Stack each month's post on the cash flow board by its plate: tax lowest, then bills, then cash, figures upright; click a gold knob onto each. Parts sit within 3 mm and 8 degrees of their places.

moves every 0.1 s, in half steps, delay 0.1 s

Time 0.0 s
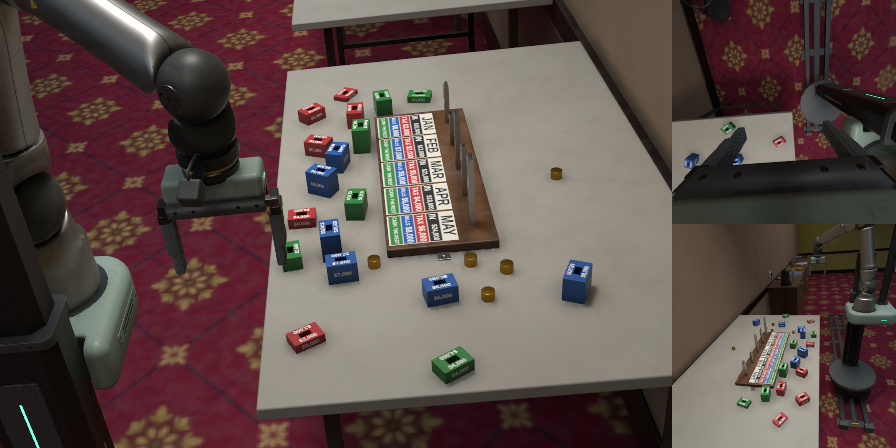C534 R448659464500600500400500500110e378576517

hold
B501500496
B502500485
B504500470
B506500457
B508500446
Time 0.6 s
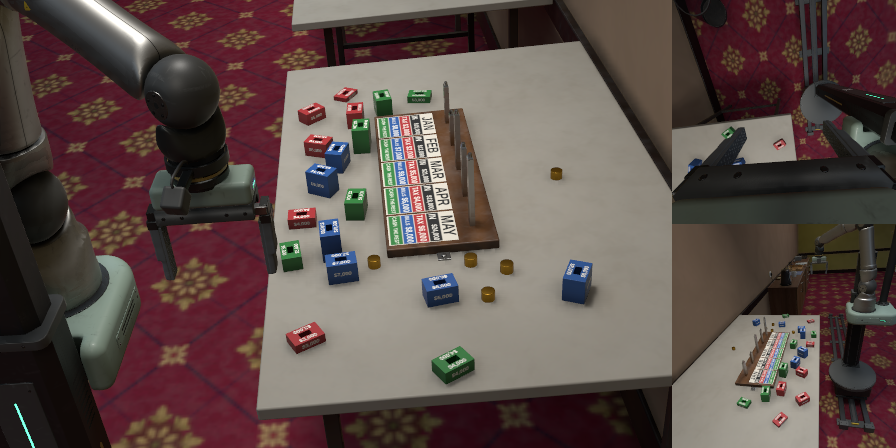C534 R443659459500600500400500508110e378576517

B509501437
B509502432
B509501430
B509502431
B508503436
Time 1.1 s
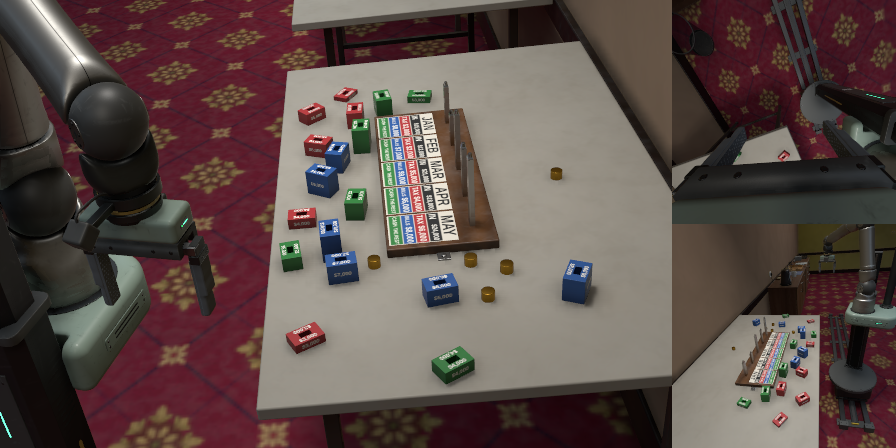C534 R425659446500600500406500533110e377576518

B508502444
B506502455
B504503467
B502502481
hold
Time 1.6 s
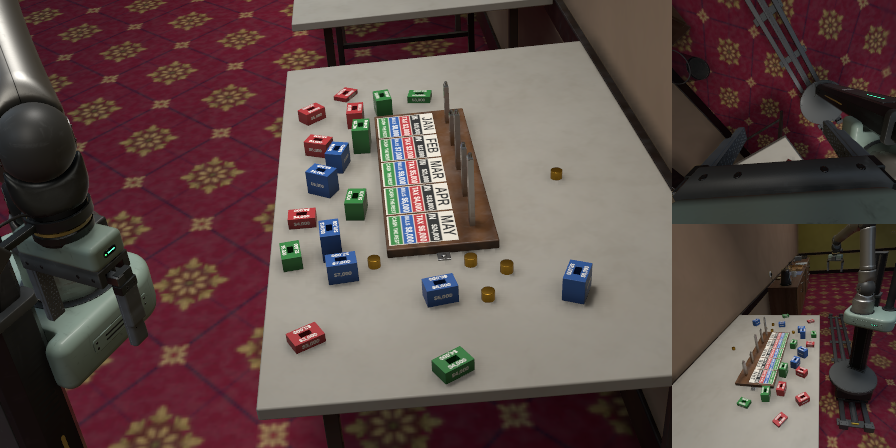C534 R411659440500600500412500547110e375576519

hold
hold
hold
hold
R500506500e500506500
R500520500e500520500
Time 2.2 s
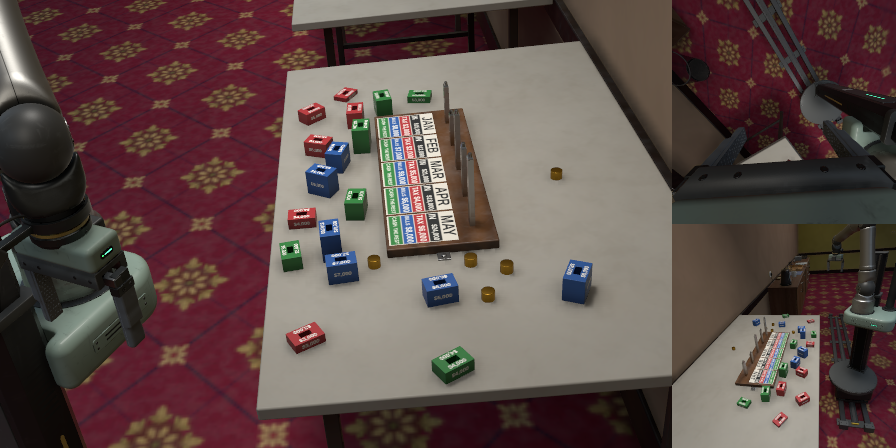C534 R411659440500600500412500548110e375577519

R500536500e500534500
R500548500e501540498
R500550500e501540498
R500542500e500540500
R500540500e500540500
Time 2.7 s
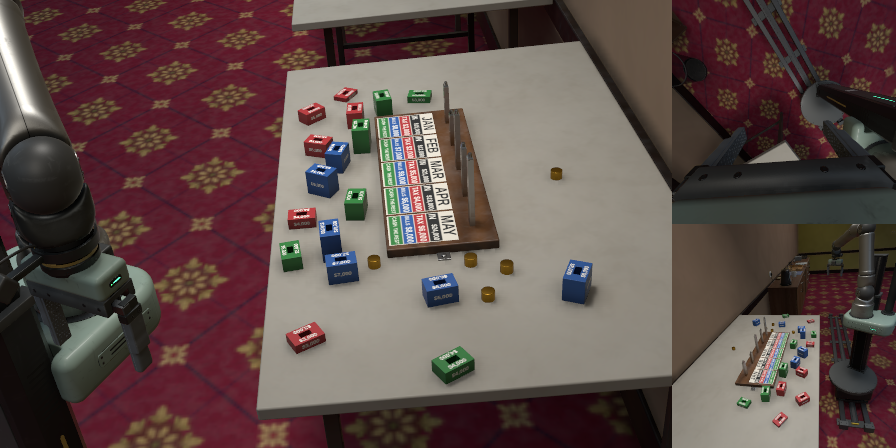C534 R412670440500600500412500548110e376585519

R500538500e500540500
R500540500e500540500
R500536500e499540502
R500524500e498538503
R500508500
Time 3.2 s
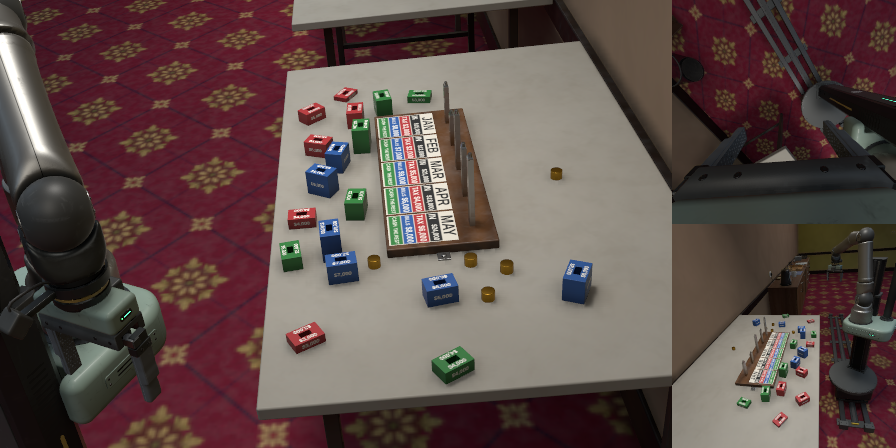C534 R412681440500600500412500548110e375598519

hold
hold
hold
R500502500
R501502503
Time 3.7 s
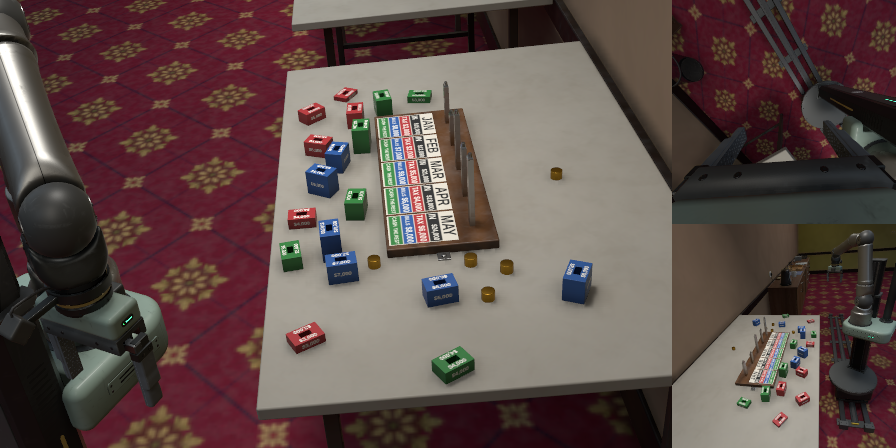C534 R412682440500600500412500548110e375598519

R504504514
R508508530
R514512556497496501500
R518516577496494502500
R522520591496492502500
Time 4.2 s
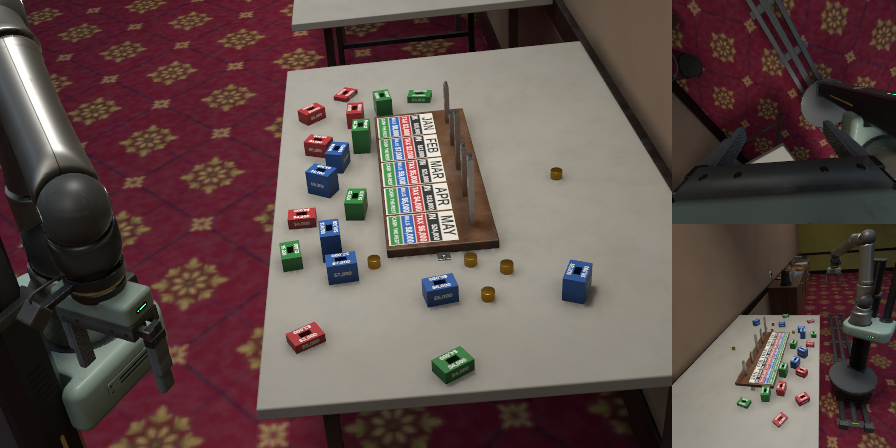C534 R415684452499600498411500546110e373597528

R523522593496492502500
R524522596496492502500
R524522596496492502500
R524522596496492502500
R525522597497492501460e478504547
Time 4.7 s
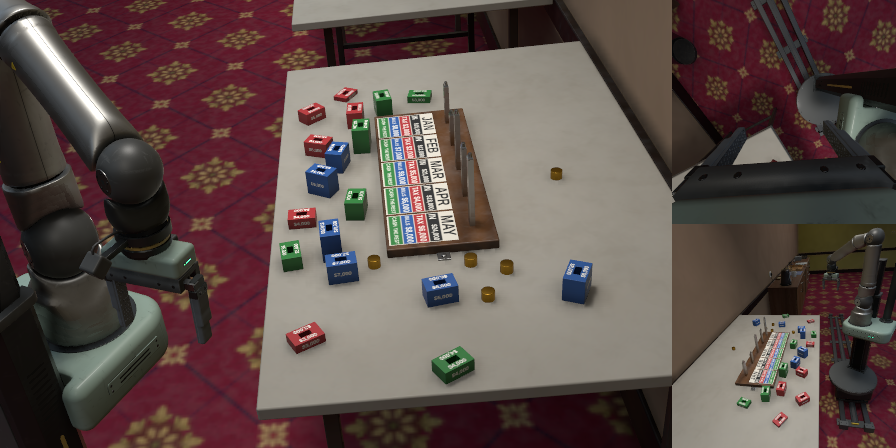C534 R421691479497600494408500538110e365597542

R526522595496492500460
R524522596496492502469
R525524597496490502500
R526524595497492501500
R524522596497492501500e490504517
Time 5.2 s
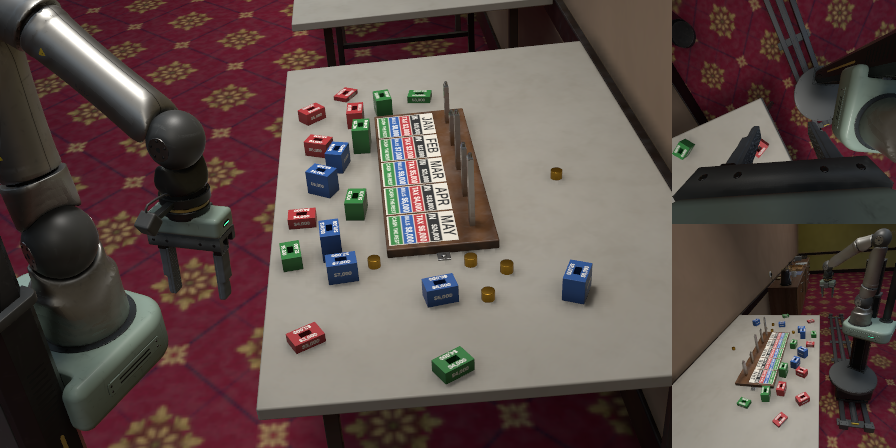C534 R428697506496599489405500531067e360598551

R524522596496492500500e495504513
R524524596496492500500e501502503
R526524595497492501500e513498493
R526524595496492502500e524496486
R526524595496492502500
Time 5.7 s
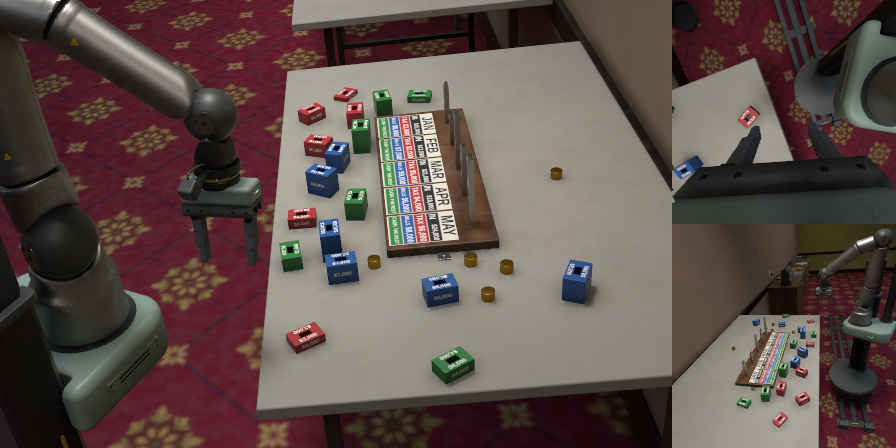C534 R435704533496599483403500523067e361598551

R526526595497492501500
R526526595497492501500
R526526595497490501500
R526526595496492500500
R526526595496492500500
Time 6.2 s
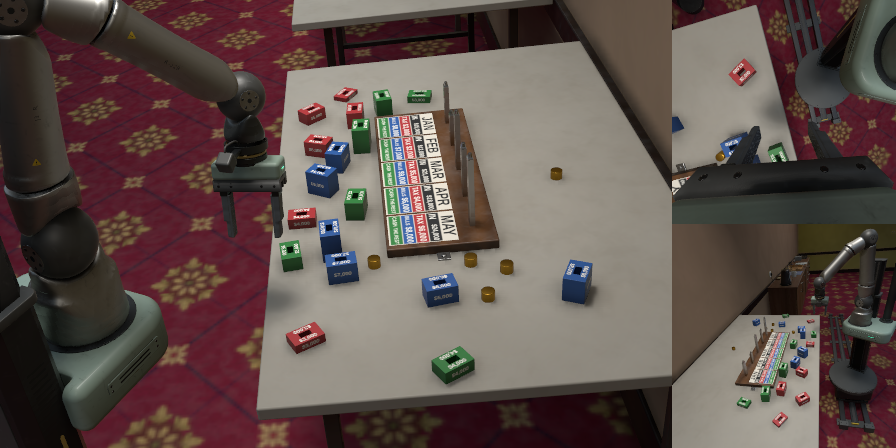C534 R441710557496598479401500516067e376597541

R525528597497492501500e628532464
R525530594497492501500e622540491
R525530594496492500500e609546518
R525530594496492500500e598548537
R526532593496492500500e587550549
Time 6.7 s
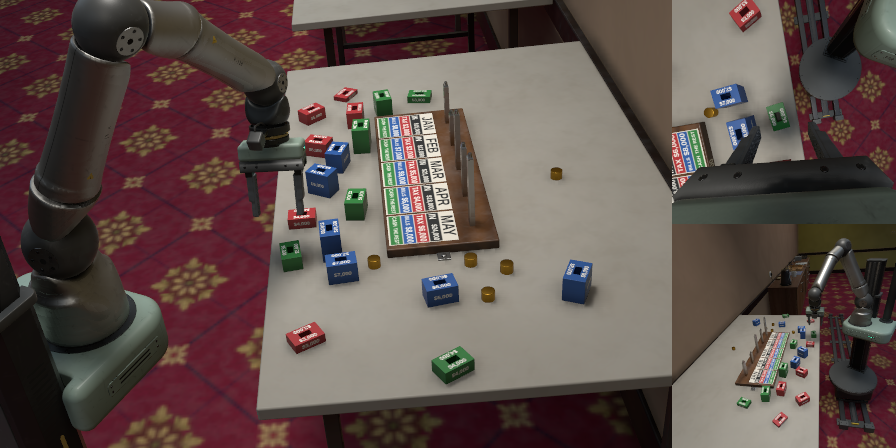C534 R449719586498597474400500507067e415609537

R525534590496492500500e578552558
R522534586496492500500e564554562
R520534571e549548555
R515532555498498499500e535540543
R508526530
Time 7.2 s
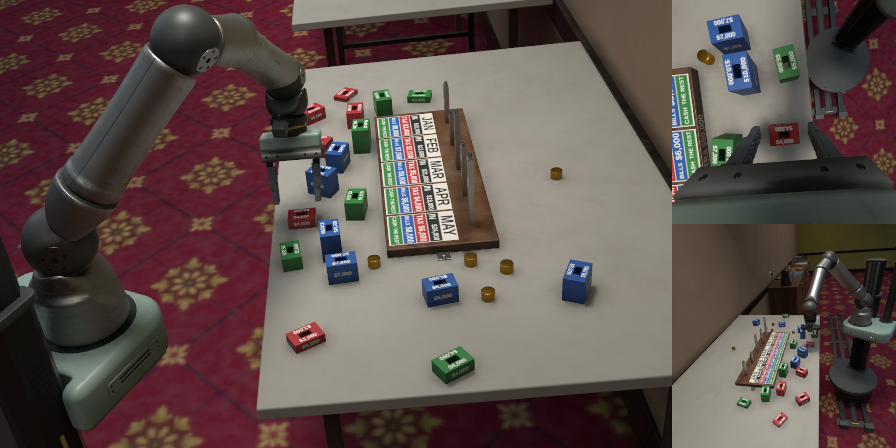C534 R455728606499596470400500502067e430621550

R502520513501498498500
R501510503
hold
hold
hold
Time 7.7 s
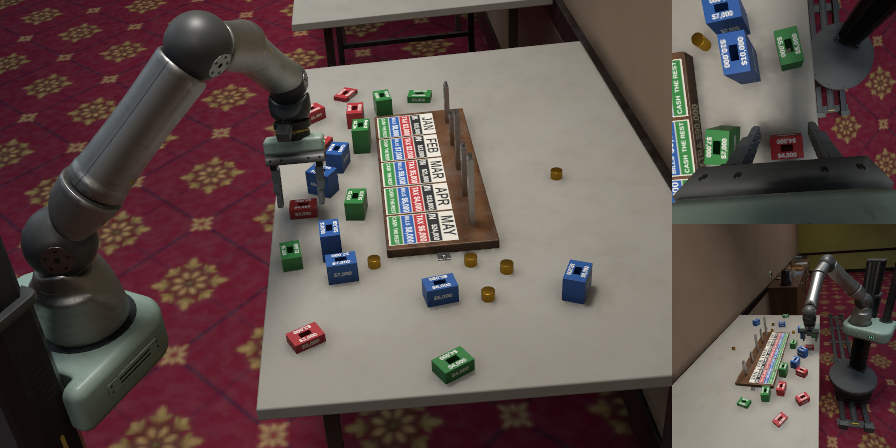C534 R455731609500596471400500501067e433625554

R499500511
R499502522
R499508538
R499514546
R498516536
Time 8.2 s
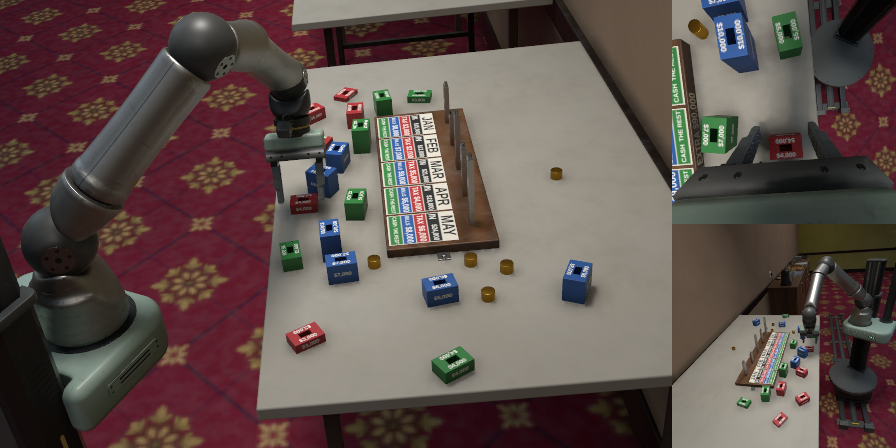C534 R455733617500596471400500501067e435629560

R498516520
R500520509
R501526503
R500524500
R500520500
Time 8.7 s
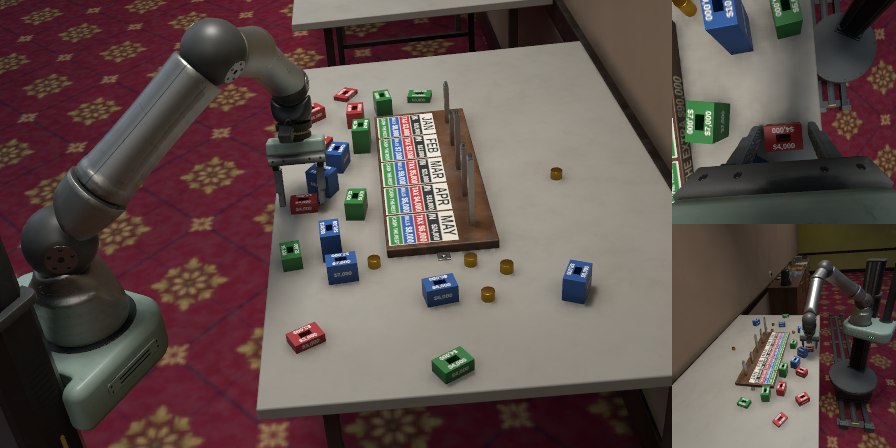C534 R455739620500596470400500501067e437632564

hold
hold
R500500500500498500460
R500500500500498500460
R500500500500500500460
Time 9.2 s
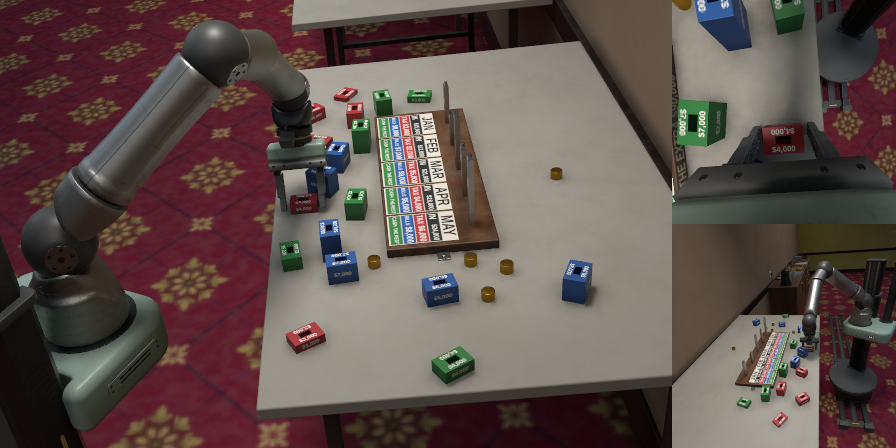C534 R455740620500596471400500500052e437633564

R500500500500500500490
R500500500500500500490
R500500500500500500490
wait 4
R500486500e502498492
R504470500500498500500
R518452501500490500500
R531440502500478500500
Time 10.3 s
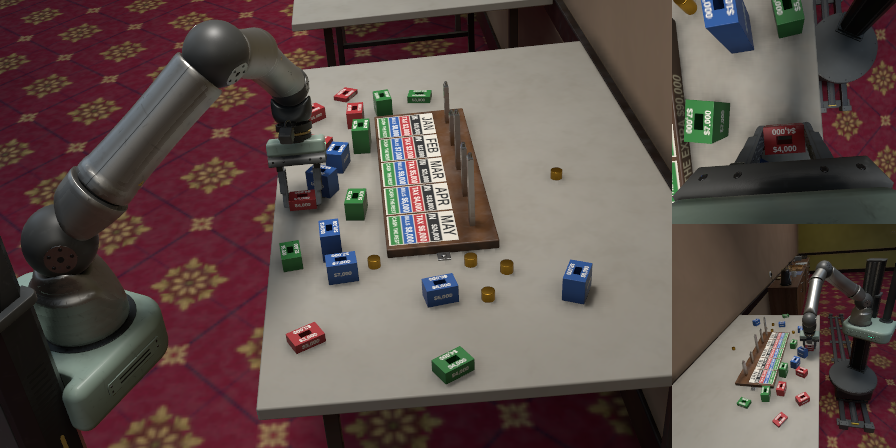C534 R455737620500596471400500499052e437632563

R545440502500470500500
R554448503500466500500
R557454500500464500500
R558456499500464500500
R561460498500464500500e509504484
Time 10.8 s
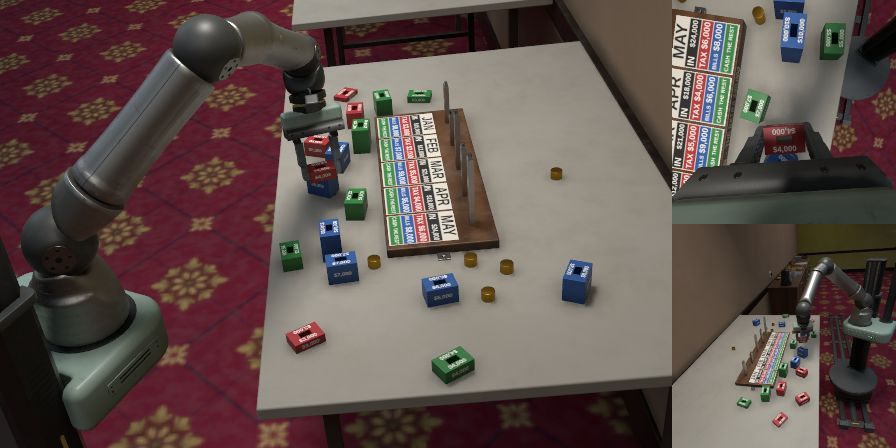C534 R469720620509596472405500468052e435628558

R563464499500464500500e512508484
R563464499500464500500e511506485
R561466498501464498500e510506487
R561468498501464498500
R562470496500464500500
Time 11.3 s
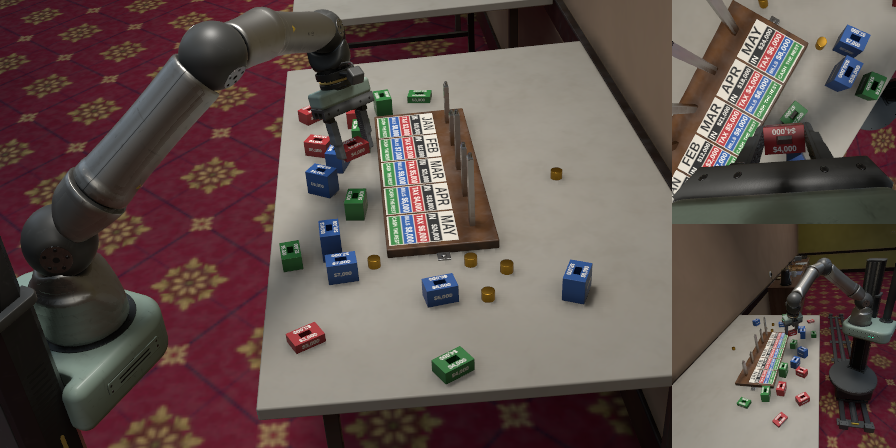C534 R487710619518596478422500437052e438631554

R562472496498464499500
R562472496499464497500
R560474495501464498500
R561476493500464500500
R561478493500464500500e520522489
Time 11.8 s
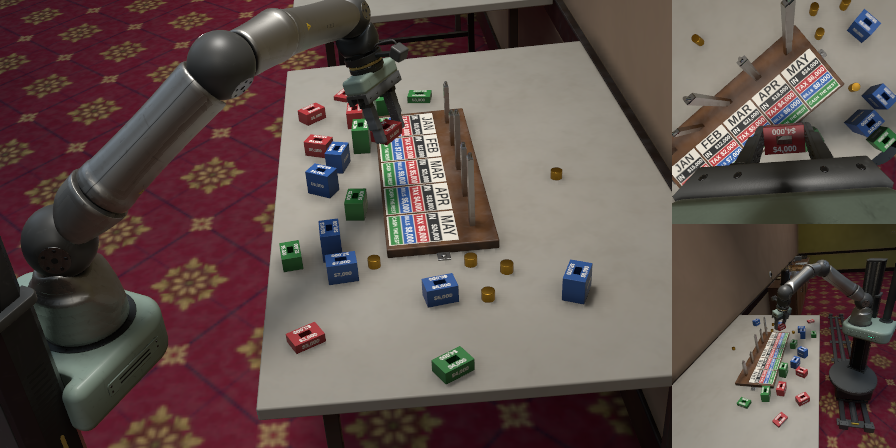C534 R502703618525596484445500416052e441633552

R561480493500464500500
R560486491500464500500
R560488492501464498500
R560494491501464498500
R556504490500466500500
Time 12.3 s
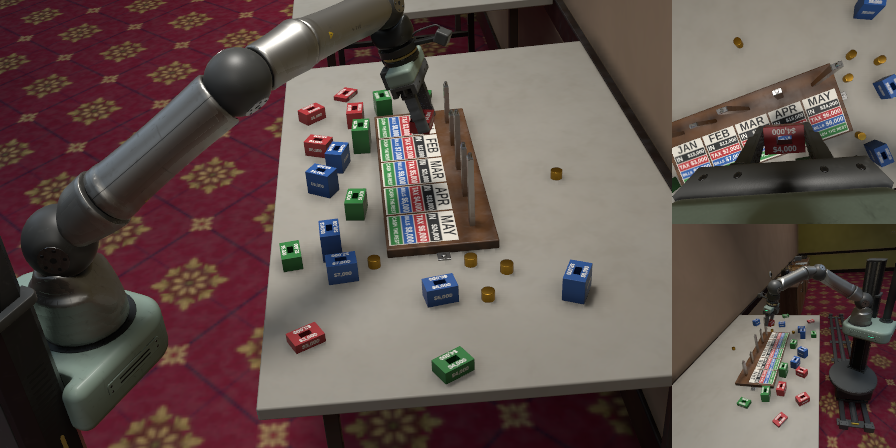C534 R521698616529596494481500402052e447641550

R548518493500472500500
R538530494501480498500
R523532497500490500500
R508524498500496500500
R500514500
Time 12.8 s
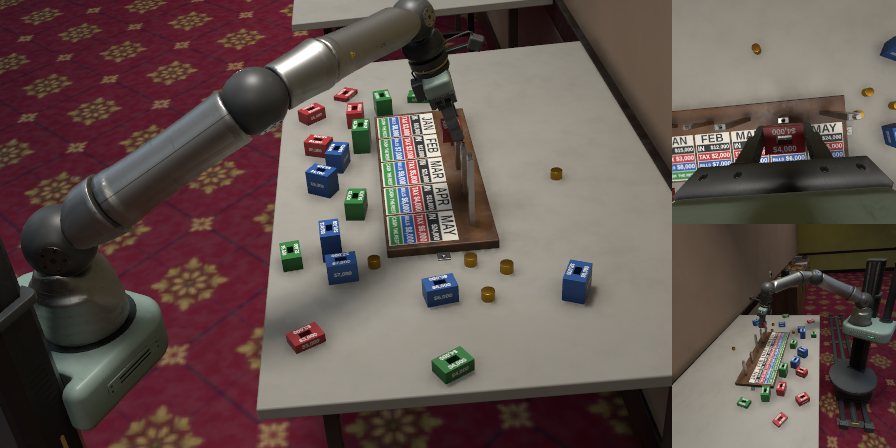C534 R531704614529596500500500400052e451648549

hold
hold
hold
R500486500
R497474501e498496499
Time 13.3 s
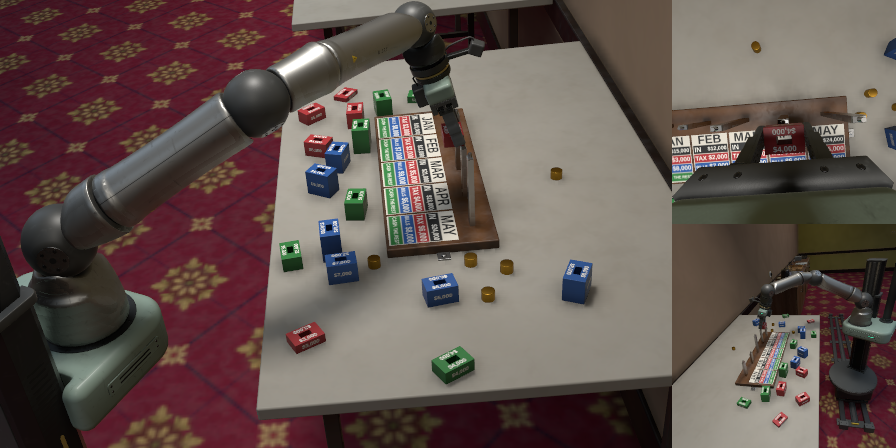C534 R531704614529596500501500400052e451647549

R479474500
R456482496
R430496495
R414514493
R407526493e470456455
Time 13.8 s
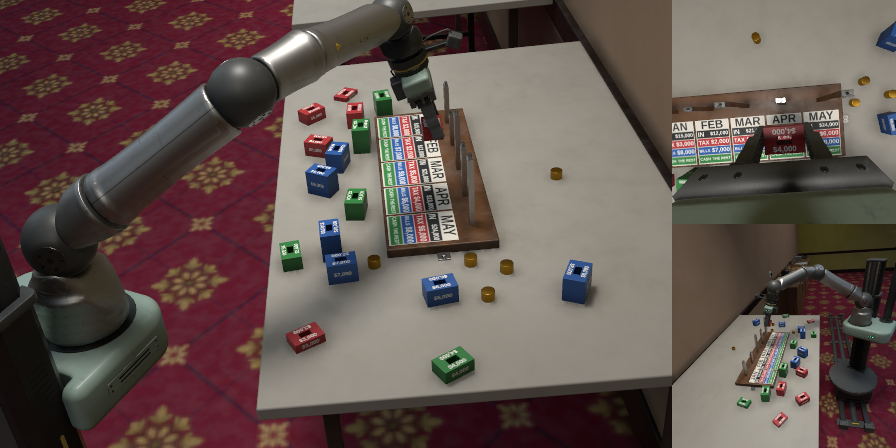C534 R517702613530595500501500400052e446637541

R404532494e472462461
R407536493e473466471
R407540493e473468478
R410544493
R412544494
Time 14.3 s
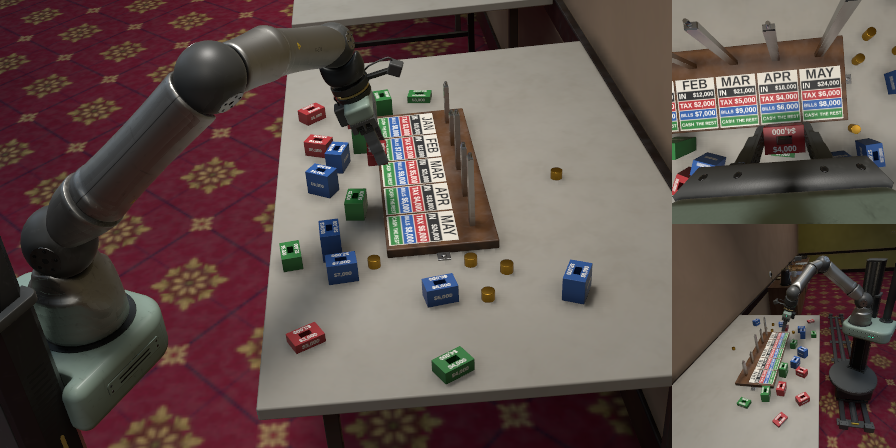C534 R491712611530595500501500400052e437627533

R414548493
R416552494
R422558495e492494507
R431562496e501502510
R458562497
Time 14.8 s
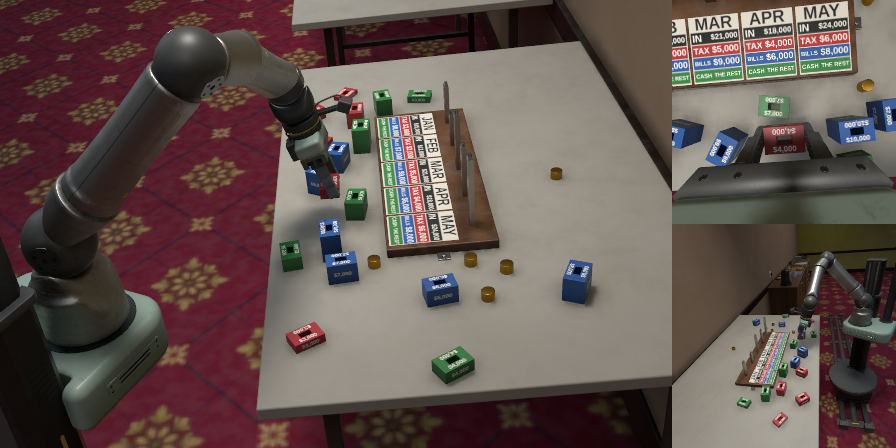C534 R469728610529596500501500400052e434623535

R482556499
R496542500
R497526501
hold
R500502500
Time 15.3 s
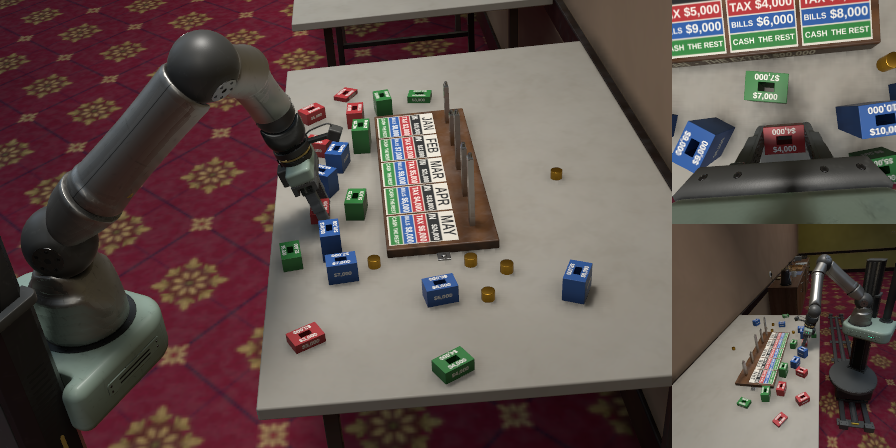C534 R466738610529596500501500400052e437627538

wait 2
R500502500
R501506498
R501510498
R500512500
R499510502
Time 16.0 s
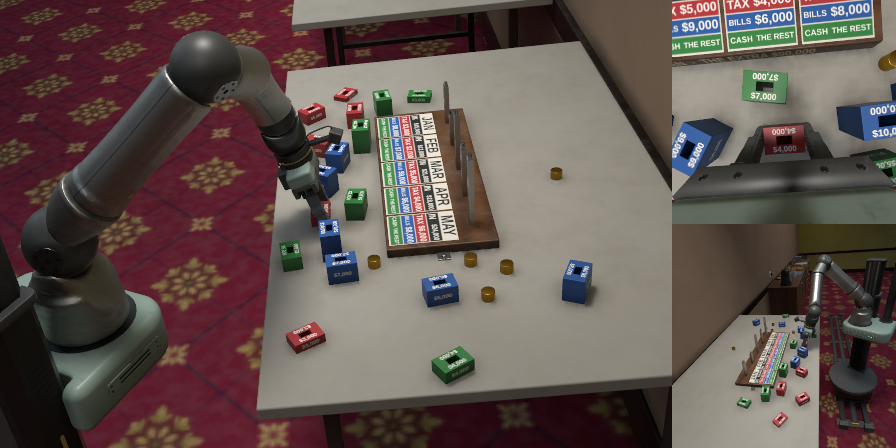C534 R466739609529596500501500400052e438628539

R500510500
R500508500
R500500500
hold
hold
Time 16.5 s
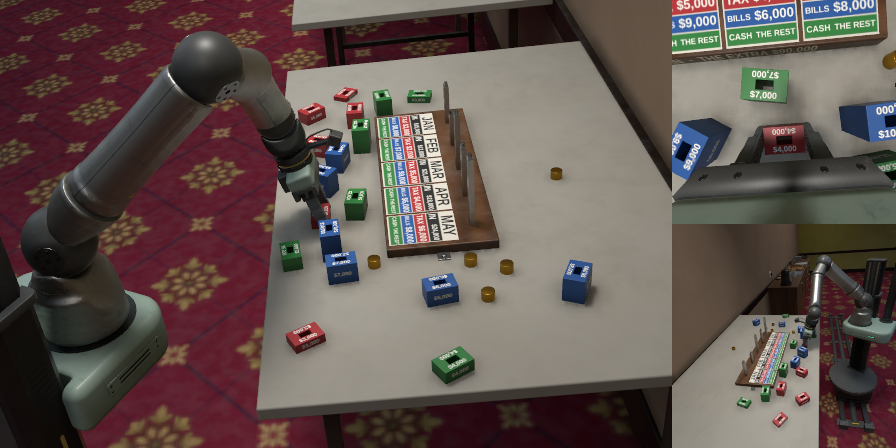C534 R466740610529596500501500400052e438628539

hold
hold
hold
R501500498500500500515
hold
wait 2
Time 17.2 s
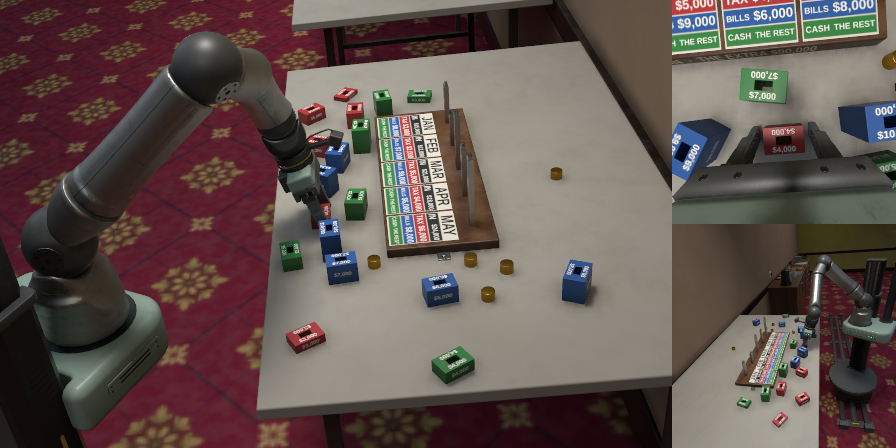C534 R466740609529596500501500400067e438628539

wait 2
R500488500
R497472501
R493454501
R487446499
R480464498
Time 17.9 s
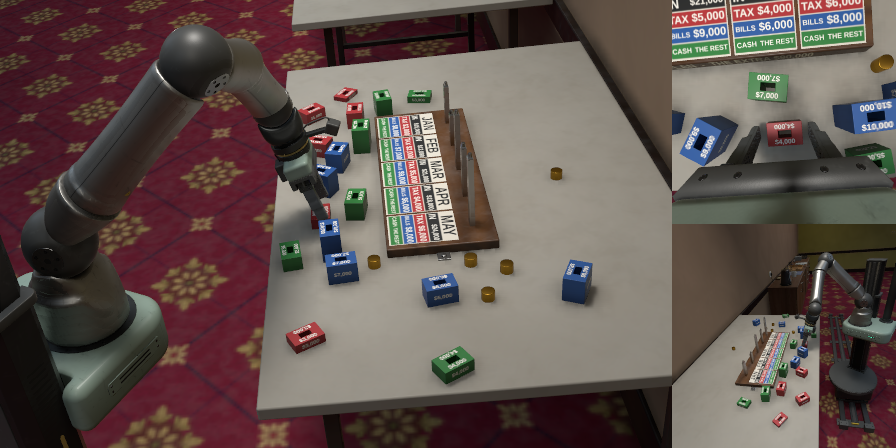C534 R465732610529596500501500400067e434624538

R477490501
R486510501
R493518501e511510504
hold
R500504500
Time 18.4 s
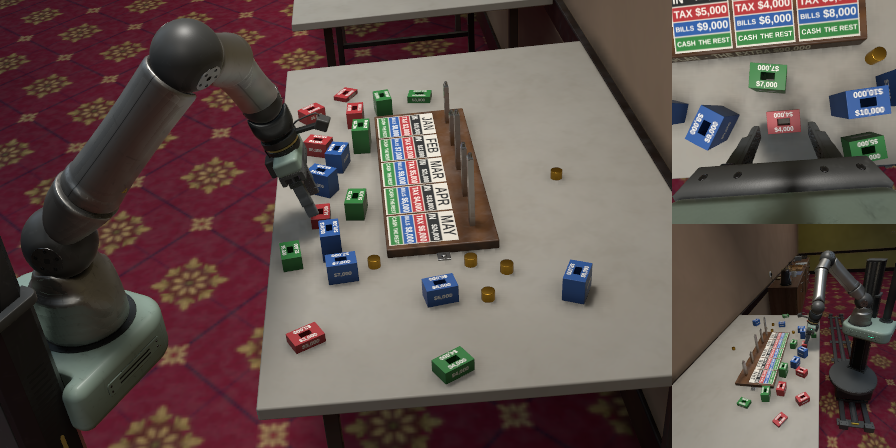C534 R461732609529596500501500400067e432622537

hold
hold
R500512500
R503526499
R503532499
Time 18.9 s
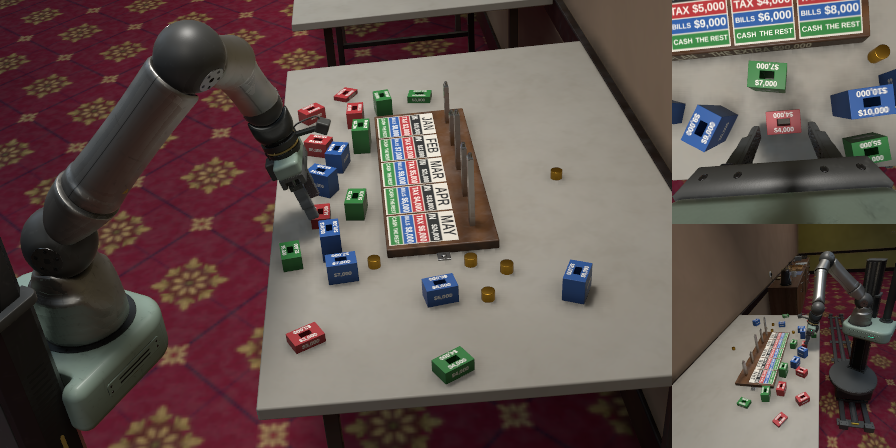C534 R462735609529596500501500400067e433623539

R500530500
R499522502
R500514500
hold
hold
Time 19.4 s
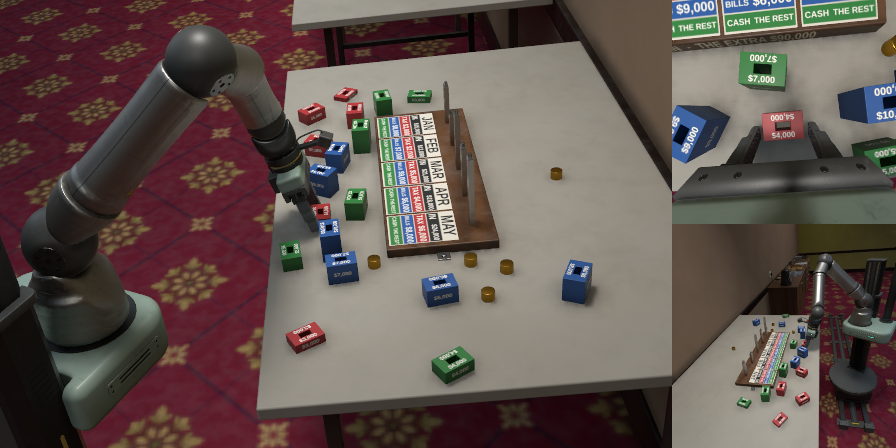C534 R462740609529596500500500400067e436626540

R500500500501498498460
R500500500501498498460
R500500500500500500460
R500500500499500502490
R500500500500500500490
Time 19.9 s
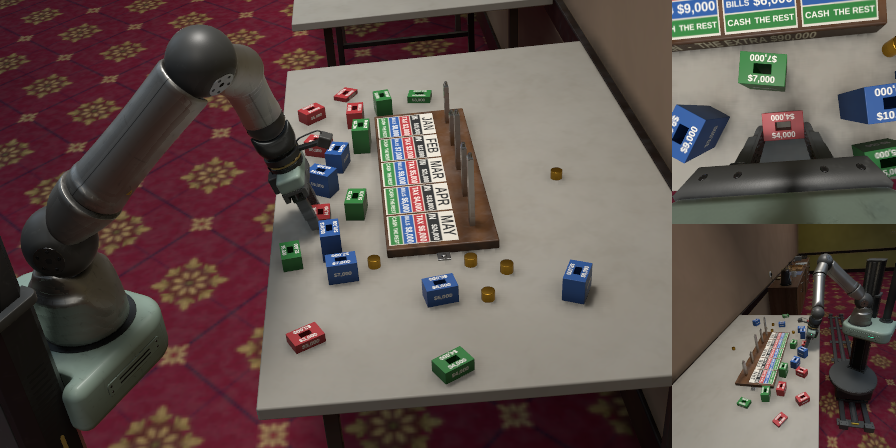C534 R462740609529596500501500400052e436626540

R500500500500500500490
hold
hold
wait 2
R500486500
R500470500
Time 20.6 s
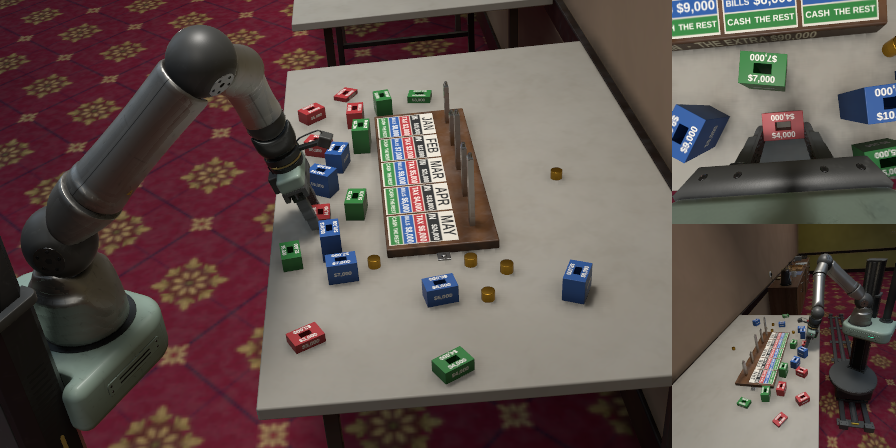C534 R462739609529596501501500400052e435625540

R504444500e477478480
R515424502e472474473
R537420503e481482473
R562426505e495496476
R578436505e509510484
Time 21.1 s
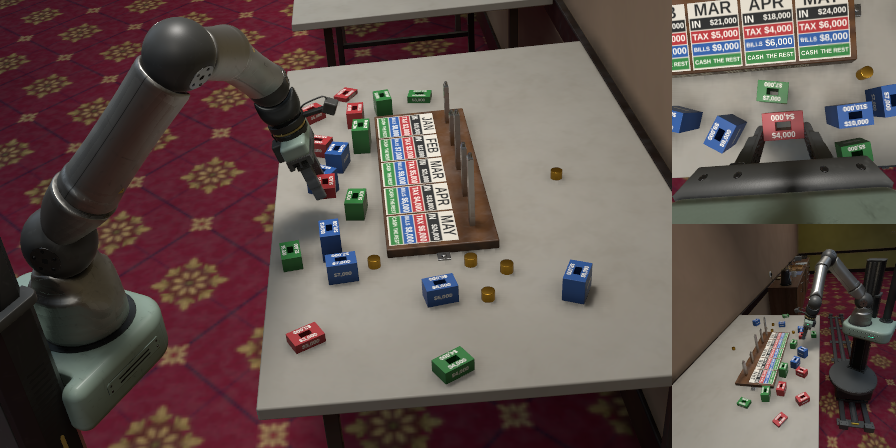C534 R470720610529596500501500400052e430620534

R584444506e518518492
R591452506e525522500
R596458506e530528508
R595464508e532532513
R596466509e533536519
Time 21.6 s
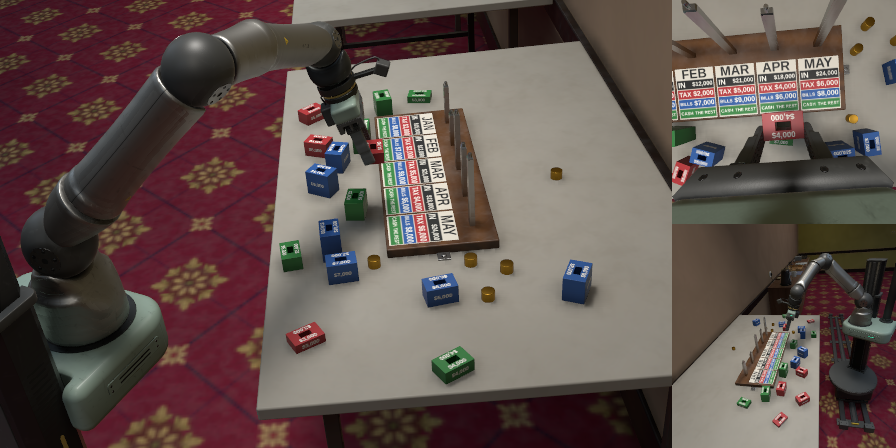C534 R492708611529596500501500400052e436625533

R597470507499502497500e536540525
R597476507
R599482508
R597490507
R584504506
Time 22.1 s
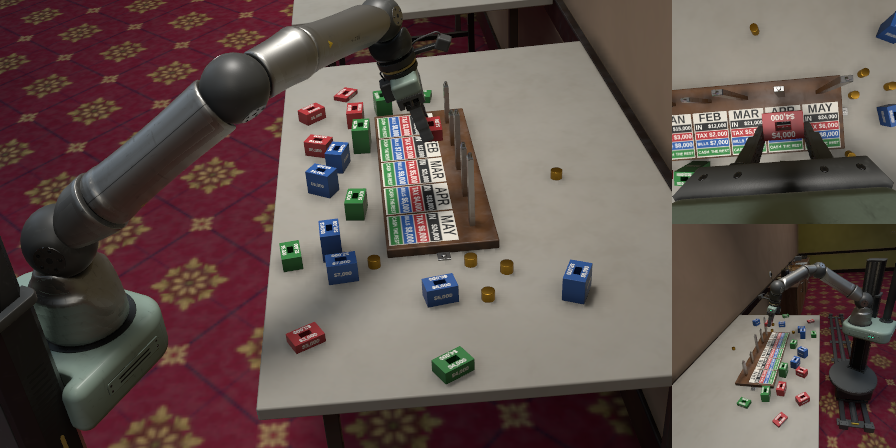C534 R522701614529596500500500400052e447640544

R563514506
R535518504501500498500
R513518501
R503512499
hold
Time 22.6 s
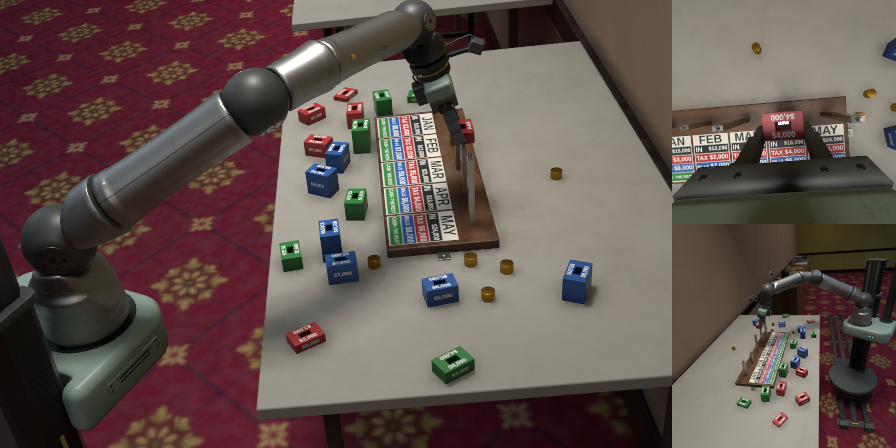C534 R531705614530596500500500400052e451647549

hold
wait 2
R500502500
R500506500
R500508500
R500508500
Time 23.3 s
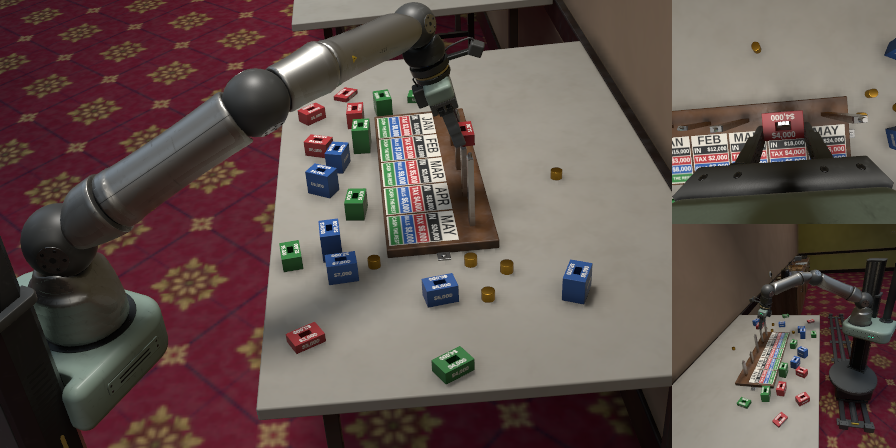C534 R531706614530595500500500400052e451648549

R500510500
R500510500
R500510500
R500510500
R500510500
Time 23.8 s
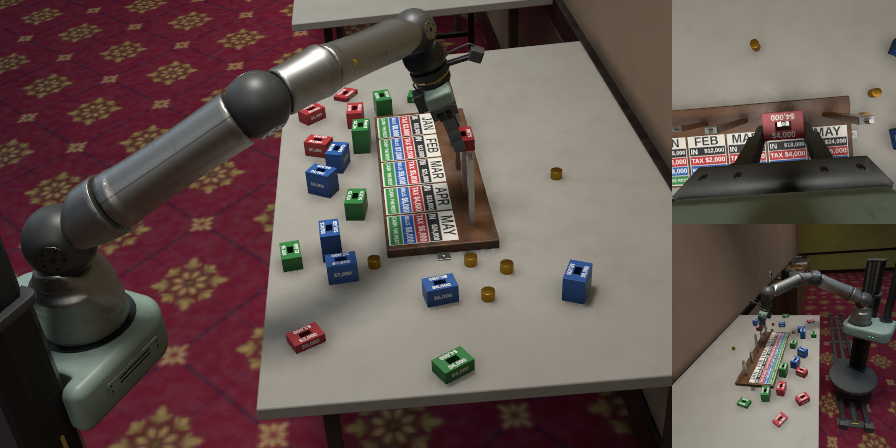C534 R531708614530595500500500400052e451648549

R500508500
hold
R500502500
hold
hold
R500514500e506512497
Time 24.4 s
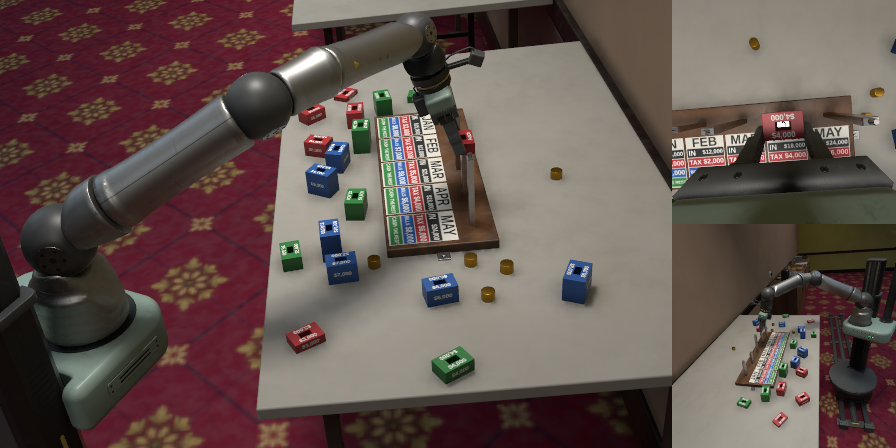C534 R531710614530595500500500400052e452649549

R500532500
R500554500
R500564500
R500568500
R500564500
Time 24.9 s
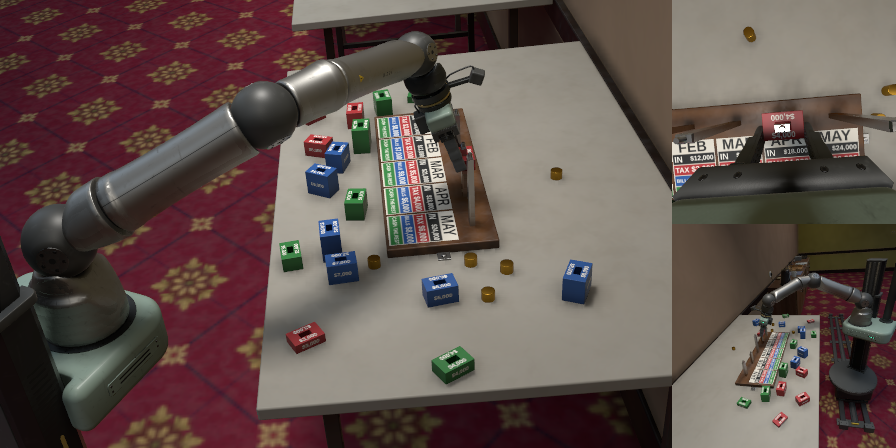C534 R531723614530596500500500400052e454654548

R500552500
R500542500
R500528500e508518498
R500516500
R500508500
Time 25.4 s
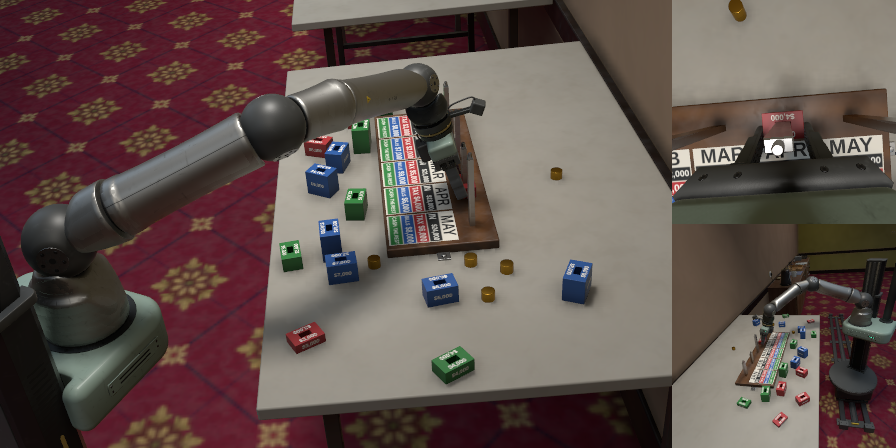C534 R531735614530596500500500400052e456659547

R500500500500500500511
R500500500
hold
hold
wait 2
R500484500
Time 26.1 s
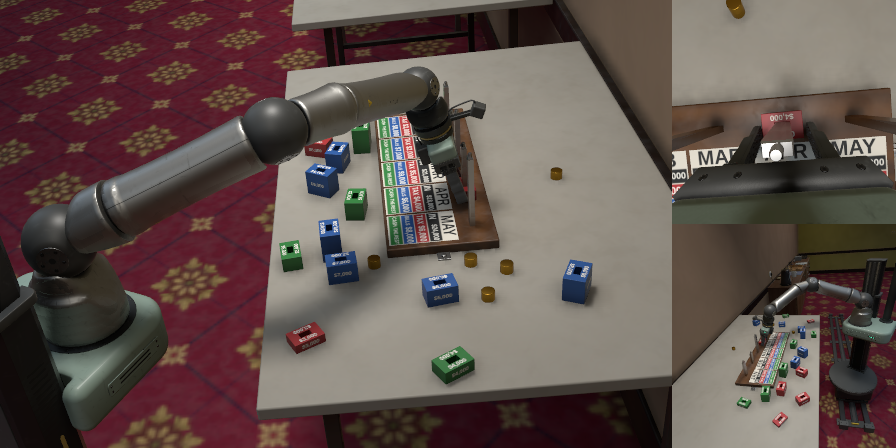C534 R532735614530596500500500400063e456659547

R500466500
R500438500
R500416500
R497402501
R498404499e486470504
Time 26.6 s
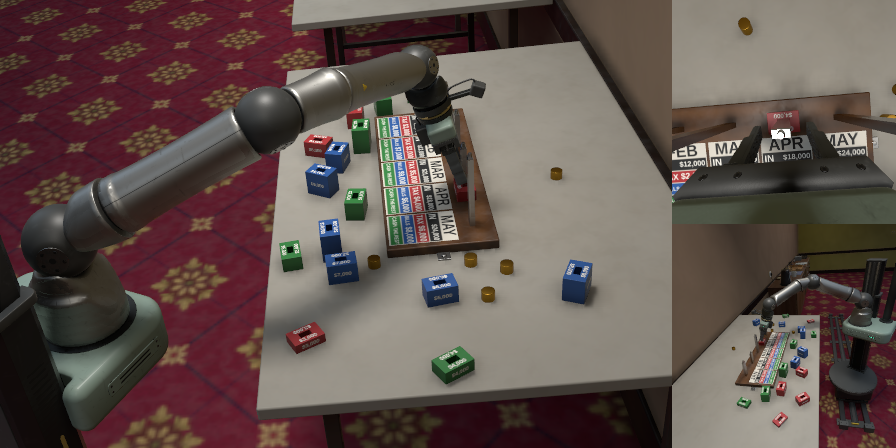C534 R531719614530595500500500400063e453651548

R495422493
R487446479500504500500
R466472455498514499500
R447490431499522497500
R437502416500526496500e457436421
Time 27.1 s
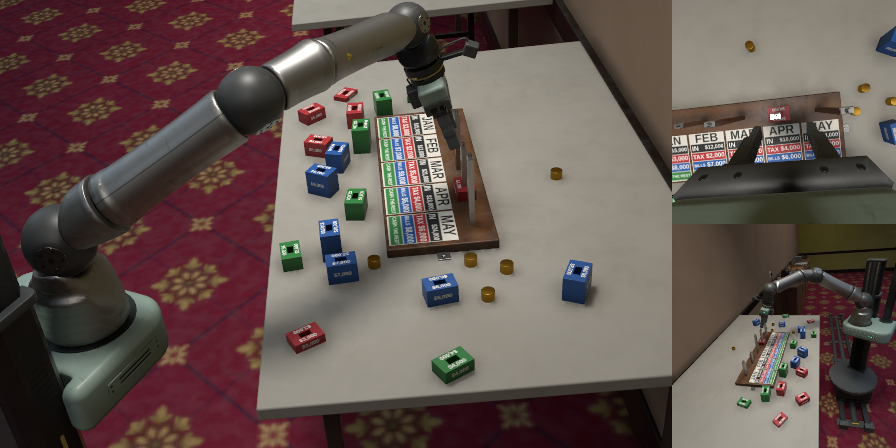C534 R526704607530595498493500400063e446639539

R435510412499528497504
R434514414499530497500
R432516413499530497500
R434518414499530497500e444450457
R434520414499530497500e445456464
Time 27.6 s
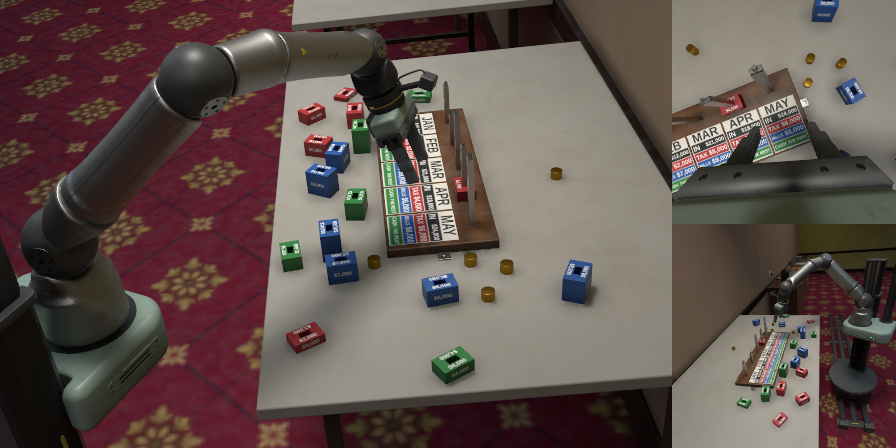C534 R507707583533594489466501406067e431622523

R434522414497530498500e439456474
R434522414497530498500e438458483
R435524415497530498500e441462487
R434526414497530498500e442466493
R433528416497530498500e442468497
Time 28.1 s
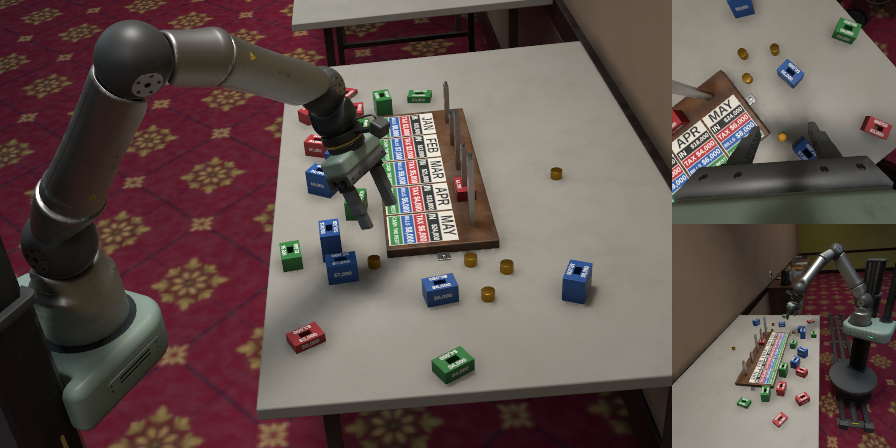C534 R489713559531592477440500420067e414611518

R434528417497530498500e446472502
R434530417497530498500e452476503
R434532417497528498500e459480504
R434536417497530498500e469484503
R439538422497528498500e479490500
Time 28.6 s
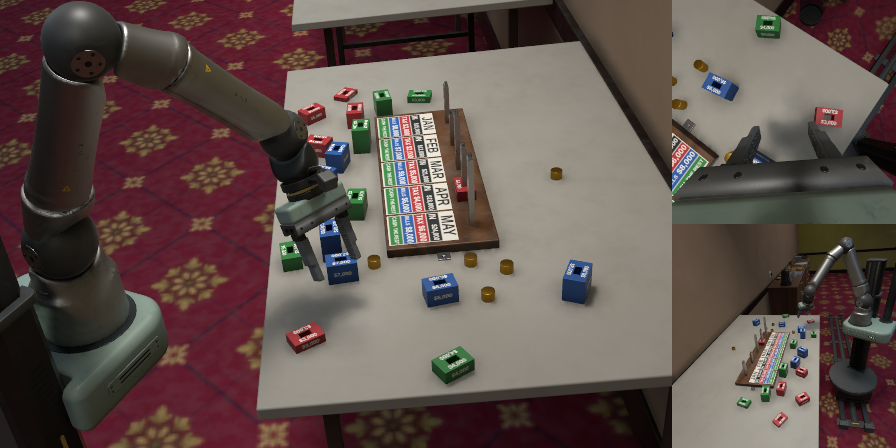C534 R470722535525591467420500440067e401605519

R449538436498522499500e491498495
R459538451498516499500
R476534470
R491524488499502502500
R498512496
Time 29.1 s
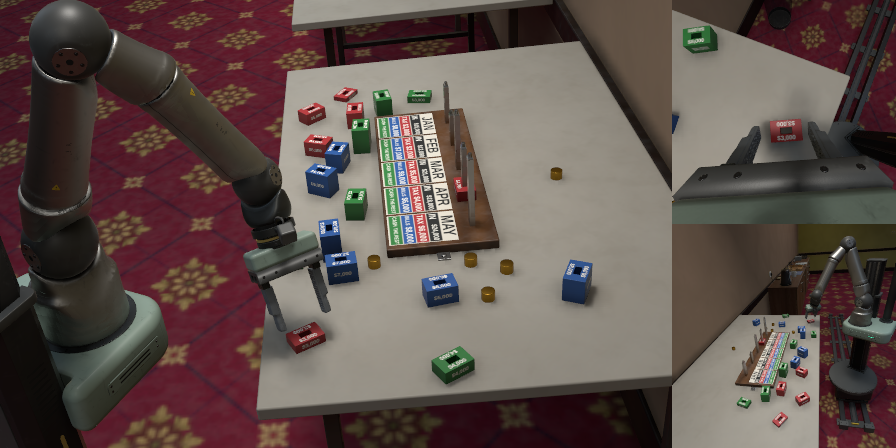C534 R459731522521590462412501453067e401605518

R500504500
hold
hold
R502512501
R502524501
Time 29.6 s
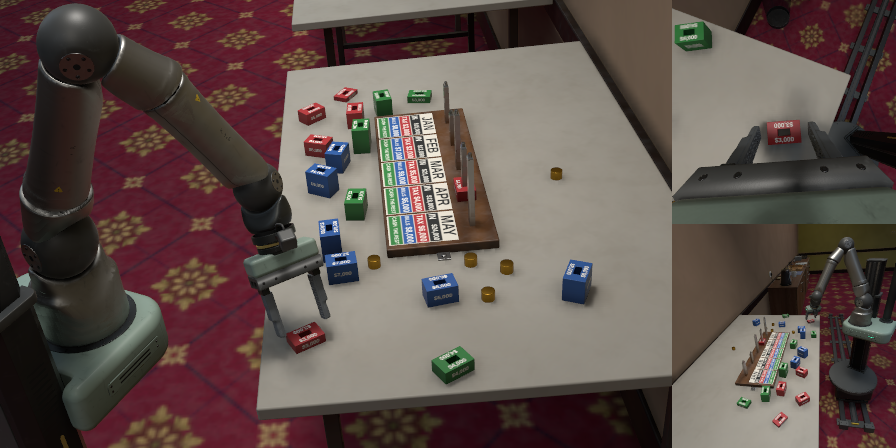C534 R459734522520590462412500453067e404606516

R502528501
R500526500
R500520500
R500512500
R500506500
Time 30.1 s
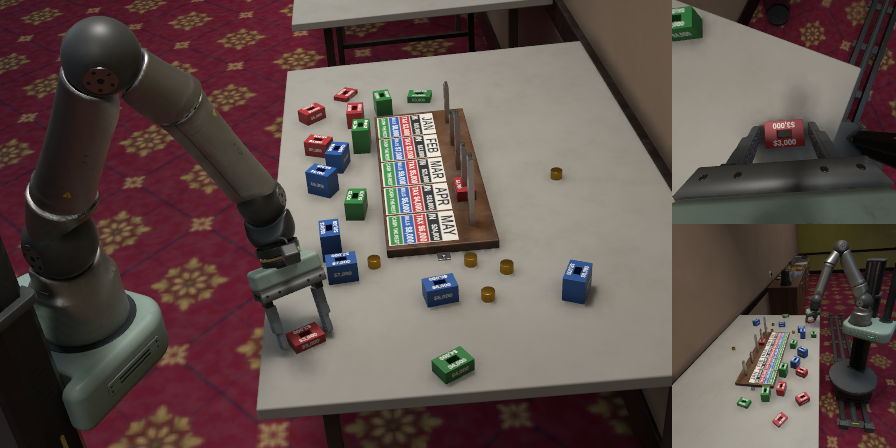C534 R459740522520590462412500453067e410610514

R500502500
hold
R500500500500500500460
R500500500500500500460
R500500500500500500460
R500500500500500500490
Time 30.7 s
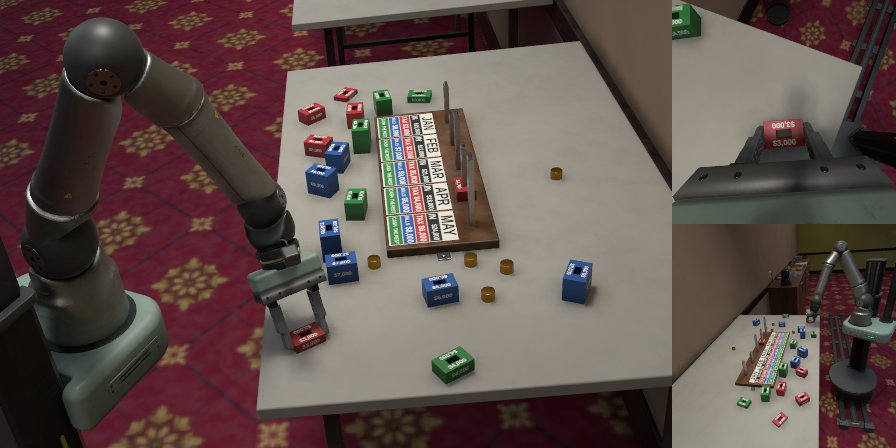C534 R459740522520590462412500453052e411610514

R500500500500500500490
R500500500500500500490
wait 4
R500486500
R504470505500498500500e470484508
R516456528500492500500e469482515
R531448550500486500500e477484521
R544448569500480500500e488488521
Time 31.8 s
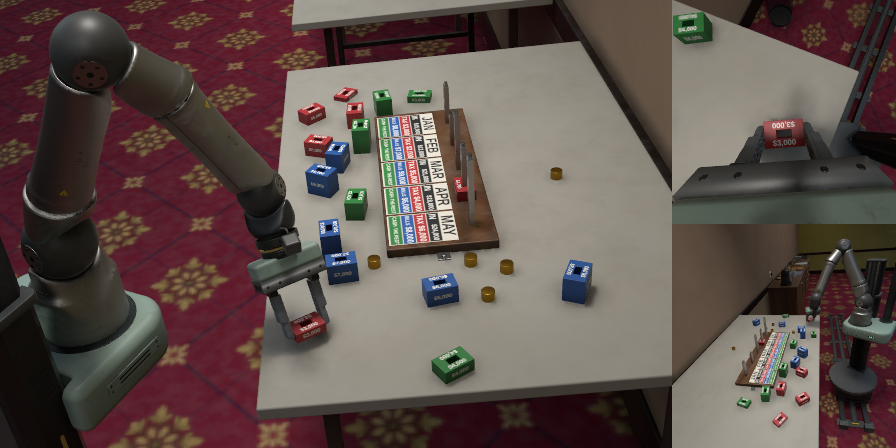C534 R462733526522590463414500449052e405606518

R551452580500474500500e502498517
R554456583500472500500e512502511
R553458585501472498500e520506509
R555460586501472498500e528512507
R555462586500472500500
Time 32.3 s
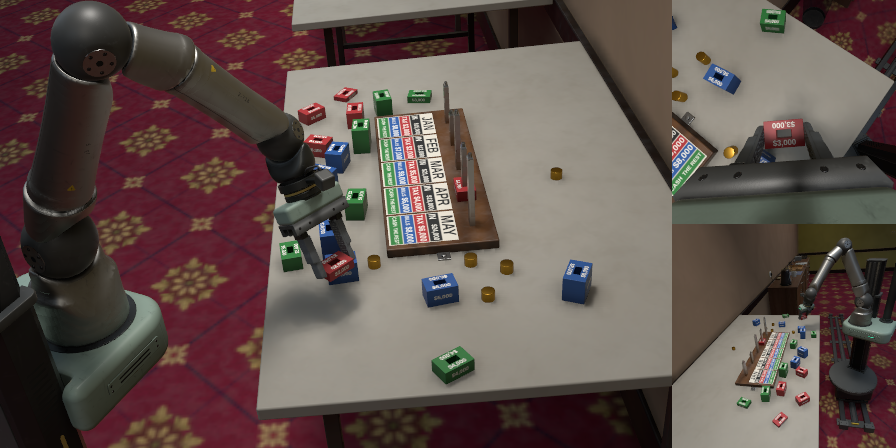C534 R476720548531590469429500429052e409607521

R555464586500474500500
R555464586500474500500
R556464587501472498500e542524510
R555464589501472498500e546528512
R554464588500472500500e547530518
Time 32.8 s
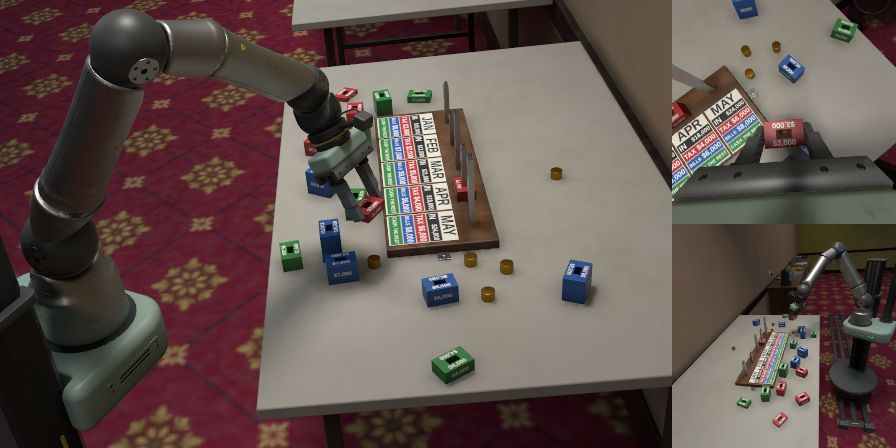C534 R491710573538590478450500413052e421614524

R555466589500472500500e546532524
R556466587501472498500e546532528
R554466588501472498500e546534533
R554468588501472498500e546538537
R554468588500472500500e544542543
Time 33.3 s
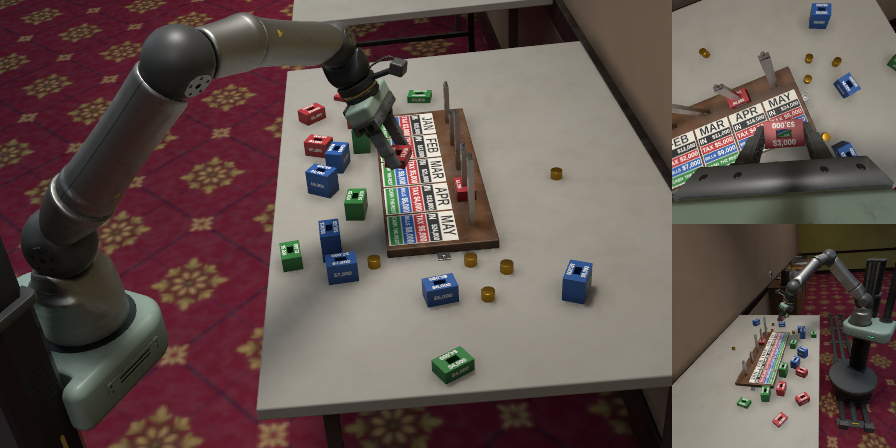C534 R505701595542590488473500404052e431621531

R554468588500474500500e540544550
R552468587501474498500e536544555
R545474574501478498500
R535478559501486498500
R525484542501492498500
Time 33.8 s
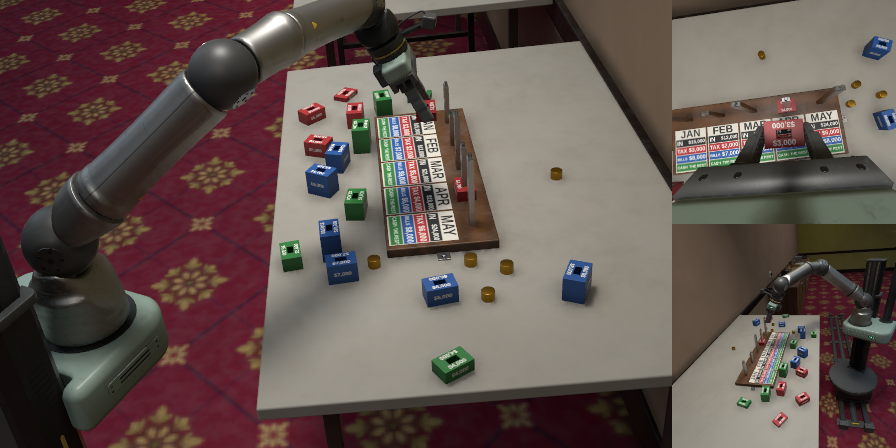C534 R520692620543590499498500400052e443635548

R516490525
hold
R501500503
hold
hold
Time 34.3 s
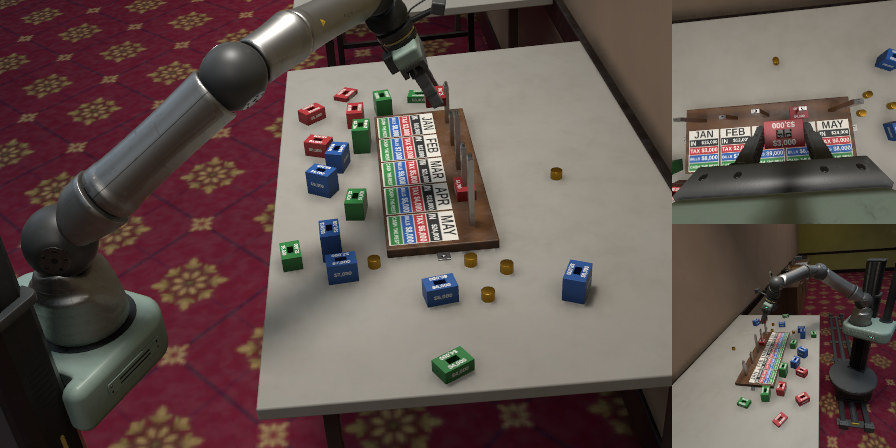C534 R523690625544590500500500400052e444637552

B501500500
B507503500
B518510500
B531517500
B541523500
B548527500
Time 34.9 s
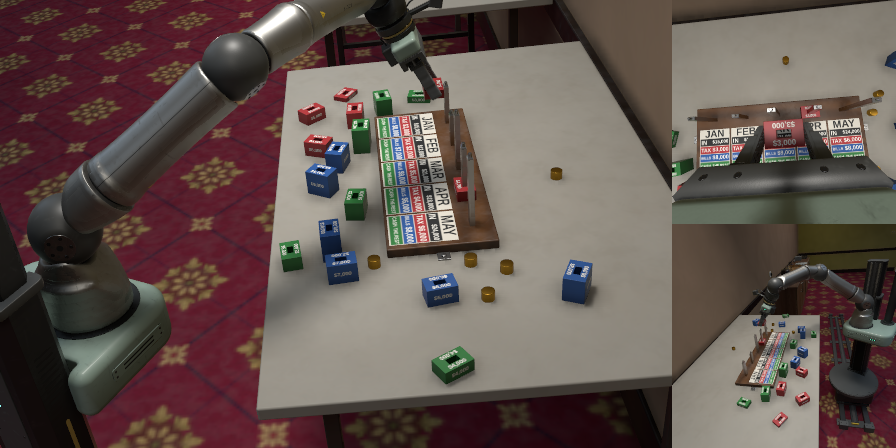C534 R523690639543590500500500400052e444637566

B551527500
B550527500
B545525501
B537520501
B526514500
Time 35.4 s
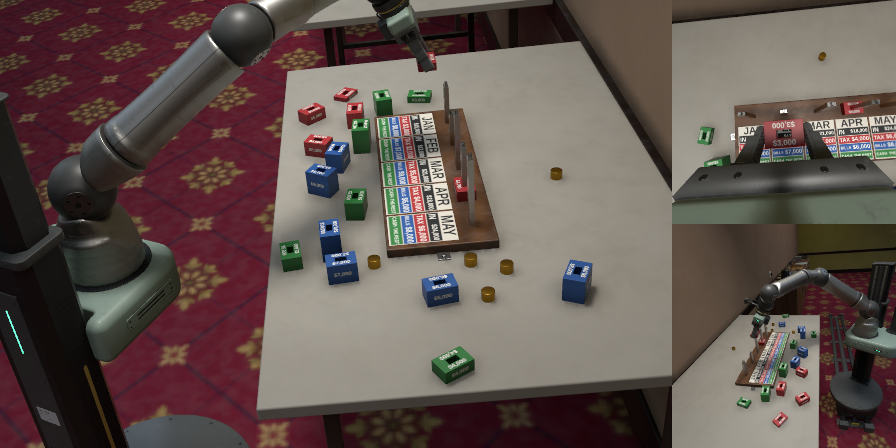C534 R523690669544590500501500400052e444637596

B512506500
hold
hold
hold
hold
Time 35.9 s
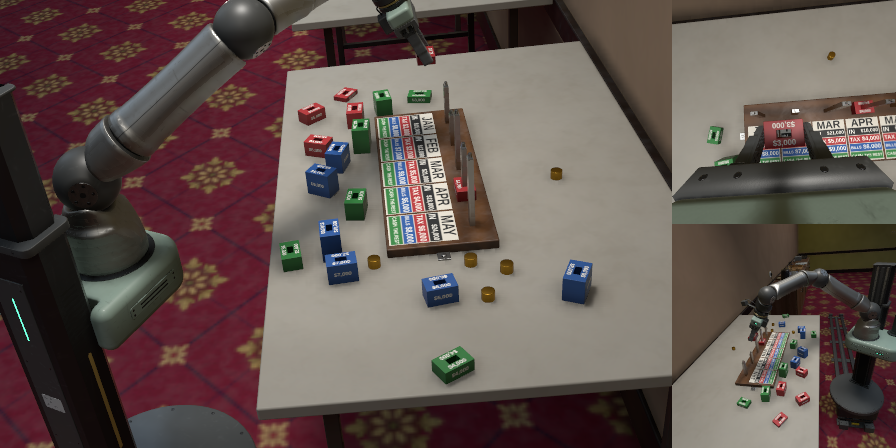C534 R523690672544590500501500400052e444637599

hold
hold
R504506509
R509512521
R517528539
R523542552
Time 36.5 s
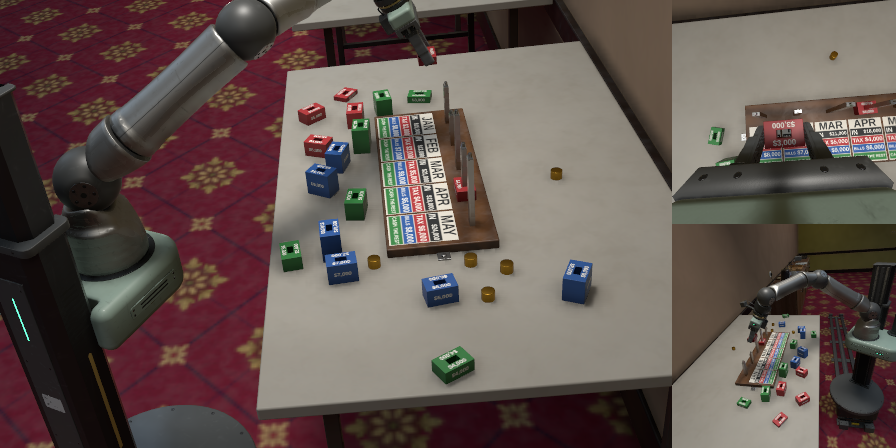C534 R525692675543590500501500400052e446641604

R534550558
R539550557
R533550544
R523546529
R514532512
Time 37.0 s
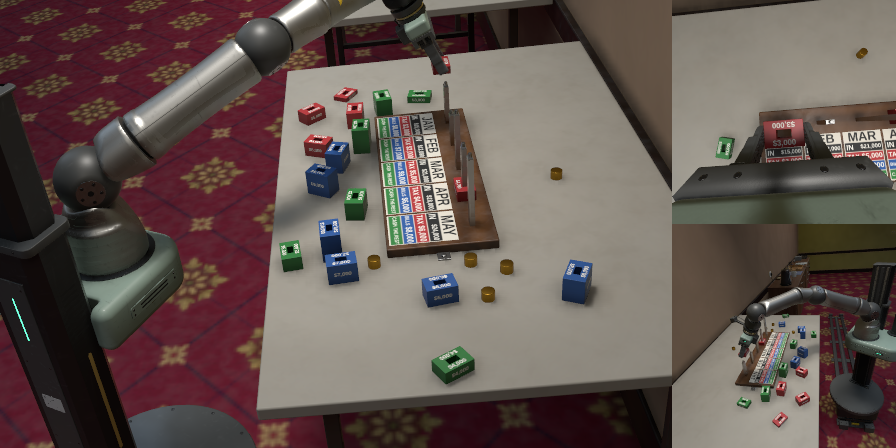C534 R533705689543590500500500400052e448658622

R504522505
R500510500
hold
hold
hold
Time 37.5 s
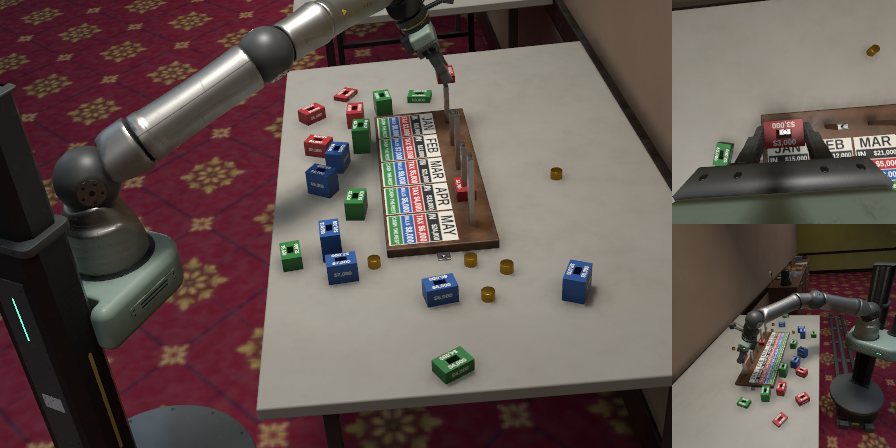C534 R534710690544590500501500400052e448659623

hold
R500500500
R500502500
R503506499
R503508499
R500510500
R498510499
R500510500
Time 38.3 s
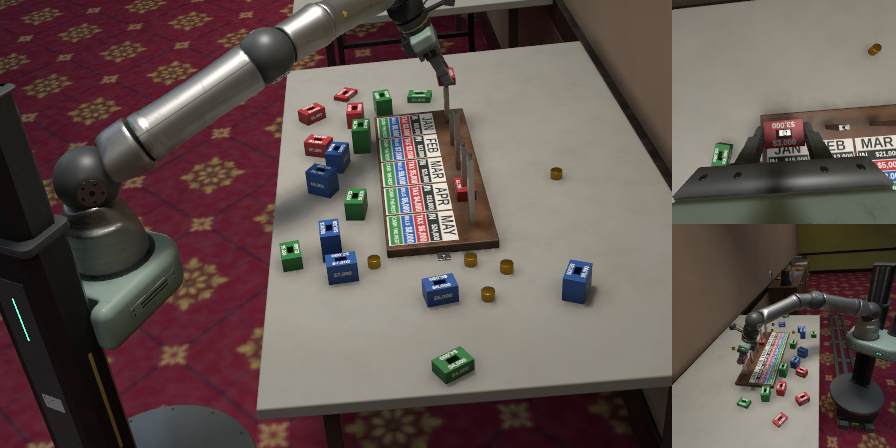C534 R534711690544590500501500400052e449660623

R500508500
R499510502
R500510500
R500510500
hold
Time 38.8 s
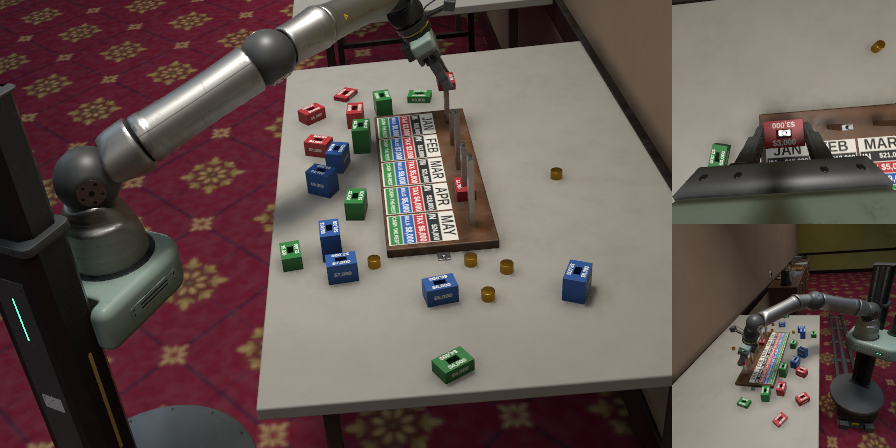C534 R534714690544590500501500400052e449661622

hold
hold
R500512500
R500526500e508514493
R500546500
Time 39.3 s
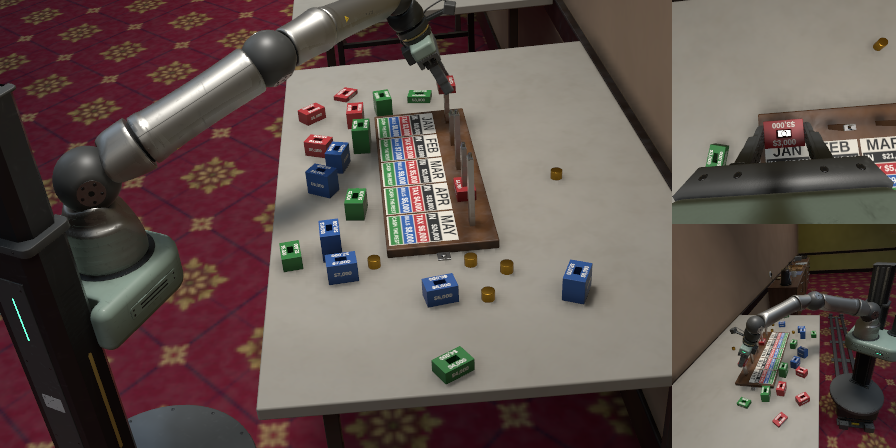C534 R534717690544590500501500400052e450662621

R500558500
R500558500
R500552500
R500540500
R500532500
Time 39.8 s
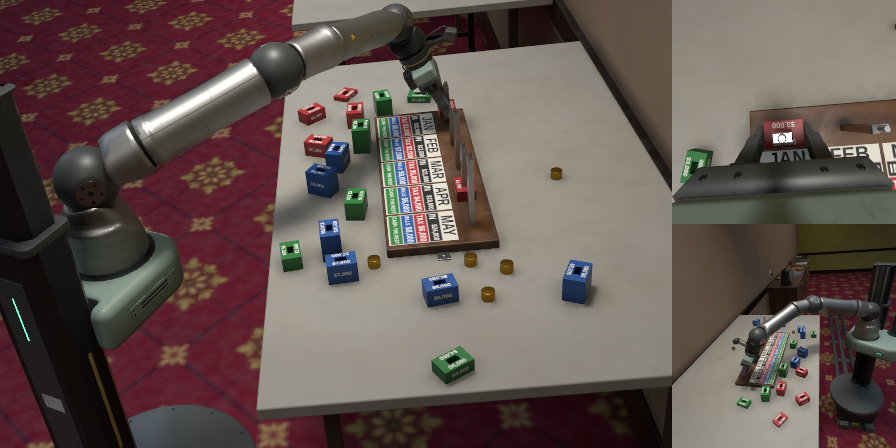C534 R534732690544590500501500400052e452667621

R500522500
R500514500
hold
R500502500500500500511
hold
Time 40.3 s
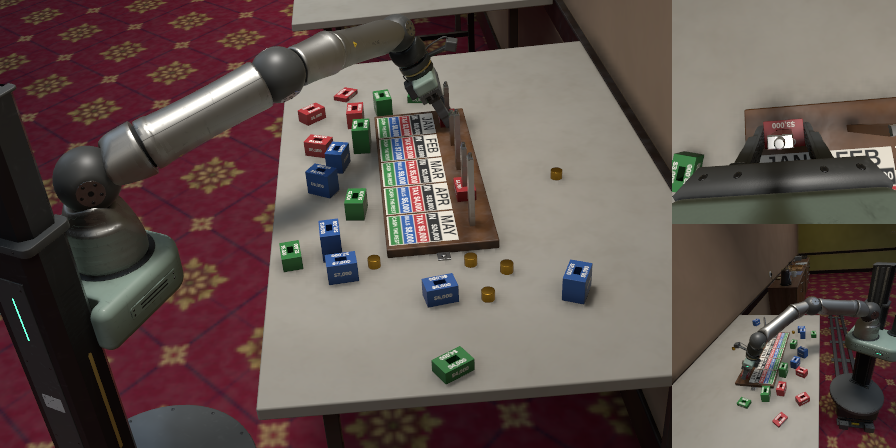C534 R534735690544590500501500400055e452669621

hold
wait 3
R500484500
R498468499500502500500
R490446497501508503500
R481430494501516507500
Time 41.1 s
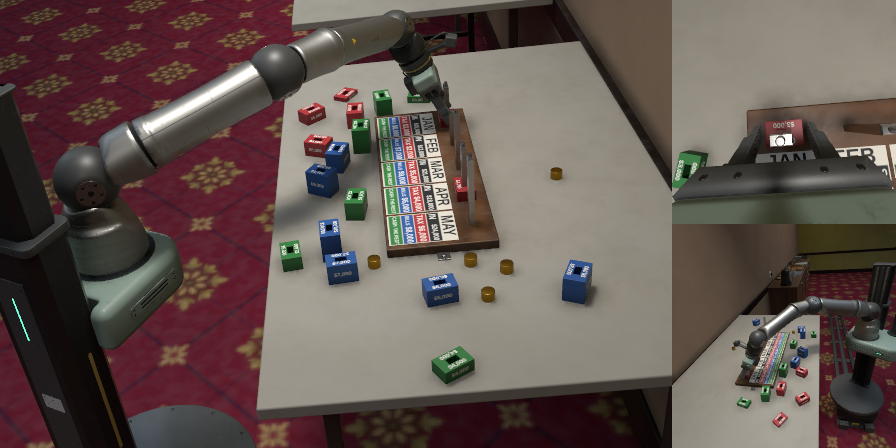C534 R534731690543590500499500400063e451665621

R470432492501526510500e490478510
R462448494500532512500
R456460500502534513500
R451460505504534514500
R452466507504534514500
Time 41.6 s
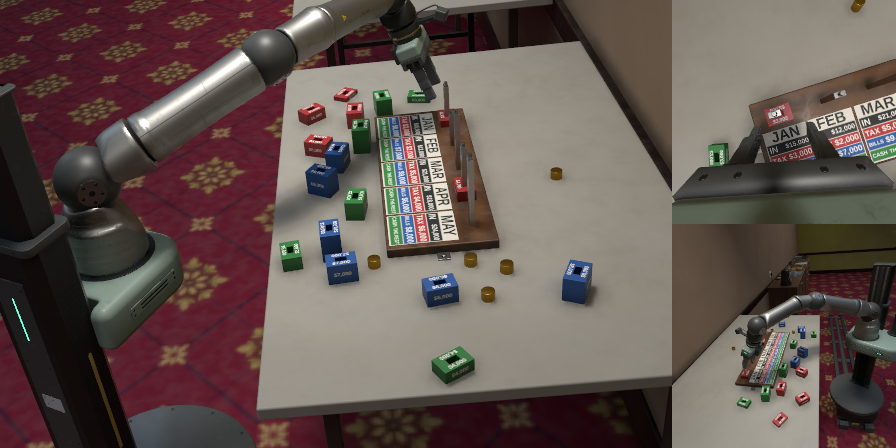C534 R524715689533594491472501404063e447660625

R449470513504534514500
R449474517505534512500
R450476520505534512487
R449480524507534511500
R450484527507534511500
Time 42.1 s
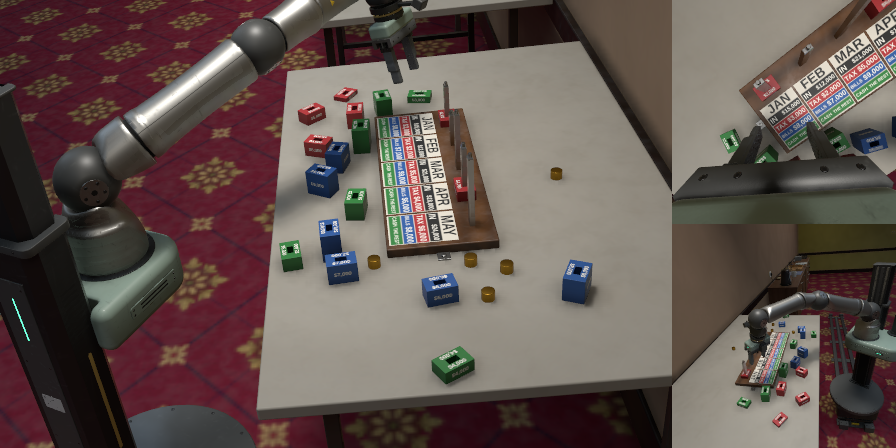C534 R510707694517598488442500418050e443658631

R452486528507534511500
R452490532510534510500
R454490533511534509500
R457492535509534508500
R457496540511534509500
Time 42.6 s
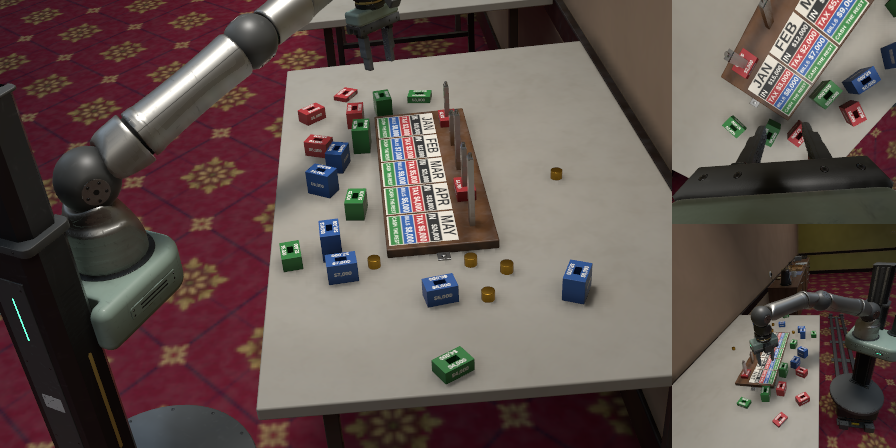C534 R498704701506600493421501439050e441657634

R459500539512534507500e501498498
R461502540513534505500
R462506543513534505500
R464508544513534505500
R467512546511534504500
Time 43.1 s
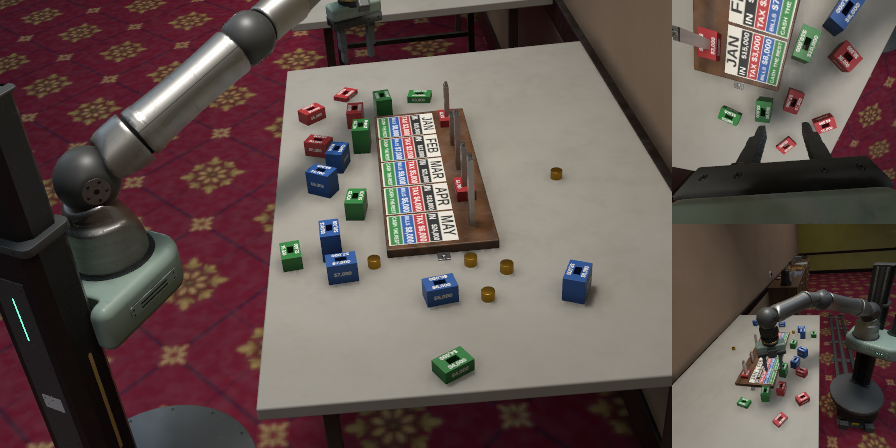C534 R487704713499600503405501469050e440655634

R472516546512534502500
R473520547515534502500
R477524545513534501500
R481528546513534501500
R482532547514532499500
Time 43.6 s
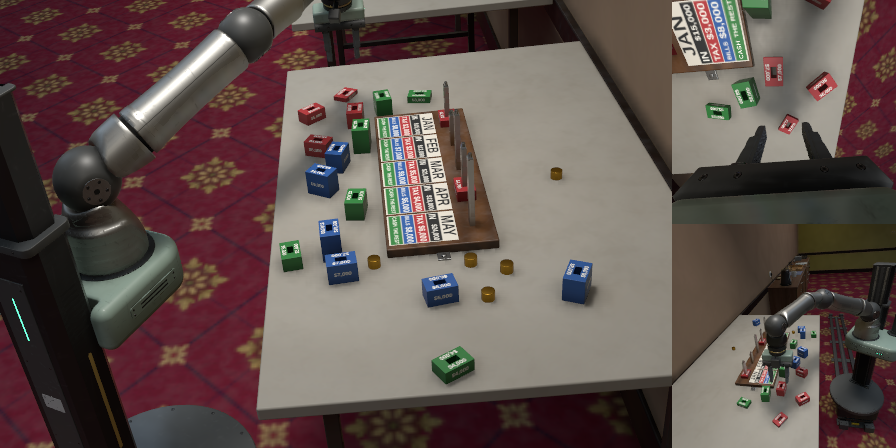C534 R478710727501599517400500505050e438654636

R487536543514532496500
R494540543514534496500e500512509
R500542541514534496500
R504546537514534496500
R508546534512532495500
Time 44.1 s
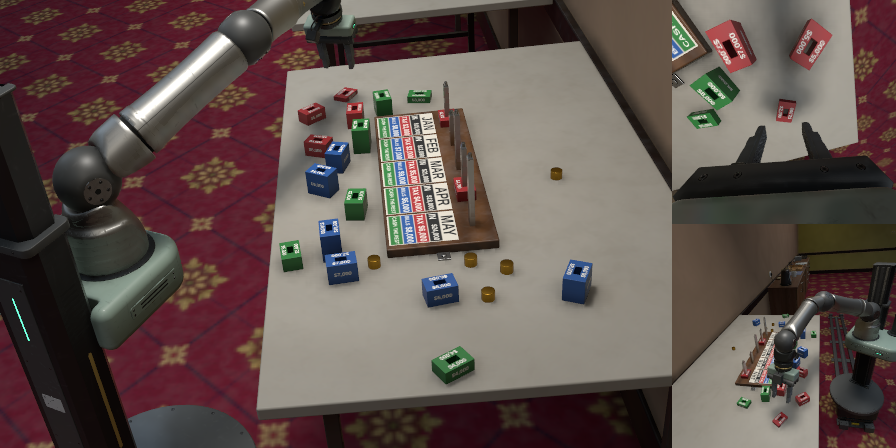C534 R476721739511595528407500537050e437657639

R509552528509526496500
R509554521507520495500
R506542510505512496500
R503528502
R500512500
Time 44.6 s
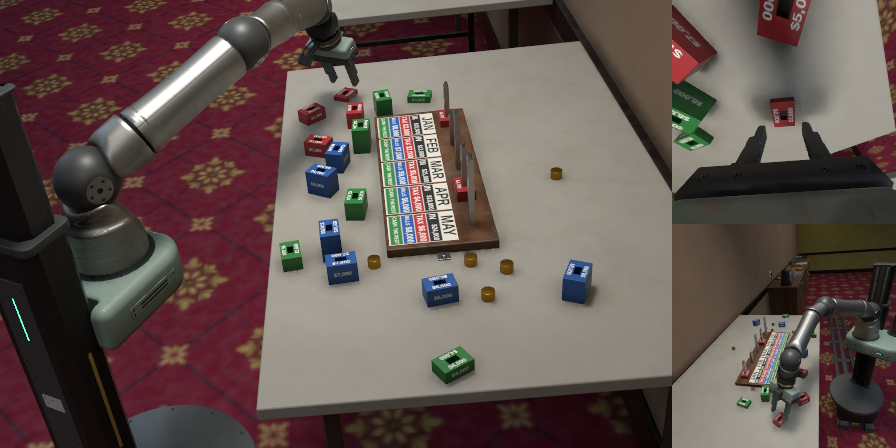C534 R478733745521593531416500554050e436662643

R500504500
hold
hold
R499510502
R499520502500498500500
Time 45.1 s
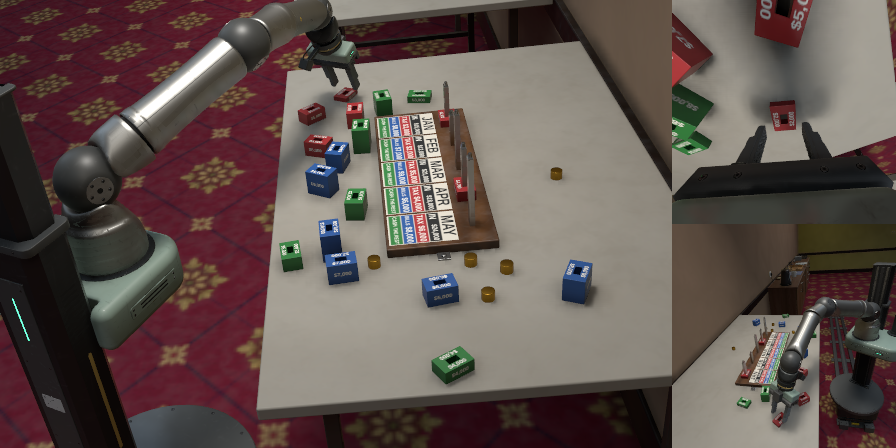C534 R478735745521593531416500554050e436662643

R499522502
R500520500
R499516502
R500510500
hold
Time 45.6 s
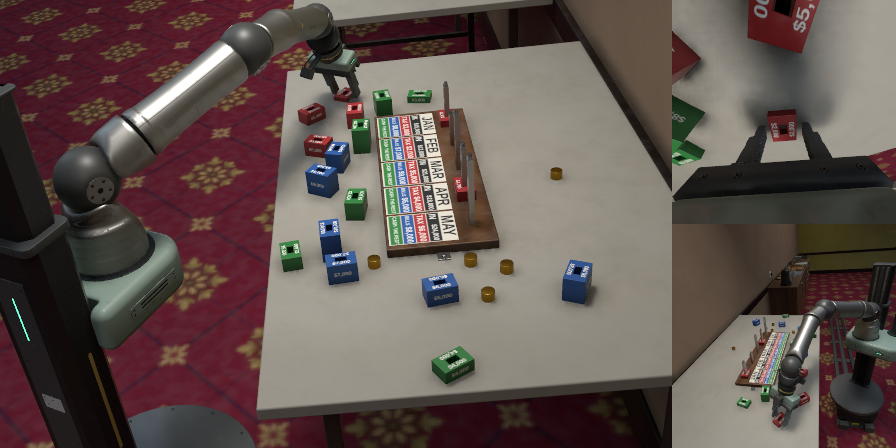C534 R478740745520593532415500553050e437665644

hold
R500500500500500500460
R500500500500500500460
R500500500500500500461
hold
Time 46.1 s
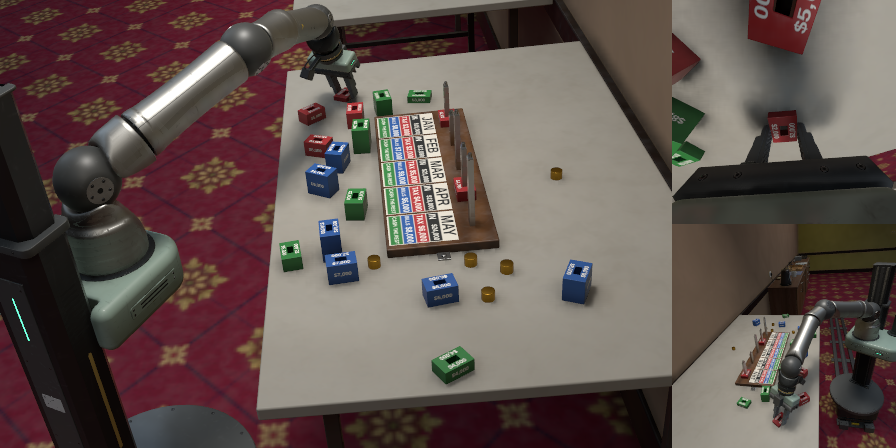C534 R478740745520593531415500553035e437665644

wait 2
R500486500
R498468496500498500500
R491452472500490500500e515460460
R483444445500480500500
R476448420499472502500
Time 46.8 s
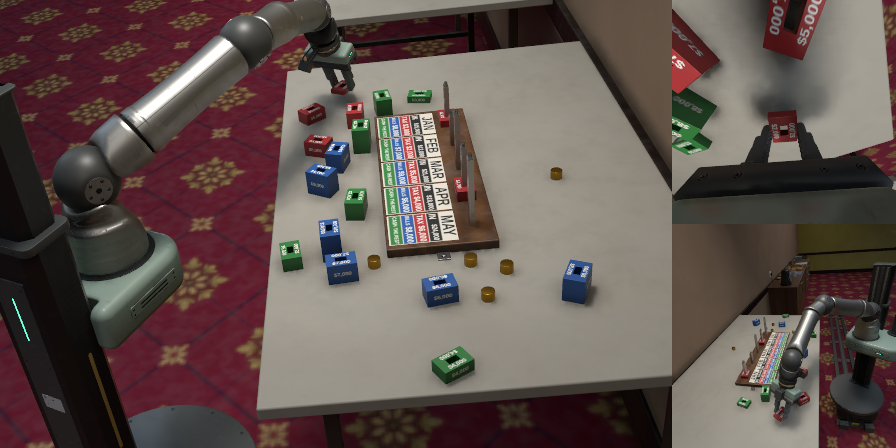C534 R476731739518593533412501547035e439656635

R468462406499466502500
R468478399499464502500
R467490396499464502500e524462392
R468510399499464502500e524480396
R469526404499464502500e522492409
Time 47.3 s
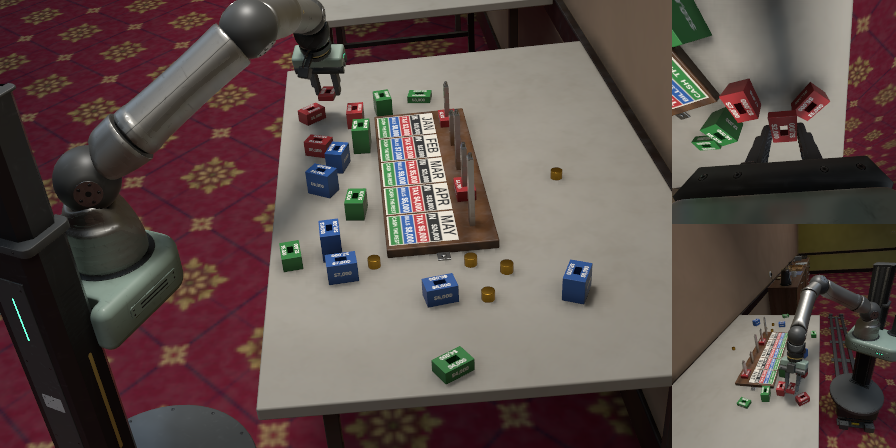C534 R467726712506593537401501515035e445642607

R476544429499472502500e520508436
R484554454500482500500e518520464
R491546479500490500500e512518486
R497528494
R500516500
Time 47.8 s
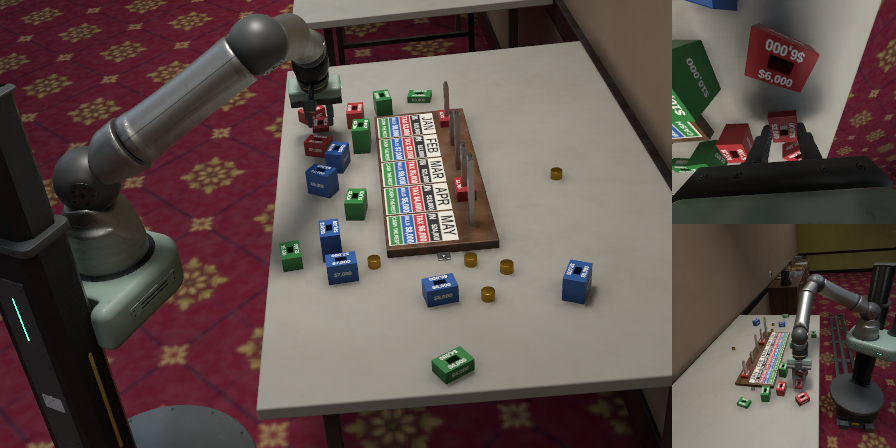C534 R463737700500593537400500499035e449645598

hold
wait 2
R500502500
R503506499
R503510499
R500510500
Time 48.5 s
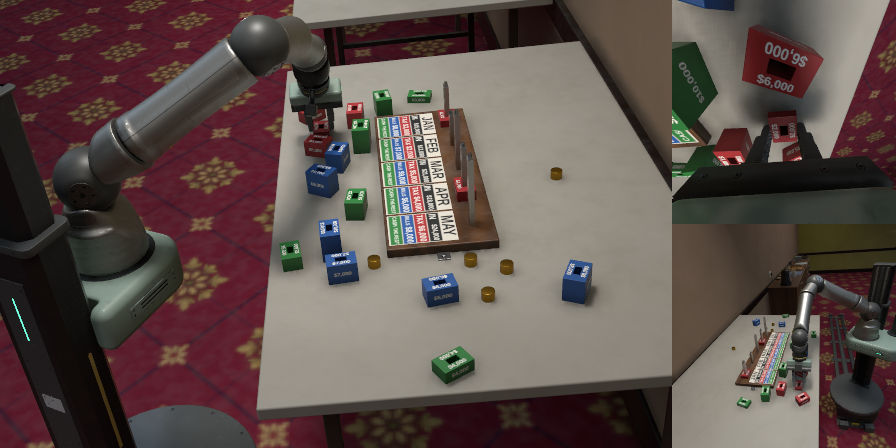C534 R464739700500593537400500500035e450646598

R498510499
R500510500
R500510500
R500514500
R500500500
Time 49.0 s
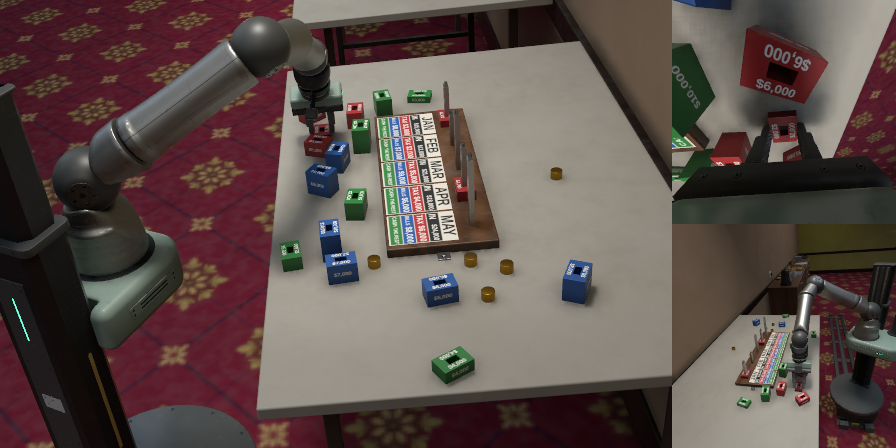C534 R463740701500593537400500500035e450646599

hold
hold
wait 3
R501500498500500500516
hold
hold
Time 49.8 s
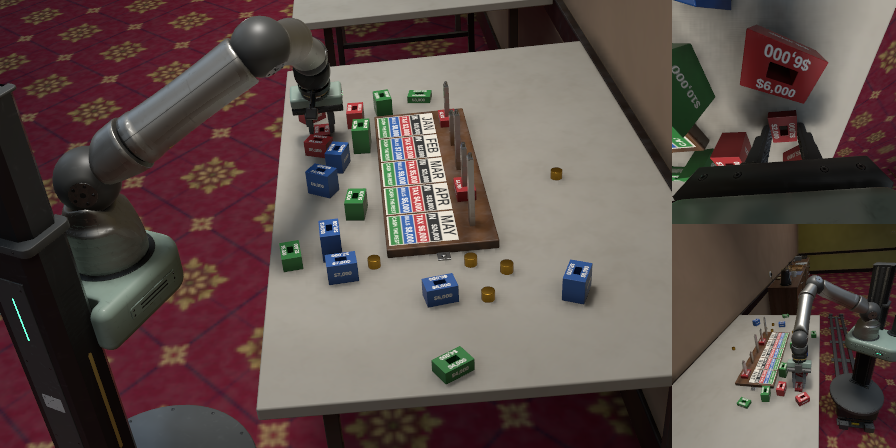C534 R463740700500593537400500500051e450646598

hold
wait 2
R500490500500504500500
R500480500499508502500
R502476501497518501500
R504480500496528500500
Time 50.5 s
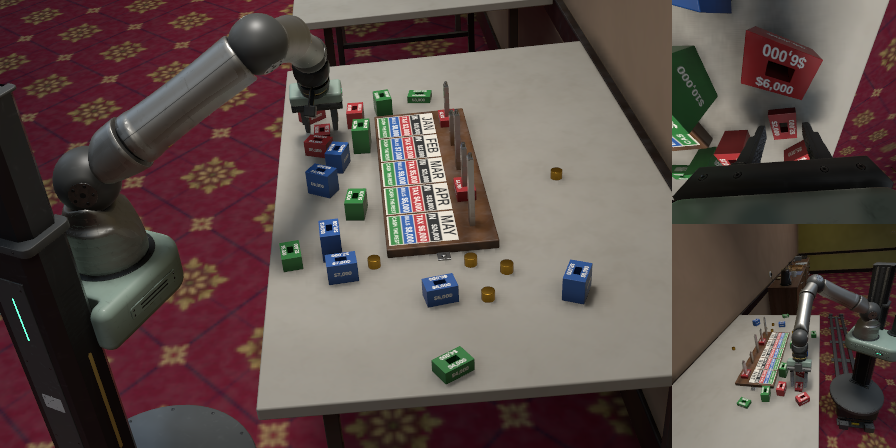C534 R464737700501593537400500505051e447642599

R503482499496534500500
R501484498497536501500
R501486498497536501500
R504488498495538502517e473476524
R503490499495538502500e477480524
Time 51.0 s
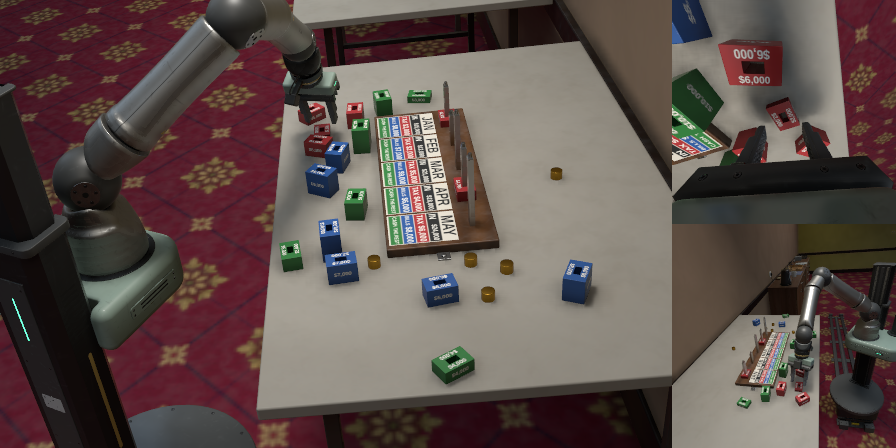C534 R464733700512594531407500537052e439633606

R501492498496536502500e475480525
R501492498496536502500e475482525
R501492498496536502500e477486524
R501492498496538502500e480488523
R501492498496538502500
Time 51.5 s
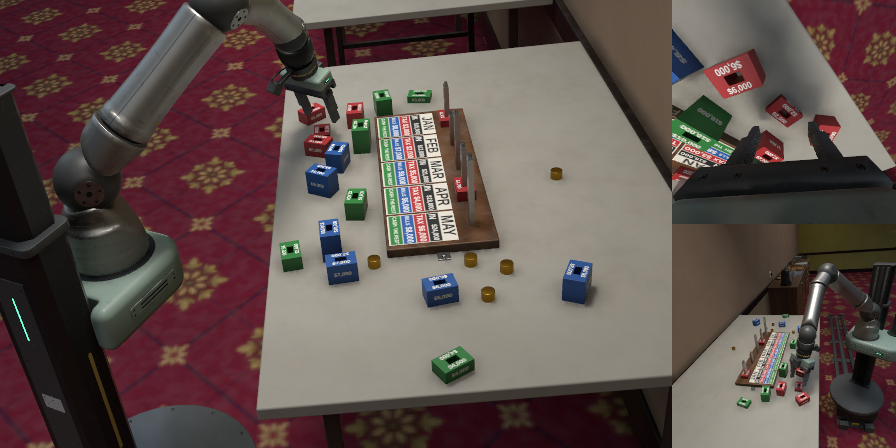C534 R465730700520596521426500568068e432628612

R501492498496536502500
R500490500498536503500
R500490500498536503500
R498494499498536503500
R497500501498538503500
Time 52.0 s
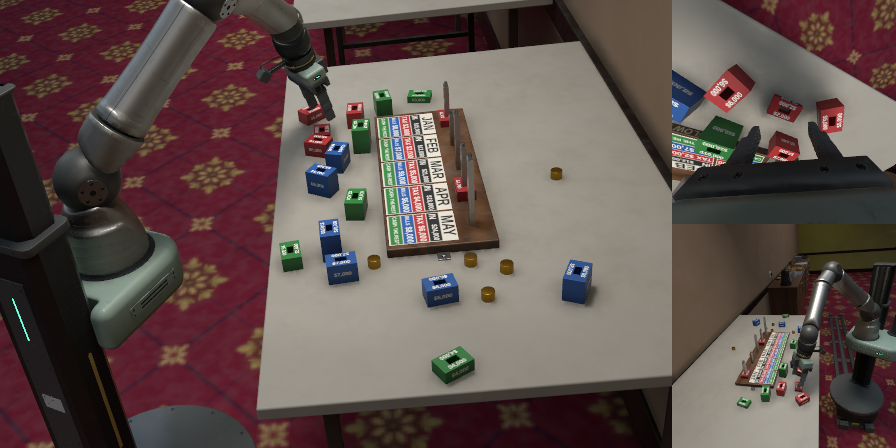C534 R465728699522597511455500589068e428626618

R499506502498538503500
R497512501498536503500e501512519
R498516499500534504500e503514515
R498518499500530504500e500512516
R498518499501526503500
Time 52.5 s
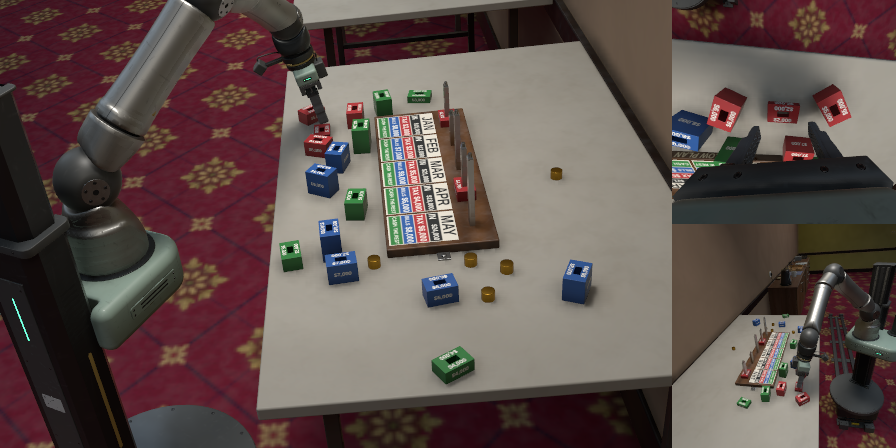C534 R464731699521598502489500599068e427629624

R500520500499516502500
R500520500499508502500
hold
hold
R500500500
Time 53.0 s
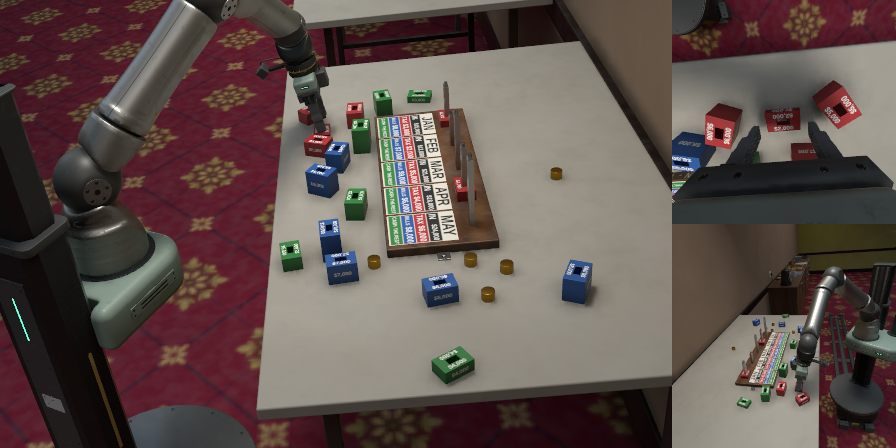C534 R464735699520598500500500600068e427631626

hold
R500502500
R500510500
R501518498501500498500
R501522498
R500522500
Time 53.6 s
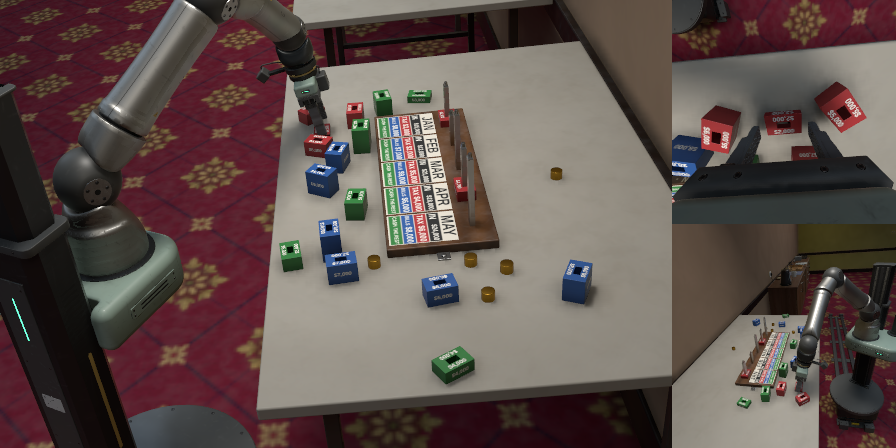C534 R464738699520598500500500600068e428632627

R502516501
R500510500
R500504500
hold
R500500500500500500460
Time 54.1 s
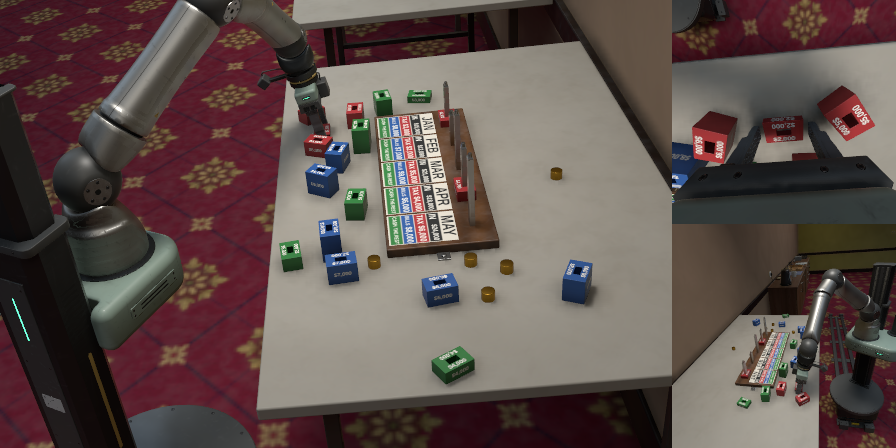C534 R464741699520598500500500600068e428633628

R500500500500500500460
R500500500500500500460
R500500500500500500490
R500500500500500500490
R500500500500500500490
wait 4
R500484500
R503466499
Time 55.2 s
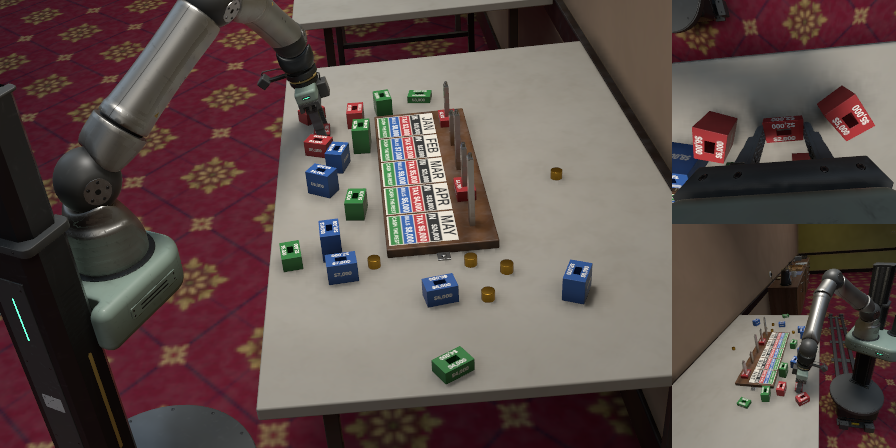C534 R464740699520598500500500600052e428632627

R509442496
R519424490e494474469
R540422479e505480464
R567434467
R582446461
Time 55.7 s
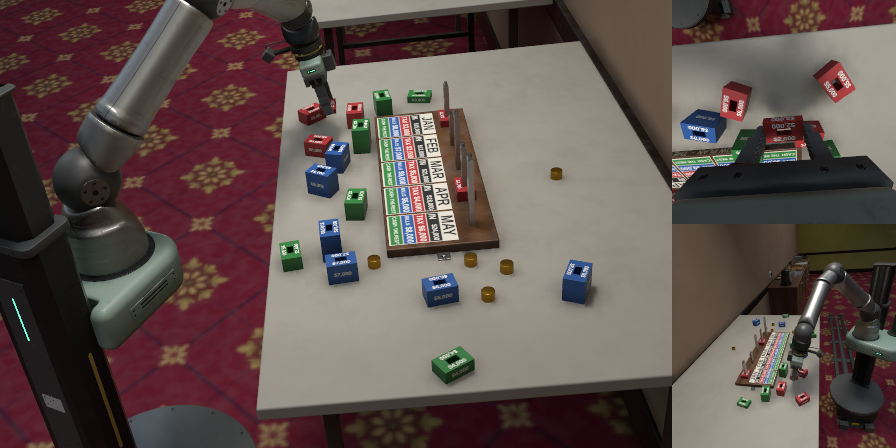C534 R474721695520598500500500600052e428627619

R588456458
R590466454
R593472454e533520475
R595476455e536526477
R596480453e535530483
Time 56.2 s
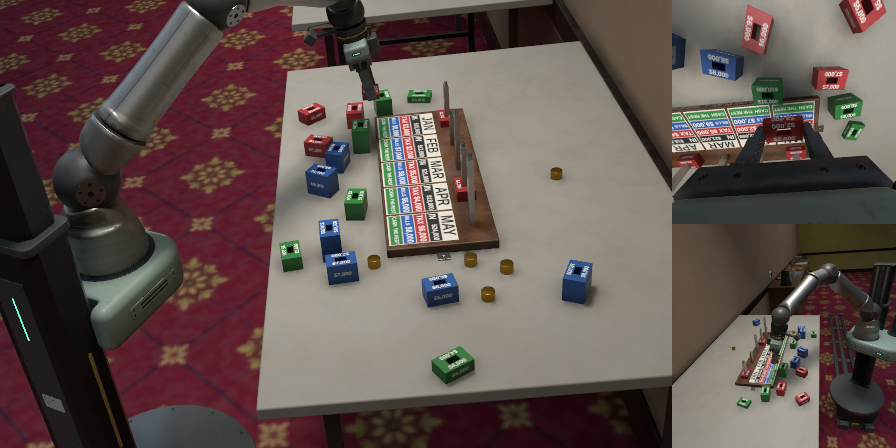C534 R496712683520598501499500600052e433629613

R595486455e535536487
R596490453
R596496453
R592502455
R579514462
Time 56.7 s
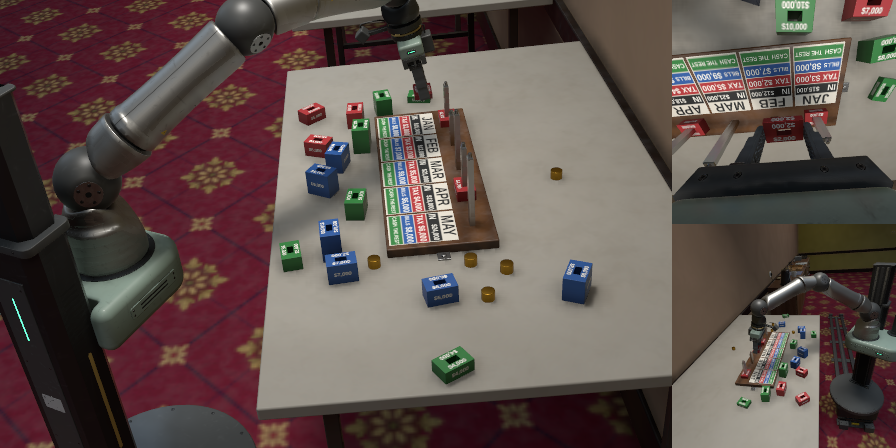C534 R525709669520598501500499600052e445643610

R560522472
R534524485
R512522495
R503512499
hold
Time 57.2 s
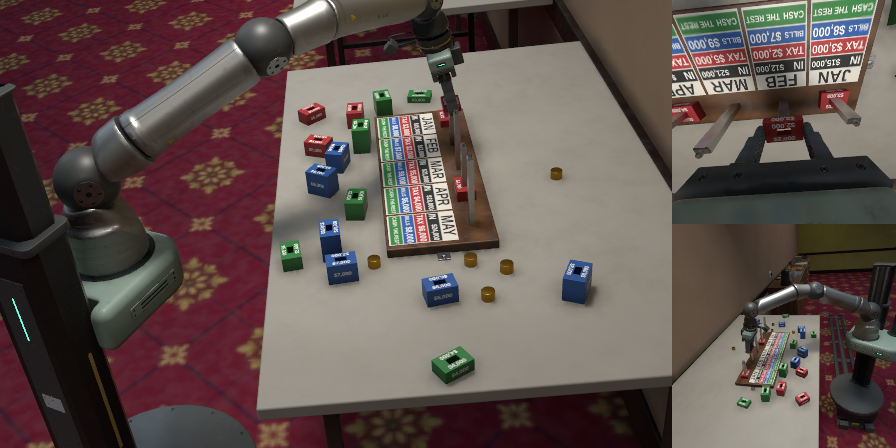C534 R534715665520598500499500600052e449651611

hold
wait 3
R500502500
R501506503
R502508501
R500510500
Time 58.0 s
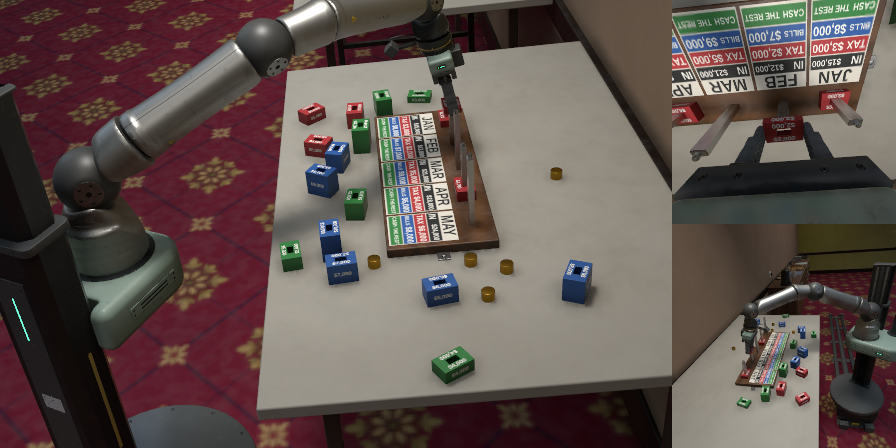C534 R534716665520598500500500600052e449652611

R498510499
R500510500
R500510500
R500510500
R500508500
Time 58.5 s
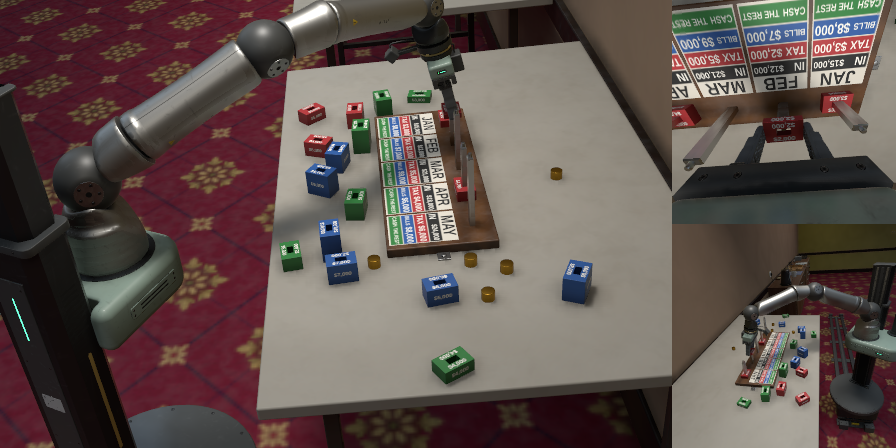C534 R534718665521598501500500600052e450652611

R500510500
hold
hold
hold
R500514500
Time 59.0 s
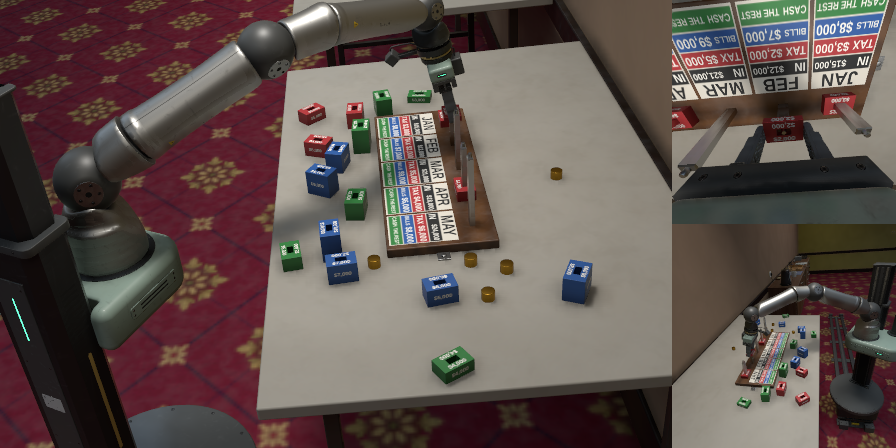C534 R534720665520598500500500600052e450653611

R500532500
R500548500e513518493
R500554500
R500552500
R500540500
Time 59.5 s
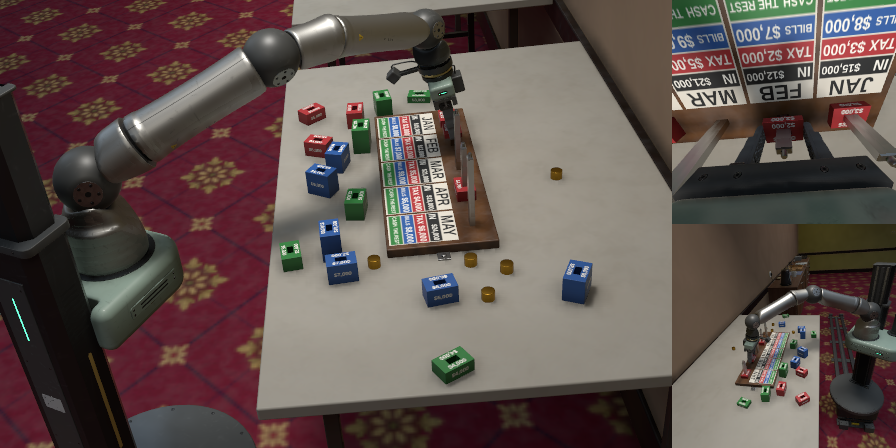C534 R534732665520598500500500600052e452657610

R500526500
R500516500
R500508500
R500502500500500500511
hold
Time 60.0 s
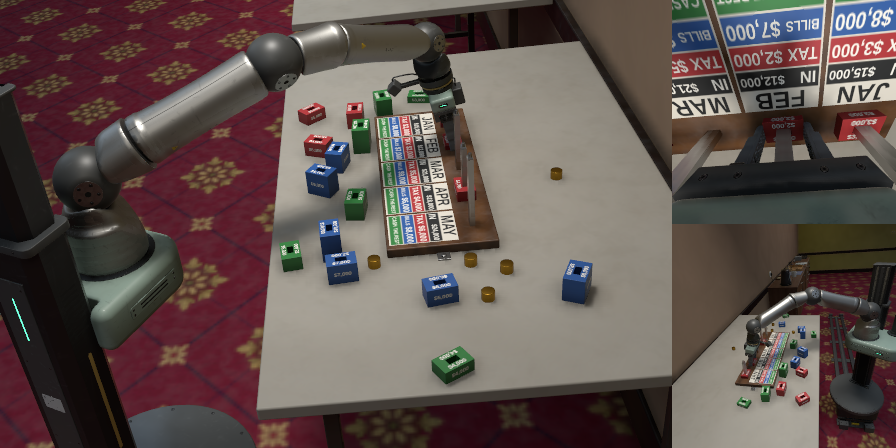C534 R534736665520598500499500600063e453658610

hold
hold
R501486498
R500470500
R490454501499502502500
R473448503500504504500
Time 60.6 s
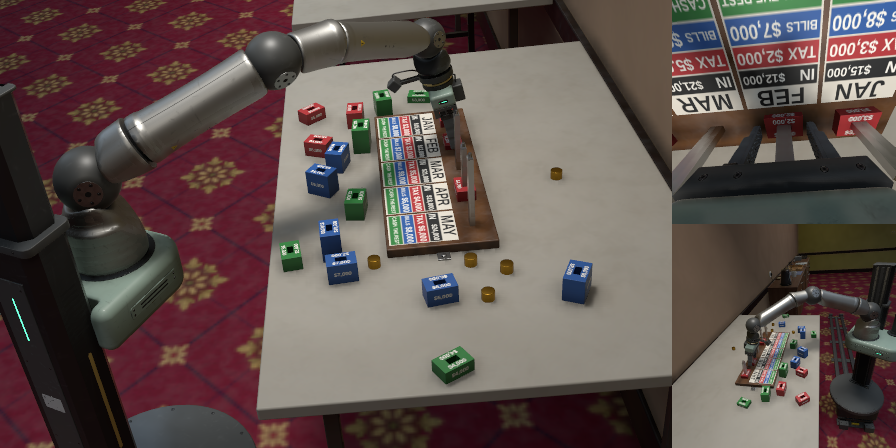C534 R534732665520598500500500600063e452655610

R442454509500510512500
R413466511501516519487
R397476515502518524500e478452483
R394482513502520524500e480458479
R393492515502522524500
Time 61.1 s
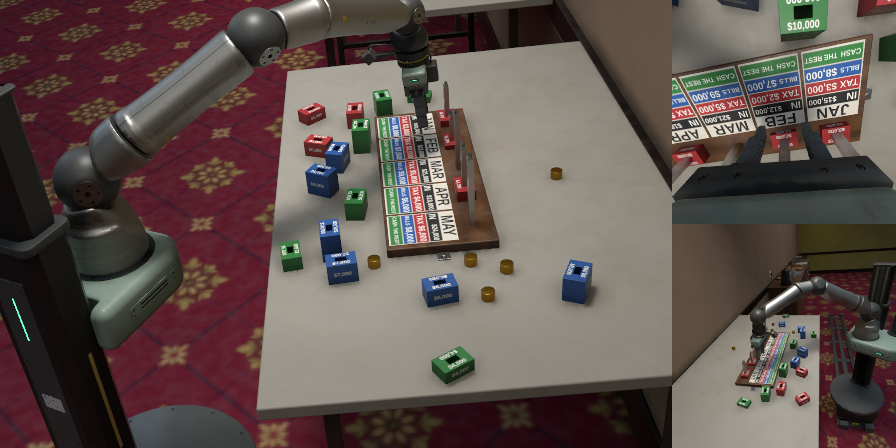C534 R513722668505600500513499599050e445642607

R389496518504520525500
R391500519507520525500
R392504517507520525500
R392510517507520525500e485474478
R398516518508520523500e489480478
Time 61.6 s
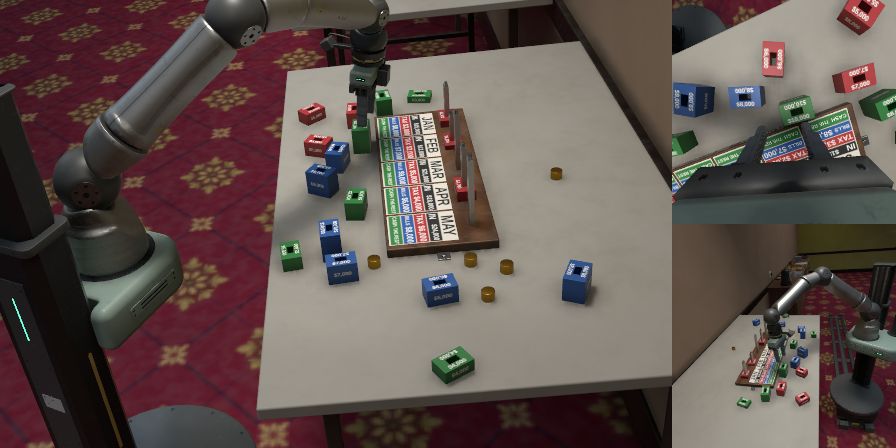C534 R483721673484599506532500595050e439632602

R416522514506516517500e493486484
R439530511505510512500e498496492
R467528506e502504497
R487522502
R497512501
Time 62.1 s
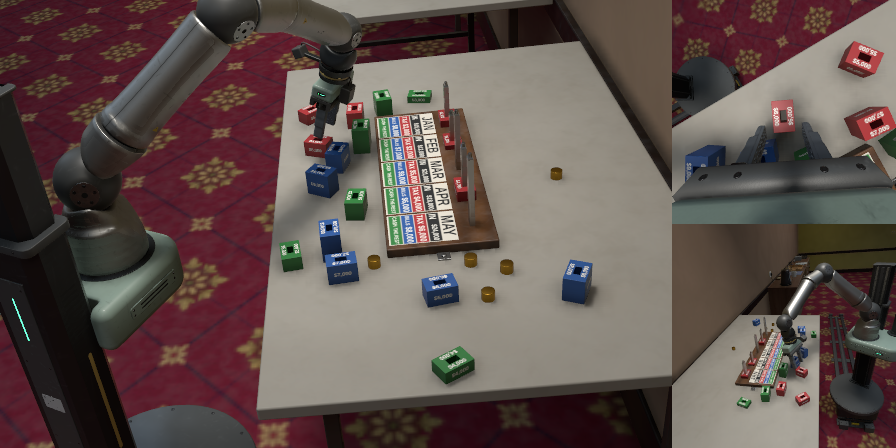C534 R466728676474596512542500591050e439631600

hold
hold
hold
R500514500
R500528500
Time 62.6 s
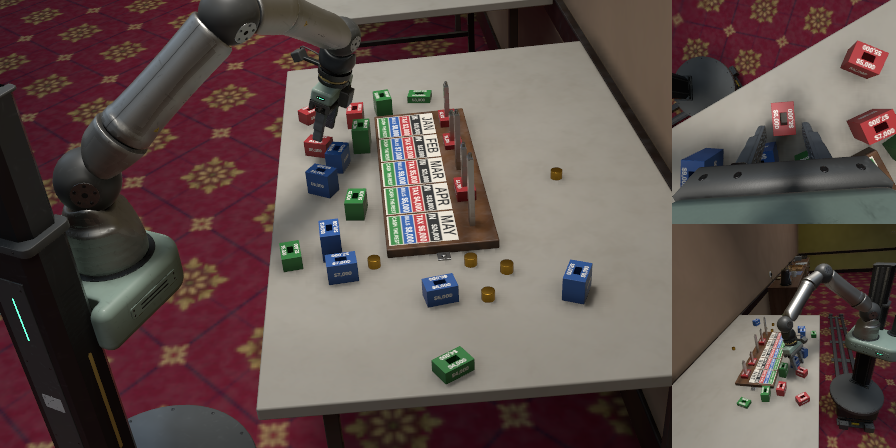C534 R465730676474596512541500591050e439632600

R502532501
R501530498
R500522500
R500514500
hold
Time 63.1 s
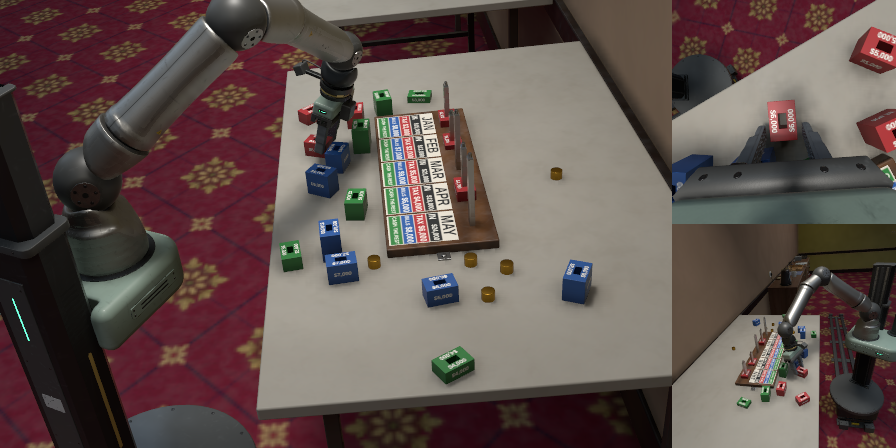C534 R466737676473596512541500591050e441635602

hold
R500500500500500500460
R500500500500500500460
R500500500500500500460
R500500500500500500490
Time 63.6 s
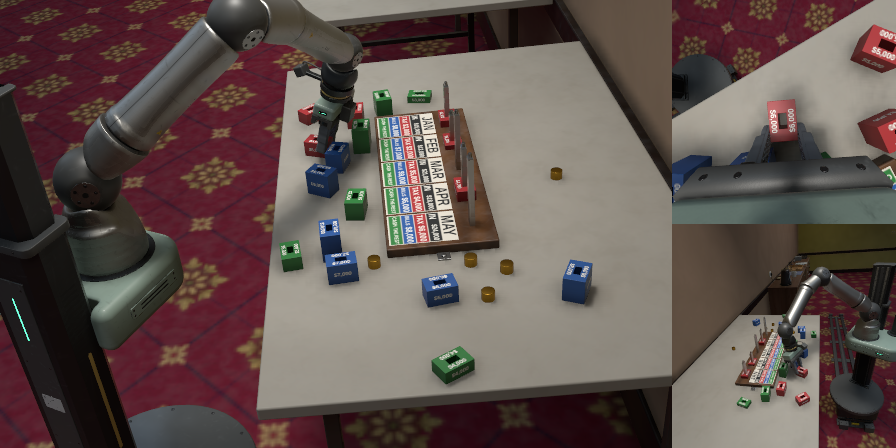C534 R466737676473596512541500591035e441635602

R500500500500500500490
R500500500500500500490
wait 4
R500486500
R500468500
R500442500
R502422497500502500500e478468483
R513414482500508500500e475464472
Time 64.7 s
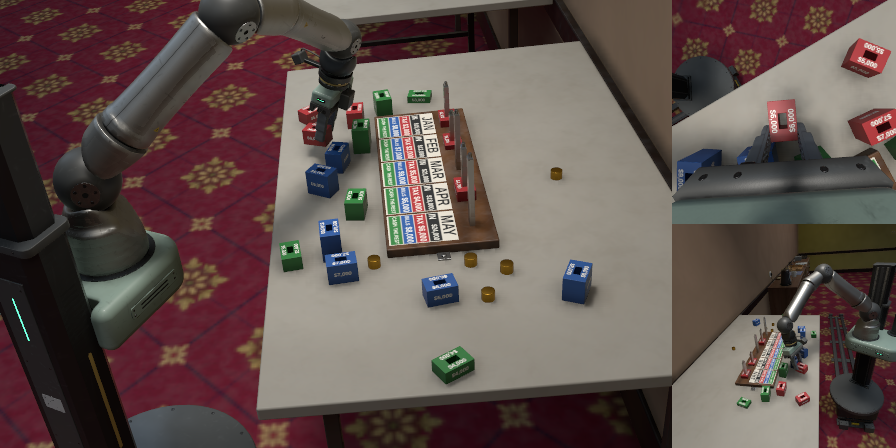C534 R466725675474596512542500591035e437629600

R527420465500516500500e473464466
R539434446500522500500e476470461
R549446434500526500500e481476457
R555454428502530501500
R558458425499530502500
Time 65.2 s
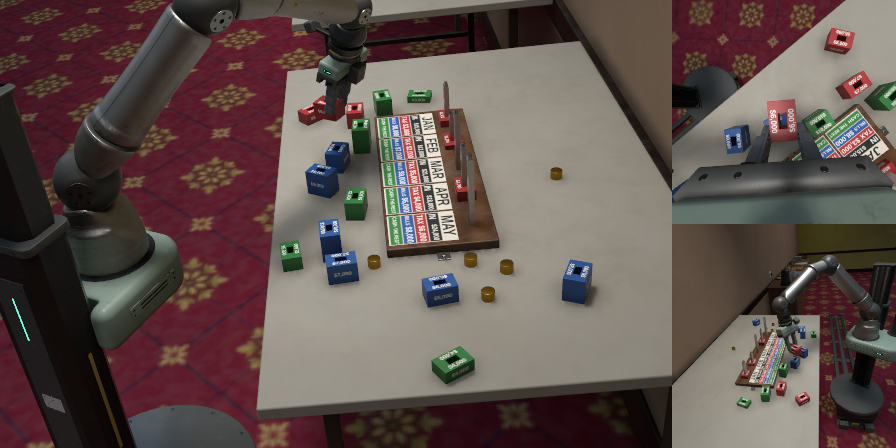C534 R477707660477596518561499579035e431621588

R559464423499528502500
R559468423500528500500
R559470421500530500500
R559472421500530500500e498500467
R561476420500530500500e504504465
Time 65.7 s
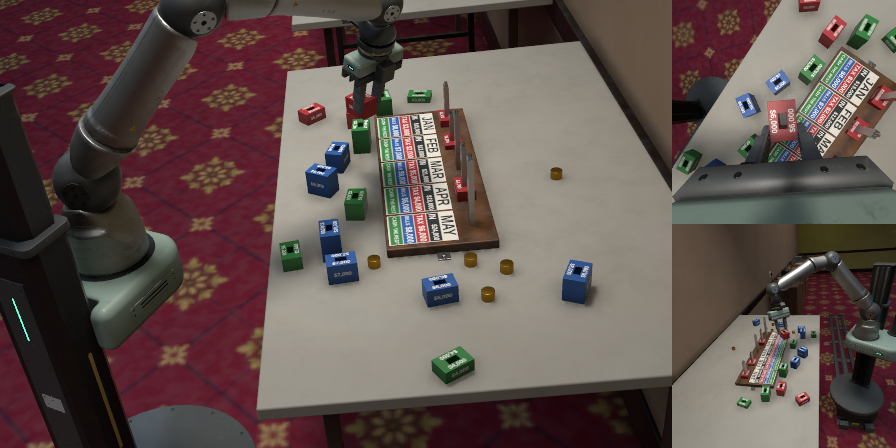C534 R492699640482596523579500561035e429619582

R561476420500528500500e507508472
R560478422500528500500e508510474
R561480420498530499500e511512476
R562482418498530499500
R562484418500528500500
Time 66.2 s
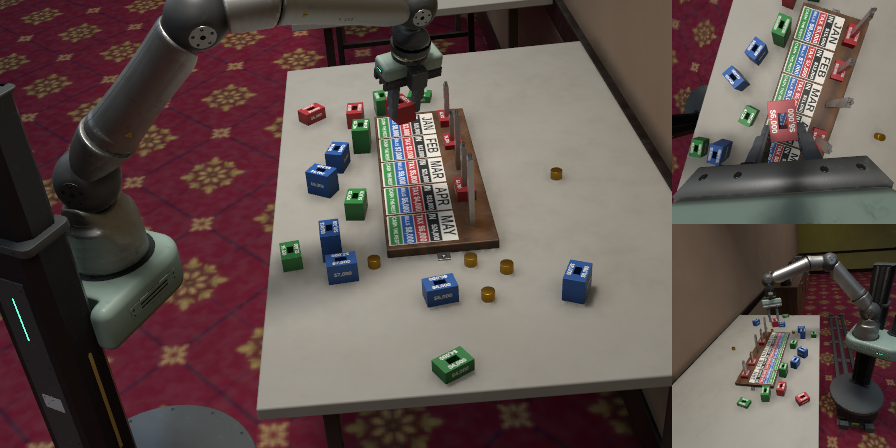C534 R511692616490596528594500534035e432622572

R562486418500528500500
R561490420500530500500
R561494420500530500500
R559498421500526500500
R550506432500520500500
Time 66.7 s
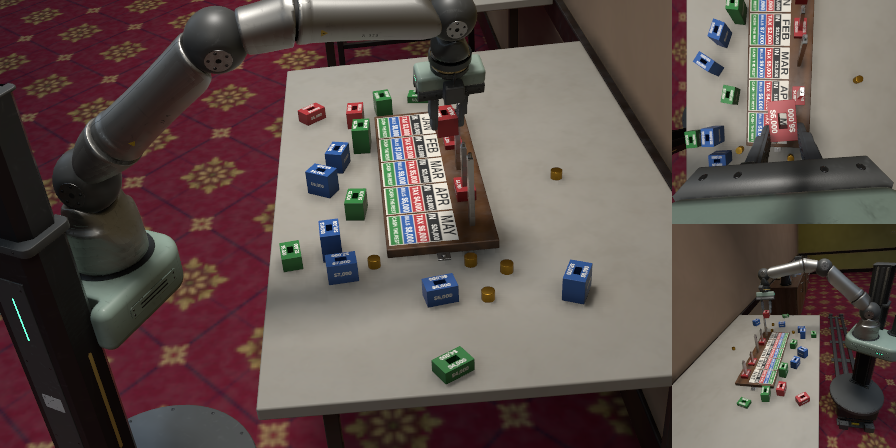C534 R528690593497595530600501507035e439632567

R538514448498514499500e526540483
R524520470
R509520489
R500512500501500498500
hold
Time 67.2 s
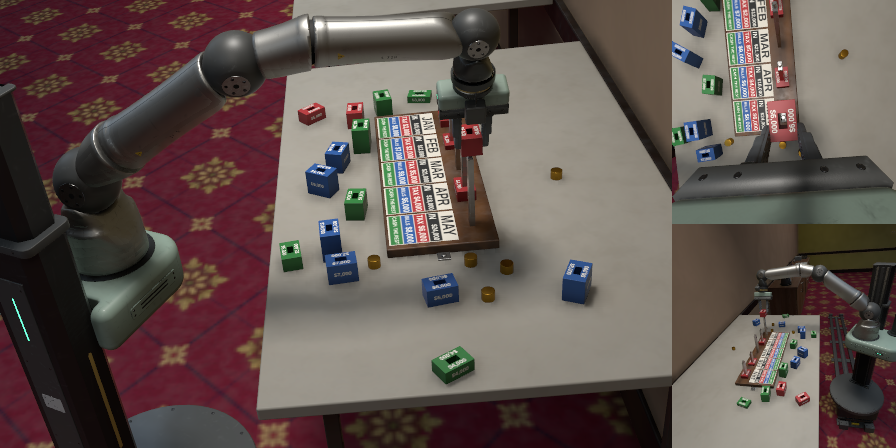C534 R534694585500596529600500500035e443638564

R500498500
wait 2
R502502501
R502506501
R502508501
R500508500
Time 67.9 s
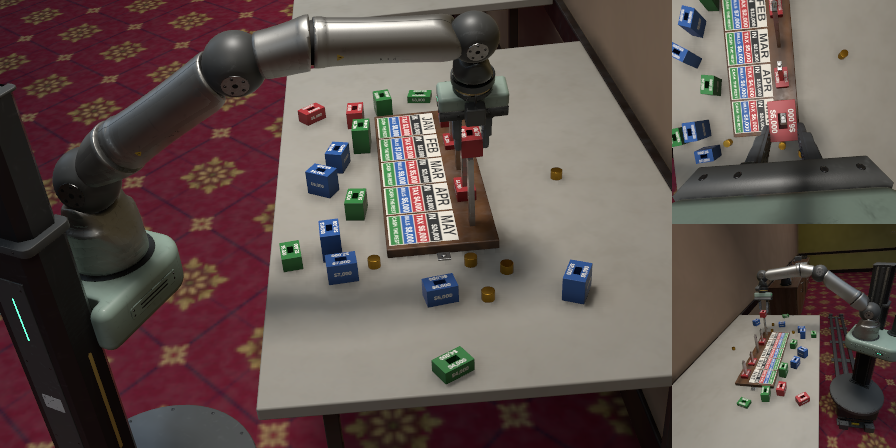C534 R534695585500596530600500501035e443638564

R499510502
R500510500
R500508500
R500508500
R500508500
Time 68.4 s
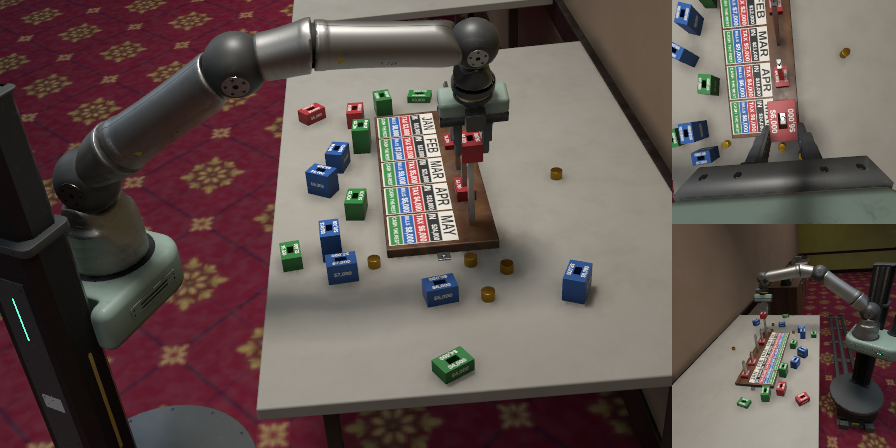C534 R534697585500596530600500501035e443638564

R500510500
hold
R501502498
hold
hold
R500516500
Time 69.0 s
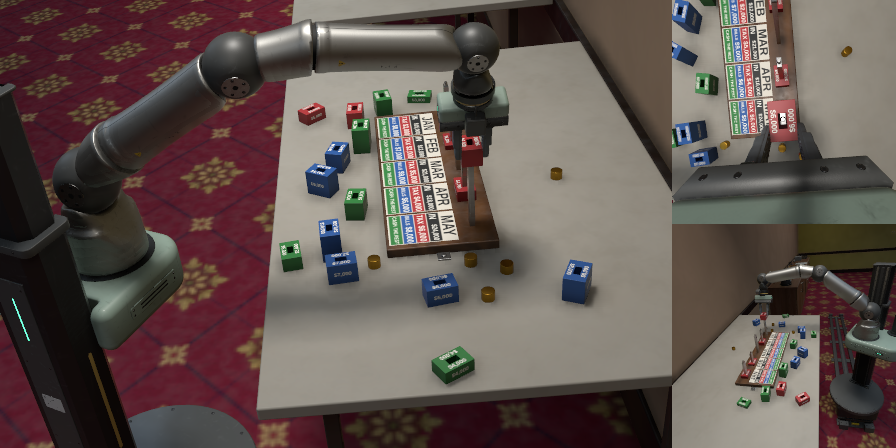C534 R534699585500596530600500501035e444638564

R500532500
R502552501
R500568500
R501574498
R501574498
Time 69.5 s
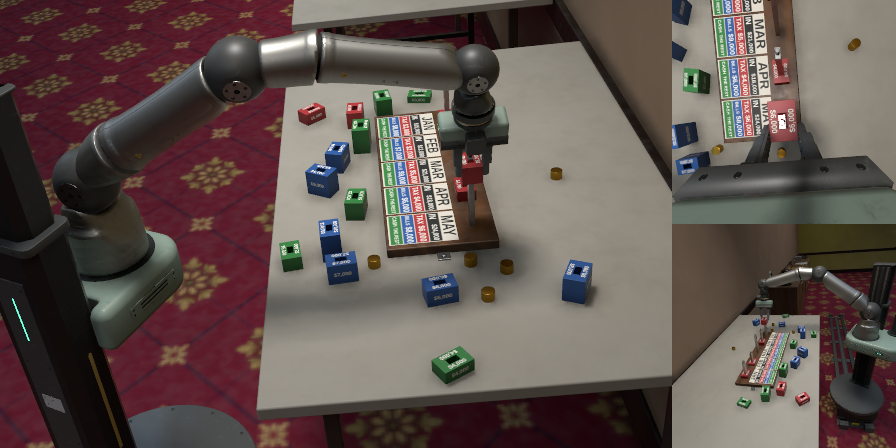C534 R534712585500596530600500501035e445641563

R500570500
R500564500e512522491
R502552501e510522490
R500540500
R502528501
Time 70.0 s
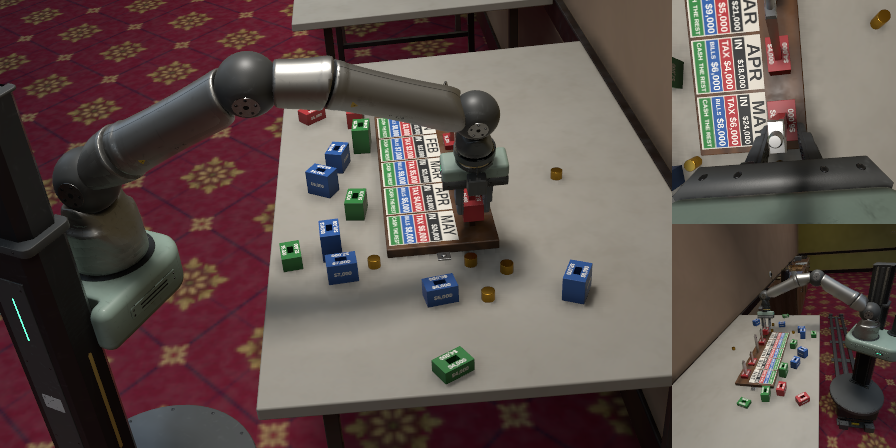C534 R534729585500595530600500501035e448647561

R500516500
hold
R500502500500500500512
hold
hold
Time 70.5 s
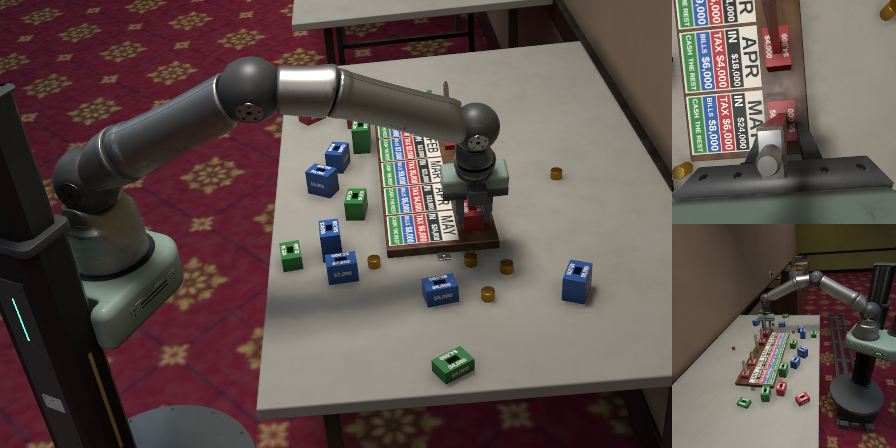C534 R534733585500596530600500501047e448647561

hold
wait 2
R500488500
R500472500
R498450495497500501500
R494434485496498500500
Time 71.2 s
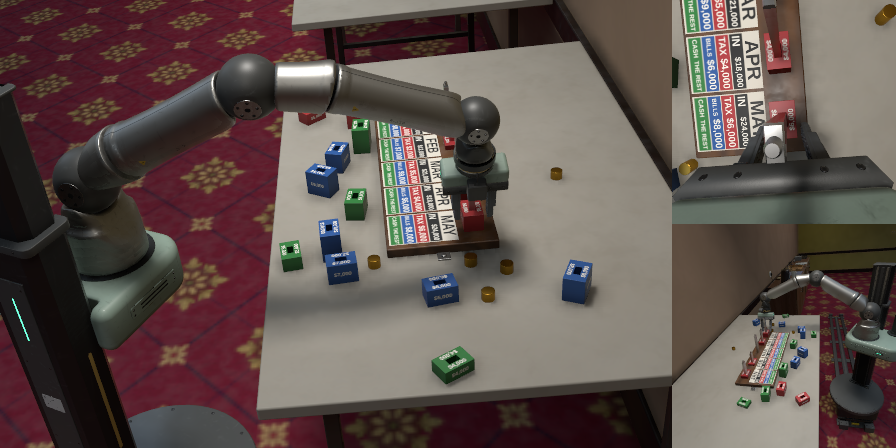C534 R534726585500596529600500501047e447645561

R482436462491496500500
R470452435487494499521
R463472419484490500500e467464477
R461490411484490500500
R460508408482490499500
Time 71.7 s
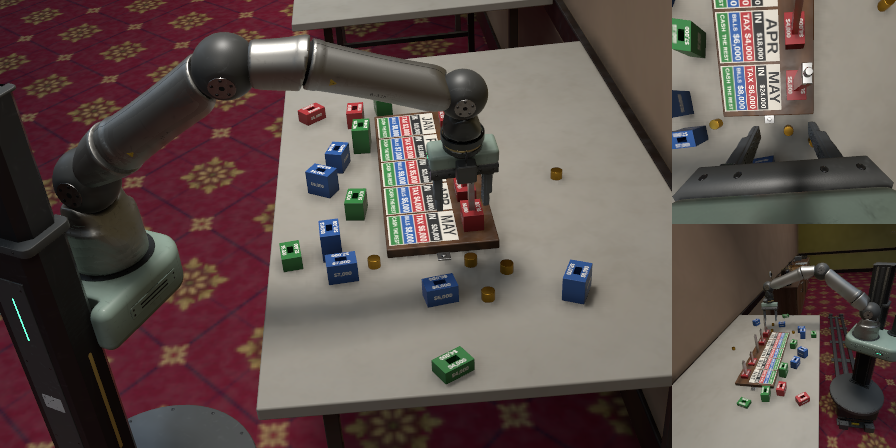C534 R526715567499599517600500507068e439634557

R459518410482490499500
R462530417482490499500
R465538423485492498500e481490478
R473540441488494498500e487498479
R482542458491496500500e496504486
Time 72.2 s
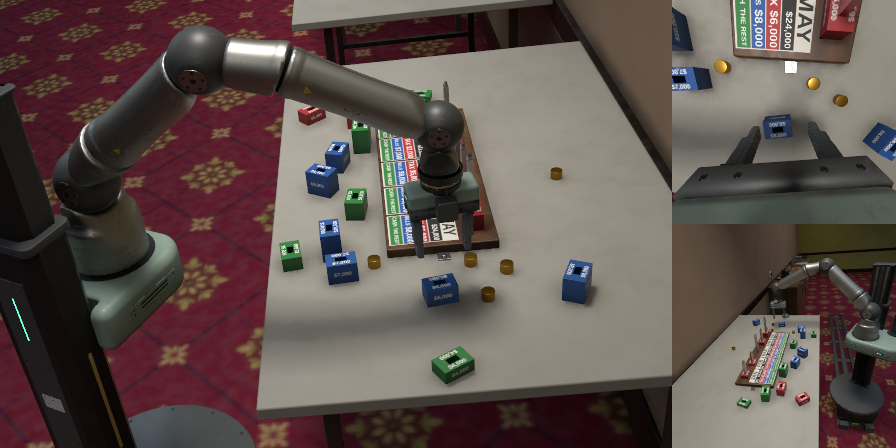C534 R516724545500600502599500516068e433630552

R490534481
R497522494
R500512500
hold
hold
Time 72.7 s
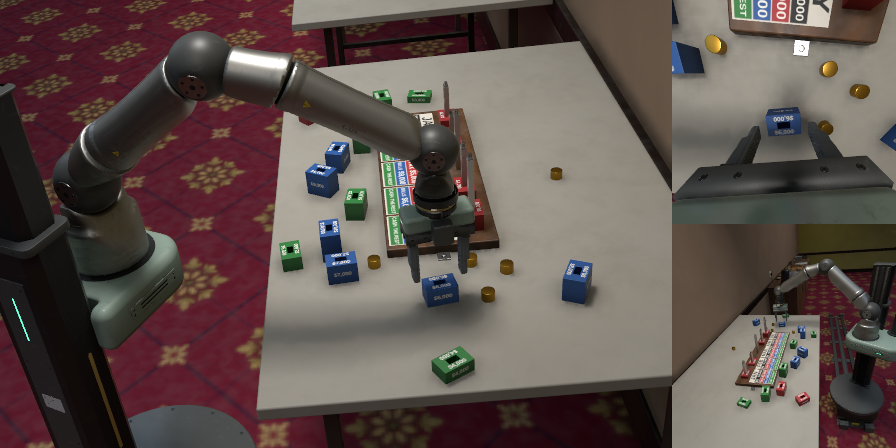C534 R515729543500600500599500517068e433632551

hold
R500514500
R500528500
R500534500
R500532500
R500524500
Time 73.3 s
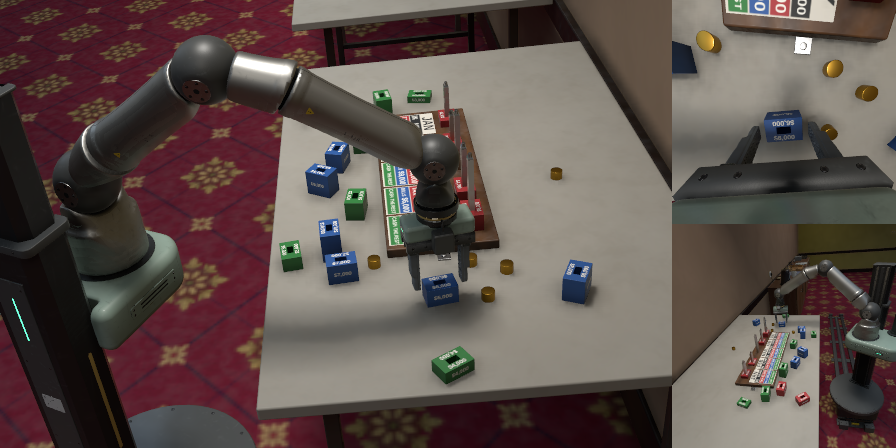C534 R514735543500600500599500517068e436634550

R500514500
R500506500
hold
R502500501500500500460
R500500500500500500460
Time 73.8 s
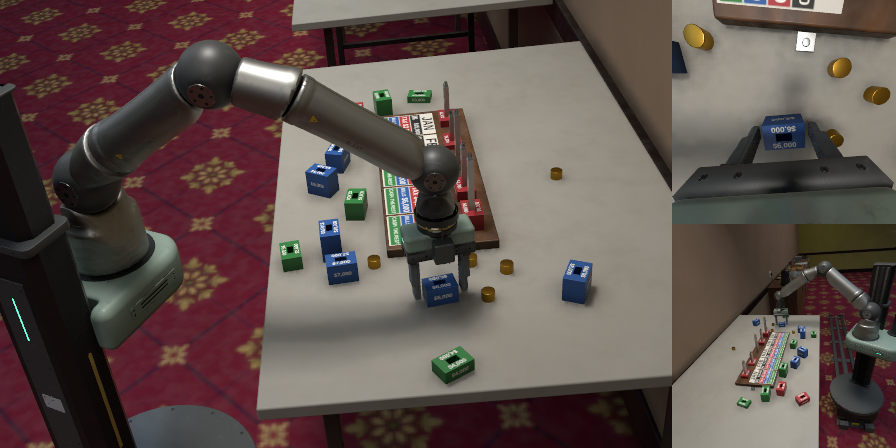C534 R515738543500600500599500516068e436635550

R500500500500500500460
R500500500500500500490
R500500500500500500490
R500500500500500500490
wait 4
R500486500
R500470500500498500500
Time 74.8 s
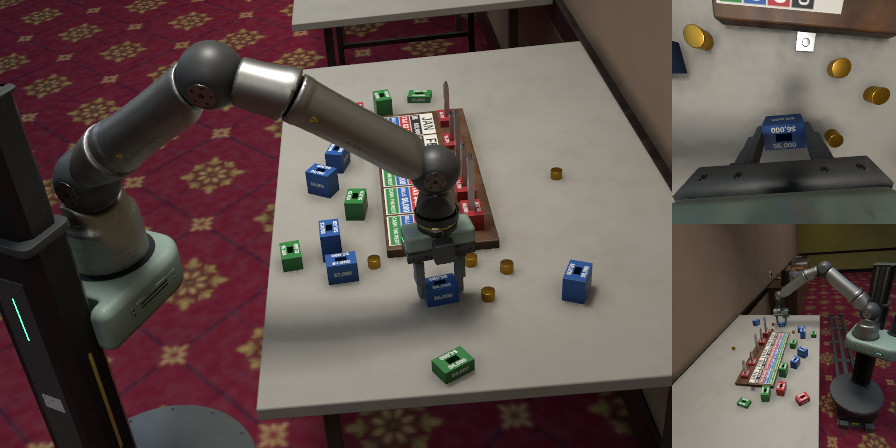C534 R515738543500600500599500516052e436635551

R502446505500490500500
R503426511500480500500
R505416519500470500500e477474503
R508416527500466500500
R511422538500464500500
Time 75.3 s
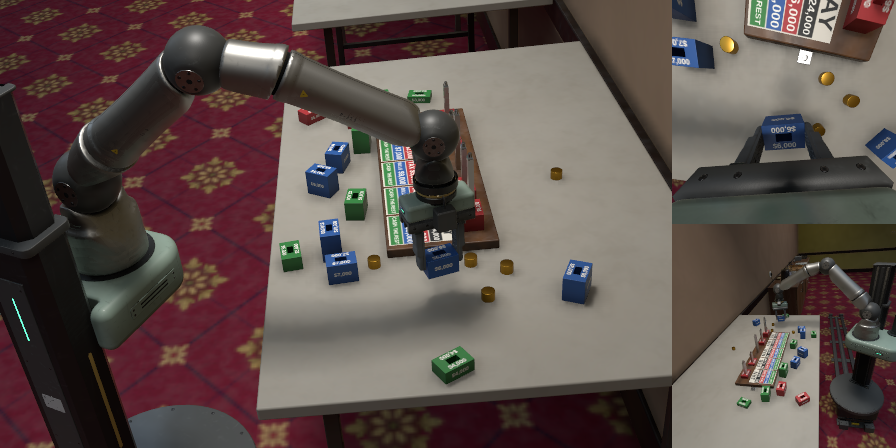C534 R516720546500600500594500534052e431628552

R512426548500464500500
R513432554500464500500
R516436562500464500500
R517444567500464500500
R520450571502466501500e513506521
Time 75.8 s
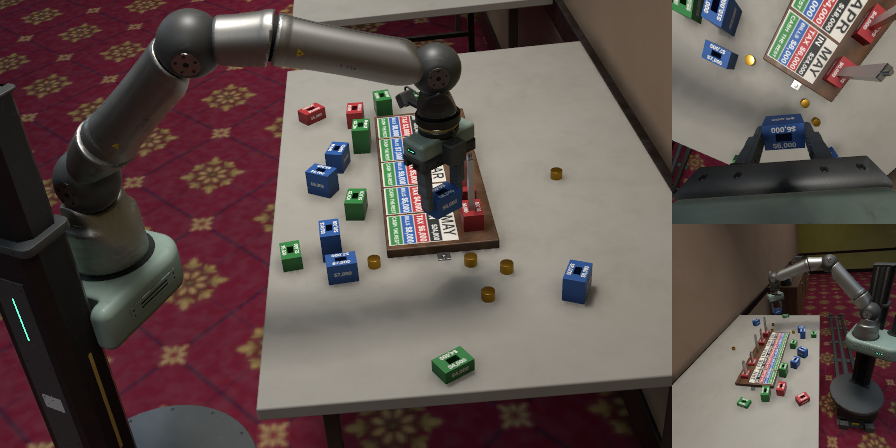C534 R519700561500600500577500564052e430625559

R521456572500466500500e518512522
R521462576500464500500
R519466580500464500500
R521472581500464500500
R522482584500464500500
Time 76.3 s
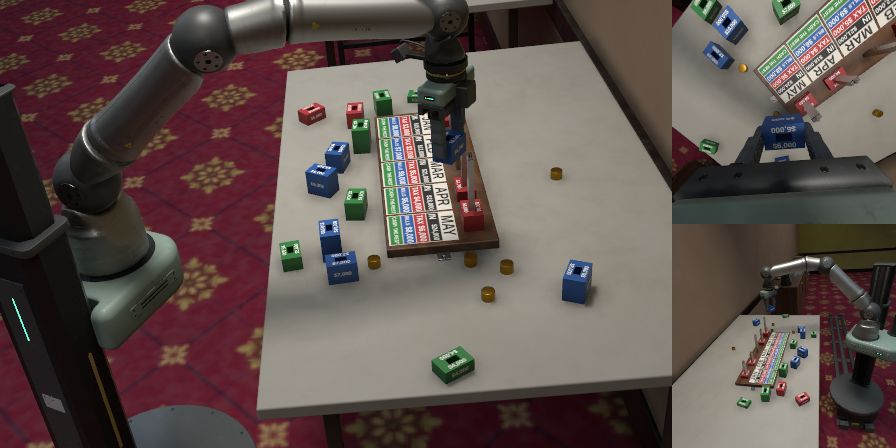C534 R524690580500600500553500585052e435627566

R523490584500466500500
R523500584500466500500
R523514584500464500500
R520530578500464500500
R518544565500466500500
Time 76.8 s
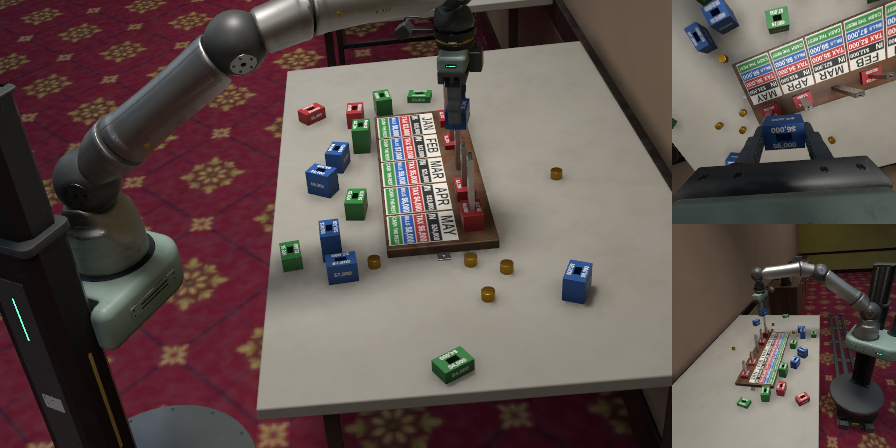C534 R531688603500600500521500598052e444636579

R513556546500474500500e521530512
R509558526501484498500e514520496
R502544508501492498500
R501526503
R500510500
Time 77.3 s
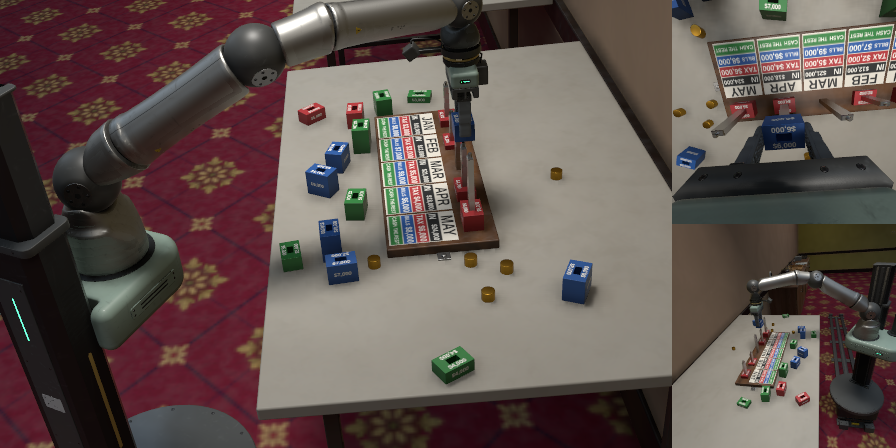C534 R534702615500600500500500600052e449643582

hold
hold
R500500500
hold
R500504500
R500506500499500502500
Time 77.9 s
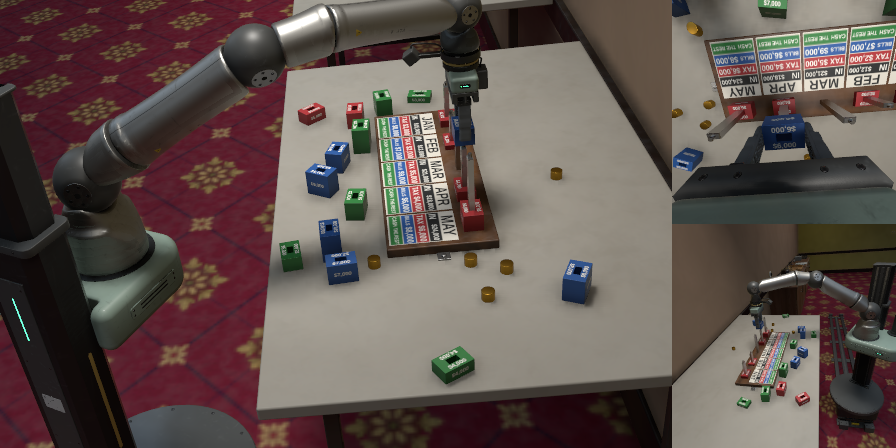C534 R534703614500600500500500600052e449643582

R500508500
R500508500
R500510500
R500510500
R500510500
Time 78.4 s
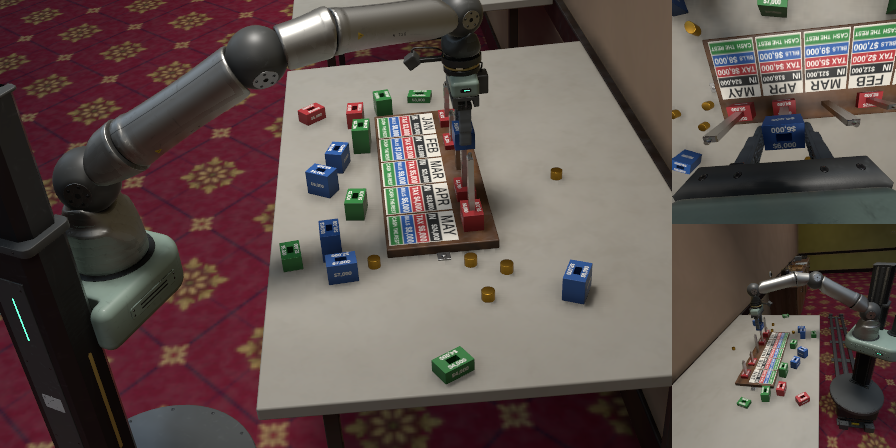C534 R534706614499600499500501600052e450644582

R500508500
R500510500
R500508500
R500504500
hold
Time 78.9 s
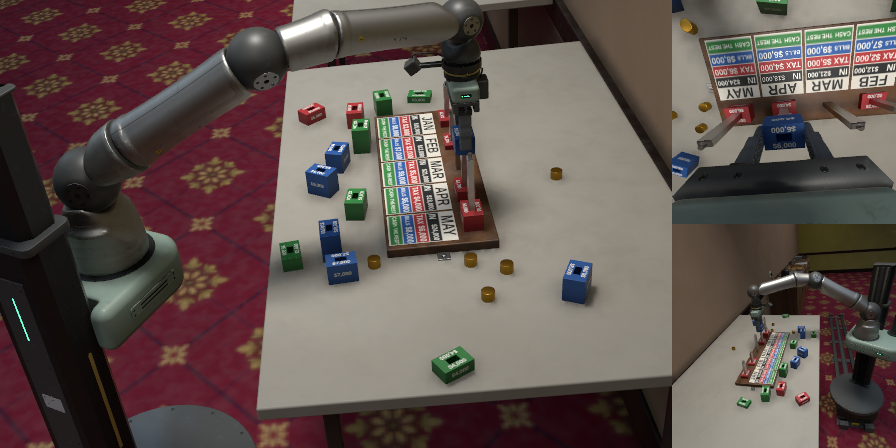C534 R534708614499600499500501600052e450644582

R500500500
hold
R500502500
R500510500
R500524500
R500542500
R500554500
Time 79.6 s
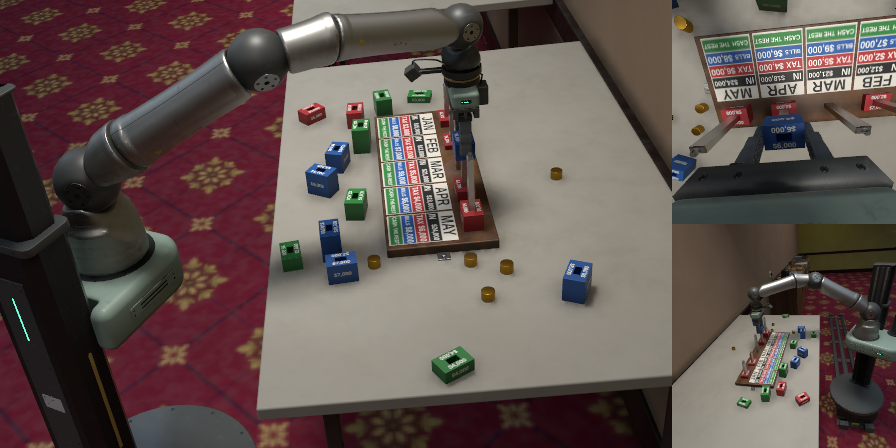C534 R534714615499600499500501600052e450645582

R500554500
R500548500
R500538500
R500530500
R500520500
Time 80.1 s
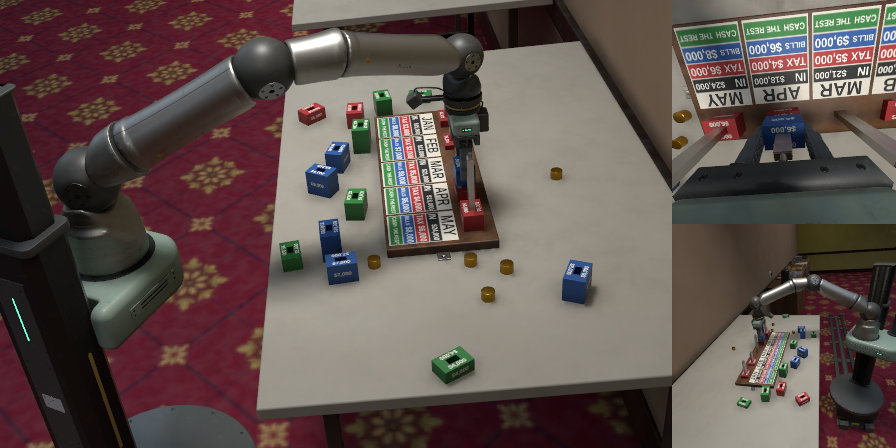C534 R534726615499600499500501600052e452648581

R500512500
hold
R500502500500500500511
hold
hold
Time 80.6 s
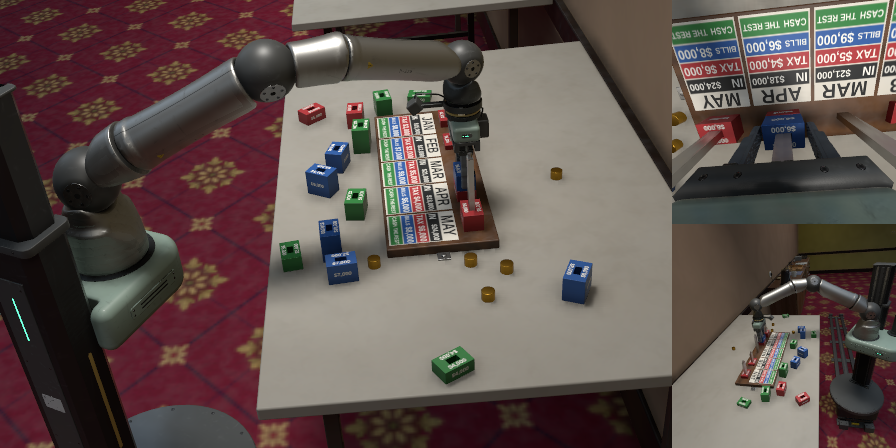C534 R534728615499600499500501600063e452649581

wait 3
R500486500
R500470500e497494494
R500444500
R501424498
R499418502
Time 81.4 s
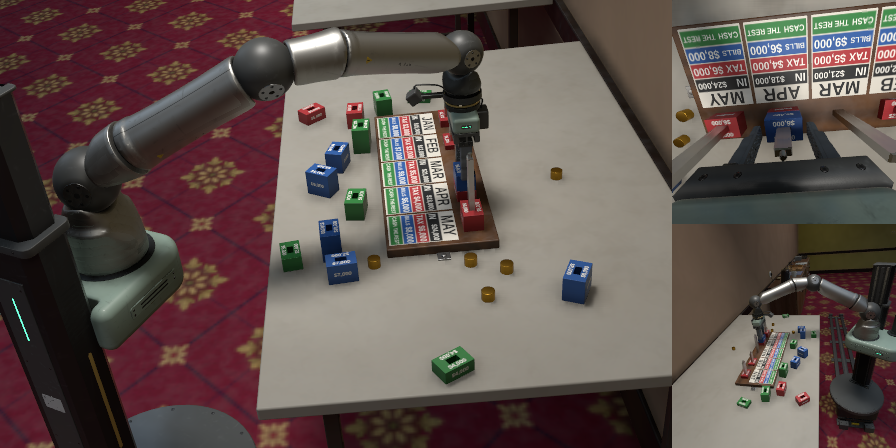C534 R534719614500600499500501600063e451646581

R493428505
R474446517500502500500
R453464535500506500500
R435480550500508500500
R424492558500510500504e459446500
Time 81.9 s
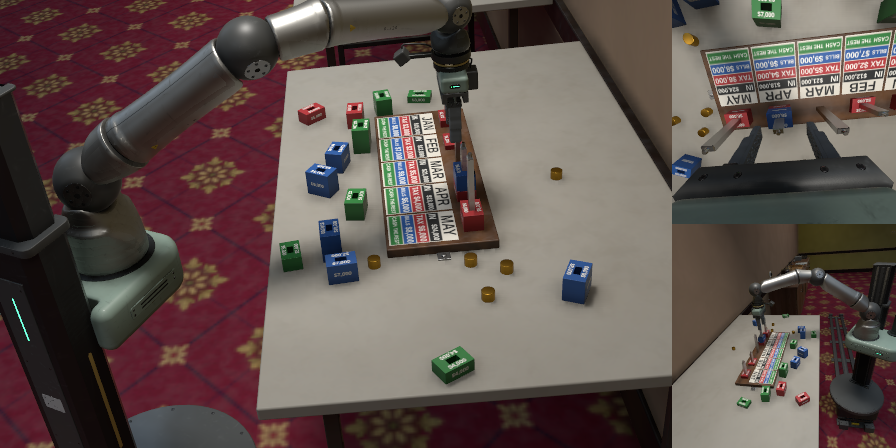C534 R526703620500600499503501600063e443634583

R419502562500512500500
R420508560502514501500
R420510560502512501500
R421514559500512500500
R421520559500512500500e470472517
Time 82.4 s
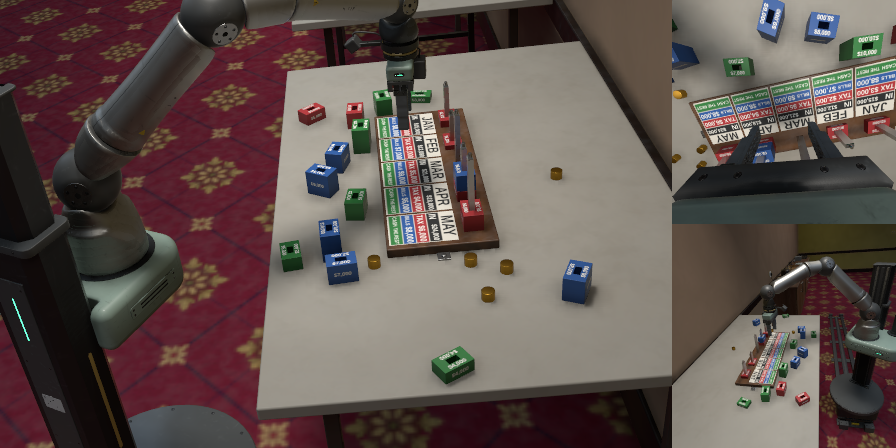C534 R504705637500600500514500599067e432622586

R421524559502512501500e474478517
R424528558502512501500e477482524
R424534558500512500500e480486528
R428544554500512500500e488494530
R437548547500512500500e495500529
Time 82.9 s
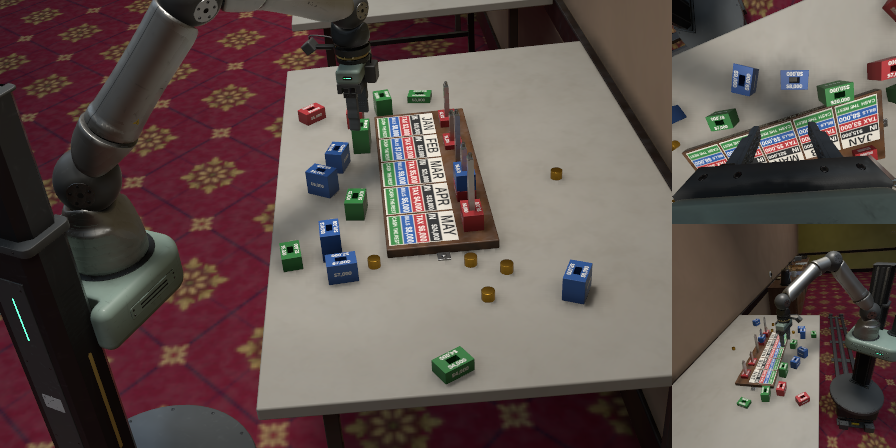C534 R482713653500600500526500597067e426617593

R453552535500508500500
R468550523502504501500
R486540513
R496524502
R500512500
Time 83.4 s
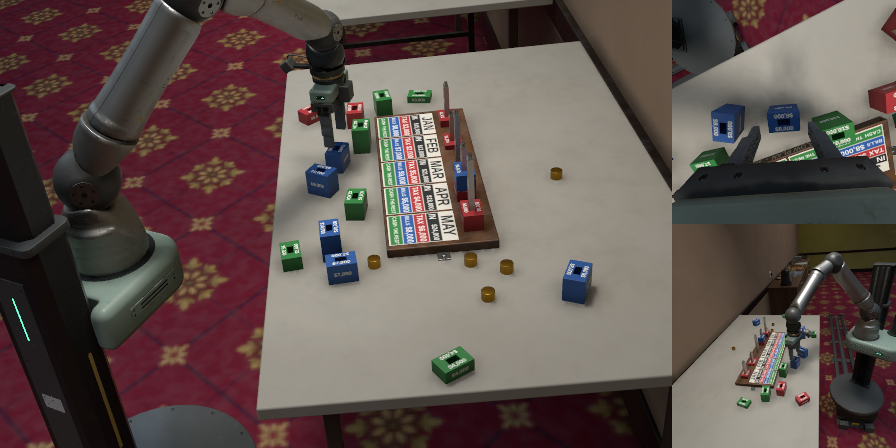C534 R473725660500600500531500595067e427619598

R500504500500500500500
hold
hold
R500512500
R500524500
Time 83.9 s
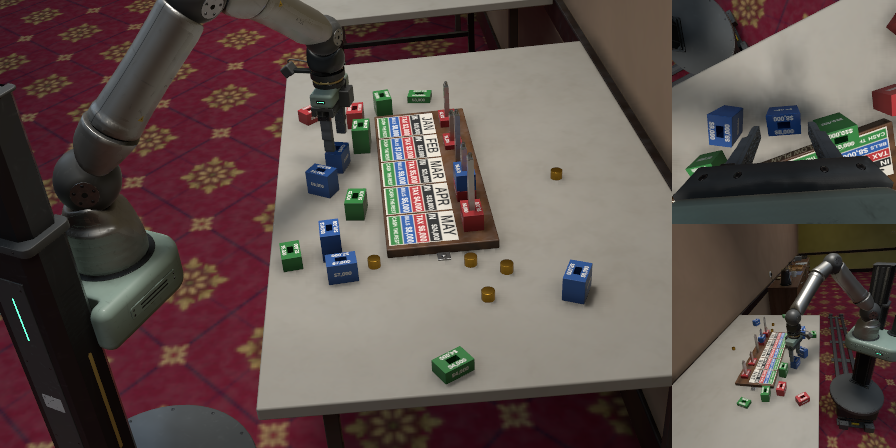C534 R473726660500600500531500595067e428619598

R500528500
R500526500
R500520500
R500512500
hold
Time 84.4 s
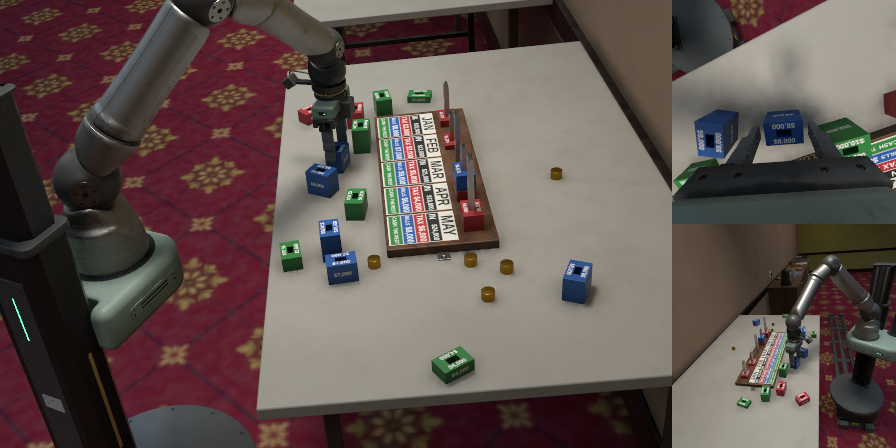C534 R472733660500600500531500595067e430622600

hold
R500500500500500500460
R500500500500500500460
R500500500500500500460
R500500500500500500490
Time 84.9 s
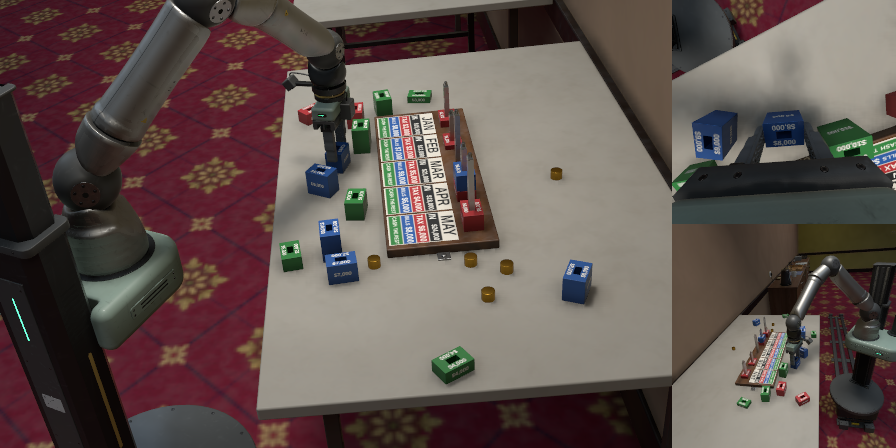C534 R472734660500600500531500595053e430622600

R500500500500500500490
R500500500500500500490
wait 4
R500488500
R504472498
R512450486500498500500
R523434472500496500500e484480468
R536430456500492500500e486482460
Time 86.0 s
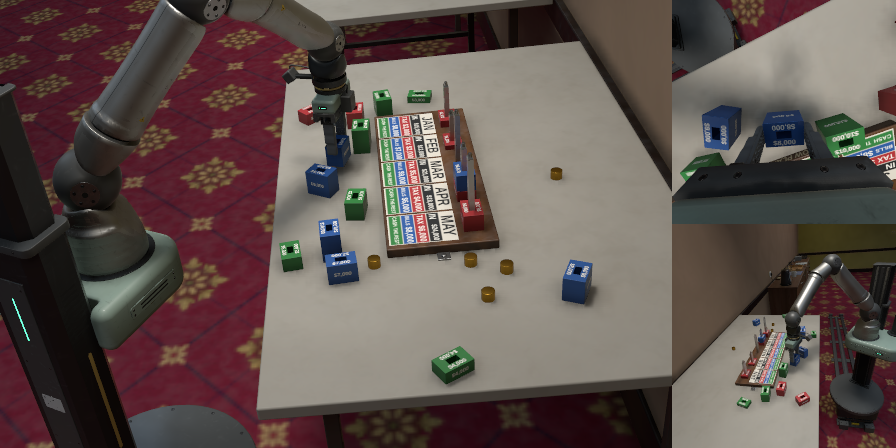C534 R474725658500600500530500595053e427618596

R548434444499490502500e490488460
R553440438499492502500e494492462
R556448437500492500500e497496464
R558452434500490500500e501500466
R559454432500490500500e504502468
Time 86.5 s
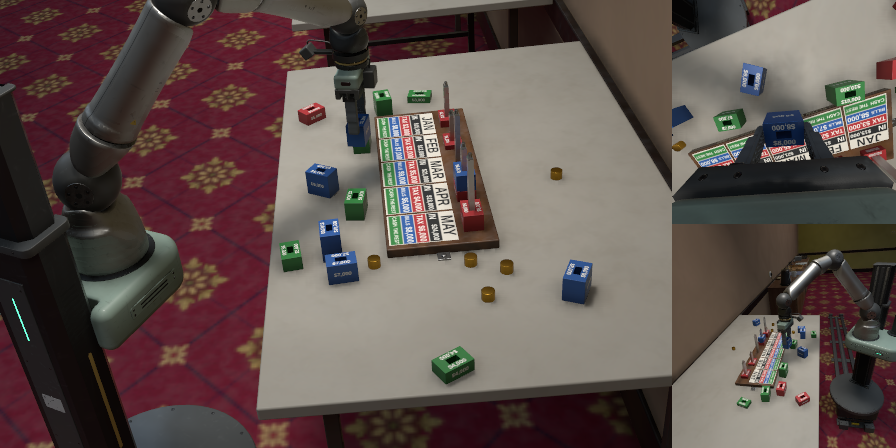C534 R488708642500600500522500598053e426617585

R560456431500492500500e508506470
R560460431498492499500e511510472
R561462429498490499500
R561462429500490500500
R562466427500490500500
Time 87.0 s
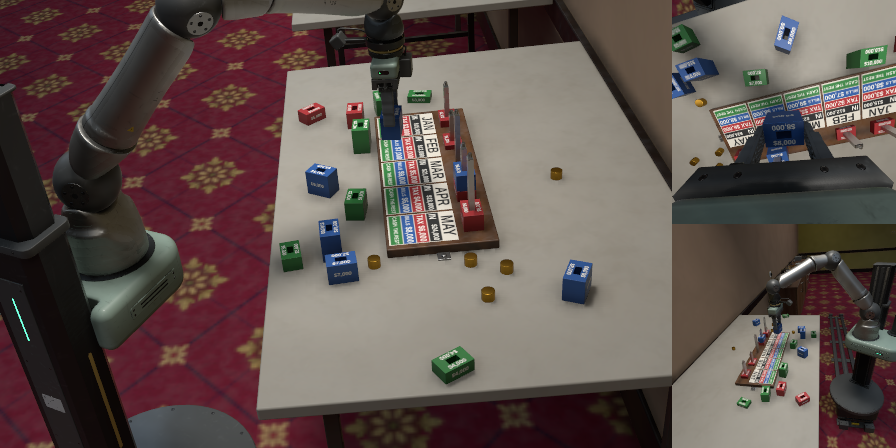C534 R505697622500600500513500599053e429620577

R564468428500492500500
R564472428500492500500
R565474426498490499500e534538480
R563478425498490499500e539544483
R561484429500492500500e540550490
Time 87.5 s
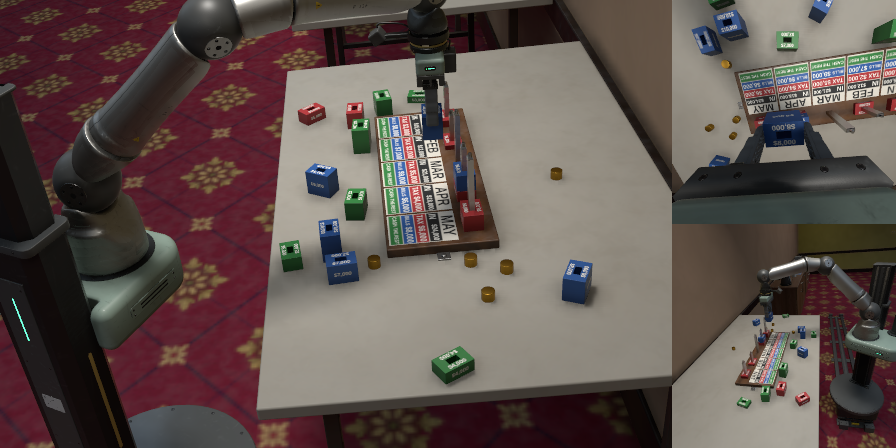C534 R521689604499600500505500600053e436627573

R551496442500494500500
R540506454
R524514474
R510518490
R501512498
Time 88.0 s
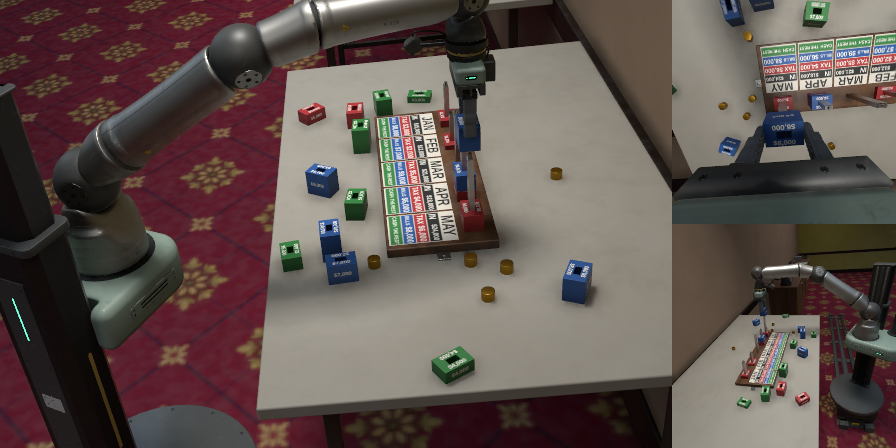C534 R534689589499600500500500600053e446639572

hold
hold
hold
R500500500500498500500
R500502500
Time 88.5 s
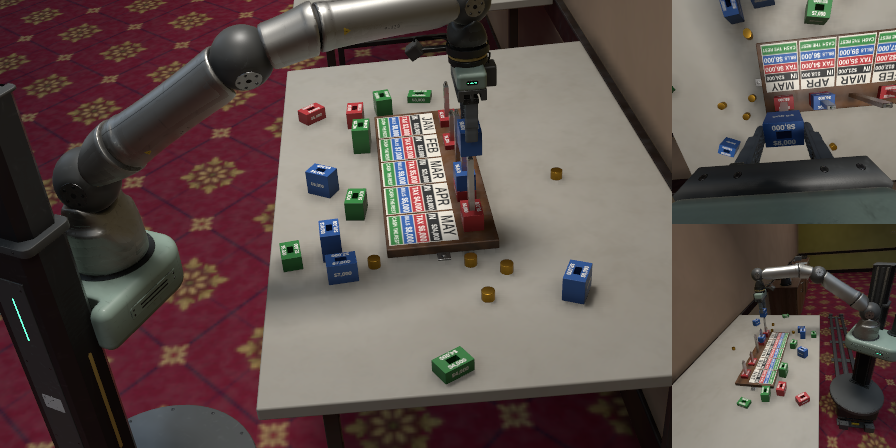C534 R534690589499600500500500600053e445638572

R500506500
R500508500
R500508500
R500510500
R500510500
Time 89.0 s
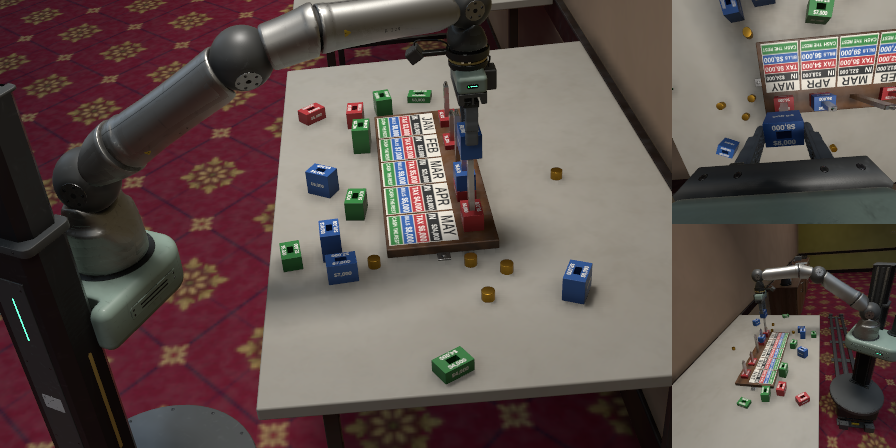C534 R534692589499600500499500600053e445639571

R500510500
R500510500
R500510500
R500508500
hold
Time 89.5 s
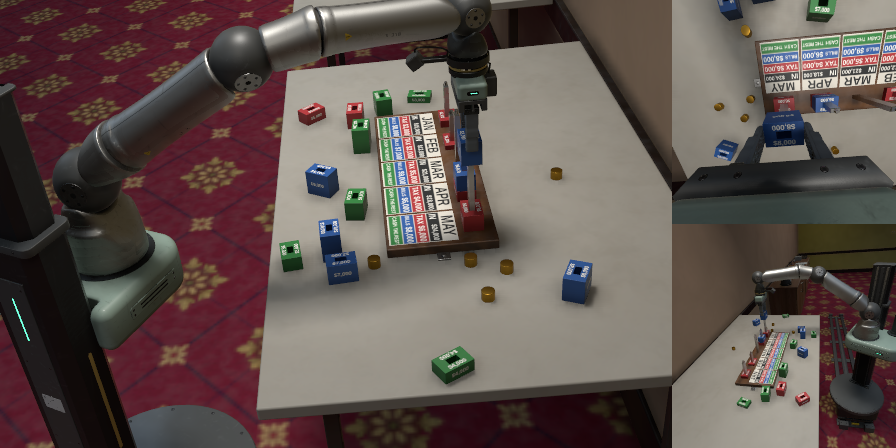C534 R534695589499600500499500600053e445639571

hold
hold
R499516502
R499532502
R500552500
R500566500
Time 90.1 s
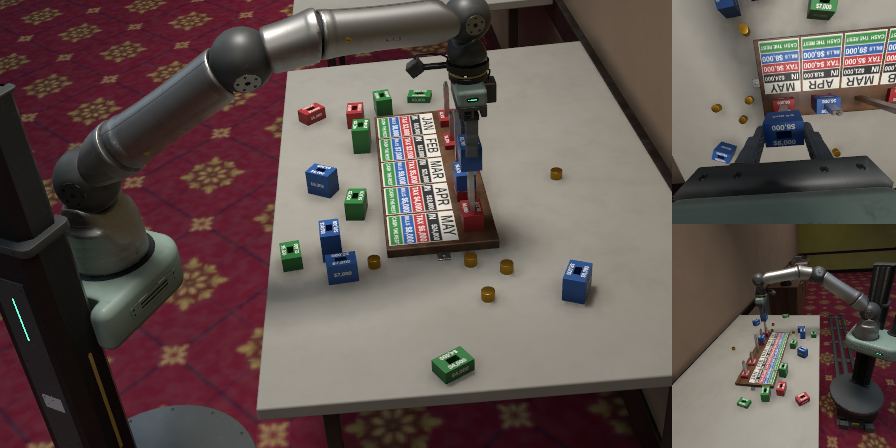C534 R534700589500600500499500600053e446639570

R500570500e507516483
R500562500
R500552500
R500540500
R501526498
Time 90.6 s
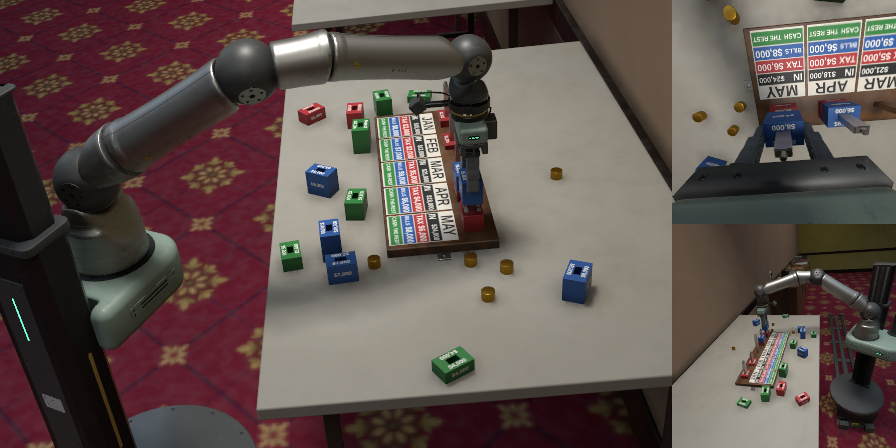C534 R534717589499600500499500600053e448643567

R500516500
R500508500
R500502500500500500511
hold
hold
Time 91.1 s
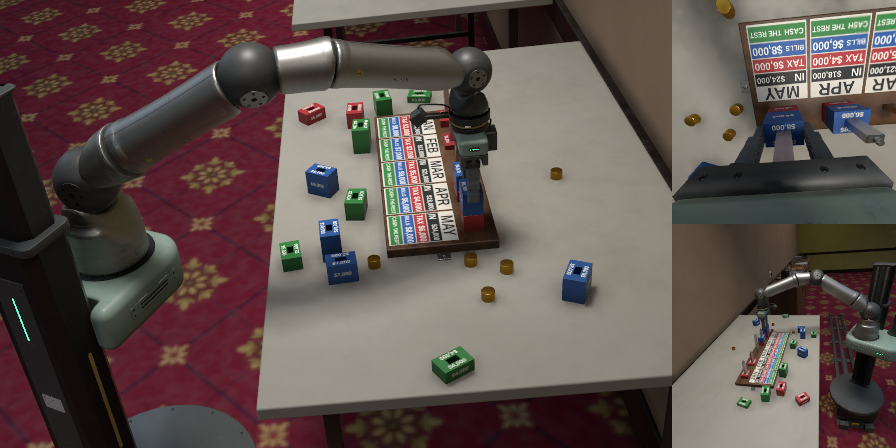C534 R534720589499600500499500600064e448644567

hold
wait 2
R500486500500502500500
R500466500501506498500
R497442498499514497500
R493422496499524497500
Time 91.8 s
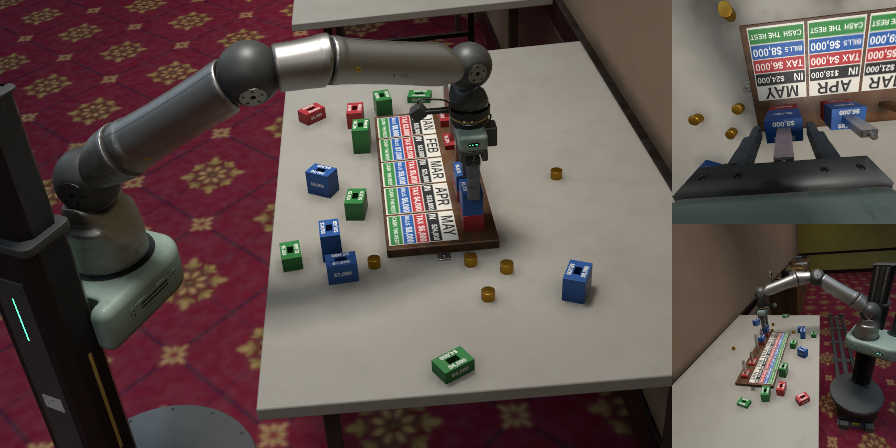C534 R534715589500600500503500600064e446641567

R487412495500532496500
R478410490498536495500e463452500
R467414486498538496500e455448495
R455422482499538497504
R441436474498536495500
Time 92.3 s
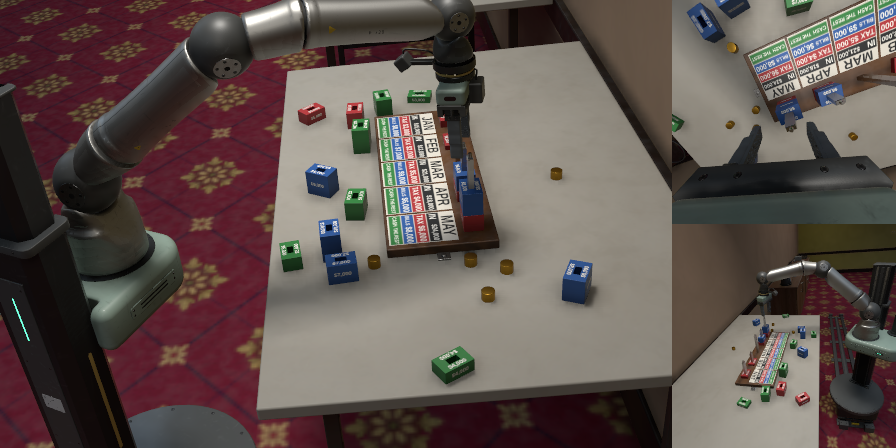C534 R527691586504600498535500594064e435626568

R431450468498536496500
R423470466498536496500
R418490463498536496500
R413508462497538498500
R418524465497538498500
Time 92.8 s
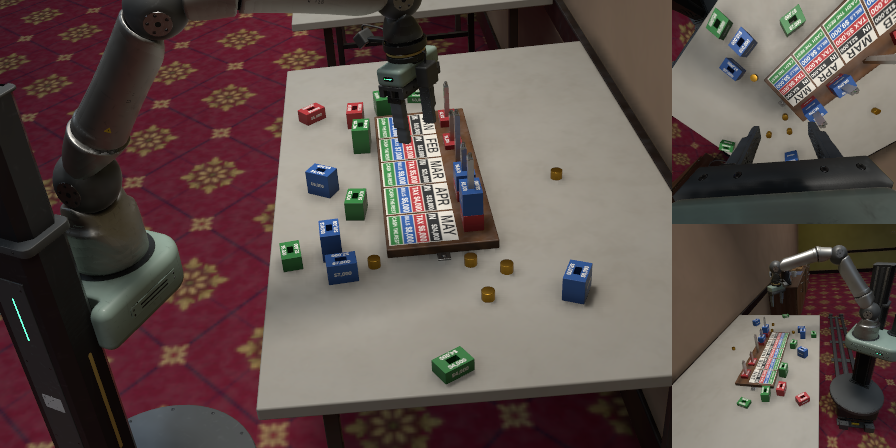C534 R506682577508600494566500575068e411609568

R423538466497536498500
R426548468497536498500
R434558470495536497500e459484507
R439564474495536497500
R445572476497536498500
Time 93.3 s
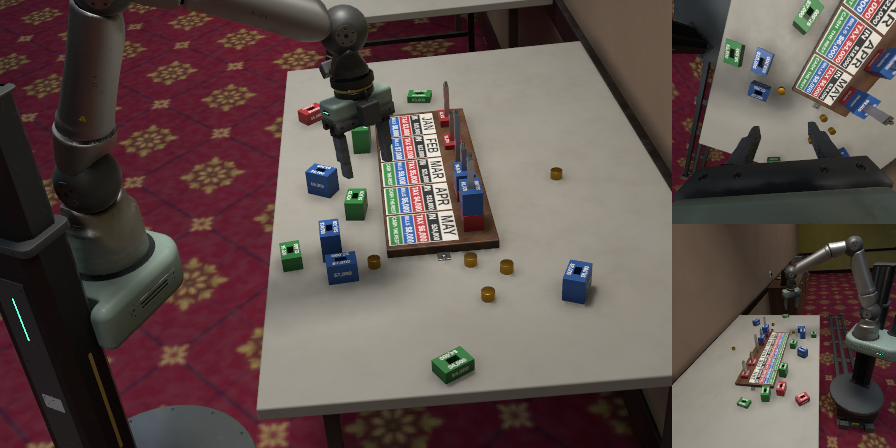C534 R486695568507599487588500548068e397602572

R454578481496536500500
R463582484496536500500
R470584488496534500500
R480580491496528500500
R490570494497520498500
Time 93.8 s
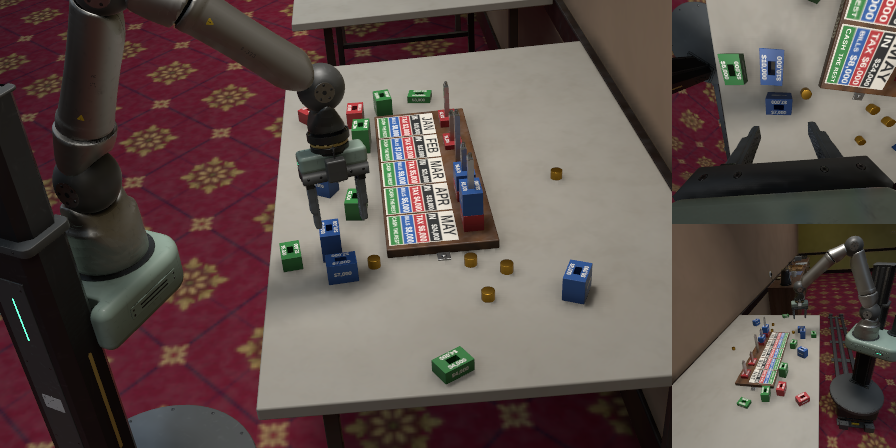C534 R475718563503598481599500516068e403605571

R495550497498510499500e529514489
R498528499
R500512500
hold
R500500500
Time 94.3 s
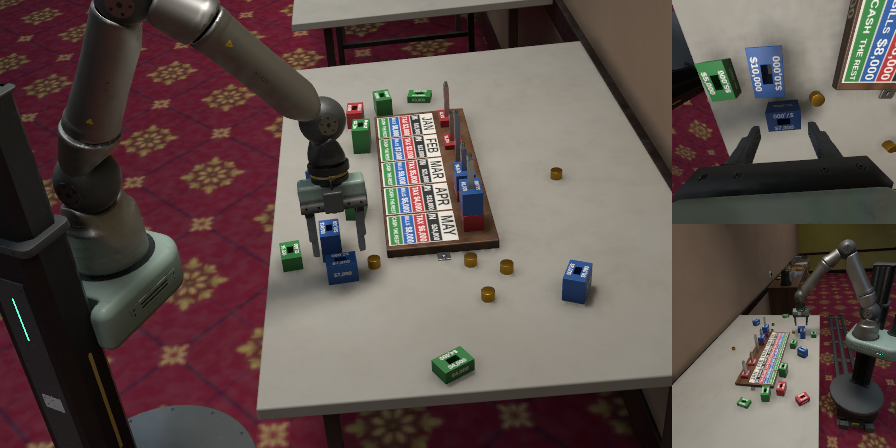C534 R474728563502598480600500509068e408607570

hold
R500502500
R500514500
R500528500
R500532500
R500530500
R500522500
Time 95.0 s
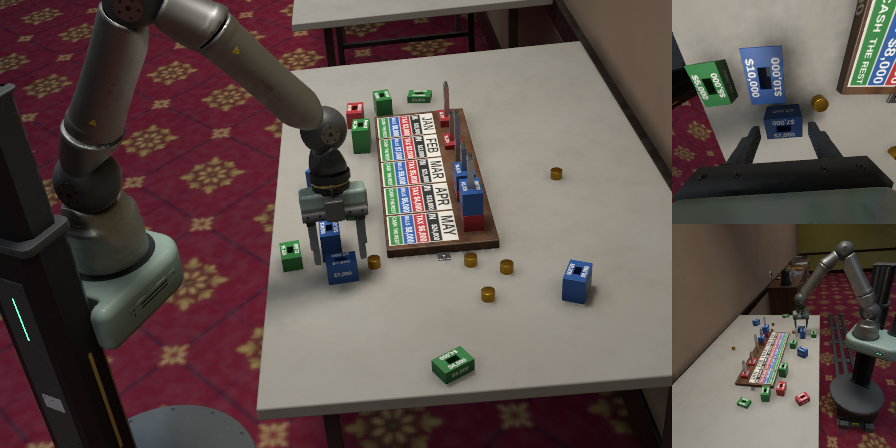C534 R474733563502598480600500509068e413609569

R502514501
R502506501
R500502500
hold
R500500500500500500460
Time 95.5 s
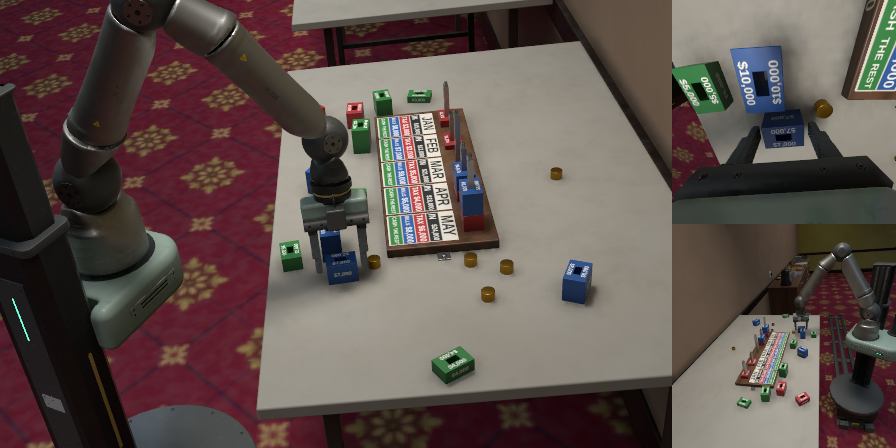C534 R474736563502598480600500509068e414610569

R500500500500500500460
R500500500500500500460
R500500500500500500490
R500500500500500500490
R500500500500500500490
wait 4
R500486500
R502468501
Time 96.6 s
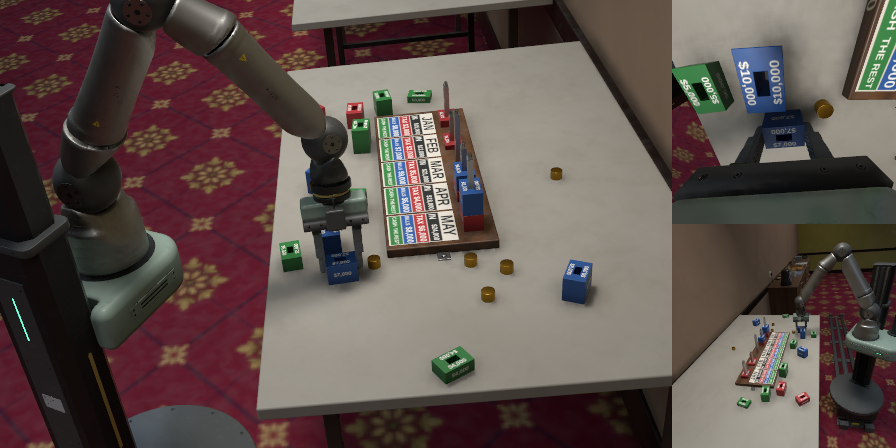C534 R474736563502598480600500509052e413610570

R504442505500496500500
R507422511500492500500
R517418530500480500500e458480509
R532424553500468500500
R541436569499466502500
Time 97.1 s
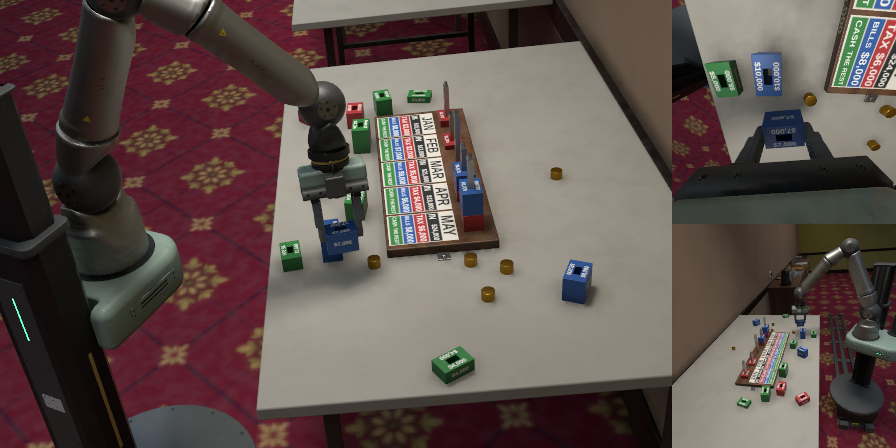C534 R477718568504598480598500521052e403604572

R547446579500464500500
R549458583502464501500
R551464584500464500500
R554470588500464500500e536516506
R553476590500464500500e543520506
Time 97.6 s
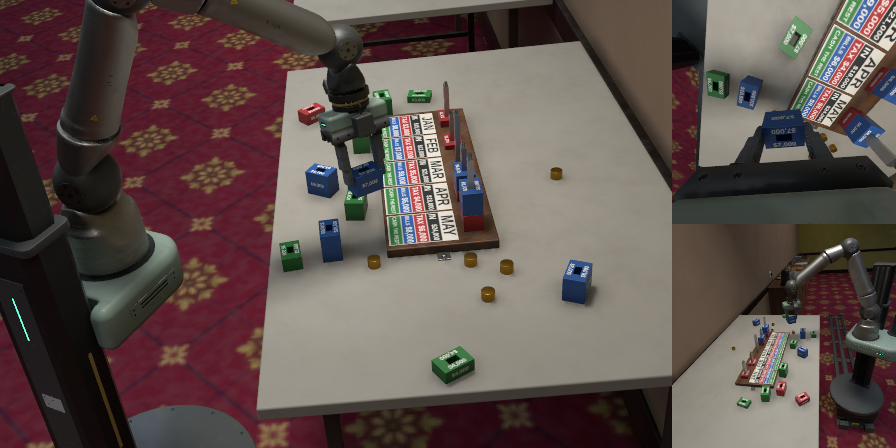C534 R491704590510598483585500553052e409606576

R554480588501464498500e546524512
R554482591501464498500e548526516
R553486590500464500500e554530519
R552488591500464500500e556536523
R553492592501464498500
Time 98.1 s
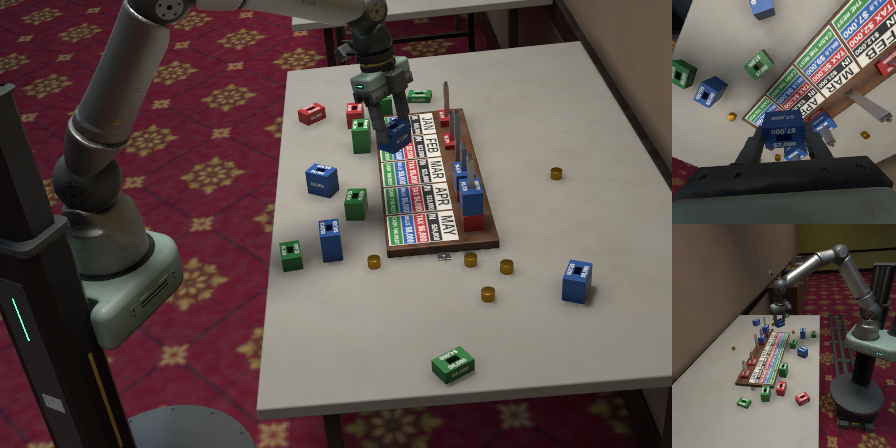C534 R505699616515598487561501579052e423615581

R554494591501464498500
R553498592500464500500
R553500592500464500500
R553506592501466498500e556562548
R552510591501466498500e553570553
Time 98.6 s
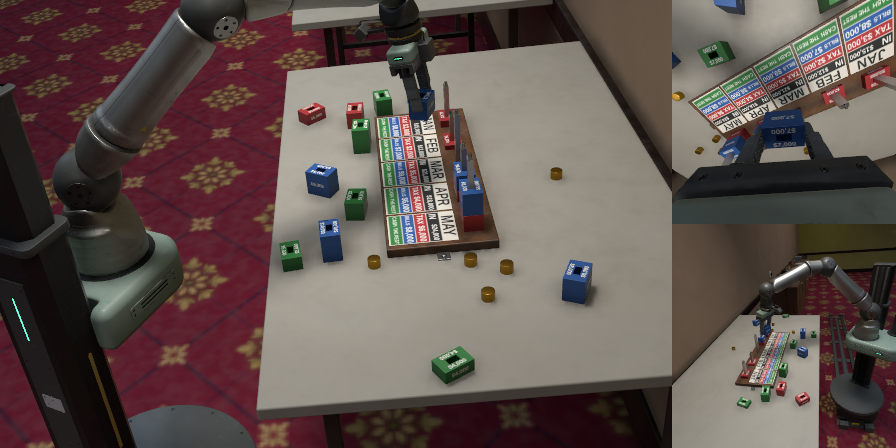C534 R520698642518598494531501595052e439630593

R551520589501464498500
R547526584501466498500
R539534566501474498500
R527540545501484498500
R515534522500492500500
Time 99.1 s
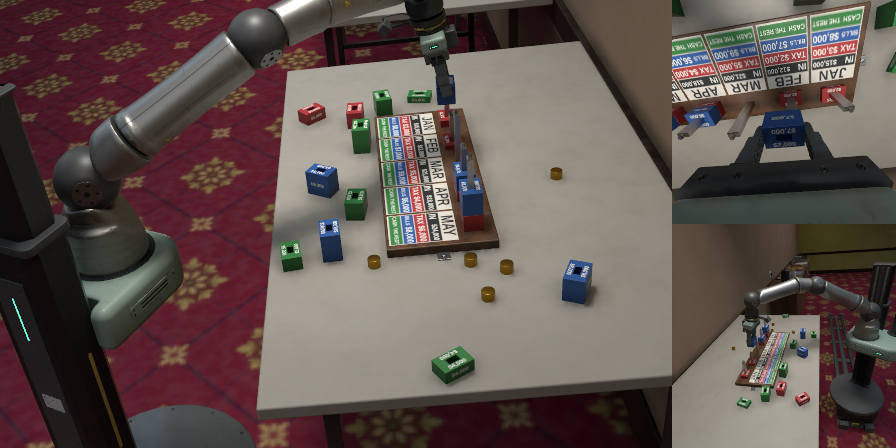C534 R533705663520598500502500600052e449650610

R505524507
R500512500
R500504500
hold
hold
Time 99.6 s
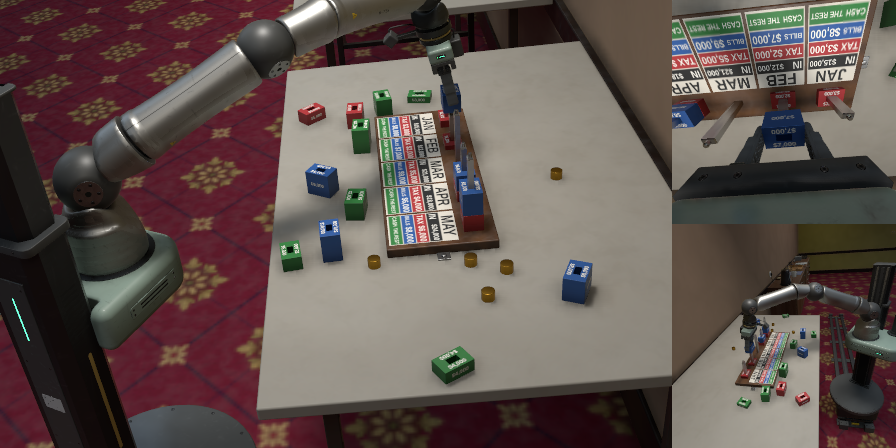C534 R534710665520598500500500600052e450652611

hold
R500502500
R500506500
R501508498
R501508498
R500508500
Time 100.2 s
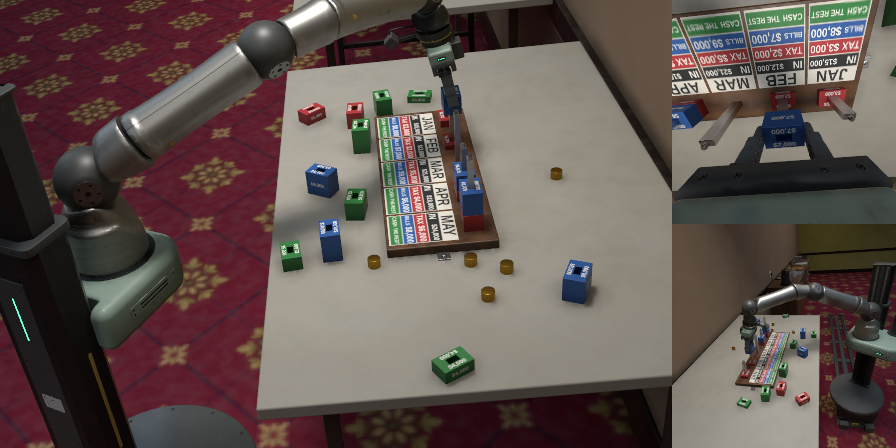C534 R534711665520598500500500600052e450652611

R500510500
R500510500
R500508500
R500508500
R500508500
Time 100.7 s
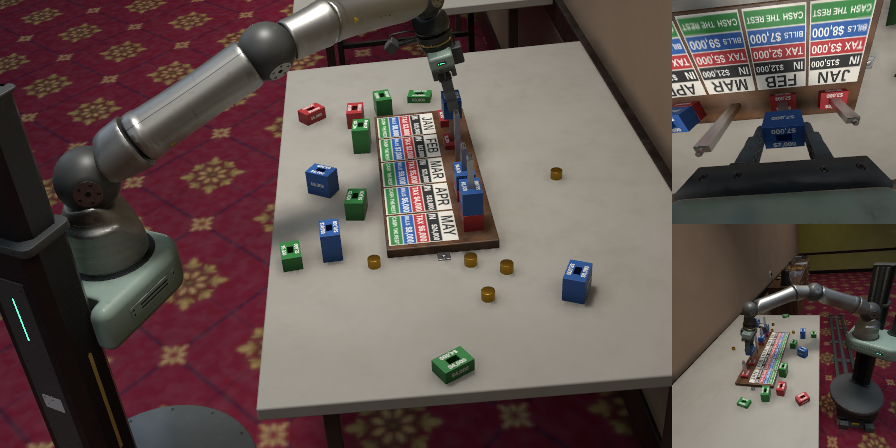C534 R534714665519598500500500600052e450653611

R500506500
hold
hold
hold
R500510500
R500524500
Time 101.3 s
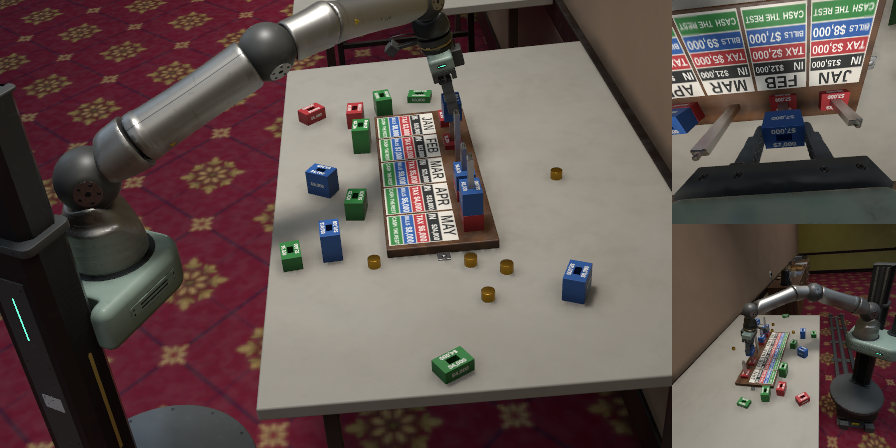C534 R534715665520598500500500600052e451653610

R500540500
R500548500
R500544500e510518494
R500532500
R500520500
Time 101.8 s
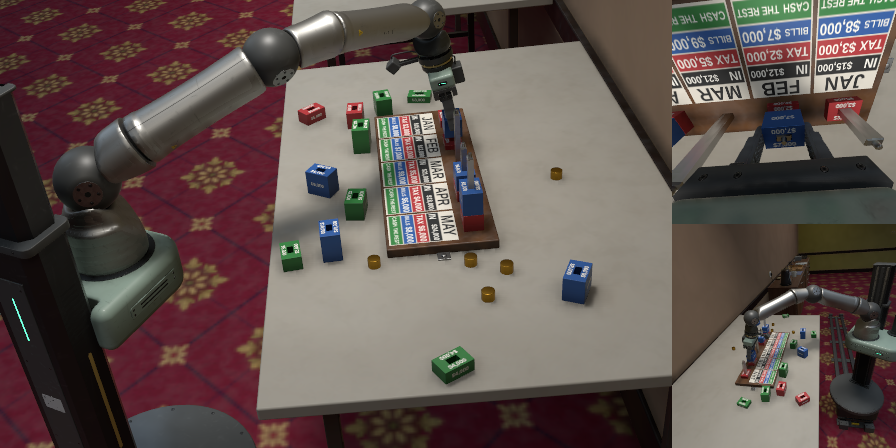C534 R534726665519598500500500600052e452657609

R500512500
R500508500
R500502500500500500511
hold
hold
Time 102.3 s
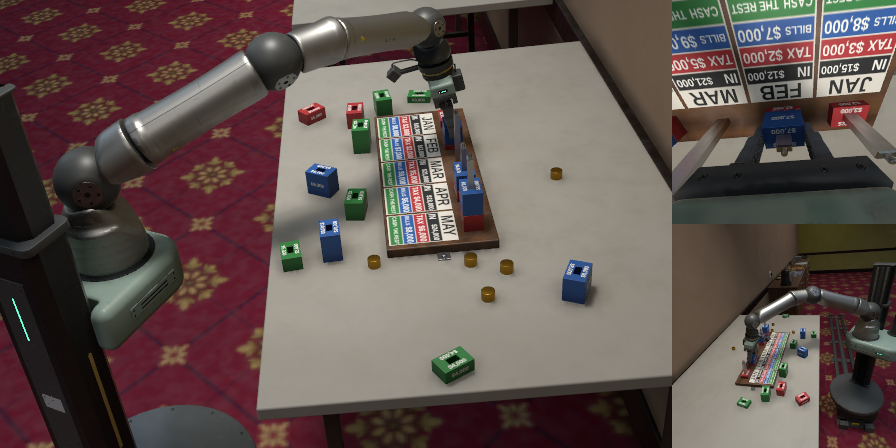C534 R534729665520598500500500600052e453657609

hold
hold
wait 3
R500488500
R500472500
R500446500
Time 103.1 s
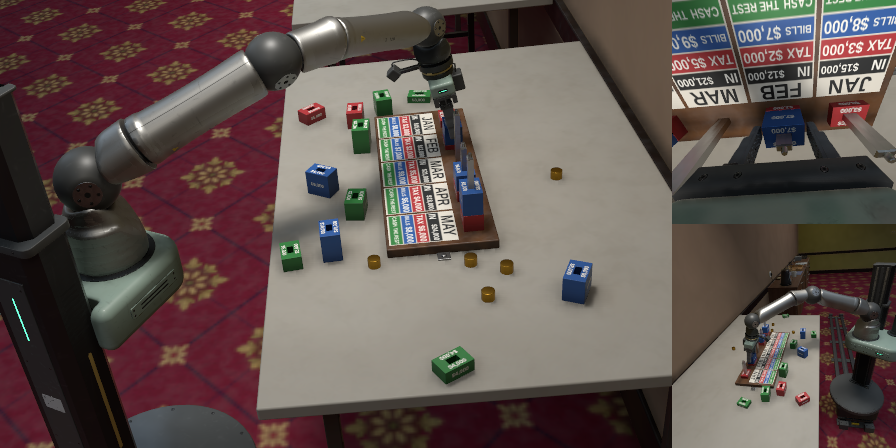C534 R534727665520598500500500600063e452656609

R498426503
R490424517
R479436534499498497500
R463456557499496493500
R451476574500496491504
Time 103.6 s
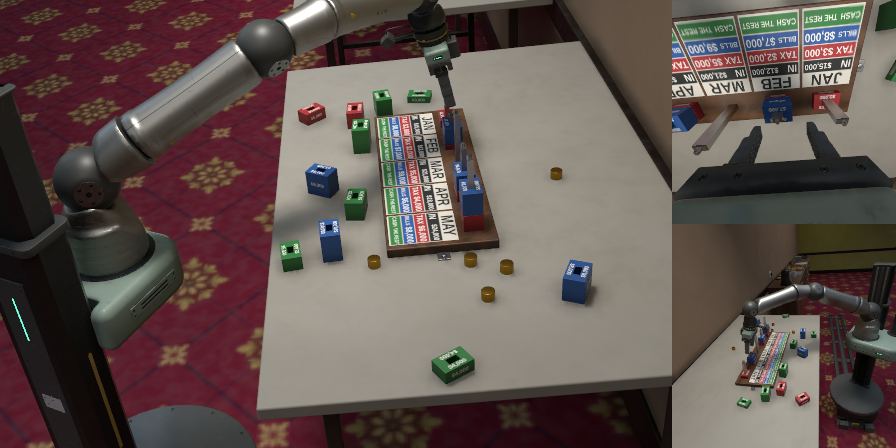C534 R531709671521598500498500600063e447649614

R448496583499494493500e479484529
R447506582499494493500e482492531
R447514582500496491500
R447520582502496492500
R449526582502494492500
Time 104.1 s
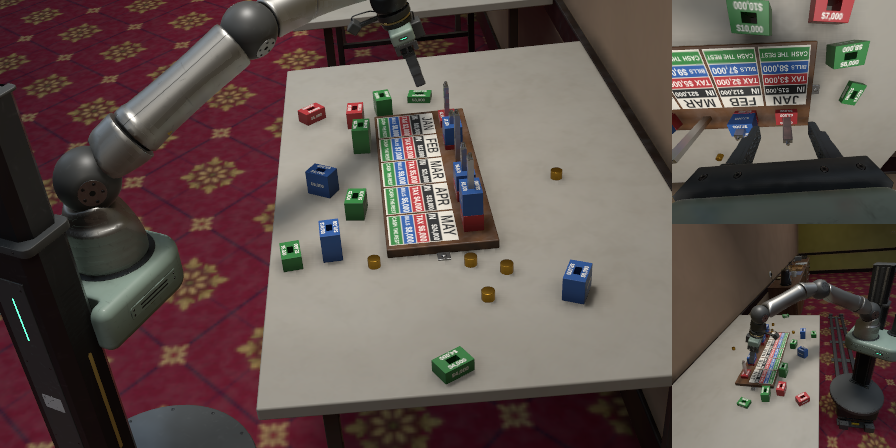C534 R516709693529596502494500600067e441646624

R451532578500494491500
R449538577499494493500
R455542571501496494500
R464542555501498494500
R476540539500498496500e496524523
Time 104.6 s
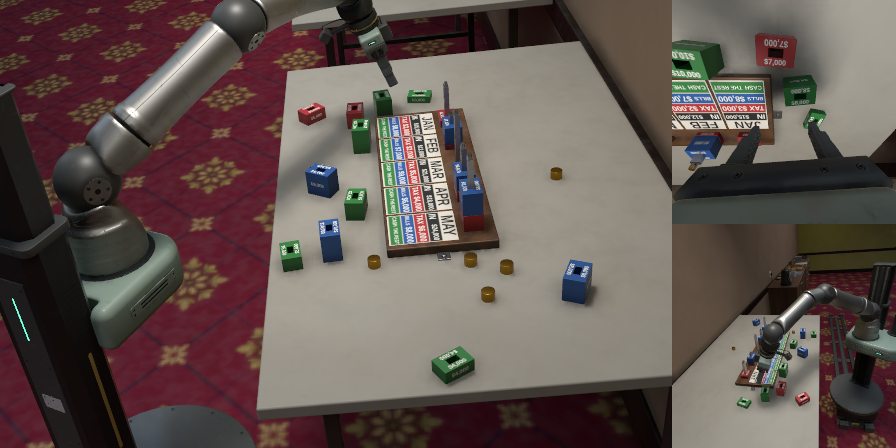C534 R503719714536593504489500599067e435650636

R488534521501498498500e503518511
R496524507
hold
hold
R501500498
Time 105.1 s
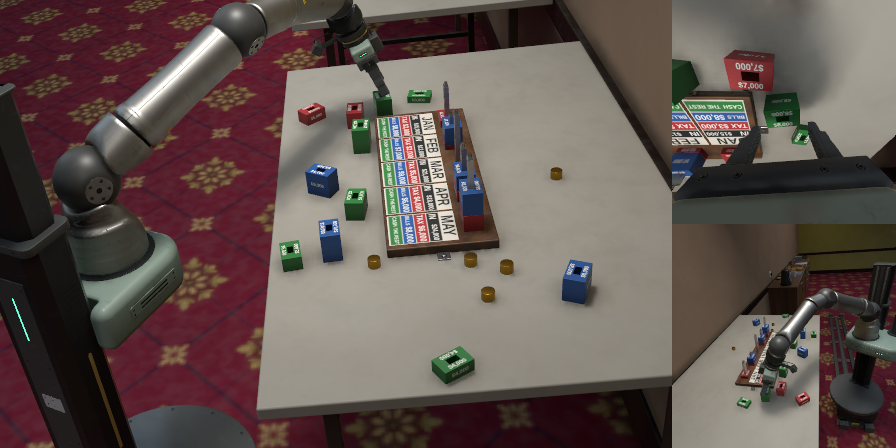C534 R500726718537593504488500599067e436653638

hold
R500502500
R500514500
R500528500
R500532500
R498530499
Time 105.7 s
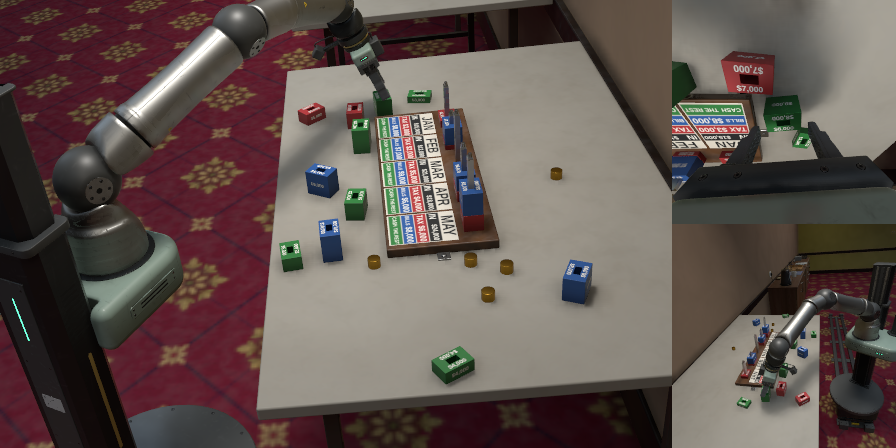C534 R500730718537593504488500599067e436654638

R500524500
R500514500
R500506500
hold
R501500498500500500460
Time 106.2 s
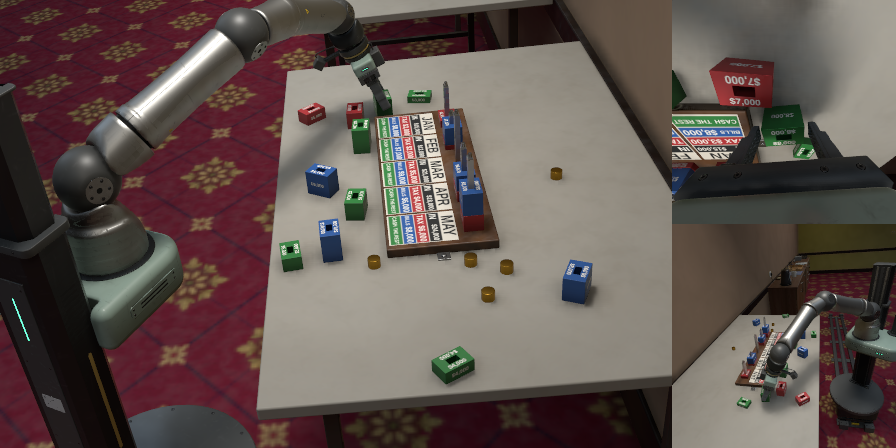C534 R500734718537593504488500599067e437656639

R500500500500500500460
R500500500500500500460
R500500500500500500490
R500500500500500500490
R500500500500500500490
hold
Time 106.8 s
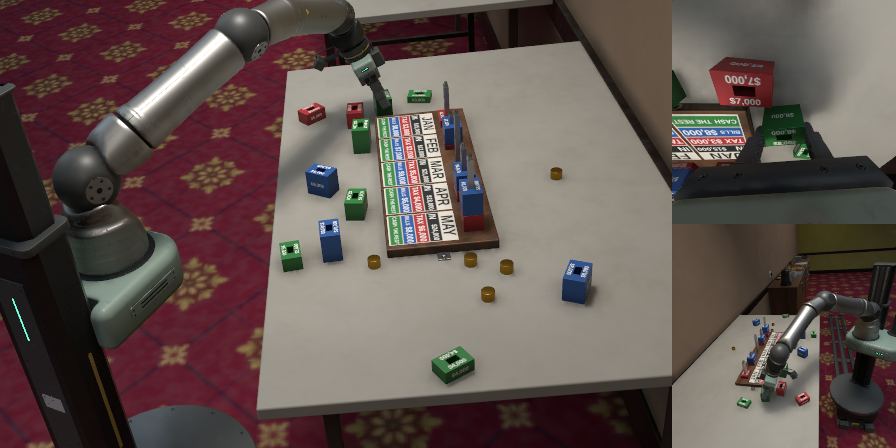C534 R500734718537593504488500599052e437656639

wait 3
R500484500
R501468498
R502442492
R506426481
R514420455500502500500e501452457
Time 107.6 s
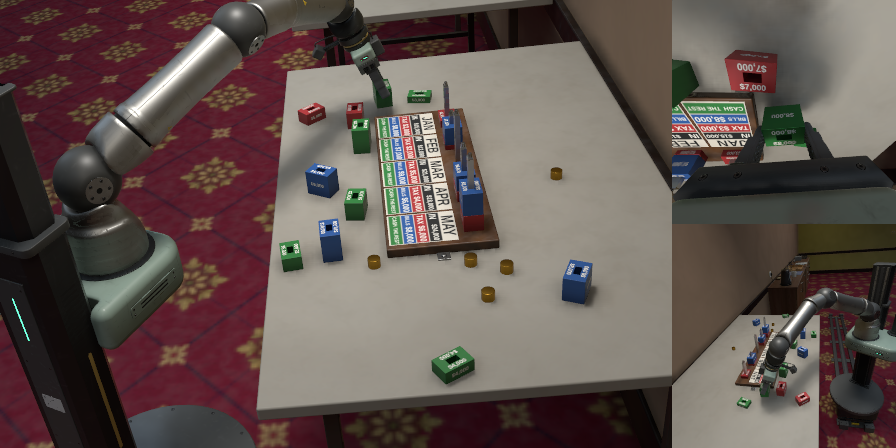C534 R501723716537593505488500599052e435650636

R523432430500504500500e507448439
R529442416
R529448413500502500500
R531456409499504502500
R533460406499504502500
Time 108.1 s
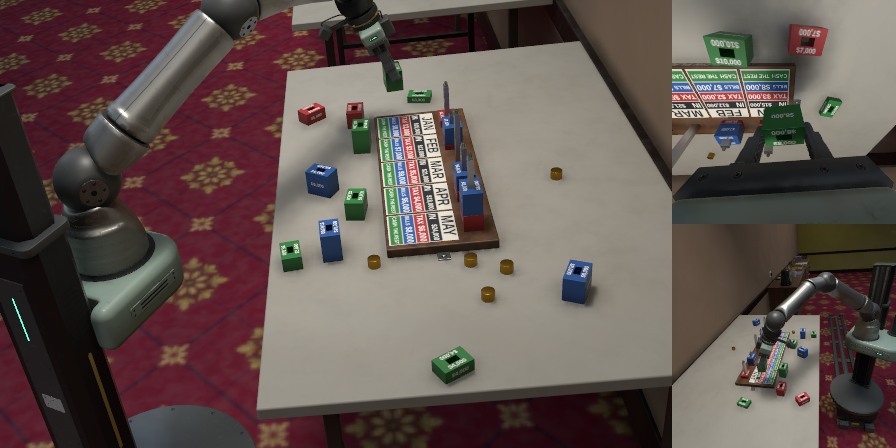C534 R507708696537593504491500600052e436637622

R533464406500504500500
R531464405e496466434
R532468403500502500500e498472435
R533472401500504500500e495476440
R532474403
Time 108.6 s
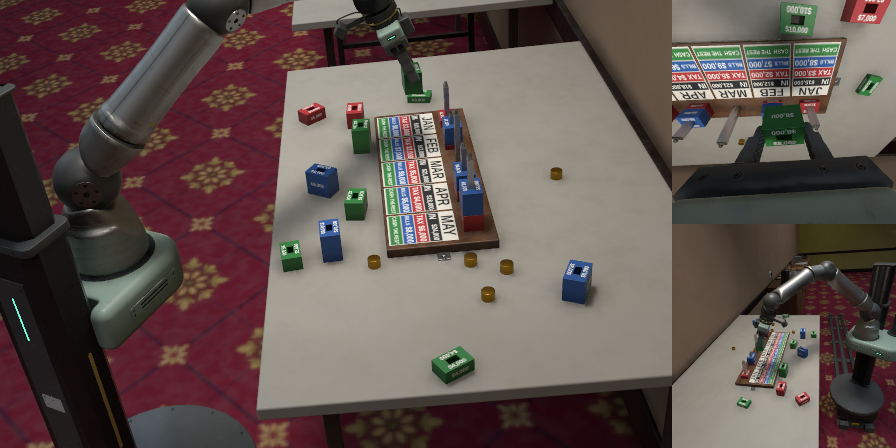C534 R517697666537593503494499600052e434626600

R532476403499504502500
R534480400
R534484400500504500500
R534486400
R533490401498502499500e501498450
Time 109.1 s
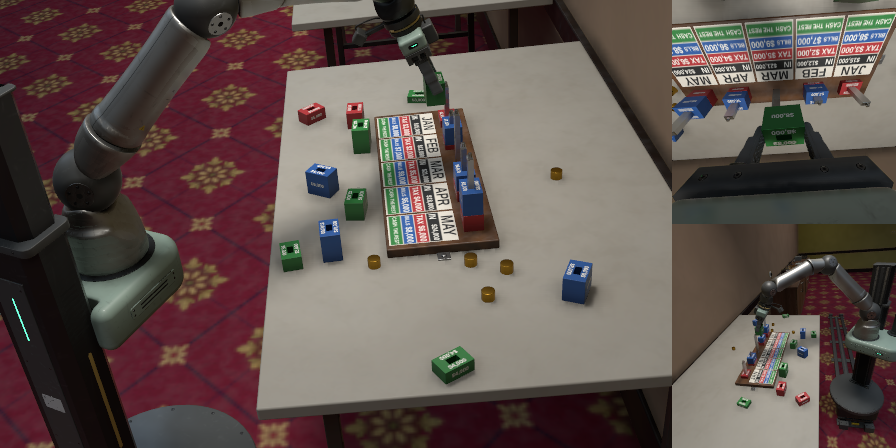C534 R526692638537593502497499600052e432622586

R534498400498504499500
R534508404500504500500
R527524423
R519534446
R509532473
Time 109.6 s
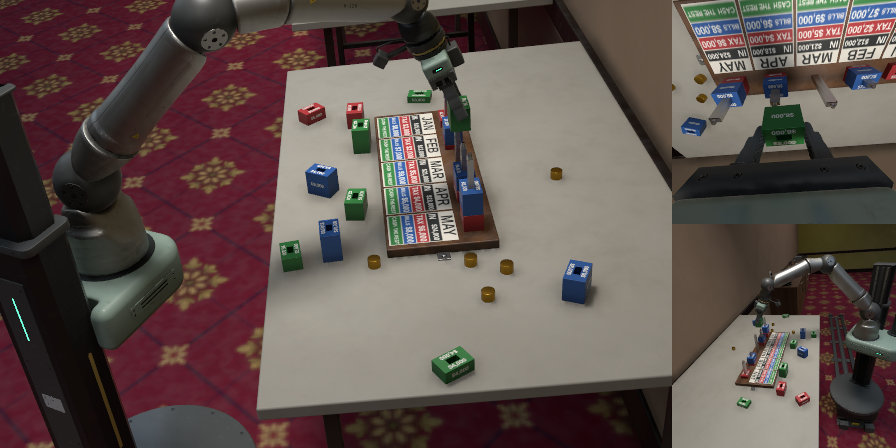C534 R534696616537593500499500600052e433624575

R503524490
R501514498
hold
hold
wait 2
R499504502
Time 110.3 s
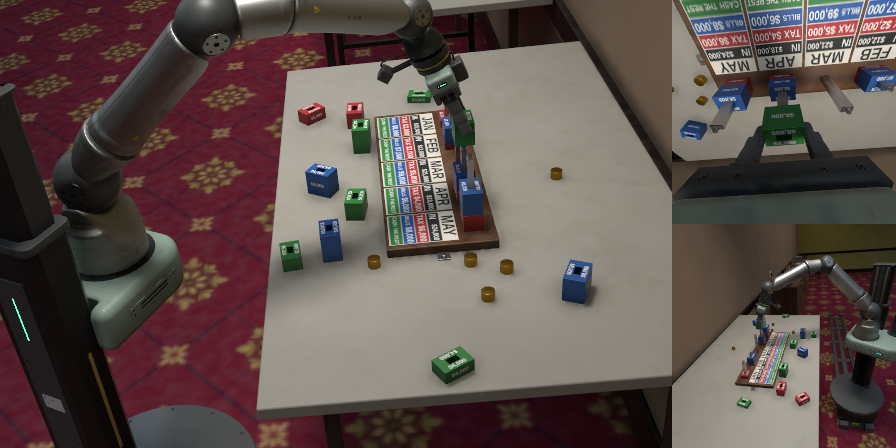C534 R535700614537593500499500600052e434625575

R499508502499500502500
R500508500
R501508498
R498510499
R500510500
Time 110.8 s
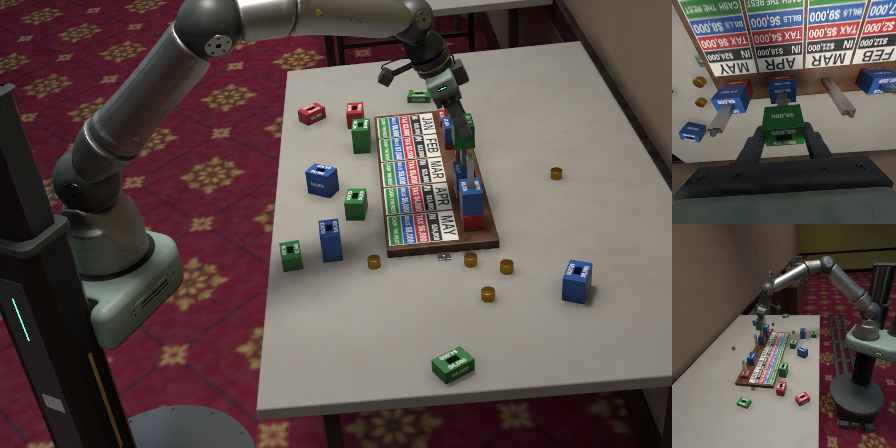C534 R534702614536593500499500600052e435625575

R500508500
R500508500
R500508500
R500506500
hold
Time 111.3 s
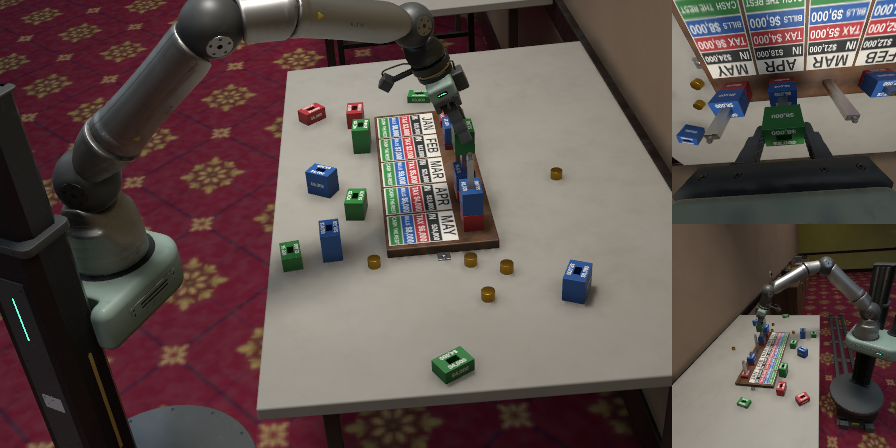C534 R535704614536593500499500600052e435626575

hold
R500510500
R500520500
R500532500e510512494
R499538502
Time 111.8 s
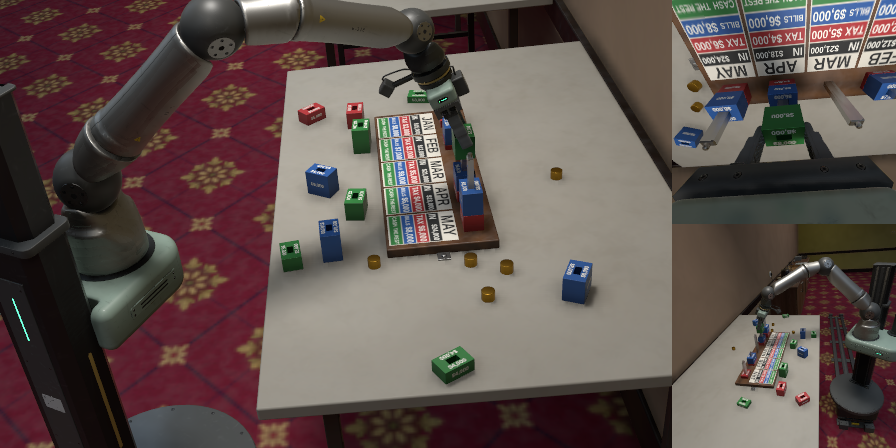C534 R535707614537593500499501600052e436626575

R500534500
R500524500
R500516500
R500510500
R500506500
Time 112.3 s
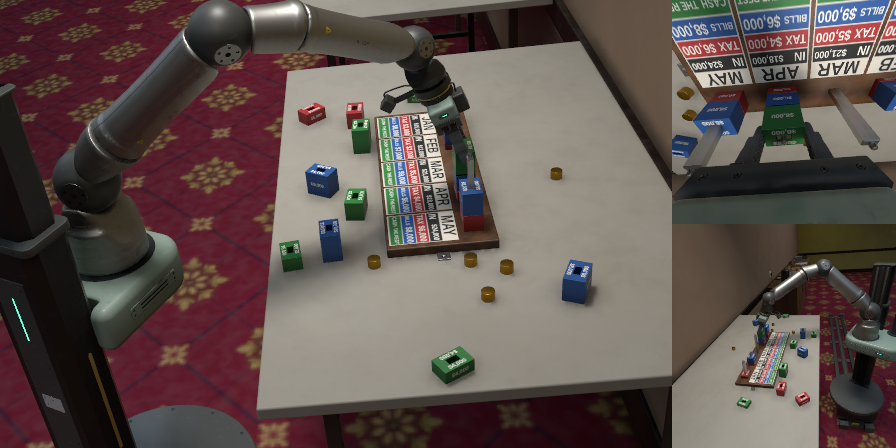C534 R535715614537593500499500600052e438629575

R500502500502500501511
hold
hold
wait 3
R500486500
R498468499500502500500
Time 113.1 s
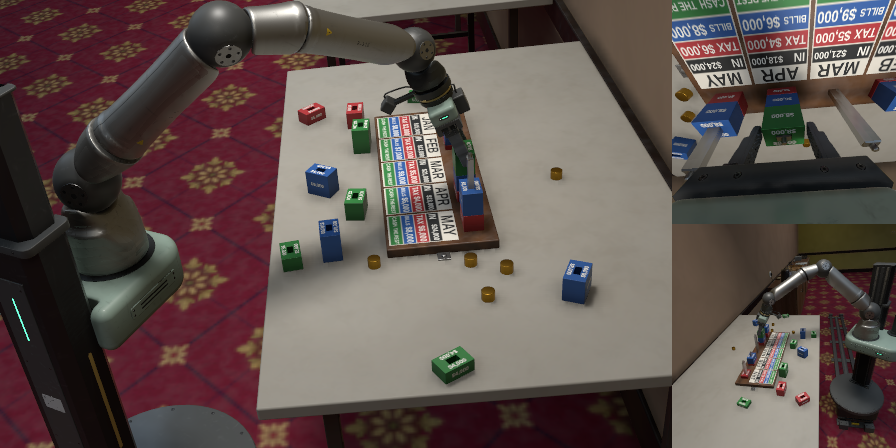C534 R535715614536593500499500600063e438629574

R493442501499506502500
R489424503501512507500
R480426511501520514500
R471440523501528519500e501496523
R468452537503532520500
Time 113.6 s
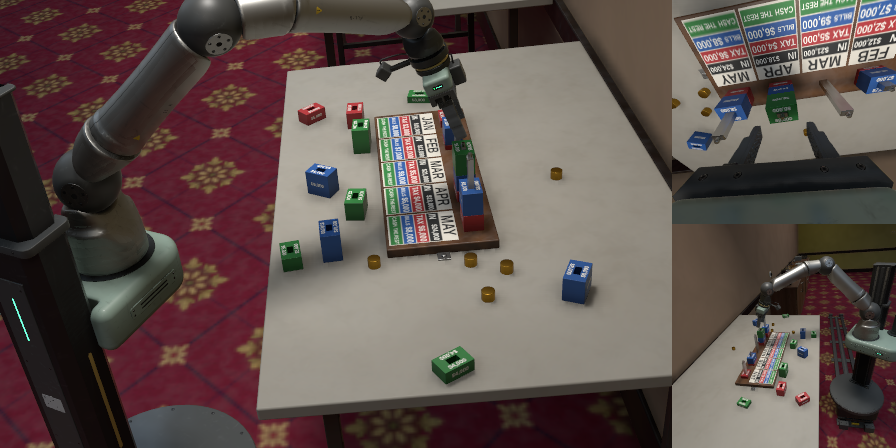C534 R532700615531595498509500600063e435625577

R464460547504532518500
R463468557505530519500
R465472563505530519500
R466480568508530518500
R465484574509530517504
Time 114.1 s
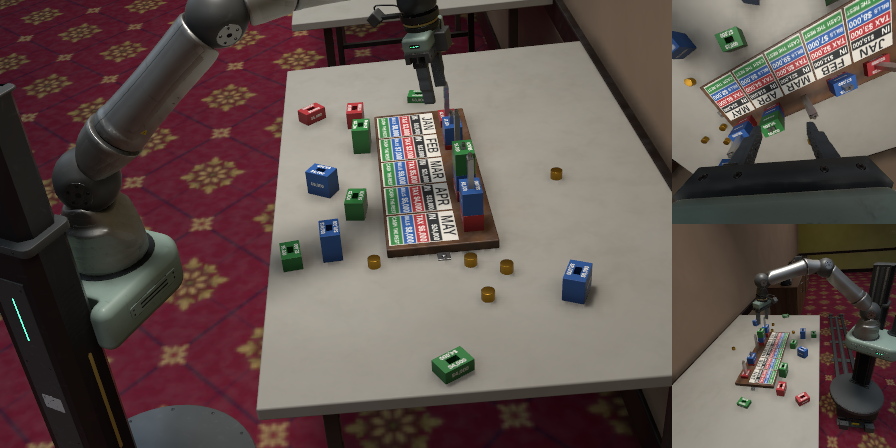C534 R522689629511599495538500592063e437627587

R465488579509532517500
R468492585511532518500
R471496587512530516500e519532540
R474500591513530514500
R475504594514530515500
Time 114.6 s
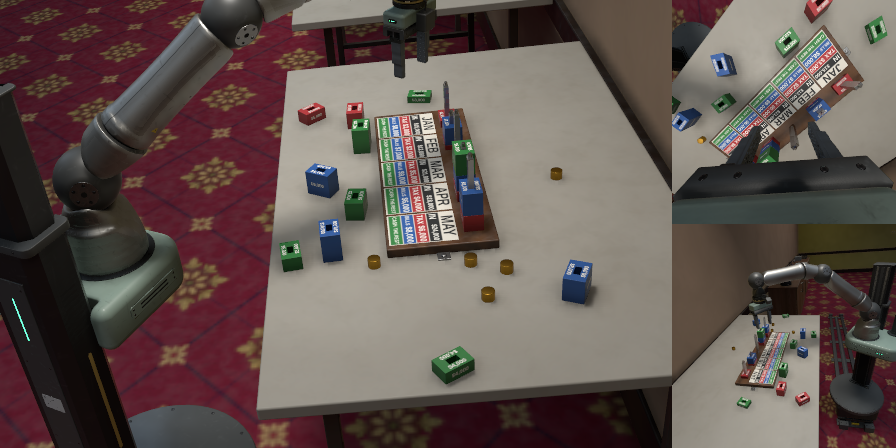C534 R513685652495600504564500577067e441633599

R477506597515530513500
R483512599516532512500
R488514599516532512500
R492518599516530509500
R494522600516530509500
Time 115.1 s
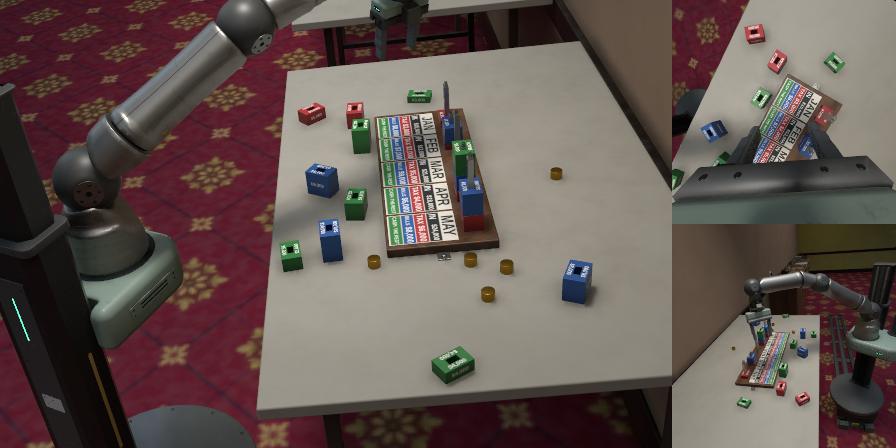C534 R507688682486596523586500551067e444644615

R498528598518530508500
R506534595519530506500
R509538590520532505500
R513544588520532505500
R519548580520530505500
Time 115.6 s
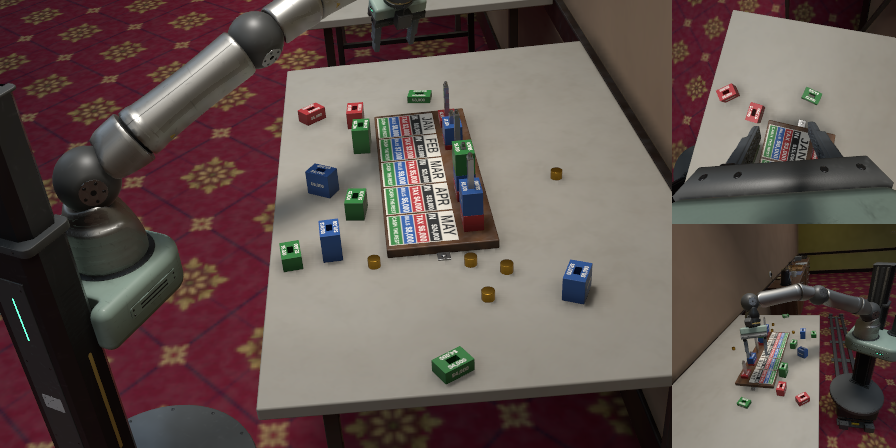C534 R508697708489590543597500524067e445656626

R525556574520530502500
R528562564521532500500
R532566553520532497500e513524493
R537572540520530497500
R537574528520528497500
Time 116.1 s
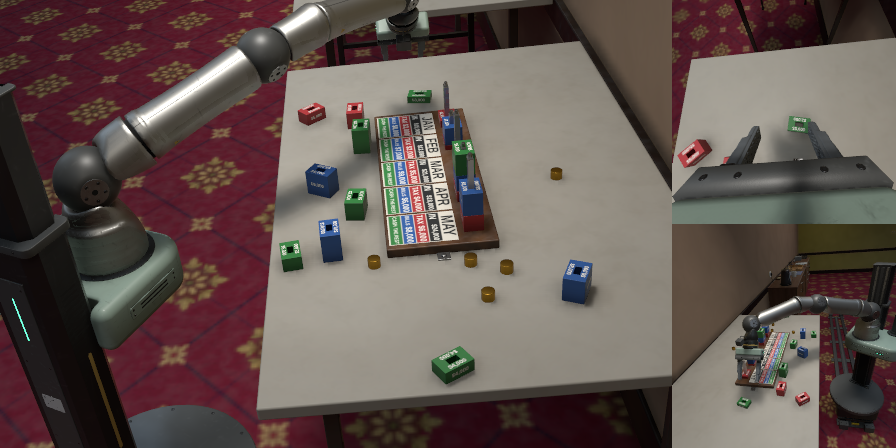C534 R515714727503580560600500494067e447665629

R532568516515524497500
R522560506509516496500
R513546501504508498500
R505530498
R500514500
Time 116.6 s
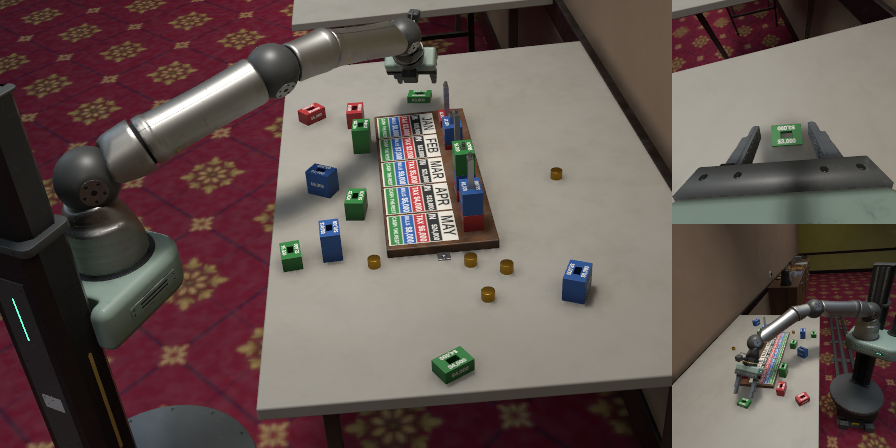C534 R521730730515573566598500478067e450671628

hold
R501500498
hold
hold
hold
R500514500
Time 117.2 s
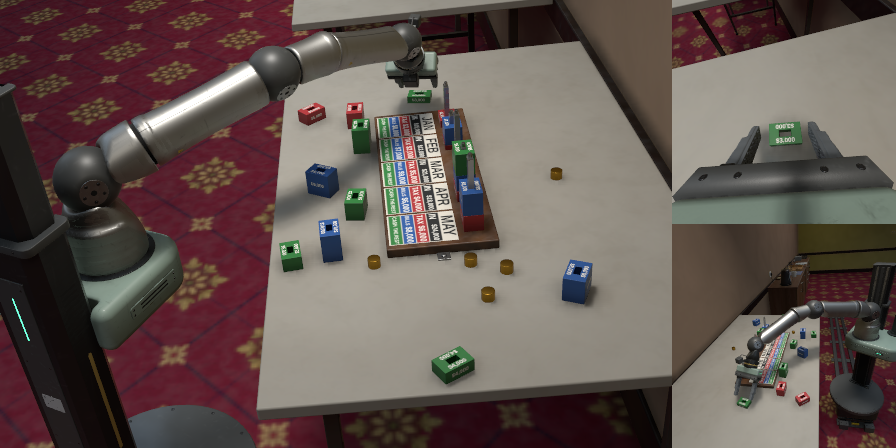C534 R521731730515573566598500478067e450671628

R500528500
R500532500
R500528500
R502522501
R502514501
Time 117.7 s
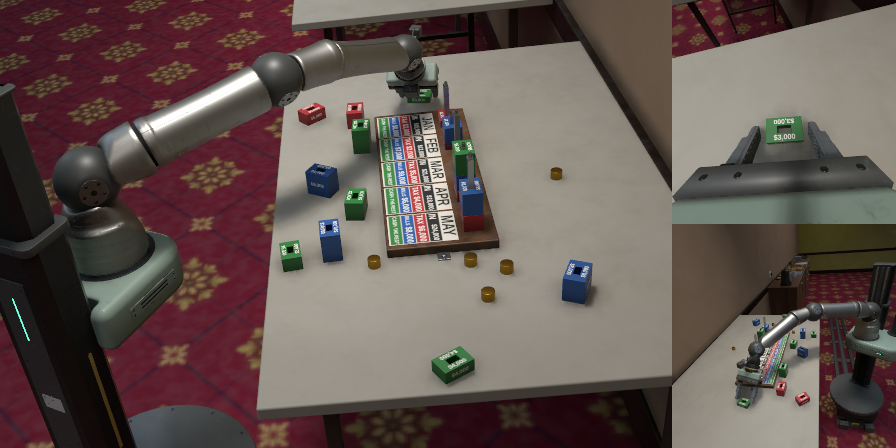C534 R521739730515573566598500478067e450675628

hold
hold
R498500499500500500460
R498500499500500500460
R500500500500500500460
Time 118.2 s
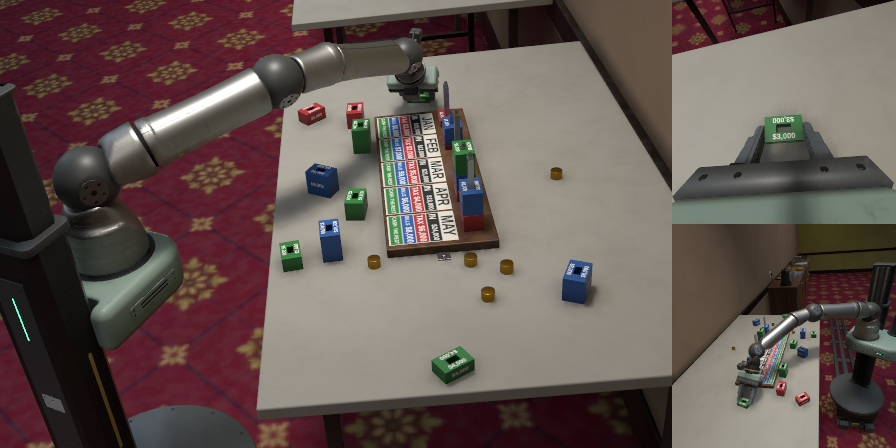C534 R521739730515573566598500478052e450675628

R502500501500500500490
R500500500500500500490
R500500500500500500490
hold
R500500500
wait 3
R497486501500498500500
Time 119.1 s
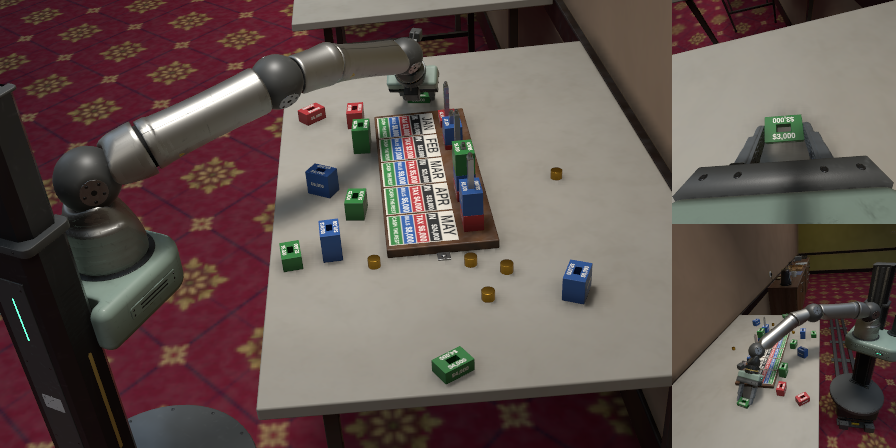C534 R521739730515573566598500478052e450675628

R491472500500496500500
R469464501500486500500
R446466502500474500500
R432468498500466500500
R425472494502464501500e509472464
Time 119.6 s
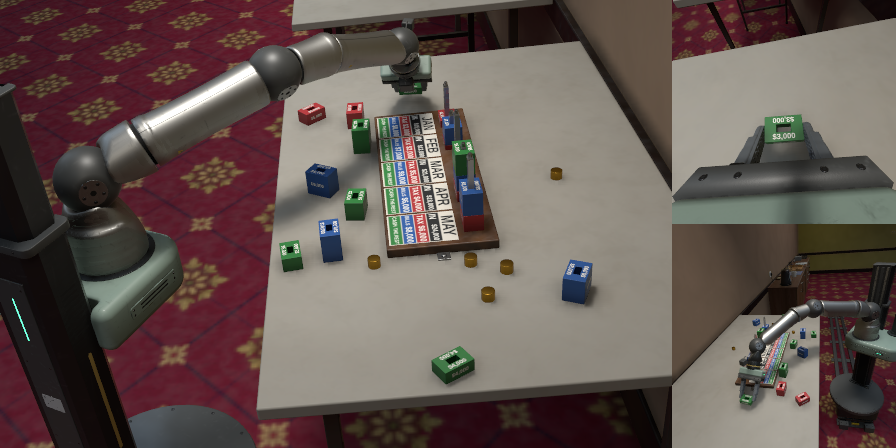C534 R512731730505573568600499493052e451667624

R424476492502462501500e509480464
R426478488499462502500e506484473
R426480485499462502500
R426478481500464500500
R430478477500464500500
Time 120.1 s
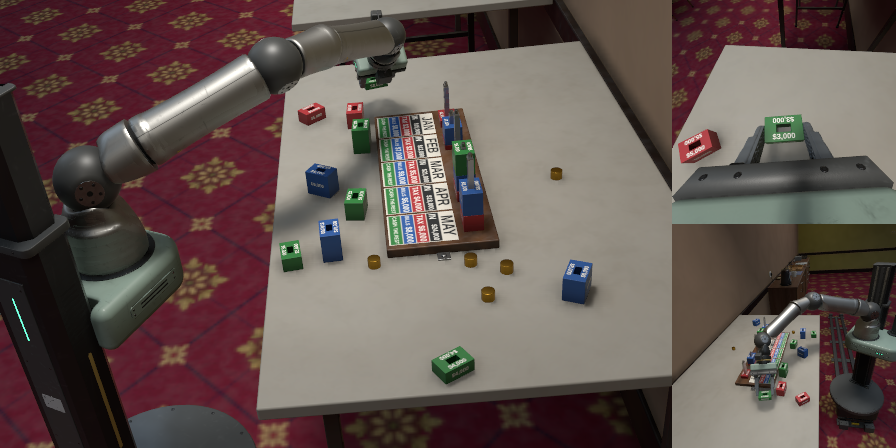C534 R491725727481573566596500528052e452661615

R431478475499462502500
R436478471499462502500
R435478468499464502500
R440480464499464502500
R441480462500462500500
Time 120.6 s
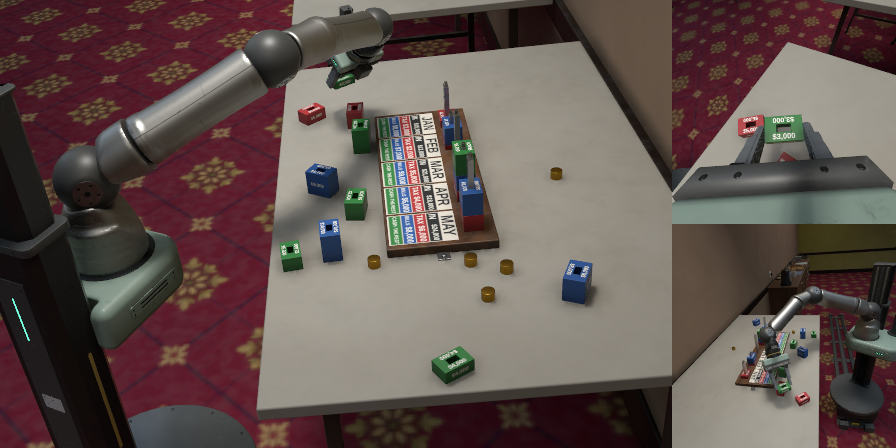C534 R473719719460573555580500559052e452656610

R445478460500462500500e502492480
R448480457499464502500
R453482453499464502500
R456480452500462500500
R458478449500462500500
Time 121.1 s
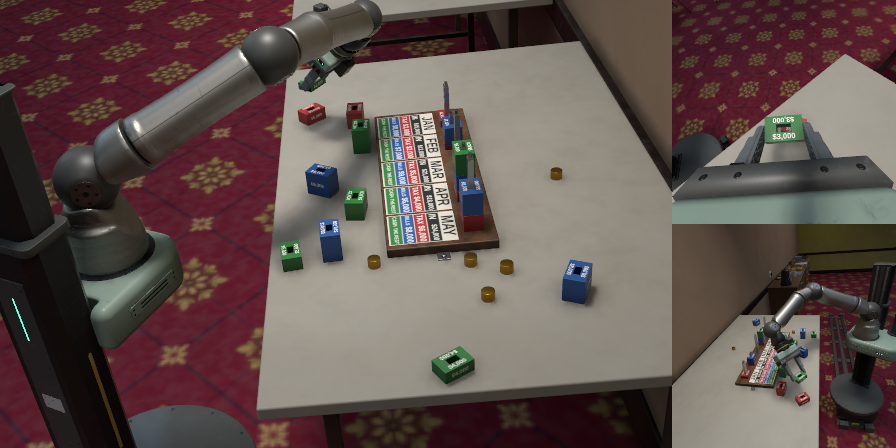C534 R458713707443573537554500584052e452652605

R463480447499464502500
R467482445499464502500e500494484
R471482445500464500500e500496484
R475482442500462500500
R481482441500462500500
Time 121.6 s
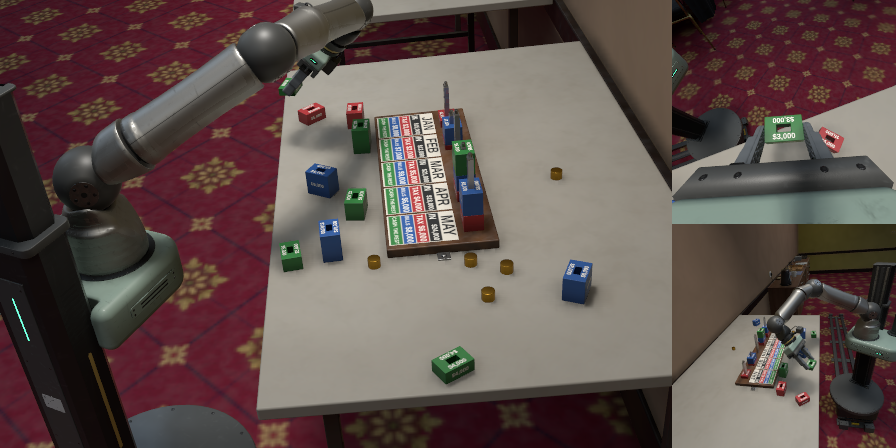C534 R449708691434573515522499598052e451649601

R483482440499464502500
R488482440497464501500
R492484440498464499500e500494488
R495486440500462500500
R502488439500462500500
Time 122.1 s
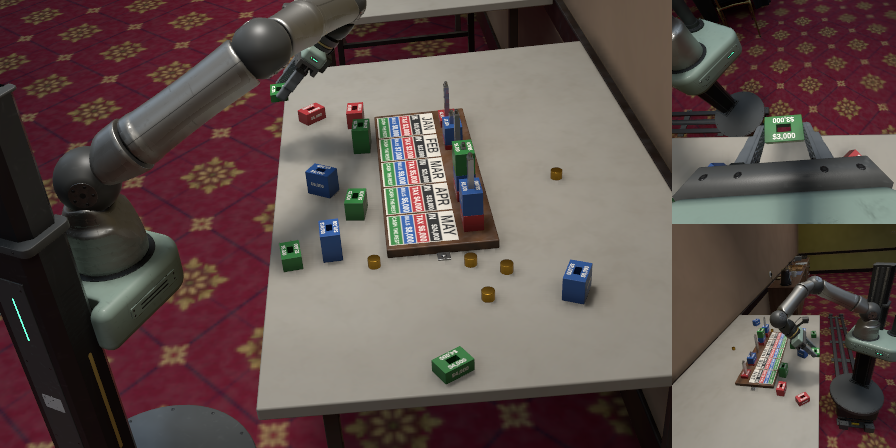C534 R445703675433573491486500599052e450646597

R504486440500464500500
R508486440500464500500
R514488443500464500500e501498489
R517490445497462501500e498494492
R520492445498462499500e487476499
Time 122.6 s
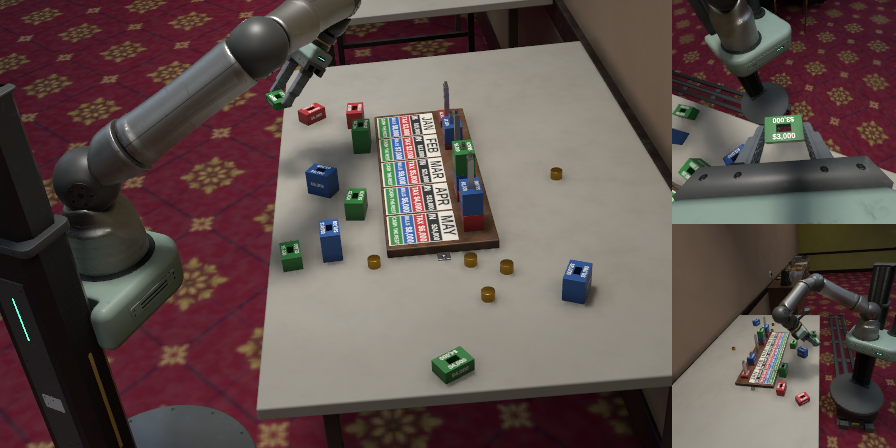C534 R447699658440573468453499588052e449644593

R523492447500464500500e476462505
R529492450500464500500e471458507
R531494453500464500500e472460509
R533494454498462499500e471464511
R538494457498462499500e471466511
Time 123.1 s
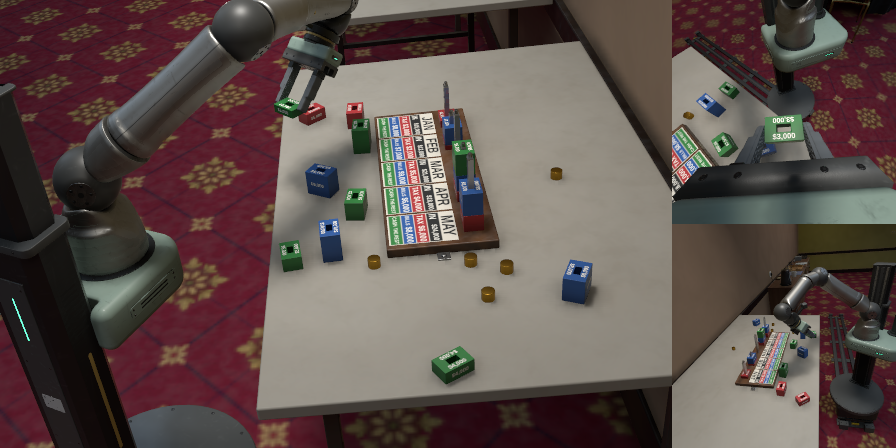C534 R455697644455573449425499566052e442633595

R540496463500464500500e471468511
R543498465500464500500e470470513
R544498467500462500500e472472514
R546498471501462498500e472474514
R549498475501464498500e473476515
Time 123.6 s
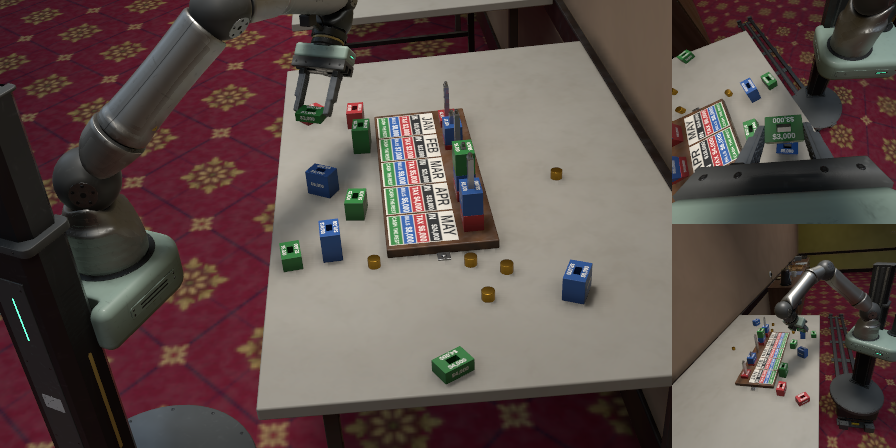C534 R467697633475573436407500535052e434625598

R550500480500464500500e479484513
R551500483500462500500
R552502486500462500500
R554502489500464500500
R556504495500464500500
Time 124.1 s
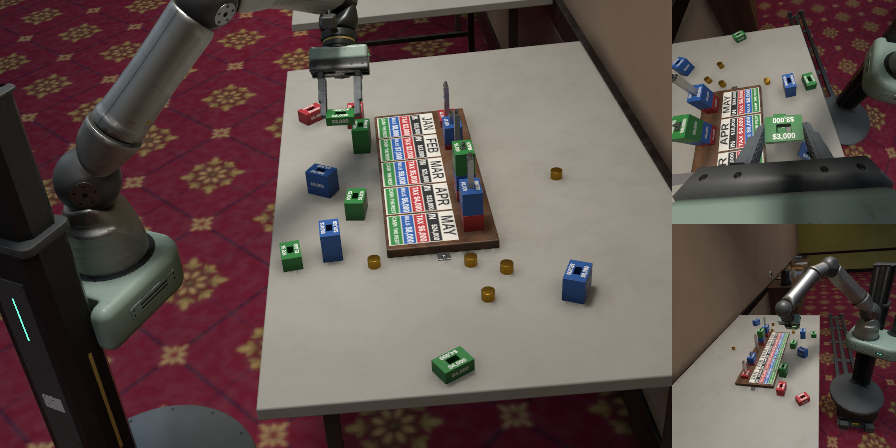C534 R481697628499573432400499501052e432623599

R554504498501464498500
R554504503501464498500
R553504507501462498500
R553506512500462500500
R552504513500464500500e509506492
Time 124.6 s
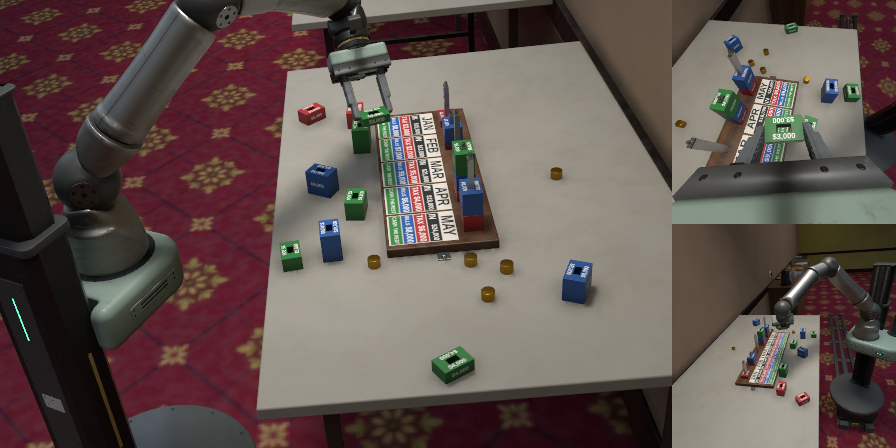C534 R496698629523573436406500466052e433624598

R552506518501464498500e510508490
R550508521501464498500
R549508528500462500500
R549508530500462500500
R546508533501464498500
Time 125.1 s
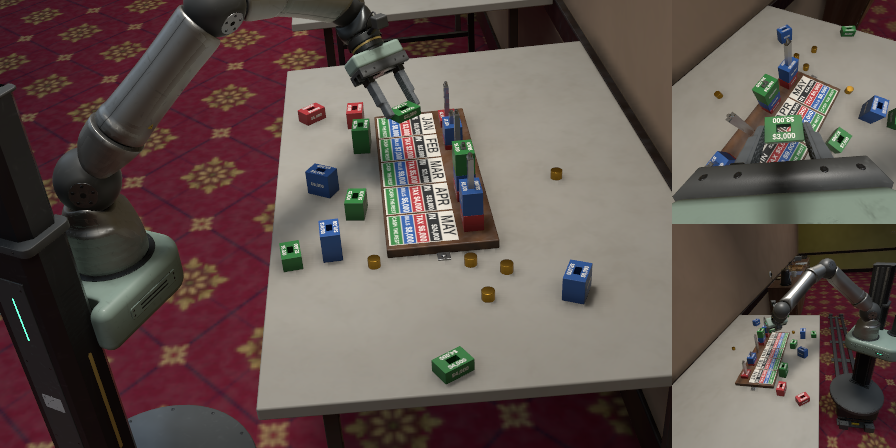C534 R511700635544573448424499435052e435626596

R544510536501464498500
R541510537500464500500e514512492
R539510541500464500500e516514493
R537510544501462498500e512512495
R535512547501462498500e512514495
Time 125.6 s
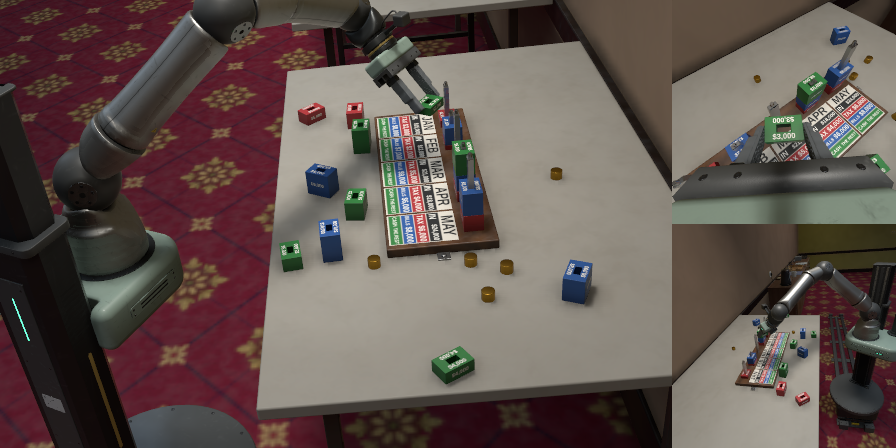C534 R522703646559573466451500413052e439630595

R532512548500464500500e514516496
R529514551500464500500e515518497
R523514552500464500500
R522516547500464500500
R517522539503468499500
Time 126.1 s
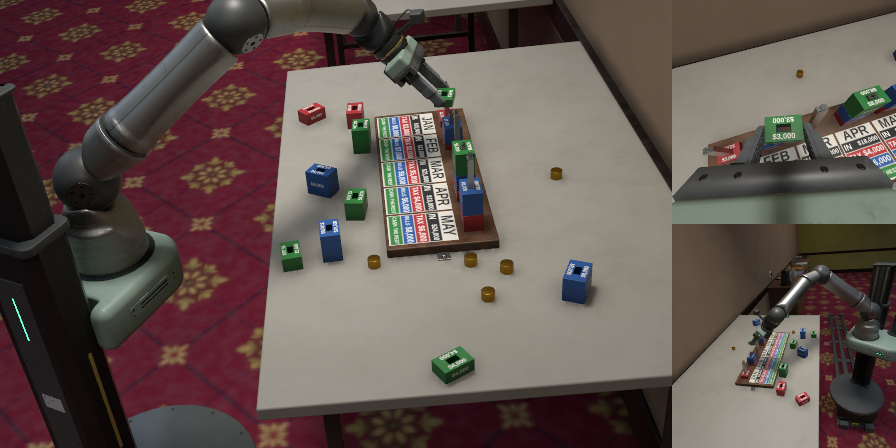C534 R530706658567573486481499402052e442634595

R514526528503476499500
R507518516500486500500
hold
hold
R500500500
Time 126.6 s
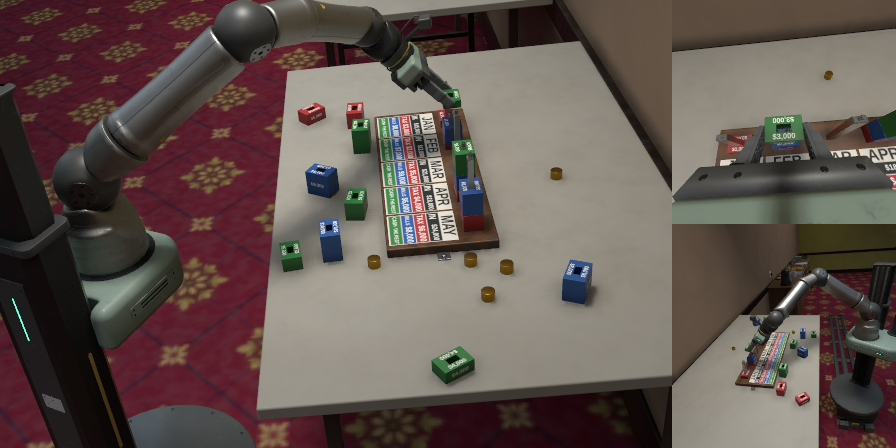C534 R533710665568573500500500400052e445637595

R500502500
R499510502
R501518503500498500500
hold
R501504498
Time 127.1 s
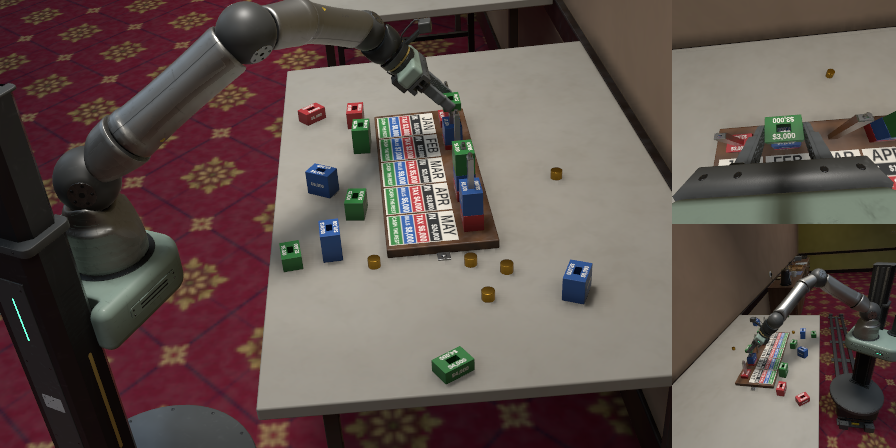C534 R533713665568573500500500400052e445638595

hold
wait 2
R500502500
R500506500
R500508500
R500510500
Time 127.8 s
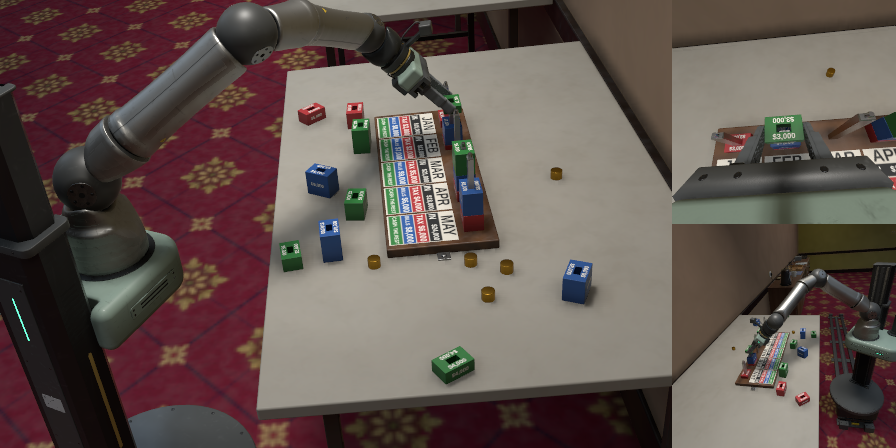C534 R533714665568573500500500400052e446638595

R500510500
R499510502e506508497
R499510502
R501510498
R500510500
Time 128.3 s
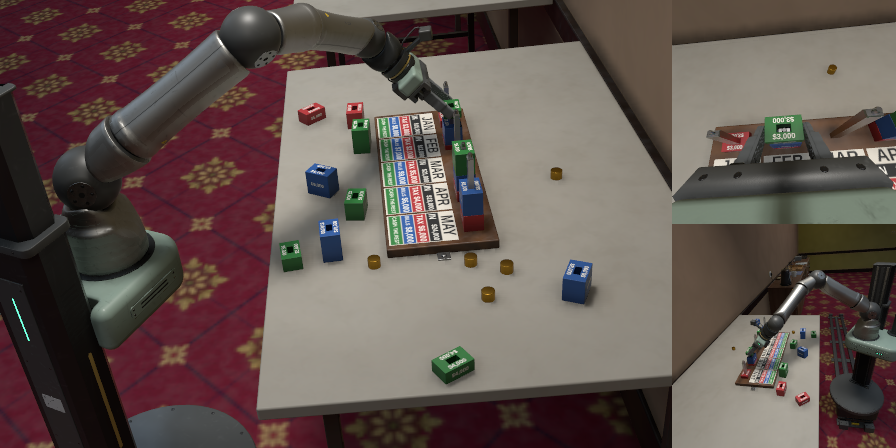C534 R533717665568573500500500400052e447640595

R500510500
R500510500
R500510500
R500510500
R500510500
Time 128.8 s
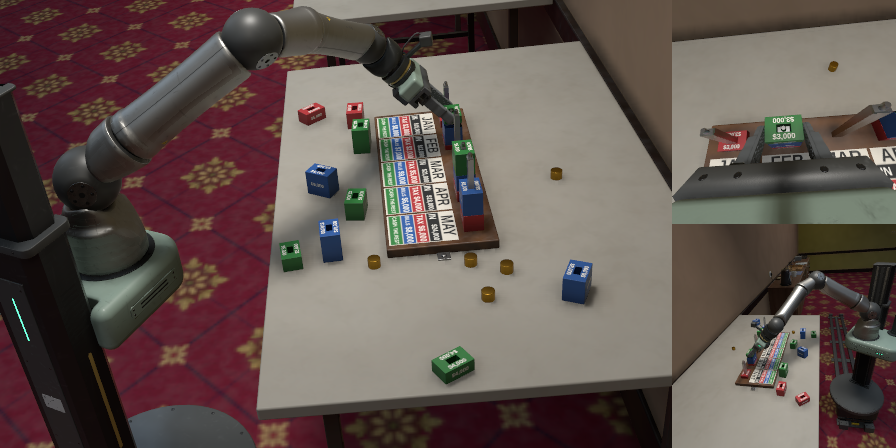C534 R533720665568573500500500400052e447641595

R500508500
R500508500
R498506499
hold
R500500500
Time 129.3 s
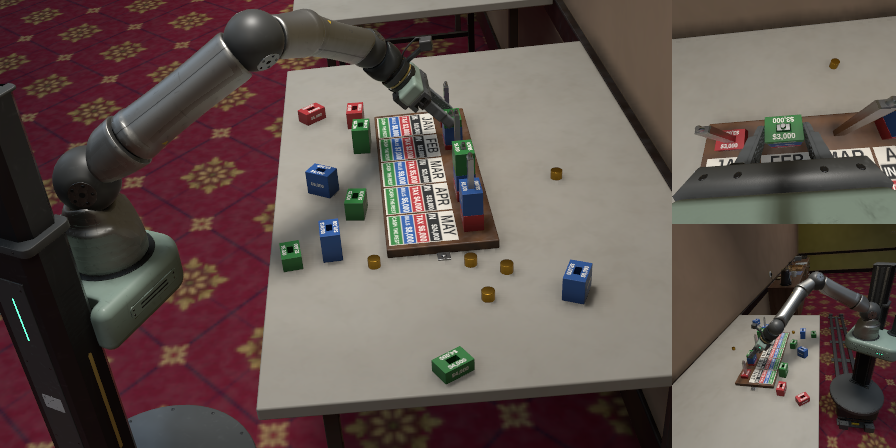C534 R533722665568573500500500400052e448642596

hold
R500500500500500500511
hold
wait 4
R500486500
R500466500
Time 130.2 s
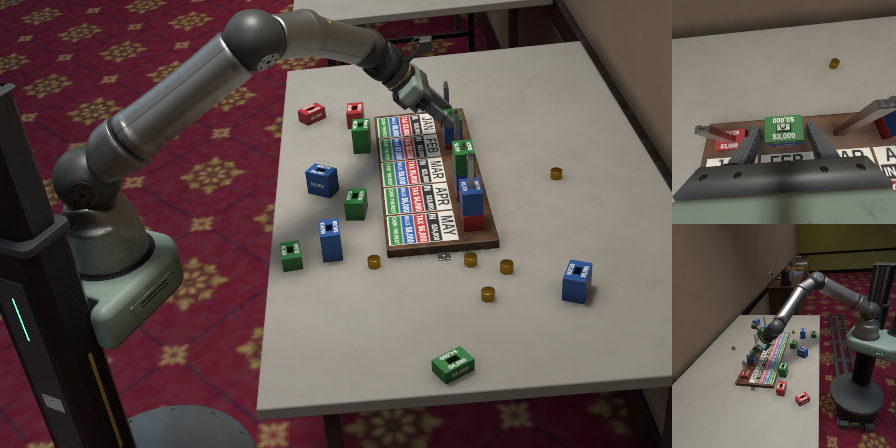C534 R533721665568573500501500400063e447641596

R501438498e485478489
R501418494e482472483
R508412470500504500500e478466474
R518422444500508500500
R526444418500510500500
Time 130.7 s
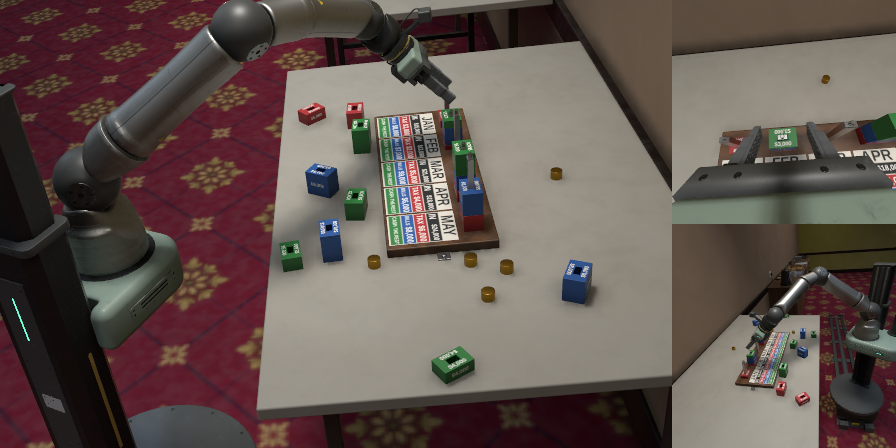C534 R534702660568573499498500400063e442633590

R529464404500510500500
R531480396500510500500
R533490397500510500504e493494448
R531498396500510500500e497500448
R532502394500510500500e495500451
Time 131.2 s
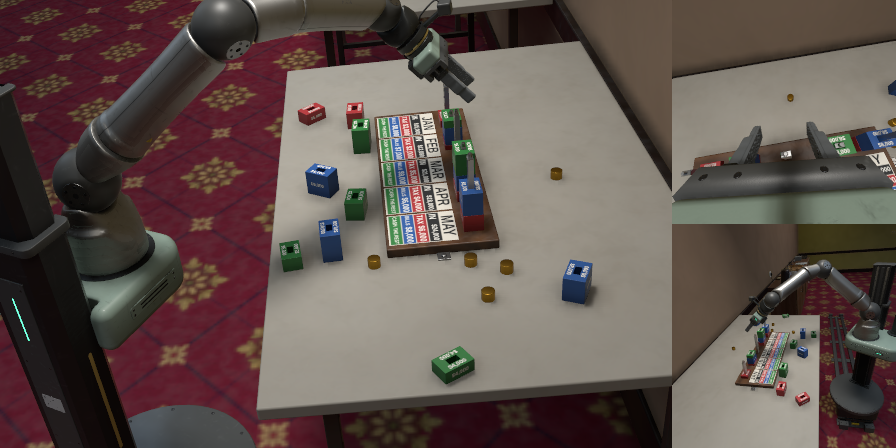C534 R542694636568573493490500401067e439629579

R531504396500510500500e495502456
R531508396500510500500e498506460
R531512396500510500500e499510461
R531514396500510500500e502514460
R531518396500510500500e506518462
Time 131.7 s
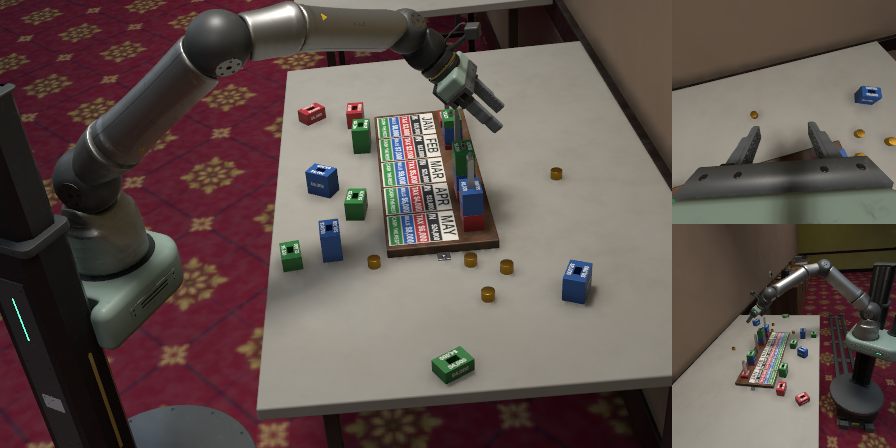C534 R551696606567573487480500402067e438630566

R530520398500510500500e506520464
R530522398500512500500e508524465
R531524396500512500500
R532526399498510499500
R529530399498510499500
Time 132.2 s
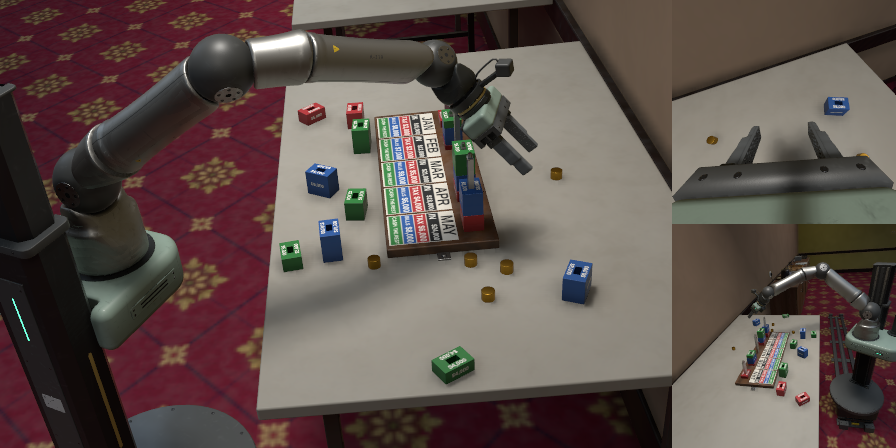C534 R560703574565573479469500405067e441638555

R528534401500510500500
R530536402500510500500e515546469
R528542406500510500500e518552471
R527550412500510500500e518554476
R522552429498508499500e516548484
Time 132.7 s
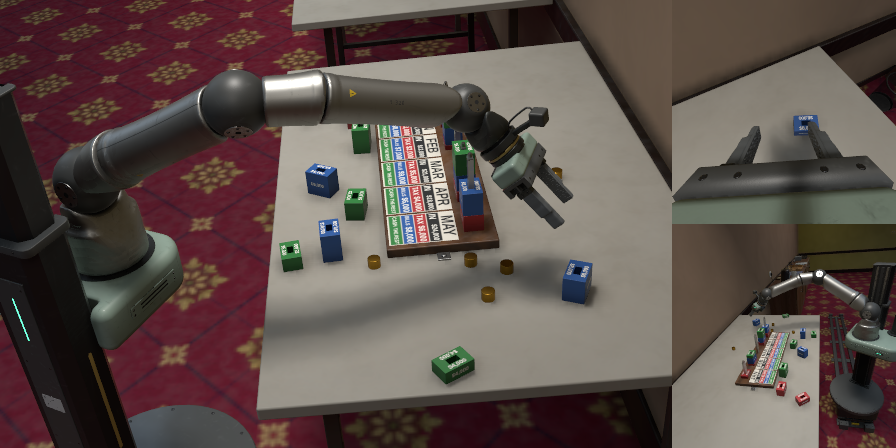C534 R568713547562574473460500408067e446652547

R514550451
R508538474501502498500
R503526490
R501514498
hold
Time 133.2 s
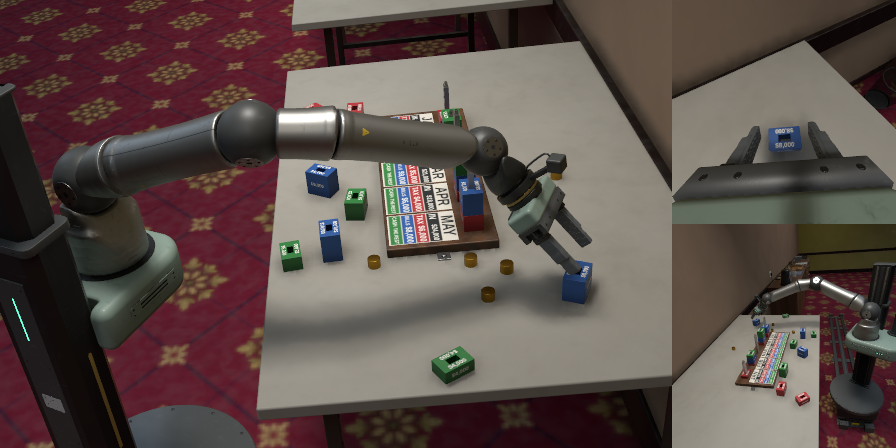C534 R571724538562573471457500410067e448658545

hold
hold
R501514503
R502530501
R502538501
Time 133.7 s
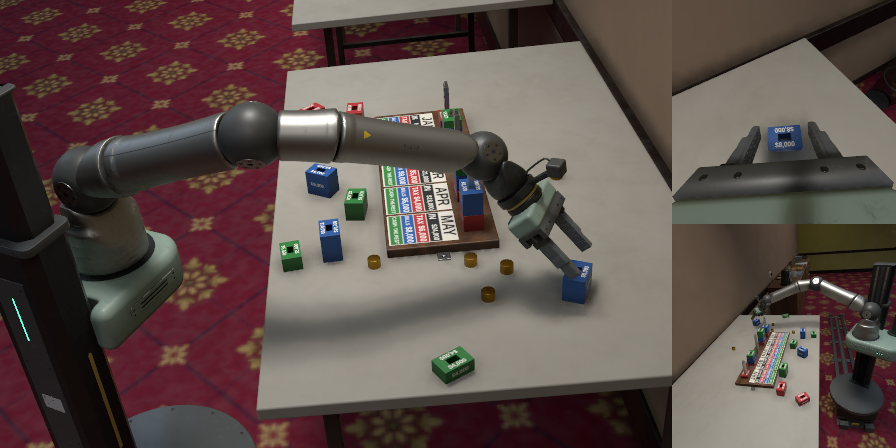C534 R571727538562573471457501410067e448660545

R498534499
R500524500
R500514500
R500508500
hold
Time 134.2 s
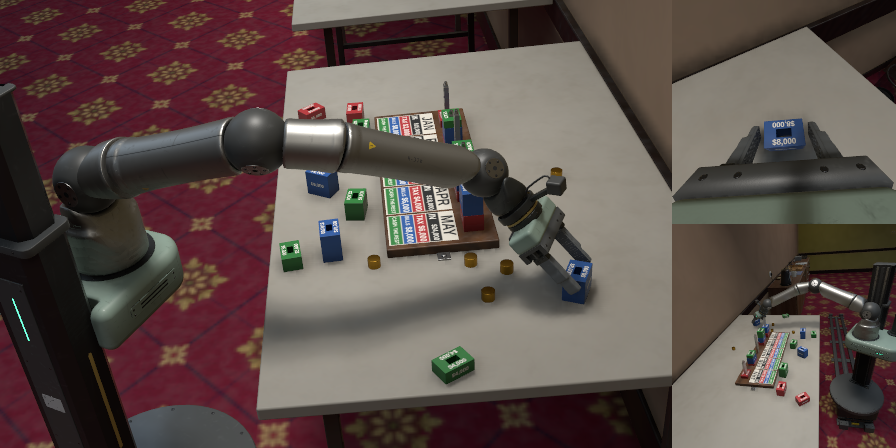C534 R571733538562573471457501410067e450662546

hold
R500500500498500499460
R500500500498500499460
R500500500500500500460
R500500500502500501490
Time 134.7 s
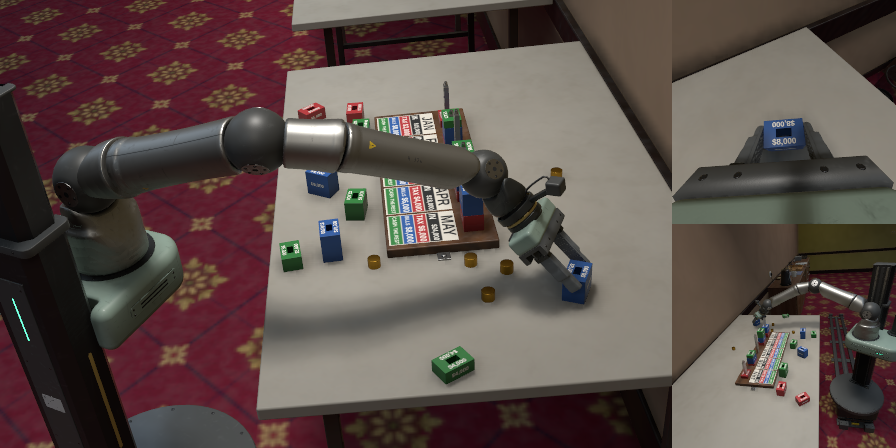C534 R571733538562573471457500410053e450662546

R500500500500500500490
R500500500500500500490
hold
hold
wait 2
R500486500
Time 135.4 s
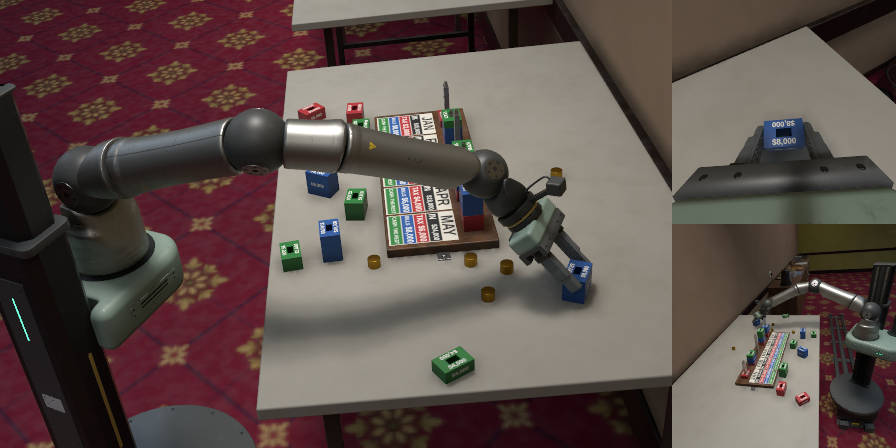C534 R571733538562573471457500410053e450662546

R498468503
R494444519500496500500e488470498
R490428542500494500500e483458502
R486430566500494500500
R481440586500492500500
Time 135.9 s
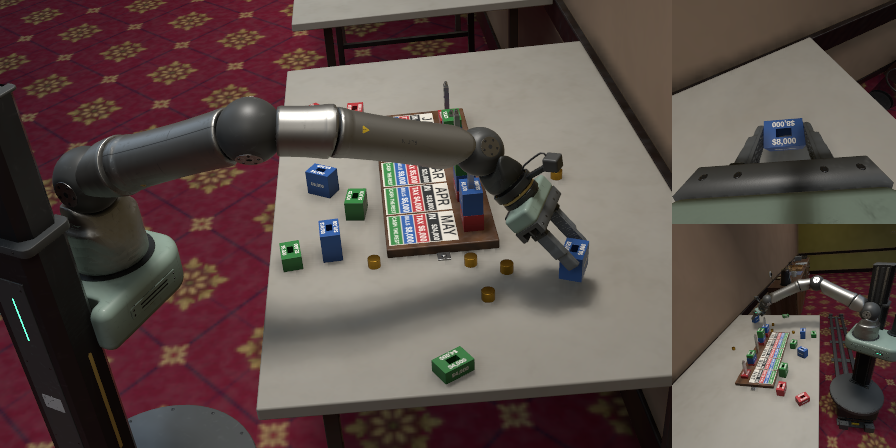C534 R570720545563573473460500408053e446653547

R476452595499490502500
R475458596500492500500
R477466602500492500500e492466530
R476470604500490500500
R477474602500490500500
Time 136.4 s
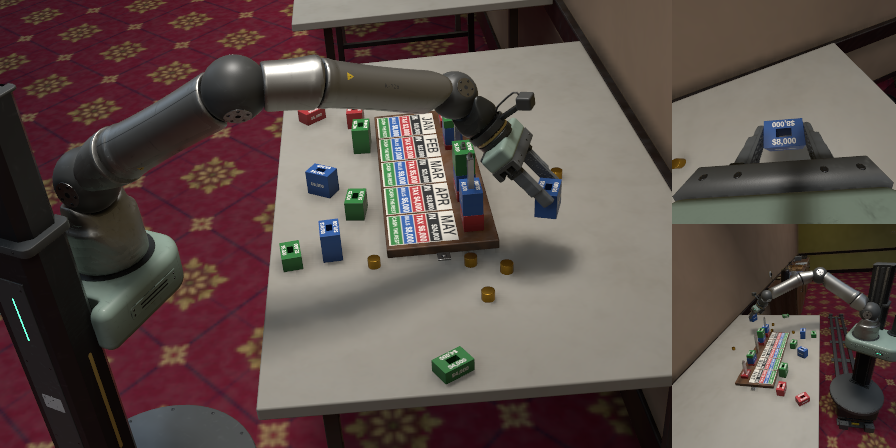C534 R563708572565573478468500405053e443641556

R476474604500492500500
R475478605502492501500
R475482605502492501500e500486537
R476482604500492500500e502492538
R476484604500490500500e501490542
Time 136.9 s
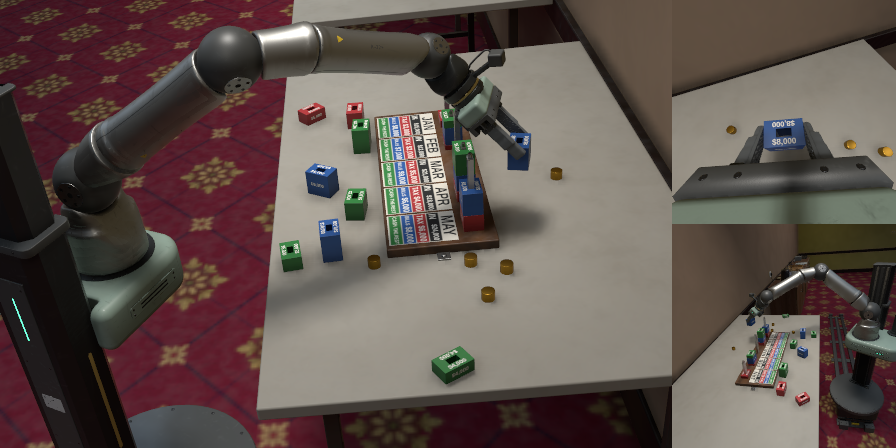C534 R556702601566573483475500403053e442635567

R475486605500490500500e502492545
R476488604500492500500e506498547
R475490605500492500500e507500548
R475490605500492500500e506502550
R475492605500490500500e507506552
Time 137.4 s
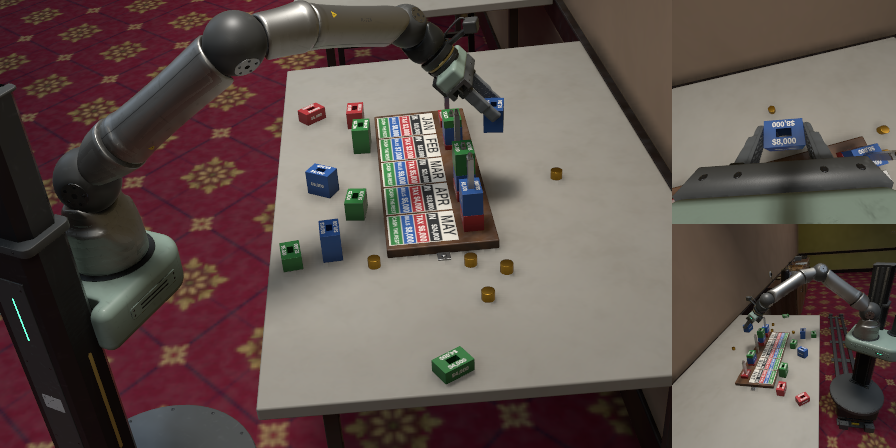C534 R549698630567573489484500401053e443634580

R474494607500490500500e506510554
R475494605500492500500e507512557
R474496607500492500500e506514559
R475498605500490500500e505518560
R475502605500490500500e504522562
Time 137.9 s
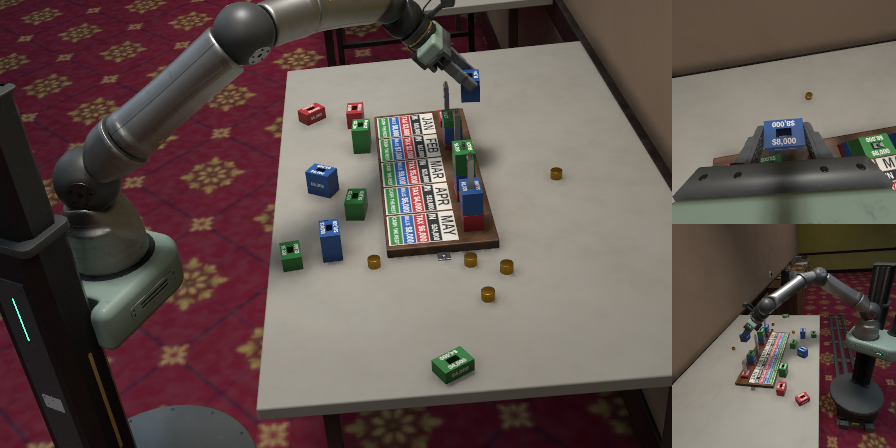C534 R542697660568573495492500400053e445638597

R475506605500492500500e505528565
R475506601501492498500
R479514587501494498500
R482518568500496500500
R491520541
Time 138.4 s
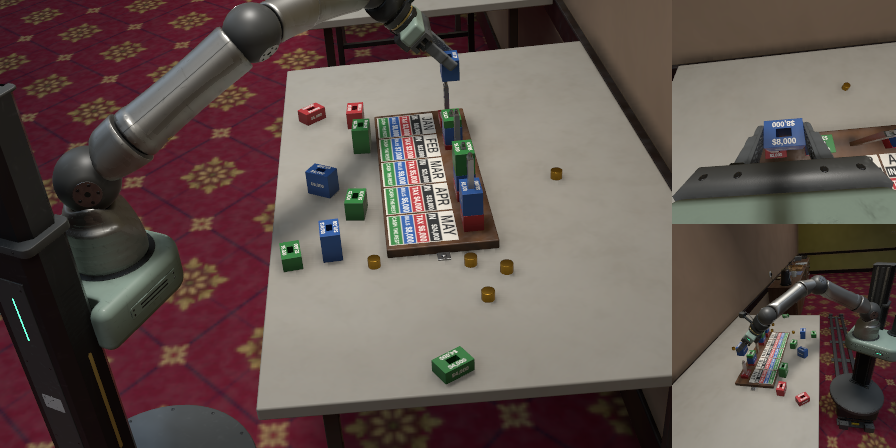C534 R536699687568573500499500400053e445646614

R496520516
R500512504
R500504500
hold
hold
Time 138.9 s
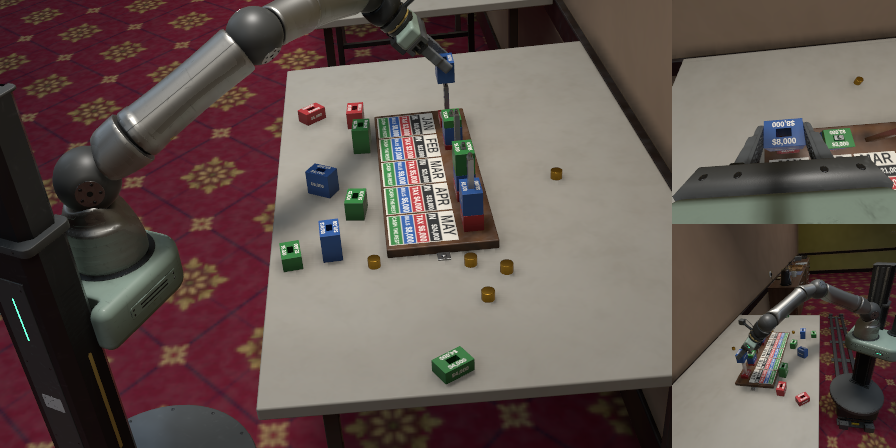C534 R535703691568573500500500400053e446647615

hold
R500502500
R500506500
R500508500
R500510500
R500510500
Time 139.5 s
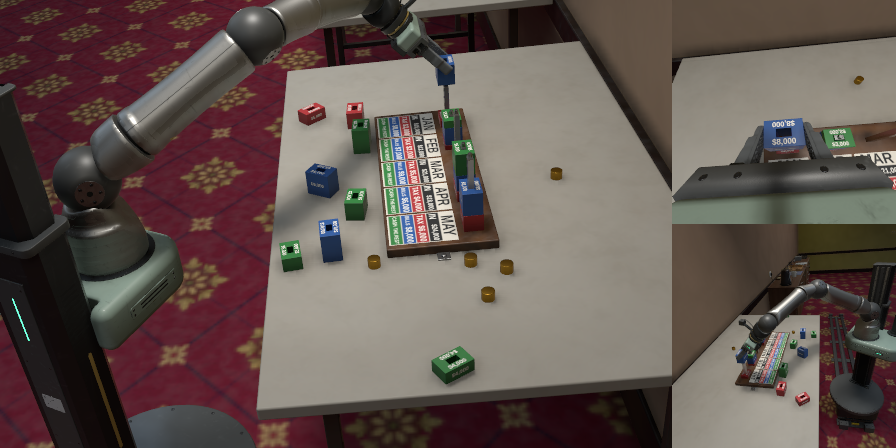C534 R535704690568573500500500400053e446648615

R500510500
R498508499
R500508500
R501508498
R500510500
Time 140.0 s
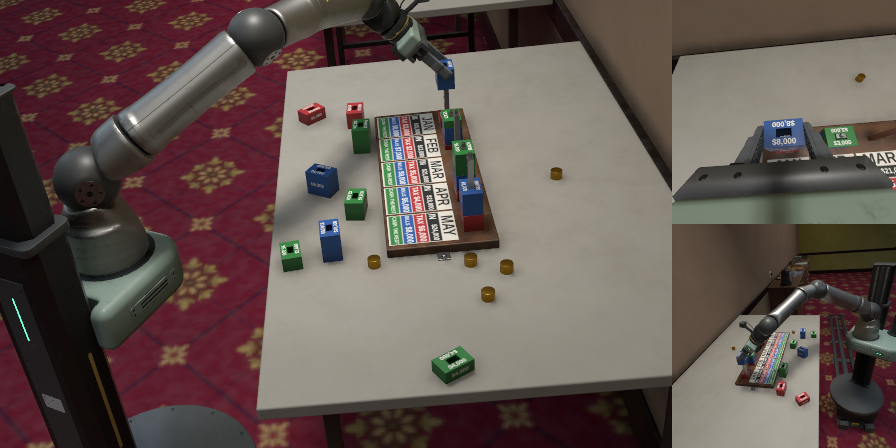C534 R535707690568573500500500400053e446648615

hold
hold
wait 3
R498498499
hold
hold
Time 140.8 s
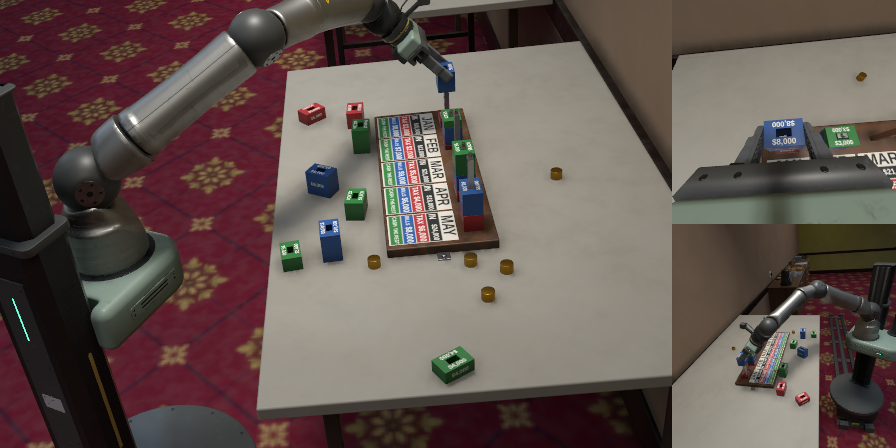C534 R535708690568573500500500400053e446648615

hold
R498514499
R498530499e508514498
R498548499
R498558499
R498554499
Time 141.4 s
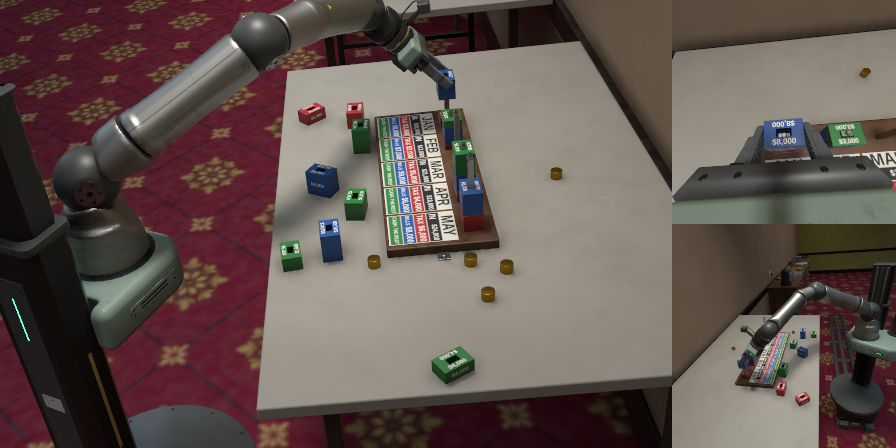C534 R535715690569573500500500400053e448652616

R498542499
R498528499
R498520499
hold
R498502499500500500511
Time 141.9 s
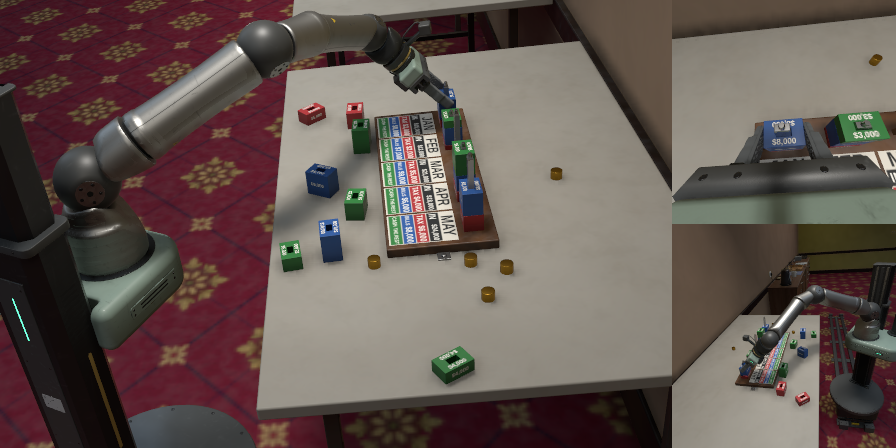C534 R535724690569573500500500400053e449654617

hold
hold
hold
hold
hold
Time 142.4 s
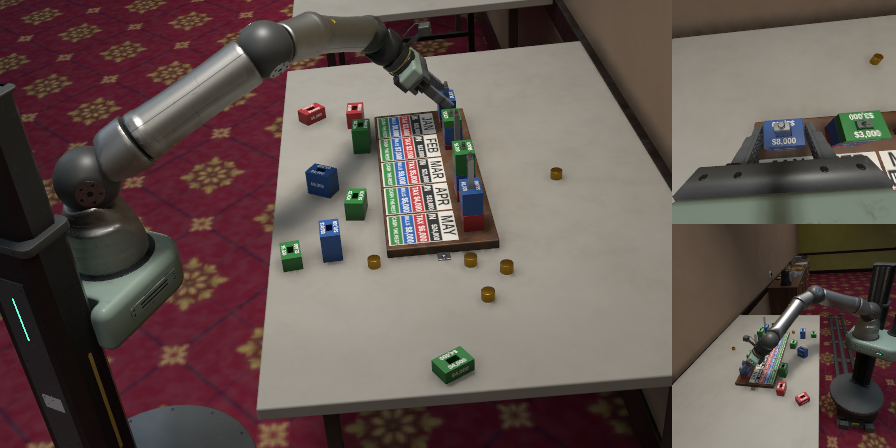C534 R534724690569573500500500400064e449654617

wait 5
R502500501
hold
hold
hold
R500488500
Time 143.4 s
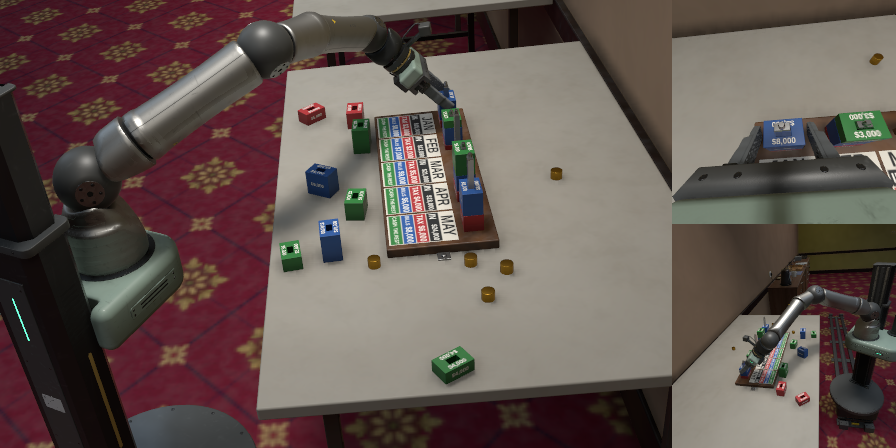C534 R535724690569573500500500400064e449655617

R500472500
R501450498e496484491
R497438501e494480490
R484442505501502503500
R467456514500508504500
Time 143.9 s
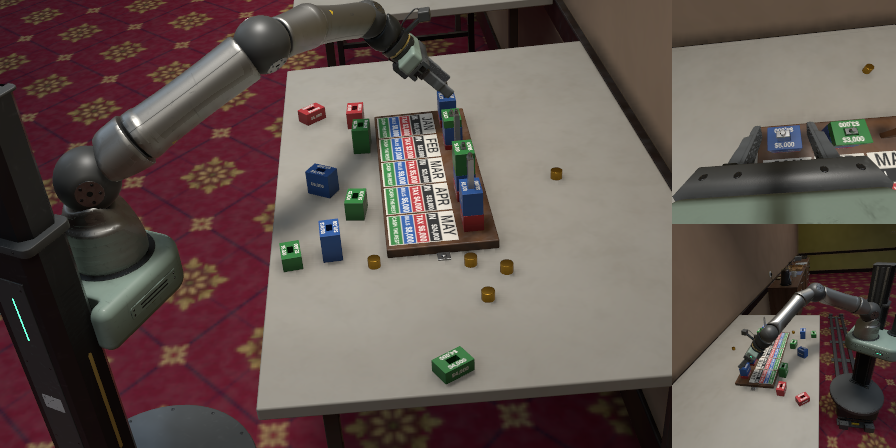C534 R534713690568573500500500400064e447649615

R442476522500518509500
R421492529500526512500
R411504532501530514500
R411510532503530515504e481506542
R408512533505530516500e485512540
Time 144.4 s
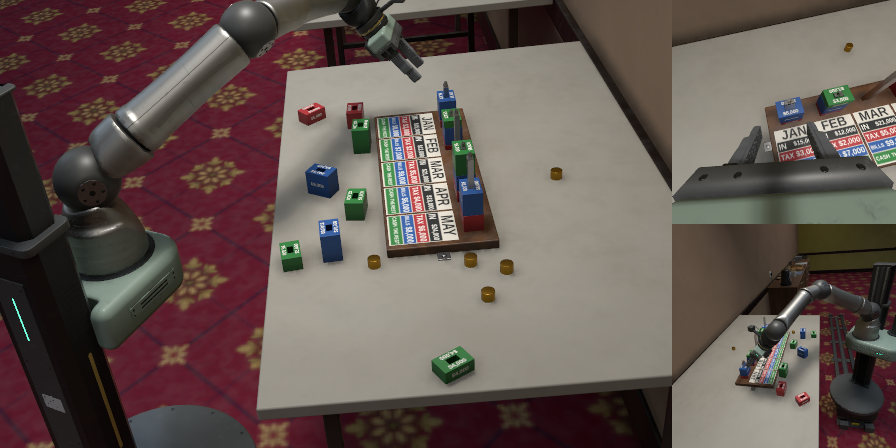C534 R515709697559580487479500402064e441647625

R411516532505532516500e483514543
R410518534506532515500e481512542
R410520534506530515500e482514540
R410522534506530515500e482516536
R410526534508532514500
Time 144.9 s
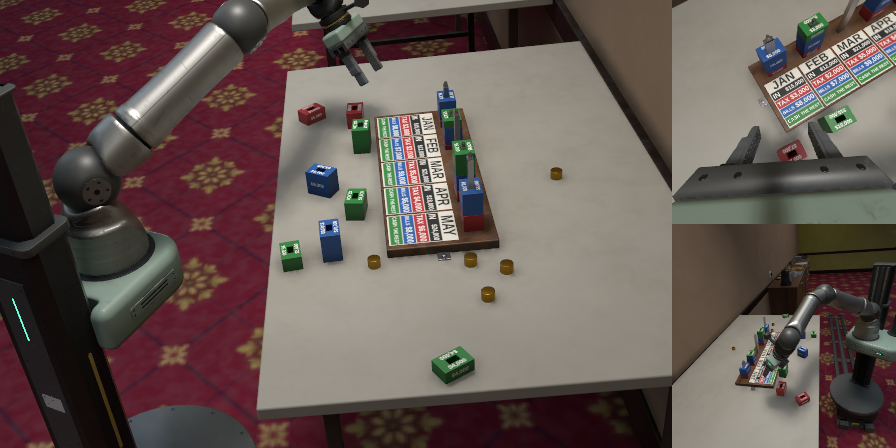C534 R492713706543587478454500411068e437650634

R411528535509532512500
R414528534509530512500
R416532535509530512500
R420536533510528510500e493518521
R434540527508522509500e498520515
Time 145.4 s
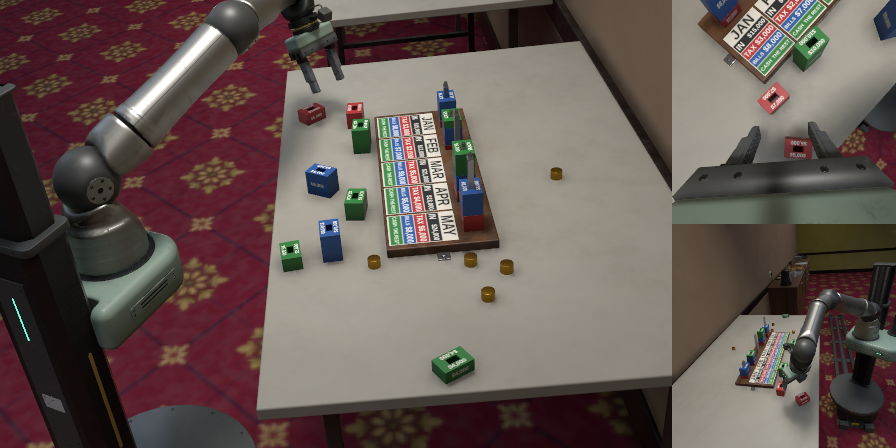C534 R465722716524594475427500431068e432654644

R452538519506514506500e498516512
R473530512e500512509
R489522503
hold
R500504500
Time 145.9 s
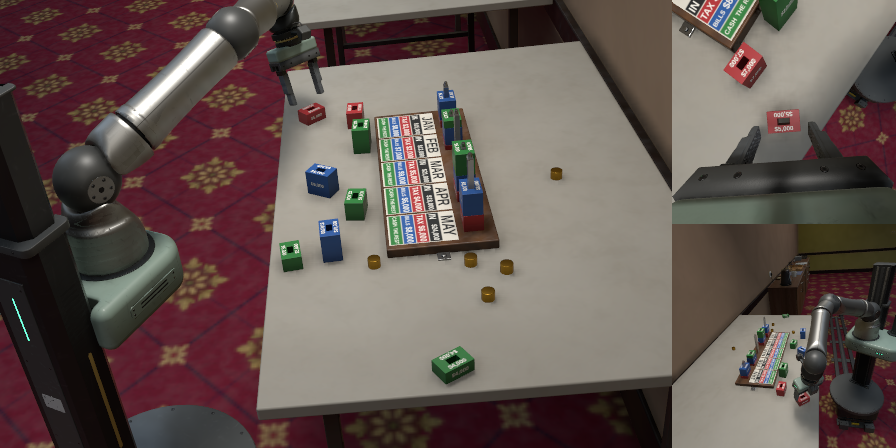C534 R456730720519595477422500438068e432657646

R502500501
hold
R500502500
R500514500
R500526500
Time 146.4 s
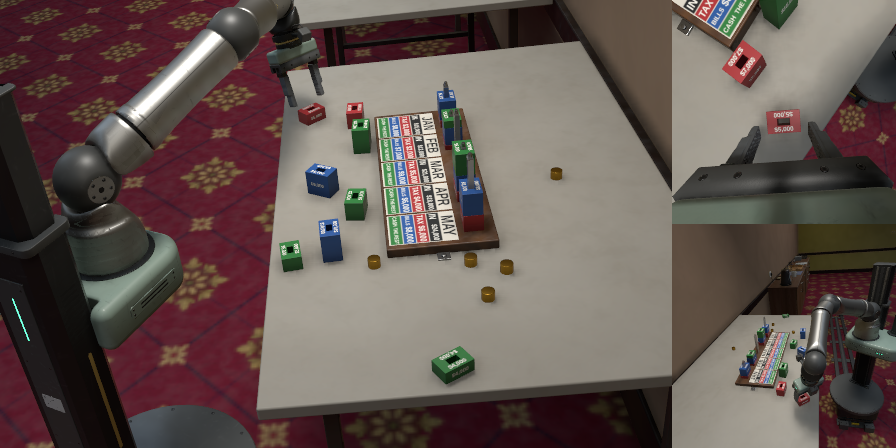C534 R456731720519596477422500438068e432658646

R500530500
R502530501502502501500
R502522501
R501512498500500500500
hold
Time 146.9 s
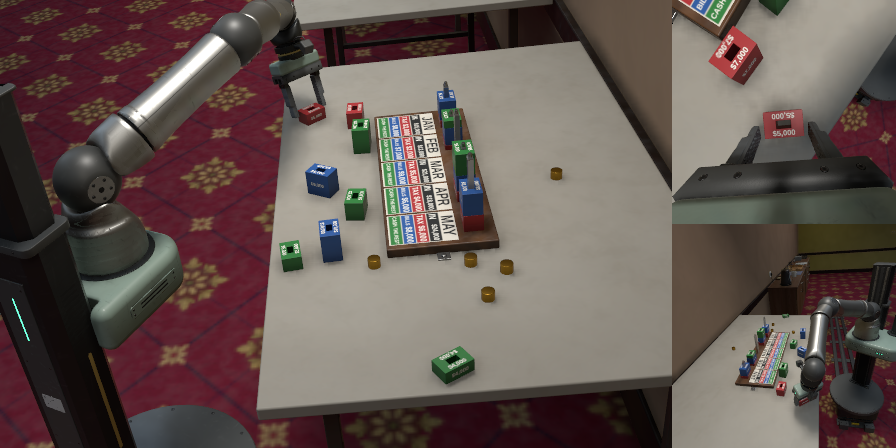C534 R456738720518596477421500439068e433661646

R500502500
R500502500500500500460
R500500500500500500460
R500500500500500500460
R500500500500500500490
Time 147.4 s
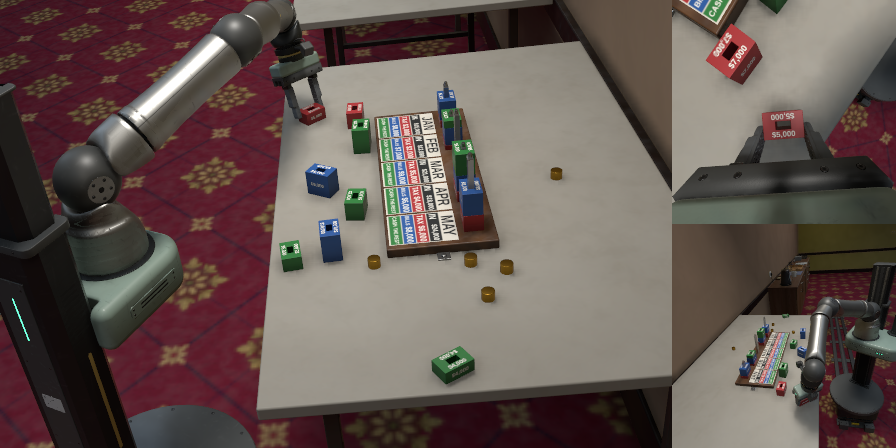C534 R456738720518596477421500438052e433661646

R500500500500500500490
R500500500500500500490
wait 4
R500486500
R502472497500498500500
R518456480500494500500
R535448462500490500500
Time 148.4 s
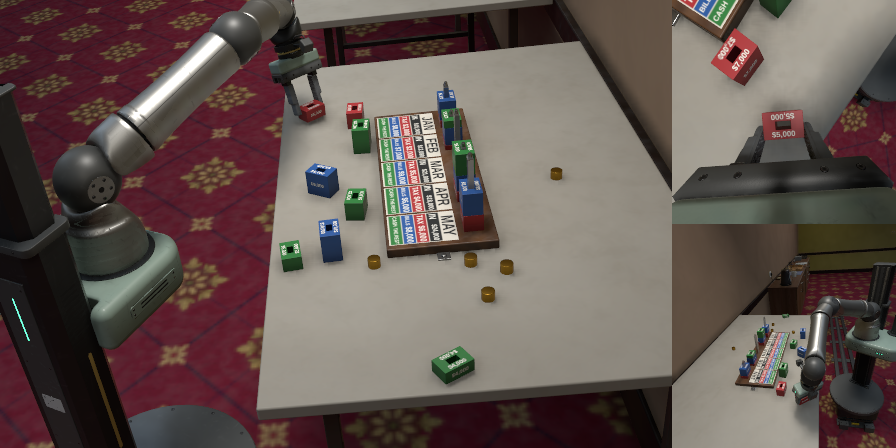C534 R457734719518596478422500437052e433657644

R550448448499484502500e526464441
R558452438499478502500e529462432
R563454433500476500500e527460428
R563456433500476500500
R563460433500478500500
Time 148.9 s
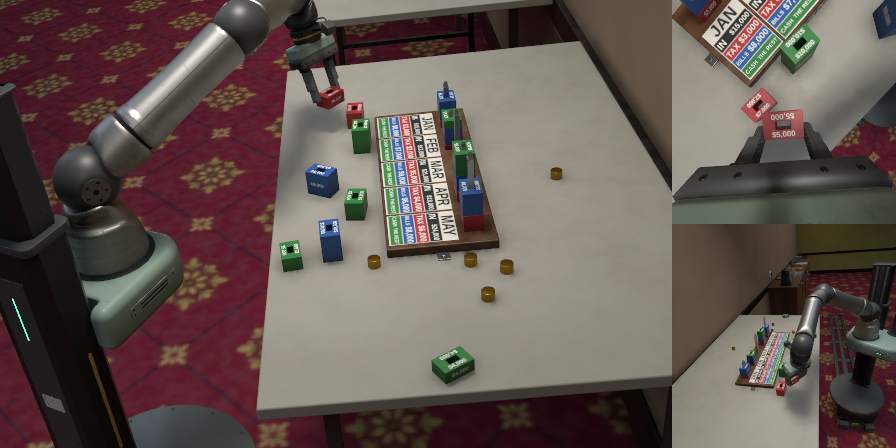C534 R472720703522596481435500424052e440646626

R563462433500478500500
R564462431498476499500e514476430
R566464432498476499500
R564466431500478500500
R564468431500478500500
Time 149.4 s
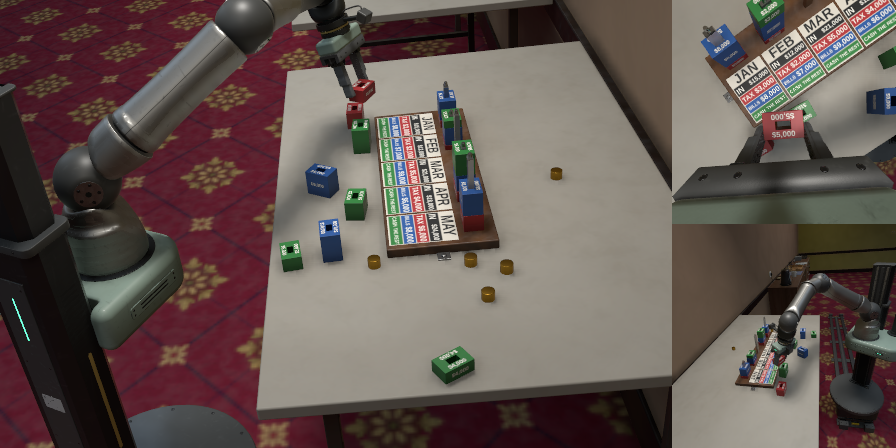C534 R488711686526596486452500412052e443640610

R567468430500476500500e510490434
R567468430500476500500e511498435
R566470427500476500500
R565472429500476500500
R567474430501478498500
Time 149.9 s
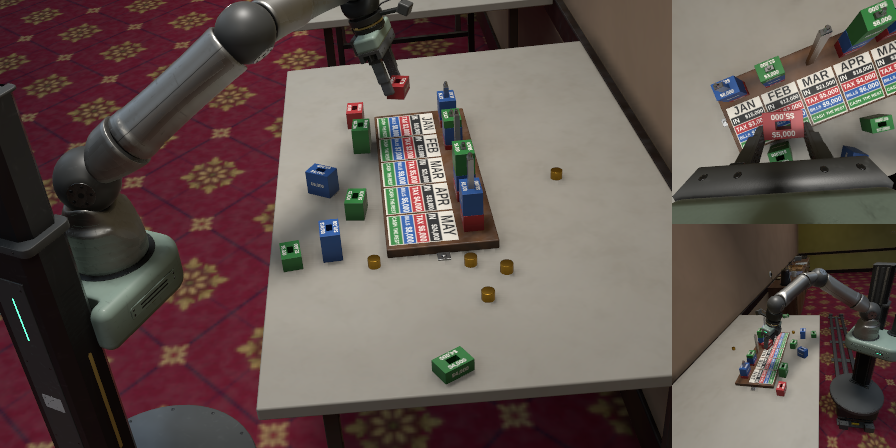C534 R507702666528596492473500404052e445637593

R567478430501478498500
R565480429500476500500e512516454
R563486433500478500500e514522460
R555496439500484500500e511520469
R543504453498490499500e508518477
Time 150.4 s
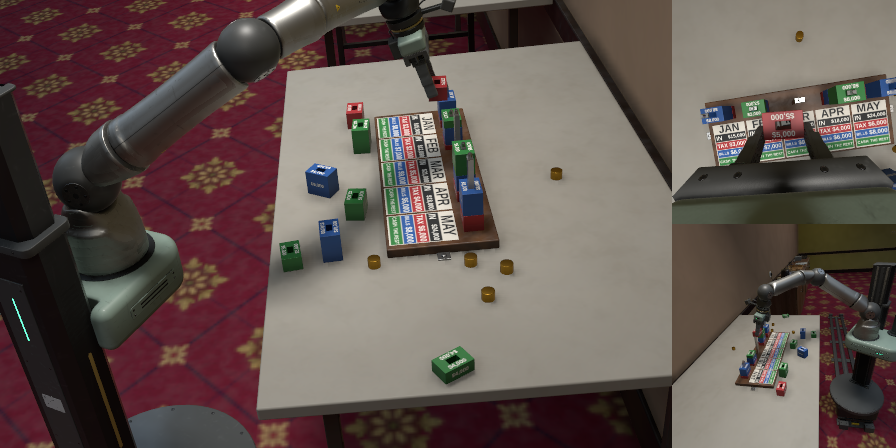C534 R525696646529596499495500400052e447640580

R525514473e507512488
R509518492500498500500
R500512500
hold
hold
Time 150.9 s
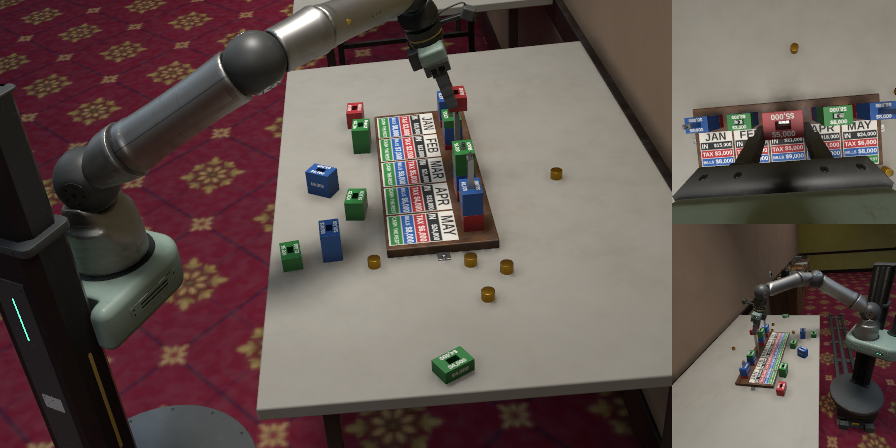C534 R531699640529596500500500400052e449643576

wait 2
R500502500
R500506500
R500508500
R500510500
R500510500
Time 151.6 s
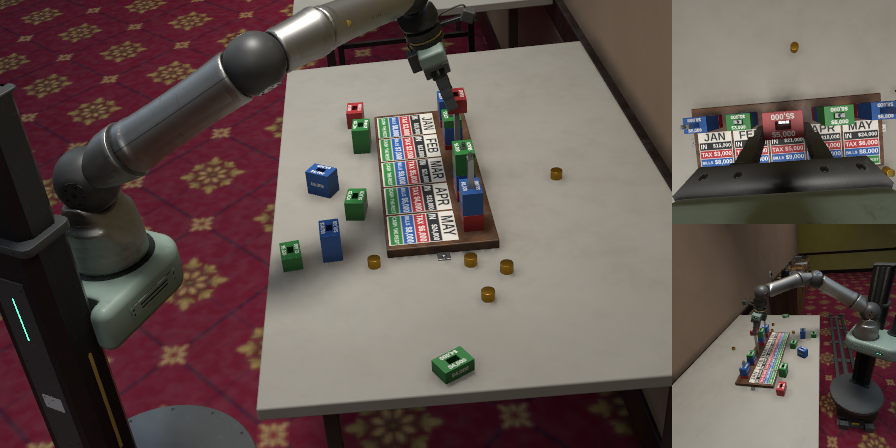C534 R531700640529596500500500400052e449644576

R500510500
R500508500
R500508500
R500510500
R500510500
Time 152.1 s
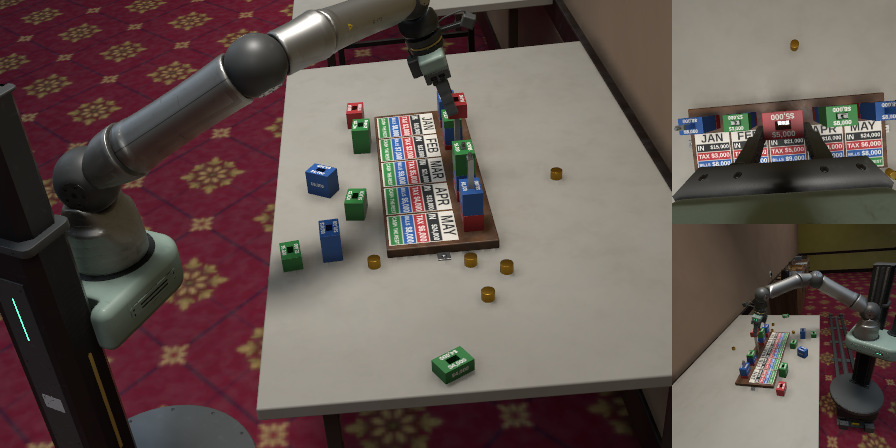C534 R531703640529596500500500400052e450644576

hold
hold
hold
R500512500
R500528500
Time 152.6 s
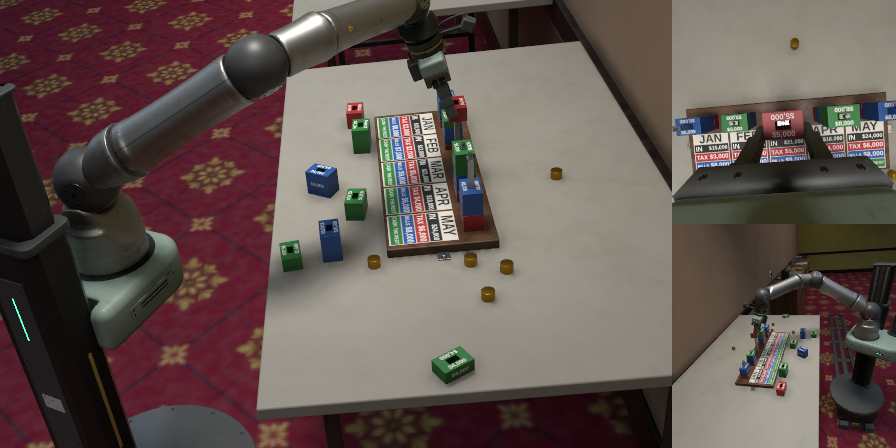C534 R531705640529596500500500400052e450645576

R500548500
R500560500
R500566500e513526493
R500566500e513528493
R500562500e512526495
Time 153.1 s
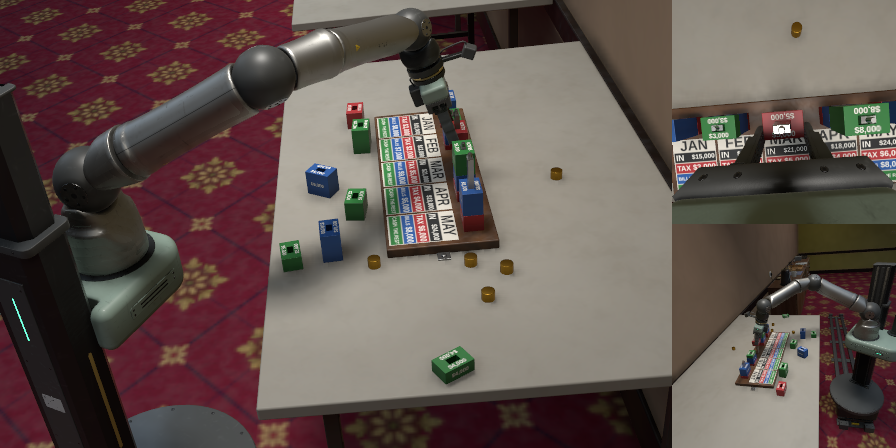C534 R531721640529596500500500400052e453651574

R500554500e511524497
R500546500
R500534500
R497524501
R500514500
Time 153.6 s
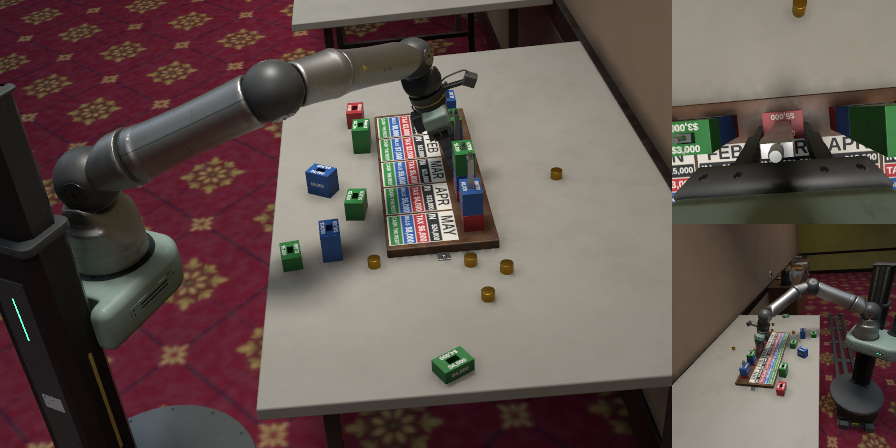C534 R531732640529596500500500400052e455655574

hold
R500500500500500500511
hold
hold
hold
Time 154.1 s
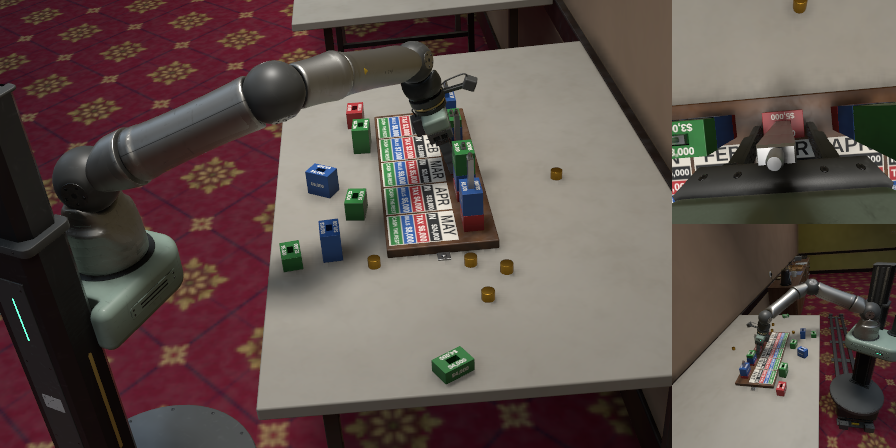C534 R531734640529596500500500400063e455656574

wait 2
R500486500
R500468500
R500442500
R500422500
R500406500e484468500
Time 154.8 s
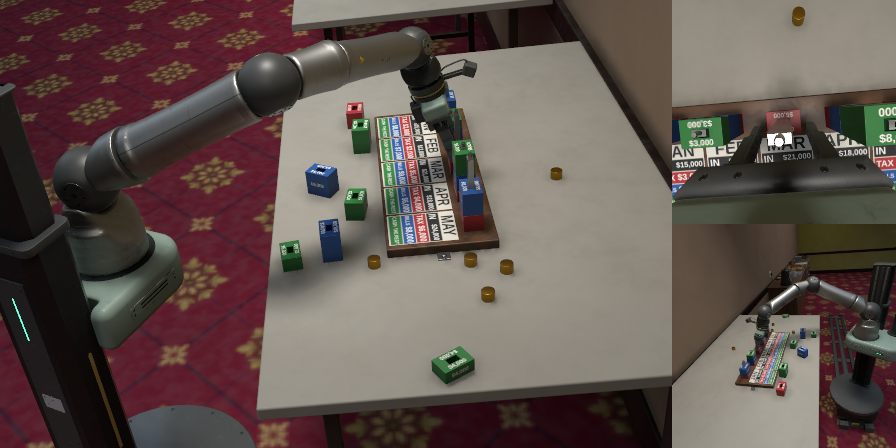C534 R531721640529596500500500400063e453650575

R499400497e483468502
R500402488500504500500e479464500
R498408476501508498500e476462493
R495430444499514497500e473462471
R493454415499518497500e468464452
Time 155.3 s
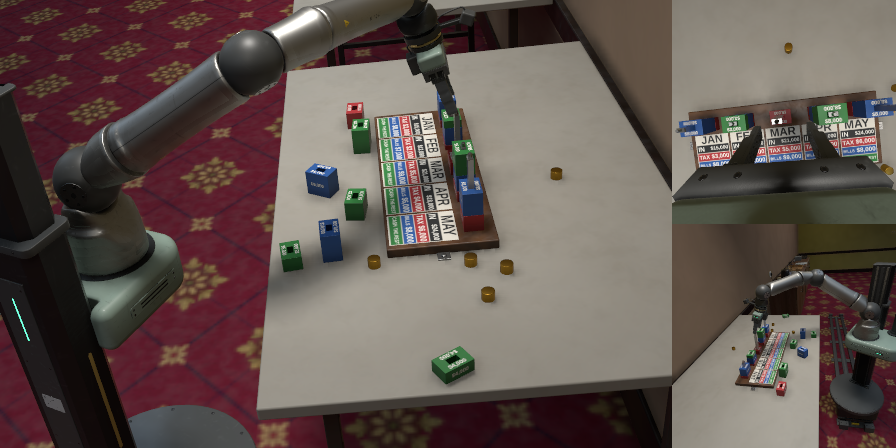C534 R530696633531595498494500400063e446640572

R490474400499520497500e465466441
R489486397499522497500e463472440
R489496397499522497500e464476443
R490504396499522497504
R490508396499522497500
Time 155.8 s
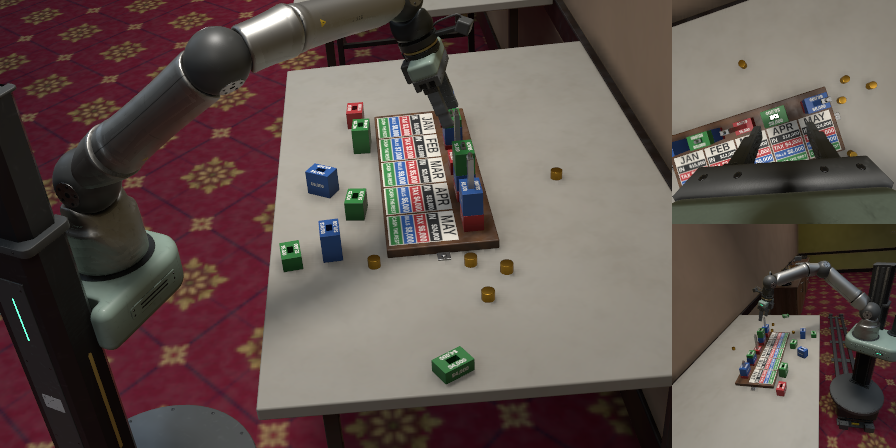C534 R528693607532594492476500403067e438633559

R488512395499522497500
R490512396499522497500e467490454
R488516395498522499500e470496455
R489520397498520499500e470496460
R489520397499520497500e470496464
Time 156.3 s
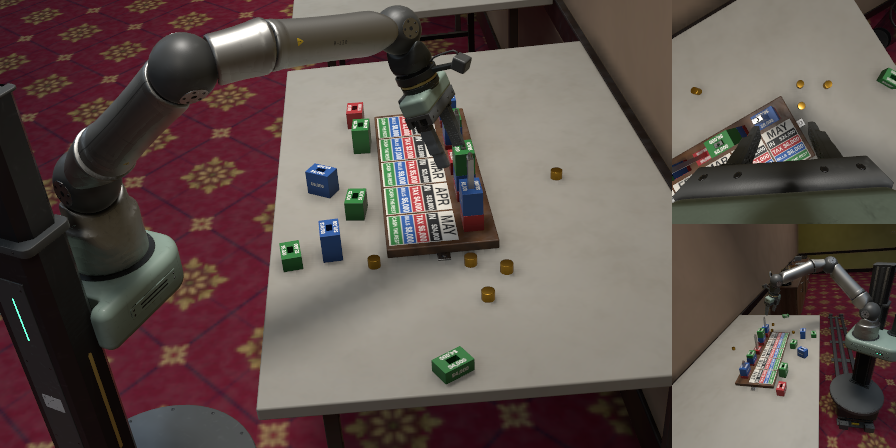C534 R525696578532593485456500410067e428629545

R489522397498522496500e473498466
R488524399497522498500
R488526399498522499500
R489528397499522497500
R490530400498520496500e484510471
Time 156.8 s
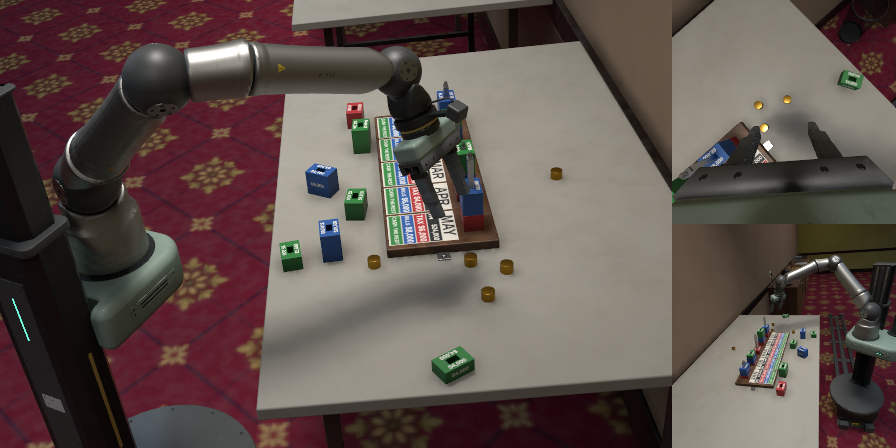C534 R521704546530592476437501423067e419629535

R489532402497520498500e487516470
R489534402498522499500e491516472
R489536402497522498500e494518474
R489540402497522498500
R487542405497522498500
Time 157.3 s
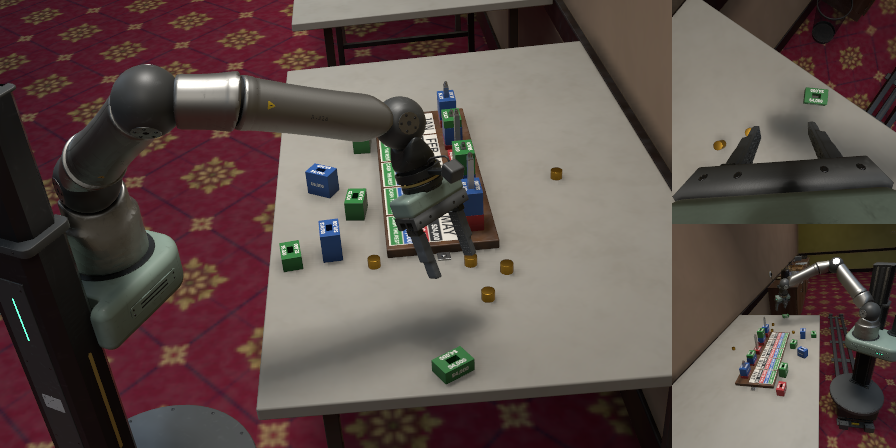C534 R518714519526591468422500437067e417634527

R489546409497520498500
R490552416498520499500e506534473
R494552434498516499500e507534476
R493550455498510499500e507528483
R497538477498504499500
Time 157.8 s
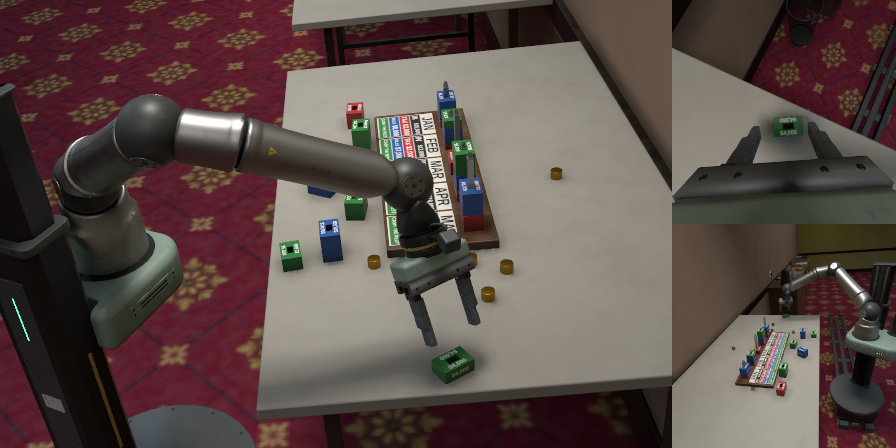C534 R516726500521590463413500450067e418641521

R499524490
R501510498
R500504500
hold
hold
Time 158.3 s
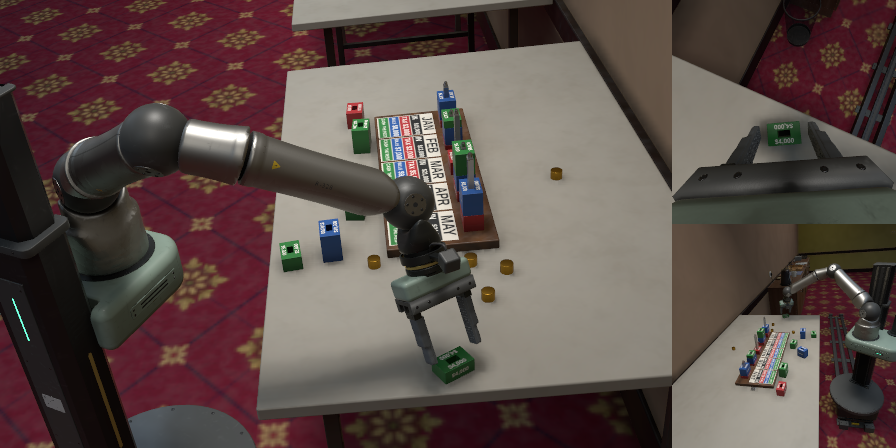C534 R515731497521590462413500451067e419644520

R499512502
R501528503500498500500
R501534503
R501532503
R500522500
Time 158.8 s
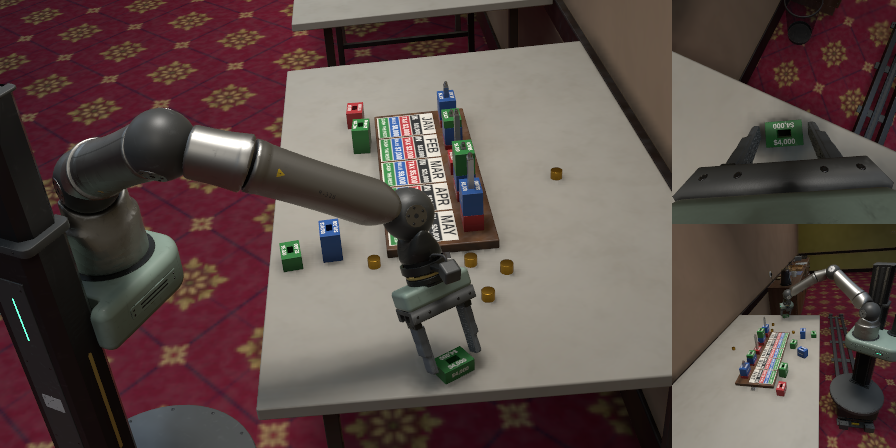C534 R515738498521590462413500450067e421646520

R500514500
R500506500
hold
hold
R500500500500500500460
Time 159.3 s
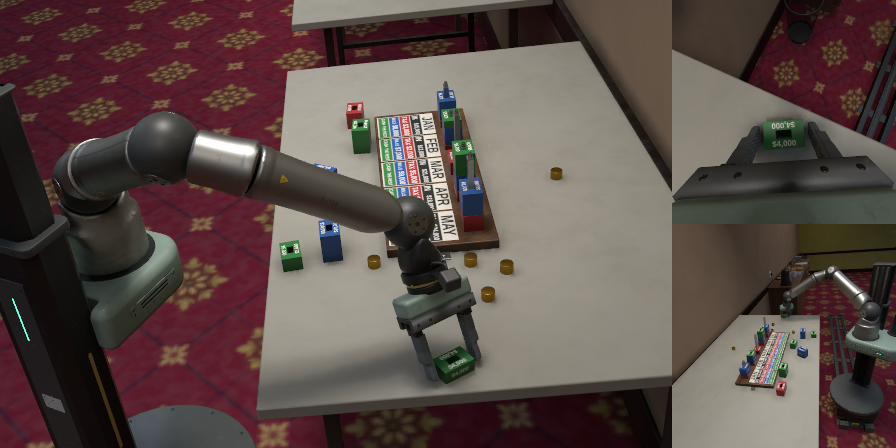C534 R515740498522590462413500450067e421647520

R500500500500500500460
R500500500500500500460
R500500500500500500490
R500500500500500500490
R500500500500500500490
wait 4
R500484500e493498496
R501470507
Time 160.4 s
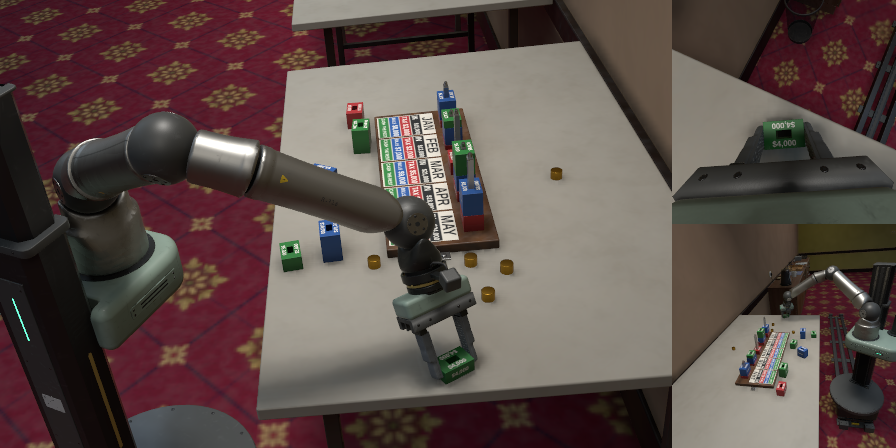C534 R516739498522590462413500450052e421647519

R501458535500496500500
R502452565500490500500
R502450586500486500500
R503454596500484500500e494464527
R505458601500482500500
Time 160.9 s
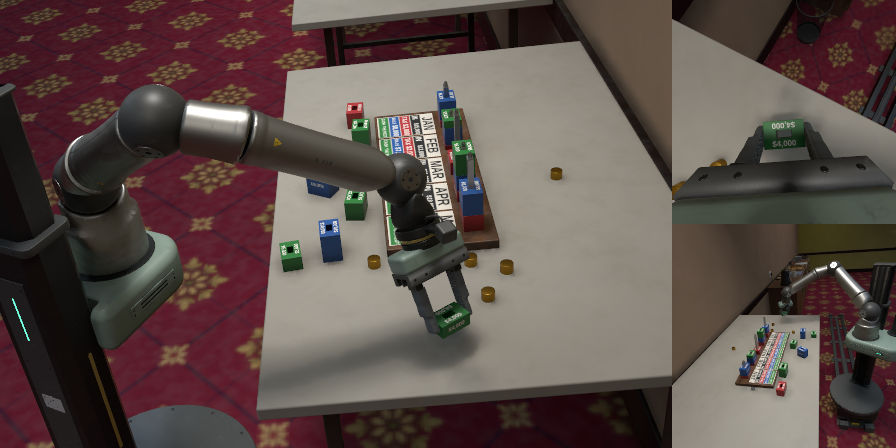C534 R516726516526590464419500442052e419637525

R505460601502482501500
R506462602502484501500
R505462604500484500500e507478532
R507464605500482500500
R506466602500482500500
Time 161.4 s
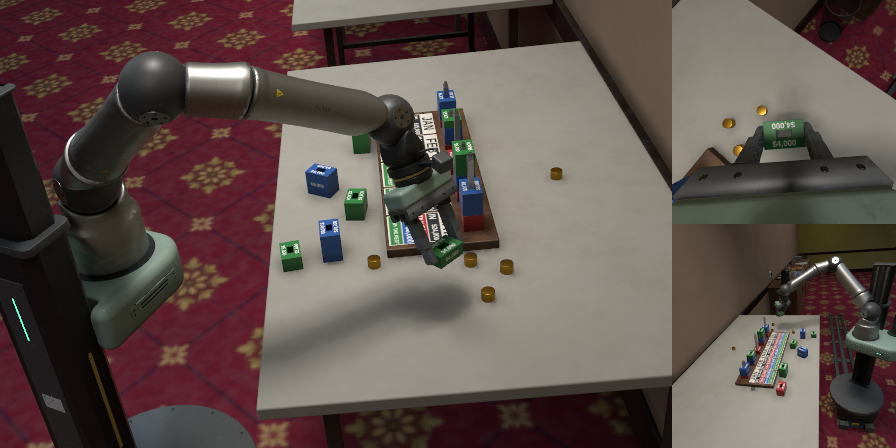C534 R518715545531590469429500429052e420629535

R508466603500484500500
R507466605500484500500e517490535
R509468606500482500500e519496531
R510470604502482501500e521496535
R510470604502484501500e524498539
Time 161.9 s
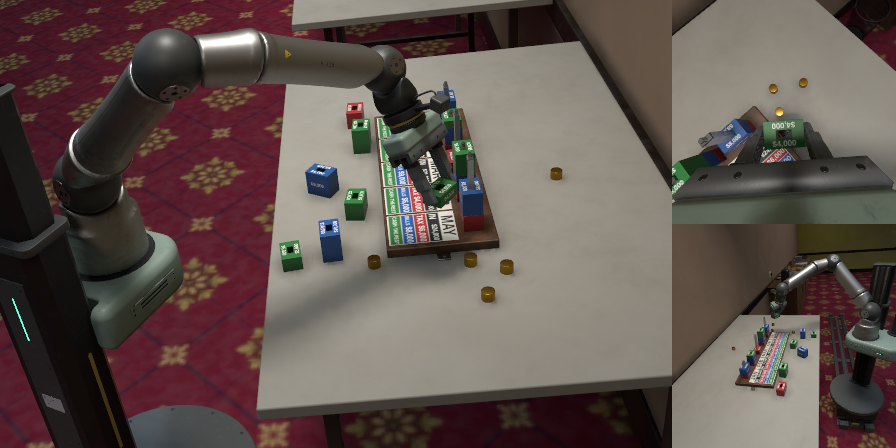C534 R520706575535590475442500418052e425626545

R509470606500484500500e525500542
R509472606500482500500e527502545
R512472605500482500500e529506546
R512474605500484500500e531510547
R511476607500484500500e530510552
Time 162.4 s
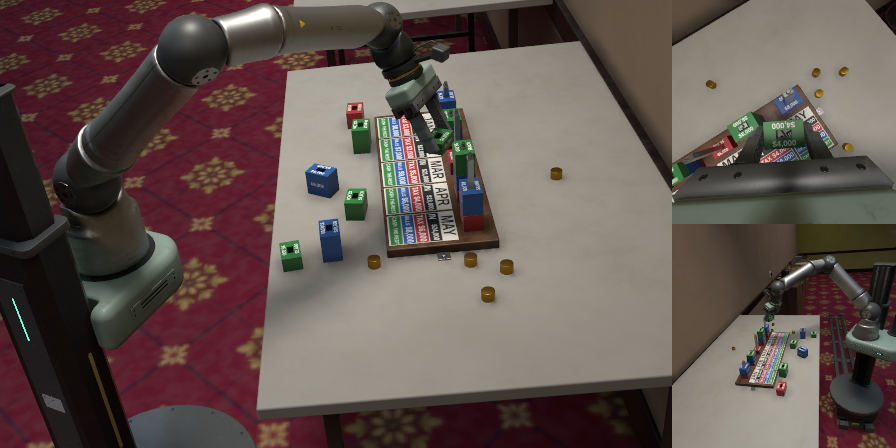C534 R522699601538590480455500411052e431627555

R512476608501484498500e531512554
R513476606501484498500e532516557
R513478606500482500500e532520562
R514480609500482500500e531522568
R515482607501484498500e529526571
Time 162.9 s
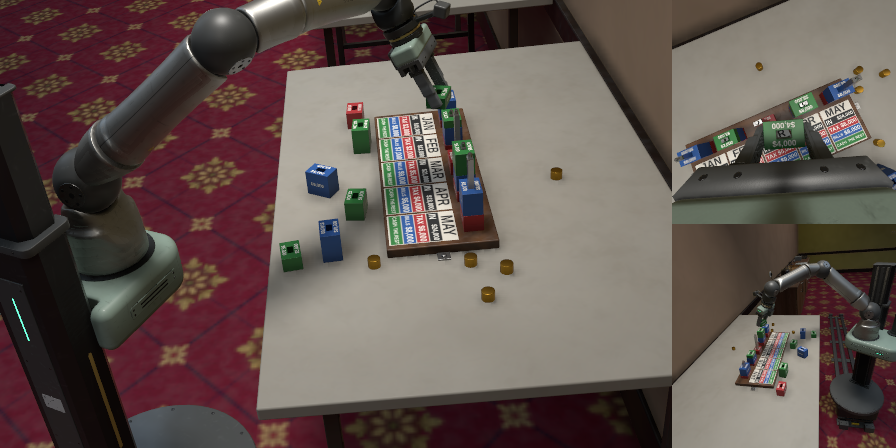C534 R526692635541590488471500404052e441632575

R515482607501484498500e527530575
R515486607500482500500e524532580
R514490609500482500500e519536589
R516494610501484498500e515542596
R517496608501484498500e509548602
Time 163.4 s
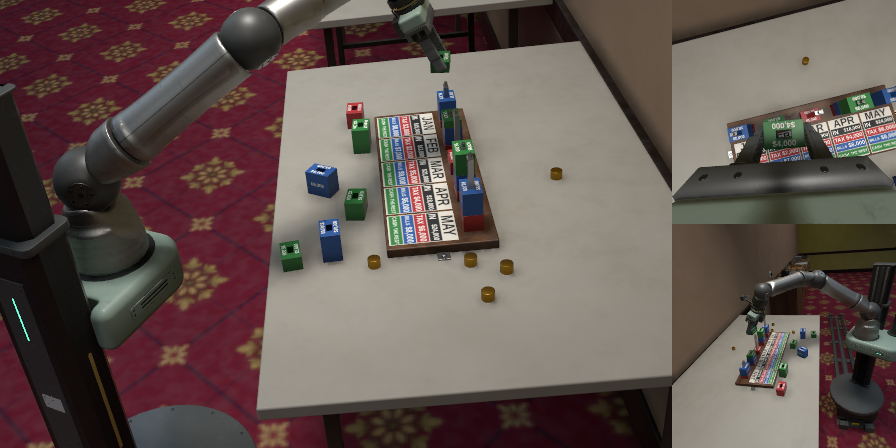C534 R531688665543590495487500401052e447643599

R517506608499484497500e501556611
R517520604499484497500e493564618
R514542581501488498500e495562589
R509562553501492498500e502550549
R507572525e511532509
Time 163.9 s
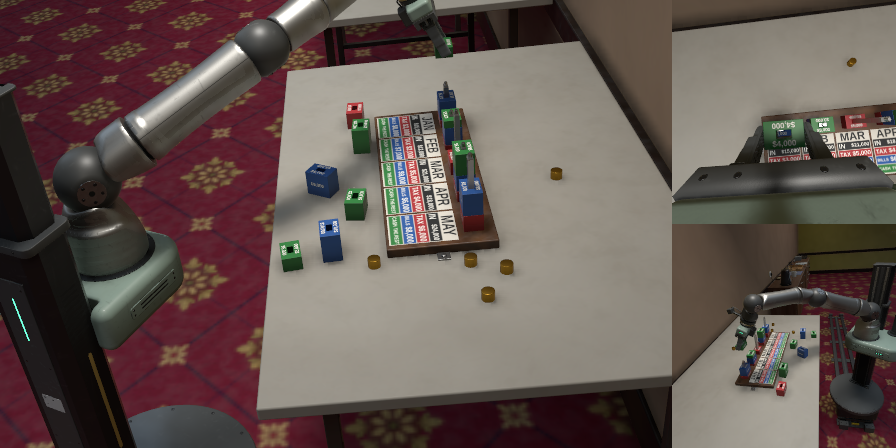C534 R534695688543590500499500400052e447656623

R502570508e516516484
R501552498
R501530498
R500512500
R498504499
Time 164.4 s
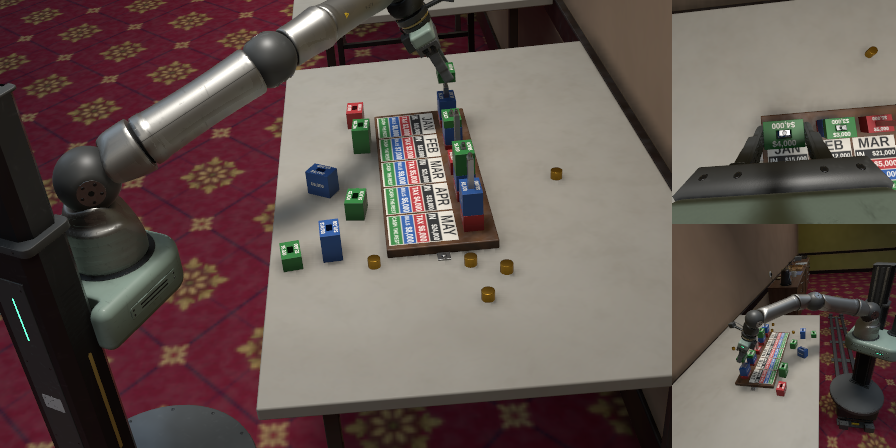C534 R535709690544590500500500400052e450662622

hold
R500498500
hold
hold
R500504500
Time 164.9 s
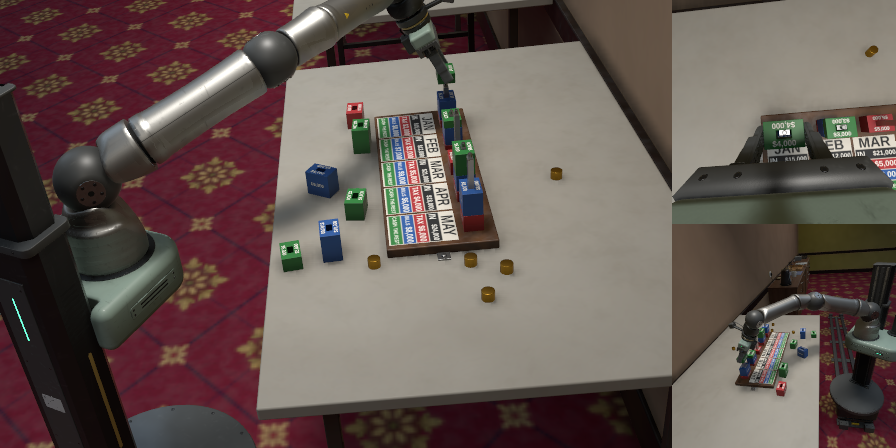C534 R534709690544590500500500400052e450662622

R500506500
R500508500
R500508500
R500510500
R500510500
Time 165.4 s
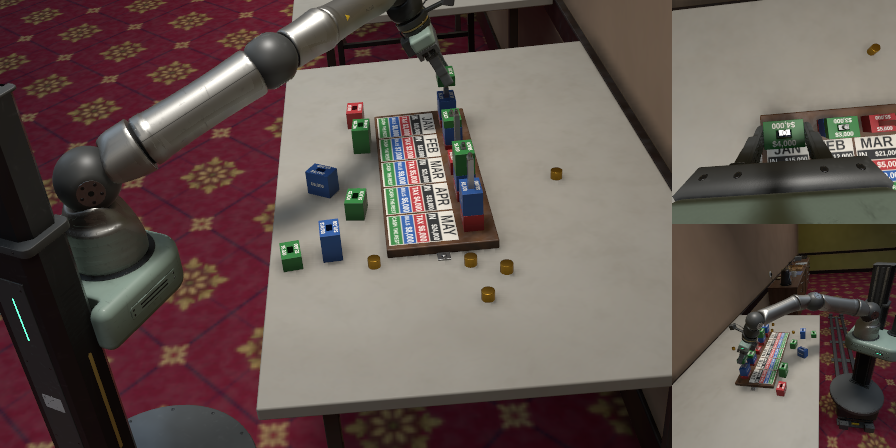C534 R534711690544590500500500400052e450662621

R500510500
R500510500
R500510500
R500508500
R500506500
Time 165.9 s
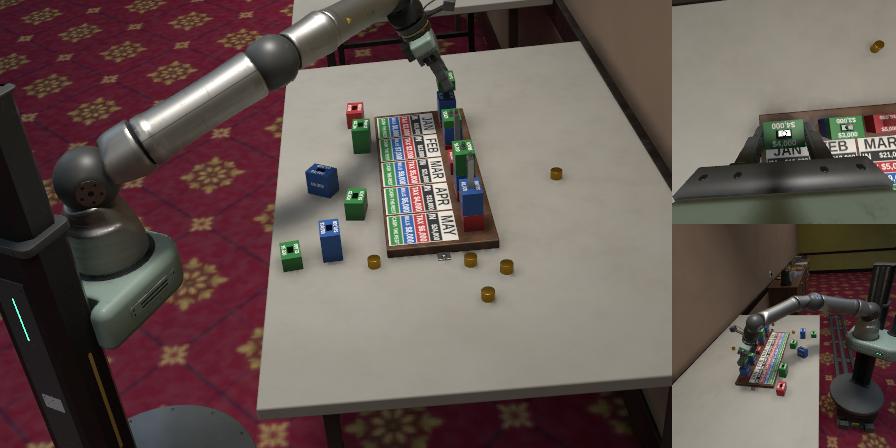C534 R534714690544590500500500400052e450663621

hold
hold
hold
R500506500
R500514500
R500520500
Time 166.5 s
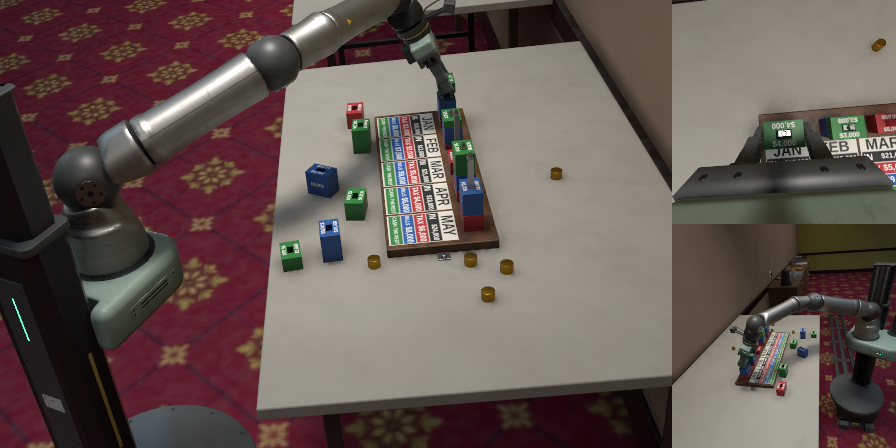C534 R534716690544590500500500400052e451663621

R500518500
R500514500
R500508500
R500504500
R500500500500500500511
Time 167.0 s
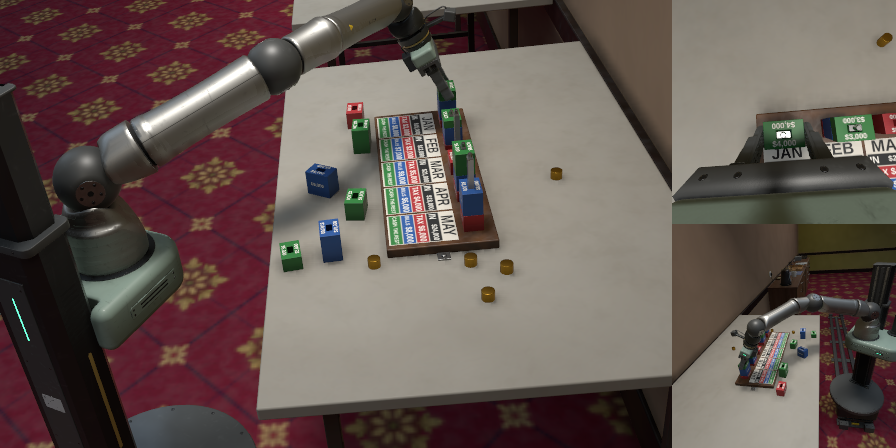C534 R535719690544590500500500400052e451664620

hold
hold
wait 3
R500486500
R500468500
R500446500
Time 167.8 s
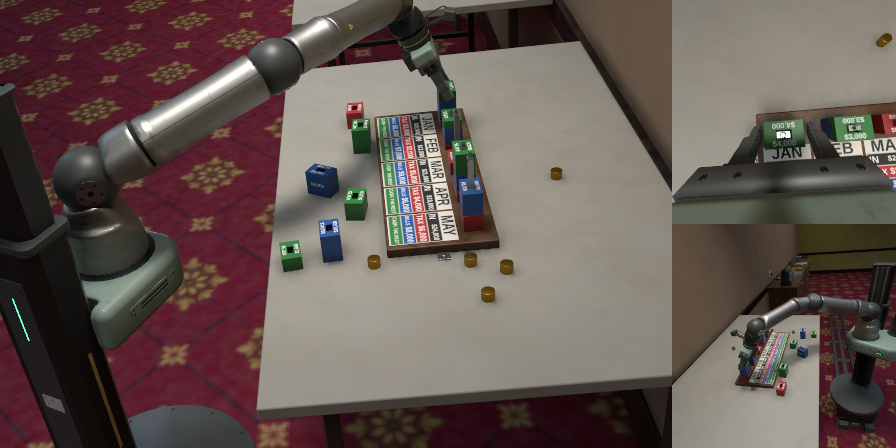C534 R535717690544590500500500400063e451663621

R500432496
R498438471500504504500
R498452443500510509500e505476466
R498466418501518514500
R495472403503524520500
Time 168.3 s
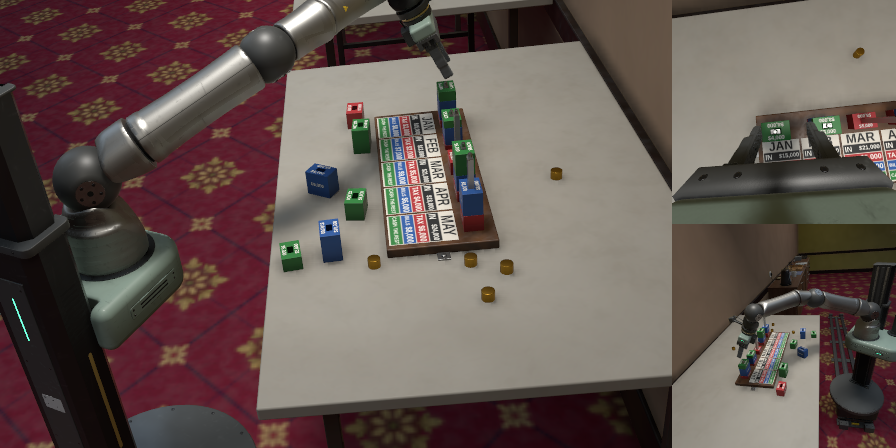C534 R534702682540592498495500400063e450656615

R494478393503526520500
R495482391503526520474
R494486393504526521500e509488431
R493488395506526522500e509492431
R495490391507526520500e509492431
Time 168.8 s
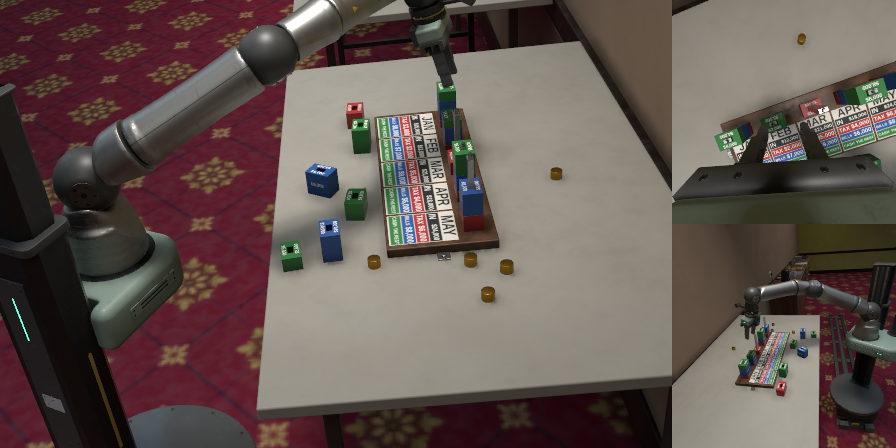C534 R532696652520598494470500405037e453650595

R496490394507526520500
R495492396508526518500
R495494396510526519500
R494494393510526519500
R496498397511524518500
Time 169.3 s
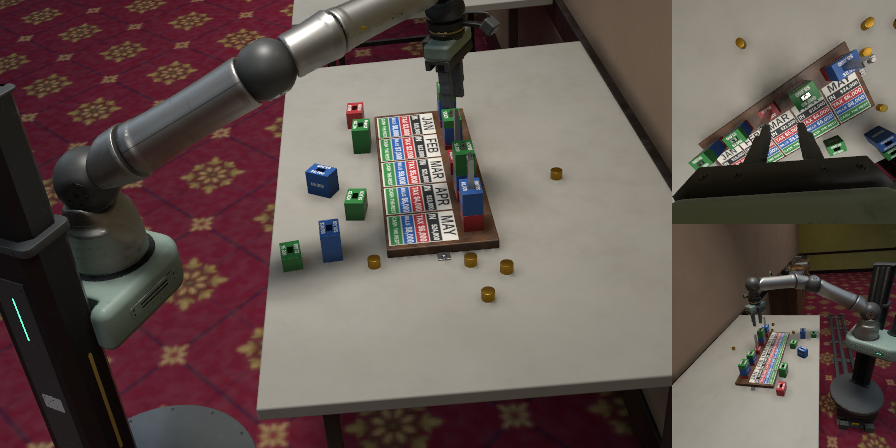C534 R531694622501600500447500415037e452649577

R495498396512524516500e498512435
R496500397513526517500
R496504397513526517500
R496506397514526515500
R498510398515526513500
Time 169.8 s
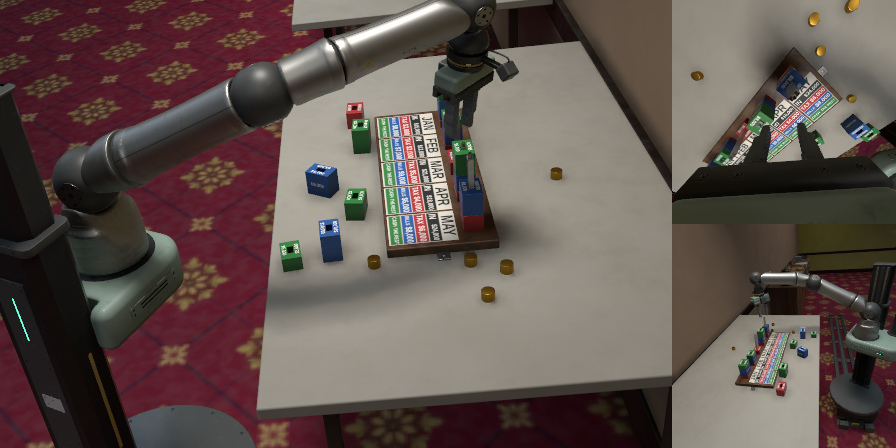C534 R530694593487598514428500431037e451653560

R499516401515526513500
R499526405514524512500
R498538414513520510500
R499560442509514505500
R500582472503506502500e495538456
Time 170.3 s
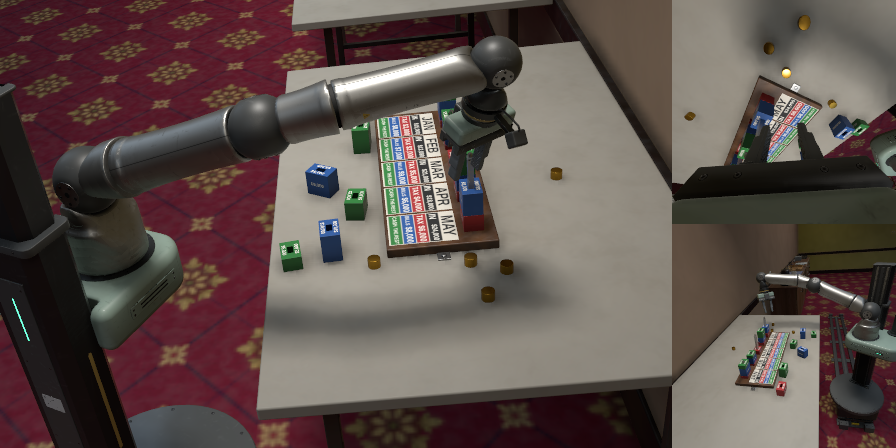C534 R529702568482593531414500449037e450661548

R500594491e497542464
R501600498e499540469
R500588500
R500574500
R500550500
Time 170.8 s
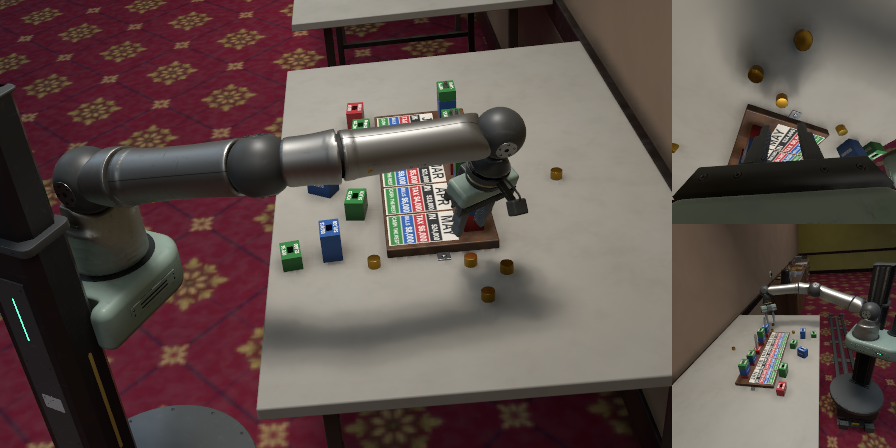C534 R529725566481593532414500450037e450670541

R500530500
R500514500
hold
hold
hold
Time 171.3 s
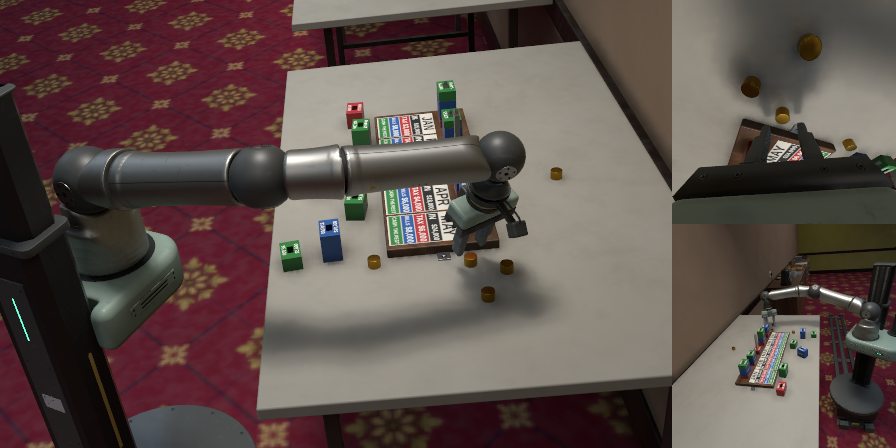C534 R529733565481593532414500450037e450674540

R500512500
R500524500
R500528500
R500526500
R500520500
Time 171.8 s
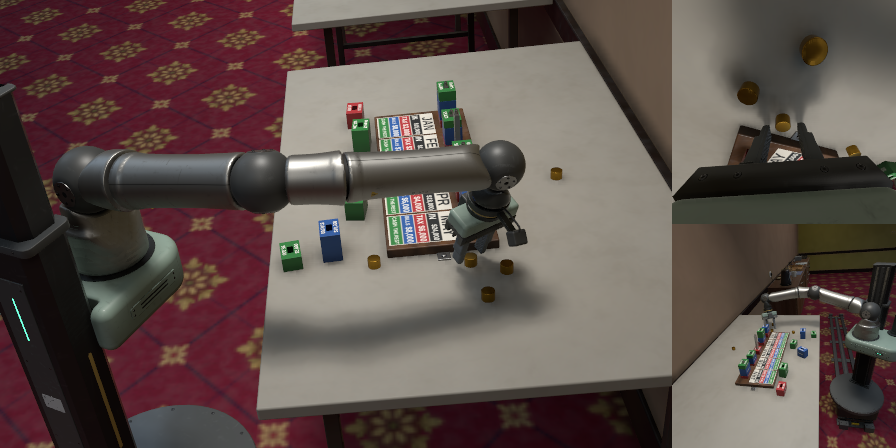C534 R529738566481593532414500450037e450676539

R500512500
hold
R500502500
R500500500500500500463
hold
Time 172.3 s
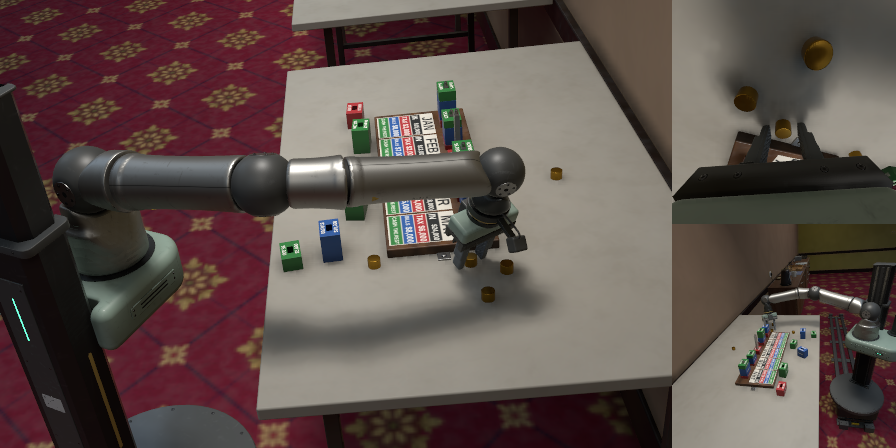C534 R529740566482593532414500450032e450677539

hold
hold
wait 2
R500486500
R500468500
R500440500
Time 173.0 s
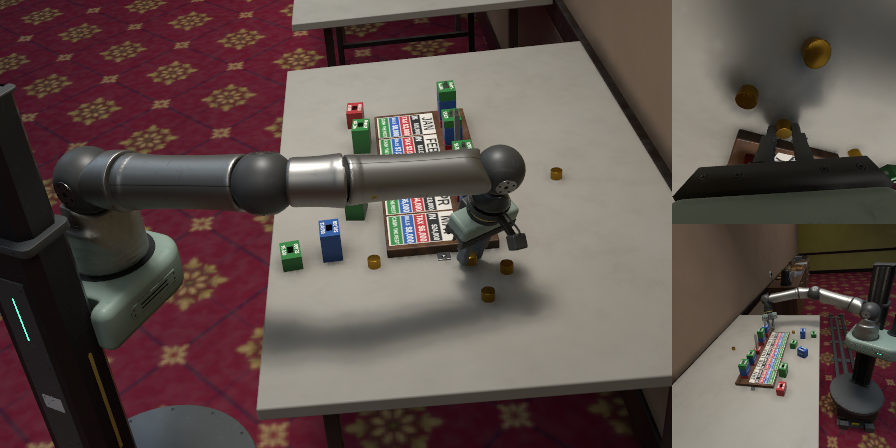C534 R529737566482593532414500450021e450675539

R502416501
R500402500e500464516
R500398500e502466522
R500398500e504466530
R500402504
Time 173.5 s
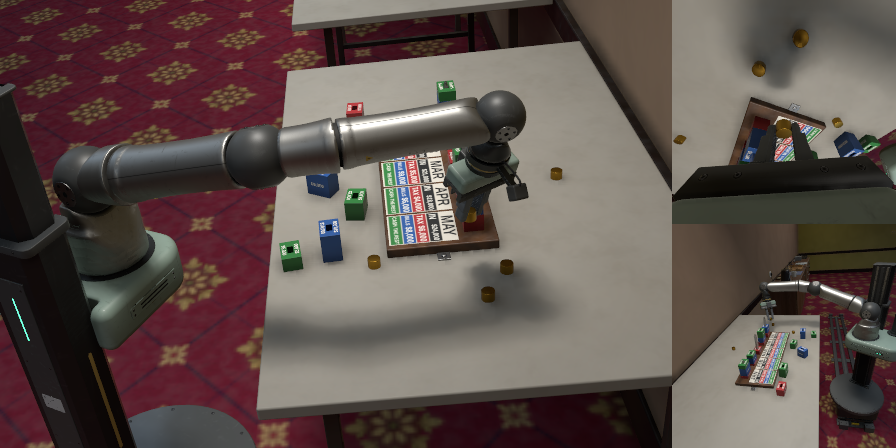C534 R529710566482593532414500450021e450665545

R500422509500502500500
R501442523500504500500
R502462554500514500500
R503478584499524502500
R504486599500528500500
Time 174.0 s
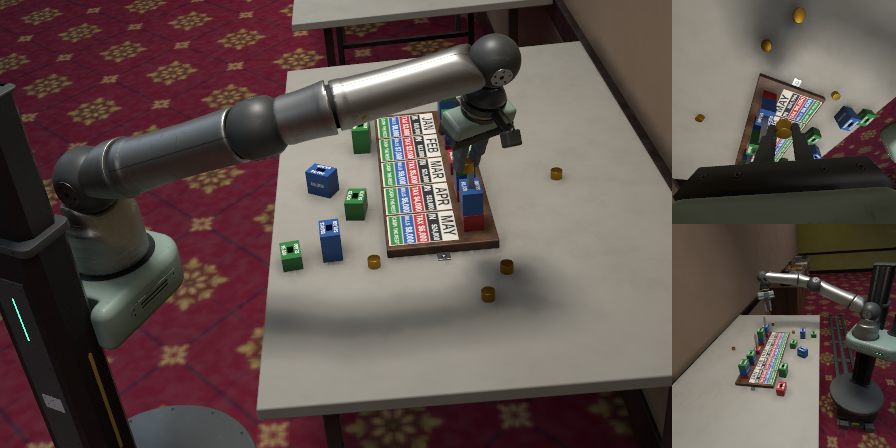C534 R530695577485593533409500459021e450657551

R505492604500532500500
R503496605502534501500e495482509
R504500606503532499500e498486512
R506502607501532498500e501482523
R503502608500532500500e502480533
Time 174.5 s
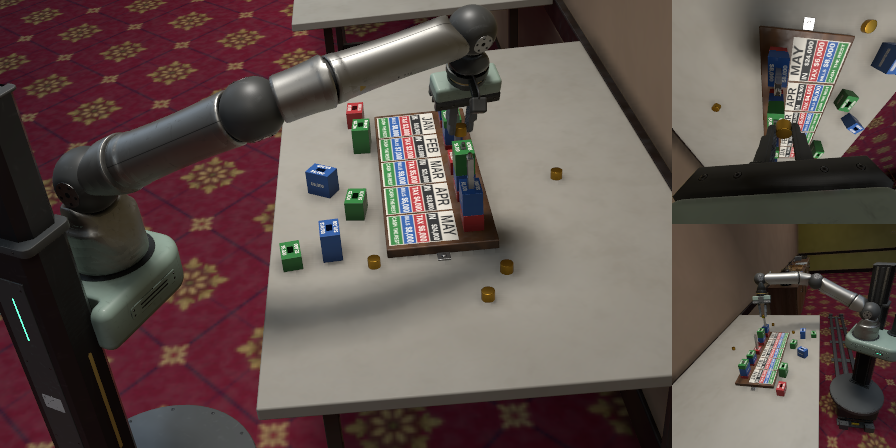C534 R531695604495593537401500486021e449652554

R504502606500532500500e502482540
R504504606500534500500e503486543
R505506604500534500500
R504506603501532498500
R504508603501532498500
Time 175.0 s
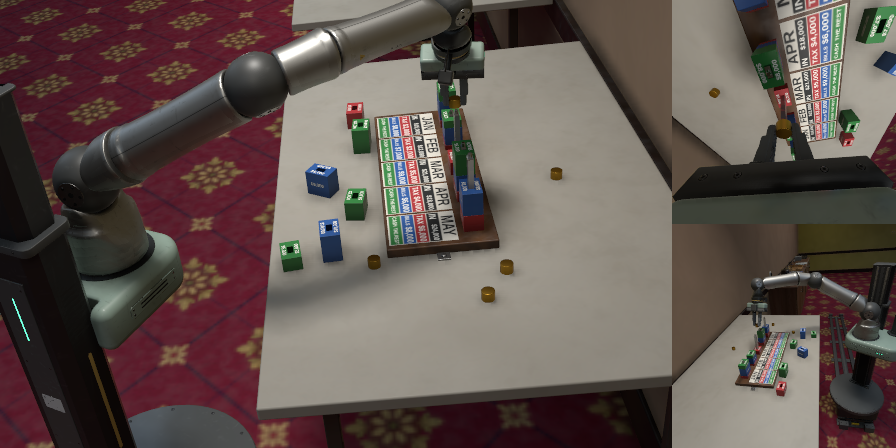C534 R532696633506593536402500518021e450648566

R504510603500532500500
R505512604500532500500
R505512604500534500500
R504514603501534498500e506514579
R503518600501532498500
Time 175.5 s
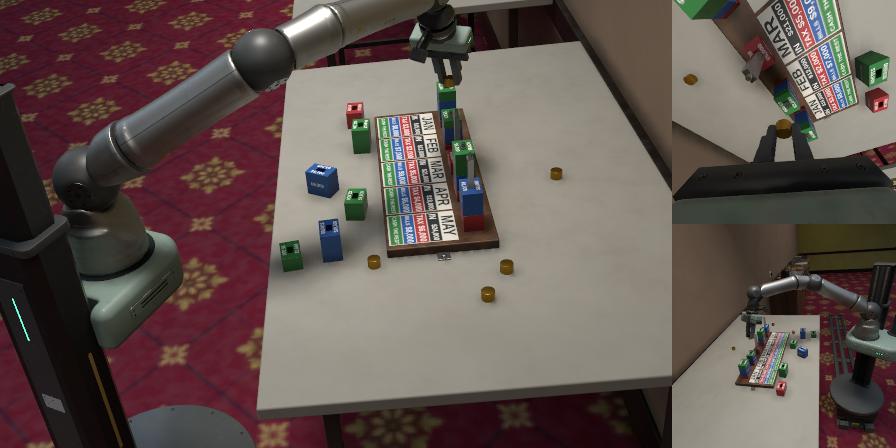C534 R533700666518593532414500550021e452648591

R504520599500532500500
R503522596500530500500
R502528582500524500500
R501528563501516498500
R503526536
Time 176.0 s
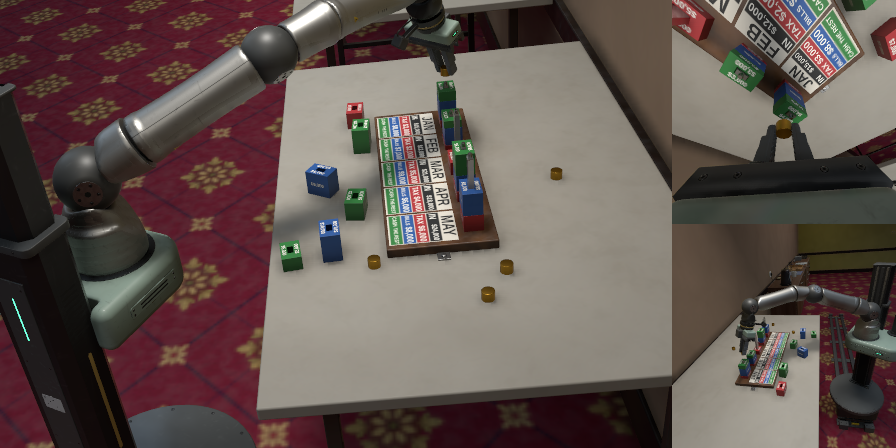C534 R534706689526593527429500570021e451657614

R502522513500502500500
hold
R497504501
hold
R500500500
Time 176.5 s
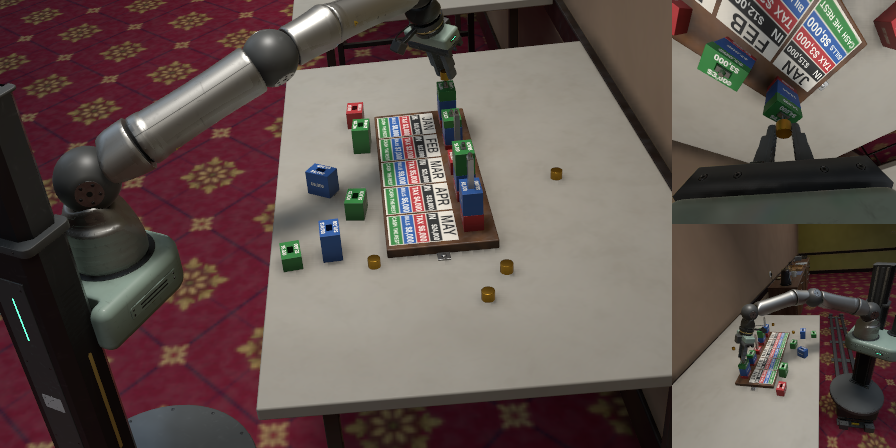C534 R534709691526593526429500571021e451658616

hold
hold
R500502500
R500506500
R500510500
R500510500
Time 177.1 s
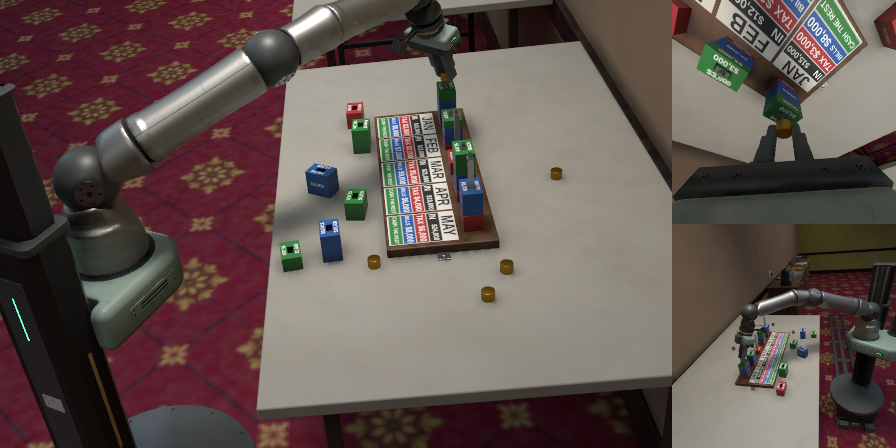C534 R534710691526593526429500571021e451659616

R500510500
R500510500
R500510500
R500508500
hold
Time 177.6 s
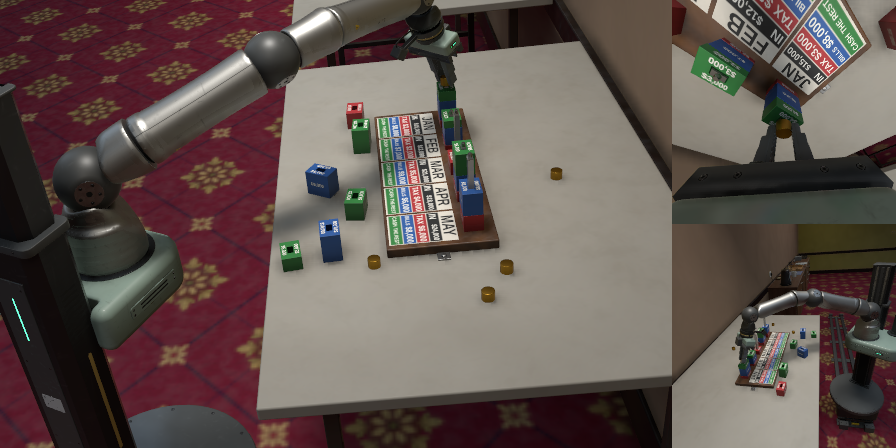C534 R534713691526593526429500571021e451659615

hold
R500508500
R500512500
R501516498
R501520498
R500526500
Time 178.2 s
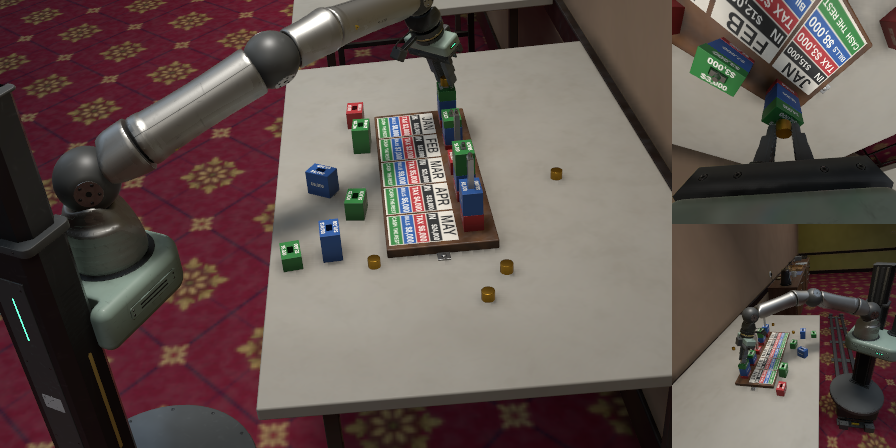C534 R534713691526593527429500571021e451659615

R500530500
R500536500
R500540500
R500546500
R500550500
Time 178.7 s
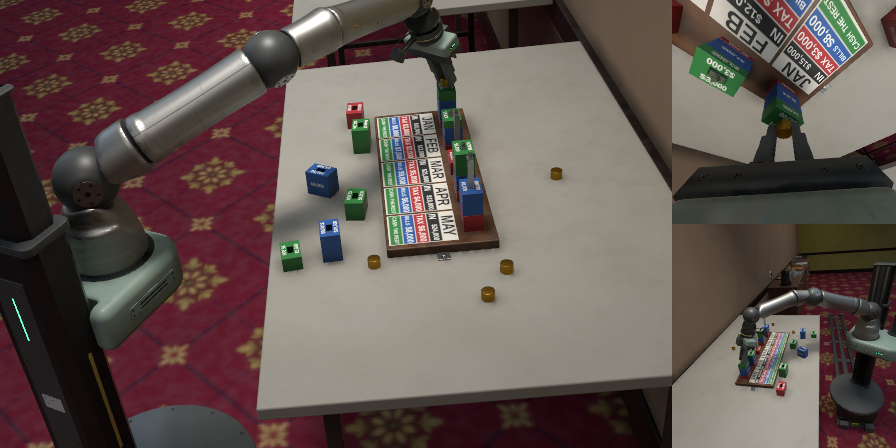C534 R534713691528592528429500571021e451658614

R500554500
R502558501
R502564501
R502506501499500502500
R502506501496500502500
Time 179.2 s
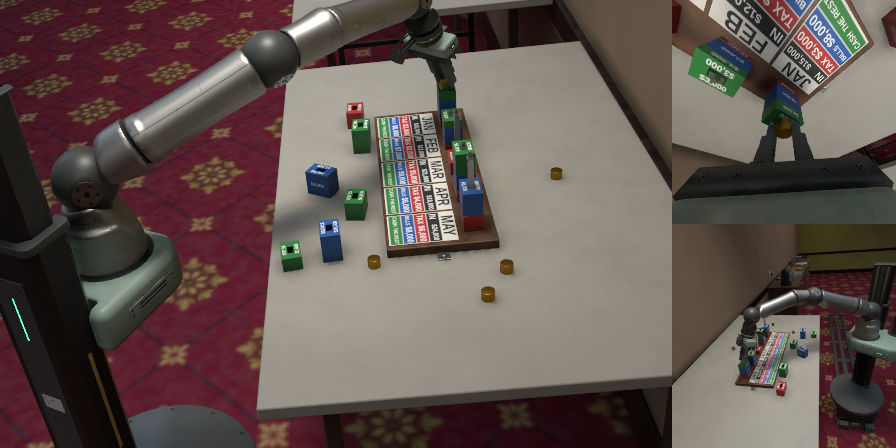C534 R534713691528592528429500571021e451657614

hold
hold
hold
hold
R502502501496500502500
hold
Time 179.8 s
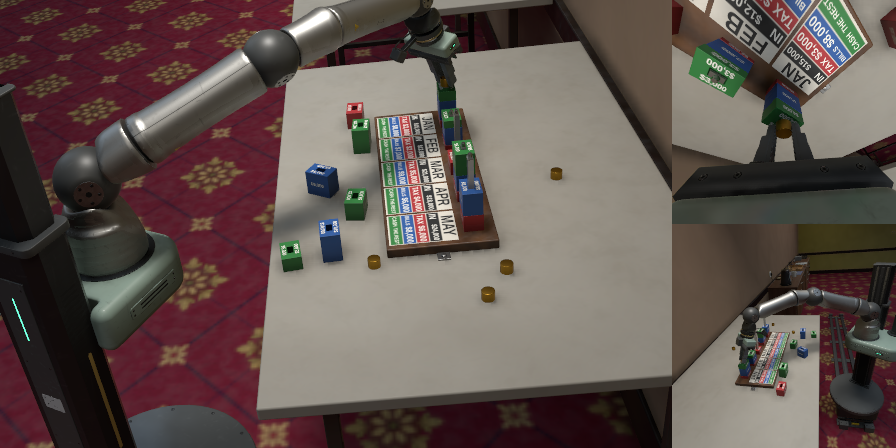C534 R534713691527592528429500571021e451658614

R502500501
hold
hold
R500500500
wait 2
R502500501
R502500501500500500512
hold
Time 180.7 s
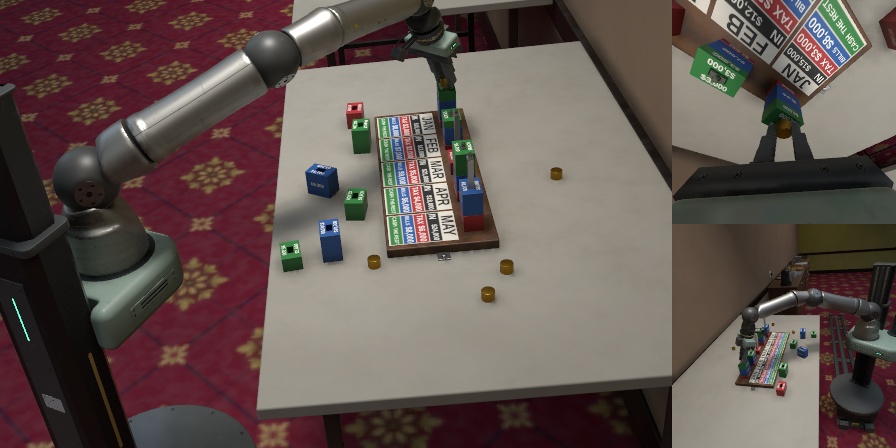C534 R534713691526593526429500571021e451659616

hold
hold
hold
hold
R500488500
R498470499
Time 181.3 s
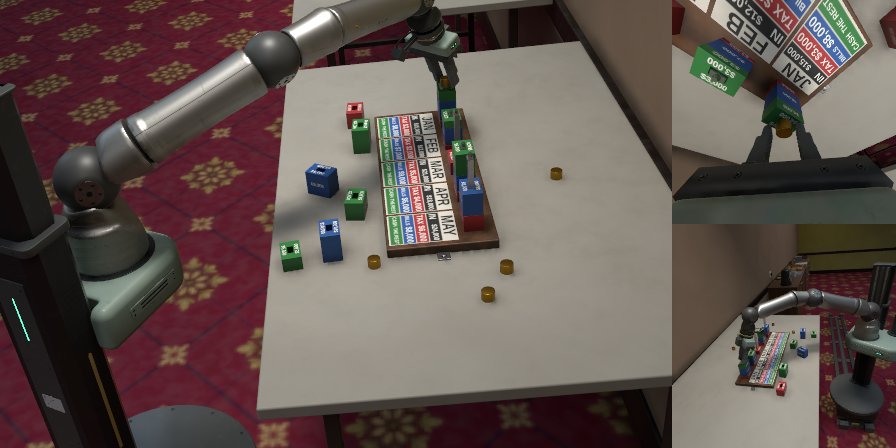C534 R534713691526593526429500571033e451659616

R492448498497504501500
R482436495496510502500
R462450490494520506500
R446474481492528509535
R436494480491532511500
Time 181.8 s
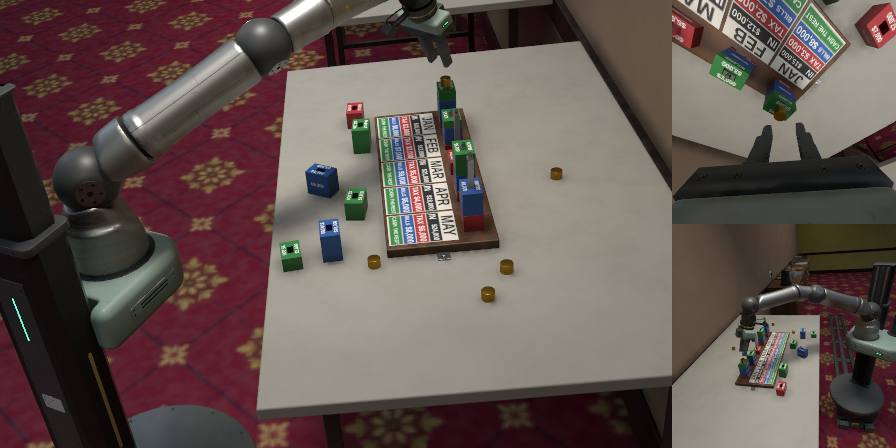C534 R528700689525595520438500578033e446648615

R433508480493534512500
R432518482492532514500
R435522481494532515500e486470485
R435526481495534513500e487474486
R436530482495534513500
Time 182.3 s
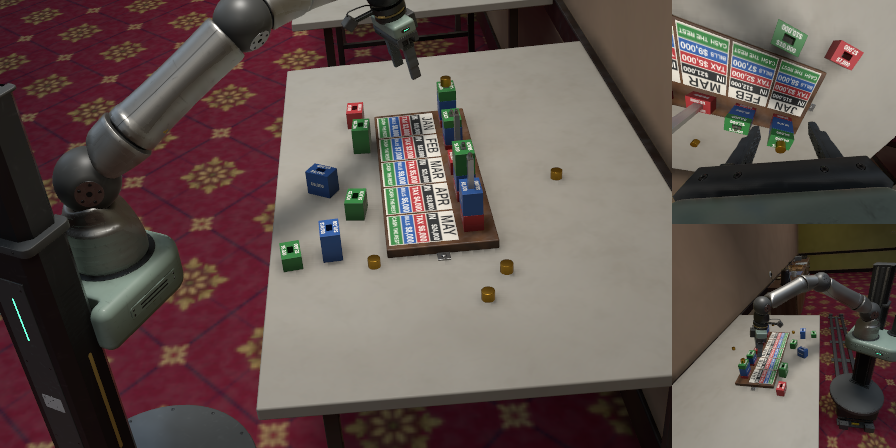C534 R510704684518598507466500594068e441637610

R437534485496532516500
R439536486498532515500
R442538485498532515500
R445540487498530515500
R455546491500526512500
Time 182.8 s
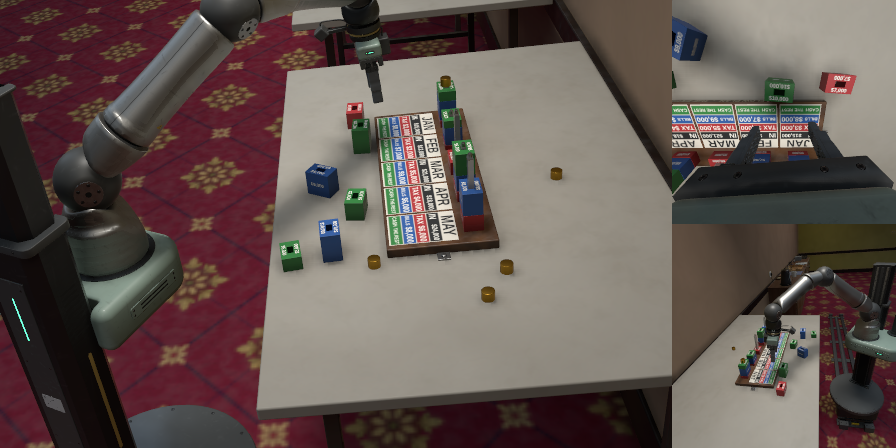C534 R492714680505600500497500600068e438633609

R463546493501518507500
R480538495500510504500
R494526499
R497514501
hold
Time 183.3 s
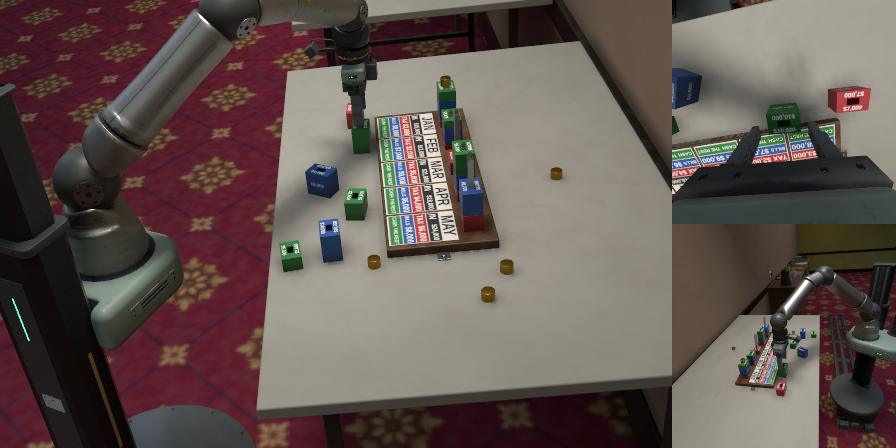C534 R486724678500600500509500600068e438633609

hold
hold
R501514498e509510496
R501528498
R502534501
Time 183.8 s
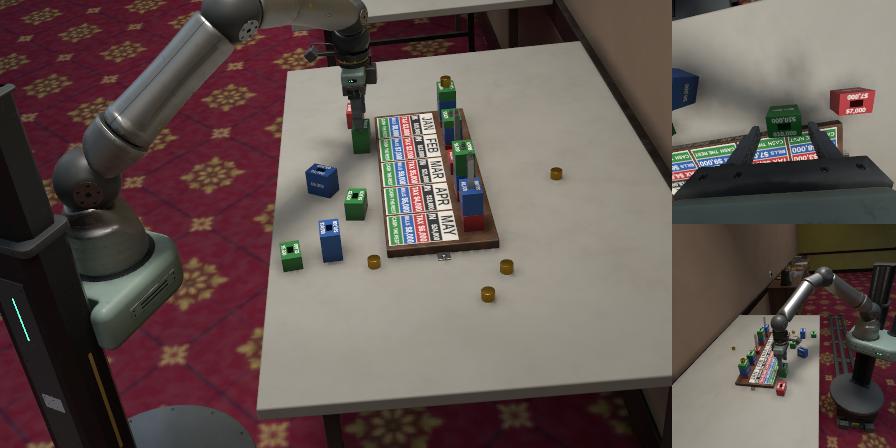C534 R486727678500600500509500600068e439635608

R500530500
R500524500
R500514500
R500506500
hold
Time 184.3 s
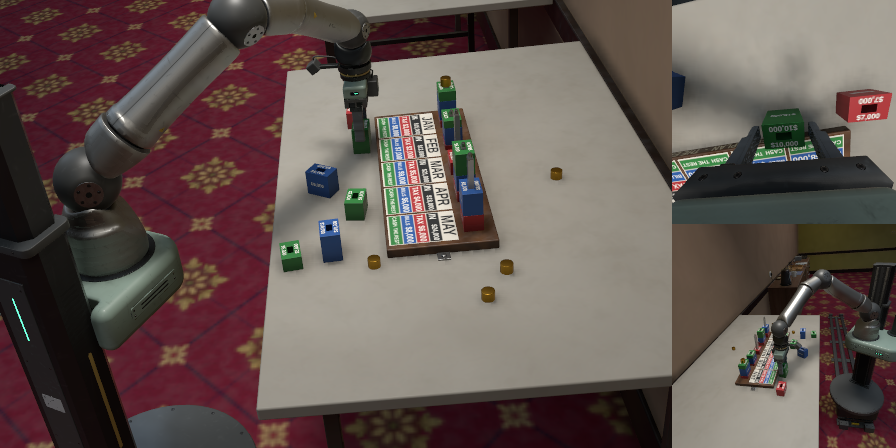C534 R486732678500600500509500600068e441636609

R500500500500500500460
R500500500500500500460
R500500500500500500460
R500500500500500500490
R500500500500500500490
R500500500500500500490
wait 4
R500488500
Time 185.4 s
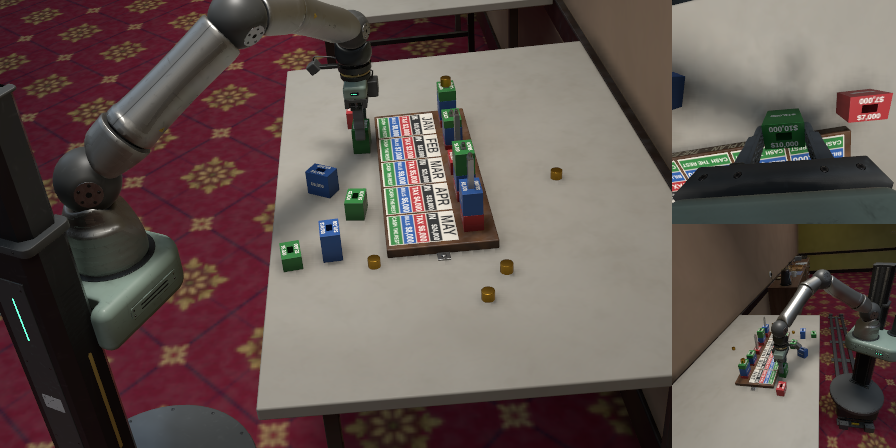C534 R486732678500600500509500600053e441637609

R500470500
R500444500
R501426498
R508424482e487474479
R521434463
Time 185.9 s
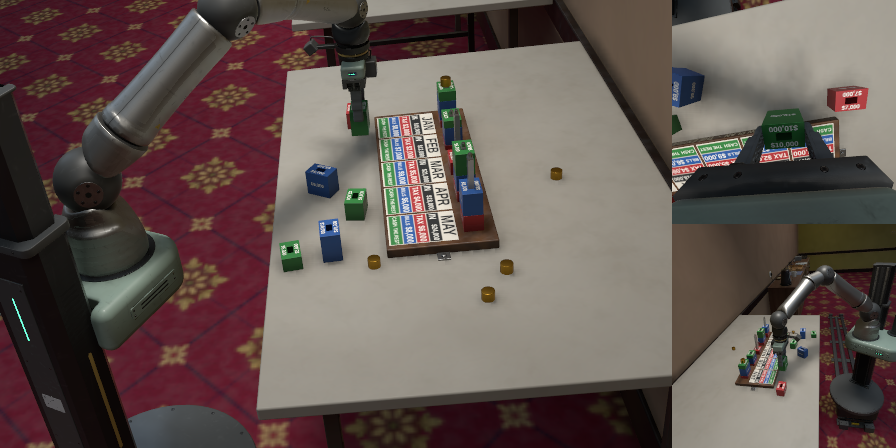C534 R487717677501600500509500600053e437631606

R533444441
R539450428499498502500
R545456417499496502500
R547458414500496500500
R545462413e499492449
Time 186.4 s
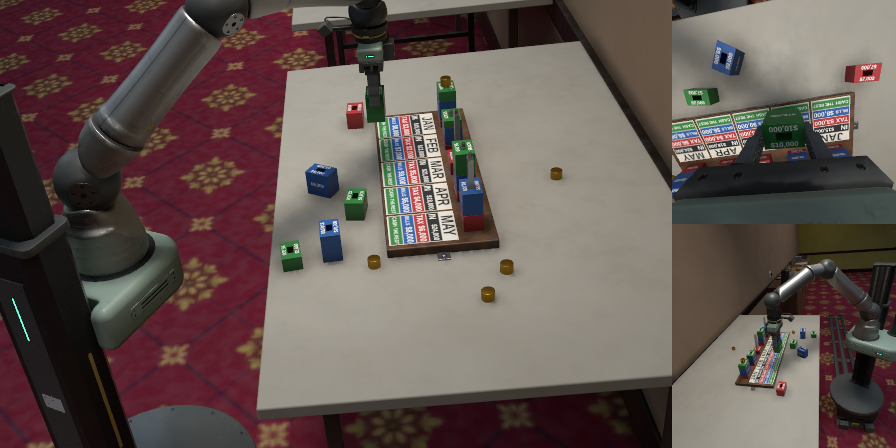C534 R498703657500600500506500600053e435625595

R547464414500498500500
R547468414
R547468414500498500500
R548468412500496500500
R548470412
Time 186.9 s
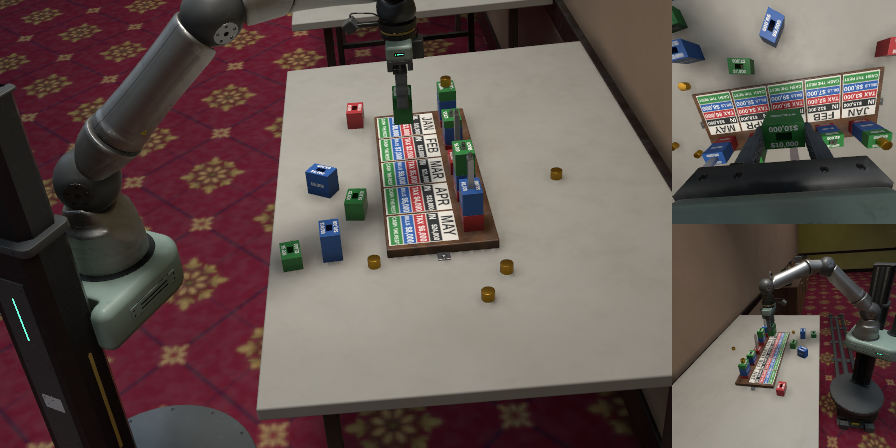C534 R511694632500600500504500600053e435625583

R548472412498498499500
R548474412498498499500e516518468
R548476410500498500500
R549480409500498500500
R548484412500496500500
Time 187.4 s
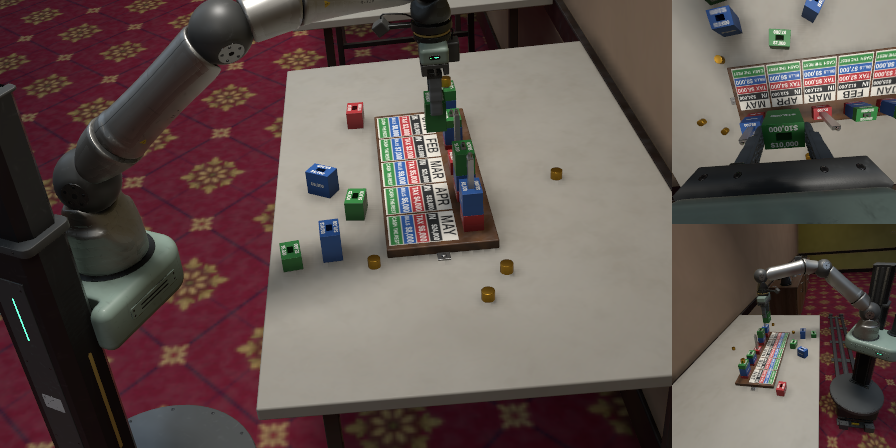C534 R524687607500600500502500600053e440630575

R547488414
R541498424
R531508442
R519516467498498499500
R507518488
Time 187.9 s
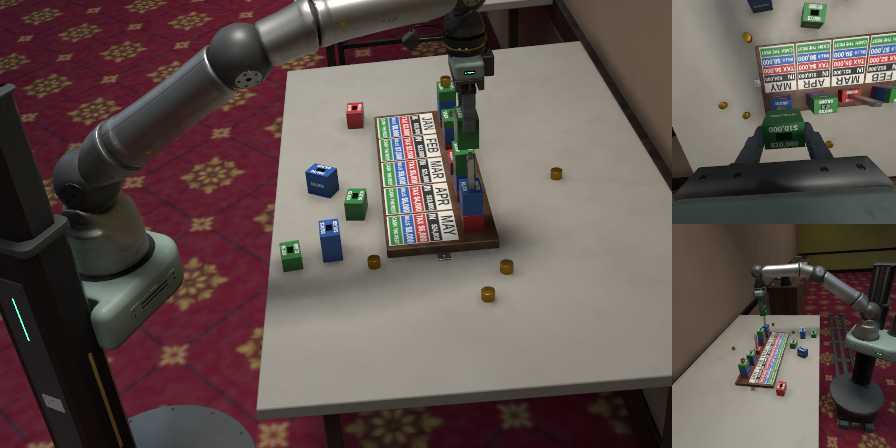C534 R534687589500600500500500600053e446639572

R501512498
hold
hold
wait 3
R499502502
R499506502
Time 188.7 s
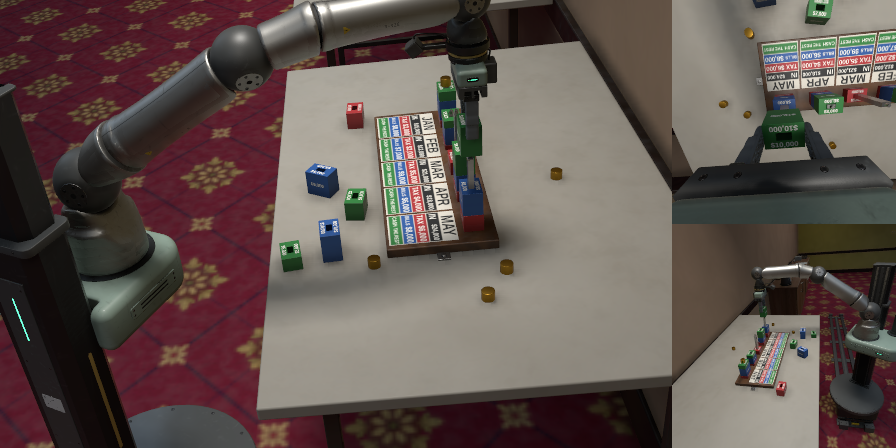C534 R534689589500600500500500600053e445639571

R500508500
R500508500
R500510500
R500510500
R500510500
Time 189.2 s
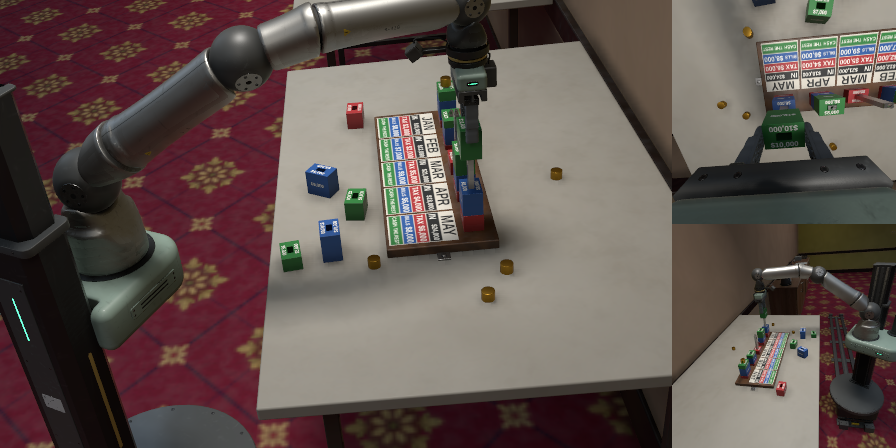C534 R534691589500600500500500600053e445639571

R500508500
R500508500
R500510500
hold
hold
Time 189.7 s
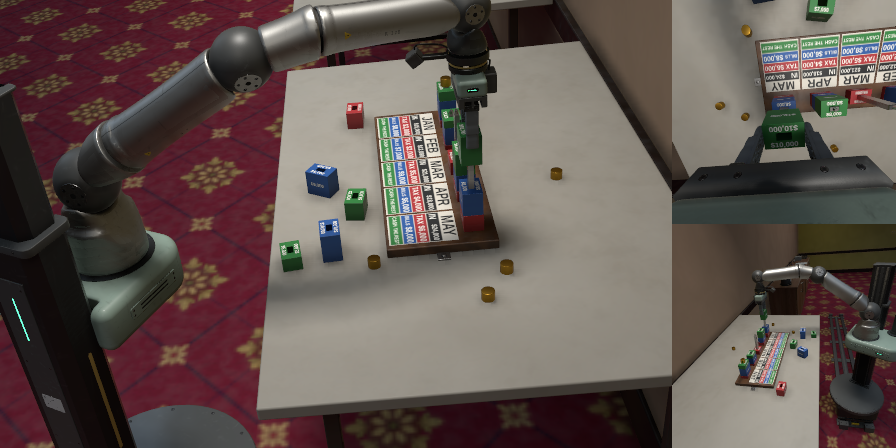C534 R534694589500600500500500600053e445639570

hold
R500512500
R500526500e501506489
R500538500e503508486
R500544500
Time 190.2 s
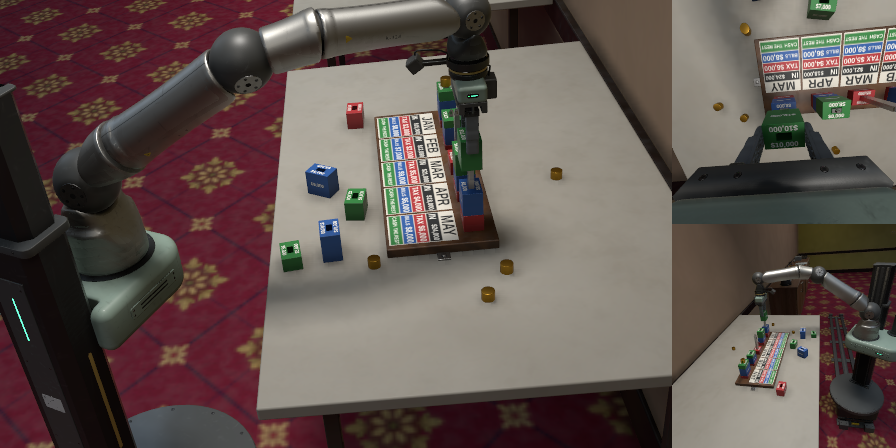C534 R534697589500600500499500600053e446639569

R500542500
R500534500
R500522500
R500512500
hold
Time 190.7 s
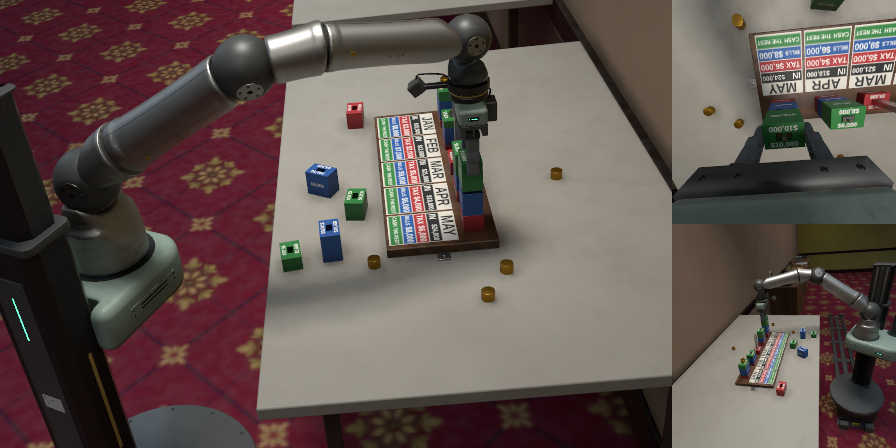C534 R534707589500600500500500600053e446641567

R500502500500500500511
hold
R500500500
hold
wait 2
R500486500
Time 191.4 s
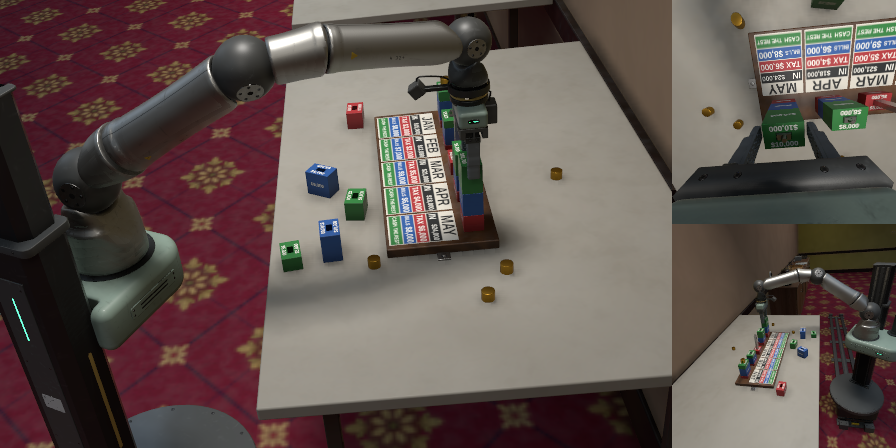C534 R534707589500600500500500600064e446641567

R500470500
R500448500
R499436497
R500444484
R501464466
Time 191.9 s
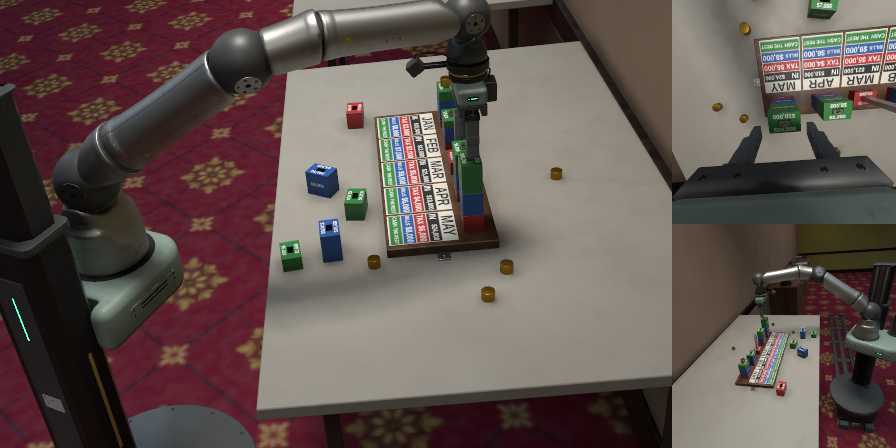C534 R534694588500600500499500600064e445639569

R500492438
R500514415500500500473
R500534406e496512447
R499544408
R500550410
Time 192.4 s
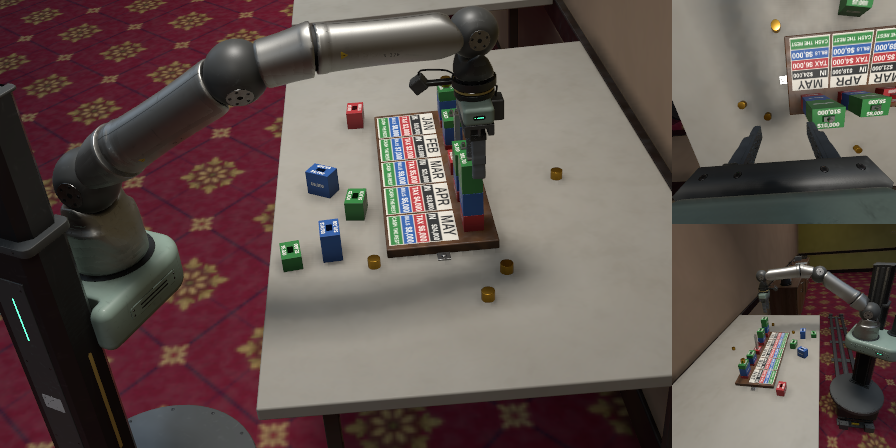C534 R534699565500600500499500600064e444641558

R500556415
R501566418
R501570425
R501576436
R499580449e505536466
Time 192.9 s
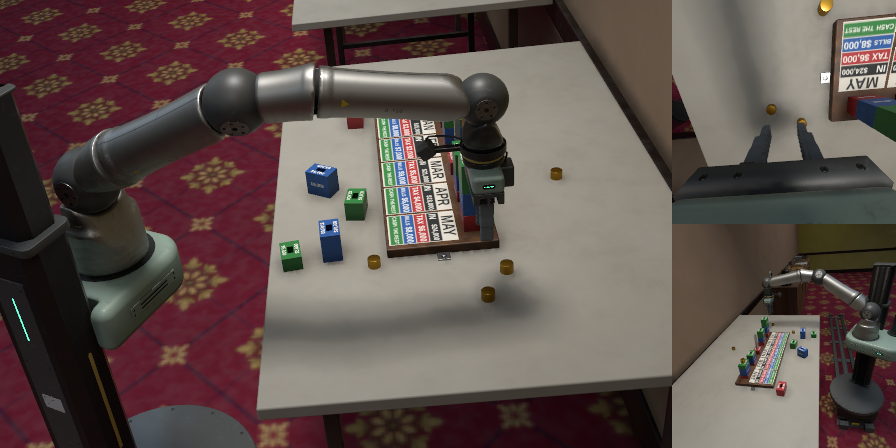C534 R534717544500600500500500600037e444648548

R499576469e506534473
R500566488
R501546498
R501526498
R499512502
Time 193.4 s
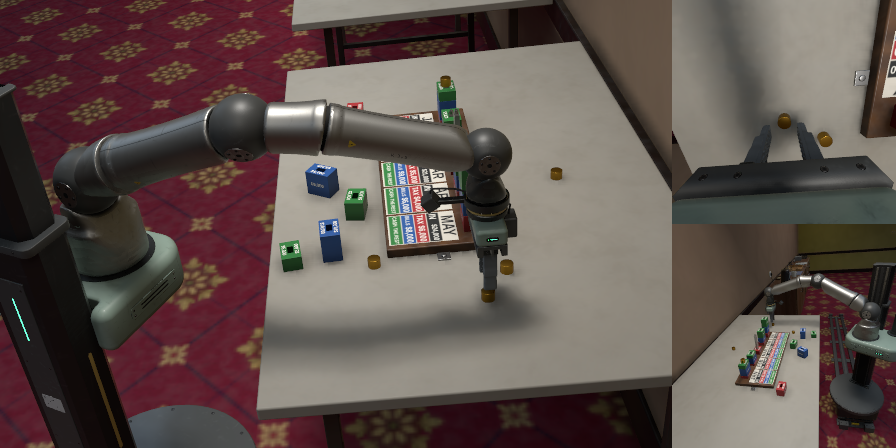C534 R534733540500600500500500600037e445655544

R499504502
hold
hold
R500512500
R500526500
R500532500
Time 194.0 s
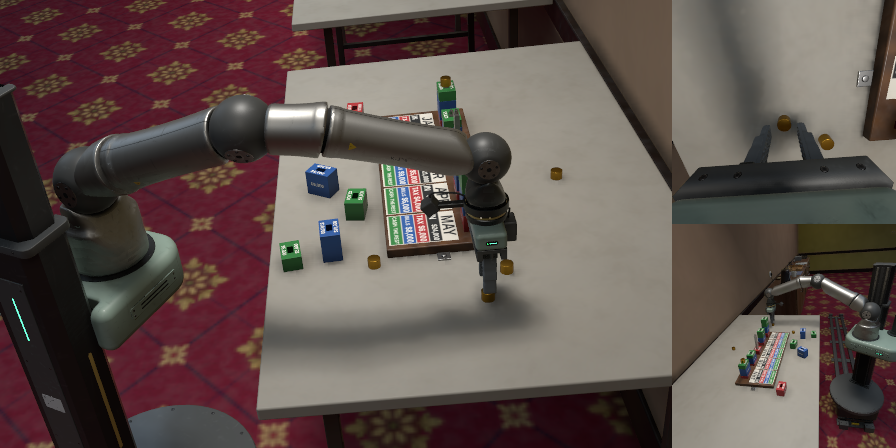C534 R534735540500600500499500600037e446656544

R500528500
R500520500
R500512500
R500506500
hold
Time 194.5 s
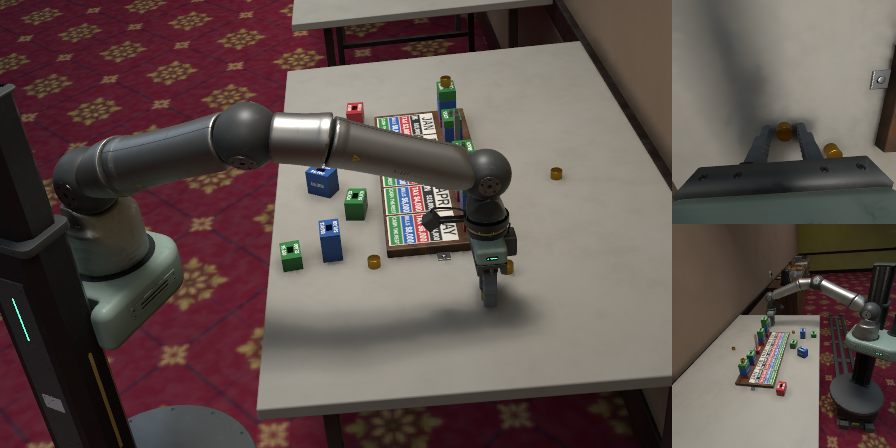C534 R534741540500600500499500600037e447658543

hold
R500500500500500500463
hold
hold
hold
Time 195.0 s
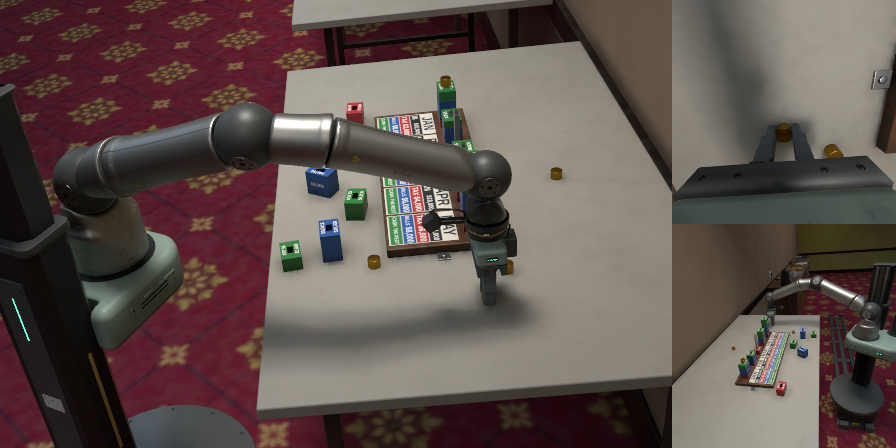C534 R534741540500600500499500600021e447658543

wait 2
R500486500
R500470500
R500446504
R501426510
R501412526e491466516
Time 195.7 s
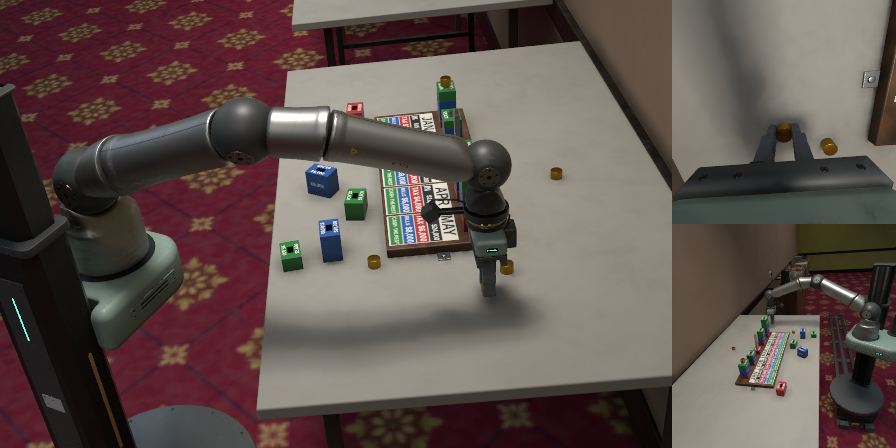C534 R534732540500600500500500600021e445653545

R500414544e493464521
R499420559e495464529
R500426569
R499434575
R500438578
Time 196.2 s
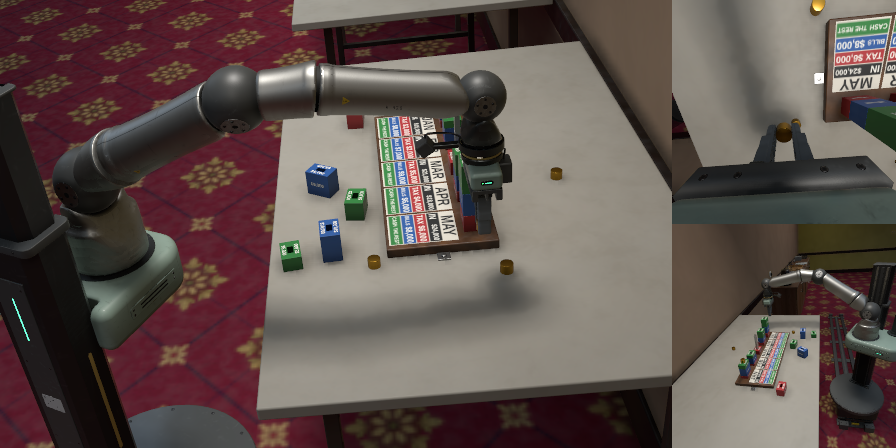C534 R534710555500600500499500600021e443643553

R499442582
R500448585
R499458587
R500466585
R500484573e507500532
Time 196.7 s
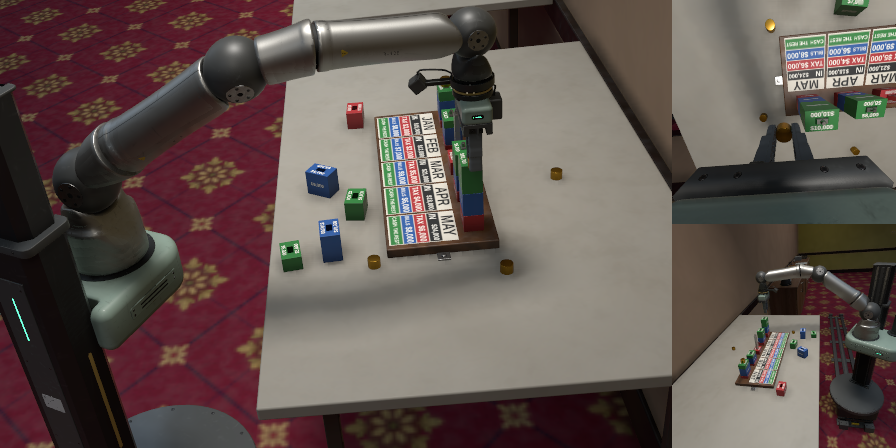C534 R534696576500600500499500600021e444639564

R498504556e506504517
R499516530
R500518512
R502512501
hold
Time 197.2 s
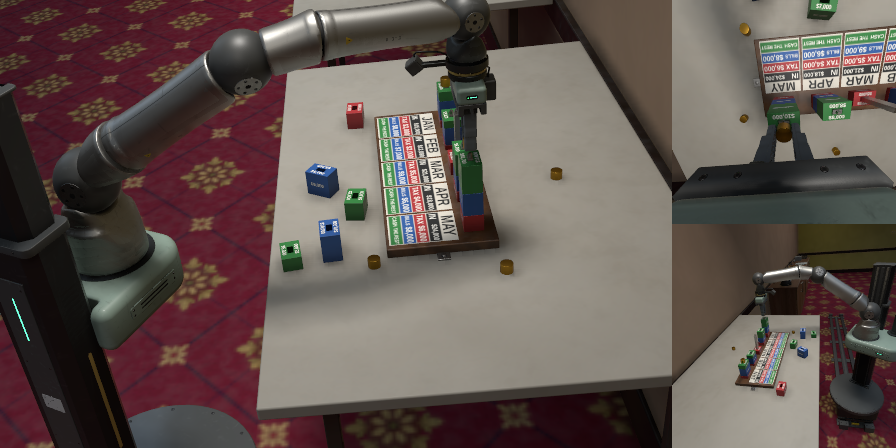C534 R534697589500600500499500600021e445639569

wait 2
R500502500
R500504500
R500506500
R500508500
R500510500
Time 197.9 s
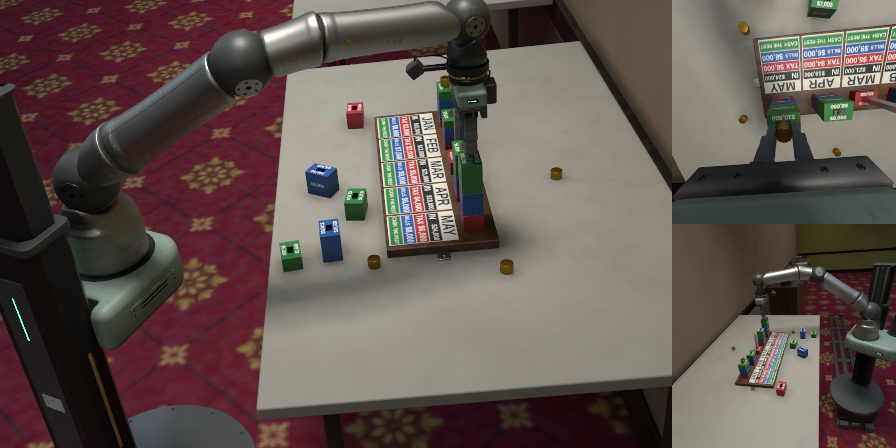C534 R534698589500600500500500600021e446640568

R498510499
R498510499
R500510500
R500508500
R500504500
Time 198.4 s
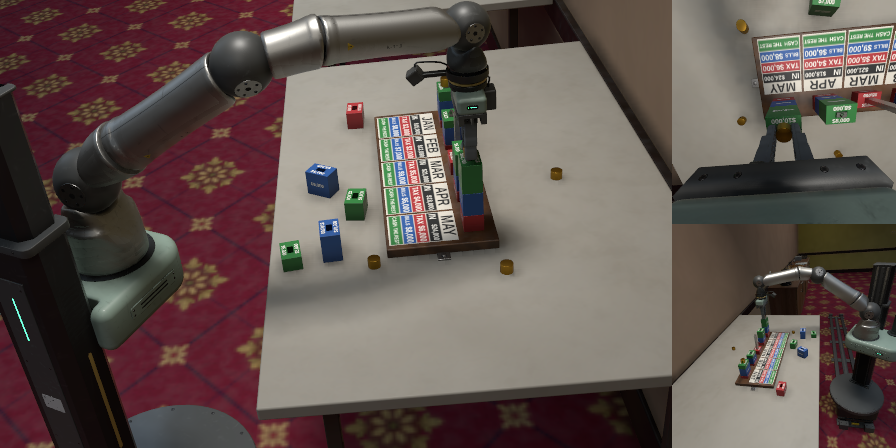C534 R534701589500600500500500600021e446640568

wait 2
R500506500
R500510500
R500516500
R500520500
R500524500
R500530500
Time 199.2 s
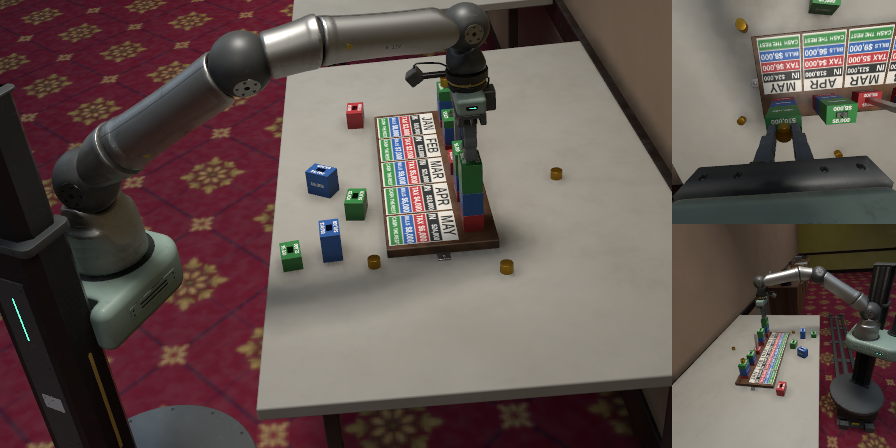C534 R534701589501600500500500600021e445639568

R500534500
R500540500
R500544500
R500548500
R500552500
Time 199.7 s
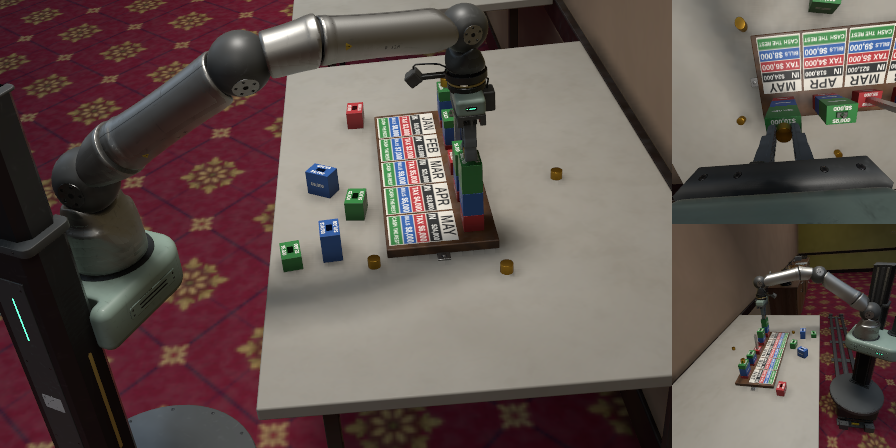C534 R534701589502600500500500600021e445639568

R504504500500500500500
R503504499499500502500
R503504499500500500500
hold
hold
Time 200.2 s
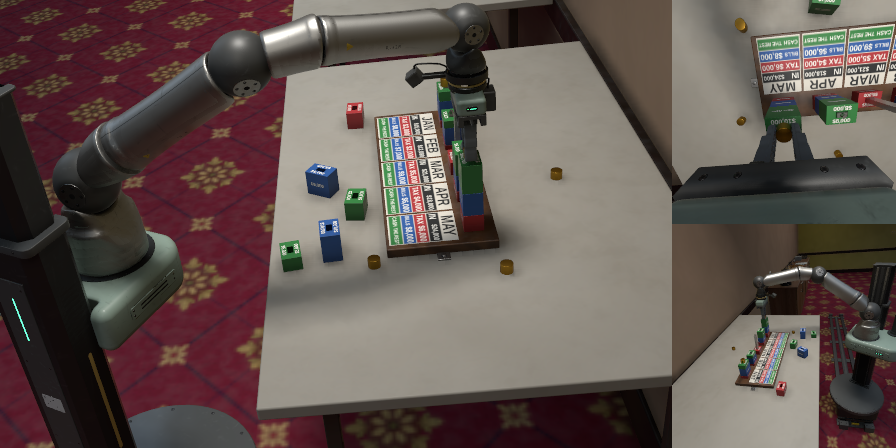C534 R534701589501600500500500600021e445639568

hold
R500500500499500502500
R500498500
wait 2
R500498500500500500512
hold
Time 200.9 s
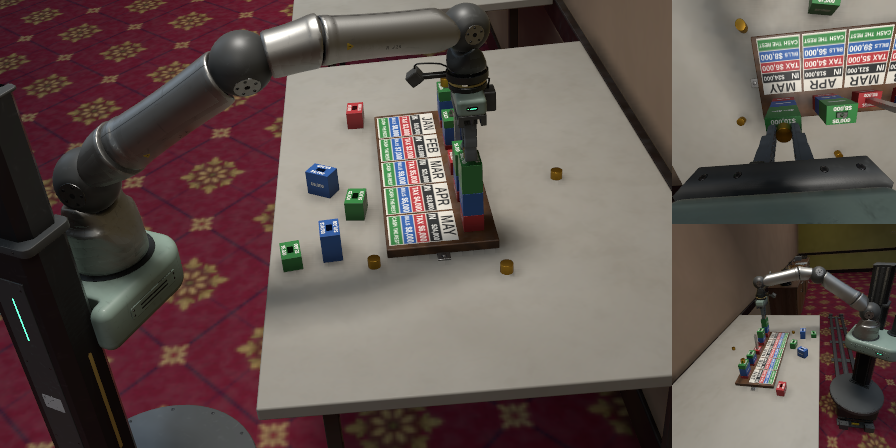C534 R534701589501600500500500600030e445639568

hold
R500502500
hold
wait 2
R500486500
R500468500
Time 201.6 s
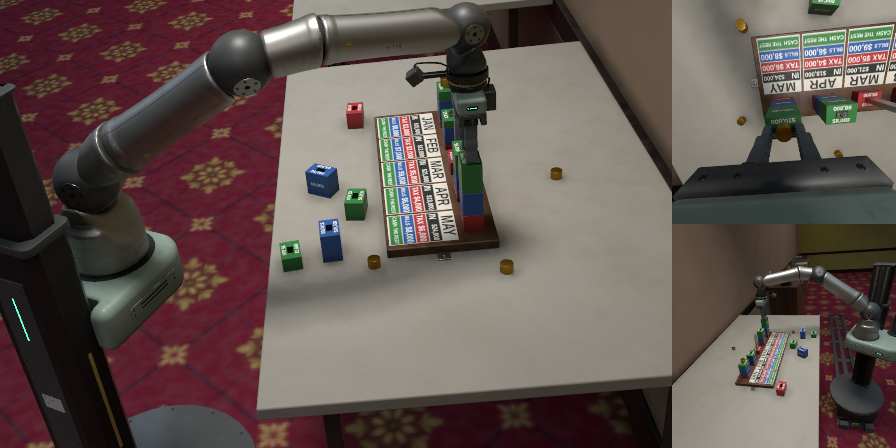C534 R534700589500600500500500600033e445639568

R500446500
R501434498
R504448484
R511476469501500498500
R519514446500500496500
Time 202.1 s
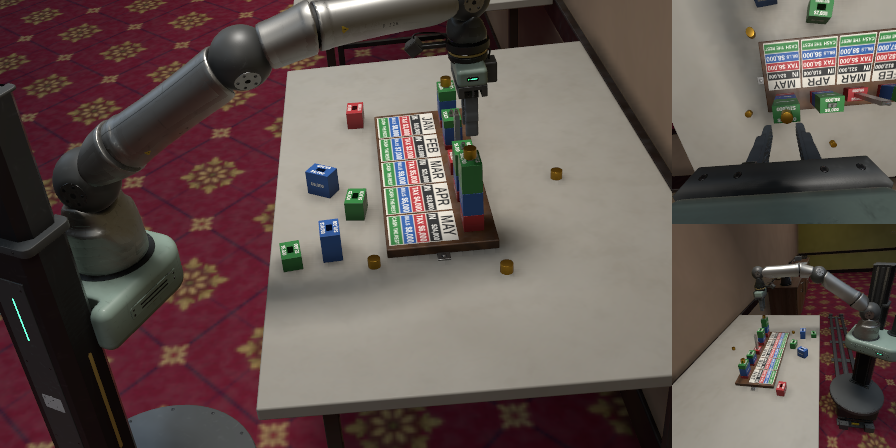C534 R535687586501600500500500600033e445639571

R523546430499500490504
R526566425500500488500
R524574429501500487500e496512447
R526584434501500487500e496518447
R522588441500500488500e499524453
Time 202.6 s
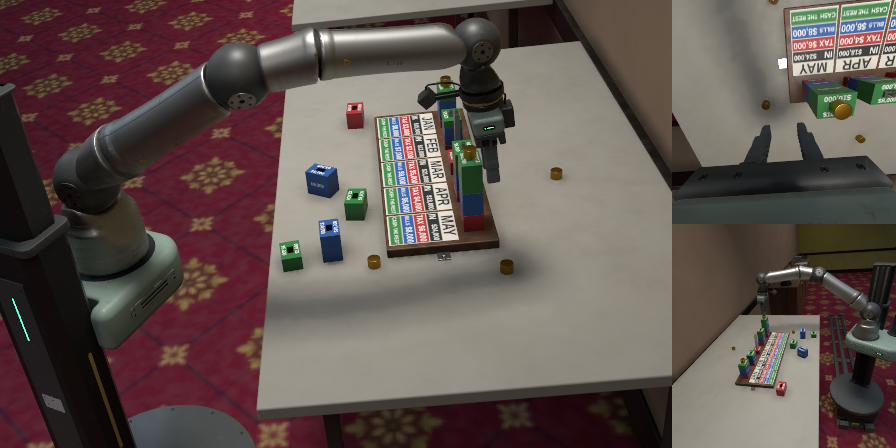C534 R542705566512599500500500600037e445643558

R519592451500500488500
R515594460500500488500
R509586475500500491500
R503572490
R499550497
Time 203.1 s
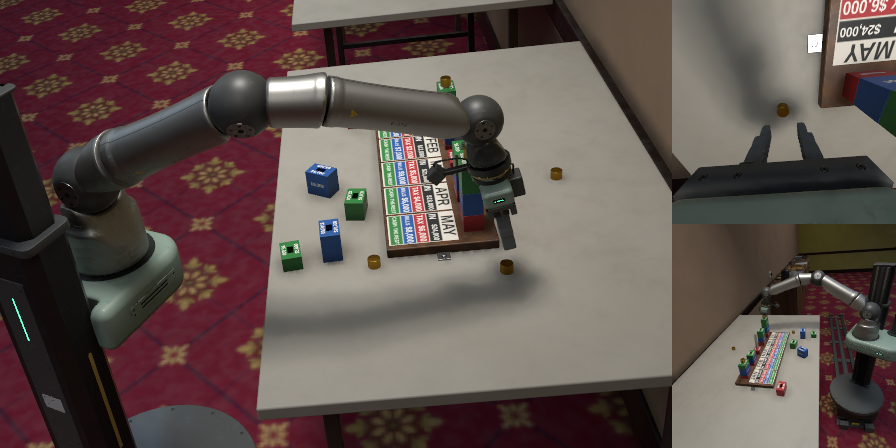C534 R545729557519598501500500600037e446649550

R500532500498500499500
R500514500
hold
hold
hold
R500510500
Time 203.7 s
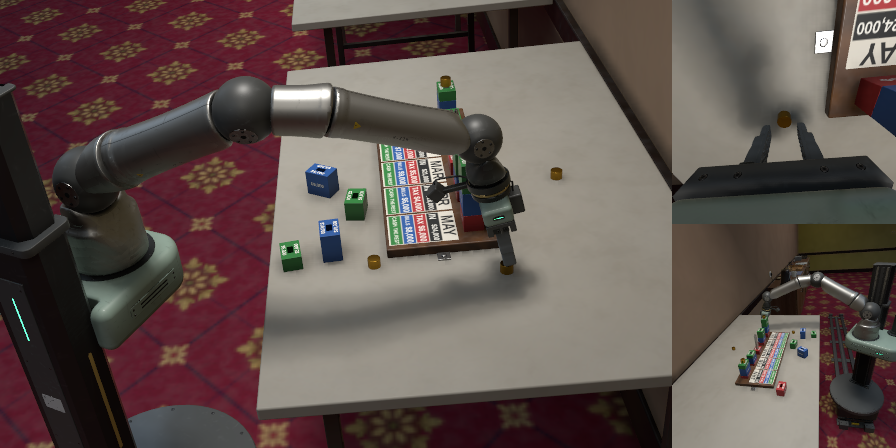C534 R545733557520598500500500600037e446651550

R502524501
R502530501
R499526502
R500518500
R500510500
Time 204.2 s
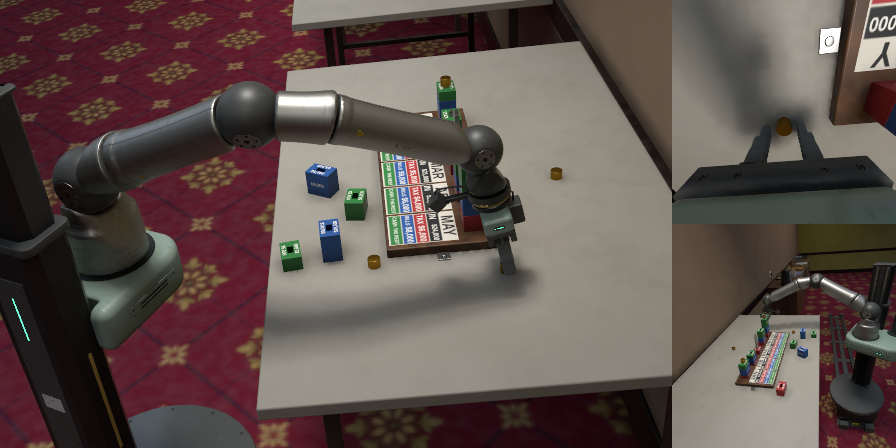C534 R545739557520598500500500600037e448653550

R500504500
hold
R501500498500500500463
hold
hold
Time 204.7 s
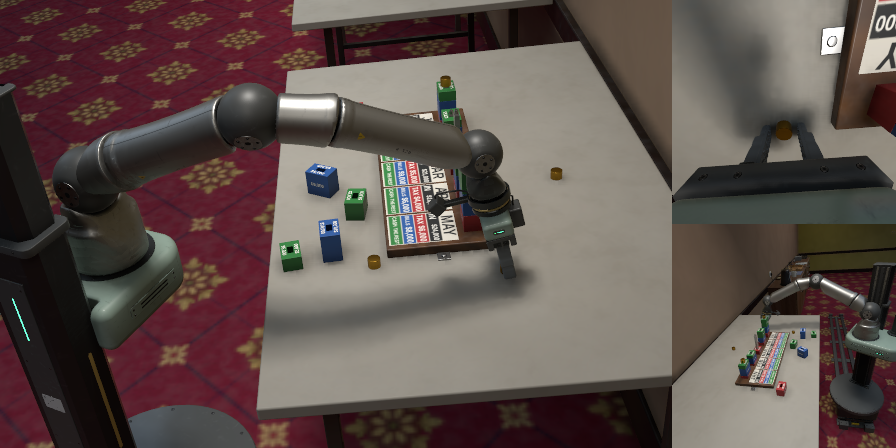C534 R545740557520598500500500600021e448654550

hold
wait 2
R500486500
R500468500e493490496
R500442500
R499420502
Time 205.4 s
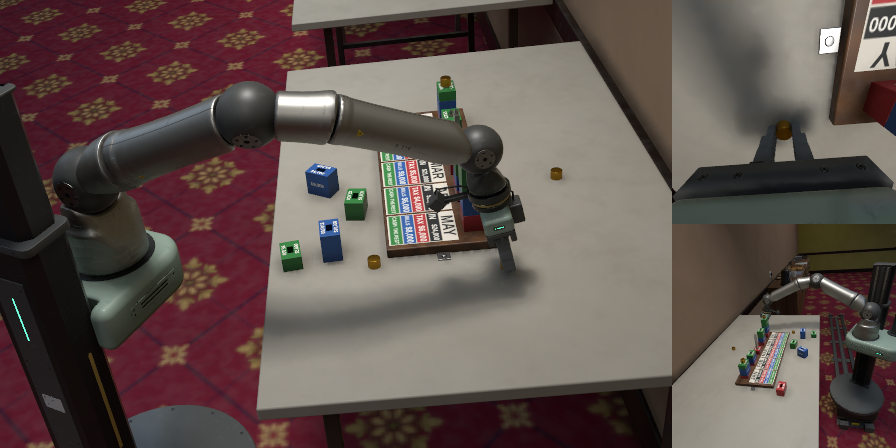C534 R545737557520598500500500600021e447652550

R498402508
R499398513
R499400527
R496404539e491470525
R494414556e493474528
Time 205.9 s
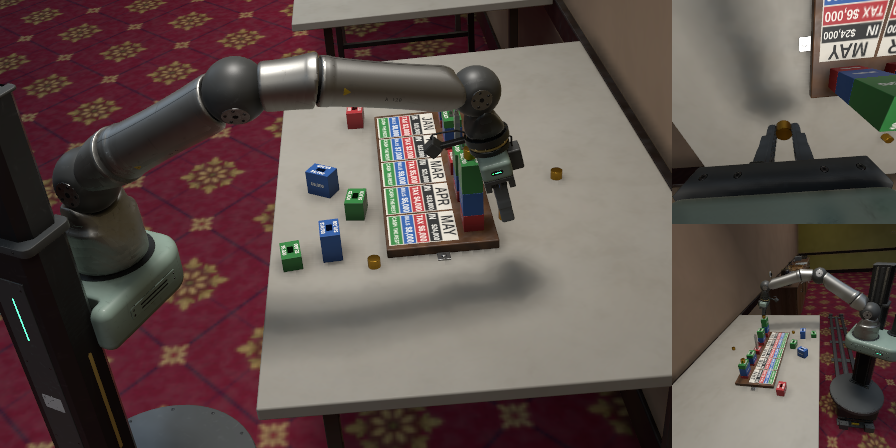C534 R544708562520598500500500600021e443641555

R493428569
R493442586
R492452592
R490466598
R490476600
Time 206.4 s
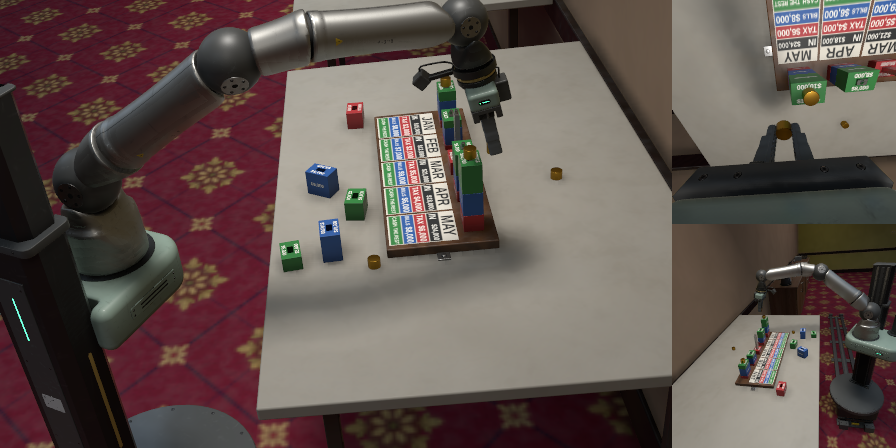C534 R542691584520598500500500600021e442635568

R490486602
R489494604
R489502604e509504544
R490506602
R490512602
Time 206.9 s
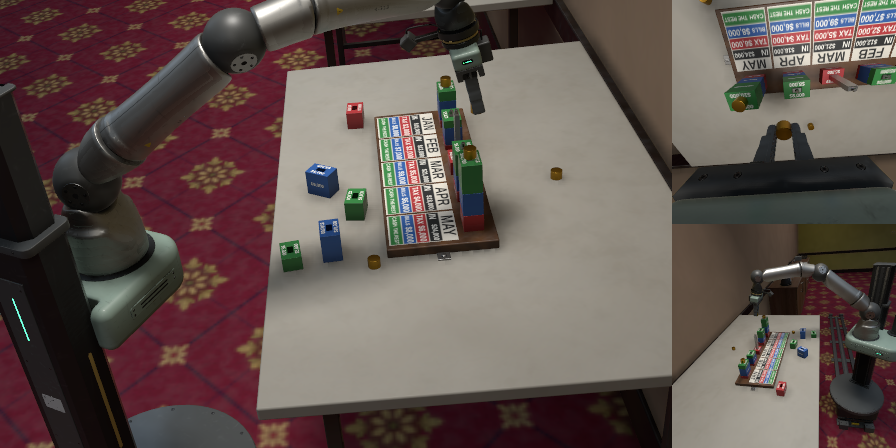C534 R539689613520598500500500600021e444635582

R489518604
R489524602
R490528600
R490532598
R491540596
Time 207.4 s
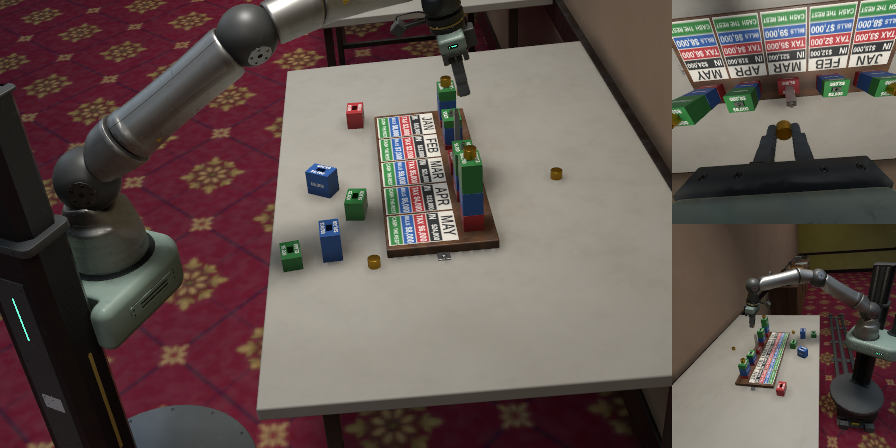C534 R536695641520598500500500600021e447641598

R492548592
R492552583e511544550
R493554565
R496552544
R498540520
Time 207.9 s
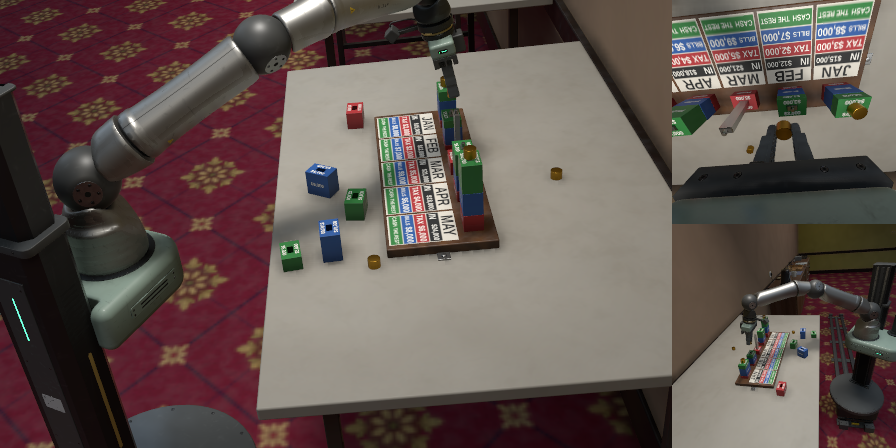C534 R534707662520598500500500600021e449650610

R499526506
R500512500
hold
hold
hold
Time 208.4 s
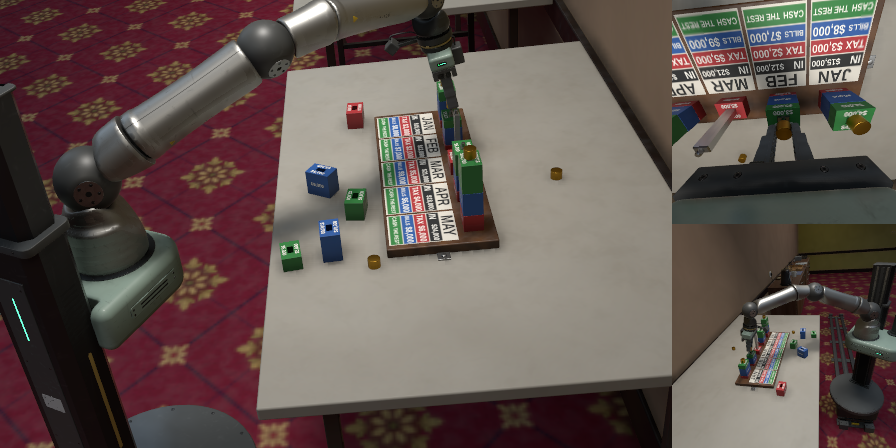C534 R534714665520598500500500600021e450652611

R500502500
R497504501
R498506499
R500508500
R500512500
R500512500
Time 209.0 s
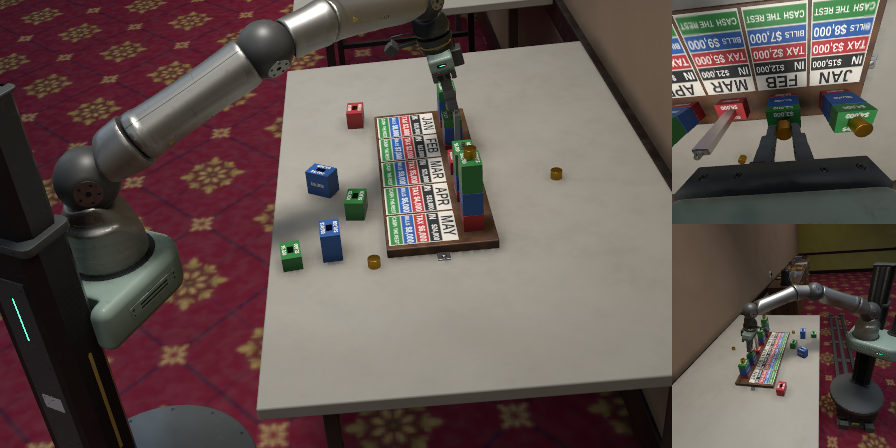C534 R534715665520598500500500600021e450652611

R500510500
R500510500
R500506500
hold
hold
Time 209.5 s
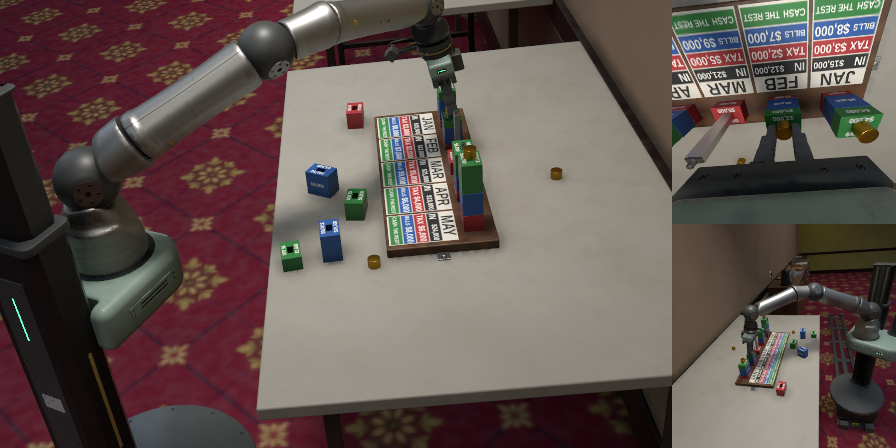C534 R534718665520598500500500600021e450653611

R500508500
R500510500
R500516500
R500520500
R500526500
R500530500
R500536500
R500540500
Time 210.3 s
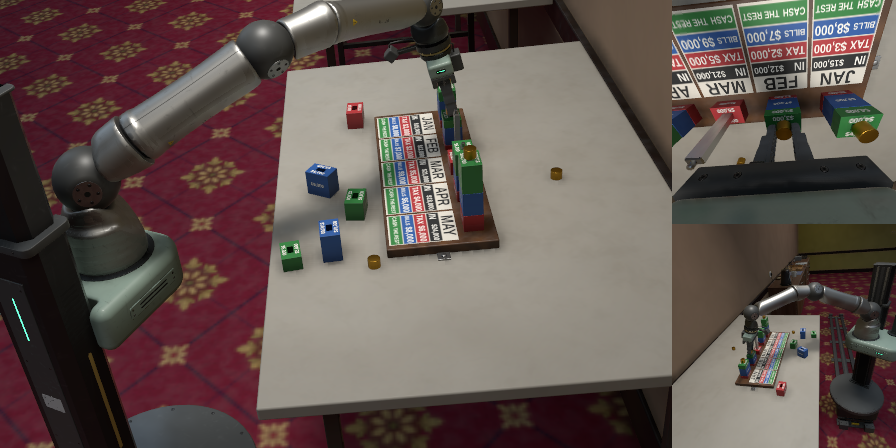C534 R534718665521598500500500600021e450652611

R500544500
R500550500
R500554500
R501558498
R503504502500500500500
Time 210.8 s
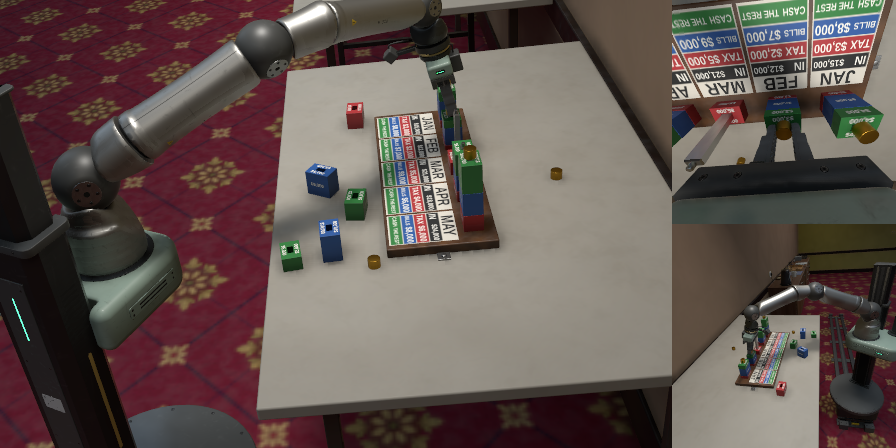C534 R534718665522598501500499600021e450652611

R502504501498500503500
hold
R502504501500500500500
hold
hold
R502504501499500502500
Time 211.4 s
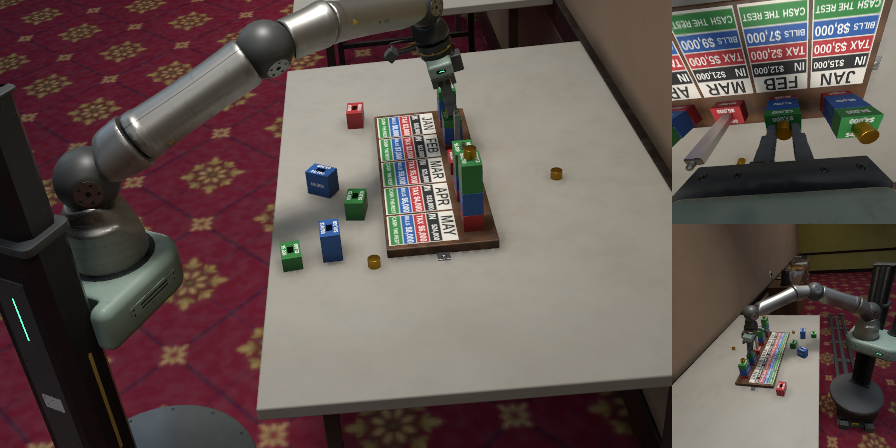C534 R534718665521598500500500600021e450652611

R501502498
R501500498
hold
hold
R500500500499500502512
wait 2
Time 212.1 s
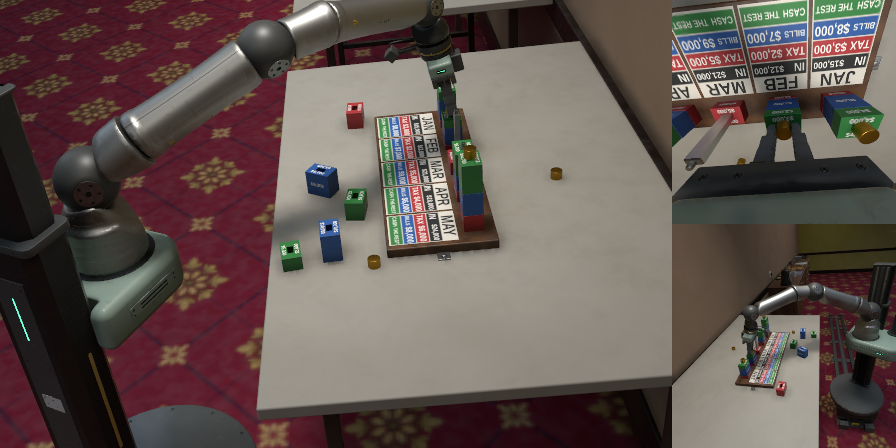C534 R534718665520598500500500600033e450653611

R500500500
hold
hold
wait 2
R500488500
R498472499
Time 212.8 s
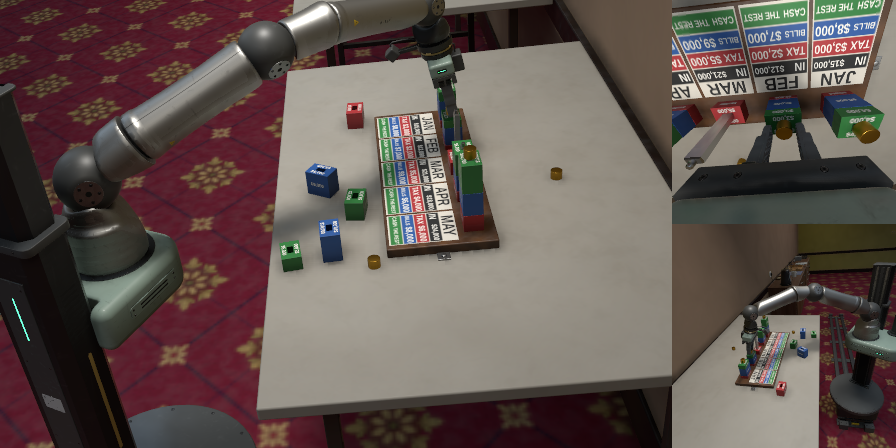C534 R534718665519598500500500600033e450653612

R492450498500496500500
R483434493500492500500
R458434481500482500500
R431446472500470500500
R416462466502466501500e452406418
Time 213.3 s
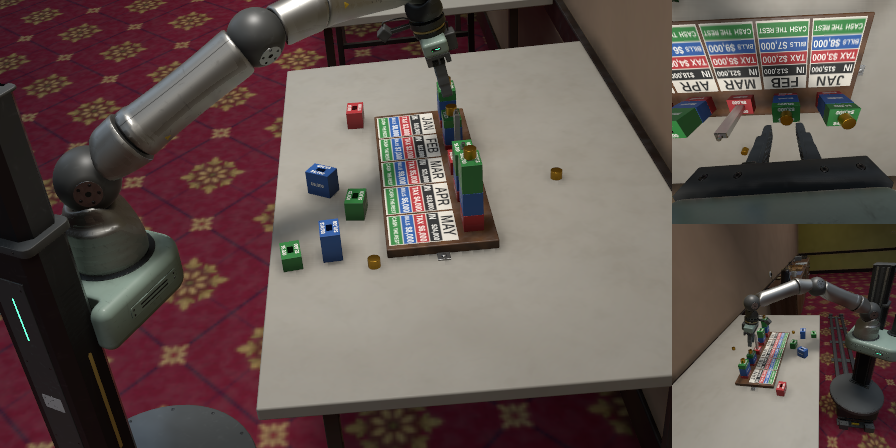C534 R527703662520598502489501599033e443637603

R412478464502466501535e449420420
R409490462500466500500e444430429
R406496463499466502500
R408504464499464502500
R409512462499464502500
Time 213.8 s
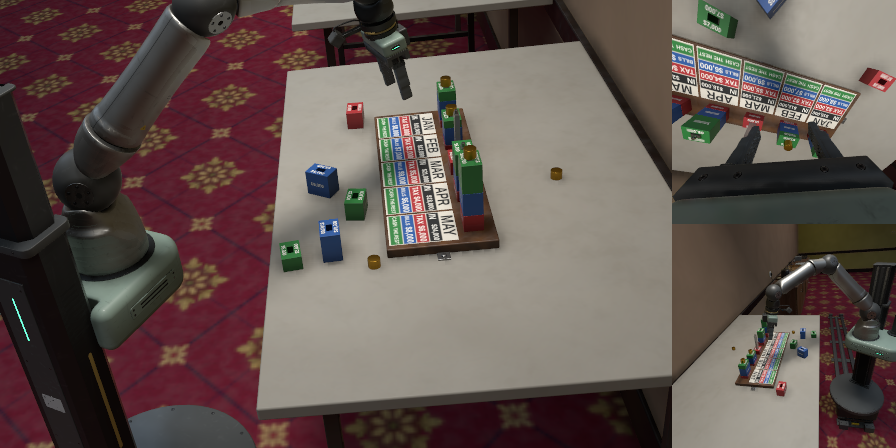C534 R502698652518598508457500590068e427617584

R409518462501466503500
R411526463502466501500e447466456
R414536465500466500500e454474460
R418546467499466502500
R428558473501466503500
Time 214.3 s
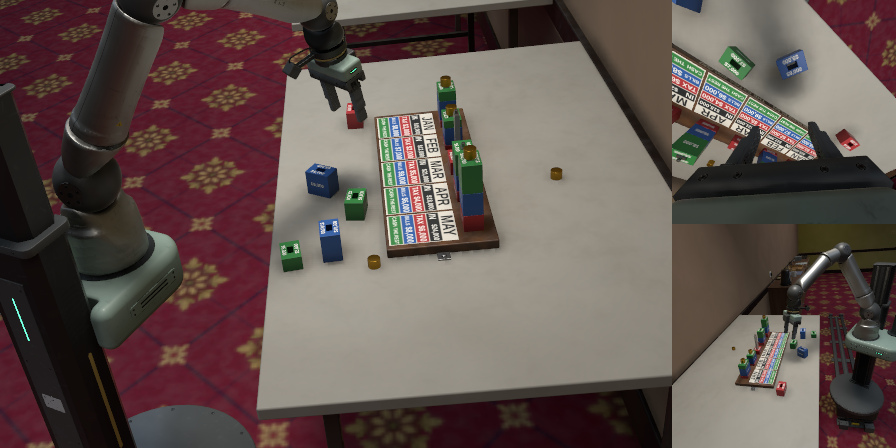C534 R477706642515598514430501571068e412608573

R440566475501468503500
R461566483500476500500
R479558493500486500500
R490542497499494502500
R497526498
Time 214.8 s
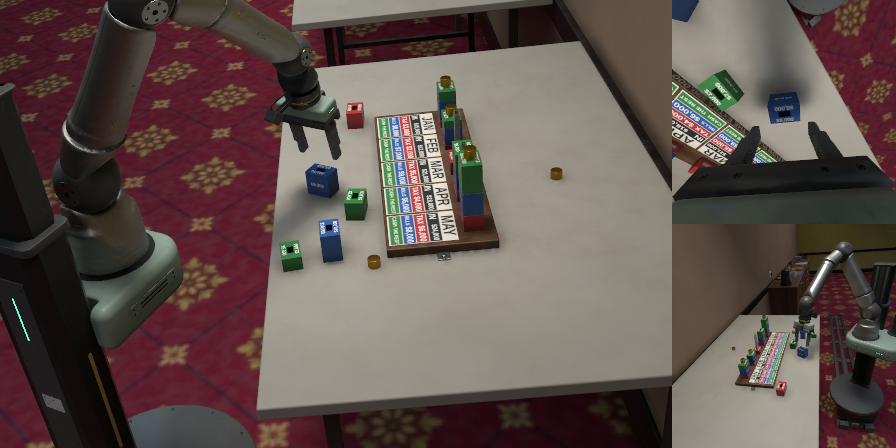C534 R465722637511598517415500553068e415610571

R500512500500500500500
hold
hold
hold
R500514500
R500528500
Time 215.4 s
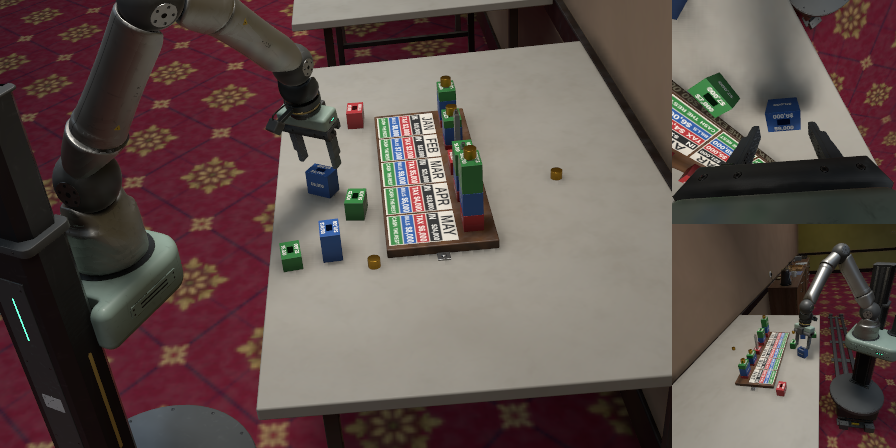C534 R465725637510598517415500553068e416611571

R502534501
R500532500
R498524499
R500512500e510506499
R500506500e506504497
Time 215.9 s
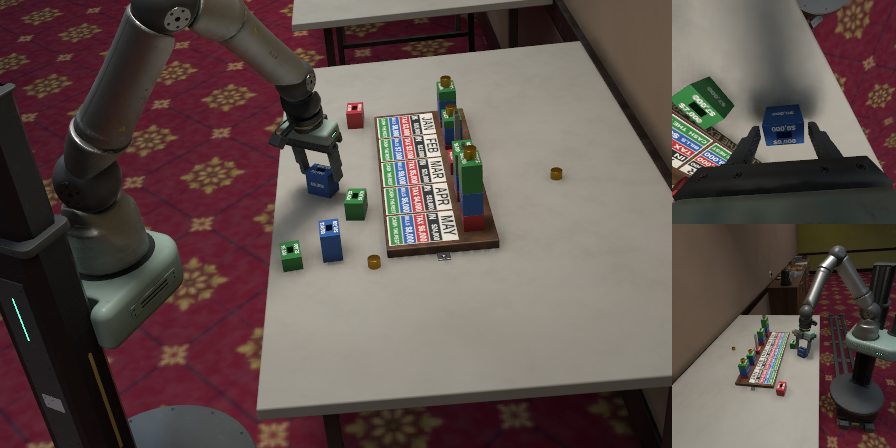C534 R465733637510598517415500553068e421614573

Re501502498
hold
R500500500500500500460
R500500500500500500460
R500500500500500500460
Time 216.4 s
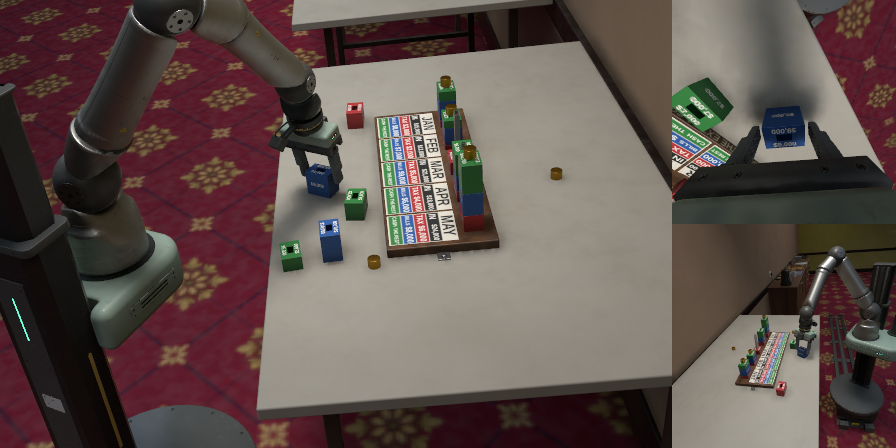C534 R465733637510598517415500553053e421614573

R500500500500500500490
R500500500500500500490
R500500500500500500490
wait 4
R500486500
R504472500
R520452505500508500500
R540438507500516500500
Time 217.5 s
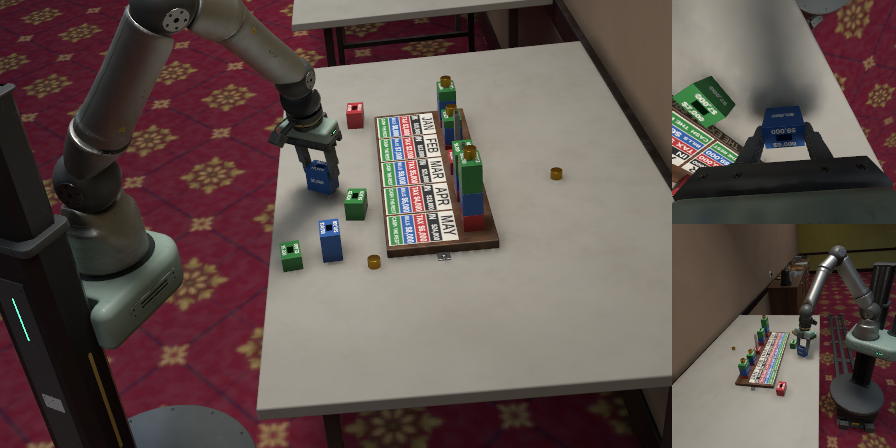C534 R466729637511598517416500554053e418612572

R557432509500522500500
R572436511500526500500
R581440511500530500500e519510511
R584442511500530500500e524514514
R585444509500532500500e526516519
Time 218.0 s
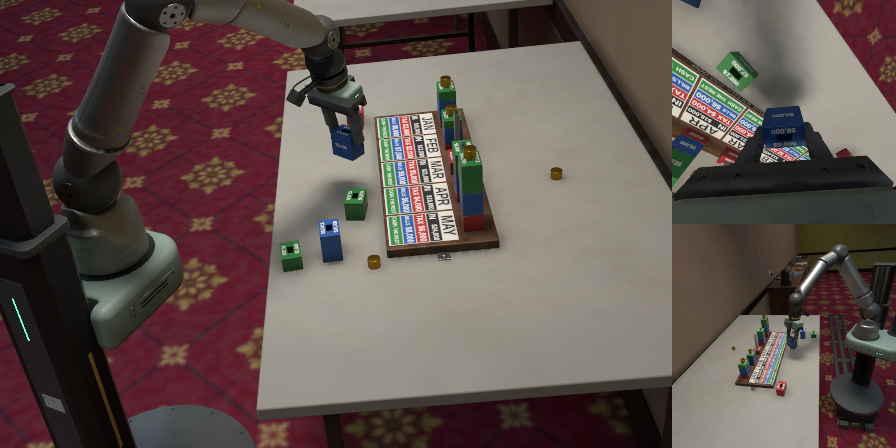C534 R484711640514598514431500573053e421613575

R585446509499534497500e528518523
R585450504499534497500
R583450503500534500500
R581452502500534500500
R578456500501534498500
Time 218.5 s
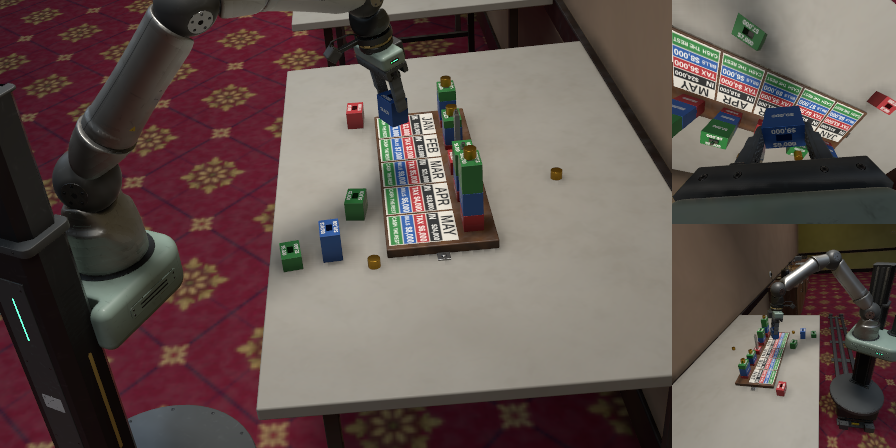C534 R508696641517598508458500591053e430620582

R574462498501534498500
R571468496498534499500
R567478495498534499500
R561490493501530498500
R548512493501522498500
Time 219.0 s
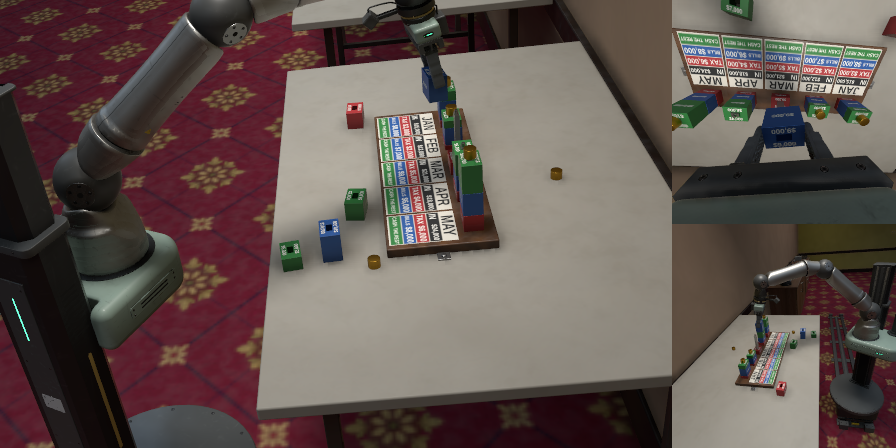C534 R528688641519598502490500599053e440631593

R534528496498516499500
R519530499
R506524501500502500500
hold
R499504497
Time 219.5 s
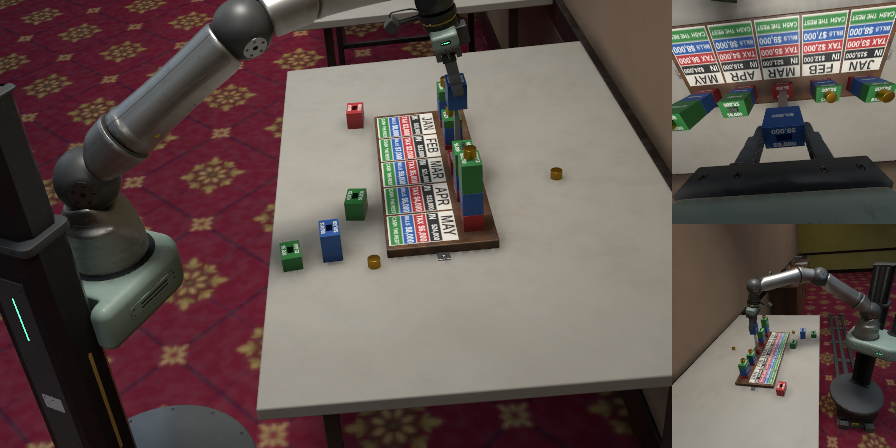C534 R534694640520598500500500600053e444636595

R498500499
hold
hold
hold
R500502500
R500504500
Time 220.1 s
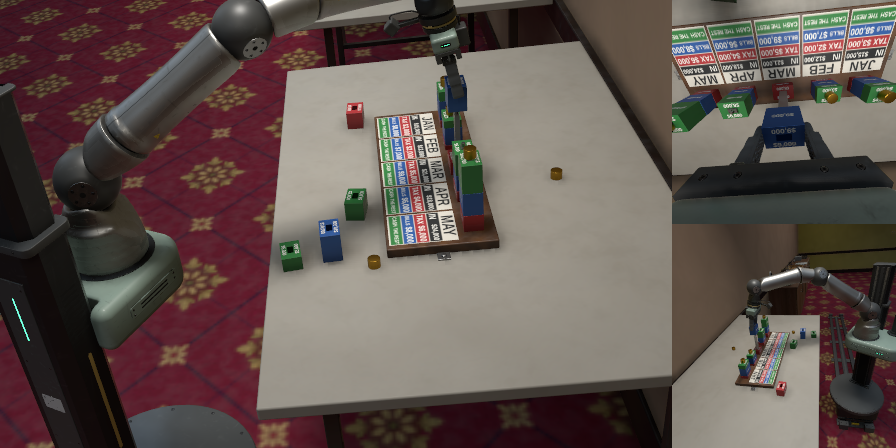C534 R534694640520598500500500600053e444636595

R500508500
R500508500
R500510500e505504491
R500510500
R500510500
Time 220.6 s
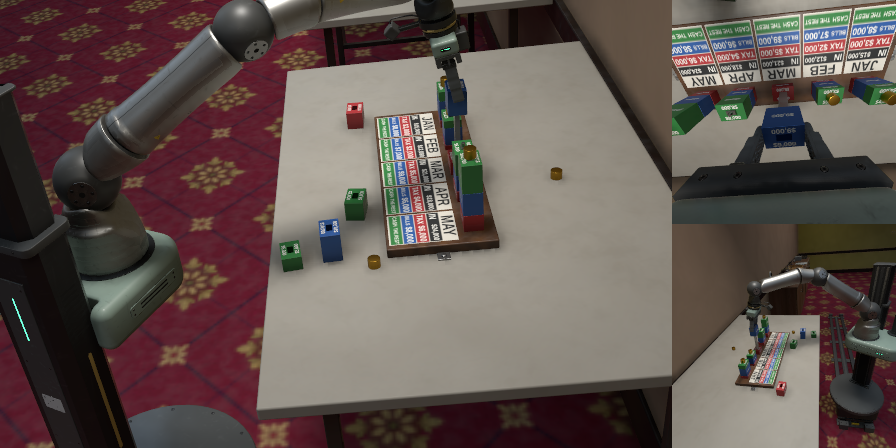C534 R534697640519598500500500600053e445637594

R499508502
R500510500
R500510500
R500506500
hold
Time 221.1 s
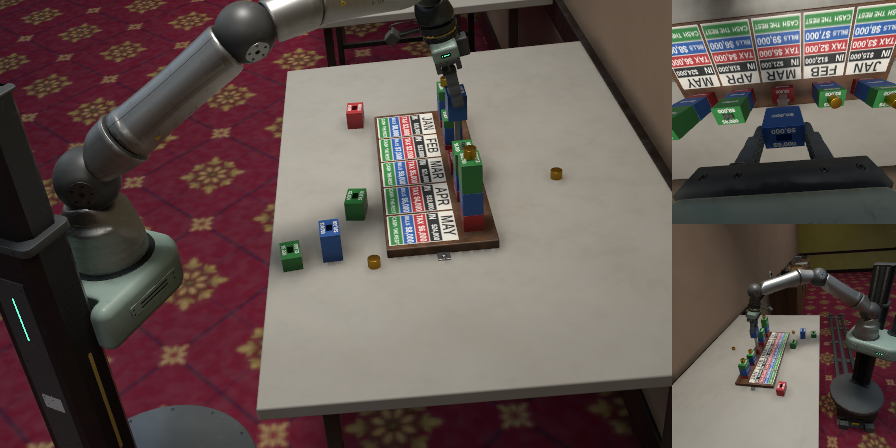C534 R534699640519598500500500600053e445637594

hold
R500512500
R500528500
R500548500
R500560500
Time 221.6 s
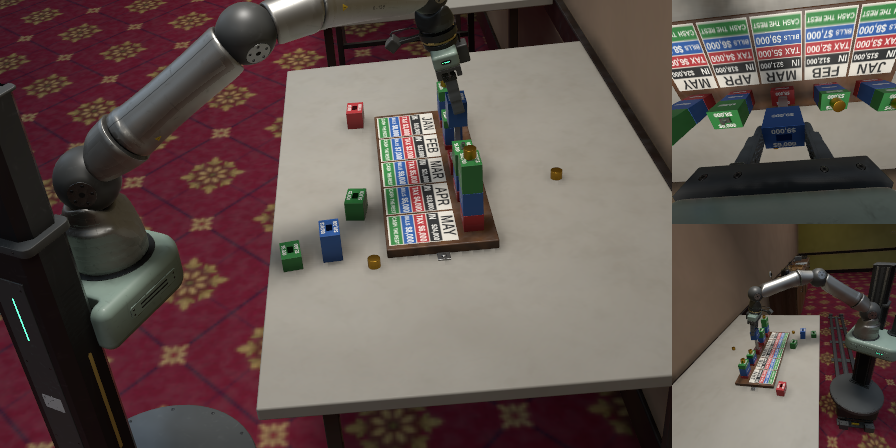C534 R534705640520598500500500600053e446638593

R500562500
R498556499
R498546499
R500534500
R500522500
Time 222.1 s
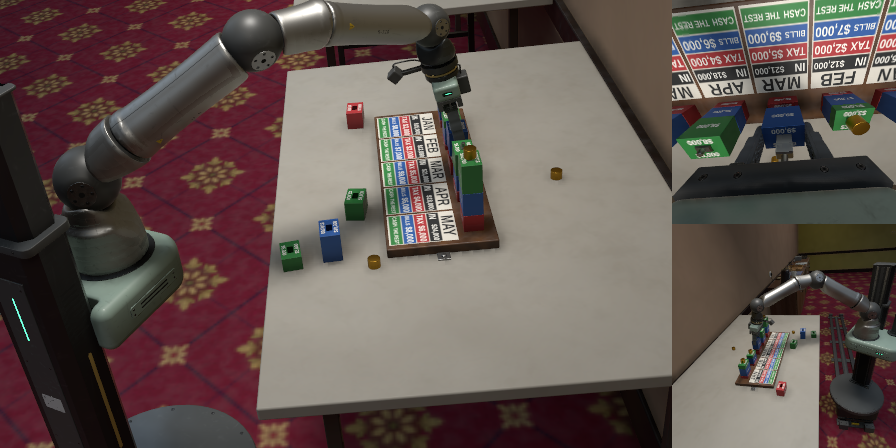C534 R534719640520598500500500600053e448641593

R500514500
R500506500
R500502500500500500511
hold
hold
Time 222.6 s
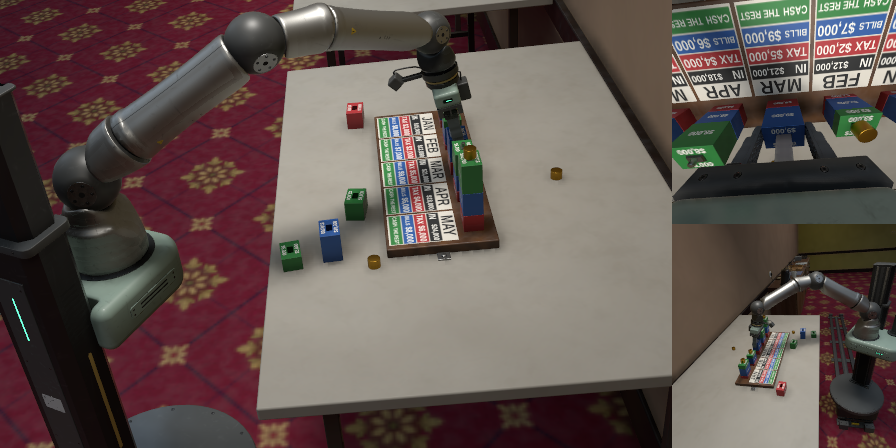C534 R534721640519598500500500600064e448642593

hold
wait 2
R500486500
R500466500
R499438502e491486495
R500420500
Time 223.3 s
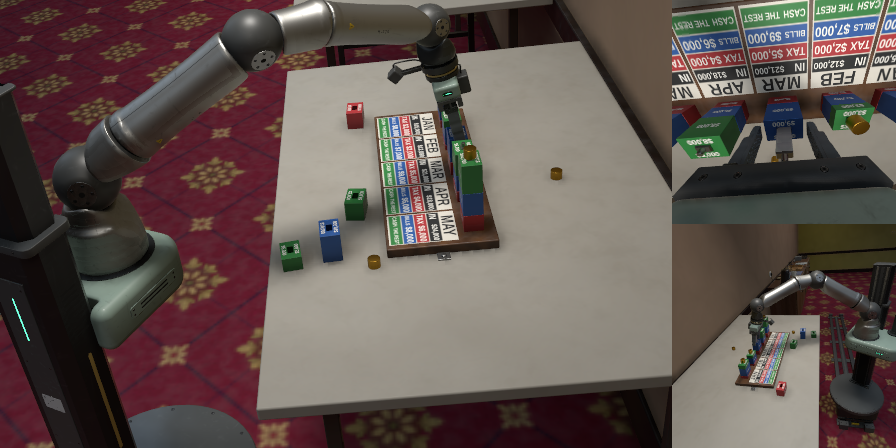C534 R534716640519598500500500600064e447641593

R499418497
R489430499
R467458486500502500500
R442486469500504500504
R422508458500506500500
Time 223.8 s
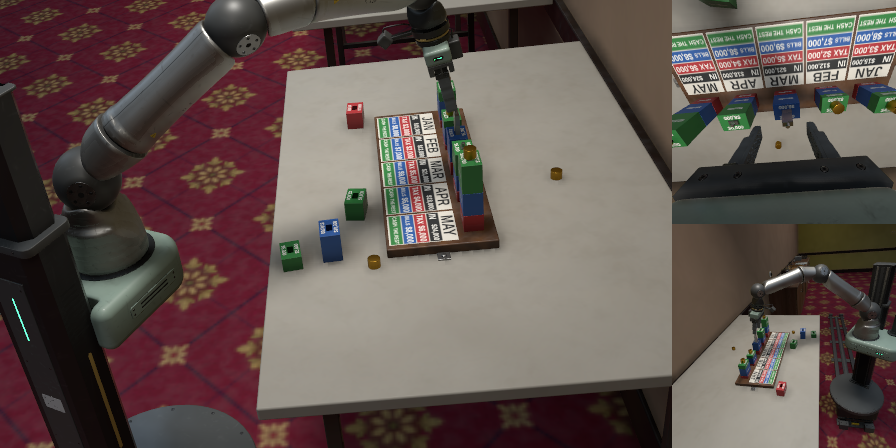C534 R527699636520598499501500600068e439629589

R411524454500508500500e436434455
R408534455500508500500e438444460
R410540456502508501500
R410546456501508503500
R413550455499508502500
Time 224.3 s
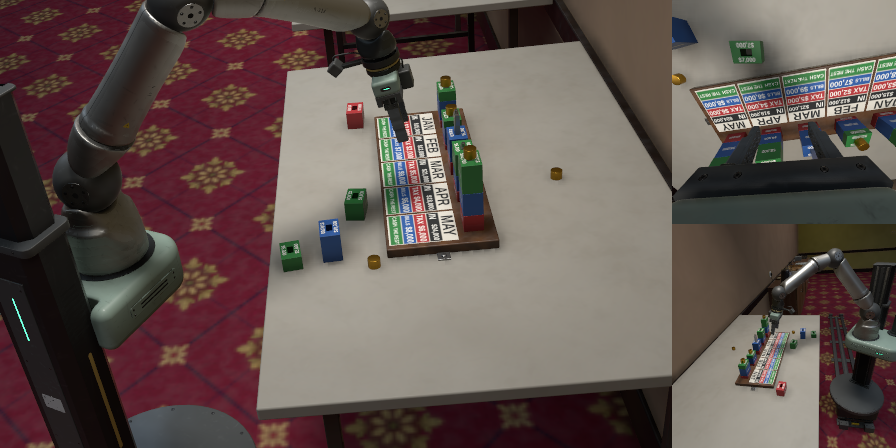C534 R502709624520598498509500600068e421613580

R417554460499508502500
R420556462500508500500
R437556469500506500500
R455550477499504502500
R476540486
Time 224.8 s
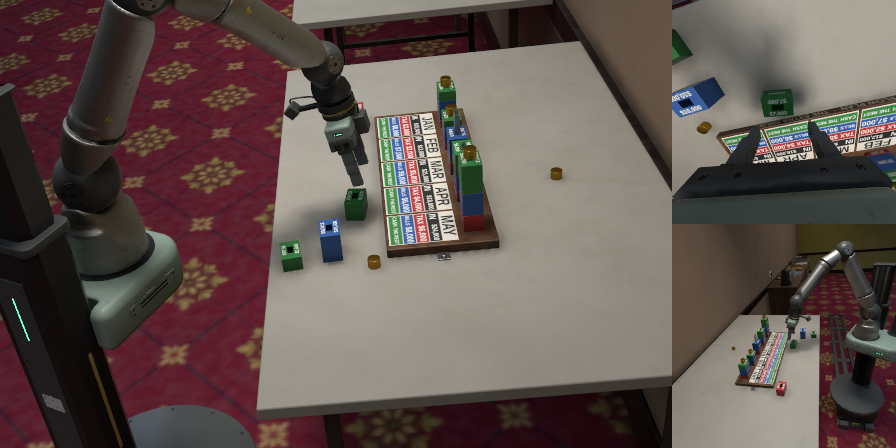C534 R483724614520598497515500599068e412608580

R489528496
R498514499e510506494
hold
hold
hold
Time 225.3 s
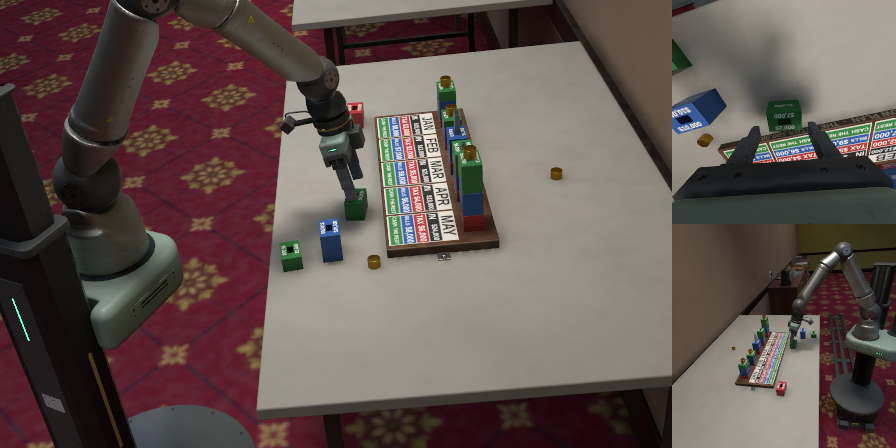C534 R482727613519598497515500599068e414609579

R501514503
R501530503
R500534500
R498530499
R500524500
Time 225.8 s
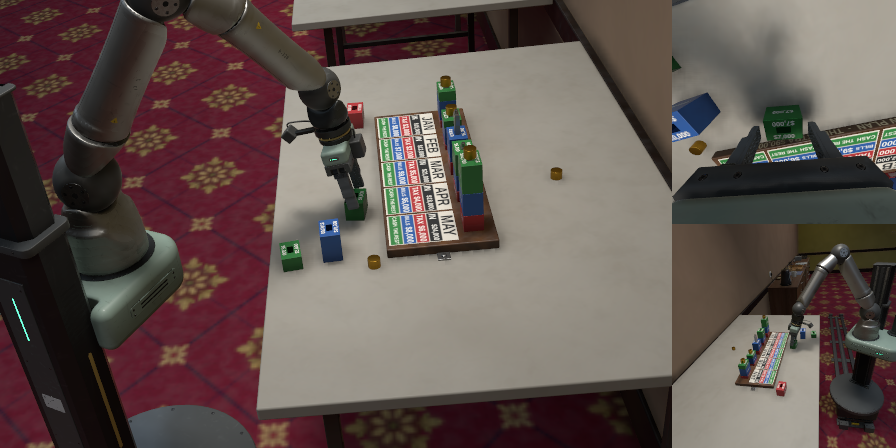C534 R482734614519598497515500599068e418611581

R500514500
R500506500
hold
hold
R500500500501502498460
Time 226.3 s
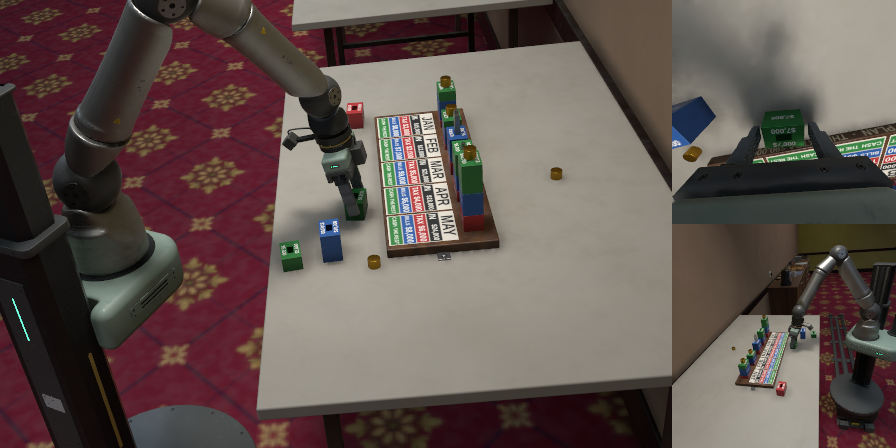C534 R482736614519598497515500599068e420612581

R500500500501502498460
R500500500500500500460
R500500500500500500490
R500500500500500500490
R500500500500500500490
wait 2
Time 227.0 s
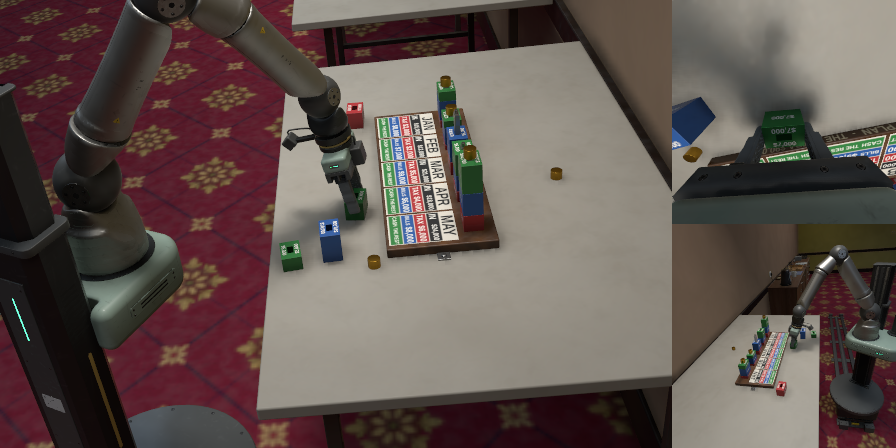C534 R482736614520598497516500599053e419612581

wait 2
R500486500
R502470501
R515448506500498500500
R532432516500496500500
R549428523499494502500e501500489
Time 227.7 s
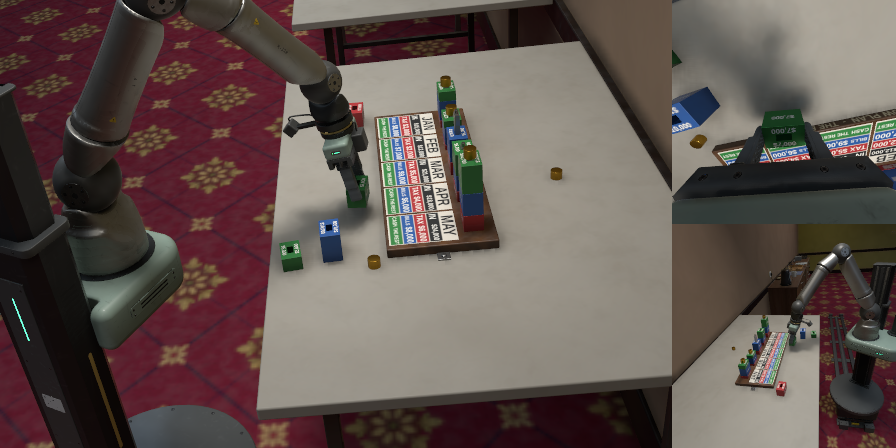C534 R485725615520598497515500599053e415610580

R564430529500494500500e517510491
R571436533500494500500
R572438536500494500500
R575442538500494500500
R578446537501492498500
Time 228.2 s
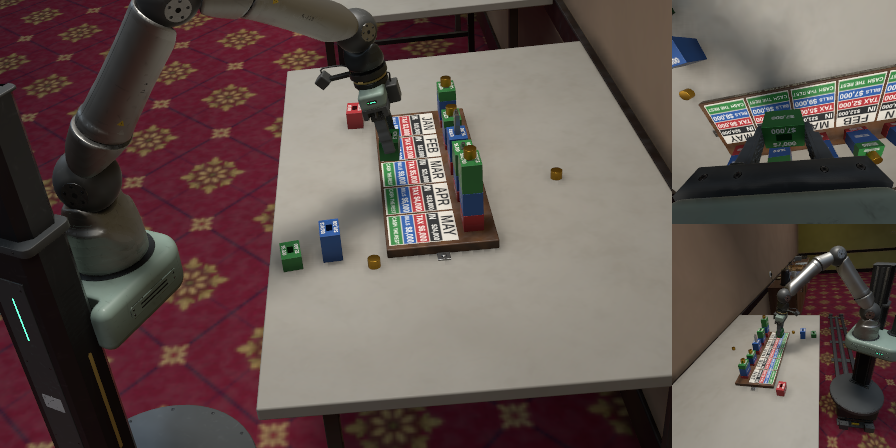C534 R505707625519598498509500600053e423615581

R579448540501492498500
R580450541500494500500
R580456541500494500500e558556531
R579466540499492497500e558562535
R568482534499494497500e551558540
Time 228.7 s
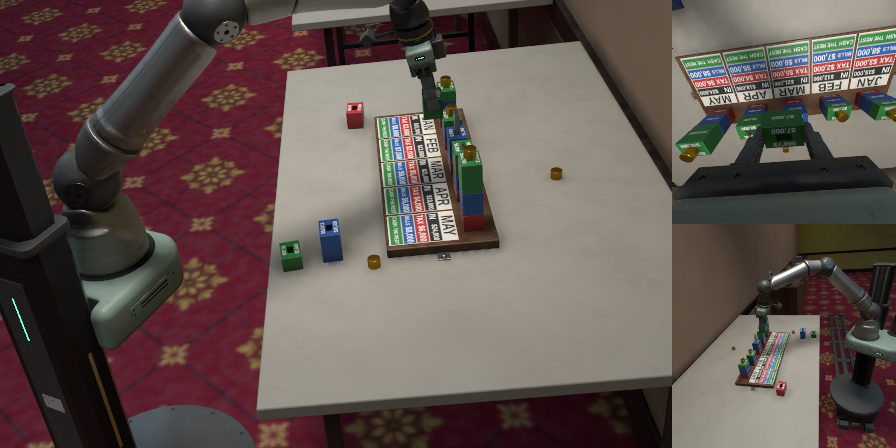C534 R527695636519598500501500600053e439629589

R553500528
R532512516501498498500
R510518506
hold
R500504500
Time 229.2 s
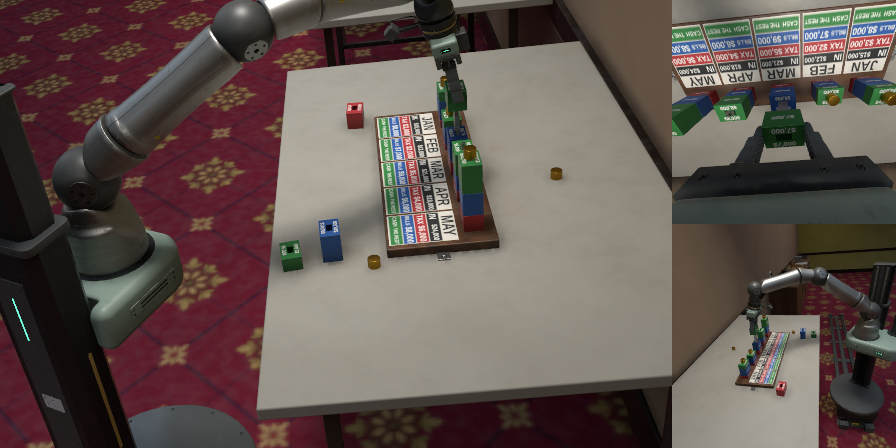C534 R534697640520598500500500600053e444636594

R500500500
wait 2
R500502500
R500506500
R500508500
R500510500
R500510500
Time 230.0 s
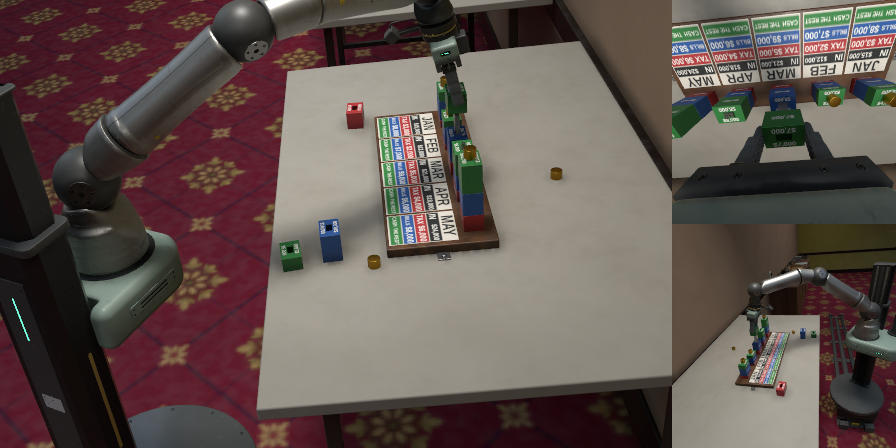C534 R534698640520598500500500600053e445636594

R500510500
R500510500
R501510498
R501508498
R500508500
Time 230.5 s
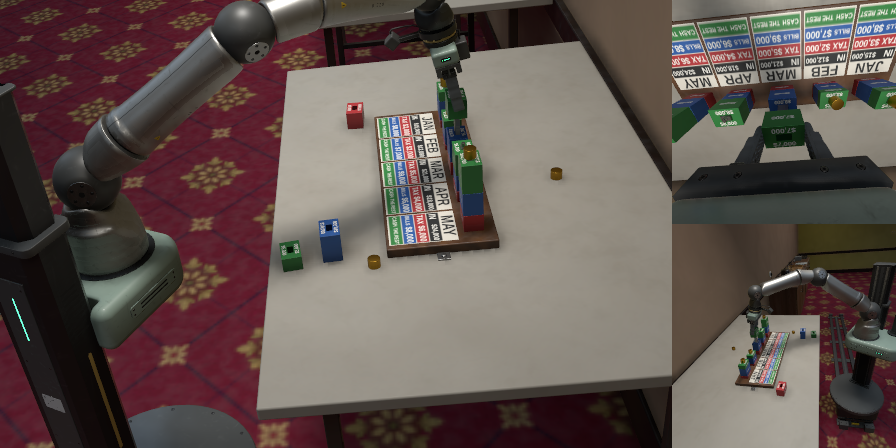C534 R534701640520598500500500600053e445637593

hold
hold
hold
R500514500
R500528500
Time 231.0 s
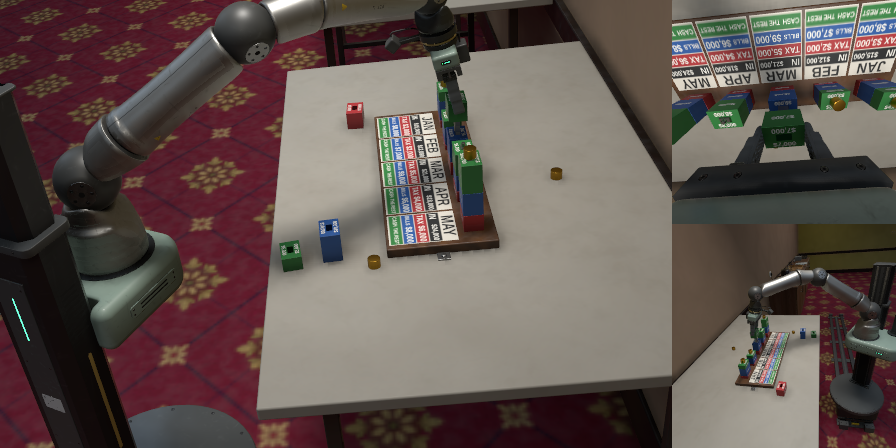C534 R534702640520598500500500600053e445637593

R500536500
R500534500
R500528500
R500518500
hold
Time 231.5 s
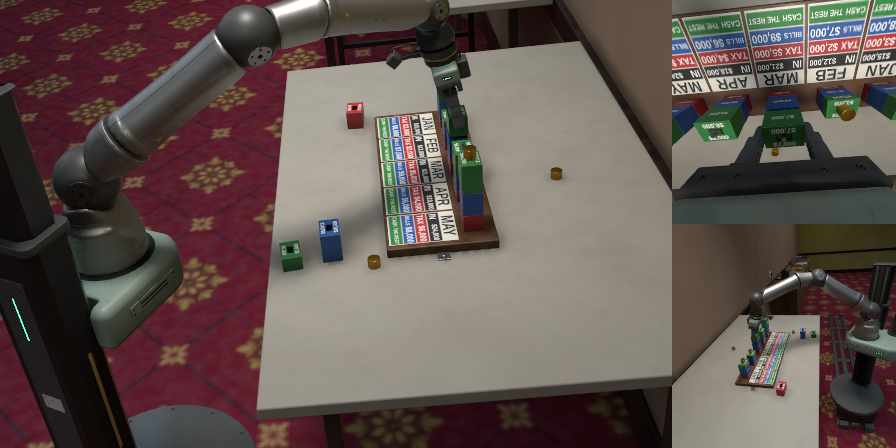C534 R534711640520598500500500600053e446639593

R500502500500500500511
hold
R500500500
hold
hold
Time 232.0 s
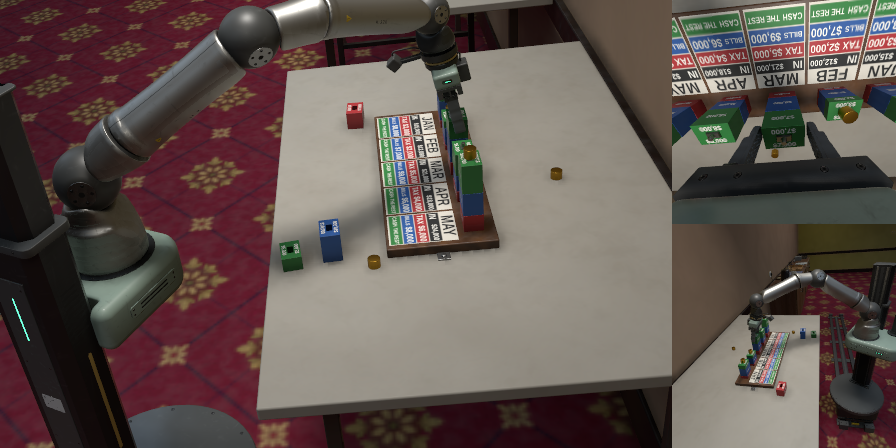C534 R534711640520598500500500600064e446639593

hold
R500486500
R500466500
R498440499
R499424497499504502500e494492503
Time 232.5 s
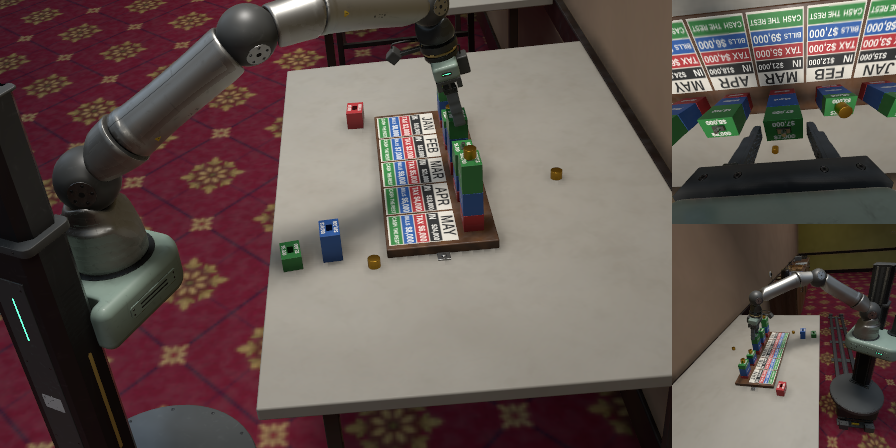C534 R534704640520598500500500600064e445637593

R498434492501518507500
R495460484501530510500
R492480482500534512500
R491488483502536513500
R492496486503536511500
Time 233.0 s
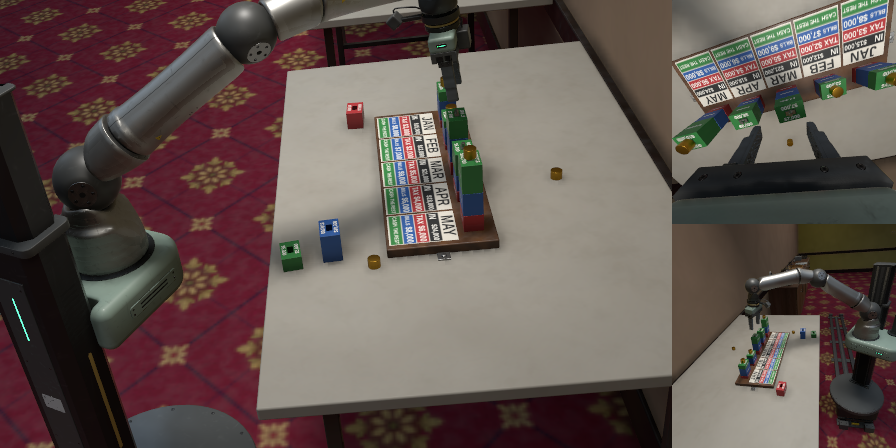C534 R532693636511599497526500597064e446639596

R493496484503536511500
R494498485505536512500
R499502486506534510500
R500502488506534510500
R501502489506536510500
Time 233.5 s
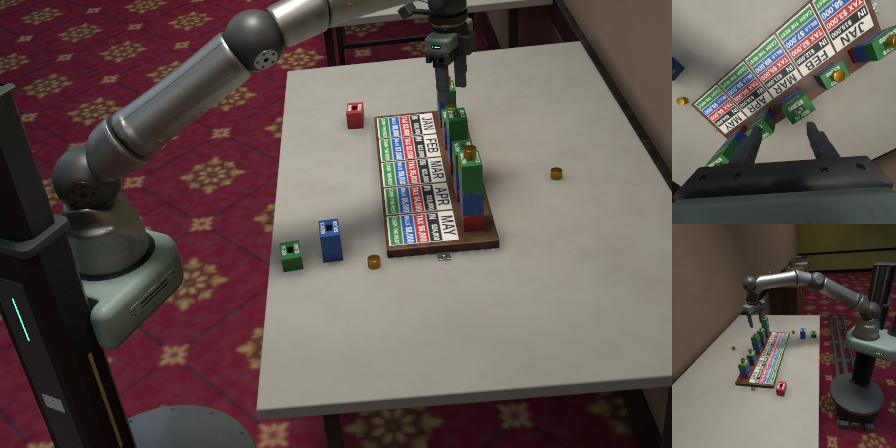C534 R531693632500600500557500582064e449643597

R503504490507536508500
R506506490509536508473
R509506492509536508500
R511508493509534508500
R511508493509534508500
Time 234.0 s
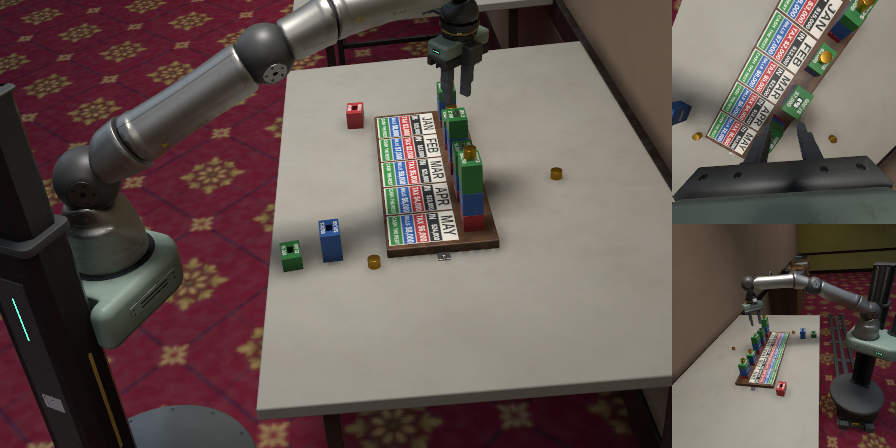C534 R533694630493599510582500558037e452649596

R514510492510536506500
R516512495510536506500
R516512495511536504500
R518516496510534503500
R521512496511534501500
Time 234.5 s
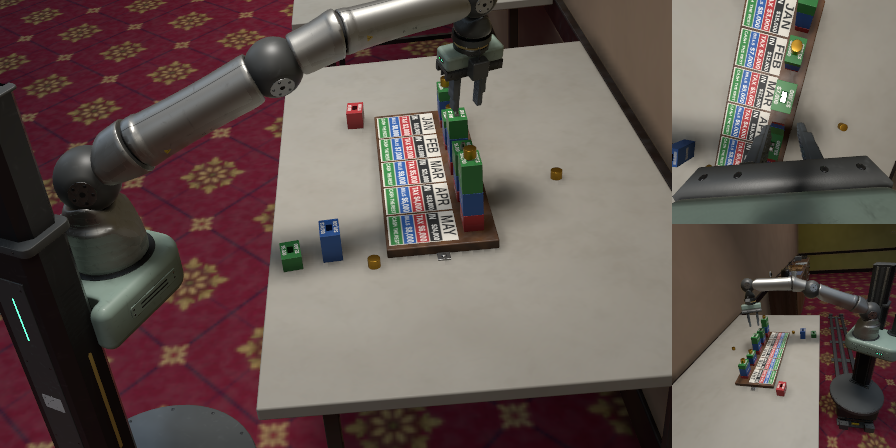C534 R538697628494597522596500527037e454654593

R524516498512536502500
R523516497512536502500
R525518500512536500500
R528518500512536500500
R529518498513536498500e501496473
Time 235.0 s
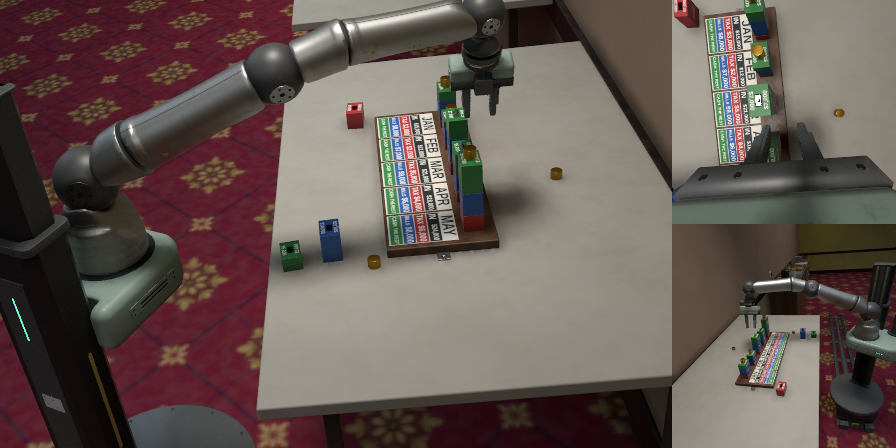C534 R544702627502594534600500492037e455654588

R531520499511534497500e497496473
R530518501511534497500
R533522503512536495500
R534522501510536494500
R534520501510536494500
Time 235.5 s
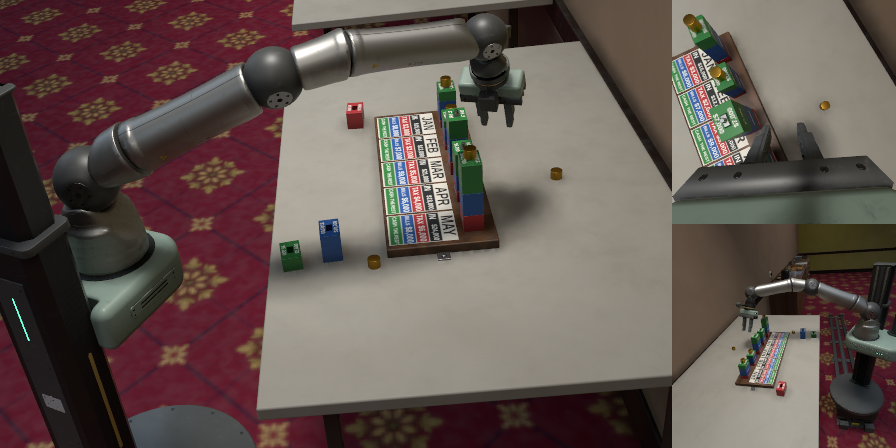C534 R553708628518590540591500458037e455653583

R536522502510536494500
R536522502511536493500
R537524503509534492500
R538524501509534492500
R539526504508536491500
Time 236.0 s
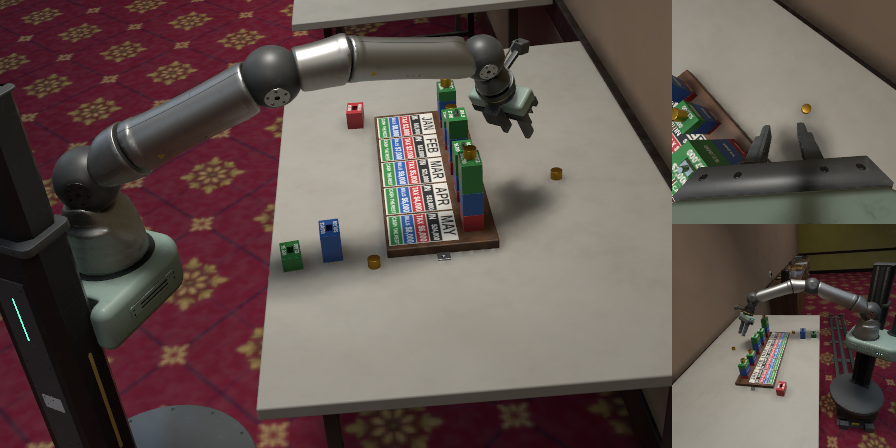C534 R564715628538584539572500430037e455653583

R538524506508536491500
R541524505508536491500
R542526503506536490500
R541526505504536489500
R542530503504534489500
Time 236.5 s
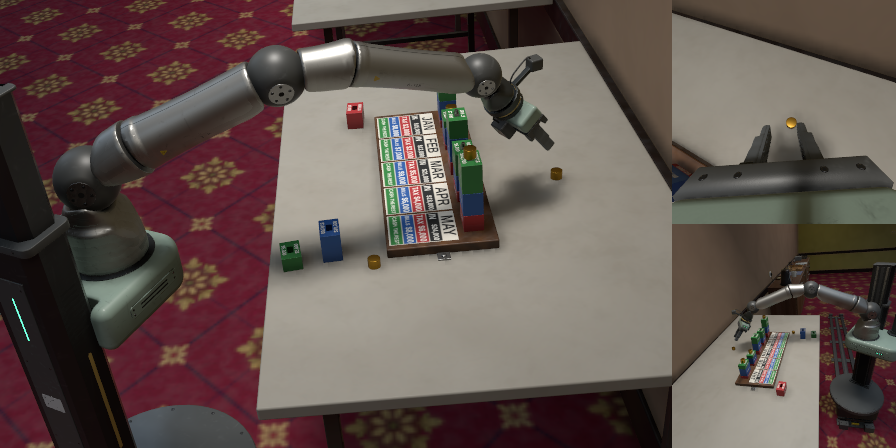C534 R575722629557577528543500410037e456656592

R537536503503530490500e507536552
R530538503502524492500e506538554
R519530504500514496500e505532535
R507524499e502518517
R501514498
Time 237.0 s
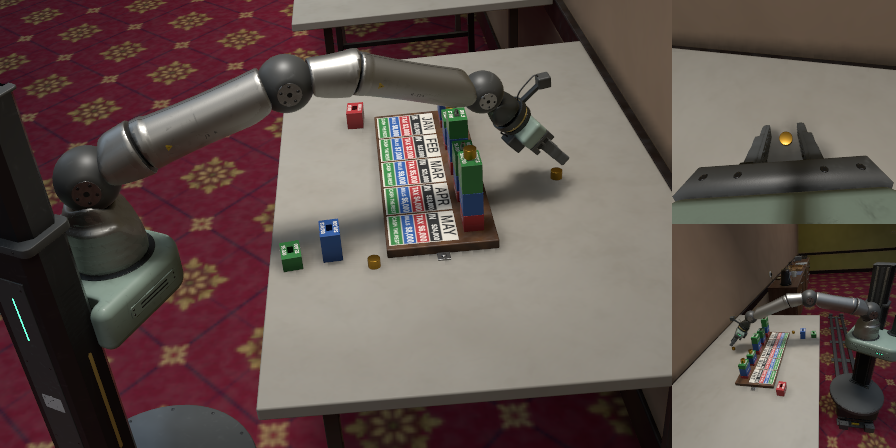C534 R582731629566573518526500403037e457665602

hold
hold
hold
R500512500
R500526500e501514510
R500534500e502518513
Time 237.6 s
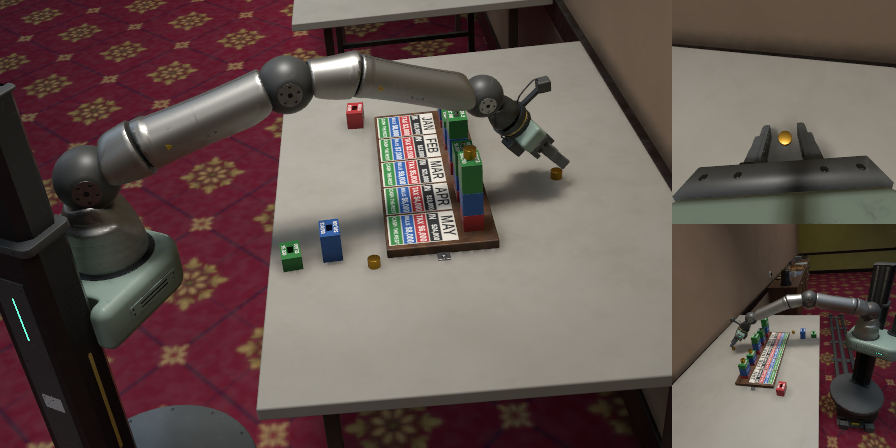C534 R582733630565573518526500404037e458667603

R499530502e500514509
R500522500e499510506
R500512500e501508507
R500506500
hold
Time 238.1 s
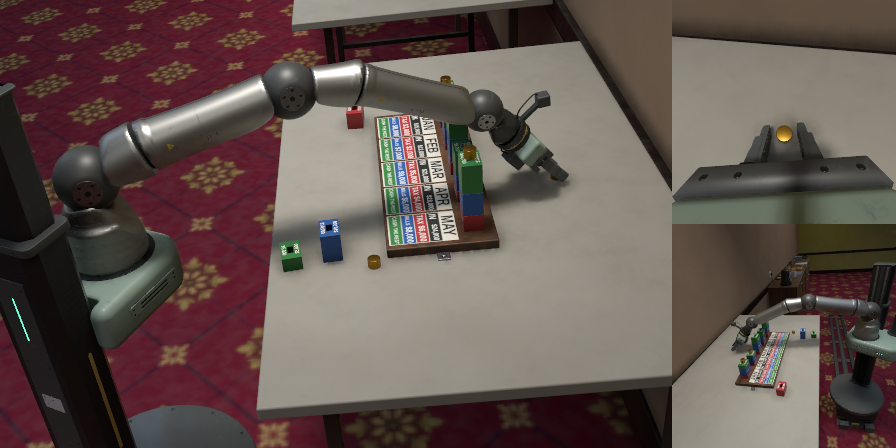C534 R582739630566573518526500404037e458670605

hold
R501500498500500500464
hold
hold
hold
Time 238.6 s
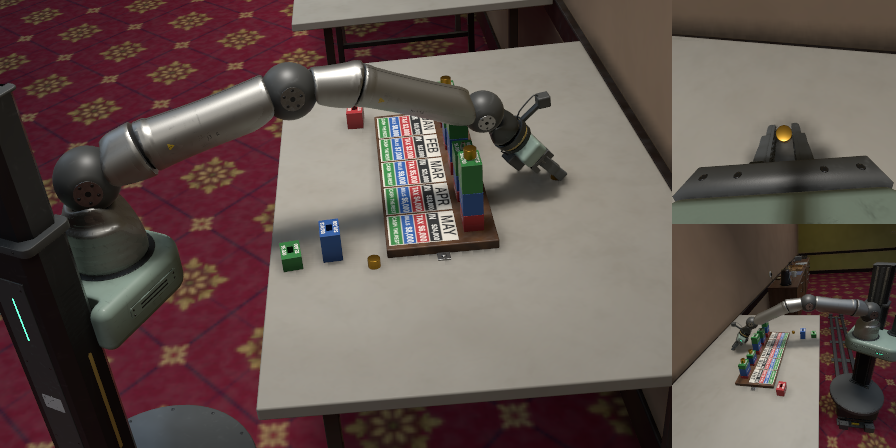C534 R582739630566573518526500404021e458670605

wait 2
R500488500
R500472500
R500446500
R497426501
R482422504500496500500
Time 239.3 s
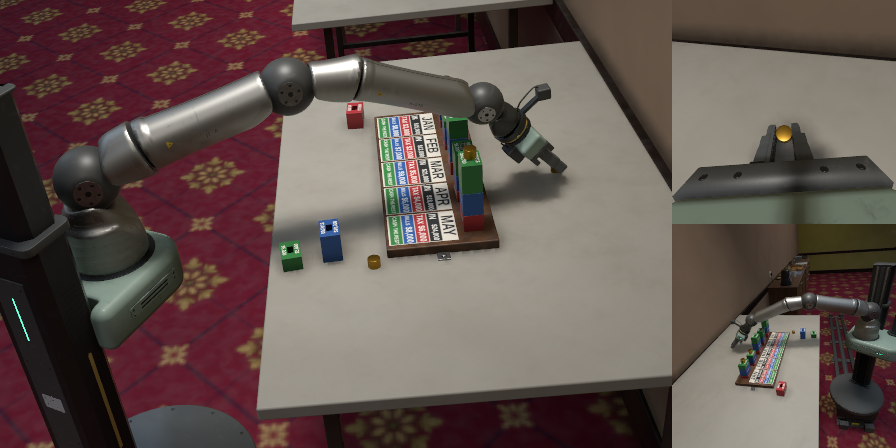C534 R582733630566573518526500404021e457667605

R467426506500492500500
R445432508500484500500
R428438510500476500500
R419442514500474500500
R416446519501472503500
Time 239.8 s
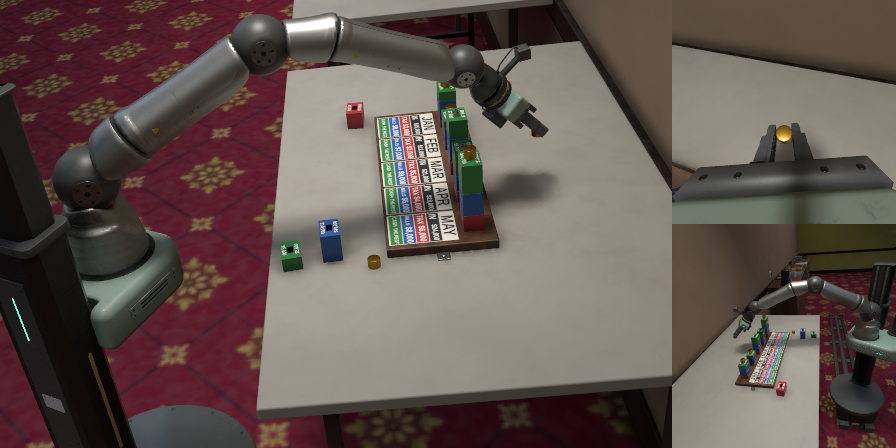C534 R568712632563573527540499408021e445638598

R414448522501470503500
R414450522500470500500
R415456525500468500500
R419464525499470502500
R433484522501478503500
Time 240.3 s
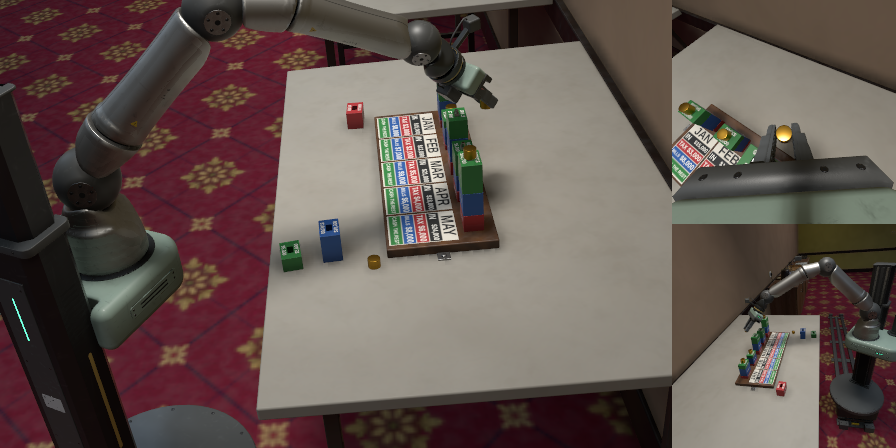C534 R544698638553573543564499423021e431621587

R449504517502486501500
R474518509502492501500
R492518502
R500512500
hold
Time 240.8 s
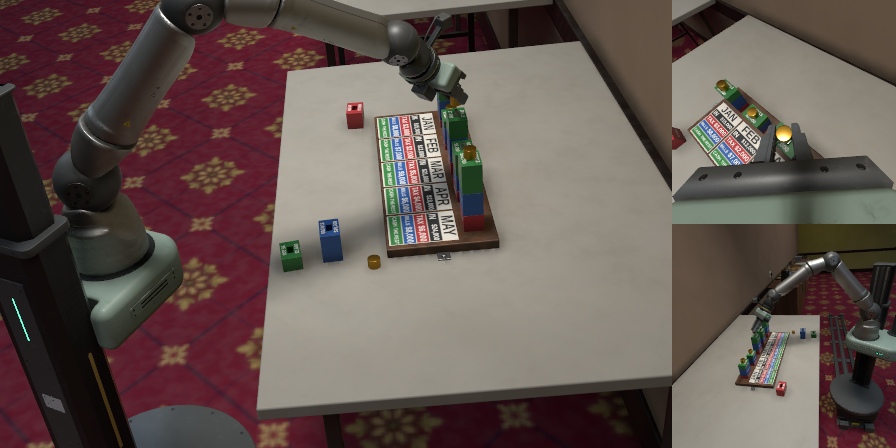C534 R535700641548573548571500429021e429619584

hold
R500502500
R498504499
R499508497
R501510498
R500510500
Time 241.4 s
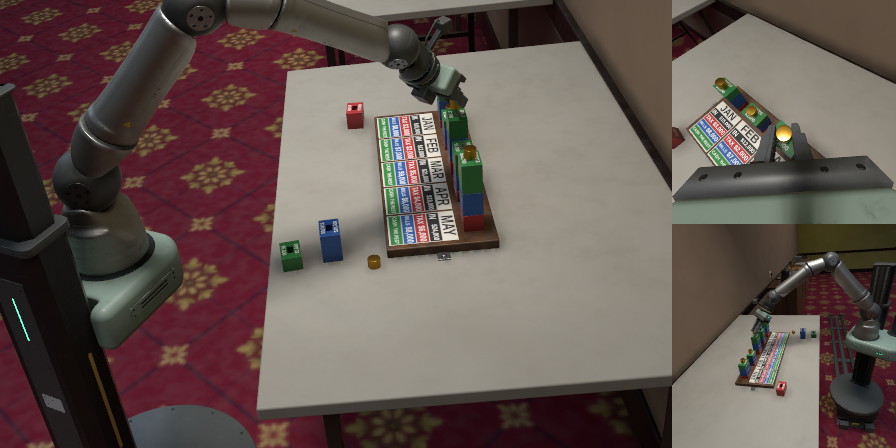C534 R535701641548573548571500429021e430620584

R500510500
R500510500
R500510500
R500508500
hold
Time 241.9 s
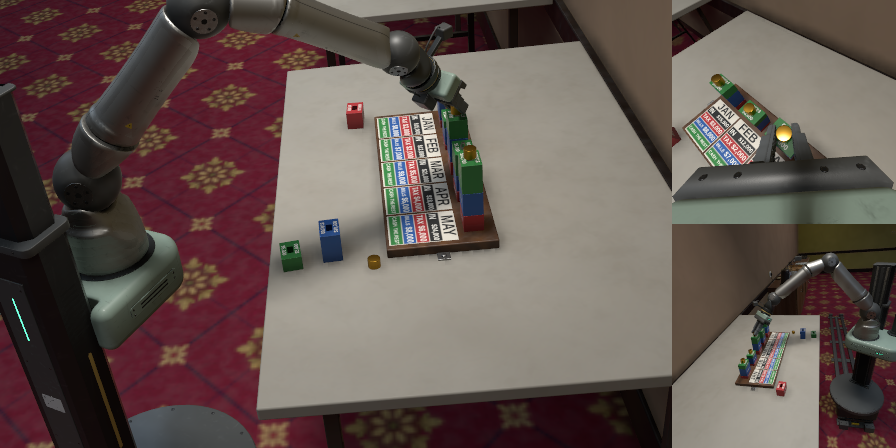C534 R535704641548573548571500429021e431621583

hold
R500508500
R500512500
R500516500
R500522500
R500526500
R500532500
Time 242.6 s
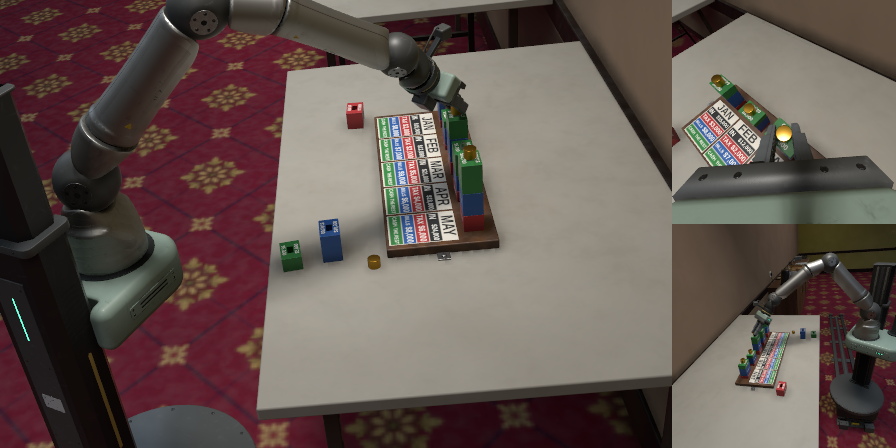C534 R535704641549572549571500429021e431621583

R500536500
R500542500
R500546500
R500552500
R500554500
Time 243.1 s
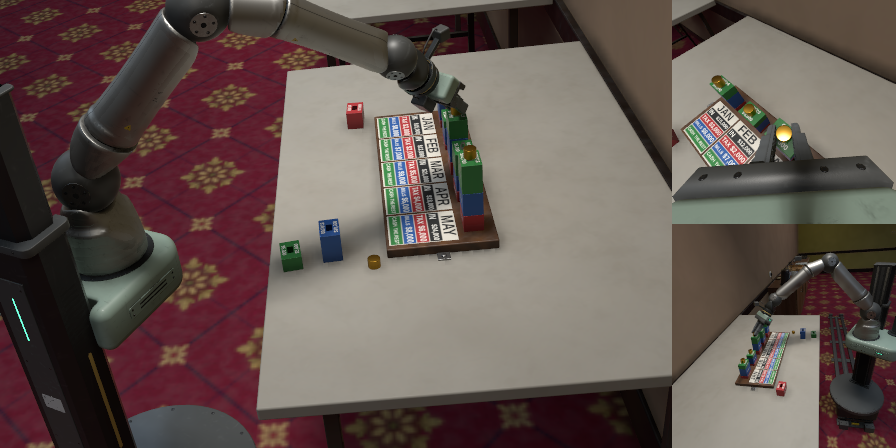C534 R535704641550571550571499429021e431621582

R500560500
R503504502499500502500
hold
R505504503
hold
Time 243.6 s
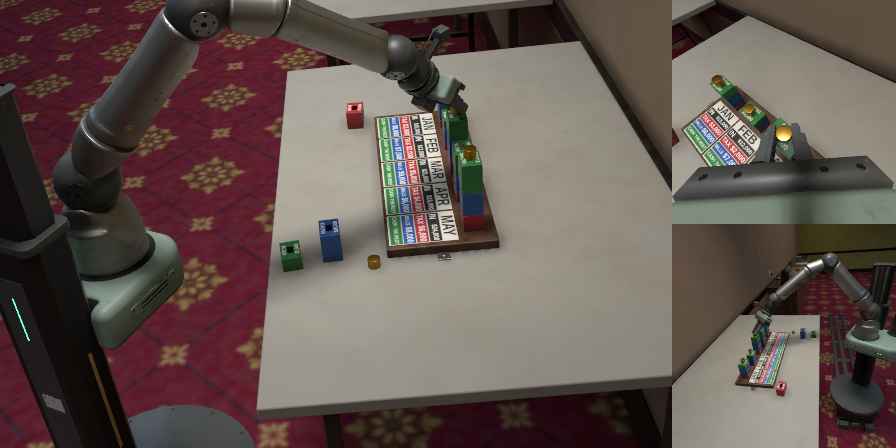C534 R535704641550571550571500429021e431621582

hold
hold
R506502501
R506500501
hold
hold
R500500500
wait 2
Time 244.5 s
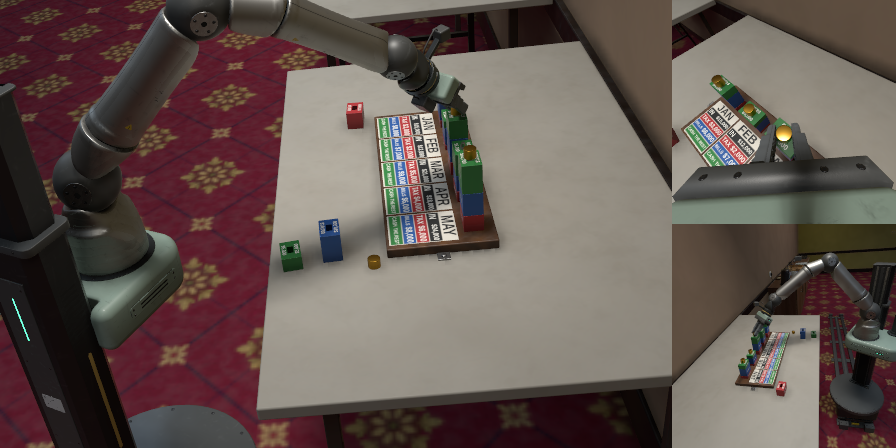C534 R535704641550571549571500429021e431621582

R502500501
R502500501500500500512
hold
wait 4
R502486501
R502468501
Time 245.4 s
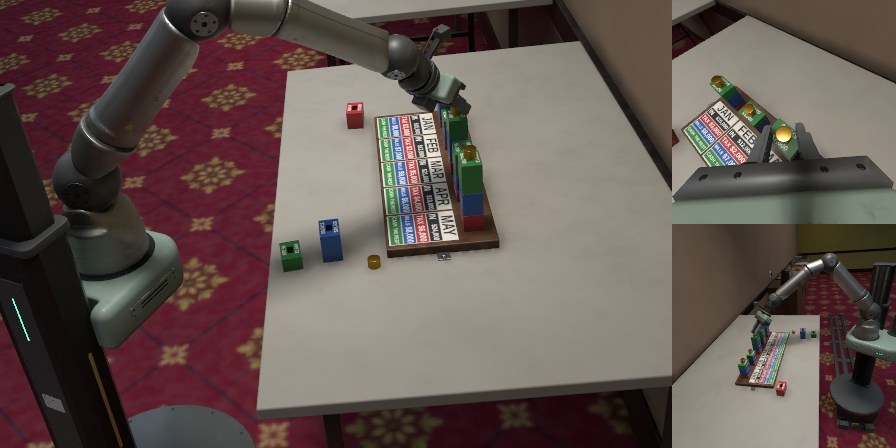C534 R535704641550571549571500429033e431621582

R502446501
R500436496
R488450484499498502500
R478474467495494504500
R463500444490486510500
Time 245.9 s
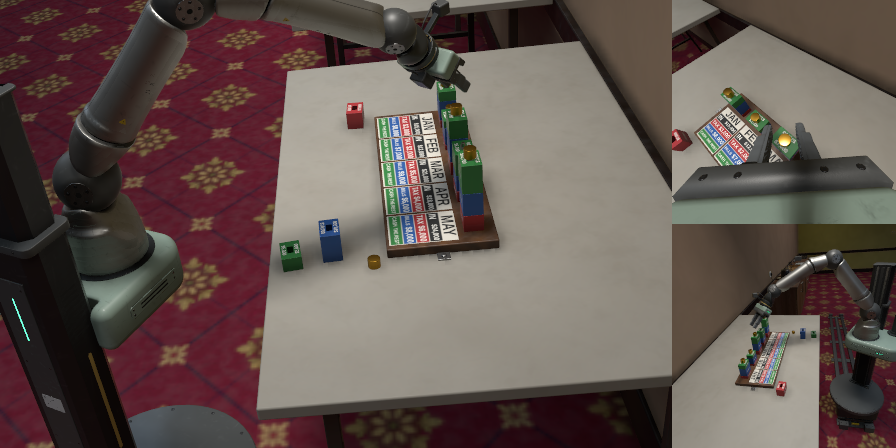C534 R533690639549572549572499430033e424615583

R449520428483478513500
R444532420480474514500
R442540419479474516504e491496472
R443544417477474517500e494498474
R445544418476472514500
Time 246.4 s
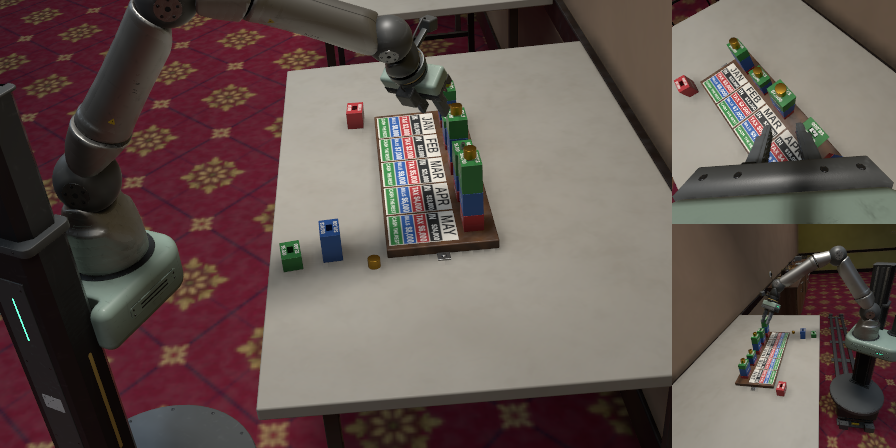C534 R519697618528585544585499447037e420613576

R446548421477472512500
R447548419475474511500
R447550419473474510500
R449550420474474509500
R450552421474474509500
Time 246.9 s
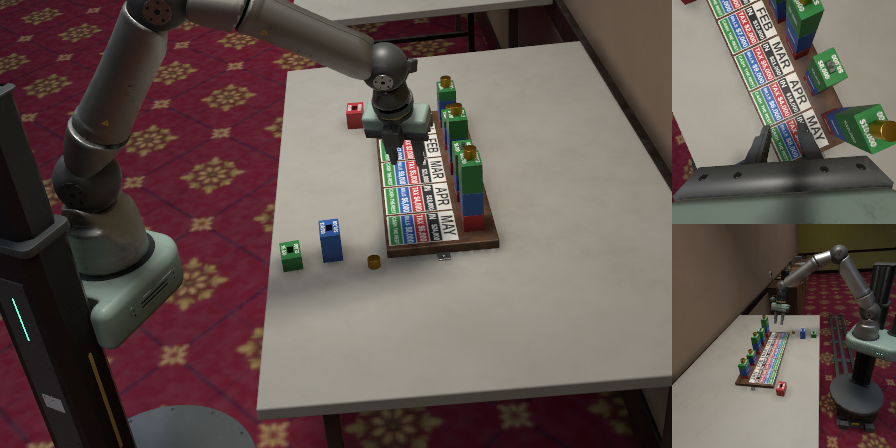C534 R504711596509596528596499471037e419612573

R452554422474474506500e499502490
R453556425472474505500
R456556427475476504500
R465556441480480503500
R473552455486486501500
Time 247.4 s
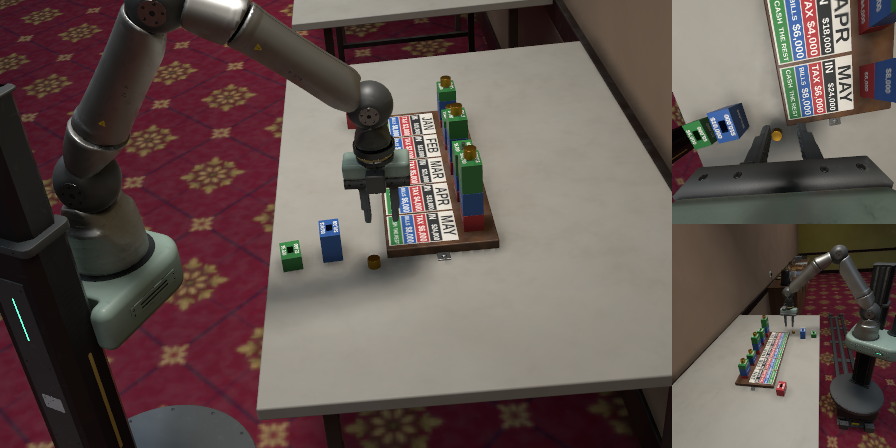C534 R491726575501600505600499495037e419613572

R484538475
R496524491
R499514497498500499500
hold
hold
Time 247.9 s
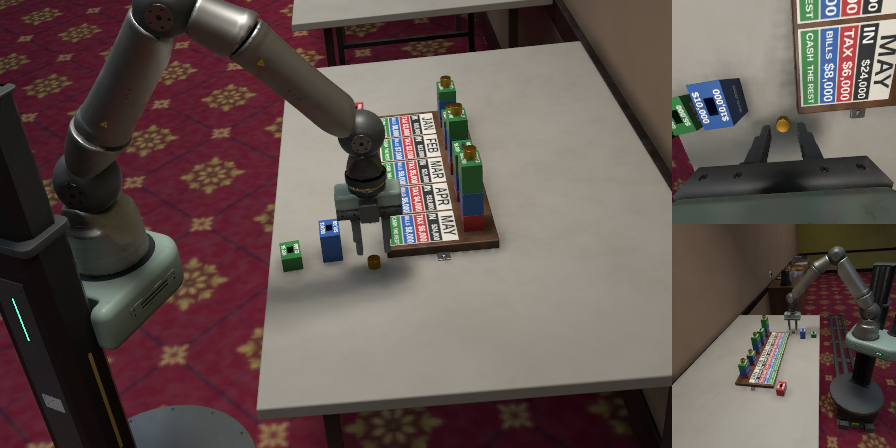C534 R488734570501600500600499500037e421614572

hold
R500510500
R498522499499500502500
R498528499
R500526500
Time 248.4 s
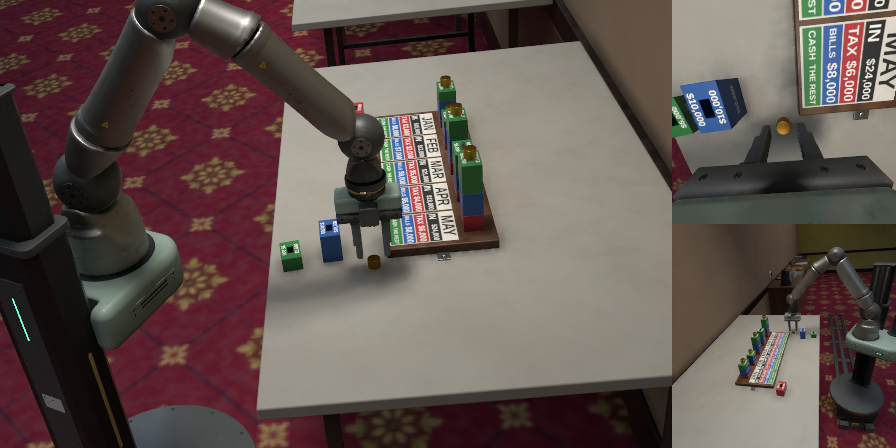C534 R488737570500600500600500500037e423616572

R501520498
R500512500
R500504500
hold
R501500498500500500463
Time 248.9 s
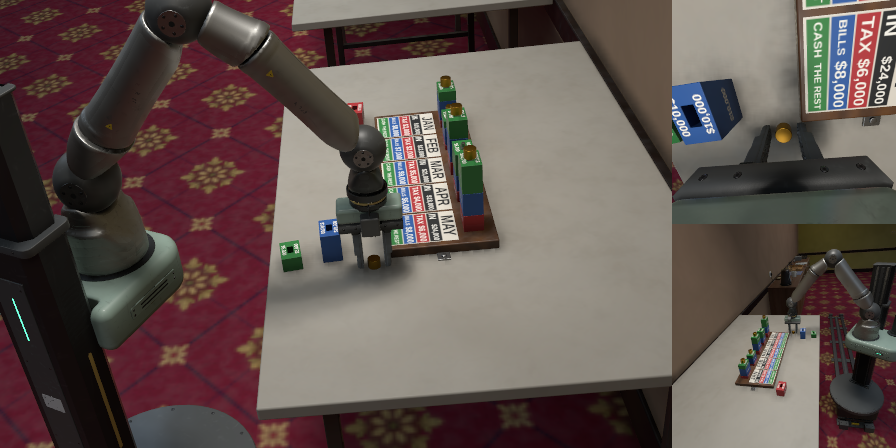C534 R488741570500600500600500500037e425617572

hold
R500500500
hold
hold
hold
R500488500e492494493
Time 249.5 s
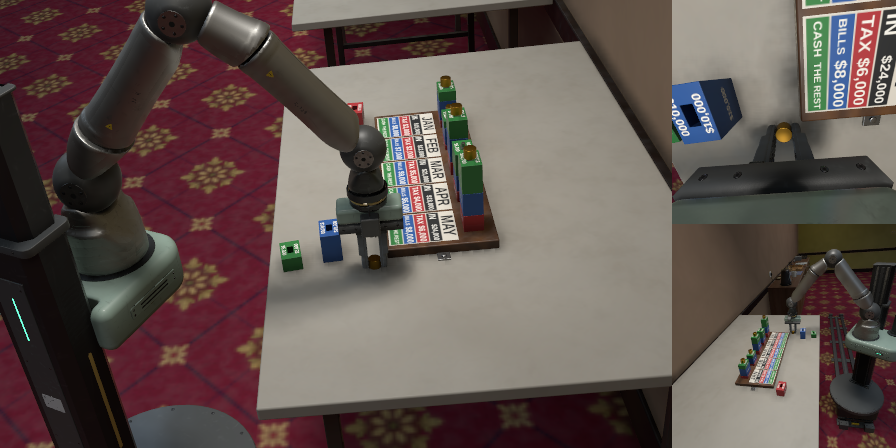C534 R488741570500600500600500500022e425617572

R500470500
R500446500
R501426503
R512422511500494500500
R526430526500488500500
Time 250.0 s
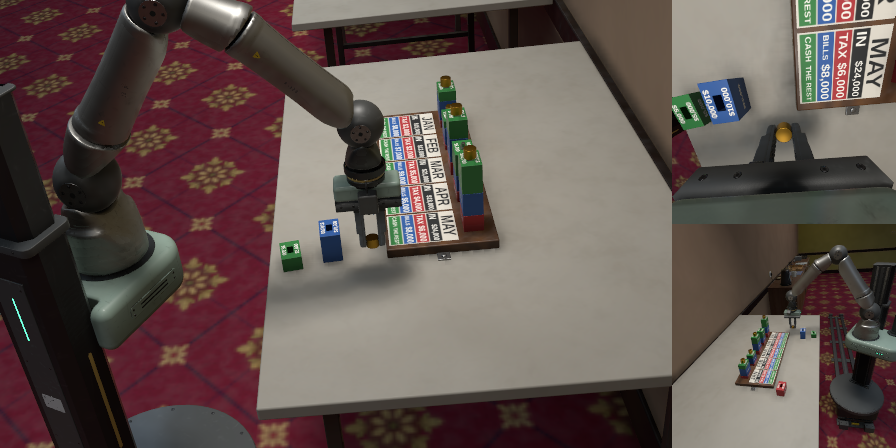C534 R489725571500600500600500502022e417611573

R544440543500478500500
R556446555500468500500
R564454562500464500500e530518508
R567458565500464500500e537524507
R567462565500466500500e543530513
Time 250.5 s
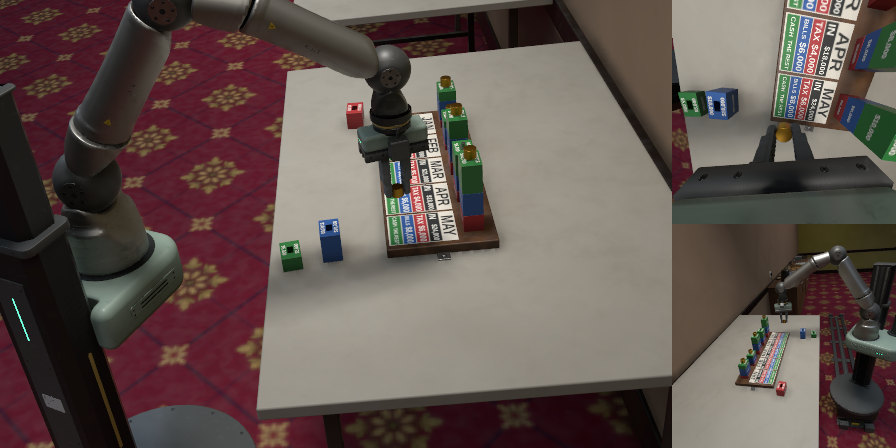C534 R505711586500600500595500530022e423615576

R568466566500466500500
R570470567500464500500
R569476569500464500500
R569480569501466498500
R567486565501468498500
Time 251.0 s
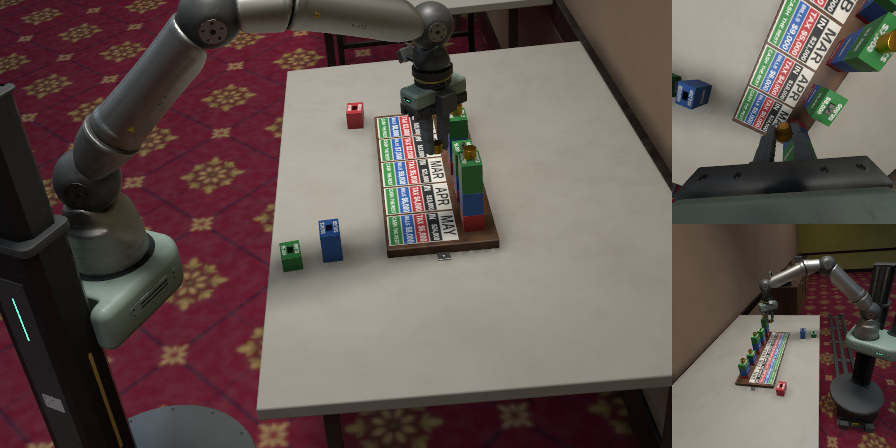C534 R522703603500600500581500558022e434624581

R557500553500476500500
R544514543500486500500
R526520524501492498500
R509518508
R502510501
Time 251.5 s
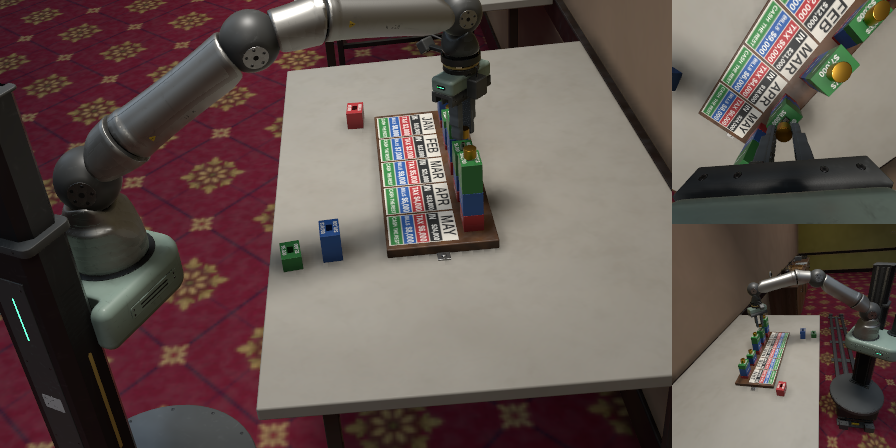C534 R534705614500600500571500571022e447639590

R500504500
hold
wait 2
R500502500
R498506499
R498510499
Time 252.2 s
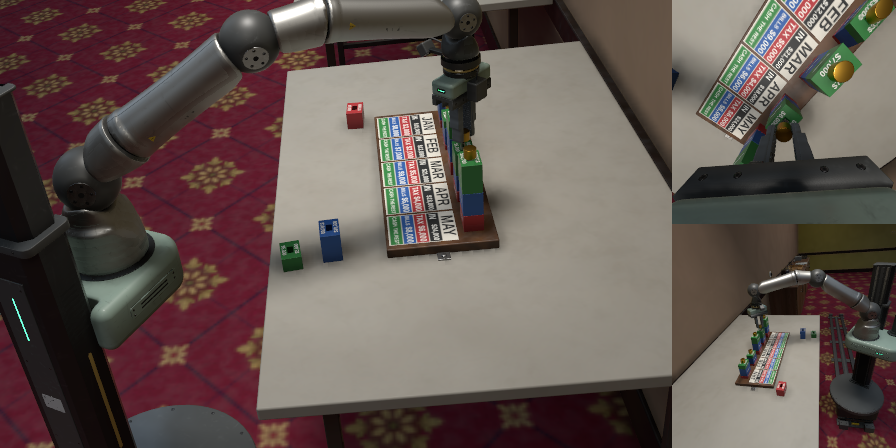C534 R534707614500600500571500571022e447639589

R500510500
R500510500
R500510500
R501508498
R501508498
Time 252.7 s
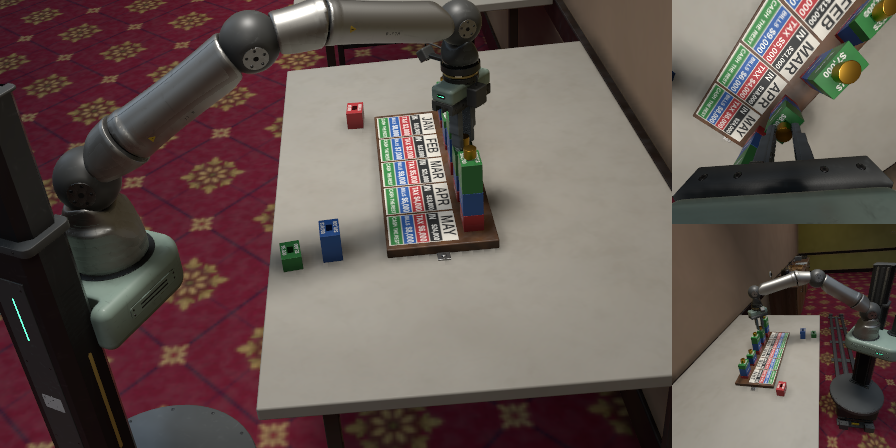C534 R534709614500600500571500571022e447640589

R501506498
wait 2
R501506498
R501512498e504504493
R501516498e504506493
R501520498
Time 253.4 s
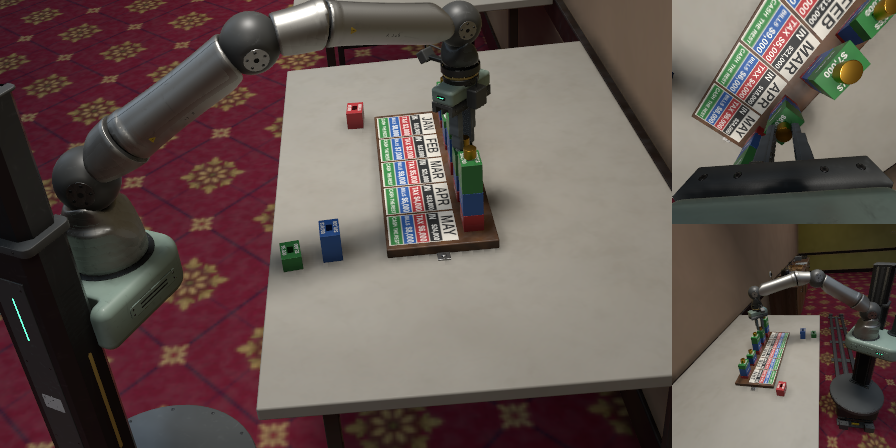C534 R534710614501600500571499571022e447640589

R501526498
R501530498
R501536498
R501540498
R501546498
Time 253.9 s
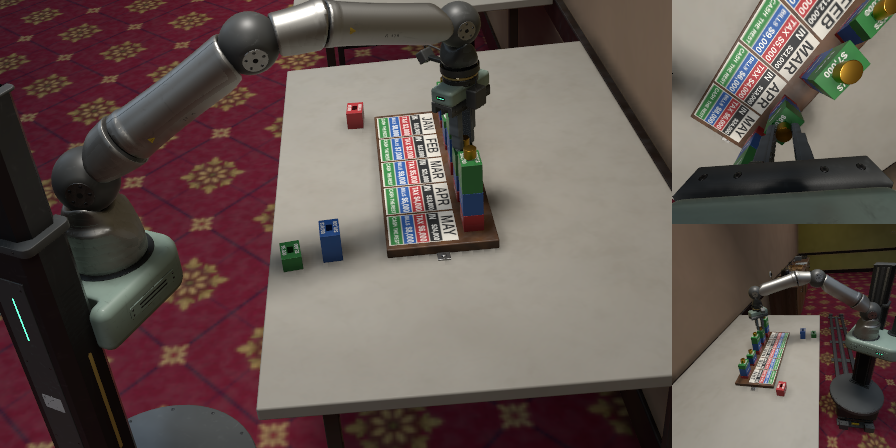C534 R534710614501600501571499571022e447640589

R501550498
R501554498
R501558498
R503504499499500502500
hold
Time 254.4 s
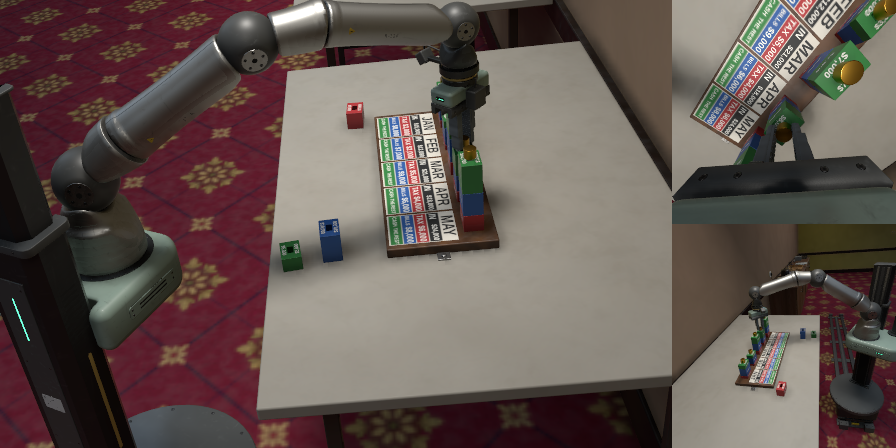C534 R534710614500600500571500571022e447640589

hold
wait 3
R501502498500500500500
R501500498
R501498498
hold
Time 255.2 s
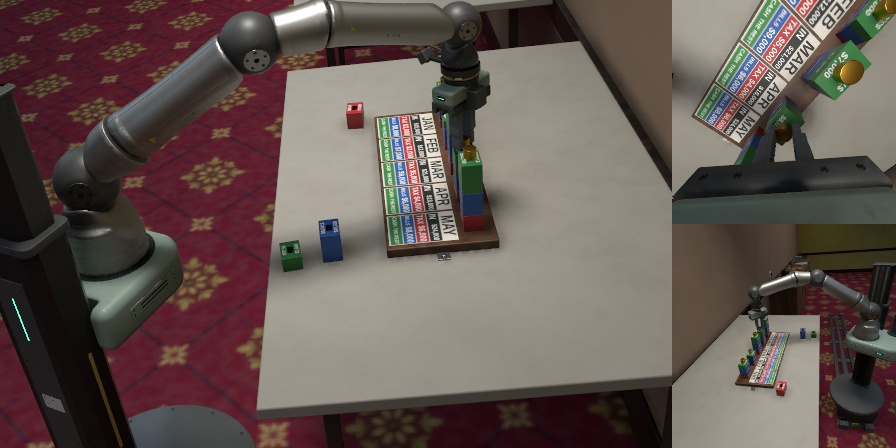C534 R534710614500600500571500571022e447640589

hold
R501498498500500500511
hold
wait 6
R499502502
hold
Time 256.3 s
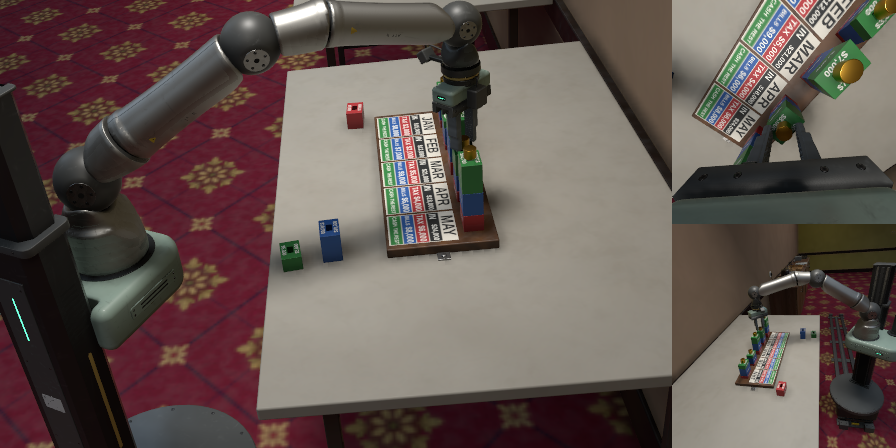C534 R534710614500600500571500571033e447640589

hold
hold
R500488500
R500470500
R500444500
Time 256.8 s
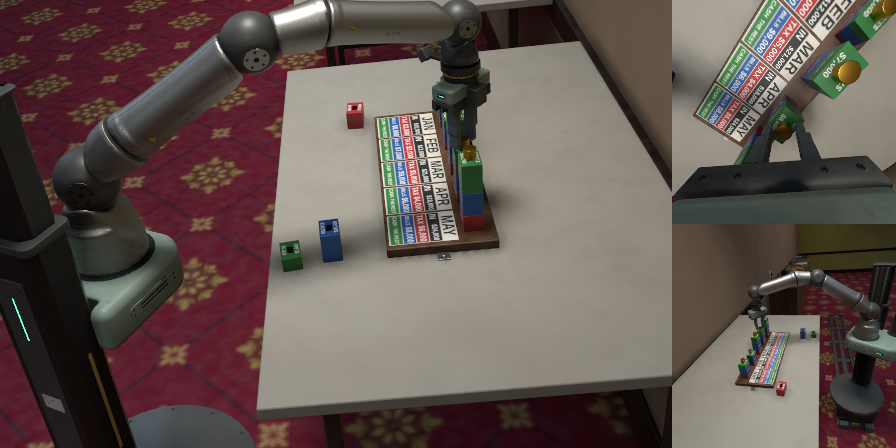C534 R534707614500600500571500571033e447639589

R498426499
R488422498
R471430495499500502540
R444440489499500502540
R425454487500500500540
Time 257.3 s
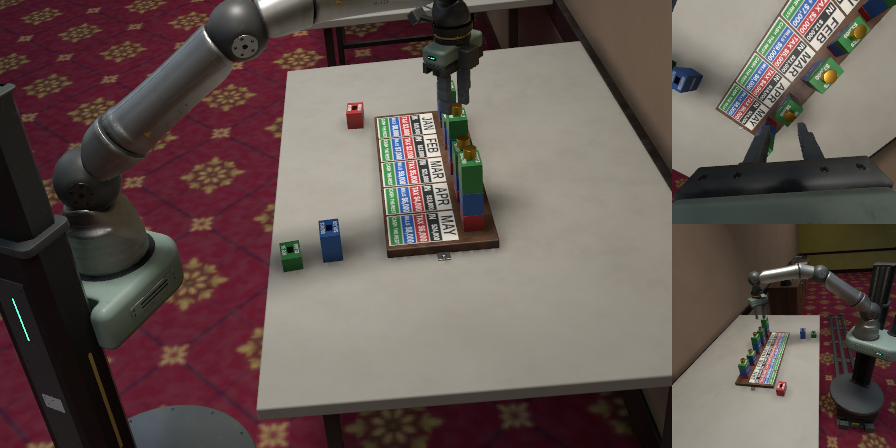C534 R527687613500600500571500571069e440630589

R425466487500500500521e429426471
R439478491500500500500e444446477
R458488490
R473496494
R489500499
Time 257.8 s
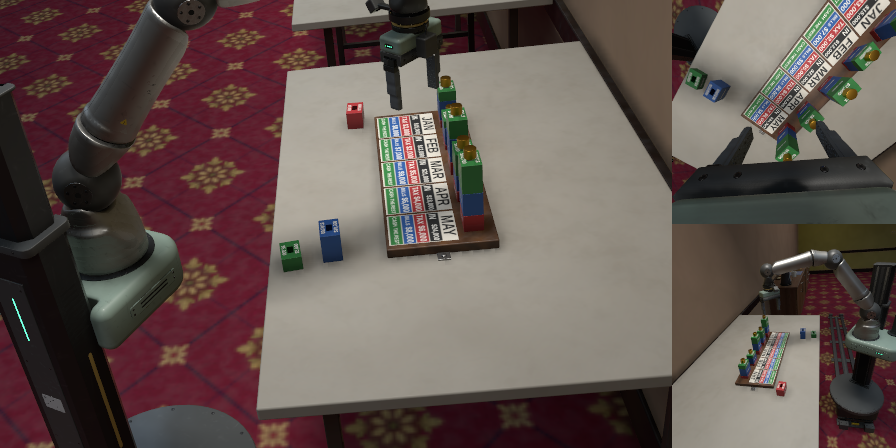C534 R512682610501600500571500571090e425616584

hold
hold
hold
hold
hold
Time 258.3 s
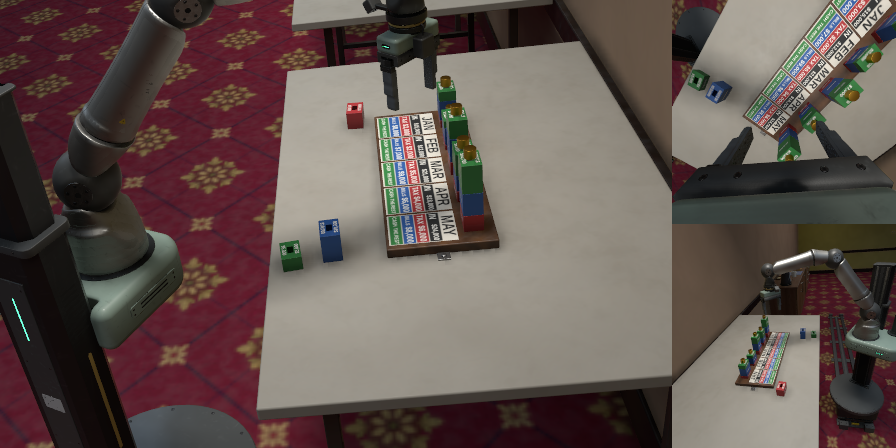C534 R511682610500600500571500571090e425616584

hold
hold
hold
hold
hold
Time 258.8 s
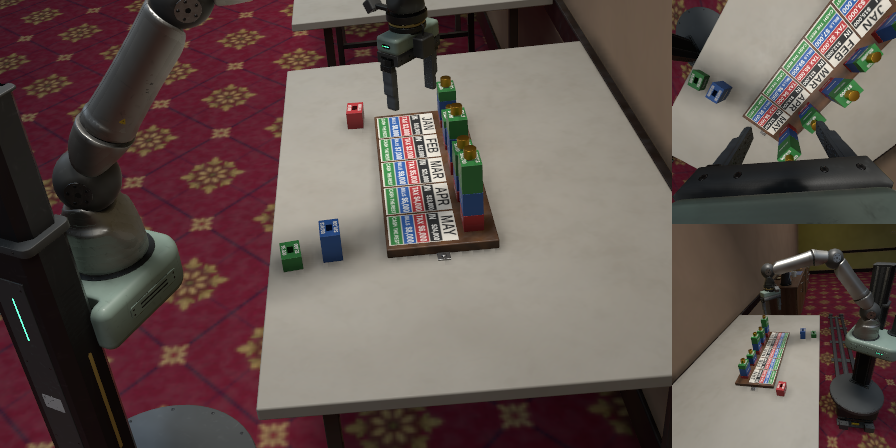C534 R511682610500600500571500571090e425616584

done
